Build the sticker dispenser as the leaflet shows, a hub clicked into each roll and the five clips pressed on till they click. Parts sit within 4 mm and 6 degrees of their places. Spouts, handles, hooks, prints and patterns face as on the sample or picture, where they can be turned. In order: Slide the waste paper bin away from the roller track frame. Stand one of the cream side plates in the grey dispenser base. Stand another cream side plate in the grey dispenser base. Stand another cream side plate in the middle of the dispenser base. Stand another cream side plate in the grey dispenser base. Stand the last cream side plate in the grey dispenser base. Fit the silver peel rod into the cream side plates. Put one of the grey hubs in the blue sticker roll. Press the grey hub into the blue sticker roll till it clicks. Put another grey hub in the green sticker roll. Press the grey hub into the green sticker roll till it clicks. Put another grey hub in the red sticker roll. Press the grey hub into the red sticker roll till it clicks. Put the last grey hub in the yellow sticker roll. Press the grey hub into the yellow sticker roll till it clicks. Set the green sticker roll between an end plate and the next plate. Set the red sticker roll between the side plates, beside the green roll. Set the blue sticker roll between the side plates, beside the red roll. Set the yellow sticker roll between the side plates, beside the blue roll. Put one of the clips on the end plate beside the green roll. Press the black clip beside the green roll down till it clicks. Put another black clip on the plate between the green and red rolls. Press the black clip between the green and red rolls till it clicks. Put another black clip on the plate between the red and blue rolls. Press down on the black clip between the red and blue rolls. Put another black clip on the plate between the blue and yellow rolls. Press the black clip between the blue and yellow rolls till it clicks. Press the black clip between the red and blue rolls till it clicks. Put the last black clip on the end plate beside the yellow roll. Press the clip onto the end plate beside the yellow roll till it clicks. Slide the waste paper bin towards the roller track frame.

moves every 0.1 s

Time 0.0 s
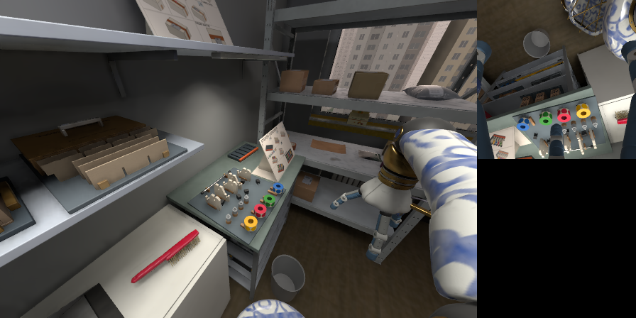C532 R587595317500600500400500491142t500418647i571541647m429541647e543540249

hold
R500502500
R500507500e500508500
R500515500e500516500
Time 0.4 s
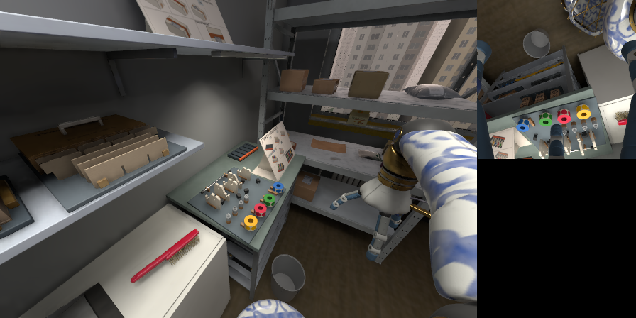C532 R587595317500600500400500491142t500418647i571541647m429541647e543539249

R500521500e500521500
R500526500e500521500
R500526500e500521500
R500522500e500521500
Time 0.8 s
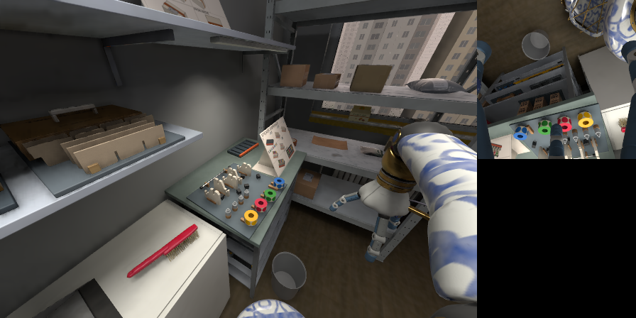C532 R587597317500600500400500491142t500418647i571541647m429541647e543539249

R500520500e500521500
R500519500e500521500
R500520500e500521500
R500521500e500521500
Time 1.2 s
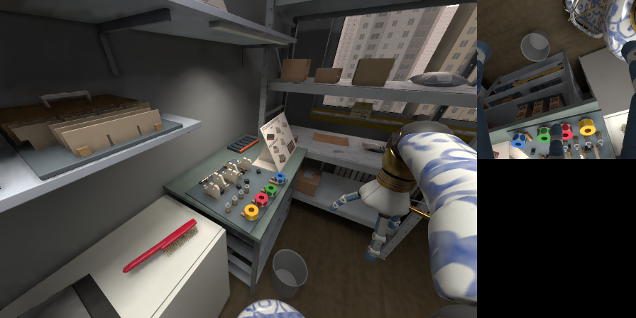C532 R587596317500600500400500491142t500418647i571541647m429541647e543539249

R500521500e500521500
R500520500e500521500
R500517500e500521500
R500511500e500518501
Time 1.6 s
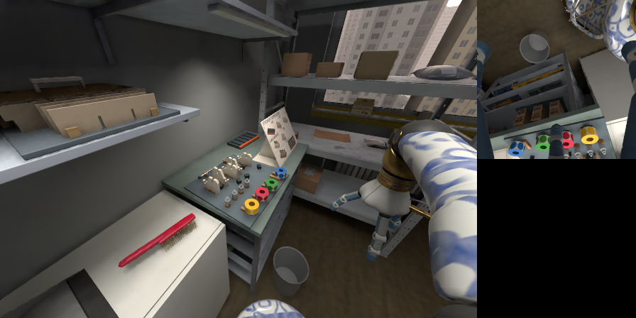C532 R587596317500600500400500491142t500418647i571541647m429541647e543539249

hold
hold
hold
hold
hold
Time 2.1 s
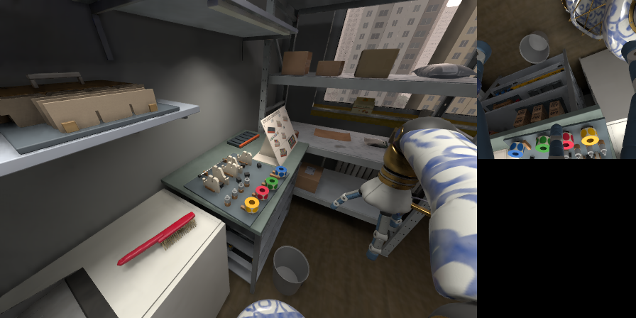C532 R587595317500600500400500491142t500418647i571541647m429541647e543540249

R500506503500502500500t500504500i496498500m504498500
R500513506500505500500t500510500i492495500m508495500
R501525511500510500500t500512500i490494500m510494500
R502536516499514500500t500510500i491495500m509495500
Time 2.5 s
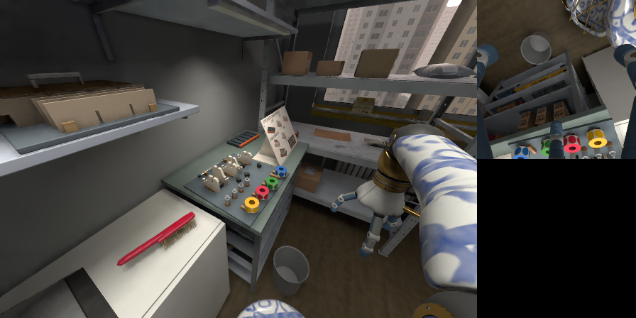C532 R587600320500600500400500499129t500428647i563536647m437536647e543540252

R503548522499518500500t500507500i491495500m509495500
R503556525499521500500t500505500i491495500m509495500
R502559525499522500500t500505500i491495500m509495500
R502560526500522500500t500506500i491495500m509495500
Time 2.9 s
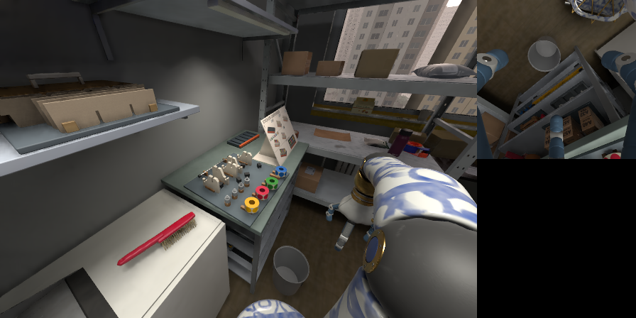C532 R588623329499600497404500528106t500436647i552530647m448530647e543539267

R502561525500523500500t500507500i491495500m509495500
R502561524499523500500t500508500i491495500m509495500
R501561523499523499500t500508500i490494500m510494500
R500562522500523499500t500508500i491494500m509494500
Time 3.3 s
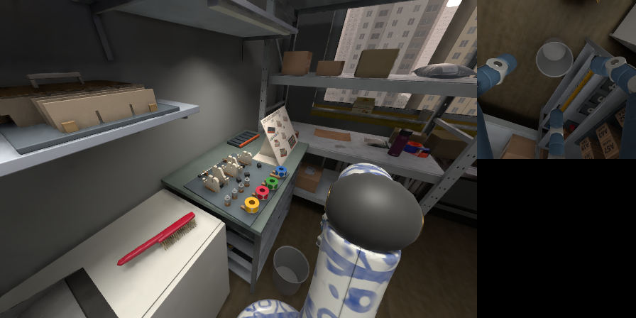C532 R588649339498600495418501558084t500445647i541524647m459524647e545544289

R499562521500523499500t500508500i496497500m504497500
R499563520499523499500t500508500i496498500m504498500
R498563519499523499500t500502499i498499499m502499499e504533551
R498563518500523499500t500509498i486492496m514492496e505537548
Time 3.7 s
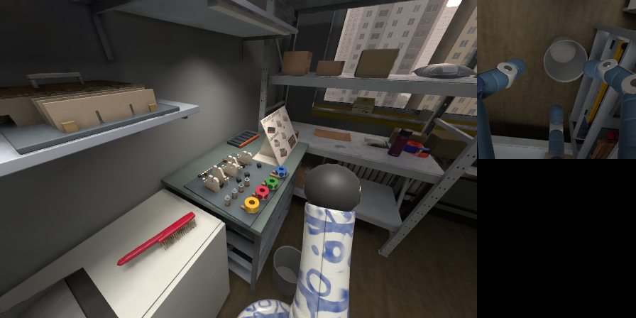C532 R588675347497600493442504581069t500454647i535520647m465520647e547556311

R497563517500523499500t500502500i499500500m501500500
R497564515499524499500t500505501
R495564515499523499500t500502501
R495564514499523499500t500502500
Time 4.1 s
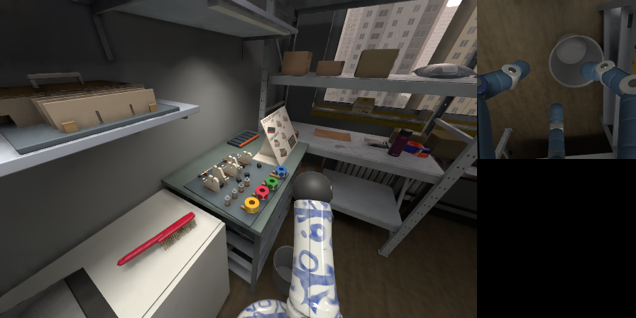C532 R587702354496600492473507596063t500459647i533520647m467520647e550575329

R495564513499523499500e504552530
R494564512499523499500e502555527
R493565511499523498500
R493565509499523498500
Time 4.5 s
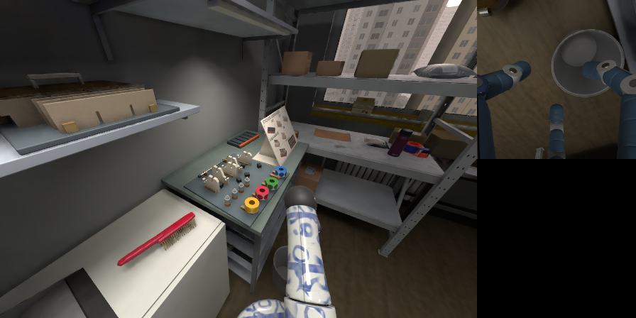C532 R584730359495599490506510599063t500460647i534520647m466520647e551599341

R492565508499523498500
R492563507499522498500
R492556506500519499500
R493546505500516499500
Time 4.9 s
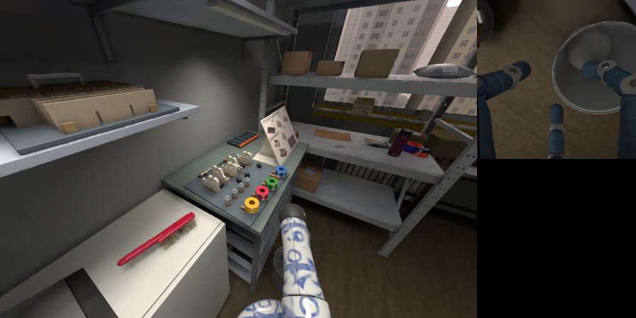C532 R581756361494599489537513592063t500460647i534520647m466520647e551623345

R495532504500512499500
R497520503500507499500
R499509502501503500500
R499503501501501500500
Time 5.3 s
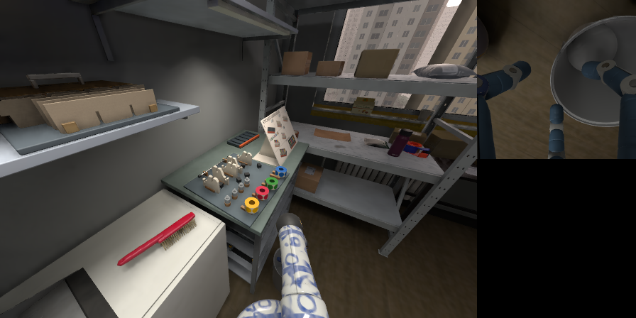C532 R580766362494599489548513587063t500460647i534520647m466520647e550633344

hold
hold
R502504500500496500500t500503500i497498500m503498500
R505510499500492500500t500505500i495497500m505497500e501511498
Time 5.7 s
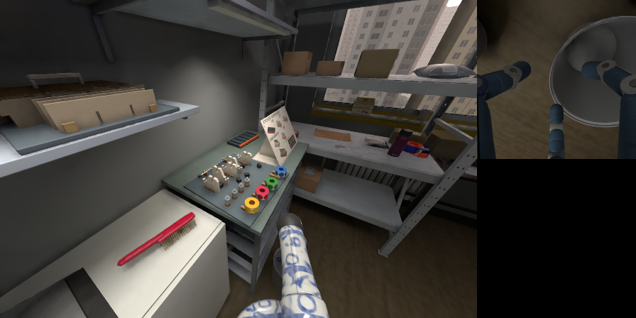C532 R580767362494599489546512588062t500460647i534520647m466520647e551634344

R511520497500486500500t500505500e505523496
R514528496501481500500t500505500i495497500m505497500
R513533496501481500500t500505500i496497500m504497500
R510534496500485500500t500502499i498498499m502499499
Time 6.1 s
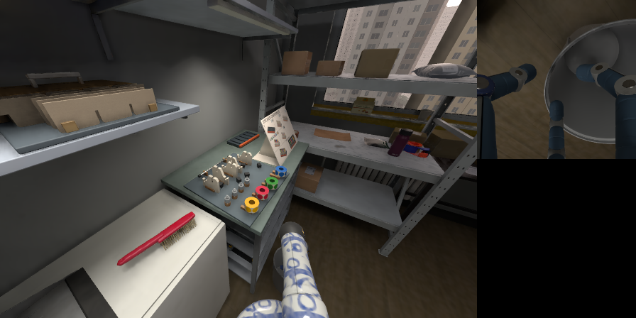C532 R585777361497599488524512596049t500467647i528516647m472516647e554645341

R506531497500492499500t500506498i492495497m508495497
R502527498501497499500t500502499i497499499m503498499
R500522499t500506499i493496498m508496498
R500517500t500499502i503502502m497502502
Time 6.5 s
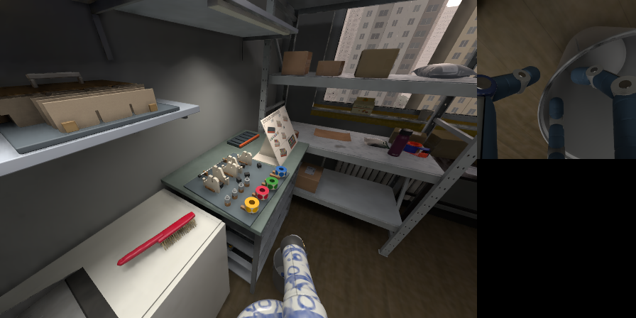C532 R587789360498599488517512598037t500472645i523513645m478513645e556659336

R500509500
Rt500497501
Rt500499500
hold
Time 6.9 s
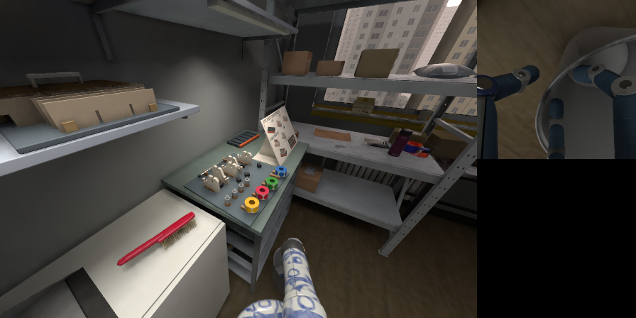C532 R587791360498599488517512598044t500470647i526515647m474515647e556661335

Rt500503500i497498500m503498500
Rt500505500i495497500m505497500
R500500499t500505500
Rt500505500i495497500m505497500
R500499499t500505500i495497500m505497500
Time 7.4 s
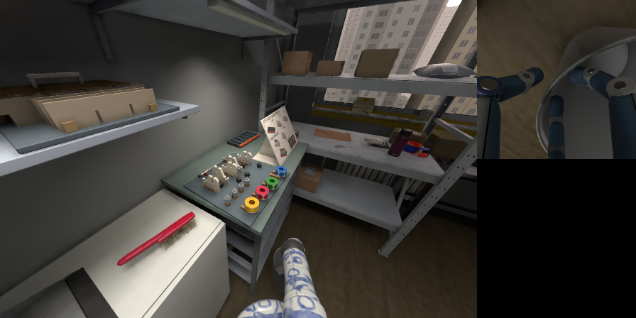C532 R587791359498599488517512598032t500476647i521512647m479512647e556661335

R500499499t500505500i495497500m505497500
Rt500505500i495497500m505497500
Rt500505500i495497500m505497500
Rt500505500i495497500m505497500
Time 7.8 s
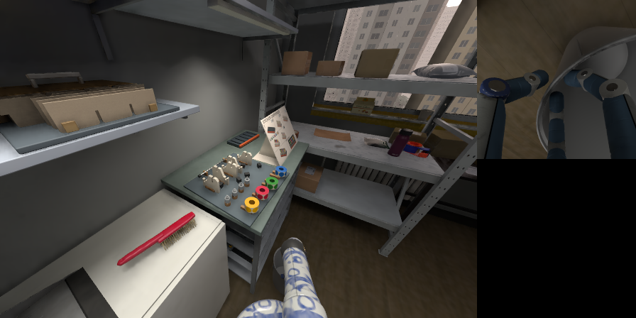C532 R587791359498599488517512598019t500482647i515509647m485509647e556661335

Rt500505500i495497500m506497500
Rt500505500i495497499m506496499
Rt500505500i495497499m506496499
Ri495497500m506496499
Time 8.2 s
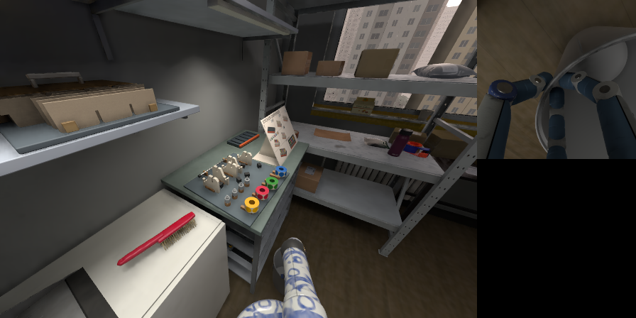C532 R587791359498599488517512598007t500487647i509506647m491506647e556661335

Rt500500499i496497500
Ri495497500m505496499
Rt500507497i494496496m506495496
Rt500513495i489493492m512492492
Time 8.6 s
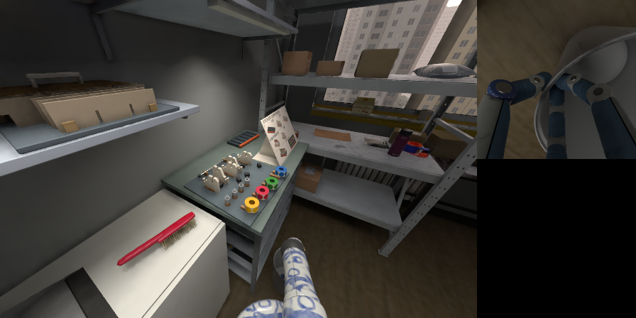C532 R587791359498599488517512598003t500487647i506504648m494504648e556661335

Rt500517492i484491487m516490487
Ri485491489m516490488
hold
hold
R500498499
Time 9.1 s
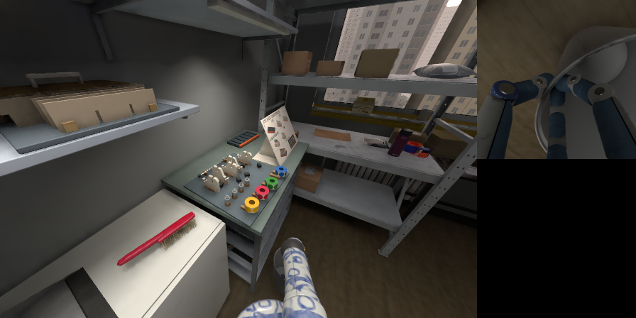C532 R587791359498599488517512598000t500489647i505503646m495505646e556661335

R500496499
R499495499
R499495499
R500497499
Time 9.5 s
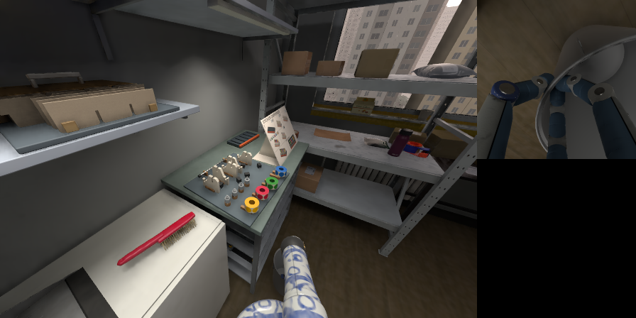C532 R586790359498599489517512598000t500489647i505503646m495505646e556658336

R500498500
hold
hold
R500499498
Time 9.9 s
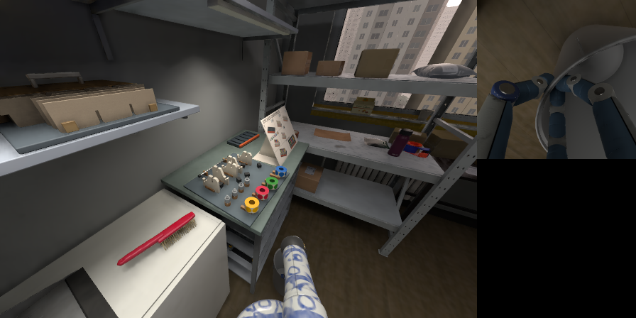C532 R586789359498599488517512598000t500489647i505503646m495505646e556658336

R499499494
R498499488
R497499483
R496500478
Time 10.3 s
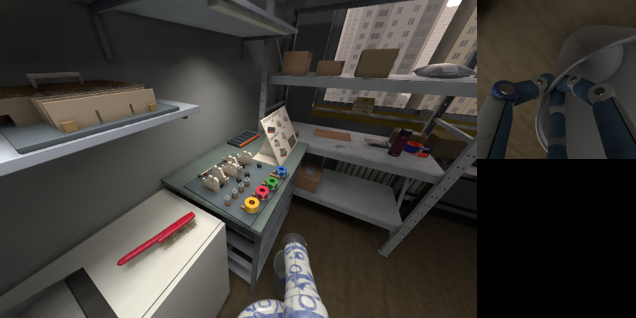C532 R585789353498599489517512598000t500489647i505503646m495505646e557655338

R496499475
R496499473499500501500
R496499473
R495499472e512490499
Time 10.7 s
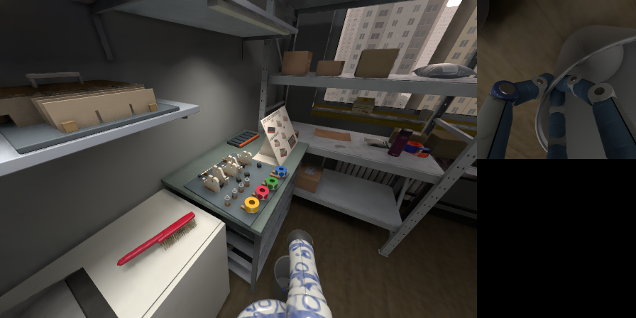C532 R584789342498599488517512598000t500489647i505504646m495505646e562650338

R495499473e513492498
R495499473
R496499473
R496499474
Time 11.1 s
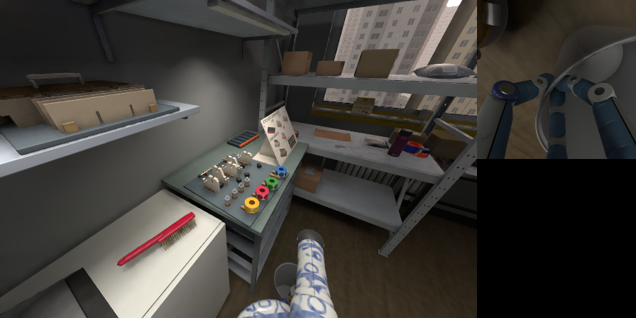C532 R582789330498599488517512598000t500489647i505503646m495505646e569647336

R496500476
R496501481
R497502487
R499504493
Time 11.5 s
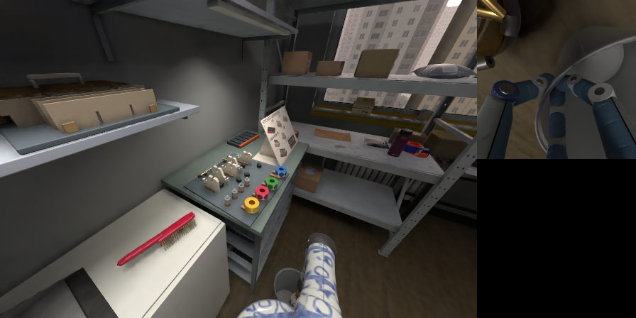C532 R580790323498599488517512598000t500489647i505504646m495505646e578646332

R500505496
R500503498
hold
R500500500
Rt500511495i490494493m511492493
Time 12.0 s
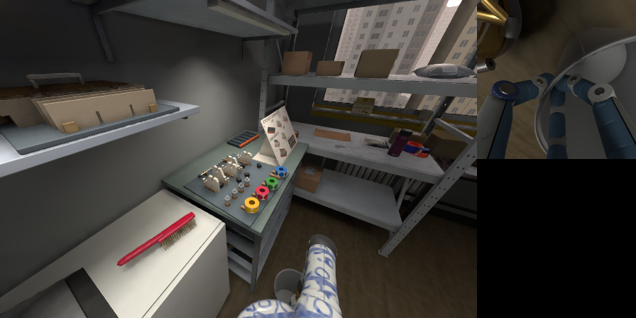C532 R580792322497599488517512598000t500489647i505504646m495505646e579648331

R500500500500500499500t500510495i491494494m510493493
Rt500496500i504502500m496500500
Rt500468503i530517504m470516504
Rt500455501i547527501m453526501
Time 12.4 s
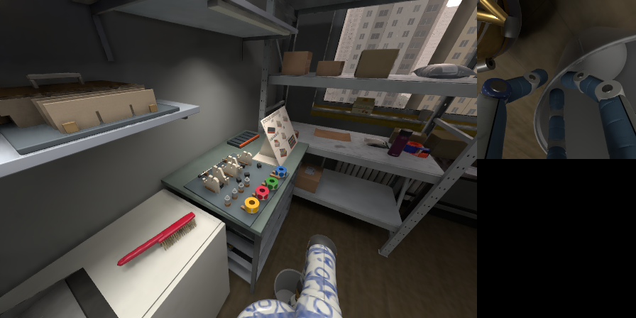C532 R580792322498599488517512598035t500471650i520512649m480512649e579648331

Rt500457498i543525499m457525499
Rt500475497
Rt500489498
Ri504502499m496502499
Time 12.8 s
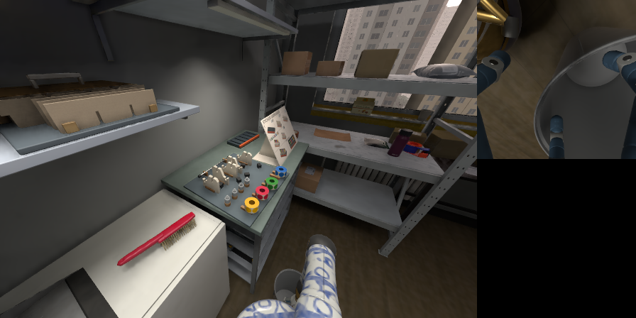C532 R580792322498599488517512598110t500437647i554532647m446532647e578648332

hold
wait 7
R500499500
R500493500
R500484501
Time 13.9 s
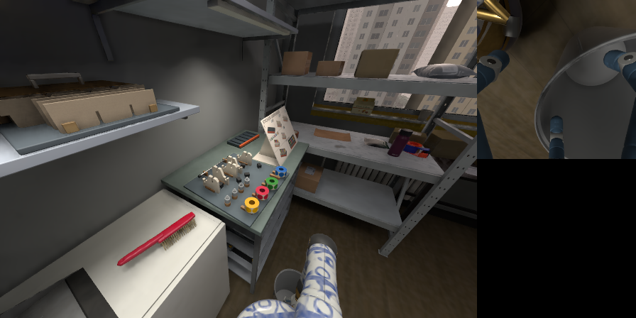C532 R580790322498599488517512598111t500436647i555532646m445532647e579647332

R500471502
R501459503500499501500
R501450507500496501500
R501445512500493501500
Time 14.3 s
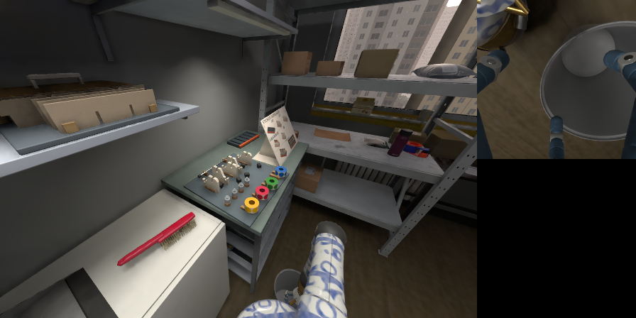C532 R580771325498599489513511599111t500436647i555532646m445532647e582631333

R500441517501490501500
R500438520501487501500
R500437522501485501500
R501437522501485502500e463442502
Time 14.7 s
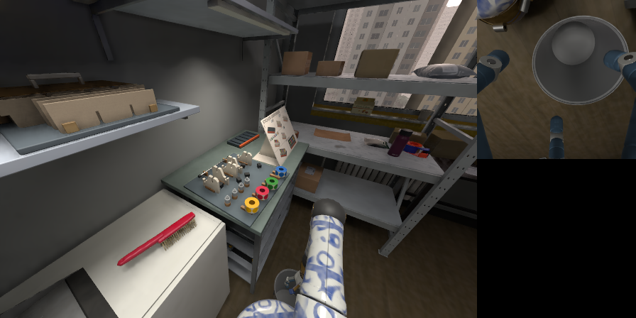C532 R581745333499600491494509599111t500436647i555532646m445532647e574605336

R501437522501486502500e460445498
R500437523501486501500e460448493
R499436522501485501500
R498436520501485501500
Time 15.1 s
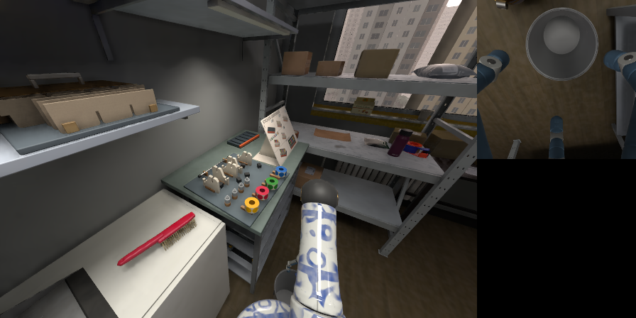C532 R581719342499600493473506596111t500436647i555532646m445532647e559582332

R496435518501485501500
R495435516500485500500
R494434514500485500500
R492434513501485501500
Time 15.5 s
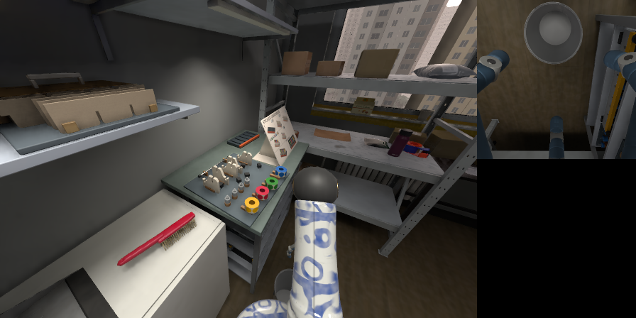C532 R578691349499600495453504588111t500436647i555532646m445532647e547564320

R491434511501485501500
R491434510501485500500e482471462
R489434509501486500500
R488434507501486500500
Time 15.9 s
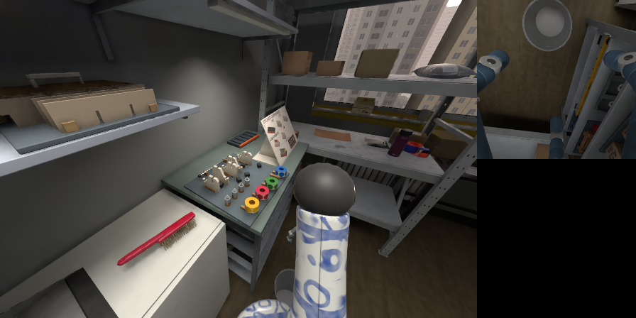C532 R574663353500600497436502577111t500436647i555532646m445532647e540551304

R488434506501485500500
R487434505501485500500
R486434504500485500500
R485435504500486500500
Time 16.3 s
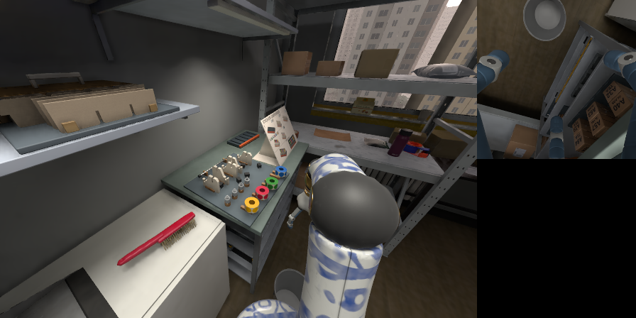C532 R568636355500600499421501561111t500436647i555532646m445532647e539543287

R487441503501487501500
R488450501501489501500
R491464501500492500500
R494477501500495500500
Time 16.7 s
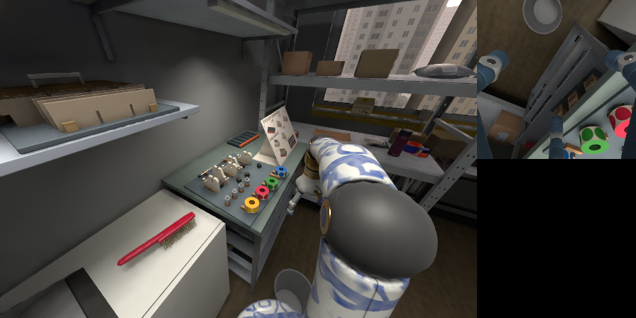C532 R564617355500600500413500550111t500436647i555532646m445532647e539541279

R498489501
hold
hold
hold
R500499500
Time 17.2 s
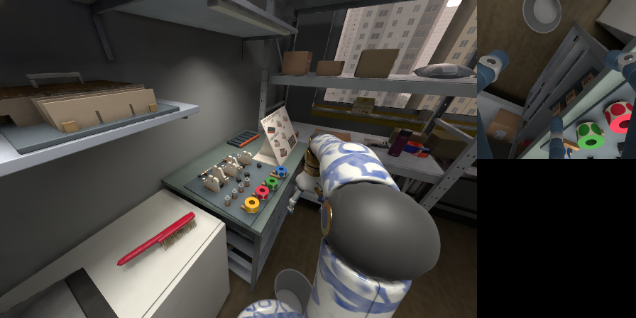C532 R564616355500600500413500549111t500436647i555532646m445532647e539541278

R500496500e499496501
R500491500e499490501
R499485500e499484501
R500481500e500481501
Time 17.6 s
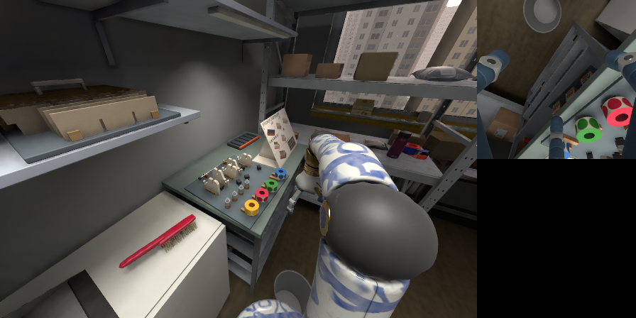C532 R563616355500600500413500549111t500436647i555532646m445532647e539542278

R500477500e500479500
R500474500e500479500
R500474500e500479500
R500477500e501479500
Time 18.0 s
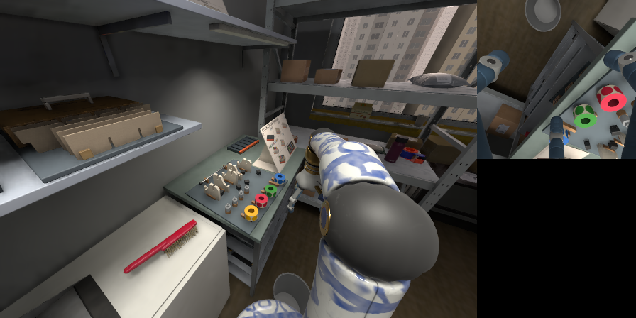C532 R564614355500600500413500549111t500436647i555532646m445532647e539542278

R500479500e501479500
R500479500e500479500
R500480500e500479501
R500479500e500479501
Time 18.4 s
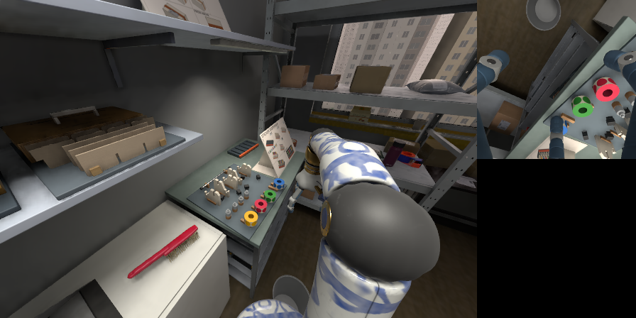C532 R563614355500600500413500549111t500436647i555532646m445532647e539542278

R500480500e500479501
R500479500e500479501
R500479500e500479501
R500478500e500479500
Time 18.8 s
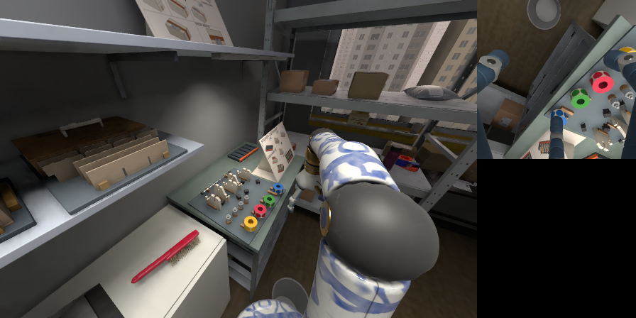C532 R563614355500600500413500549111t500436647i555532646m445532647e539542278

R500480500e500479500
R500480500e500479500
R500479500e500479501
R500478500e500479500
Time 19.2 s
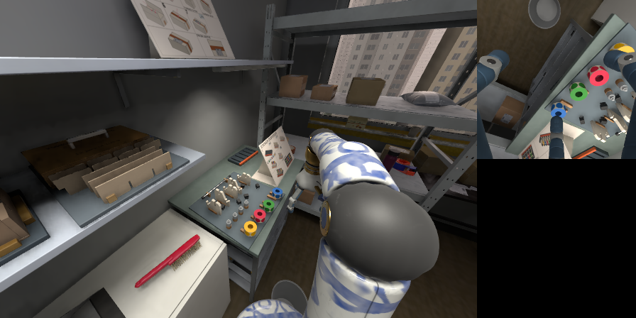C532 R563614355500600500413500549111t500436647i555532646m445532647e539542278

R500479500e500479500
R500479500e500479500
R500479500e500479501
R500478500e500479500
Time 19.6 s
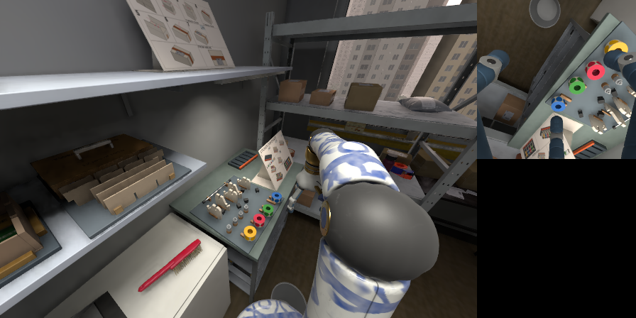C532 R563614355500600500413500549111t500436647i555532646m445532647e539542278

R500479500e501479500
R500480500e500479501
R501484500e500479501
R500488500e500482501
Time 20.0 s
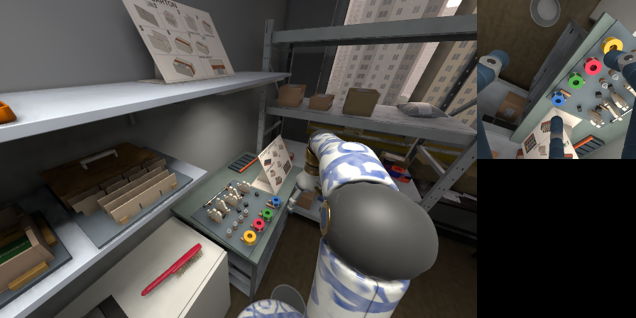C532 R564615355500600500413500549111t500436647i555532646m445532647e539542278

R500493499e500490501
hold
hold
hold
hold
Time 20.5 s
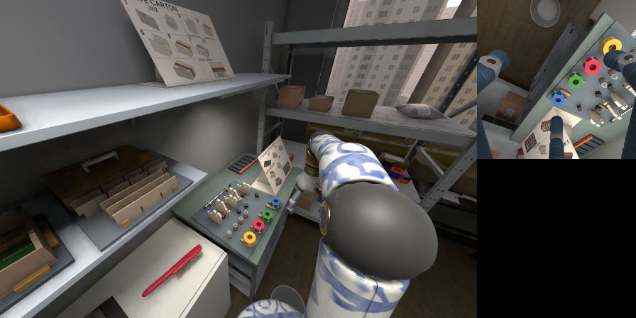C532 R564616355500600500413500549111t500436647i555532646m445532647e539541278

B500499500
B498495502
B497489505
B495482508
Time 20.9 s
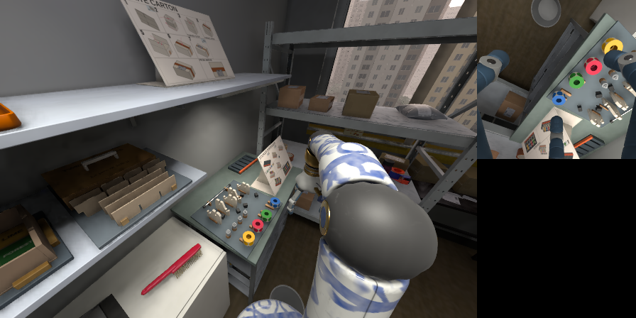C532 R564616355500600500413500549111t500436647i555532646m445532647e538541279

B493475510
B491470512
B490465514
B489461516
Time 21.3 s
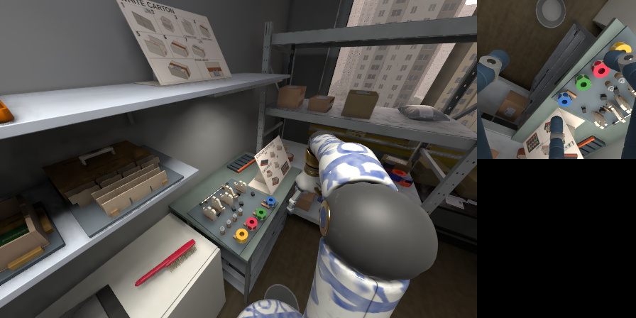C532 R564616355500600500413500549111t500436647i555532646m445532647e537541279

B488457518
R501500500 B487454520
B487451520
B486450520
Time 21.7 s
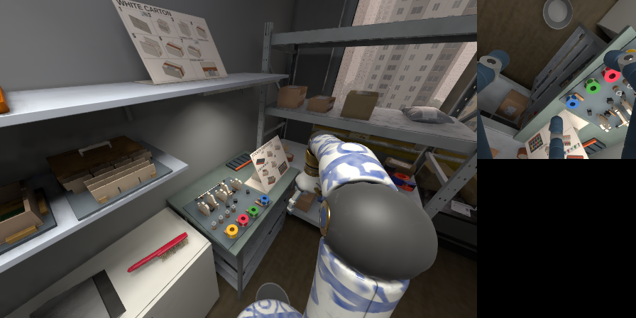C532 R564616355500600500413500549111t500436647i555532646m445532647e537541279

B486450520
B486451521
B487452520
B488454519
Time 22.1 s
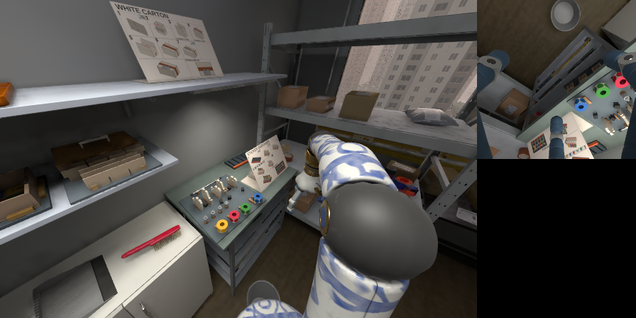C532 R564616355500600500413500549111t500436647i555532646m445532647e537541279

B488458517
B489462516
B490466514
B492471512
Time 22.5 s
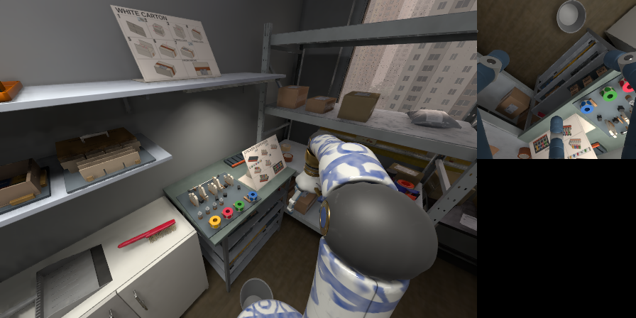C532 R563616355500600500413500549111t500436647i555532646m445532647e537541279

B494477509
B495484507
B497490504
B499495502
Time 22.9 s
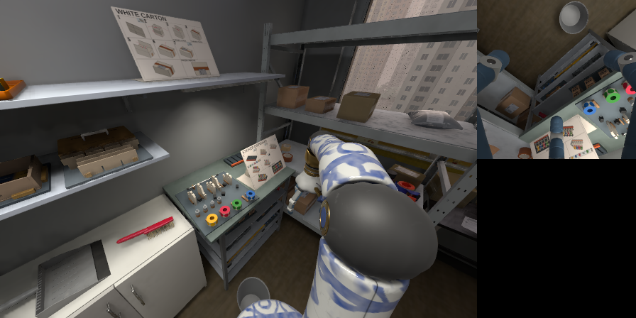C532 R564616355500600500413500549111t500436647i555532646m445532647e539541279

B502493503
B505485507
B508473511
B511463515
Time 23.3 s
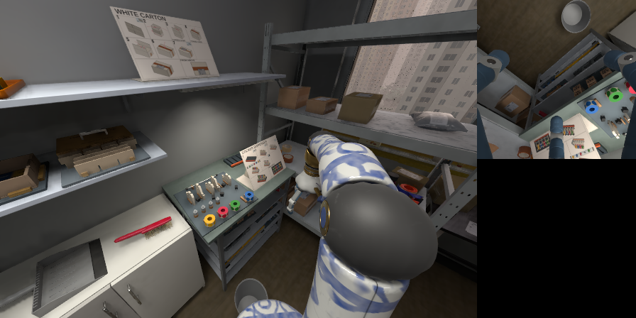C532 R564616355500600500413500549111t500436647i555532646m445532647e537541278

B513454518
B516447521
B518442524
B520438526
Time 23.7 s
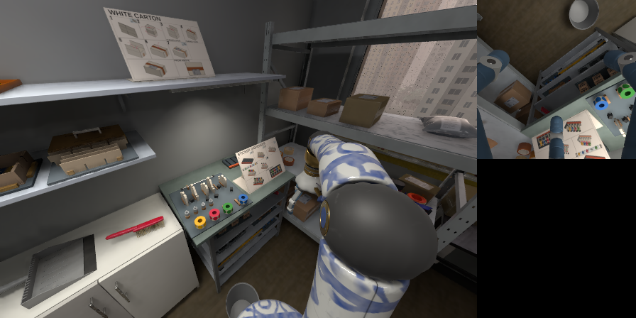C532 R564616355500600500413500549111t500436647i555532646m445532647e536541277

B520435527
B520434527
B520436526
B519439525
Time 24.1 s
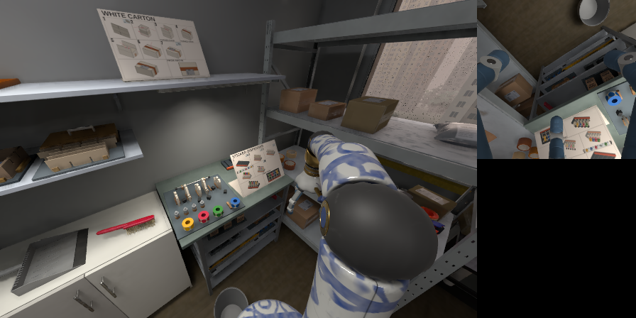C532 R563616355500600500413500549111t500436647i555532646m445532647e536541277

B517444523
B515451520
B512460516
B509469513
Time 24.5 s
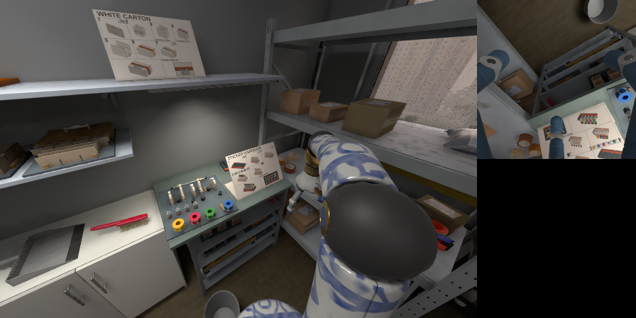C532 R563616355500600500413500549111t500436647i555532646m445532647e537541278

B506479509
B504489505
B503495502
B507494504
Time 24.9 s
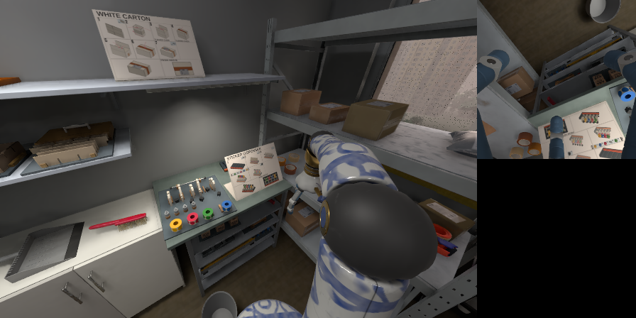C532 R564616355500600500413500549111t500436647i555532646m445532647e539541278

B514488507
B522481511
B528475515
B534471518
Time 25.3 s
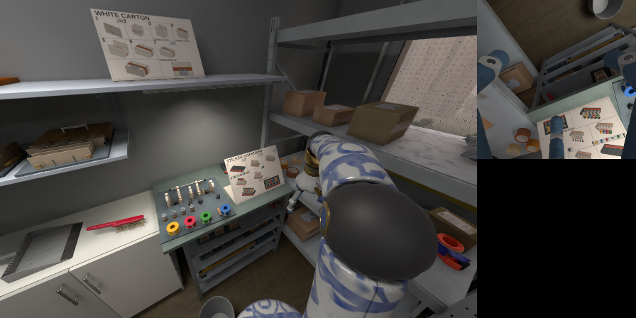C532 R564616355500600500413500549111t500436647i555532646m445532647e538541277

B539467520
B542464522
B545462524
B547460525
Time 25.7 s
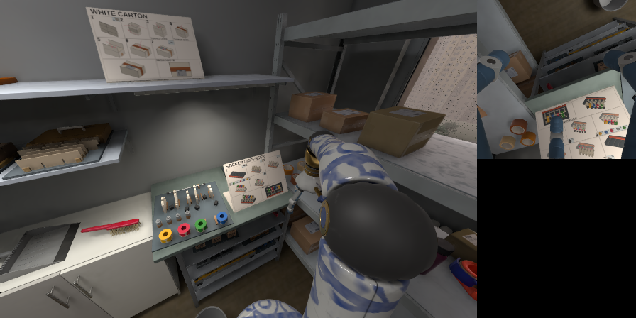C531 R564616355500600501413500549111t500436647i555532646m445532647e537541276

B547460525
B546460524
B544462523
B542464522
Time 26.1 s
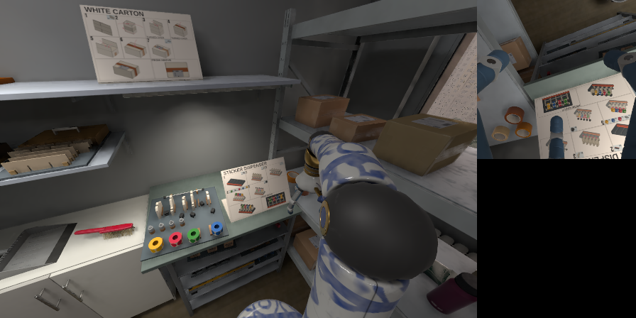C532 R563616355500600500413500549111t500436647i555532646m445532647e537541276

B538468520
B533472517
B527477514
B521482511
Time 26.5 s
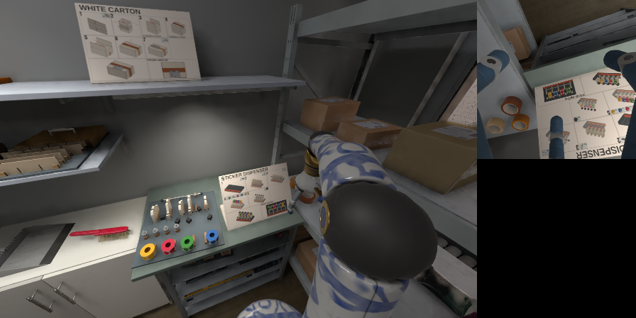C532 R563616355500600500413500549111t500436647i555532646m445532647e538541277

B514488508
B507494504
hold
hold
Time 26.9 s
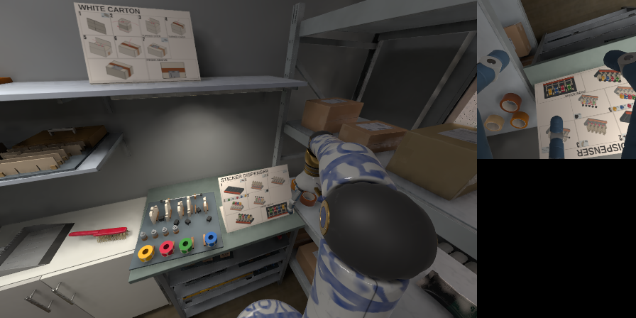C532 R564616355500600500413500549111t500436647i555532646m445532647e539541279

hold
hold
hold
B504499502
B511497505
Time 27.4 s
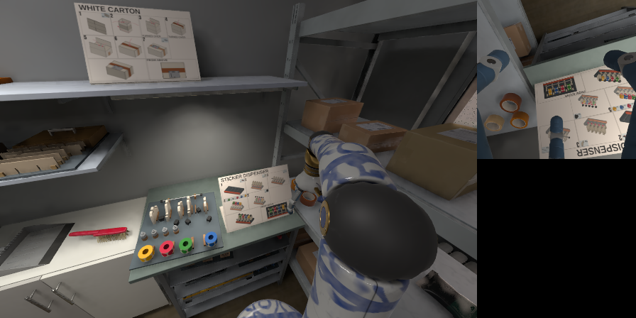C531 R564616355500600501413500549111t500436647i555532646m445532647e539541279

B519494508
B525492511
B530490514
B535489517
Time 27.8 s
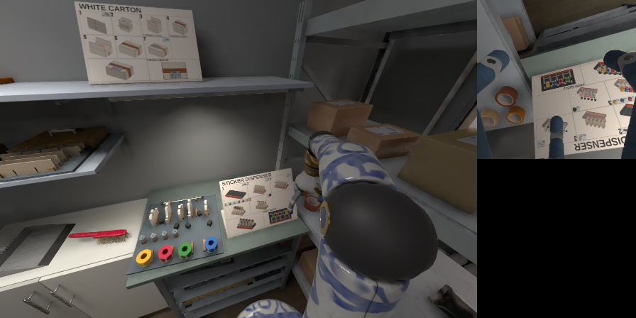C532 R564616355500600501413500549111t500436647i555532646m445532647e539541279

B540488518
B544487520
B546487521
B547486521
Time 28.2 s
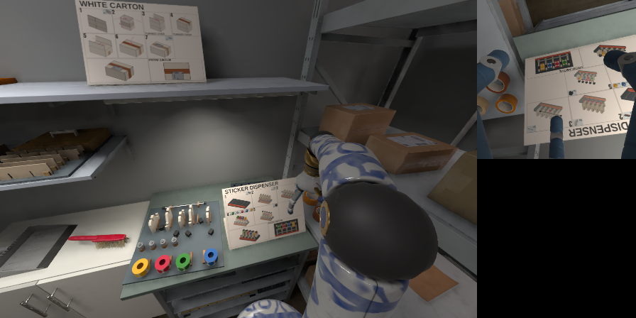C532 R563616355500600500413500549111t500436647i555532646m445532647e539541278

B547486521
B546486521
B543487520
B540488519
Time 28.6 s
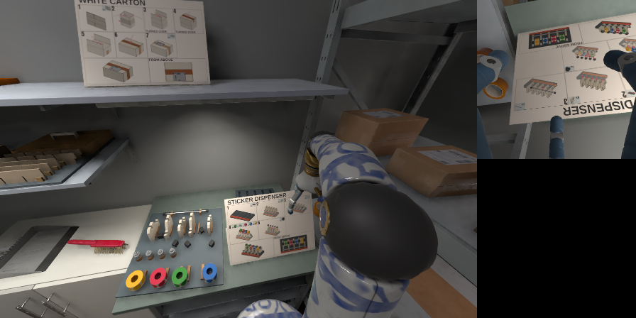C532 R564616355500600500413500549111t500436647i555532646m445532647e539541278

B537489517
B532490515
B526492512
B520494509
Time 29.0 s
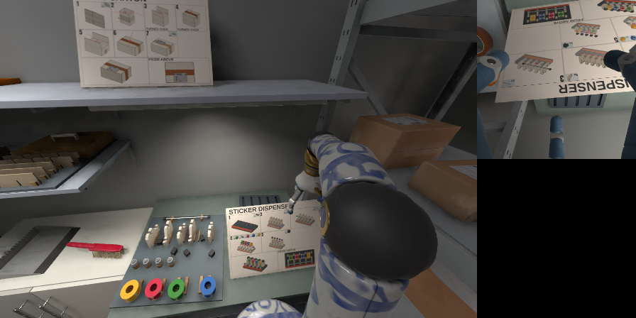C532 R563616355500600500413500549111t500436647i555532646m445532647e539541278

B513496506
B506498503
hold
hold
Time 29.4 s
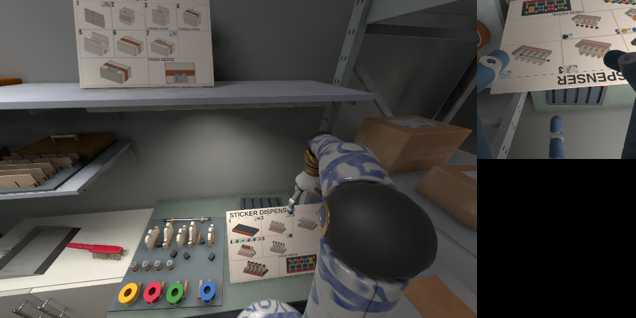C532 R564616355500600500413500549111t500436647i555532646m445532647e539541279

hold
hold
R498494500
R493489499
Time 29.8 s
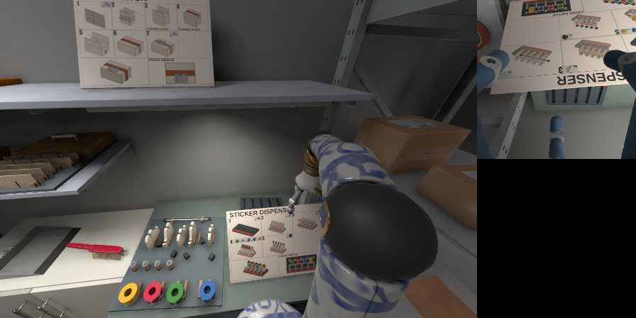C532 R563615355500600500413500549111t500436647i555532646m445532647e539541278

R479489498
R464493498
R449501497
R440509496
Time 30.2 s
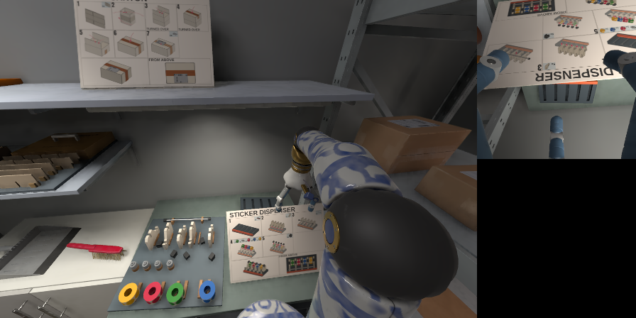C532 R549613354500600501413500549111t500436647i555532646m445532647e538540274

R436512496
R435512496
R435512495
R436512493
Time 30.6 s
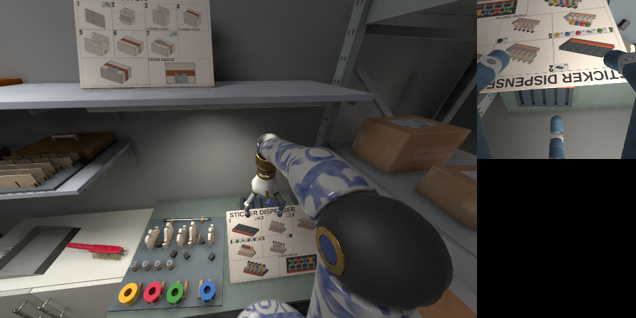C532 R522618352501600500413501549111t500436647i555532646m445532647e535540273

R436513489
R437514487
R438513484
R438513481
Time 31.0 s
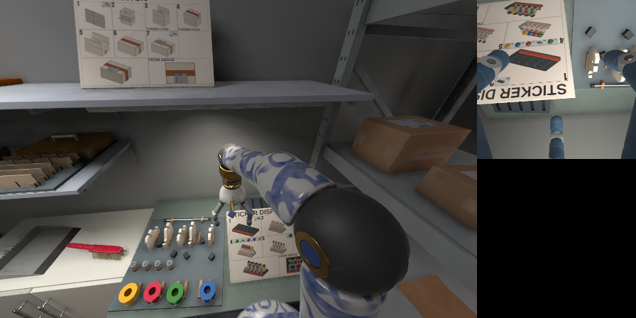C532 R495623347501600501413501549111t500436647i555532646m445532647e529541276

R439513478
R441514476
R443513473
R443513470499500502500
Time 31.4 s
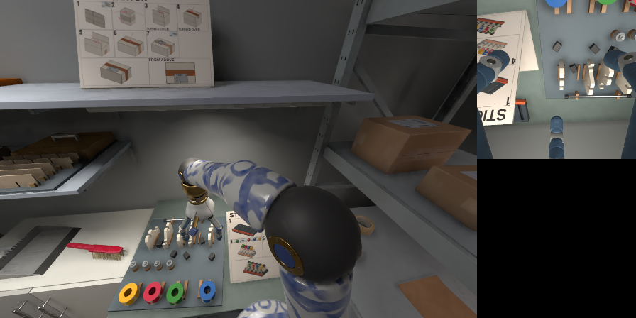C532 R470629337501600501413501549111t500436647i555532646m445532647e522543279

R444516469
R446518469
R448524470e469511503
R452529472
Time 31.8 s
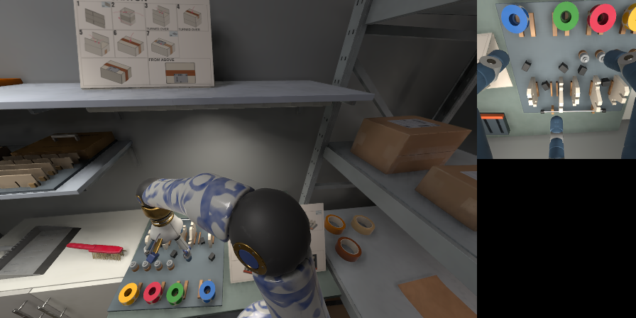C532 R447637323500600500413500549111t500436647i555532646m445532647e510546281

R462535478
R474537485
R487530493
R495520498
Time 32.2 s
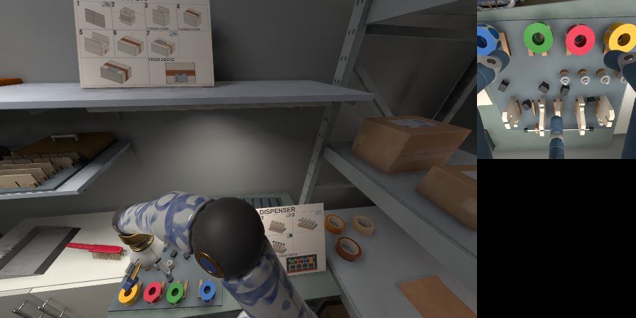C532 R435651316500600500413500549111t500436647i555532646m445532647e499552283

R500510500
hold
hold
hold
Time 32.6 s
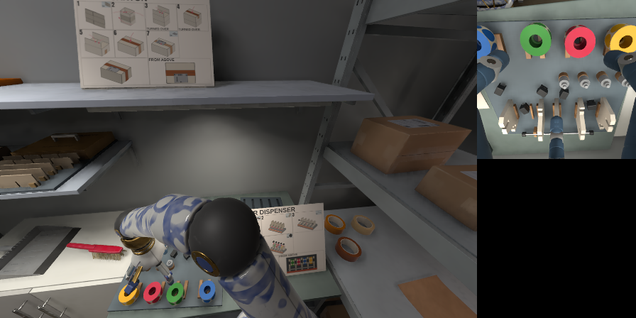C532 R434654316500600500413500549111t500436647i555532646m445532647e498552284

hold
R501496502500502500500
R503493505500507500500
R508494511499516499500
R512499517498525499500
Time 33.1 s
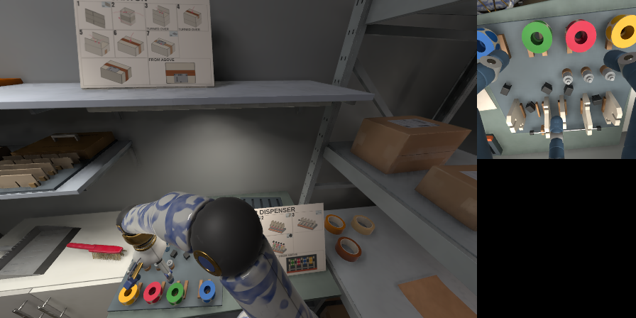C532 R436652319500600500419500558111t500436647i555532646m445532647e499552284

R515504523498533499500
R518506526498538499500
R519506527498540499500
R519506528498540498500
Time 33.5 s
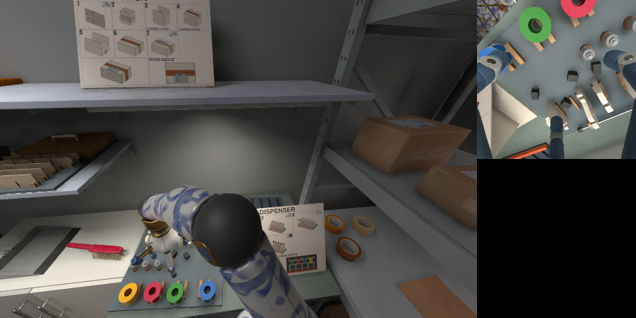C532 R443654329500600496460503592111t500436647i555532646m445532647e499553287

R518507528498540498500
R518507527498540498500
R519506527499540497500
R519506527499540497500
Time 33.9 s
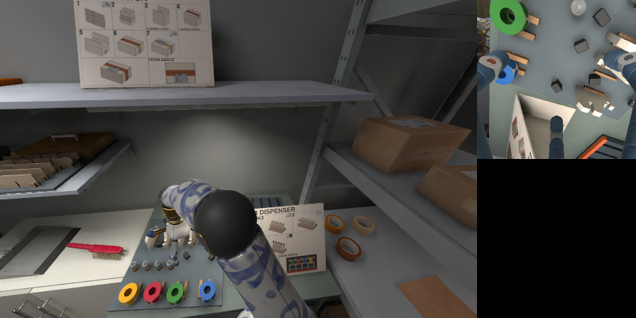C532 R451657340501600493518507598111t500436647i555532646m445532647e498556291

R518507527498539497500
R518507527498539496500
R519507527498540496500
R519507527499540496500
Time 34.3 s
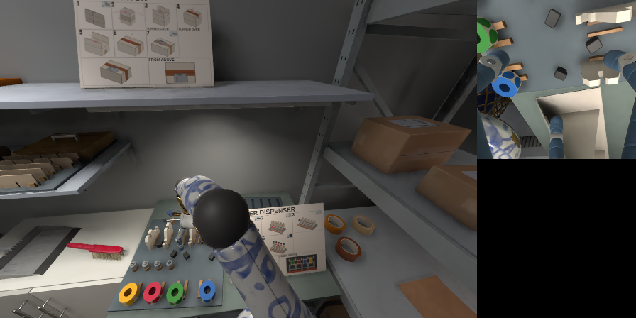C532 R459660352501599489570507571111t500436647i555532646m445532647e496560297

R518507527499540495500
R518507527499539495500e490515513
R516507524499535495500
R514508519499529496500
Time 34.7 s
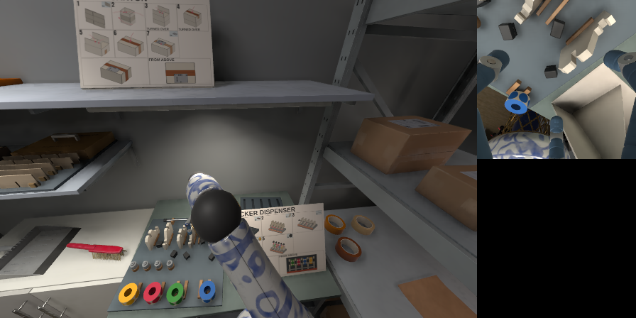C532 R466663363502599487598501522111t500436647i555532646m445532647e492566302

R510510513499519497500
R505510507500510499500
R502506502
hold
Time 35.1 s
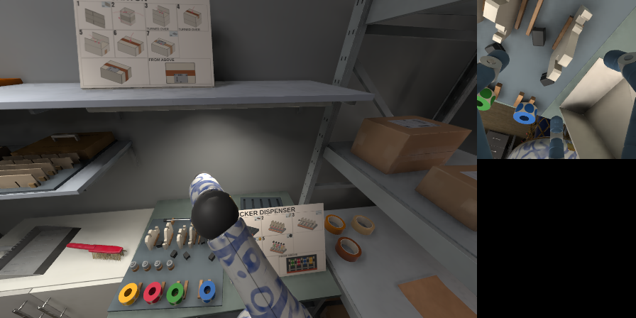C532 R469667367501599486600499503111t500436647i555532646m445532647e491569306

R500500500
hold
Rt500513500i492495500m508495500
Rt500532500i479488500m522487500
Ri480489501
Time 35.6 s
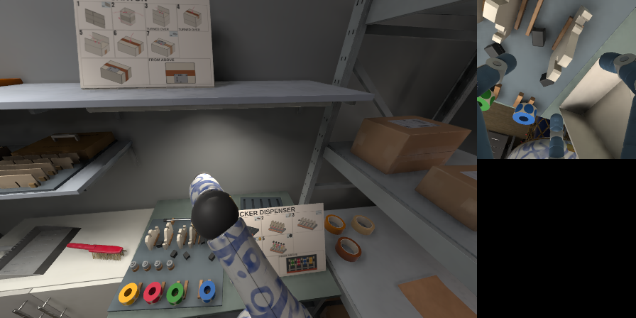C532 R469667367501599486600499503089t500450647i547527647m453527647e491569306

Ri483490500m518490500
Ri485491500m514492500
hold
hold
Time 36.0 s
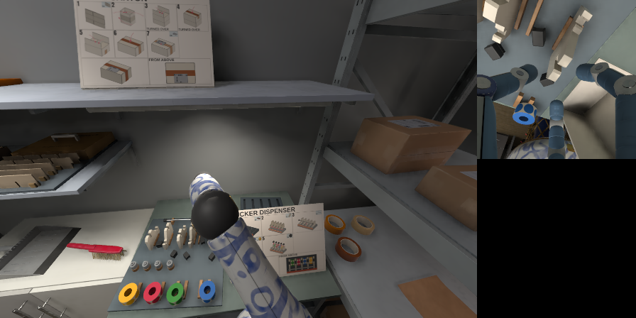C532 R469667367501599486600499503047t500468647i527516647m473516647e491569306

hold
hold
hold
R500502504
R500504507
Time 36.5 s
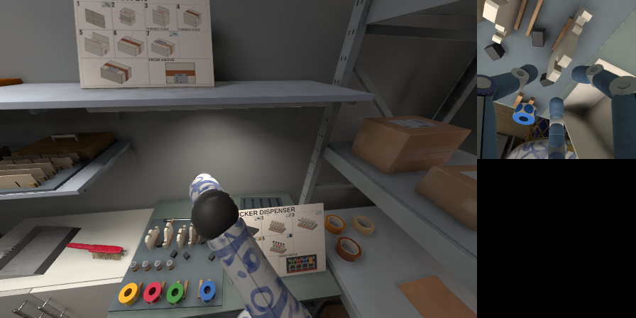C532 R469667367501599486600499503043t500468647i524514647m476514647e491570306

R499505509
R499505508
R500504505
hold
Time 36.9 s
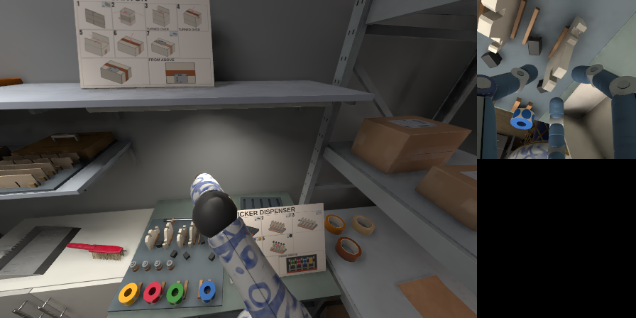C532 R468669370501599486600499503043t500468647i524514647m476514647e490573309

hold
hold
R501504500
R502510500
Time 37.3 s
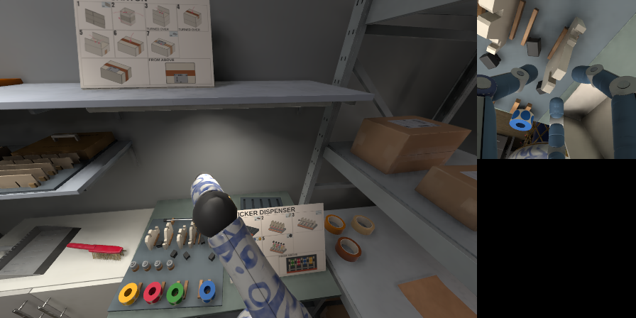C532 R469670370501599486600499503043t500468647i524514647m476514647e490573309

R503518500
R502523500501500501500
R501524501
R500523500
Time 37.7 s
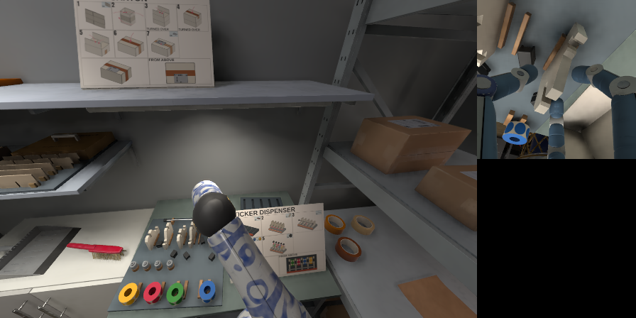C532 R469680371501599487600500503043t500468647i524514647m476514647e489576311

R498516500
R496509500
hold
hold
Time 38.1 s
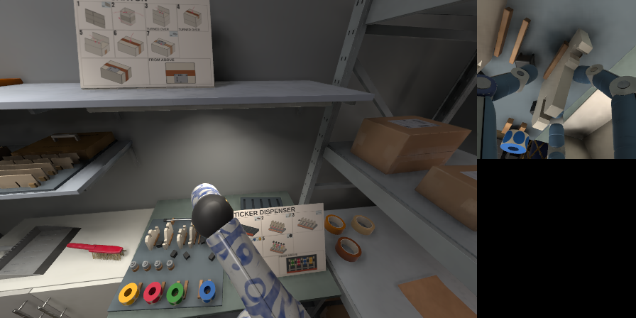C532 R468683371501599487600500503043t500468647i524514647m476514647e488579312

hold
Rt500510500i495497500m505497500
Rt500508502
Rt500509500
R500500499t500512498m502499499
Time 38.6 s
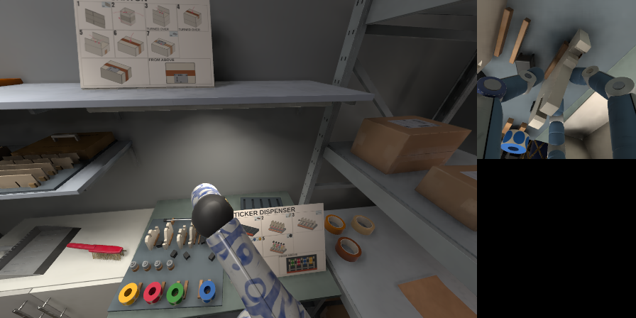C532 R468683371501599487600500503031t500477648i520512647m480512647e488579312

Rt500513497
Rt500513497
Rt500512496
Rt500511497i500499499m499498500
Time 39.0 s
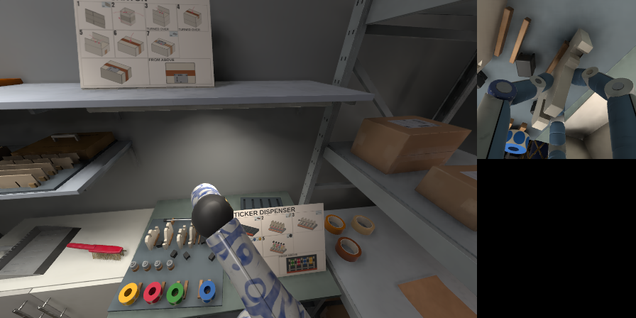C532 R468684370501599487600500503023t500489646i520513647m481514647e488578312

Rt500511497i500496498m499496500
Rt500511497i500493498m499493500
Rt500513495i500490497m499490499
Ri499488497m501488498
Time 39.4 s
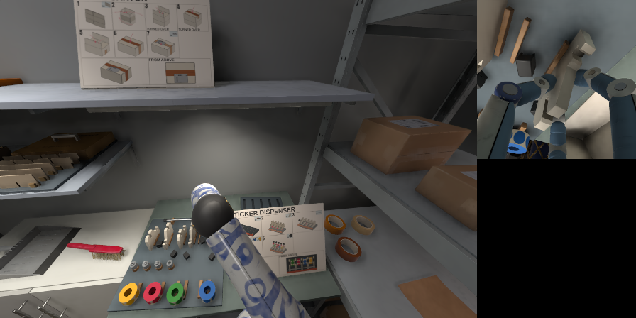C532 R468683370500599487600500503023t500491647i520515647m480514647e488579312

R500499500
R500493500
R501485501
R503474502500496500500
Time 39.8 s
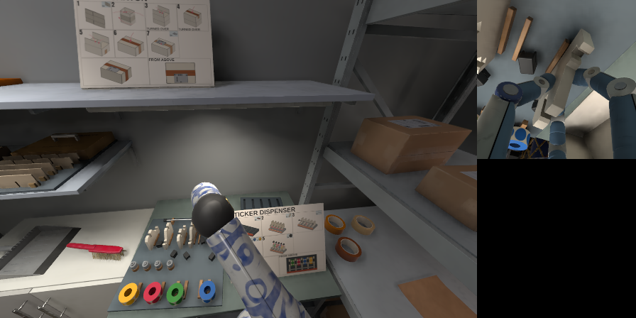C532 R468680371500599487600500503022t500491648i520514646m480514647e489577311

R505467505501490500500
R511471512502479502500
R517481519502468503500
R521490523502461503500
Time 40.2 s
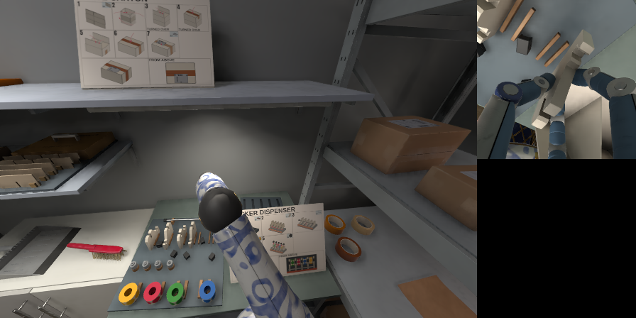C532 R472669375501599489595502532022t500490648i520513646m480513647e494572312

R521494524503458503500
R521496524504457502500
R521496524503457502500
R521496524503458501500
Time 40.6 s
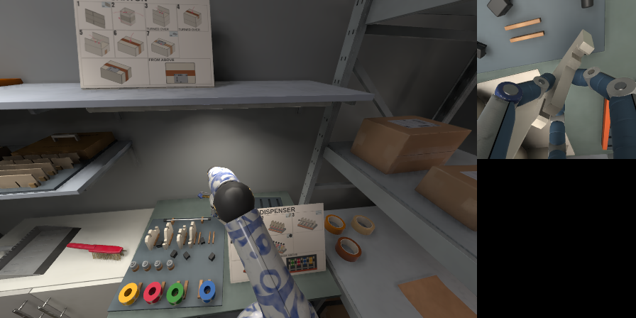C532 R481668386503600495558503582022t500490648i520513646m480513647e501572318

R522496524503458501500
R522495523503457500500
R521495524502457499500
R521496524502457499500
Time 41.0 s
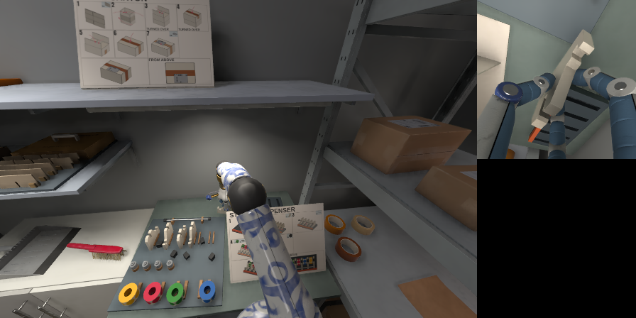C532 R490666396504600500499500600022t500490648i520513646m480513647e509574323

R521496524502457498500
R521495523502458498500
R521495523502458497500
R522496524502457497500
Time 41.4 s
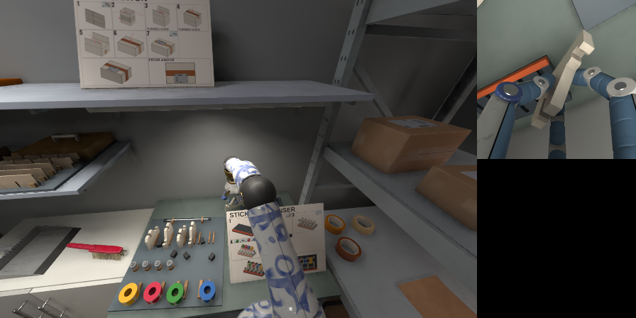C532 R500664406505600505441499580022t500490648i520513646m480513647e516577328

R521496524502457496500
R521496524502458495500
R520496523502459495500
R518497520501464495500
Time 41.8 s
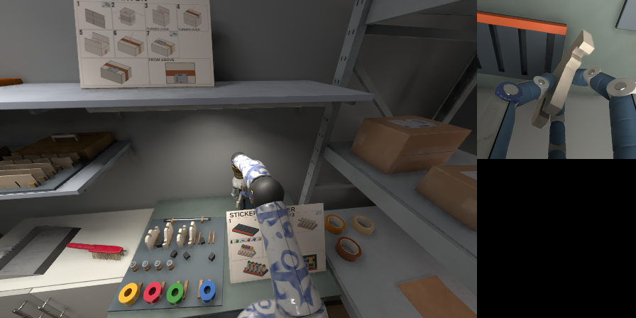C532 R508663417507599511405503531022t500490648i520513646m480513647e523581333

R515500516501471495500
R508505510501482497500
R504509504501491499500
R501507501
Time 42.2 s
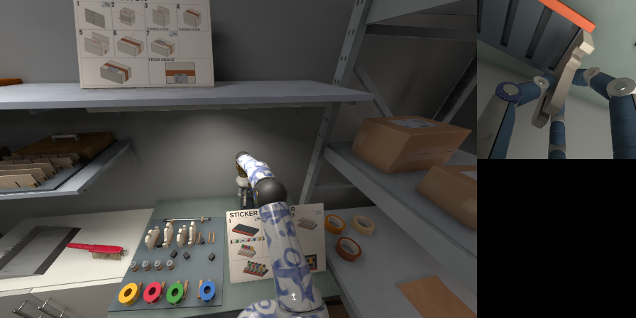C532 R513665421507599514400507502022t500490648i520513646m480513647e526585335

hold
hold
hold
R500503503500500498500
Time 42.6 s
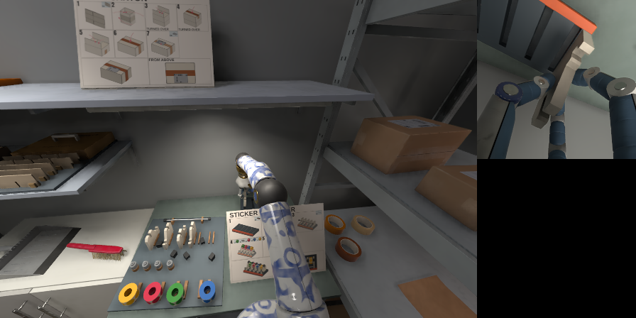C532 R513665422507599514400507501022t500490648i520513646m480513647e526585335

R500509506500499497500
R500519506500499497500
R501526505501500498500
R500523503501500499500
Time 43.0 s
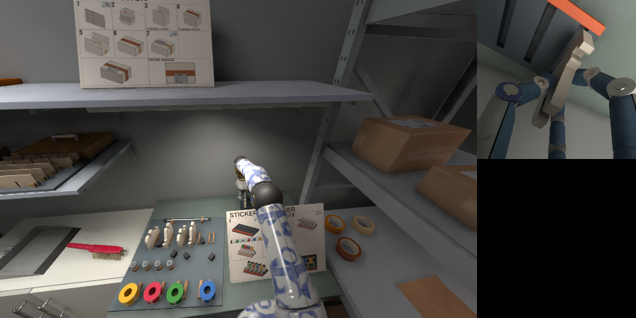C532 R513673424511598514401511500022t500490648i520513646m480513647e524591338

R500516501
R500508499
hold
hold
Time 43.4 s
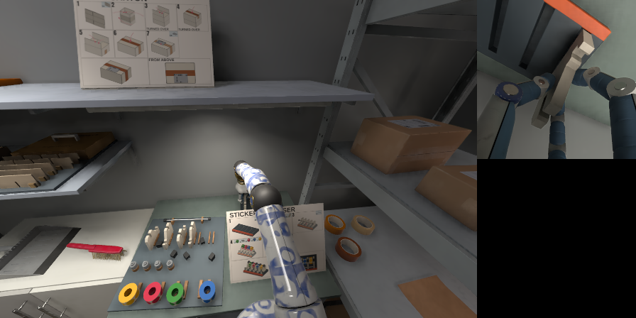C532 R513677424511598515401511500022t500490648i520513646m480513647e524593339

hold
R500502501
R499506501
R499510501500500499500
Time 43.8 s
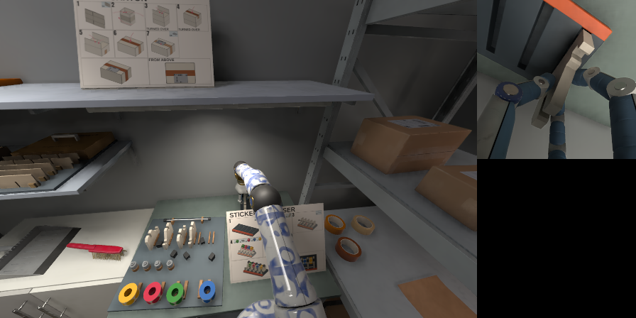C532 R513679424511598515401511500022t500490648i520513646m480513647e523594339

R500512500
R500511500
R500508500
R500504500
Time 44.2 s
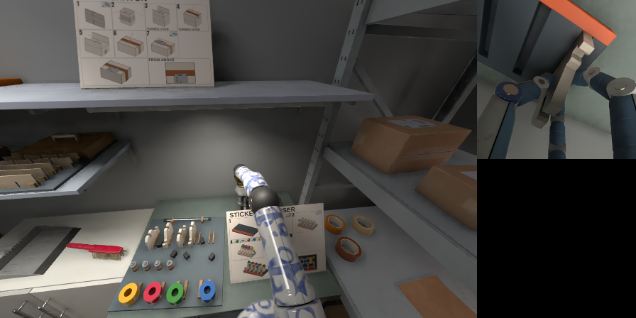C532 R513683425512598515401512500022t500490648i520513646m480513647e523597340

hold
hold
Rt500494499i506503500m494503500
Ri506504500m494504500
Rt500494499
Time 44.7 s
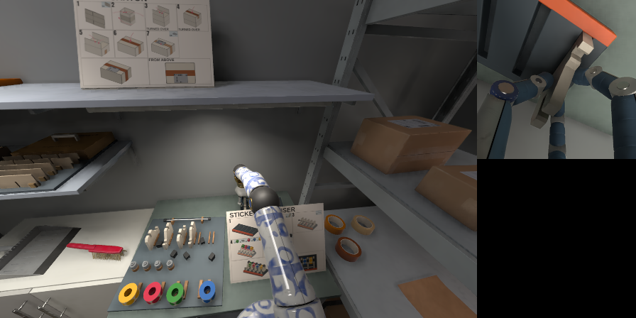C532 R513684425512598515401512500030t500486647i523515646m477515647e523597340

R500500500t500494498i503502500m496502500
Rt500493498i500499500m500499499
Rt500491500i499498500m501498499
Rt500488501
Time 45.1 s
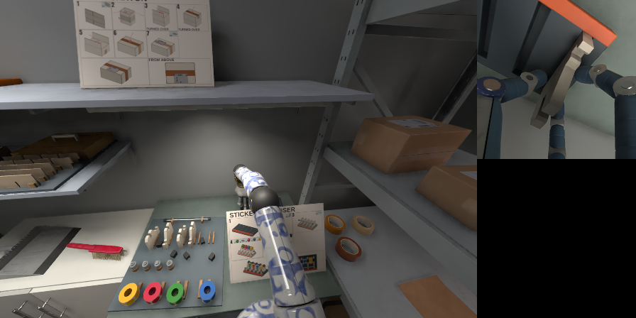C532 R513684425512598515401512500039t500478645i525516646m475516647e523597340

Rt500490501i499498500
Rm501499500
hold
hold
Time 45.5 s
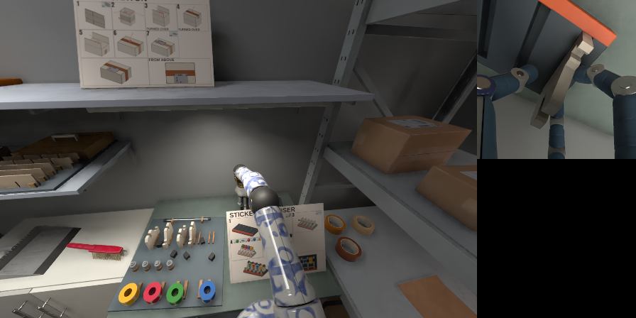C532 R513684425512598515401512500043t500468646i525515646m476515647e523597340

R500493500
R499485500
R497473499
R494465498
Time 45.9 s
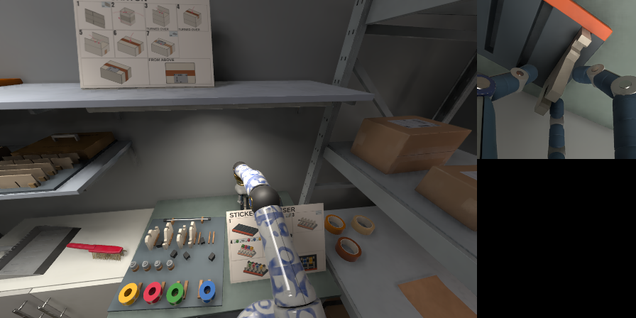C532 R512678424512598515401512500043t500468646i525514646m476514647e523594339

R486466492500500501500
R476473484
R464484473500500502500e483471481
R455493465
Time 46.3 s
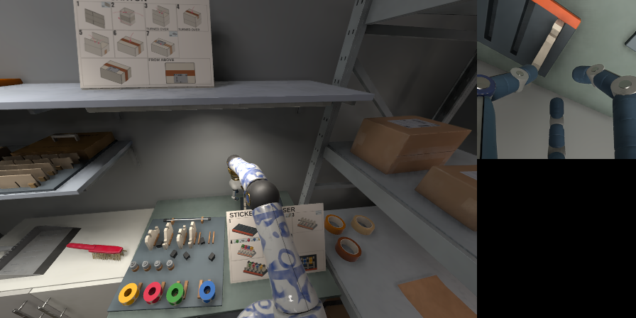C532 R502666418510598515401510500043t500468646i525514646m476514647e519584333

R450498460499500503500
R449499460499500503500
R450500460499500503500
R449500460499500503500
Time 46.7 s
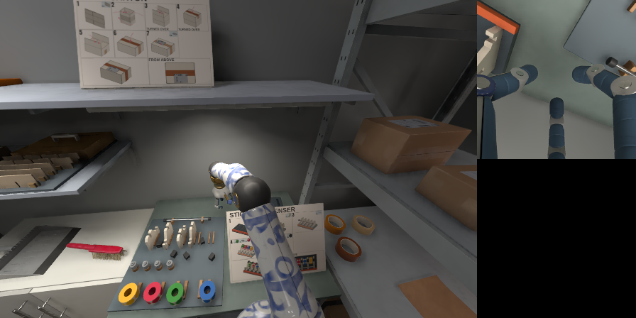C532 R481666401507599515400507500043t500468646i525514646m476514647e510574324

R449500460499500503500
R450500460499500503500
R450500460499500503500
R451499461
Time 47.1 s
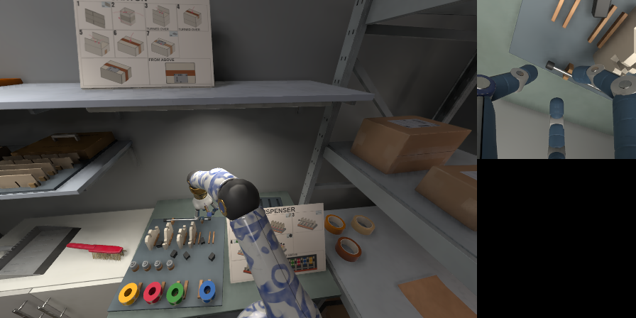C532 R459666384502599515400502500043t500468646i525514646m476514647e502570316

R458501467499500502500
R467503474499500502500
R480506484
R490508492500499501500
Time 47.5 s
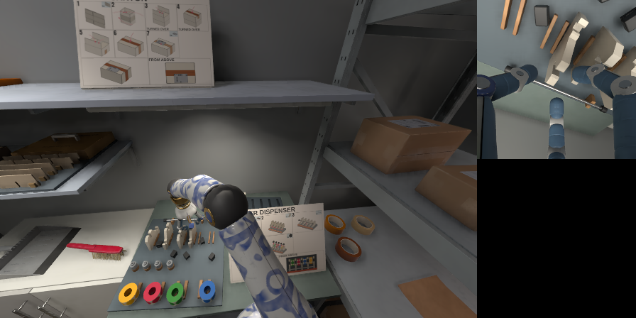C532 R445667373501599514400501501043t500468646i525514646m476514647e496570311

R497506498
R500502500500500501500
hold
hold
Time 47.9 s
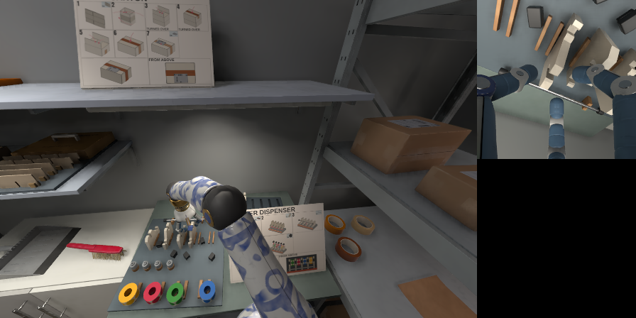C532 R444669372500599514400500500043t500468646i525514646m476514647e495571311

R501505500
R502511499
R502518499
R501523499500500499500
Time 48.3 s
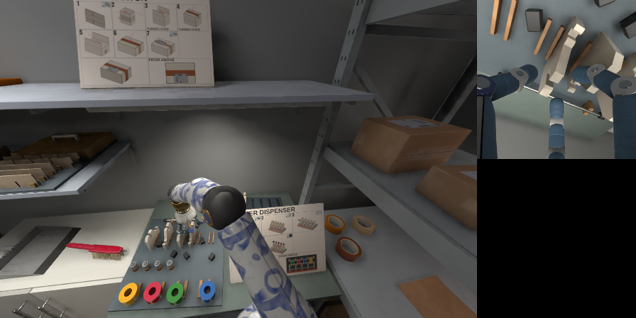C532 R445673372500599514400500500043t500468646i525514646m476514647e495572312

R500526500
R501524500
R503516500
R504508499
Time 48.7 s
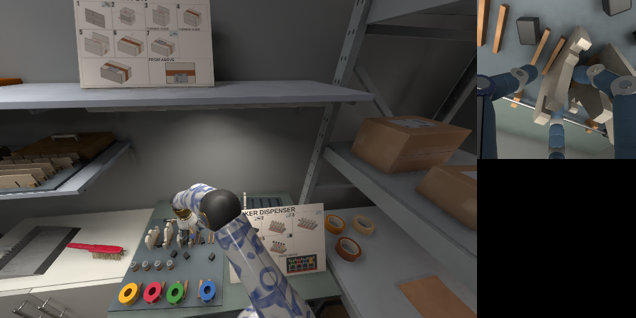C532 R445683372500599514400500500043t500468646i525514646m476514647e493576314

R503503500
hold
hold
R500500500
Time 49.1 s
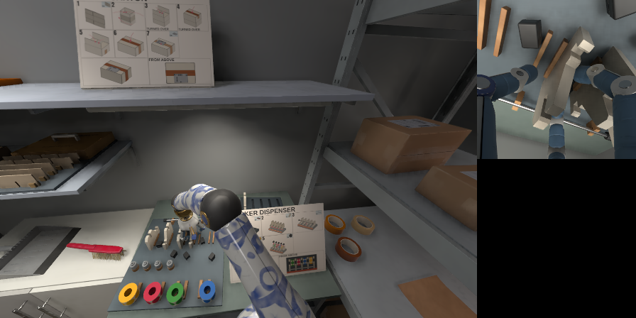C532 R446684372500599514400500500043t500468646i525514646m476514647e493576314

Rt500509500i495497500m504497500
Rt500508502
Rt500508501m504497500
Rt500511499m503498500
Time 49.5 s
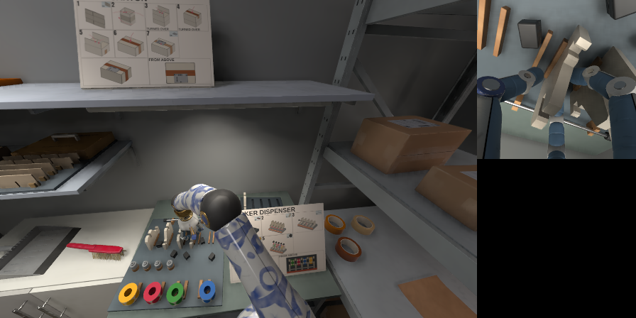C532 R446684372500599514400500500032t500476648i520512646m479512647e493576315

Rt500513498
Rt500513497
Rt500513496m501498499
Rt500513496
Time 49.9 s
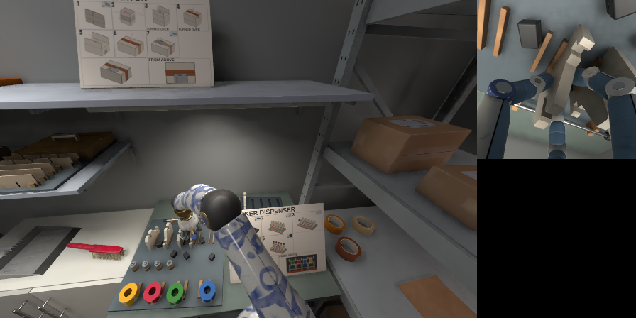C532 R446684372500599514400500500023t500488646i520513646m480513647e493576315

Rt500512496i500498501m501495499
Rt500513495i500495500m501492498
Rt500514494i501491500m501489498
Ri500489499m502488497
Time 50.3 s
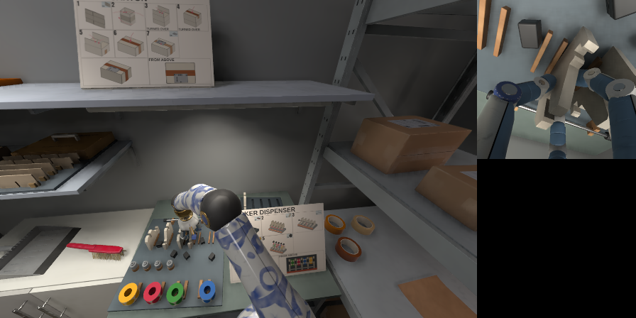C532 R446684372500599514400500500022t500491647i520515647m480514647e493576315

Ri499488498m503487496
R500499500
R500493500
R501485500
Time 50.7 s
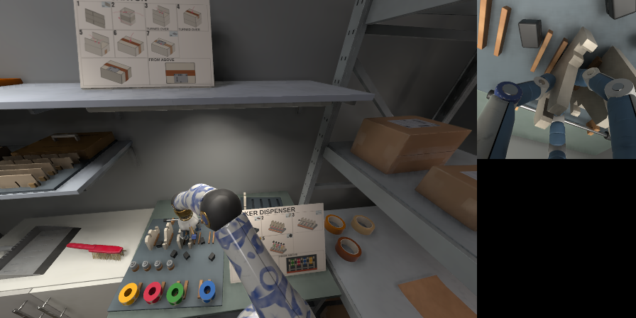C532 R446683372500599514400500500022t500491647i519514648m480513647e493576314

R506478503
R514474509
R529477519500500499500
R543481529
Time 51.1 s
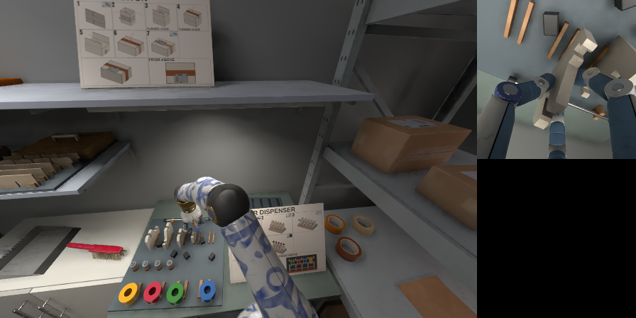C532 R452673376501599514400501500022t500491647i520514648m480513647e498571314

R552484534500500498500
R555485535500500498500
R555485536500500498500
R555485536501500498500
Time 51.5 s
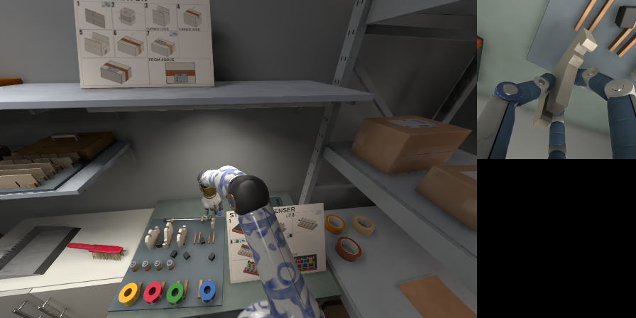C532 R475667391503599514400503500022t500491647i520514648m480513647e510569319

R555485536501500498500
R555485536501500498500
R555485536500500498500
R555486536500500497500
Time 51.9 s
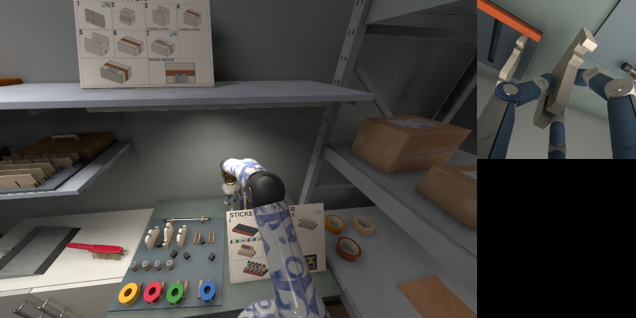C532 R498661406505599514400505500022t500491647i520514648m480513647e520571325

R555489536
R554496535501501498500
R547509530
R536522523501500498500
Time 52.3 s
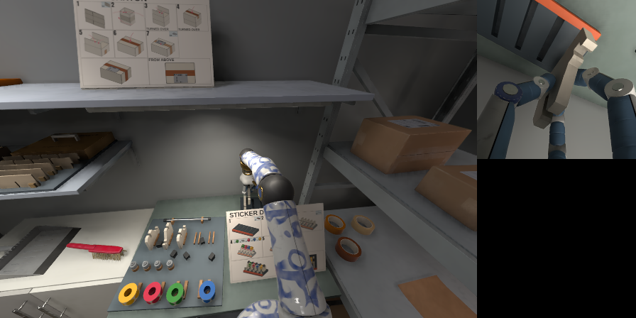C532 R520659420508599514400508500022t500491647i520514648m480513647e529580333

R522535514
R510541507
R503535502
R500522500
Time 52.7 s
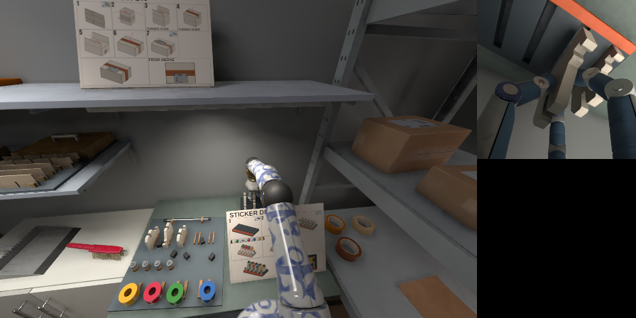C532 R526675424509599514400509500022t500491647i520514648m480513647e531589338

R500510500
hold
hold
hold
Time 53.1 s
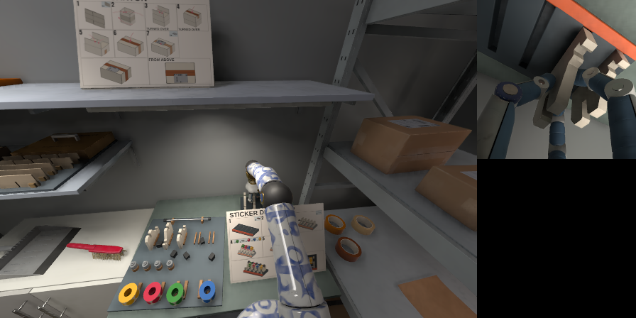C532 R526677425509598515400509500022t500491647i520514648m480513647e531590339

hold
R499500500499500501500
R500502501498499503500
R500505502498498503500
R500508502498499503500
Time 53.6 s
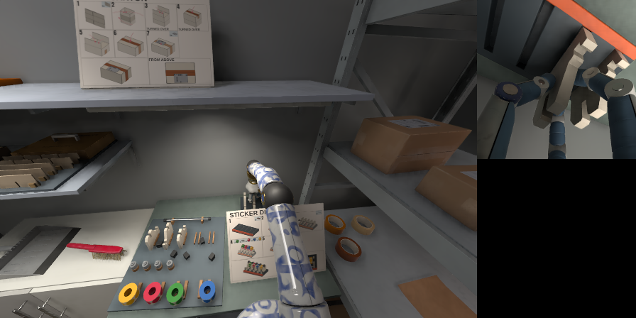C532 R526679425506599513400507498022t500491647i520514648m480513647e532593340

R499509501
R500509500499500501500
R500509499
R500507500
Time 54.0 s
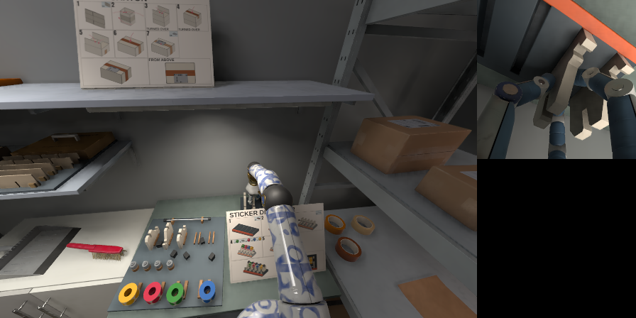C532 R526683425504599511400505498022t500490647i519514648m480513647e533596341

hold
hold
hold
Rt500494499i506503500m494503500
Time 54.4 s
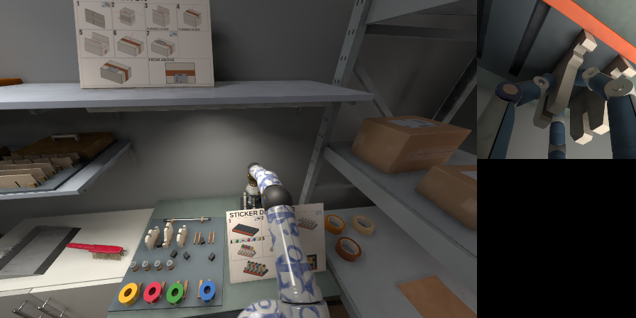C532 R526684425505599511400505498022t500490647i520514648m480513647e533597341

Ri506504500m494504500
Rt500494499
R500500500t500494498i504502500m497502500
Rt500493499i500499500m500499500
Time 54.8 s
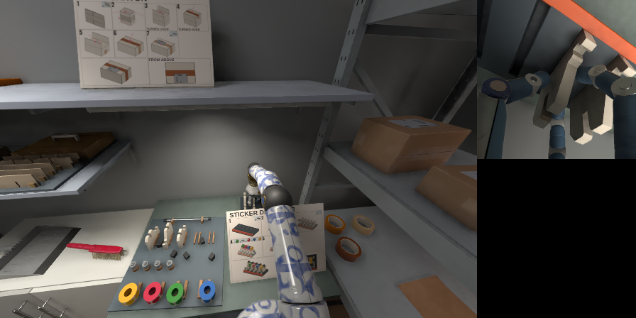C532 R526684425505599511400505498037t500482645i526517648m474517647e533597341

Rt500490500i499498499m501498500
Rt500488501i499497499
Rt500490501
hold
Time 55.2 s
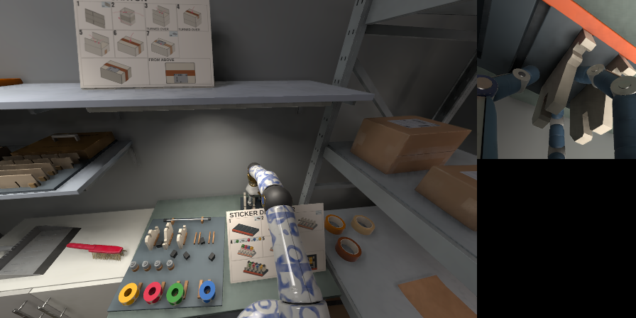C532 R526684425504599511400505498043t500469646i525515647m475515647e533597341

hold
hold
R500493500
R499485500
R497472499
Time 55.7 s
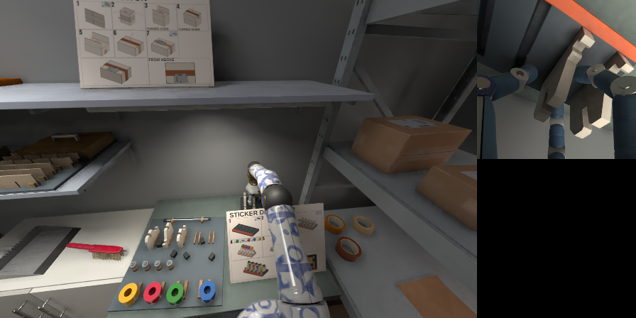C532 R526681425504599511400505498043t500468646i525514647m475515647e533596341

R493463498500502500500
R486465494500509501500
R479474488499518502500
R470485482498529503500
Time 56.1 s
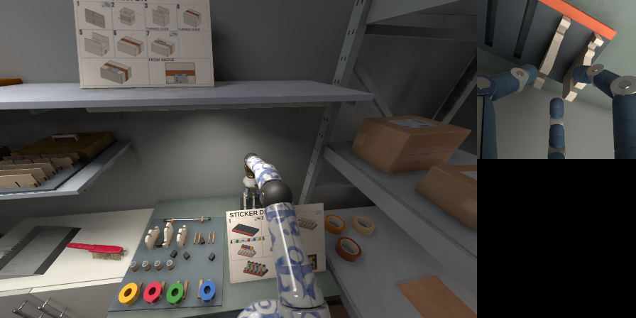C532 R520667423505599511401503512043t500468646i525514647m475515647e530588337

R462494477498536504500
R459499475498540504500e472486488
R458500474498542504500
R458500474498542503500
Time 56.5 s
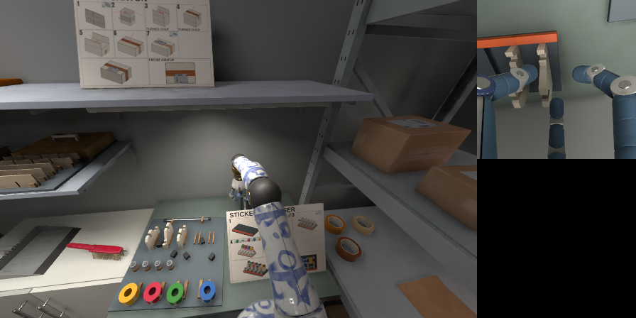C532 R504666413504600506423499563043t500468646i525514647m475515647e519582332

R458500474497542503500
R458500474497542502500
R458500474497542502500
R458500474497542501500
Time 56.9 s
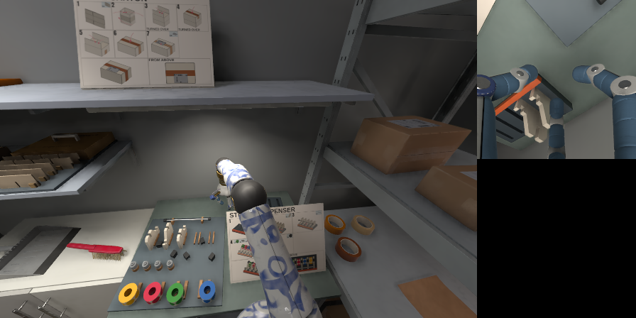C532 R486666401503600501474500596043t500468646i525514647m475515647e508579327

R459500474497542500500
R459500475497542500500
R459500475497542500500
R459500474497542499500
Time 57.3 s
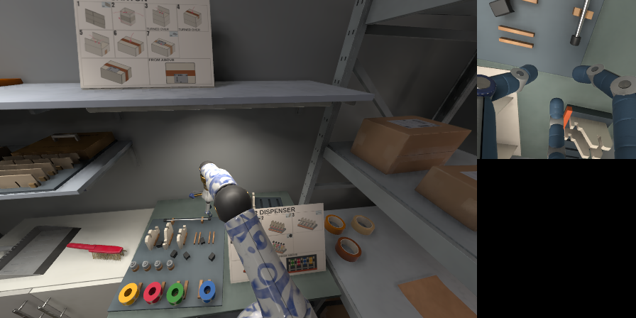C532 R468666390502600496534503594043t500468646i525514647m475515647e498580322

R459501474497542498500
R458500475497542497500
R459500475497542497500
R459500474497541497500
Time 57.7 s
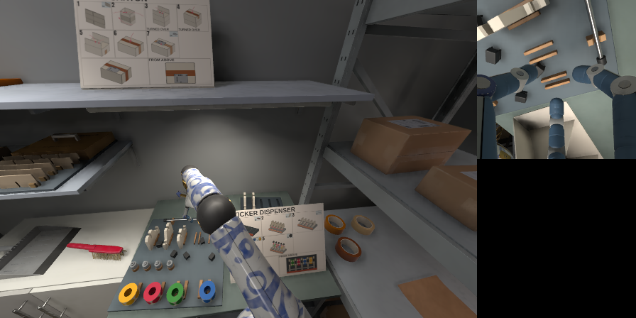C532 R451666379502600490583504556043t500468646i525514647m475515647e488584316

R461500475497539496500
R467502479497534496500
R473503484498527497500
R484506490499517499500
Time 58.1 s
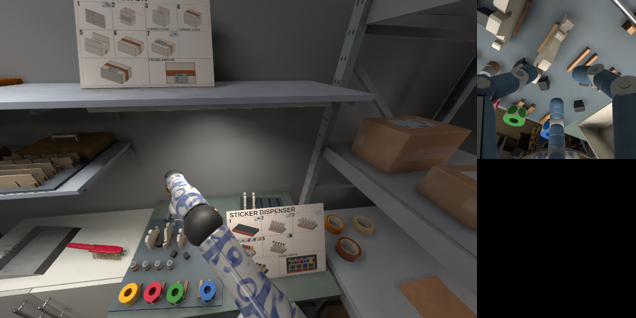C532 R436667370501599486599500510043t500468646i525514647m475515647e481589313

R493509495499508499500
R498506499500503500500
R499502500
hold
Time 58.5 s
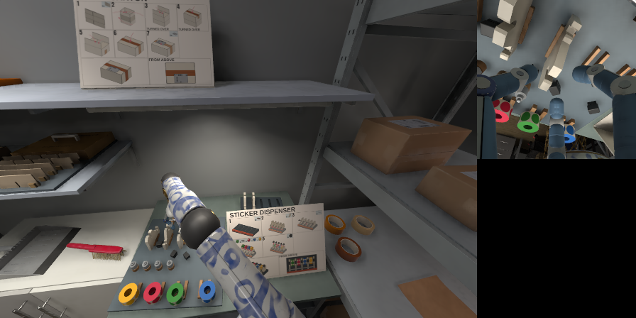C532 R434669369501599486600499502043t500468646i525514647m475515647e479591312

hold
R500504501
R499510501500499500500
R499518500
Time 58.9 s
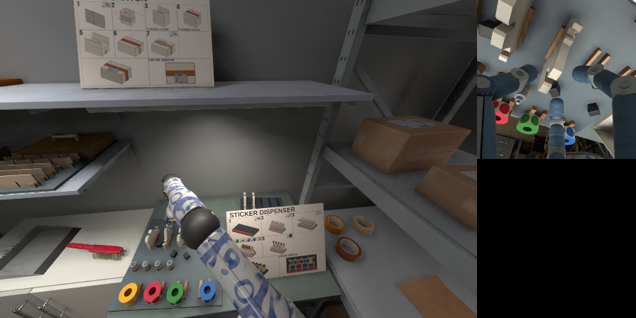C532 R434671369501599486600499503043t500468646i525514647m475515647e479592313

R499523500
R499524500
R500523500
R498516500
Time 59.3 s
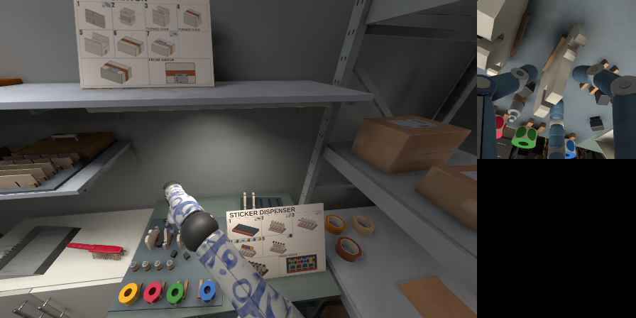C532 R433681369501599486600499503043t500468646i525514647m475515647e478597314

R497509500
R497503500
hold
hold
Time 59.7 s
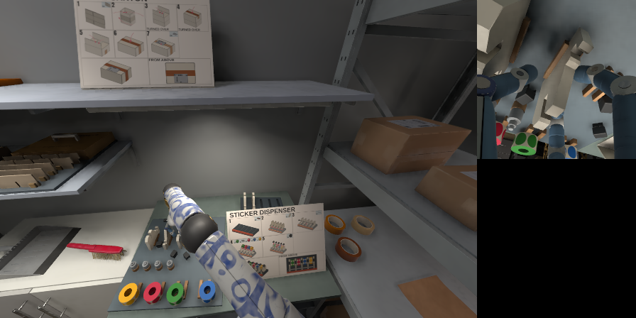C532 R432684369501599486600499503043t500468646i525514647m475515647e477599314

hold
Rt500506503i495497500m505497500
Rt500508502
Rt500510500
Rt500514497
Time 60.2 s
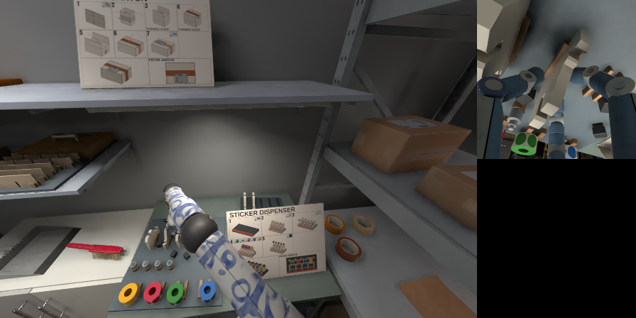C532 R432684369501599486600499503031t500477648i521512647m480512647e477598314

Rt500514497
Rt500513497
Rt500513496
Rt500513496i499498500m500498500
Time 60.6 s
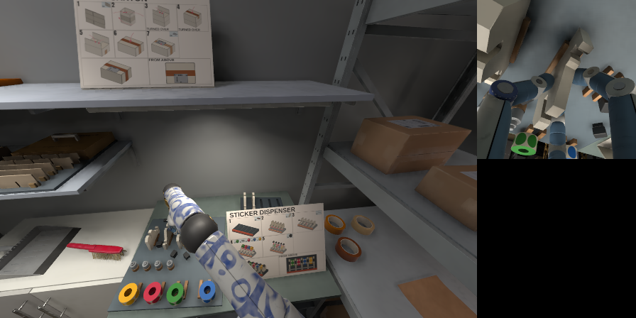C532 R432684369501599486600499503023t500490646i520514647m480514647e477598314

Rt500513495i498496499m500495499
Rt500514494i498492498m500492499
Ri497489497m500489498
Ri496487496m502488497
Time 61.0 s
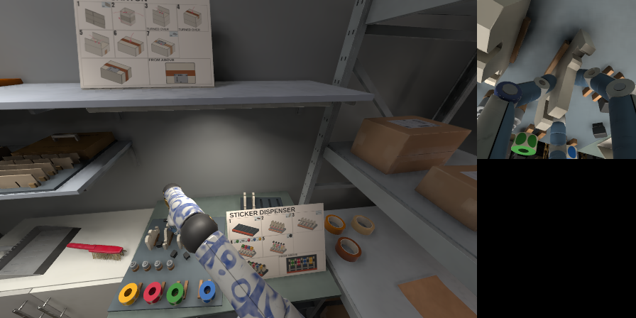C532 R432684369501599486600499503023t500492646i520515647m480515647e477598314

R500499500i495486495m504487496
R500494500
R501487500500499501500
R505479502501496501500
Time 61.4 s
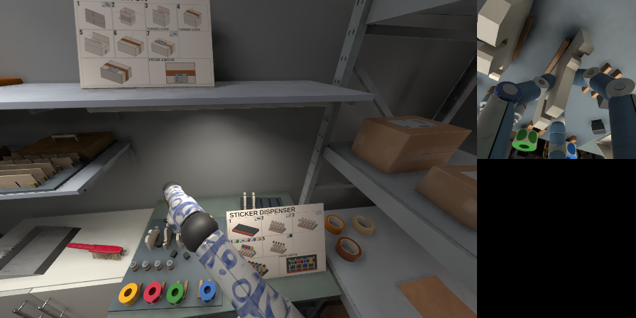C532 R432680369500599486600500505022t500491647i520514647m480514647e478597314

R511475505501492501500
R521479511501483501500
R531485516502474502500
R540489521503467503500
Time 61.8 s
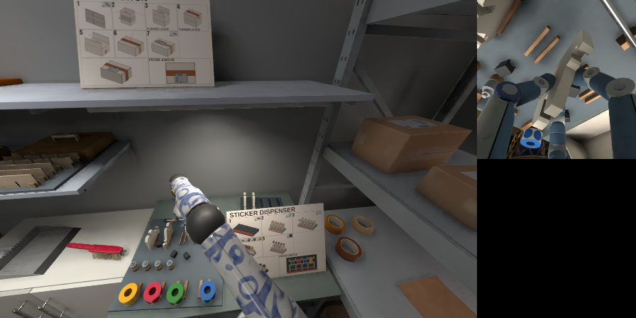C532 R443672374501599489594502533022t500491647i520513647m480514647e482589314

R546489523503462503500e521479506
R549490524503460503500e523481507
R549490525503459502500
R549490525503459501500
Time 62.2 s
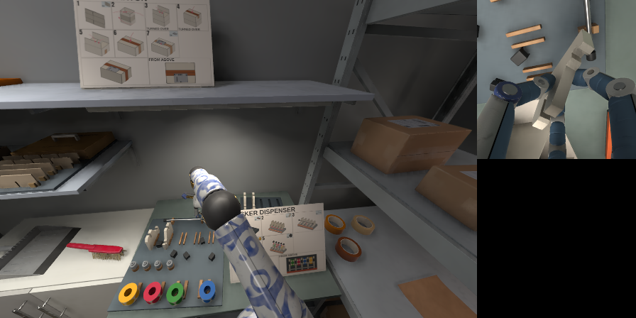C532 R463668385502600495560503580022t500491647i520513647m480514647e492581318

R548489525503459501500
R548489524502459500500
R549490524502459500500
R548490525503459499500
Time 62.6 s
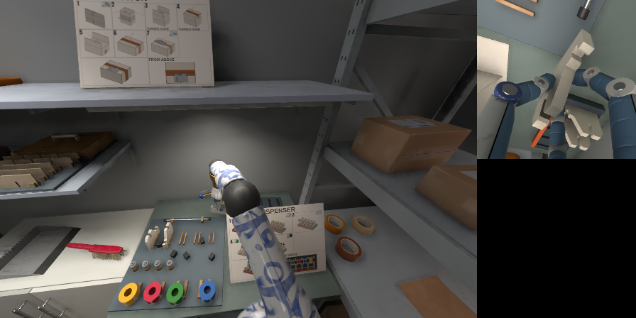C532 R484664396503600499504501600022t500491647i520513647m480514647e504576322

R548490525503460499500
R548490524502460498500
R549490525502459498500
R549489525502459497500
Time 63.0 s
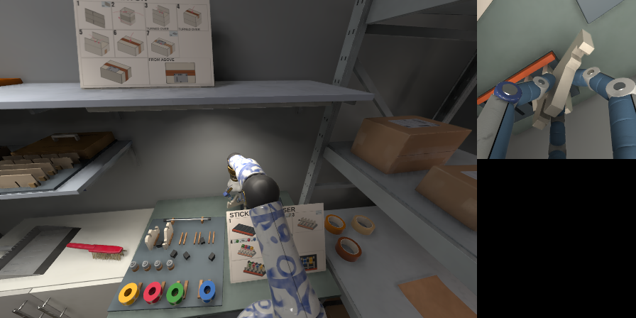C532 R504660406504600504447498585022t500491647i520513647m480514647e517575327

R548490524502459496500
R548490524502460496500
R548491525502460496500
R548496524502460495500
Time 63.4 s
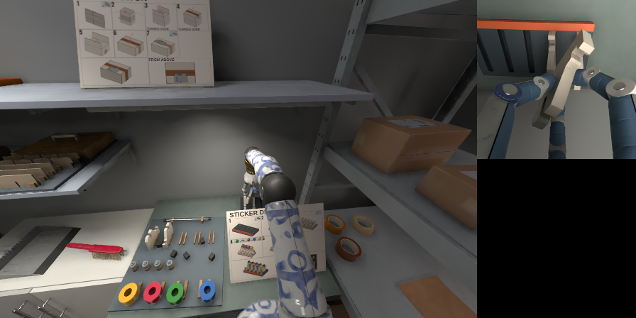C532 R525656417505599510409501541022t500491647i520513647m480514647e529577331

R545503523502462495500
R537517518501469495500
R527529514501477496500
R515538508501487498500
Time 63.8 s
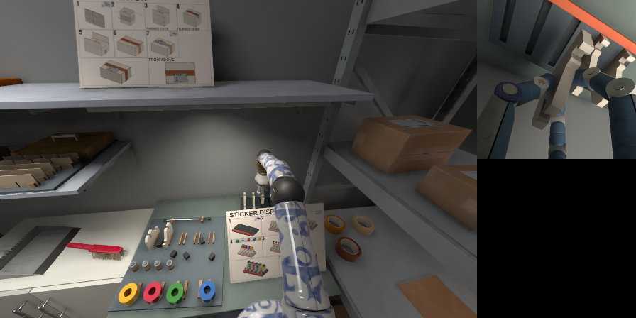C532 R539665424507599513400506501022t500491647i520513647m480513647e538585336

R506540503501495499500
R501532500
R499520500
R499508500500500500500
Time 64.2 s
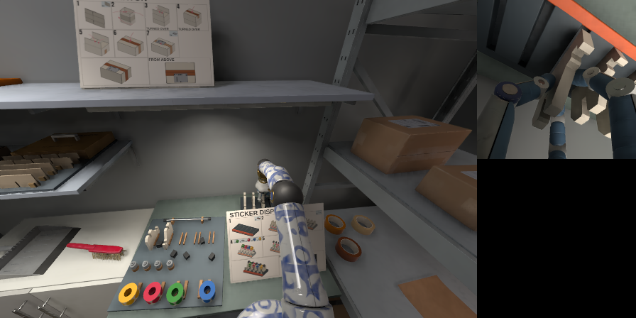C532 R540677425507599514400507499022t500491647i520513647m480513647e539590339

hold
hold
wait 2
R500503499501500500500
R500507499502501499500
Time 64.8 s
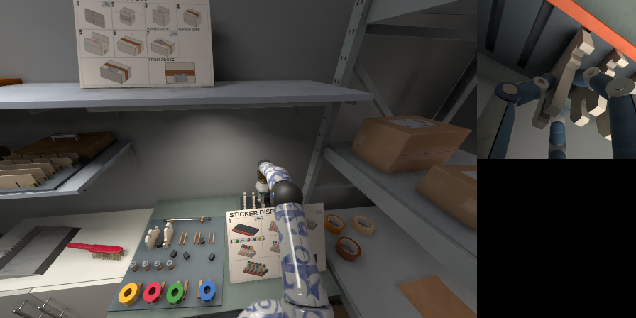C532 R540678425507599514400507499022t500491647i520513647m480513647e539590339

R500510499
R500512499501501499500
R500511499
R500508500
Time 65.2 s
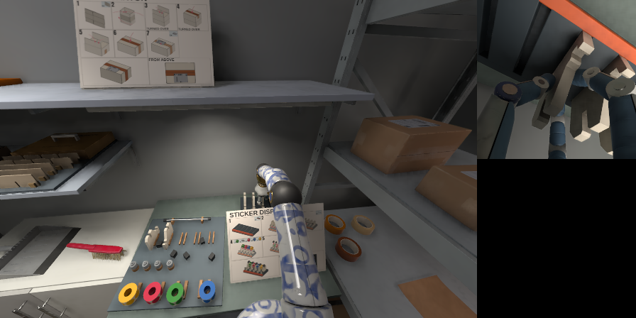C532 R540683424508598515400508500022t500491647i520513647m480513647e538591339

R500504500
hold
hold
R498500499
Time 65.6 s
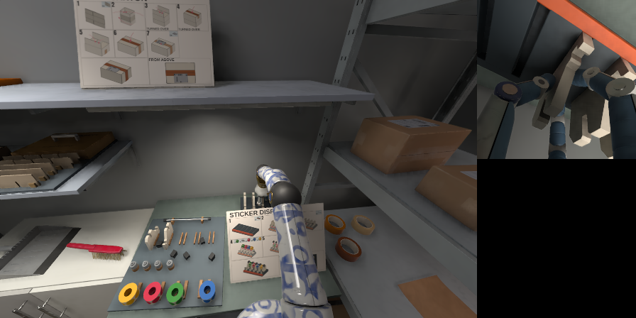C532 R540684425508598515400508500022t500491647i520513646m480513647e538591339

R496500496
R493500492
R489501489
R486502485
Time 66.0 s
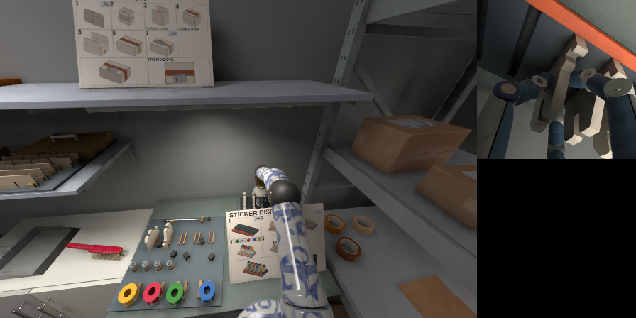C532 R537683422509598516400509501021t500487648i516510645m479511646e537589338

R483502484i504501502m502500500
R480501483i509504504m503503501
R477501483t500518492i511507504m502506501
R475502483i504503501m500502500
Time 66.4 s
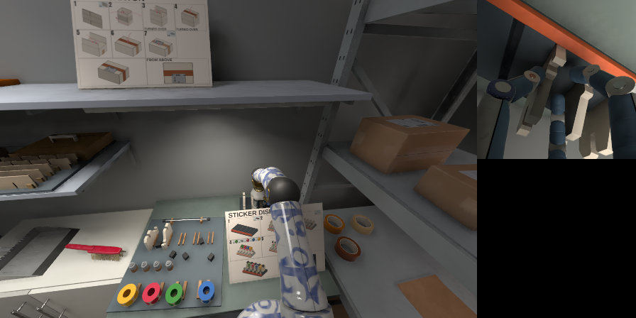C532 R533683417510598517400510501033t500475652i524513648m482513647e534584335

R474502483i498500499
R472502482m498500500
R471502482t500528489i496499499m498502500
R470502483t500520494m499507501
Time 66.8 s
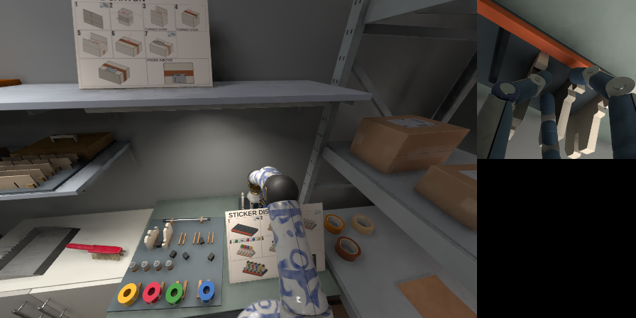C532 R527683411509598516400508502017t500494646i521512647m480498644e531579333

R474503486i499499500m498512502
R487502492m496513503
R495502495m500503501
R498500497m503500500
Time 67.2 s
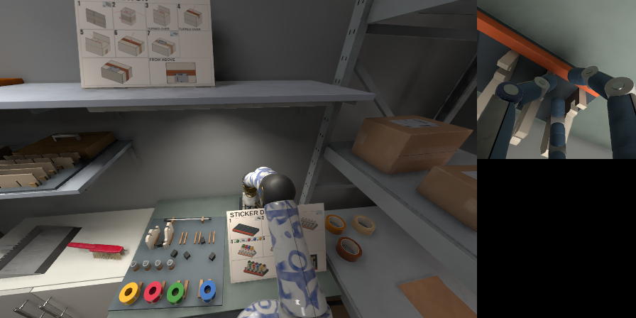C532 R522684407508598516400508501023t500492647i520511647m478515648e529577331

Rm503497499
hold
hold
Rm500499500
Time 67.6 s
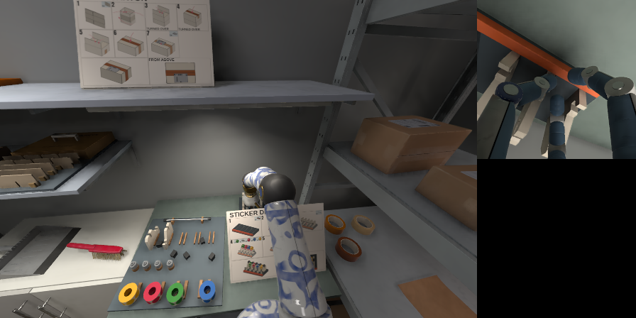C532 R522684407508598516400508500020t500492647i520511647m480512647e529577331

hold
hold
hold
hold
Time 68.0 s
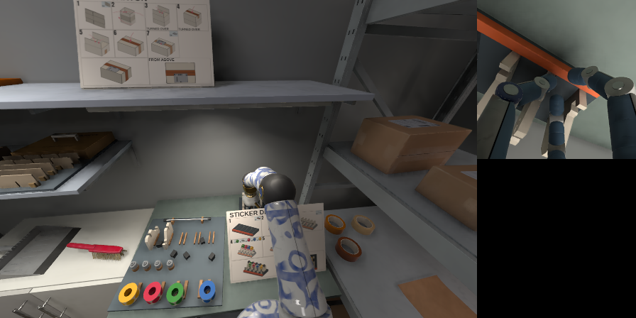C532 R522684407508598516400508500020t500492647i520511647m480512647e529577331

hold
hold
hold
hold
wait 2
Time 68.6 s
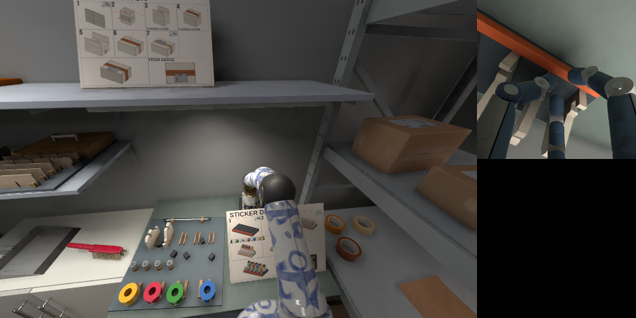C532 R522684407508598516400508500020t500492647i520511647m480512647e529577331

R500493499
R499484499
R498469497
R495457494
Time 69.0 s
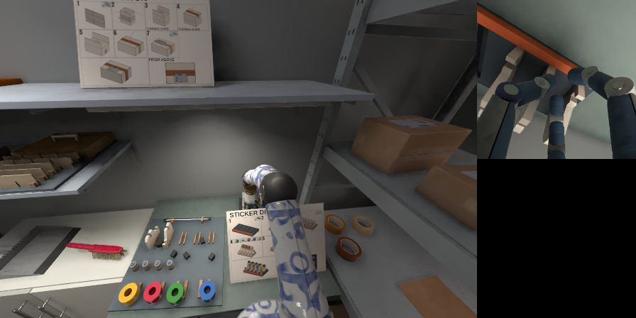C532 R521677407508598516400508500020t500492647i520511647m480512647e529573328

R485449489
R473447486500499501500
R459455483501499501500e484478476
R449467480501499501500e478484478
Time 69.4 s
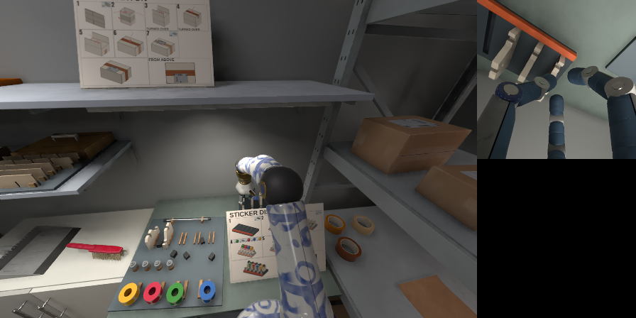C532 R510656401507598517400507500020t500492647i520511647m480512647e526563318

R441479479501499501500
R439488480502499502500
R438495480
R437500479502500502500
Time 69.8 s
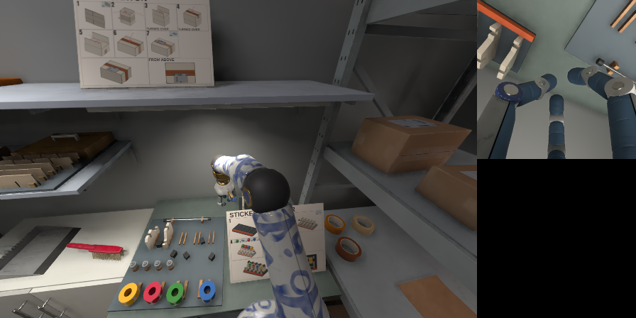C532 R485650393505598520400505499020t500492647i520511647m480512647e516560312

R437504480
R437507480502499502500
R437508481502499502500
R438509480502499502500
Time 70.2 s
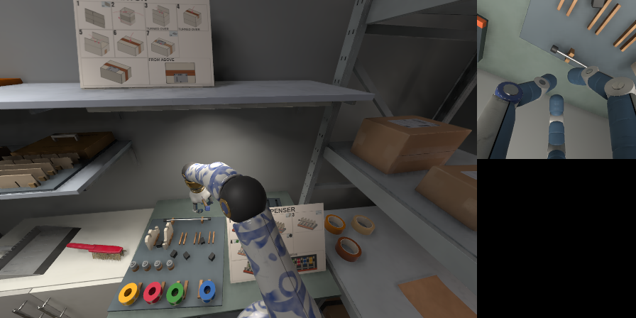C532 R458652384503597523400504498020t500492647i520511647m480512647e504564310

R438509480502499502500
R438509480502499502500
R438511481502499502500
R440515481502499502500
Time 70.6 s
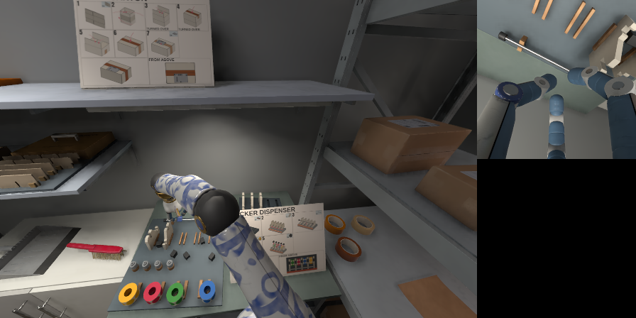C532 R432656376501597525400502497020t500492647i520511647m480512647e490573308

R449522484502499502500
R461526488
R479524494501500501500
R492518498501500501500
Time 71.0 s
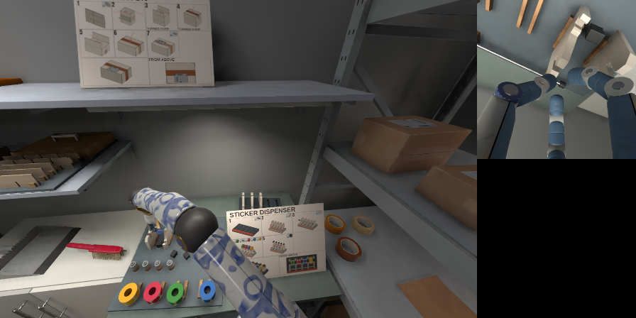C532 R415666371500596527400501497020t500492647i520511647m480512647e479585308

R499510500
R500503500
hold
hold
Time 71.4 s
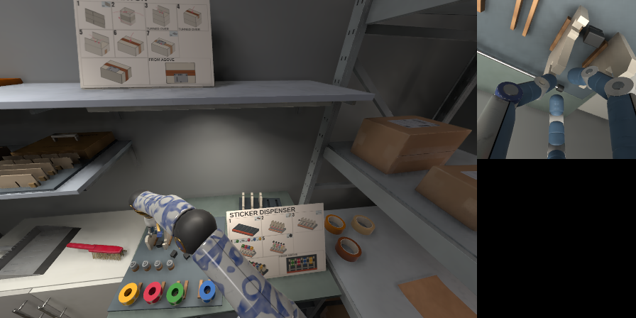C532 R414669370499596527400500497020t500492647i520511647m480512647e478586308

hold
Rt500490500i504503500m495502500
Rt500487498
Rt500486499m496502500
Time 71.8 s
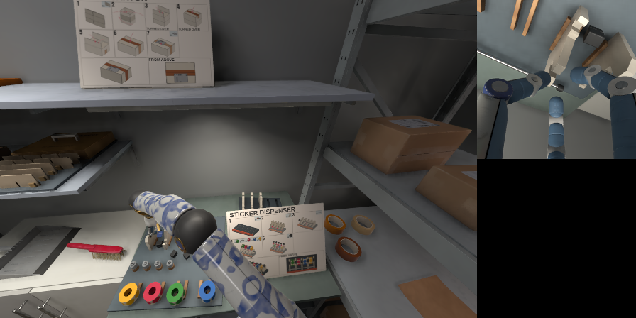C532 R414669370499596527400500497032t500482646i523513647m476513647e478586308

Rt500484500i502501500
hold
hold
hold
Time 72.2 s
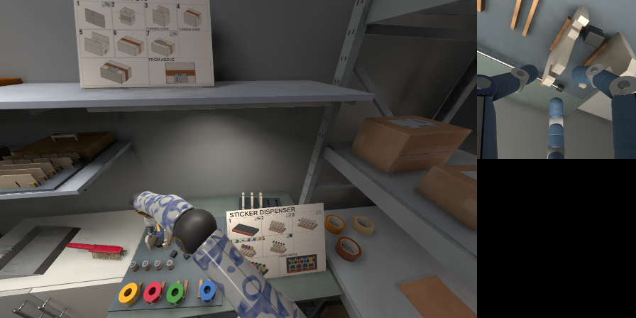C532 R414669371499596527400500497043t500468647i524514647m475514647e478586308

hold
hold
R501505499
R501511499
R500518499500499499500
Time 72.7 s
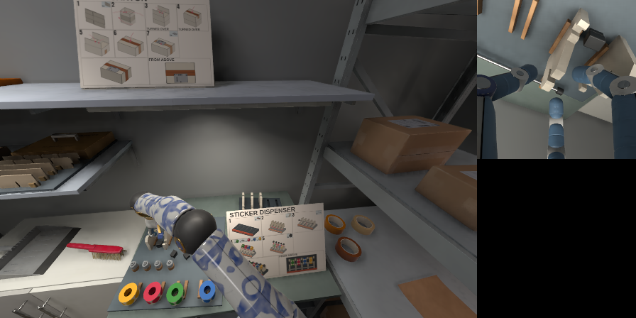C532 R414672370499596527400500497043t500468647i524514647m475514647e478586308

R500524499
R500526500
R501523500
R503516500
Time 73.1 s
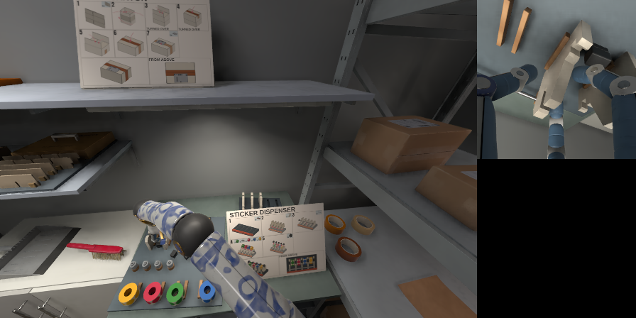C532 R414682370500596527400501496043t500468647i524514647m475514647e476591309

R504509500
R503504500
R502501500
hold
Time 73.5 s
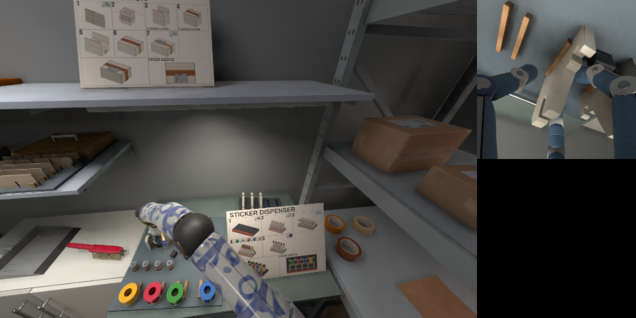C532 R416684370500596527400501496043t500468647i524514647m475514647e476591309

hold
Ri501500499
Rt500509501i502501499m505497499
Ri493496500m505497500
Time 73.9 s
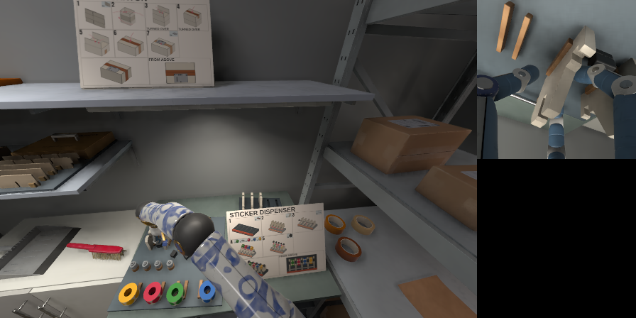C532 R416684370500596527400501496039t500472647i525515646m477513647e476591309

Rt500510501i494496501
Rt500512498i495497500
Rt500513497
Rt500513496
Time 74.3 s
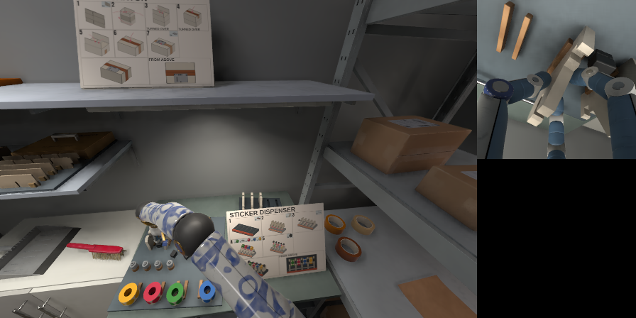C532 R416684370500596527400501496024t500486646i520512647m480512647e476591309

Rt500512497
Rt500511498i500498500
R500499500t500511498i500495500m500497499
Rt500512496i500492499m500494498
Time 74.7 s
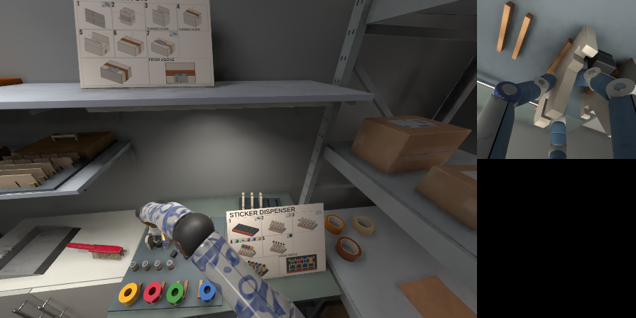C532 R416684370500596527400501496023t500491647i520515648m480515647e476591309

Rt500512495i499488498m500490497
Rt500512494i497487496m501488496
Ri496487496m503487496
R500498500
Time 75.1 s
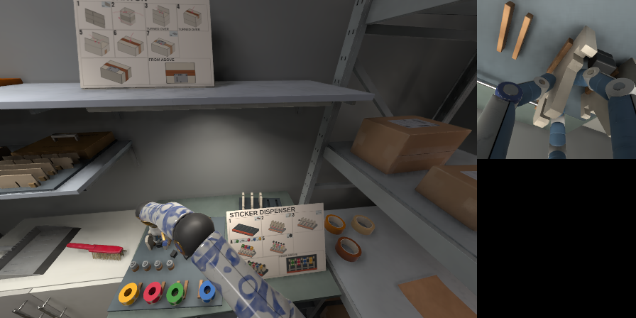C532 R416684370500596527400501496022t500491647i520514647m480514646e476591309

R500492500
R503484501
R513476505
R527472510500501500500
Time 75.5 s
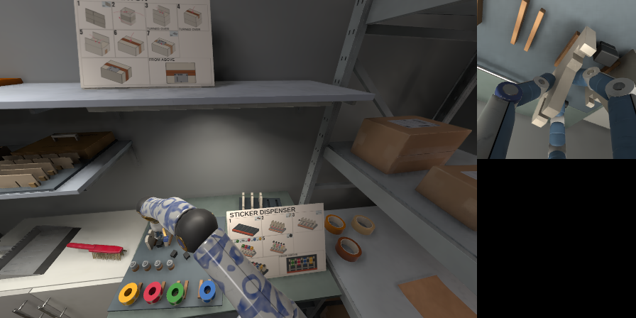C532 R419676372500596527400501496022t500490648i520513647m480513646e479587309

R543475517
R555480522500501499500
R560484524
R561485524500501498500
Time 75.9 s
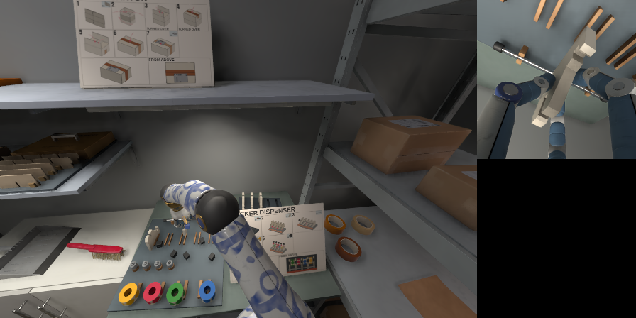C532 R442668381500596528400501497022t500490648i520513647m480513646e491574311

R561485524
R560485524
R561485524500501499500
R561485523500501498500
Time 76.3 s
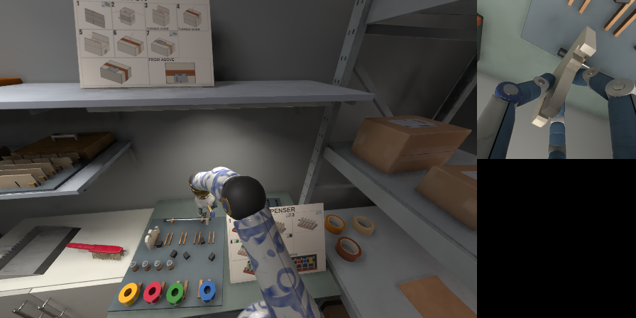C532 R468662391502596528400503498022t500490648i520513647m480513646e506565313

R560485523
R560485524500501498500
R561487524
R561487524500502499500
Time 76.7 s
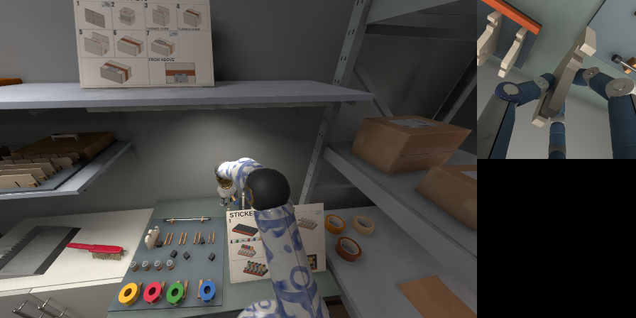C532 R494656401504596528400504499022t500490648i520513647m480513646e518562315

R561489524
R561491524500501499500e523503509
R562494524500501498500
R562498524
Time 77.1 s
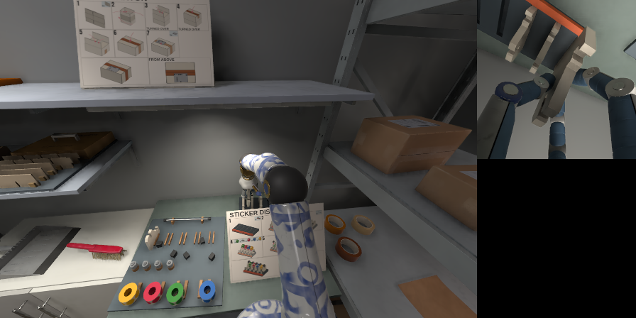C532 R520653411506596527400506501022t500490648i520513647m480513646e529563319

R562504525500501499500
R560512524500501499500
R554524522
R546534517501501499500
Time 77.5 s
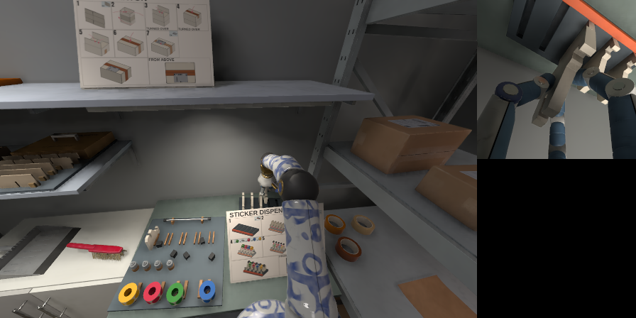C532 R544661421507596526400507502022t500490648i520513647m480513646e540571327

R531541512
R517541507
R506532503
R501520500
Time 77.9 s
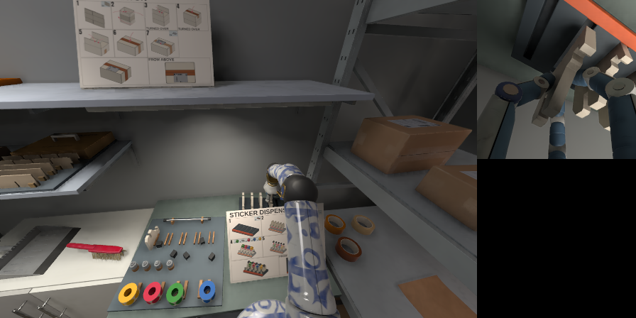C532 R551676424508596527400507502022t500490648i520513647m480513646e545580333

R499508499
hold
hold
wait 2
R500502500500501499500
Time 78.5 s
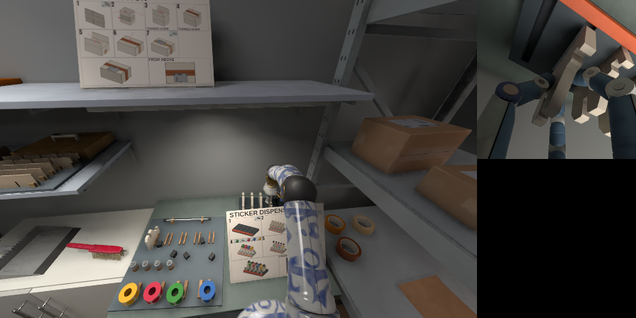C532 R551677424508596527400507503022t500490648i520513647m480513646e545581334

R499504500499501498500
R499507501499501497500
R499509501
R499510500500500498500
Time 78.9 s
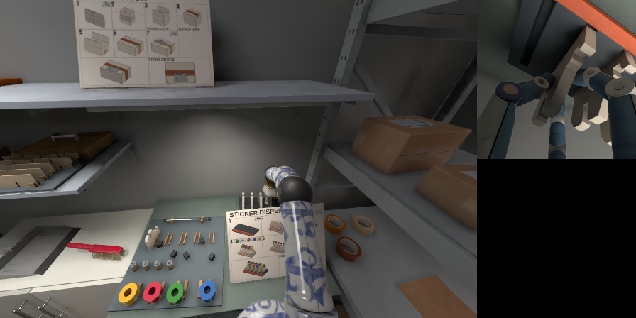C532 R551680424511596526401511504022t500490648i520513647m480513646e543583335

R500510499500500499500
R500508499
R500506500
R500503500
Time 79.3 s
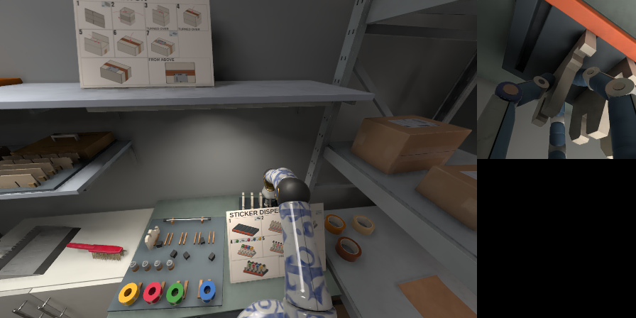C532 R550684424512596526401511504022t500490648i520513647m480513646e542584336

hold
hold
hold
Rt500494499i506503500m494503500
Ri506504500m494504500
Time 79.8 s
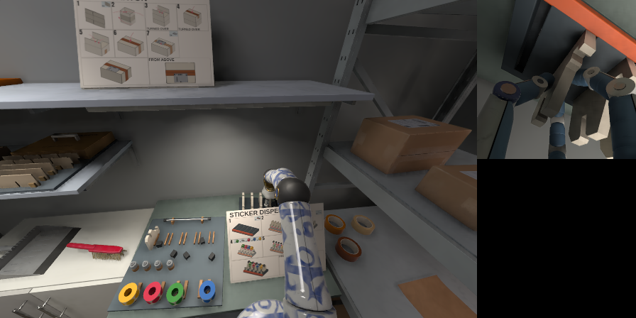C532 R550684424512596526401511504026t500488647i521514647m478514646e542584336

Rt500494499
Rt500494498i504502500m496503500
Rt500493499i500499500m500499500
R500500500t500491500i499498500m501498500
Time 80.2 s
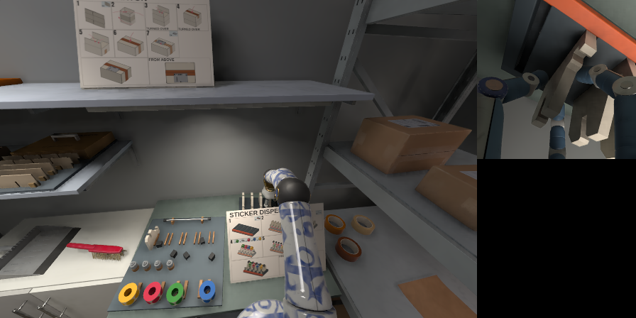C532 R551684424512596526401511504038t500479645i526516647m474517646e542585336

Rt500488501
Rt500490501i499498500m501498501
hold
hold
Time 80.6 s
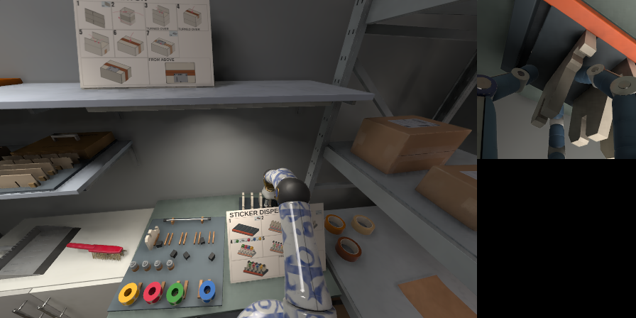C532 R550684424512596526401511504043t500468647i525515647m475515647e542585336

R500493500i499499499
R499485500i499499499
R497472500
R493464499500501501500
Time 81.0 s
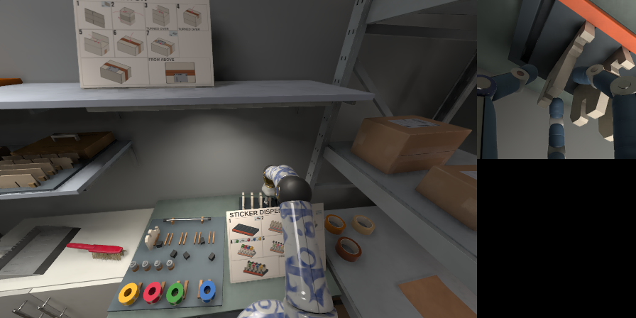C532 R550676424512596526401511504042t500468647i524514646m475514647e542582334

R484465495501507502500i501500500
R474473491502513504500
R459484485503521507500
R449493480505528509500
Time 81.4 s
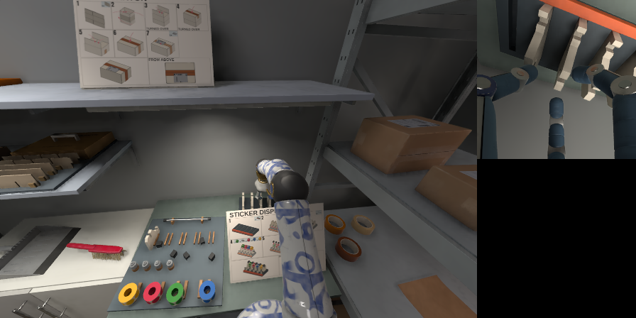C532 R536666419511596528404503528043t500468647i525514646m475514647e535573329

R442498477505532511500
R440499477505533512500
R440499477505533512500
R439499476505533512500
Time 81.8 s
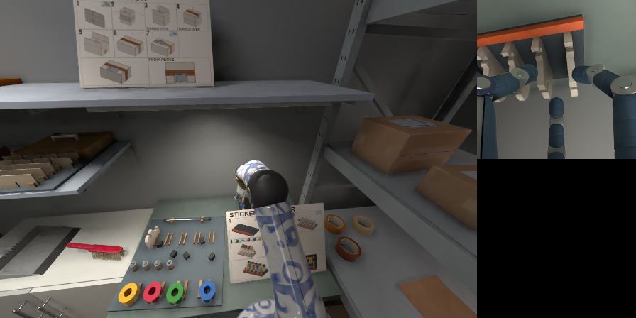C532 R511665409509595531429484568043t500468647i525514646m475514647e520567321

R439499476505534513500
R439499476504534513500e459498478
R440500477504533514500e459501478
R439500477504533514500e462503477
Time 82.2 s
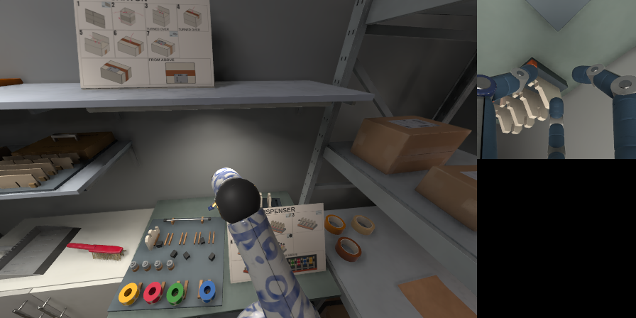C532 R485665400506594534474469591043t500468647i525514646m475514647e503566312

R440499476504533514500
R440499476504533514500
R440499476504533514500
R440499476504533514500
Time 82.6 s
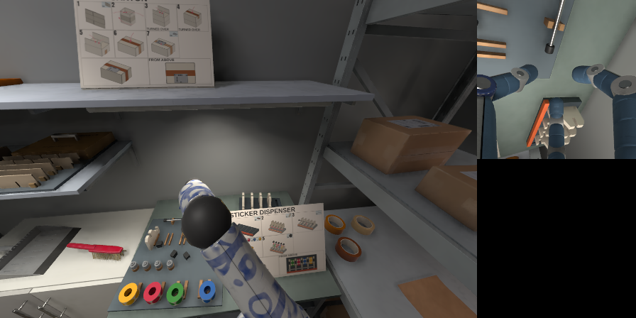C532 R459665389505593537526463589043t500468647i525514646m475514647e487569301

R439499477504533515500
R440499477503533515500
R440500477503533516500
R440500476503532516500
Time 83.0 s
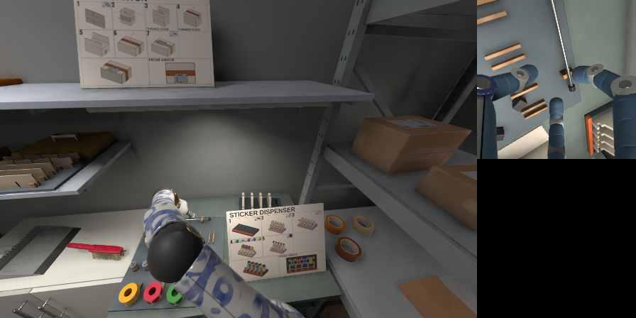C532 R434665380503592540572471563043t500468647i525514646m475514647e474577291

R440499476503532516500
R440499477503532516500
R443500478503531516500
R448501480502528515500
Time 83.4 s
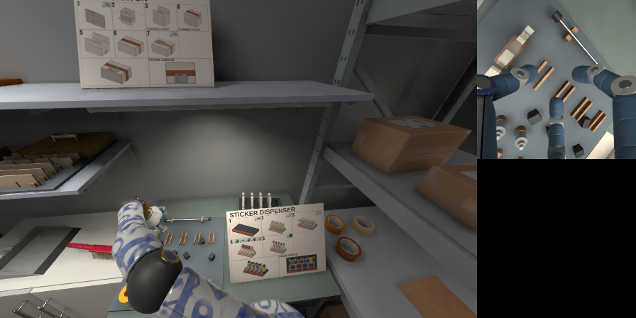C532 R409664370501590543597488523043t500468647i525514646m475514647e464591285

R459505484502522512500
R471511489501516509500
R484514494501508505500
R494514498500503503500
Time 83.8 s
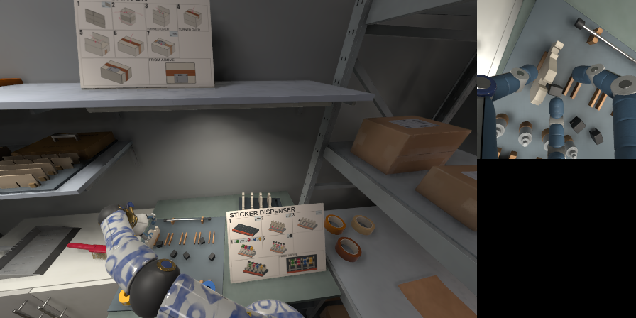C532 R398669366500590544600498503043t500468647i525514646m475514647e460603286

R499508500
hold
hold
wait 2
R500504500
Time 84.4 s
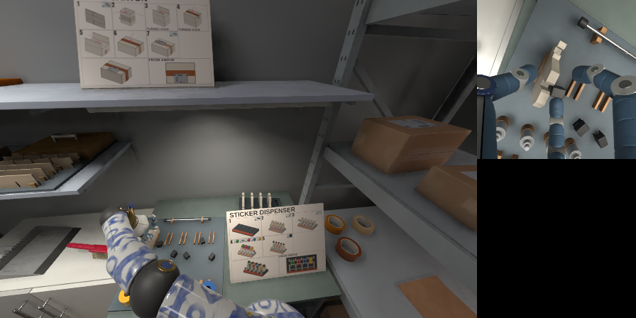C532 R398670366499590544600499503043t500468647i525514646m475514647e460603286

R500510500501499500500
R499518500
R500523500
R500524501
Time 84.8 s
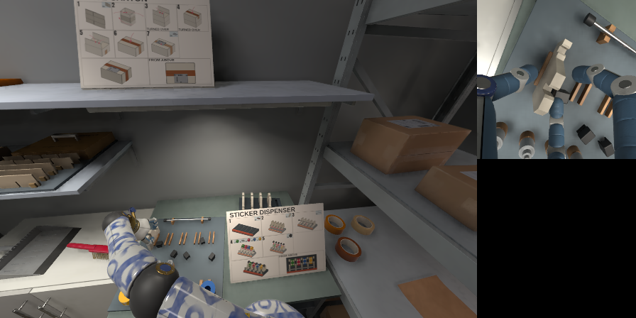C532 R398677366499589545600499504043t500468647i525514646m475514647e459606286

R500521500
R498515500
R496509500
hold
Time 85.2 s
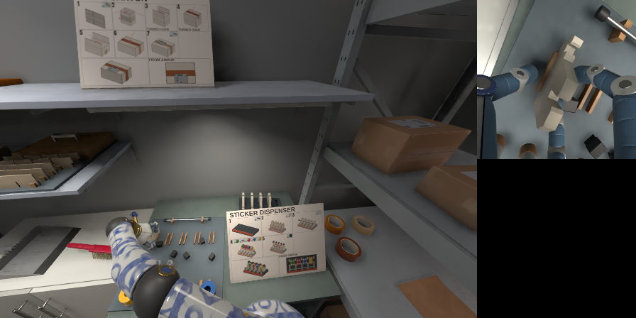C532 R397684366499589545600499504043t500468647i525514646m475514647e459611287

R499500500500500501500
R500499500
hold
Rt500510500i495497500m505497499
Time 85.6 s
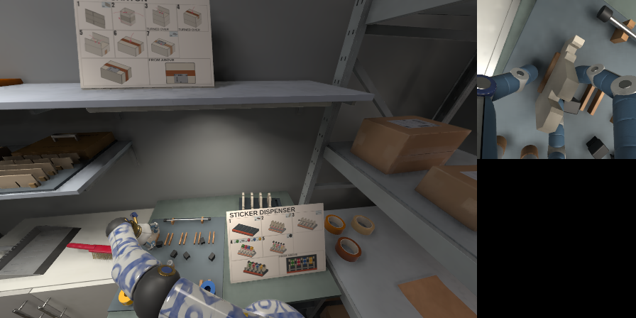C532 R396684366498589545600500504043t500468647i525514646m475514647e459611287

Rt500508502
Rt500509500m507495499
Rt500511498
Rt500513497m502499500
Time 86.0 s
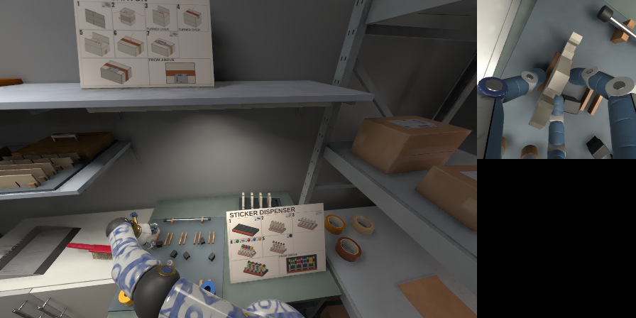C532 R396684366498589545600500504027t500480647i520511646m481511646e459611287

Rt500512497m499501500
Rt500511498m498501501
Rt500510499i500500501m497499500
Rt500509499i500498501m497497500
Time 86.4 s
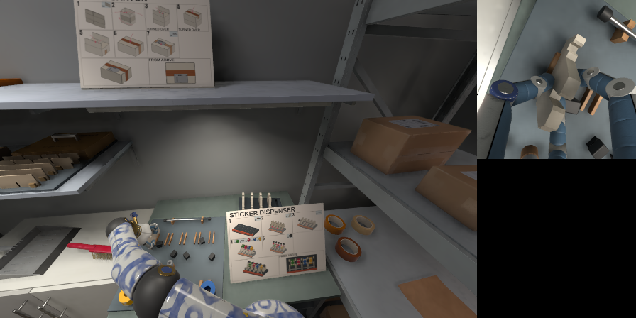C532 R396684366498589545600500504023t500490646i520514647m480514647e459611287

Rt500512496i501495500m497493498
Ri501491499m499490497
Rt500511495i500489498m501489497
hold
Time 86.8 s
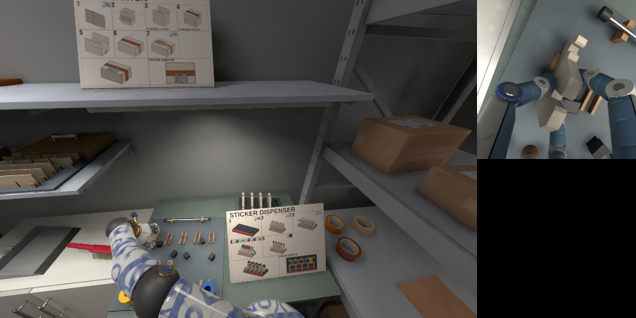C532 R396684366498589545600500504023t500491647i520514647m479514647e459611287

R501499500
R501494500
R501488500
R506479500
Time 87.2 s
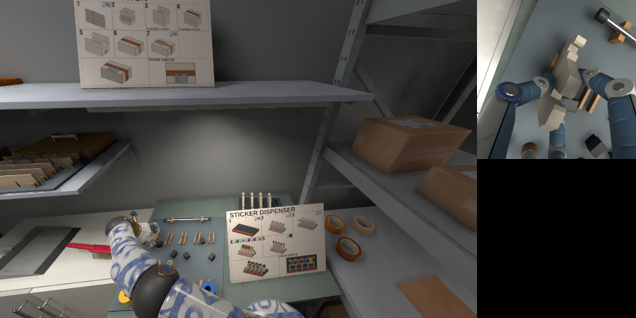C532 R397682366498589545600500504023t500491648i520514647m479514646e459609287

R514473501
R529476501500499502500e505460479
R544485502500498503500
R554495502500498503500
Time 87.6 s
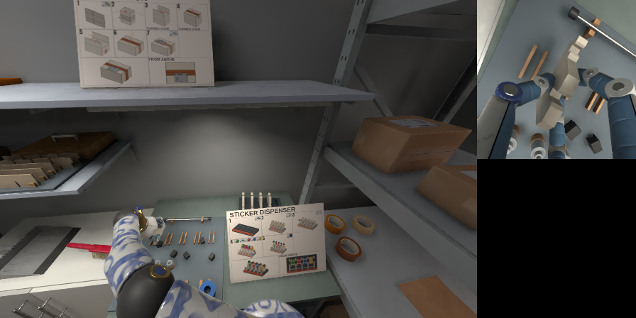C532 R408673367495589545600503506023t500490648i520514647m479513646e462593279

R558503502500498503500
R553508501499499502500
R544509500499499501500
R528511500
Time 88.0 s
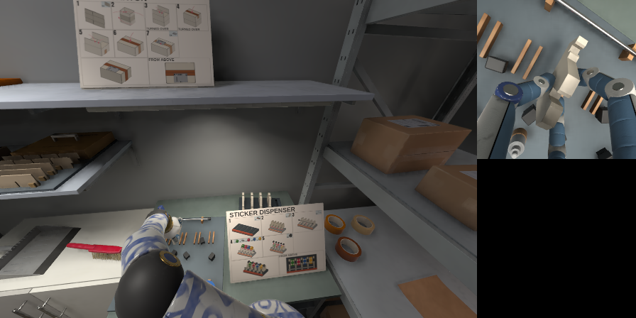C532 R429675367490589544599507509023t500490648i520513647m479513646e469577278

R514511501500500500500
R505507500
R501502500
hold
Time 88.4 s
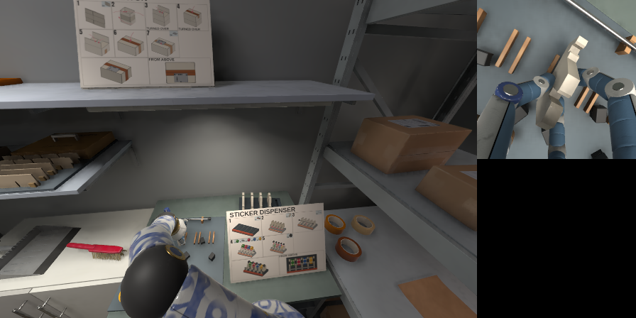C532 R433678367490589544599507509023t500490648i520514647m479513646e470577280

hold
R500502499500500501500
R501505498501500501500
R501509498501500501500
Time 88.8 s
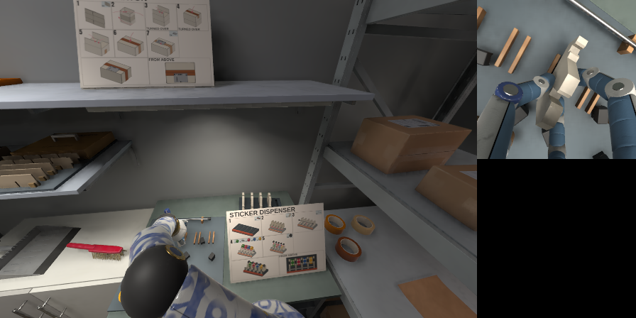C532 R433680367489589545599508509023t500490648i520513647m479513646e470577280

R500511499
R500509500
R500507500
hold
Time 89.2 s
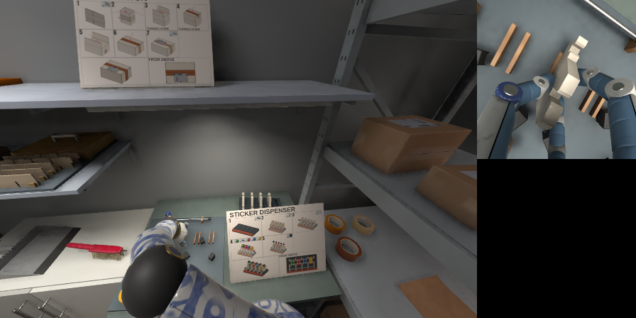C532 R433684367489589545599508509023t500490648i520513647m479513646e469579281

hold
hold
Rt500494499i506503500m494503500
Ri506504500
Rt500494498i506504499m494504499
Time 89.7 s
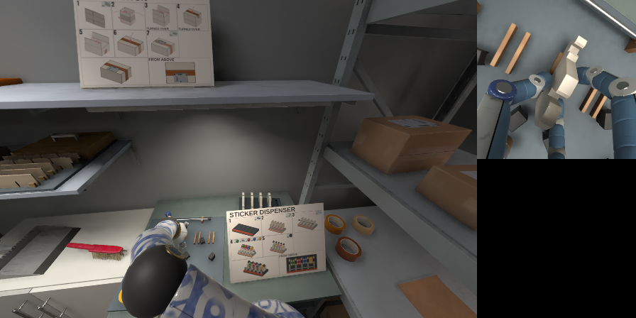C532 R433684367489589545599508509033t500485647i524516647m475515646e469579281

R500500500t500494499i503502500m497502500
Rt500493499i500499500m500500501
Rt500490500i499498500m502498501
Rt500489501
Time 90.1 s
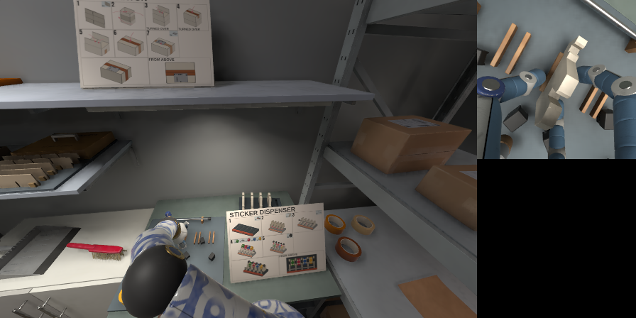C532 R433684367489589545599508509040t500476646i525516647m474516647e469579281

Rt500490501i499498500
hold
Ri500499500
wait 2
R502499500499500500500
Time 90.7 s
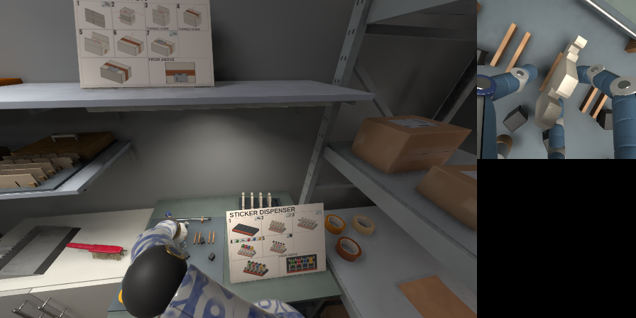C532 R433684367489589545599508509044t500468647i525514647m475515647e469579281

R504499501496500500500
R503499503490500498500
R501499504485501497500
R500499504482501497500
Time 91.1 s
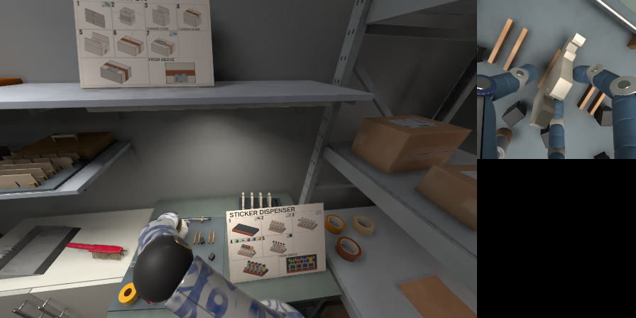C532 R434684367491594533600507507044t500468647i525514647m475515647e471579287

R500498505480501497500
R499498505480500497500
R499499505481500496500
R499499504481501496500
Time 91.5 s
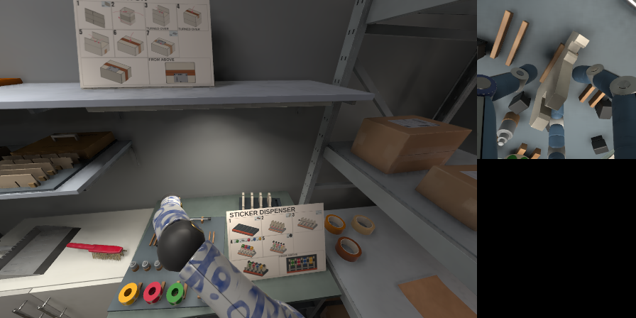C532 R433683368497600506600503505044t500468647i525514647m475515647e473587301

R499499504482501497500
R498500503487501499500
R497500502494500499500
R497500500498500500500
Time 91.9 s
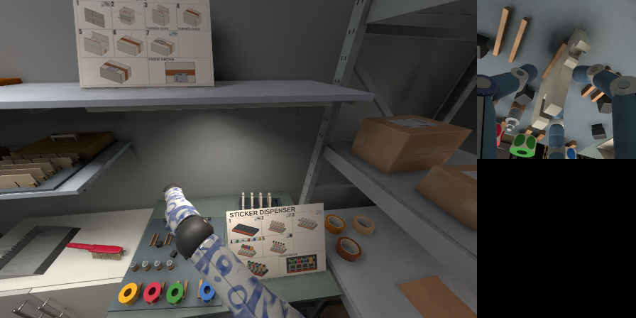C532 R432683369500599488600500504044t500468647i525514647m475515647e475598311

hold
R501500500
hold
hold
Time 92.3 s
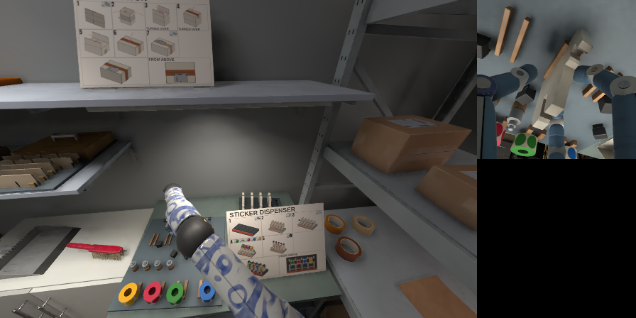C532 R432683369500599487600501503044t500468647i525514647m475515647e475598312

Rt500510500i495497500m505497500
Rt500508502
Rt500510501
Rt500512499
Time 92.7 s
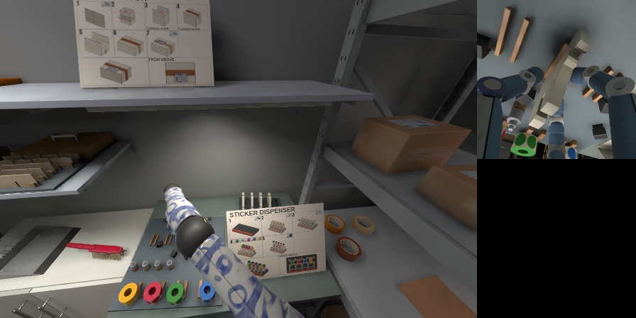C532 R432683369500599487600501503032t500476648i521512647m479512647e475598312

Rt500514497
Rt500514496
Rt500515495
Rt500515494i499498499m500498500
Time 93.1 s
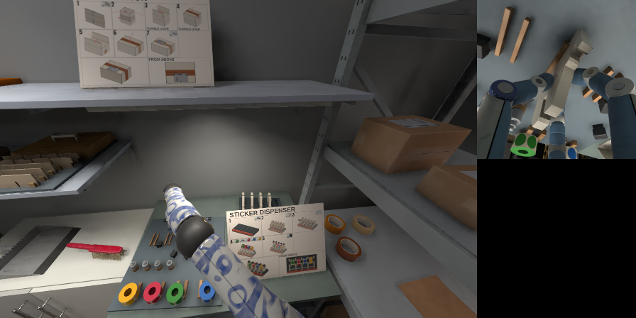C532 R432683369500599487600501503023t500490646i520514647m480514647e475598312

Rt500515493i499495498m500495499
Rt500516491i499491497m501490498
Rt500516490i498488496m502488497
Ri496487496m504487496
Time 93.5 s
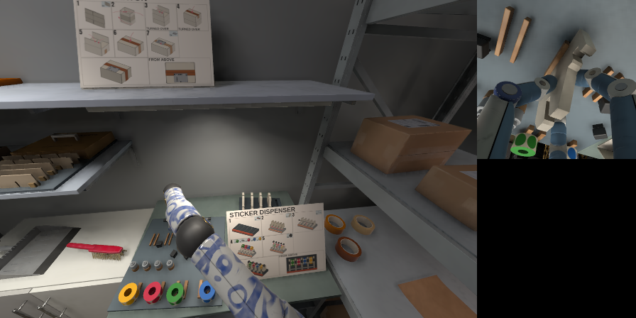C532 R432683369500599487600501503022t500493645i520516647m480516647e475598312

R500498500i495486496m505486496
R500493500
R501486500500499500500
R505479502500496500500
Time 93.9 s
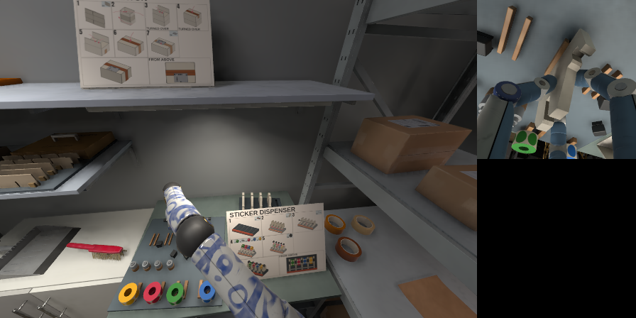C532 R432680369500599487600501504022t500492645i520515646m480515647e476597311

R512476504500492500500
R525480510501484501500
R538486515502475502500
R549489520503467503500
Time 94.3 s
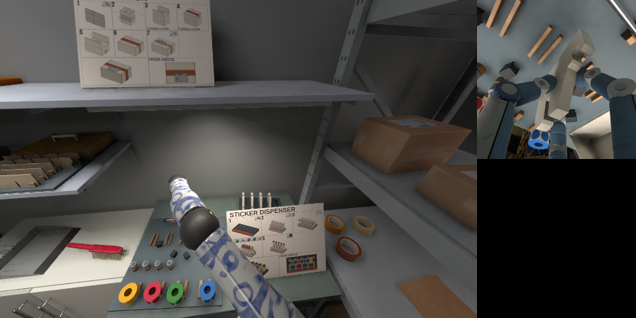C532 R442672373501599489596502527022t500492645i520515646m480515647e480588312

R556490523503463503500
R559490524503461502500
R559490524502460501500
R559490524502459501500
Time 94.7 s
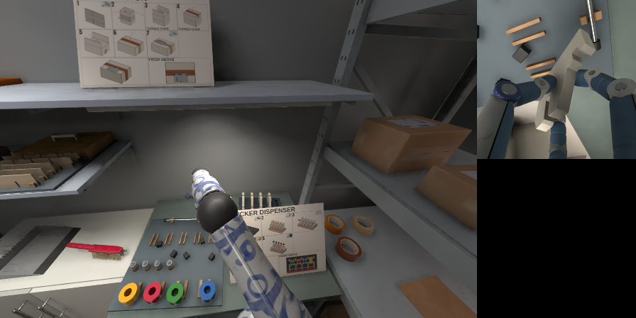C532 R467669383502600493567503574022t500492645i520515646m480515647e492578316

R559490525502459500500
R560490525503459500500
R560490524502460499500
R560489524502460499500e529493510
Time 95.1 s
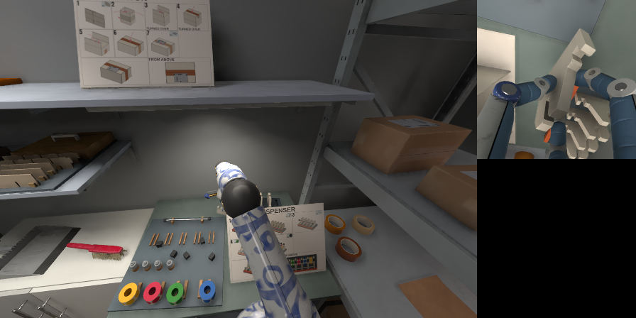C532 R492665394504600498514501599022t500492645i520515646m480515647e506573321

R559490524501459499500
R559490524501459498500
R560490524502460497500
R559490524502460497500
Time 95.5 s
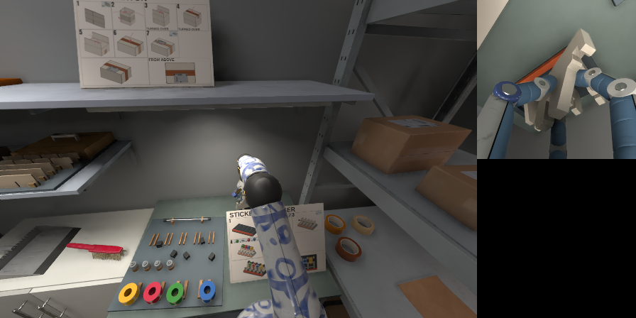C532 R517661404506600503456500590022t500492645i520515646m480515647e520572325

R559490524501460497500
R560490525500460496500
R560491524501460495500
R558496523501460495500
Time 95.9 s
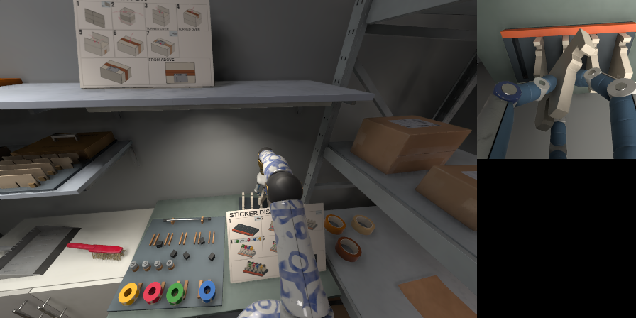C532 R542657415508599507414503551022t500492645i520515646m480515647e535576331

R555502522501462495500
R545515519500469496500
R533528514500478496500
R519539508501487497500
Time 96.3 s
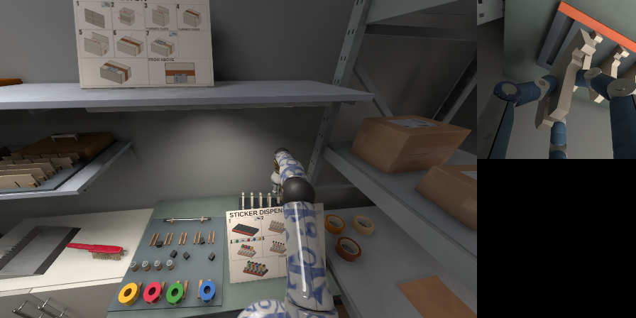C532 R562662423509599511401508507022t500492645i520515646m480515647e546586336

R508542503501494499500
R501534500
R499521500
R499510500
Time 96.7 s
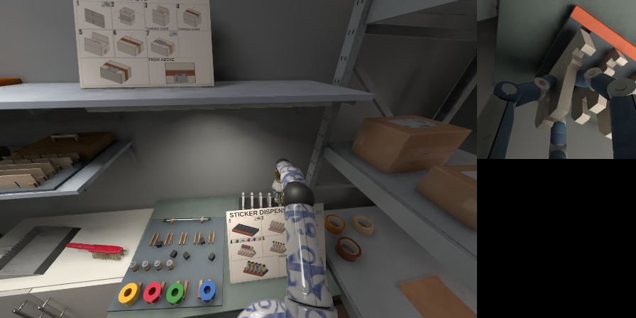C532 R564677423509599512400509502022t500492645i520515646m480515647e548592339

hold
hold
hold
hold
R500500499501500502500
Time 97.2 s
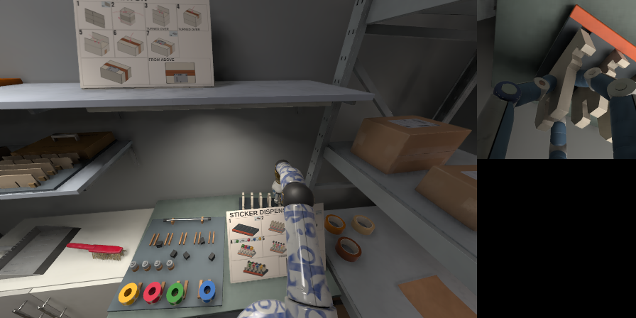C532 R564678424509599512400509502022t500492645i520515646m480515647e548592339

R501500499501499504500
R502501499501499506500
R501502499502499507500
R502504499502499507500
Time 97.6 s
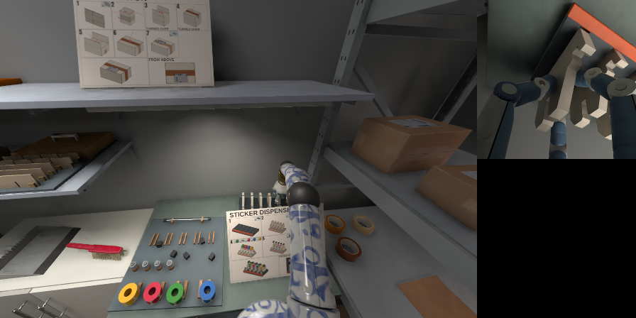C532 R564679423500599514400500501022t500492645i520515646m480515647e551591338

R501505499501500505500
R501508500
R500510500500500501500
R500509500
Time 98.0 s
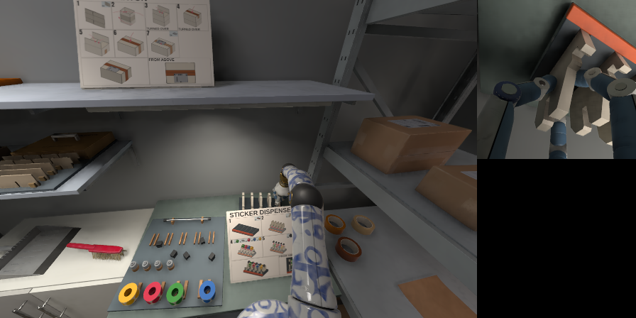C532 R564682423497599515400497501022t500492645i520515646m480515647e554593338

R500507500
hold
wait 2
R500500499
Rt500500497i504502500m496502500
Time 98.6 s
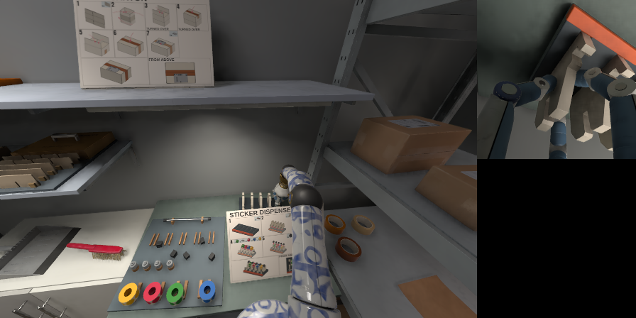C532 R564684423497599515400497501022t500492645i520515646m480515647e554594339

Rt500494499i507504500m493504500
Rt500494498i506503499
Rt500493498i506503499m493503499
Rt500491500i501499500m499499500
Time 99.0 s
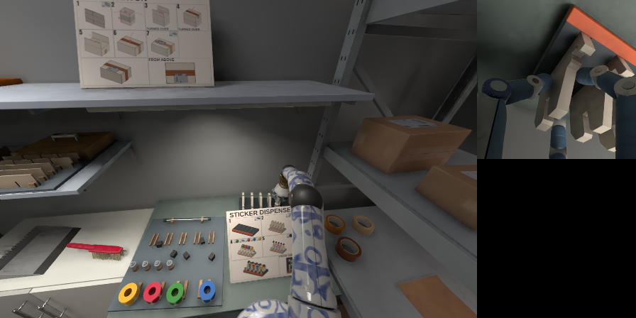C532 R564684423497599515400497501036t500486643i526518646m474519647e554593339

Rt500487502i499497501m501497500
Rt500485503i498496501m503496500
Rt500489503m502497500
hold
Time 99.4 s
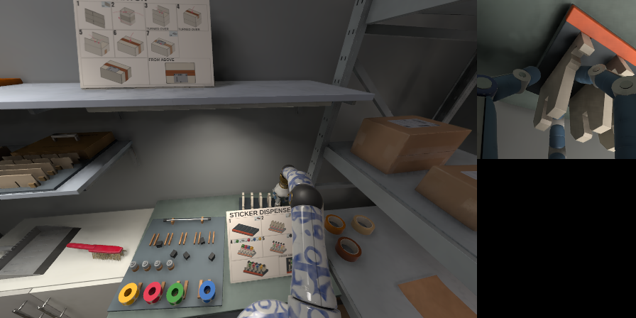C532 R564684423497599515400497501043t500470646i525515647m475516647e554593339

hold
hold
hold
hold
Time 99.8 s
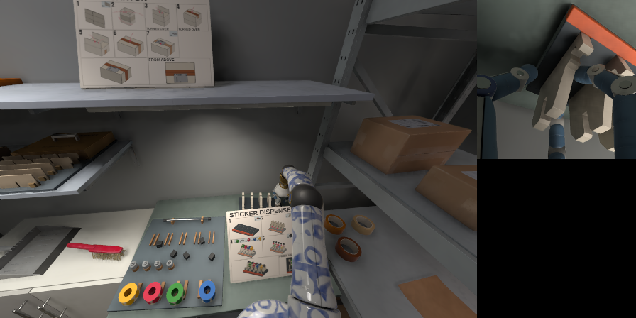C532 R564684423497599515400497501044t500468647i525515647m475515647e554593339

R500494500t500502500m500499500
R499485500t500503499i498498499m502498499
R497472500t500510497i488492495m512492495
R495463500t500517494i479487490m521487490
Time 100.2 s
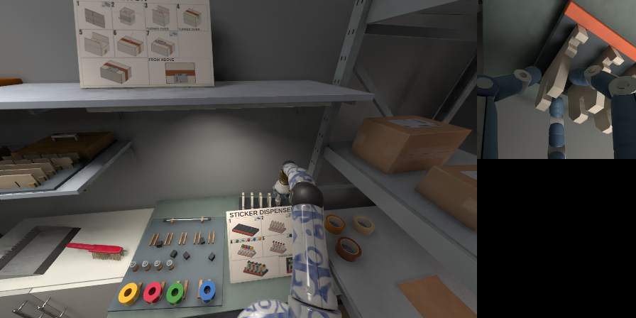C532 R564675423497599515400497501029t500475645i518510644m482510644e554590337

R489460498501502500500t500518493i478487489m522487489
R480464496501506501500t500494503i510506504m490506504
R465476492501511501500
R452488489501516502500i516510507
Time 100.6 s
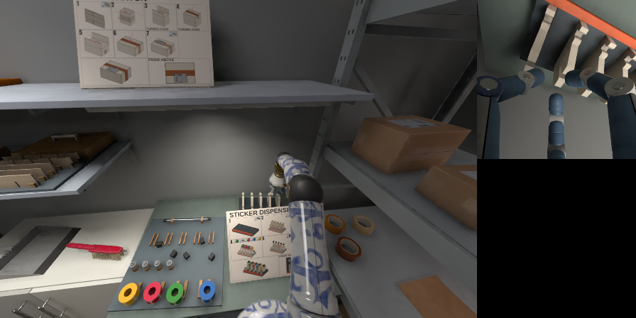C532 R552663421498599517401496513031t500474646i520511645m480511645e548580333

R444499487502519502500e463477488
R441506486502520503500
R439509485503521503500
R439509485503521503500
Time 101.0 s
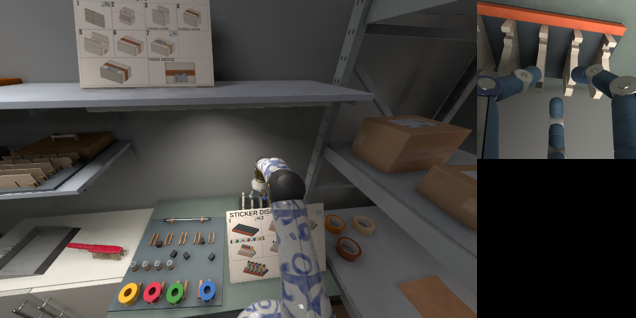C532 R527665415500598522409491541039t500472647i524514646m476514646e533572328

R439508485503521503500
R439509485503521504500
R440509485503521504500
R440509485503521505500
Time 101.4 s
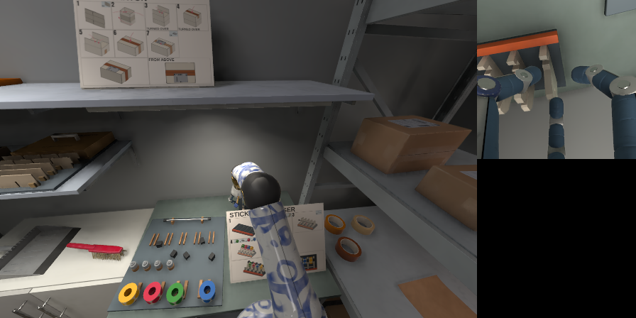C532 R502669409502596526427484566039t500472647i524514646m476514646e516570323

R439509486503520505500
R439509486504520505500
R440509485504521505500
R440509485504521505500
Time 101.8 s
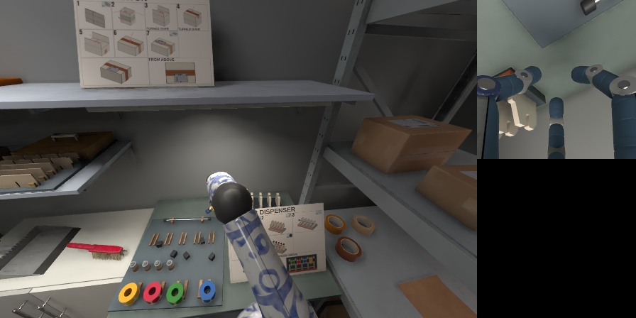C532 R476673403504595531451475584039t500472647i524514646m476514646e499573317

R440509485504520505500
R440509485504520506500e459522481
R440509485504520506500
R443508486504519506500
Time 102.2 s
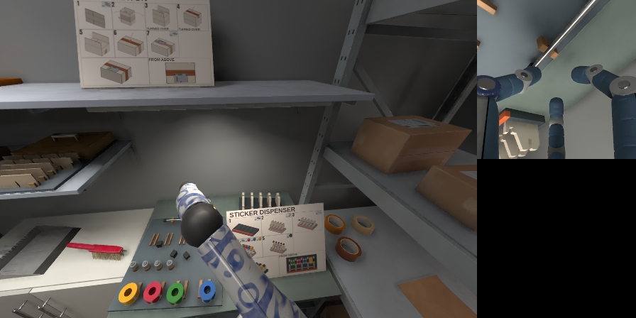C532 R451677397506594535480467592039t500472647i524514646m476514646e482583309

R451509488504516505500
R463509491504513504500
R478510495502508503500
R490510498501503502500
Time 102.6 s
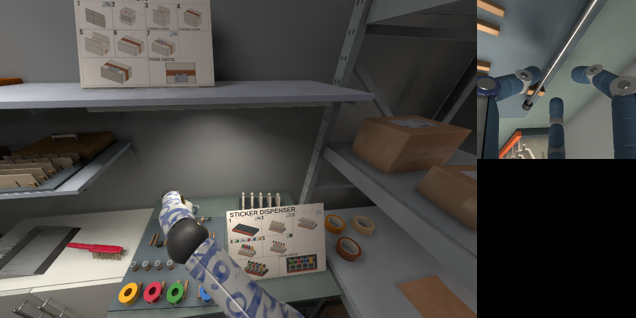C532 R437681394508592537497463593039t500472647i524514646m476514646e473593306

R497506499
hold
hold
hold
hold
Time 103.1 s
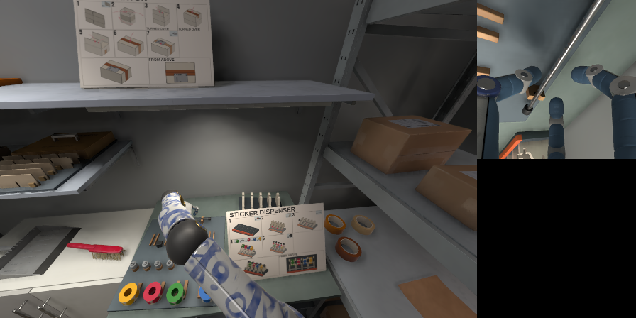C532 R437682393507592538497462593039t500472647i524514646m476514646e473594306

hold
R502508501t500506500i496498500m504498500
R504516503499499500500
R504519505t500506500i496498500
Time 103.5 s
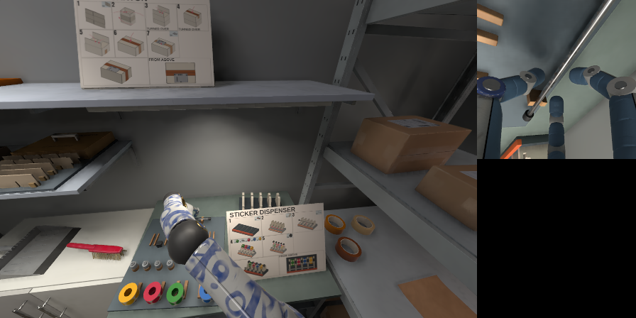C532 R438686394507593537496463593031t500477647i521512646m479512646e473595307

R502517506t500506500i496498500m504498500
R501511504500499500500t500505500i496498500
Rt500505500i496498500m504498500
Rt500505500i496497500m504498500
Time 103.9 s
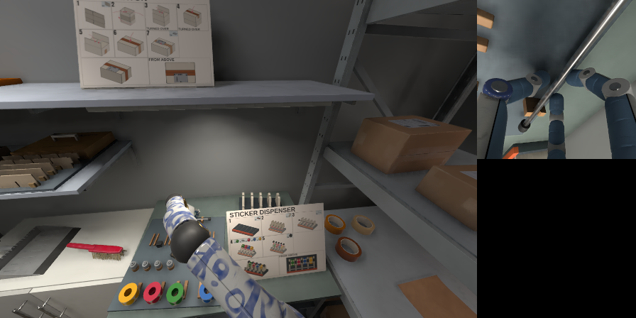C532 R438690396506593537495463593021t500484647i517510647m483510646e473599309

Rt500505500i496497500m504498500
Rt500505500i496497500m504497500
Rt500505500i495497500m504497500
Rt500501499i495496499m499500500
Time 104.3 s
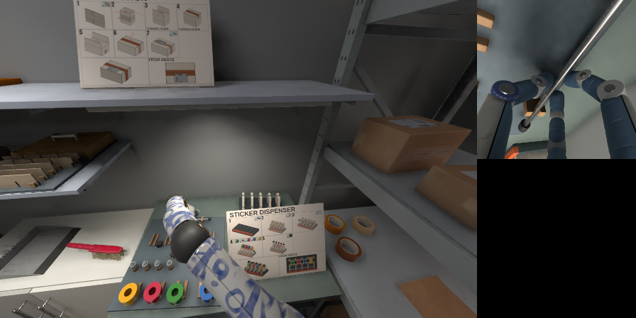C532 R438690396506593537495463593014t500488648i513509648m486509647e473599309

Rt500500499i494496499
Ri494495499
Ri494495499
Ri494494499
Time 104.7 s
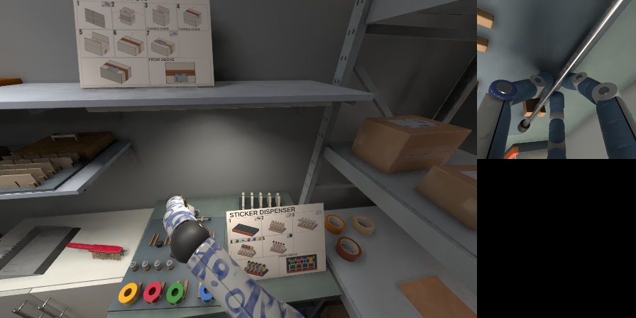C532 R438690396506593537495463593013t500487647i510508649m484510647e473599309

Ri497496498m501499500
Rt500508496i489491492m509494495
Rt500515493i481486486m518489490
Rt500519489i477483481m521487486
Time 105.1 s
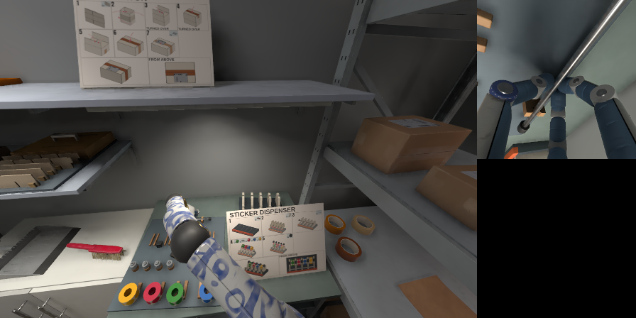C532 R438690396506593537495463593004t500489646i504507646m492508644e473599309

Ri482483485m514488490
Rt500519489
R500493498i483483485m512488491
R500487498i484482485
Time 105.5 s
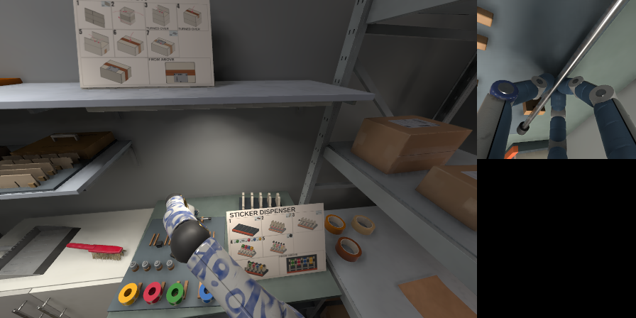C532 R438688395506593537495463593003t500489646i503507645m492507643e473598309

R500484499
R500486500
R500491501t500519489i485482486m511489492
hold
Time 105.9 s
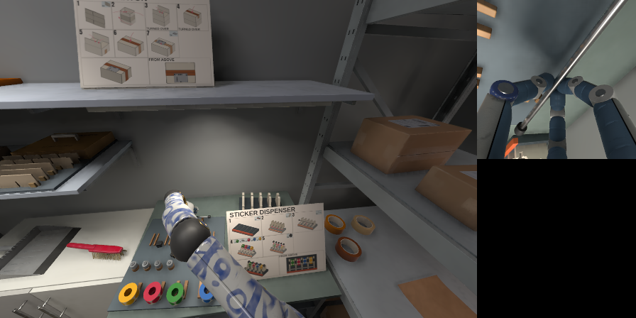C532 R438684396506593537495463593003t500488647i503506645m492506643e474595308

hold
hold
R501494499t500520488i486481486m510488492
R503489500
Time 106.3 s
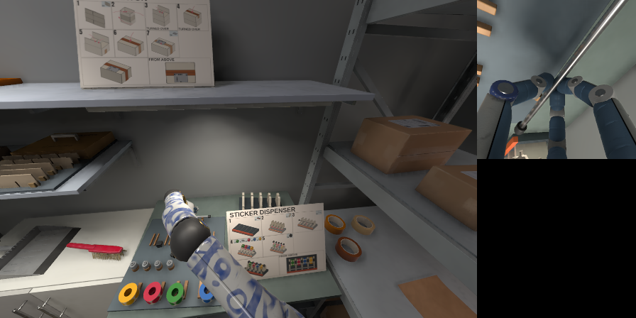C532 R438682395506593537495463593003t500488647i503506645m492506643e474595308

R512486502
R524488504i487481487m510489493
R539492507501500500500
R551495508
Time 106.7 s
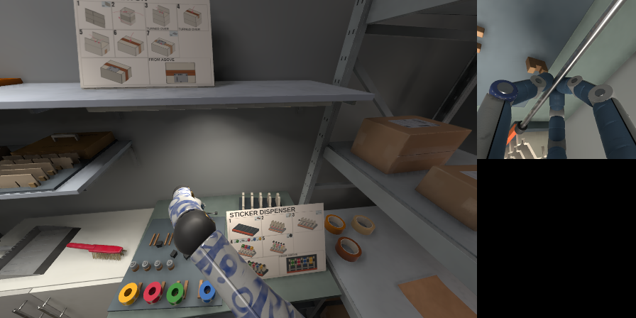C532 R451678398506592538495463593003t500488647i504505645m492505643e478587308

R559497510501501500500t500521487i488481487m509489493
R561497510501501500500
R561497510502500500500m508489494
R561497510
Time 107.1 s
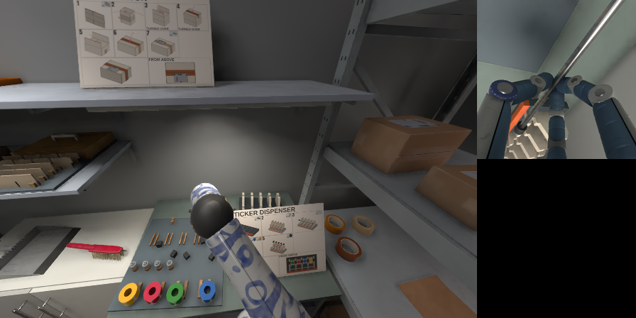C532 R476677402506592540495460592003t500487647i504505645m492505644e488577311

R561497510501500500500
R562497510501501500500t500522486i489480487m507490494
R561497510501501500500
R561497510501500500500
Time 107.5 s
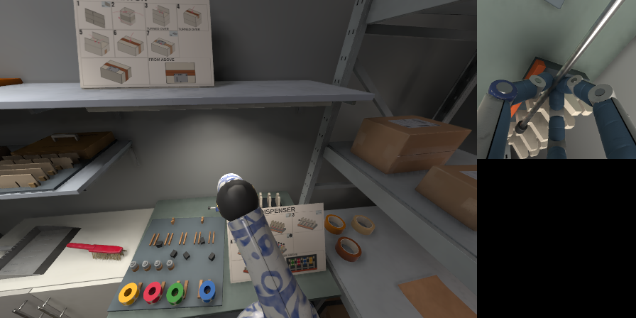C532 R502677406506591541496459591003t500487647i504505645m492505644e502570316

R561497510501500500500i489480488m506490495
R562498510501500500500
R561497510502500501500
R559498510
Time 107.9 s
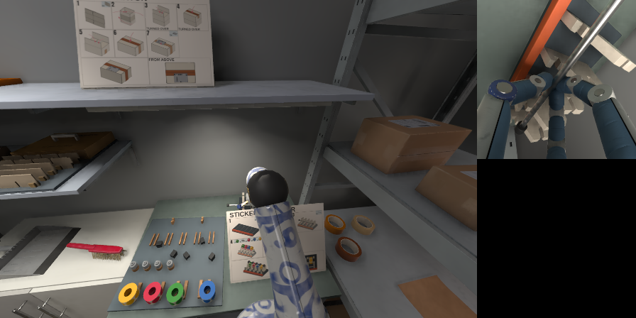C532 R528676411505590543496457590003t500487647i504505646m492505644e520567321

R552499509501501500500t501523486i490480488m505490496
R542502507501501500500
R526506504501500500500
R513508501
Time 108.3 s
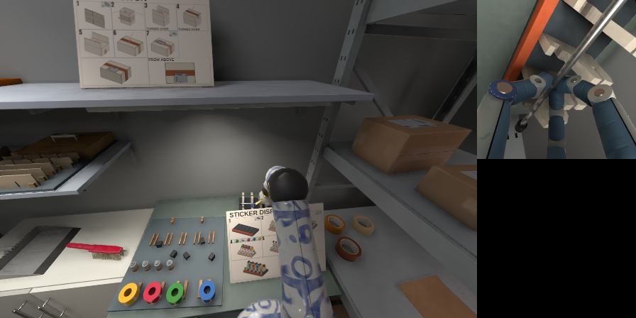C532 R543678413505590544496456590003t500487647i504505646m491505644e532568324

R503506500
Rt501524485i490481488m504489495
hold
hold
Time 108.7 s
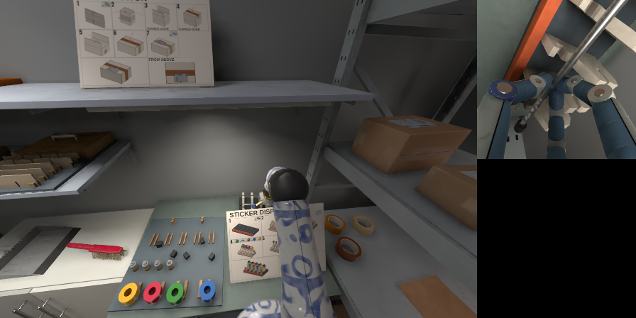C532 R543679413505590544496456590003t500487647i504505646m491505644e533569325

R500503500
R499507500
R499511500
R499512499500501500500t501524485m503489496
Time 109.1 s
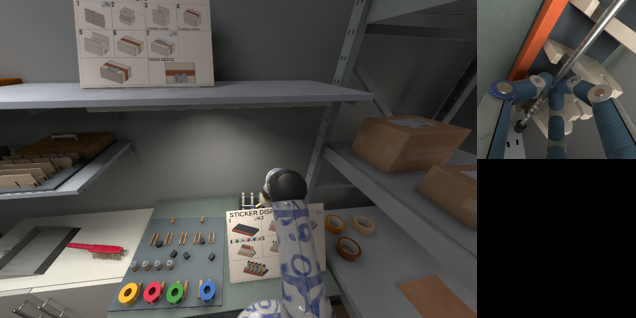C532 R543682413505590544496456590003t500487647i504505646m491505644e533570326

R500511499
R500509500
R500505500
hold
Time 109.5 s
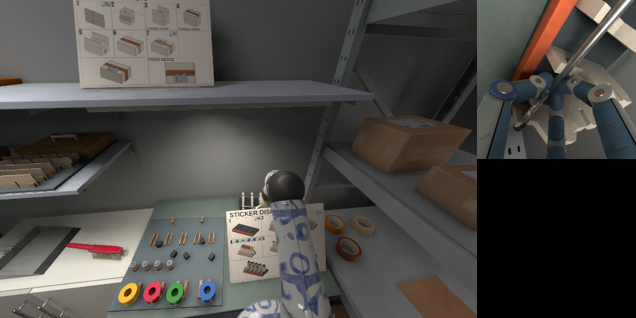C532 R543685413506590544497456590003t500488646i503505646m491505644e533572328

hold
hold
Rt500494498i494488494m503492497
hold
Rt500494498
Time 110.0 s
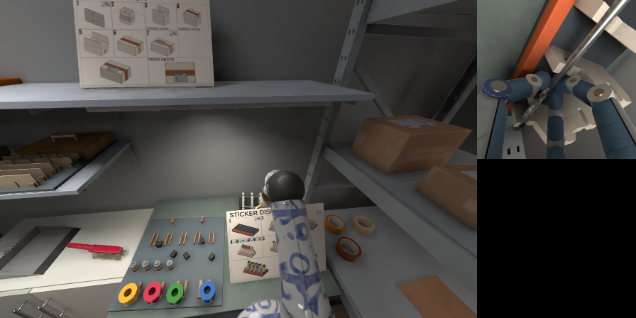C532 R543685414506589544497456590005t500482645i503503645m491503644e533572328

Rt500493498
Rt500491500
Rt500496502m504495497
hold
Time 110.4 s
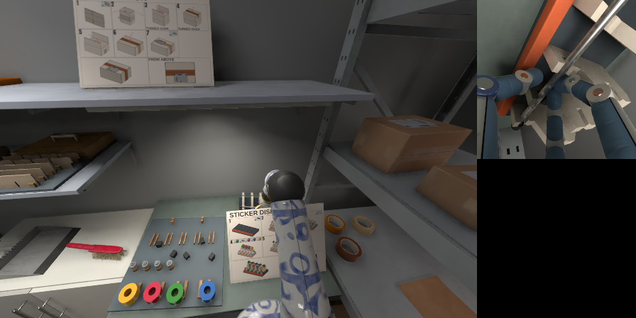C532 R543685414506589544497456590011t500474645i503503645m491502644e533572328

hold
hold
hold
R500499498
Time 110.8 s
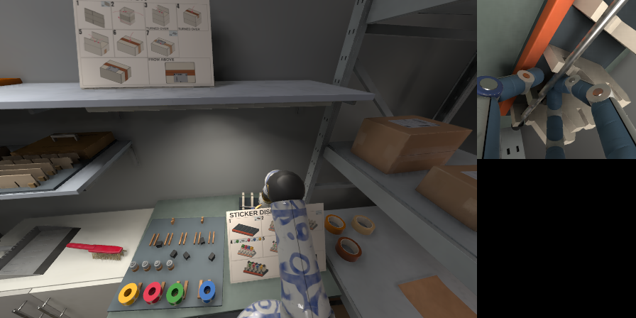C532 R543685414506589544497456590010t500475646i503503645m491502644e533572328

R500498499
hold
Rt500501500
hold
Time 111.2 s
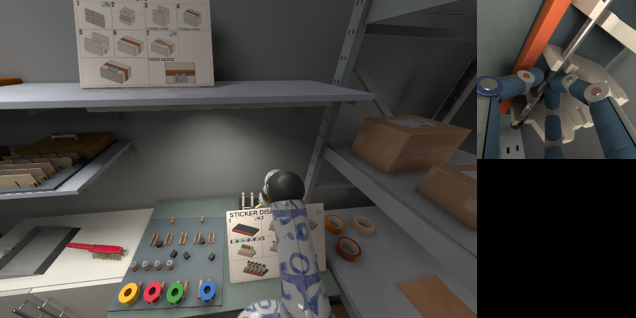C532 R543685414506590544497456590009t500476646i503499644m491499643e533572328

hold
Rt500500501
Rt500504500i502501499m494507503
R500495497t500499500i519514502m487511503
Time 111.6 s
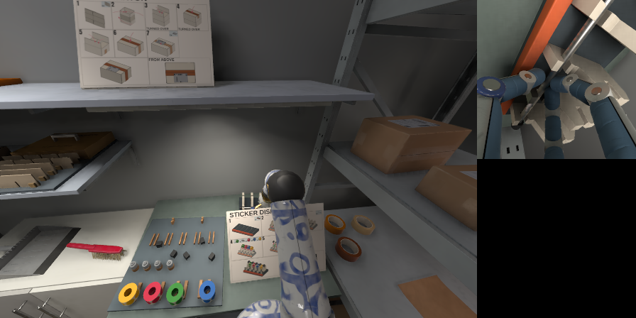C532 R543685414506590544497456590009t500478647i504500644m488502644e533572328

R499488496t500495500i521515502m485512503
R499474493i519513502m490510501
R498462490i509506501m495506501
R495450486
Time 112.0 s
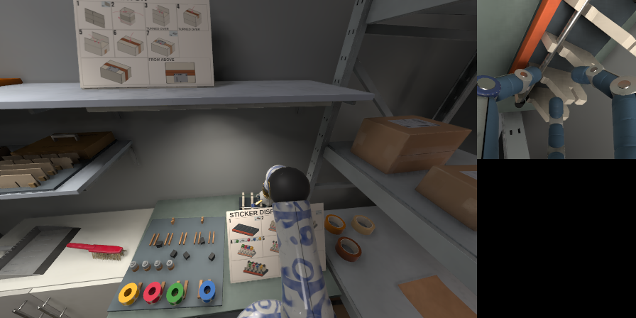C532 R542672411506590544497456590039t500472647i524514646m476513646e532566322

R491443483499500500500e490469465
R488441480498500500500e489470462
R483442477e490473461
R478445475497500500500
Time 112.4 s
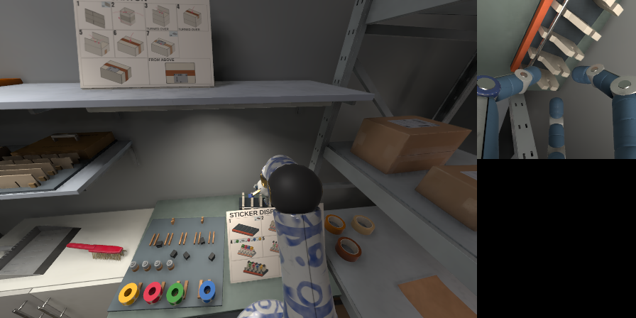C532 R536648402505590543497457590040t500472647i524514646m476514647e528553306

R472448473496500501500
R466454472495500501500
R461459470494500500500
R455466469494500500500
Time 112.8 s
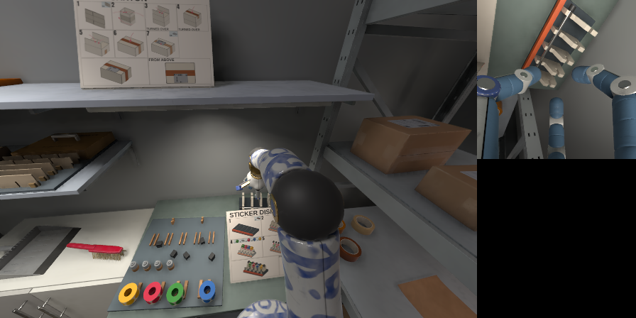C532 R522629389505593537497463593040t500472647i524514646m476514647e526545291

R451473468494500501500
R448480468493500501500
R446486468492500501500
R444492469492500501500
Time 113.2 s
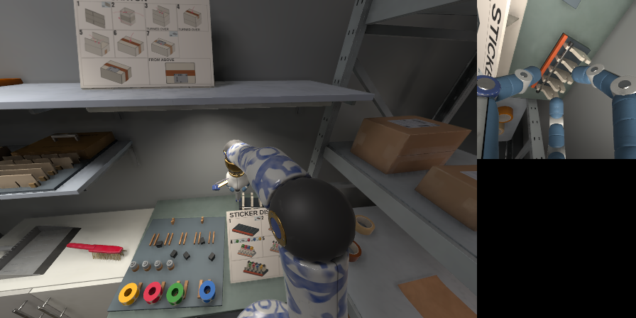C532 R500622376503596528498472596040t500472647i524514646m476514647e525543283

R443497469493500501500
R442501470493500501500
R442504470492500501500
R443509471492500501500
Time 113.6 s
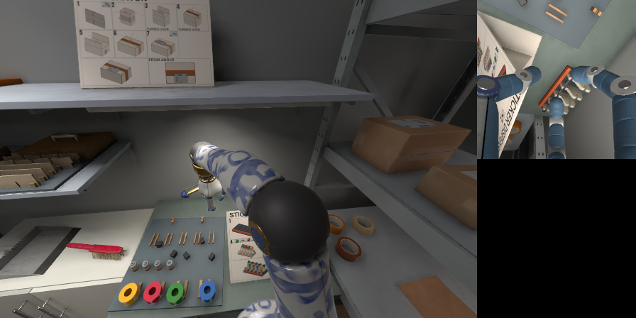C532 R476622363503598518498482598040t500472647i524514646m476514647e518545284

R444512471493500501500
R445516471493500502500
R446519472493500502500
R449525474493500502500
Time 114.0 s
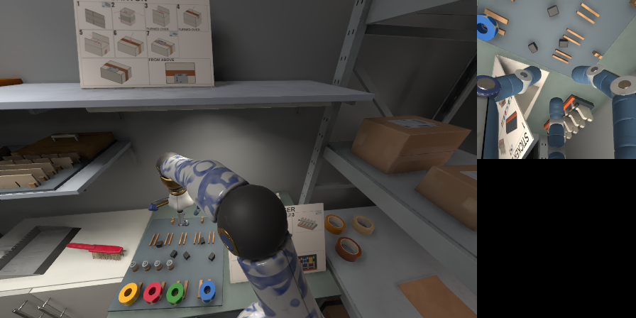C532 R452630350501600509499491600040t500472647i524514646m476514647e508549287

R451531475494500501500
R456539477494500501500e469519507
R461545480495500501500e469521507
R469551484496500502500
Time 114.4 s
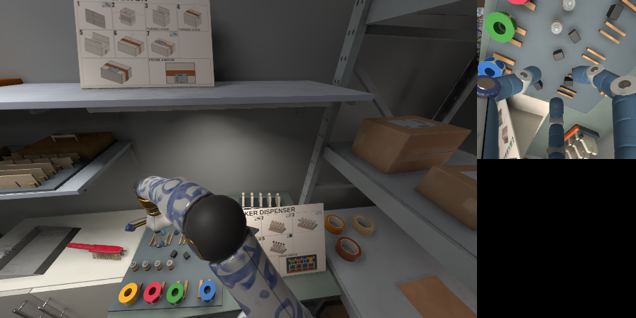C532 R434647341501600501499500600040t500472647i524514646m476514647e494557290

R476556488497499502500
R486555493
R492550496499500501500
R498537499
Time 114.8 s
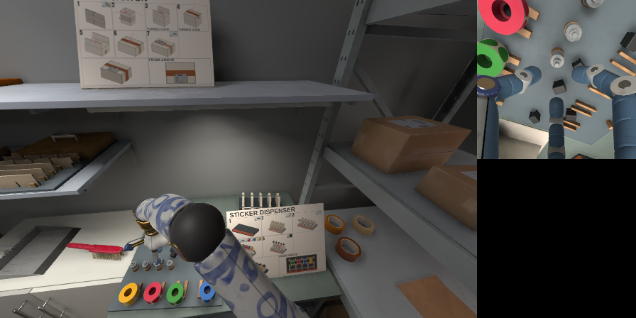C532 R428669337501600498498502600040t500472647i524514646m476514647e485567294

R500523500
R501511500
hold
hold
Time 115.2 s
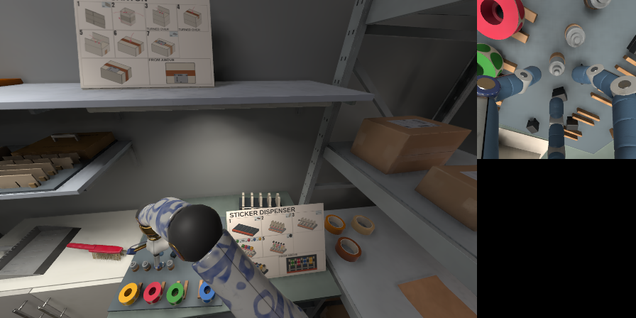C532 R428674337500600498498502600040t500472647i524514646m476514647e483569296

hold
hold
R501504500501500500500t500502500i499500500m501499500
R501510499502500499500t500505500i496498500m504498500
R501517498502500499500t500505500
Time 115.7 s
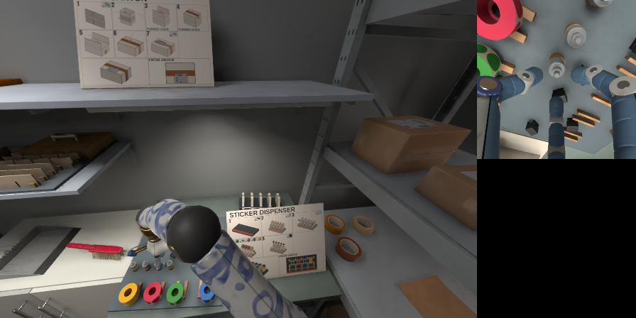C532 R429676337501600500498500600035t500475647i522513646m478513647e483570295

R501521498t500505500i496498500m504498500
R501519500501500500500t500505500i496498500m504497500
R501513500t500505500i496498500m504497500
R500506500t500505500i496498500m504497500
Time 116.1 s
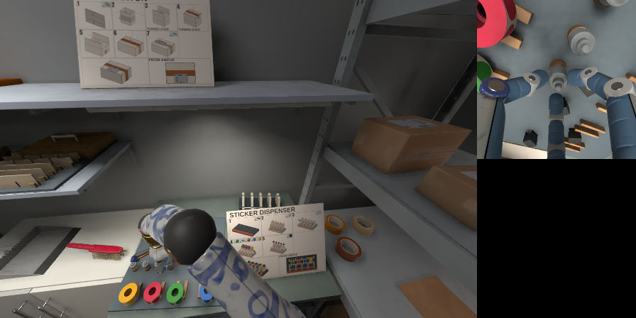C532 R429684337501600501498499600024t500481647i518511646m482510647e480573296

Rt500505500i496497500m505498500
R500500500t500505500i496497500m505498500
Rt500505500i496497500m505498500
Rt500505500i496498500m505497500
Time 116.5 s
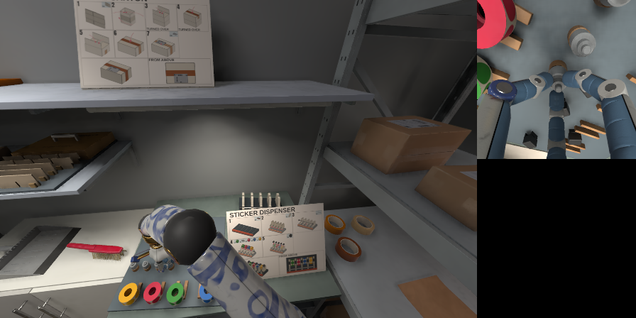C532 R429684337501600501498499600013t500488647i514508647m487508647e480573296

Rt500505500i496498500m501499500
Rt500502499i497499499m503498498
Rt500504497i493496496m507496496
Rt500507496i490494494m511493494
Rt500506497i492495495m509495495
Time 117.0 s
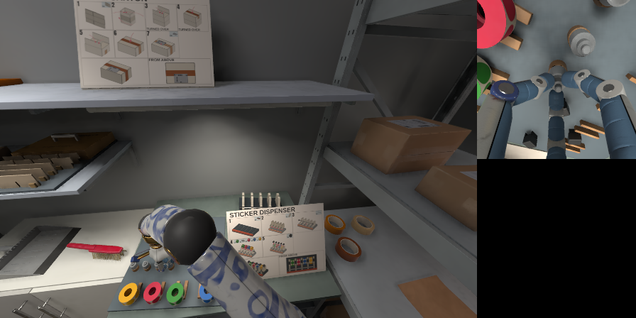C532 R429684337501600501498499600011t500489647i513507647m487507647e480573296

hold
hold
R500494500
R500486500
R502476499
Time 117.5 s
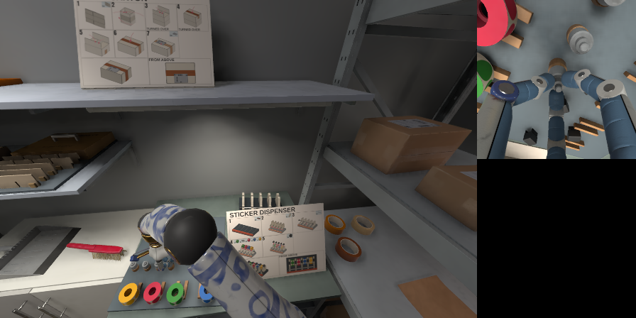C532 R429681337501600501498499600011t500489646i513507647m488507647e481572295

R506471497
R517472491501500500500
R530477483
R542484476501500501500t500506497i490496495m510495495
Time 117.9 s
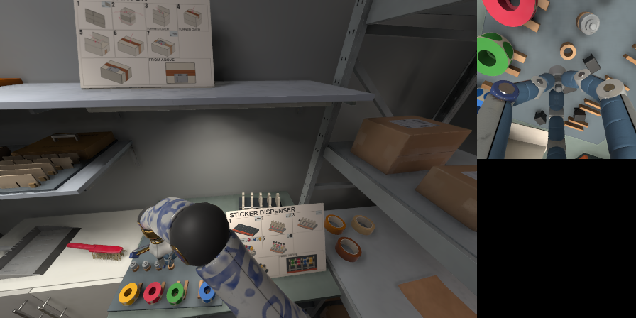C532 R436670333500600502498498600011t500489646i513507647m488507647e489562290

R549490473502500501500t500507496i489495494m511495494
R553494471502500500500t500508496i488494493m512494493
R554495471502500500500
R552496472m513494493
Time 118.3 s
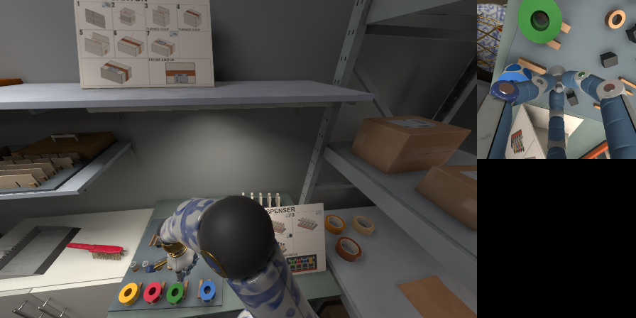C532 R457667322498600505498495600010t500490646i513507647m488507647e505548281

R548497474501500500500
R536504480
R525511487
R512514494500500499500
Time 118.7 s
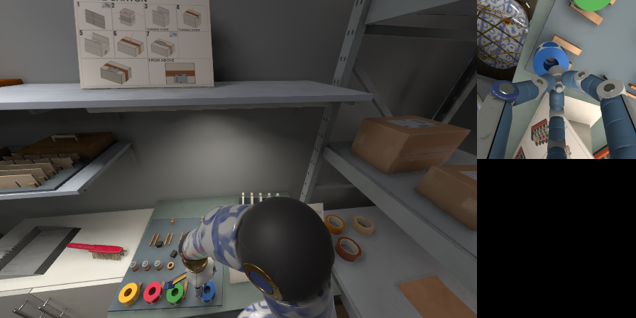C532 R473668313497600506498493600010t500490646i513507647m488507647e515544275

R504513498
R501508500t500506497i487495493
hold
hold
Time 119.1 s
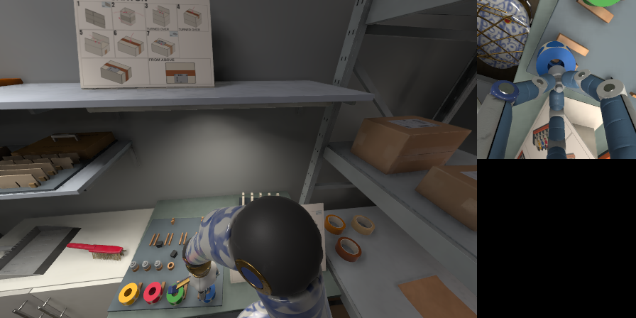C532 R474672313498600507498493600010t500490646i513507647m488507647e513544276

hold
R500503500
R500507500500500499500
R500510500
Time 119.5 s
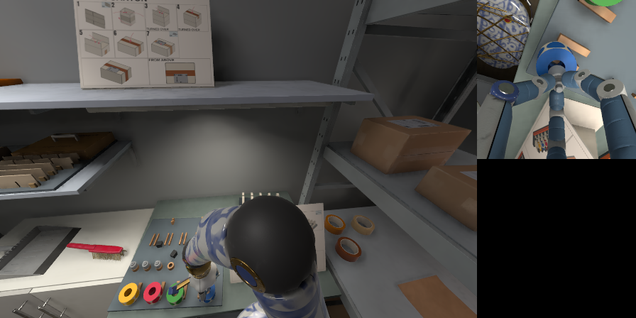C532 R474674313499600507498493600010t500490646i513507647m488507647e512545277

R500512500
R500513500
R500512500
R500510500
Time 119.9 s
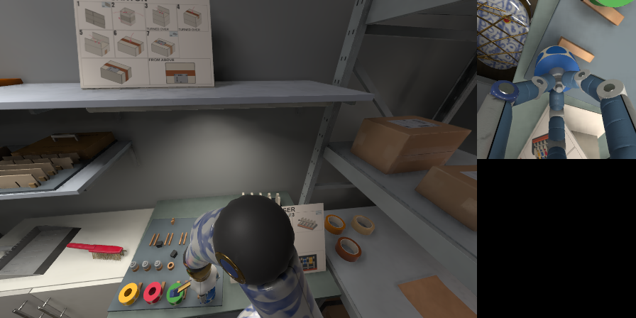C532 R474679313499600507498493600010t500490646i513507647m488507647e507547280

R500508500
R500504500501500500500
hold
hold
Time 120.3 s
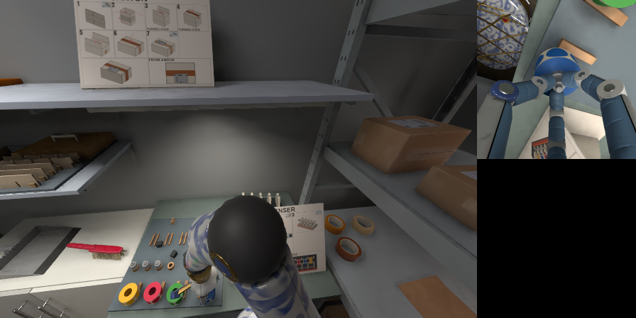C532 R474681313499600507498493600010t500490646i513507647m488507647e506548280

R500500500
hold
R497500500i486496493m514495493
R494500500
R492500500
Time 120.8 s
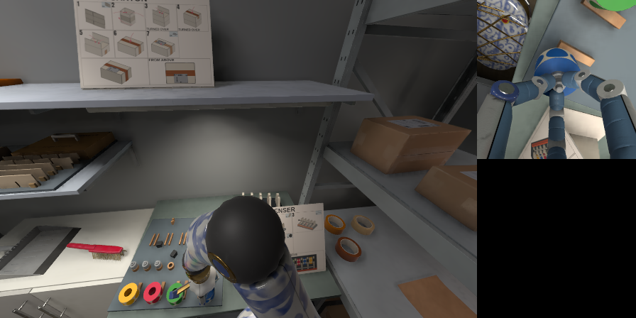C532 R473681313499600507498493600010t500490646i513508647m488507647e505548280

R492500499t500507496i489493494m512493493
R494501499
R497502500
R499502500
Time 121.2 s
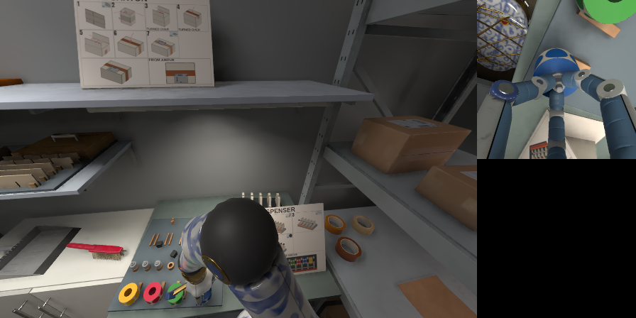C532 R471681312499600507498492600010t500490646i513507647m488507647e503549280

hold
R500500500
hold
Rt500505497i491496495m509495495
Rt500502499i497499498m503498498
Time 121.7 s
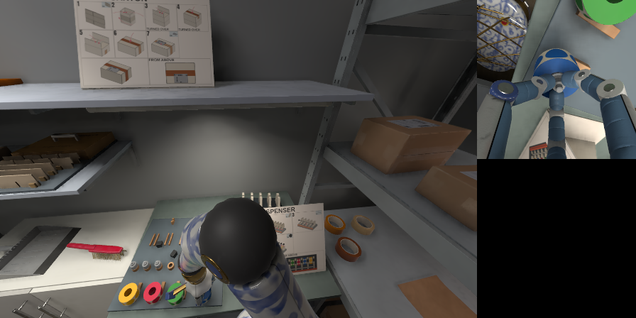C532 R470682312499600507498493600010t500490645i513507646m488507647e503549281

Rt500499500i501500500m499500500
Rt500499500i501501500m499501500
Rt500498500i502501500m498501500
Rt500498500i502501500m498501500
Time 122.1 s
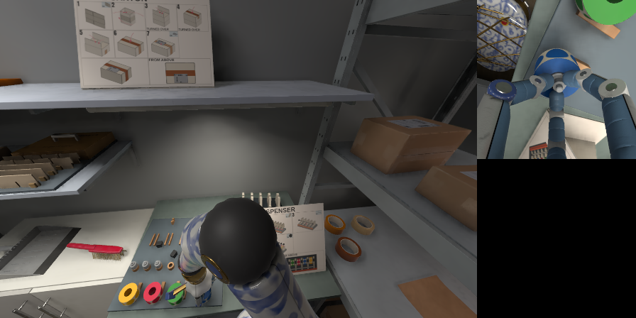C532 R470682312499600507498493600014t500488646i515508646m486508647e503549281

hold
Rt500497500i499500500
R500499500499500500500t500497501i499500500
R500496500498500499500
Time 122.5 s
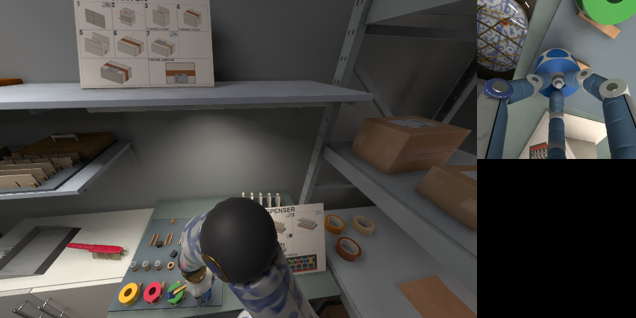C532 R470681312499600506498493600017t500484646i515509646m485509647e503549281

R500493500496500499500
R500491500495500500500t500499500
R500492501495500500500
R500495501
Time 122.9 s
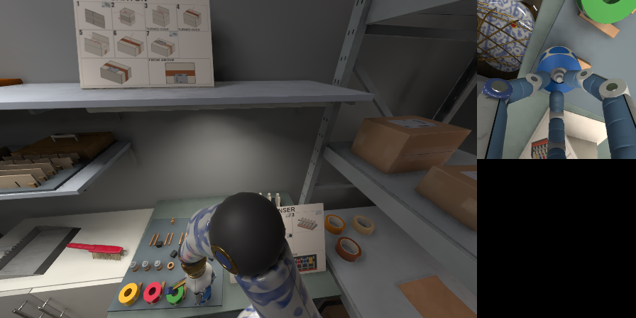C532 R470678312500600500498500600018t500483647i515509646m485509647e506548282

hold
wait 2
Rt500505500i496498500m505497500
hold
Rt500505500i496498500m505497500
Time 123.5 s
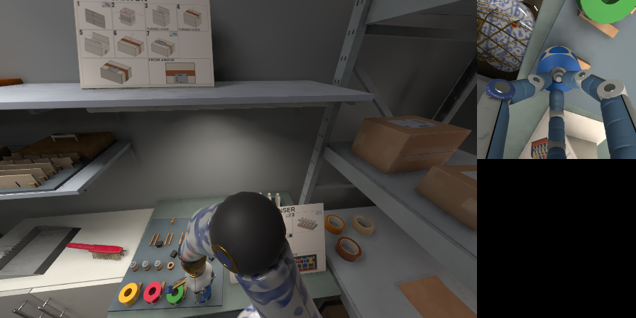C532 R470678312500600500498500600012t500487647i513507647m488507647e506548282

Rt500505500i496497500m505497499
Rt500505500i496497500m505497499
Rt500505500i495497500m505497500
Rt500505500i495497500m504498500
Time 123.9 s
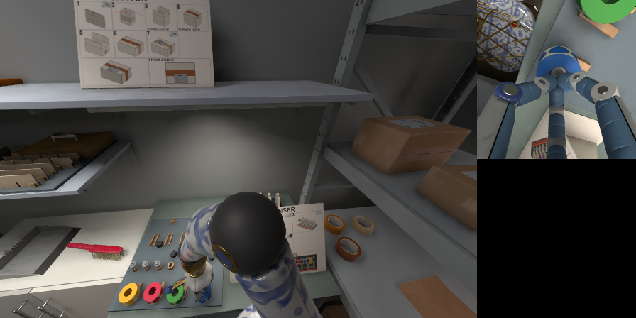C532 R470678312500600500498500600001t500492647i508505647m493504647e506548282

Rt500503500m502499500
R500501500t500505498i494497497m506496497
R500504500t500506497i493496496m507495496
R500507500
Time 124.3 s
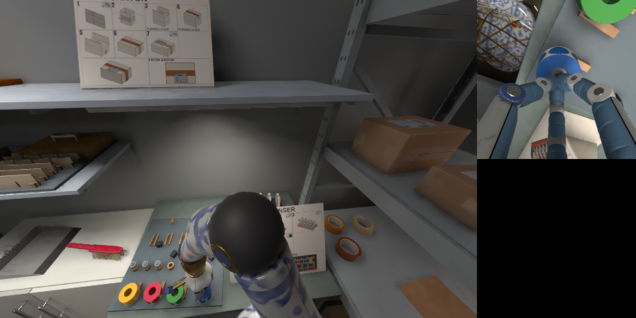C532 R470679312500600500498500600000t500493648i507504648m494504648e505549283

R500508500
R501508500
R501510500
R501512499t500508496i492496496m509495495
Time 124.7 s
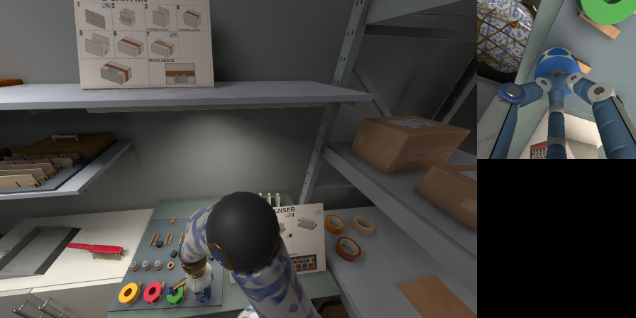C532 R470680313499600501498499600000t500493648i506503646m494503647e504550284

R501514499
R501514499
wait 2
R500508499t500504498i495498498m505498498
R500502499t500499500i499500500m501500500
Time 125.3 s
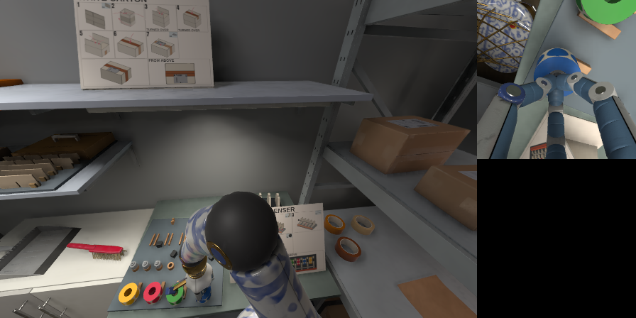C532 R470681313499600501498499600000t500493647i507503646m494502646e504550284

R498494500i501500500m499500500
R494487502t500499500i502501500m498501500
R481485508t500496500i503502500m497502500
R469489514t500491499i508505500m492505500
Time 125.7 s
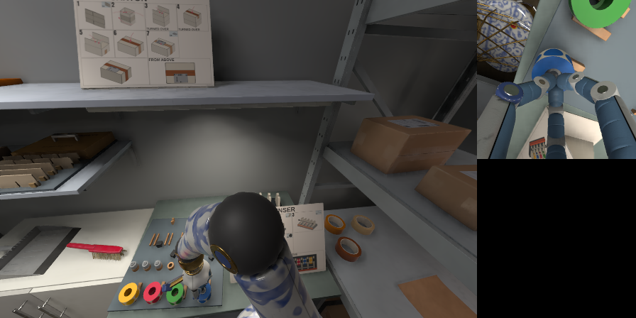C532 R466676314500600500498500600003t500490648i509504646m492504646e505549283

R456493520t500487499i512508500m488507500
R449495523t500484499i515510500m485509500
R445495524500500501500t500489500i510507501
R445496525t500494500i505503501
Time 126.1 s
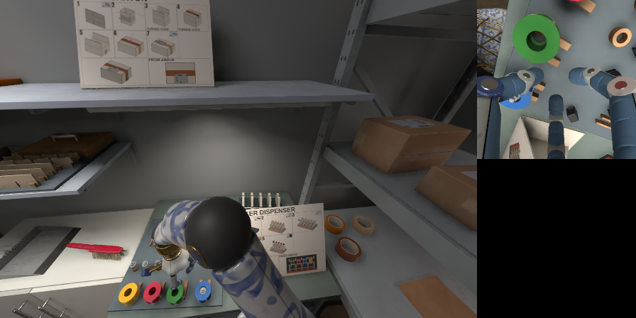C532 R446674323500600500498500600035t500474647i523513646m478512646e494556287

R445496525
R446496524
R452498522
R461501518501500502500
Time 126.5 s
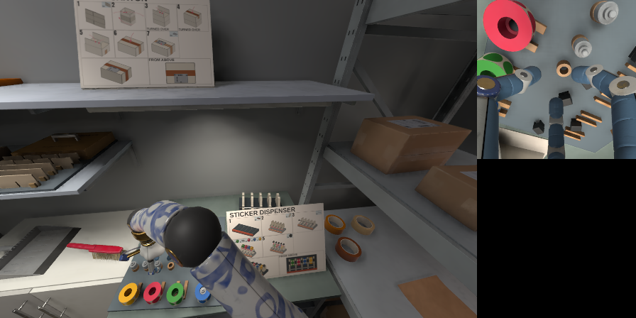C532 R424672333500600500498500600040t500472647i524514647m476514646e482569294

R475505512
R487507506
R495505502
hold
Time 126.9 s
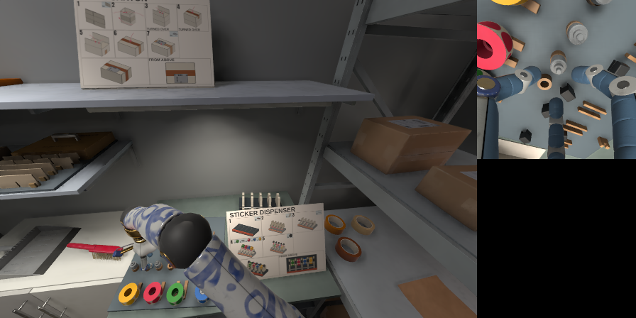C532 R417674337499600500498500600040t500472647i524514647m476514646e478576296

hold
hold
R500504500t500505500i495497500m504498500
R499509500500501499500
R499516500t500505500i495497500m504498500
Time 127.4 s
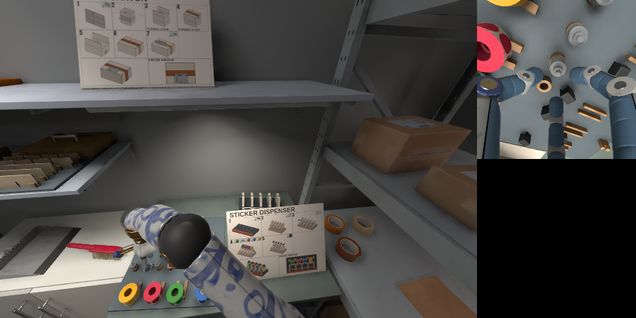C532 R416676337499600500498500600033t500476647i521512647m478512646e477577296

R499520500500500499500t500505500i495497500m504498500
R500517500500500499500t500505500i495497500m504498500
R500512499t500505500i495497500m504498500
R501506499t500505500i495497500m504498500
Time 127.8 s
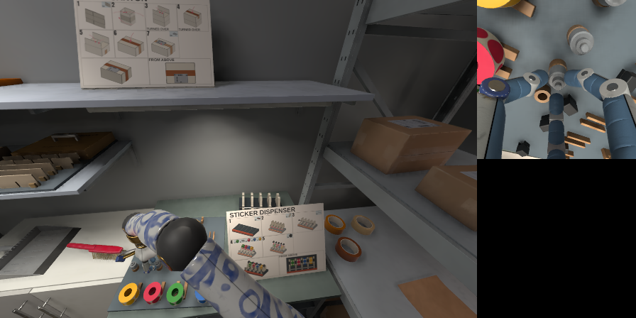C532 R416683337501600500499500600022t500482647i515509647m482510647e475581297

R501502500t500505500i495497500m504498500
Rt500505500i495497500m504498500
Rt500505500i499500499m504498500
Rt500505500m505497500
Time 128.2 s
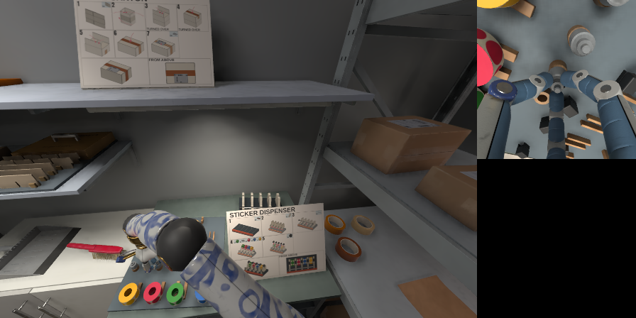C532 R416684337501600500499500600012t500488647i512507648m486508647e475581297

Rt500506500m500500499
Rt500503498i493496497m504497497
Rt500505496i488493495m508494495
Rt500506496i487492494m511493495
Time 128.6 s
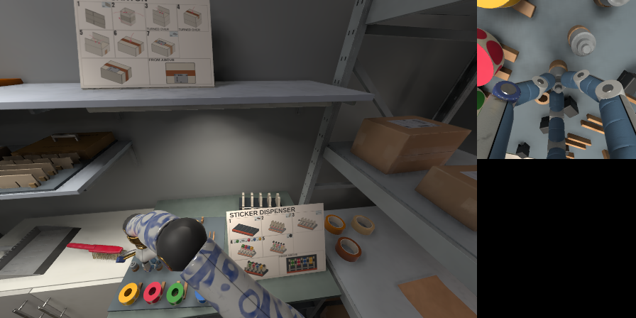C532 R416684337501600500499500600011t500489647i512507647m486508647e475581297

Rt500506497i489494495m510495496
Rt500507496i488494494m510495495
Rt500508496i487493493m511494494
R500500499i486493493m512494494
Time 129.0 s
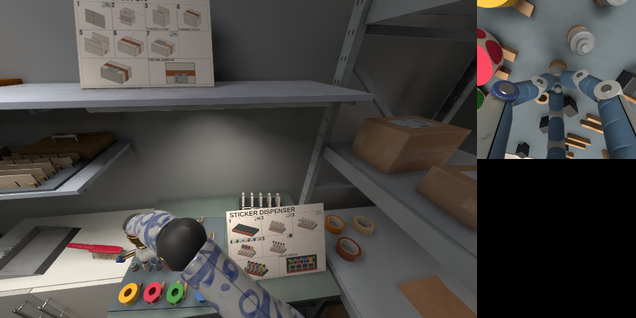C532 R416684337501600501499499600010t500489646i512506647m487507647e475581297

R500495499t500508496
R501488499
R503480498t500506497i488493494m509494495
R507475494t500505498i490494495m508495496
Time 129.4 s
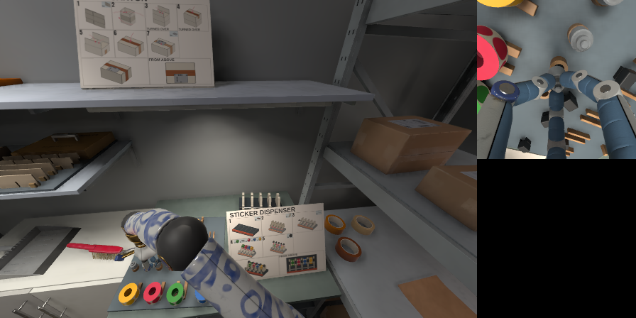C532 R417679336501600501499499600009t500490646i511506647m487507647e476578296

R517477485501500500500i491495495
R527481475502500501500t500505497m508496496
R536483466502500501500t500506497i490495495
R540485462502500501500t500507496i489495494m510495495
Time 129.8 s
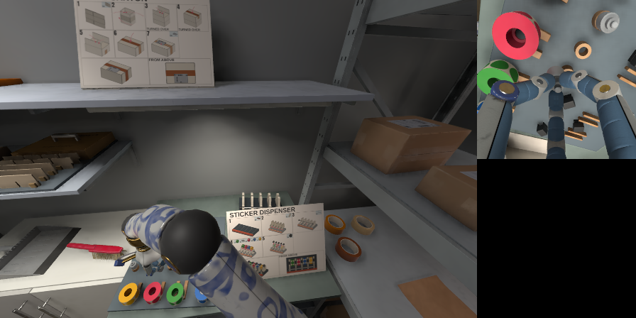C532 R427671327499600503499497600009t500489646i511506647m487507647e485563288

R540488463502500500500t500508496i488494493m511494494
R537491466502499500500i487494493
R528499474
R519507483501500499500
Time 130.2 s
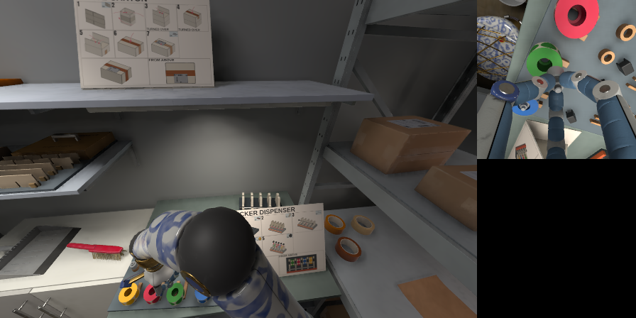C532 R442667313497600506498494600009t500490646i511506647m487507647e497552279

R509512492
R503512497
R500508499
hold
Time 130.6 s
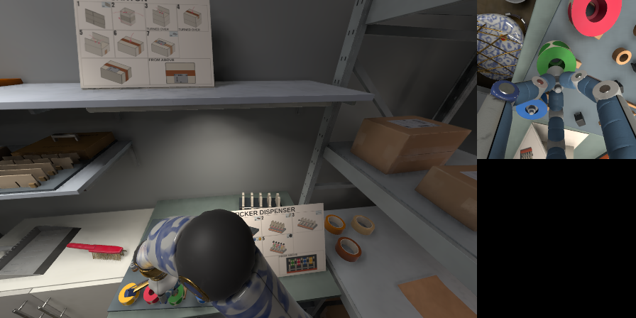C532 R444672311498600507498493600009t500490646i511506647m487507647e496552278

hold
hold
R500502501
R500506501501500501500
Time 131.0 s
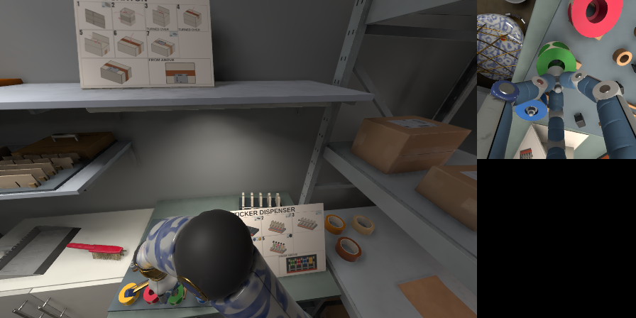C532 R444673311498600507498493600009t500490646i511506647m487507647e496552278

R499510502502500501500
R500511501
R500512501501500500500
R500512500
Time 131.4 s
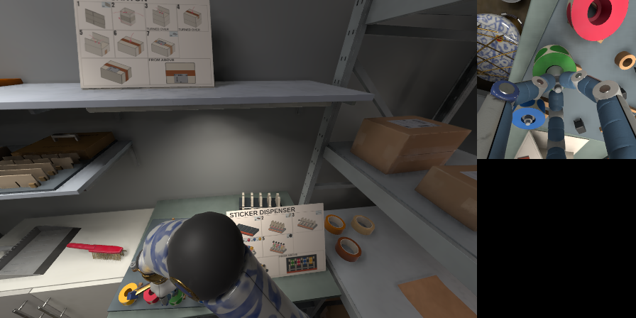C532 R444678311498600509498491600009t500490646i511506647m487507647e493554279

R500511500
R500508500
R501504500
hold
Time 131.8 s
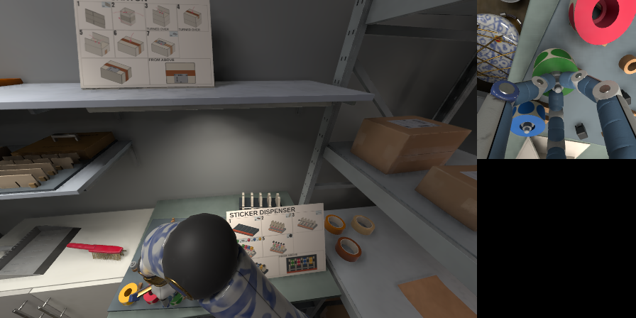C532 R444681311498600509498491600009t500490646i511506647m487507647e491556279

hold
hold
R503500501
R506500502
R506501502
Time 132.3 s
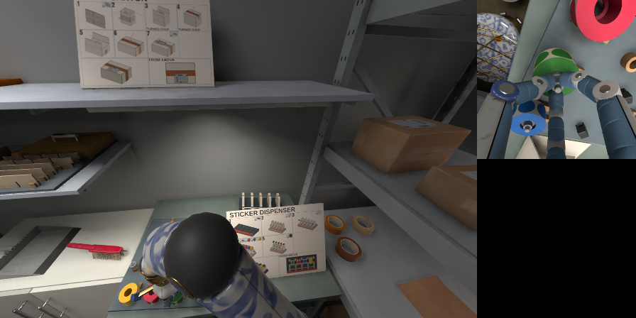C532 R445681312498600509498491600009t500490646i511506647m487507647e492555280

R505502501
R503502500
R501501500
hold
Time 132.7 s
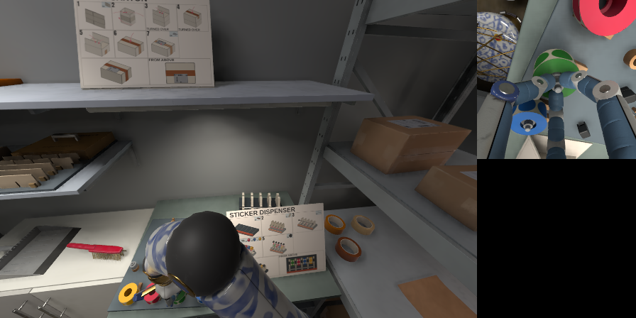C532 R447681312498600509498491600009t500490646i511506647m487507647e492555280

hold
Rt500505497i490495494m509495495
Rt500502499i497498498m503498498
Rt500499500i501500500m499500500
Rt500499500i501501500m499501500
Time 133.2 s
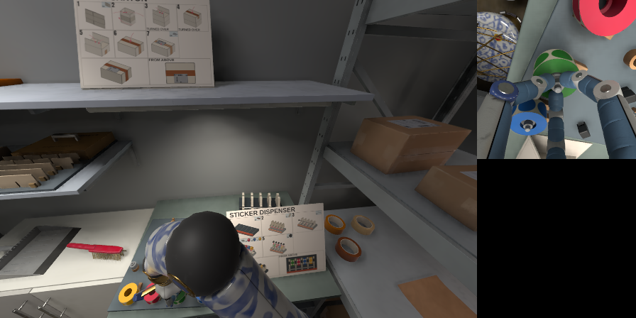C532 R447681312498600509498491600011t500489646i512506647m486507647e492555280

Rt500498500i502501500m498501500
Rt500498500i502501500m498501500
Rt500497500i502502500m498501500
Rt500497500i502502500m499501500
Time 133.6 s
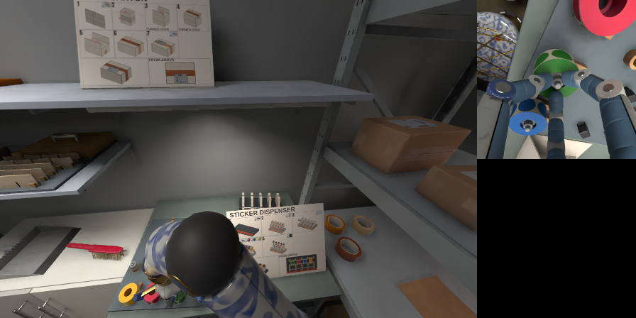C532 R447681312498600509498491600016t500486646i514507647m484508647e492555280

Rt500497500m501500500
hold
Ri500500499
R500497500498500499500m501500500
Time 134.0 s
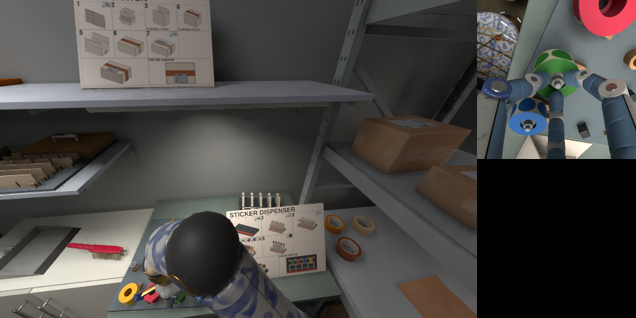C532 R447681312498600508498491600018t500483646i515508647m484508647e492555280

R501493501495500499500
R501492501494500499500
R500492501494500499500
R500495500e500501501
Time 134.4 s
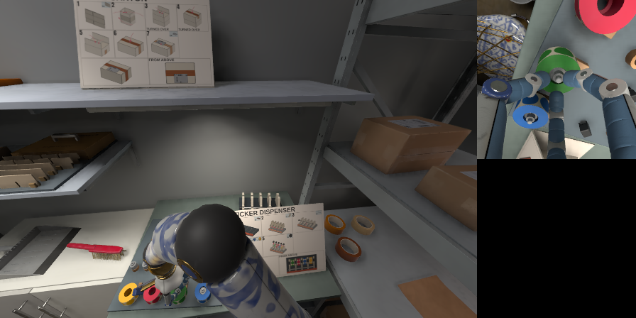C532 R447678312499600501498499600018t500483646i515508646m485509647e494555283

Re499501498
hold
hold
Rt500502500i498499500m503498500
Rt500504500i496498500m505497500
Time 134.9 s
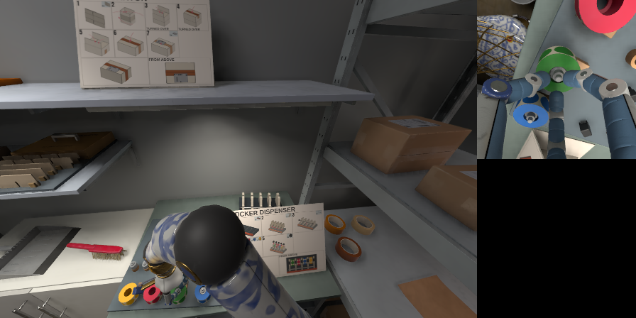C532 R447678312500600500498500600017t500484646i515508646m485508647e494555282

Rt500504500
Rt500504500i496498500m505497499
Rt500504500i496498500m505497499
Rt500504500i496498500m505497500
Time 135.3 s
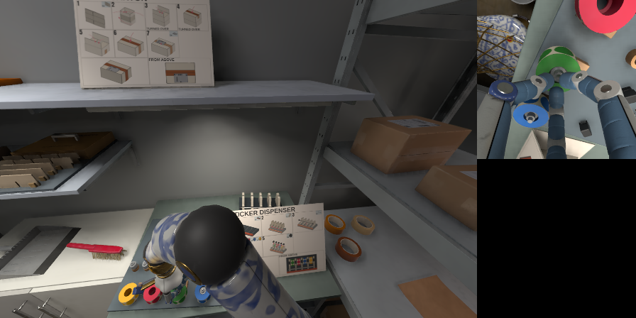C532 R447678312500600500498500600006t500489646i510506647m491505646e494555282

Rt500504500i496498500m504498500
Rt500504500i496497500m504498500
R500500500t500505500i495497500
R500503500t500503498i496498497m505497497
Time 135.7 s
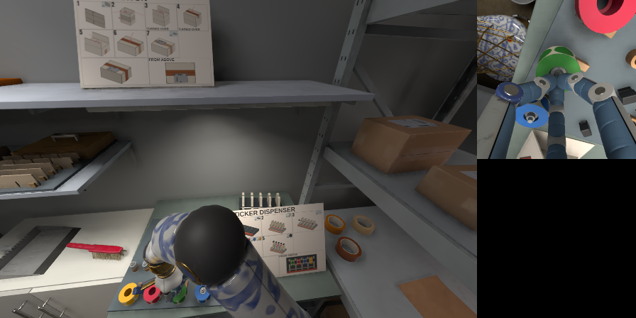C532 R447678312500600500498500600000t500492647i507504648m494504648e494555282

R500506500t500505497i494496496m507496496
R500507500i494496496
R500507500t500505498m507496497
R500508499
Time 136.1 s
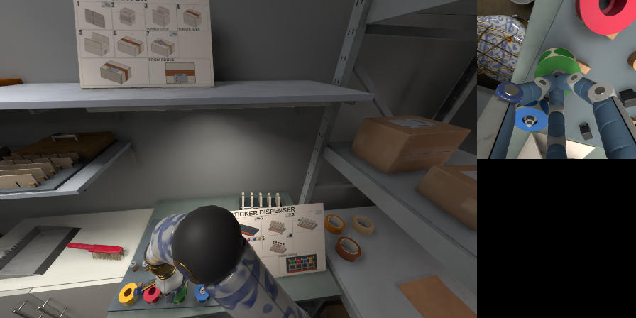C532 R447680312499600501498499600000t500492647i507503646m494503647e492556283

R500511499
R500513500
R500514499i494498498
R500515499499500499500t500508496i491497496m510496495
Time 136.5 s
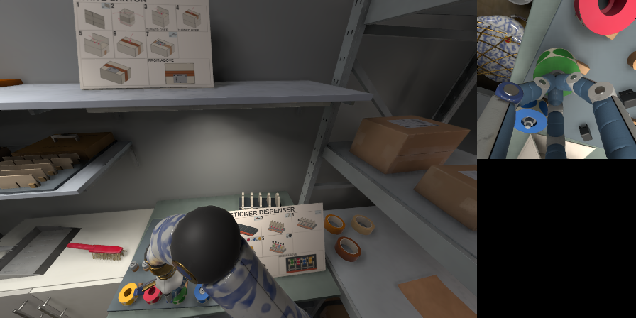C531 R446681313499600501498499600000t500492647i507502645m494502646e491556284

Ri491497497
hold
Rm510496496
R501513498t500506498i494498498m508497497
R501507498t500502499i498499499m503499499
R500501499t500499500i501500500m499500500
R497493501i501500500m498500500
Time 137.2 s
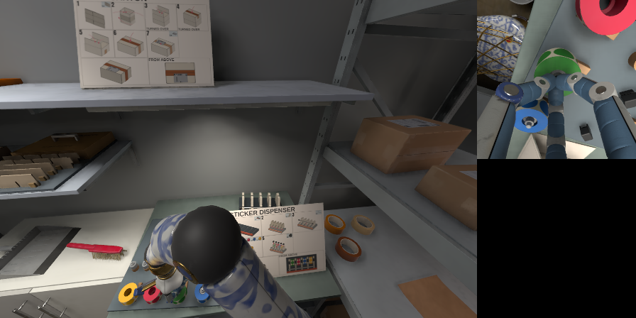C532 R447680312500600500498500600000t500491647i507503646m494503646e492556283

R492486504t500498500i502500500m498500500
R480485512t500495500i504503500m495503500
R466489520t500490499i509506500m491506500
R454493526t500486499i513509501m487509500
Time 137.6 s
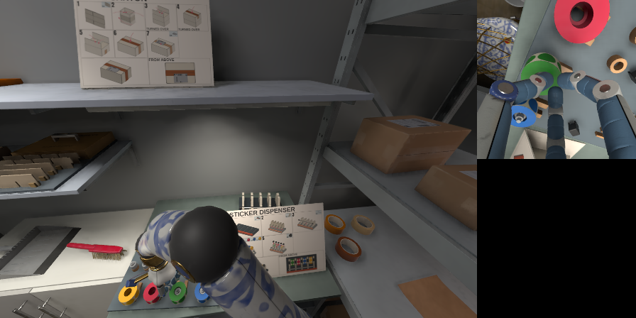C532 R438675317500600500498500600010t500485647i511505646m489505646e490558285

R448494529t500487499i513509501m487509500
R446494531500500501500
R447495531t500496500
R452497528
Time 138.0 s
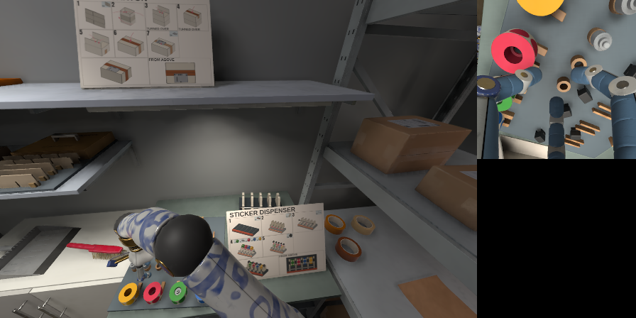C532 R416672329500600499498501600038t500473646i524514647m477514646e478573292

R460500523
R474504515
R486508508
hold
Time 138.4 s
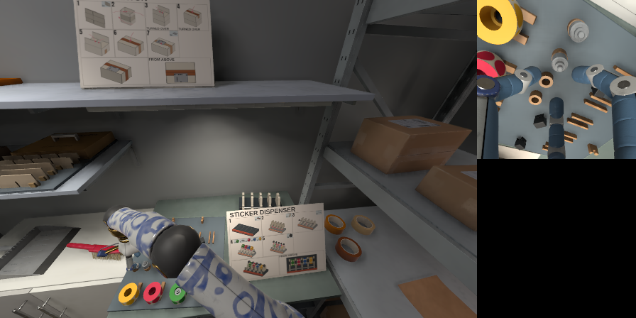C532 R404674336500600500498500600040t500472646i524514647m476514647e471587296

R499502501500500501500
R500500500
hold
Rt500502500i497498500m502499500
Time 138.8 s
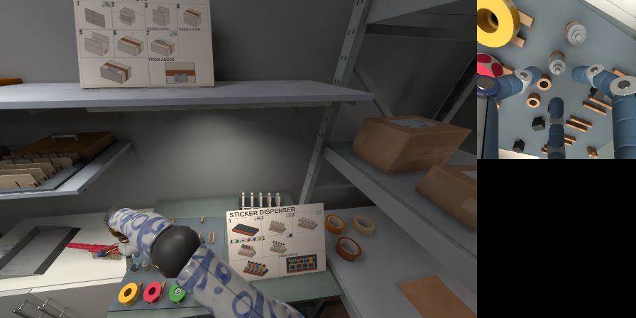C532 R404674336499600500498500600040t500472646i524514647m476514647e471587297

R500504499t500505500i496497500m504497500
R499509499501500499500i496497500
R499516499t500505500i495497500m504497500
R499520499t500505500i495498500m504498500
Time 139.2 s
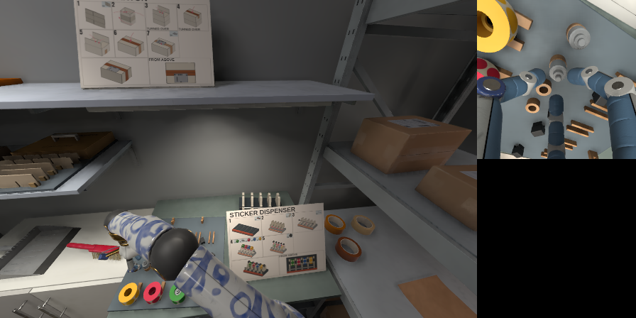C532 R403679336500600500498500600028t500478646i519511647m480511647e470589297

R500518500t500505500i495498500m504498500
R500513500t500505500i495497500m504498500
R500506500t500505500i495497500m504498500
Rt500505500i495497500m504498500
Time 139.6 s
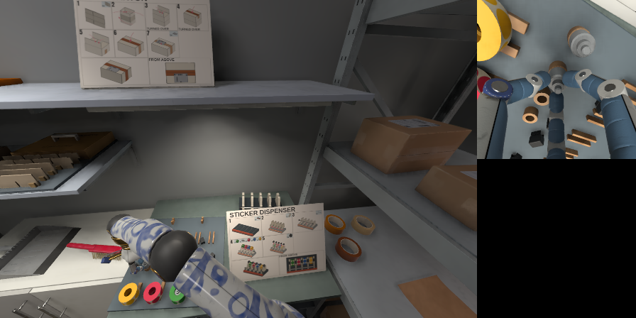C532 R403684336500600500498500600016t500485646i514508647m485509647e468592297

Rt500505500i495497500m505498500
Rt500505500i500500499m501500500
Rt500505500m500500499
Rt500501499i495497498m504498498
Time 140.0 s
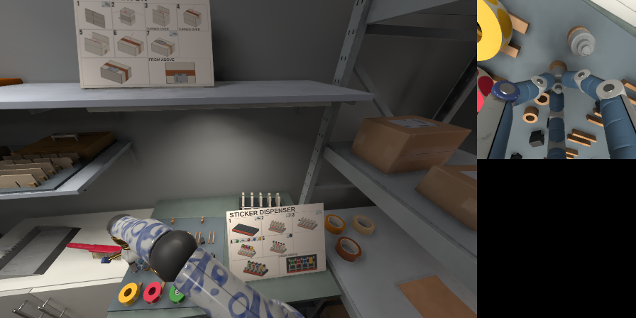C532 R403684336500600500498500600012t500490647i513507647m485509647e468592297

Rt500503498i490494496m509494496
Rt500504497i489494495m511493495
Rt500506497i488494495
Rt500507496i487494493m512494494
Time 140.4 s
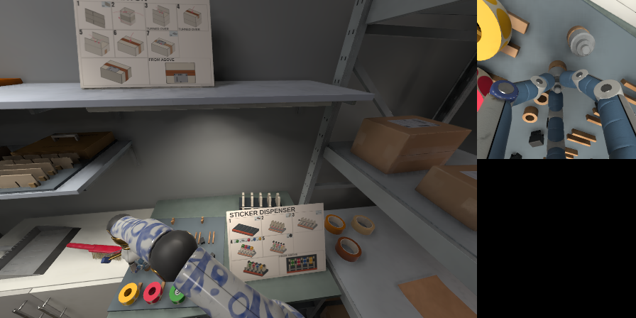C532 R403684336500600501498499600011t500489646i512506647m486507647e468592297

Ri486494493m513494494
Rt500507496
R500500500
R500495500
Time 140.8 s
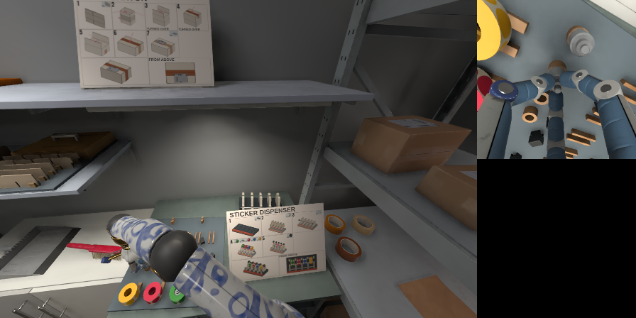C532 R403683336500600501498499600010t500489646i512506647m486507647e468592297

R501487499
R502473497
R505462493501500500500
R512462484
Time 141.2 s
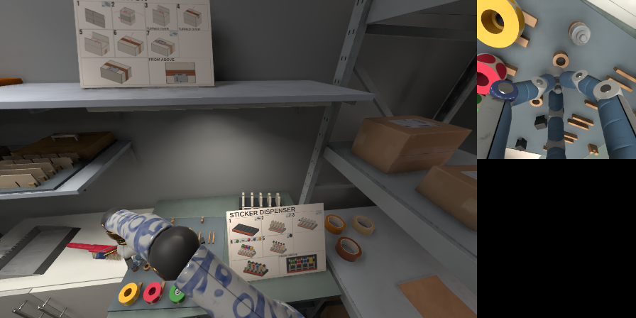C532 R405671334500600502498498600010t500490645i512506647m486507647e471585295

R520469474502500500500
R529482464503500501500
R534494457504500501500
R532505459503500501500
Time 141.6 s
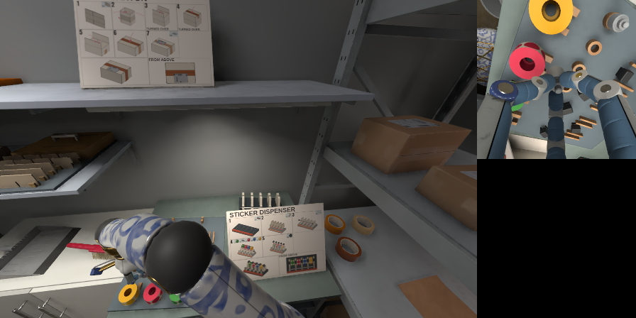C532 R417666319498600507498493600010t500490645i512506647m486507647e480566284

R526513467502500501500
R516516481501500500500
R507514492
R502509498
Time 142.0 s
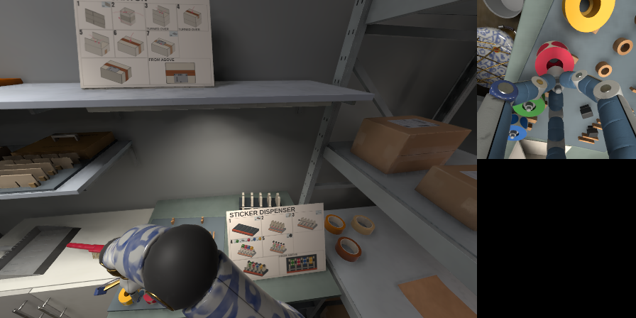C532 R423672312497600508498492600010t500490645i512506647m486507647e484561278

R500503499
hold
hold
R500503501
R500506502500500499500
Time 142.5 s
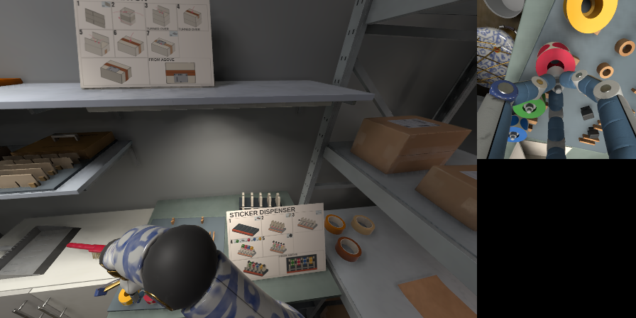C532 R423672312497600508498492600010t500490645i512506647m486507647e483561279

R499510502
R499512501501500499500
R500513500
R500512500
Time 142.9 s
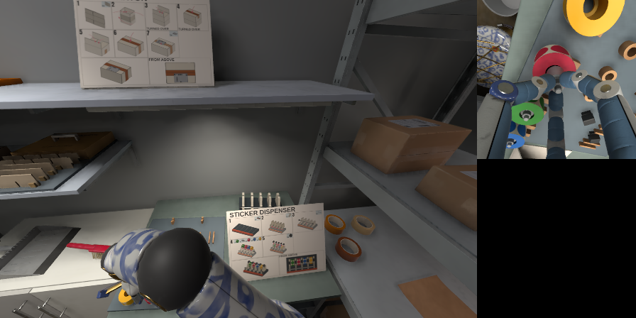C532 R422677312499600509498491600010t500490645i512506647m486507647e481564279

R500510500
R500508500
hold
hold
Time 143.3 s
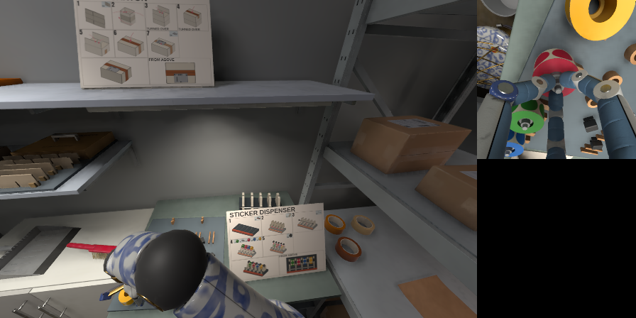C532 R422681312499600509498491600010t500490645i512506647m486507647e479566280

hold
R502502500
R504503500
R503502501
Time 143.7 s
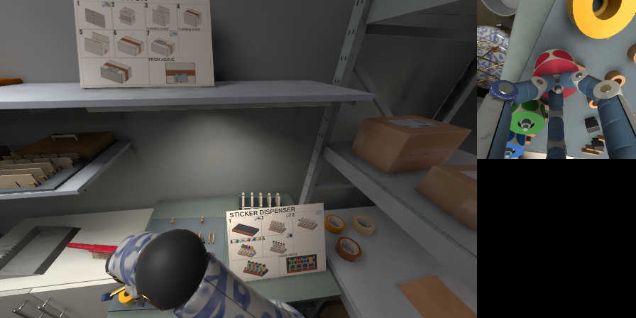C532 R423681312499600509498491600010t500490645i512506647m486507647e479566280

hold
R500500500
hold
Rt500504498i490495495m510495495
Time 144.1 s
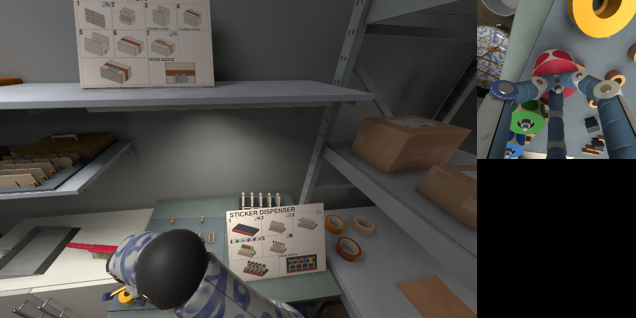C532 R423681312499600509498491600010t500490645i512506647m486507647e479566280

Rt500501499i496498498m504498498
Rt500499500i501500500m499500500
Rt500499500i501501500m499501500
Rt500498500i502502500m498501500
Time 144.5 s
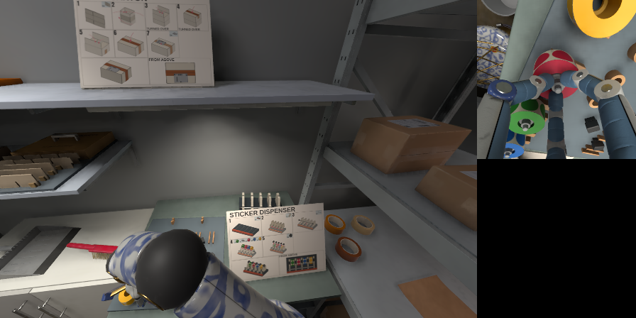C532 R423681312499600509498491600013t500488646i513506647m485508647e479566280

Rt500498500i502502500m497502500
Rt500498500
Rt500498500i502501500m499501500
R500499500499500500500m501500500
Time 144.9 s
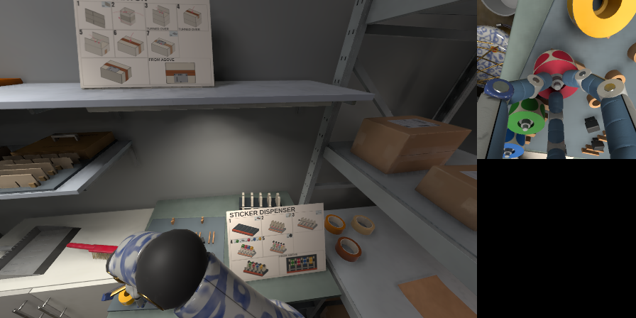C532 R423681312499600509498491600018t500486646i515508647m483509647e479566280

R500496500497500500500
R501493500496500499500t500499501
R502491501495500499500t500498501m501500500
R501491500494500500500i499500500
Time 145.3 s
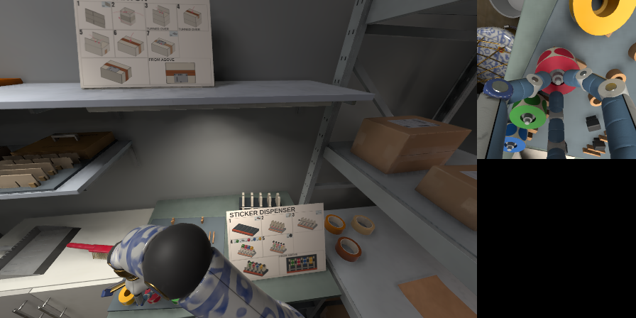C532 R424679312500600502498498600018t500484646i515508647m484509647e481565282

R500494500496500500500i499500499
R500498500
Rm501500499
hold
Rt500503500i498499500m503498500
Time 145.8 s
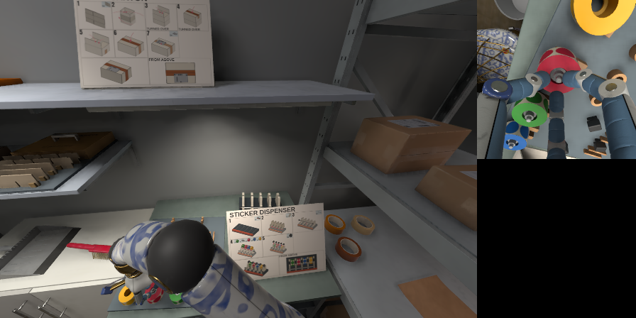C532 R424678312500600500498500600017t500483647i514508646m485509646e481565284

Rt500505500i496498500m504498500
Rt500505500m504498500
Rt500505500i496498500m505497500
Rt500505500i496498500m504497500
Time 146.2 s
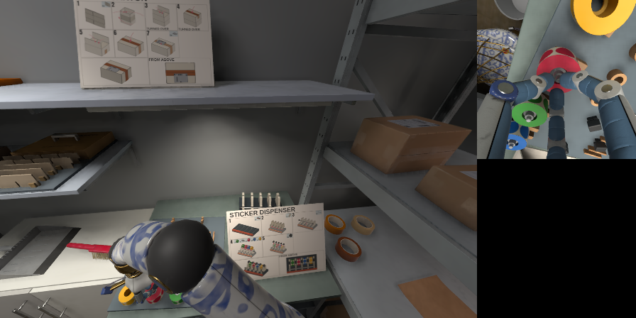C532 R424678312500600500498500600008t500489647i511506646m489506647e481565284

Rt500505500i496498500m504497500
Rt500505500i496498500m505497500
Rt500504500i496497500m505497500
Rt500502499i498499499m503499499
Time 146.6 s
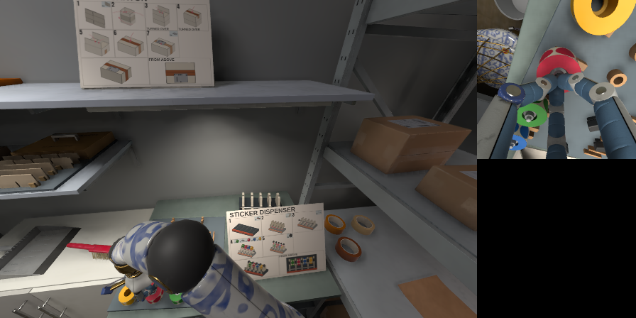C532 R424678312500600500498500600000t500493648i508505647m493504648e481565284

R500503500t500506497i494496497m507496496
R500506500
R500507500i494496497
R501507500
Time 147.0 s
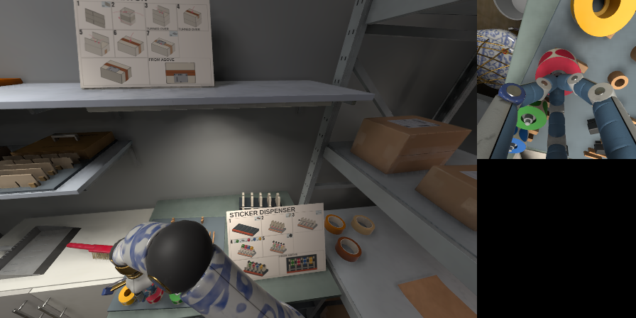C532 R423679312500600500498500600000t500494647i507504647m494504647e481566284

R501509500
R500511500
R500514500t500508496i491495495m508495496
R500515499
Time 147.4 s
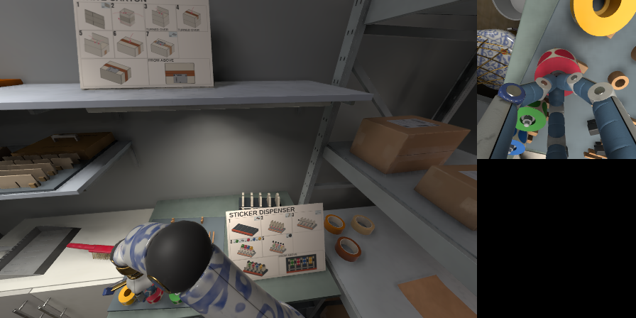C532 R423680313499600501498499600000t500493647i507503647m494503646e480566285

R500515499
hold
hold
R500507498t500504498i496498498m504498498
R499499499t500501500i500499500m501500500
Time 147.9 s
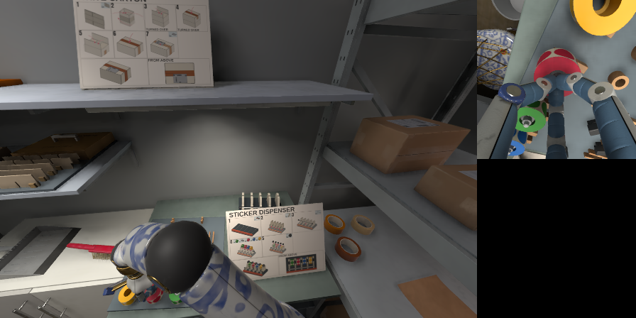C532 R423680312499600501498499600000t500493647i507503646m494503646e480566284

R496491502500498499500t500499500i501500500m499500500
R490484507500495500500t500499500i502500500m499500500
R478484516501489501500t500493499i506504500m494503500
R465489526502484502500t500489499i510507500m489506500
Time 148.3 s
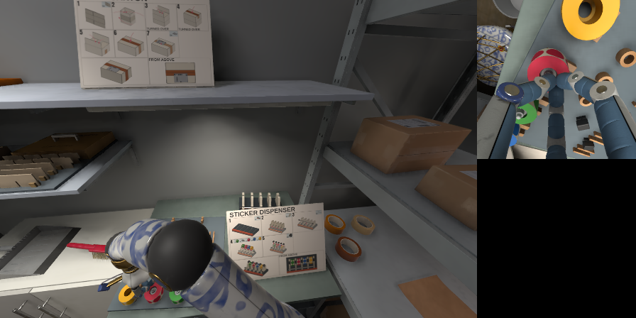C532 R419675316499600501490499599003t500490648i509504646m492504646e480567286

R453493533503479503500t500484499i514509500m485509500
R449494537504477503500t500486500i513508501m487508501
R454495534504478503500t500491500i508505501
R461498529503481502500
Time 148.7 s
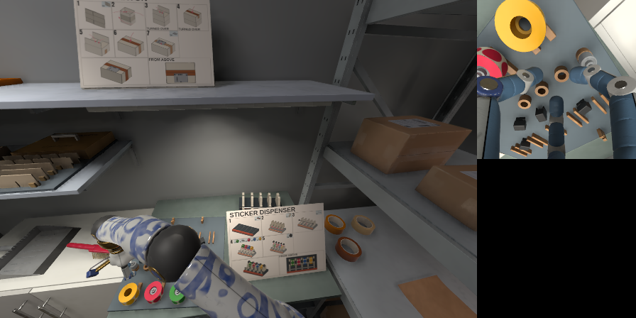C532 R399673330496600504460494591037t500473647i523513647m477513647e471583294

R474503519502487502500i501501500
R486507511502493501500
R494505504
hold
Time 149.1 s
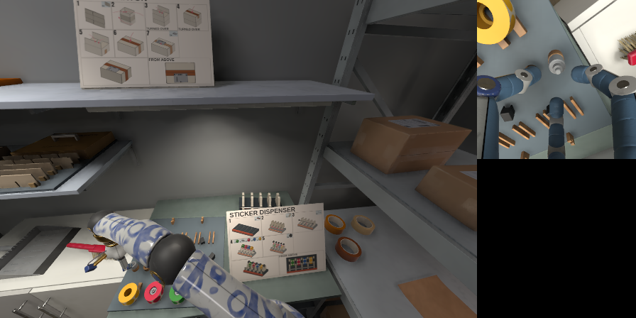C532 R391674335494600506448492585039t500472647i524513647m476514647e467596297

R500501500500500501500
hold
hold
R500504499t500503500i497499500m503498500
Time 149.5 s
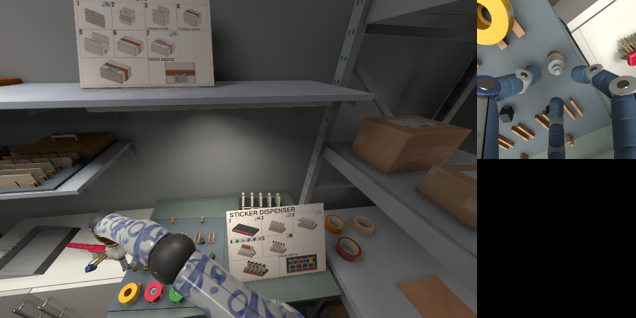C532 R391675335493600506448492585039t500472647i524513647m476514647e467595297

R500508499501500500500t500506500i495498500m505497500
R499515499
R499520500t500506500i495497500m505497500
R499518501t500506500i495497500m505497500
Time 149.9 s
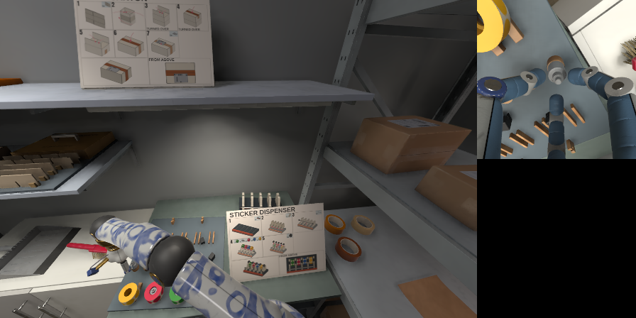C532 R391680335494600507448491585028t500478647i519511647m481511647e466598297

R500512501t500506500i495497500m505497500
R500505500501501500500t500506500i495497500m505497500
Rt500506500i495497500m505497500
R500500500500500500500t500506500i495497500m505497500
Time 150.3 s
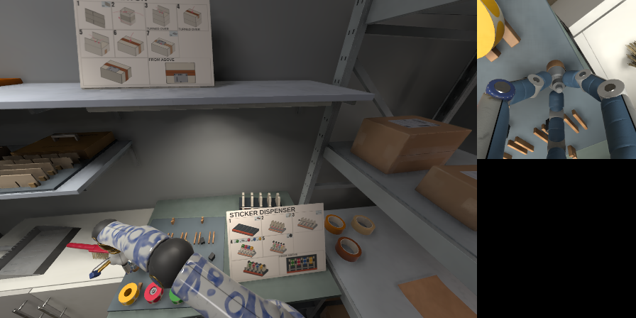C532 R391684335494600507449490586014t500486647i514508647m486508647e465599297

Rt500506499i495497499m501499499
Rt500502499i496498498m504498498
Rt500505497i492495495m508495495
Rt500506496i491494494m511494494
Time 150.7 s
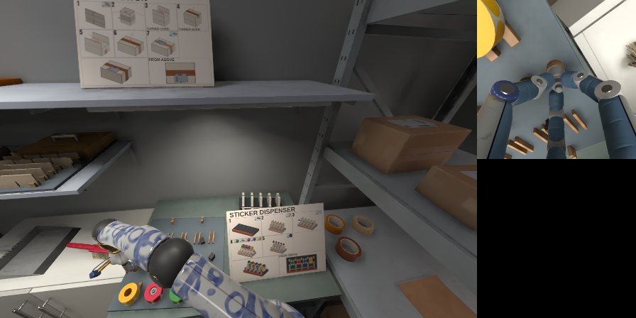C532 R391684335494600507449491585011t500489647i512507647m487507647e465599297

Ri492495495m510495495
Rt500505497i491495495
hold
hold
R500494500i490495495m510495495
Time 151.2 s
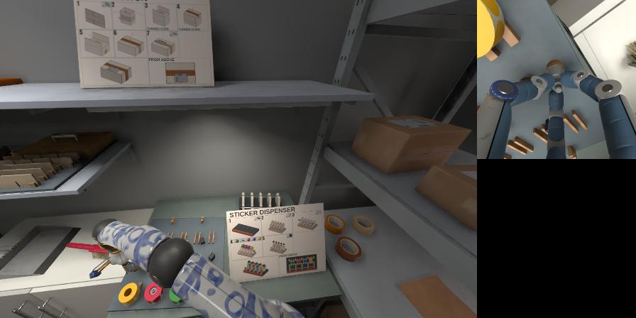C532 R391684335494600507449491585010t500489646i513507647m487507647e465599297

R501487500
R501477498t500506498m511495495
R502471495t500506497
R506473484i489495494m511495494
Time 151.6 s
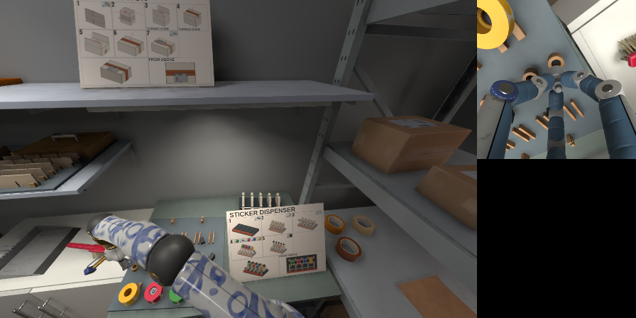C532 R391674334494600507449491585010t500489646i513507647m487507647e467594296

R511478471
R516485459500500501500t500507497i488494494m512494494
R519492454i487494493m513494493
R517498459
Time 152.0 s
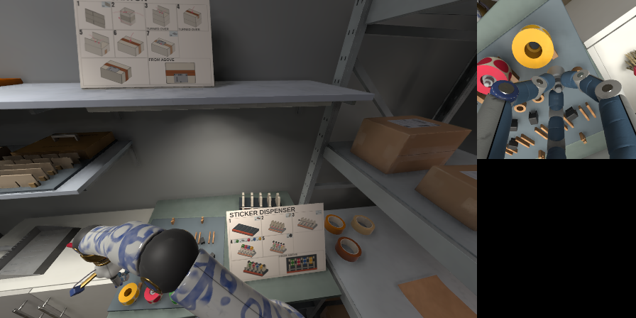C532 R398669317492599508449489585010t500489646i513507647m487507647e473577288

R512503469500499500500
R506507483
R502508494
R501506499
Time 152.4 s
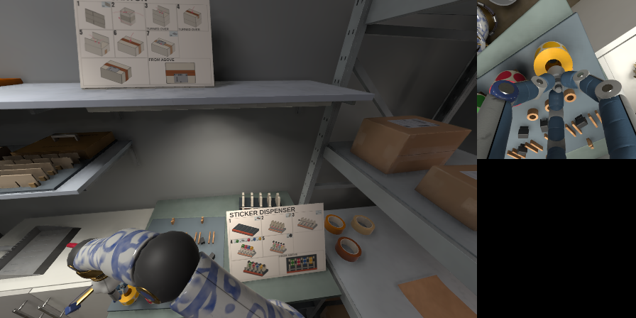C532 R400671311492599508448489585010t500489646i513507647m487507647e475572283

hold
R500500500
hold
hold
R501502501
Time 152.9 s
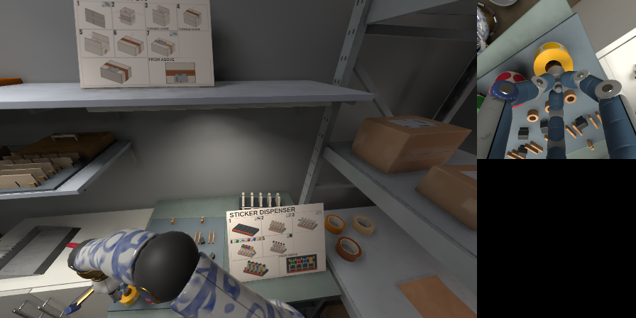C532 R400672310492599507448489585010t500489646i513507647m487507647e475573283

R501505501499500499500
R501508502
R501510502499500499500
R501512501
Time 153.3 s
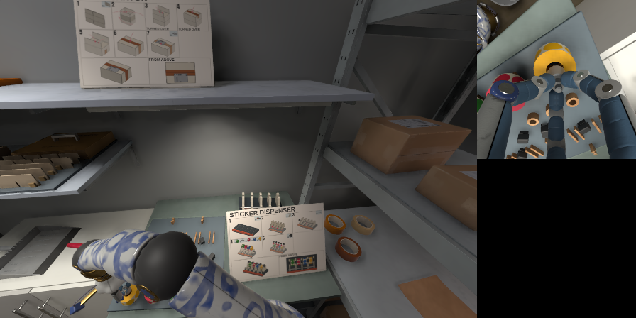C532 R401676311493600506448491585010t500489646i513507647m487507647e473574285

R500512500
R500511500
R501511500
R501509500
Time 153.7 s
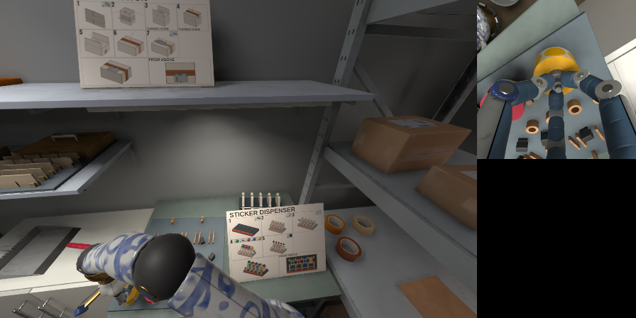C532 R401681311494600506448491585010t500489646i513507647m487507647e472577285

R500506500
R500503500
hold
hold
Rt500503499i493497497m507497497
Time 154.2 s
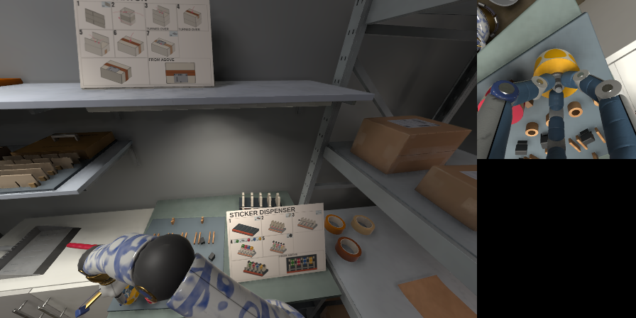C532 R401682311493600506448491585010t500490646i513507647m487507647e471578285

Rt500499500i499500500m500499500
Ri501500500m499500500
Rt500498500i502501500m498501500
Rt500497500i502501500m498502500
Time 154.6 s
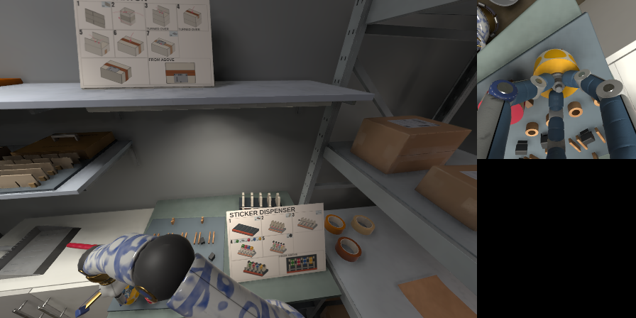C532 R401682311493600506448491585013t500488646i514508647m486507647e471578285

Rt500496500i503501500m497502500
Ri501501499m497502500
Rm497502500
R500498500499500499500t500497501
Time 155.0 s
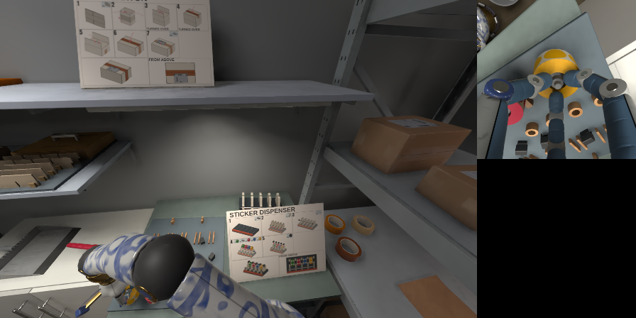C532 R401682311494600506448492585018t500486646i515509646m483509647e471578285

R500495500497500497500m499500500
R499492500496500496500m501499500
R499491500496500496500m502499500
R500493501497500497500
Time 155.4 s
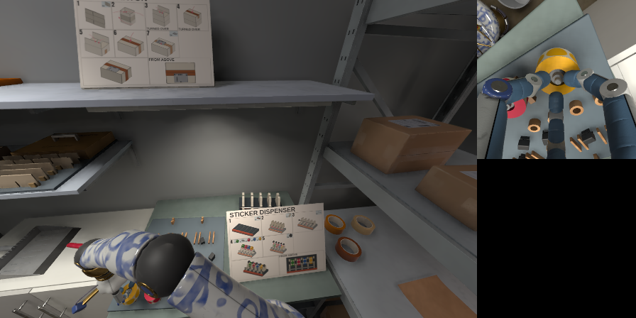C532 R401679311499600501448499585019t500483646i515509646m484509647e471580287

R500496501
hold
hold
hold
Rt500505500i496498500m505497500
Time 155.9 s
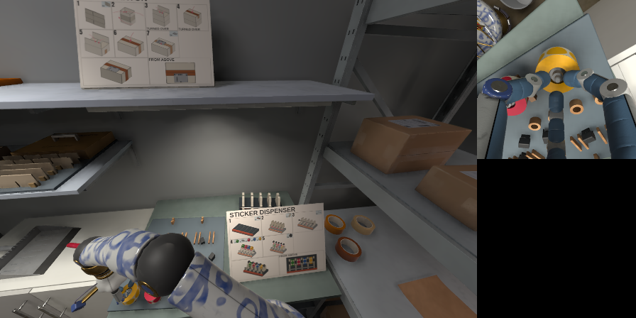C532 R401678311500600500448500585018t500484646i515509646m485509647e471580288

hold
Rt500505500i496498500m505497500
Rt500505500i496497500m505497500
Rt500505500i496497500m505497500
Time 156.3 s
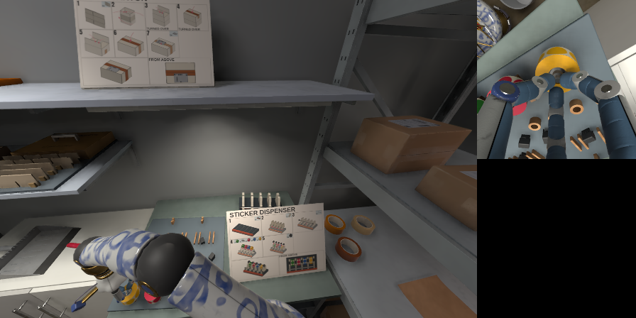C532 R401678311500600500448500585005t500491647i510506647m491505647e471580288

Rt500505500i496497500m505497500
Rt500505500i495498500m505497499
Ri495498500m504498499
R501501500t500503498i497498498m505497497
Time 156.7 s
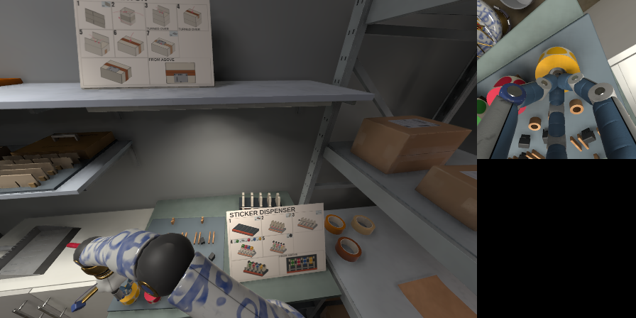C532 R401678311500600500448500585000t500493648i507505648m493505648e471580288

R501504500t500505497i494496496m508495496
R500507500t500506497
R500507500
R500507500
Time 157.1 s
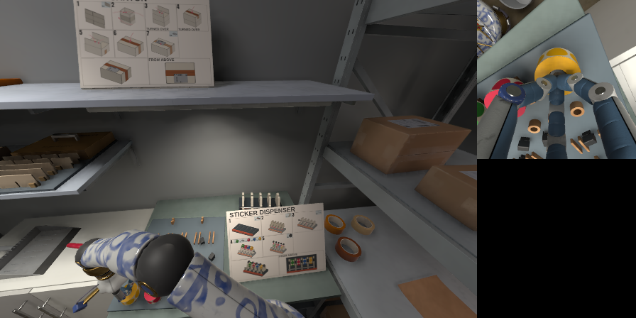C532 R401680311499600500448499585000t500493647i507504647m494504648e470581288

R500510500t500508496i492495495m510494494
R500512500i492496496
R500515499m509495495
R500516499
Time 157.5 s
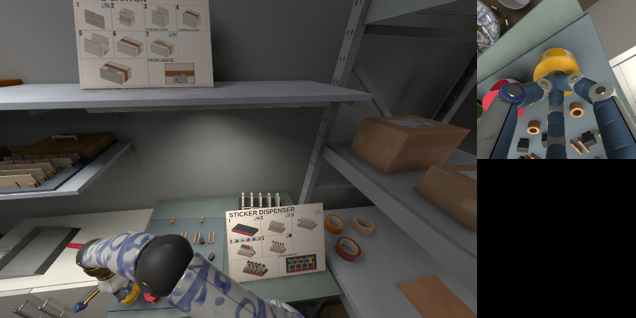C532 R400681312499600501448499585000t500494647i507503646m495503646e469582288

hold
hold
R500507499
R501500499
R505492498502497499500
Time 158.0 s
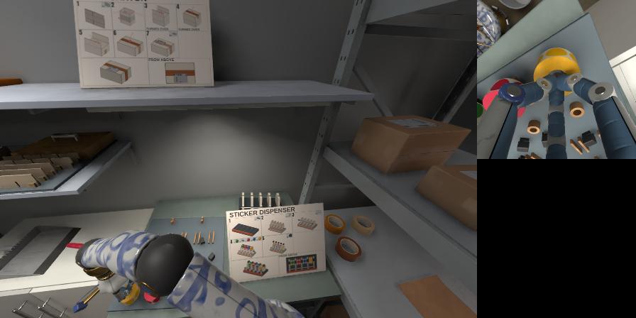C532 R401680311499600500448499585000t500494647i506503646m495503647e470581288

R511485496507493499500
R522486494514484497500t500508496i492496496m510493494
R532492491521477494500t500509496i491495495m511493494
R539497490526472491500t500510495i489494494m513492493
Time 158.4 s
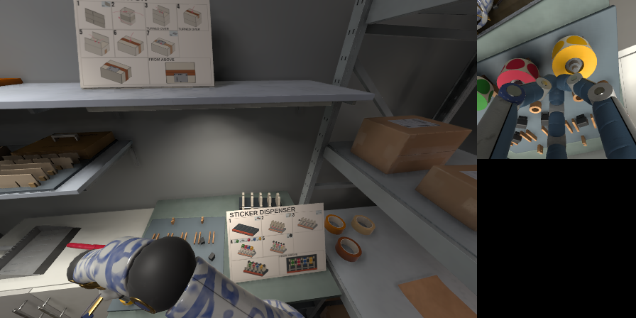C532 R409676310501598519431487571000t500493647i506504647m494504647e475571278

R543498489528470488500t500511494i488493493m514492492
R545498489529470484500t500512494i487493492m515491491
R544499489529472481500t500513493i486492491m516491490
R540501490526476480500t500511494i489494493m513492492
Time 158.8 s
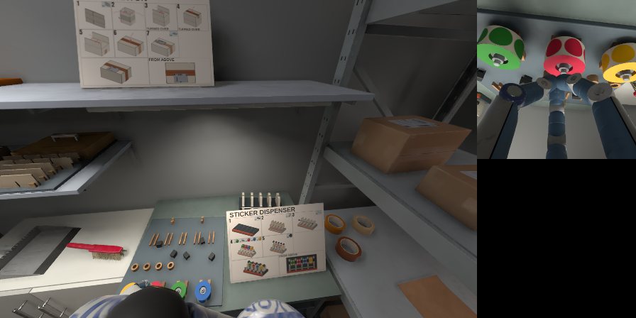C532 R428675307503582557405484528000t500494648i506503647m495503648e479563257

R534502492523481482500t500505497i496498497m506497496
R523506495516488487500
R512508497509494492500t500505497
R505507499504498496500t500505497
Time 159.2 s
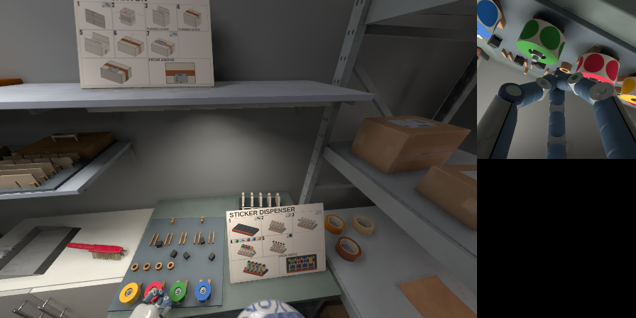C532 R438676305504565575400499507000t500493647i507504646m494504647e478567245

R502503500m506497497
hold
Rt500504498
Rt500493499i507504500m493504499
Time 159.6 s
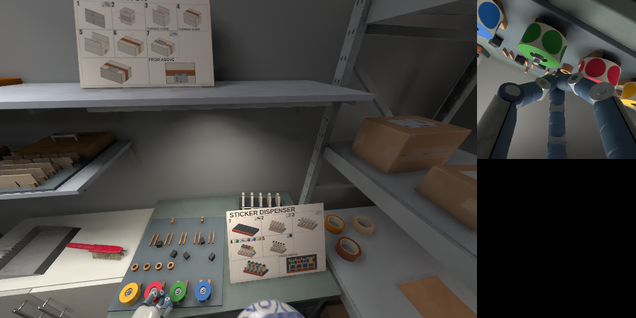C532 R439677305505564576400500506000t500493647i507504646m494504647e477568244

Rt500487497m492505499
Rt500479503m493504500
Rt500467506
Rt500467504
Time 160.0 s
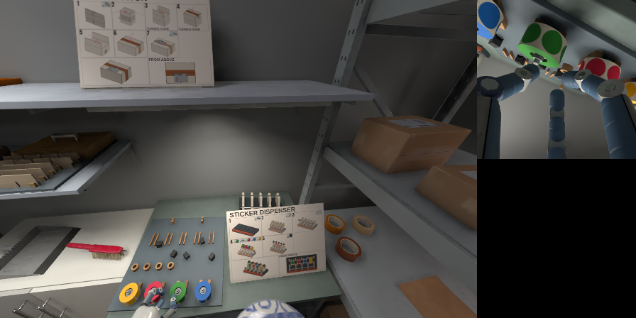C532 R439677305505565576400500506029t500463651i514508646m487508647e477568244

Rt500467500i500500501m499499500
Rt500467496
Rt500476496i499500500
hold
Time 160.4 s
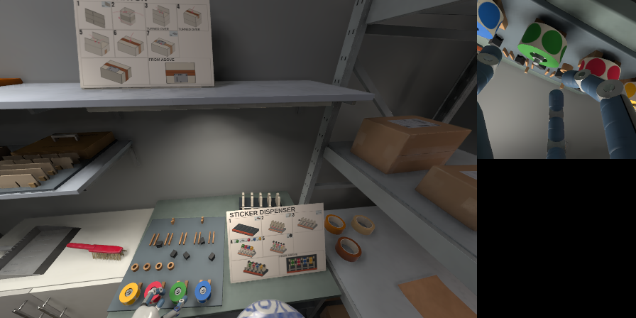C532 R439677305505565576400500506054t500426648i514508647m487507647e477568244

hold
hold
R500506505t500497500
R500512510e491510498
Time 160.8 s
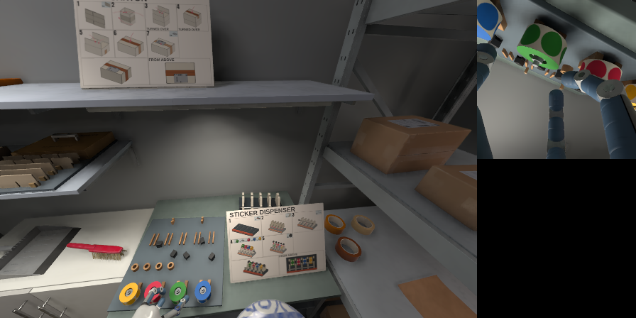C532 R439679306505564576400500506056t500422647i513508647m487507647e476568244

R499520514t500497499
R500523514t500498499
R503520512
R505513508
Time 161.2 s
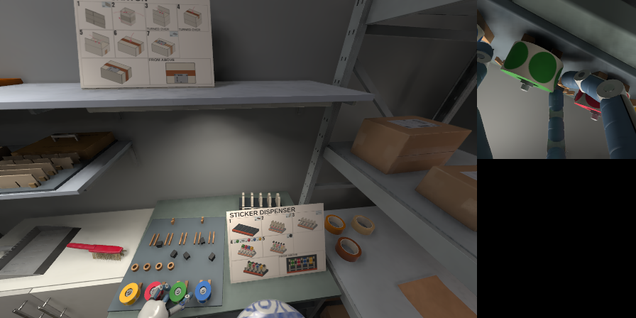C532 R439687311505564576400500507057t500420646i513508647m487507647e471575244

R504506503
hold
hold
Rt500505501i497498500m503499500
Rt500510503
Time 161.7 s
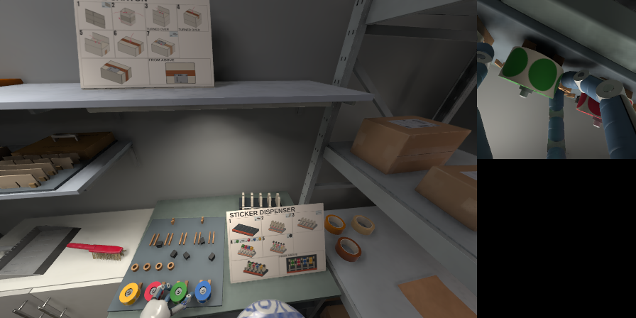C532 R440688312505564576400500506054t500423647i512507647m487507647e470576244

Rt500510503i497498500m503498500
Rt500510503i496498499m504498499
Rt500511502i496497498m504497498
Rt500511502i495497498m505497498
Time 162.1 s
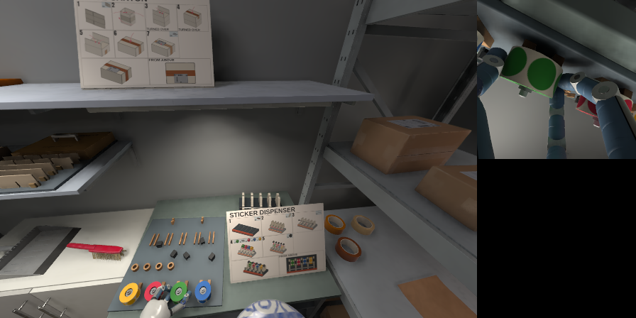C532 R440688312505565576400500506042t500434650i509506646m491506646e470576244

Rt500511502i495497498
Rt500511501i496496497m504496498
Rt500511501i496494497m504494497
Ri497493497m503493497
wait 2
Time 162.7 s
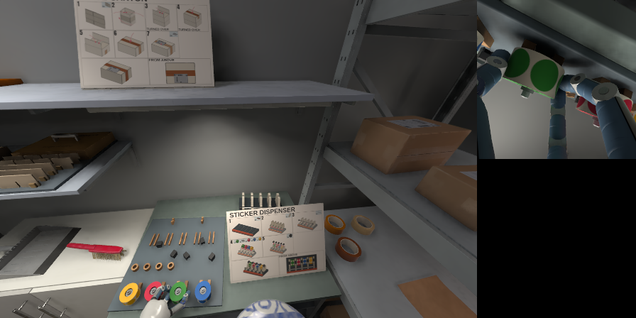C532 R440688312505564576400500506040t500437650i507507646m492507646e470576244

R500493501t500506500i498496498m502496498
R500485501
R501471501t500506501
R501458500
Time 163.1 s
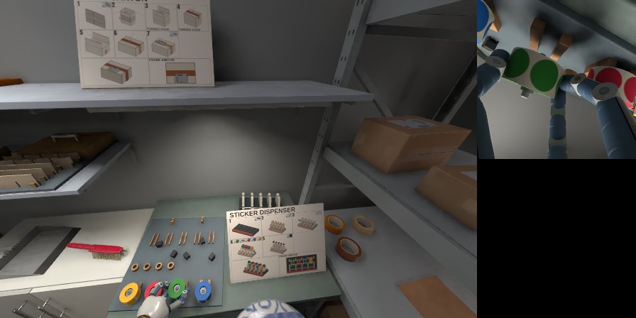C532 R440679312505565576400500506040t500437650i508507646m492507646e474571245

R501446502
R501439504500501501500
R503436506500501502500
R504435508500502503500
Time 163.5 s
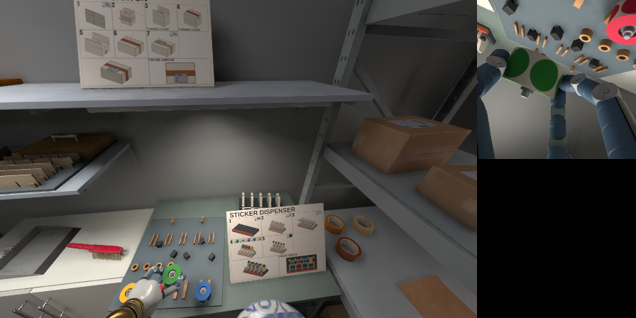C532 R440654314504565575400497507040t500437650i508507646m492507646e490555251

R506436512499502504500
R507438516499502505500
R510441523498503508500
R513446530497505511500
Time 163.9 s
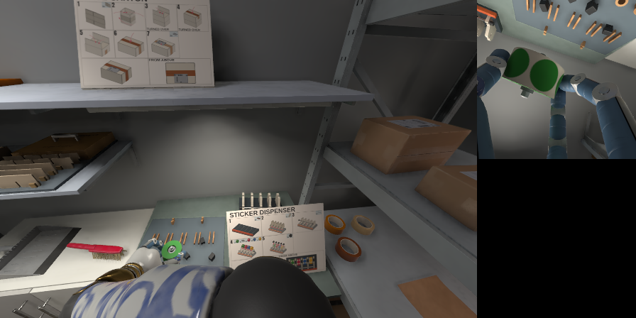C532 R444628322499568573401488511040t500437650i508507646m492507646e509544258

R518460540496506514500
R521474547495507516500
R525487553493508518500
R529494556492509520500
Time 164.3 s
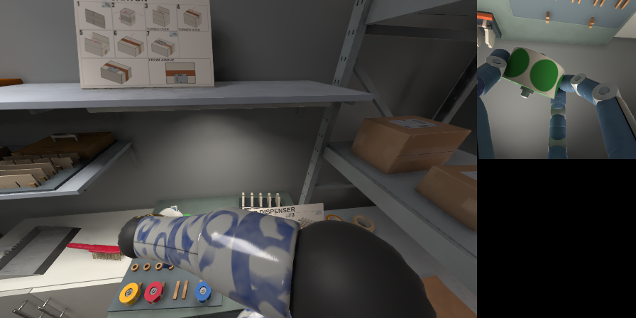C532 R453619342490574567409466524040t500437650i508507646m492507646e524540265

R532497557491510521500
R534498556490510520500
R534499554490509519500
R535498552490509519500
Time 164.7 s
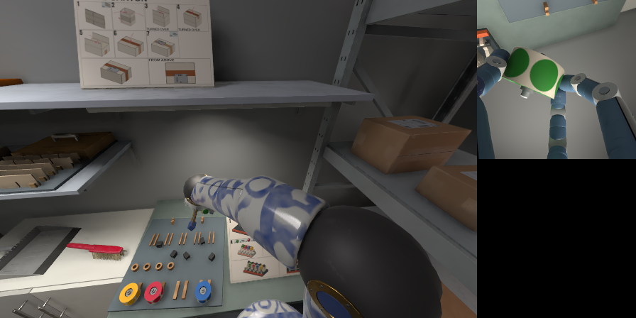C532 R467619365476578558427447542040t500436650i508507646m492507646e529540269

R536497552490510518500
R536498552489510518500
R536498552488510518500
R538498553488510518500e484513540
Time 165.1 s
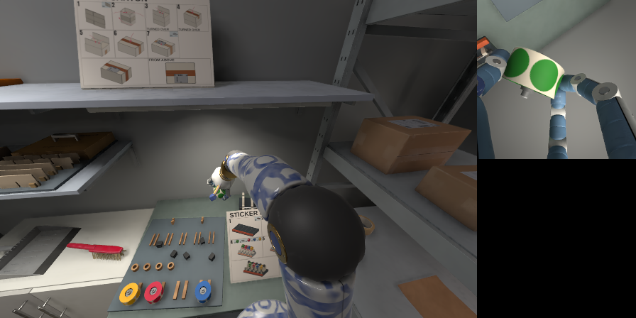C532 R482618386464580548450440562040t500436650i508507646m492507646e524542279

R539499552488510518500e486518548
R539500552487510518500
R540505552486510517500
R540511551486510516500
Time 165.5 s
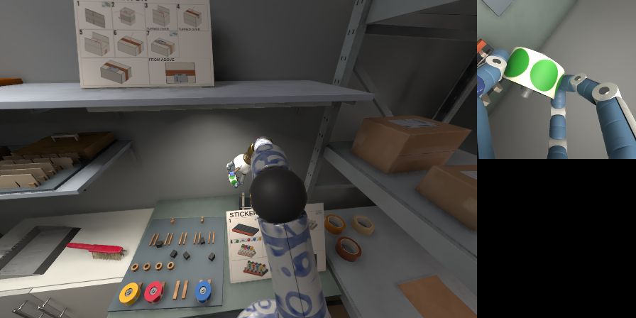C532 R498619408451578538475445580040t500436650i508507646m492507646e520552301

R538519548486509515500
R536526545487509514500
R532537540488508513500
R527546535490507511500
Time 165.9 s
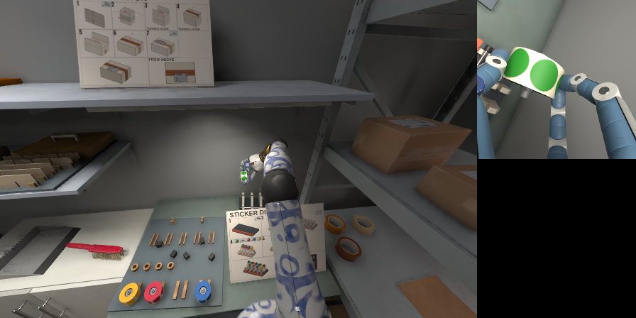C532 R512632426440575529494460591040t500436650i507507646m492507646e529571327

R520553527492505508500
R514558519495504505500
R508556511497502503500e508537518
R504549506499501502500
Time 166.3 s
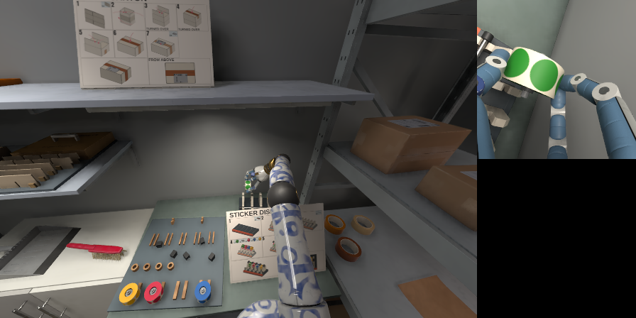C532 R518656433436572526501467594040t500436650i507507646m492507646e537592339

R501536503500501501500
R500523500
R499511499
hold
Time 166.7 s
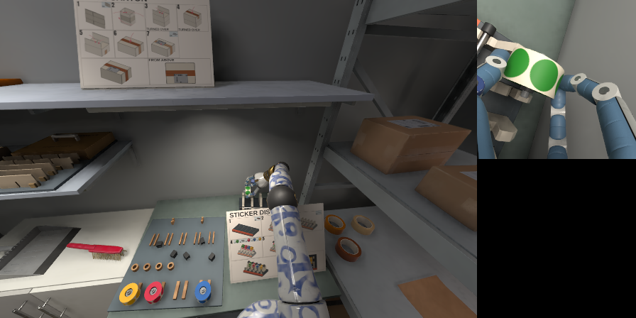C532 R518665434436572527502467594040t500436650i507507646m492507646e538597341

R500500500
hold
hold
R500502500500500499500
R501505501
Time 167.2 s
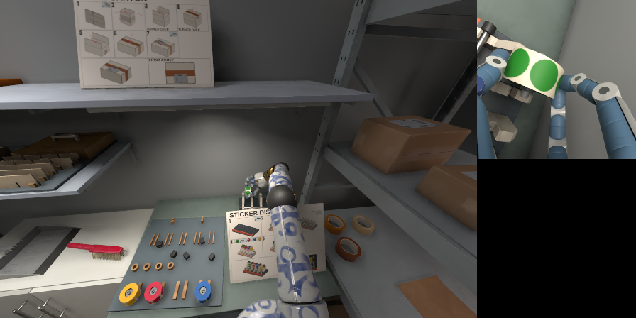C532 R518665434436573527501467594040t500436650i507507646m492507646e537597342

R501509501500501499500
R501513501500501499500
R500516500
R500516500
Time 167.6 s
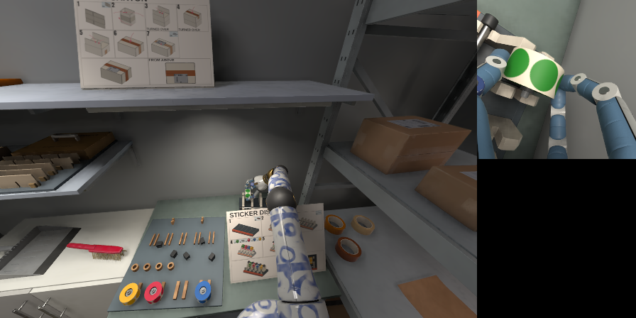C532 R518671434437573527502467594040t500436650i507507646m492507646e537600342

R500516500
R500516500
R500514500
R500510500
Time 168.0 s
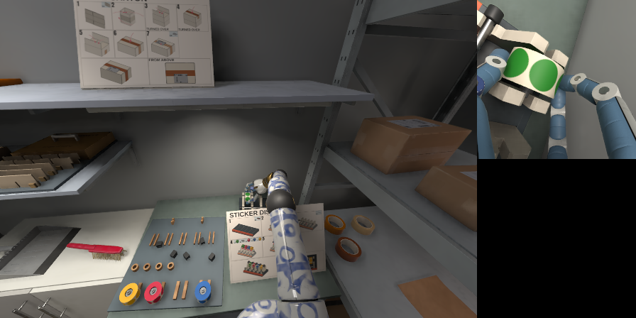C532 R518677434437573527502467594040t500436650i507507646m492507646e538603343

R500505500
hold
hold
Rt500494499i502501500m498501500
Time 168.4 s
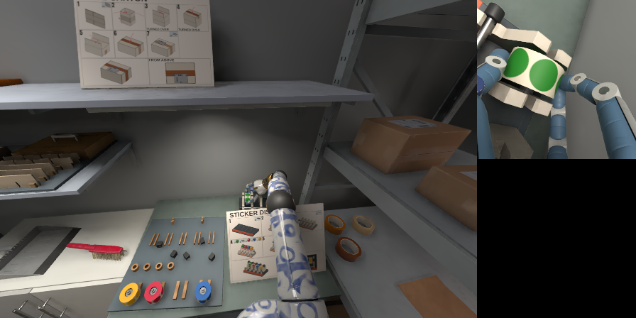C532 R518678434437573527502467594040t500436650i507507646m492507646e538604344

hold
Rt500494499i502500500m498500500
Rt500494499i502500500m498500500
Rt500494498i502501500m498500500
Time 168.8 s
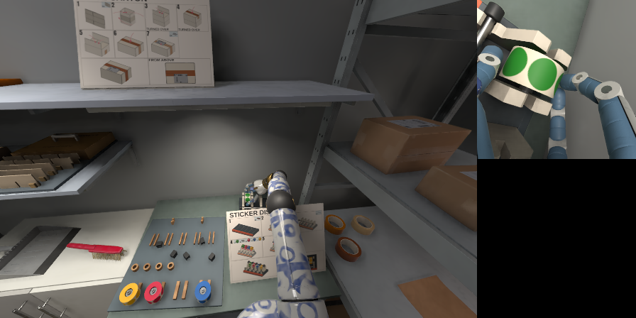C532 R518678434437573527502467594049t500428649i510507646m490508646e538604344

Rt500494498m498501500
Rt500494498i502501500m498501500
Rt500495498i502501500m498501500
Rt500496499
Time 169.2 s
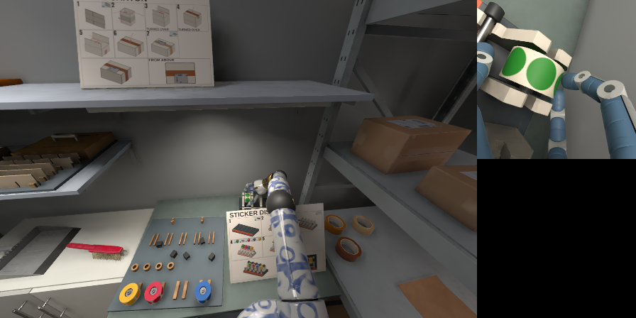C532 R518678434437573527502467594056t500421646i512509646m488509646e538604343

Ri502500501m499499501
hold
Rt500496498
Rt500494498
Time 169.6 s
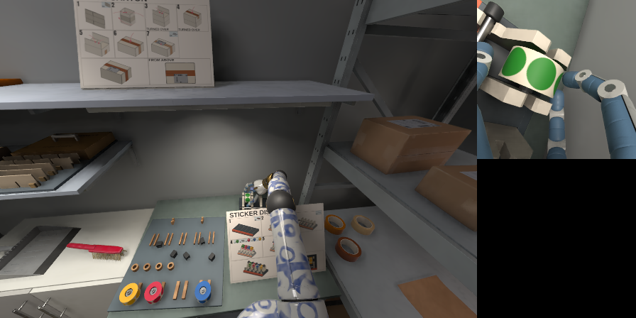C532 R518678434437573527502467594058t500420646i513509647m487508647e538604343

hold
Rt500495498
Rt500494498
R500499499t500493497
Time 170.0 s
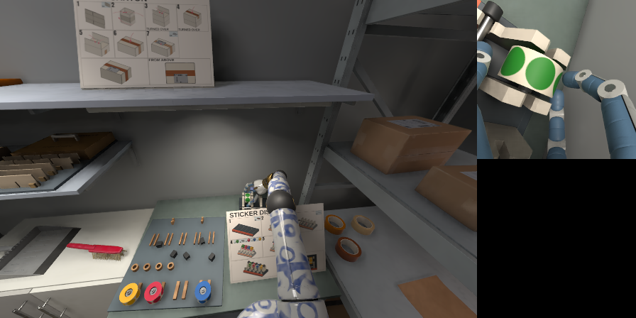C532 R518678434437573527502467594058t500419646i514509647m487508647e538604343

R500493499t500489495
R500482500t500485493
R500467500
R498454500501499499500t500506503i500499500e495478493
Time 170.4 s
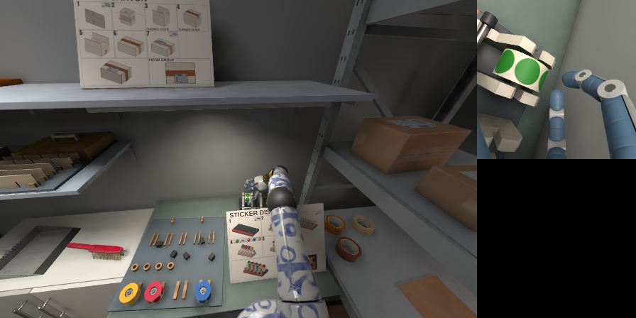C532 R518669435438573527502467594068t500406640i514509647m487508647e538600342

R493444496503498498500t500514506e489467488
R488439489505497497500t500515506e484456482
R482441480507495495500
R476447472509493493500t500504501
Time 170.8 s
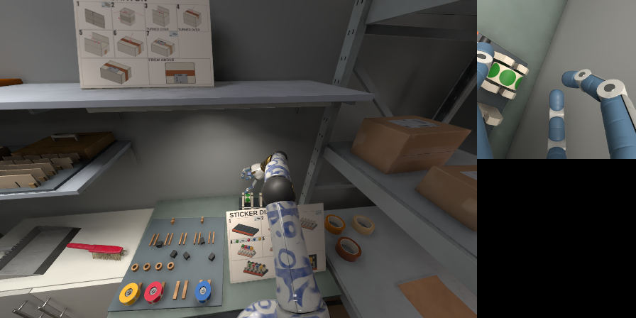C532 R512644429440574531495458591057t500422647i514508647m487508647e531582335

R470454464511492491500t500502500
R467460459513491490500
R464467455513490489500
R463472453513490488500
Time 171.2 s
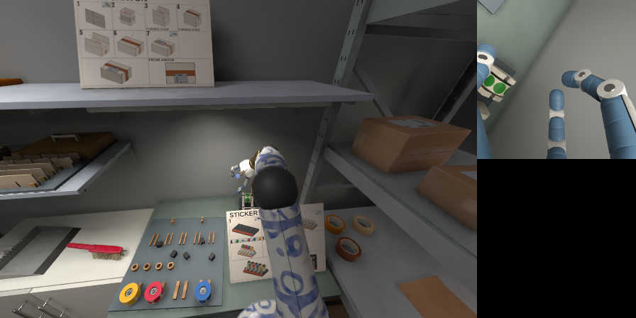C532 R498628411447576538477444579056t500423647i514508647m487508647e522559314

R462477451514490487500
R461481449514489486500
R461485448513489486500
R461488449513489486500
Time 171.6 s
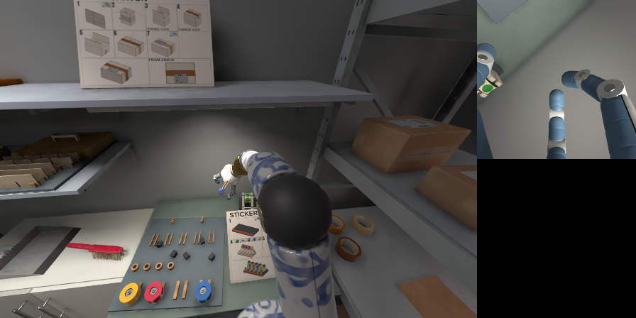C532 R482621390455576547454436561056t500423647i514508647m487508647e521545288

R460490448512489485500
R460492448512490485500
R462495450511490485500
R463496452511490485500
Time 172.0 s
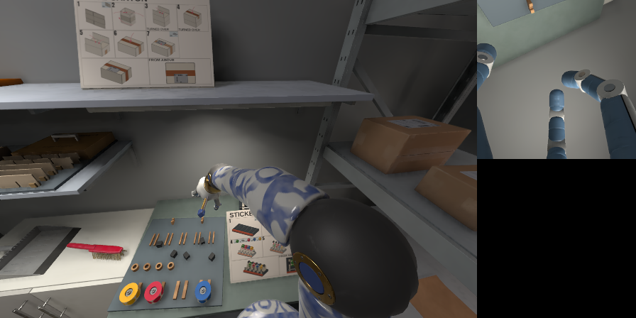C532 R466618369464576554432439541056t500423647i514508647m487508647e528540272

R463498452511490485500
R462500450511490485500
R462503450511490484500
R461506449511490483500
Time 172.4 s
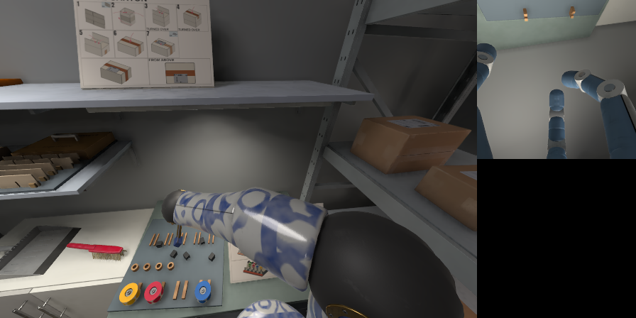C532 R450618348472574562415451520056t500423647i514508647m487508647e530540267

R460510449511490483500
R461514449510491483500e466506488
R462521451509491484500
R463527452508491484500
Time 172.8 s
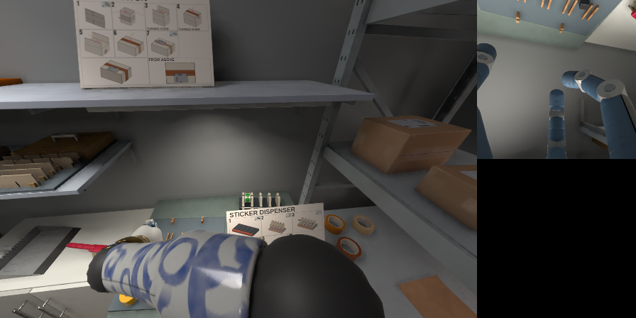C532 R434625326481570569404472501056t500423647i514508647m487508647e516542262

R467535456507492485500
R470541460507493486500
R474548466506494488500
R478554471504495490500
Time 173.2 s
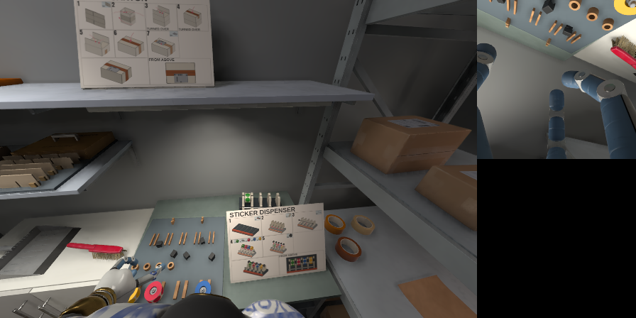C532 R422643311488566574401492491056t500423647i514508647m487508647e496551254

R484559478503496492500
R489561484502497495500
R494557491501498497500e467533484
R497550495e474530486
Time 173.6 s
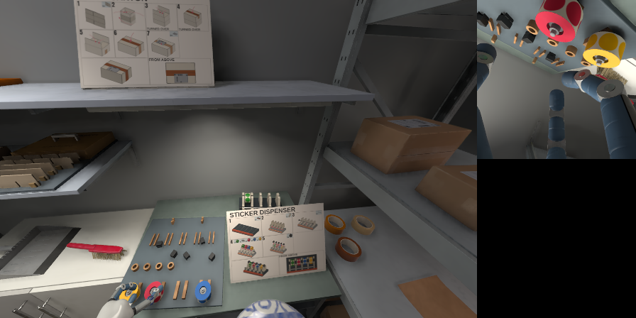C532 R418668305490564576401500487056t500423647i514508647m487508647e478566247

R499537498
R500523500499499500500
R501510500
hold
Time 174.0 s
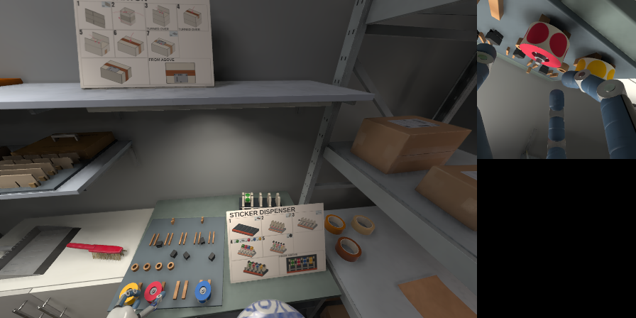C532 R418677304490564576401500486056t500423647i514508647m487508647e473573244

hold
hold
hold
R498506504t500497500
R496513508
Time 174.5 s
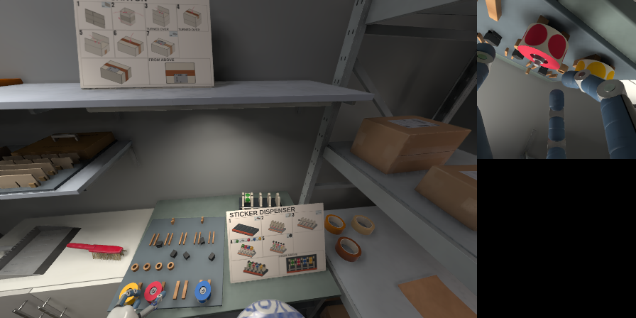C532 R417679305490565576401500486057t500421647i514508647m487508647e472573244

R496520513
R497523514
R500520512
R502513508
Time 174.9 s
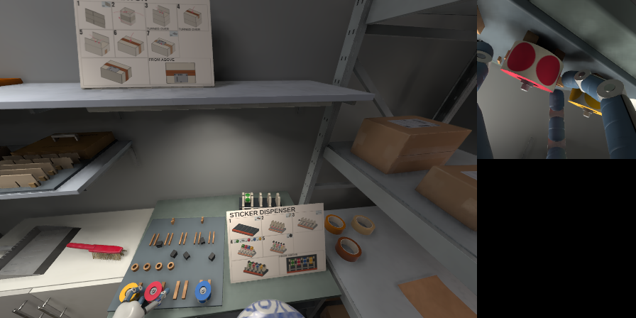C532 R416687310490565576401501486058t500420647i514508647m487508647e467580245

R503506504
Rt500499499
hold
hold
Rt500508503i497498500m503498500
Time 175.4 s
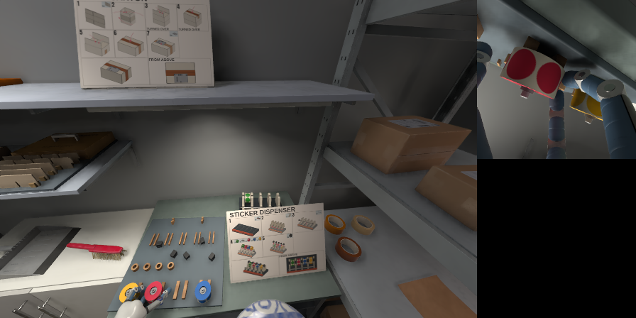C532 R417688311490565576401500486058t500420646i514508647m487508647e467581245

Rt500510503m503498499
Rt500510503i497498499m504498499
Rt500510502i496498498m504497498
Rt500511502i496498499m504497499
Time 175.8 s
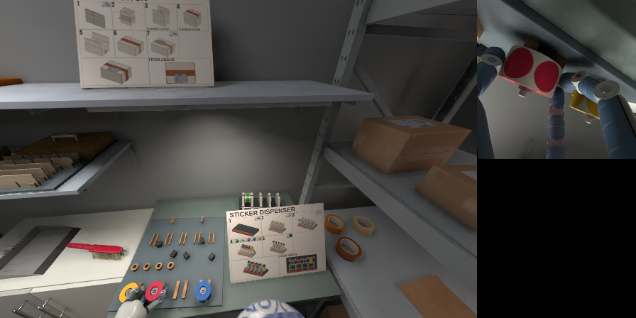C532 R417688311490565576401500486043t500433650i510506646m491505646e467581245

Rt500511502i496498499m504497499
Rt500511501
Rt500511501i497496498m504495497
Rt500511501i497494498m504494497
Ri497493497m503493497
hold
Ri497493497
R500499500
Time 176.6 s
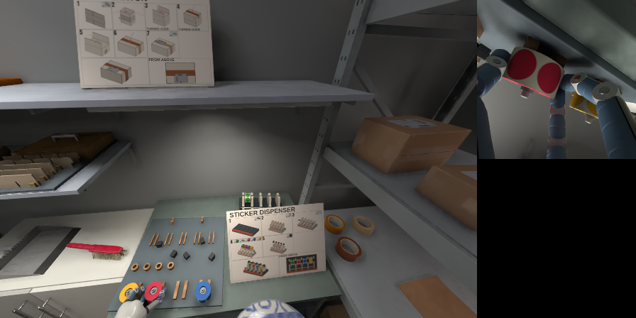C532 R417688311490565576401500486040t500437650i508506646m492507647e467581245

R500493500t500506501i498496499m502496499
R500484501
R501470501i498496498m502496498
R502457502500501501500
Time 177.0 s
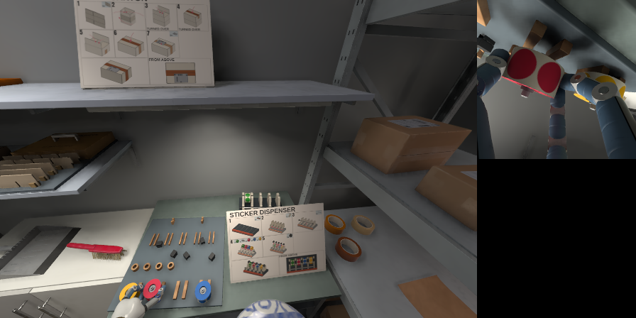C532 R417681311489565576401500486041t500436650i509507647m491507647e470576247

R505446506500501502500
R509439510499502504500
R514438514498503506500
R518440519497504507500
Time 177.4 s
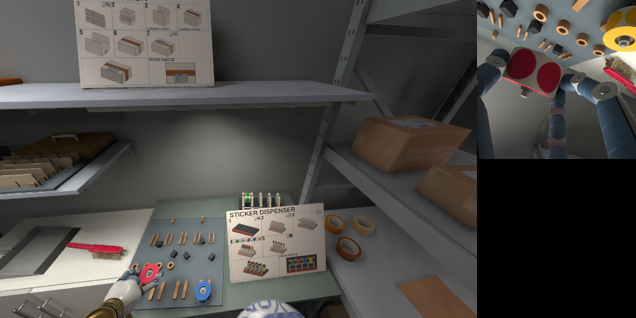C532 R420657315487566574401494488041t500436650i509507646m492507647e484559252

R523444525496505509500
R528449530495506511500
R533454535494507513500
R535460538493507514500
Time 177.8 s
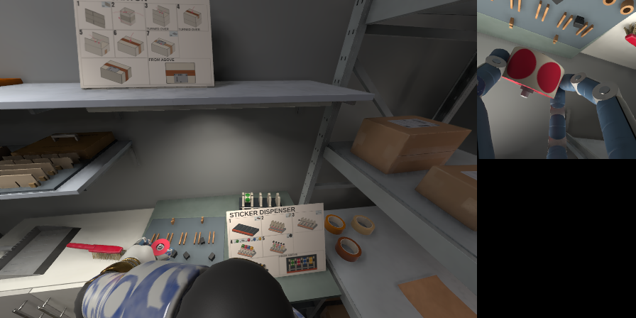C532 R431635327482569570403478498041t500436650i509506646m492507647e505546260

R538466541493508515500
R540472543492509515500
R543477545491510515500
R544481546490510516500
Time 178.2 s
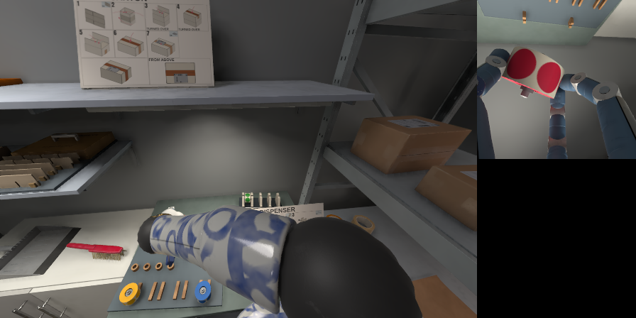C532 R448623345475573564411457514041t500436650i509506646m492507647e525540266

R544486547489510516500
R544489547489510516500
R542492545490510515500
R540494543490509514500
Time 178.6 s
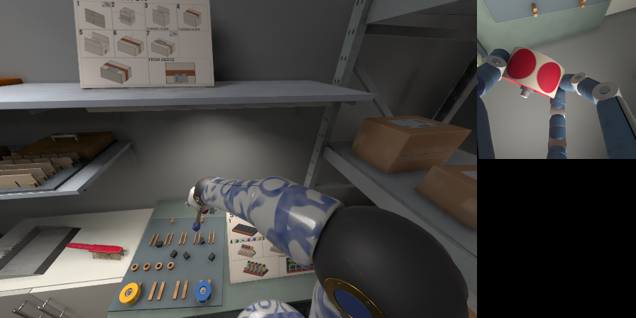C532 R466619364466575556426442534041t500436650i509506646m492507647e532540268

R541497544489509513500
R542498547488510514500
R543500548488510515500
R544502548488510515500
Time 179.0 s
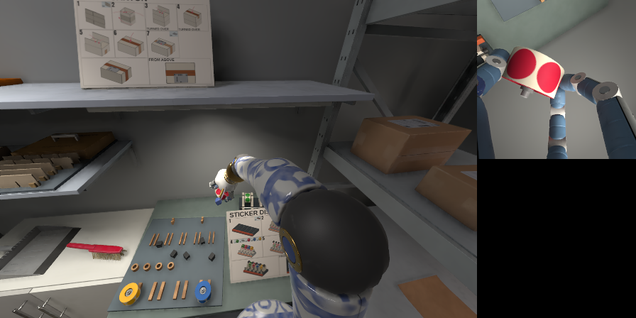C532 R484618383459577548445436555041t500436650i509506646m492507647e525542278

R544505548487510515500
R544507548487510515500
R545511547486511514500
R545514546486511513500
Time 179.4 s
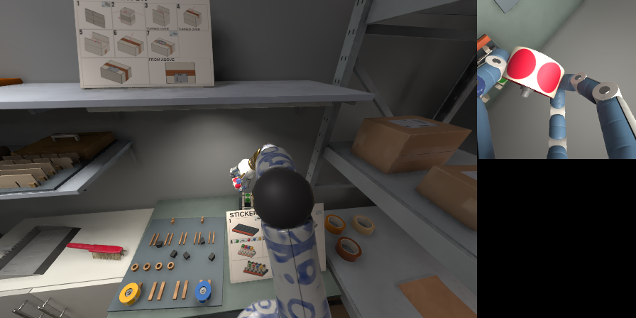C532 R503621403449576540468441574041t500436650i508506646m492507647e521551301

R544519546486510512500
R542524545487510512500
R540530541487509511500
R537536538488508510500
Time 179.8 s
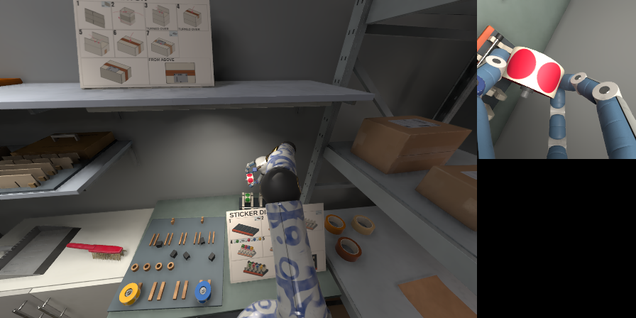C532 R520631422441575531489455588041t500436650i508506646m491507647e530570326

R531545533490507508500e532560541
R524552526492506506500
R515553518495505504500
R509549510
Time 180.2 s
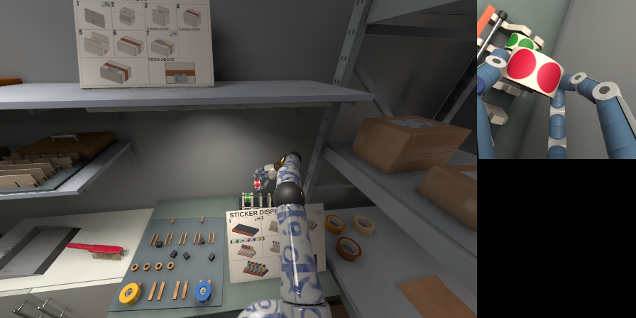C532 R531652433437573526500467594041t500436650i508506646m491507647e543595340

R503538505500501501500
R500525502
R500512500
hold
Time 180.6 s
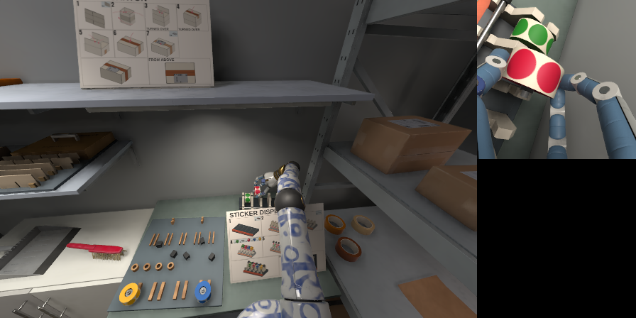C532 R532664434436572526501467594041t500436650i508506646m491507647e544602343

hold
hold
R499503501
R498507501500501500500
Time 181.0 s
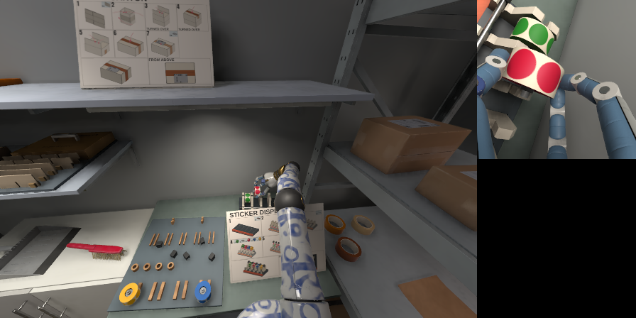C532 R532665434436573527501467594041t500436650i508506646m491507647e544602343

R499511500
R499514500
R500516500
R500516500
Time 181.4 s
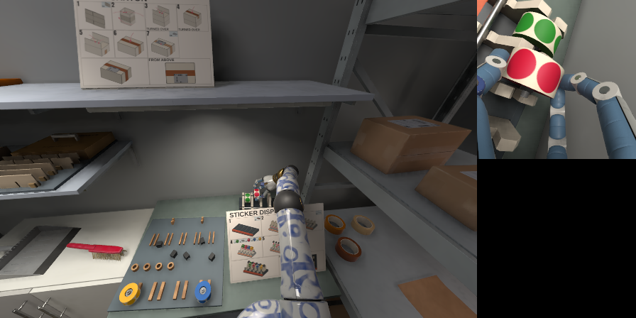C532 R531671434437572527502467594041t500436650i508506646m491507647e544604343

R500516499
R500515500
R500514501
R500509500
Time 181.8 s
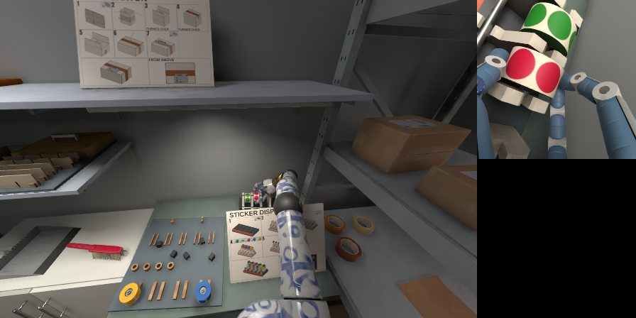C532 R531677434437572527502467594041t500435650i509506646m492506646e545608344

R500504500
hold
hold
Rt500494499i502501500m498501500
hold
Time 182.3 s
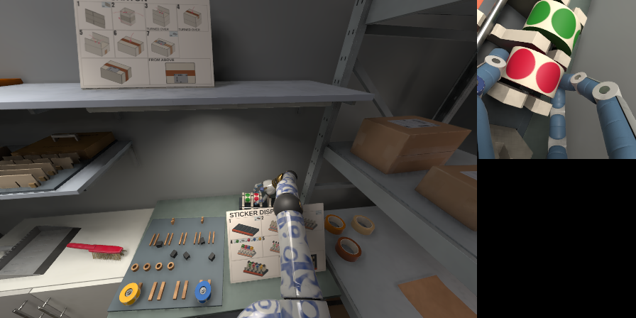C532 R531678434437573527502467594042t500435650i509506646m492507646e545608344

Rt500494499m498500500
Rt500494499i502501500m498500500
R500500500t500494498i502501500m498501500
Rt500494498m498501500
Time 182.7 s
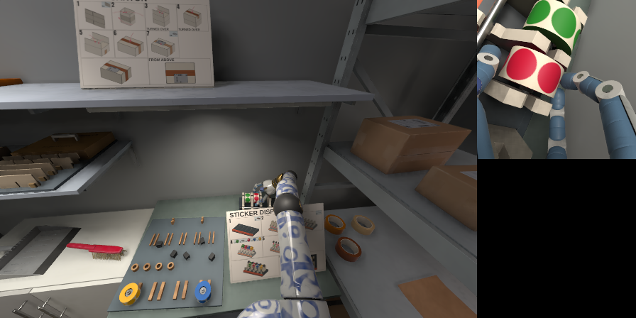C532 R531678434437573527502467594051t500426649i511507646m489507646e545608344

Rt500494498
Rt500495498i501500500m498500500
Rt500495498
hold
hold
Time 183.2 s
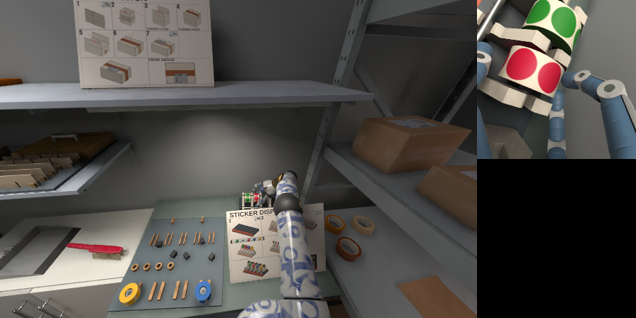C532 R531679434437572527502467594057t500420646i512508646m487508646e545609344

R500493500t500496498
R500485500t500493498e497495500
R500471501
R500458502t500503501
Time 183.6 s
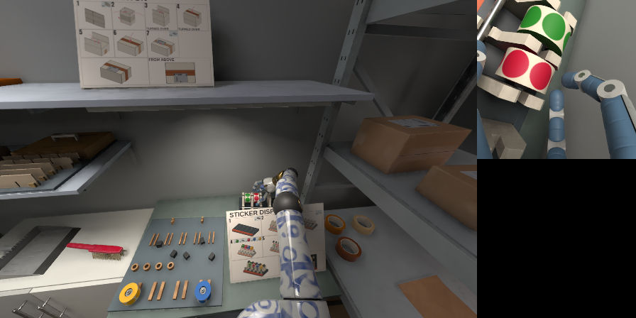C532 R531672435437573527502467594061t500414644i512508646m487508646e544606344

R498446501t500508502
R496440500501499499500t500508502
R492437497503498498500t500505501i501500500
R489437493504498497500
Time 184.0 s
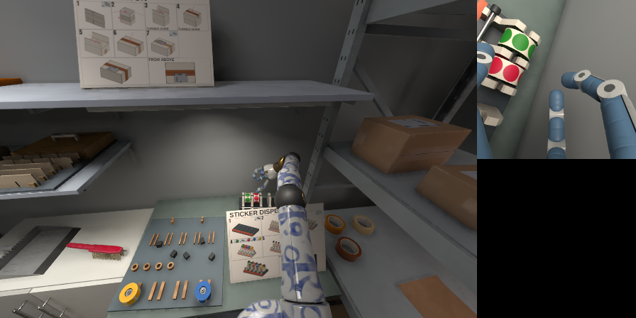C532 R530648435438573528501465594056t500422646i513508646m487508646e543594340

R485439488505497496500e480460483
R481442484507496495500e474458478
R474447478509495493500
R469452471510495490500
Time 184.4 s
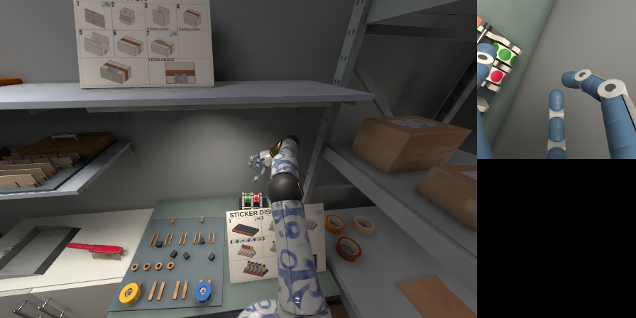C532 R522623428442574533493455589055t500423647i513508646m487508646e533575330

R463461464512494488500
R460470460513492487500
R458479457513492486500
R456487454513492485500
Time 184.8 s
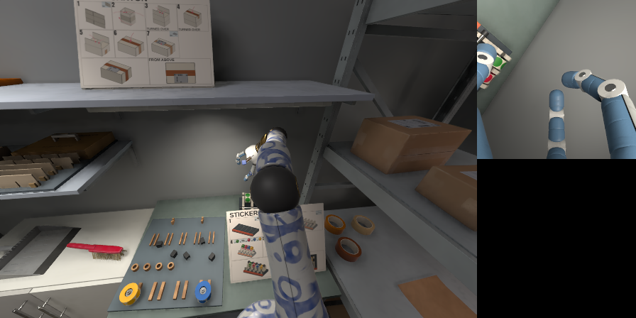C532 R506610412452577542475442577055t500423647i513508646m487508646e520554306

R455494452513492485500
R456499452513491484500
R457502452513491483500
R458503452512492483500
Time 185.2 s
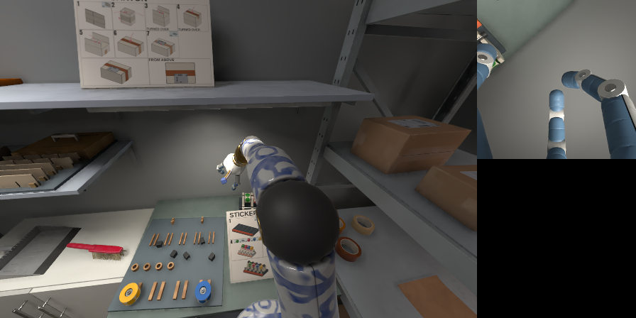C532 R488609392463577553452436560055t500423647i513508646m487508646e521543280

R461502453511492484500
R465502455510492484500
R468503455509493484500
R471502455509493484500
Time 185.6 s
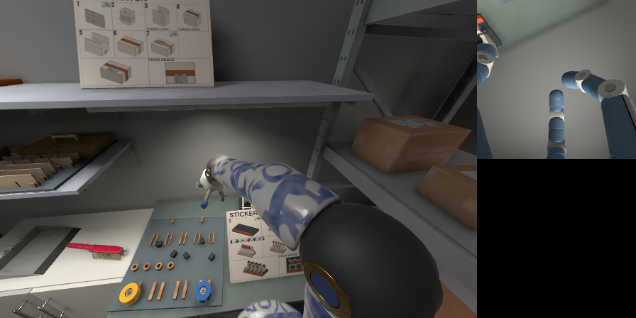C532 R473610373474575561432441544055t500423647i513508646m487508646e531540269

R473502454509493484500
R475502449510493482500
R477502443511493481500
R483501439511493480500
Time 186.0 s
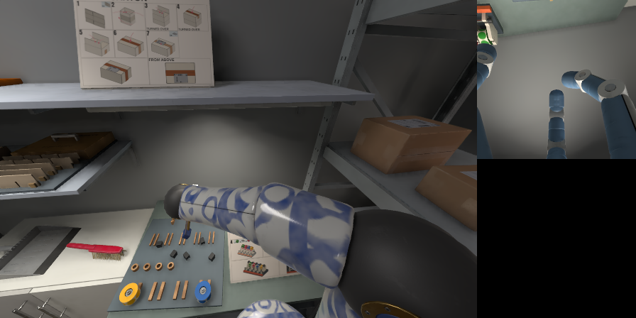C532 R462611351486570570415456528055t500423647i513508646m487508646e536539267

R490503438510493479500
R498509438509493480500
R502517440507494481500
R504530447506496483500
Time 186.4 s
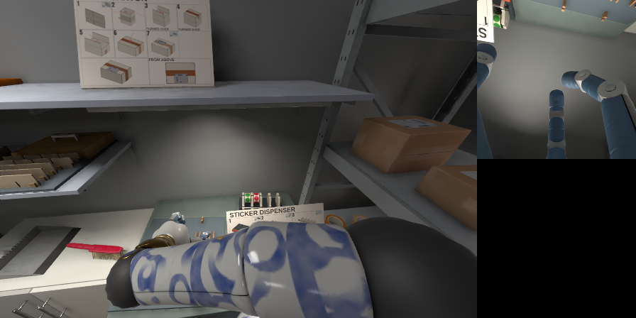C532 R460614325496562578403478513055t500423647i513508646m487508646e535539264

R504544456505497485500
R503554466503498488500e456507478
R503559475501499491500e451511472
R502562482501499494500
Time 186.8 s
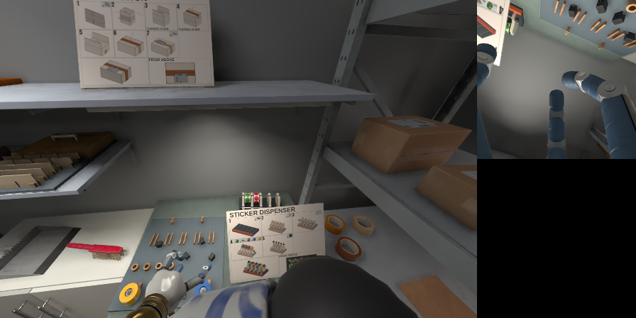C532 R462635310504557582400495508055t500423647i513508646m487508646e517542255

R502563488500499495500e445522477
R501564492e445527486
R501562494499499498500e446531491
R501556496
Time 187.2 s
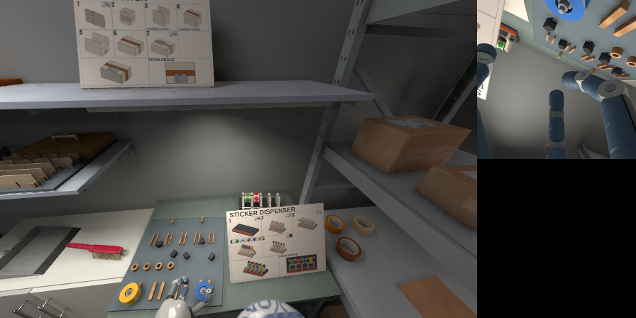C532 R462662306506555583400500507055t500423647i513508646m487508646e493554247

R501547498
R501533499
R500519500
R500508500
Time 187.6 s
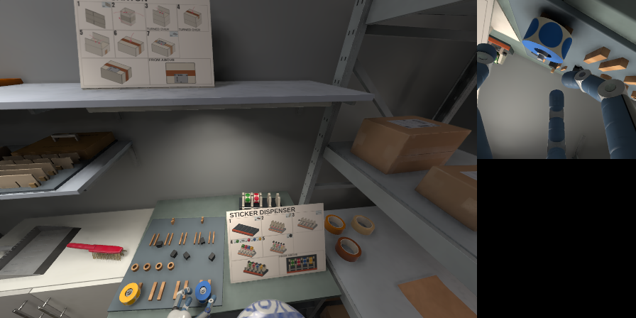C532 R463677306506555583400500507055t500423647i513508646m487508646e481564243

hold
hold
hold
hold
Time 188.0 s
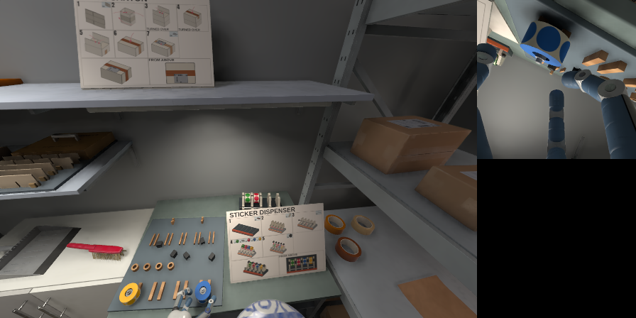C532 R462678305505556583400500507055t500423647i513508646m487508646e480565243

R499505505t500498500
R498512509
R498519514500501500500t500498500
R499523515t500498499
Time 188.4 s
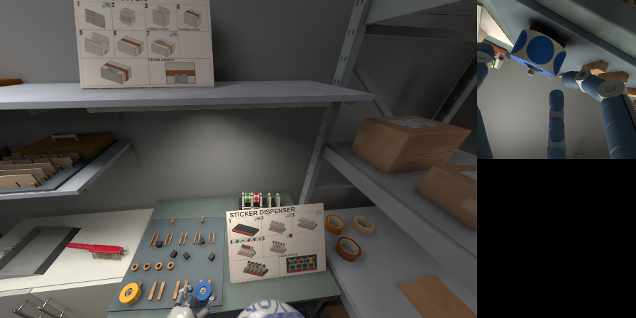C532 R462683310506556583400500508057t500421646i513508646m487508646e476569243

R502519513
R504512508t500499500
R504505504
hold
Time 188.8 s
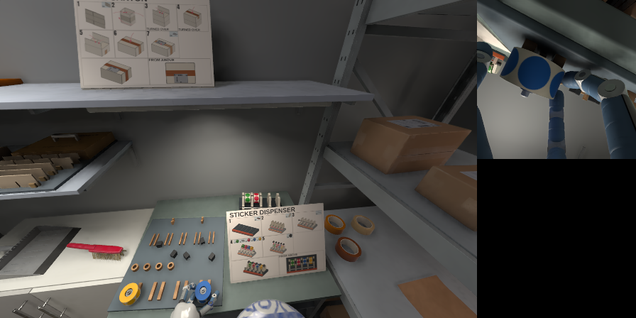C532 R463688313506556583400500508058t500420646i513508646m487508646e472575244

hold
hold
Rt500507502i497498500m503498500
Rt500510503
Rt500510503
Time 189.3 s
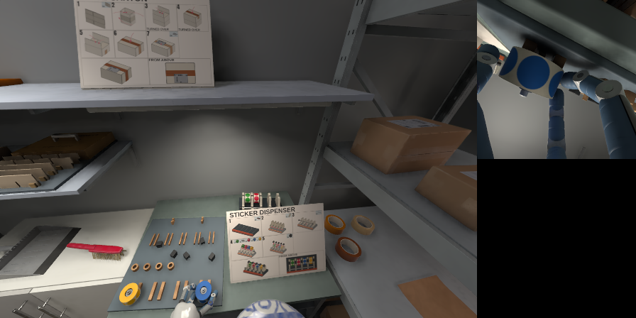C532 R463688313506556583400500508050t500427649i511507646m489506647e472574244

Rt500510502i497498499m503498499
Rt500511502i497498499m504498499
Rt500511502i497498500m504498499
Rt500511501m503497499
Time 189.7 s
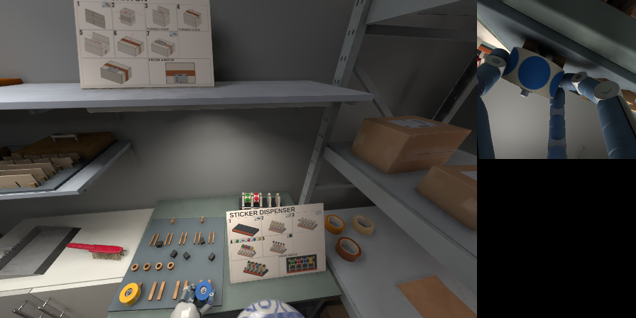C532 R463688313506556583400500508042t500436650i510507647m491507647e472574244

Rt500511501i498497500m504496498
Rt500511501i497495498m504494497
Rt500512501i497494498m503492497
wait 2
R500493500t500507501i499497499m502496498
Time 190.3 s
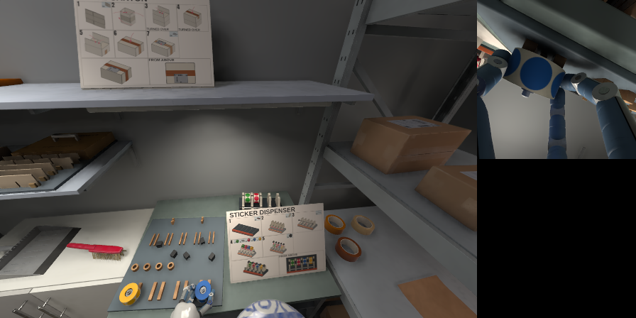C532 R463688313506556583400500508041t500437650i509507647m490507647e472574244

R500484500
R500470501
R500456501
R500443503500500501500
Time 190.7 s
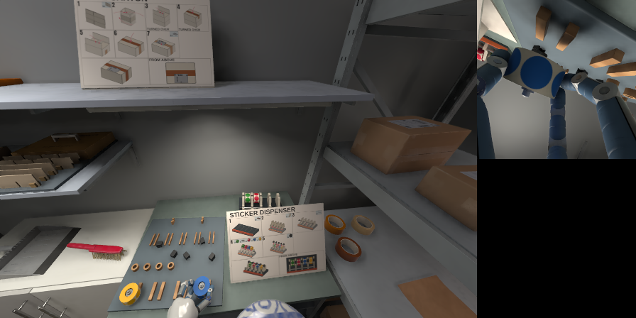C532 R463676313506556582400500507042t500437650i509508647m491508647e481564247

R501436505i498496499m501496499
R501434508500501502500
R500434511499502503500
R500435516499502504500
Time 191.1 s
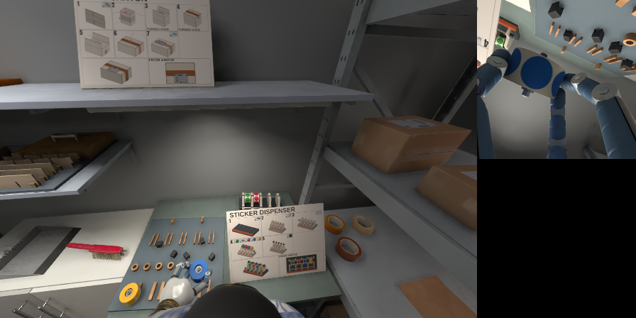C532 R463649316505558581400497508042t500437651i509508648m490508647e505546256

R501436522499502506500
R501441531498503509500
R501448540497505512500
R500463551495506515500
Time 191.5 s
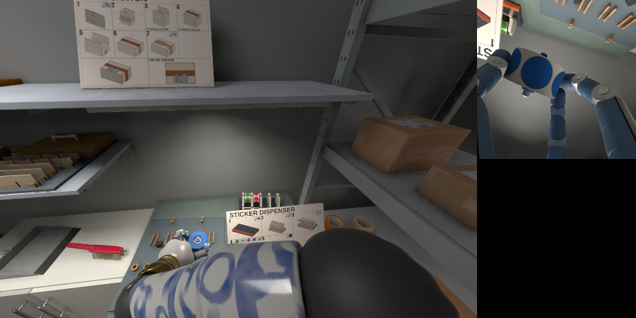C532 R463625328501562578402485513042t500437651i509508648m490508647e528540263

R502477559494507517500
R507488563493508519500
R514495564491508521500
R523498562490509521500
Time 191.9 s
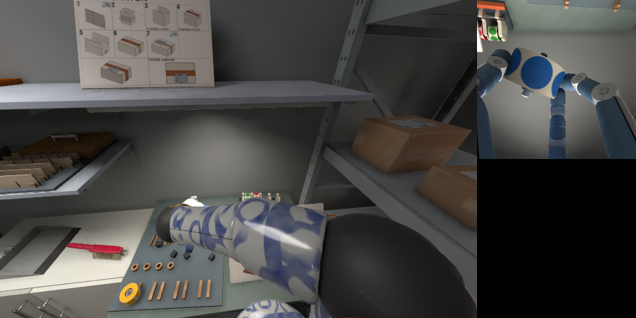C532 R466619353491570571412462527042t500437651i509508648m490508647e531540267

R531498560490509521500
R535498555490509520500
R538497551490509518500
R541497549490510517500
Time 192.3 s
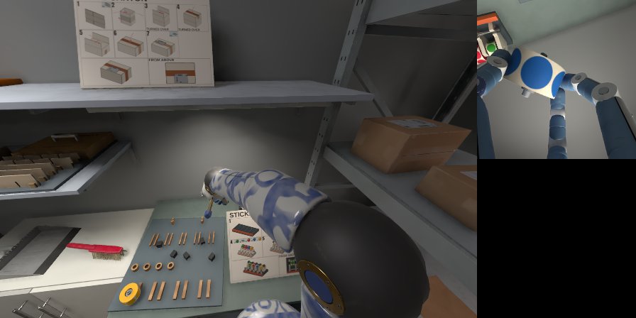C532 R479619376480577561430445546042t500437651i509508648m490508647e528540271

R543498548489510517500
R546498547489509517500
R548498545488509517500
R551499544488510517500
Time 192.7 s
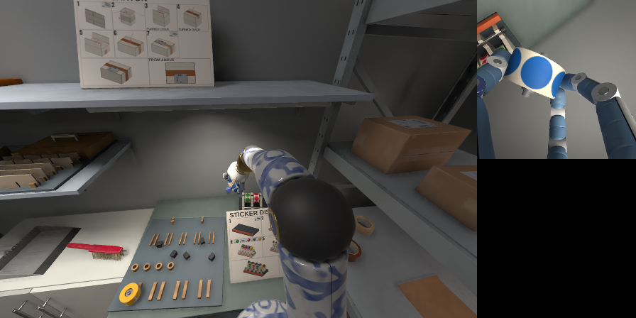C532 R498618396469580551452440565042t500437651i509508648m490508647e524544286

R552500543487510516500
R552504542487510516500
R552510542487510515500
R551517540487510514500
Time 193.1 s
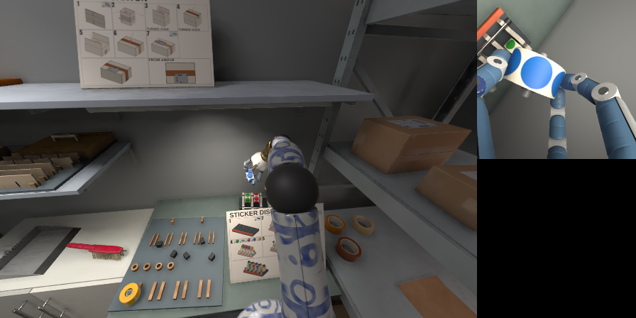C532 R520620414457581540476447581042t500437651i509508648m490508647e528555310

R549524539487509513500
R544534535488508511500
R539544530490507510500
R530551524492506508500
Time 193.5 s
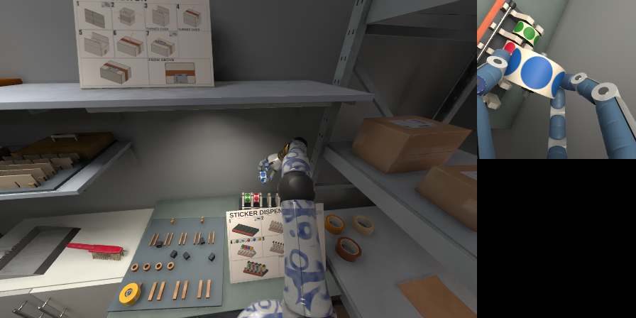C532 R538634428448580530494461592042t500437651i509508648m490508647e543578332

R522557518494505505500
R513557512497503503500
R507552507499502502500
R503539503
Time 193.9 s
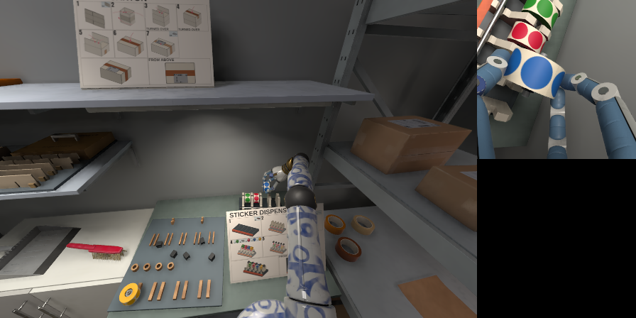C532 R545657433444578528501467595042t500437651i509508648m490508647e552597340

R501525501
R500512500
R500504499
hold
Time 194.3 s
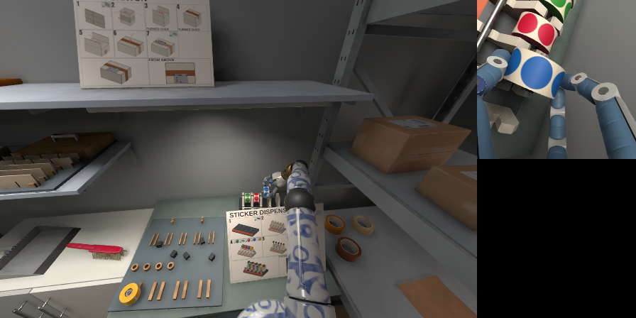C532 R545665434444578528501467594042t500437651i509508648m490508647e552600341

hold
R500503500500500501500
R499507500
R499511500500500501500
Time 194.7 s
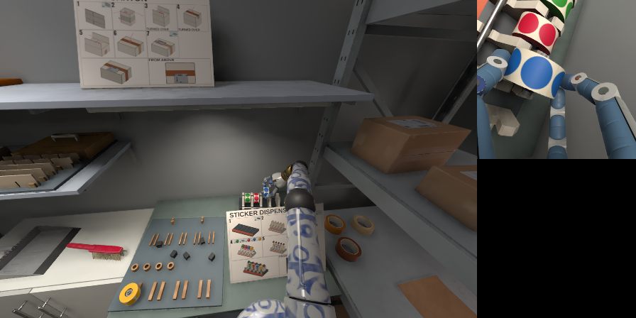C532 R545666434444578528502467594042t500437651i509508648m490508647e552601341

R499513500500499501500
R500515500
R500517500
R500516500
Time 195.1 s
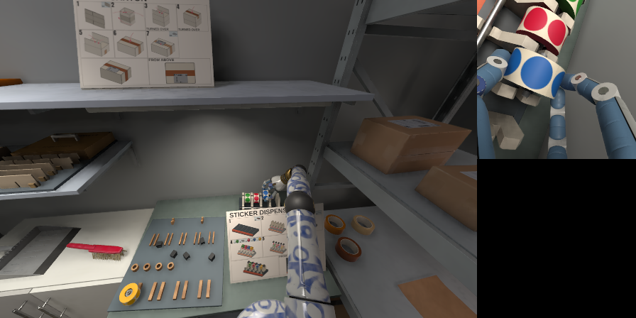C532 R544672434443577528501467594042t500437651i509508648m490508647e553605342

R501515499e499510504
R501513500
R499509500
R499505500
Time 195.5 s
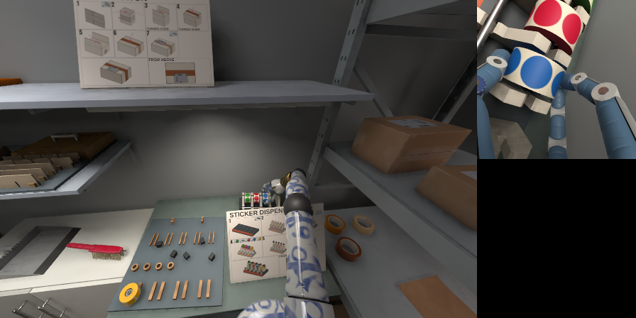C532 R545678434443577528501467594042t500437651i509507648m491508647e553608343

hold
hold
hold
Rt500494499i502501500m498501500
Ri502500500m498500500
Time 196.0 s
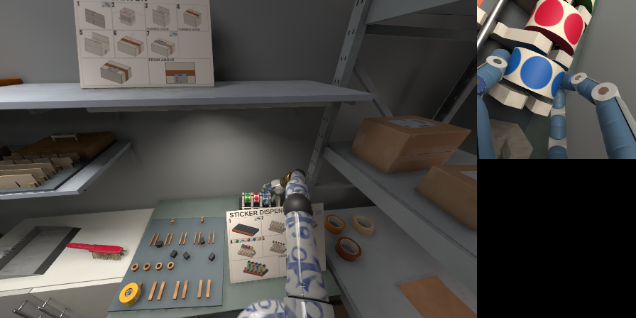C532 R545678434443577528501467594043t500436650i509508648m490508647e553608343

Rt500494499i503500500m497500500
Rt500494499i503499500m497499500
Rt500494499m498500500
Rt500494498i502500500m498500500
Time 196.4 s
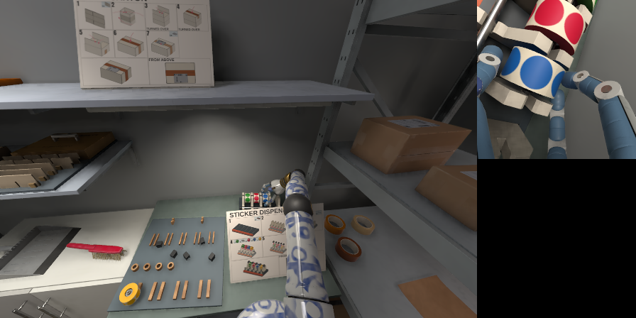C532 R545678434443577528501467594052t500428649i512508648m487508647e553608343

Rt500494498m499500500
Rt500494498i500501500m501500500
Rt500494498i499500500
Rt500494498
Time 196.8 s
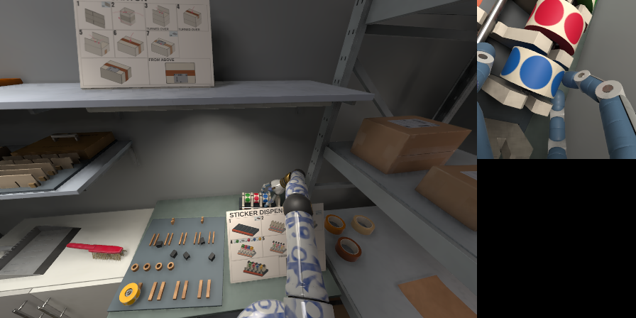C532 R545678434443577528501467594056t500422647i513508648m487509647e553608343

Ri499500500
Rt500494498
hold
Rt500484493
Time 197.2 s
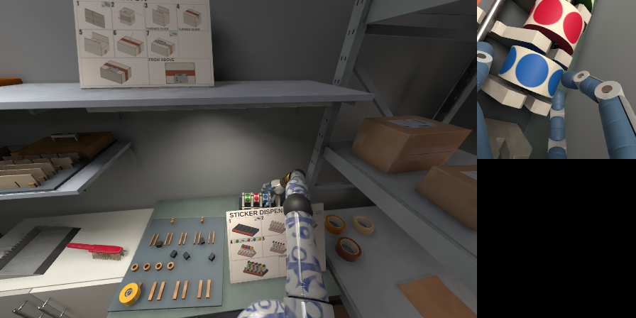C532 R545678434443577528501467594056t500421647i512508648m488508647e553608343

Rt500480490e506498499
R501500499499500500500t500477488e513498496
Rt500475485e517498495
Rt500474484e516498495
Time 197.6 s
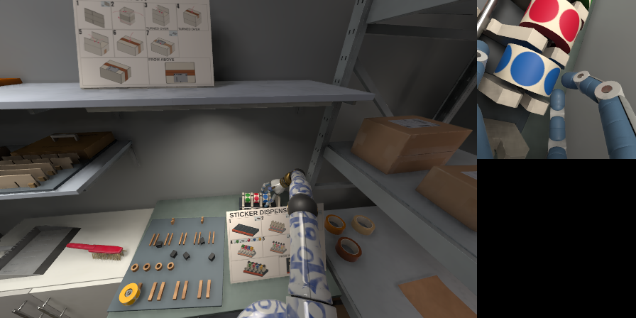C532 R544678435443577528502466594059t500416645i512508648m488508647e557607342

Rt500474483e514499496
Rt500476485e515500495
Rt500479487e516502495
Rt500482490e515503495
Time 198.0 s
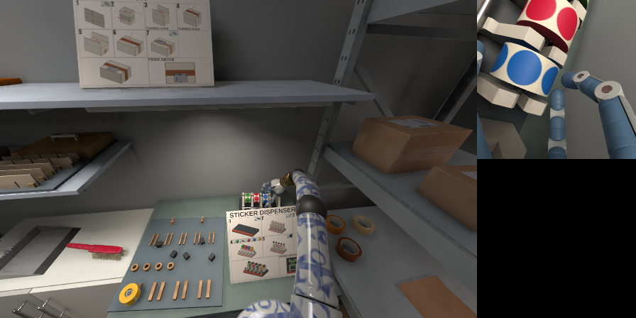C532 R544678435443577529502466594061t500414644i512508648m488508647e563607340

Rt500485492e515505495
R502497495t500488494
R502490496t500490495
R500477497t500491497
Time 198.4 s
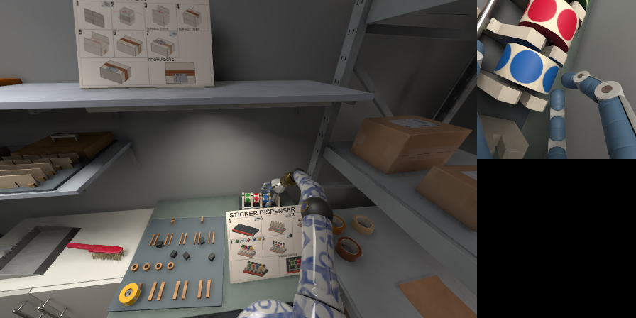C532 R545677434443577528501467594064t500408641i512508648m488508647e567608339

R499461500t500497500
R496449500501499500500t500509505i501500500m499500500
R491440497503498499500t500514505i501499499
R482439491505496498500t500514504
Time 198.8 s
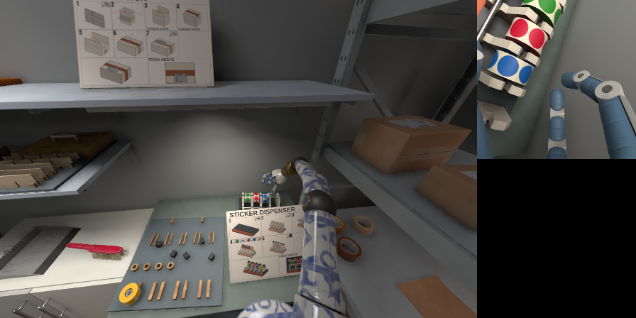C532 R543657434443577529500465594061t500414645i512508647m487508647e565597337

R473442484508493497500t500509502m499499500
R464450478511491496500i501500500e497445470
R457460471513489495500e496446465
R450471466514488494500t500501500
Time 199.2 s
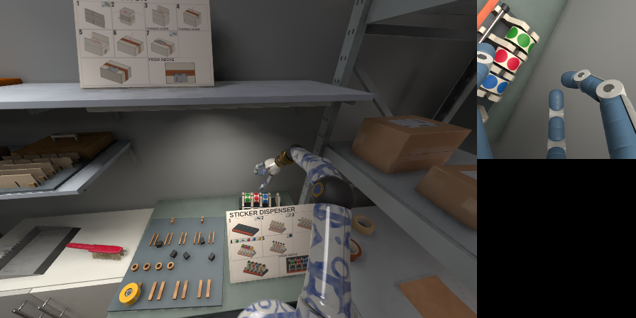C532 R529635426444576534487452587056t500422647i513507647m487507647e563573324

R447480464515488494500
R446489462515487493500
R446495461515487492500
R446500460515487492500
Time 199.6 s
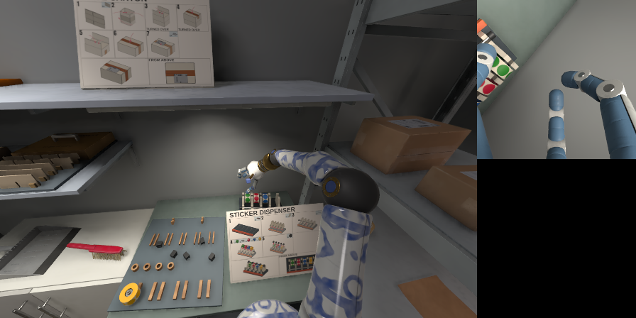C532 R506630410445573541466436569055t500423647i513507647m487507647e558557310

R446503460515488492500
R446505460515488492500
R446507460515488491500
R447507459515488491500
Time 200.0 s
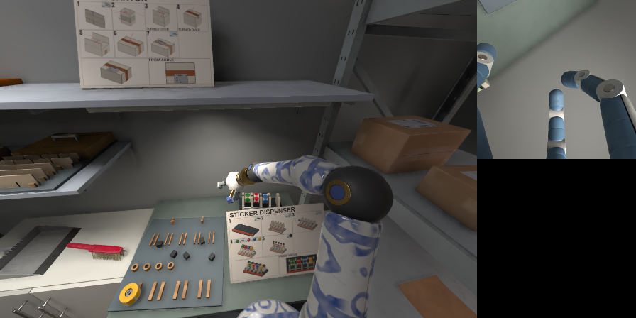C532 R483632393446569548448428546055t500423647i513507647m487507647e552550300

R448507458515488490500
R448507457515489490500
R448508457516489490500
R451507457515489490500
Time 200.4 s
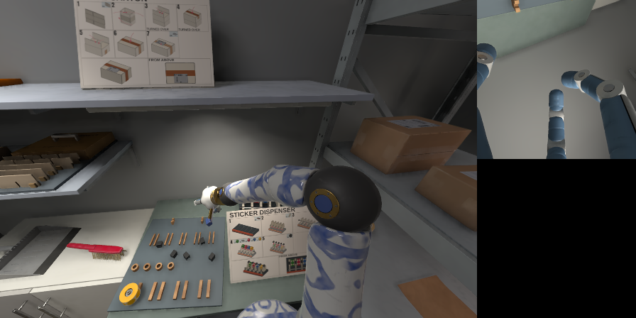C532 R461635375448565555432429519055t500423647i513507647m487507647e539545293

R455506458514490490500
R456505458513491490500
R454506456514490489500
R453507452515490488500e470503487
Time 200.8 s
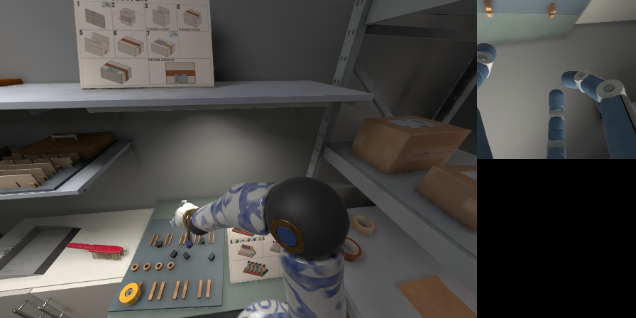C532 R442637358449561560421439494055t500423647i513507647m487507647e522544284

R455508449515490487500
R457508447515490487500
R458507445515491487500
R460509444515491487500
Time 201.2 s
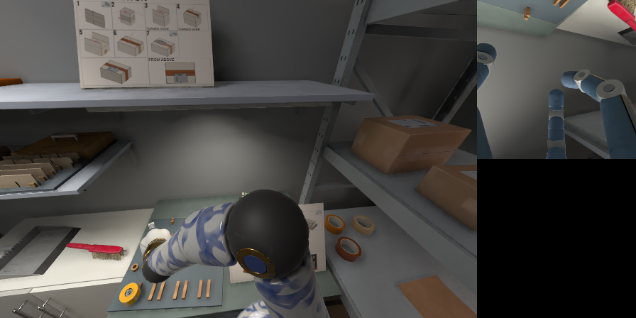C532 R424640336451556567413459471055t500423647i513507647m487507647e510546280

R462512445514491487500
R464518447514492488500
R466526449513493488500
R469536454512493489500
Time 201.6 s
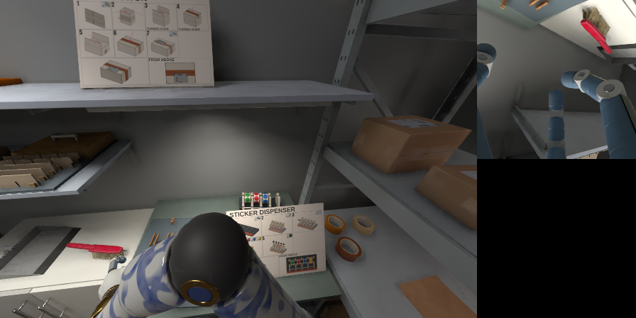C532 R409647314453551572412484454055t500423647i513507647m487507647e492555277

R475546462510494491500
R481552471507496493500
R489553482504497496500
R495547491502498498500
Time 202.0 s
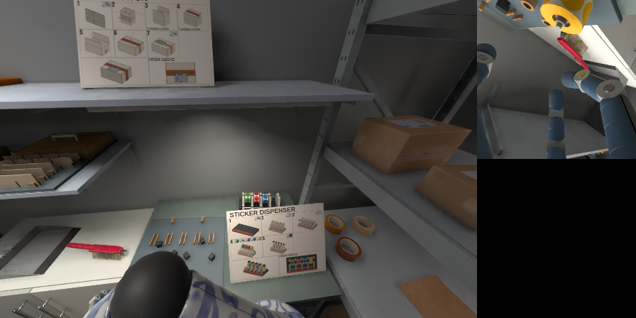C532 R400668301454548575415499448055t500423647i513507647m487507647e473572273

R498533497
R499520499
R501508500
hold
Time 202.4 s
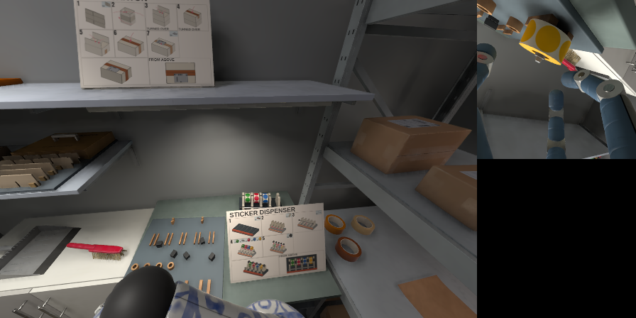C532 R400678300454547575415500447055t500423647i513507647m487507647e467579272

R500499501
hold
R499502501t500498500
R497507503
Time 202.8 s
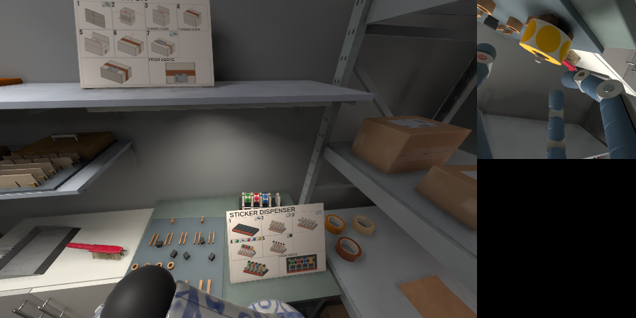C532 R399678301453548575415500447056t500423647i513507647m487507647e467579272

R494513506501499500500t500498500
R491520511t500498500
R491521513
R495517512
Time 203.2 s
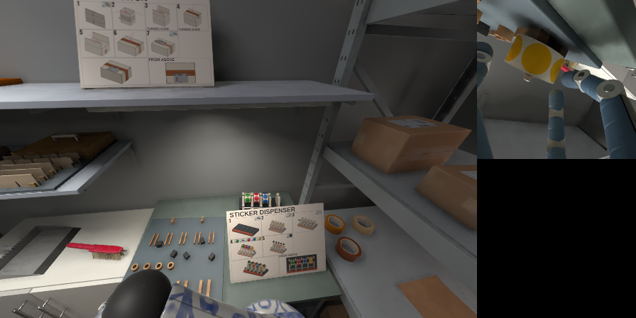C532 R396686305453547575415501447058t500420646i513507647m487507647e464586274

R499510509
hold
hold
hold
hold
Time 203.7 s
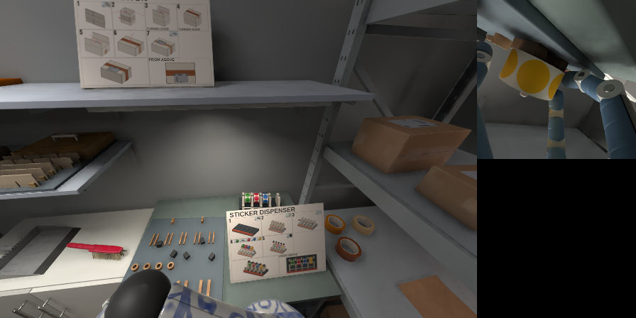C532 R396688307453547575416500446058t500419646i513508647m487507647e463588275

Rt500502500i497498500m503498500
Rt500509503m504498499
Rt500510503i496498499m504498499
Rt500510503i496498499m505497498
Rt500510502i495497498m505497498
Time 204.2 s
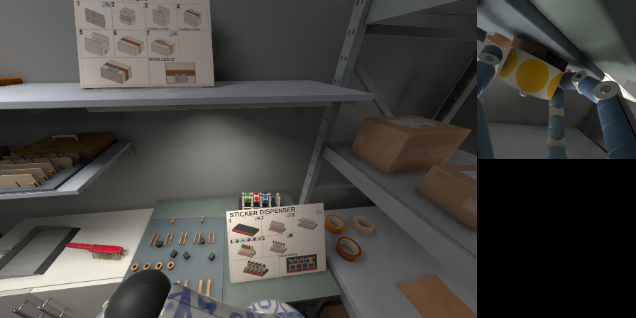C532 R396688307453547575416500446046t500430649i510506647m490506647e463588275

Rt500510502i495497498m505497497
Rt500511502i495496497m505496497
Rt500511502i495495497
Rt500510501i496494497m504495497
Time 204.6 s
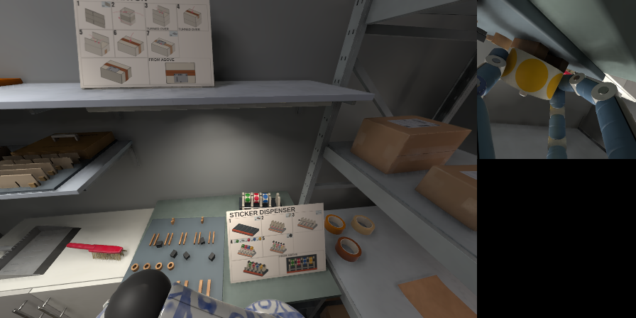C532 R396688307453547575416500446040t500435650i507505646m492505646e463588275

Rm503494497
Ri497493497m503493497
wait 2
R500494500t500507501i498496498m502496498
R501485500
R501471501
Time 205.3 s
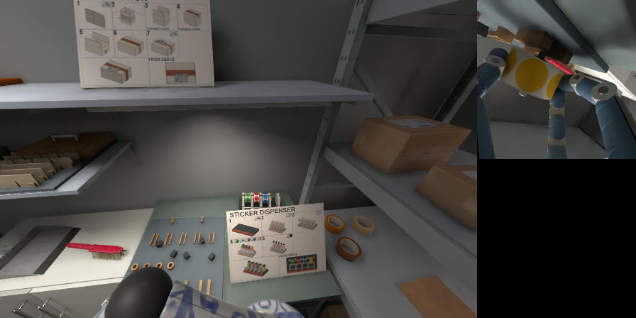C532 R396684307453547575416500446040t500435650i508505646m492505646e464586275

R502458502
R504447505499501501500
R508441508498502503500
R513439514496502504500
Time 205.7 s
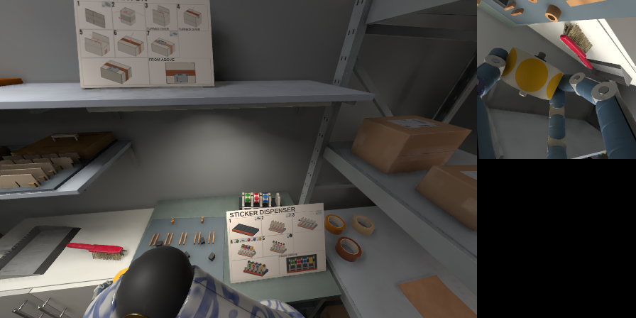C532 R398662309452547574415497448040t500435650i508505646m492505646e474570275

R517442520495503505500
R523447527493505506500
R528454532492506508500
R534462538490507510500
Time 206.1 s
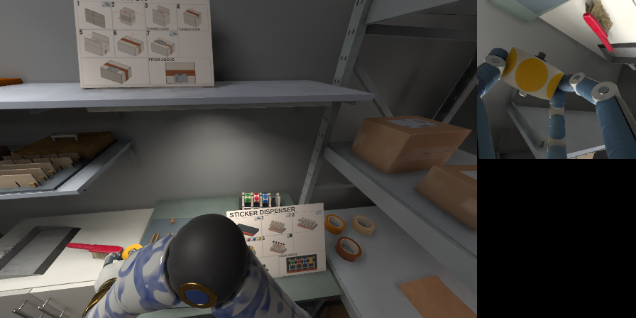C532 R409641321452551572413482455040t500435650i508505646m492505646e494553277

R538470542489507510500
R540479545488508510500
R541486547488509511500
R543490547488509511500
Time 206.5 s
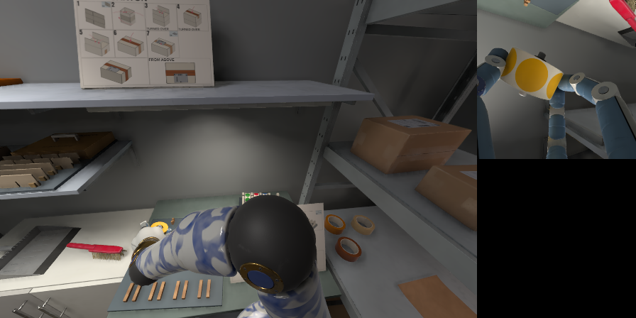C532 R426633340452555568413461470040t500435650i508505646m492505646e512545277

R545492546487509510500
R546492545487510510500
R546492544487510511500
R547492542487510511500
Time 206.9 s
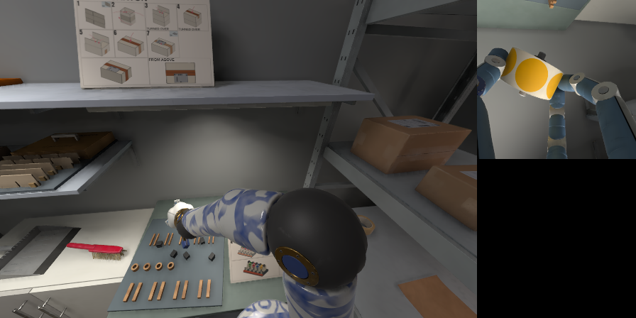C532 R445630359452561563418443492040t500435650i508505646m492505646e523542277

R548493540488510510500
R543494534490509508500
R536496528491508506500
R533496525492507506500
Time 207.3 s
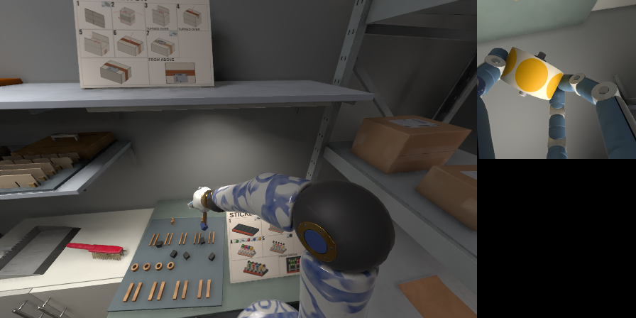C532 R461627372452565560425435511040t500435650i508505646m492505646e532542280

R538494529491508507500
R548492535489510509500e526504515
R552492537487511509500
R554492537487511509500
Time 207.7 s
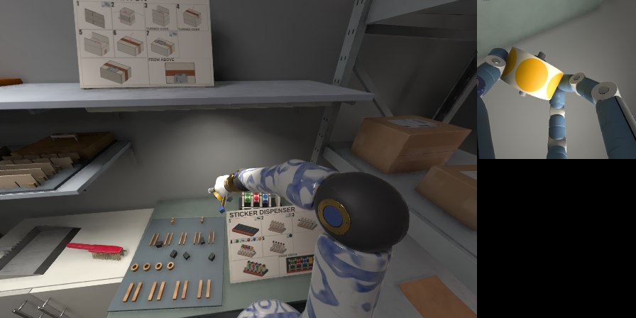C532 R481625386452569555436430533040t500435650i508505646m492505646e541543286

R553493536488512509500
R555493536488512509500
R555493534487512508500
R555493534487512508500
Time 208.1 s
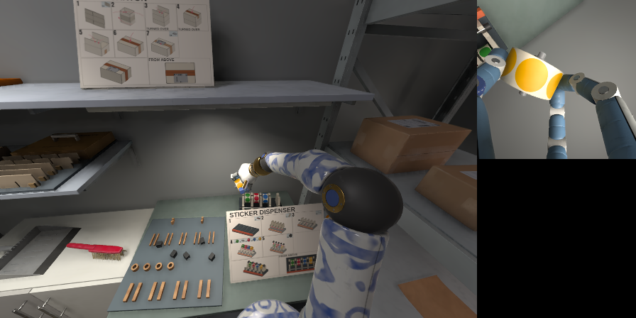C532 R504622401452573550453431556040t500435650i508505646m492505646e548546294

R554495533488512508500
R554498533488513507500
R554502533488513507500
R554506533488513507500
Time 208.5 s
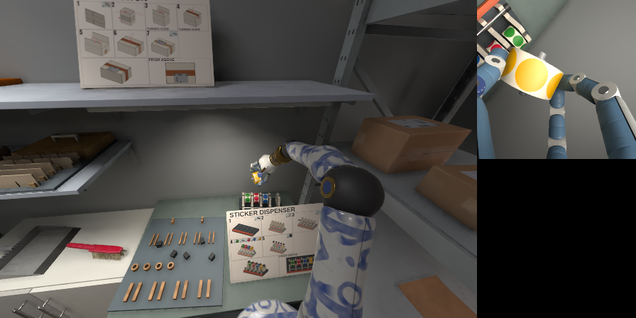C532 R527622415453576544472440575040t500435650i508505646m492505646e555554306

R554513533488513507500
R551520532488512506500
R547529529490512505500
R542537526491511505500
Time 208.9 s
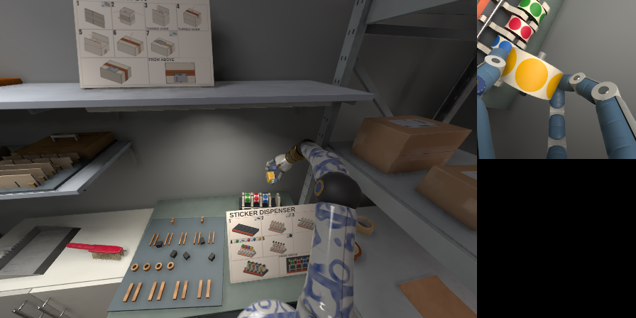C532 R548632427453580539491452588040t500435650i507505646m492505646e562570322

R534546521493509504500
R525554517495507502500
R515553511497504501500
R508548506499502501500
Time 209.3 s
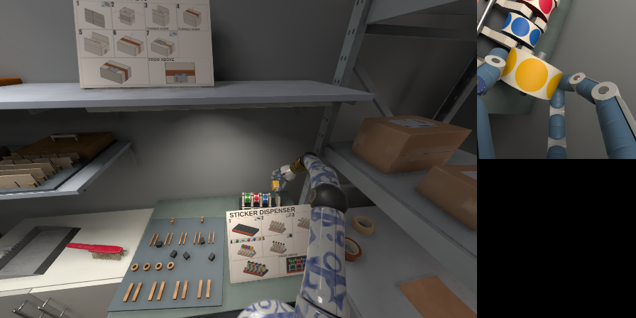C532 R557654433453581536500459591040t500435650i507505646m492505646e567588332

R504536502
R502523500
R500511500
hold
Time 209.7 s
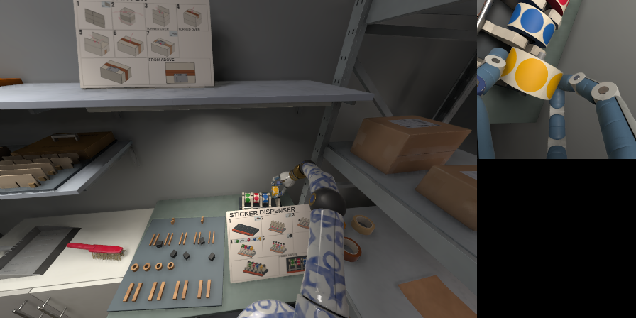C532 R558663434453580536501459591040t500435650i507505646m492505646e569593334

R500500500
hold
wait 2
R499502499
R498506499500499500500
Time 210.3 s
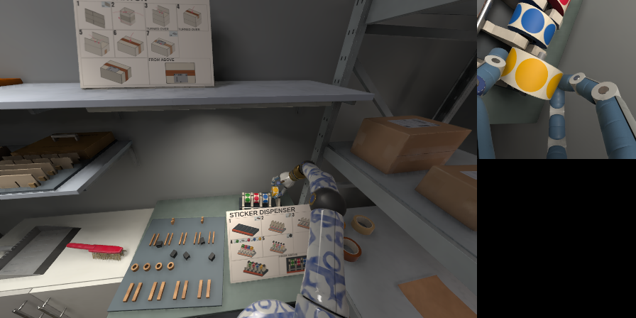C532 R558664433453580537501459591040t500435650i507505646m492505646e569593334

R499510499
R499514500500499500500
R500516500
R500516500
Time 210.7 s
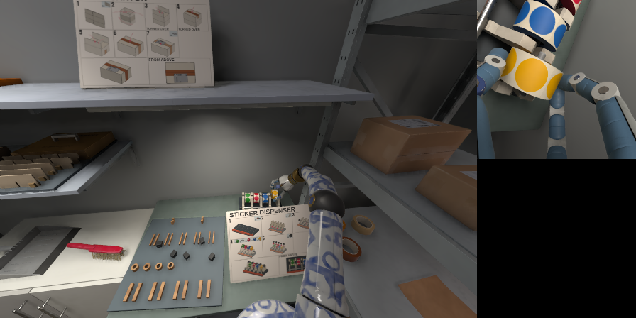C532 R557670433453580536499459591040t500435650i507505646m492505646e569596335

R500516499
R500516499
R500513500
R500508500
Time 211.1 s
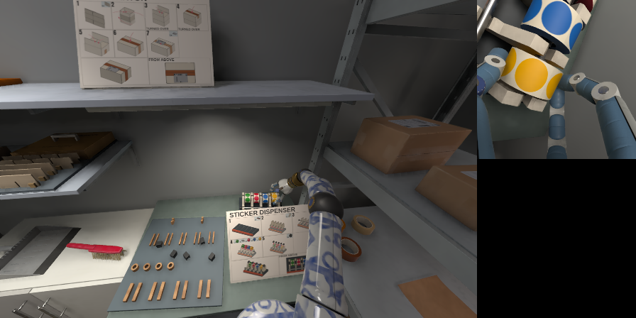C532 R557676433453580536499459591040t500435650i507505646m492505646e570599336

R500504500
hold
R500500500
hold
Rt500494499i502501500m498501500
hold
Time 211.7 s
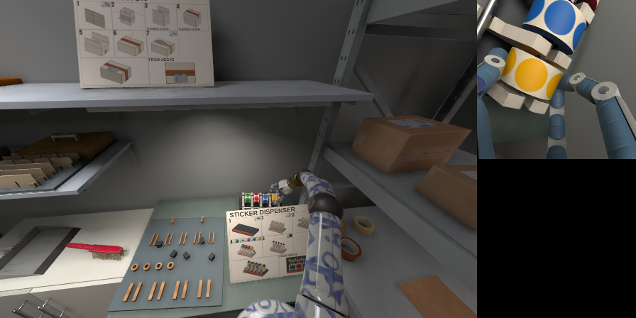C532 R557677433453580536499459591041t500433650i508505646m492506646e570600336

Rt500494499
Rt500494498i502501500m498501500
Rt500494498i502501500m498501500
Rt500494498i503501501m497501501
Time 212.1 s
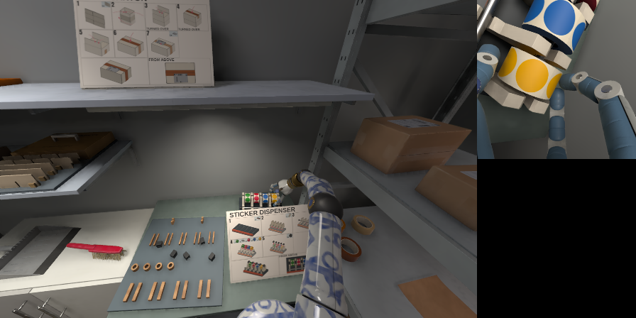C532 R557677433453580536499459591050t500425648i510507645m490507646e570600336

Rt500494498i503501501m497501501
Rt500495498
hold
hold
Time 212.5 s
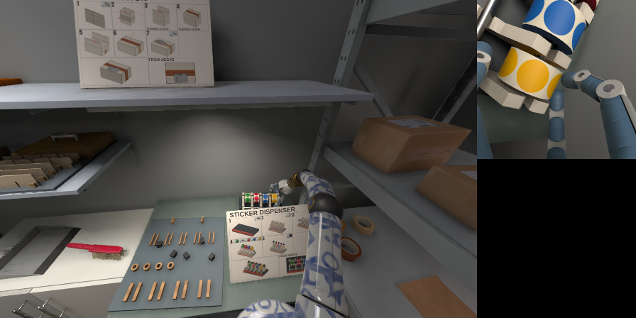C532 R557677433453580536499459591057t500419646i512507646m487508646e570600336

R500493500t500503500i501500500
R500485501t500502500
R498474501500499500500t500502500
R493467500500498499500t500501500
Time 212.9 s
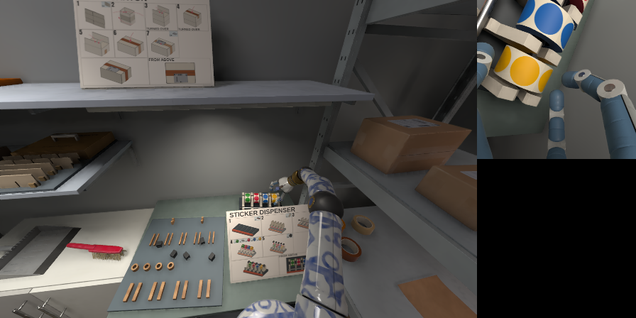C532 R557671434453580536499459591056t500422646i513507646m487508646e569597335

R481469494502495497500t500502500
R467476487504492494500
R453487480505489491500
R445495475506487489500
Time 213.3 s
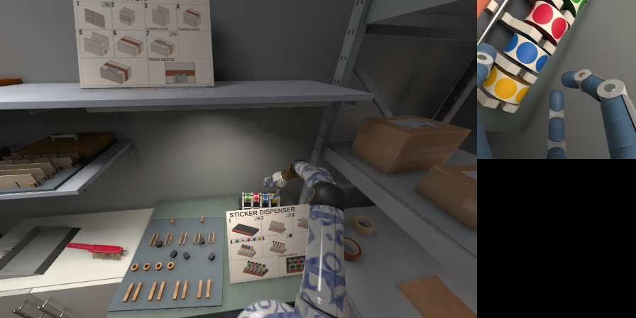C532 R544661429456582535486455588055t500424646i513508646m487508646e563583331

R441501472506486489500
R441503472505485489500
R441505472505485489500
R441505472505485489500
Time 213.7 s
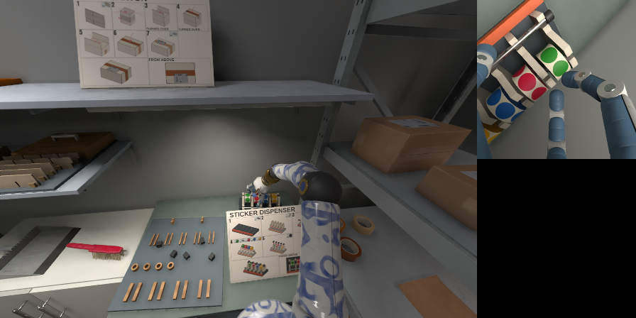C532 R520663417462586534460452578055t500424646i513507646m487508646e552570325

R441505472504485489500
R441505472504485489500
R440505472504484489500
R440504472504484489500
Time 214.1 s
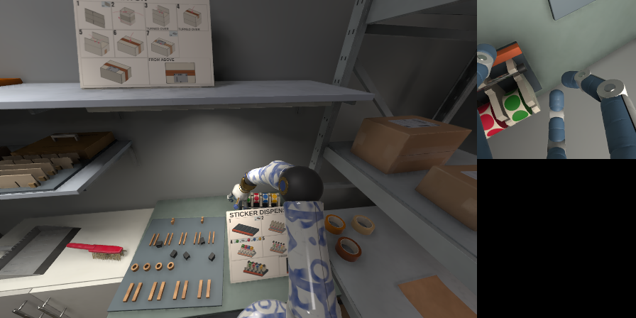C532 R495665405469589532437455563055t500424646i513508646m487508646e537564321

R441504472504485489500
R442505472503485490500
R441505472503484490500
R441505472503484489500
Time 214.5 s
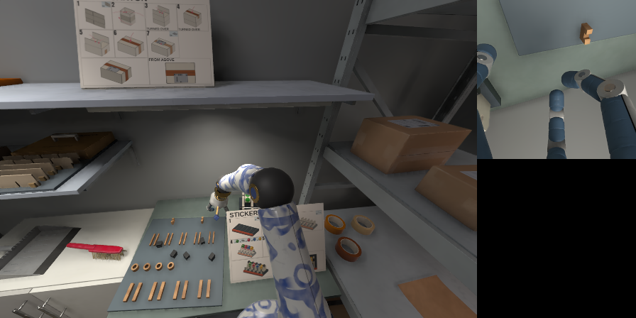C532 R470667393475592531418463544055t500424646i513508646m487508646e519562316

R441505472503484489500
R441505472502484490500
R442505473502484490500
R442505473502484490500
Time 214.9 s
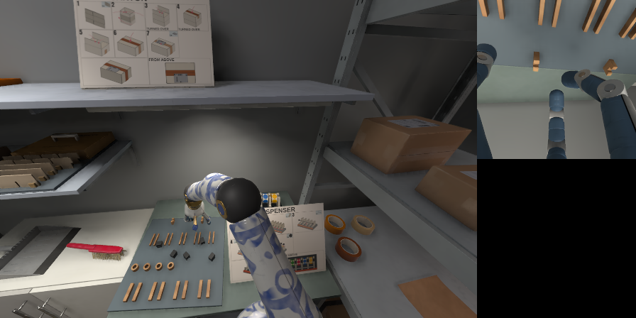C532 R445669381483594529405476521055t500424646i513508646m487508646e501566311

R441505472501484490500
R441505472501484490500
R442505472501483491500
R443506473501484491500
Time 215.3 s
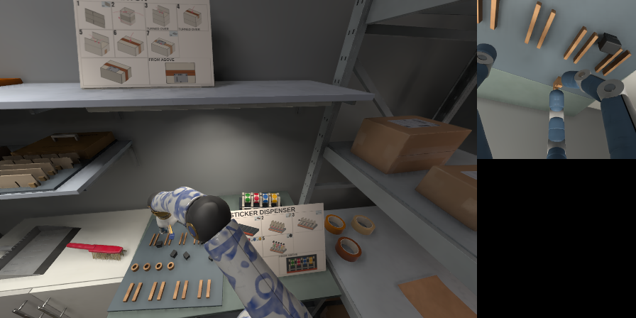C532 R421671370490596527400491497055t500424646i513507646m487508646e485577308

R451511476500486492500
R461515481500489494500
R476516489500493497500
R489514495
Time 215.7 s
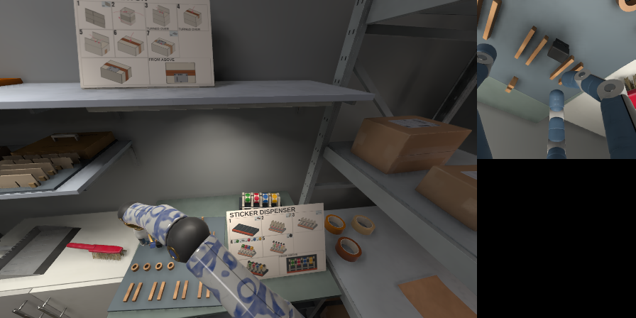C532 R404677361496596526402501481055t500424646i513507646m487508646e474592305

R497508499
hold
hold
hold
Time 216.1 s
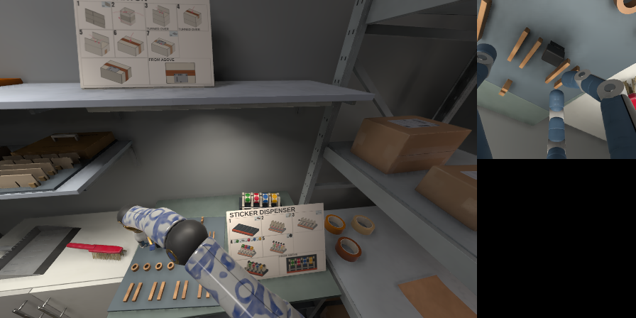C532 R403679361495596526402500481055t500424646i513507646m487508646e473593305

R500500500500499500500
Rt500510501i494497500m506496500
Rt500525502
Rt500525501
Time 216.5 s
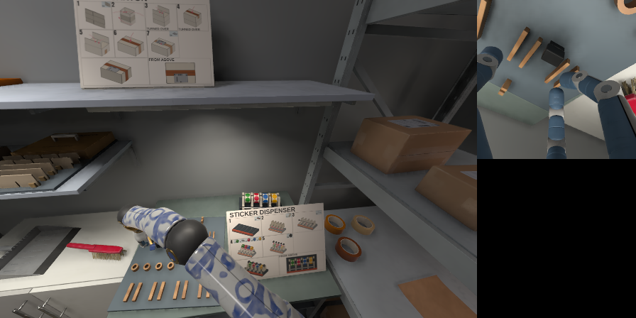C532 R403679361495596526402500480042t500435648i510506647m490505647e473593305

Rt500518499i497498500
hold
hold
hold
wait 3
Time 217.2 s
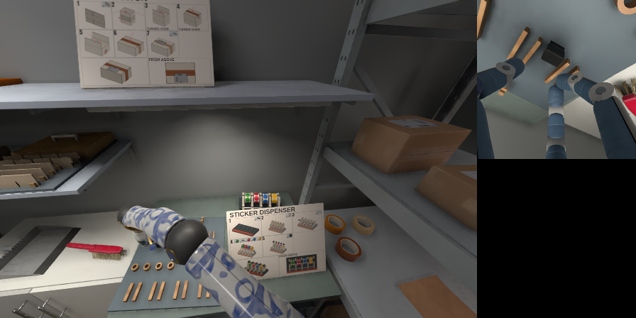C532 R403679361495596526402500480027t500453647i507504647m492504647e473593305

R499506499500500499500
R498512498499500499500
R497520498499500499500
R499525499
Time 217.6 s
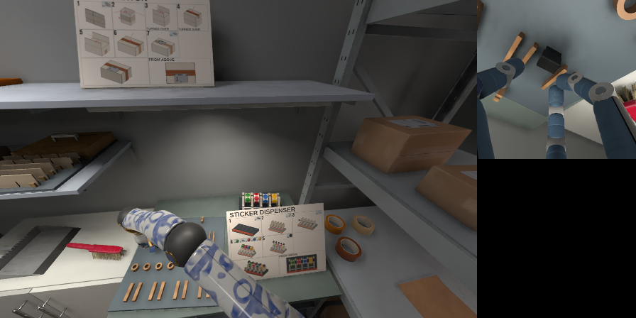C532 R402684360496597525402501480027t500453647i507504647m492504647e471597306

R501520500
R504512501
hold
hold
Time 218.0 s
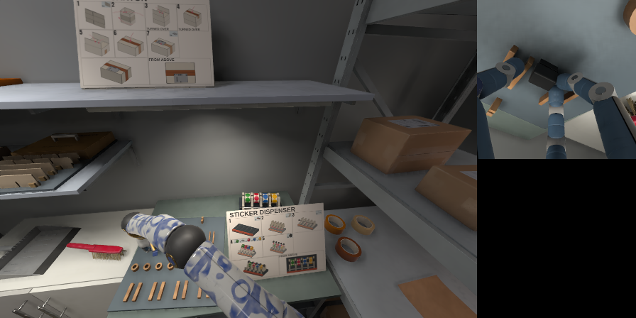C532 R403690361496597525402501480027t500453647i507504647m492504647e471600306

hold
Rt500507500i497499498m504498498
Rt500503502
Rt500503502
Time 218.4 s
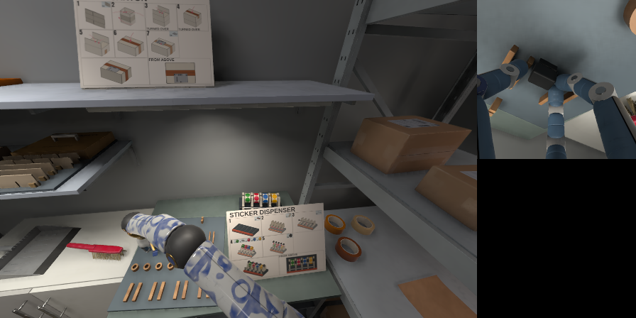C532 R403690361496597525402501480023t500456648i507503646m493503646e471600306

Rt500503502i497499498m503499498
hold
R500501500t500503501
Rt500504501
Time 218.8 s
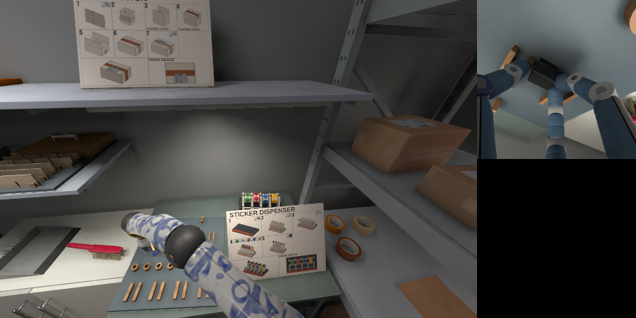C532 R403690361497597525402502480021t500458649i507503646m494502645e471600306

Rt500504501
Rt500504501
Rt500504501
Rt500504501
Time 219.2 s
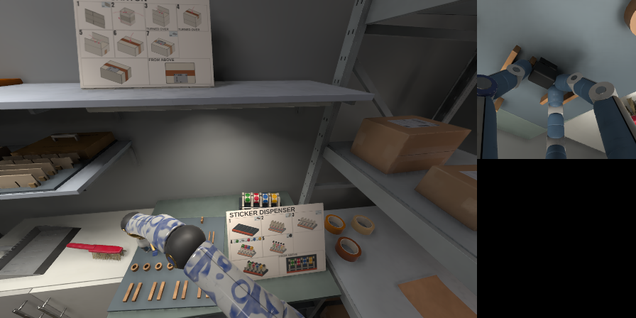C532 R403690361497597525402502480020t500460651i507503646m494502645e470600306

Rt500504501
R499501500
R499495500
R500488501499499500500t500502500
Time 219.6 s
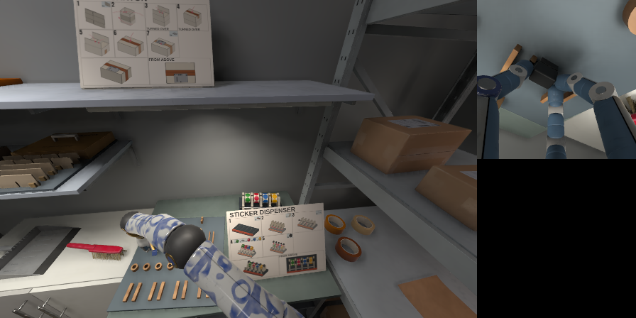C532 R403688360497597525402502480019t500462652i507503646m494503646e471599306

R508481505499497500500
R518477510499494500500
R533480519499488500500
R546485527499483499500
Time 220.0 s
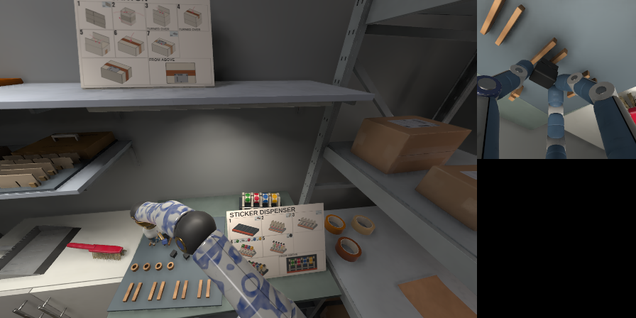C532 R413680366494597523406502467019t500462652i507503646m494503646e478590309

R554488531498481499500t500502500
R557488532498480498500
R558488533499480498500
R558488534499479499500
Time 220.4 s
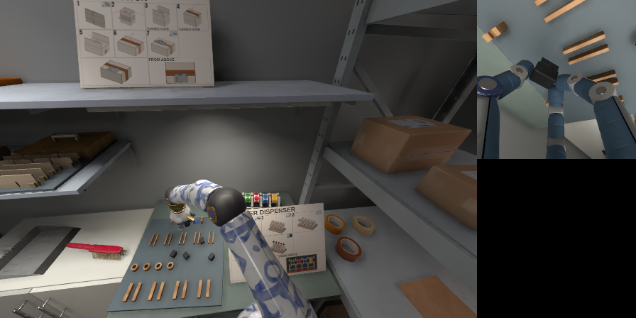C532 R437675380490598519419503441018t500462652i507503646m494503646e496579319

R559488533499479499500
R559489533499479500500t500502500
R558488533500479500500
R558489533500479500500
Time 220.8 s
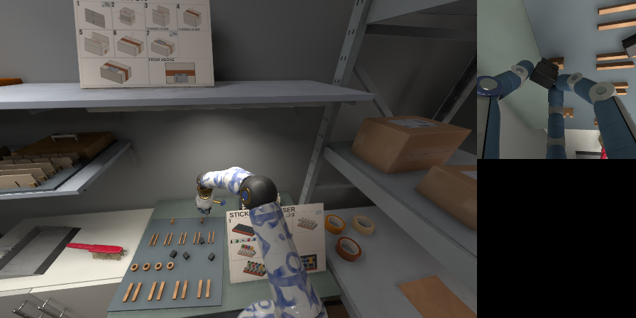C532 R461671394485598514441503419018t500463652i507503646m494503646e516575327

R558489533500479500500
R558489533500479500500t500502500
R558489533501479501500
R558489533501480501500
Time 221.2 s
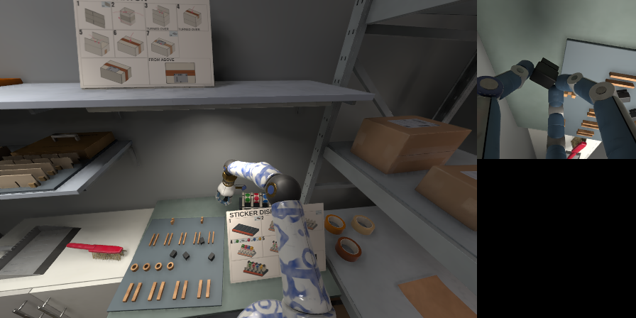C532 R486666408480598509468503405018t500463652i507503646m494503646e534579333

R557489533502480501500
R554490530502481501500
R545494525502484501500t500502500
R533498519501488501500
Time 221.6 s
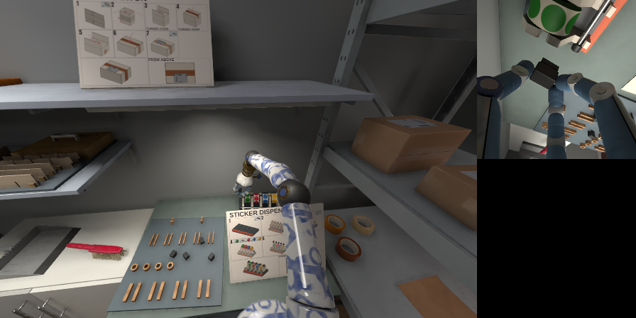C532 R506662419476597506493504400018t500463652i507503646m494503646e544589338

R519504511501493501500
R507508504
R501506501
hold
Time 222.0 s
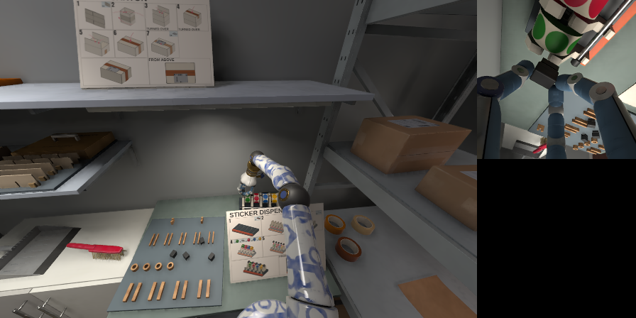C532 R510665421475597505497505400018t500463653i507503646m494503646e546594340

R500500500
hold
R500500500
R500501501501499500500
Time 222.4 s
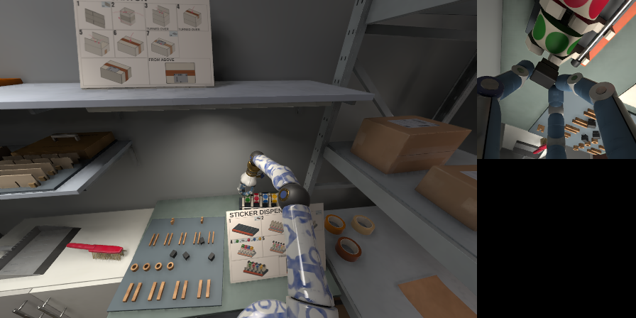C532 R510665422475597505497505400018t500463653i507503646m494503646e546594340

R500503502503499500500
R500504503504500500500
R501504504504501500500
R501506503503500500500
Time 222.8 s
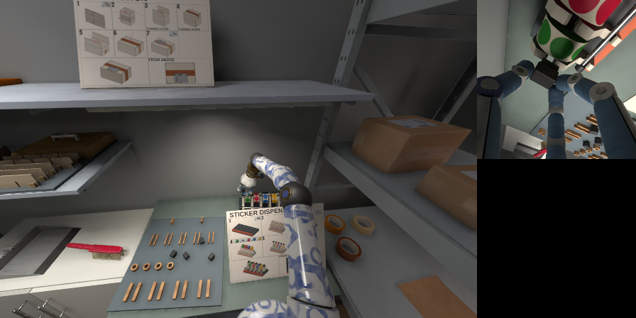C532 R510667423475596510497510401018t500463653i507503646m494503646e547592339

R501508501
R501508500
R501506500
R501506500
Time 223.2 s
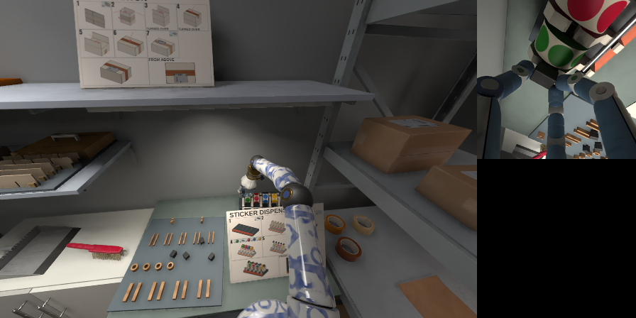C532 R510670423475596511498511401018t500463653i507503646m494503646e548593340

R500506500
hold
R500501499
hold
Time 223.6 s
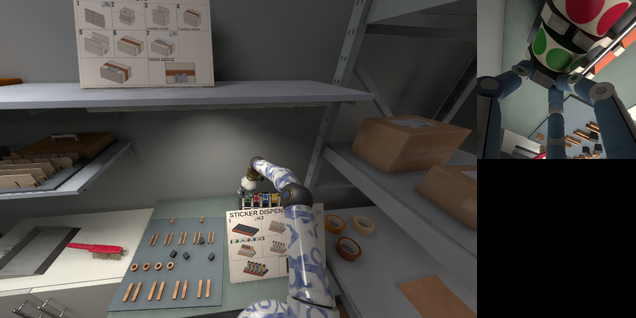C532 R511671423475596511498511401018t500463653i507503646m494503646e548594340

hold
hold
Rt500496500
hold
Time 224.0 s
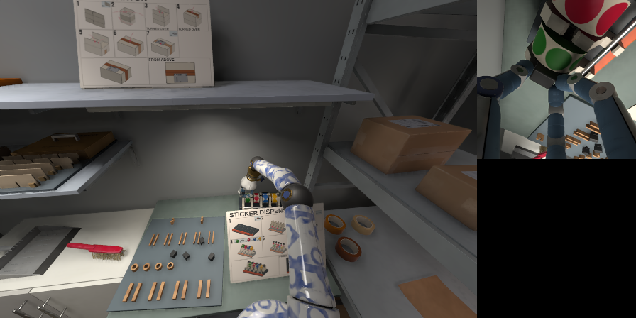C532 R510671423475596511498511401020t500461653i507503646m494503646e548594340

Rt500497499
Rt500498499
Rt500498499
Rt500498499
Rt500498499
Rt500498499
Rt500498499
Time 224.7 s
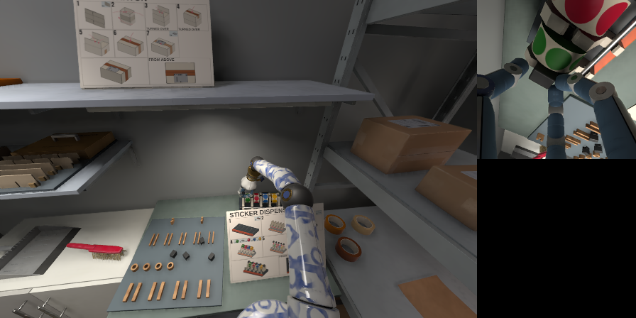C532 R510671423475596511498511401023t500456650i507503646m493503645e548594340

Rt500498499
Rt500498499
Rt500498499
R500499500t500498497
R500493499
R499487498500501499500
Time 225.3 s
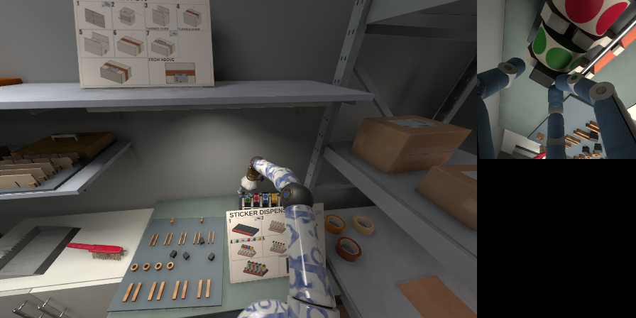C532 R510670423475596511498511401025t500453647i507503646m493503645e548593339

R499484502500502495500
R498485508500503490500
R498492514500505486500
R498499516500506485500
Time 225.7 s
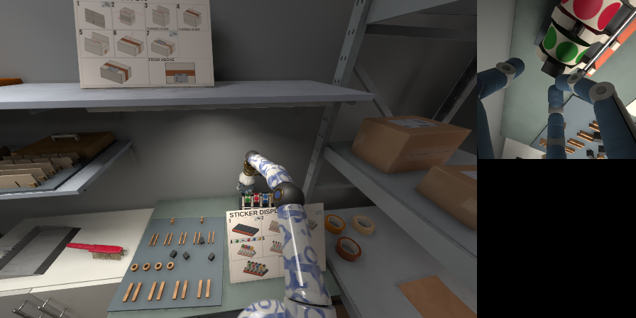C532 R510665426488599512495511401025t500453647i507503646m494503645e539594340

R498507511501504489500
R499512505
R501511501
R501508500
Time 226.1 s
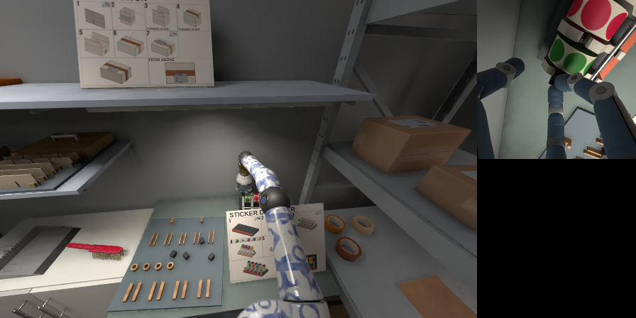C532 R510668429498599513492513401025t500453647i506503645m493502645e532600342

R500508500i496499498m504500498
R500511501i494500498m506501498
R500513501i492501498m508502498
R500514501i491503498m510504498
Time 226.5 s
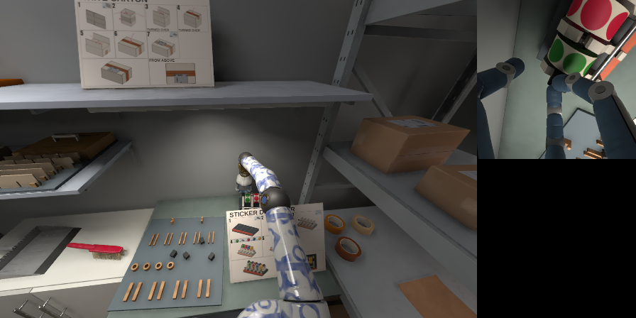C531 R510669429498599514492514401023t500453647i505500643m494500644e532600343

R500514501i489505499m512506498
Ri488507499m514508498
Ri487509499m515510498
hold
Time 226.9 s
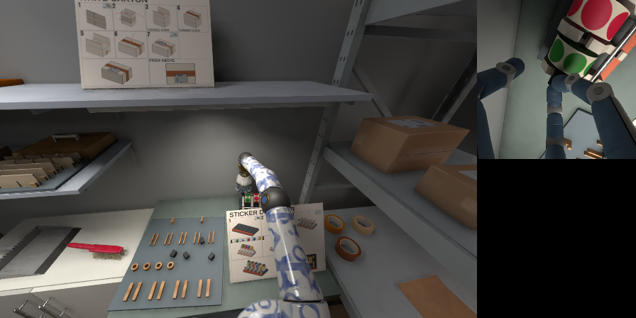C531 R510669430498599514492514401022t500453647i505501645m494501645e532600343

hold
R500518500
R500520500
hold
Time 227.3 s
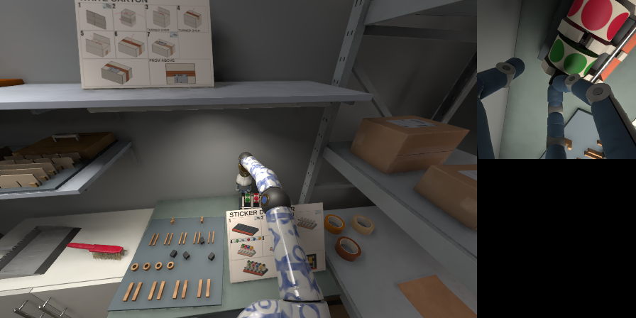C531 R510669430497599515492514401022t500453647i504502645m494502645e532600343

Ri499501498m503501498
Ri499502497m505502497
Ri498504496m506503496
R501515502i495507499m507507499
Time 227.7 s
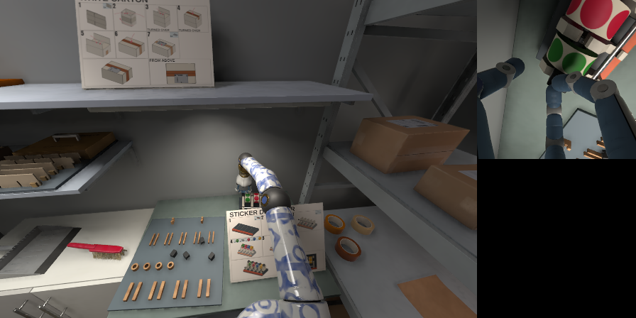C531 R510670429497599514492514401023t500453647i507500641m495500641e533600343

R501508502i492509502m508509501
R501501501i485508500m512510501
R499494499
R495489494499501500500i498499501m502499501
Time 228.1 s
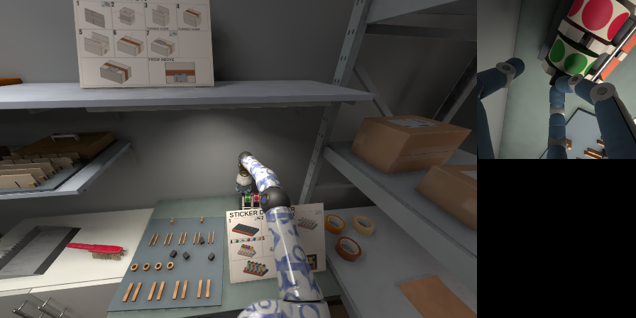C532 R510668429498599513492513401027t500453647i505507646m495507646e532600342

R484490485499502500500
R474495474498502500500m502494497
R464501464498503500500i497498498
R457504458498504500500
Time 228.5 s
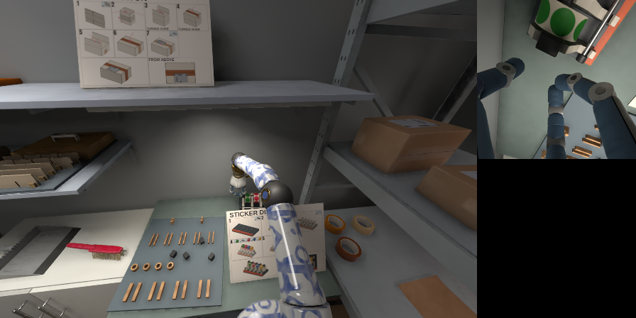C532 R500666419498599512489511401025t500453647i506503646m493502646e531588338

R454505455497505500500
R454506454497505500500
R455506455497505500500
R455506455497504500500
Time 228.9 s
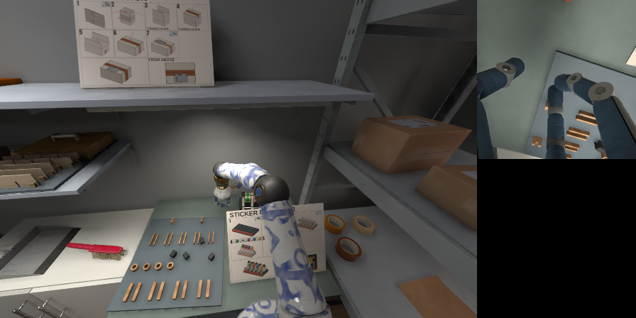C532 R481669400500600509482508402025t500453647i506503646m493502645e524578331

R454506455497504500500
R454507455497504499500
R455506455498505499500
R455506455498505500500
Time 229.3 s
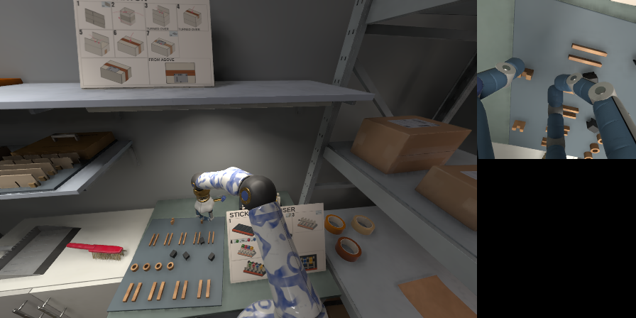C532 R461671380501600506475506403025t500453647i506503646m493502645e514574326

R455506455497504500500
R454506455497504500500
R454506455498505500500
R456506455498505499500
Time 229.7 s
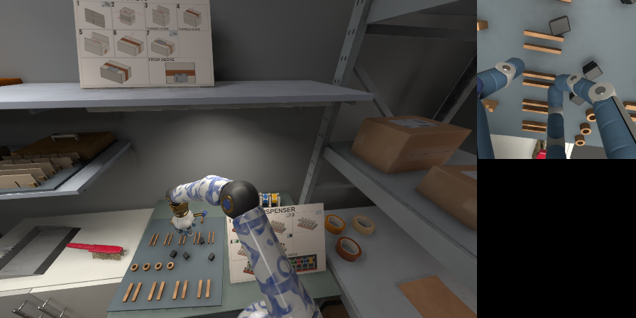C532 R442674361502600503468503405025t500453647i506503646m493502645e502575320

R461507460498504499500
R466508467498503500500
R478509478
R489510489499501500500
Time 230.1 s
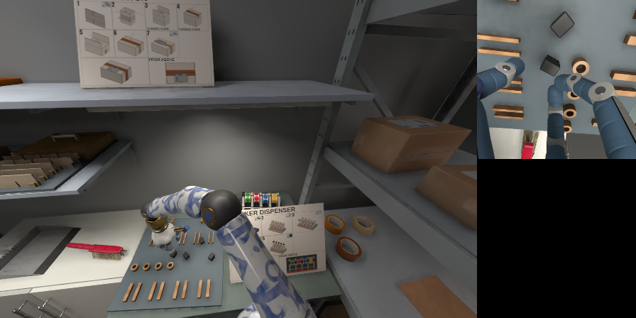C532 R428677347503600500464501407025t500453647i506503646m493502645e492578316

R497507497
R499502499
hold
hold
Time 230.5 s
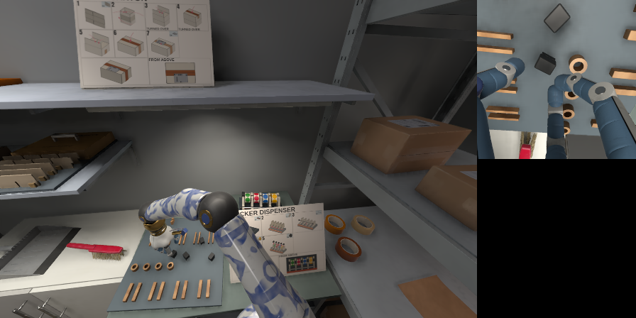C532 R427679346503600500464501407025t500453647i506503646m493502645e491579316

R499507500501501501500
R497515499502501501500
R497523499502501501500
R498526500
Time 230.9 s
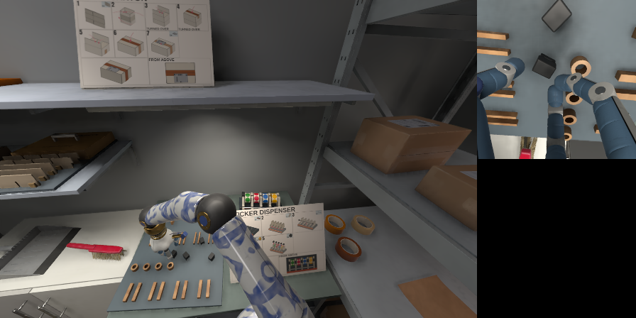C532 R426685346502600502463502407025t500453647i506503646m493502645e489582316

R501520502
R502511504
R502504503
hold
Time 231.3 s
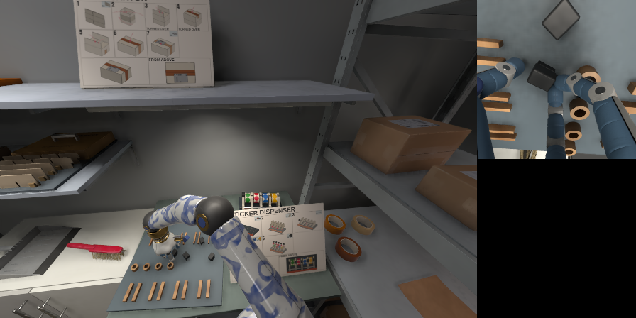C532 R426691347502600502462502407025t500453647i506503646m493502645e488585317

hold
hold
Rt500505501
Rt500503502
Rt500503502
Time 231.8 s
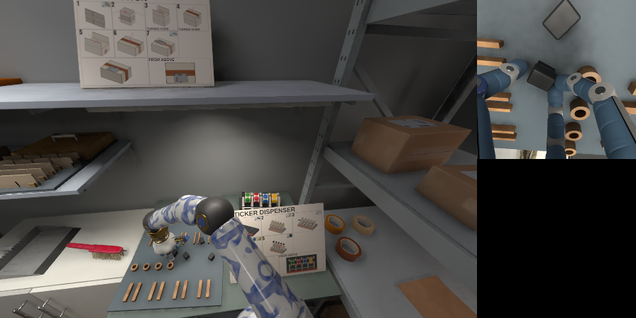C532 R426691347502600502462503407023t500456648i506503646m493502645e488585317

Rt500503502
hold
Rt500503502
Rt500503502
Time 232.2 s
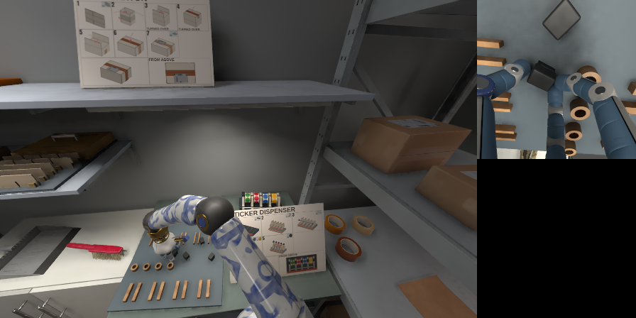C532 R426691347502600502462503407020t500459650i506503646m493502645e488585317

Rt500503502
Rt500505501
Rt500507500
Rt500509499
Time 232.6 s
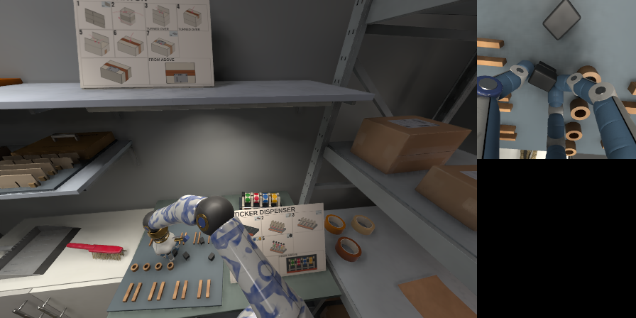C532 R426691347502600502462503407018t500463652i506503646m493503646e488585317

Rt500509499
hold
hold
R500494500i497497498m504497498
R503489502i498498498m503498498
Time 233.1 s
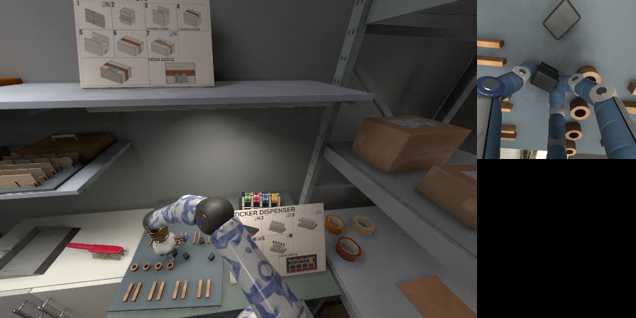C532 R426690347502600502462503407017t500466652i506505646m493505646e489584317

R512485509500499501500
R523484518500497502500
R535485527500496502500t500505499
R543486534501495502500m502497499
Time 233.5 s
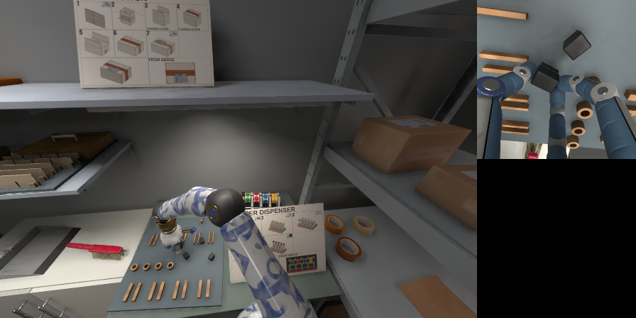C532 R435684354500600502466502406018t500466652i507505646m493505646e497578320

R549487538501495502500
R551487539501495503500
R550487539501495503500
R550488539501495502500
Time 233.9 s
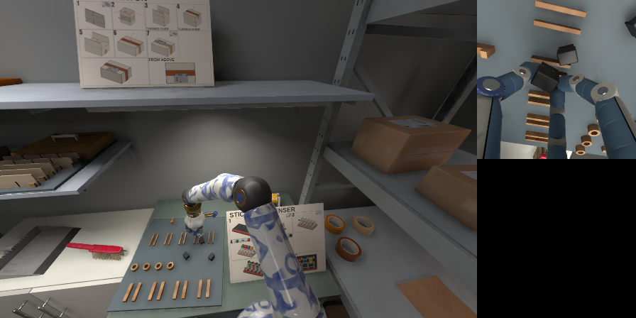C532 R456678370495600504473502404018t500466652i506505645m493505646e513573324

R550488539501495502500
R551488539501494502500
R551487539501494502500
R550488539501495502500
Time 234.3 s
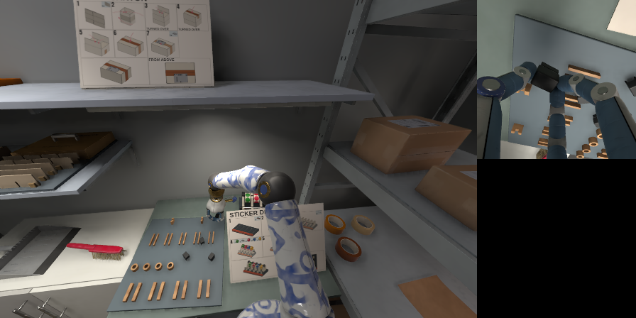C532 R477673387491600504481502402018t500466652i506505645m493505646e529573328

R550488539501495503500
R550487539501495503500
R550487538501495503500
R550488538502495502500
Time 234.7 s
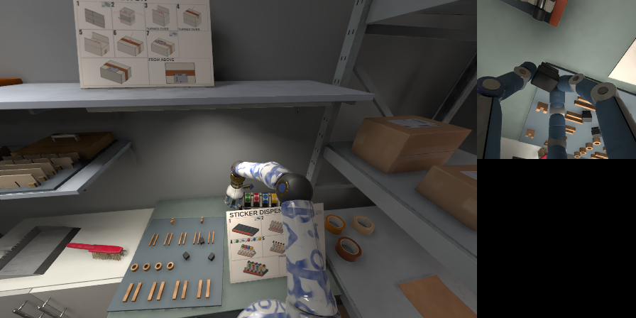C532 R498668403487599504488503401018t500466652i506505645m493505646e542578332

R550488539502495502500
R549489538502495502500
R543492533502496502500
R534496526502496501500
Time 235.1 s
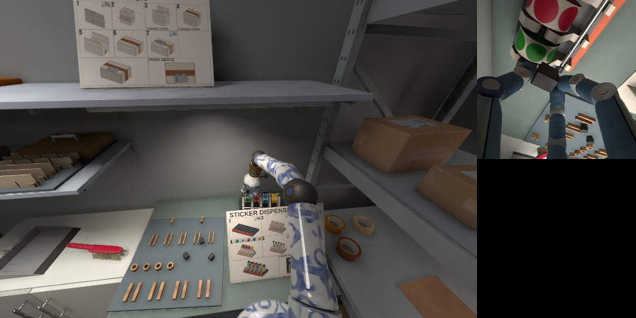C532 R518663419483598505495504400018t500466652i506505645m493505646e549589337

R521502516
R510507508501499500500
R503506503
hold
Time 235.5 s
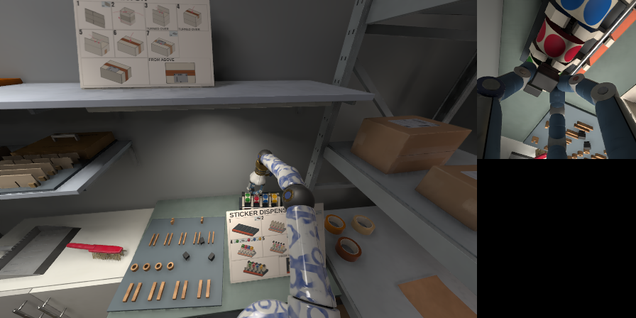C532 R524665423482598506498506400018t500466652i506505645m493505646e549595340

hold
hold
hold
R500502500501500501500
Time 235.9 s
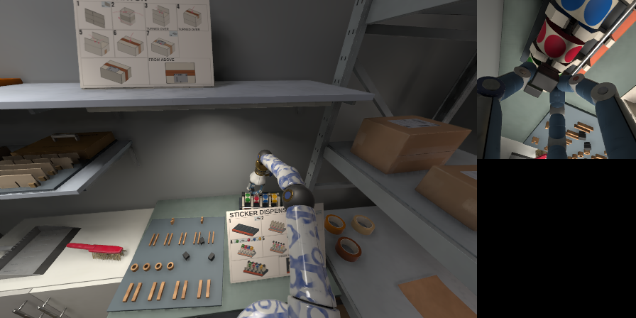C532 R524665423482598506498506400018t500466652i506505645m493505646e549595340

R500504500501500502500
R501506500501500502500
R500508500
R501506500
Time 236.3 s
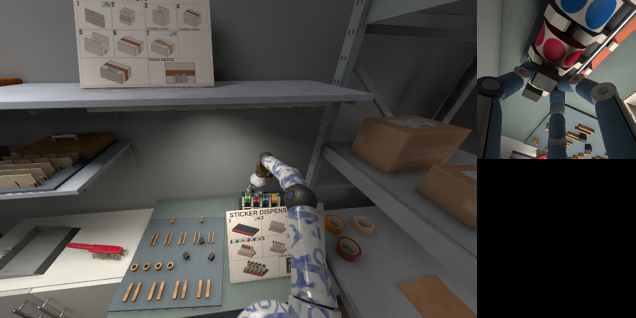C532 R524668424480598507498507400018t500466652i506505645m493505646e551595340

R502504500500500498500
R500502500500500494500
R497501500500500491500
R496501500500500489500
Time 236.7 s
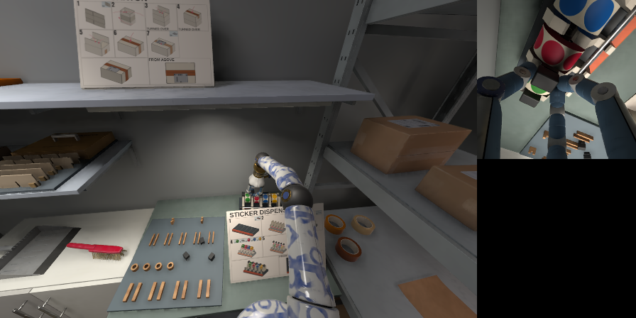C532 R524669424489599507498507400018t500466652i506505645m493505646e548595340

R497501500500500489500
R498503500500500492500
R498505500500500496500
R499507500
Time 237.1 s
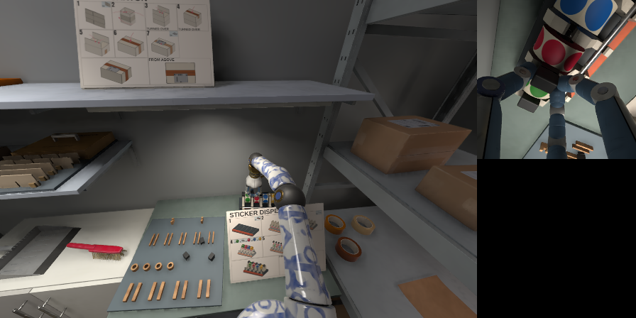C532 R523670424499600508499508400018t500466652i506505645m493505646e543595341

R500507500
R500505500
Ri498498499
Rm502498499
hold
R500500500
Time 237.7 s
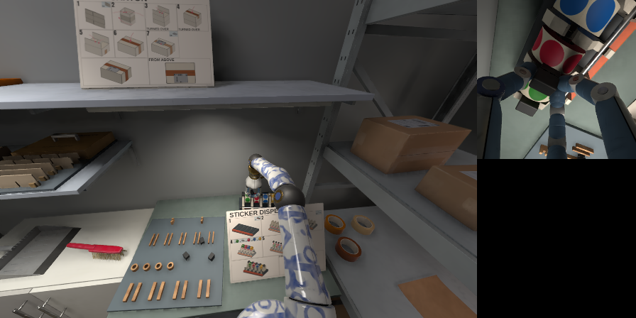C532 R523671424499600508499508400018t500466652i506505645m493505646e543595341

R500495499
R500490499
R501485500
R500485500
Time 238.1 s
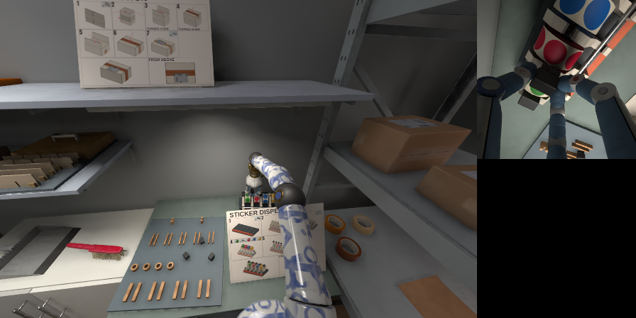C532 R523668424499600508499508400018t500466652i506506646m493505646e543594340

R500491500
hold
hold
hold
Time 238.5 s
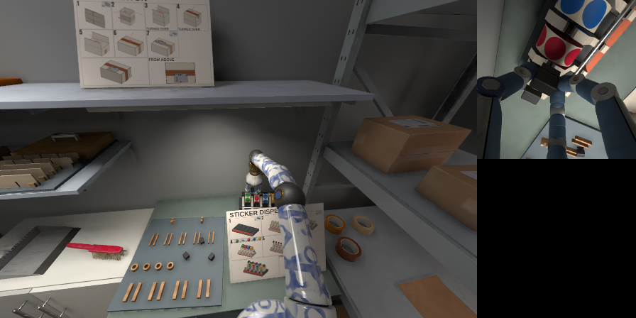C532 R523665424498600508499507400018t500466652i506506646m493505646e542593340

R500494500
R499489499
R493490495500500501500
R486494491500500503500
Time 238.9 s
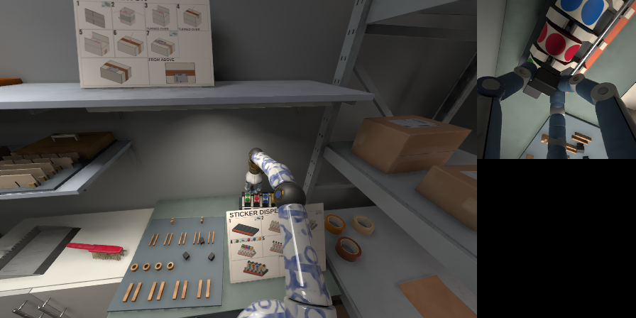C532 R522663423498600507499507400018t500466652i506506646m493505646e542592339

R477502484500500506500
R468510478500500508500
R460515473500500510500
R455518470500500512500
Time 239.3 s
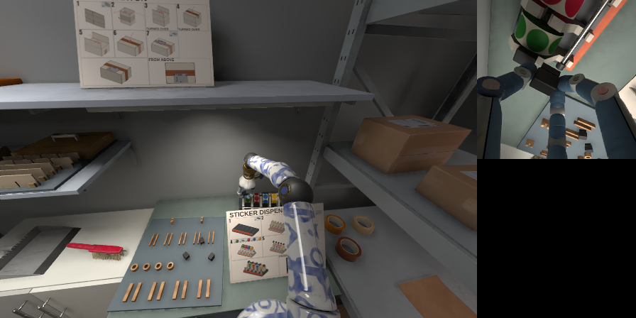C532 R509666414488599508498508400018t500466652i506506646m493505646e545584336

R454519468500500513500
R453519468500499513500
R454520469500499512500
R456521470500500512500
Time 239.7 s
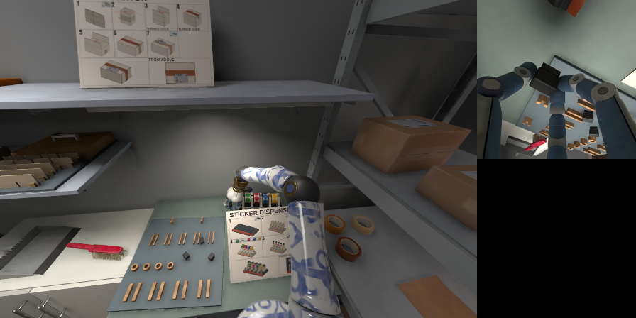C532 R489674401471595508498507400018t500466652i506506646m493505646e547580333

R463523475500500510500
R472525481500500508500
R484522489
R494515496500500502500
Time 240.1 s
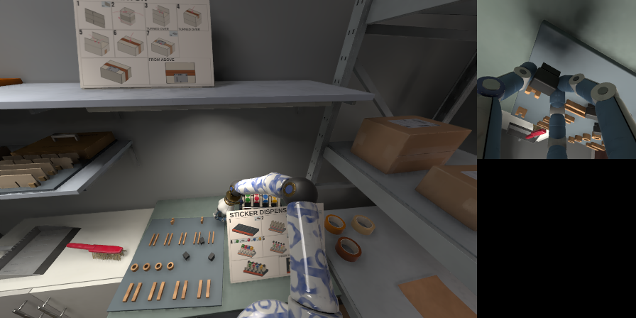C532 R477684392461592508497507400018t500466652i507506646m493505646e546583335

R499507499
R500502500
R500500500
hold
R500500500
R500503500
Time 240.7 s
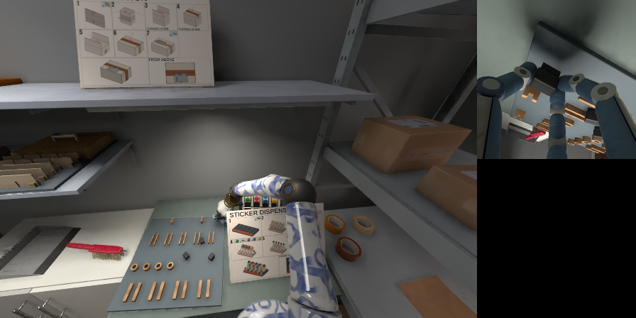C532 R476686392460591508497507400018t500466652i507506646m493505646e546584336

R500507500
R499509500499500501500
R499510500
R500509500
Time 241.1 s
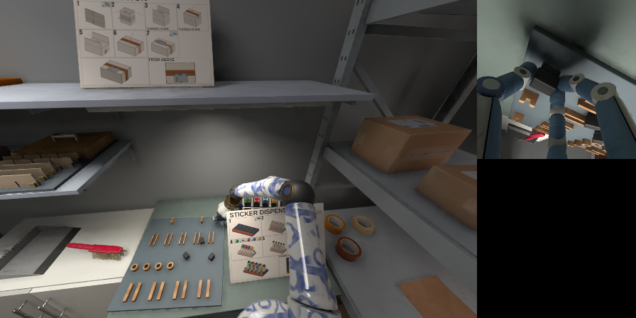C532 R476690392459591507497506400018t500466652i507506646m493505646e546587337

R500508500
hold
R500502500
hold
hold
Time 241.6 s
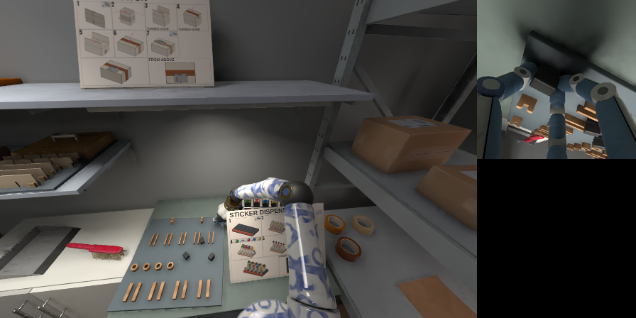C532 R476692392459591507497506400018t500466652i507506646m493505646e546589338

Rt500498499
hold
Rt500498499
Rt500497499
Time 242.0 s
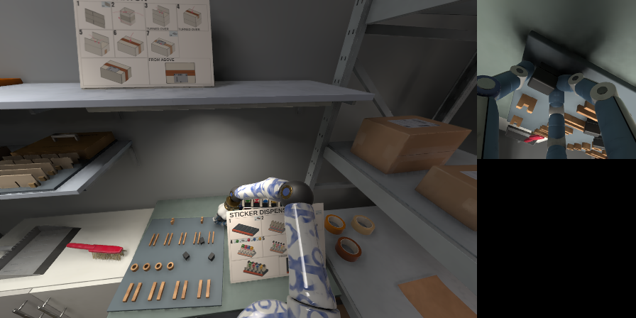C532 R476692392459591507497506400019t500463651i507504645m493504646e546588338

Rt500496500
Rt500495500
Rt500496500
Rt500498499
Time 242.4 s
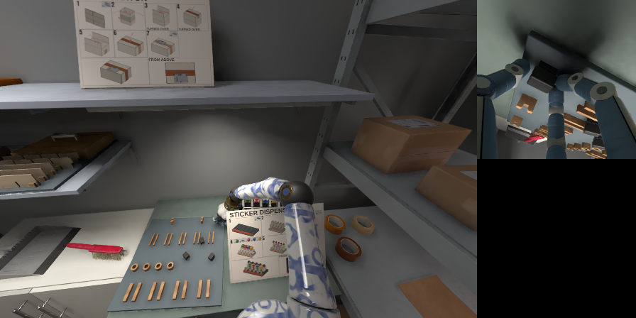C532 R476692392459591507497506400022t500458650i507504645m493504646e546588338

Rt500498499
Rt500498499
Rt500498499
Rt500498499
R500499500t500497497
R500494498
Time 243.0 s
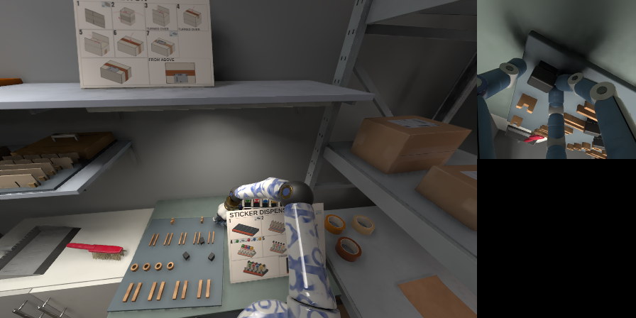C532 R476692392459591507497506400025t500454648i507504645m493504646e546588338

R500488497499500499500
R499479497498500493500
R497474498497500485500
R495478500496501477500
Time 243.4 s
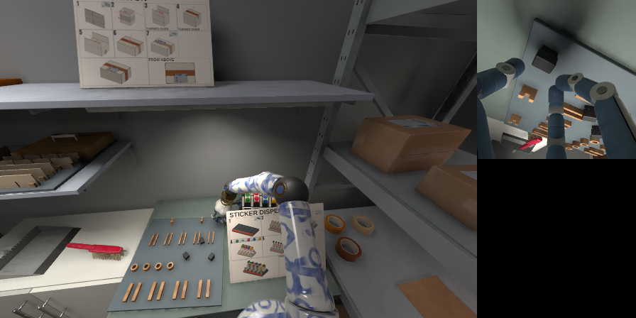C532 R476683391473596504497504400025t500453646i507504645m493504646e540582335

R495484503495501473500
R496490504496501477500
R498494502497501484500
R499497501499500492500
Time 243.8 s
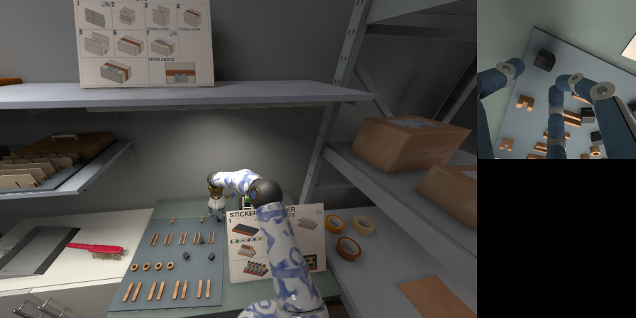C532 R475679392500600499496499400025t500453646i507504645m493504646e522584334

R499500500500500497500
hold
R500500500
Ri500500501m500500501
hold
Ri500500501
Rm501500500
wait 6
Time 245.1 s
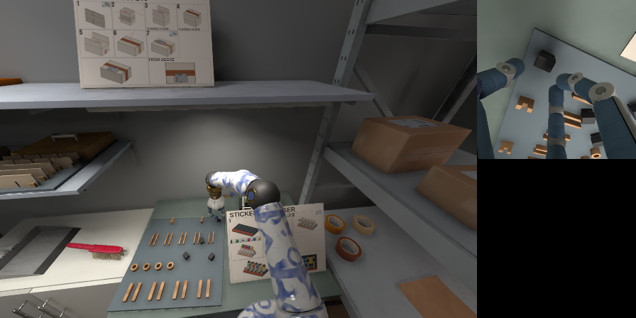C532 R475679392502600499496500400026t500453646i507504647m493504647e520584334

R501506500500498499500
R501513500500497499500
R500520500500497500500
R500524500500498500500
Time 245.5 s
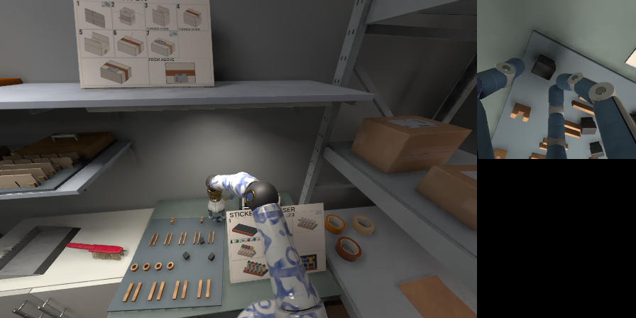C532 R476686392502600499500499400026t500453646i507504647m493504647e520587335

R501520502
R501512504
R501505503
hold
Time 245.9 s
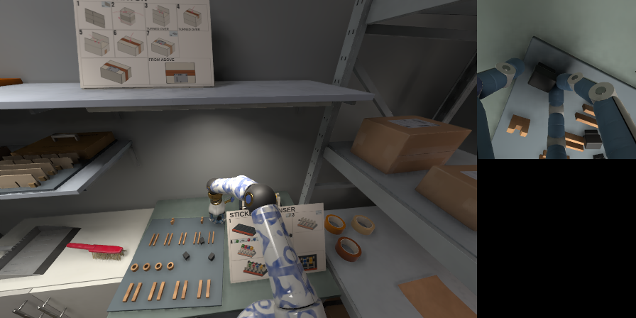C532 R476691393503600499500499400026t500453646i507504647m493504647e519591337

hold
Rt500507500i497499498m503499498
Rt500502502
Rt500503502
Rt500503502i497499498m503499498
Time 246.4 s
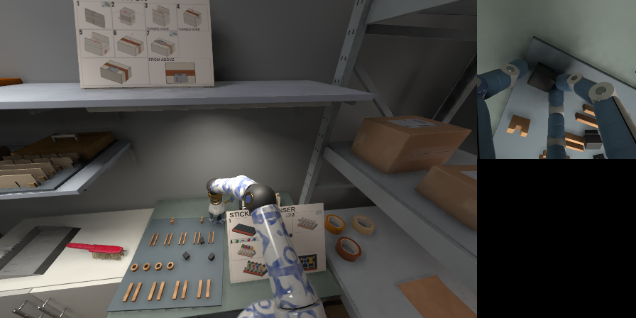C532 R476691393503600499500499400023t500456648i507503646m493503646e519591337

Rt500503501
Rt500503501
Rt500503501
Rt500503501
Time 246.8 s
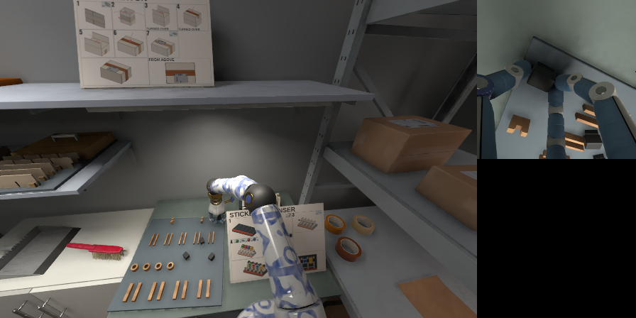C532 R476690393502600500500499400020t500460649i506503645m493503646e519591337

Rt500503501
Rt500503501
Rt500504501
Rt500504501
R500499500
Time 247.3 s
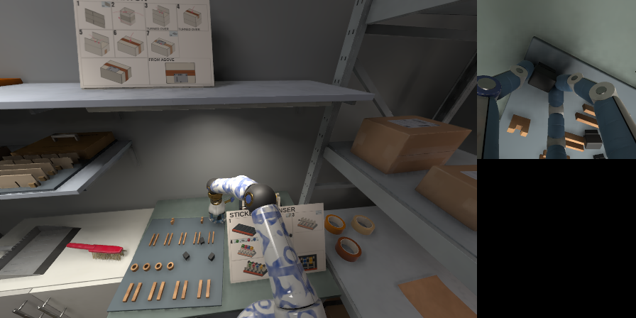C532 R476690394502600500500500400018t500463652i506503646m493503646e519591337

R500494500t500504500
R501487500t500505500
R505475503500500501500
R511466507500500502500
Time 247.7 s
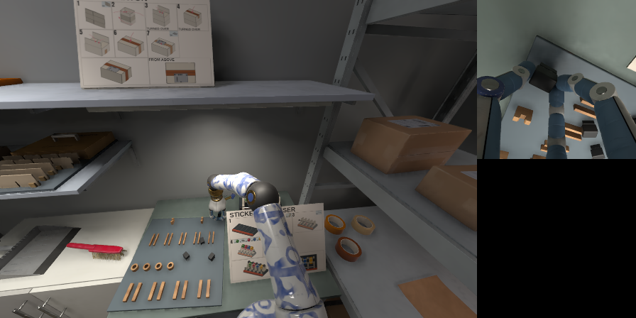C532 R477683394502600500500500400018t500465652i506504646m493504646e521588336

R523461514500500504500
R535462520501500505500
R545468525501501507500
R548475528501501508500
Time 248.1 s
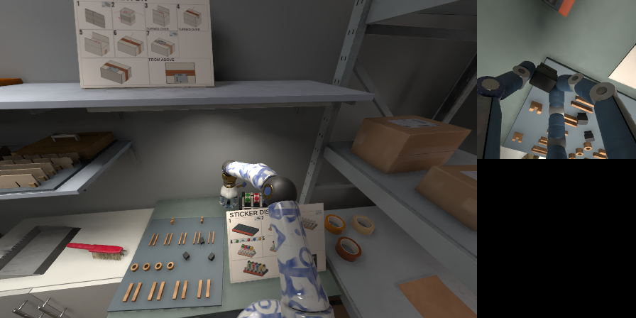C532 R492668404493600501499501400018t500465652i506504646m493504646e532582335

R551481530501501508500
R551484530501500508500
R551486529501500508500
R549490528501501508500
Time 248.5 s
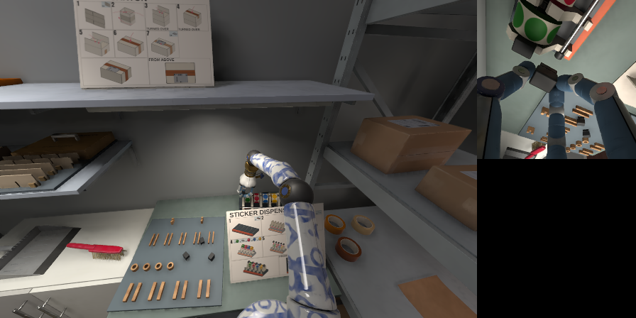C532 R513662416481598502499502400018t500465652i506504646m493504646e545586337

R542497524501501507500
R532505518501501505500
R518510510
R507511504
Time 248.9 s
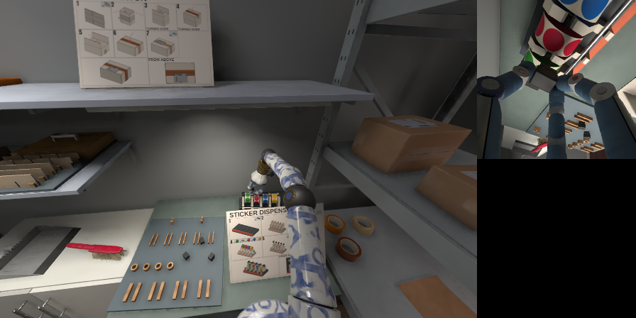C532 R524664423475597503497503400018t500465652i506504646m493504646e550596340

R501507501500500500500
R500503501
hold
hold
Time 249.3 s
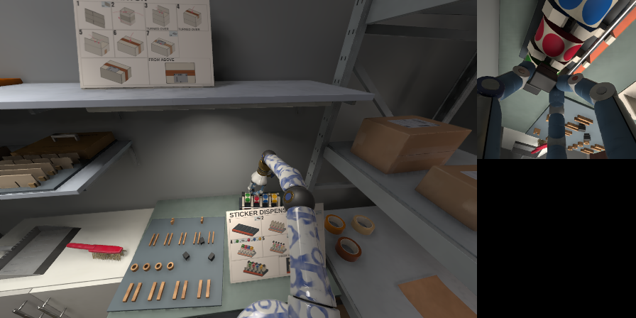C532 R524665423475597503497503400018t500465652i506504646m493504646e550597341

R500501500502500500500
R500503500504500499500
R500505500
R500507500502500499500
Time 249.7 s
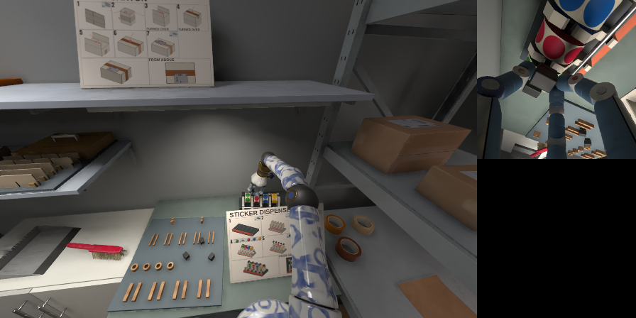C532 R524667423476597507498506400018t500465652i506504646m493504646e552595340

R500507501
R500505500
R500503500
hold
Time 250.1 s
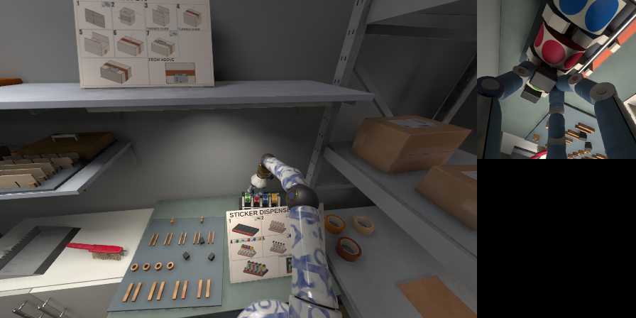C532 R524669423476597507498507400018t500465652i506504646m493504646e552595339

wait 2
R501500499
R502500499500500499500
R502500500500500496500
R499500500500500493500
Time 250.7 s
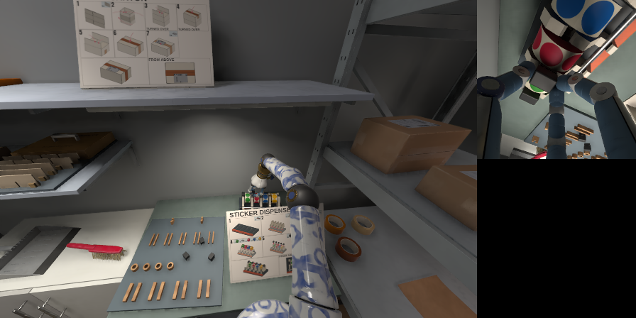C532 R525669423478597507498507400018t500465652i506504646m493504646e552595339

R497500500500500489500
R496500500500500487500
R495500500500500488500
R496501500499500490500
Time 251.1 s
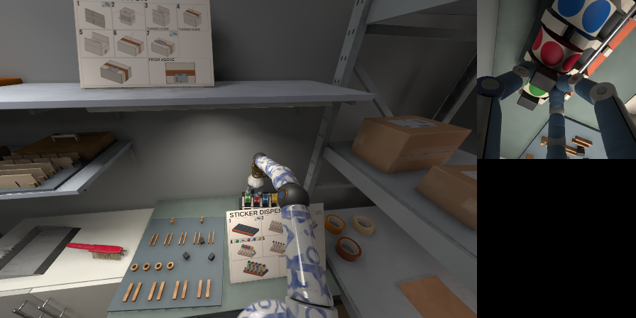C532 R524669423494600507499507400018t500465652i506504646m493504646e544594340

R498502500499500493500
R498504500500500496500
R499505499
R499505499
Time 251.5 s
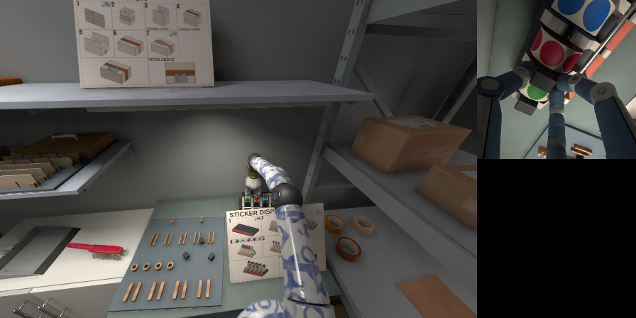C532 R524671423501600507500507400018t500465652i506504646m493504646e541595341

R500504500
hold
hold
hold
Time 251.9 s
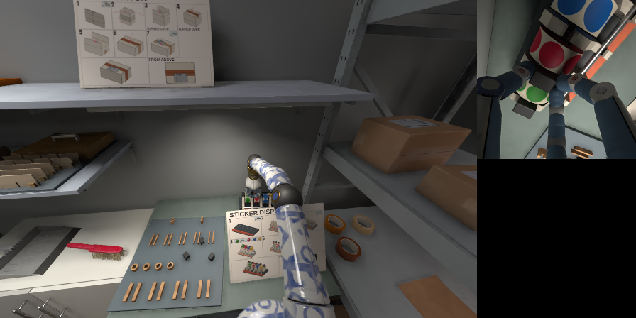C532 R524672423501600507500507400018t500464652i506504646m493504646e541595341

Rt500496499
Rt500498499
Rt500498499
Rt500496499
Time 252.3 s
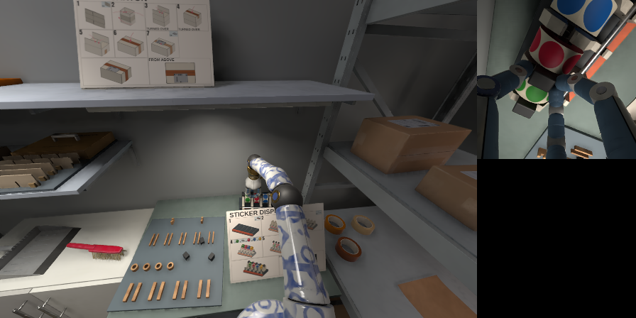C532 R523672423501600507500507400019t500462651i507503645m493503646e541595341

Rt500495500
Rt500496499
Rt500498499
Rt500498499
Rt500498499
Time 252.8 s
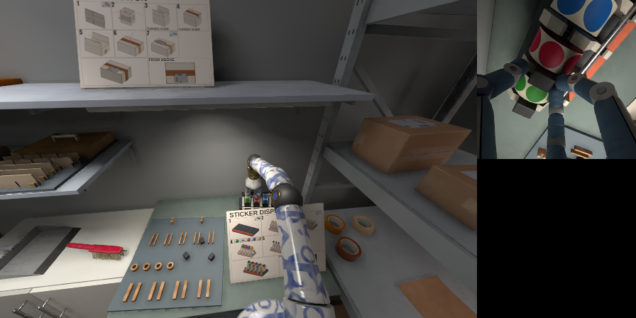C532 R523672423501600507500507400023t500456650i507503645m493503646e541595341

Rt500498499
Rt500498499
Rt500498499
R500499500t500498498
R500494499t500499498
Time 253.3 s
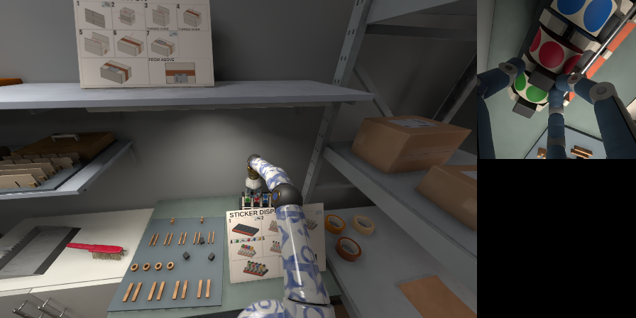C532 R523672423501600507500507400025t500453648i507503645m493503646e541595341

R500488498500501500500
R500483501501504500500
R500483507502507501500
R500489513502509503500
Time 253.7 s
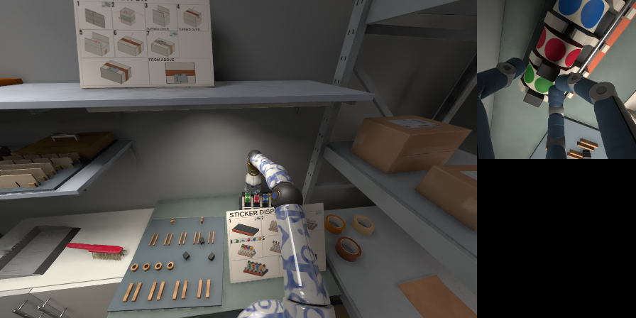C532 R523665425501600509492509401025t500453647i507503645m493503646e540593340

R501498516502510503500
R501507511
R500511504
R500511500500501500500
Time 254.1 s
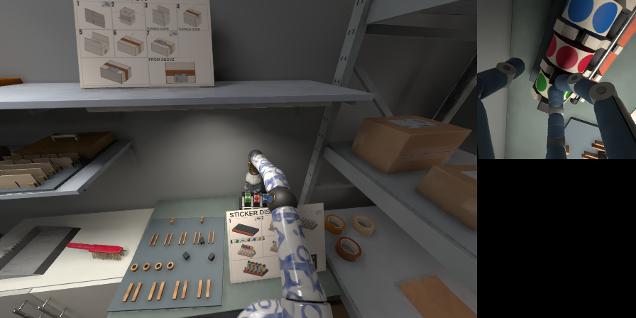C532 R523668429499599510485510402025t500453647i507503645m493503646e538600342

R500508500
R500508501
R500510501i494499498m506499498
R500513501i492499497m508500497
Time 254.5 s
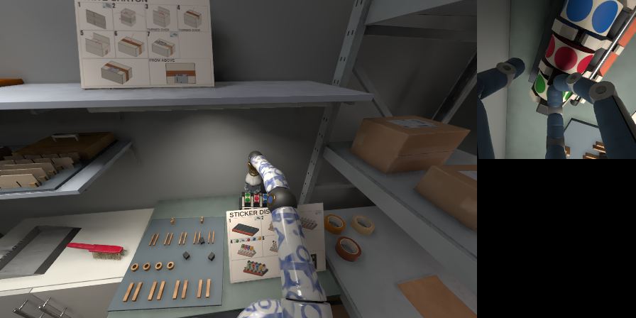C531 R523669429499599510484510402023t500453647i506501644m494501644e538601343

R500514501i490500497m510501497
R501514501i489503498m511503497
Ri488506499m513507498
Ri487509499m514509498
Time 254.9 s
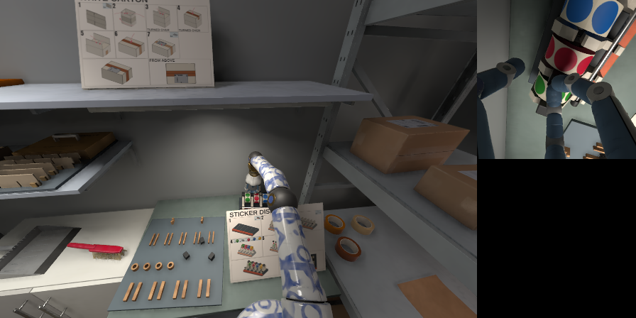C531 R523669429499599511484511402022t500453647i504500644m494500644e538600343

hold
R500513501
R499508500
R499500500i500501499m503501499
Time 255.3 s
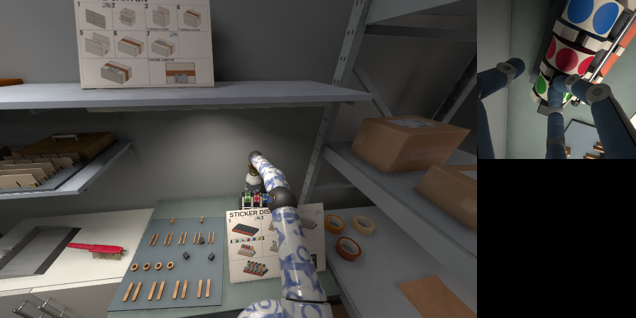C532 R523668429499599511484510402023t500453647i504502646m494502646e538600343

R498484498i500500499
R496465493m503499498
R490451483499502499500
R483449474498504498500
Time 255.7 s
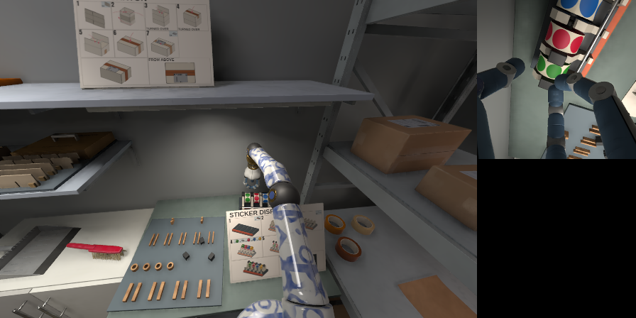C532 R520654424500600509482509402024t500453647i507502646m494503646e538592340

R476455465497505497500
R473461458496506497500
R470467453495507497500
R468471451495507497500
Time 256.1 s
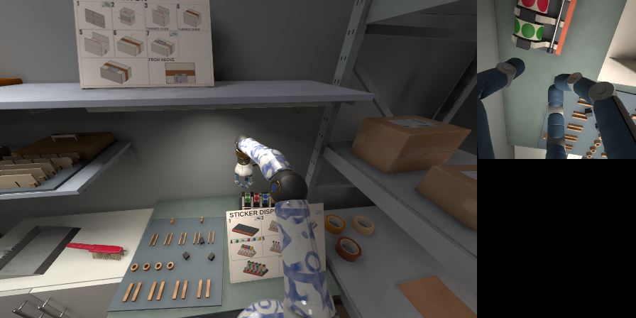C532 R509638406505600505474506404024t500453647i507502646m494503646e535573329

R467475450495507496500
R467478449495507496500
R466482448495508496500
R466485448495508496500
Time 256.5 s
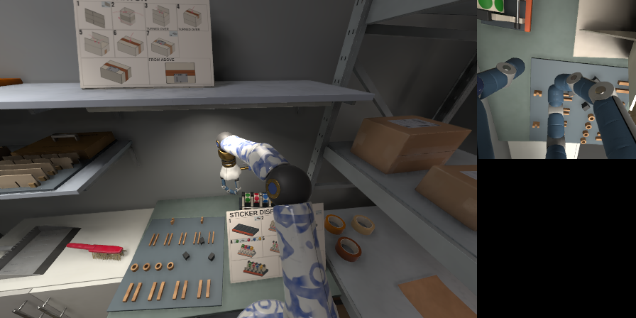C532 R496629385511599498463503407024t500453647i507502646m494503646e530561317

R465490447495508495500
R465496447496508495500
R465506447496507495500
R467517449496507496500
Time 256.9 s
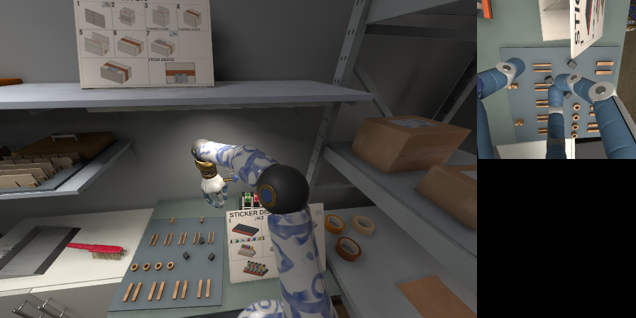C532 R481629363518598492454502411024t500453647i507502646m494503646e524555308

R471531456496507496500
R475542463497506497500
R480551471498504498500
R485557478498503498500
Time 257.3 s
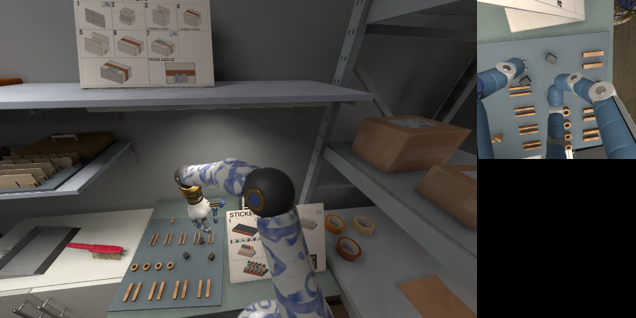C532 R472648348522597487447501415024t500453647i507502646m494503646e517556307

R491560485
R494560491499501500500
R497555495500501500500
R498547498
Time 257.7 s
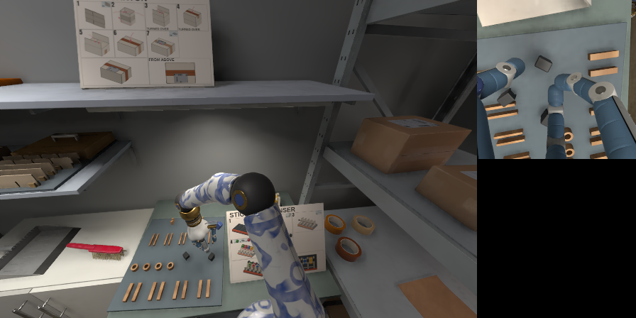C532 R470673344523596486445501416024t500453647i507502646m494503646e511564315

R499533499
R500520500
R501509500
hold
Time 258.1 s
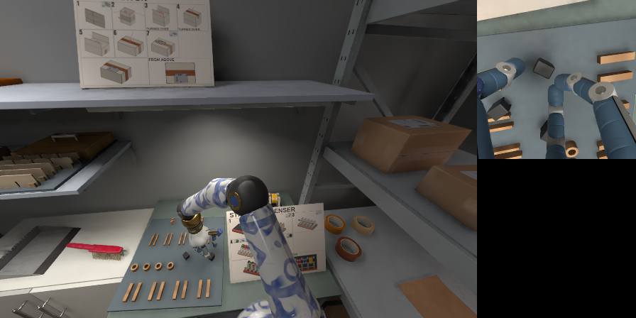C532 R470680344523596486445501416024t500453647i507502646m494503646e508569318

hold
hold
hold
R499506498
R499513497501500499500
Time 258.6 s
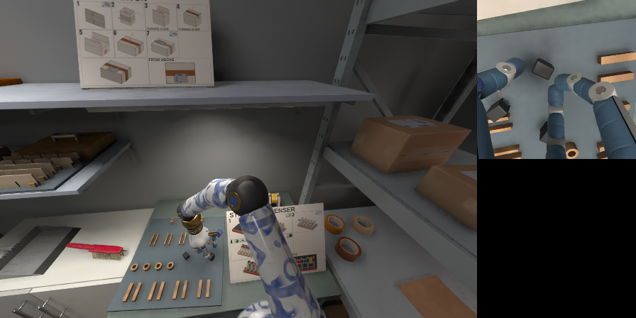C532 R469682343523596486445501416024t500453647i507502646m494503646e508569319

R499521497
R500524499
R502518502
R503509504
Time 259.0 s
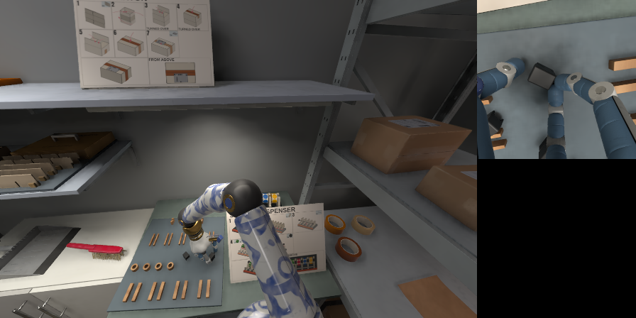C532 R470690343524596487445502416024t500453647i507502646m494503646e505574321

R502504503
hold
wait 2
Rt500508500
Rt500503502
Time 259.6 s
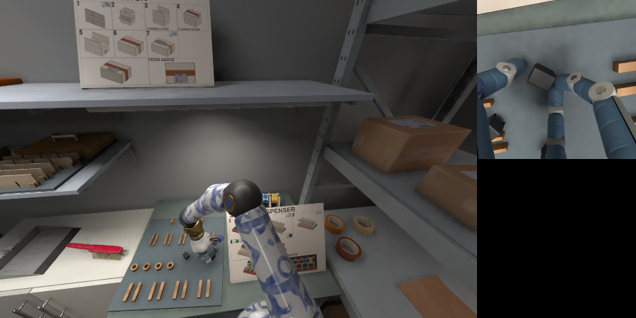C532 R470691344524596487445502416023t500455647i507502646m494503646e505574321

Rt500503502
Rt500503502
Rt500503501
Rt500503501
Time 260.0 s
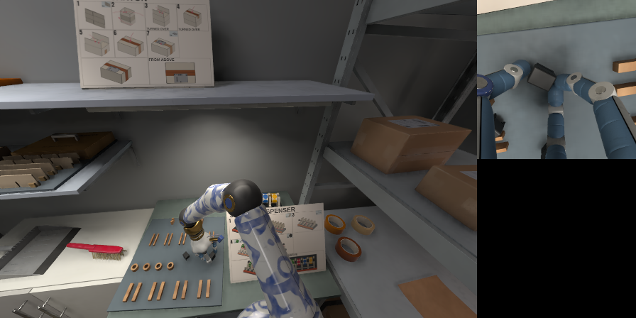C532 R470691344524596487445502416020t500460649i507502646m494503646e505574321

Rt500503501
Rt500503501
Rt500503501
Rt500504501
Rt500504501
Rt500504501
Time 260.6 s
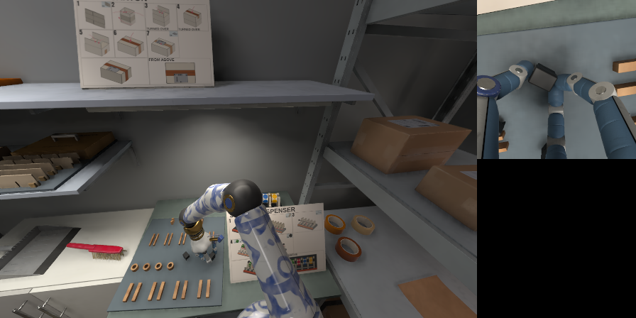C532 R470691344524596487445502416018t500463651i507503646m494503646e505574321

Rt500505500
Rt500506500
hold
R499497500
R498491499
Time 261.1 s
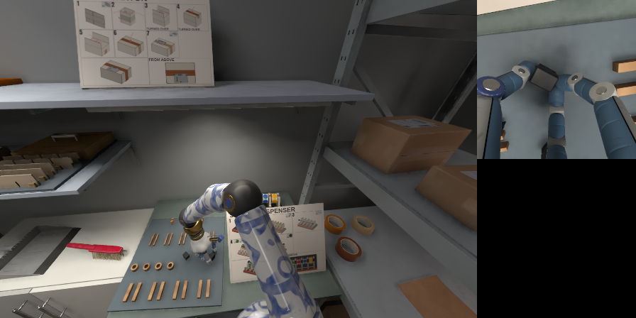C532 R470690344524596487445502416017t500465652i507504646m494504646e505574321

R494484500
R489478502
R486472510500499501500
R489467525500496502500
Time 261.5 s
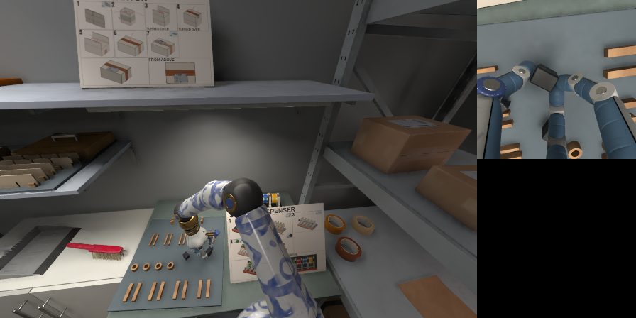C532 R466681346523596487446502416017t500465653i507504646m494504646e506571319

R496466538501494503500
R504469546501492504500
R515473549501491505500
R528479549501491505500
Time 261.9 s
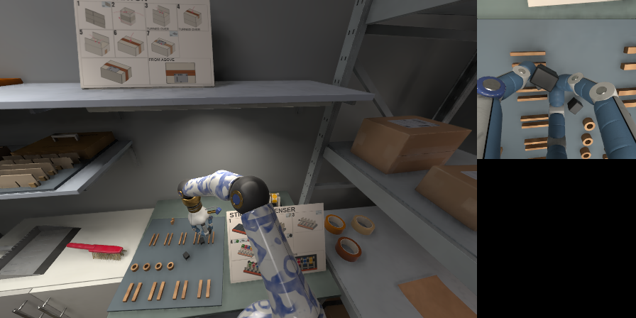C532 R467668364519598490455500411017t500465653i507504646m494504646e511572322

R538484548502491505500
R544489546503491505500
R548492544503491505500
R551495541502491504500
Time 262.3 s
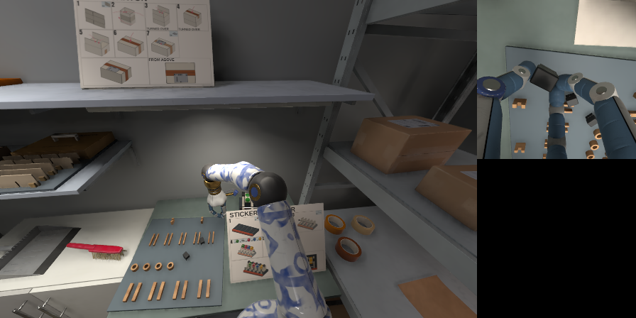C532 R484663384512599495468499405017t500465653i507504646m494504646e523572327

R552497539502491504500
R552498538503491504500
R553498538503491504500
R553498538503491503500
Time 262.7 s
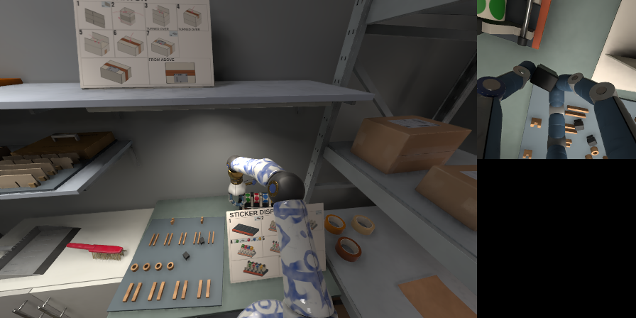C532 R506662400507600499481500402017t500465653i507504646m494504646e536576331

R553498538503491503500
R553498538503492503500
R550499535503492503500
R543502530503493503500
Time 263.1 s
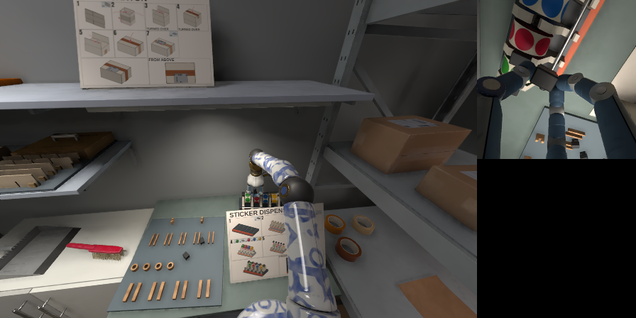C532 R528661416501600503493503400017t500465653i507504646m494504646e545586336

R532505523503495502500
R518508514502497501500
R508508506
R502504502
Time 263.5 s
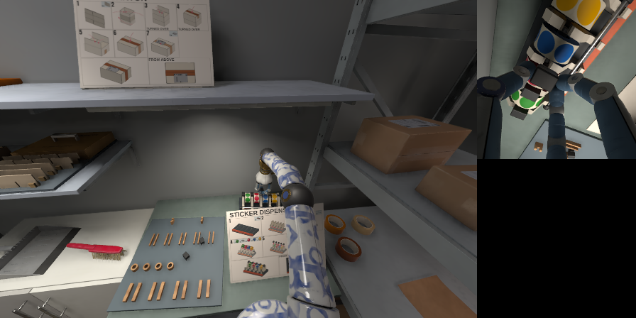C532 R537664423499600505498505400017t500465653i507504646m494504646e548594340

hold
R499500500
hold
hold
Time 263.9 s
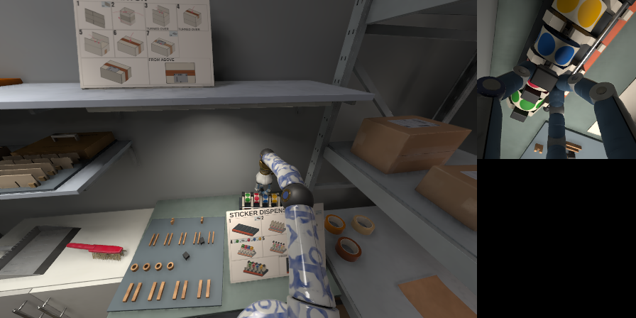C532 R537665423499600505498505400017t500465653i507504646m494504646e548594340

R500502500501499500500
R499505499502499500500
R499506499
R499506500501500501500
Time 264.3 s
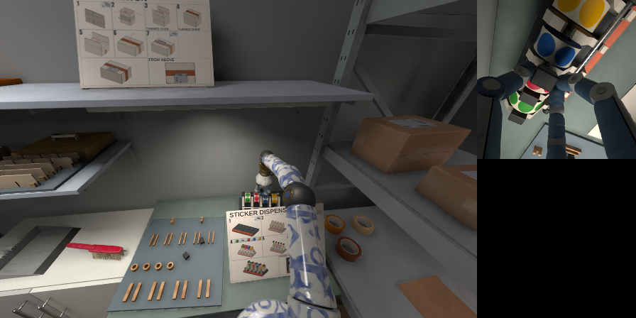C532 R537667423499600507499507400017t500465653i507504646m494504646e549592339

R500507501
R501506500
hold
hold
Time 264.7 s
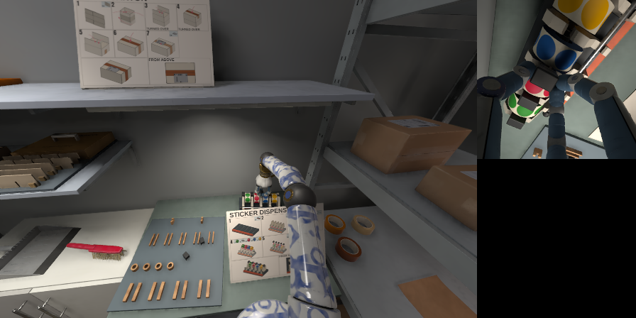C532 R537669423498600507499507400017t500465653i507504646m494504646e550593339

R500500500
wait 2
R501500500
R502500499500500499500
R502500499500500498500
R501500500500500496500
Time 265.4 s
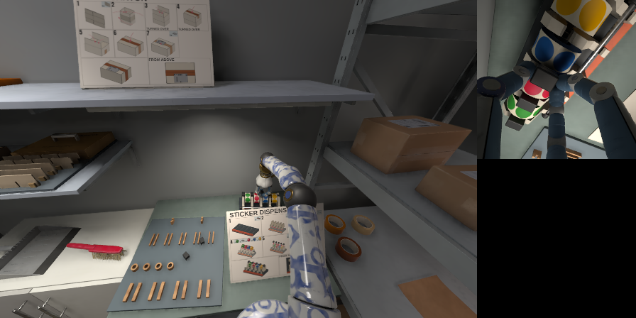C532 R538669423499600507499507400017t500465653i507504646m494504646e550593339

R499500500500500493500
R497500500500500490500
R496500500500500488500
R495500500500500488500
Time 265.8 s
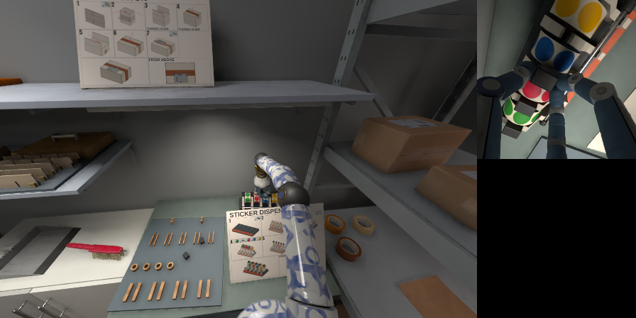C532 R537669423512599507500508400017t500465653i507504646m494504646e544593340

R496501500500500490500
R497502500500500493500
R498503500500500496500
R499504500
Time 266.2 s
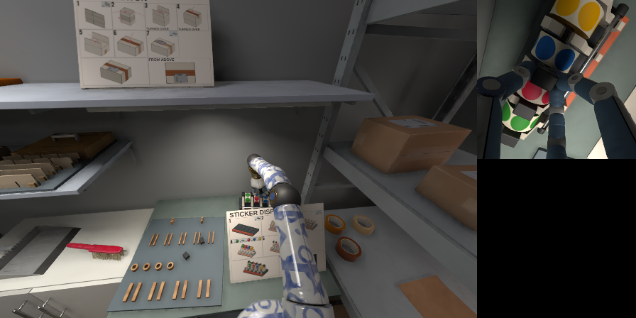C532 R536670423523597507501507400017t500465653i507504646m494504646e539594340

R500505500500500499500
R500506499
hold
hold
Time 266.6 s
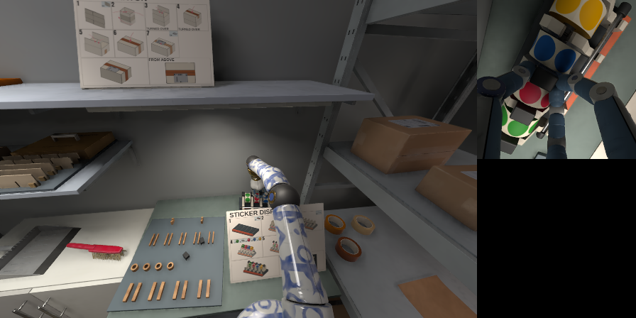C532 R536672423524597507501507400018t500465653i507504646m494504646e538595341

hold
hold
Rt500497499
hold
hold
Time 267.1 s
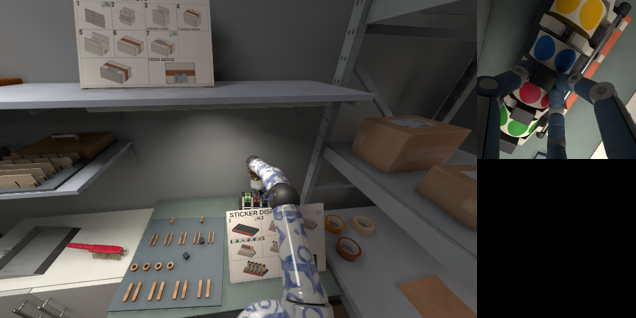C532 R536672423524597507501507400019t500462652i507503646m494503646e538595341

Rt500496499
Rt500494500
Rt500498499
Rt500498499
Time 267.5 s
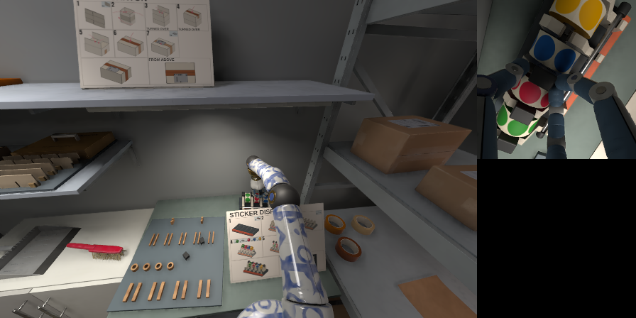C532 R536672423524597507501507400022t500458651i507503646m494503646e538595341

Rt500498499
Rt500498498
Rt500498498
Rt500498498
hold
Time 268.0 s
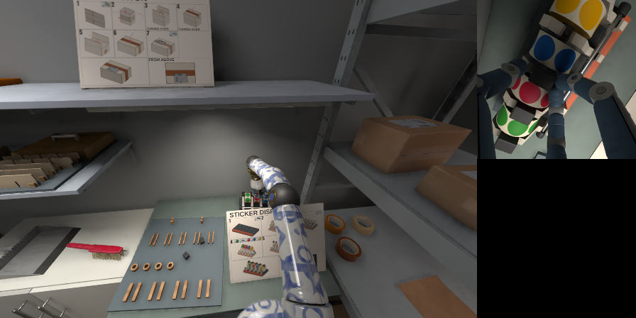C532 R536672423524597507501507400024t500455648i507503646m494503646e538595341

R500499500t500498498
R500493499
R500487498500501501500
R502483502501505506500
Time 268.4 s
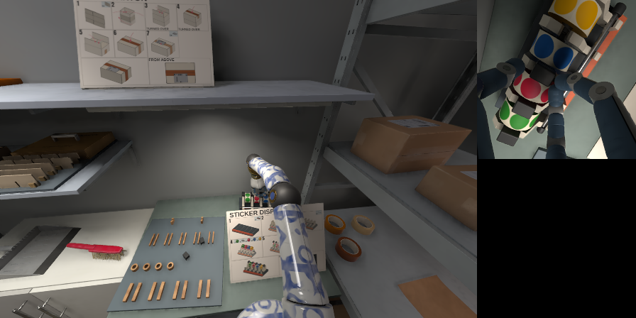C532 R536668423522597507499508400025t500453647i507503646m494503646e539593340

R503483507502510511500
R504489513503514516500
R504497515503514517500
R503506511502510512500
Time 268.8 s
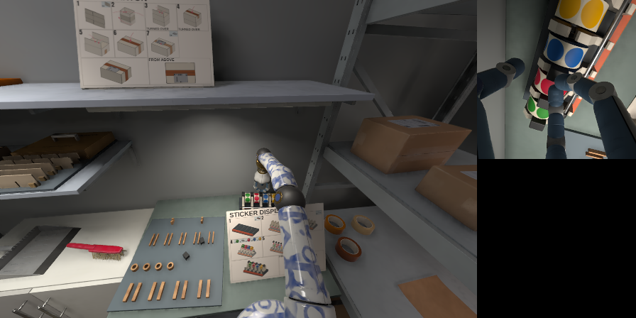C532 R537665428503600509479509403025t500453647i507503646m494503646e543597341

R501511505501505506500
R500511501
R500509500
R500507500
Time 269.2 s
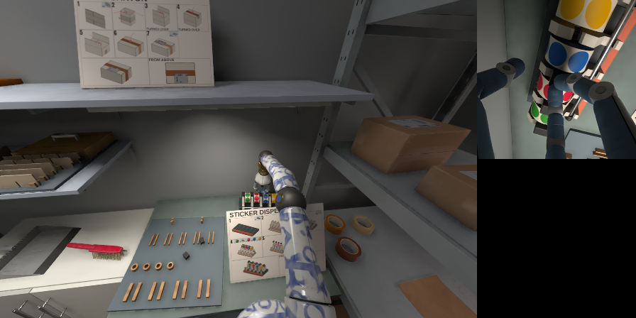C531 R537668429500600509476509403024t500453647i507502645m494502645e545600343

R500510501i494500498m505500498
R500512501i492501497m507501497
R500514501i490503497m509502497
Ri489505497m510505497
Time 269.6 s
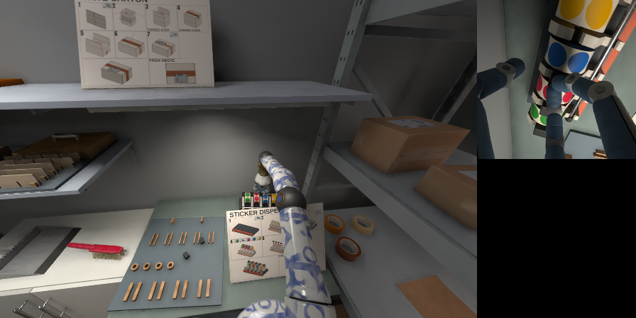C531 R537669429500599510476510403023t500453647i505500643m494500643e545600343

Ri488507498m512507498
Ri487510498m514509498
hold
R500512500
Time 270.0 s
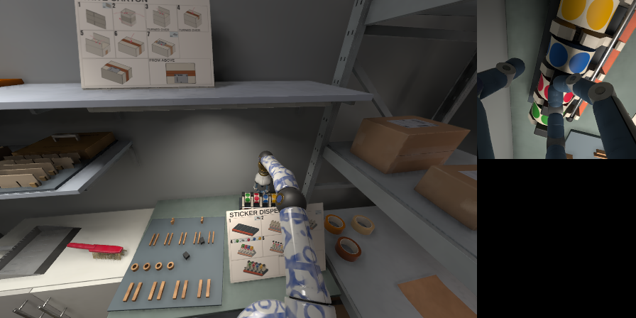C531 R537669430500599510476510403023t500453647i505502644m494502644e545600343

R500507500
R499499499
R496483496499502500500i499499499m502499499
R490467492499505501500
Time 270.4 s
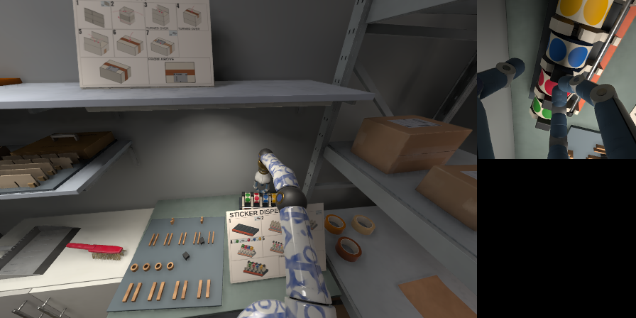C532 R536664428500600509474509404026t500453647i506505646m494505647e545598341

R477460482498513502500
R464465472496521503500
R456475464495526504500
R451485460495529504500
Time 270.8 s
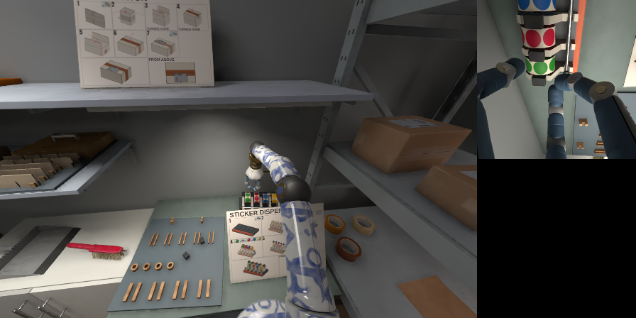C532 R520651416497600505445503416024t500453647i507502645m494502645e542582335

R449492459494531504500i497500499
R447495459493531504500
R447497458493531503500
R448498458492531503500
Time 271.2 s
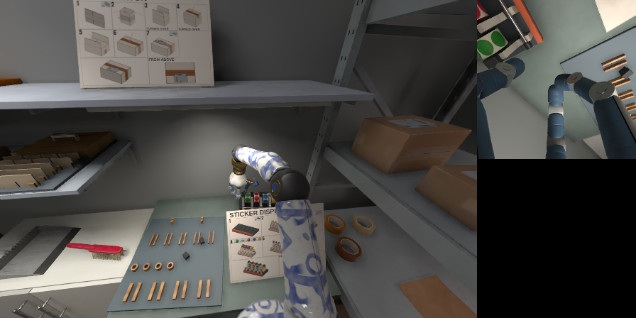C532 R499649398494600499414494449024t500453647i507502645m494502645e535570326

R448498458492531502500
R448498459492531502500
R447500459492531501500
R447502459492531501500
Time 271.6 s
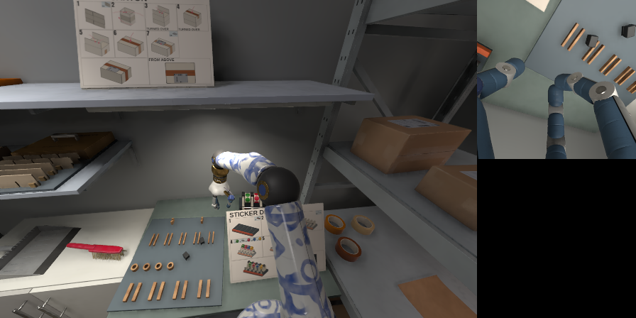C532 R476649380490599492401490493024t500453647i507502645m494502645e525564320

R448506459491531500500
R449509459491530499500
R450516460491529499500
R452523462492528499500
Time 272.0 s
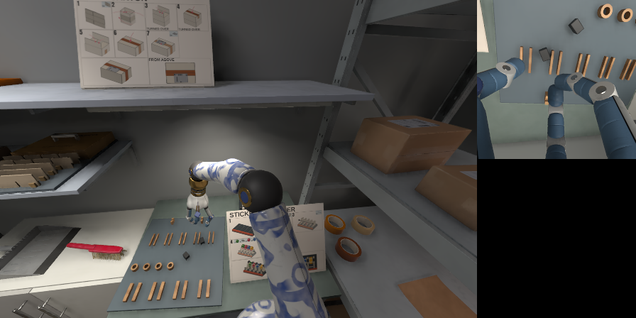C532 R455654363487598485407493537024t500453647i507502645m494502645e515563316

R458533466492526499500
R464542471493522499500
R475547480495515499500
R486545489498509500500
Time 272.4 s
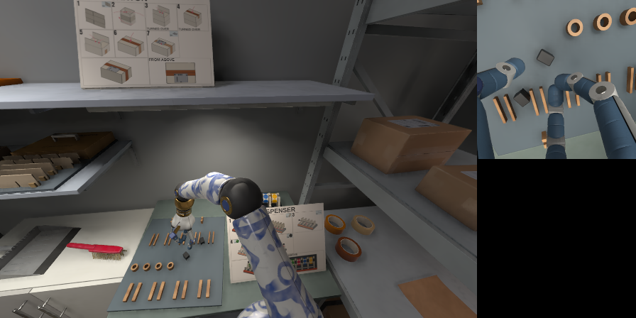C532 R441672352485597481421500562024t500453647i507502645m494502645e505569316

R495535496
R499522499
R500510500500500500500
hold
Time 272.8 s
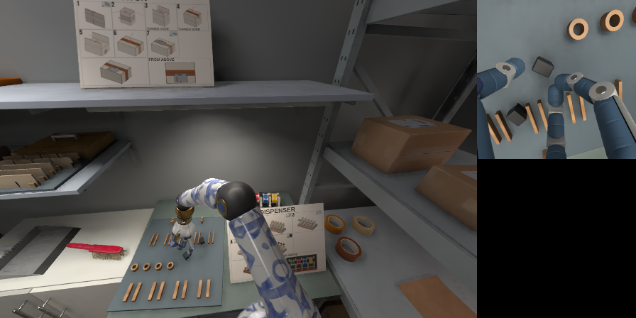C532 R441680351484597481423500563024t500453647i507502645m494502645e502574319

hold
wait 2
R499506500498500500500
R498513500497500500500
R498520500497500500500
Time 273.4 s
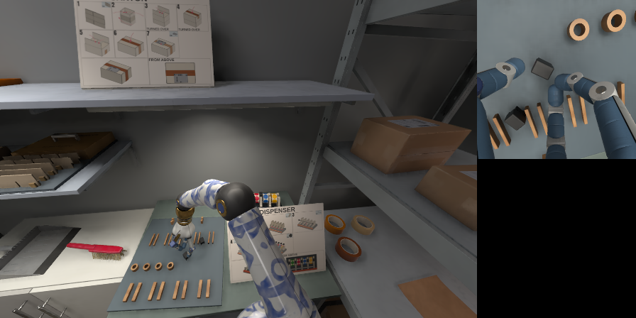C532 R440683351484596479423501563024t500453647i507502645m494502645e501576321

R499523499
R502518498
R504510497500499500500
hold
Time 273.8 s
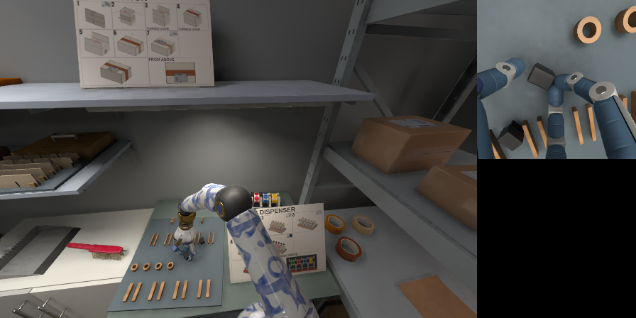C532 R441690350484596477422502563024t500453647i507502645m494502645e500580323

R501501499500500500500
hold
hold
Rt500507500
Rt500502502
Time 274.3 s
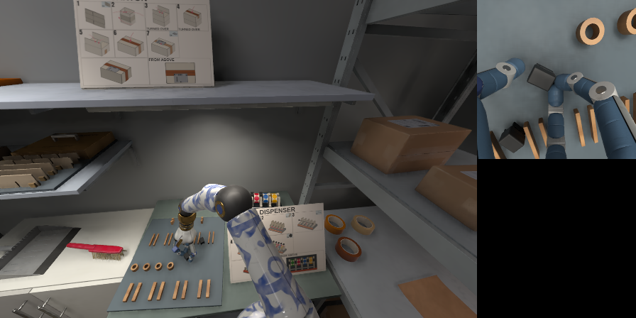C532 R441690350484596477422502563023t500455647i507502645m494502645e500580323

Rt500503502
Rt500503502
Rt500503502
Rt500503502
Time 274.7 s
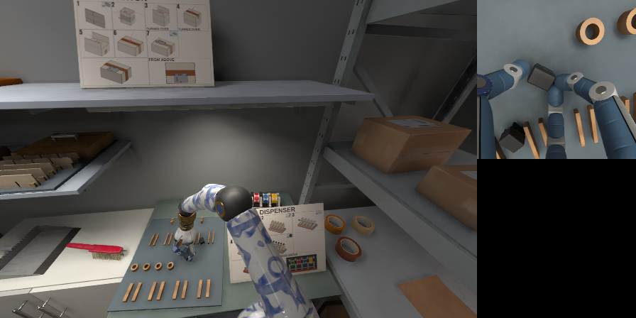C532 R441690350484596477422502563021t500459649i507502645m494502645e500580323

Rt500503502
hold
Rt500505501
Rt500506501
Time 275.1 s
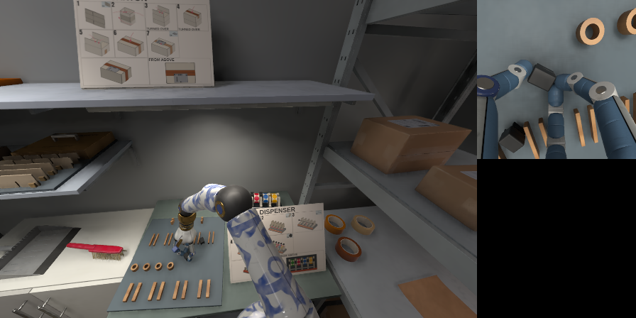C532 R441690350484596477422502563019t500462651i507503645m494503645e500580323

Rt500506500
Rt500508499
R500499500
R500494500
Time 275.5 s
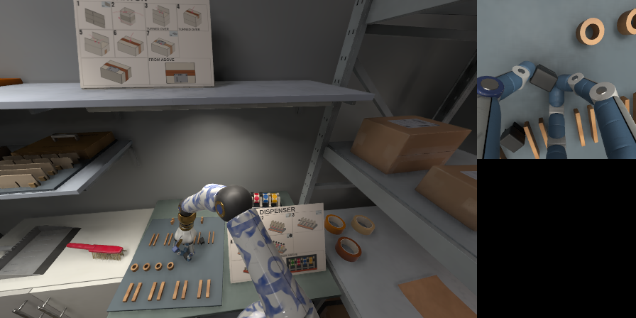C532 R441690350484596477422502563017t500465652i507504646m494504646e500580323

R500486500
R502472501500499500500
R505458503501498500500
R511448507502494501500
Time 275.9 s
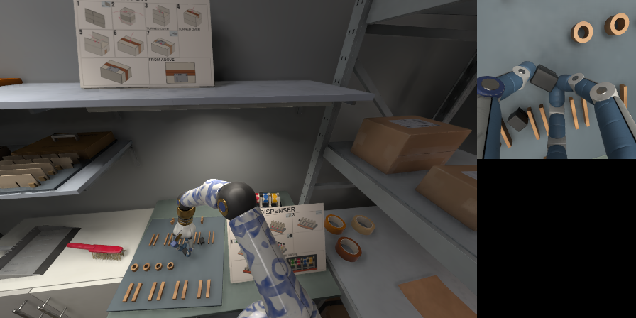C532 R442679351485596478421502562017t500465652i507504646m494504646e503574320

R518445511502490501500
R527448518504485502500
R535455523505480503500
R543465528506475503500
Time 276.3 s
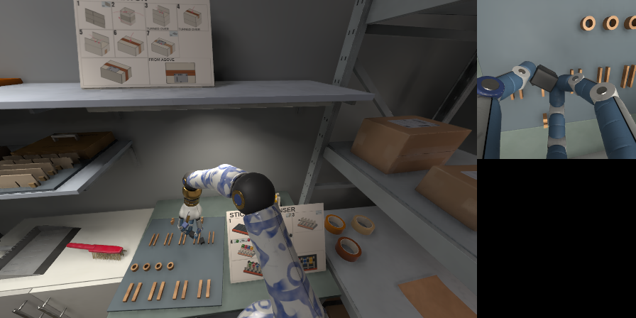C532 R452658358485597481410495544017t500465652i507505646m494504646e513564316

R548474531507473502500
R551484533507471502500
R552490534507470502500
R554497535507469502500
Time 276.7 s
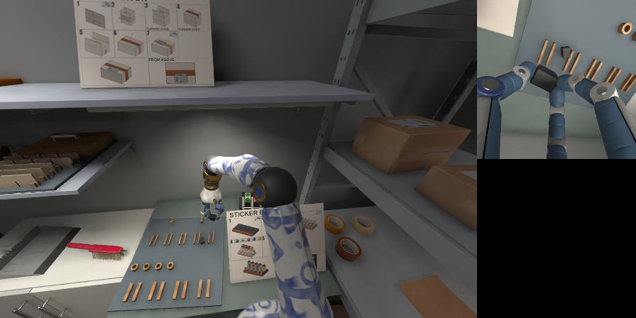C532 R473650372489598485401489503017t500465652i507505646m494504646e524562318

R553501535507469501500
R553505534507469501500
R553507534507470500500
R553508534507470500500
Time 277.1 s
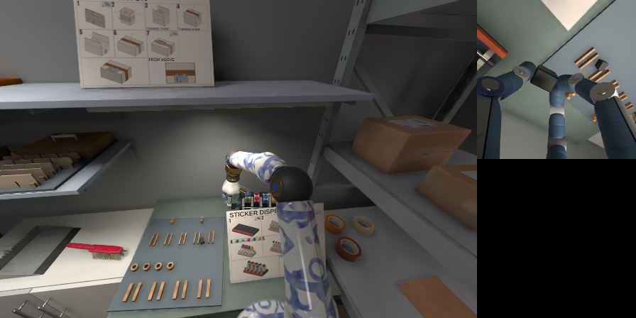C532 R496651387492599490410489458017t500465652i507505646m494504646e535565322

R553509534506469500500
R552510535506469499500
R553510535506469499500
R552510534506469498500
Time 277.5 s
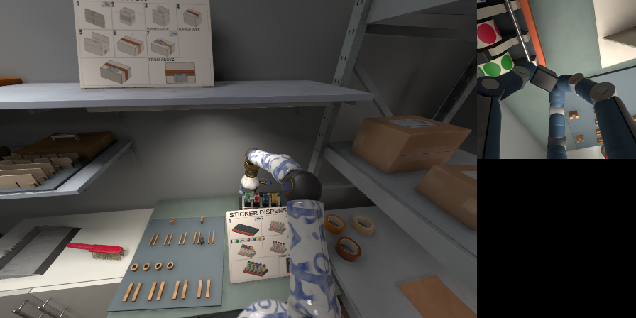C532 R519655402495600495438493422017t500465652i507505646m494504646e545573329

R553510534506469498500
R552510534506470498500
R550509532505471497500
R542510528504475497500
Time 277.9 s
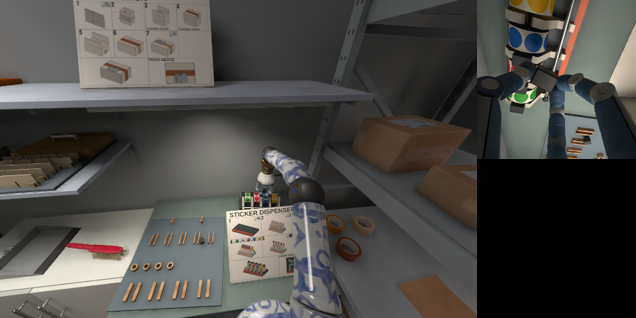C532 R541659416499600501477500403017t500465652i507505646m494504646e552586335

R533511522504480497500
R520512514503487498500
R509511507502494499500
R503507503501498499500
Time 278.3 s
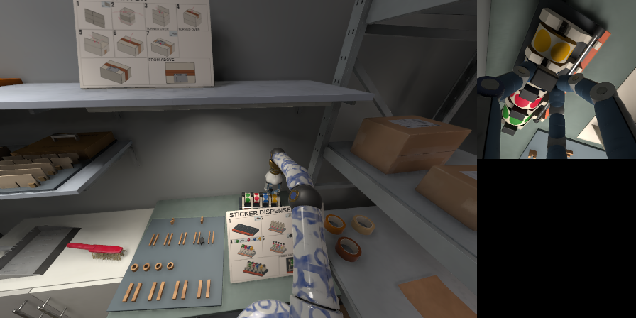C532 R551664422500600504497504400017t500465652i507505646m494504646e554595339

hold
R499499500500500500500
R499499500
hold
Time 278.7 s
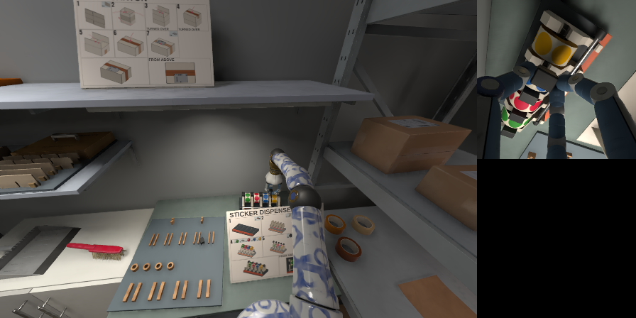C532 R551665423501600504498504400017t500465652i507505646m494504646e554595339

hold
R499502500501500500500
R499504500502499500500
R499506500
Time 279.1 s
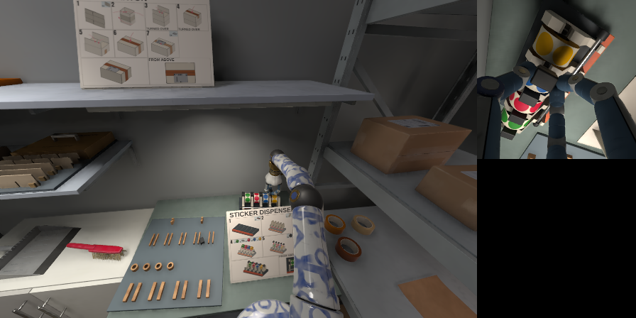C532 R551666423501600506499506400017t500465652i507505646m494504646e555594339

R500507500501500500500
R500507500
R500505500
R500503500
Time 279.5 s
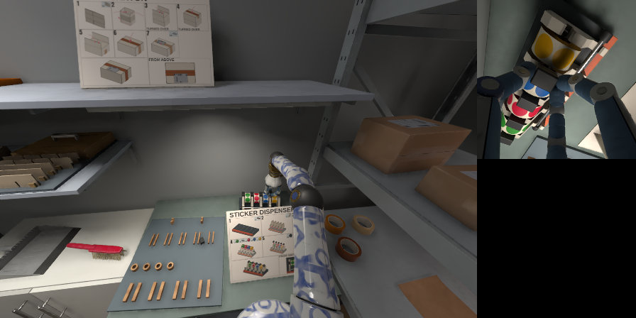C532 R551668423501600506499506400017t500465652i507505646m494504646e555594339

hold
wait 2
R501500500
R502500500500500499500
R502500500500500498500
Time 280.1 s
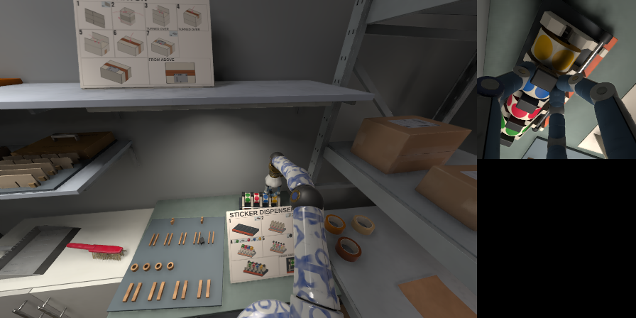C532 R551669423501600506499506400017t500465652i507505646m494504646e555595339

R501500500500500496500
R499500500500500492500
R497500500500500489500
R495501500500500488500
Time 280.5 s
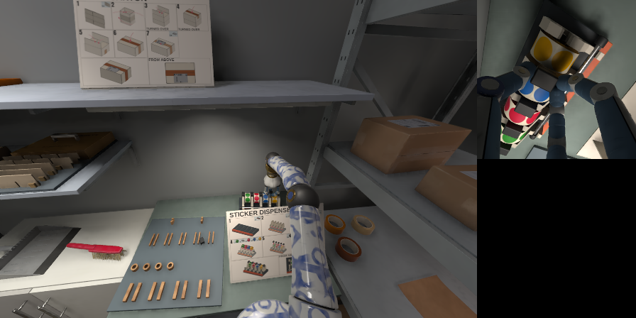C532 R551669423511599506499506400017t500465652i507505646m494504646e551594339

R495501500500500488500
R497501500500500491500
R497501500500500494500
R498503499499500496500
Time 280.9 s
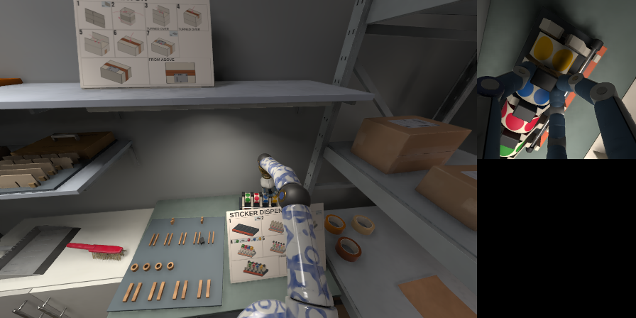C532 R550669423524597506500507400017t500465652i507505646m494504646e546594340

R499504499
R499505500500500499500
R500505500
R500503500
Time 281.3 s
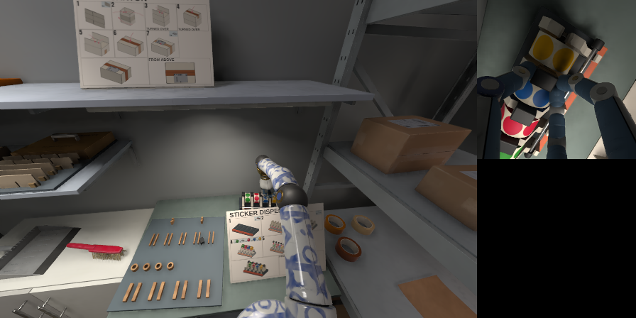C532 R550671423527596506500506400017t500465652i507504646m494504646e544595340

hold
hold
Rt500497499
hold
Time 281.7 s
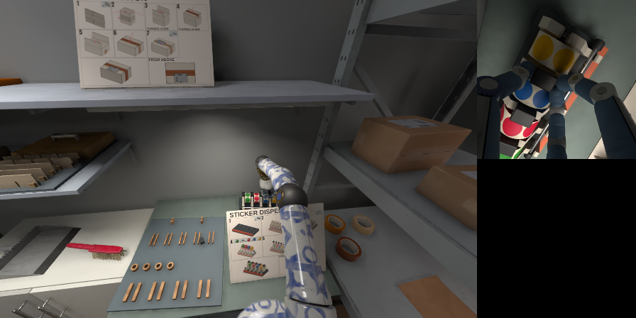C532 R550672423527596506500506400019t500463651i507504646m494504646e544595340

Rt500497499
R500500500t500495499
Rt500494500
Rt500497499
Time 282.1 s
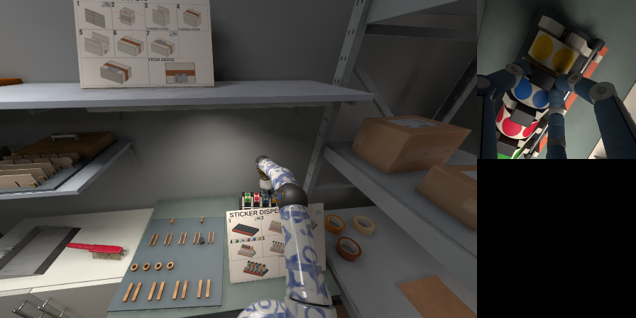C532 R550672423527596506500506400022t500457651i507503646m494503646e544595341

Rt500498499
Rt500498499
Rt500498499
Rt500498499
Rt500498499
Rt500498499
R500499500t500498498
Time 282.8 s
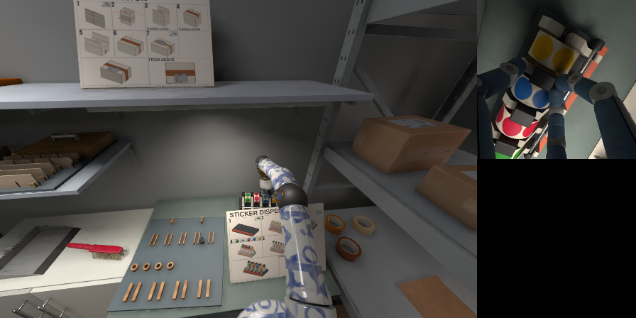C532 R550672423527596506500506400024t500454648i507503646m494503646e544595340

R500494499t500499498
R500488498500501501500
R501484500502505505500
R502484504503510510500
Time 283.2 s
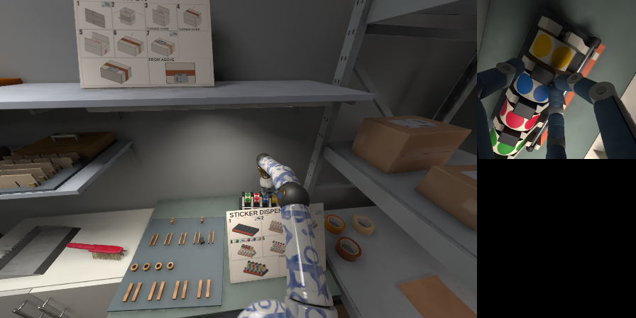C532 R550667423524597506497507400025t500453647i507503646m494503646e546592339

R503488510504516516500
R504495514504519519500
R504503512503515514500
R502509507501509508500
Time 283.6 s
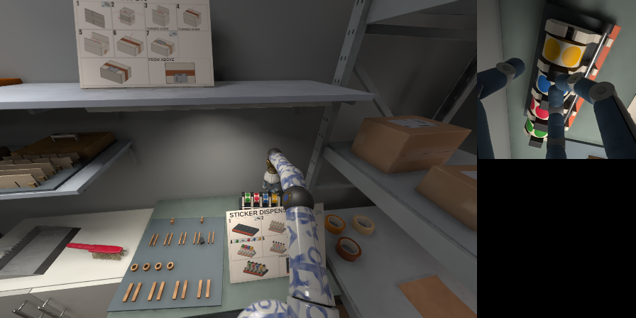C532 R550665427504600508472509404025t500453646i507503646m494503646e550599341

R500511502
R500509501501501501500
R500508500
R500508500i496499498
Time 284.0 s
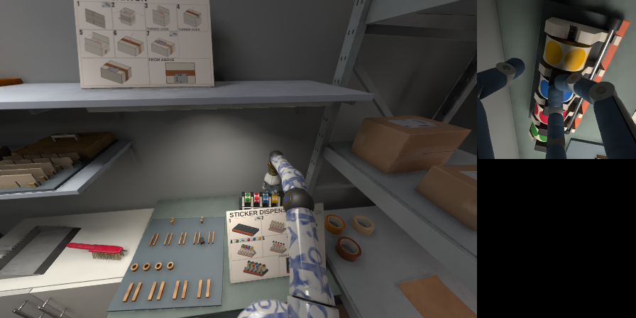C531 R550668429501600509469509405024t500453646i506502645m494502645e551601342

R500511501i494500497m506500497
R500513501i492501497m508501497
R501515501i490502498m509502498
R501516501i490504499m510505499
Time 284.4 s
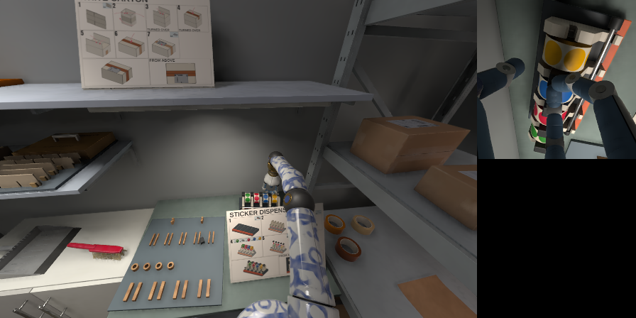C531 R550669429501600510469509405022t500453646i505500643m494500643e551601342

Ri489507500m512507500
hold
hold
R500517501
R500516501
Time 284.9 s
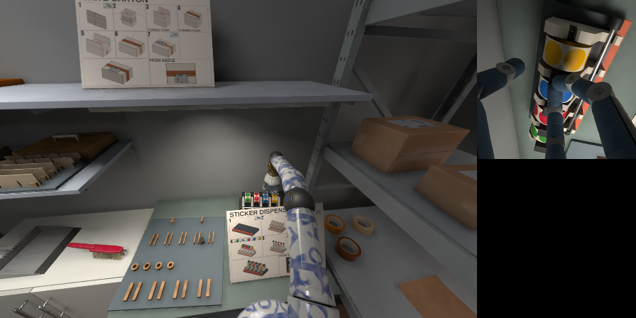C531 R550669429501599510469510406022t500453646i505501644m495501645e552600343

R500511501
R500505501
R498496501i499501499m501501499
R493489500
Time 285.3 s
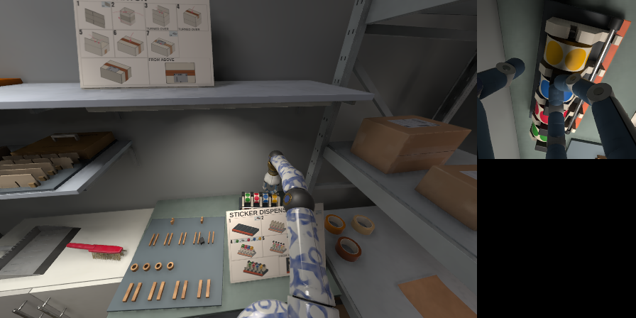C532 R550668428501600509469509405024t500453646i506503647m494504647e551600341

R481487500
R471490501501500501500
R471499502i497500499
R479506501501500500500
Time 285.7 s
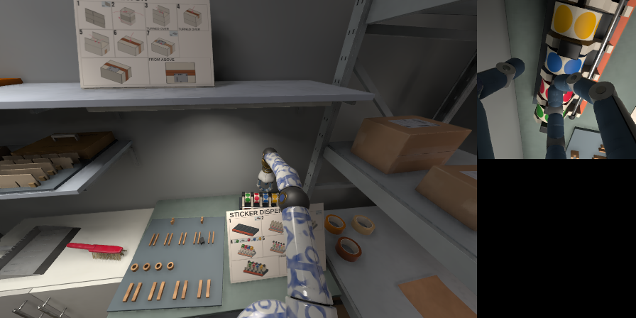C532 R540664429500600510469509405024t500453646i507502645m493502645e546599342

R489510500
R496510500
R500509500
R500508500
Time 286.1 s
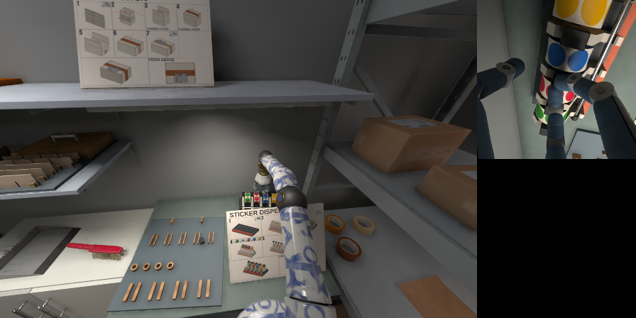C532 R537668429500599510469510406024t500453646i506502645m493502645e545599342

R500509500i496500499m504500499
R501511500i494501498m506501498
R501514501i492503498m509503498
R501516501i491506498m511505498
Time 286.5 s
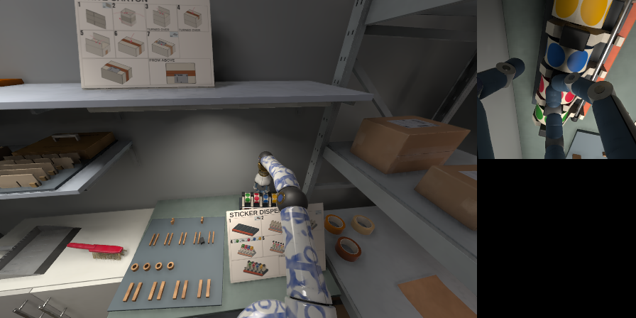C531 R537669429500599511469511406023t500453646i505499643m494499643e546599342

R501518500i490509499m513508498
R501520501i489511499m515511498
Ri488513500m515511499
hold
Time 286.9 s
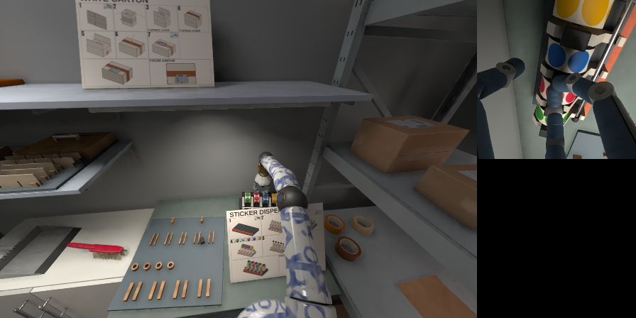C531 R537669430500599512469511406022t500453646i505501644m495501644e546599343

hold
hold
R501515499
R500508499
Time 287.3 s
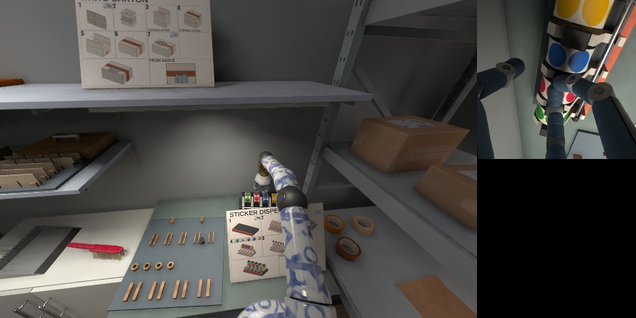C531 R537669430500599512469511406022t500453646i505502645m495502645e546599343

R499499498498499500500i499500499m502501498
R495492495499498499500
R485491487500495497500m502498497e503476491
R474494477501492495500
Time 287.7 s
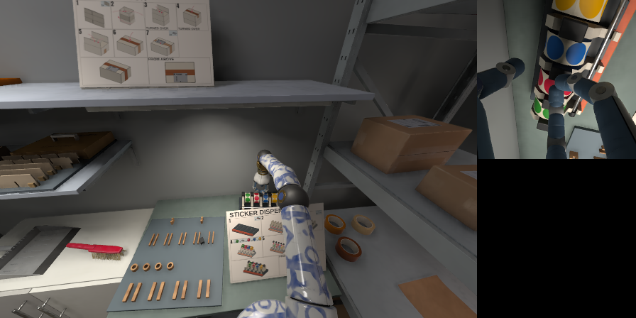C532 R534666426501599511472511405025t500453646i507503645m494503645e546594340

R463501468501489493500
R455505462501487491500
R451507458501486490500
R451508456500486490500
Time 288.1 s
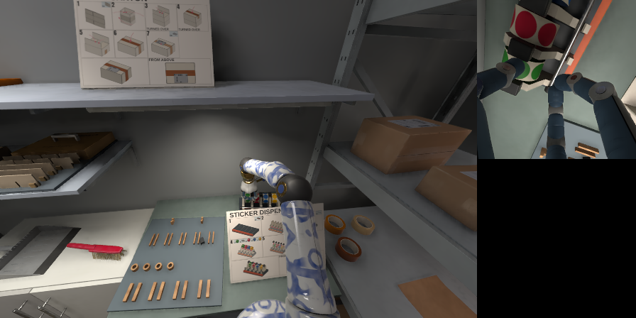C532 R517668411512598514491515402024t500453646i507502645m494503645e540578332

R451508456499486491500
R450508457499485491500
R450508457498485490500
R451508457498486489500
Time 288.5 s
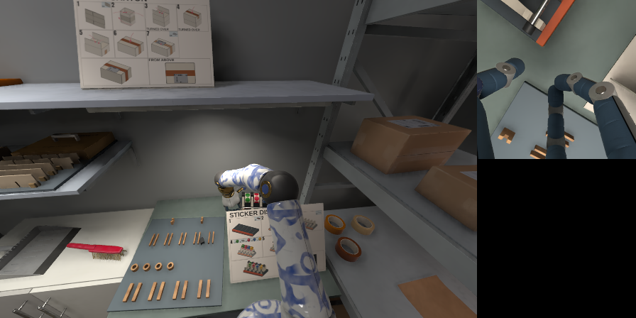C532 R496671393522596517515514402024t500453646i507502645m494503645e527571327

R451508457498487489500
R451508457497487490500
R451509457497486490500
R452509459497487490500
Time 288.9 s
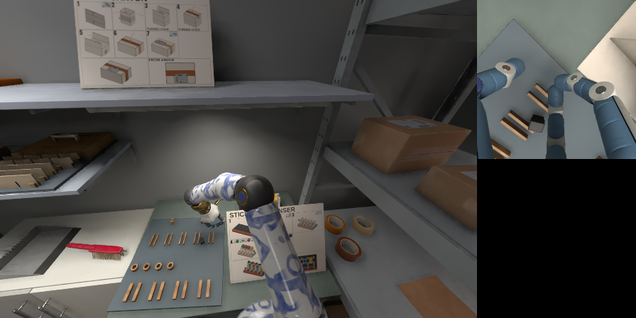C532 R476674375533592520536507407024t500453646i507502645m494503645e511572322

R457509463497489491500
R465509469497490492500
R478510480498493495500
R488510490499497497500
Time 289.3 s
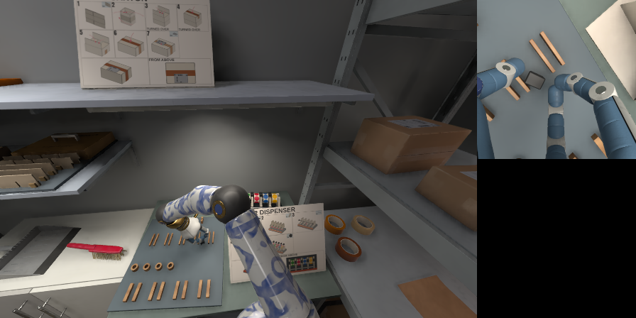C532 R461678362541589522549499413024t500453646i507502645m494503645e498578320

R496507496
hold
hold
hold
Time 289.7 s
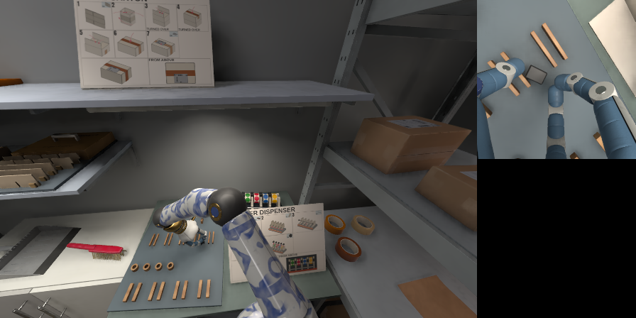C532 R460680361541588522550499413024t500453646i507502645m494503645e496579320

R499506501501501501500
R498513501501502502500
R498521501
R499524501501501501500
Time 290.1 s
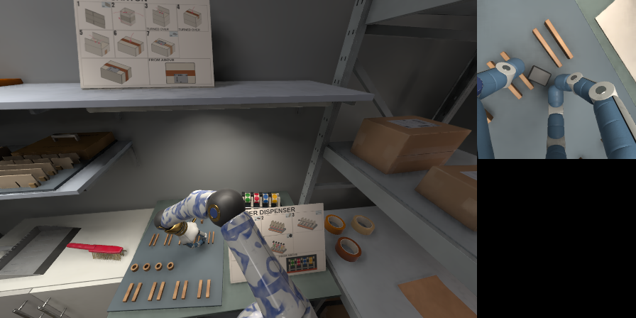C532 R459685361540589522548500412024t500453646i507502645m494503645e495582321

R499518502
R498509503
R499504503
hold
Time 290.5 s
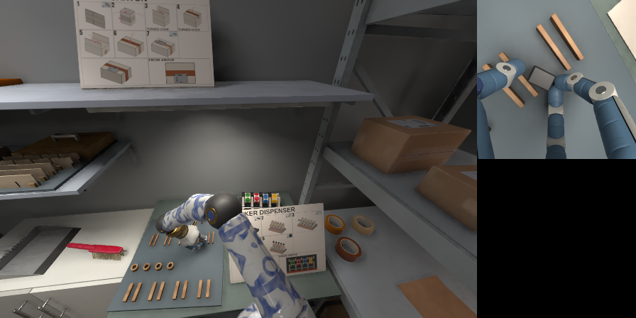C532 R459690362540589523548501412024t500454646i507502645m494503645e493586322

hold
Rt500498501
hold
Rt500505501
Rt500502502
Rt500502502
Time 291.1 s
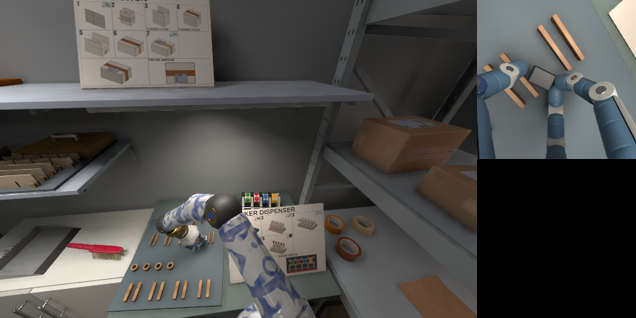C532 R459690362540589523548501412022t500457648i507502645m494503645e493586322

Rt500502502
Rt500503502
hold
Rt500504501
Rt500504501
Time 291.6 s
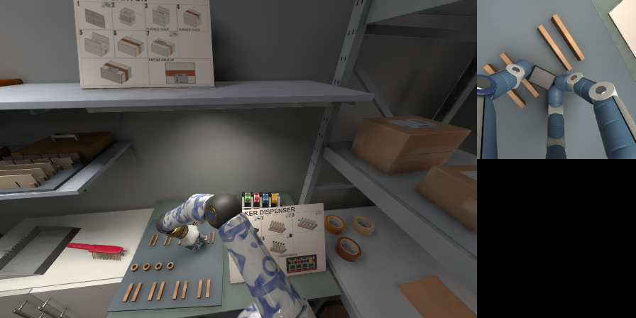C532 R459690362540589523548501412020t500460650i507502645m494503645e493586322

Rt500504501
Rt500504501
Rt500504501
Rt500506500
hold
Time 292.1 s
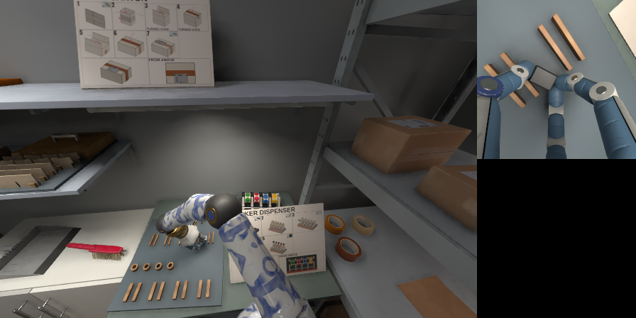C532 R459690363540589523548501412018t500463652i507503645m494503645e493586322

R500498500
R500492500
R503484502
R512475506500501500500
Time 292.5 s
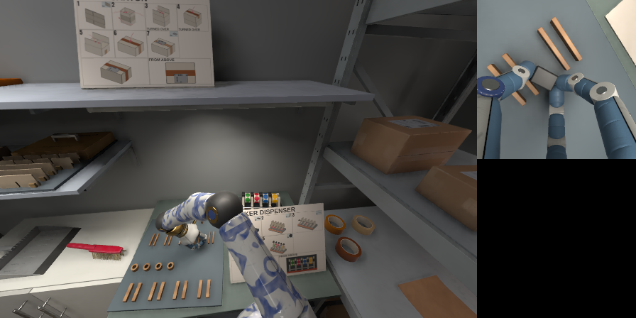C532 R459687363540589523548501412018t500464652i507504646m494504645e494584321

R523470513500503500500
R537472521500505500500
R547477528500507500500
R553484531500507501500
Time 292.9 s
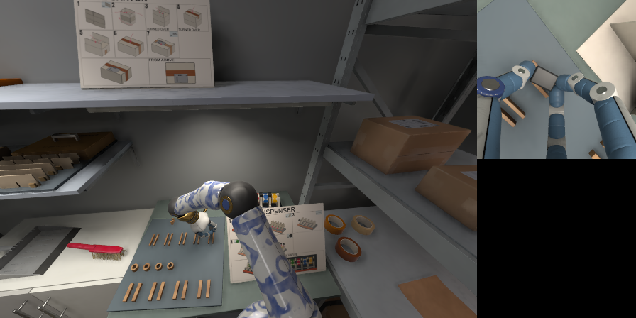C532 R473676371541589520542502409018t500464652i507504646m494504645e505575322

R554488531500507501500
R555489531501508500500
R555490532501508500500
R554490532501507500500
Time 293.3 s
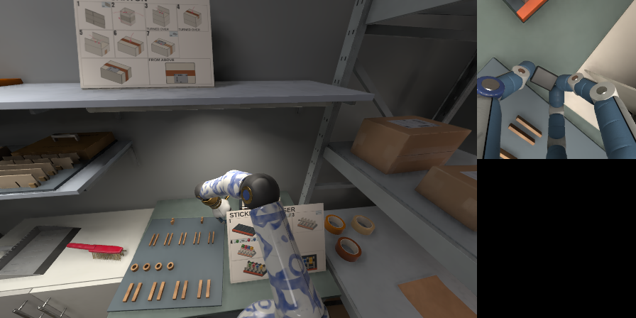C532 R496671384542589516532503405018t500464652i507504646m494504645e518571324

R555490532500507500500e528502509
R555490532500508500500e527505509
R555490532501508500500e525506509
R554489531501507499500e523508509
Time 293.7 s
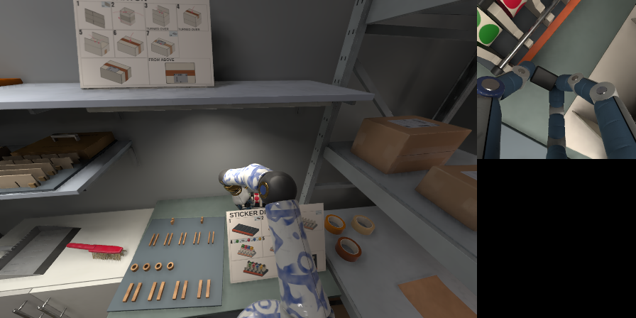C532 R520667398543590512521503402018t500464652i507504646m494504645e529573328

R554489531501507499500
R554490532501507499500
R554491532502507500500
R554491531502507500500
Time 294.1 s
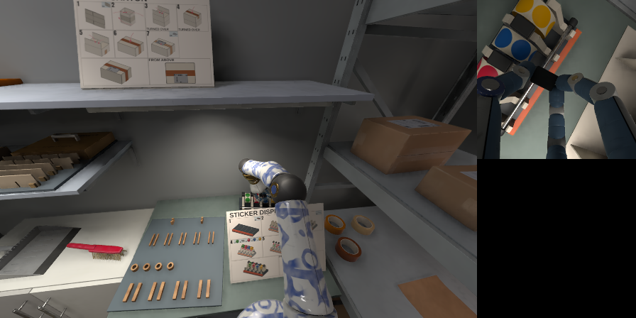C532 R543663411544589508510504401018t500464652i507504646m494504645e538579333

R552493529501507499500
R544500525501506499500
R532508519501504499500
R518512511
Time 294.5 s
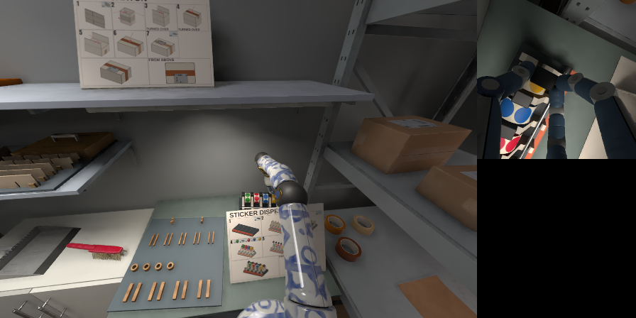C532 R561662422545589504501504400018t500464652i507504646m494504645e543592339

R507511504
R501506501501500499500
R500502500
hold
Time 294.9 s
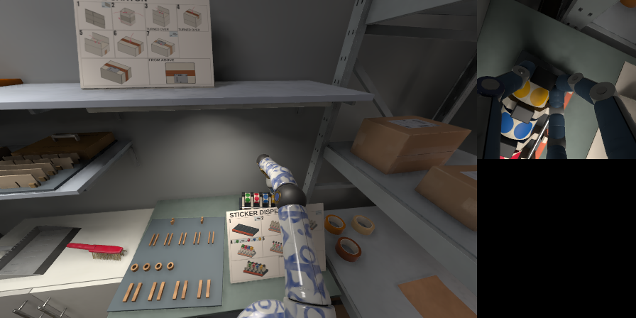C532 R563666423546589505501505400018t500464652i507504646m494504645e543595341

hold
R500502500
R499505500501500500500
R499508499501499499500
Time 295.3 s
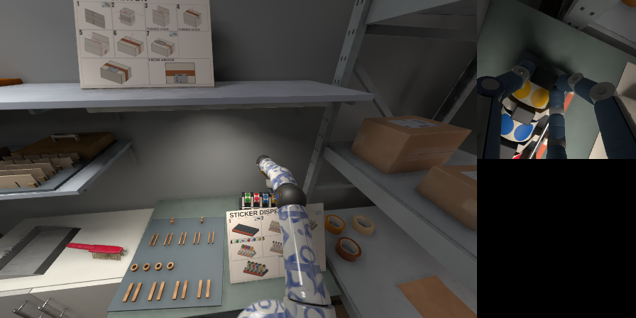C532 R563667423546589506501506400018t500464652i507504646m494504645e543595340

R500508499
R499507500
R498505500
R498504500
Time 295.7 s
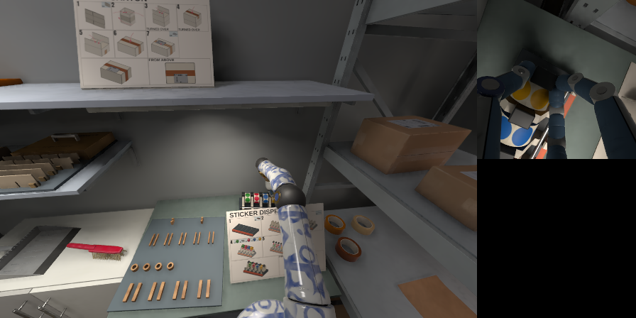C532 R563670423547588506502506400018t500464652i507504646m494504645e543595341

R498504500
R499505500
R500505500
hold
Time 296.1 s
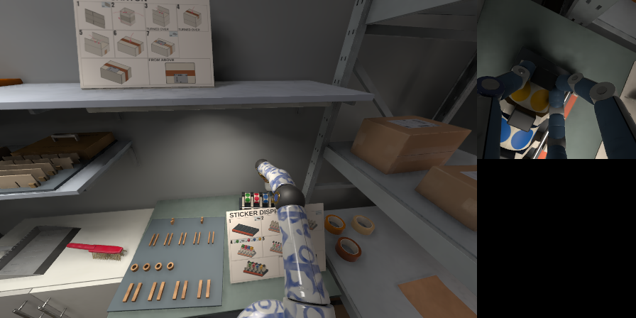C532 R562672423547588506502506400018t500464652i507504646m494504645e543596341

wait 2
Rt500496500
Rt500498499
Rt500498499
Rt500497499
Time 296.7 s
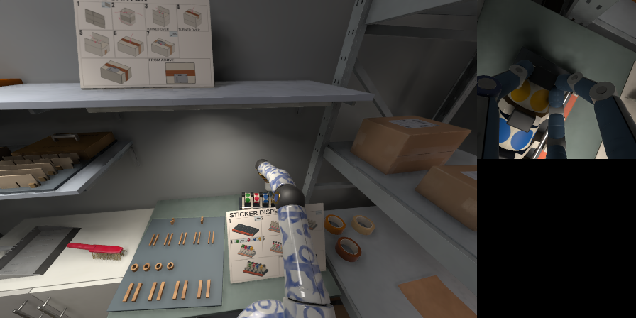C532 R562672423547588506502506400019t500462651i507503645m494503645e543596341

R500500500t500495500
Rt500497499
Rt500498499
Rt500498499
Rt500498499
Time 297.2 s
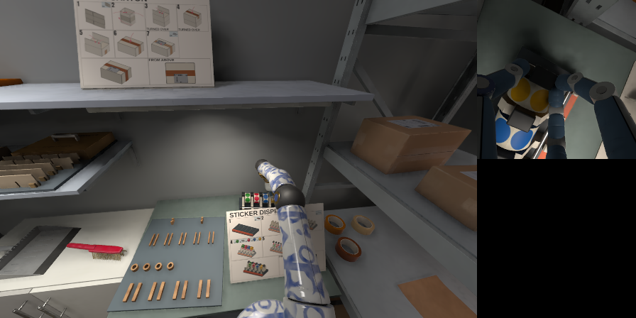C532 R562672423547588506502506400022t500457650i507503645m494503645e543596341

Rt500498499
Rt500498499
Rt500498499
R500499500t500498498
R500494499t500498498
R500488498501501501500t500499498
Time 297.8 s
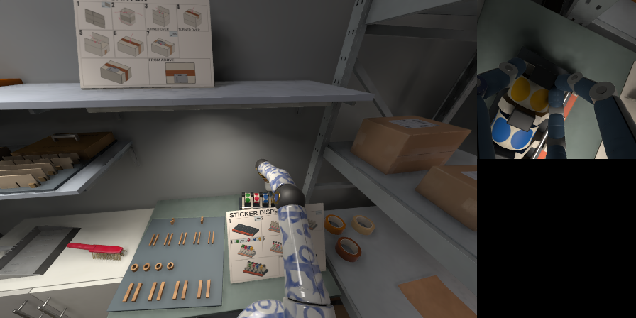C532 R562671423547588506502506400024t500454648i507503645m494503645e543595341

R501484499503505506500
R502484502505509513500
R505487507507515522500
R506493512508519528500
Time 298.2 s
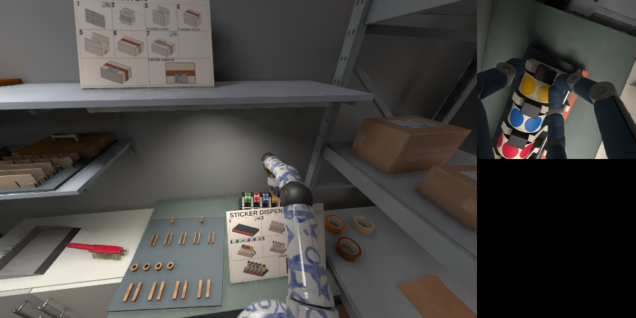C532 R563665424531595507487512402025t500453647i507503645m494503645e549592339

R506498512507518527500
R505502510505515522500
R503507506503509513500
R501512502501504505500
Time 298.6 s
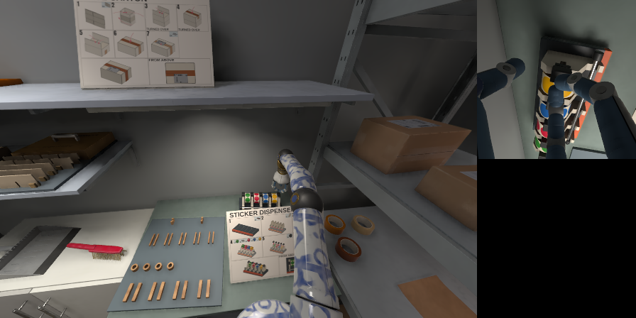C532 R564666428503599511463511408025t500453647i507503645m494503645e557599340

R499511500
R499508500
R500507500i496500499
R500510500i494500498m504500499
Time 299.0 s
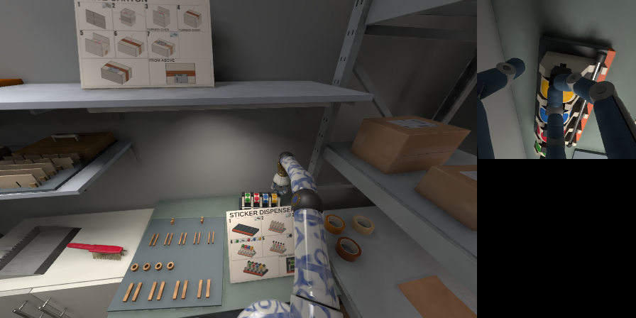C531 R563669428502599511462511408024t500453647i506501644m493502644e558600341

R500512501i492501498m506501499
R500515501i491503498m509502499
R500517501i490505499m511504499
R501518501i489507499m513506499
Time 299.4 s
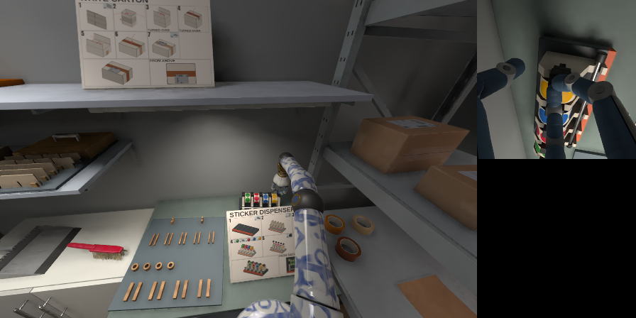C531 R563669429502599512462512408022t500453647i505500644m494500644e558600341

R501519502i487509498m514508498
hold
hold
hold
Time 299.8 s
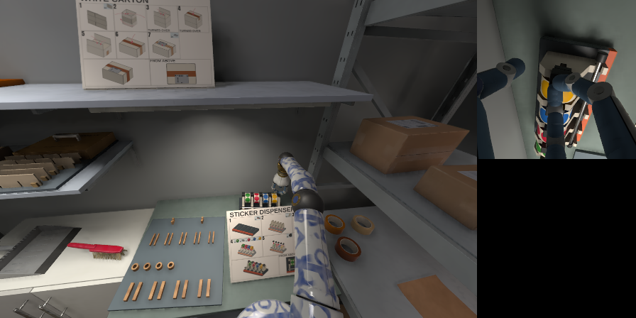C531 R563669429502599513462512408022t500453647i505501645m495501645e558600341

R501513501
R501506501
R500497500
R500486497499500500500i499499498m502499498
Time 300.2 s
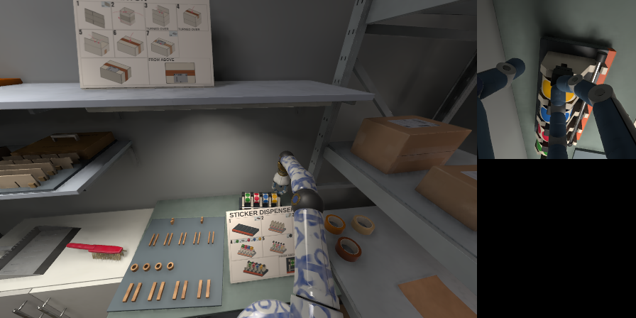C532 R563667428502599511462511408027t500453647i506507647m495507648e557600340

R499475493m502497497
R496468490
R483473488500502500500
R468481488499503501500
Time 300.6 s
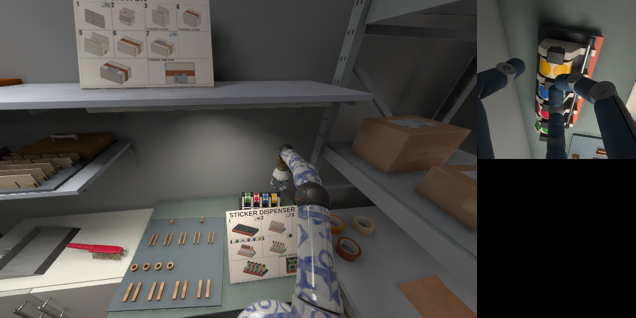C532 R558656424502599511460511409024t500453647i507502645m494503645e558590336

R452490487499504501500
R443497487499505501500
R438500486499506501500
R437501487498506501500
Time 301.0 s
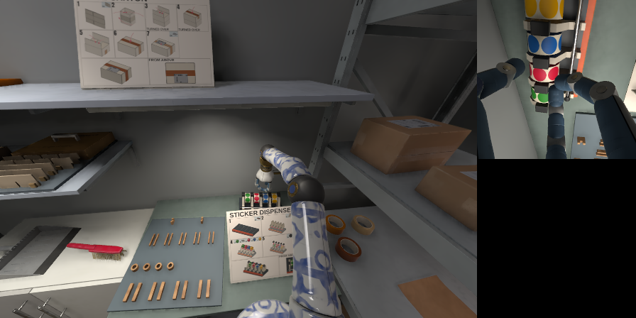C532 R535655418502599510453510412024t500453647i507502645m494503645e550580333

R437502487498506501500
R437503487499506501500
R438502486499506501500
R438501486499505501500
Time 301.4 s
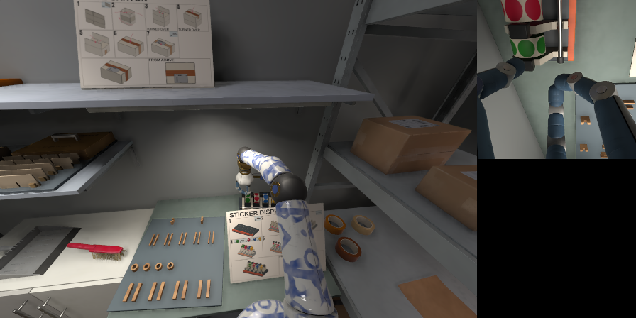C532 R508656412502600508445508417024t500453647i507502645m494503645e537578333

R438502487499505501500
R438502486499506501500
R438502483499507501500e470509500
R440503479499507501500
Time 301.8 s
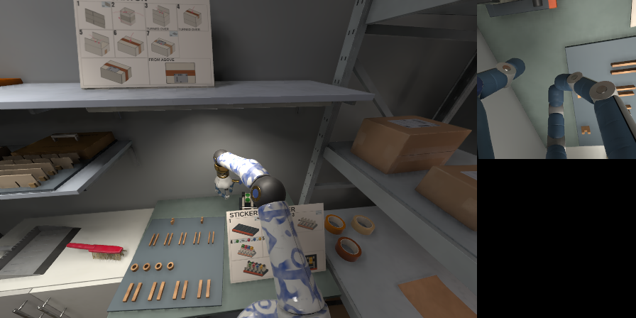C532 R482656406502600507438506422024t500453647i507502645m494503645e523580332

R444503473499506501500
R447503467499507501500
R452504459498507501500
R459504453498508501500
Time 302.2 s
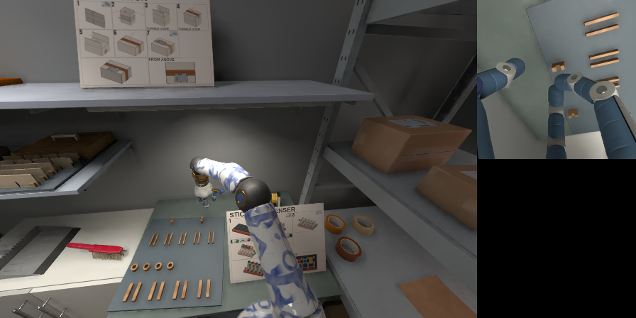C532 R460658390502600505430505429024t500453647i507502645m494503645e513579328

R468504447499508501500
R476504442499507501500
R485505439498507501500
R492505438498507501500
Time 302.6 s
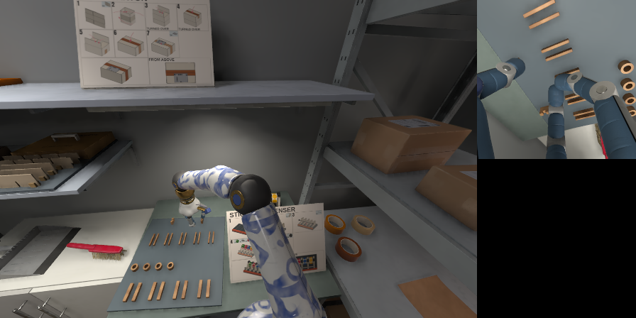C532 R451660366501600504422503437024t500453647i507502645m494503645e510568318

R498505437498506501500
R502504436498506500500
R505504437498506500500
R506505437498506500500
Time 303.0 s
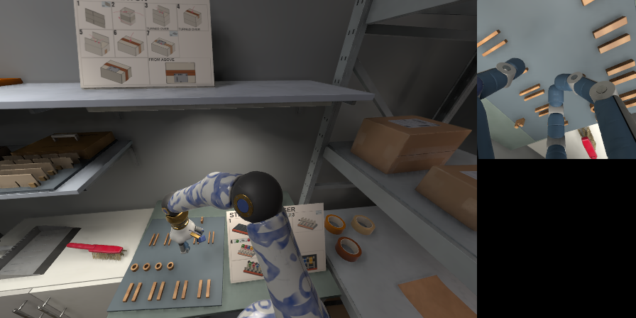C532 R452662339500600503417502445024t500453647i507502645m494503645e512557306

R506505437498505500500
R505504437498505500500
R505504444498505500500
R505504453498504500500
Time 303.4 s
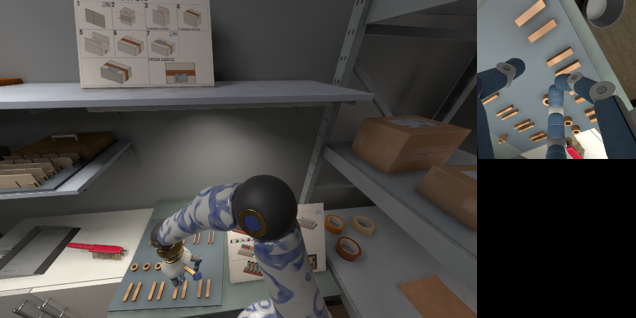C532 R454664314500600501413500451024t500453647i507502645m494503645e513550294

R503503467498503500500
R501501479
R500500491499501500500
hold
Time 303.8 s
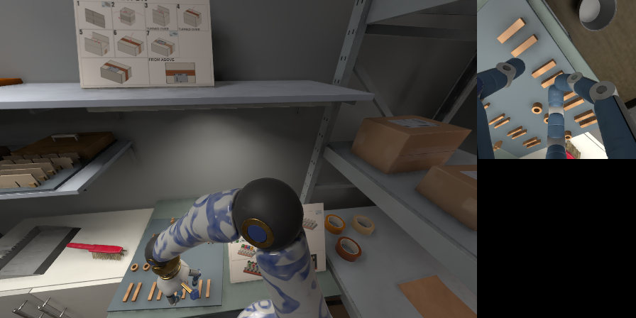C532 R455665306500600500411500454024t500453647i507502645m494503645e513548289

hold
R500500500 B499500500
B493500500
B480501500
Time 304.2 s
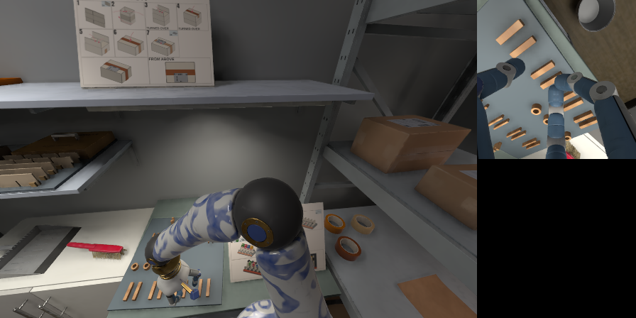C532 R455665305500600499411500454024t500453647i507502645m494503645e513548289

B466502501
B453503501
B445504501
B440504500
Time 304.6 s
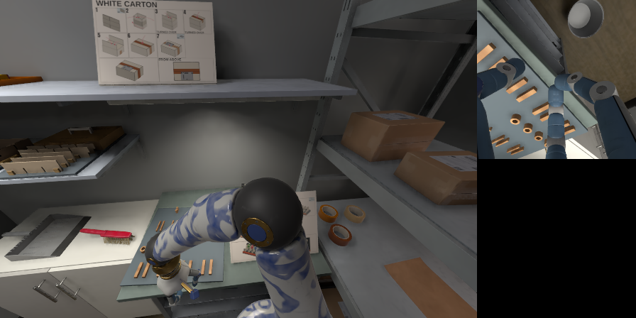C532 R455665306500600500411500454024t500453647i507502645m494503645e513548293

B438504501
B440503501
B446503501
B456503500
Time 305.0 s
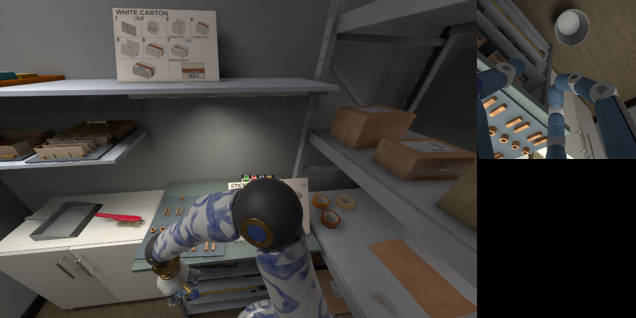C531 R455665306500600500411500454024t500453647i507502645m494503645e513548292

B468502500
B481501500
hold
hold
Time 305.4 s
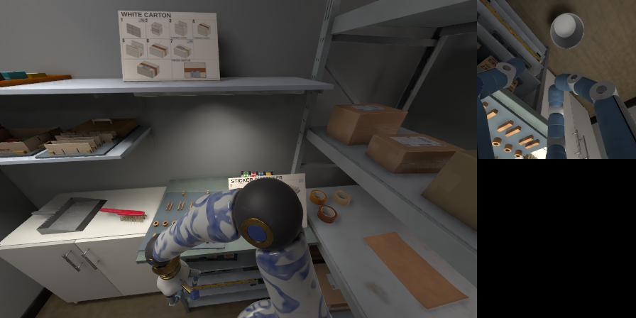C531 R455665306500600500411500454024t500453647i507502645m494503645e513548289

hold
hold
hold
R500501500
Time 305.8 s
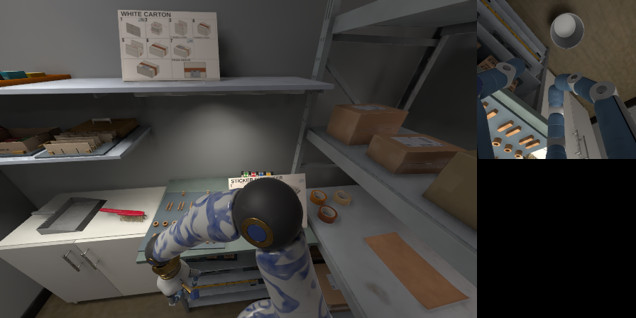C532 R455665306500600500411500454024t500453647i507502645m494503645e513548289

R500504500e500504500
R500509500e500510500
R500514500e501515499
R500519500e500519500
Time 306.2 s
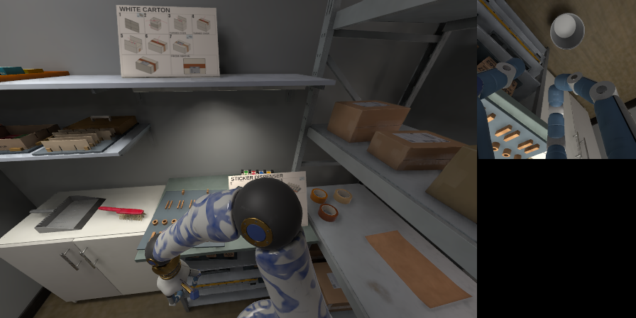C532 R455665306500600500411500454024t500453647i507502645m494503645e513547289

R500523500e499521501
R500525500e498522502
R501524500e498522502
R501521500e500520500
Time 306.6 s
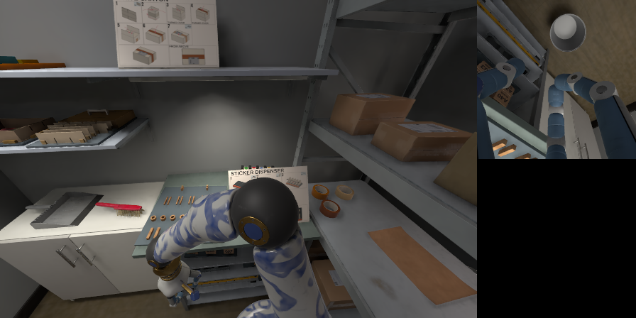C532 R455667306500600500411500454024t500453647i507502645m494503645e512547290

R500519500e500520500
R500518500e501520499
R500520500e500521500
R500521500e500521500
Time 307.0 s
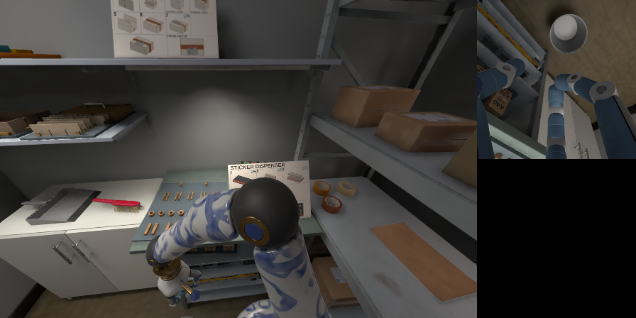C532 R455667306500600500411500454024t500453647i507502645m494503645e512547290

R500521500e500521500
R500521500e500521500
R500520500e500521500
R500520500e500521500
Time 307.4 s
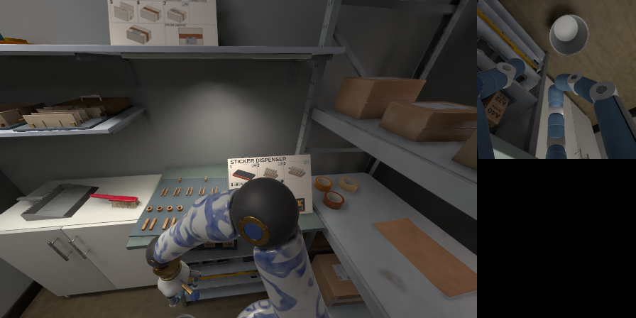C532 R455667306500600500411500454024t500453647i507502645m494503645e512547290

R500521500e500521500
R500520500e500521499
R500521500e500521500
R500520500e500521500
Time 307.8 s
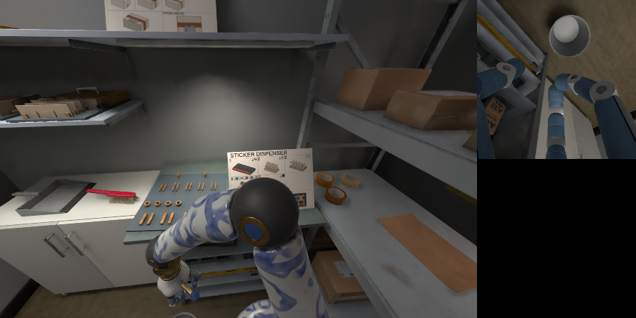C532 R455667306500600500411500454024t500453647i507502645m494503645e512547290

R501521500e500521500
R500520500e501521500
R500521500e500521500
R500520500e500521499
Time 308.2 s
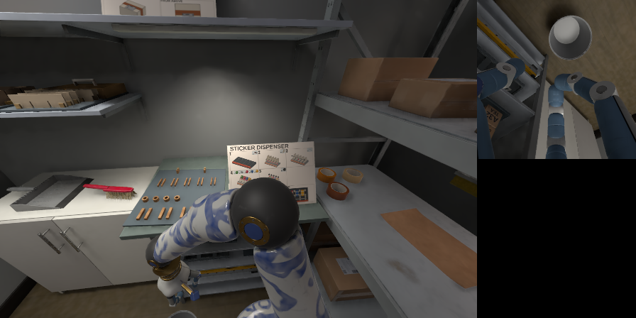C532 R455667306500600500411500454024t500453647i507502645m494503645e512547290

R500518500e501520498
R500514500e503519497
R500509500e503513498
R501504500
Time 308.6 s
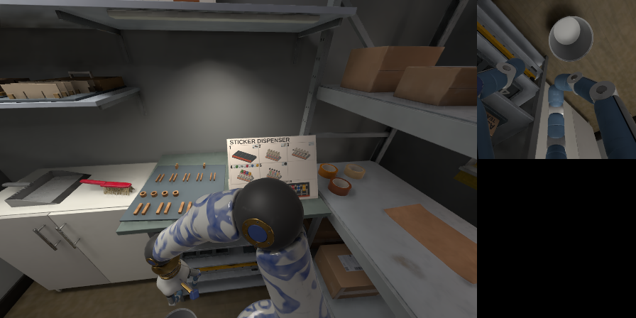C532 R455665306500600500411500454024t500453647i507502645m494503645e513548289

hold
R500501500
hold
hold
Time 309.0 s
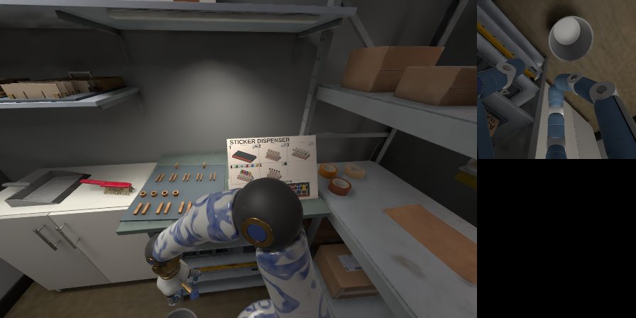C532 R455665306500600500411500454024t500453647i507502645m494503645e513548289

R500507501t500513500i508506501m491506501
R500516501t500510500i524516501m475515501
R499529502501500499500t500504500i527517501m473516501
R498542504i520512501
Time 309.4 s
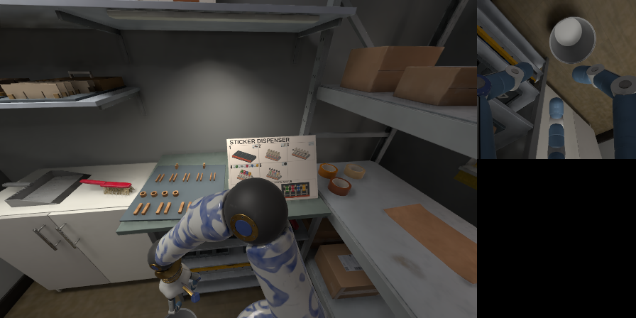C532 R455674307501600500411501454053t500462647i529516646m472516647e509551293

R497554505501500498500m490506500
R497561505
R497564505501500499500
R498564505502500499500
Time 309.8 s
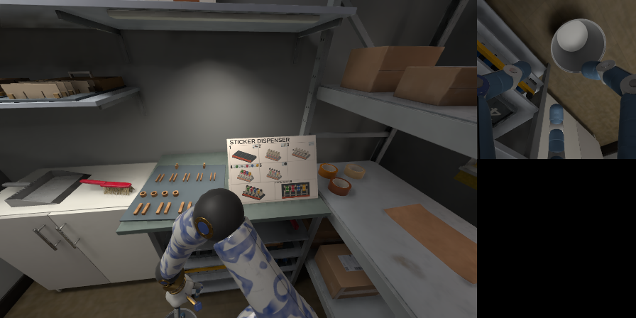C532 R453700309503600501411503454063t500460647i534520647m466520646e494564302

R498564505502500498500
R497564505
R497565506502500499500
R497564506502500499500
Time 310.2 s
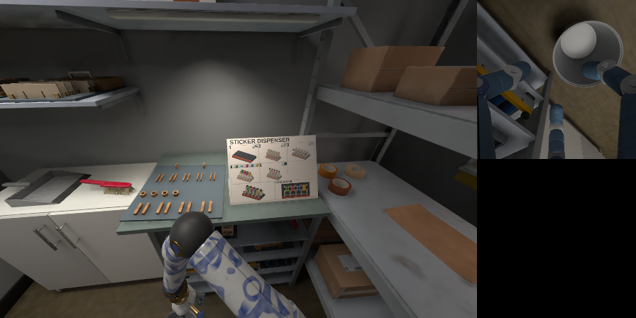C532 R453727311507600503412507453063t500460647i534520647m466520646e477585305

R497564506502500499500
R497564506502500499500
R497565505502500499500
R497563505502500499500
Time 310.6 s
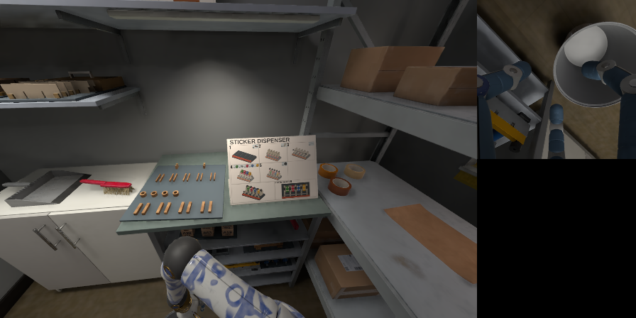C532 R452755313510599504412510453063t500460647i534520647m466520646e467610305

R498557505502500499500
R498549505
R498535504501500500500
R498521502
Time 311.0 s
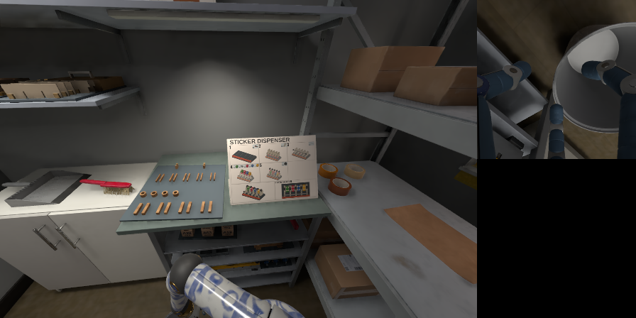C532 R451773315511599505412513453063t500460647i534520647m466520646e466632305

R498509501
hold
R500500500
hold
R500501500t500503500i497499500m502499500
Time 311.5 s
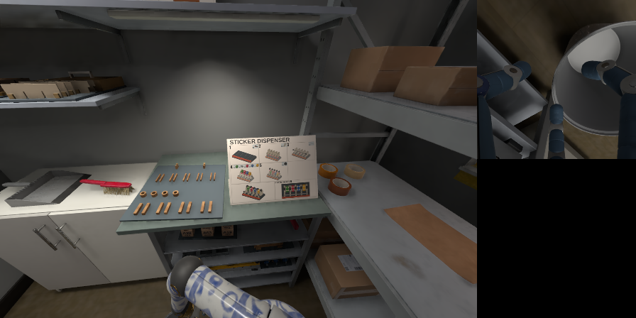C532 R451775315511599506412512454063t500460647i534520647m466520646e466634305

R500507499t500505500i495497500m504498500
R500515498t500505500
R500525497t500505500i496497500m504498500
R501533497t500505500i496497500m504498500
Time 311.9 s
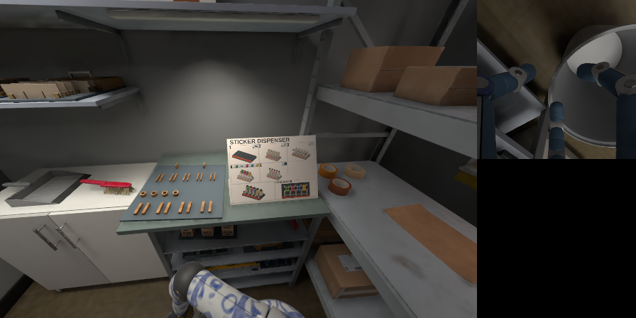C532 R451783314511599506412512453051t500467647i529516647m470517646e467641304

R501535498t500505500i495497500m504498500
R501531500t500505500i495498500m504498500
R502522501t500505500i495498500m504498500
R503513501t500505500i495497500m504497500
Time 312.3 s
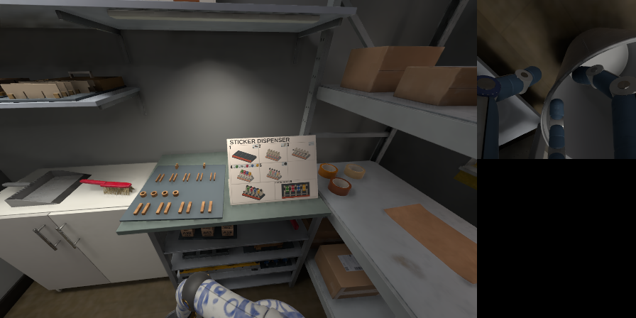C532 R451794314511599506412512454039t500473647i523514647m475515646e471655302

R502506501t500505500i496497500m504497500
Rt500505500i496497500m504497500
Rt500505500i495497500m504498500
Rt500505500i495497500m504498500
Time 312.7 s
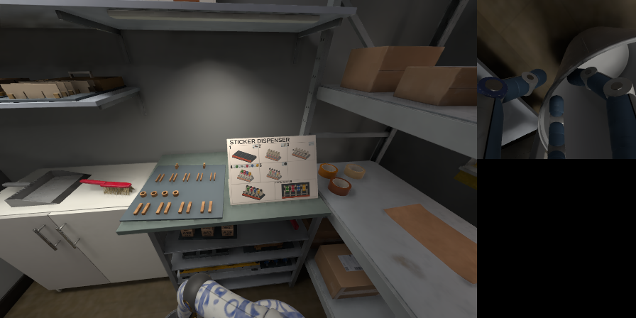C532 R452795314511599506412512453028t500479647i518511647m479512647e472656302

Rt500505500i495497500m504498500
Rt500505500i495497500m504497500
Rt500505500i495497500m504497500
Rt500505500i495497500m504497500
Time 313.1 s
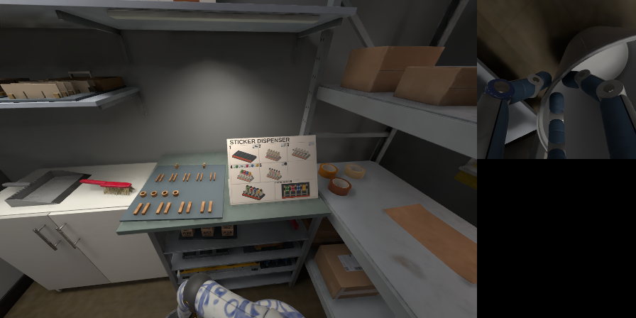C532 R452795314511599506412512453016t500486647i513508647m484510647e472656302

Rt500505500i495497500m504497500
Rt500505500i495497499m505497500
Rt500505500i494496499m505497500
Rt500500499i495496499m505497499
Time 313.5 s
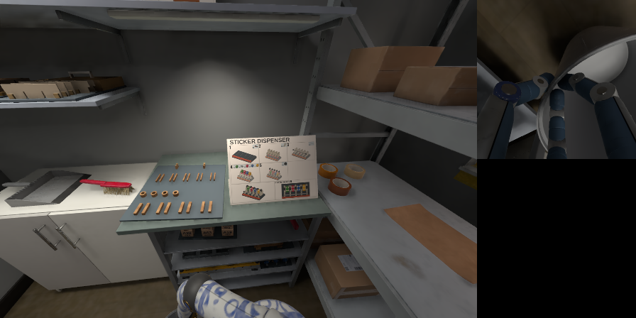C532 R452795314511599506412512453006t500490648i507505647m488508647e472656302

Rm506496499
Ri500499499m505496499
Rm505496500
Rm505496500
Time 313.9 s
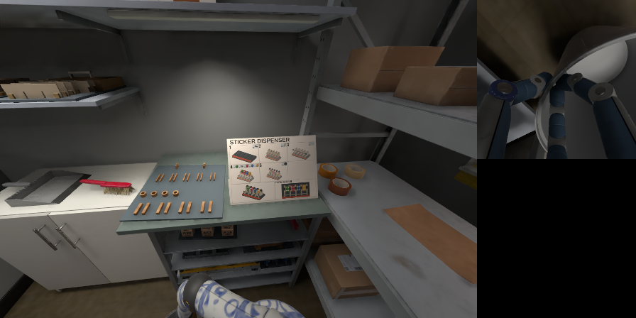C532 R452795314511599506412512453004t500487647i507504647m493505648e472656302

Rt500504498i495497498m504497497
Rt500509496i488494494m510493493
Rt500514493i483491489m515490488
Ri483491489
R500499500t500514493m515490489
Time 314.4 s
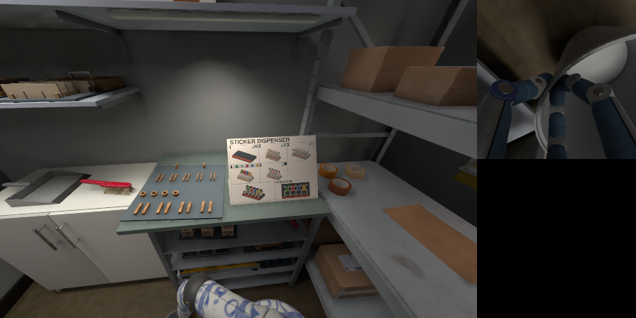C532 R452795314511599506412512453000t500488646i505502646m494504646e472656302

R501497500
R502495501
R505494503t500513493
R510495505
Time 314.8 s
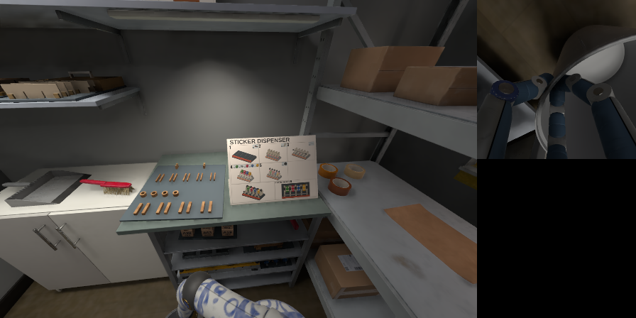C532 R453794315510599506412512453000t500489646i505503646m494504646e471654303

R516497508
R521498512
R526499514
R528500514
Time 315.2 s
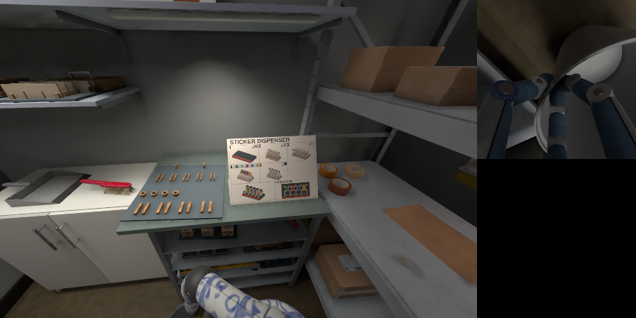C532 R461793319510599506412512453000t500489646i505503646m494504646e473652307

R528500514
R528499515
R528499515
R528499515
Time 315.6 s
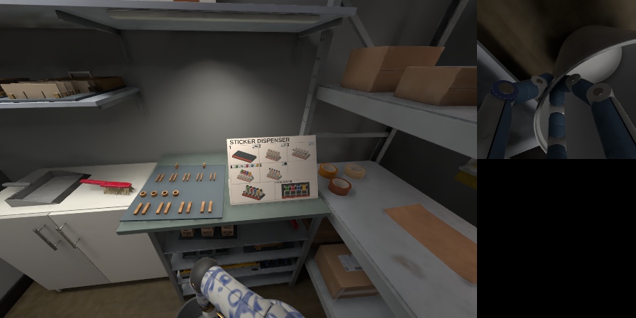C532 R473793326510599506412512453000t500489646i505503646m494504646e476650312

R527499514
R524499513
R520501510
R514503507
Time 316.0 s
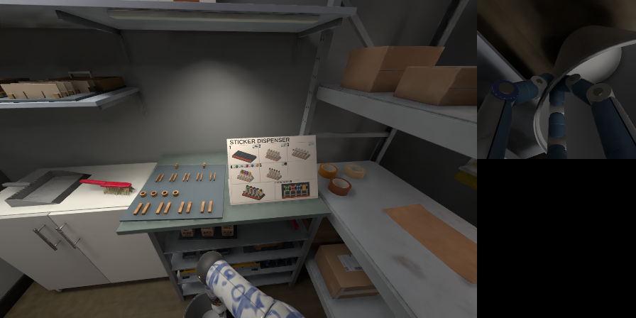C532 R483793331510599506412512453000t500489646i505503646m494504646e480650317

R509504504501500499500
R504505503
hold
hold
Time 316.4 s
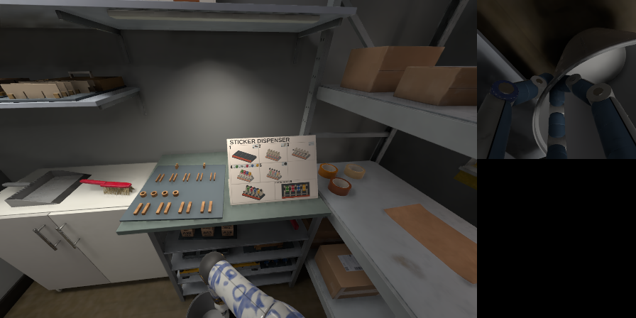C532 R486795332511599506412512453000t500489646i505503646m494504646e481652317

hold
R500500500500500500500t500507497i492495495m508495495
Rt500499500i499500500m501500500
Ri501500500m499500500
Rt500499500i501501500m499501500
Rt500499499i502501499m499501499
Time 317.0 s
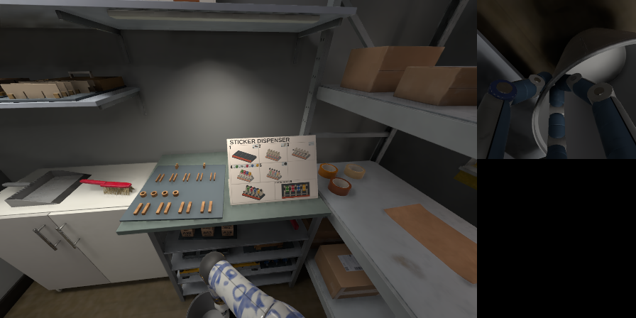C532 R486795332511599506412512453004t500486647i506503647m492505647e482652317

Rt500498499i502502499m498501499
Rt500492499i510506500m492505499
Rt500487500i514508501m487507500
Rt500484500i517510501m484509500
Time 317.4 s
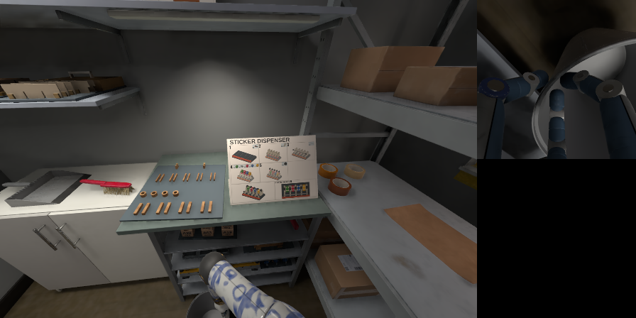C532 R486795332511599506412512453020t500478646i514508646m486509646e481652317

Rt500483500i517510500m483509500
Rt500485500i515509500m485508500
Rt500492500
Ri506503500
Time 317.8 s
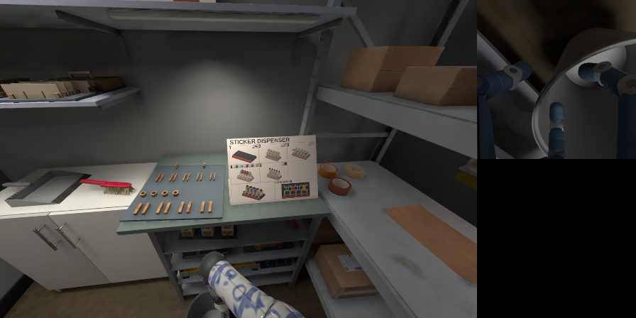C532 R486795332511599506412512453060t500460646i532519646m468518646e481652317

hold
hold
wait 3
R500497499
R499491499500500499500
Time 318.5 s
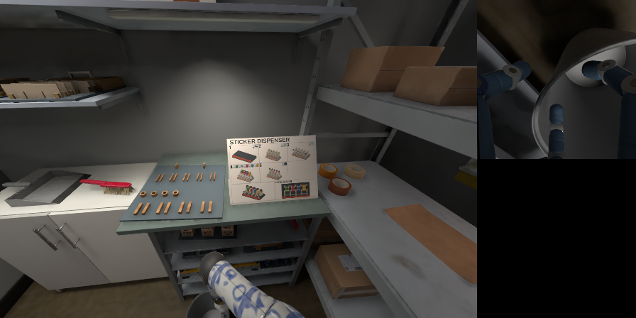C532 R486795332511599506412512453063t500460646i535520646m466520646e481652317

R498481499501500498500
R497471498501500497500
R492463494501500497500
R485459487501500498500
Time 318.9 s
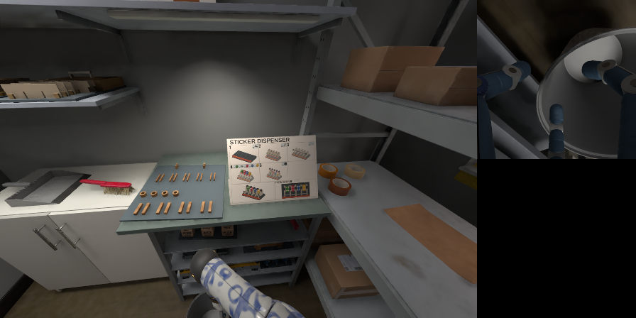C532 R484783331514599508413516454063t500460646i535520646m466520646e475641314

R478458479
R471458473500500499500
R470461471
R472466473
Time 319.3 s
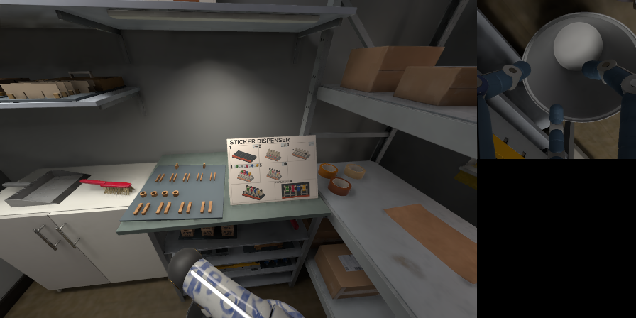C532 R473766321515598509413517454063t500460646i535520646m466520646e465623304

R478474479
R486483486
R492491492
R497496497
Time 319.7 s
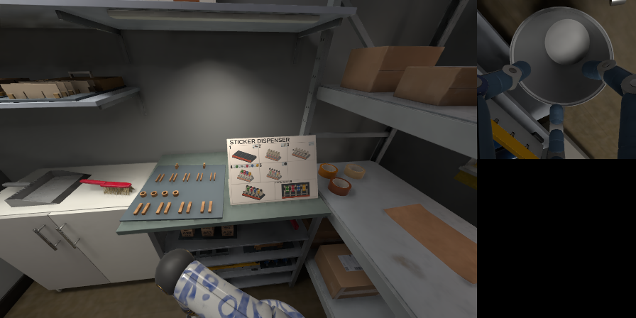C532 R467758314515598509413517454063t500460646i535520646m466520646e463615299

hold
hold
hold
hold
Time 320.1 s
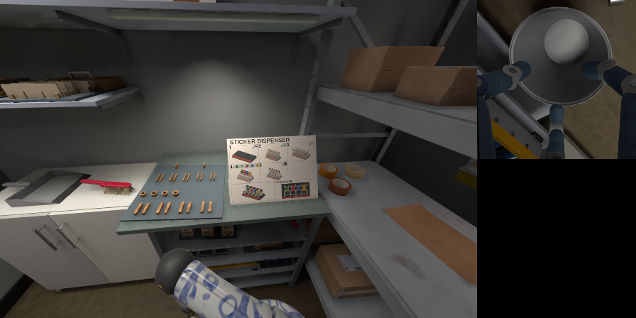C532 R466757314515598508413517454063t500460646i535520646m466520646e463615300

hold
hold
hold
hold
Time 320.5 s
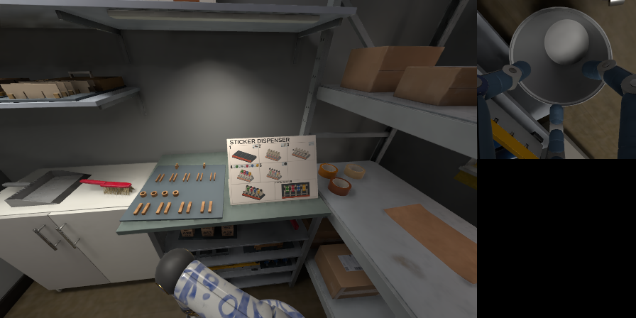C532 R466758314515598508413517454063t500460646i535520646m466520646e463615300

done
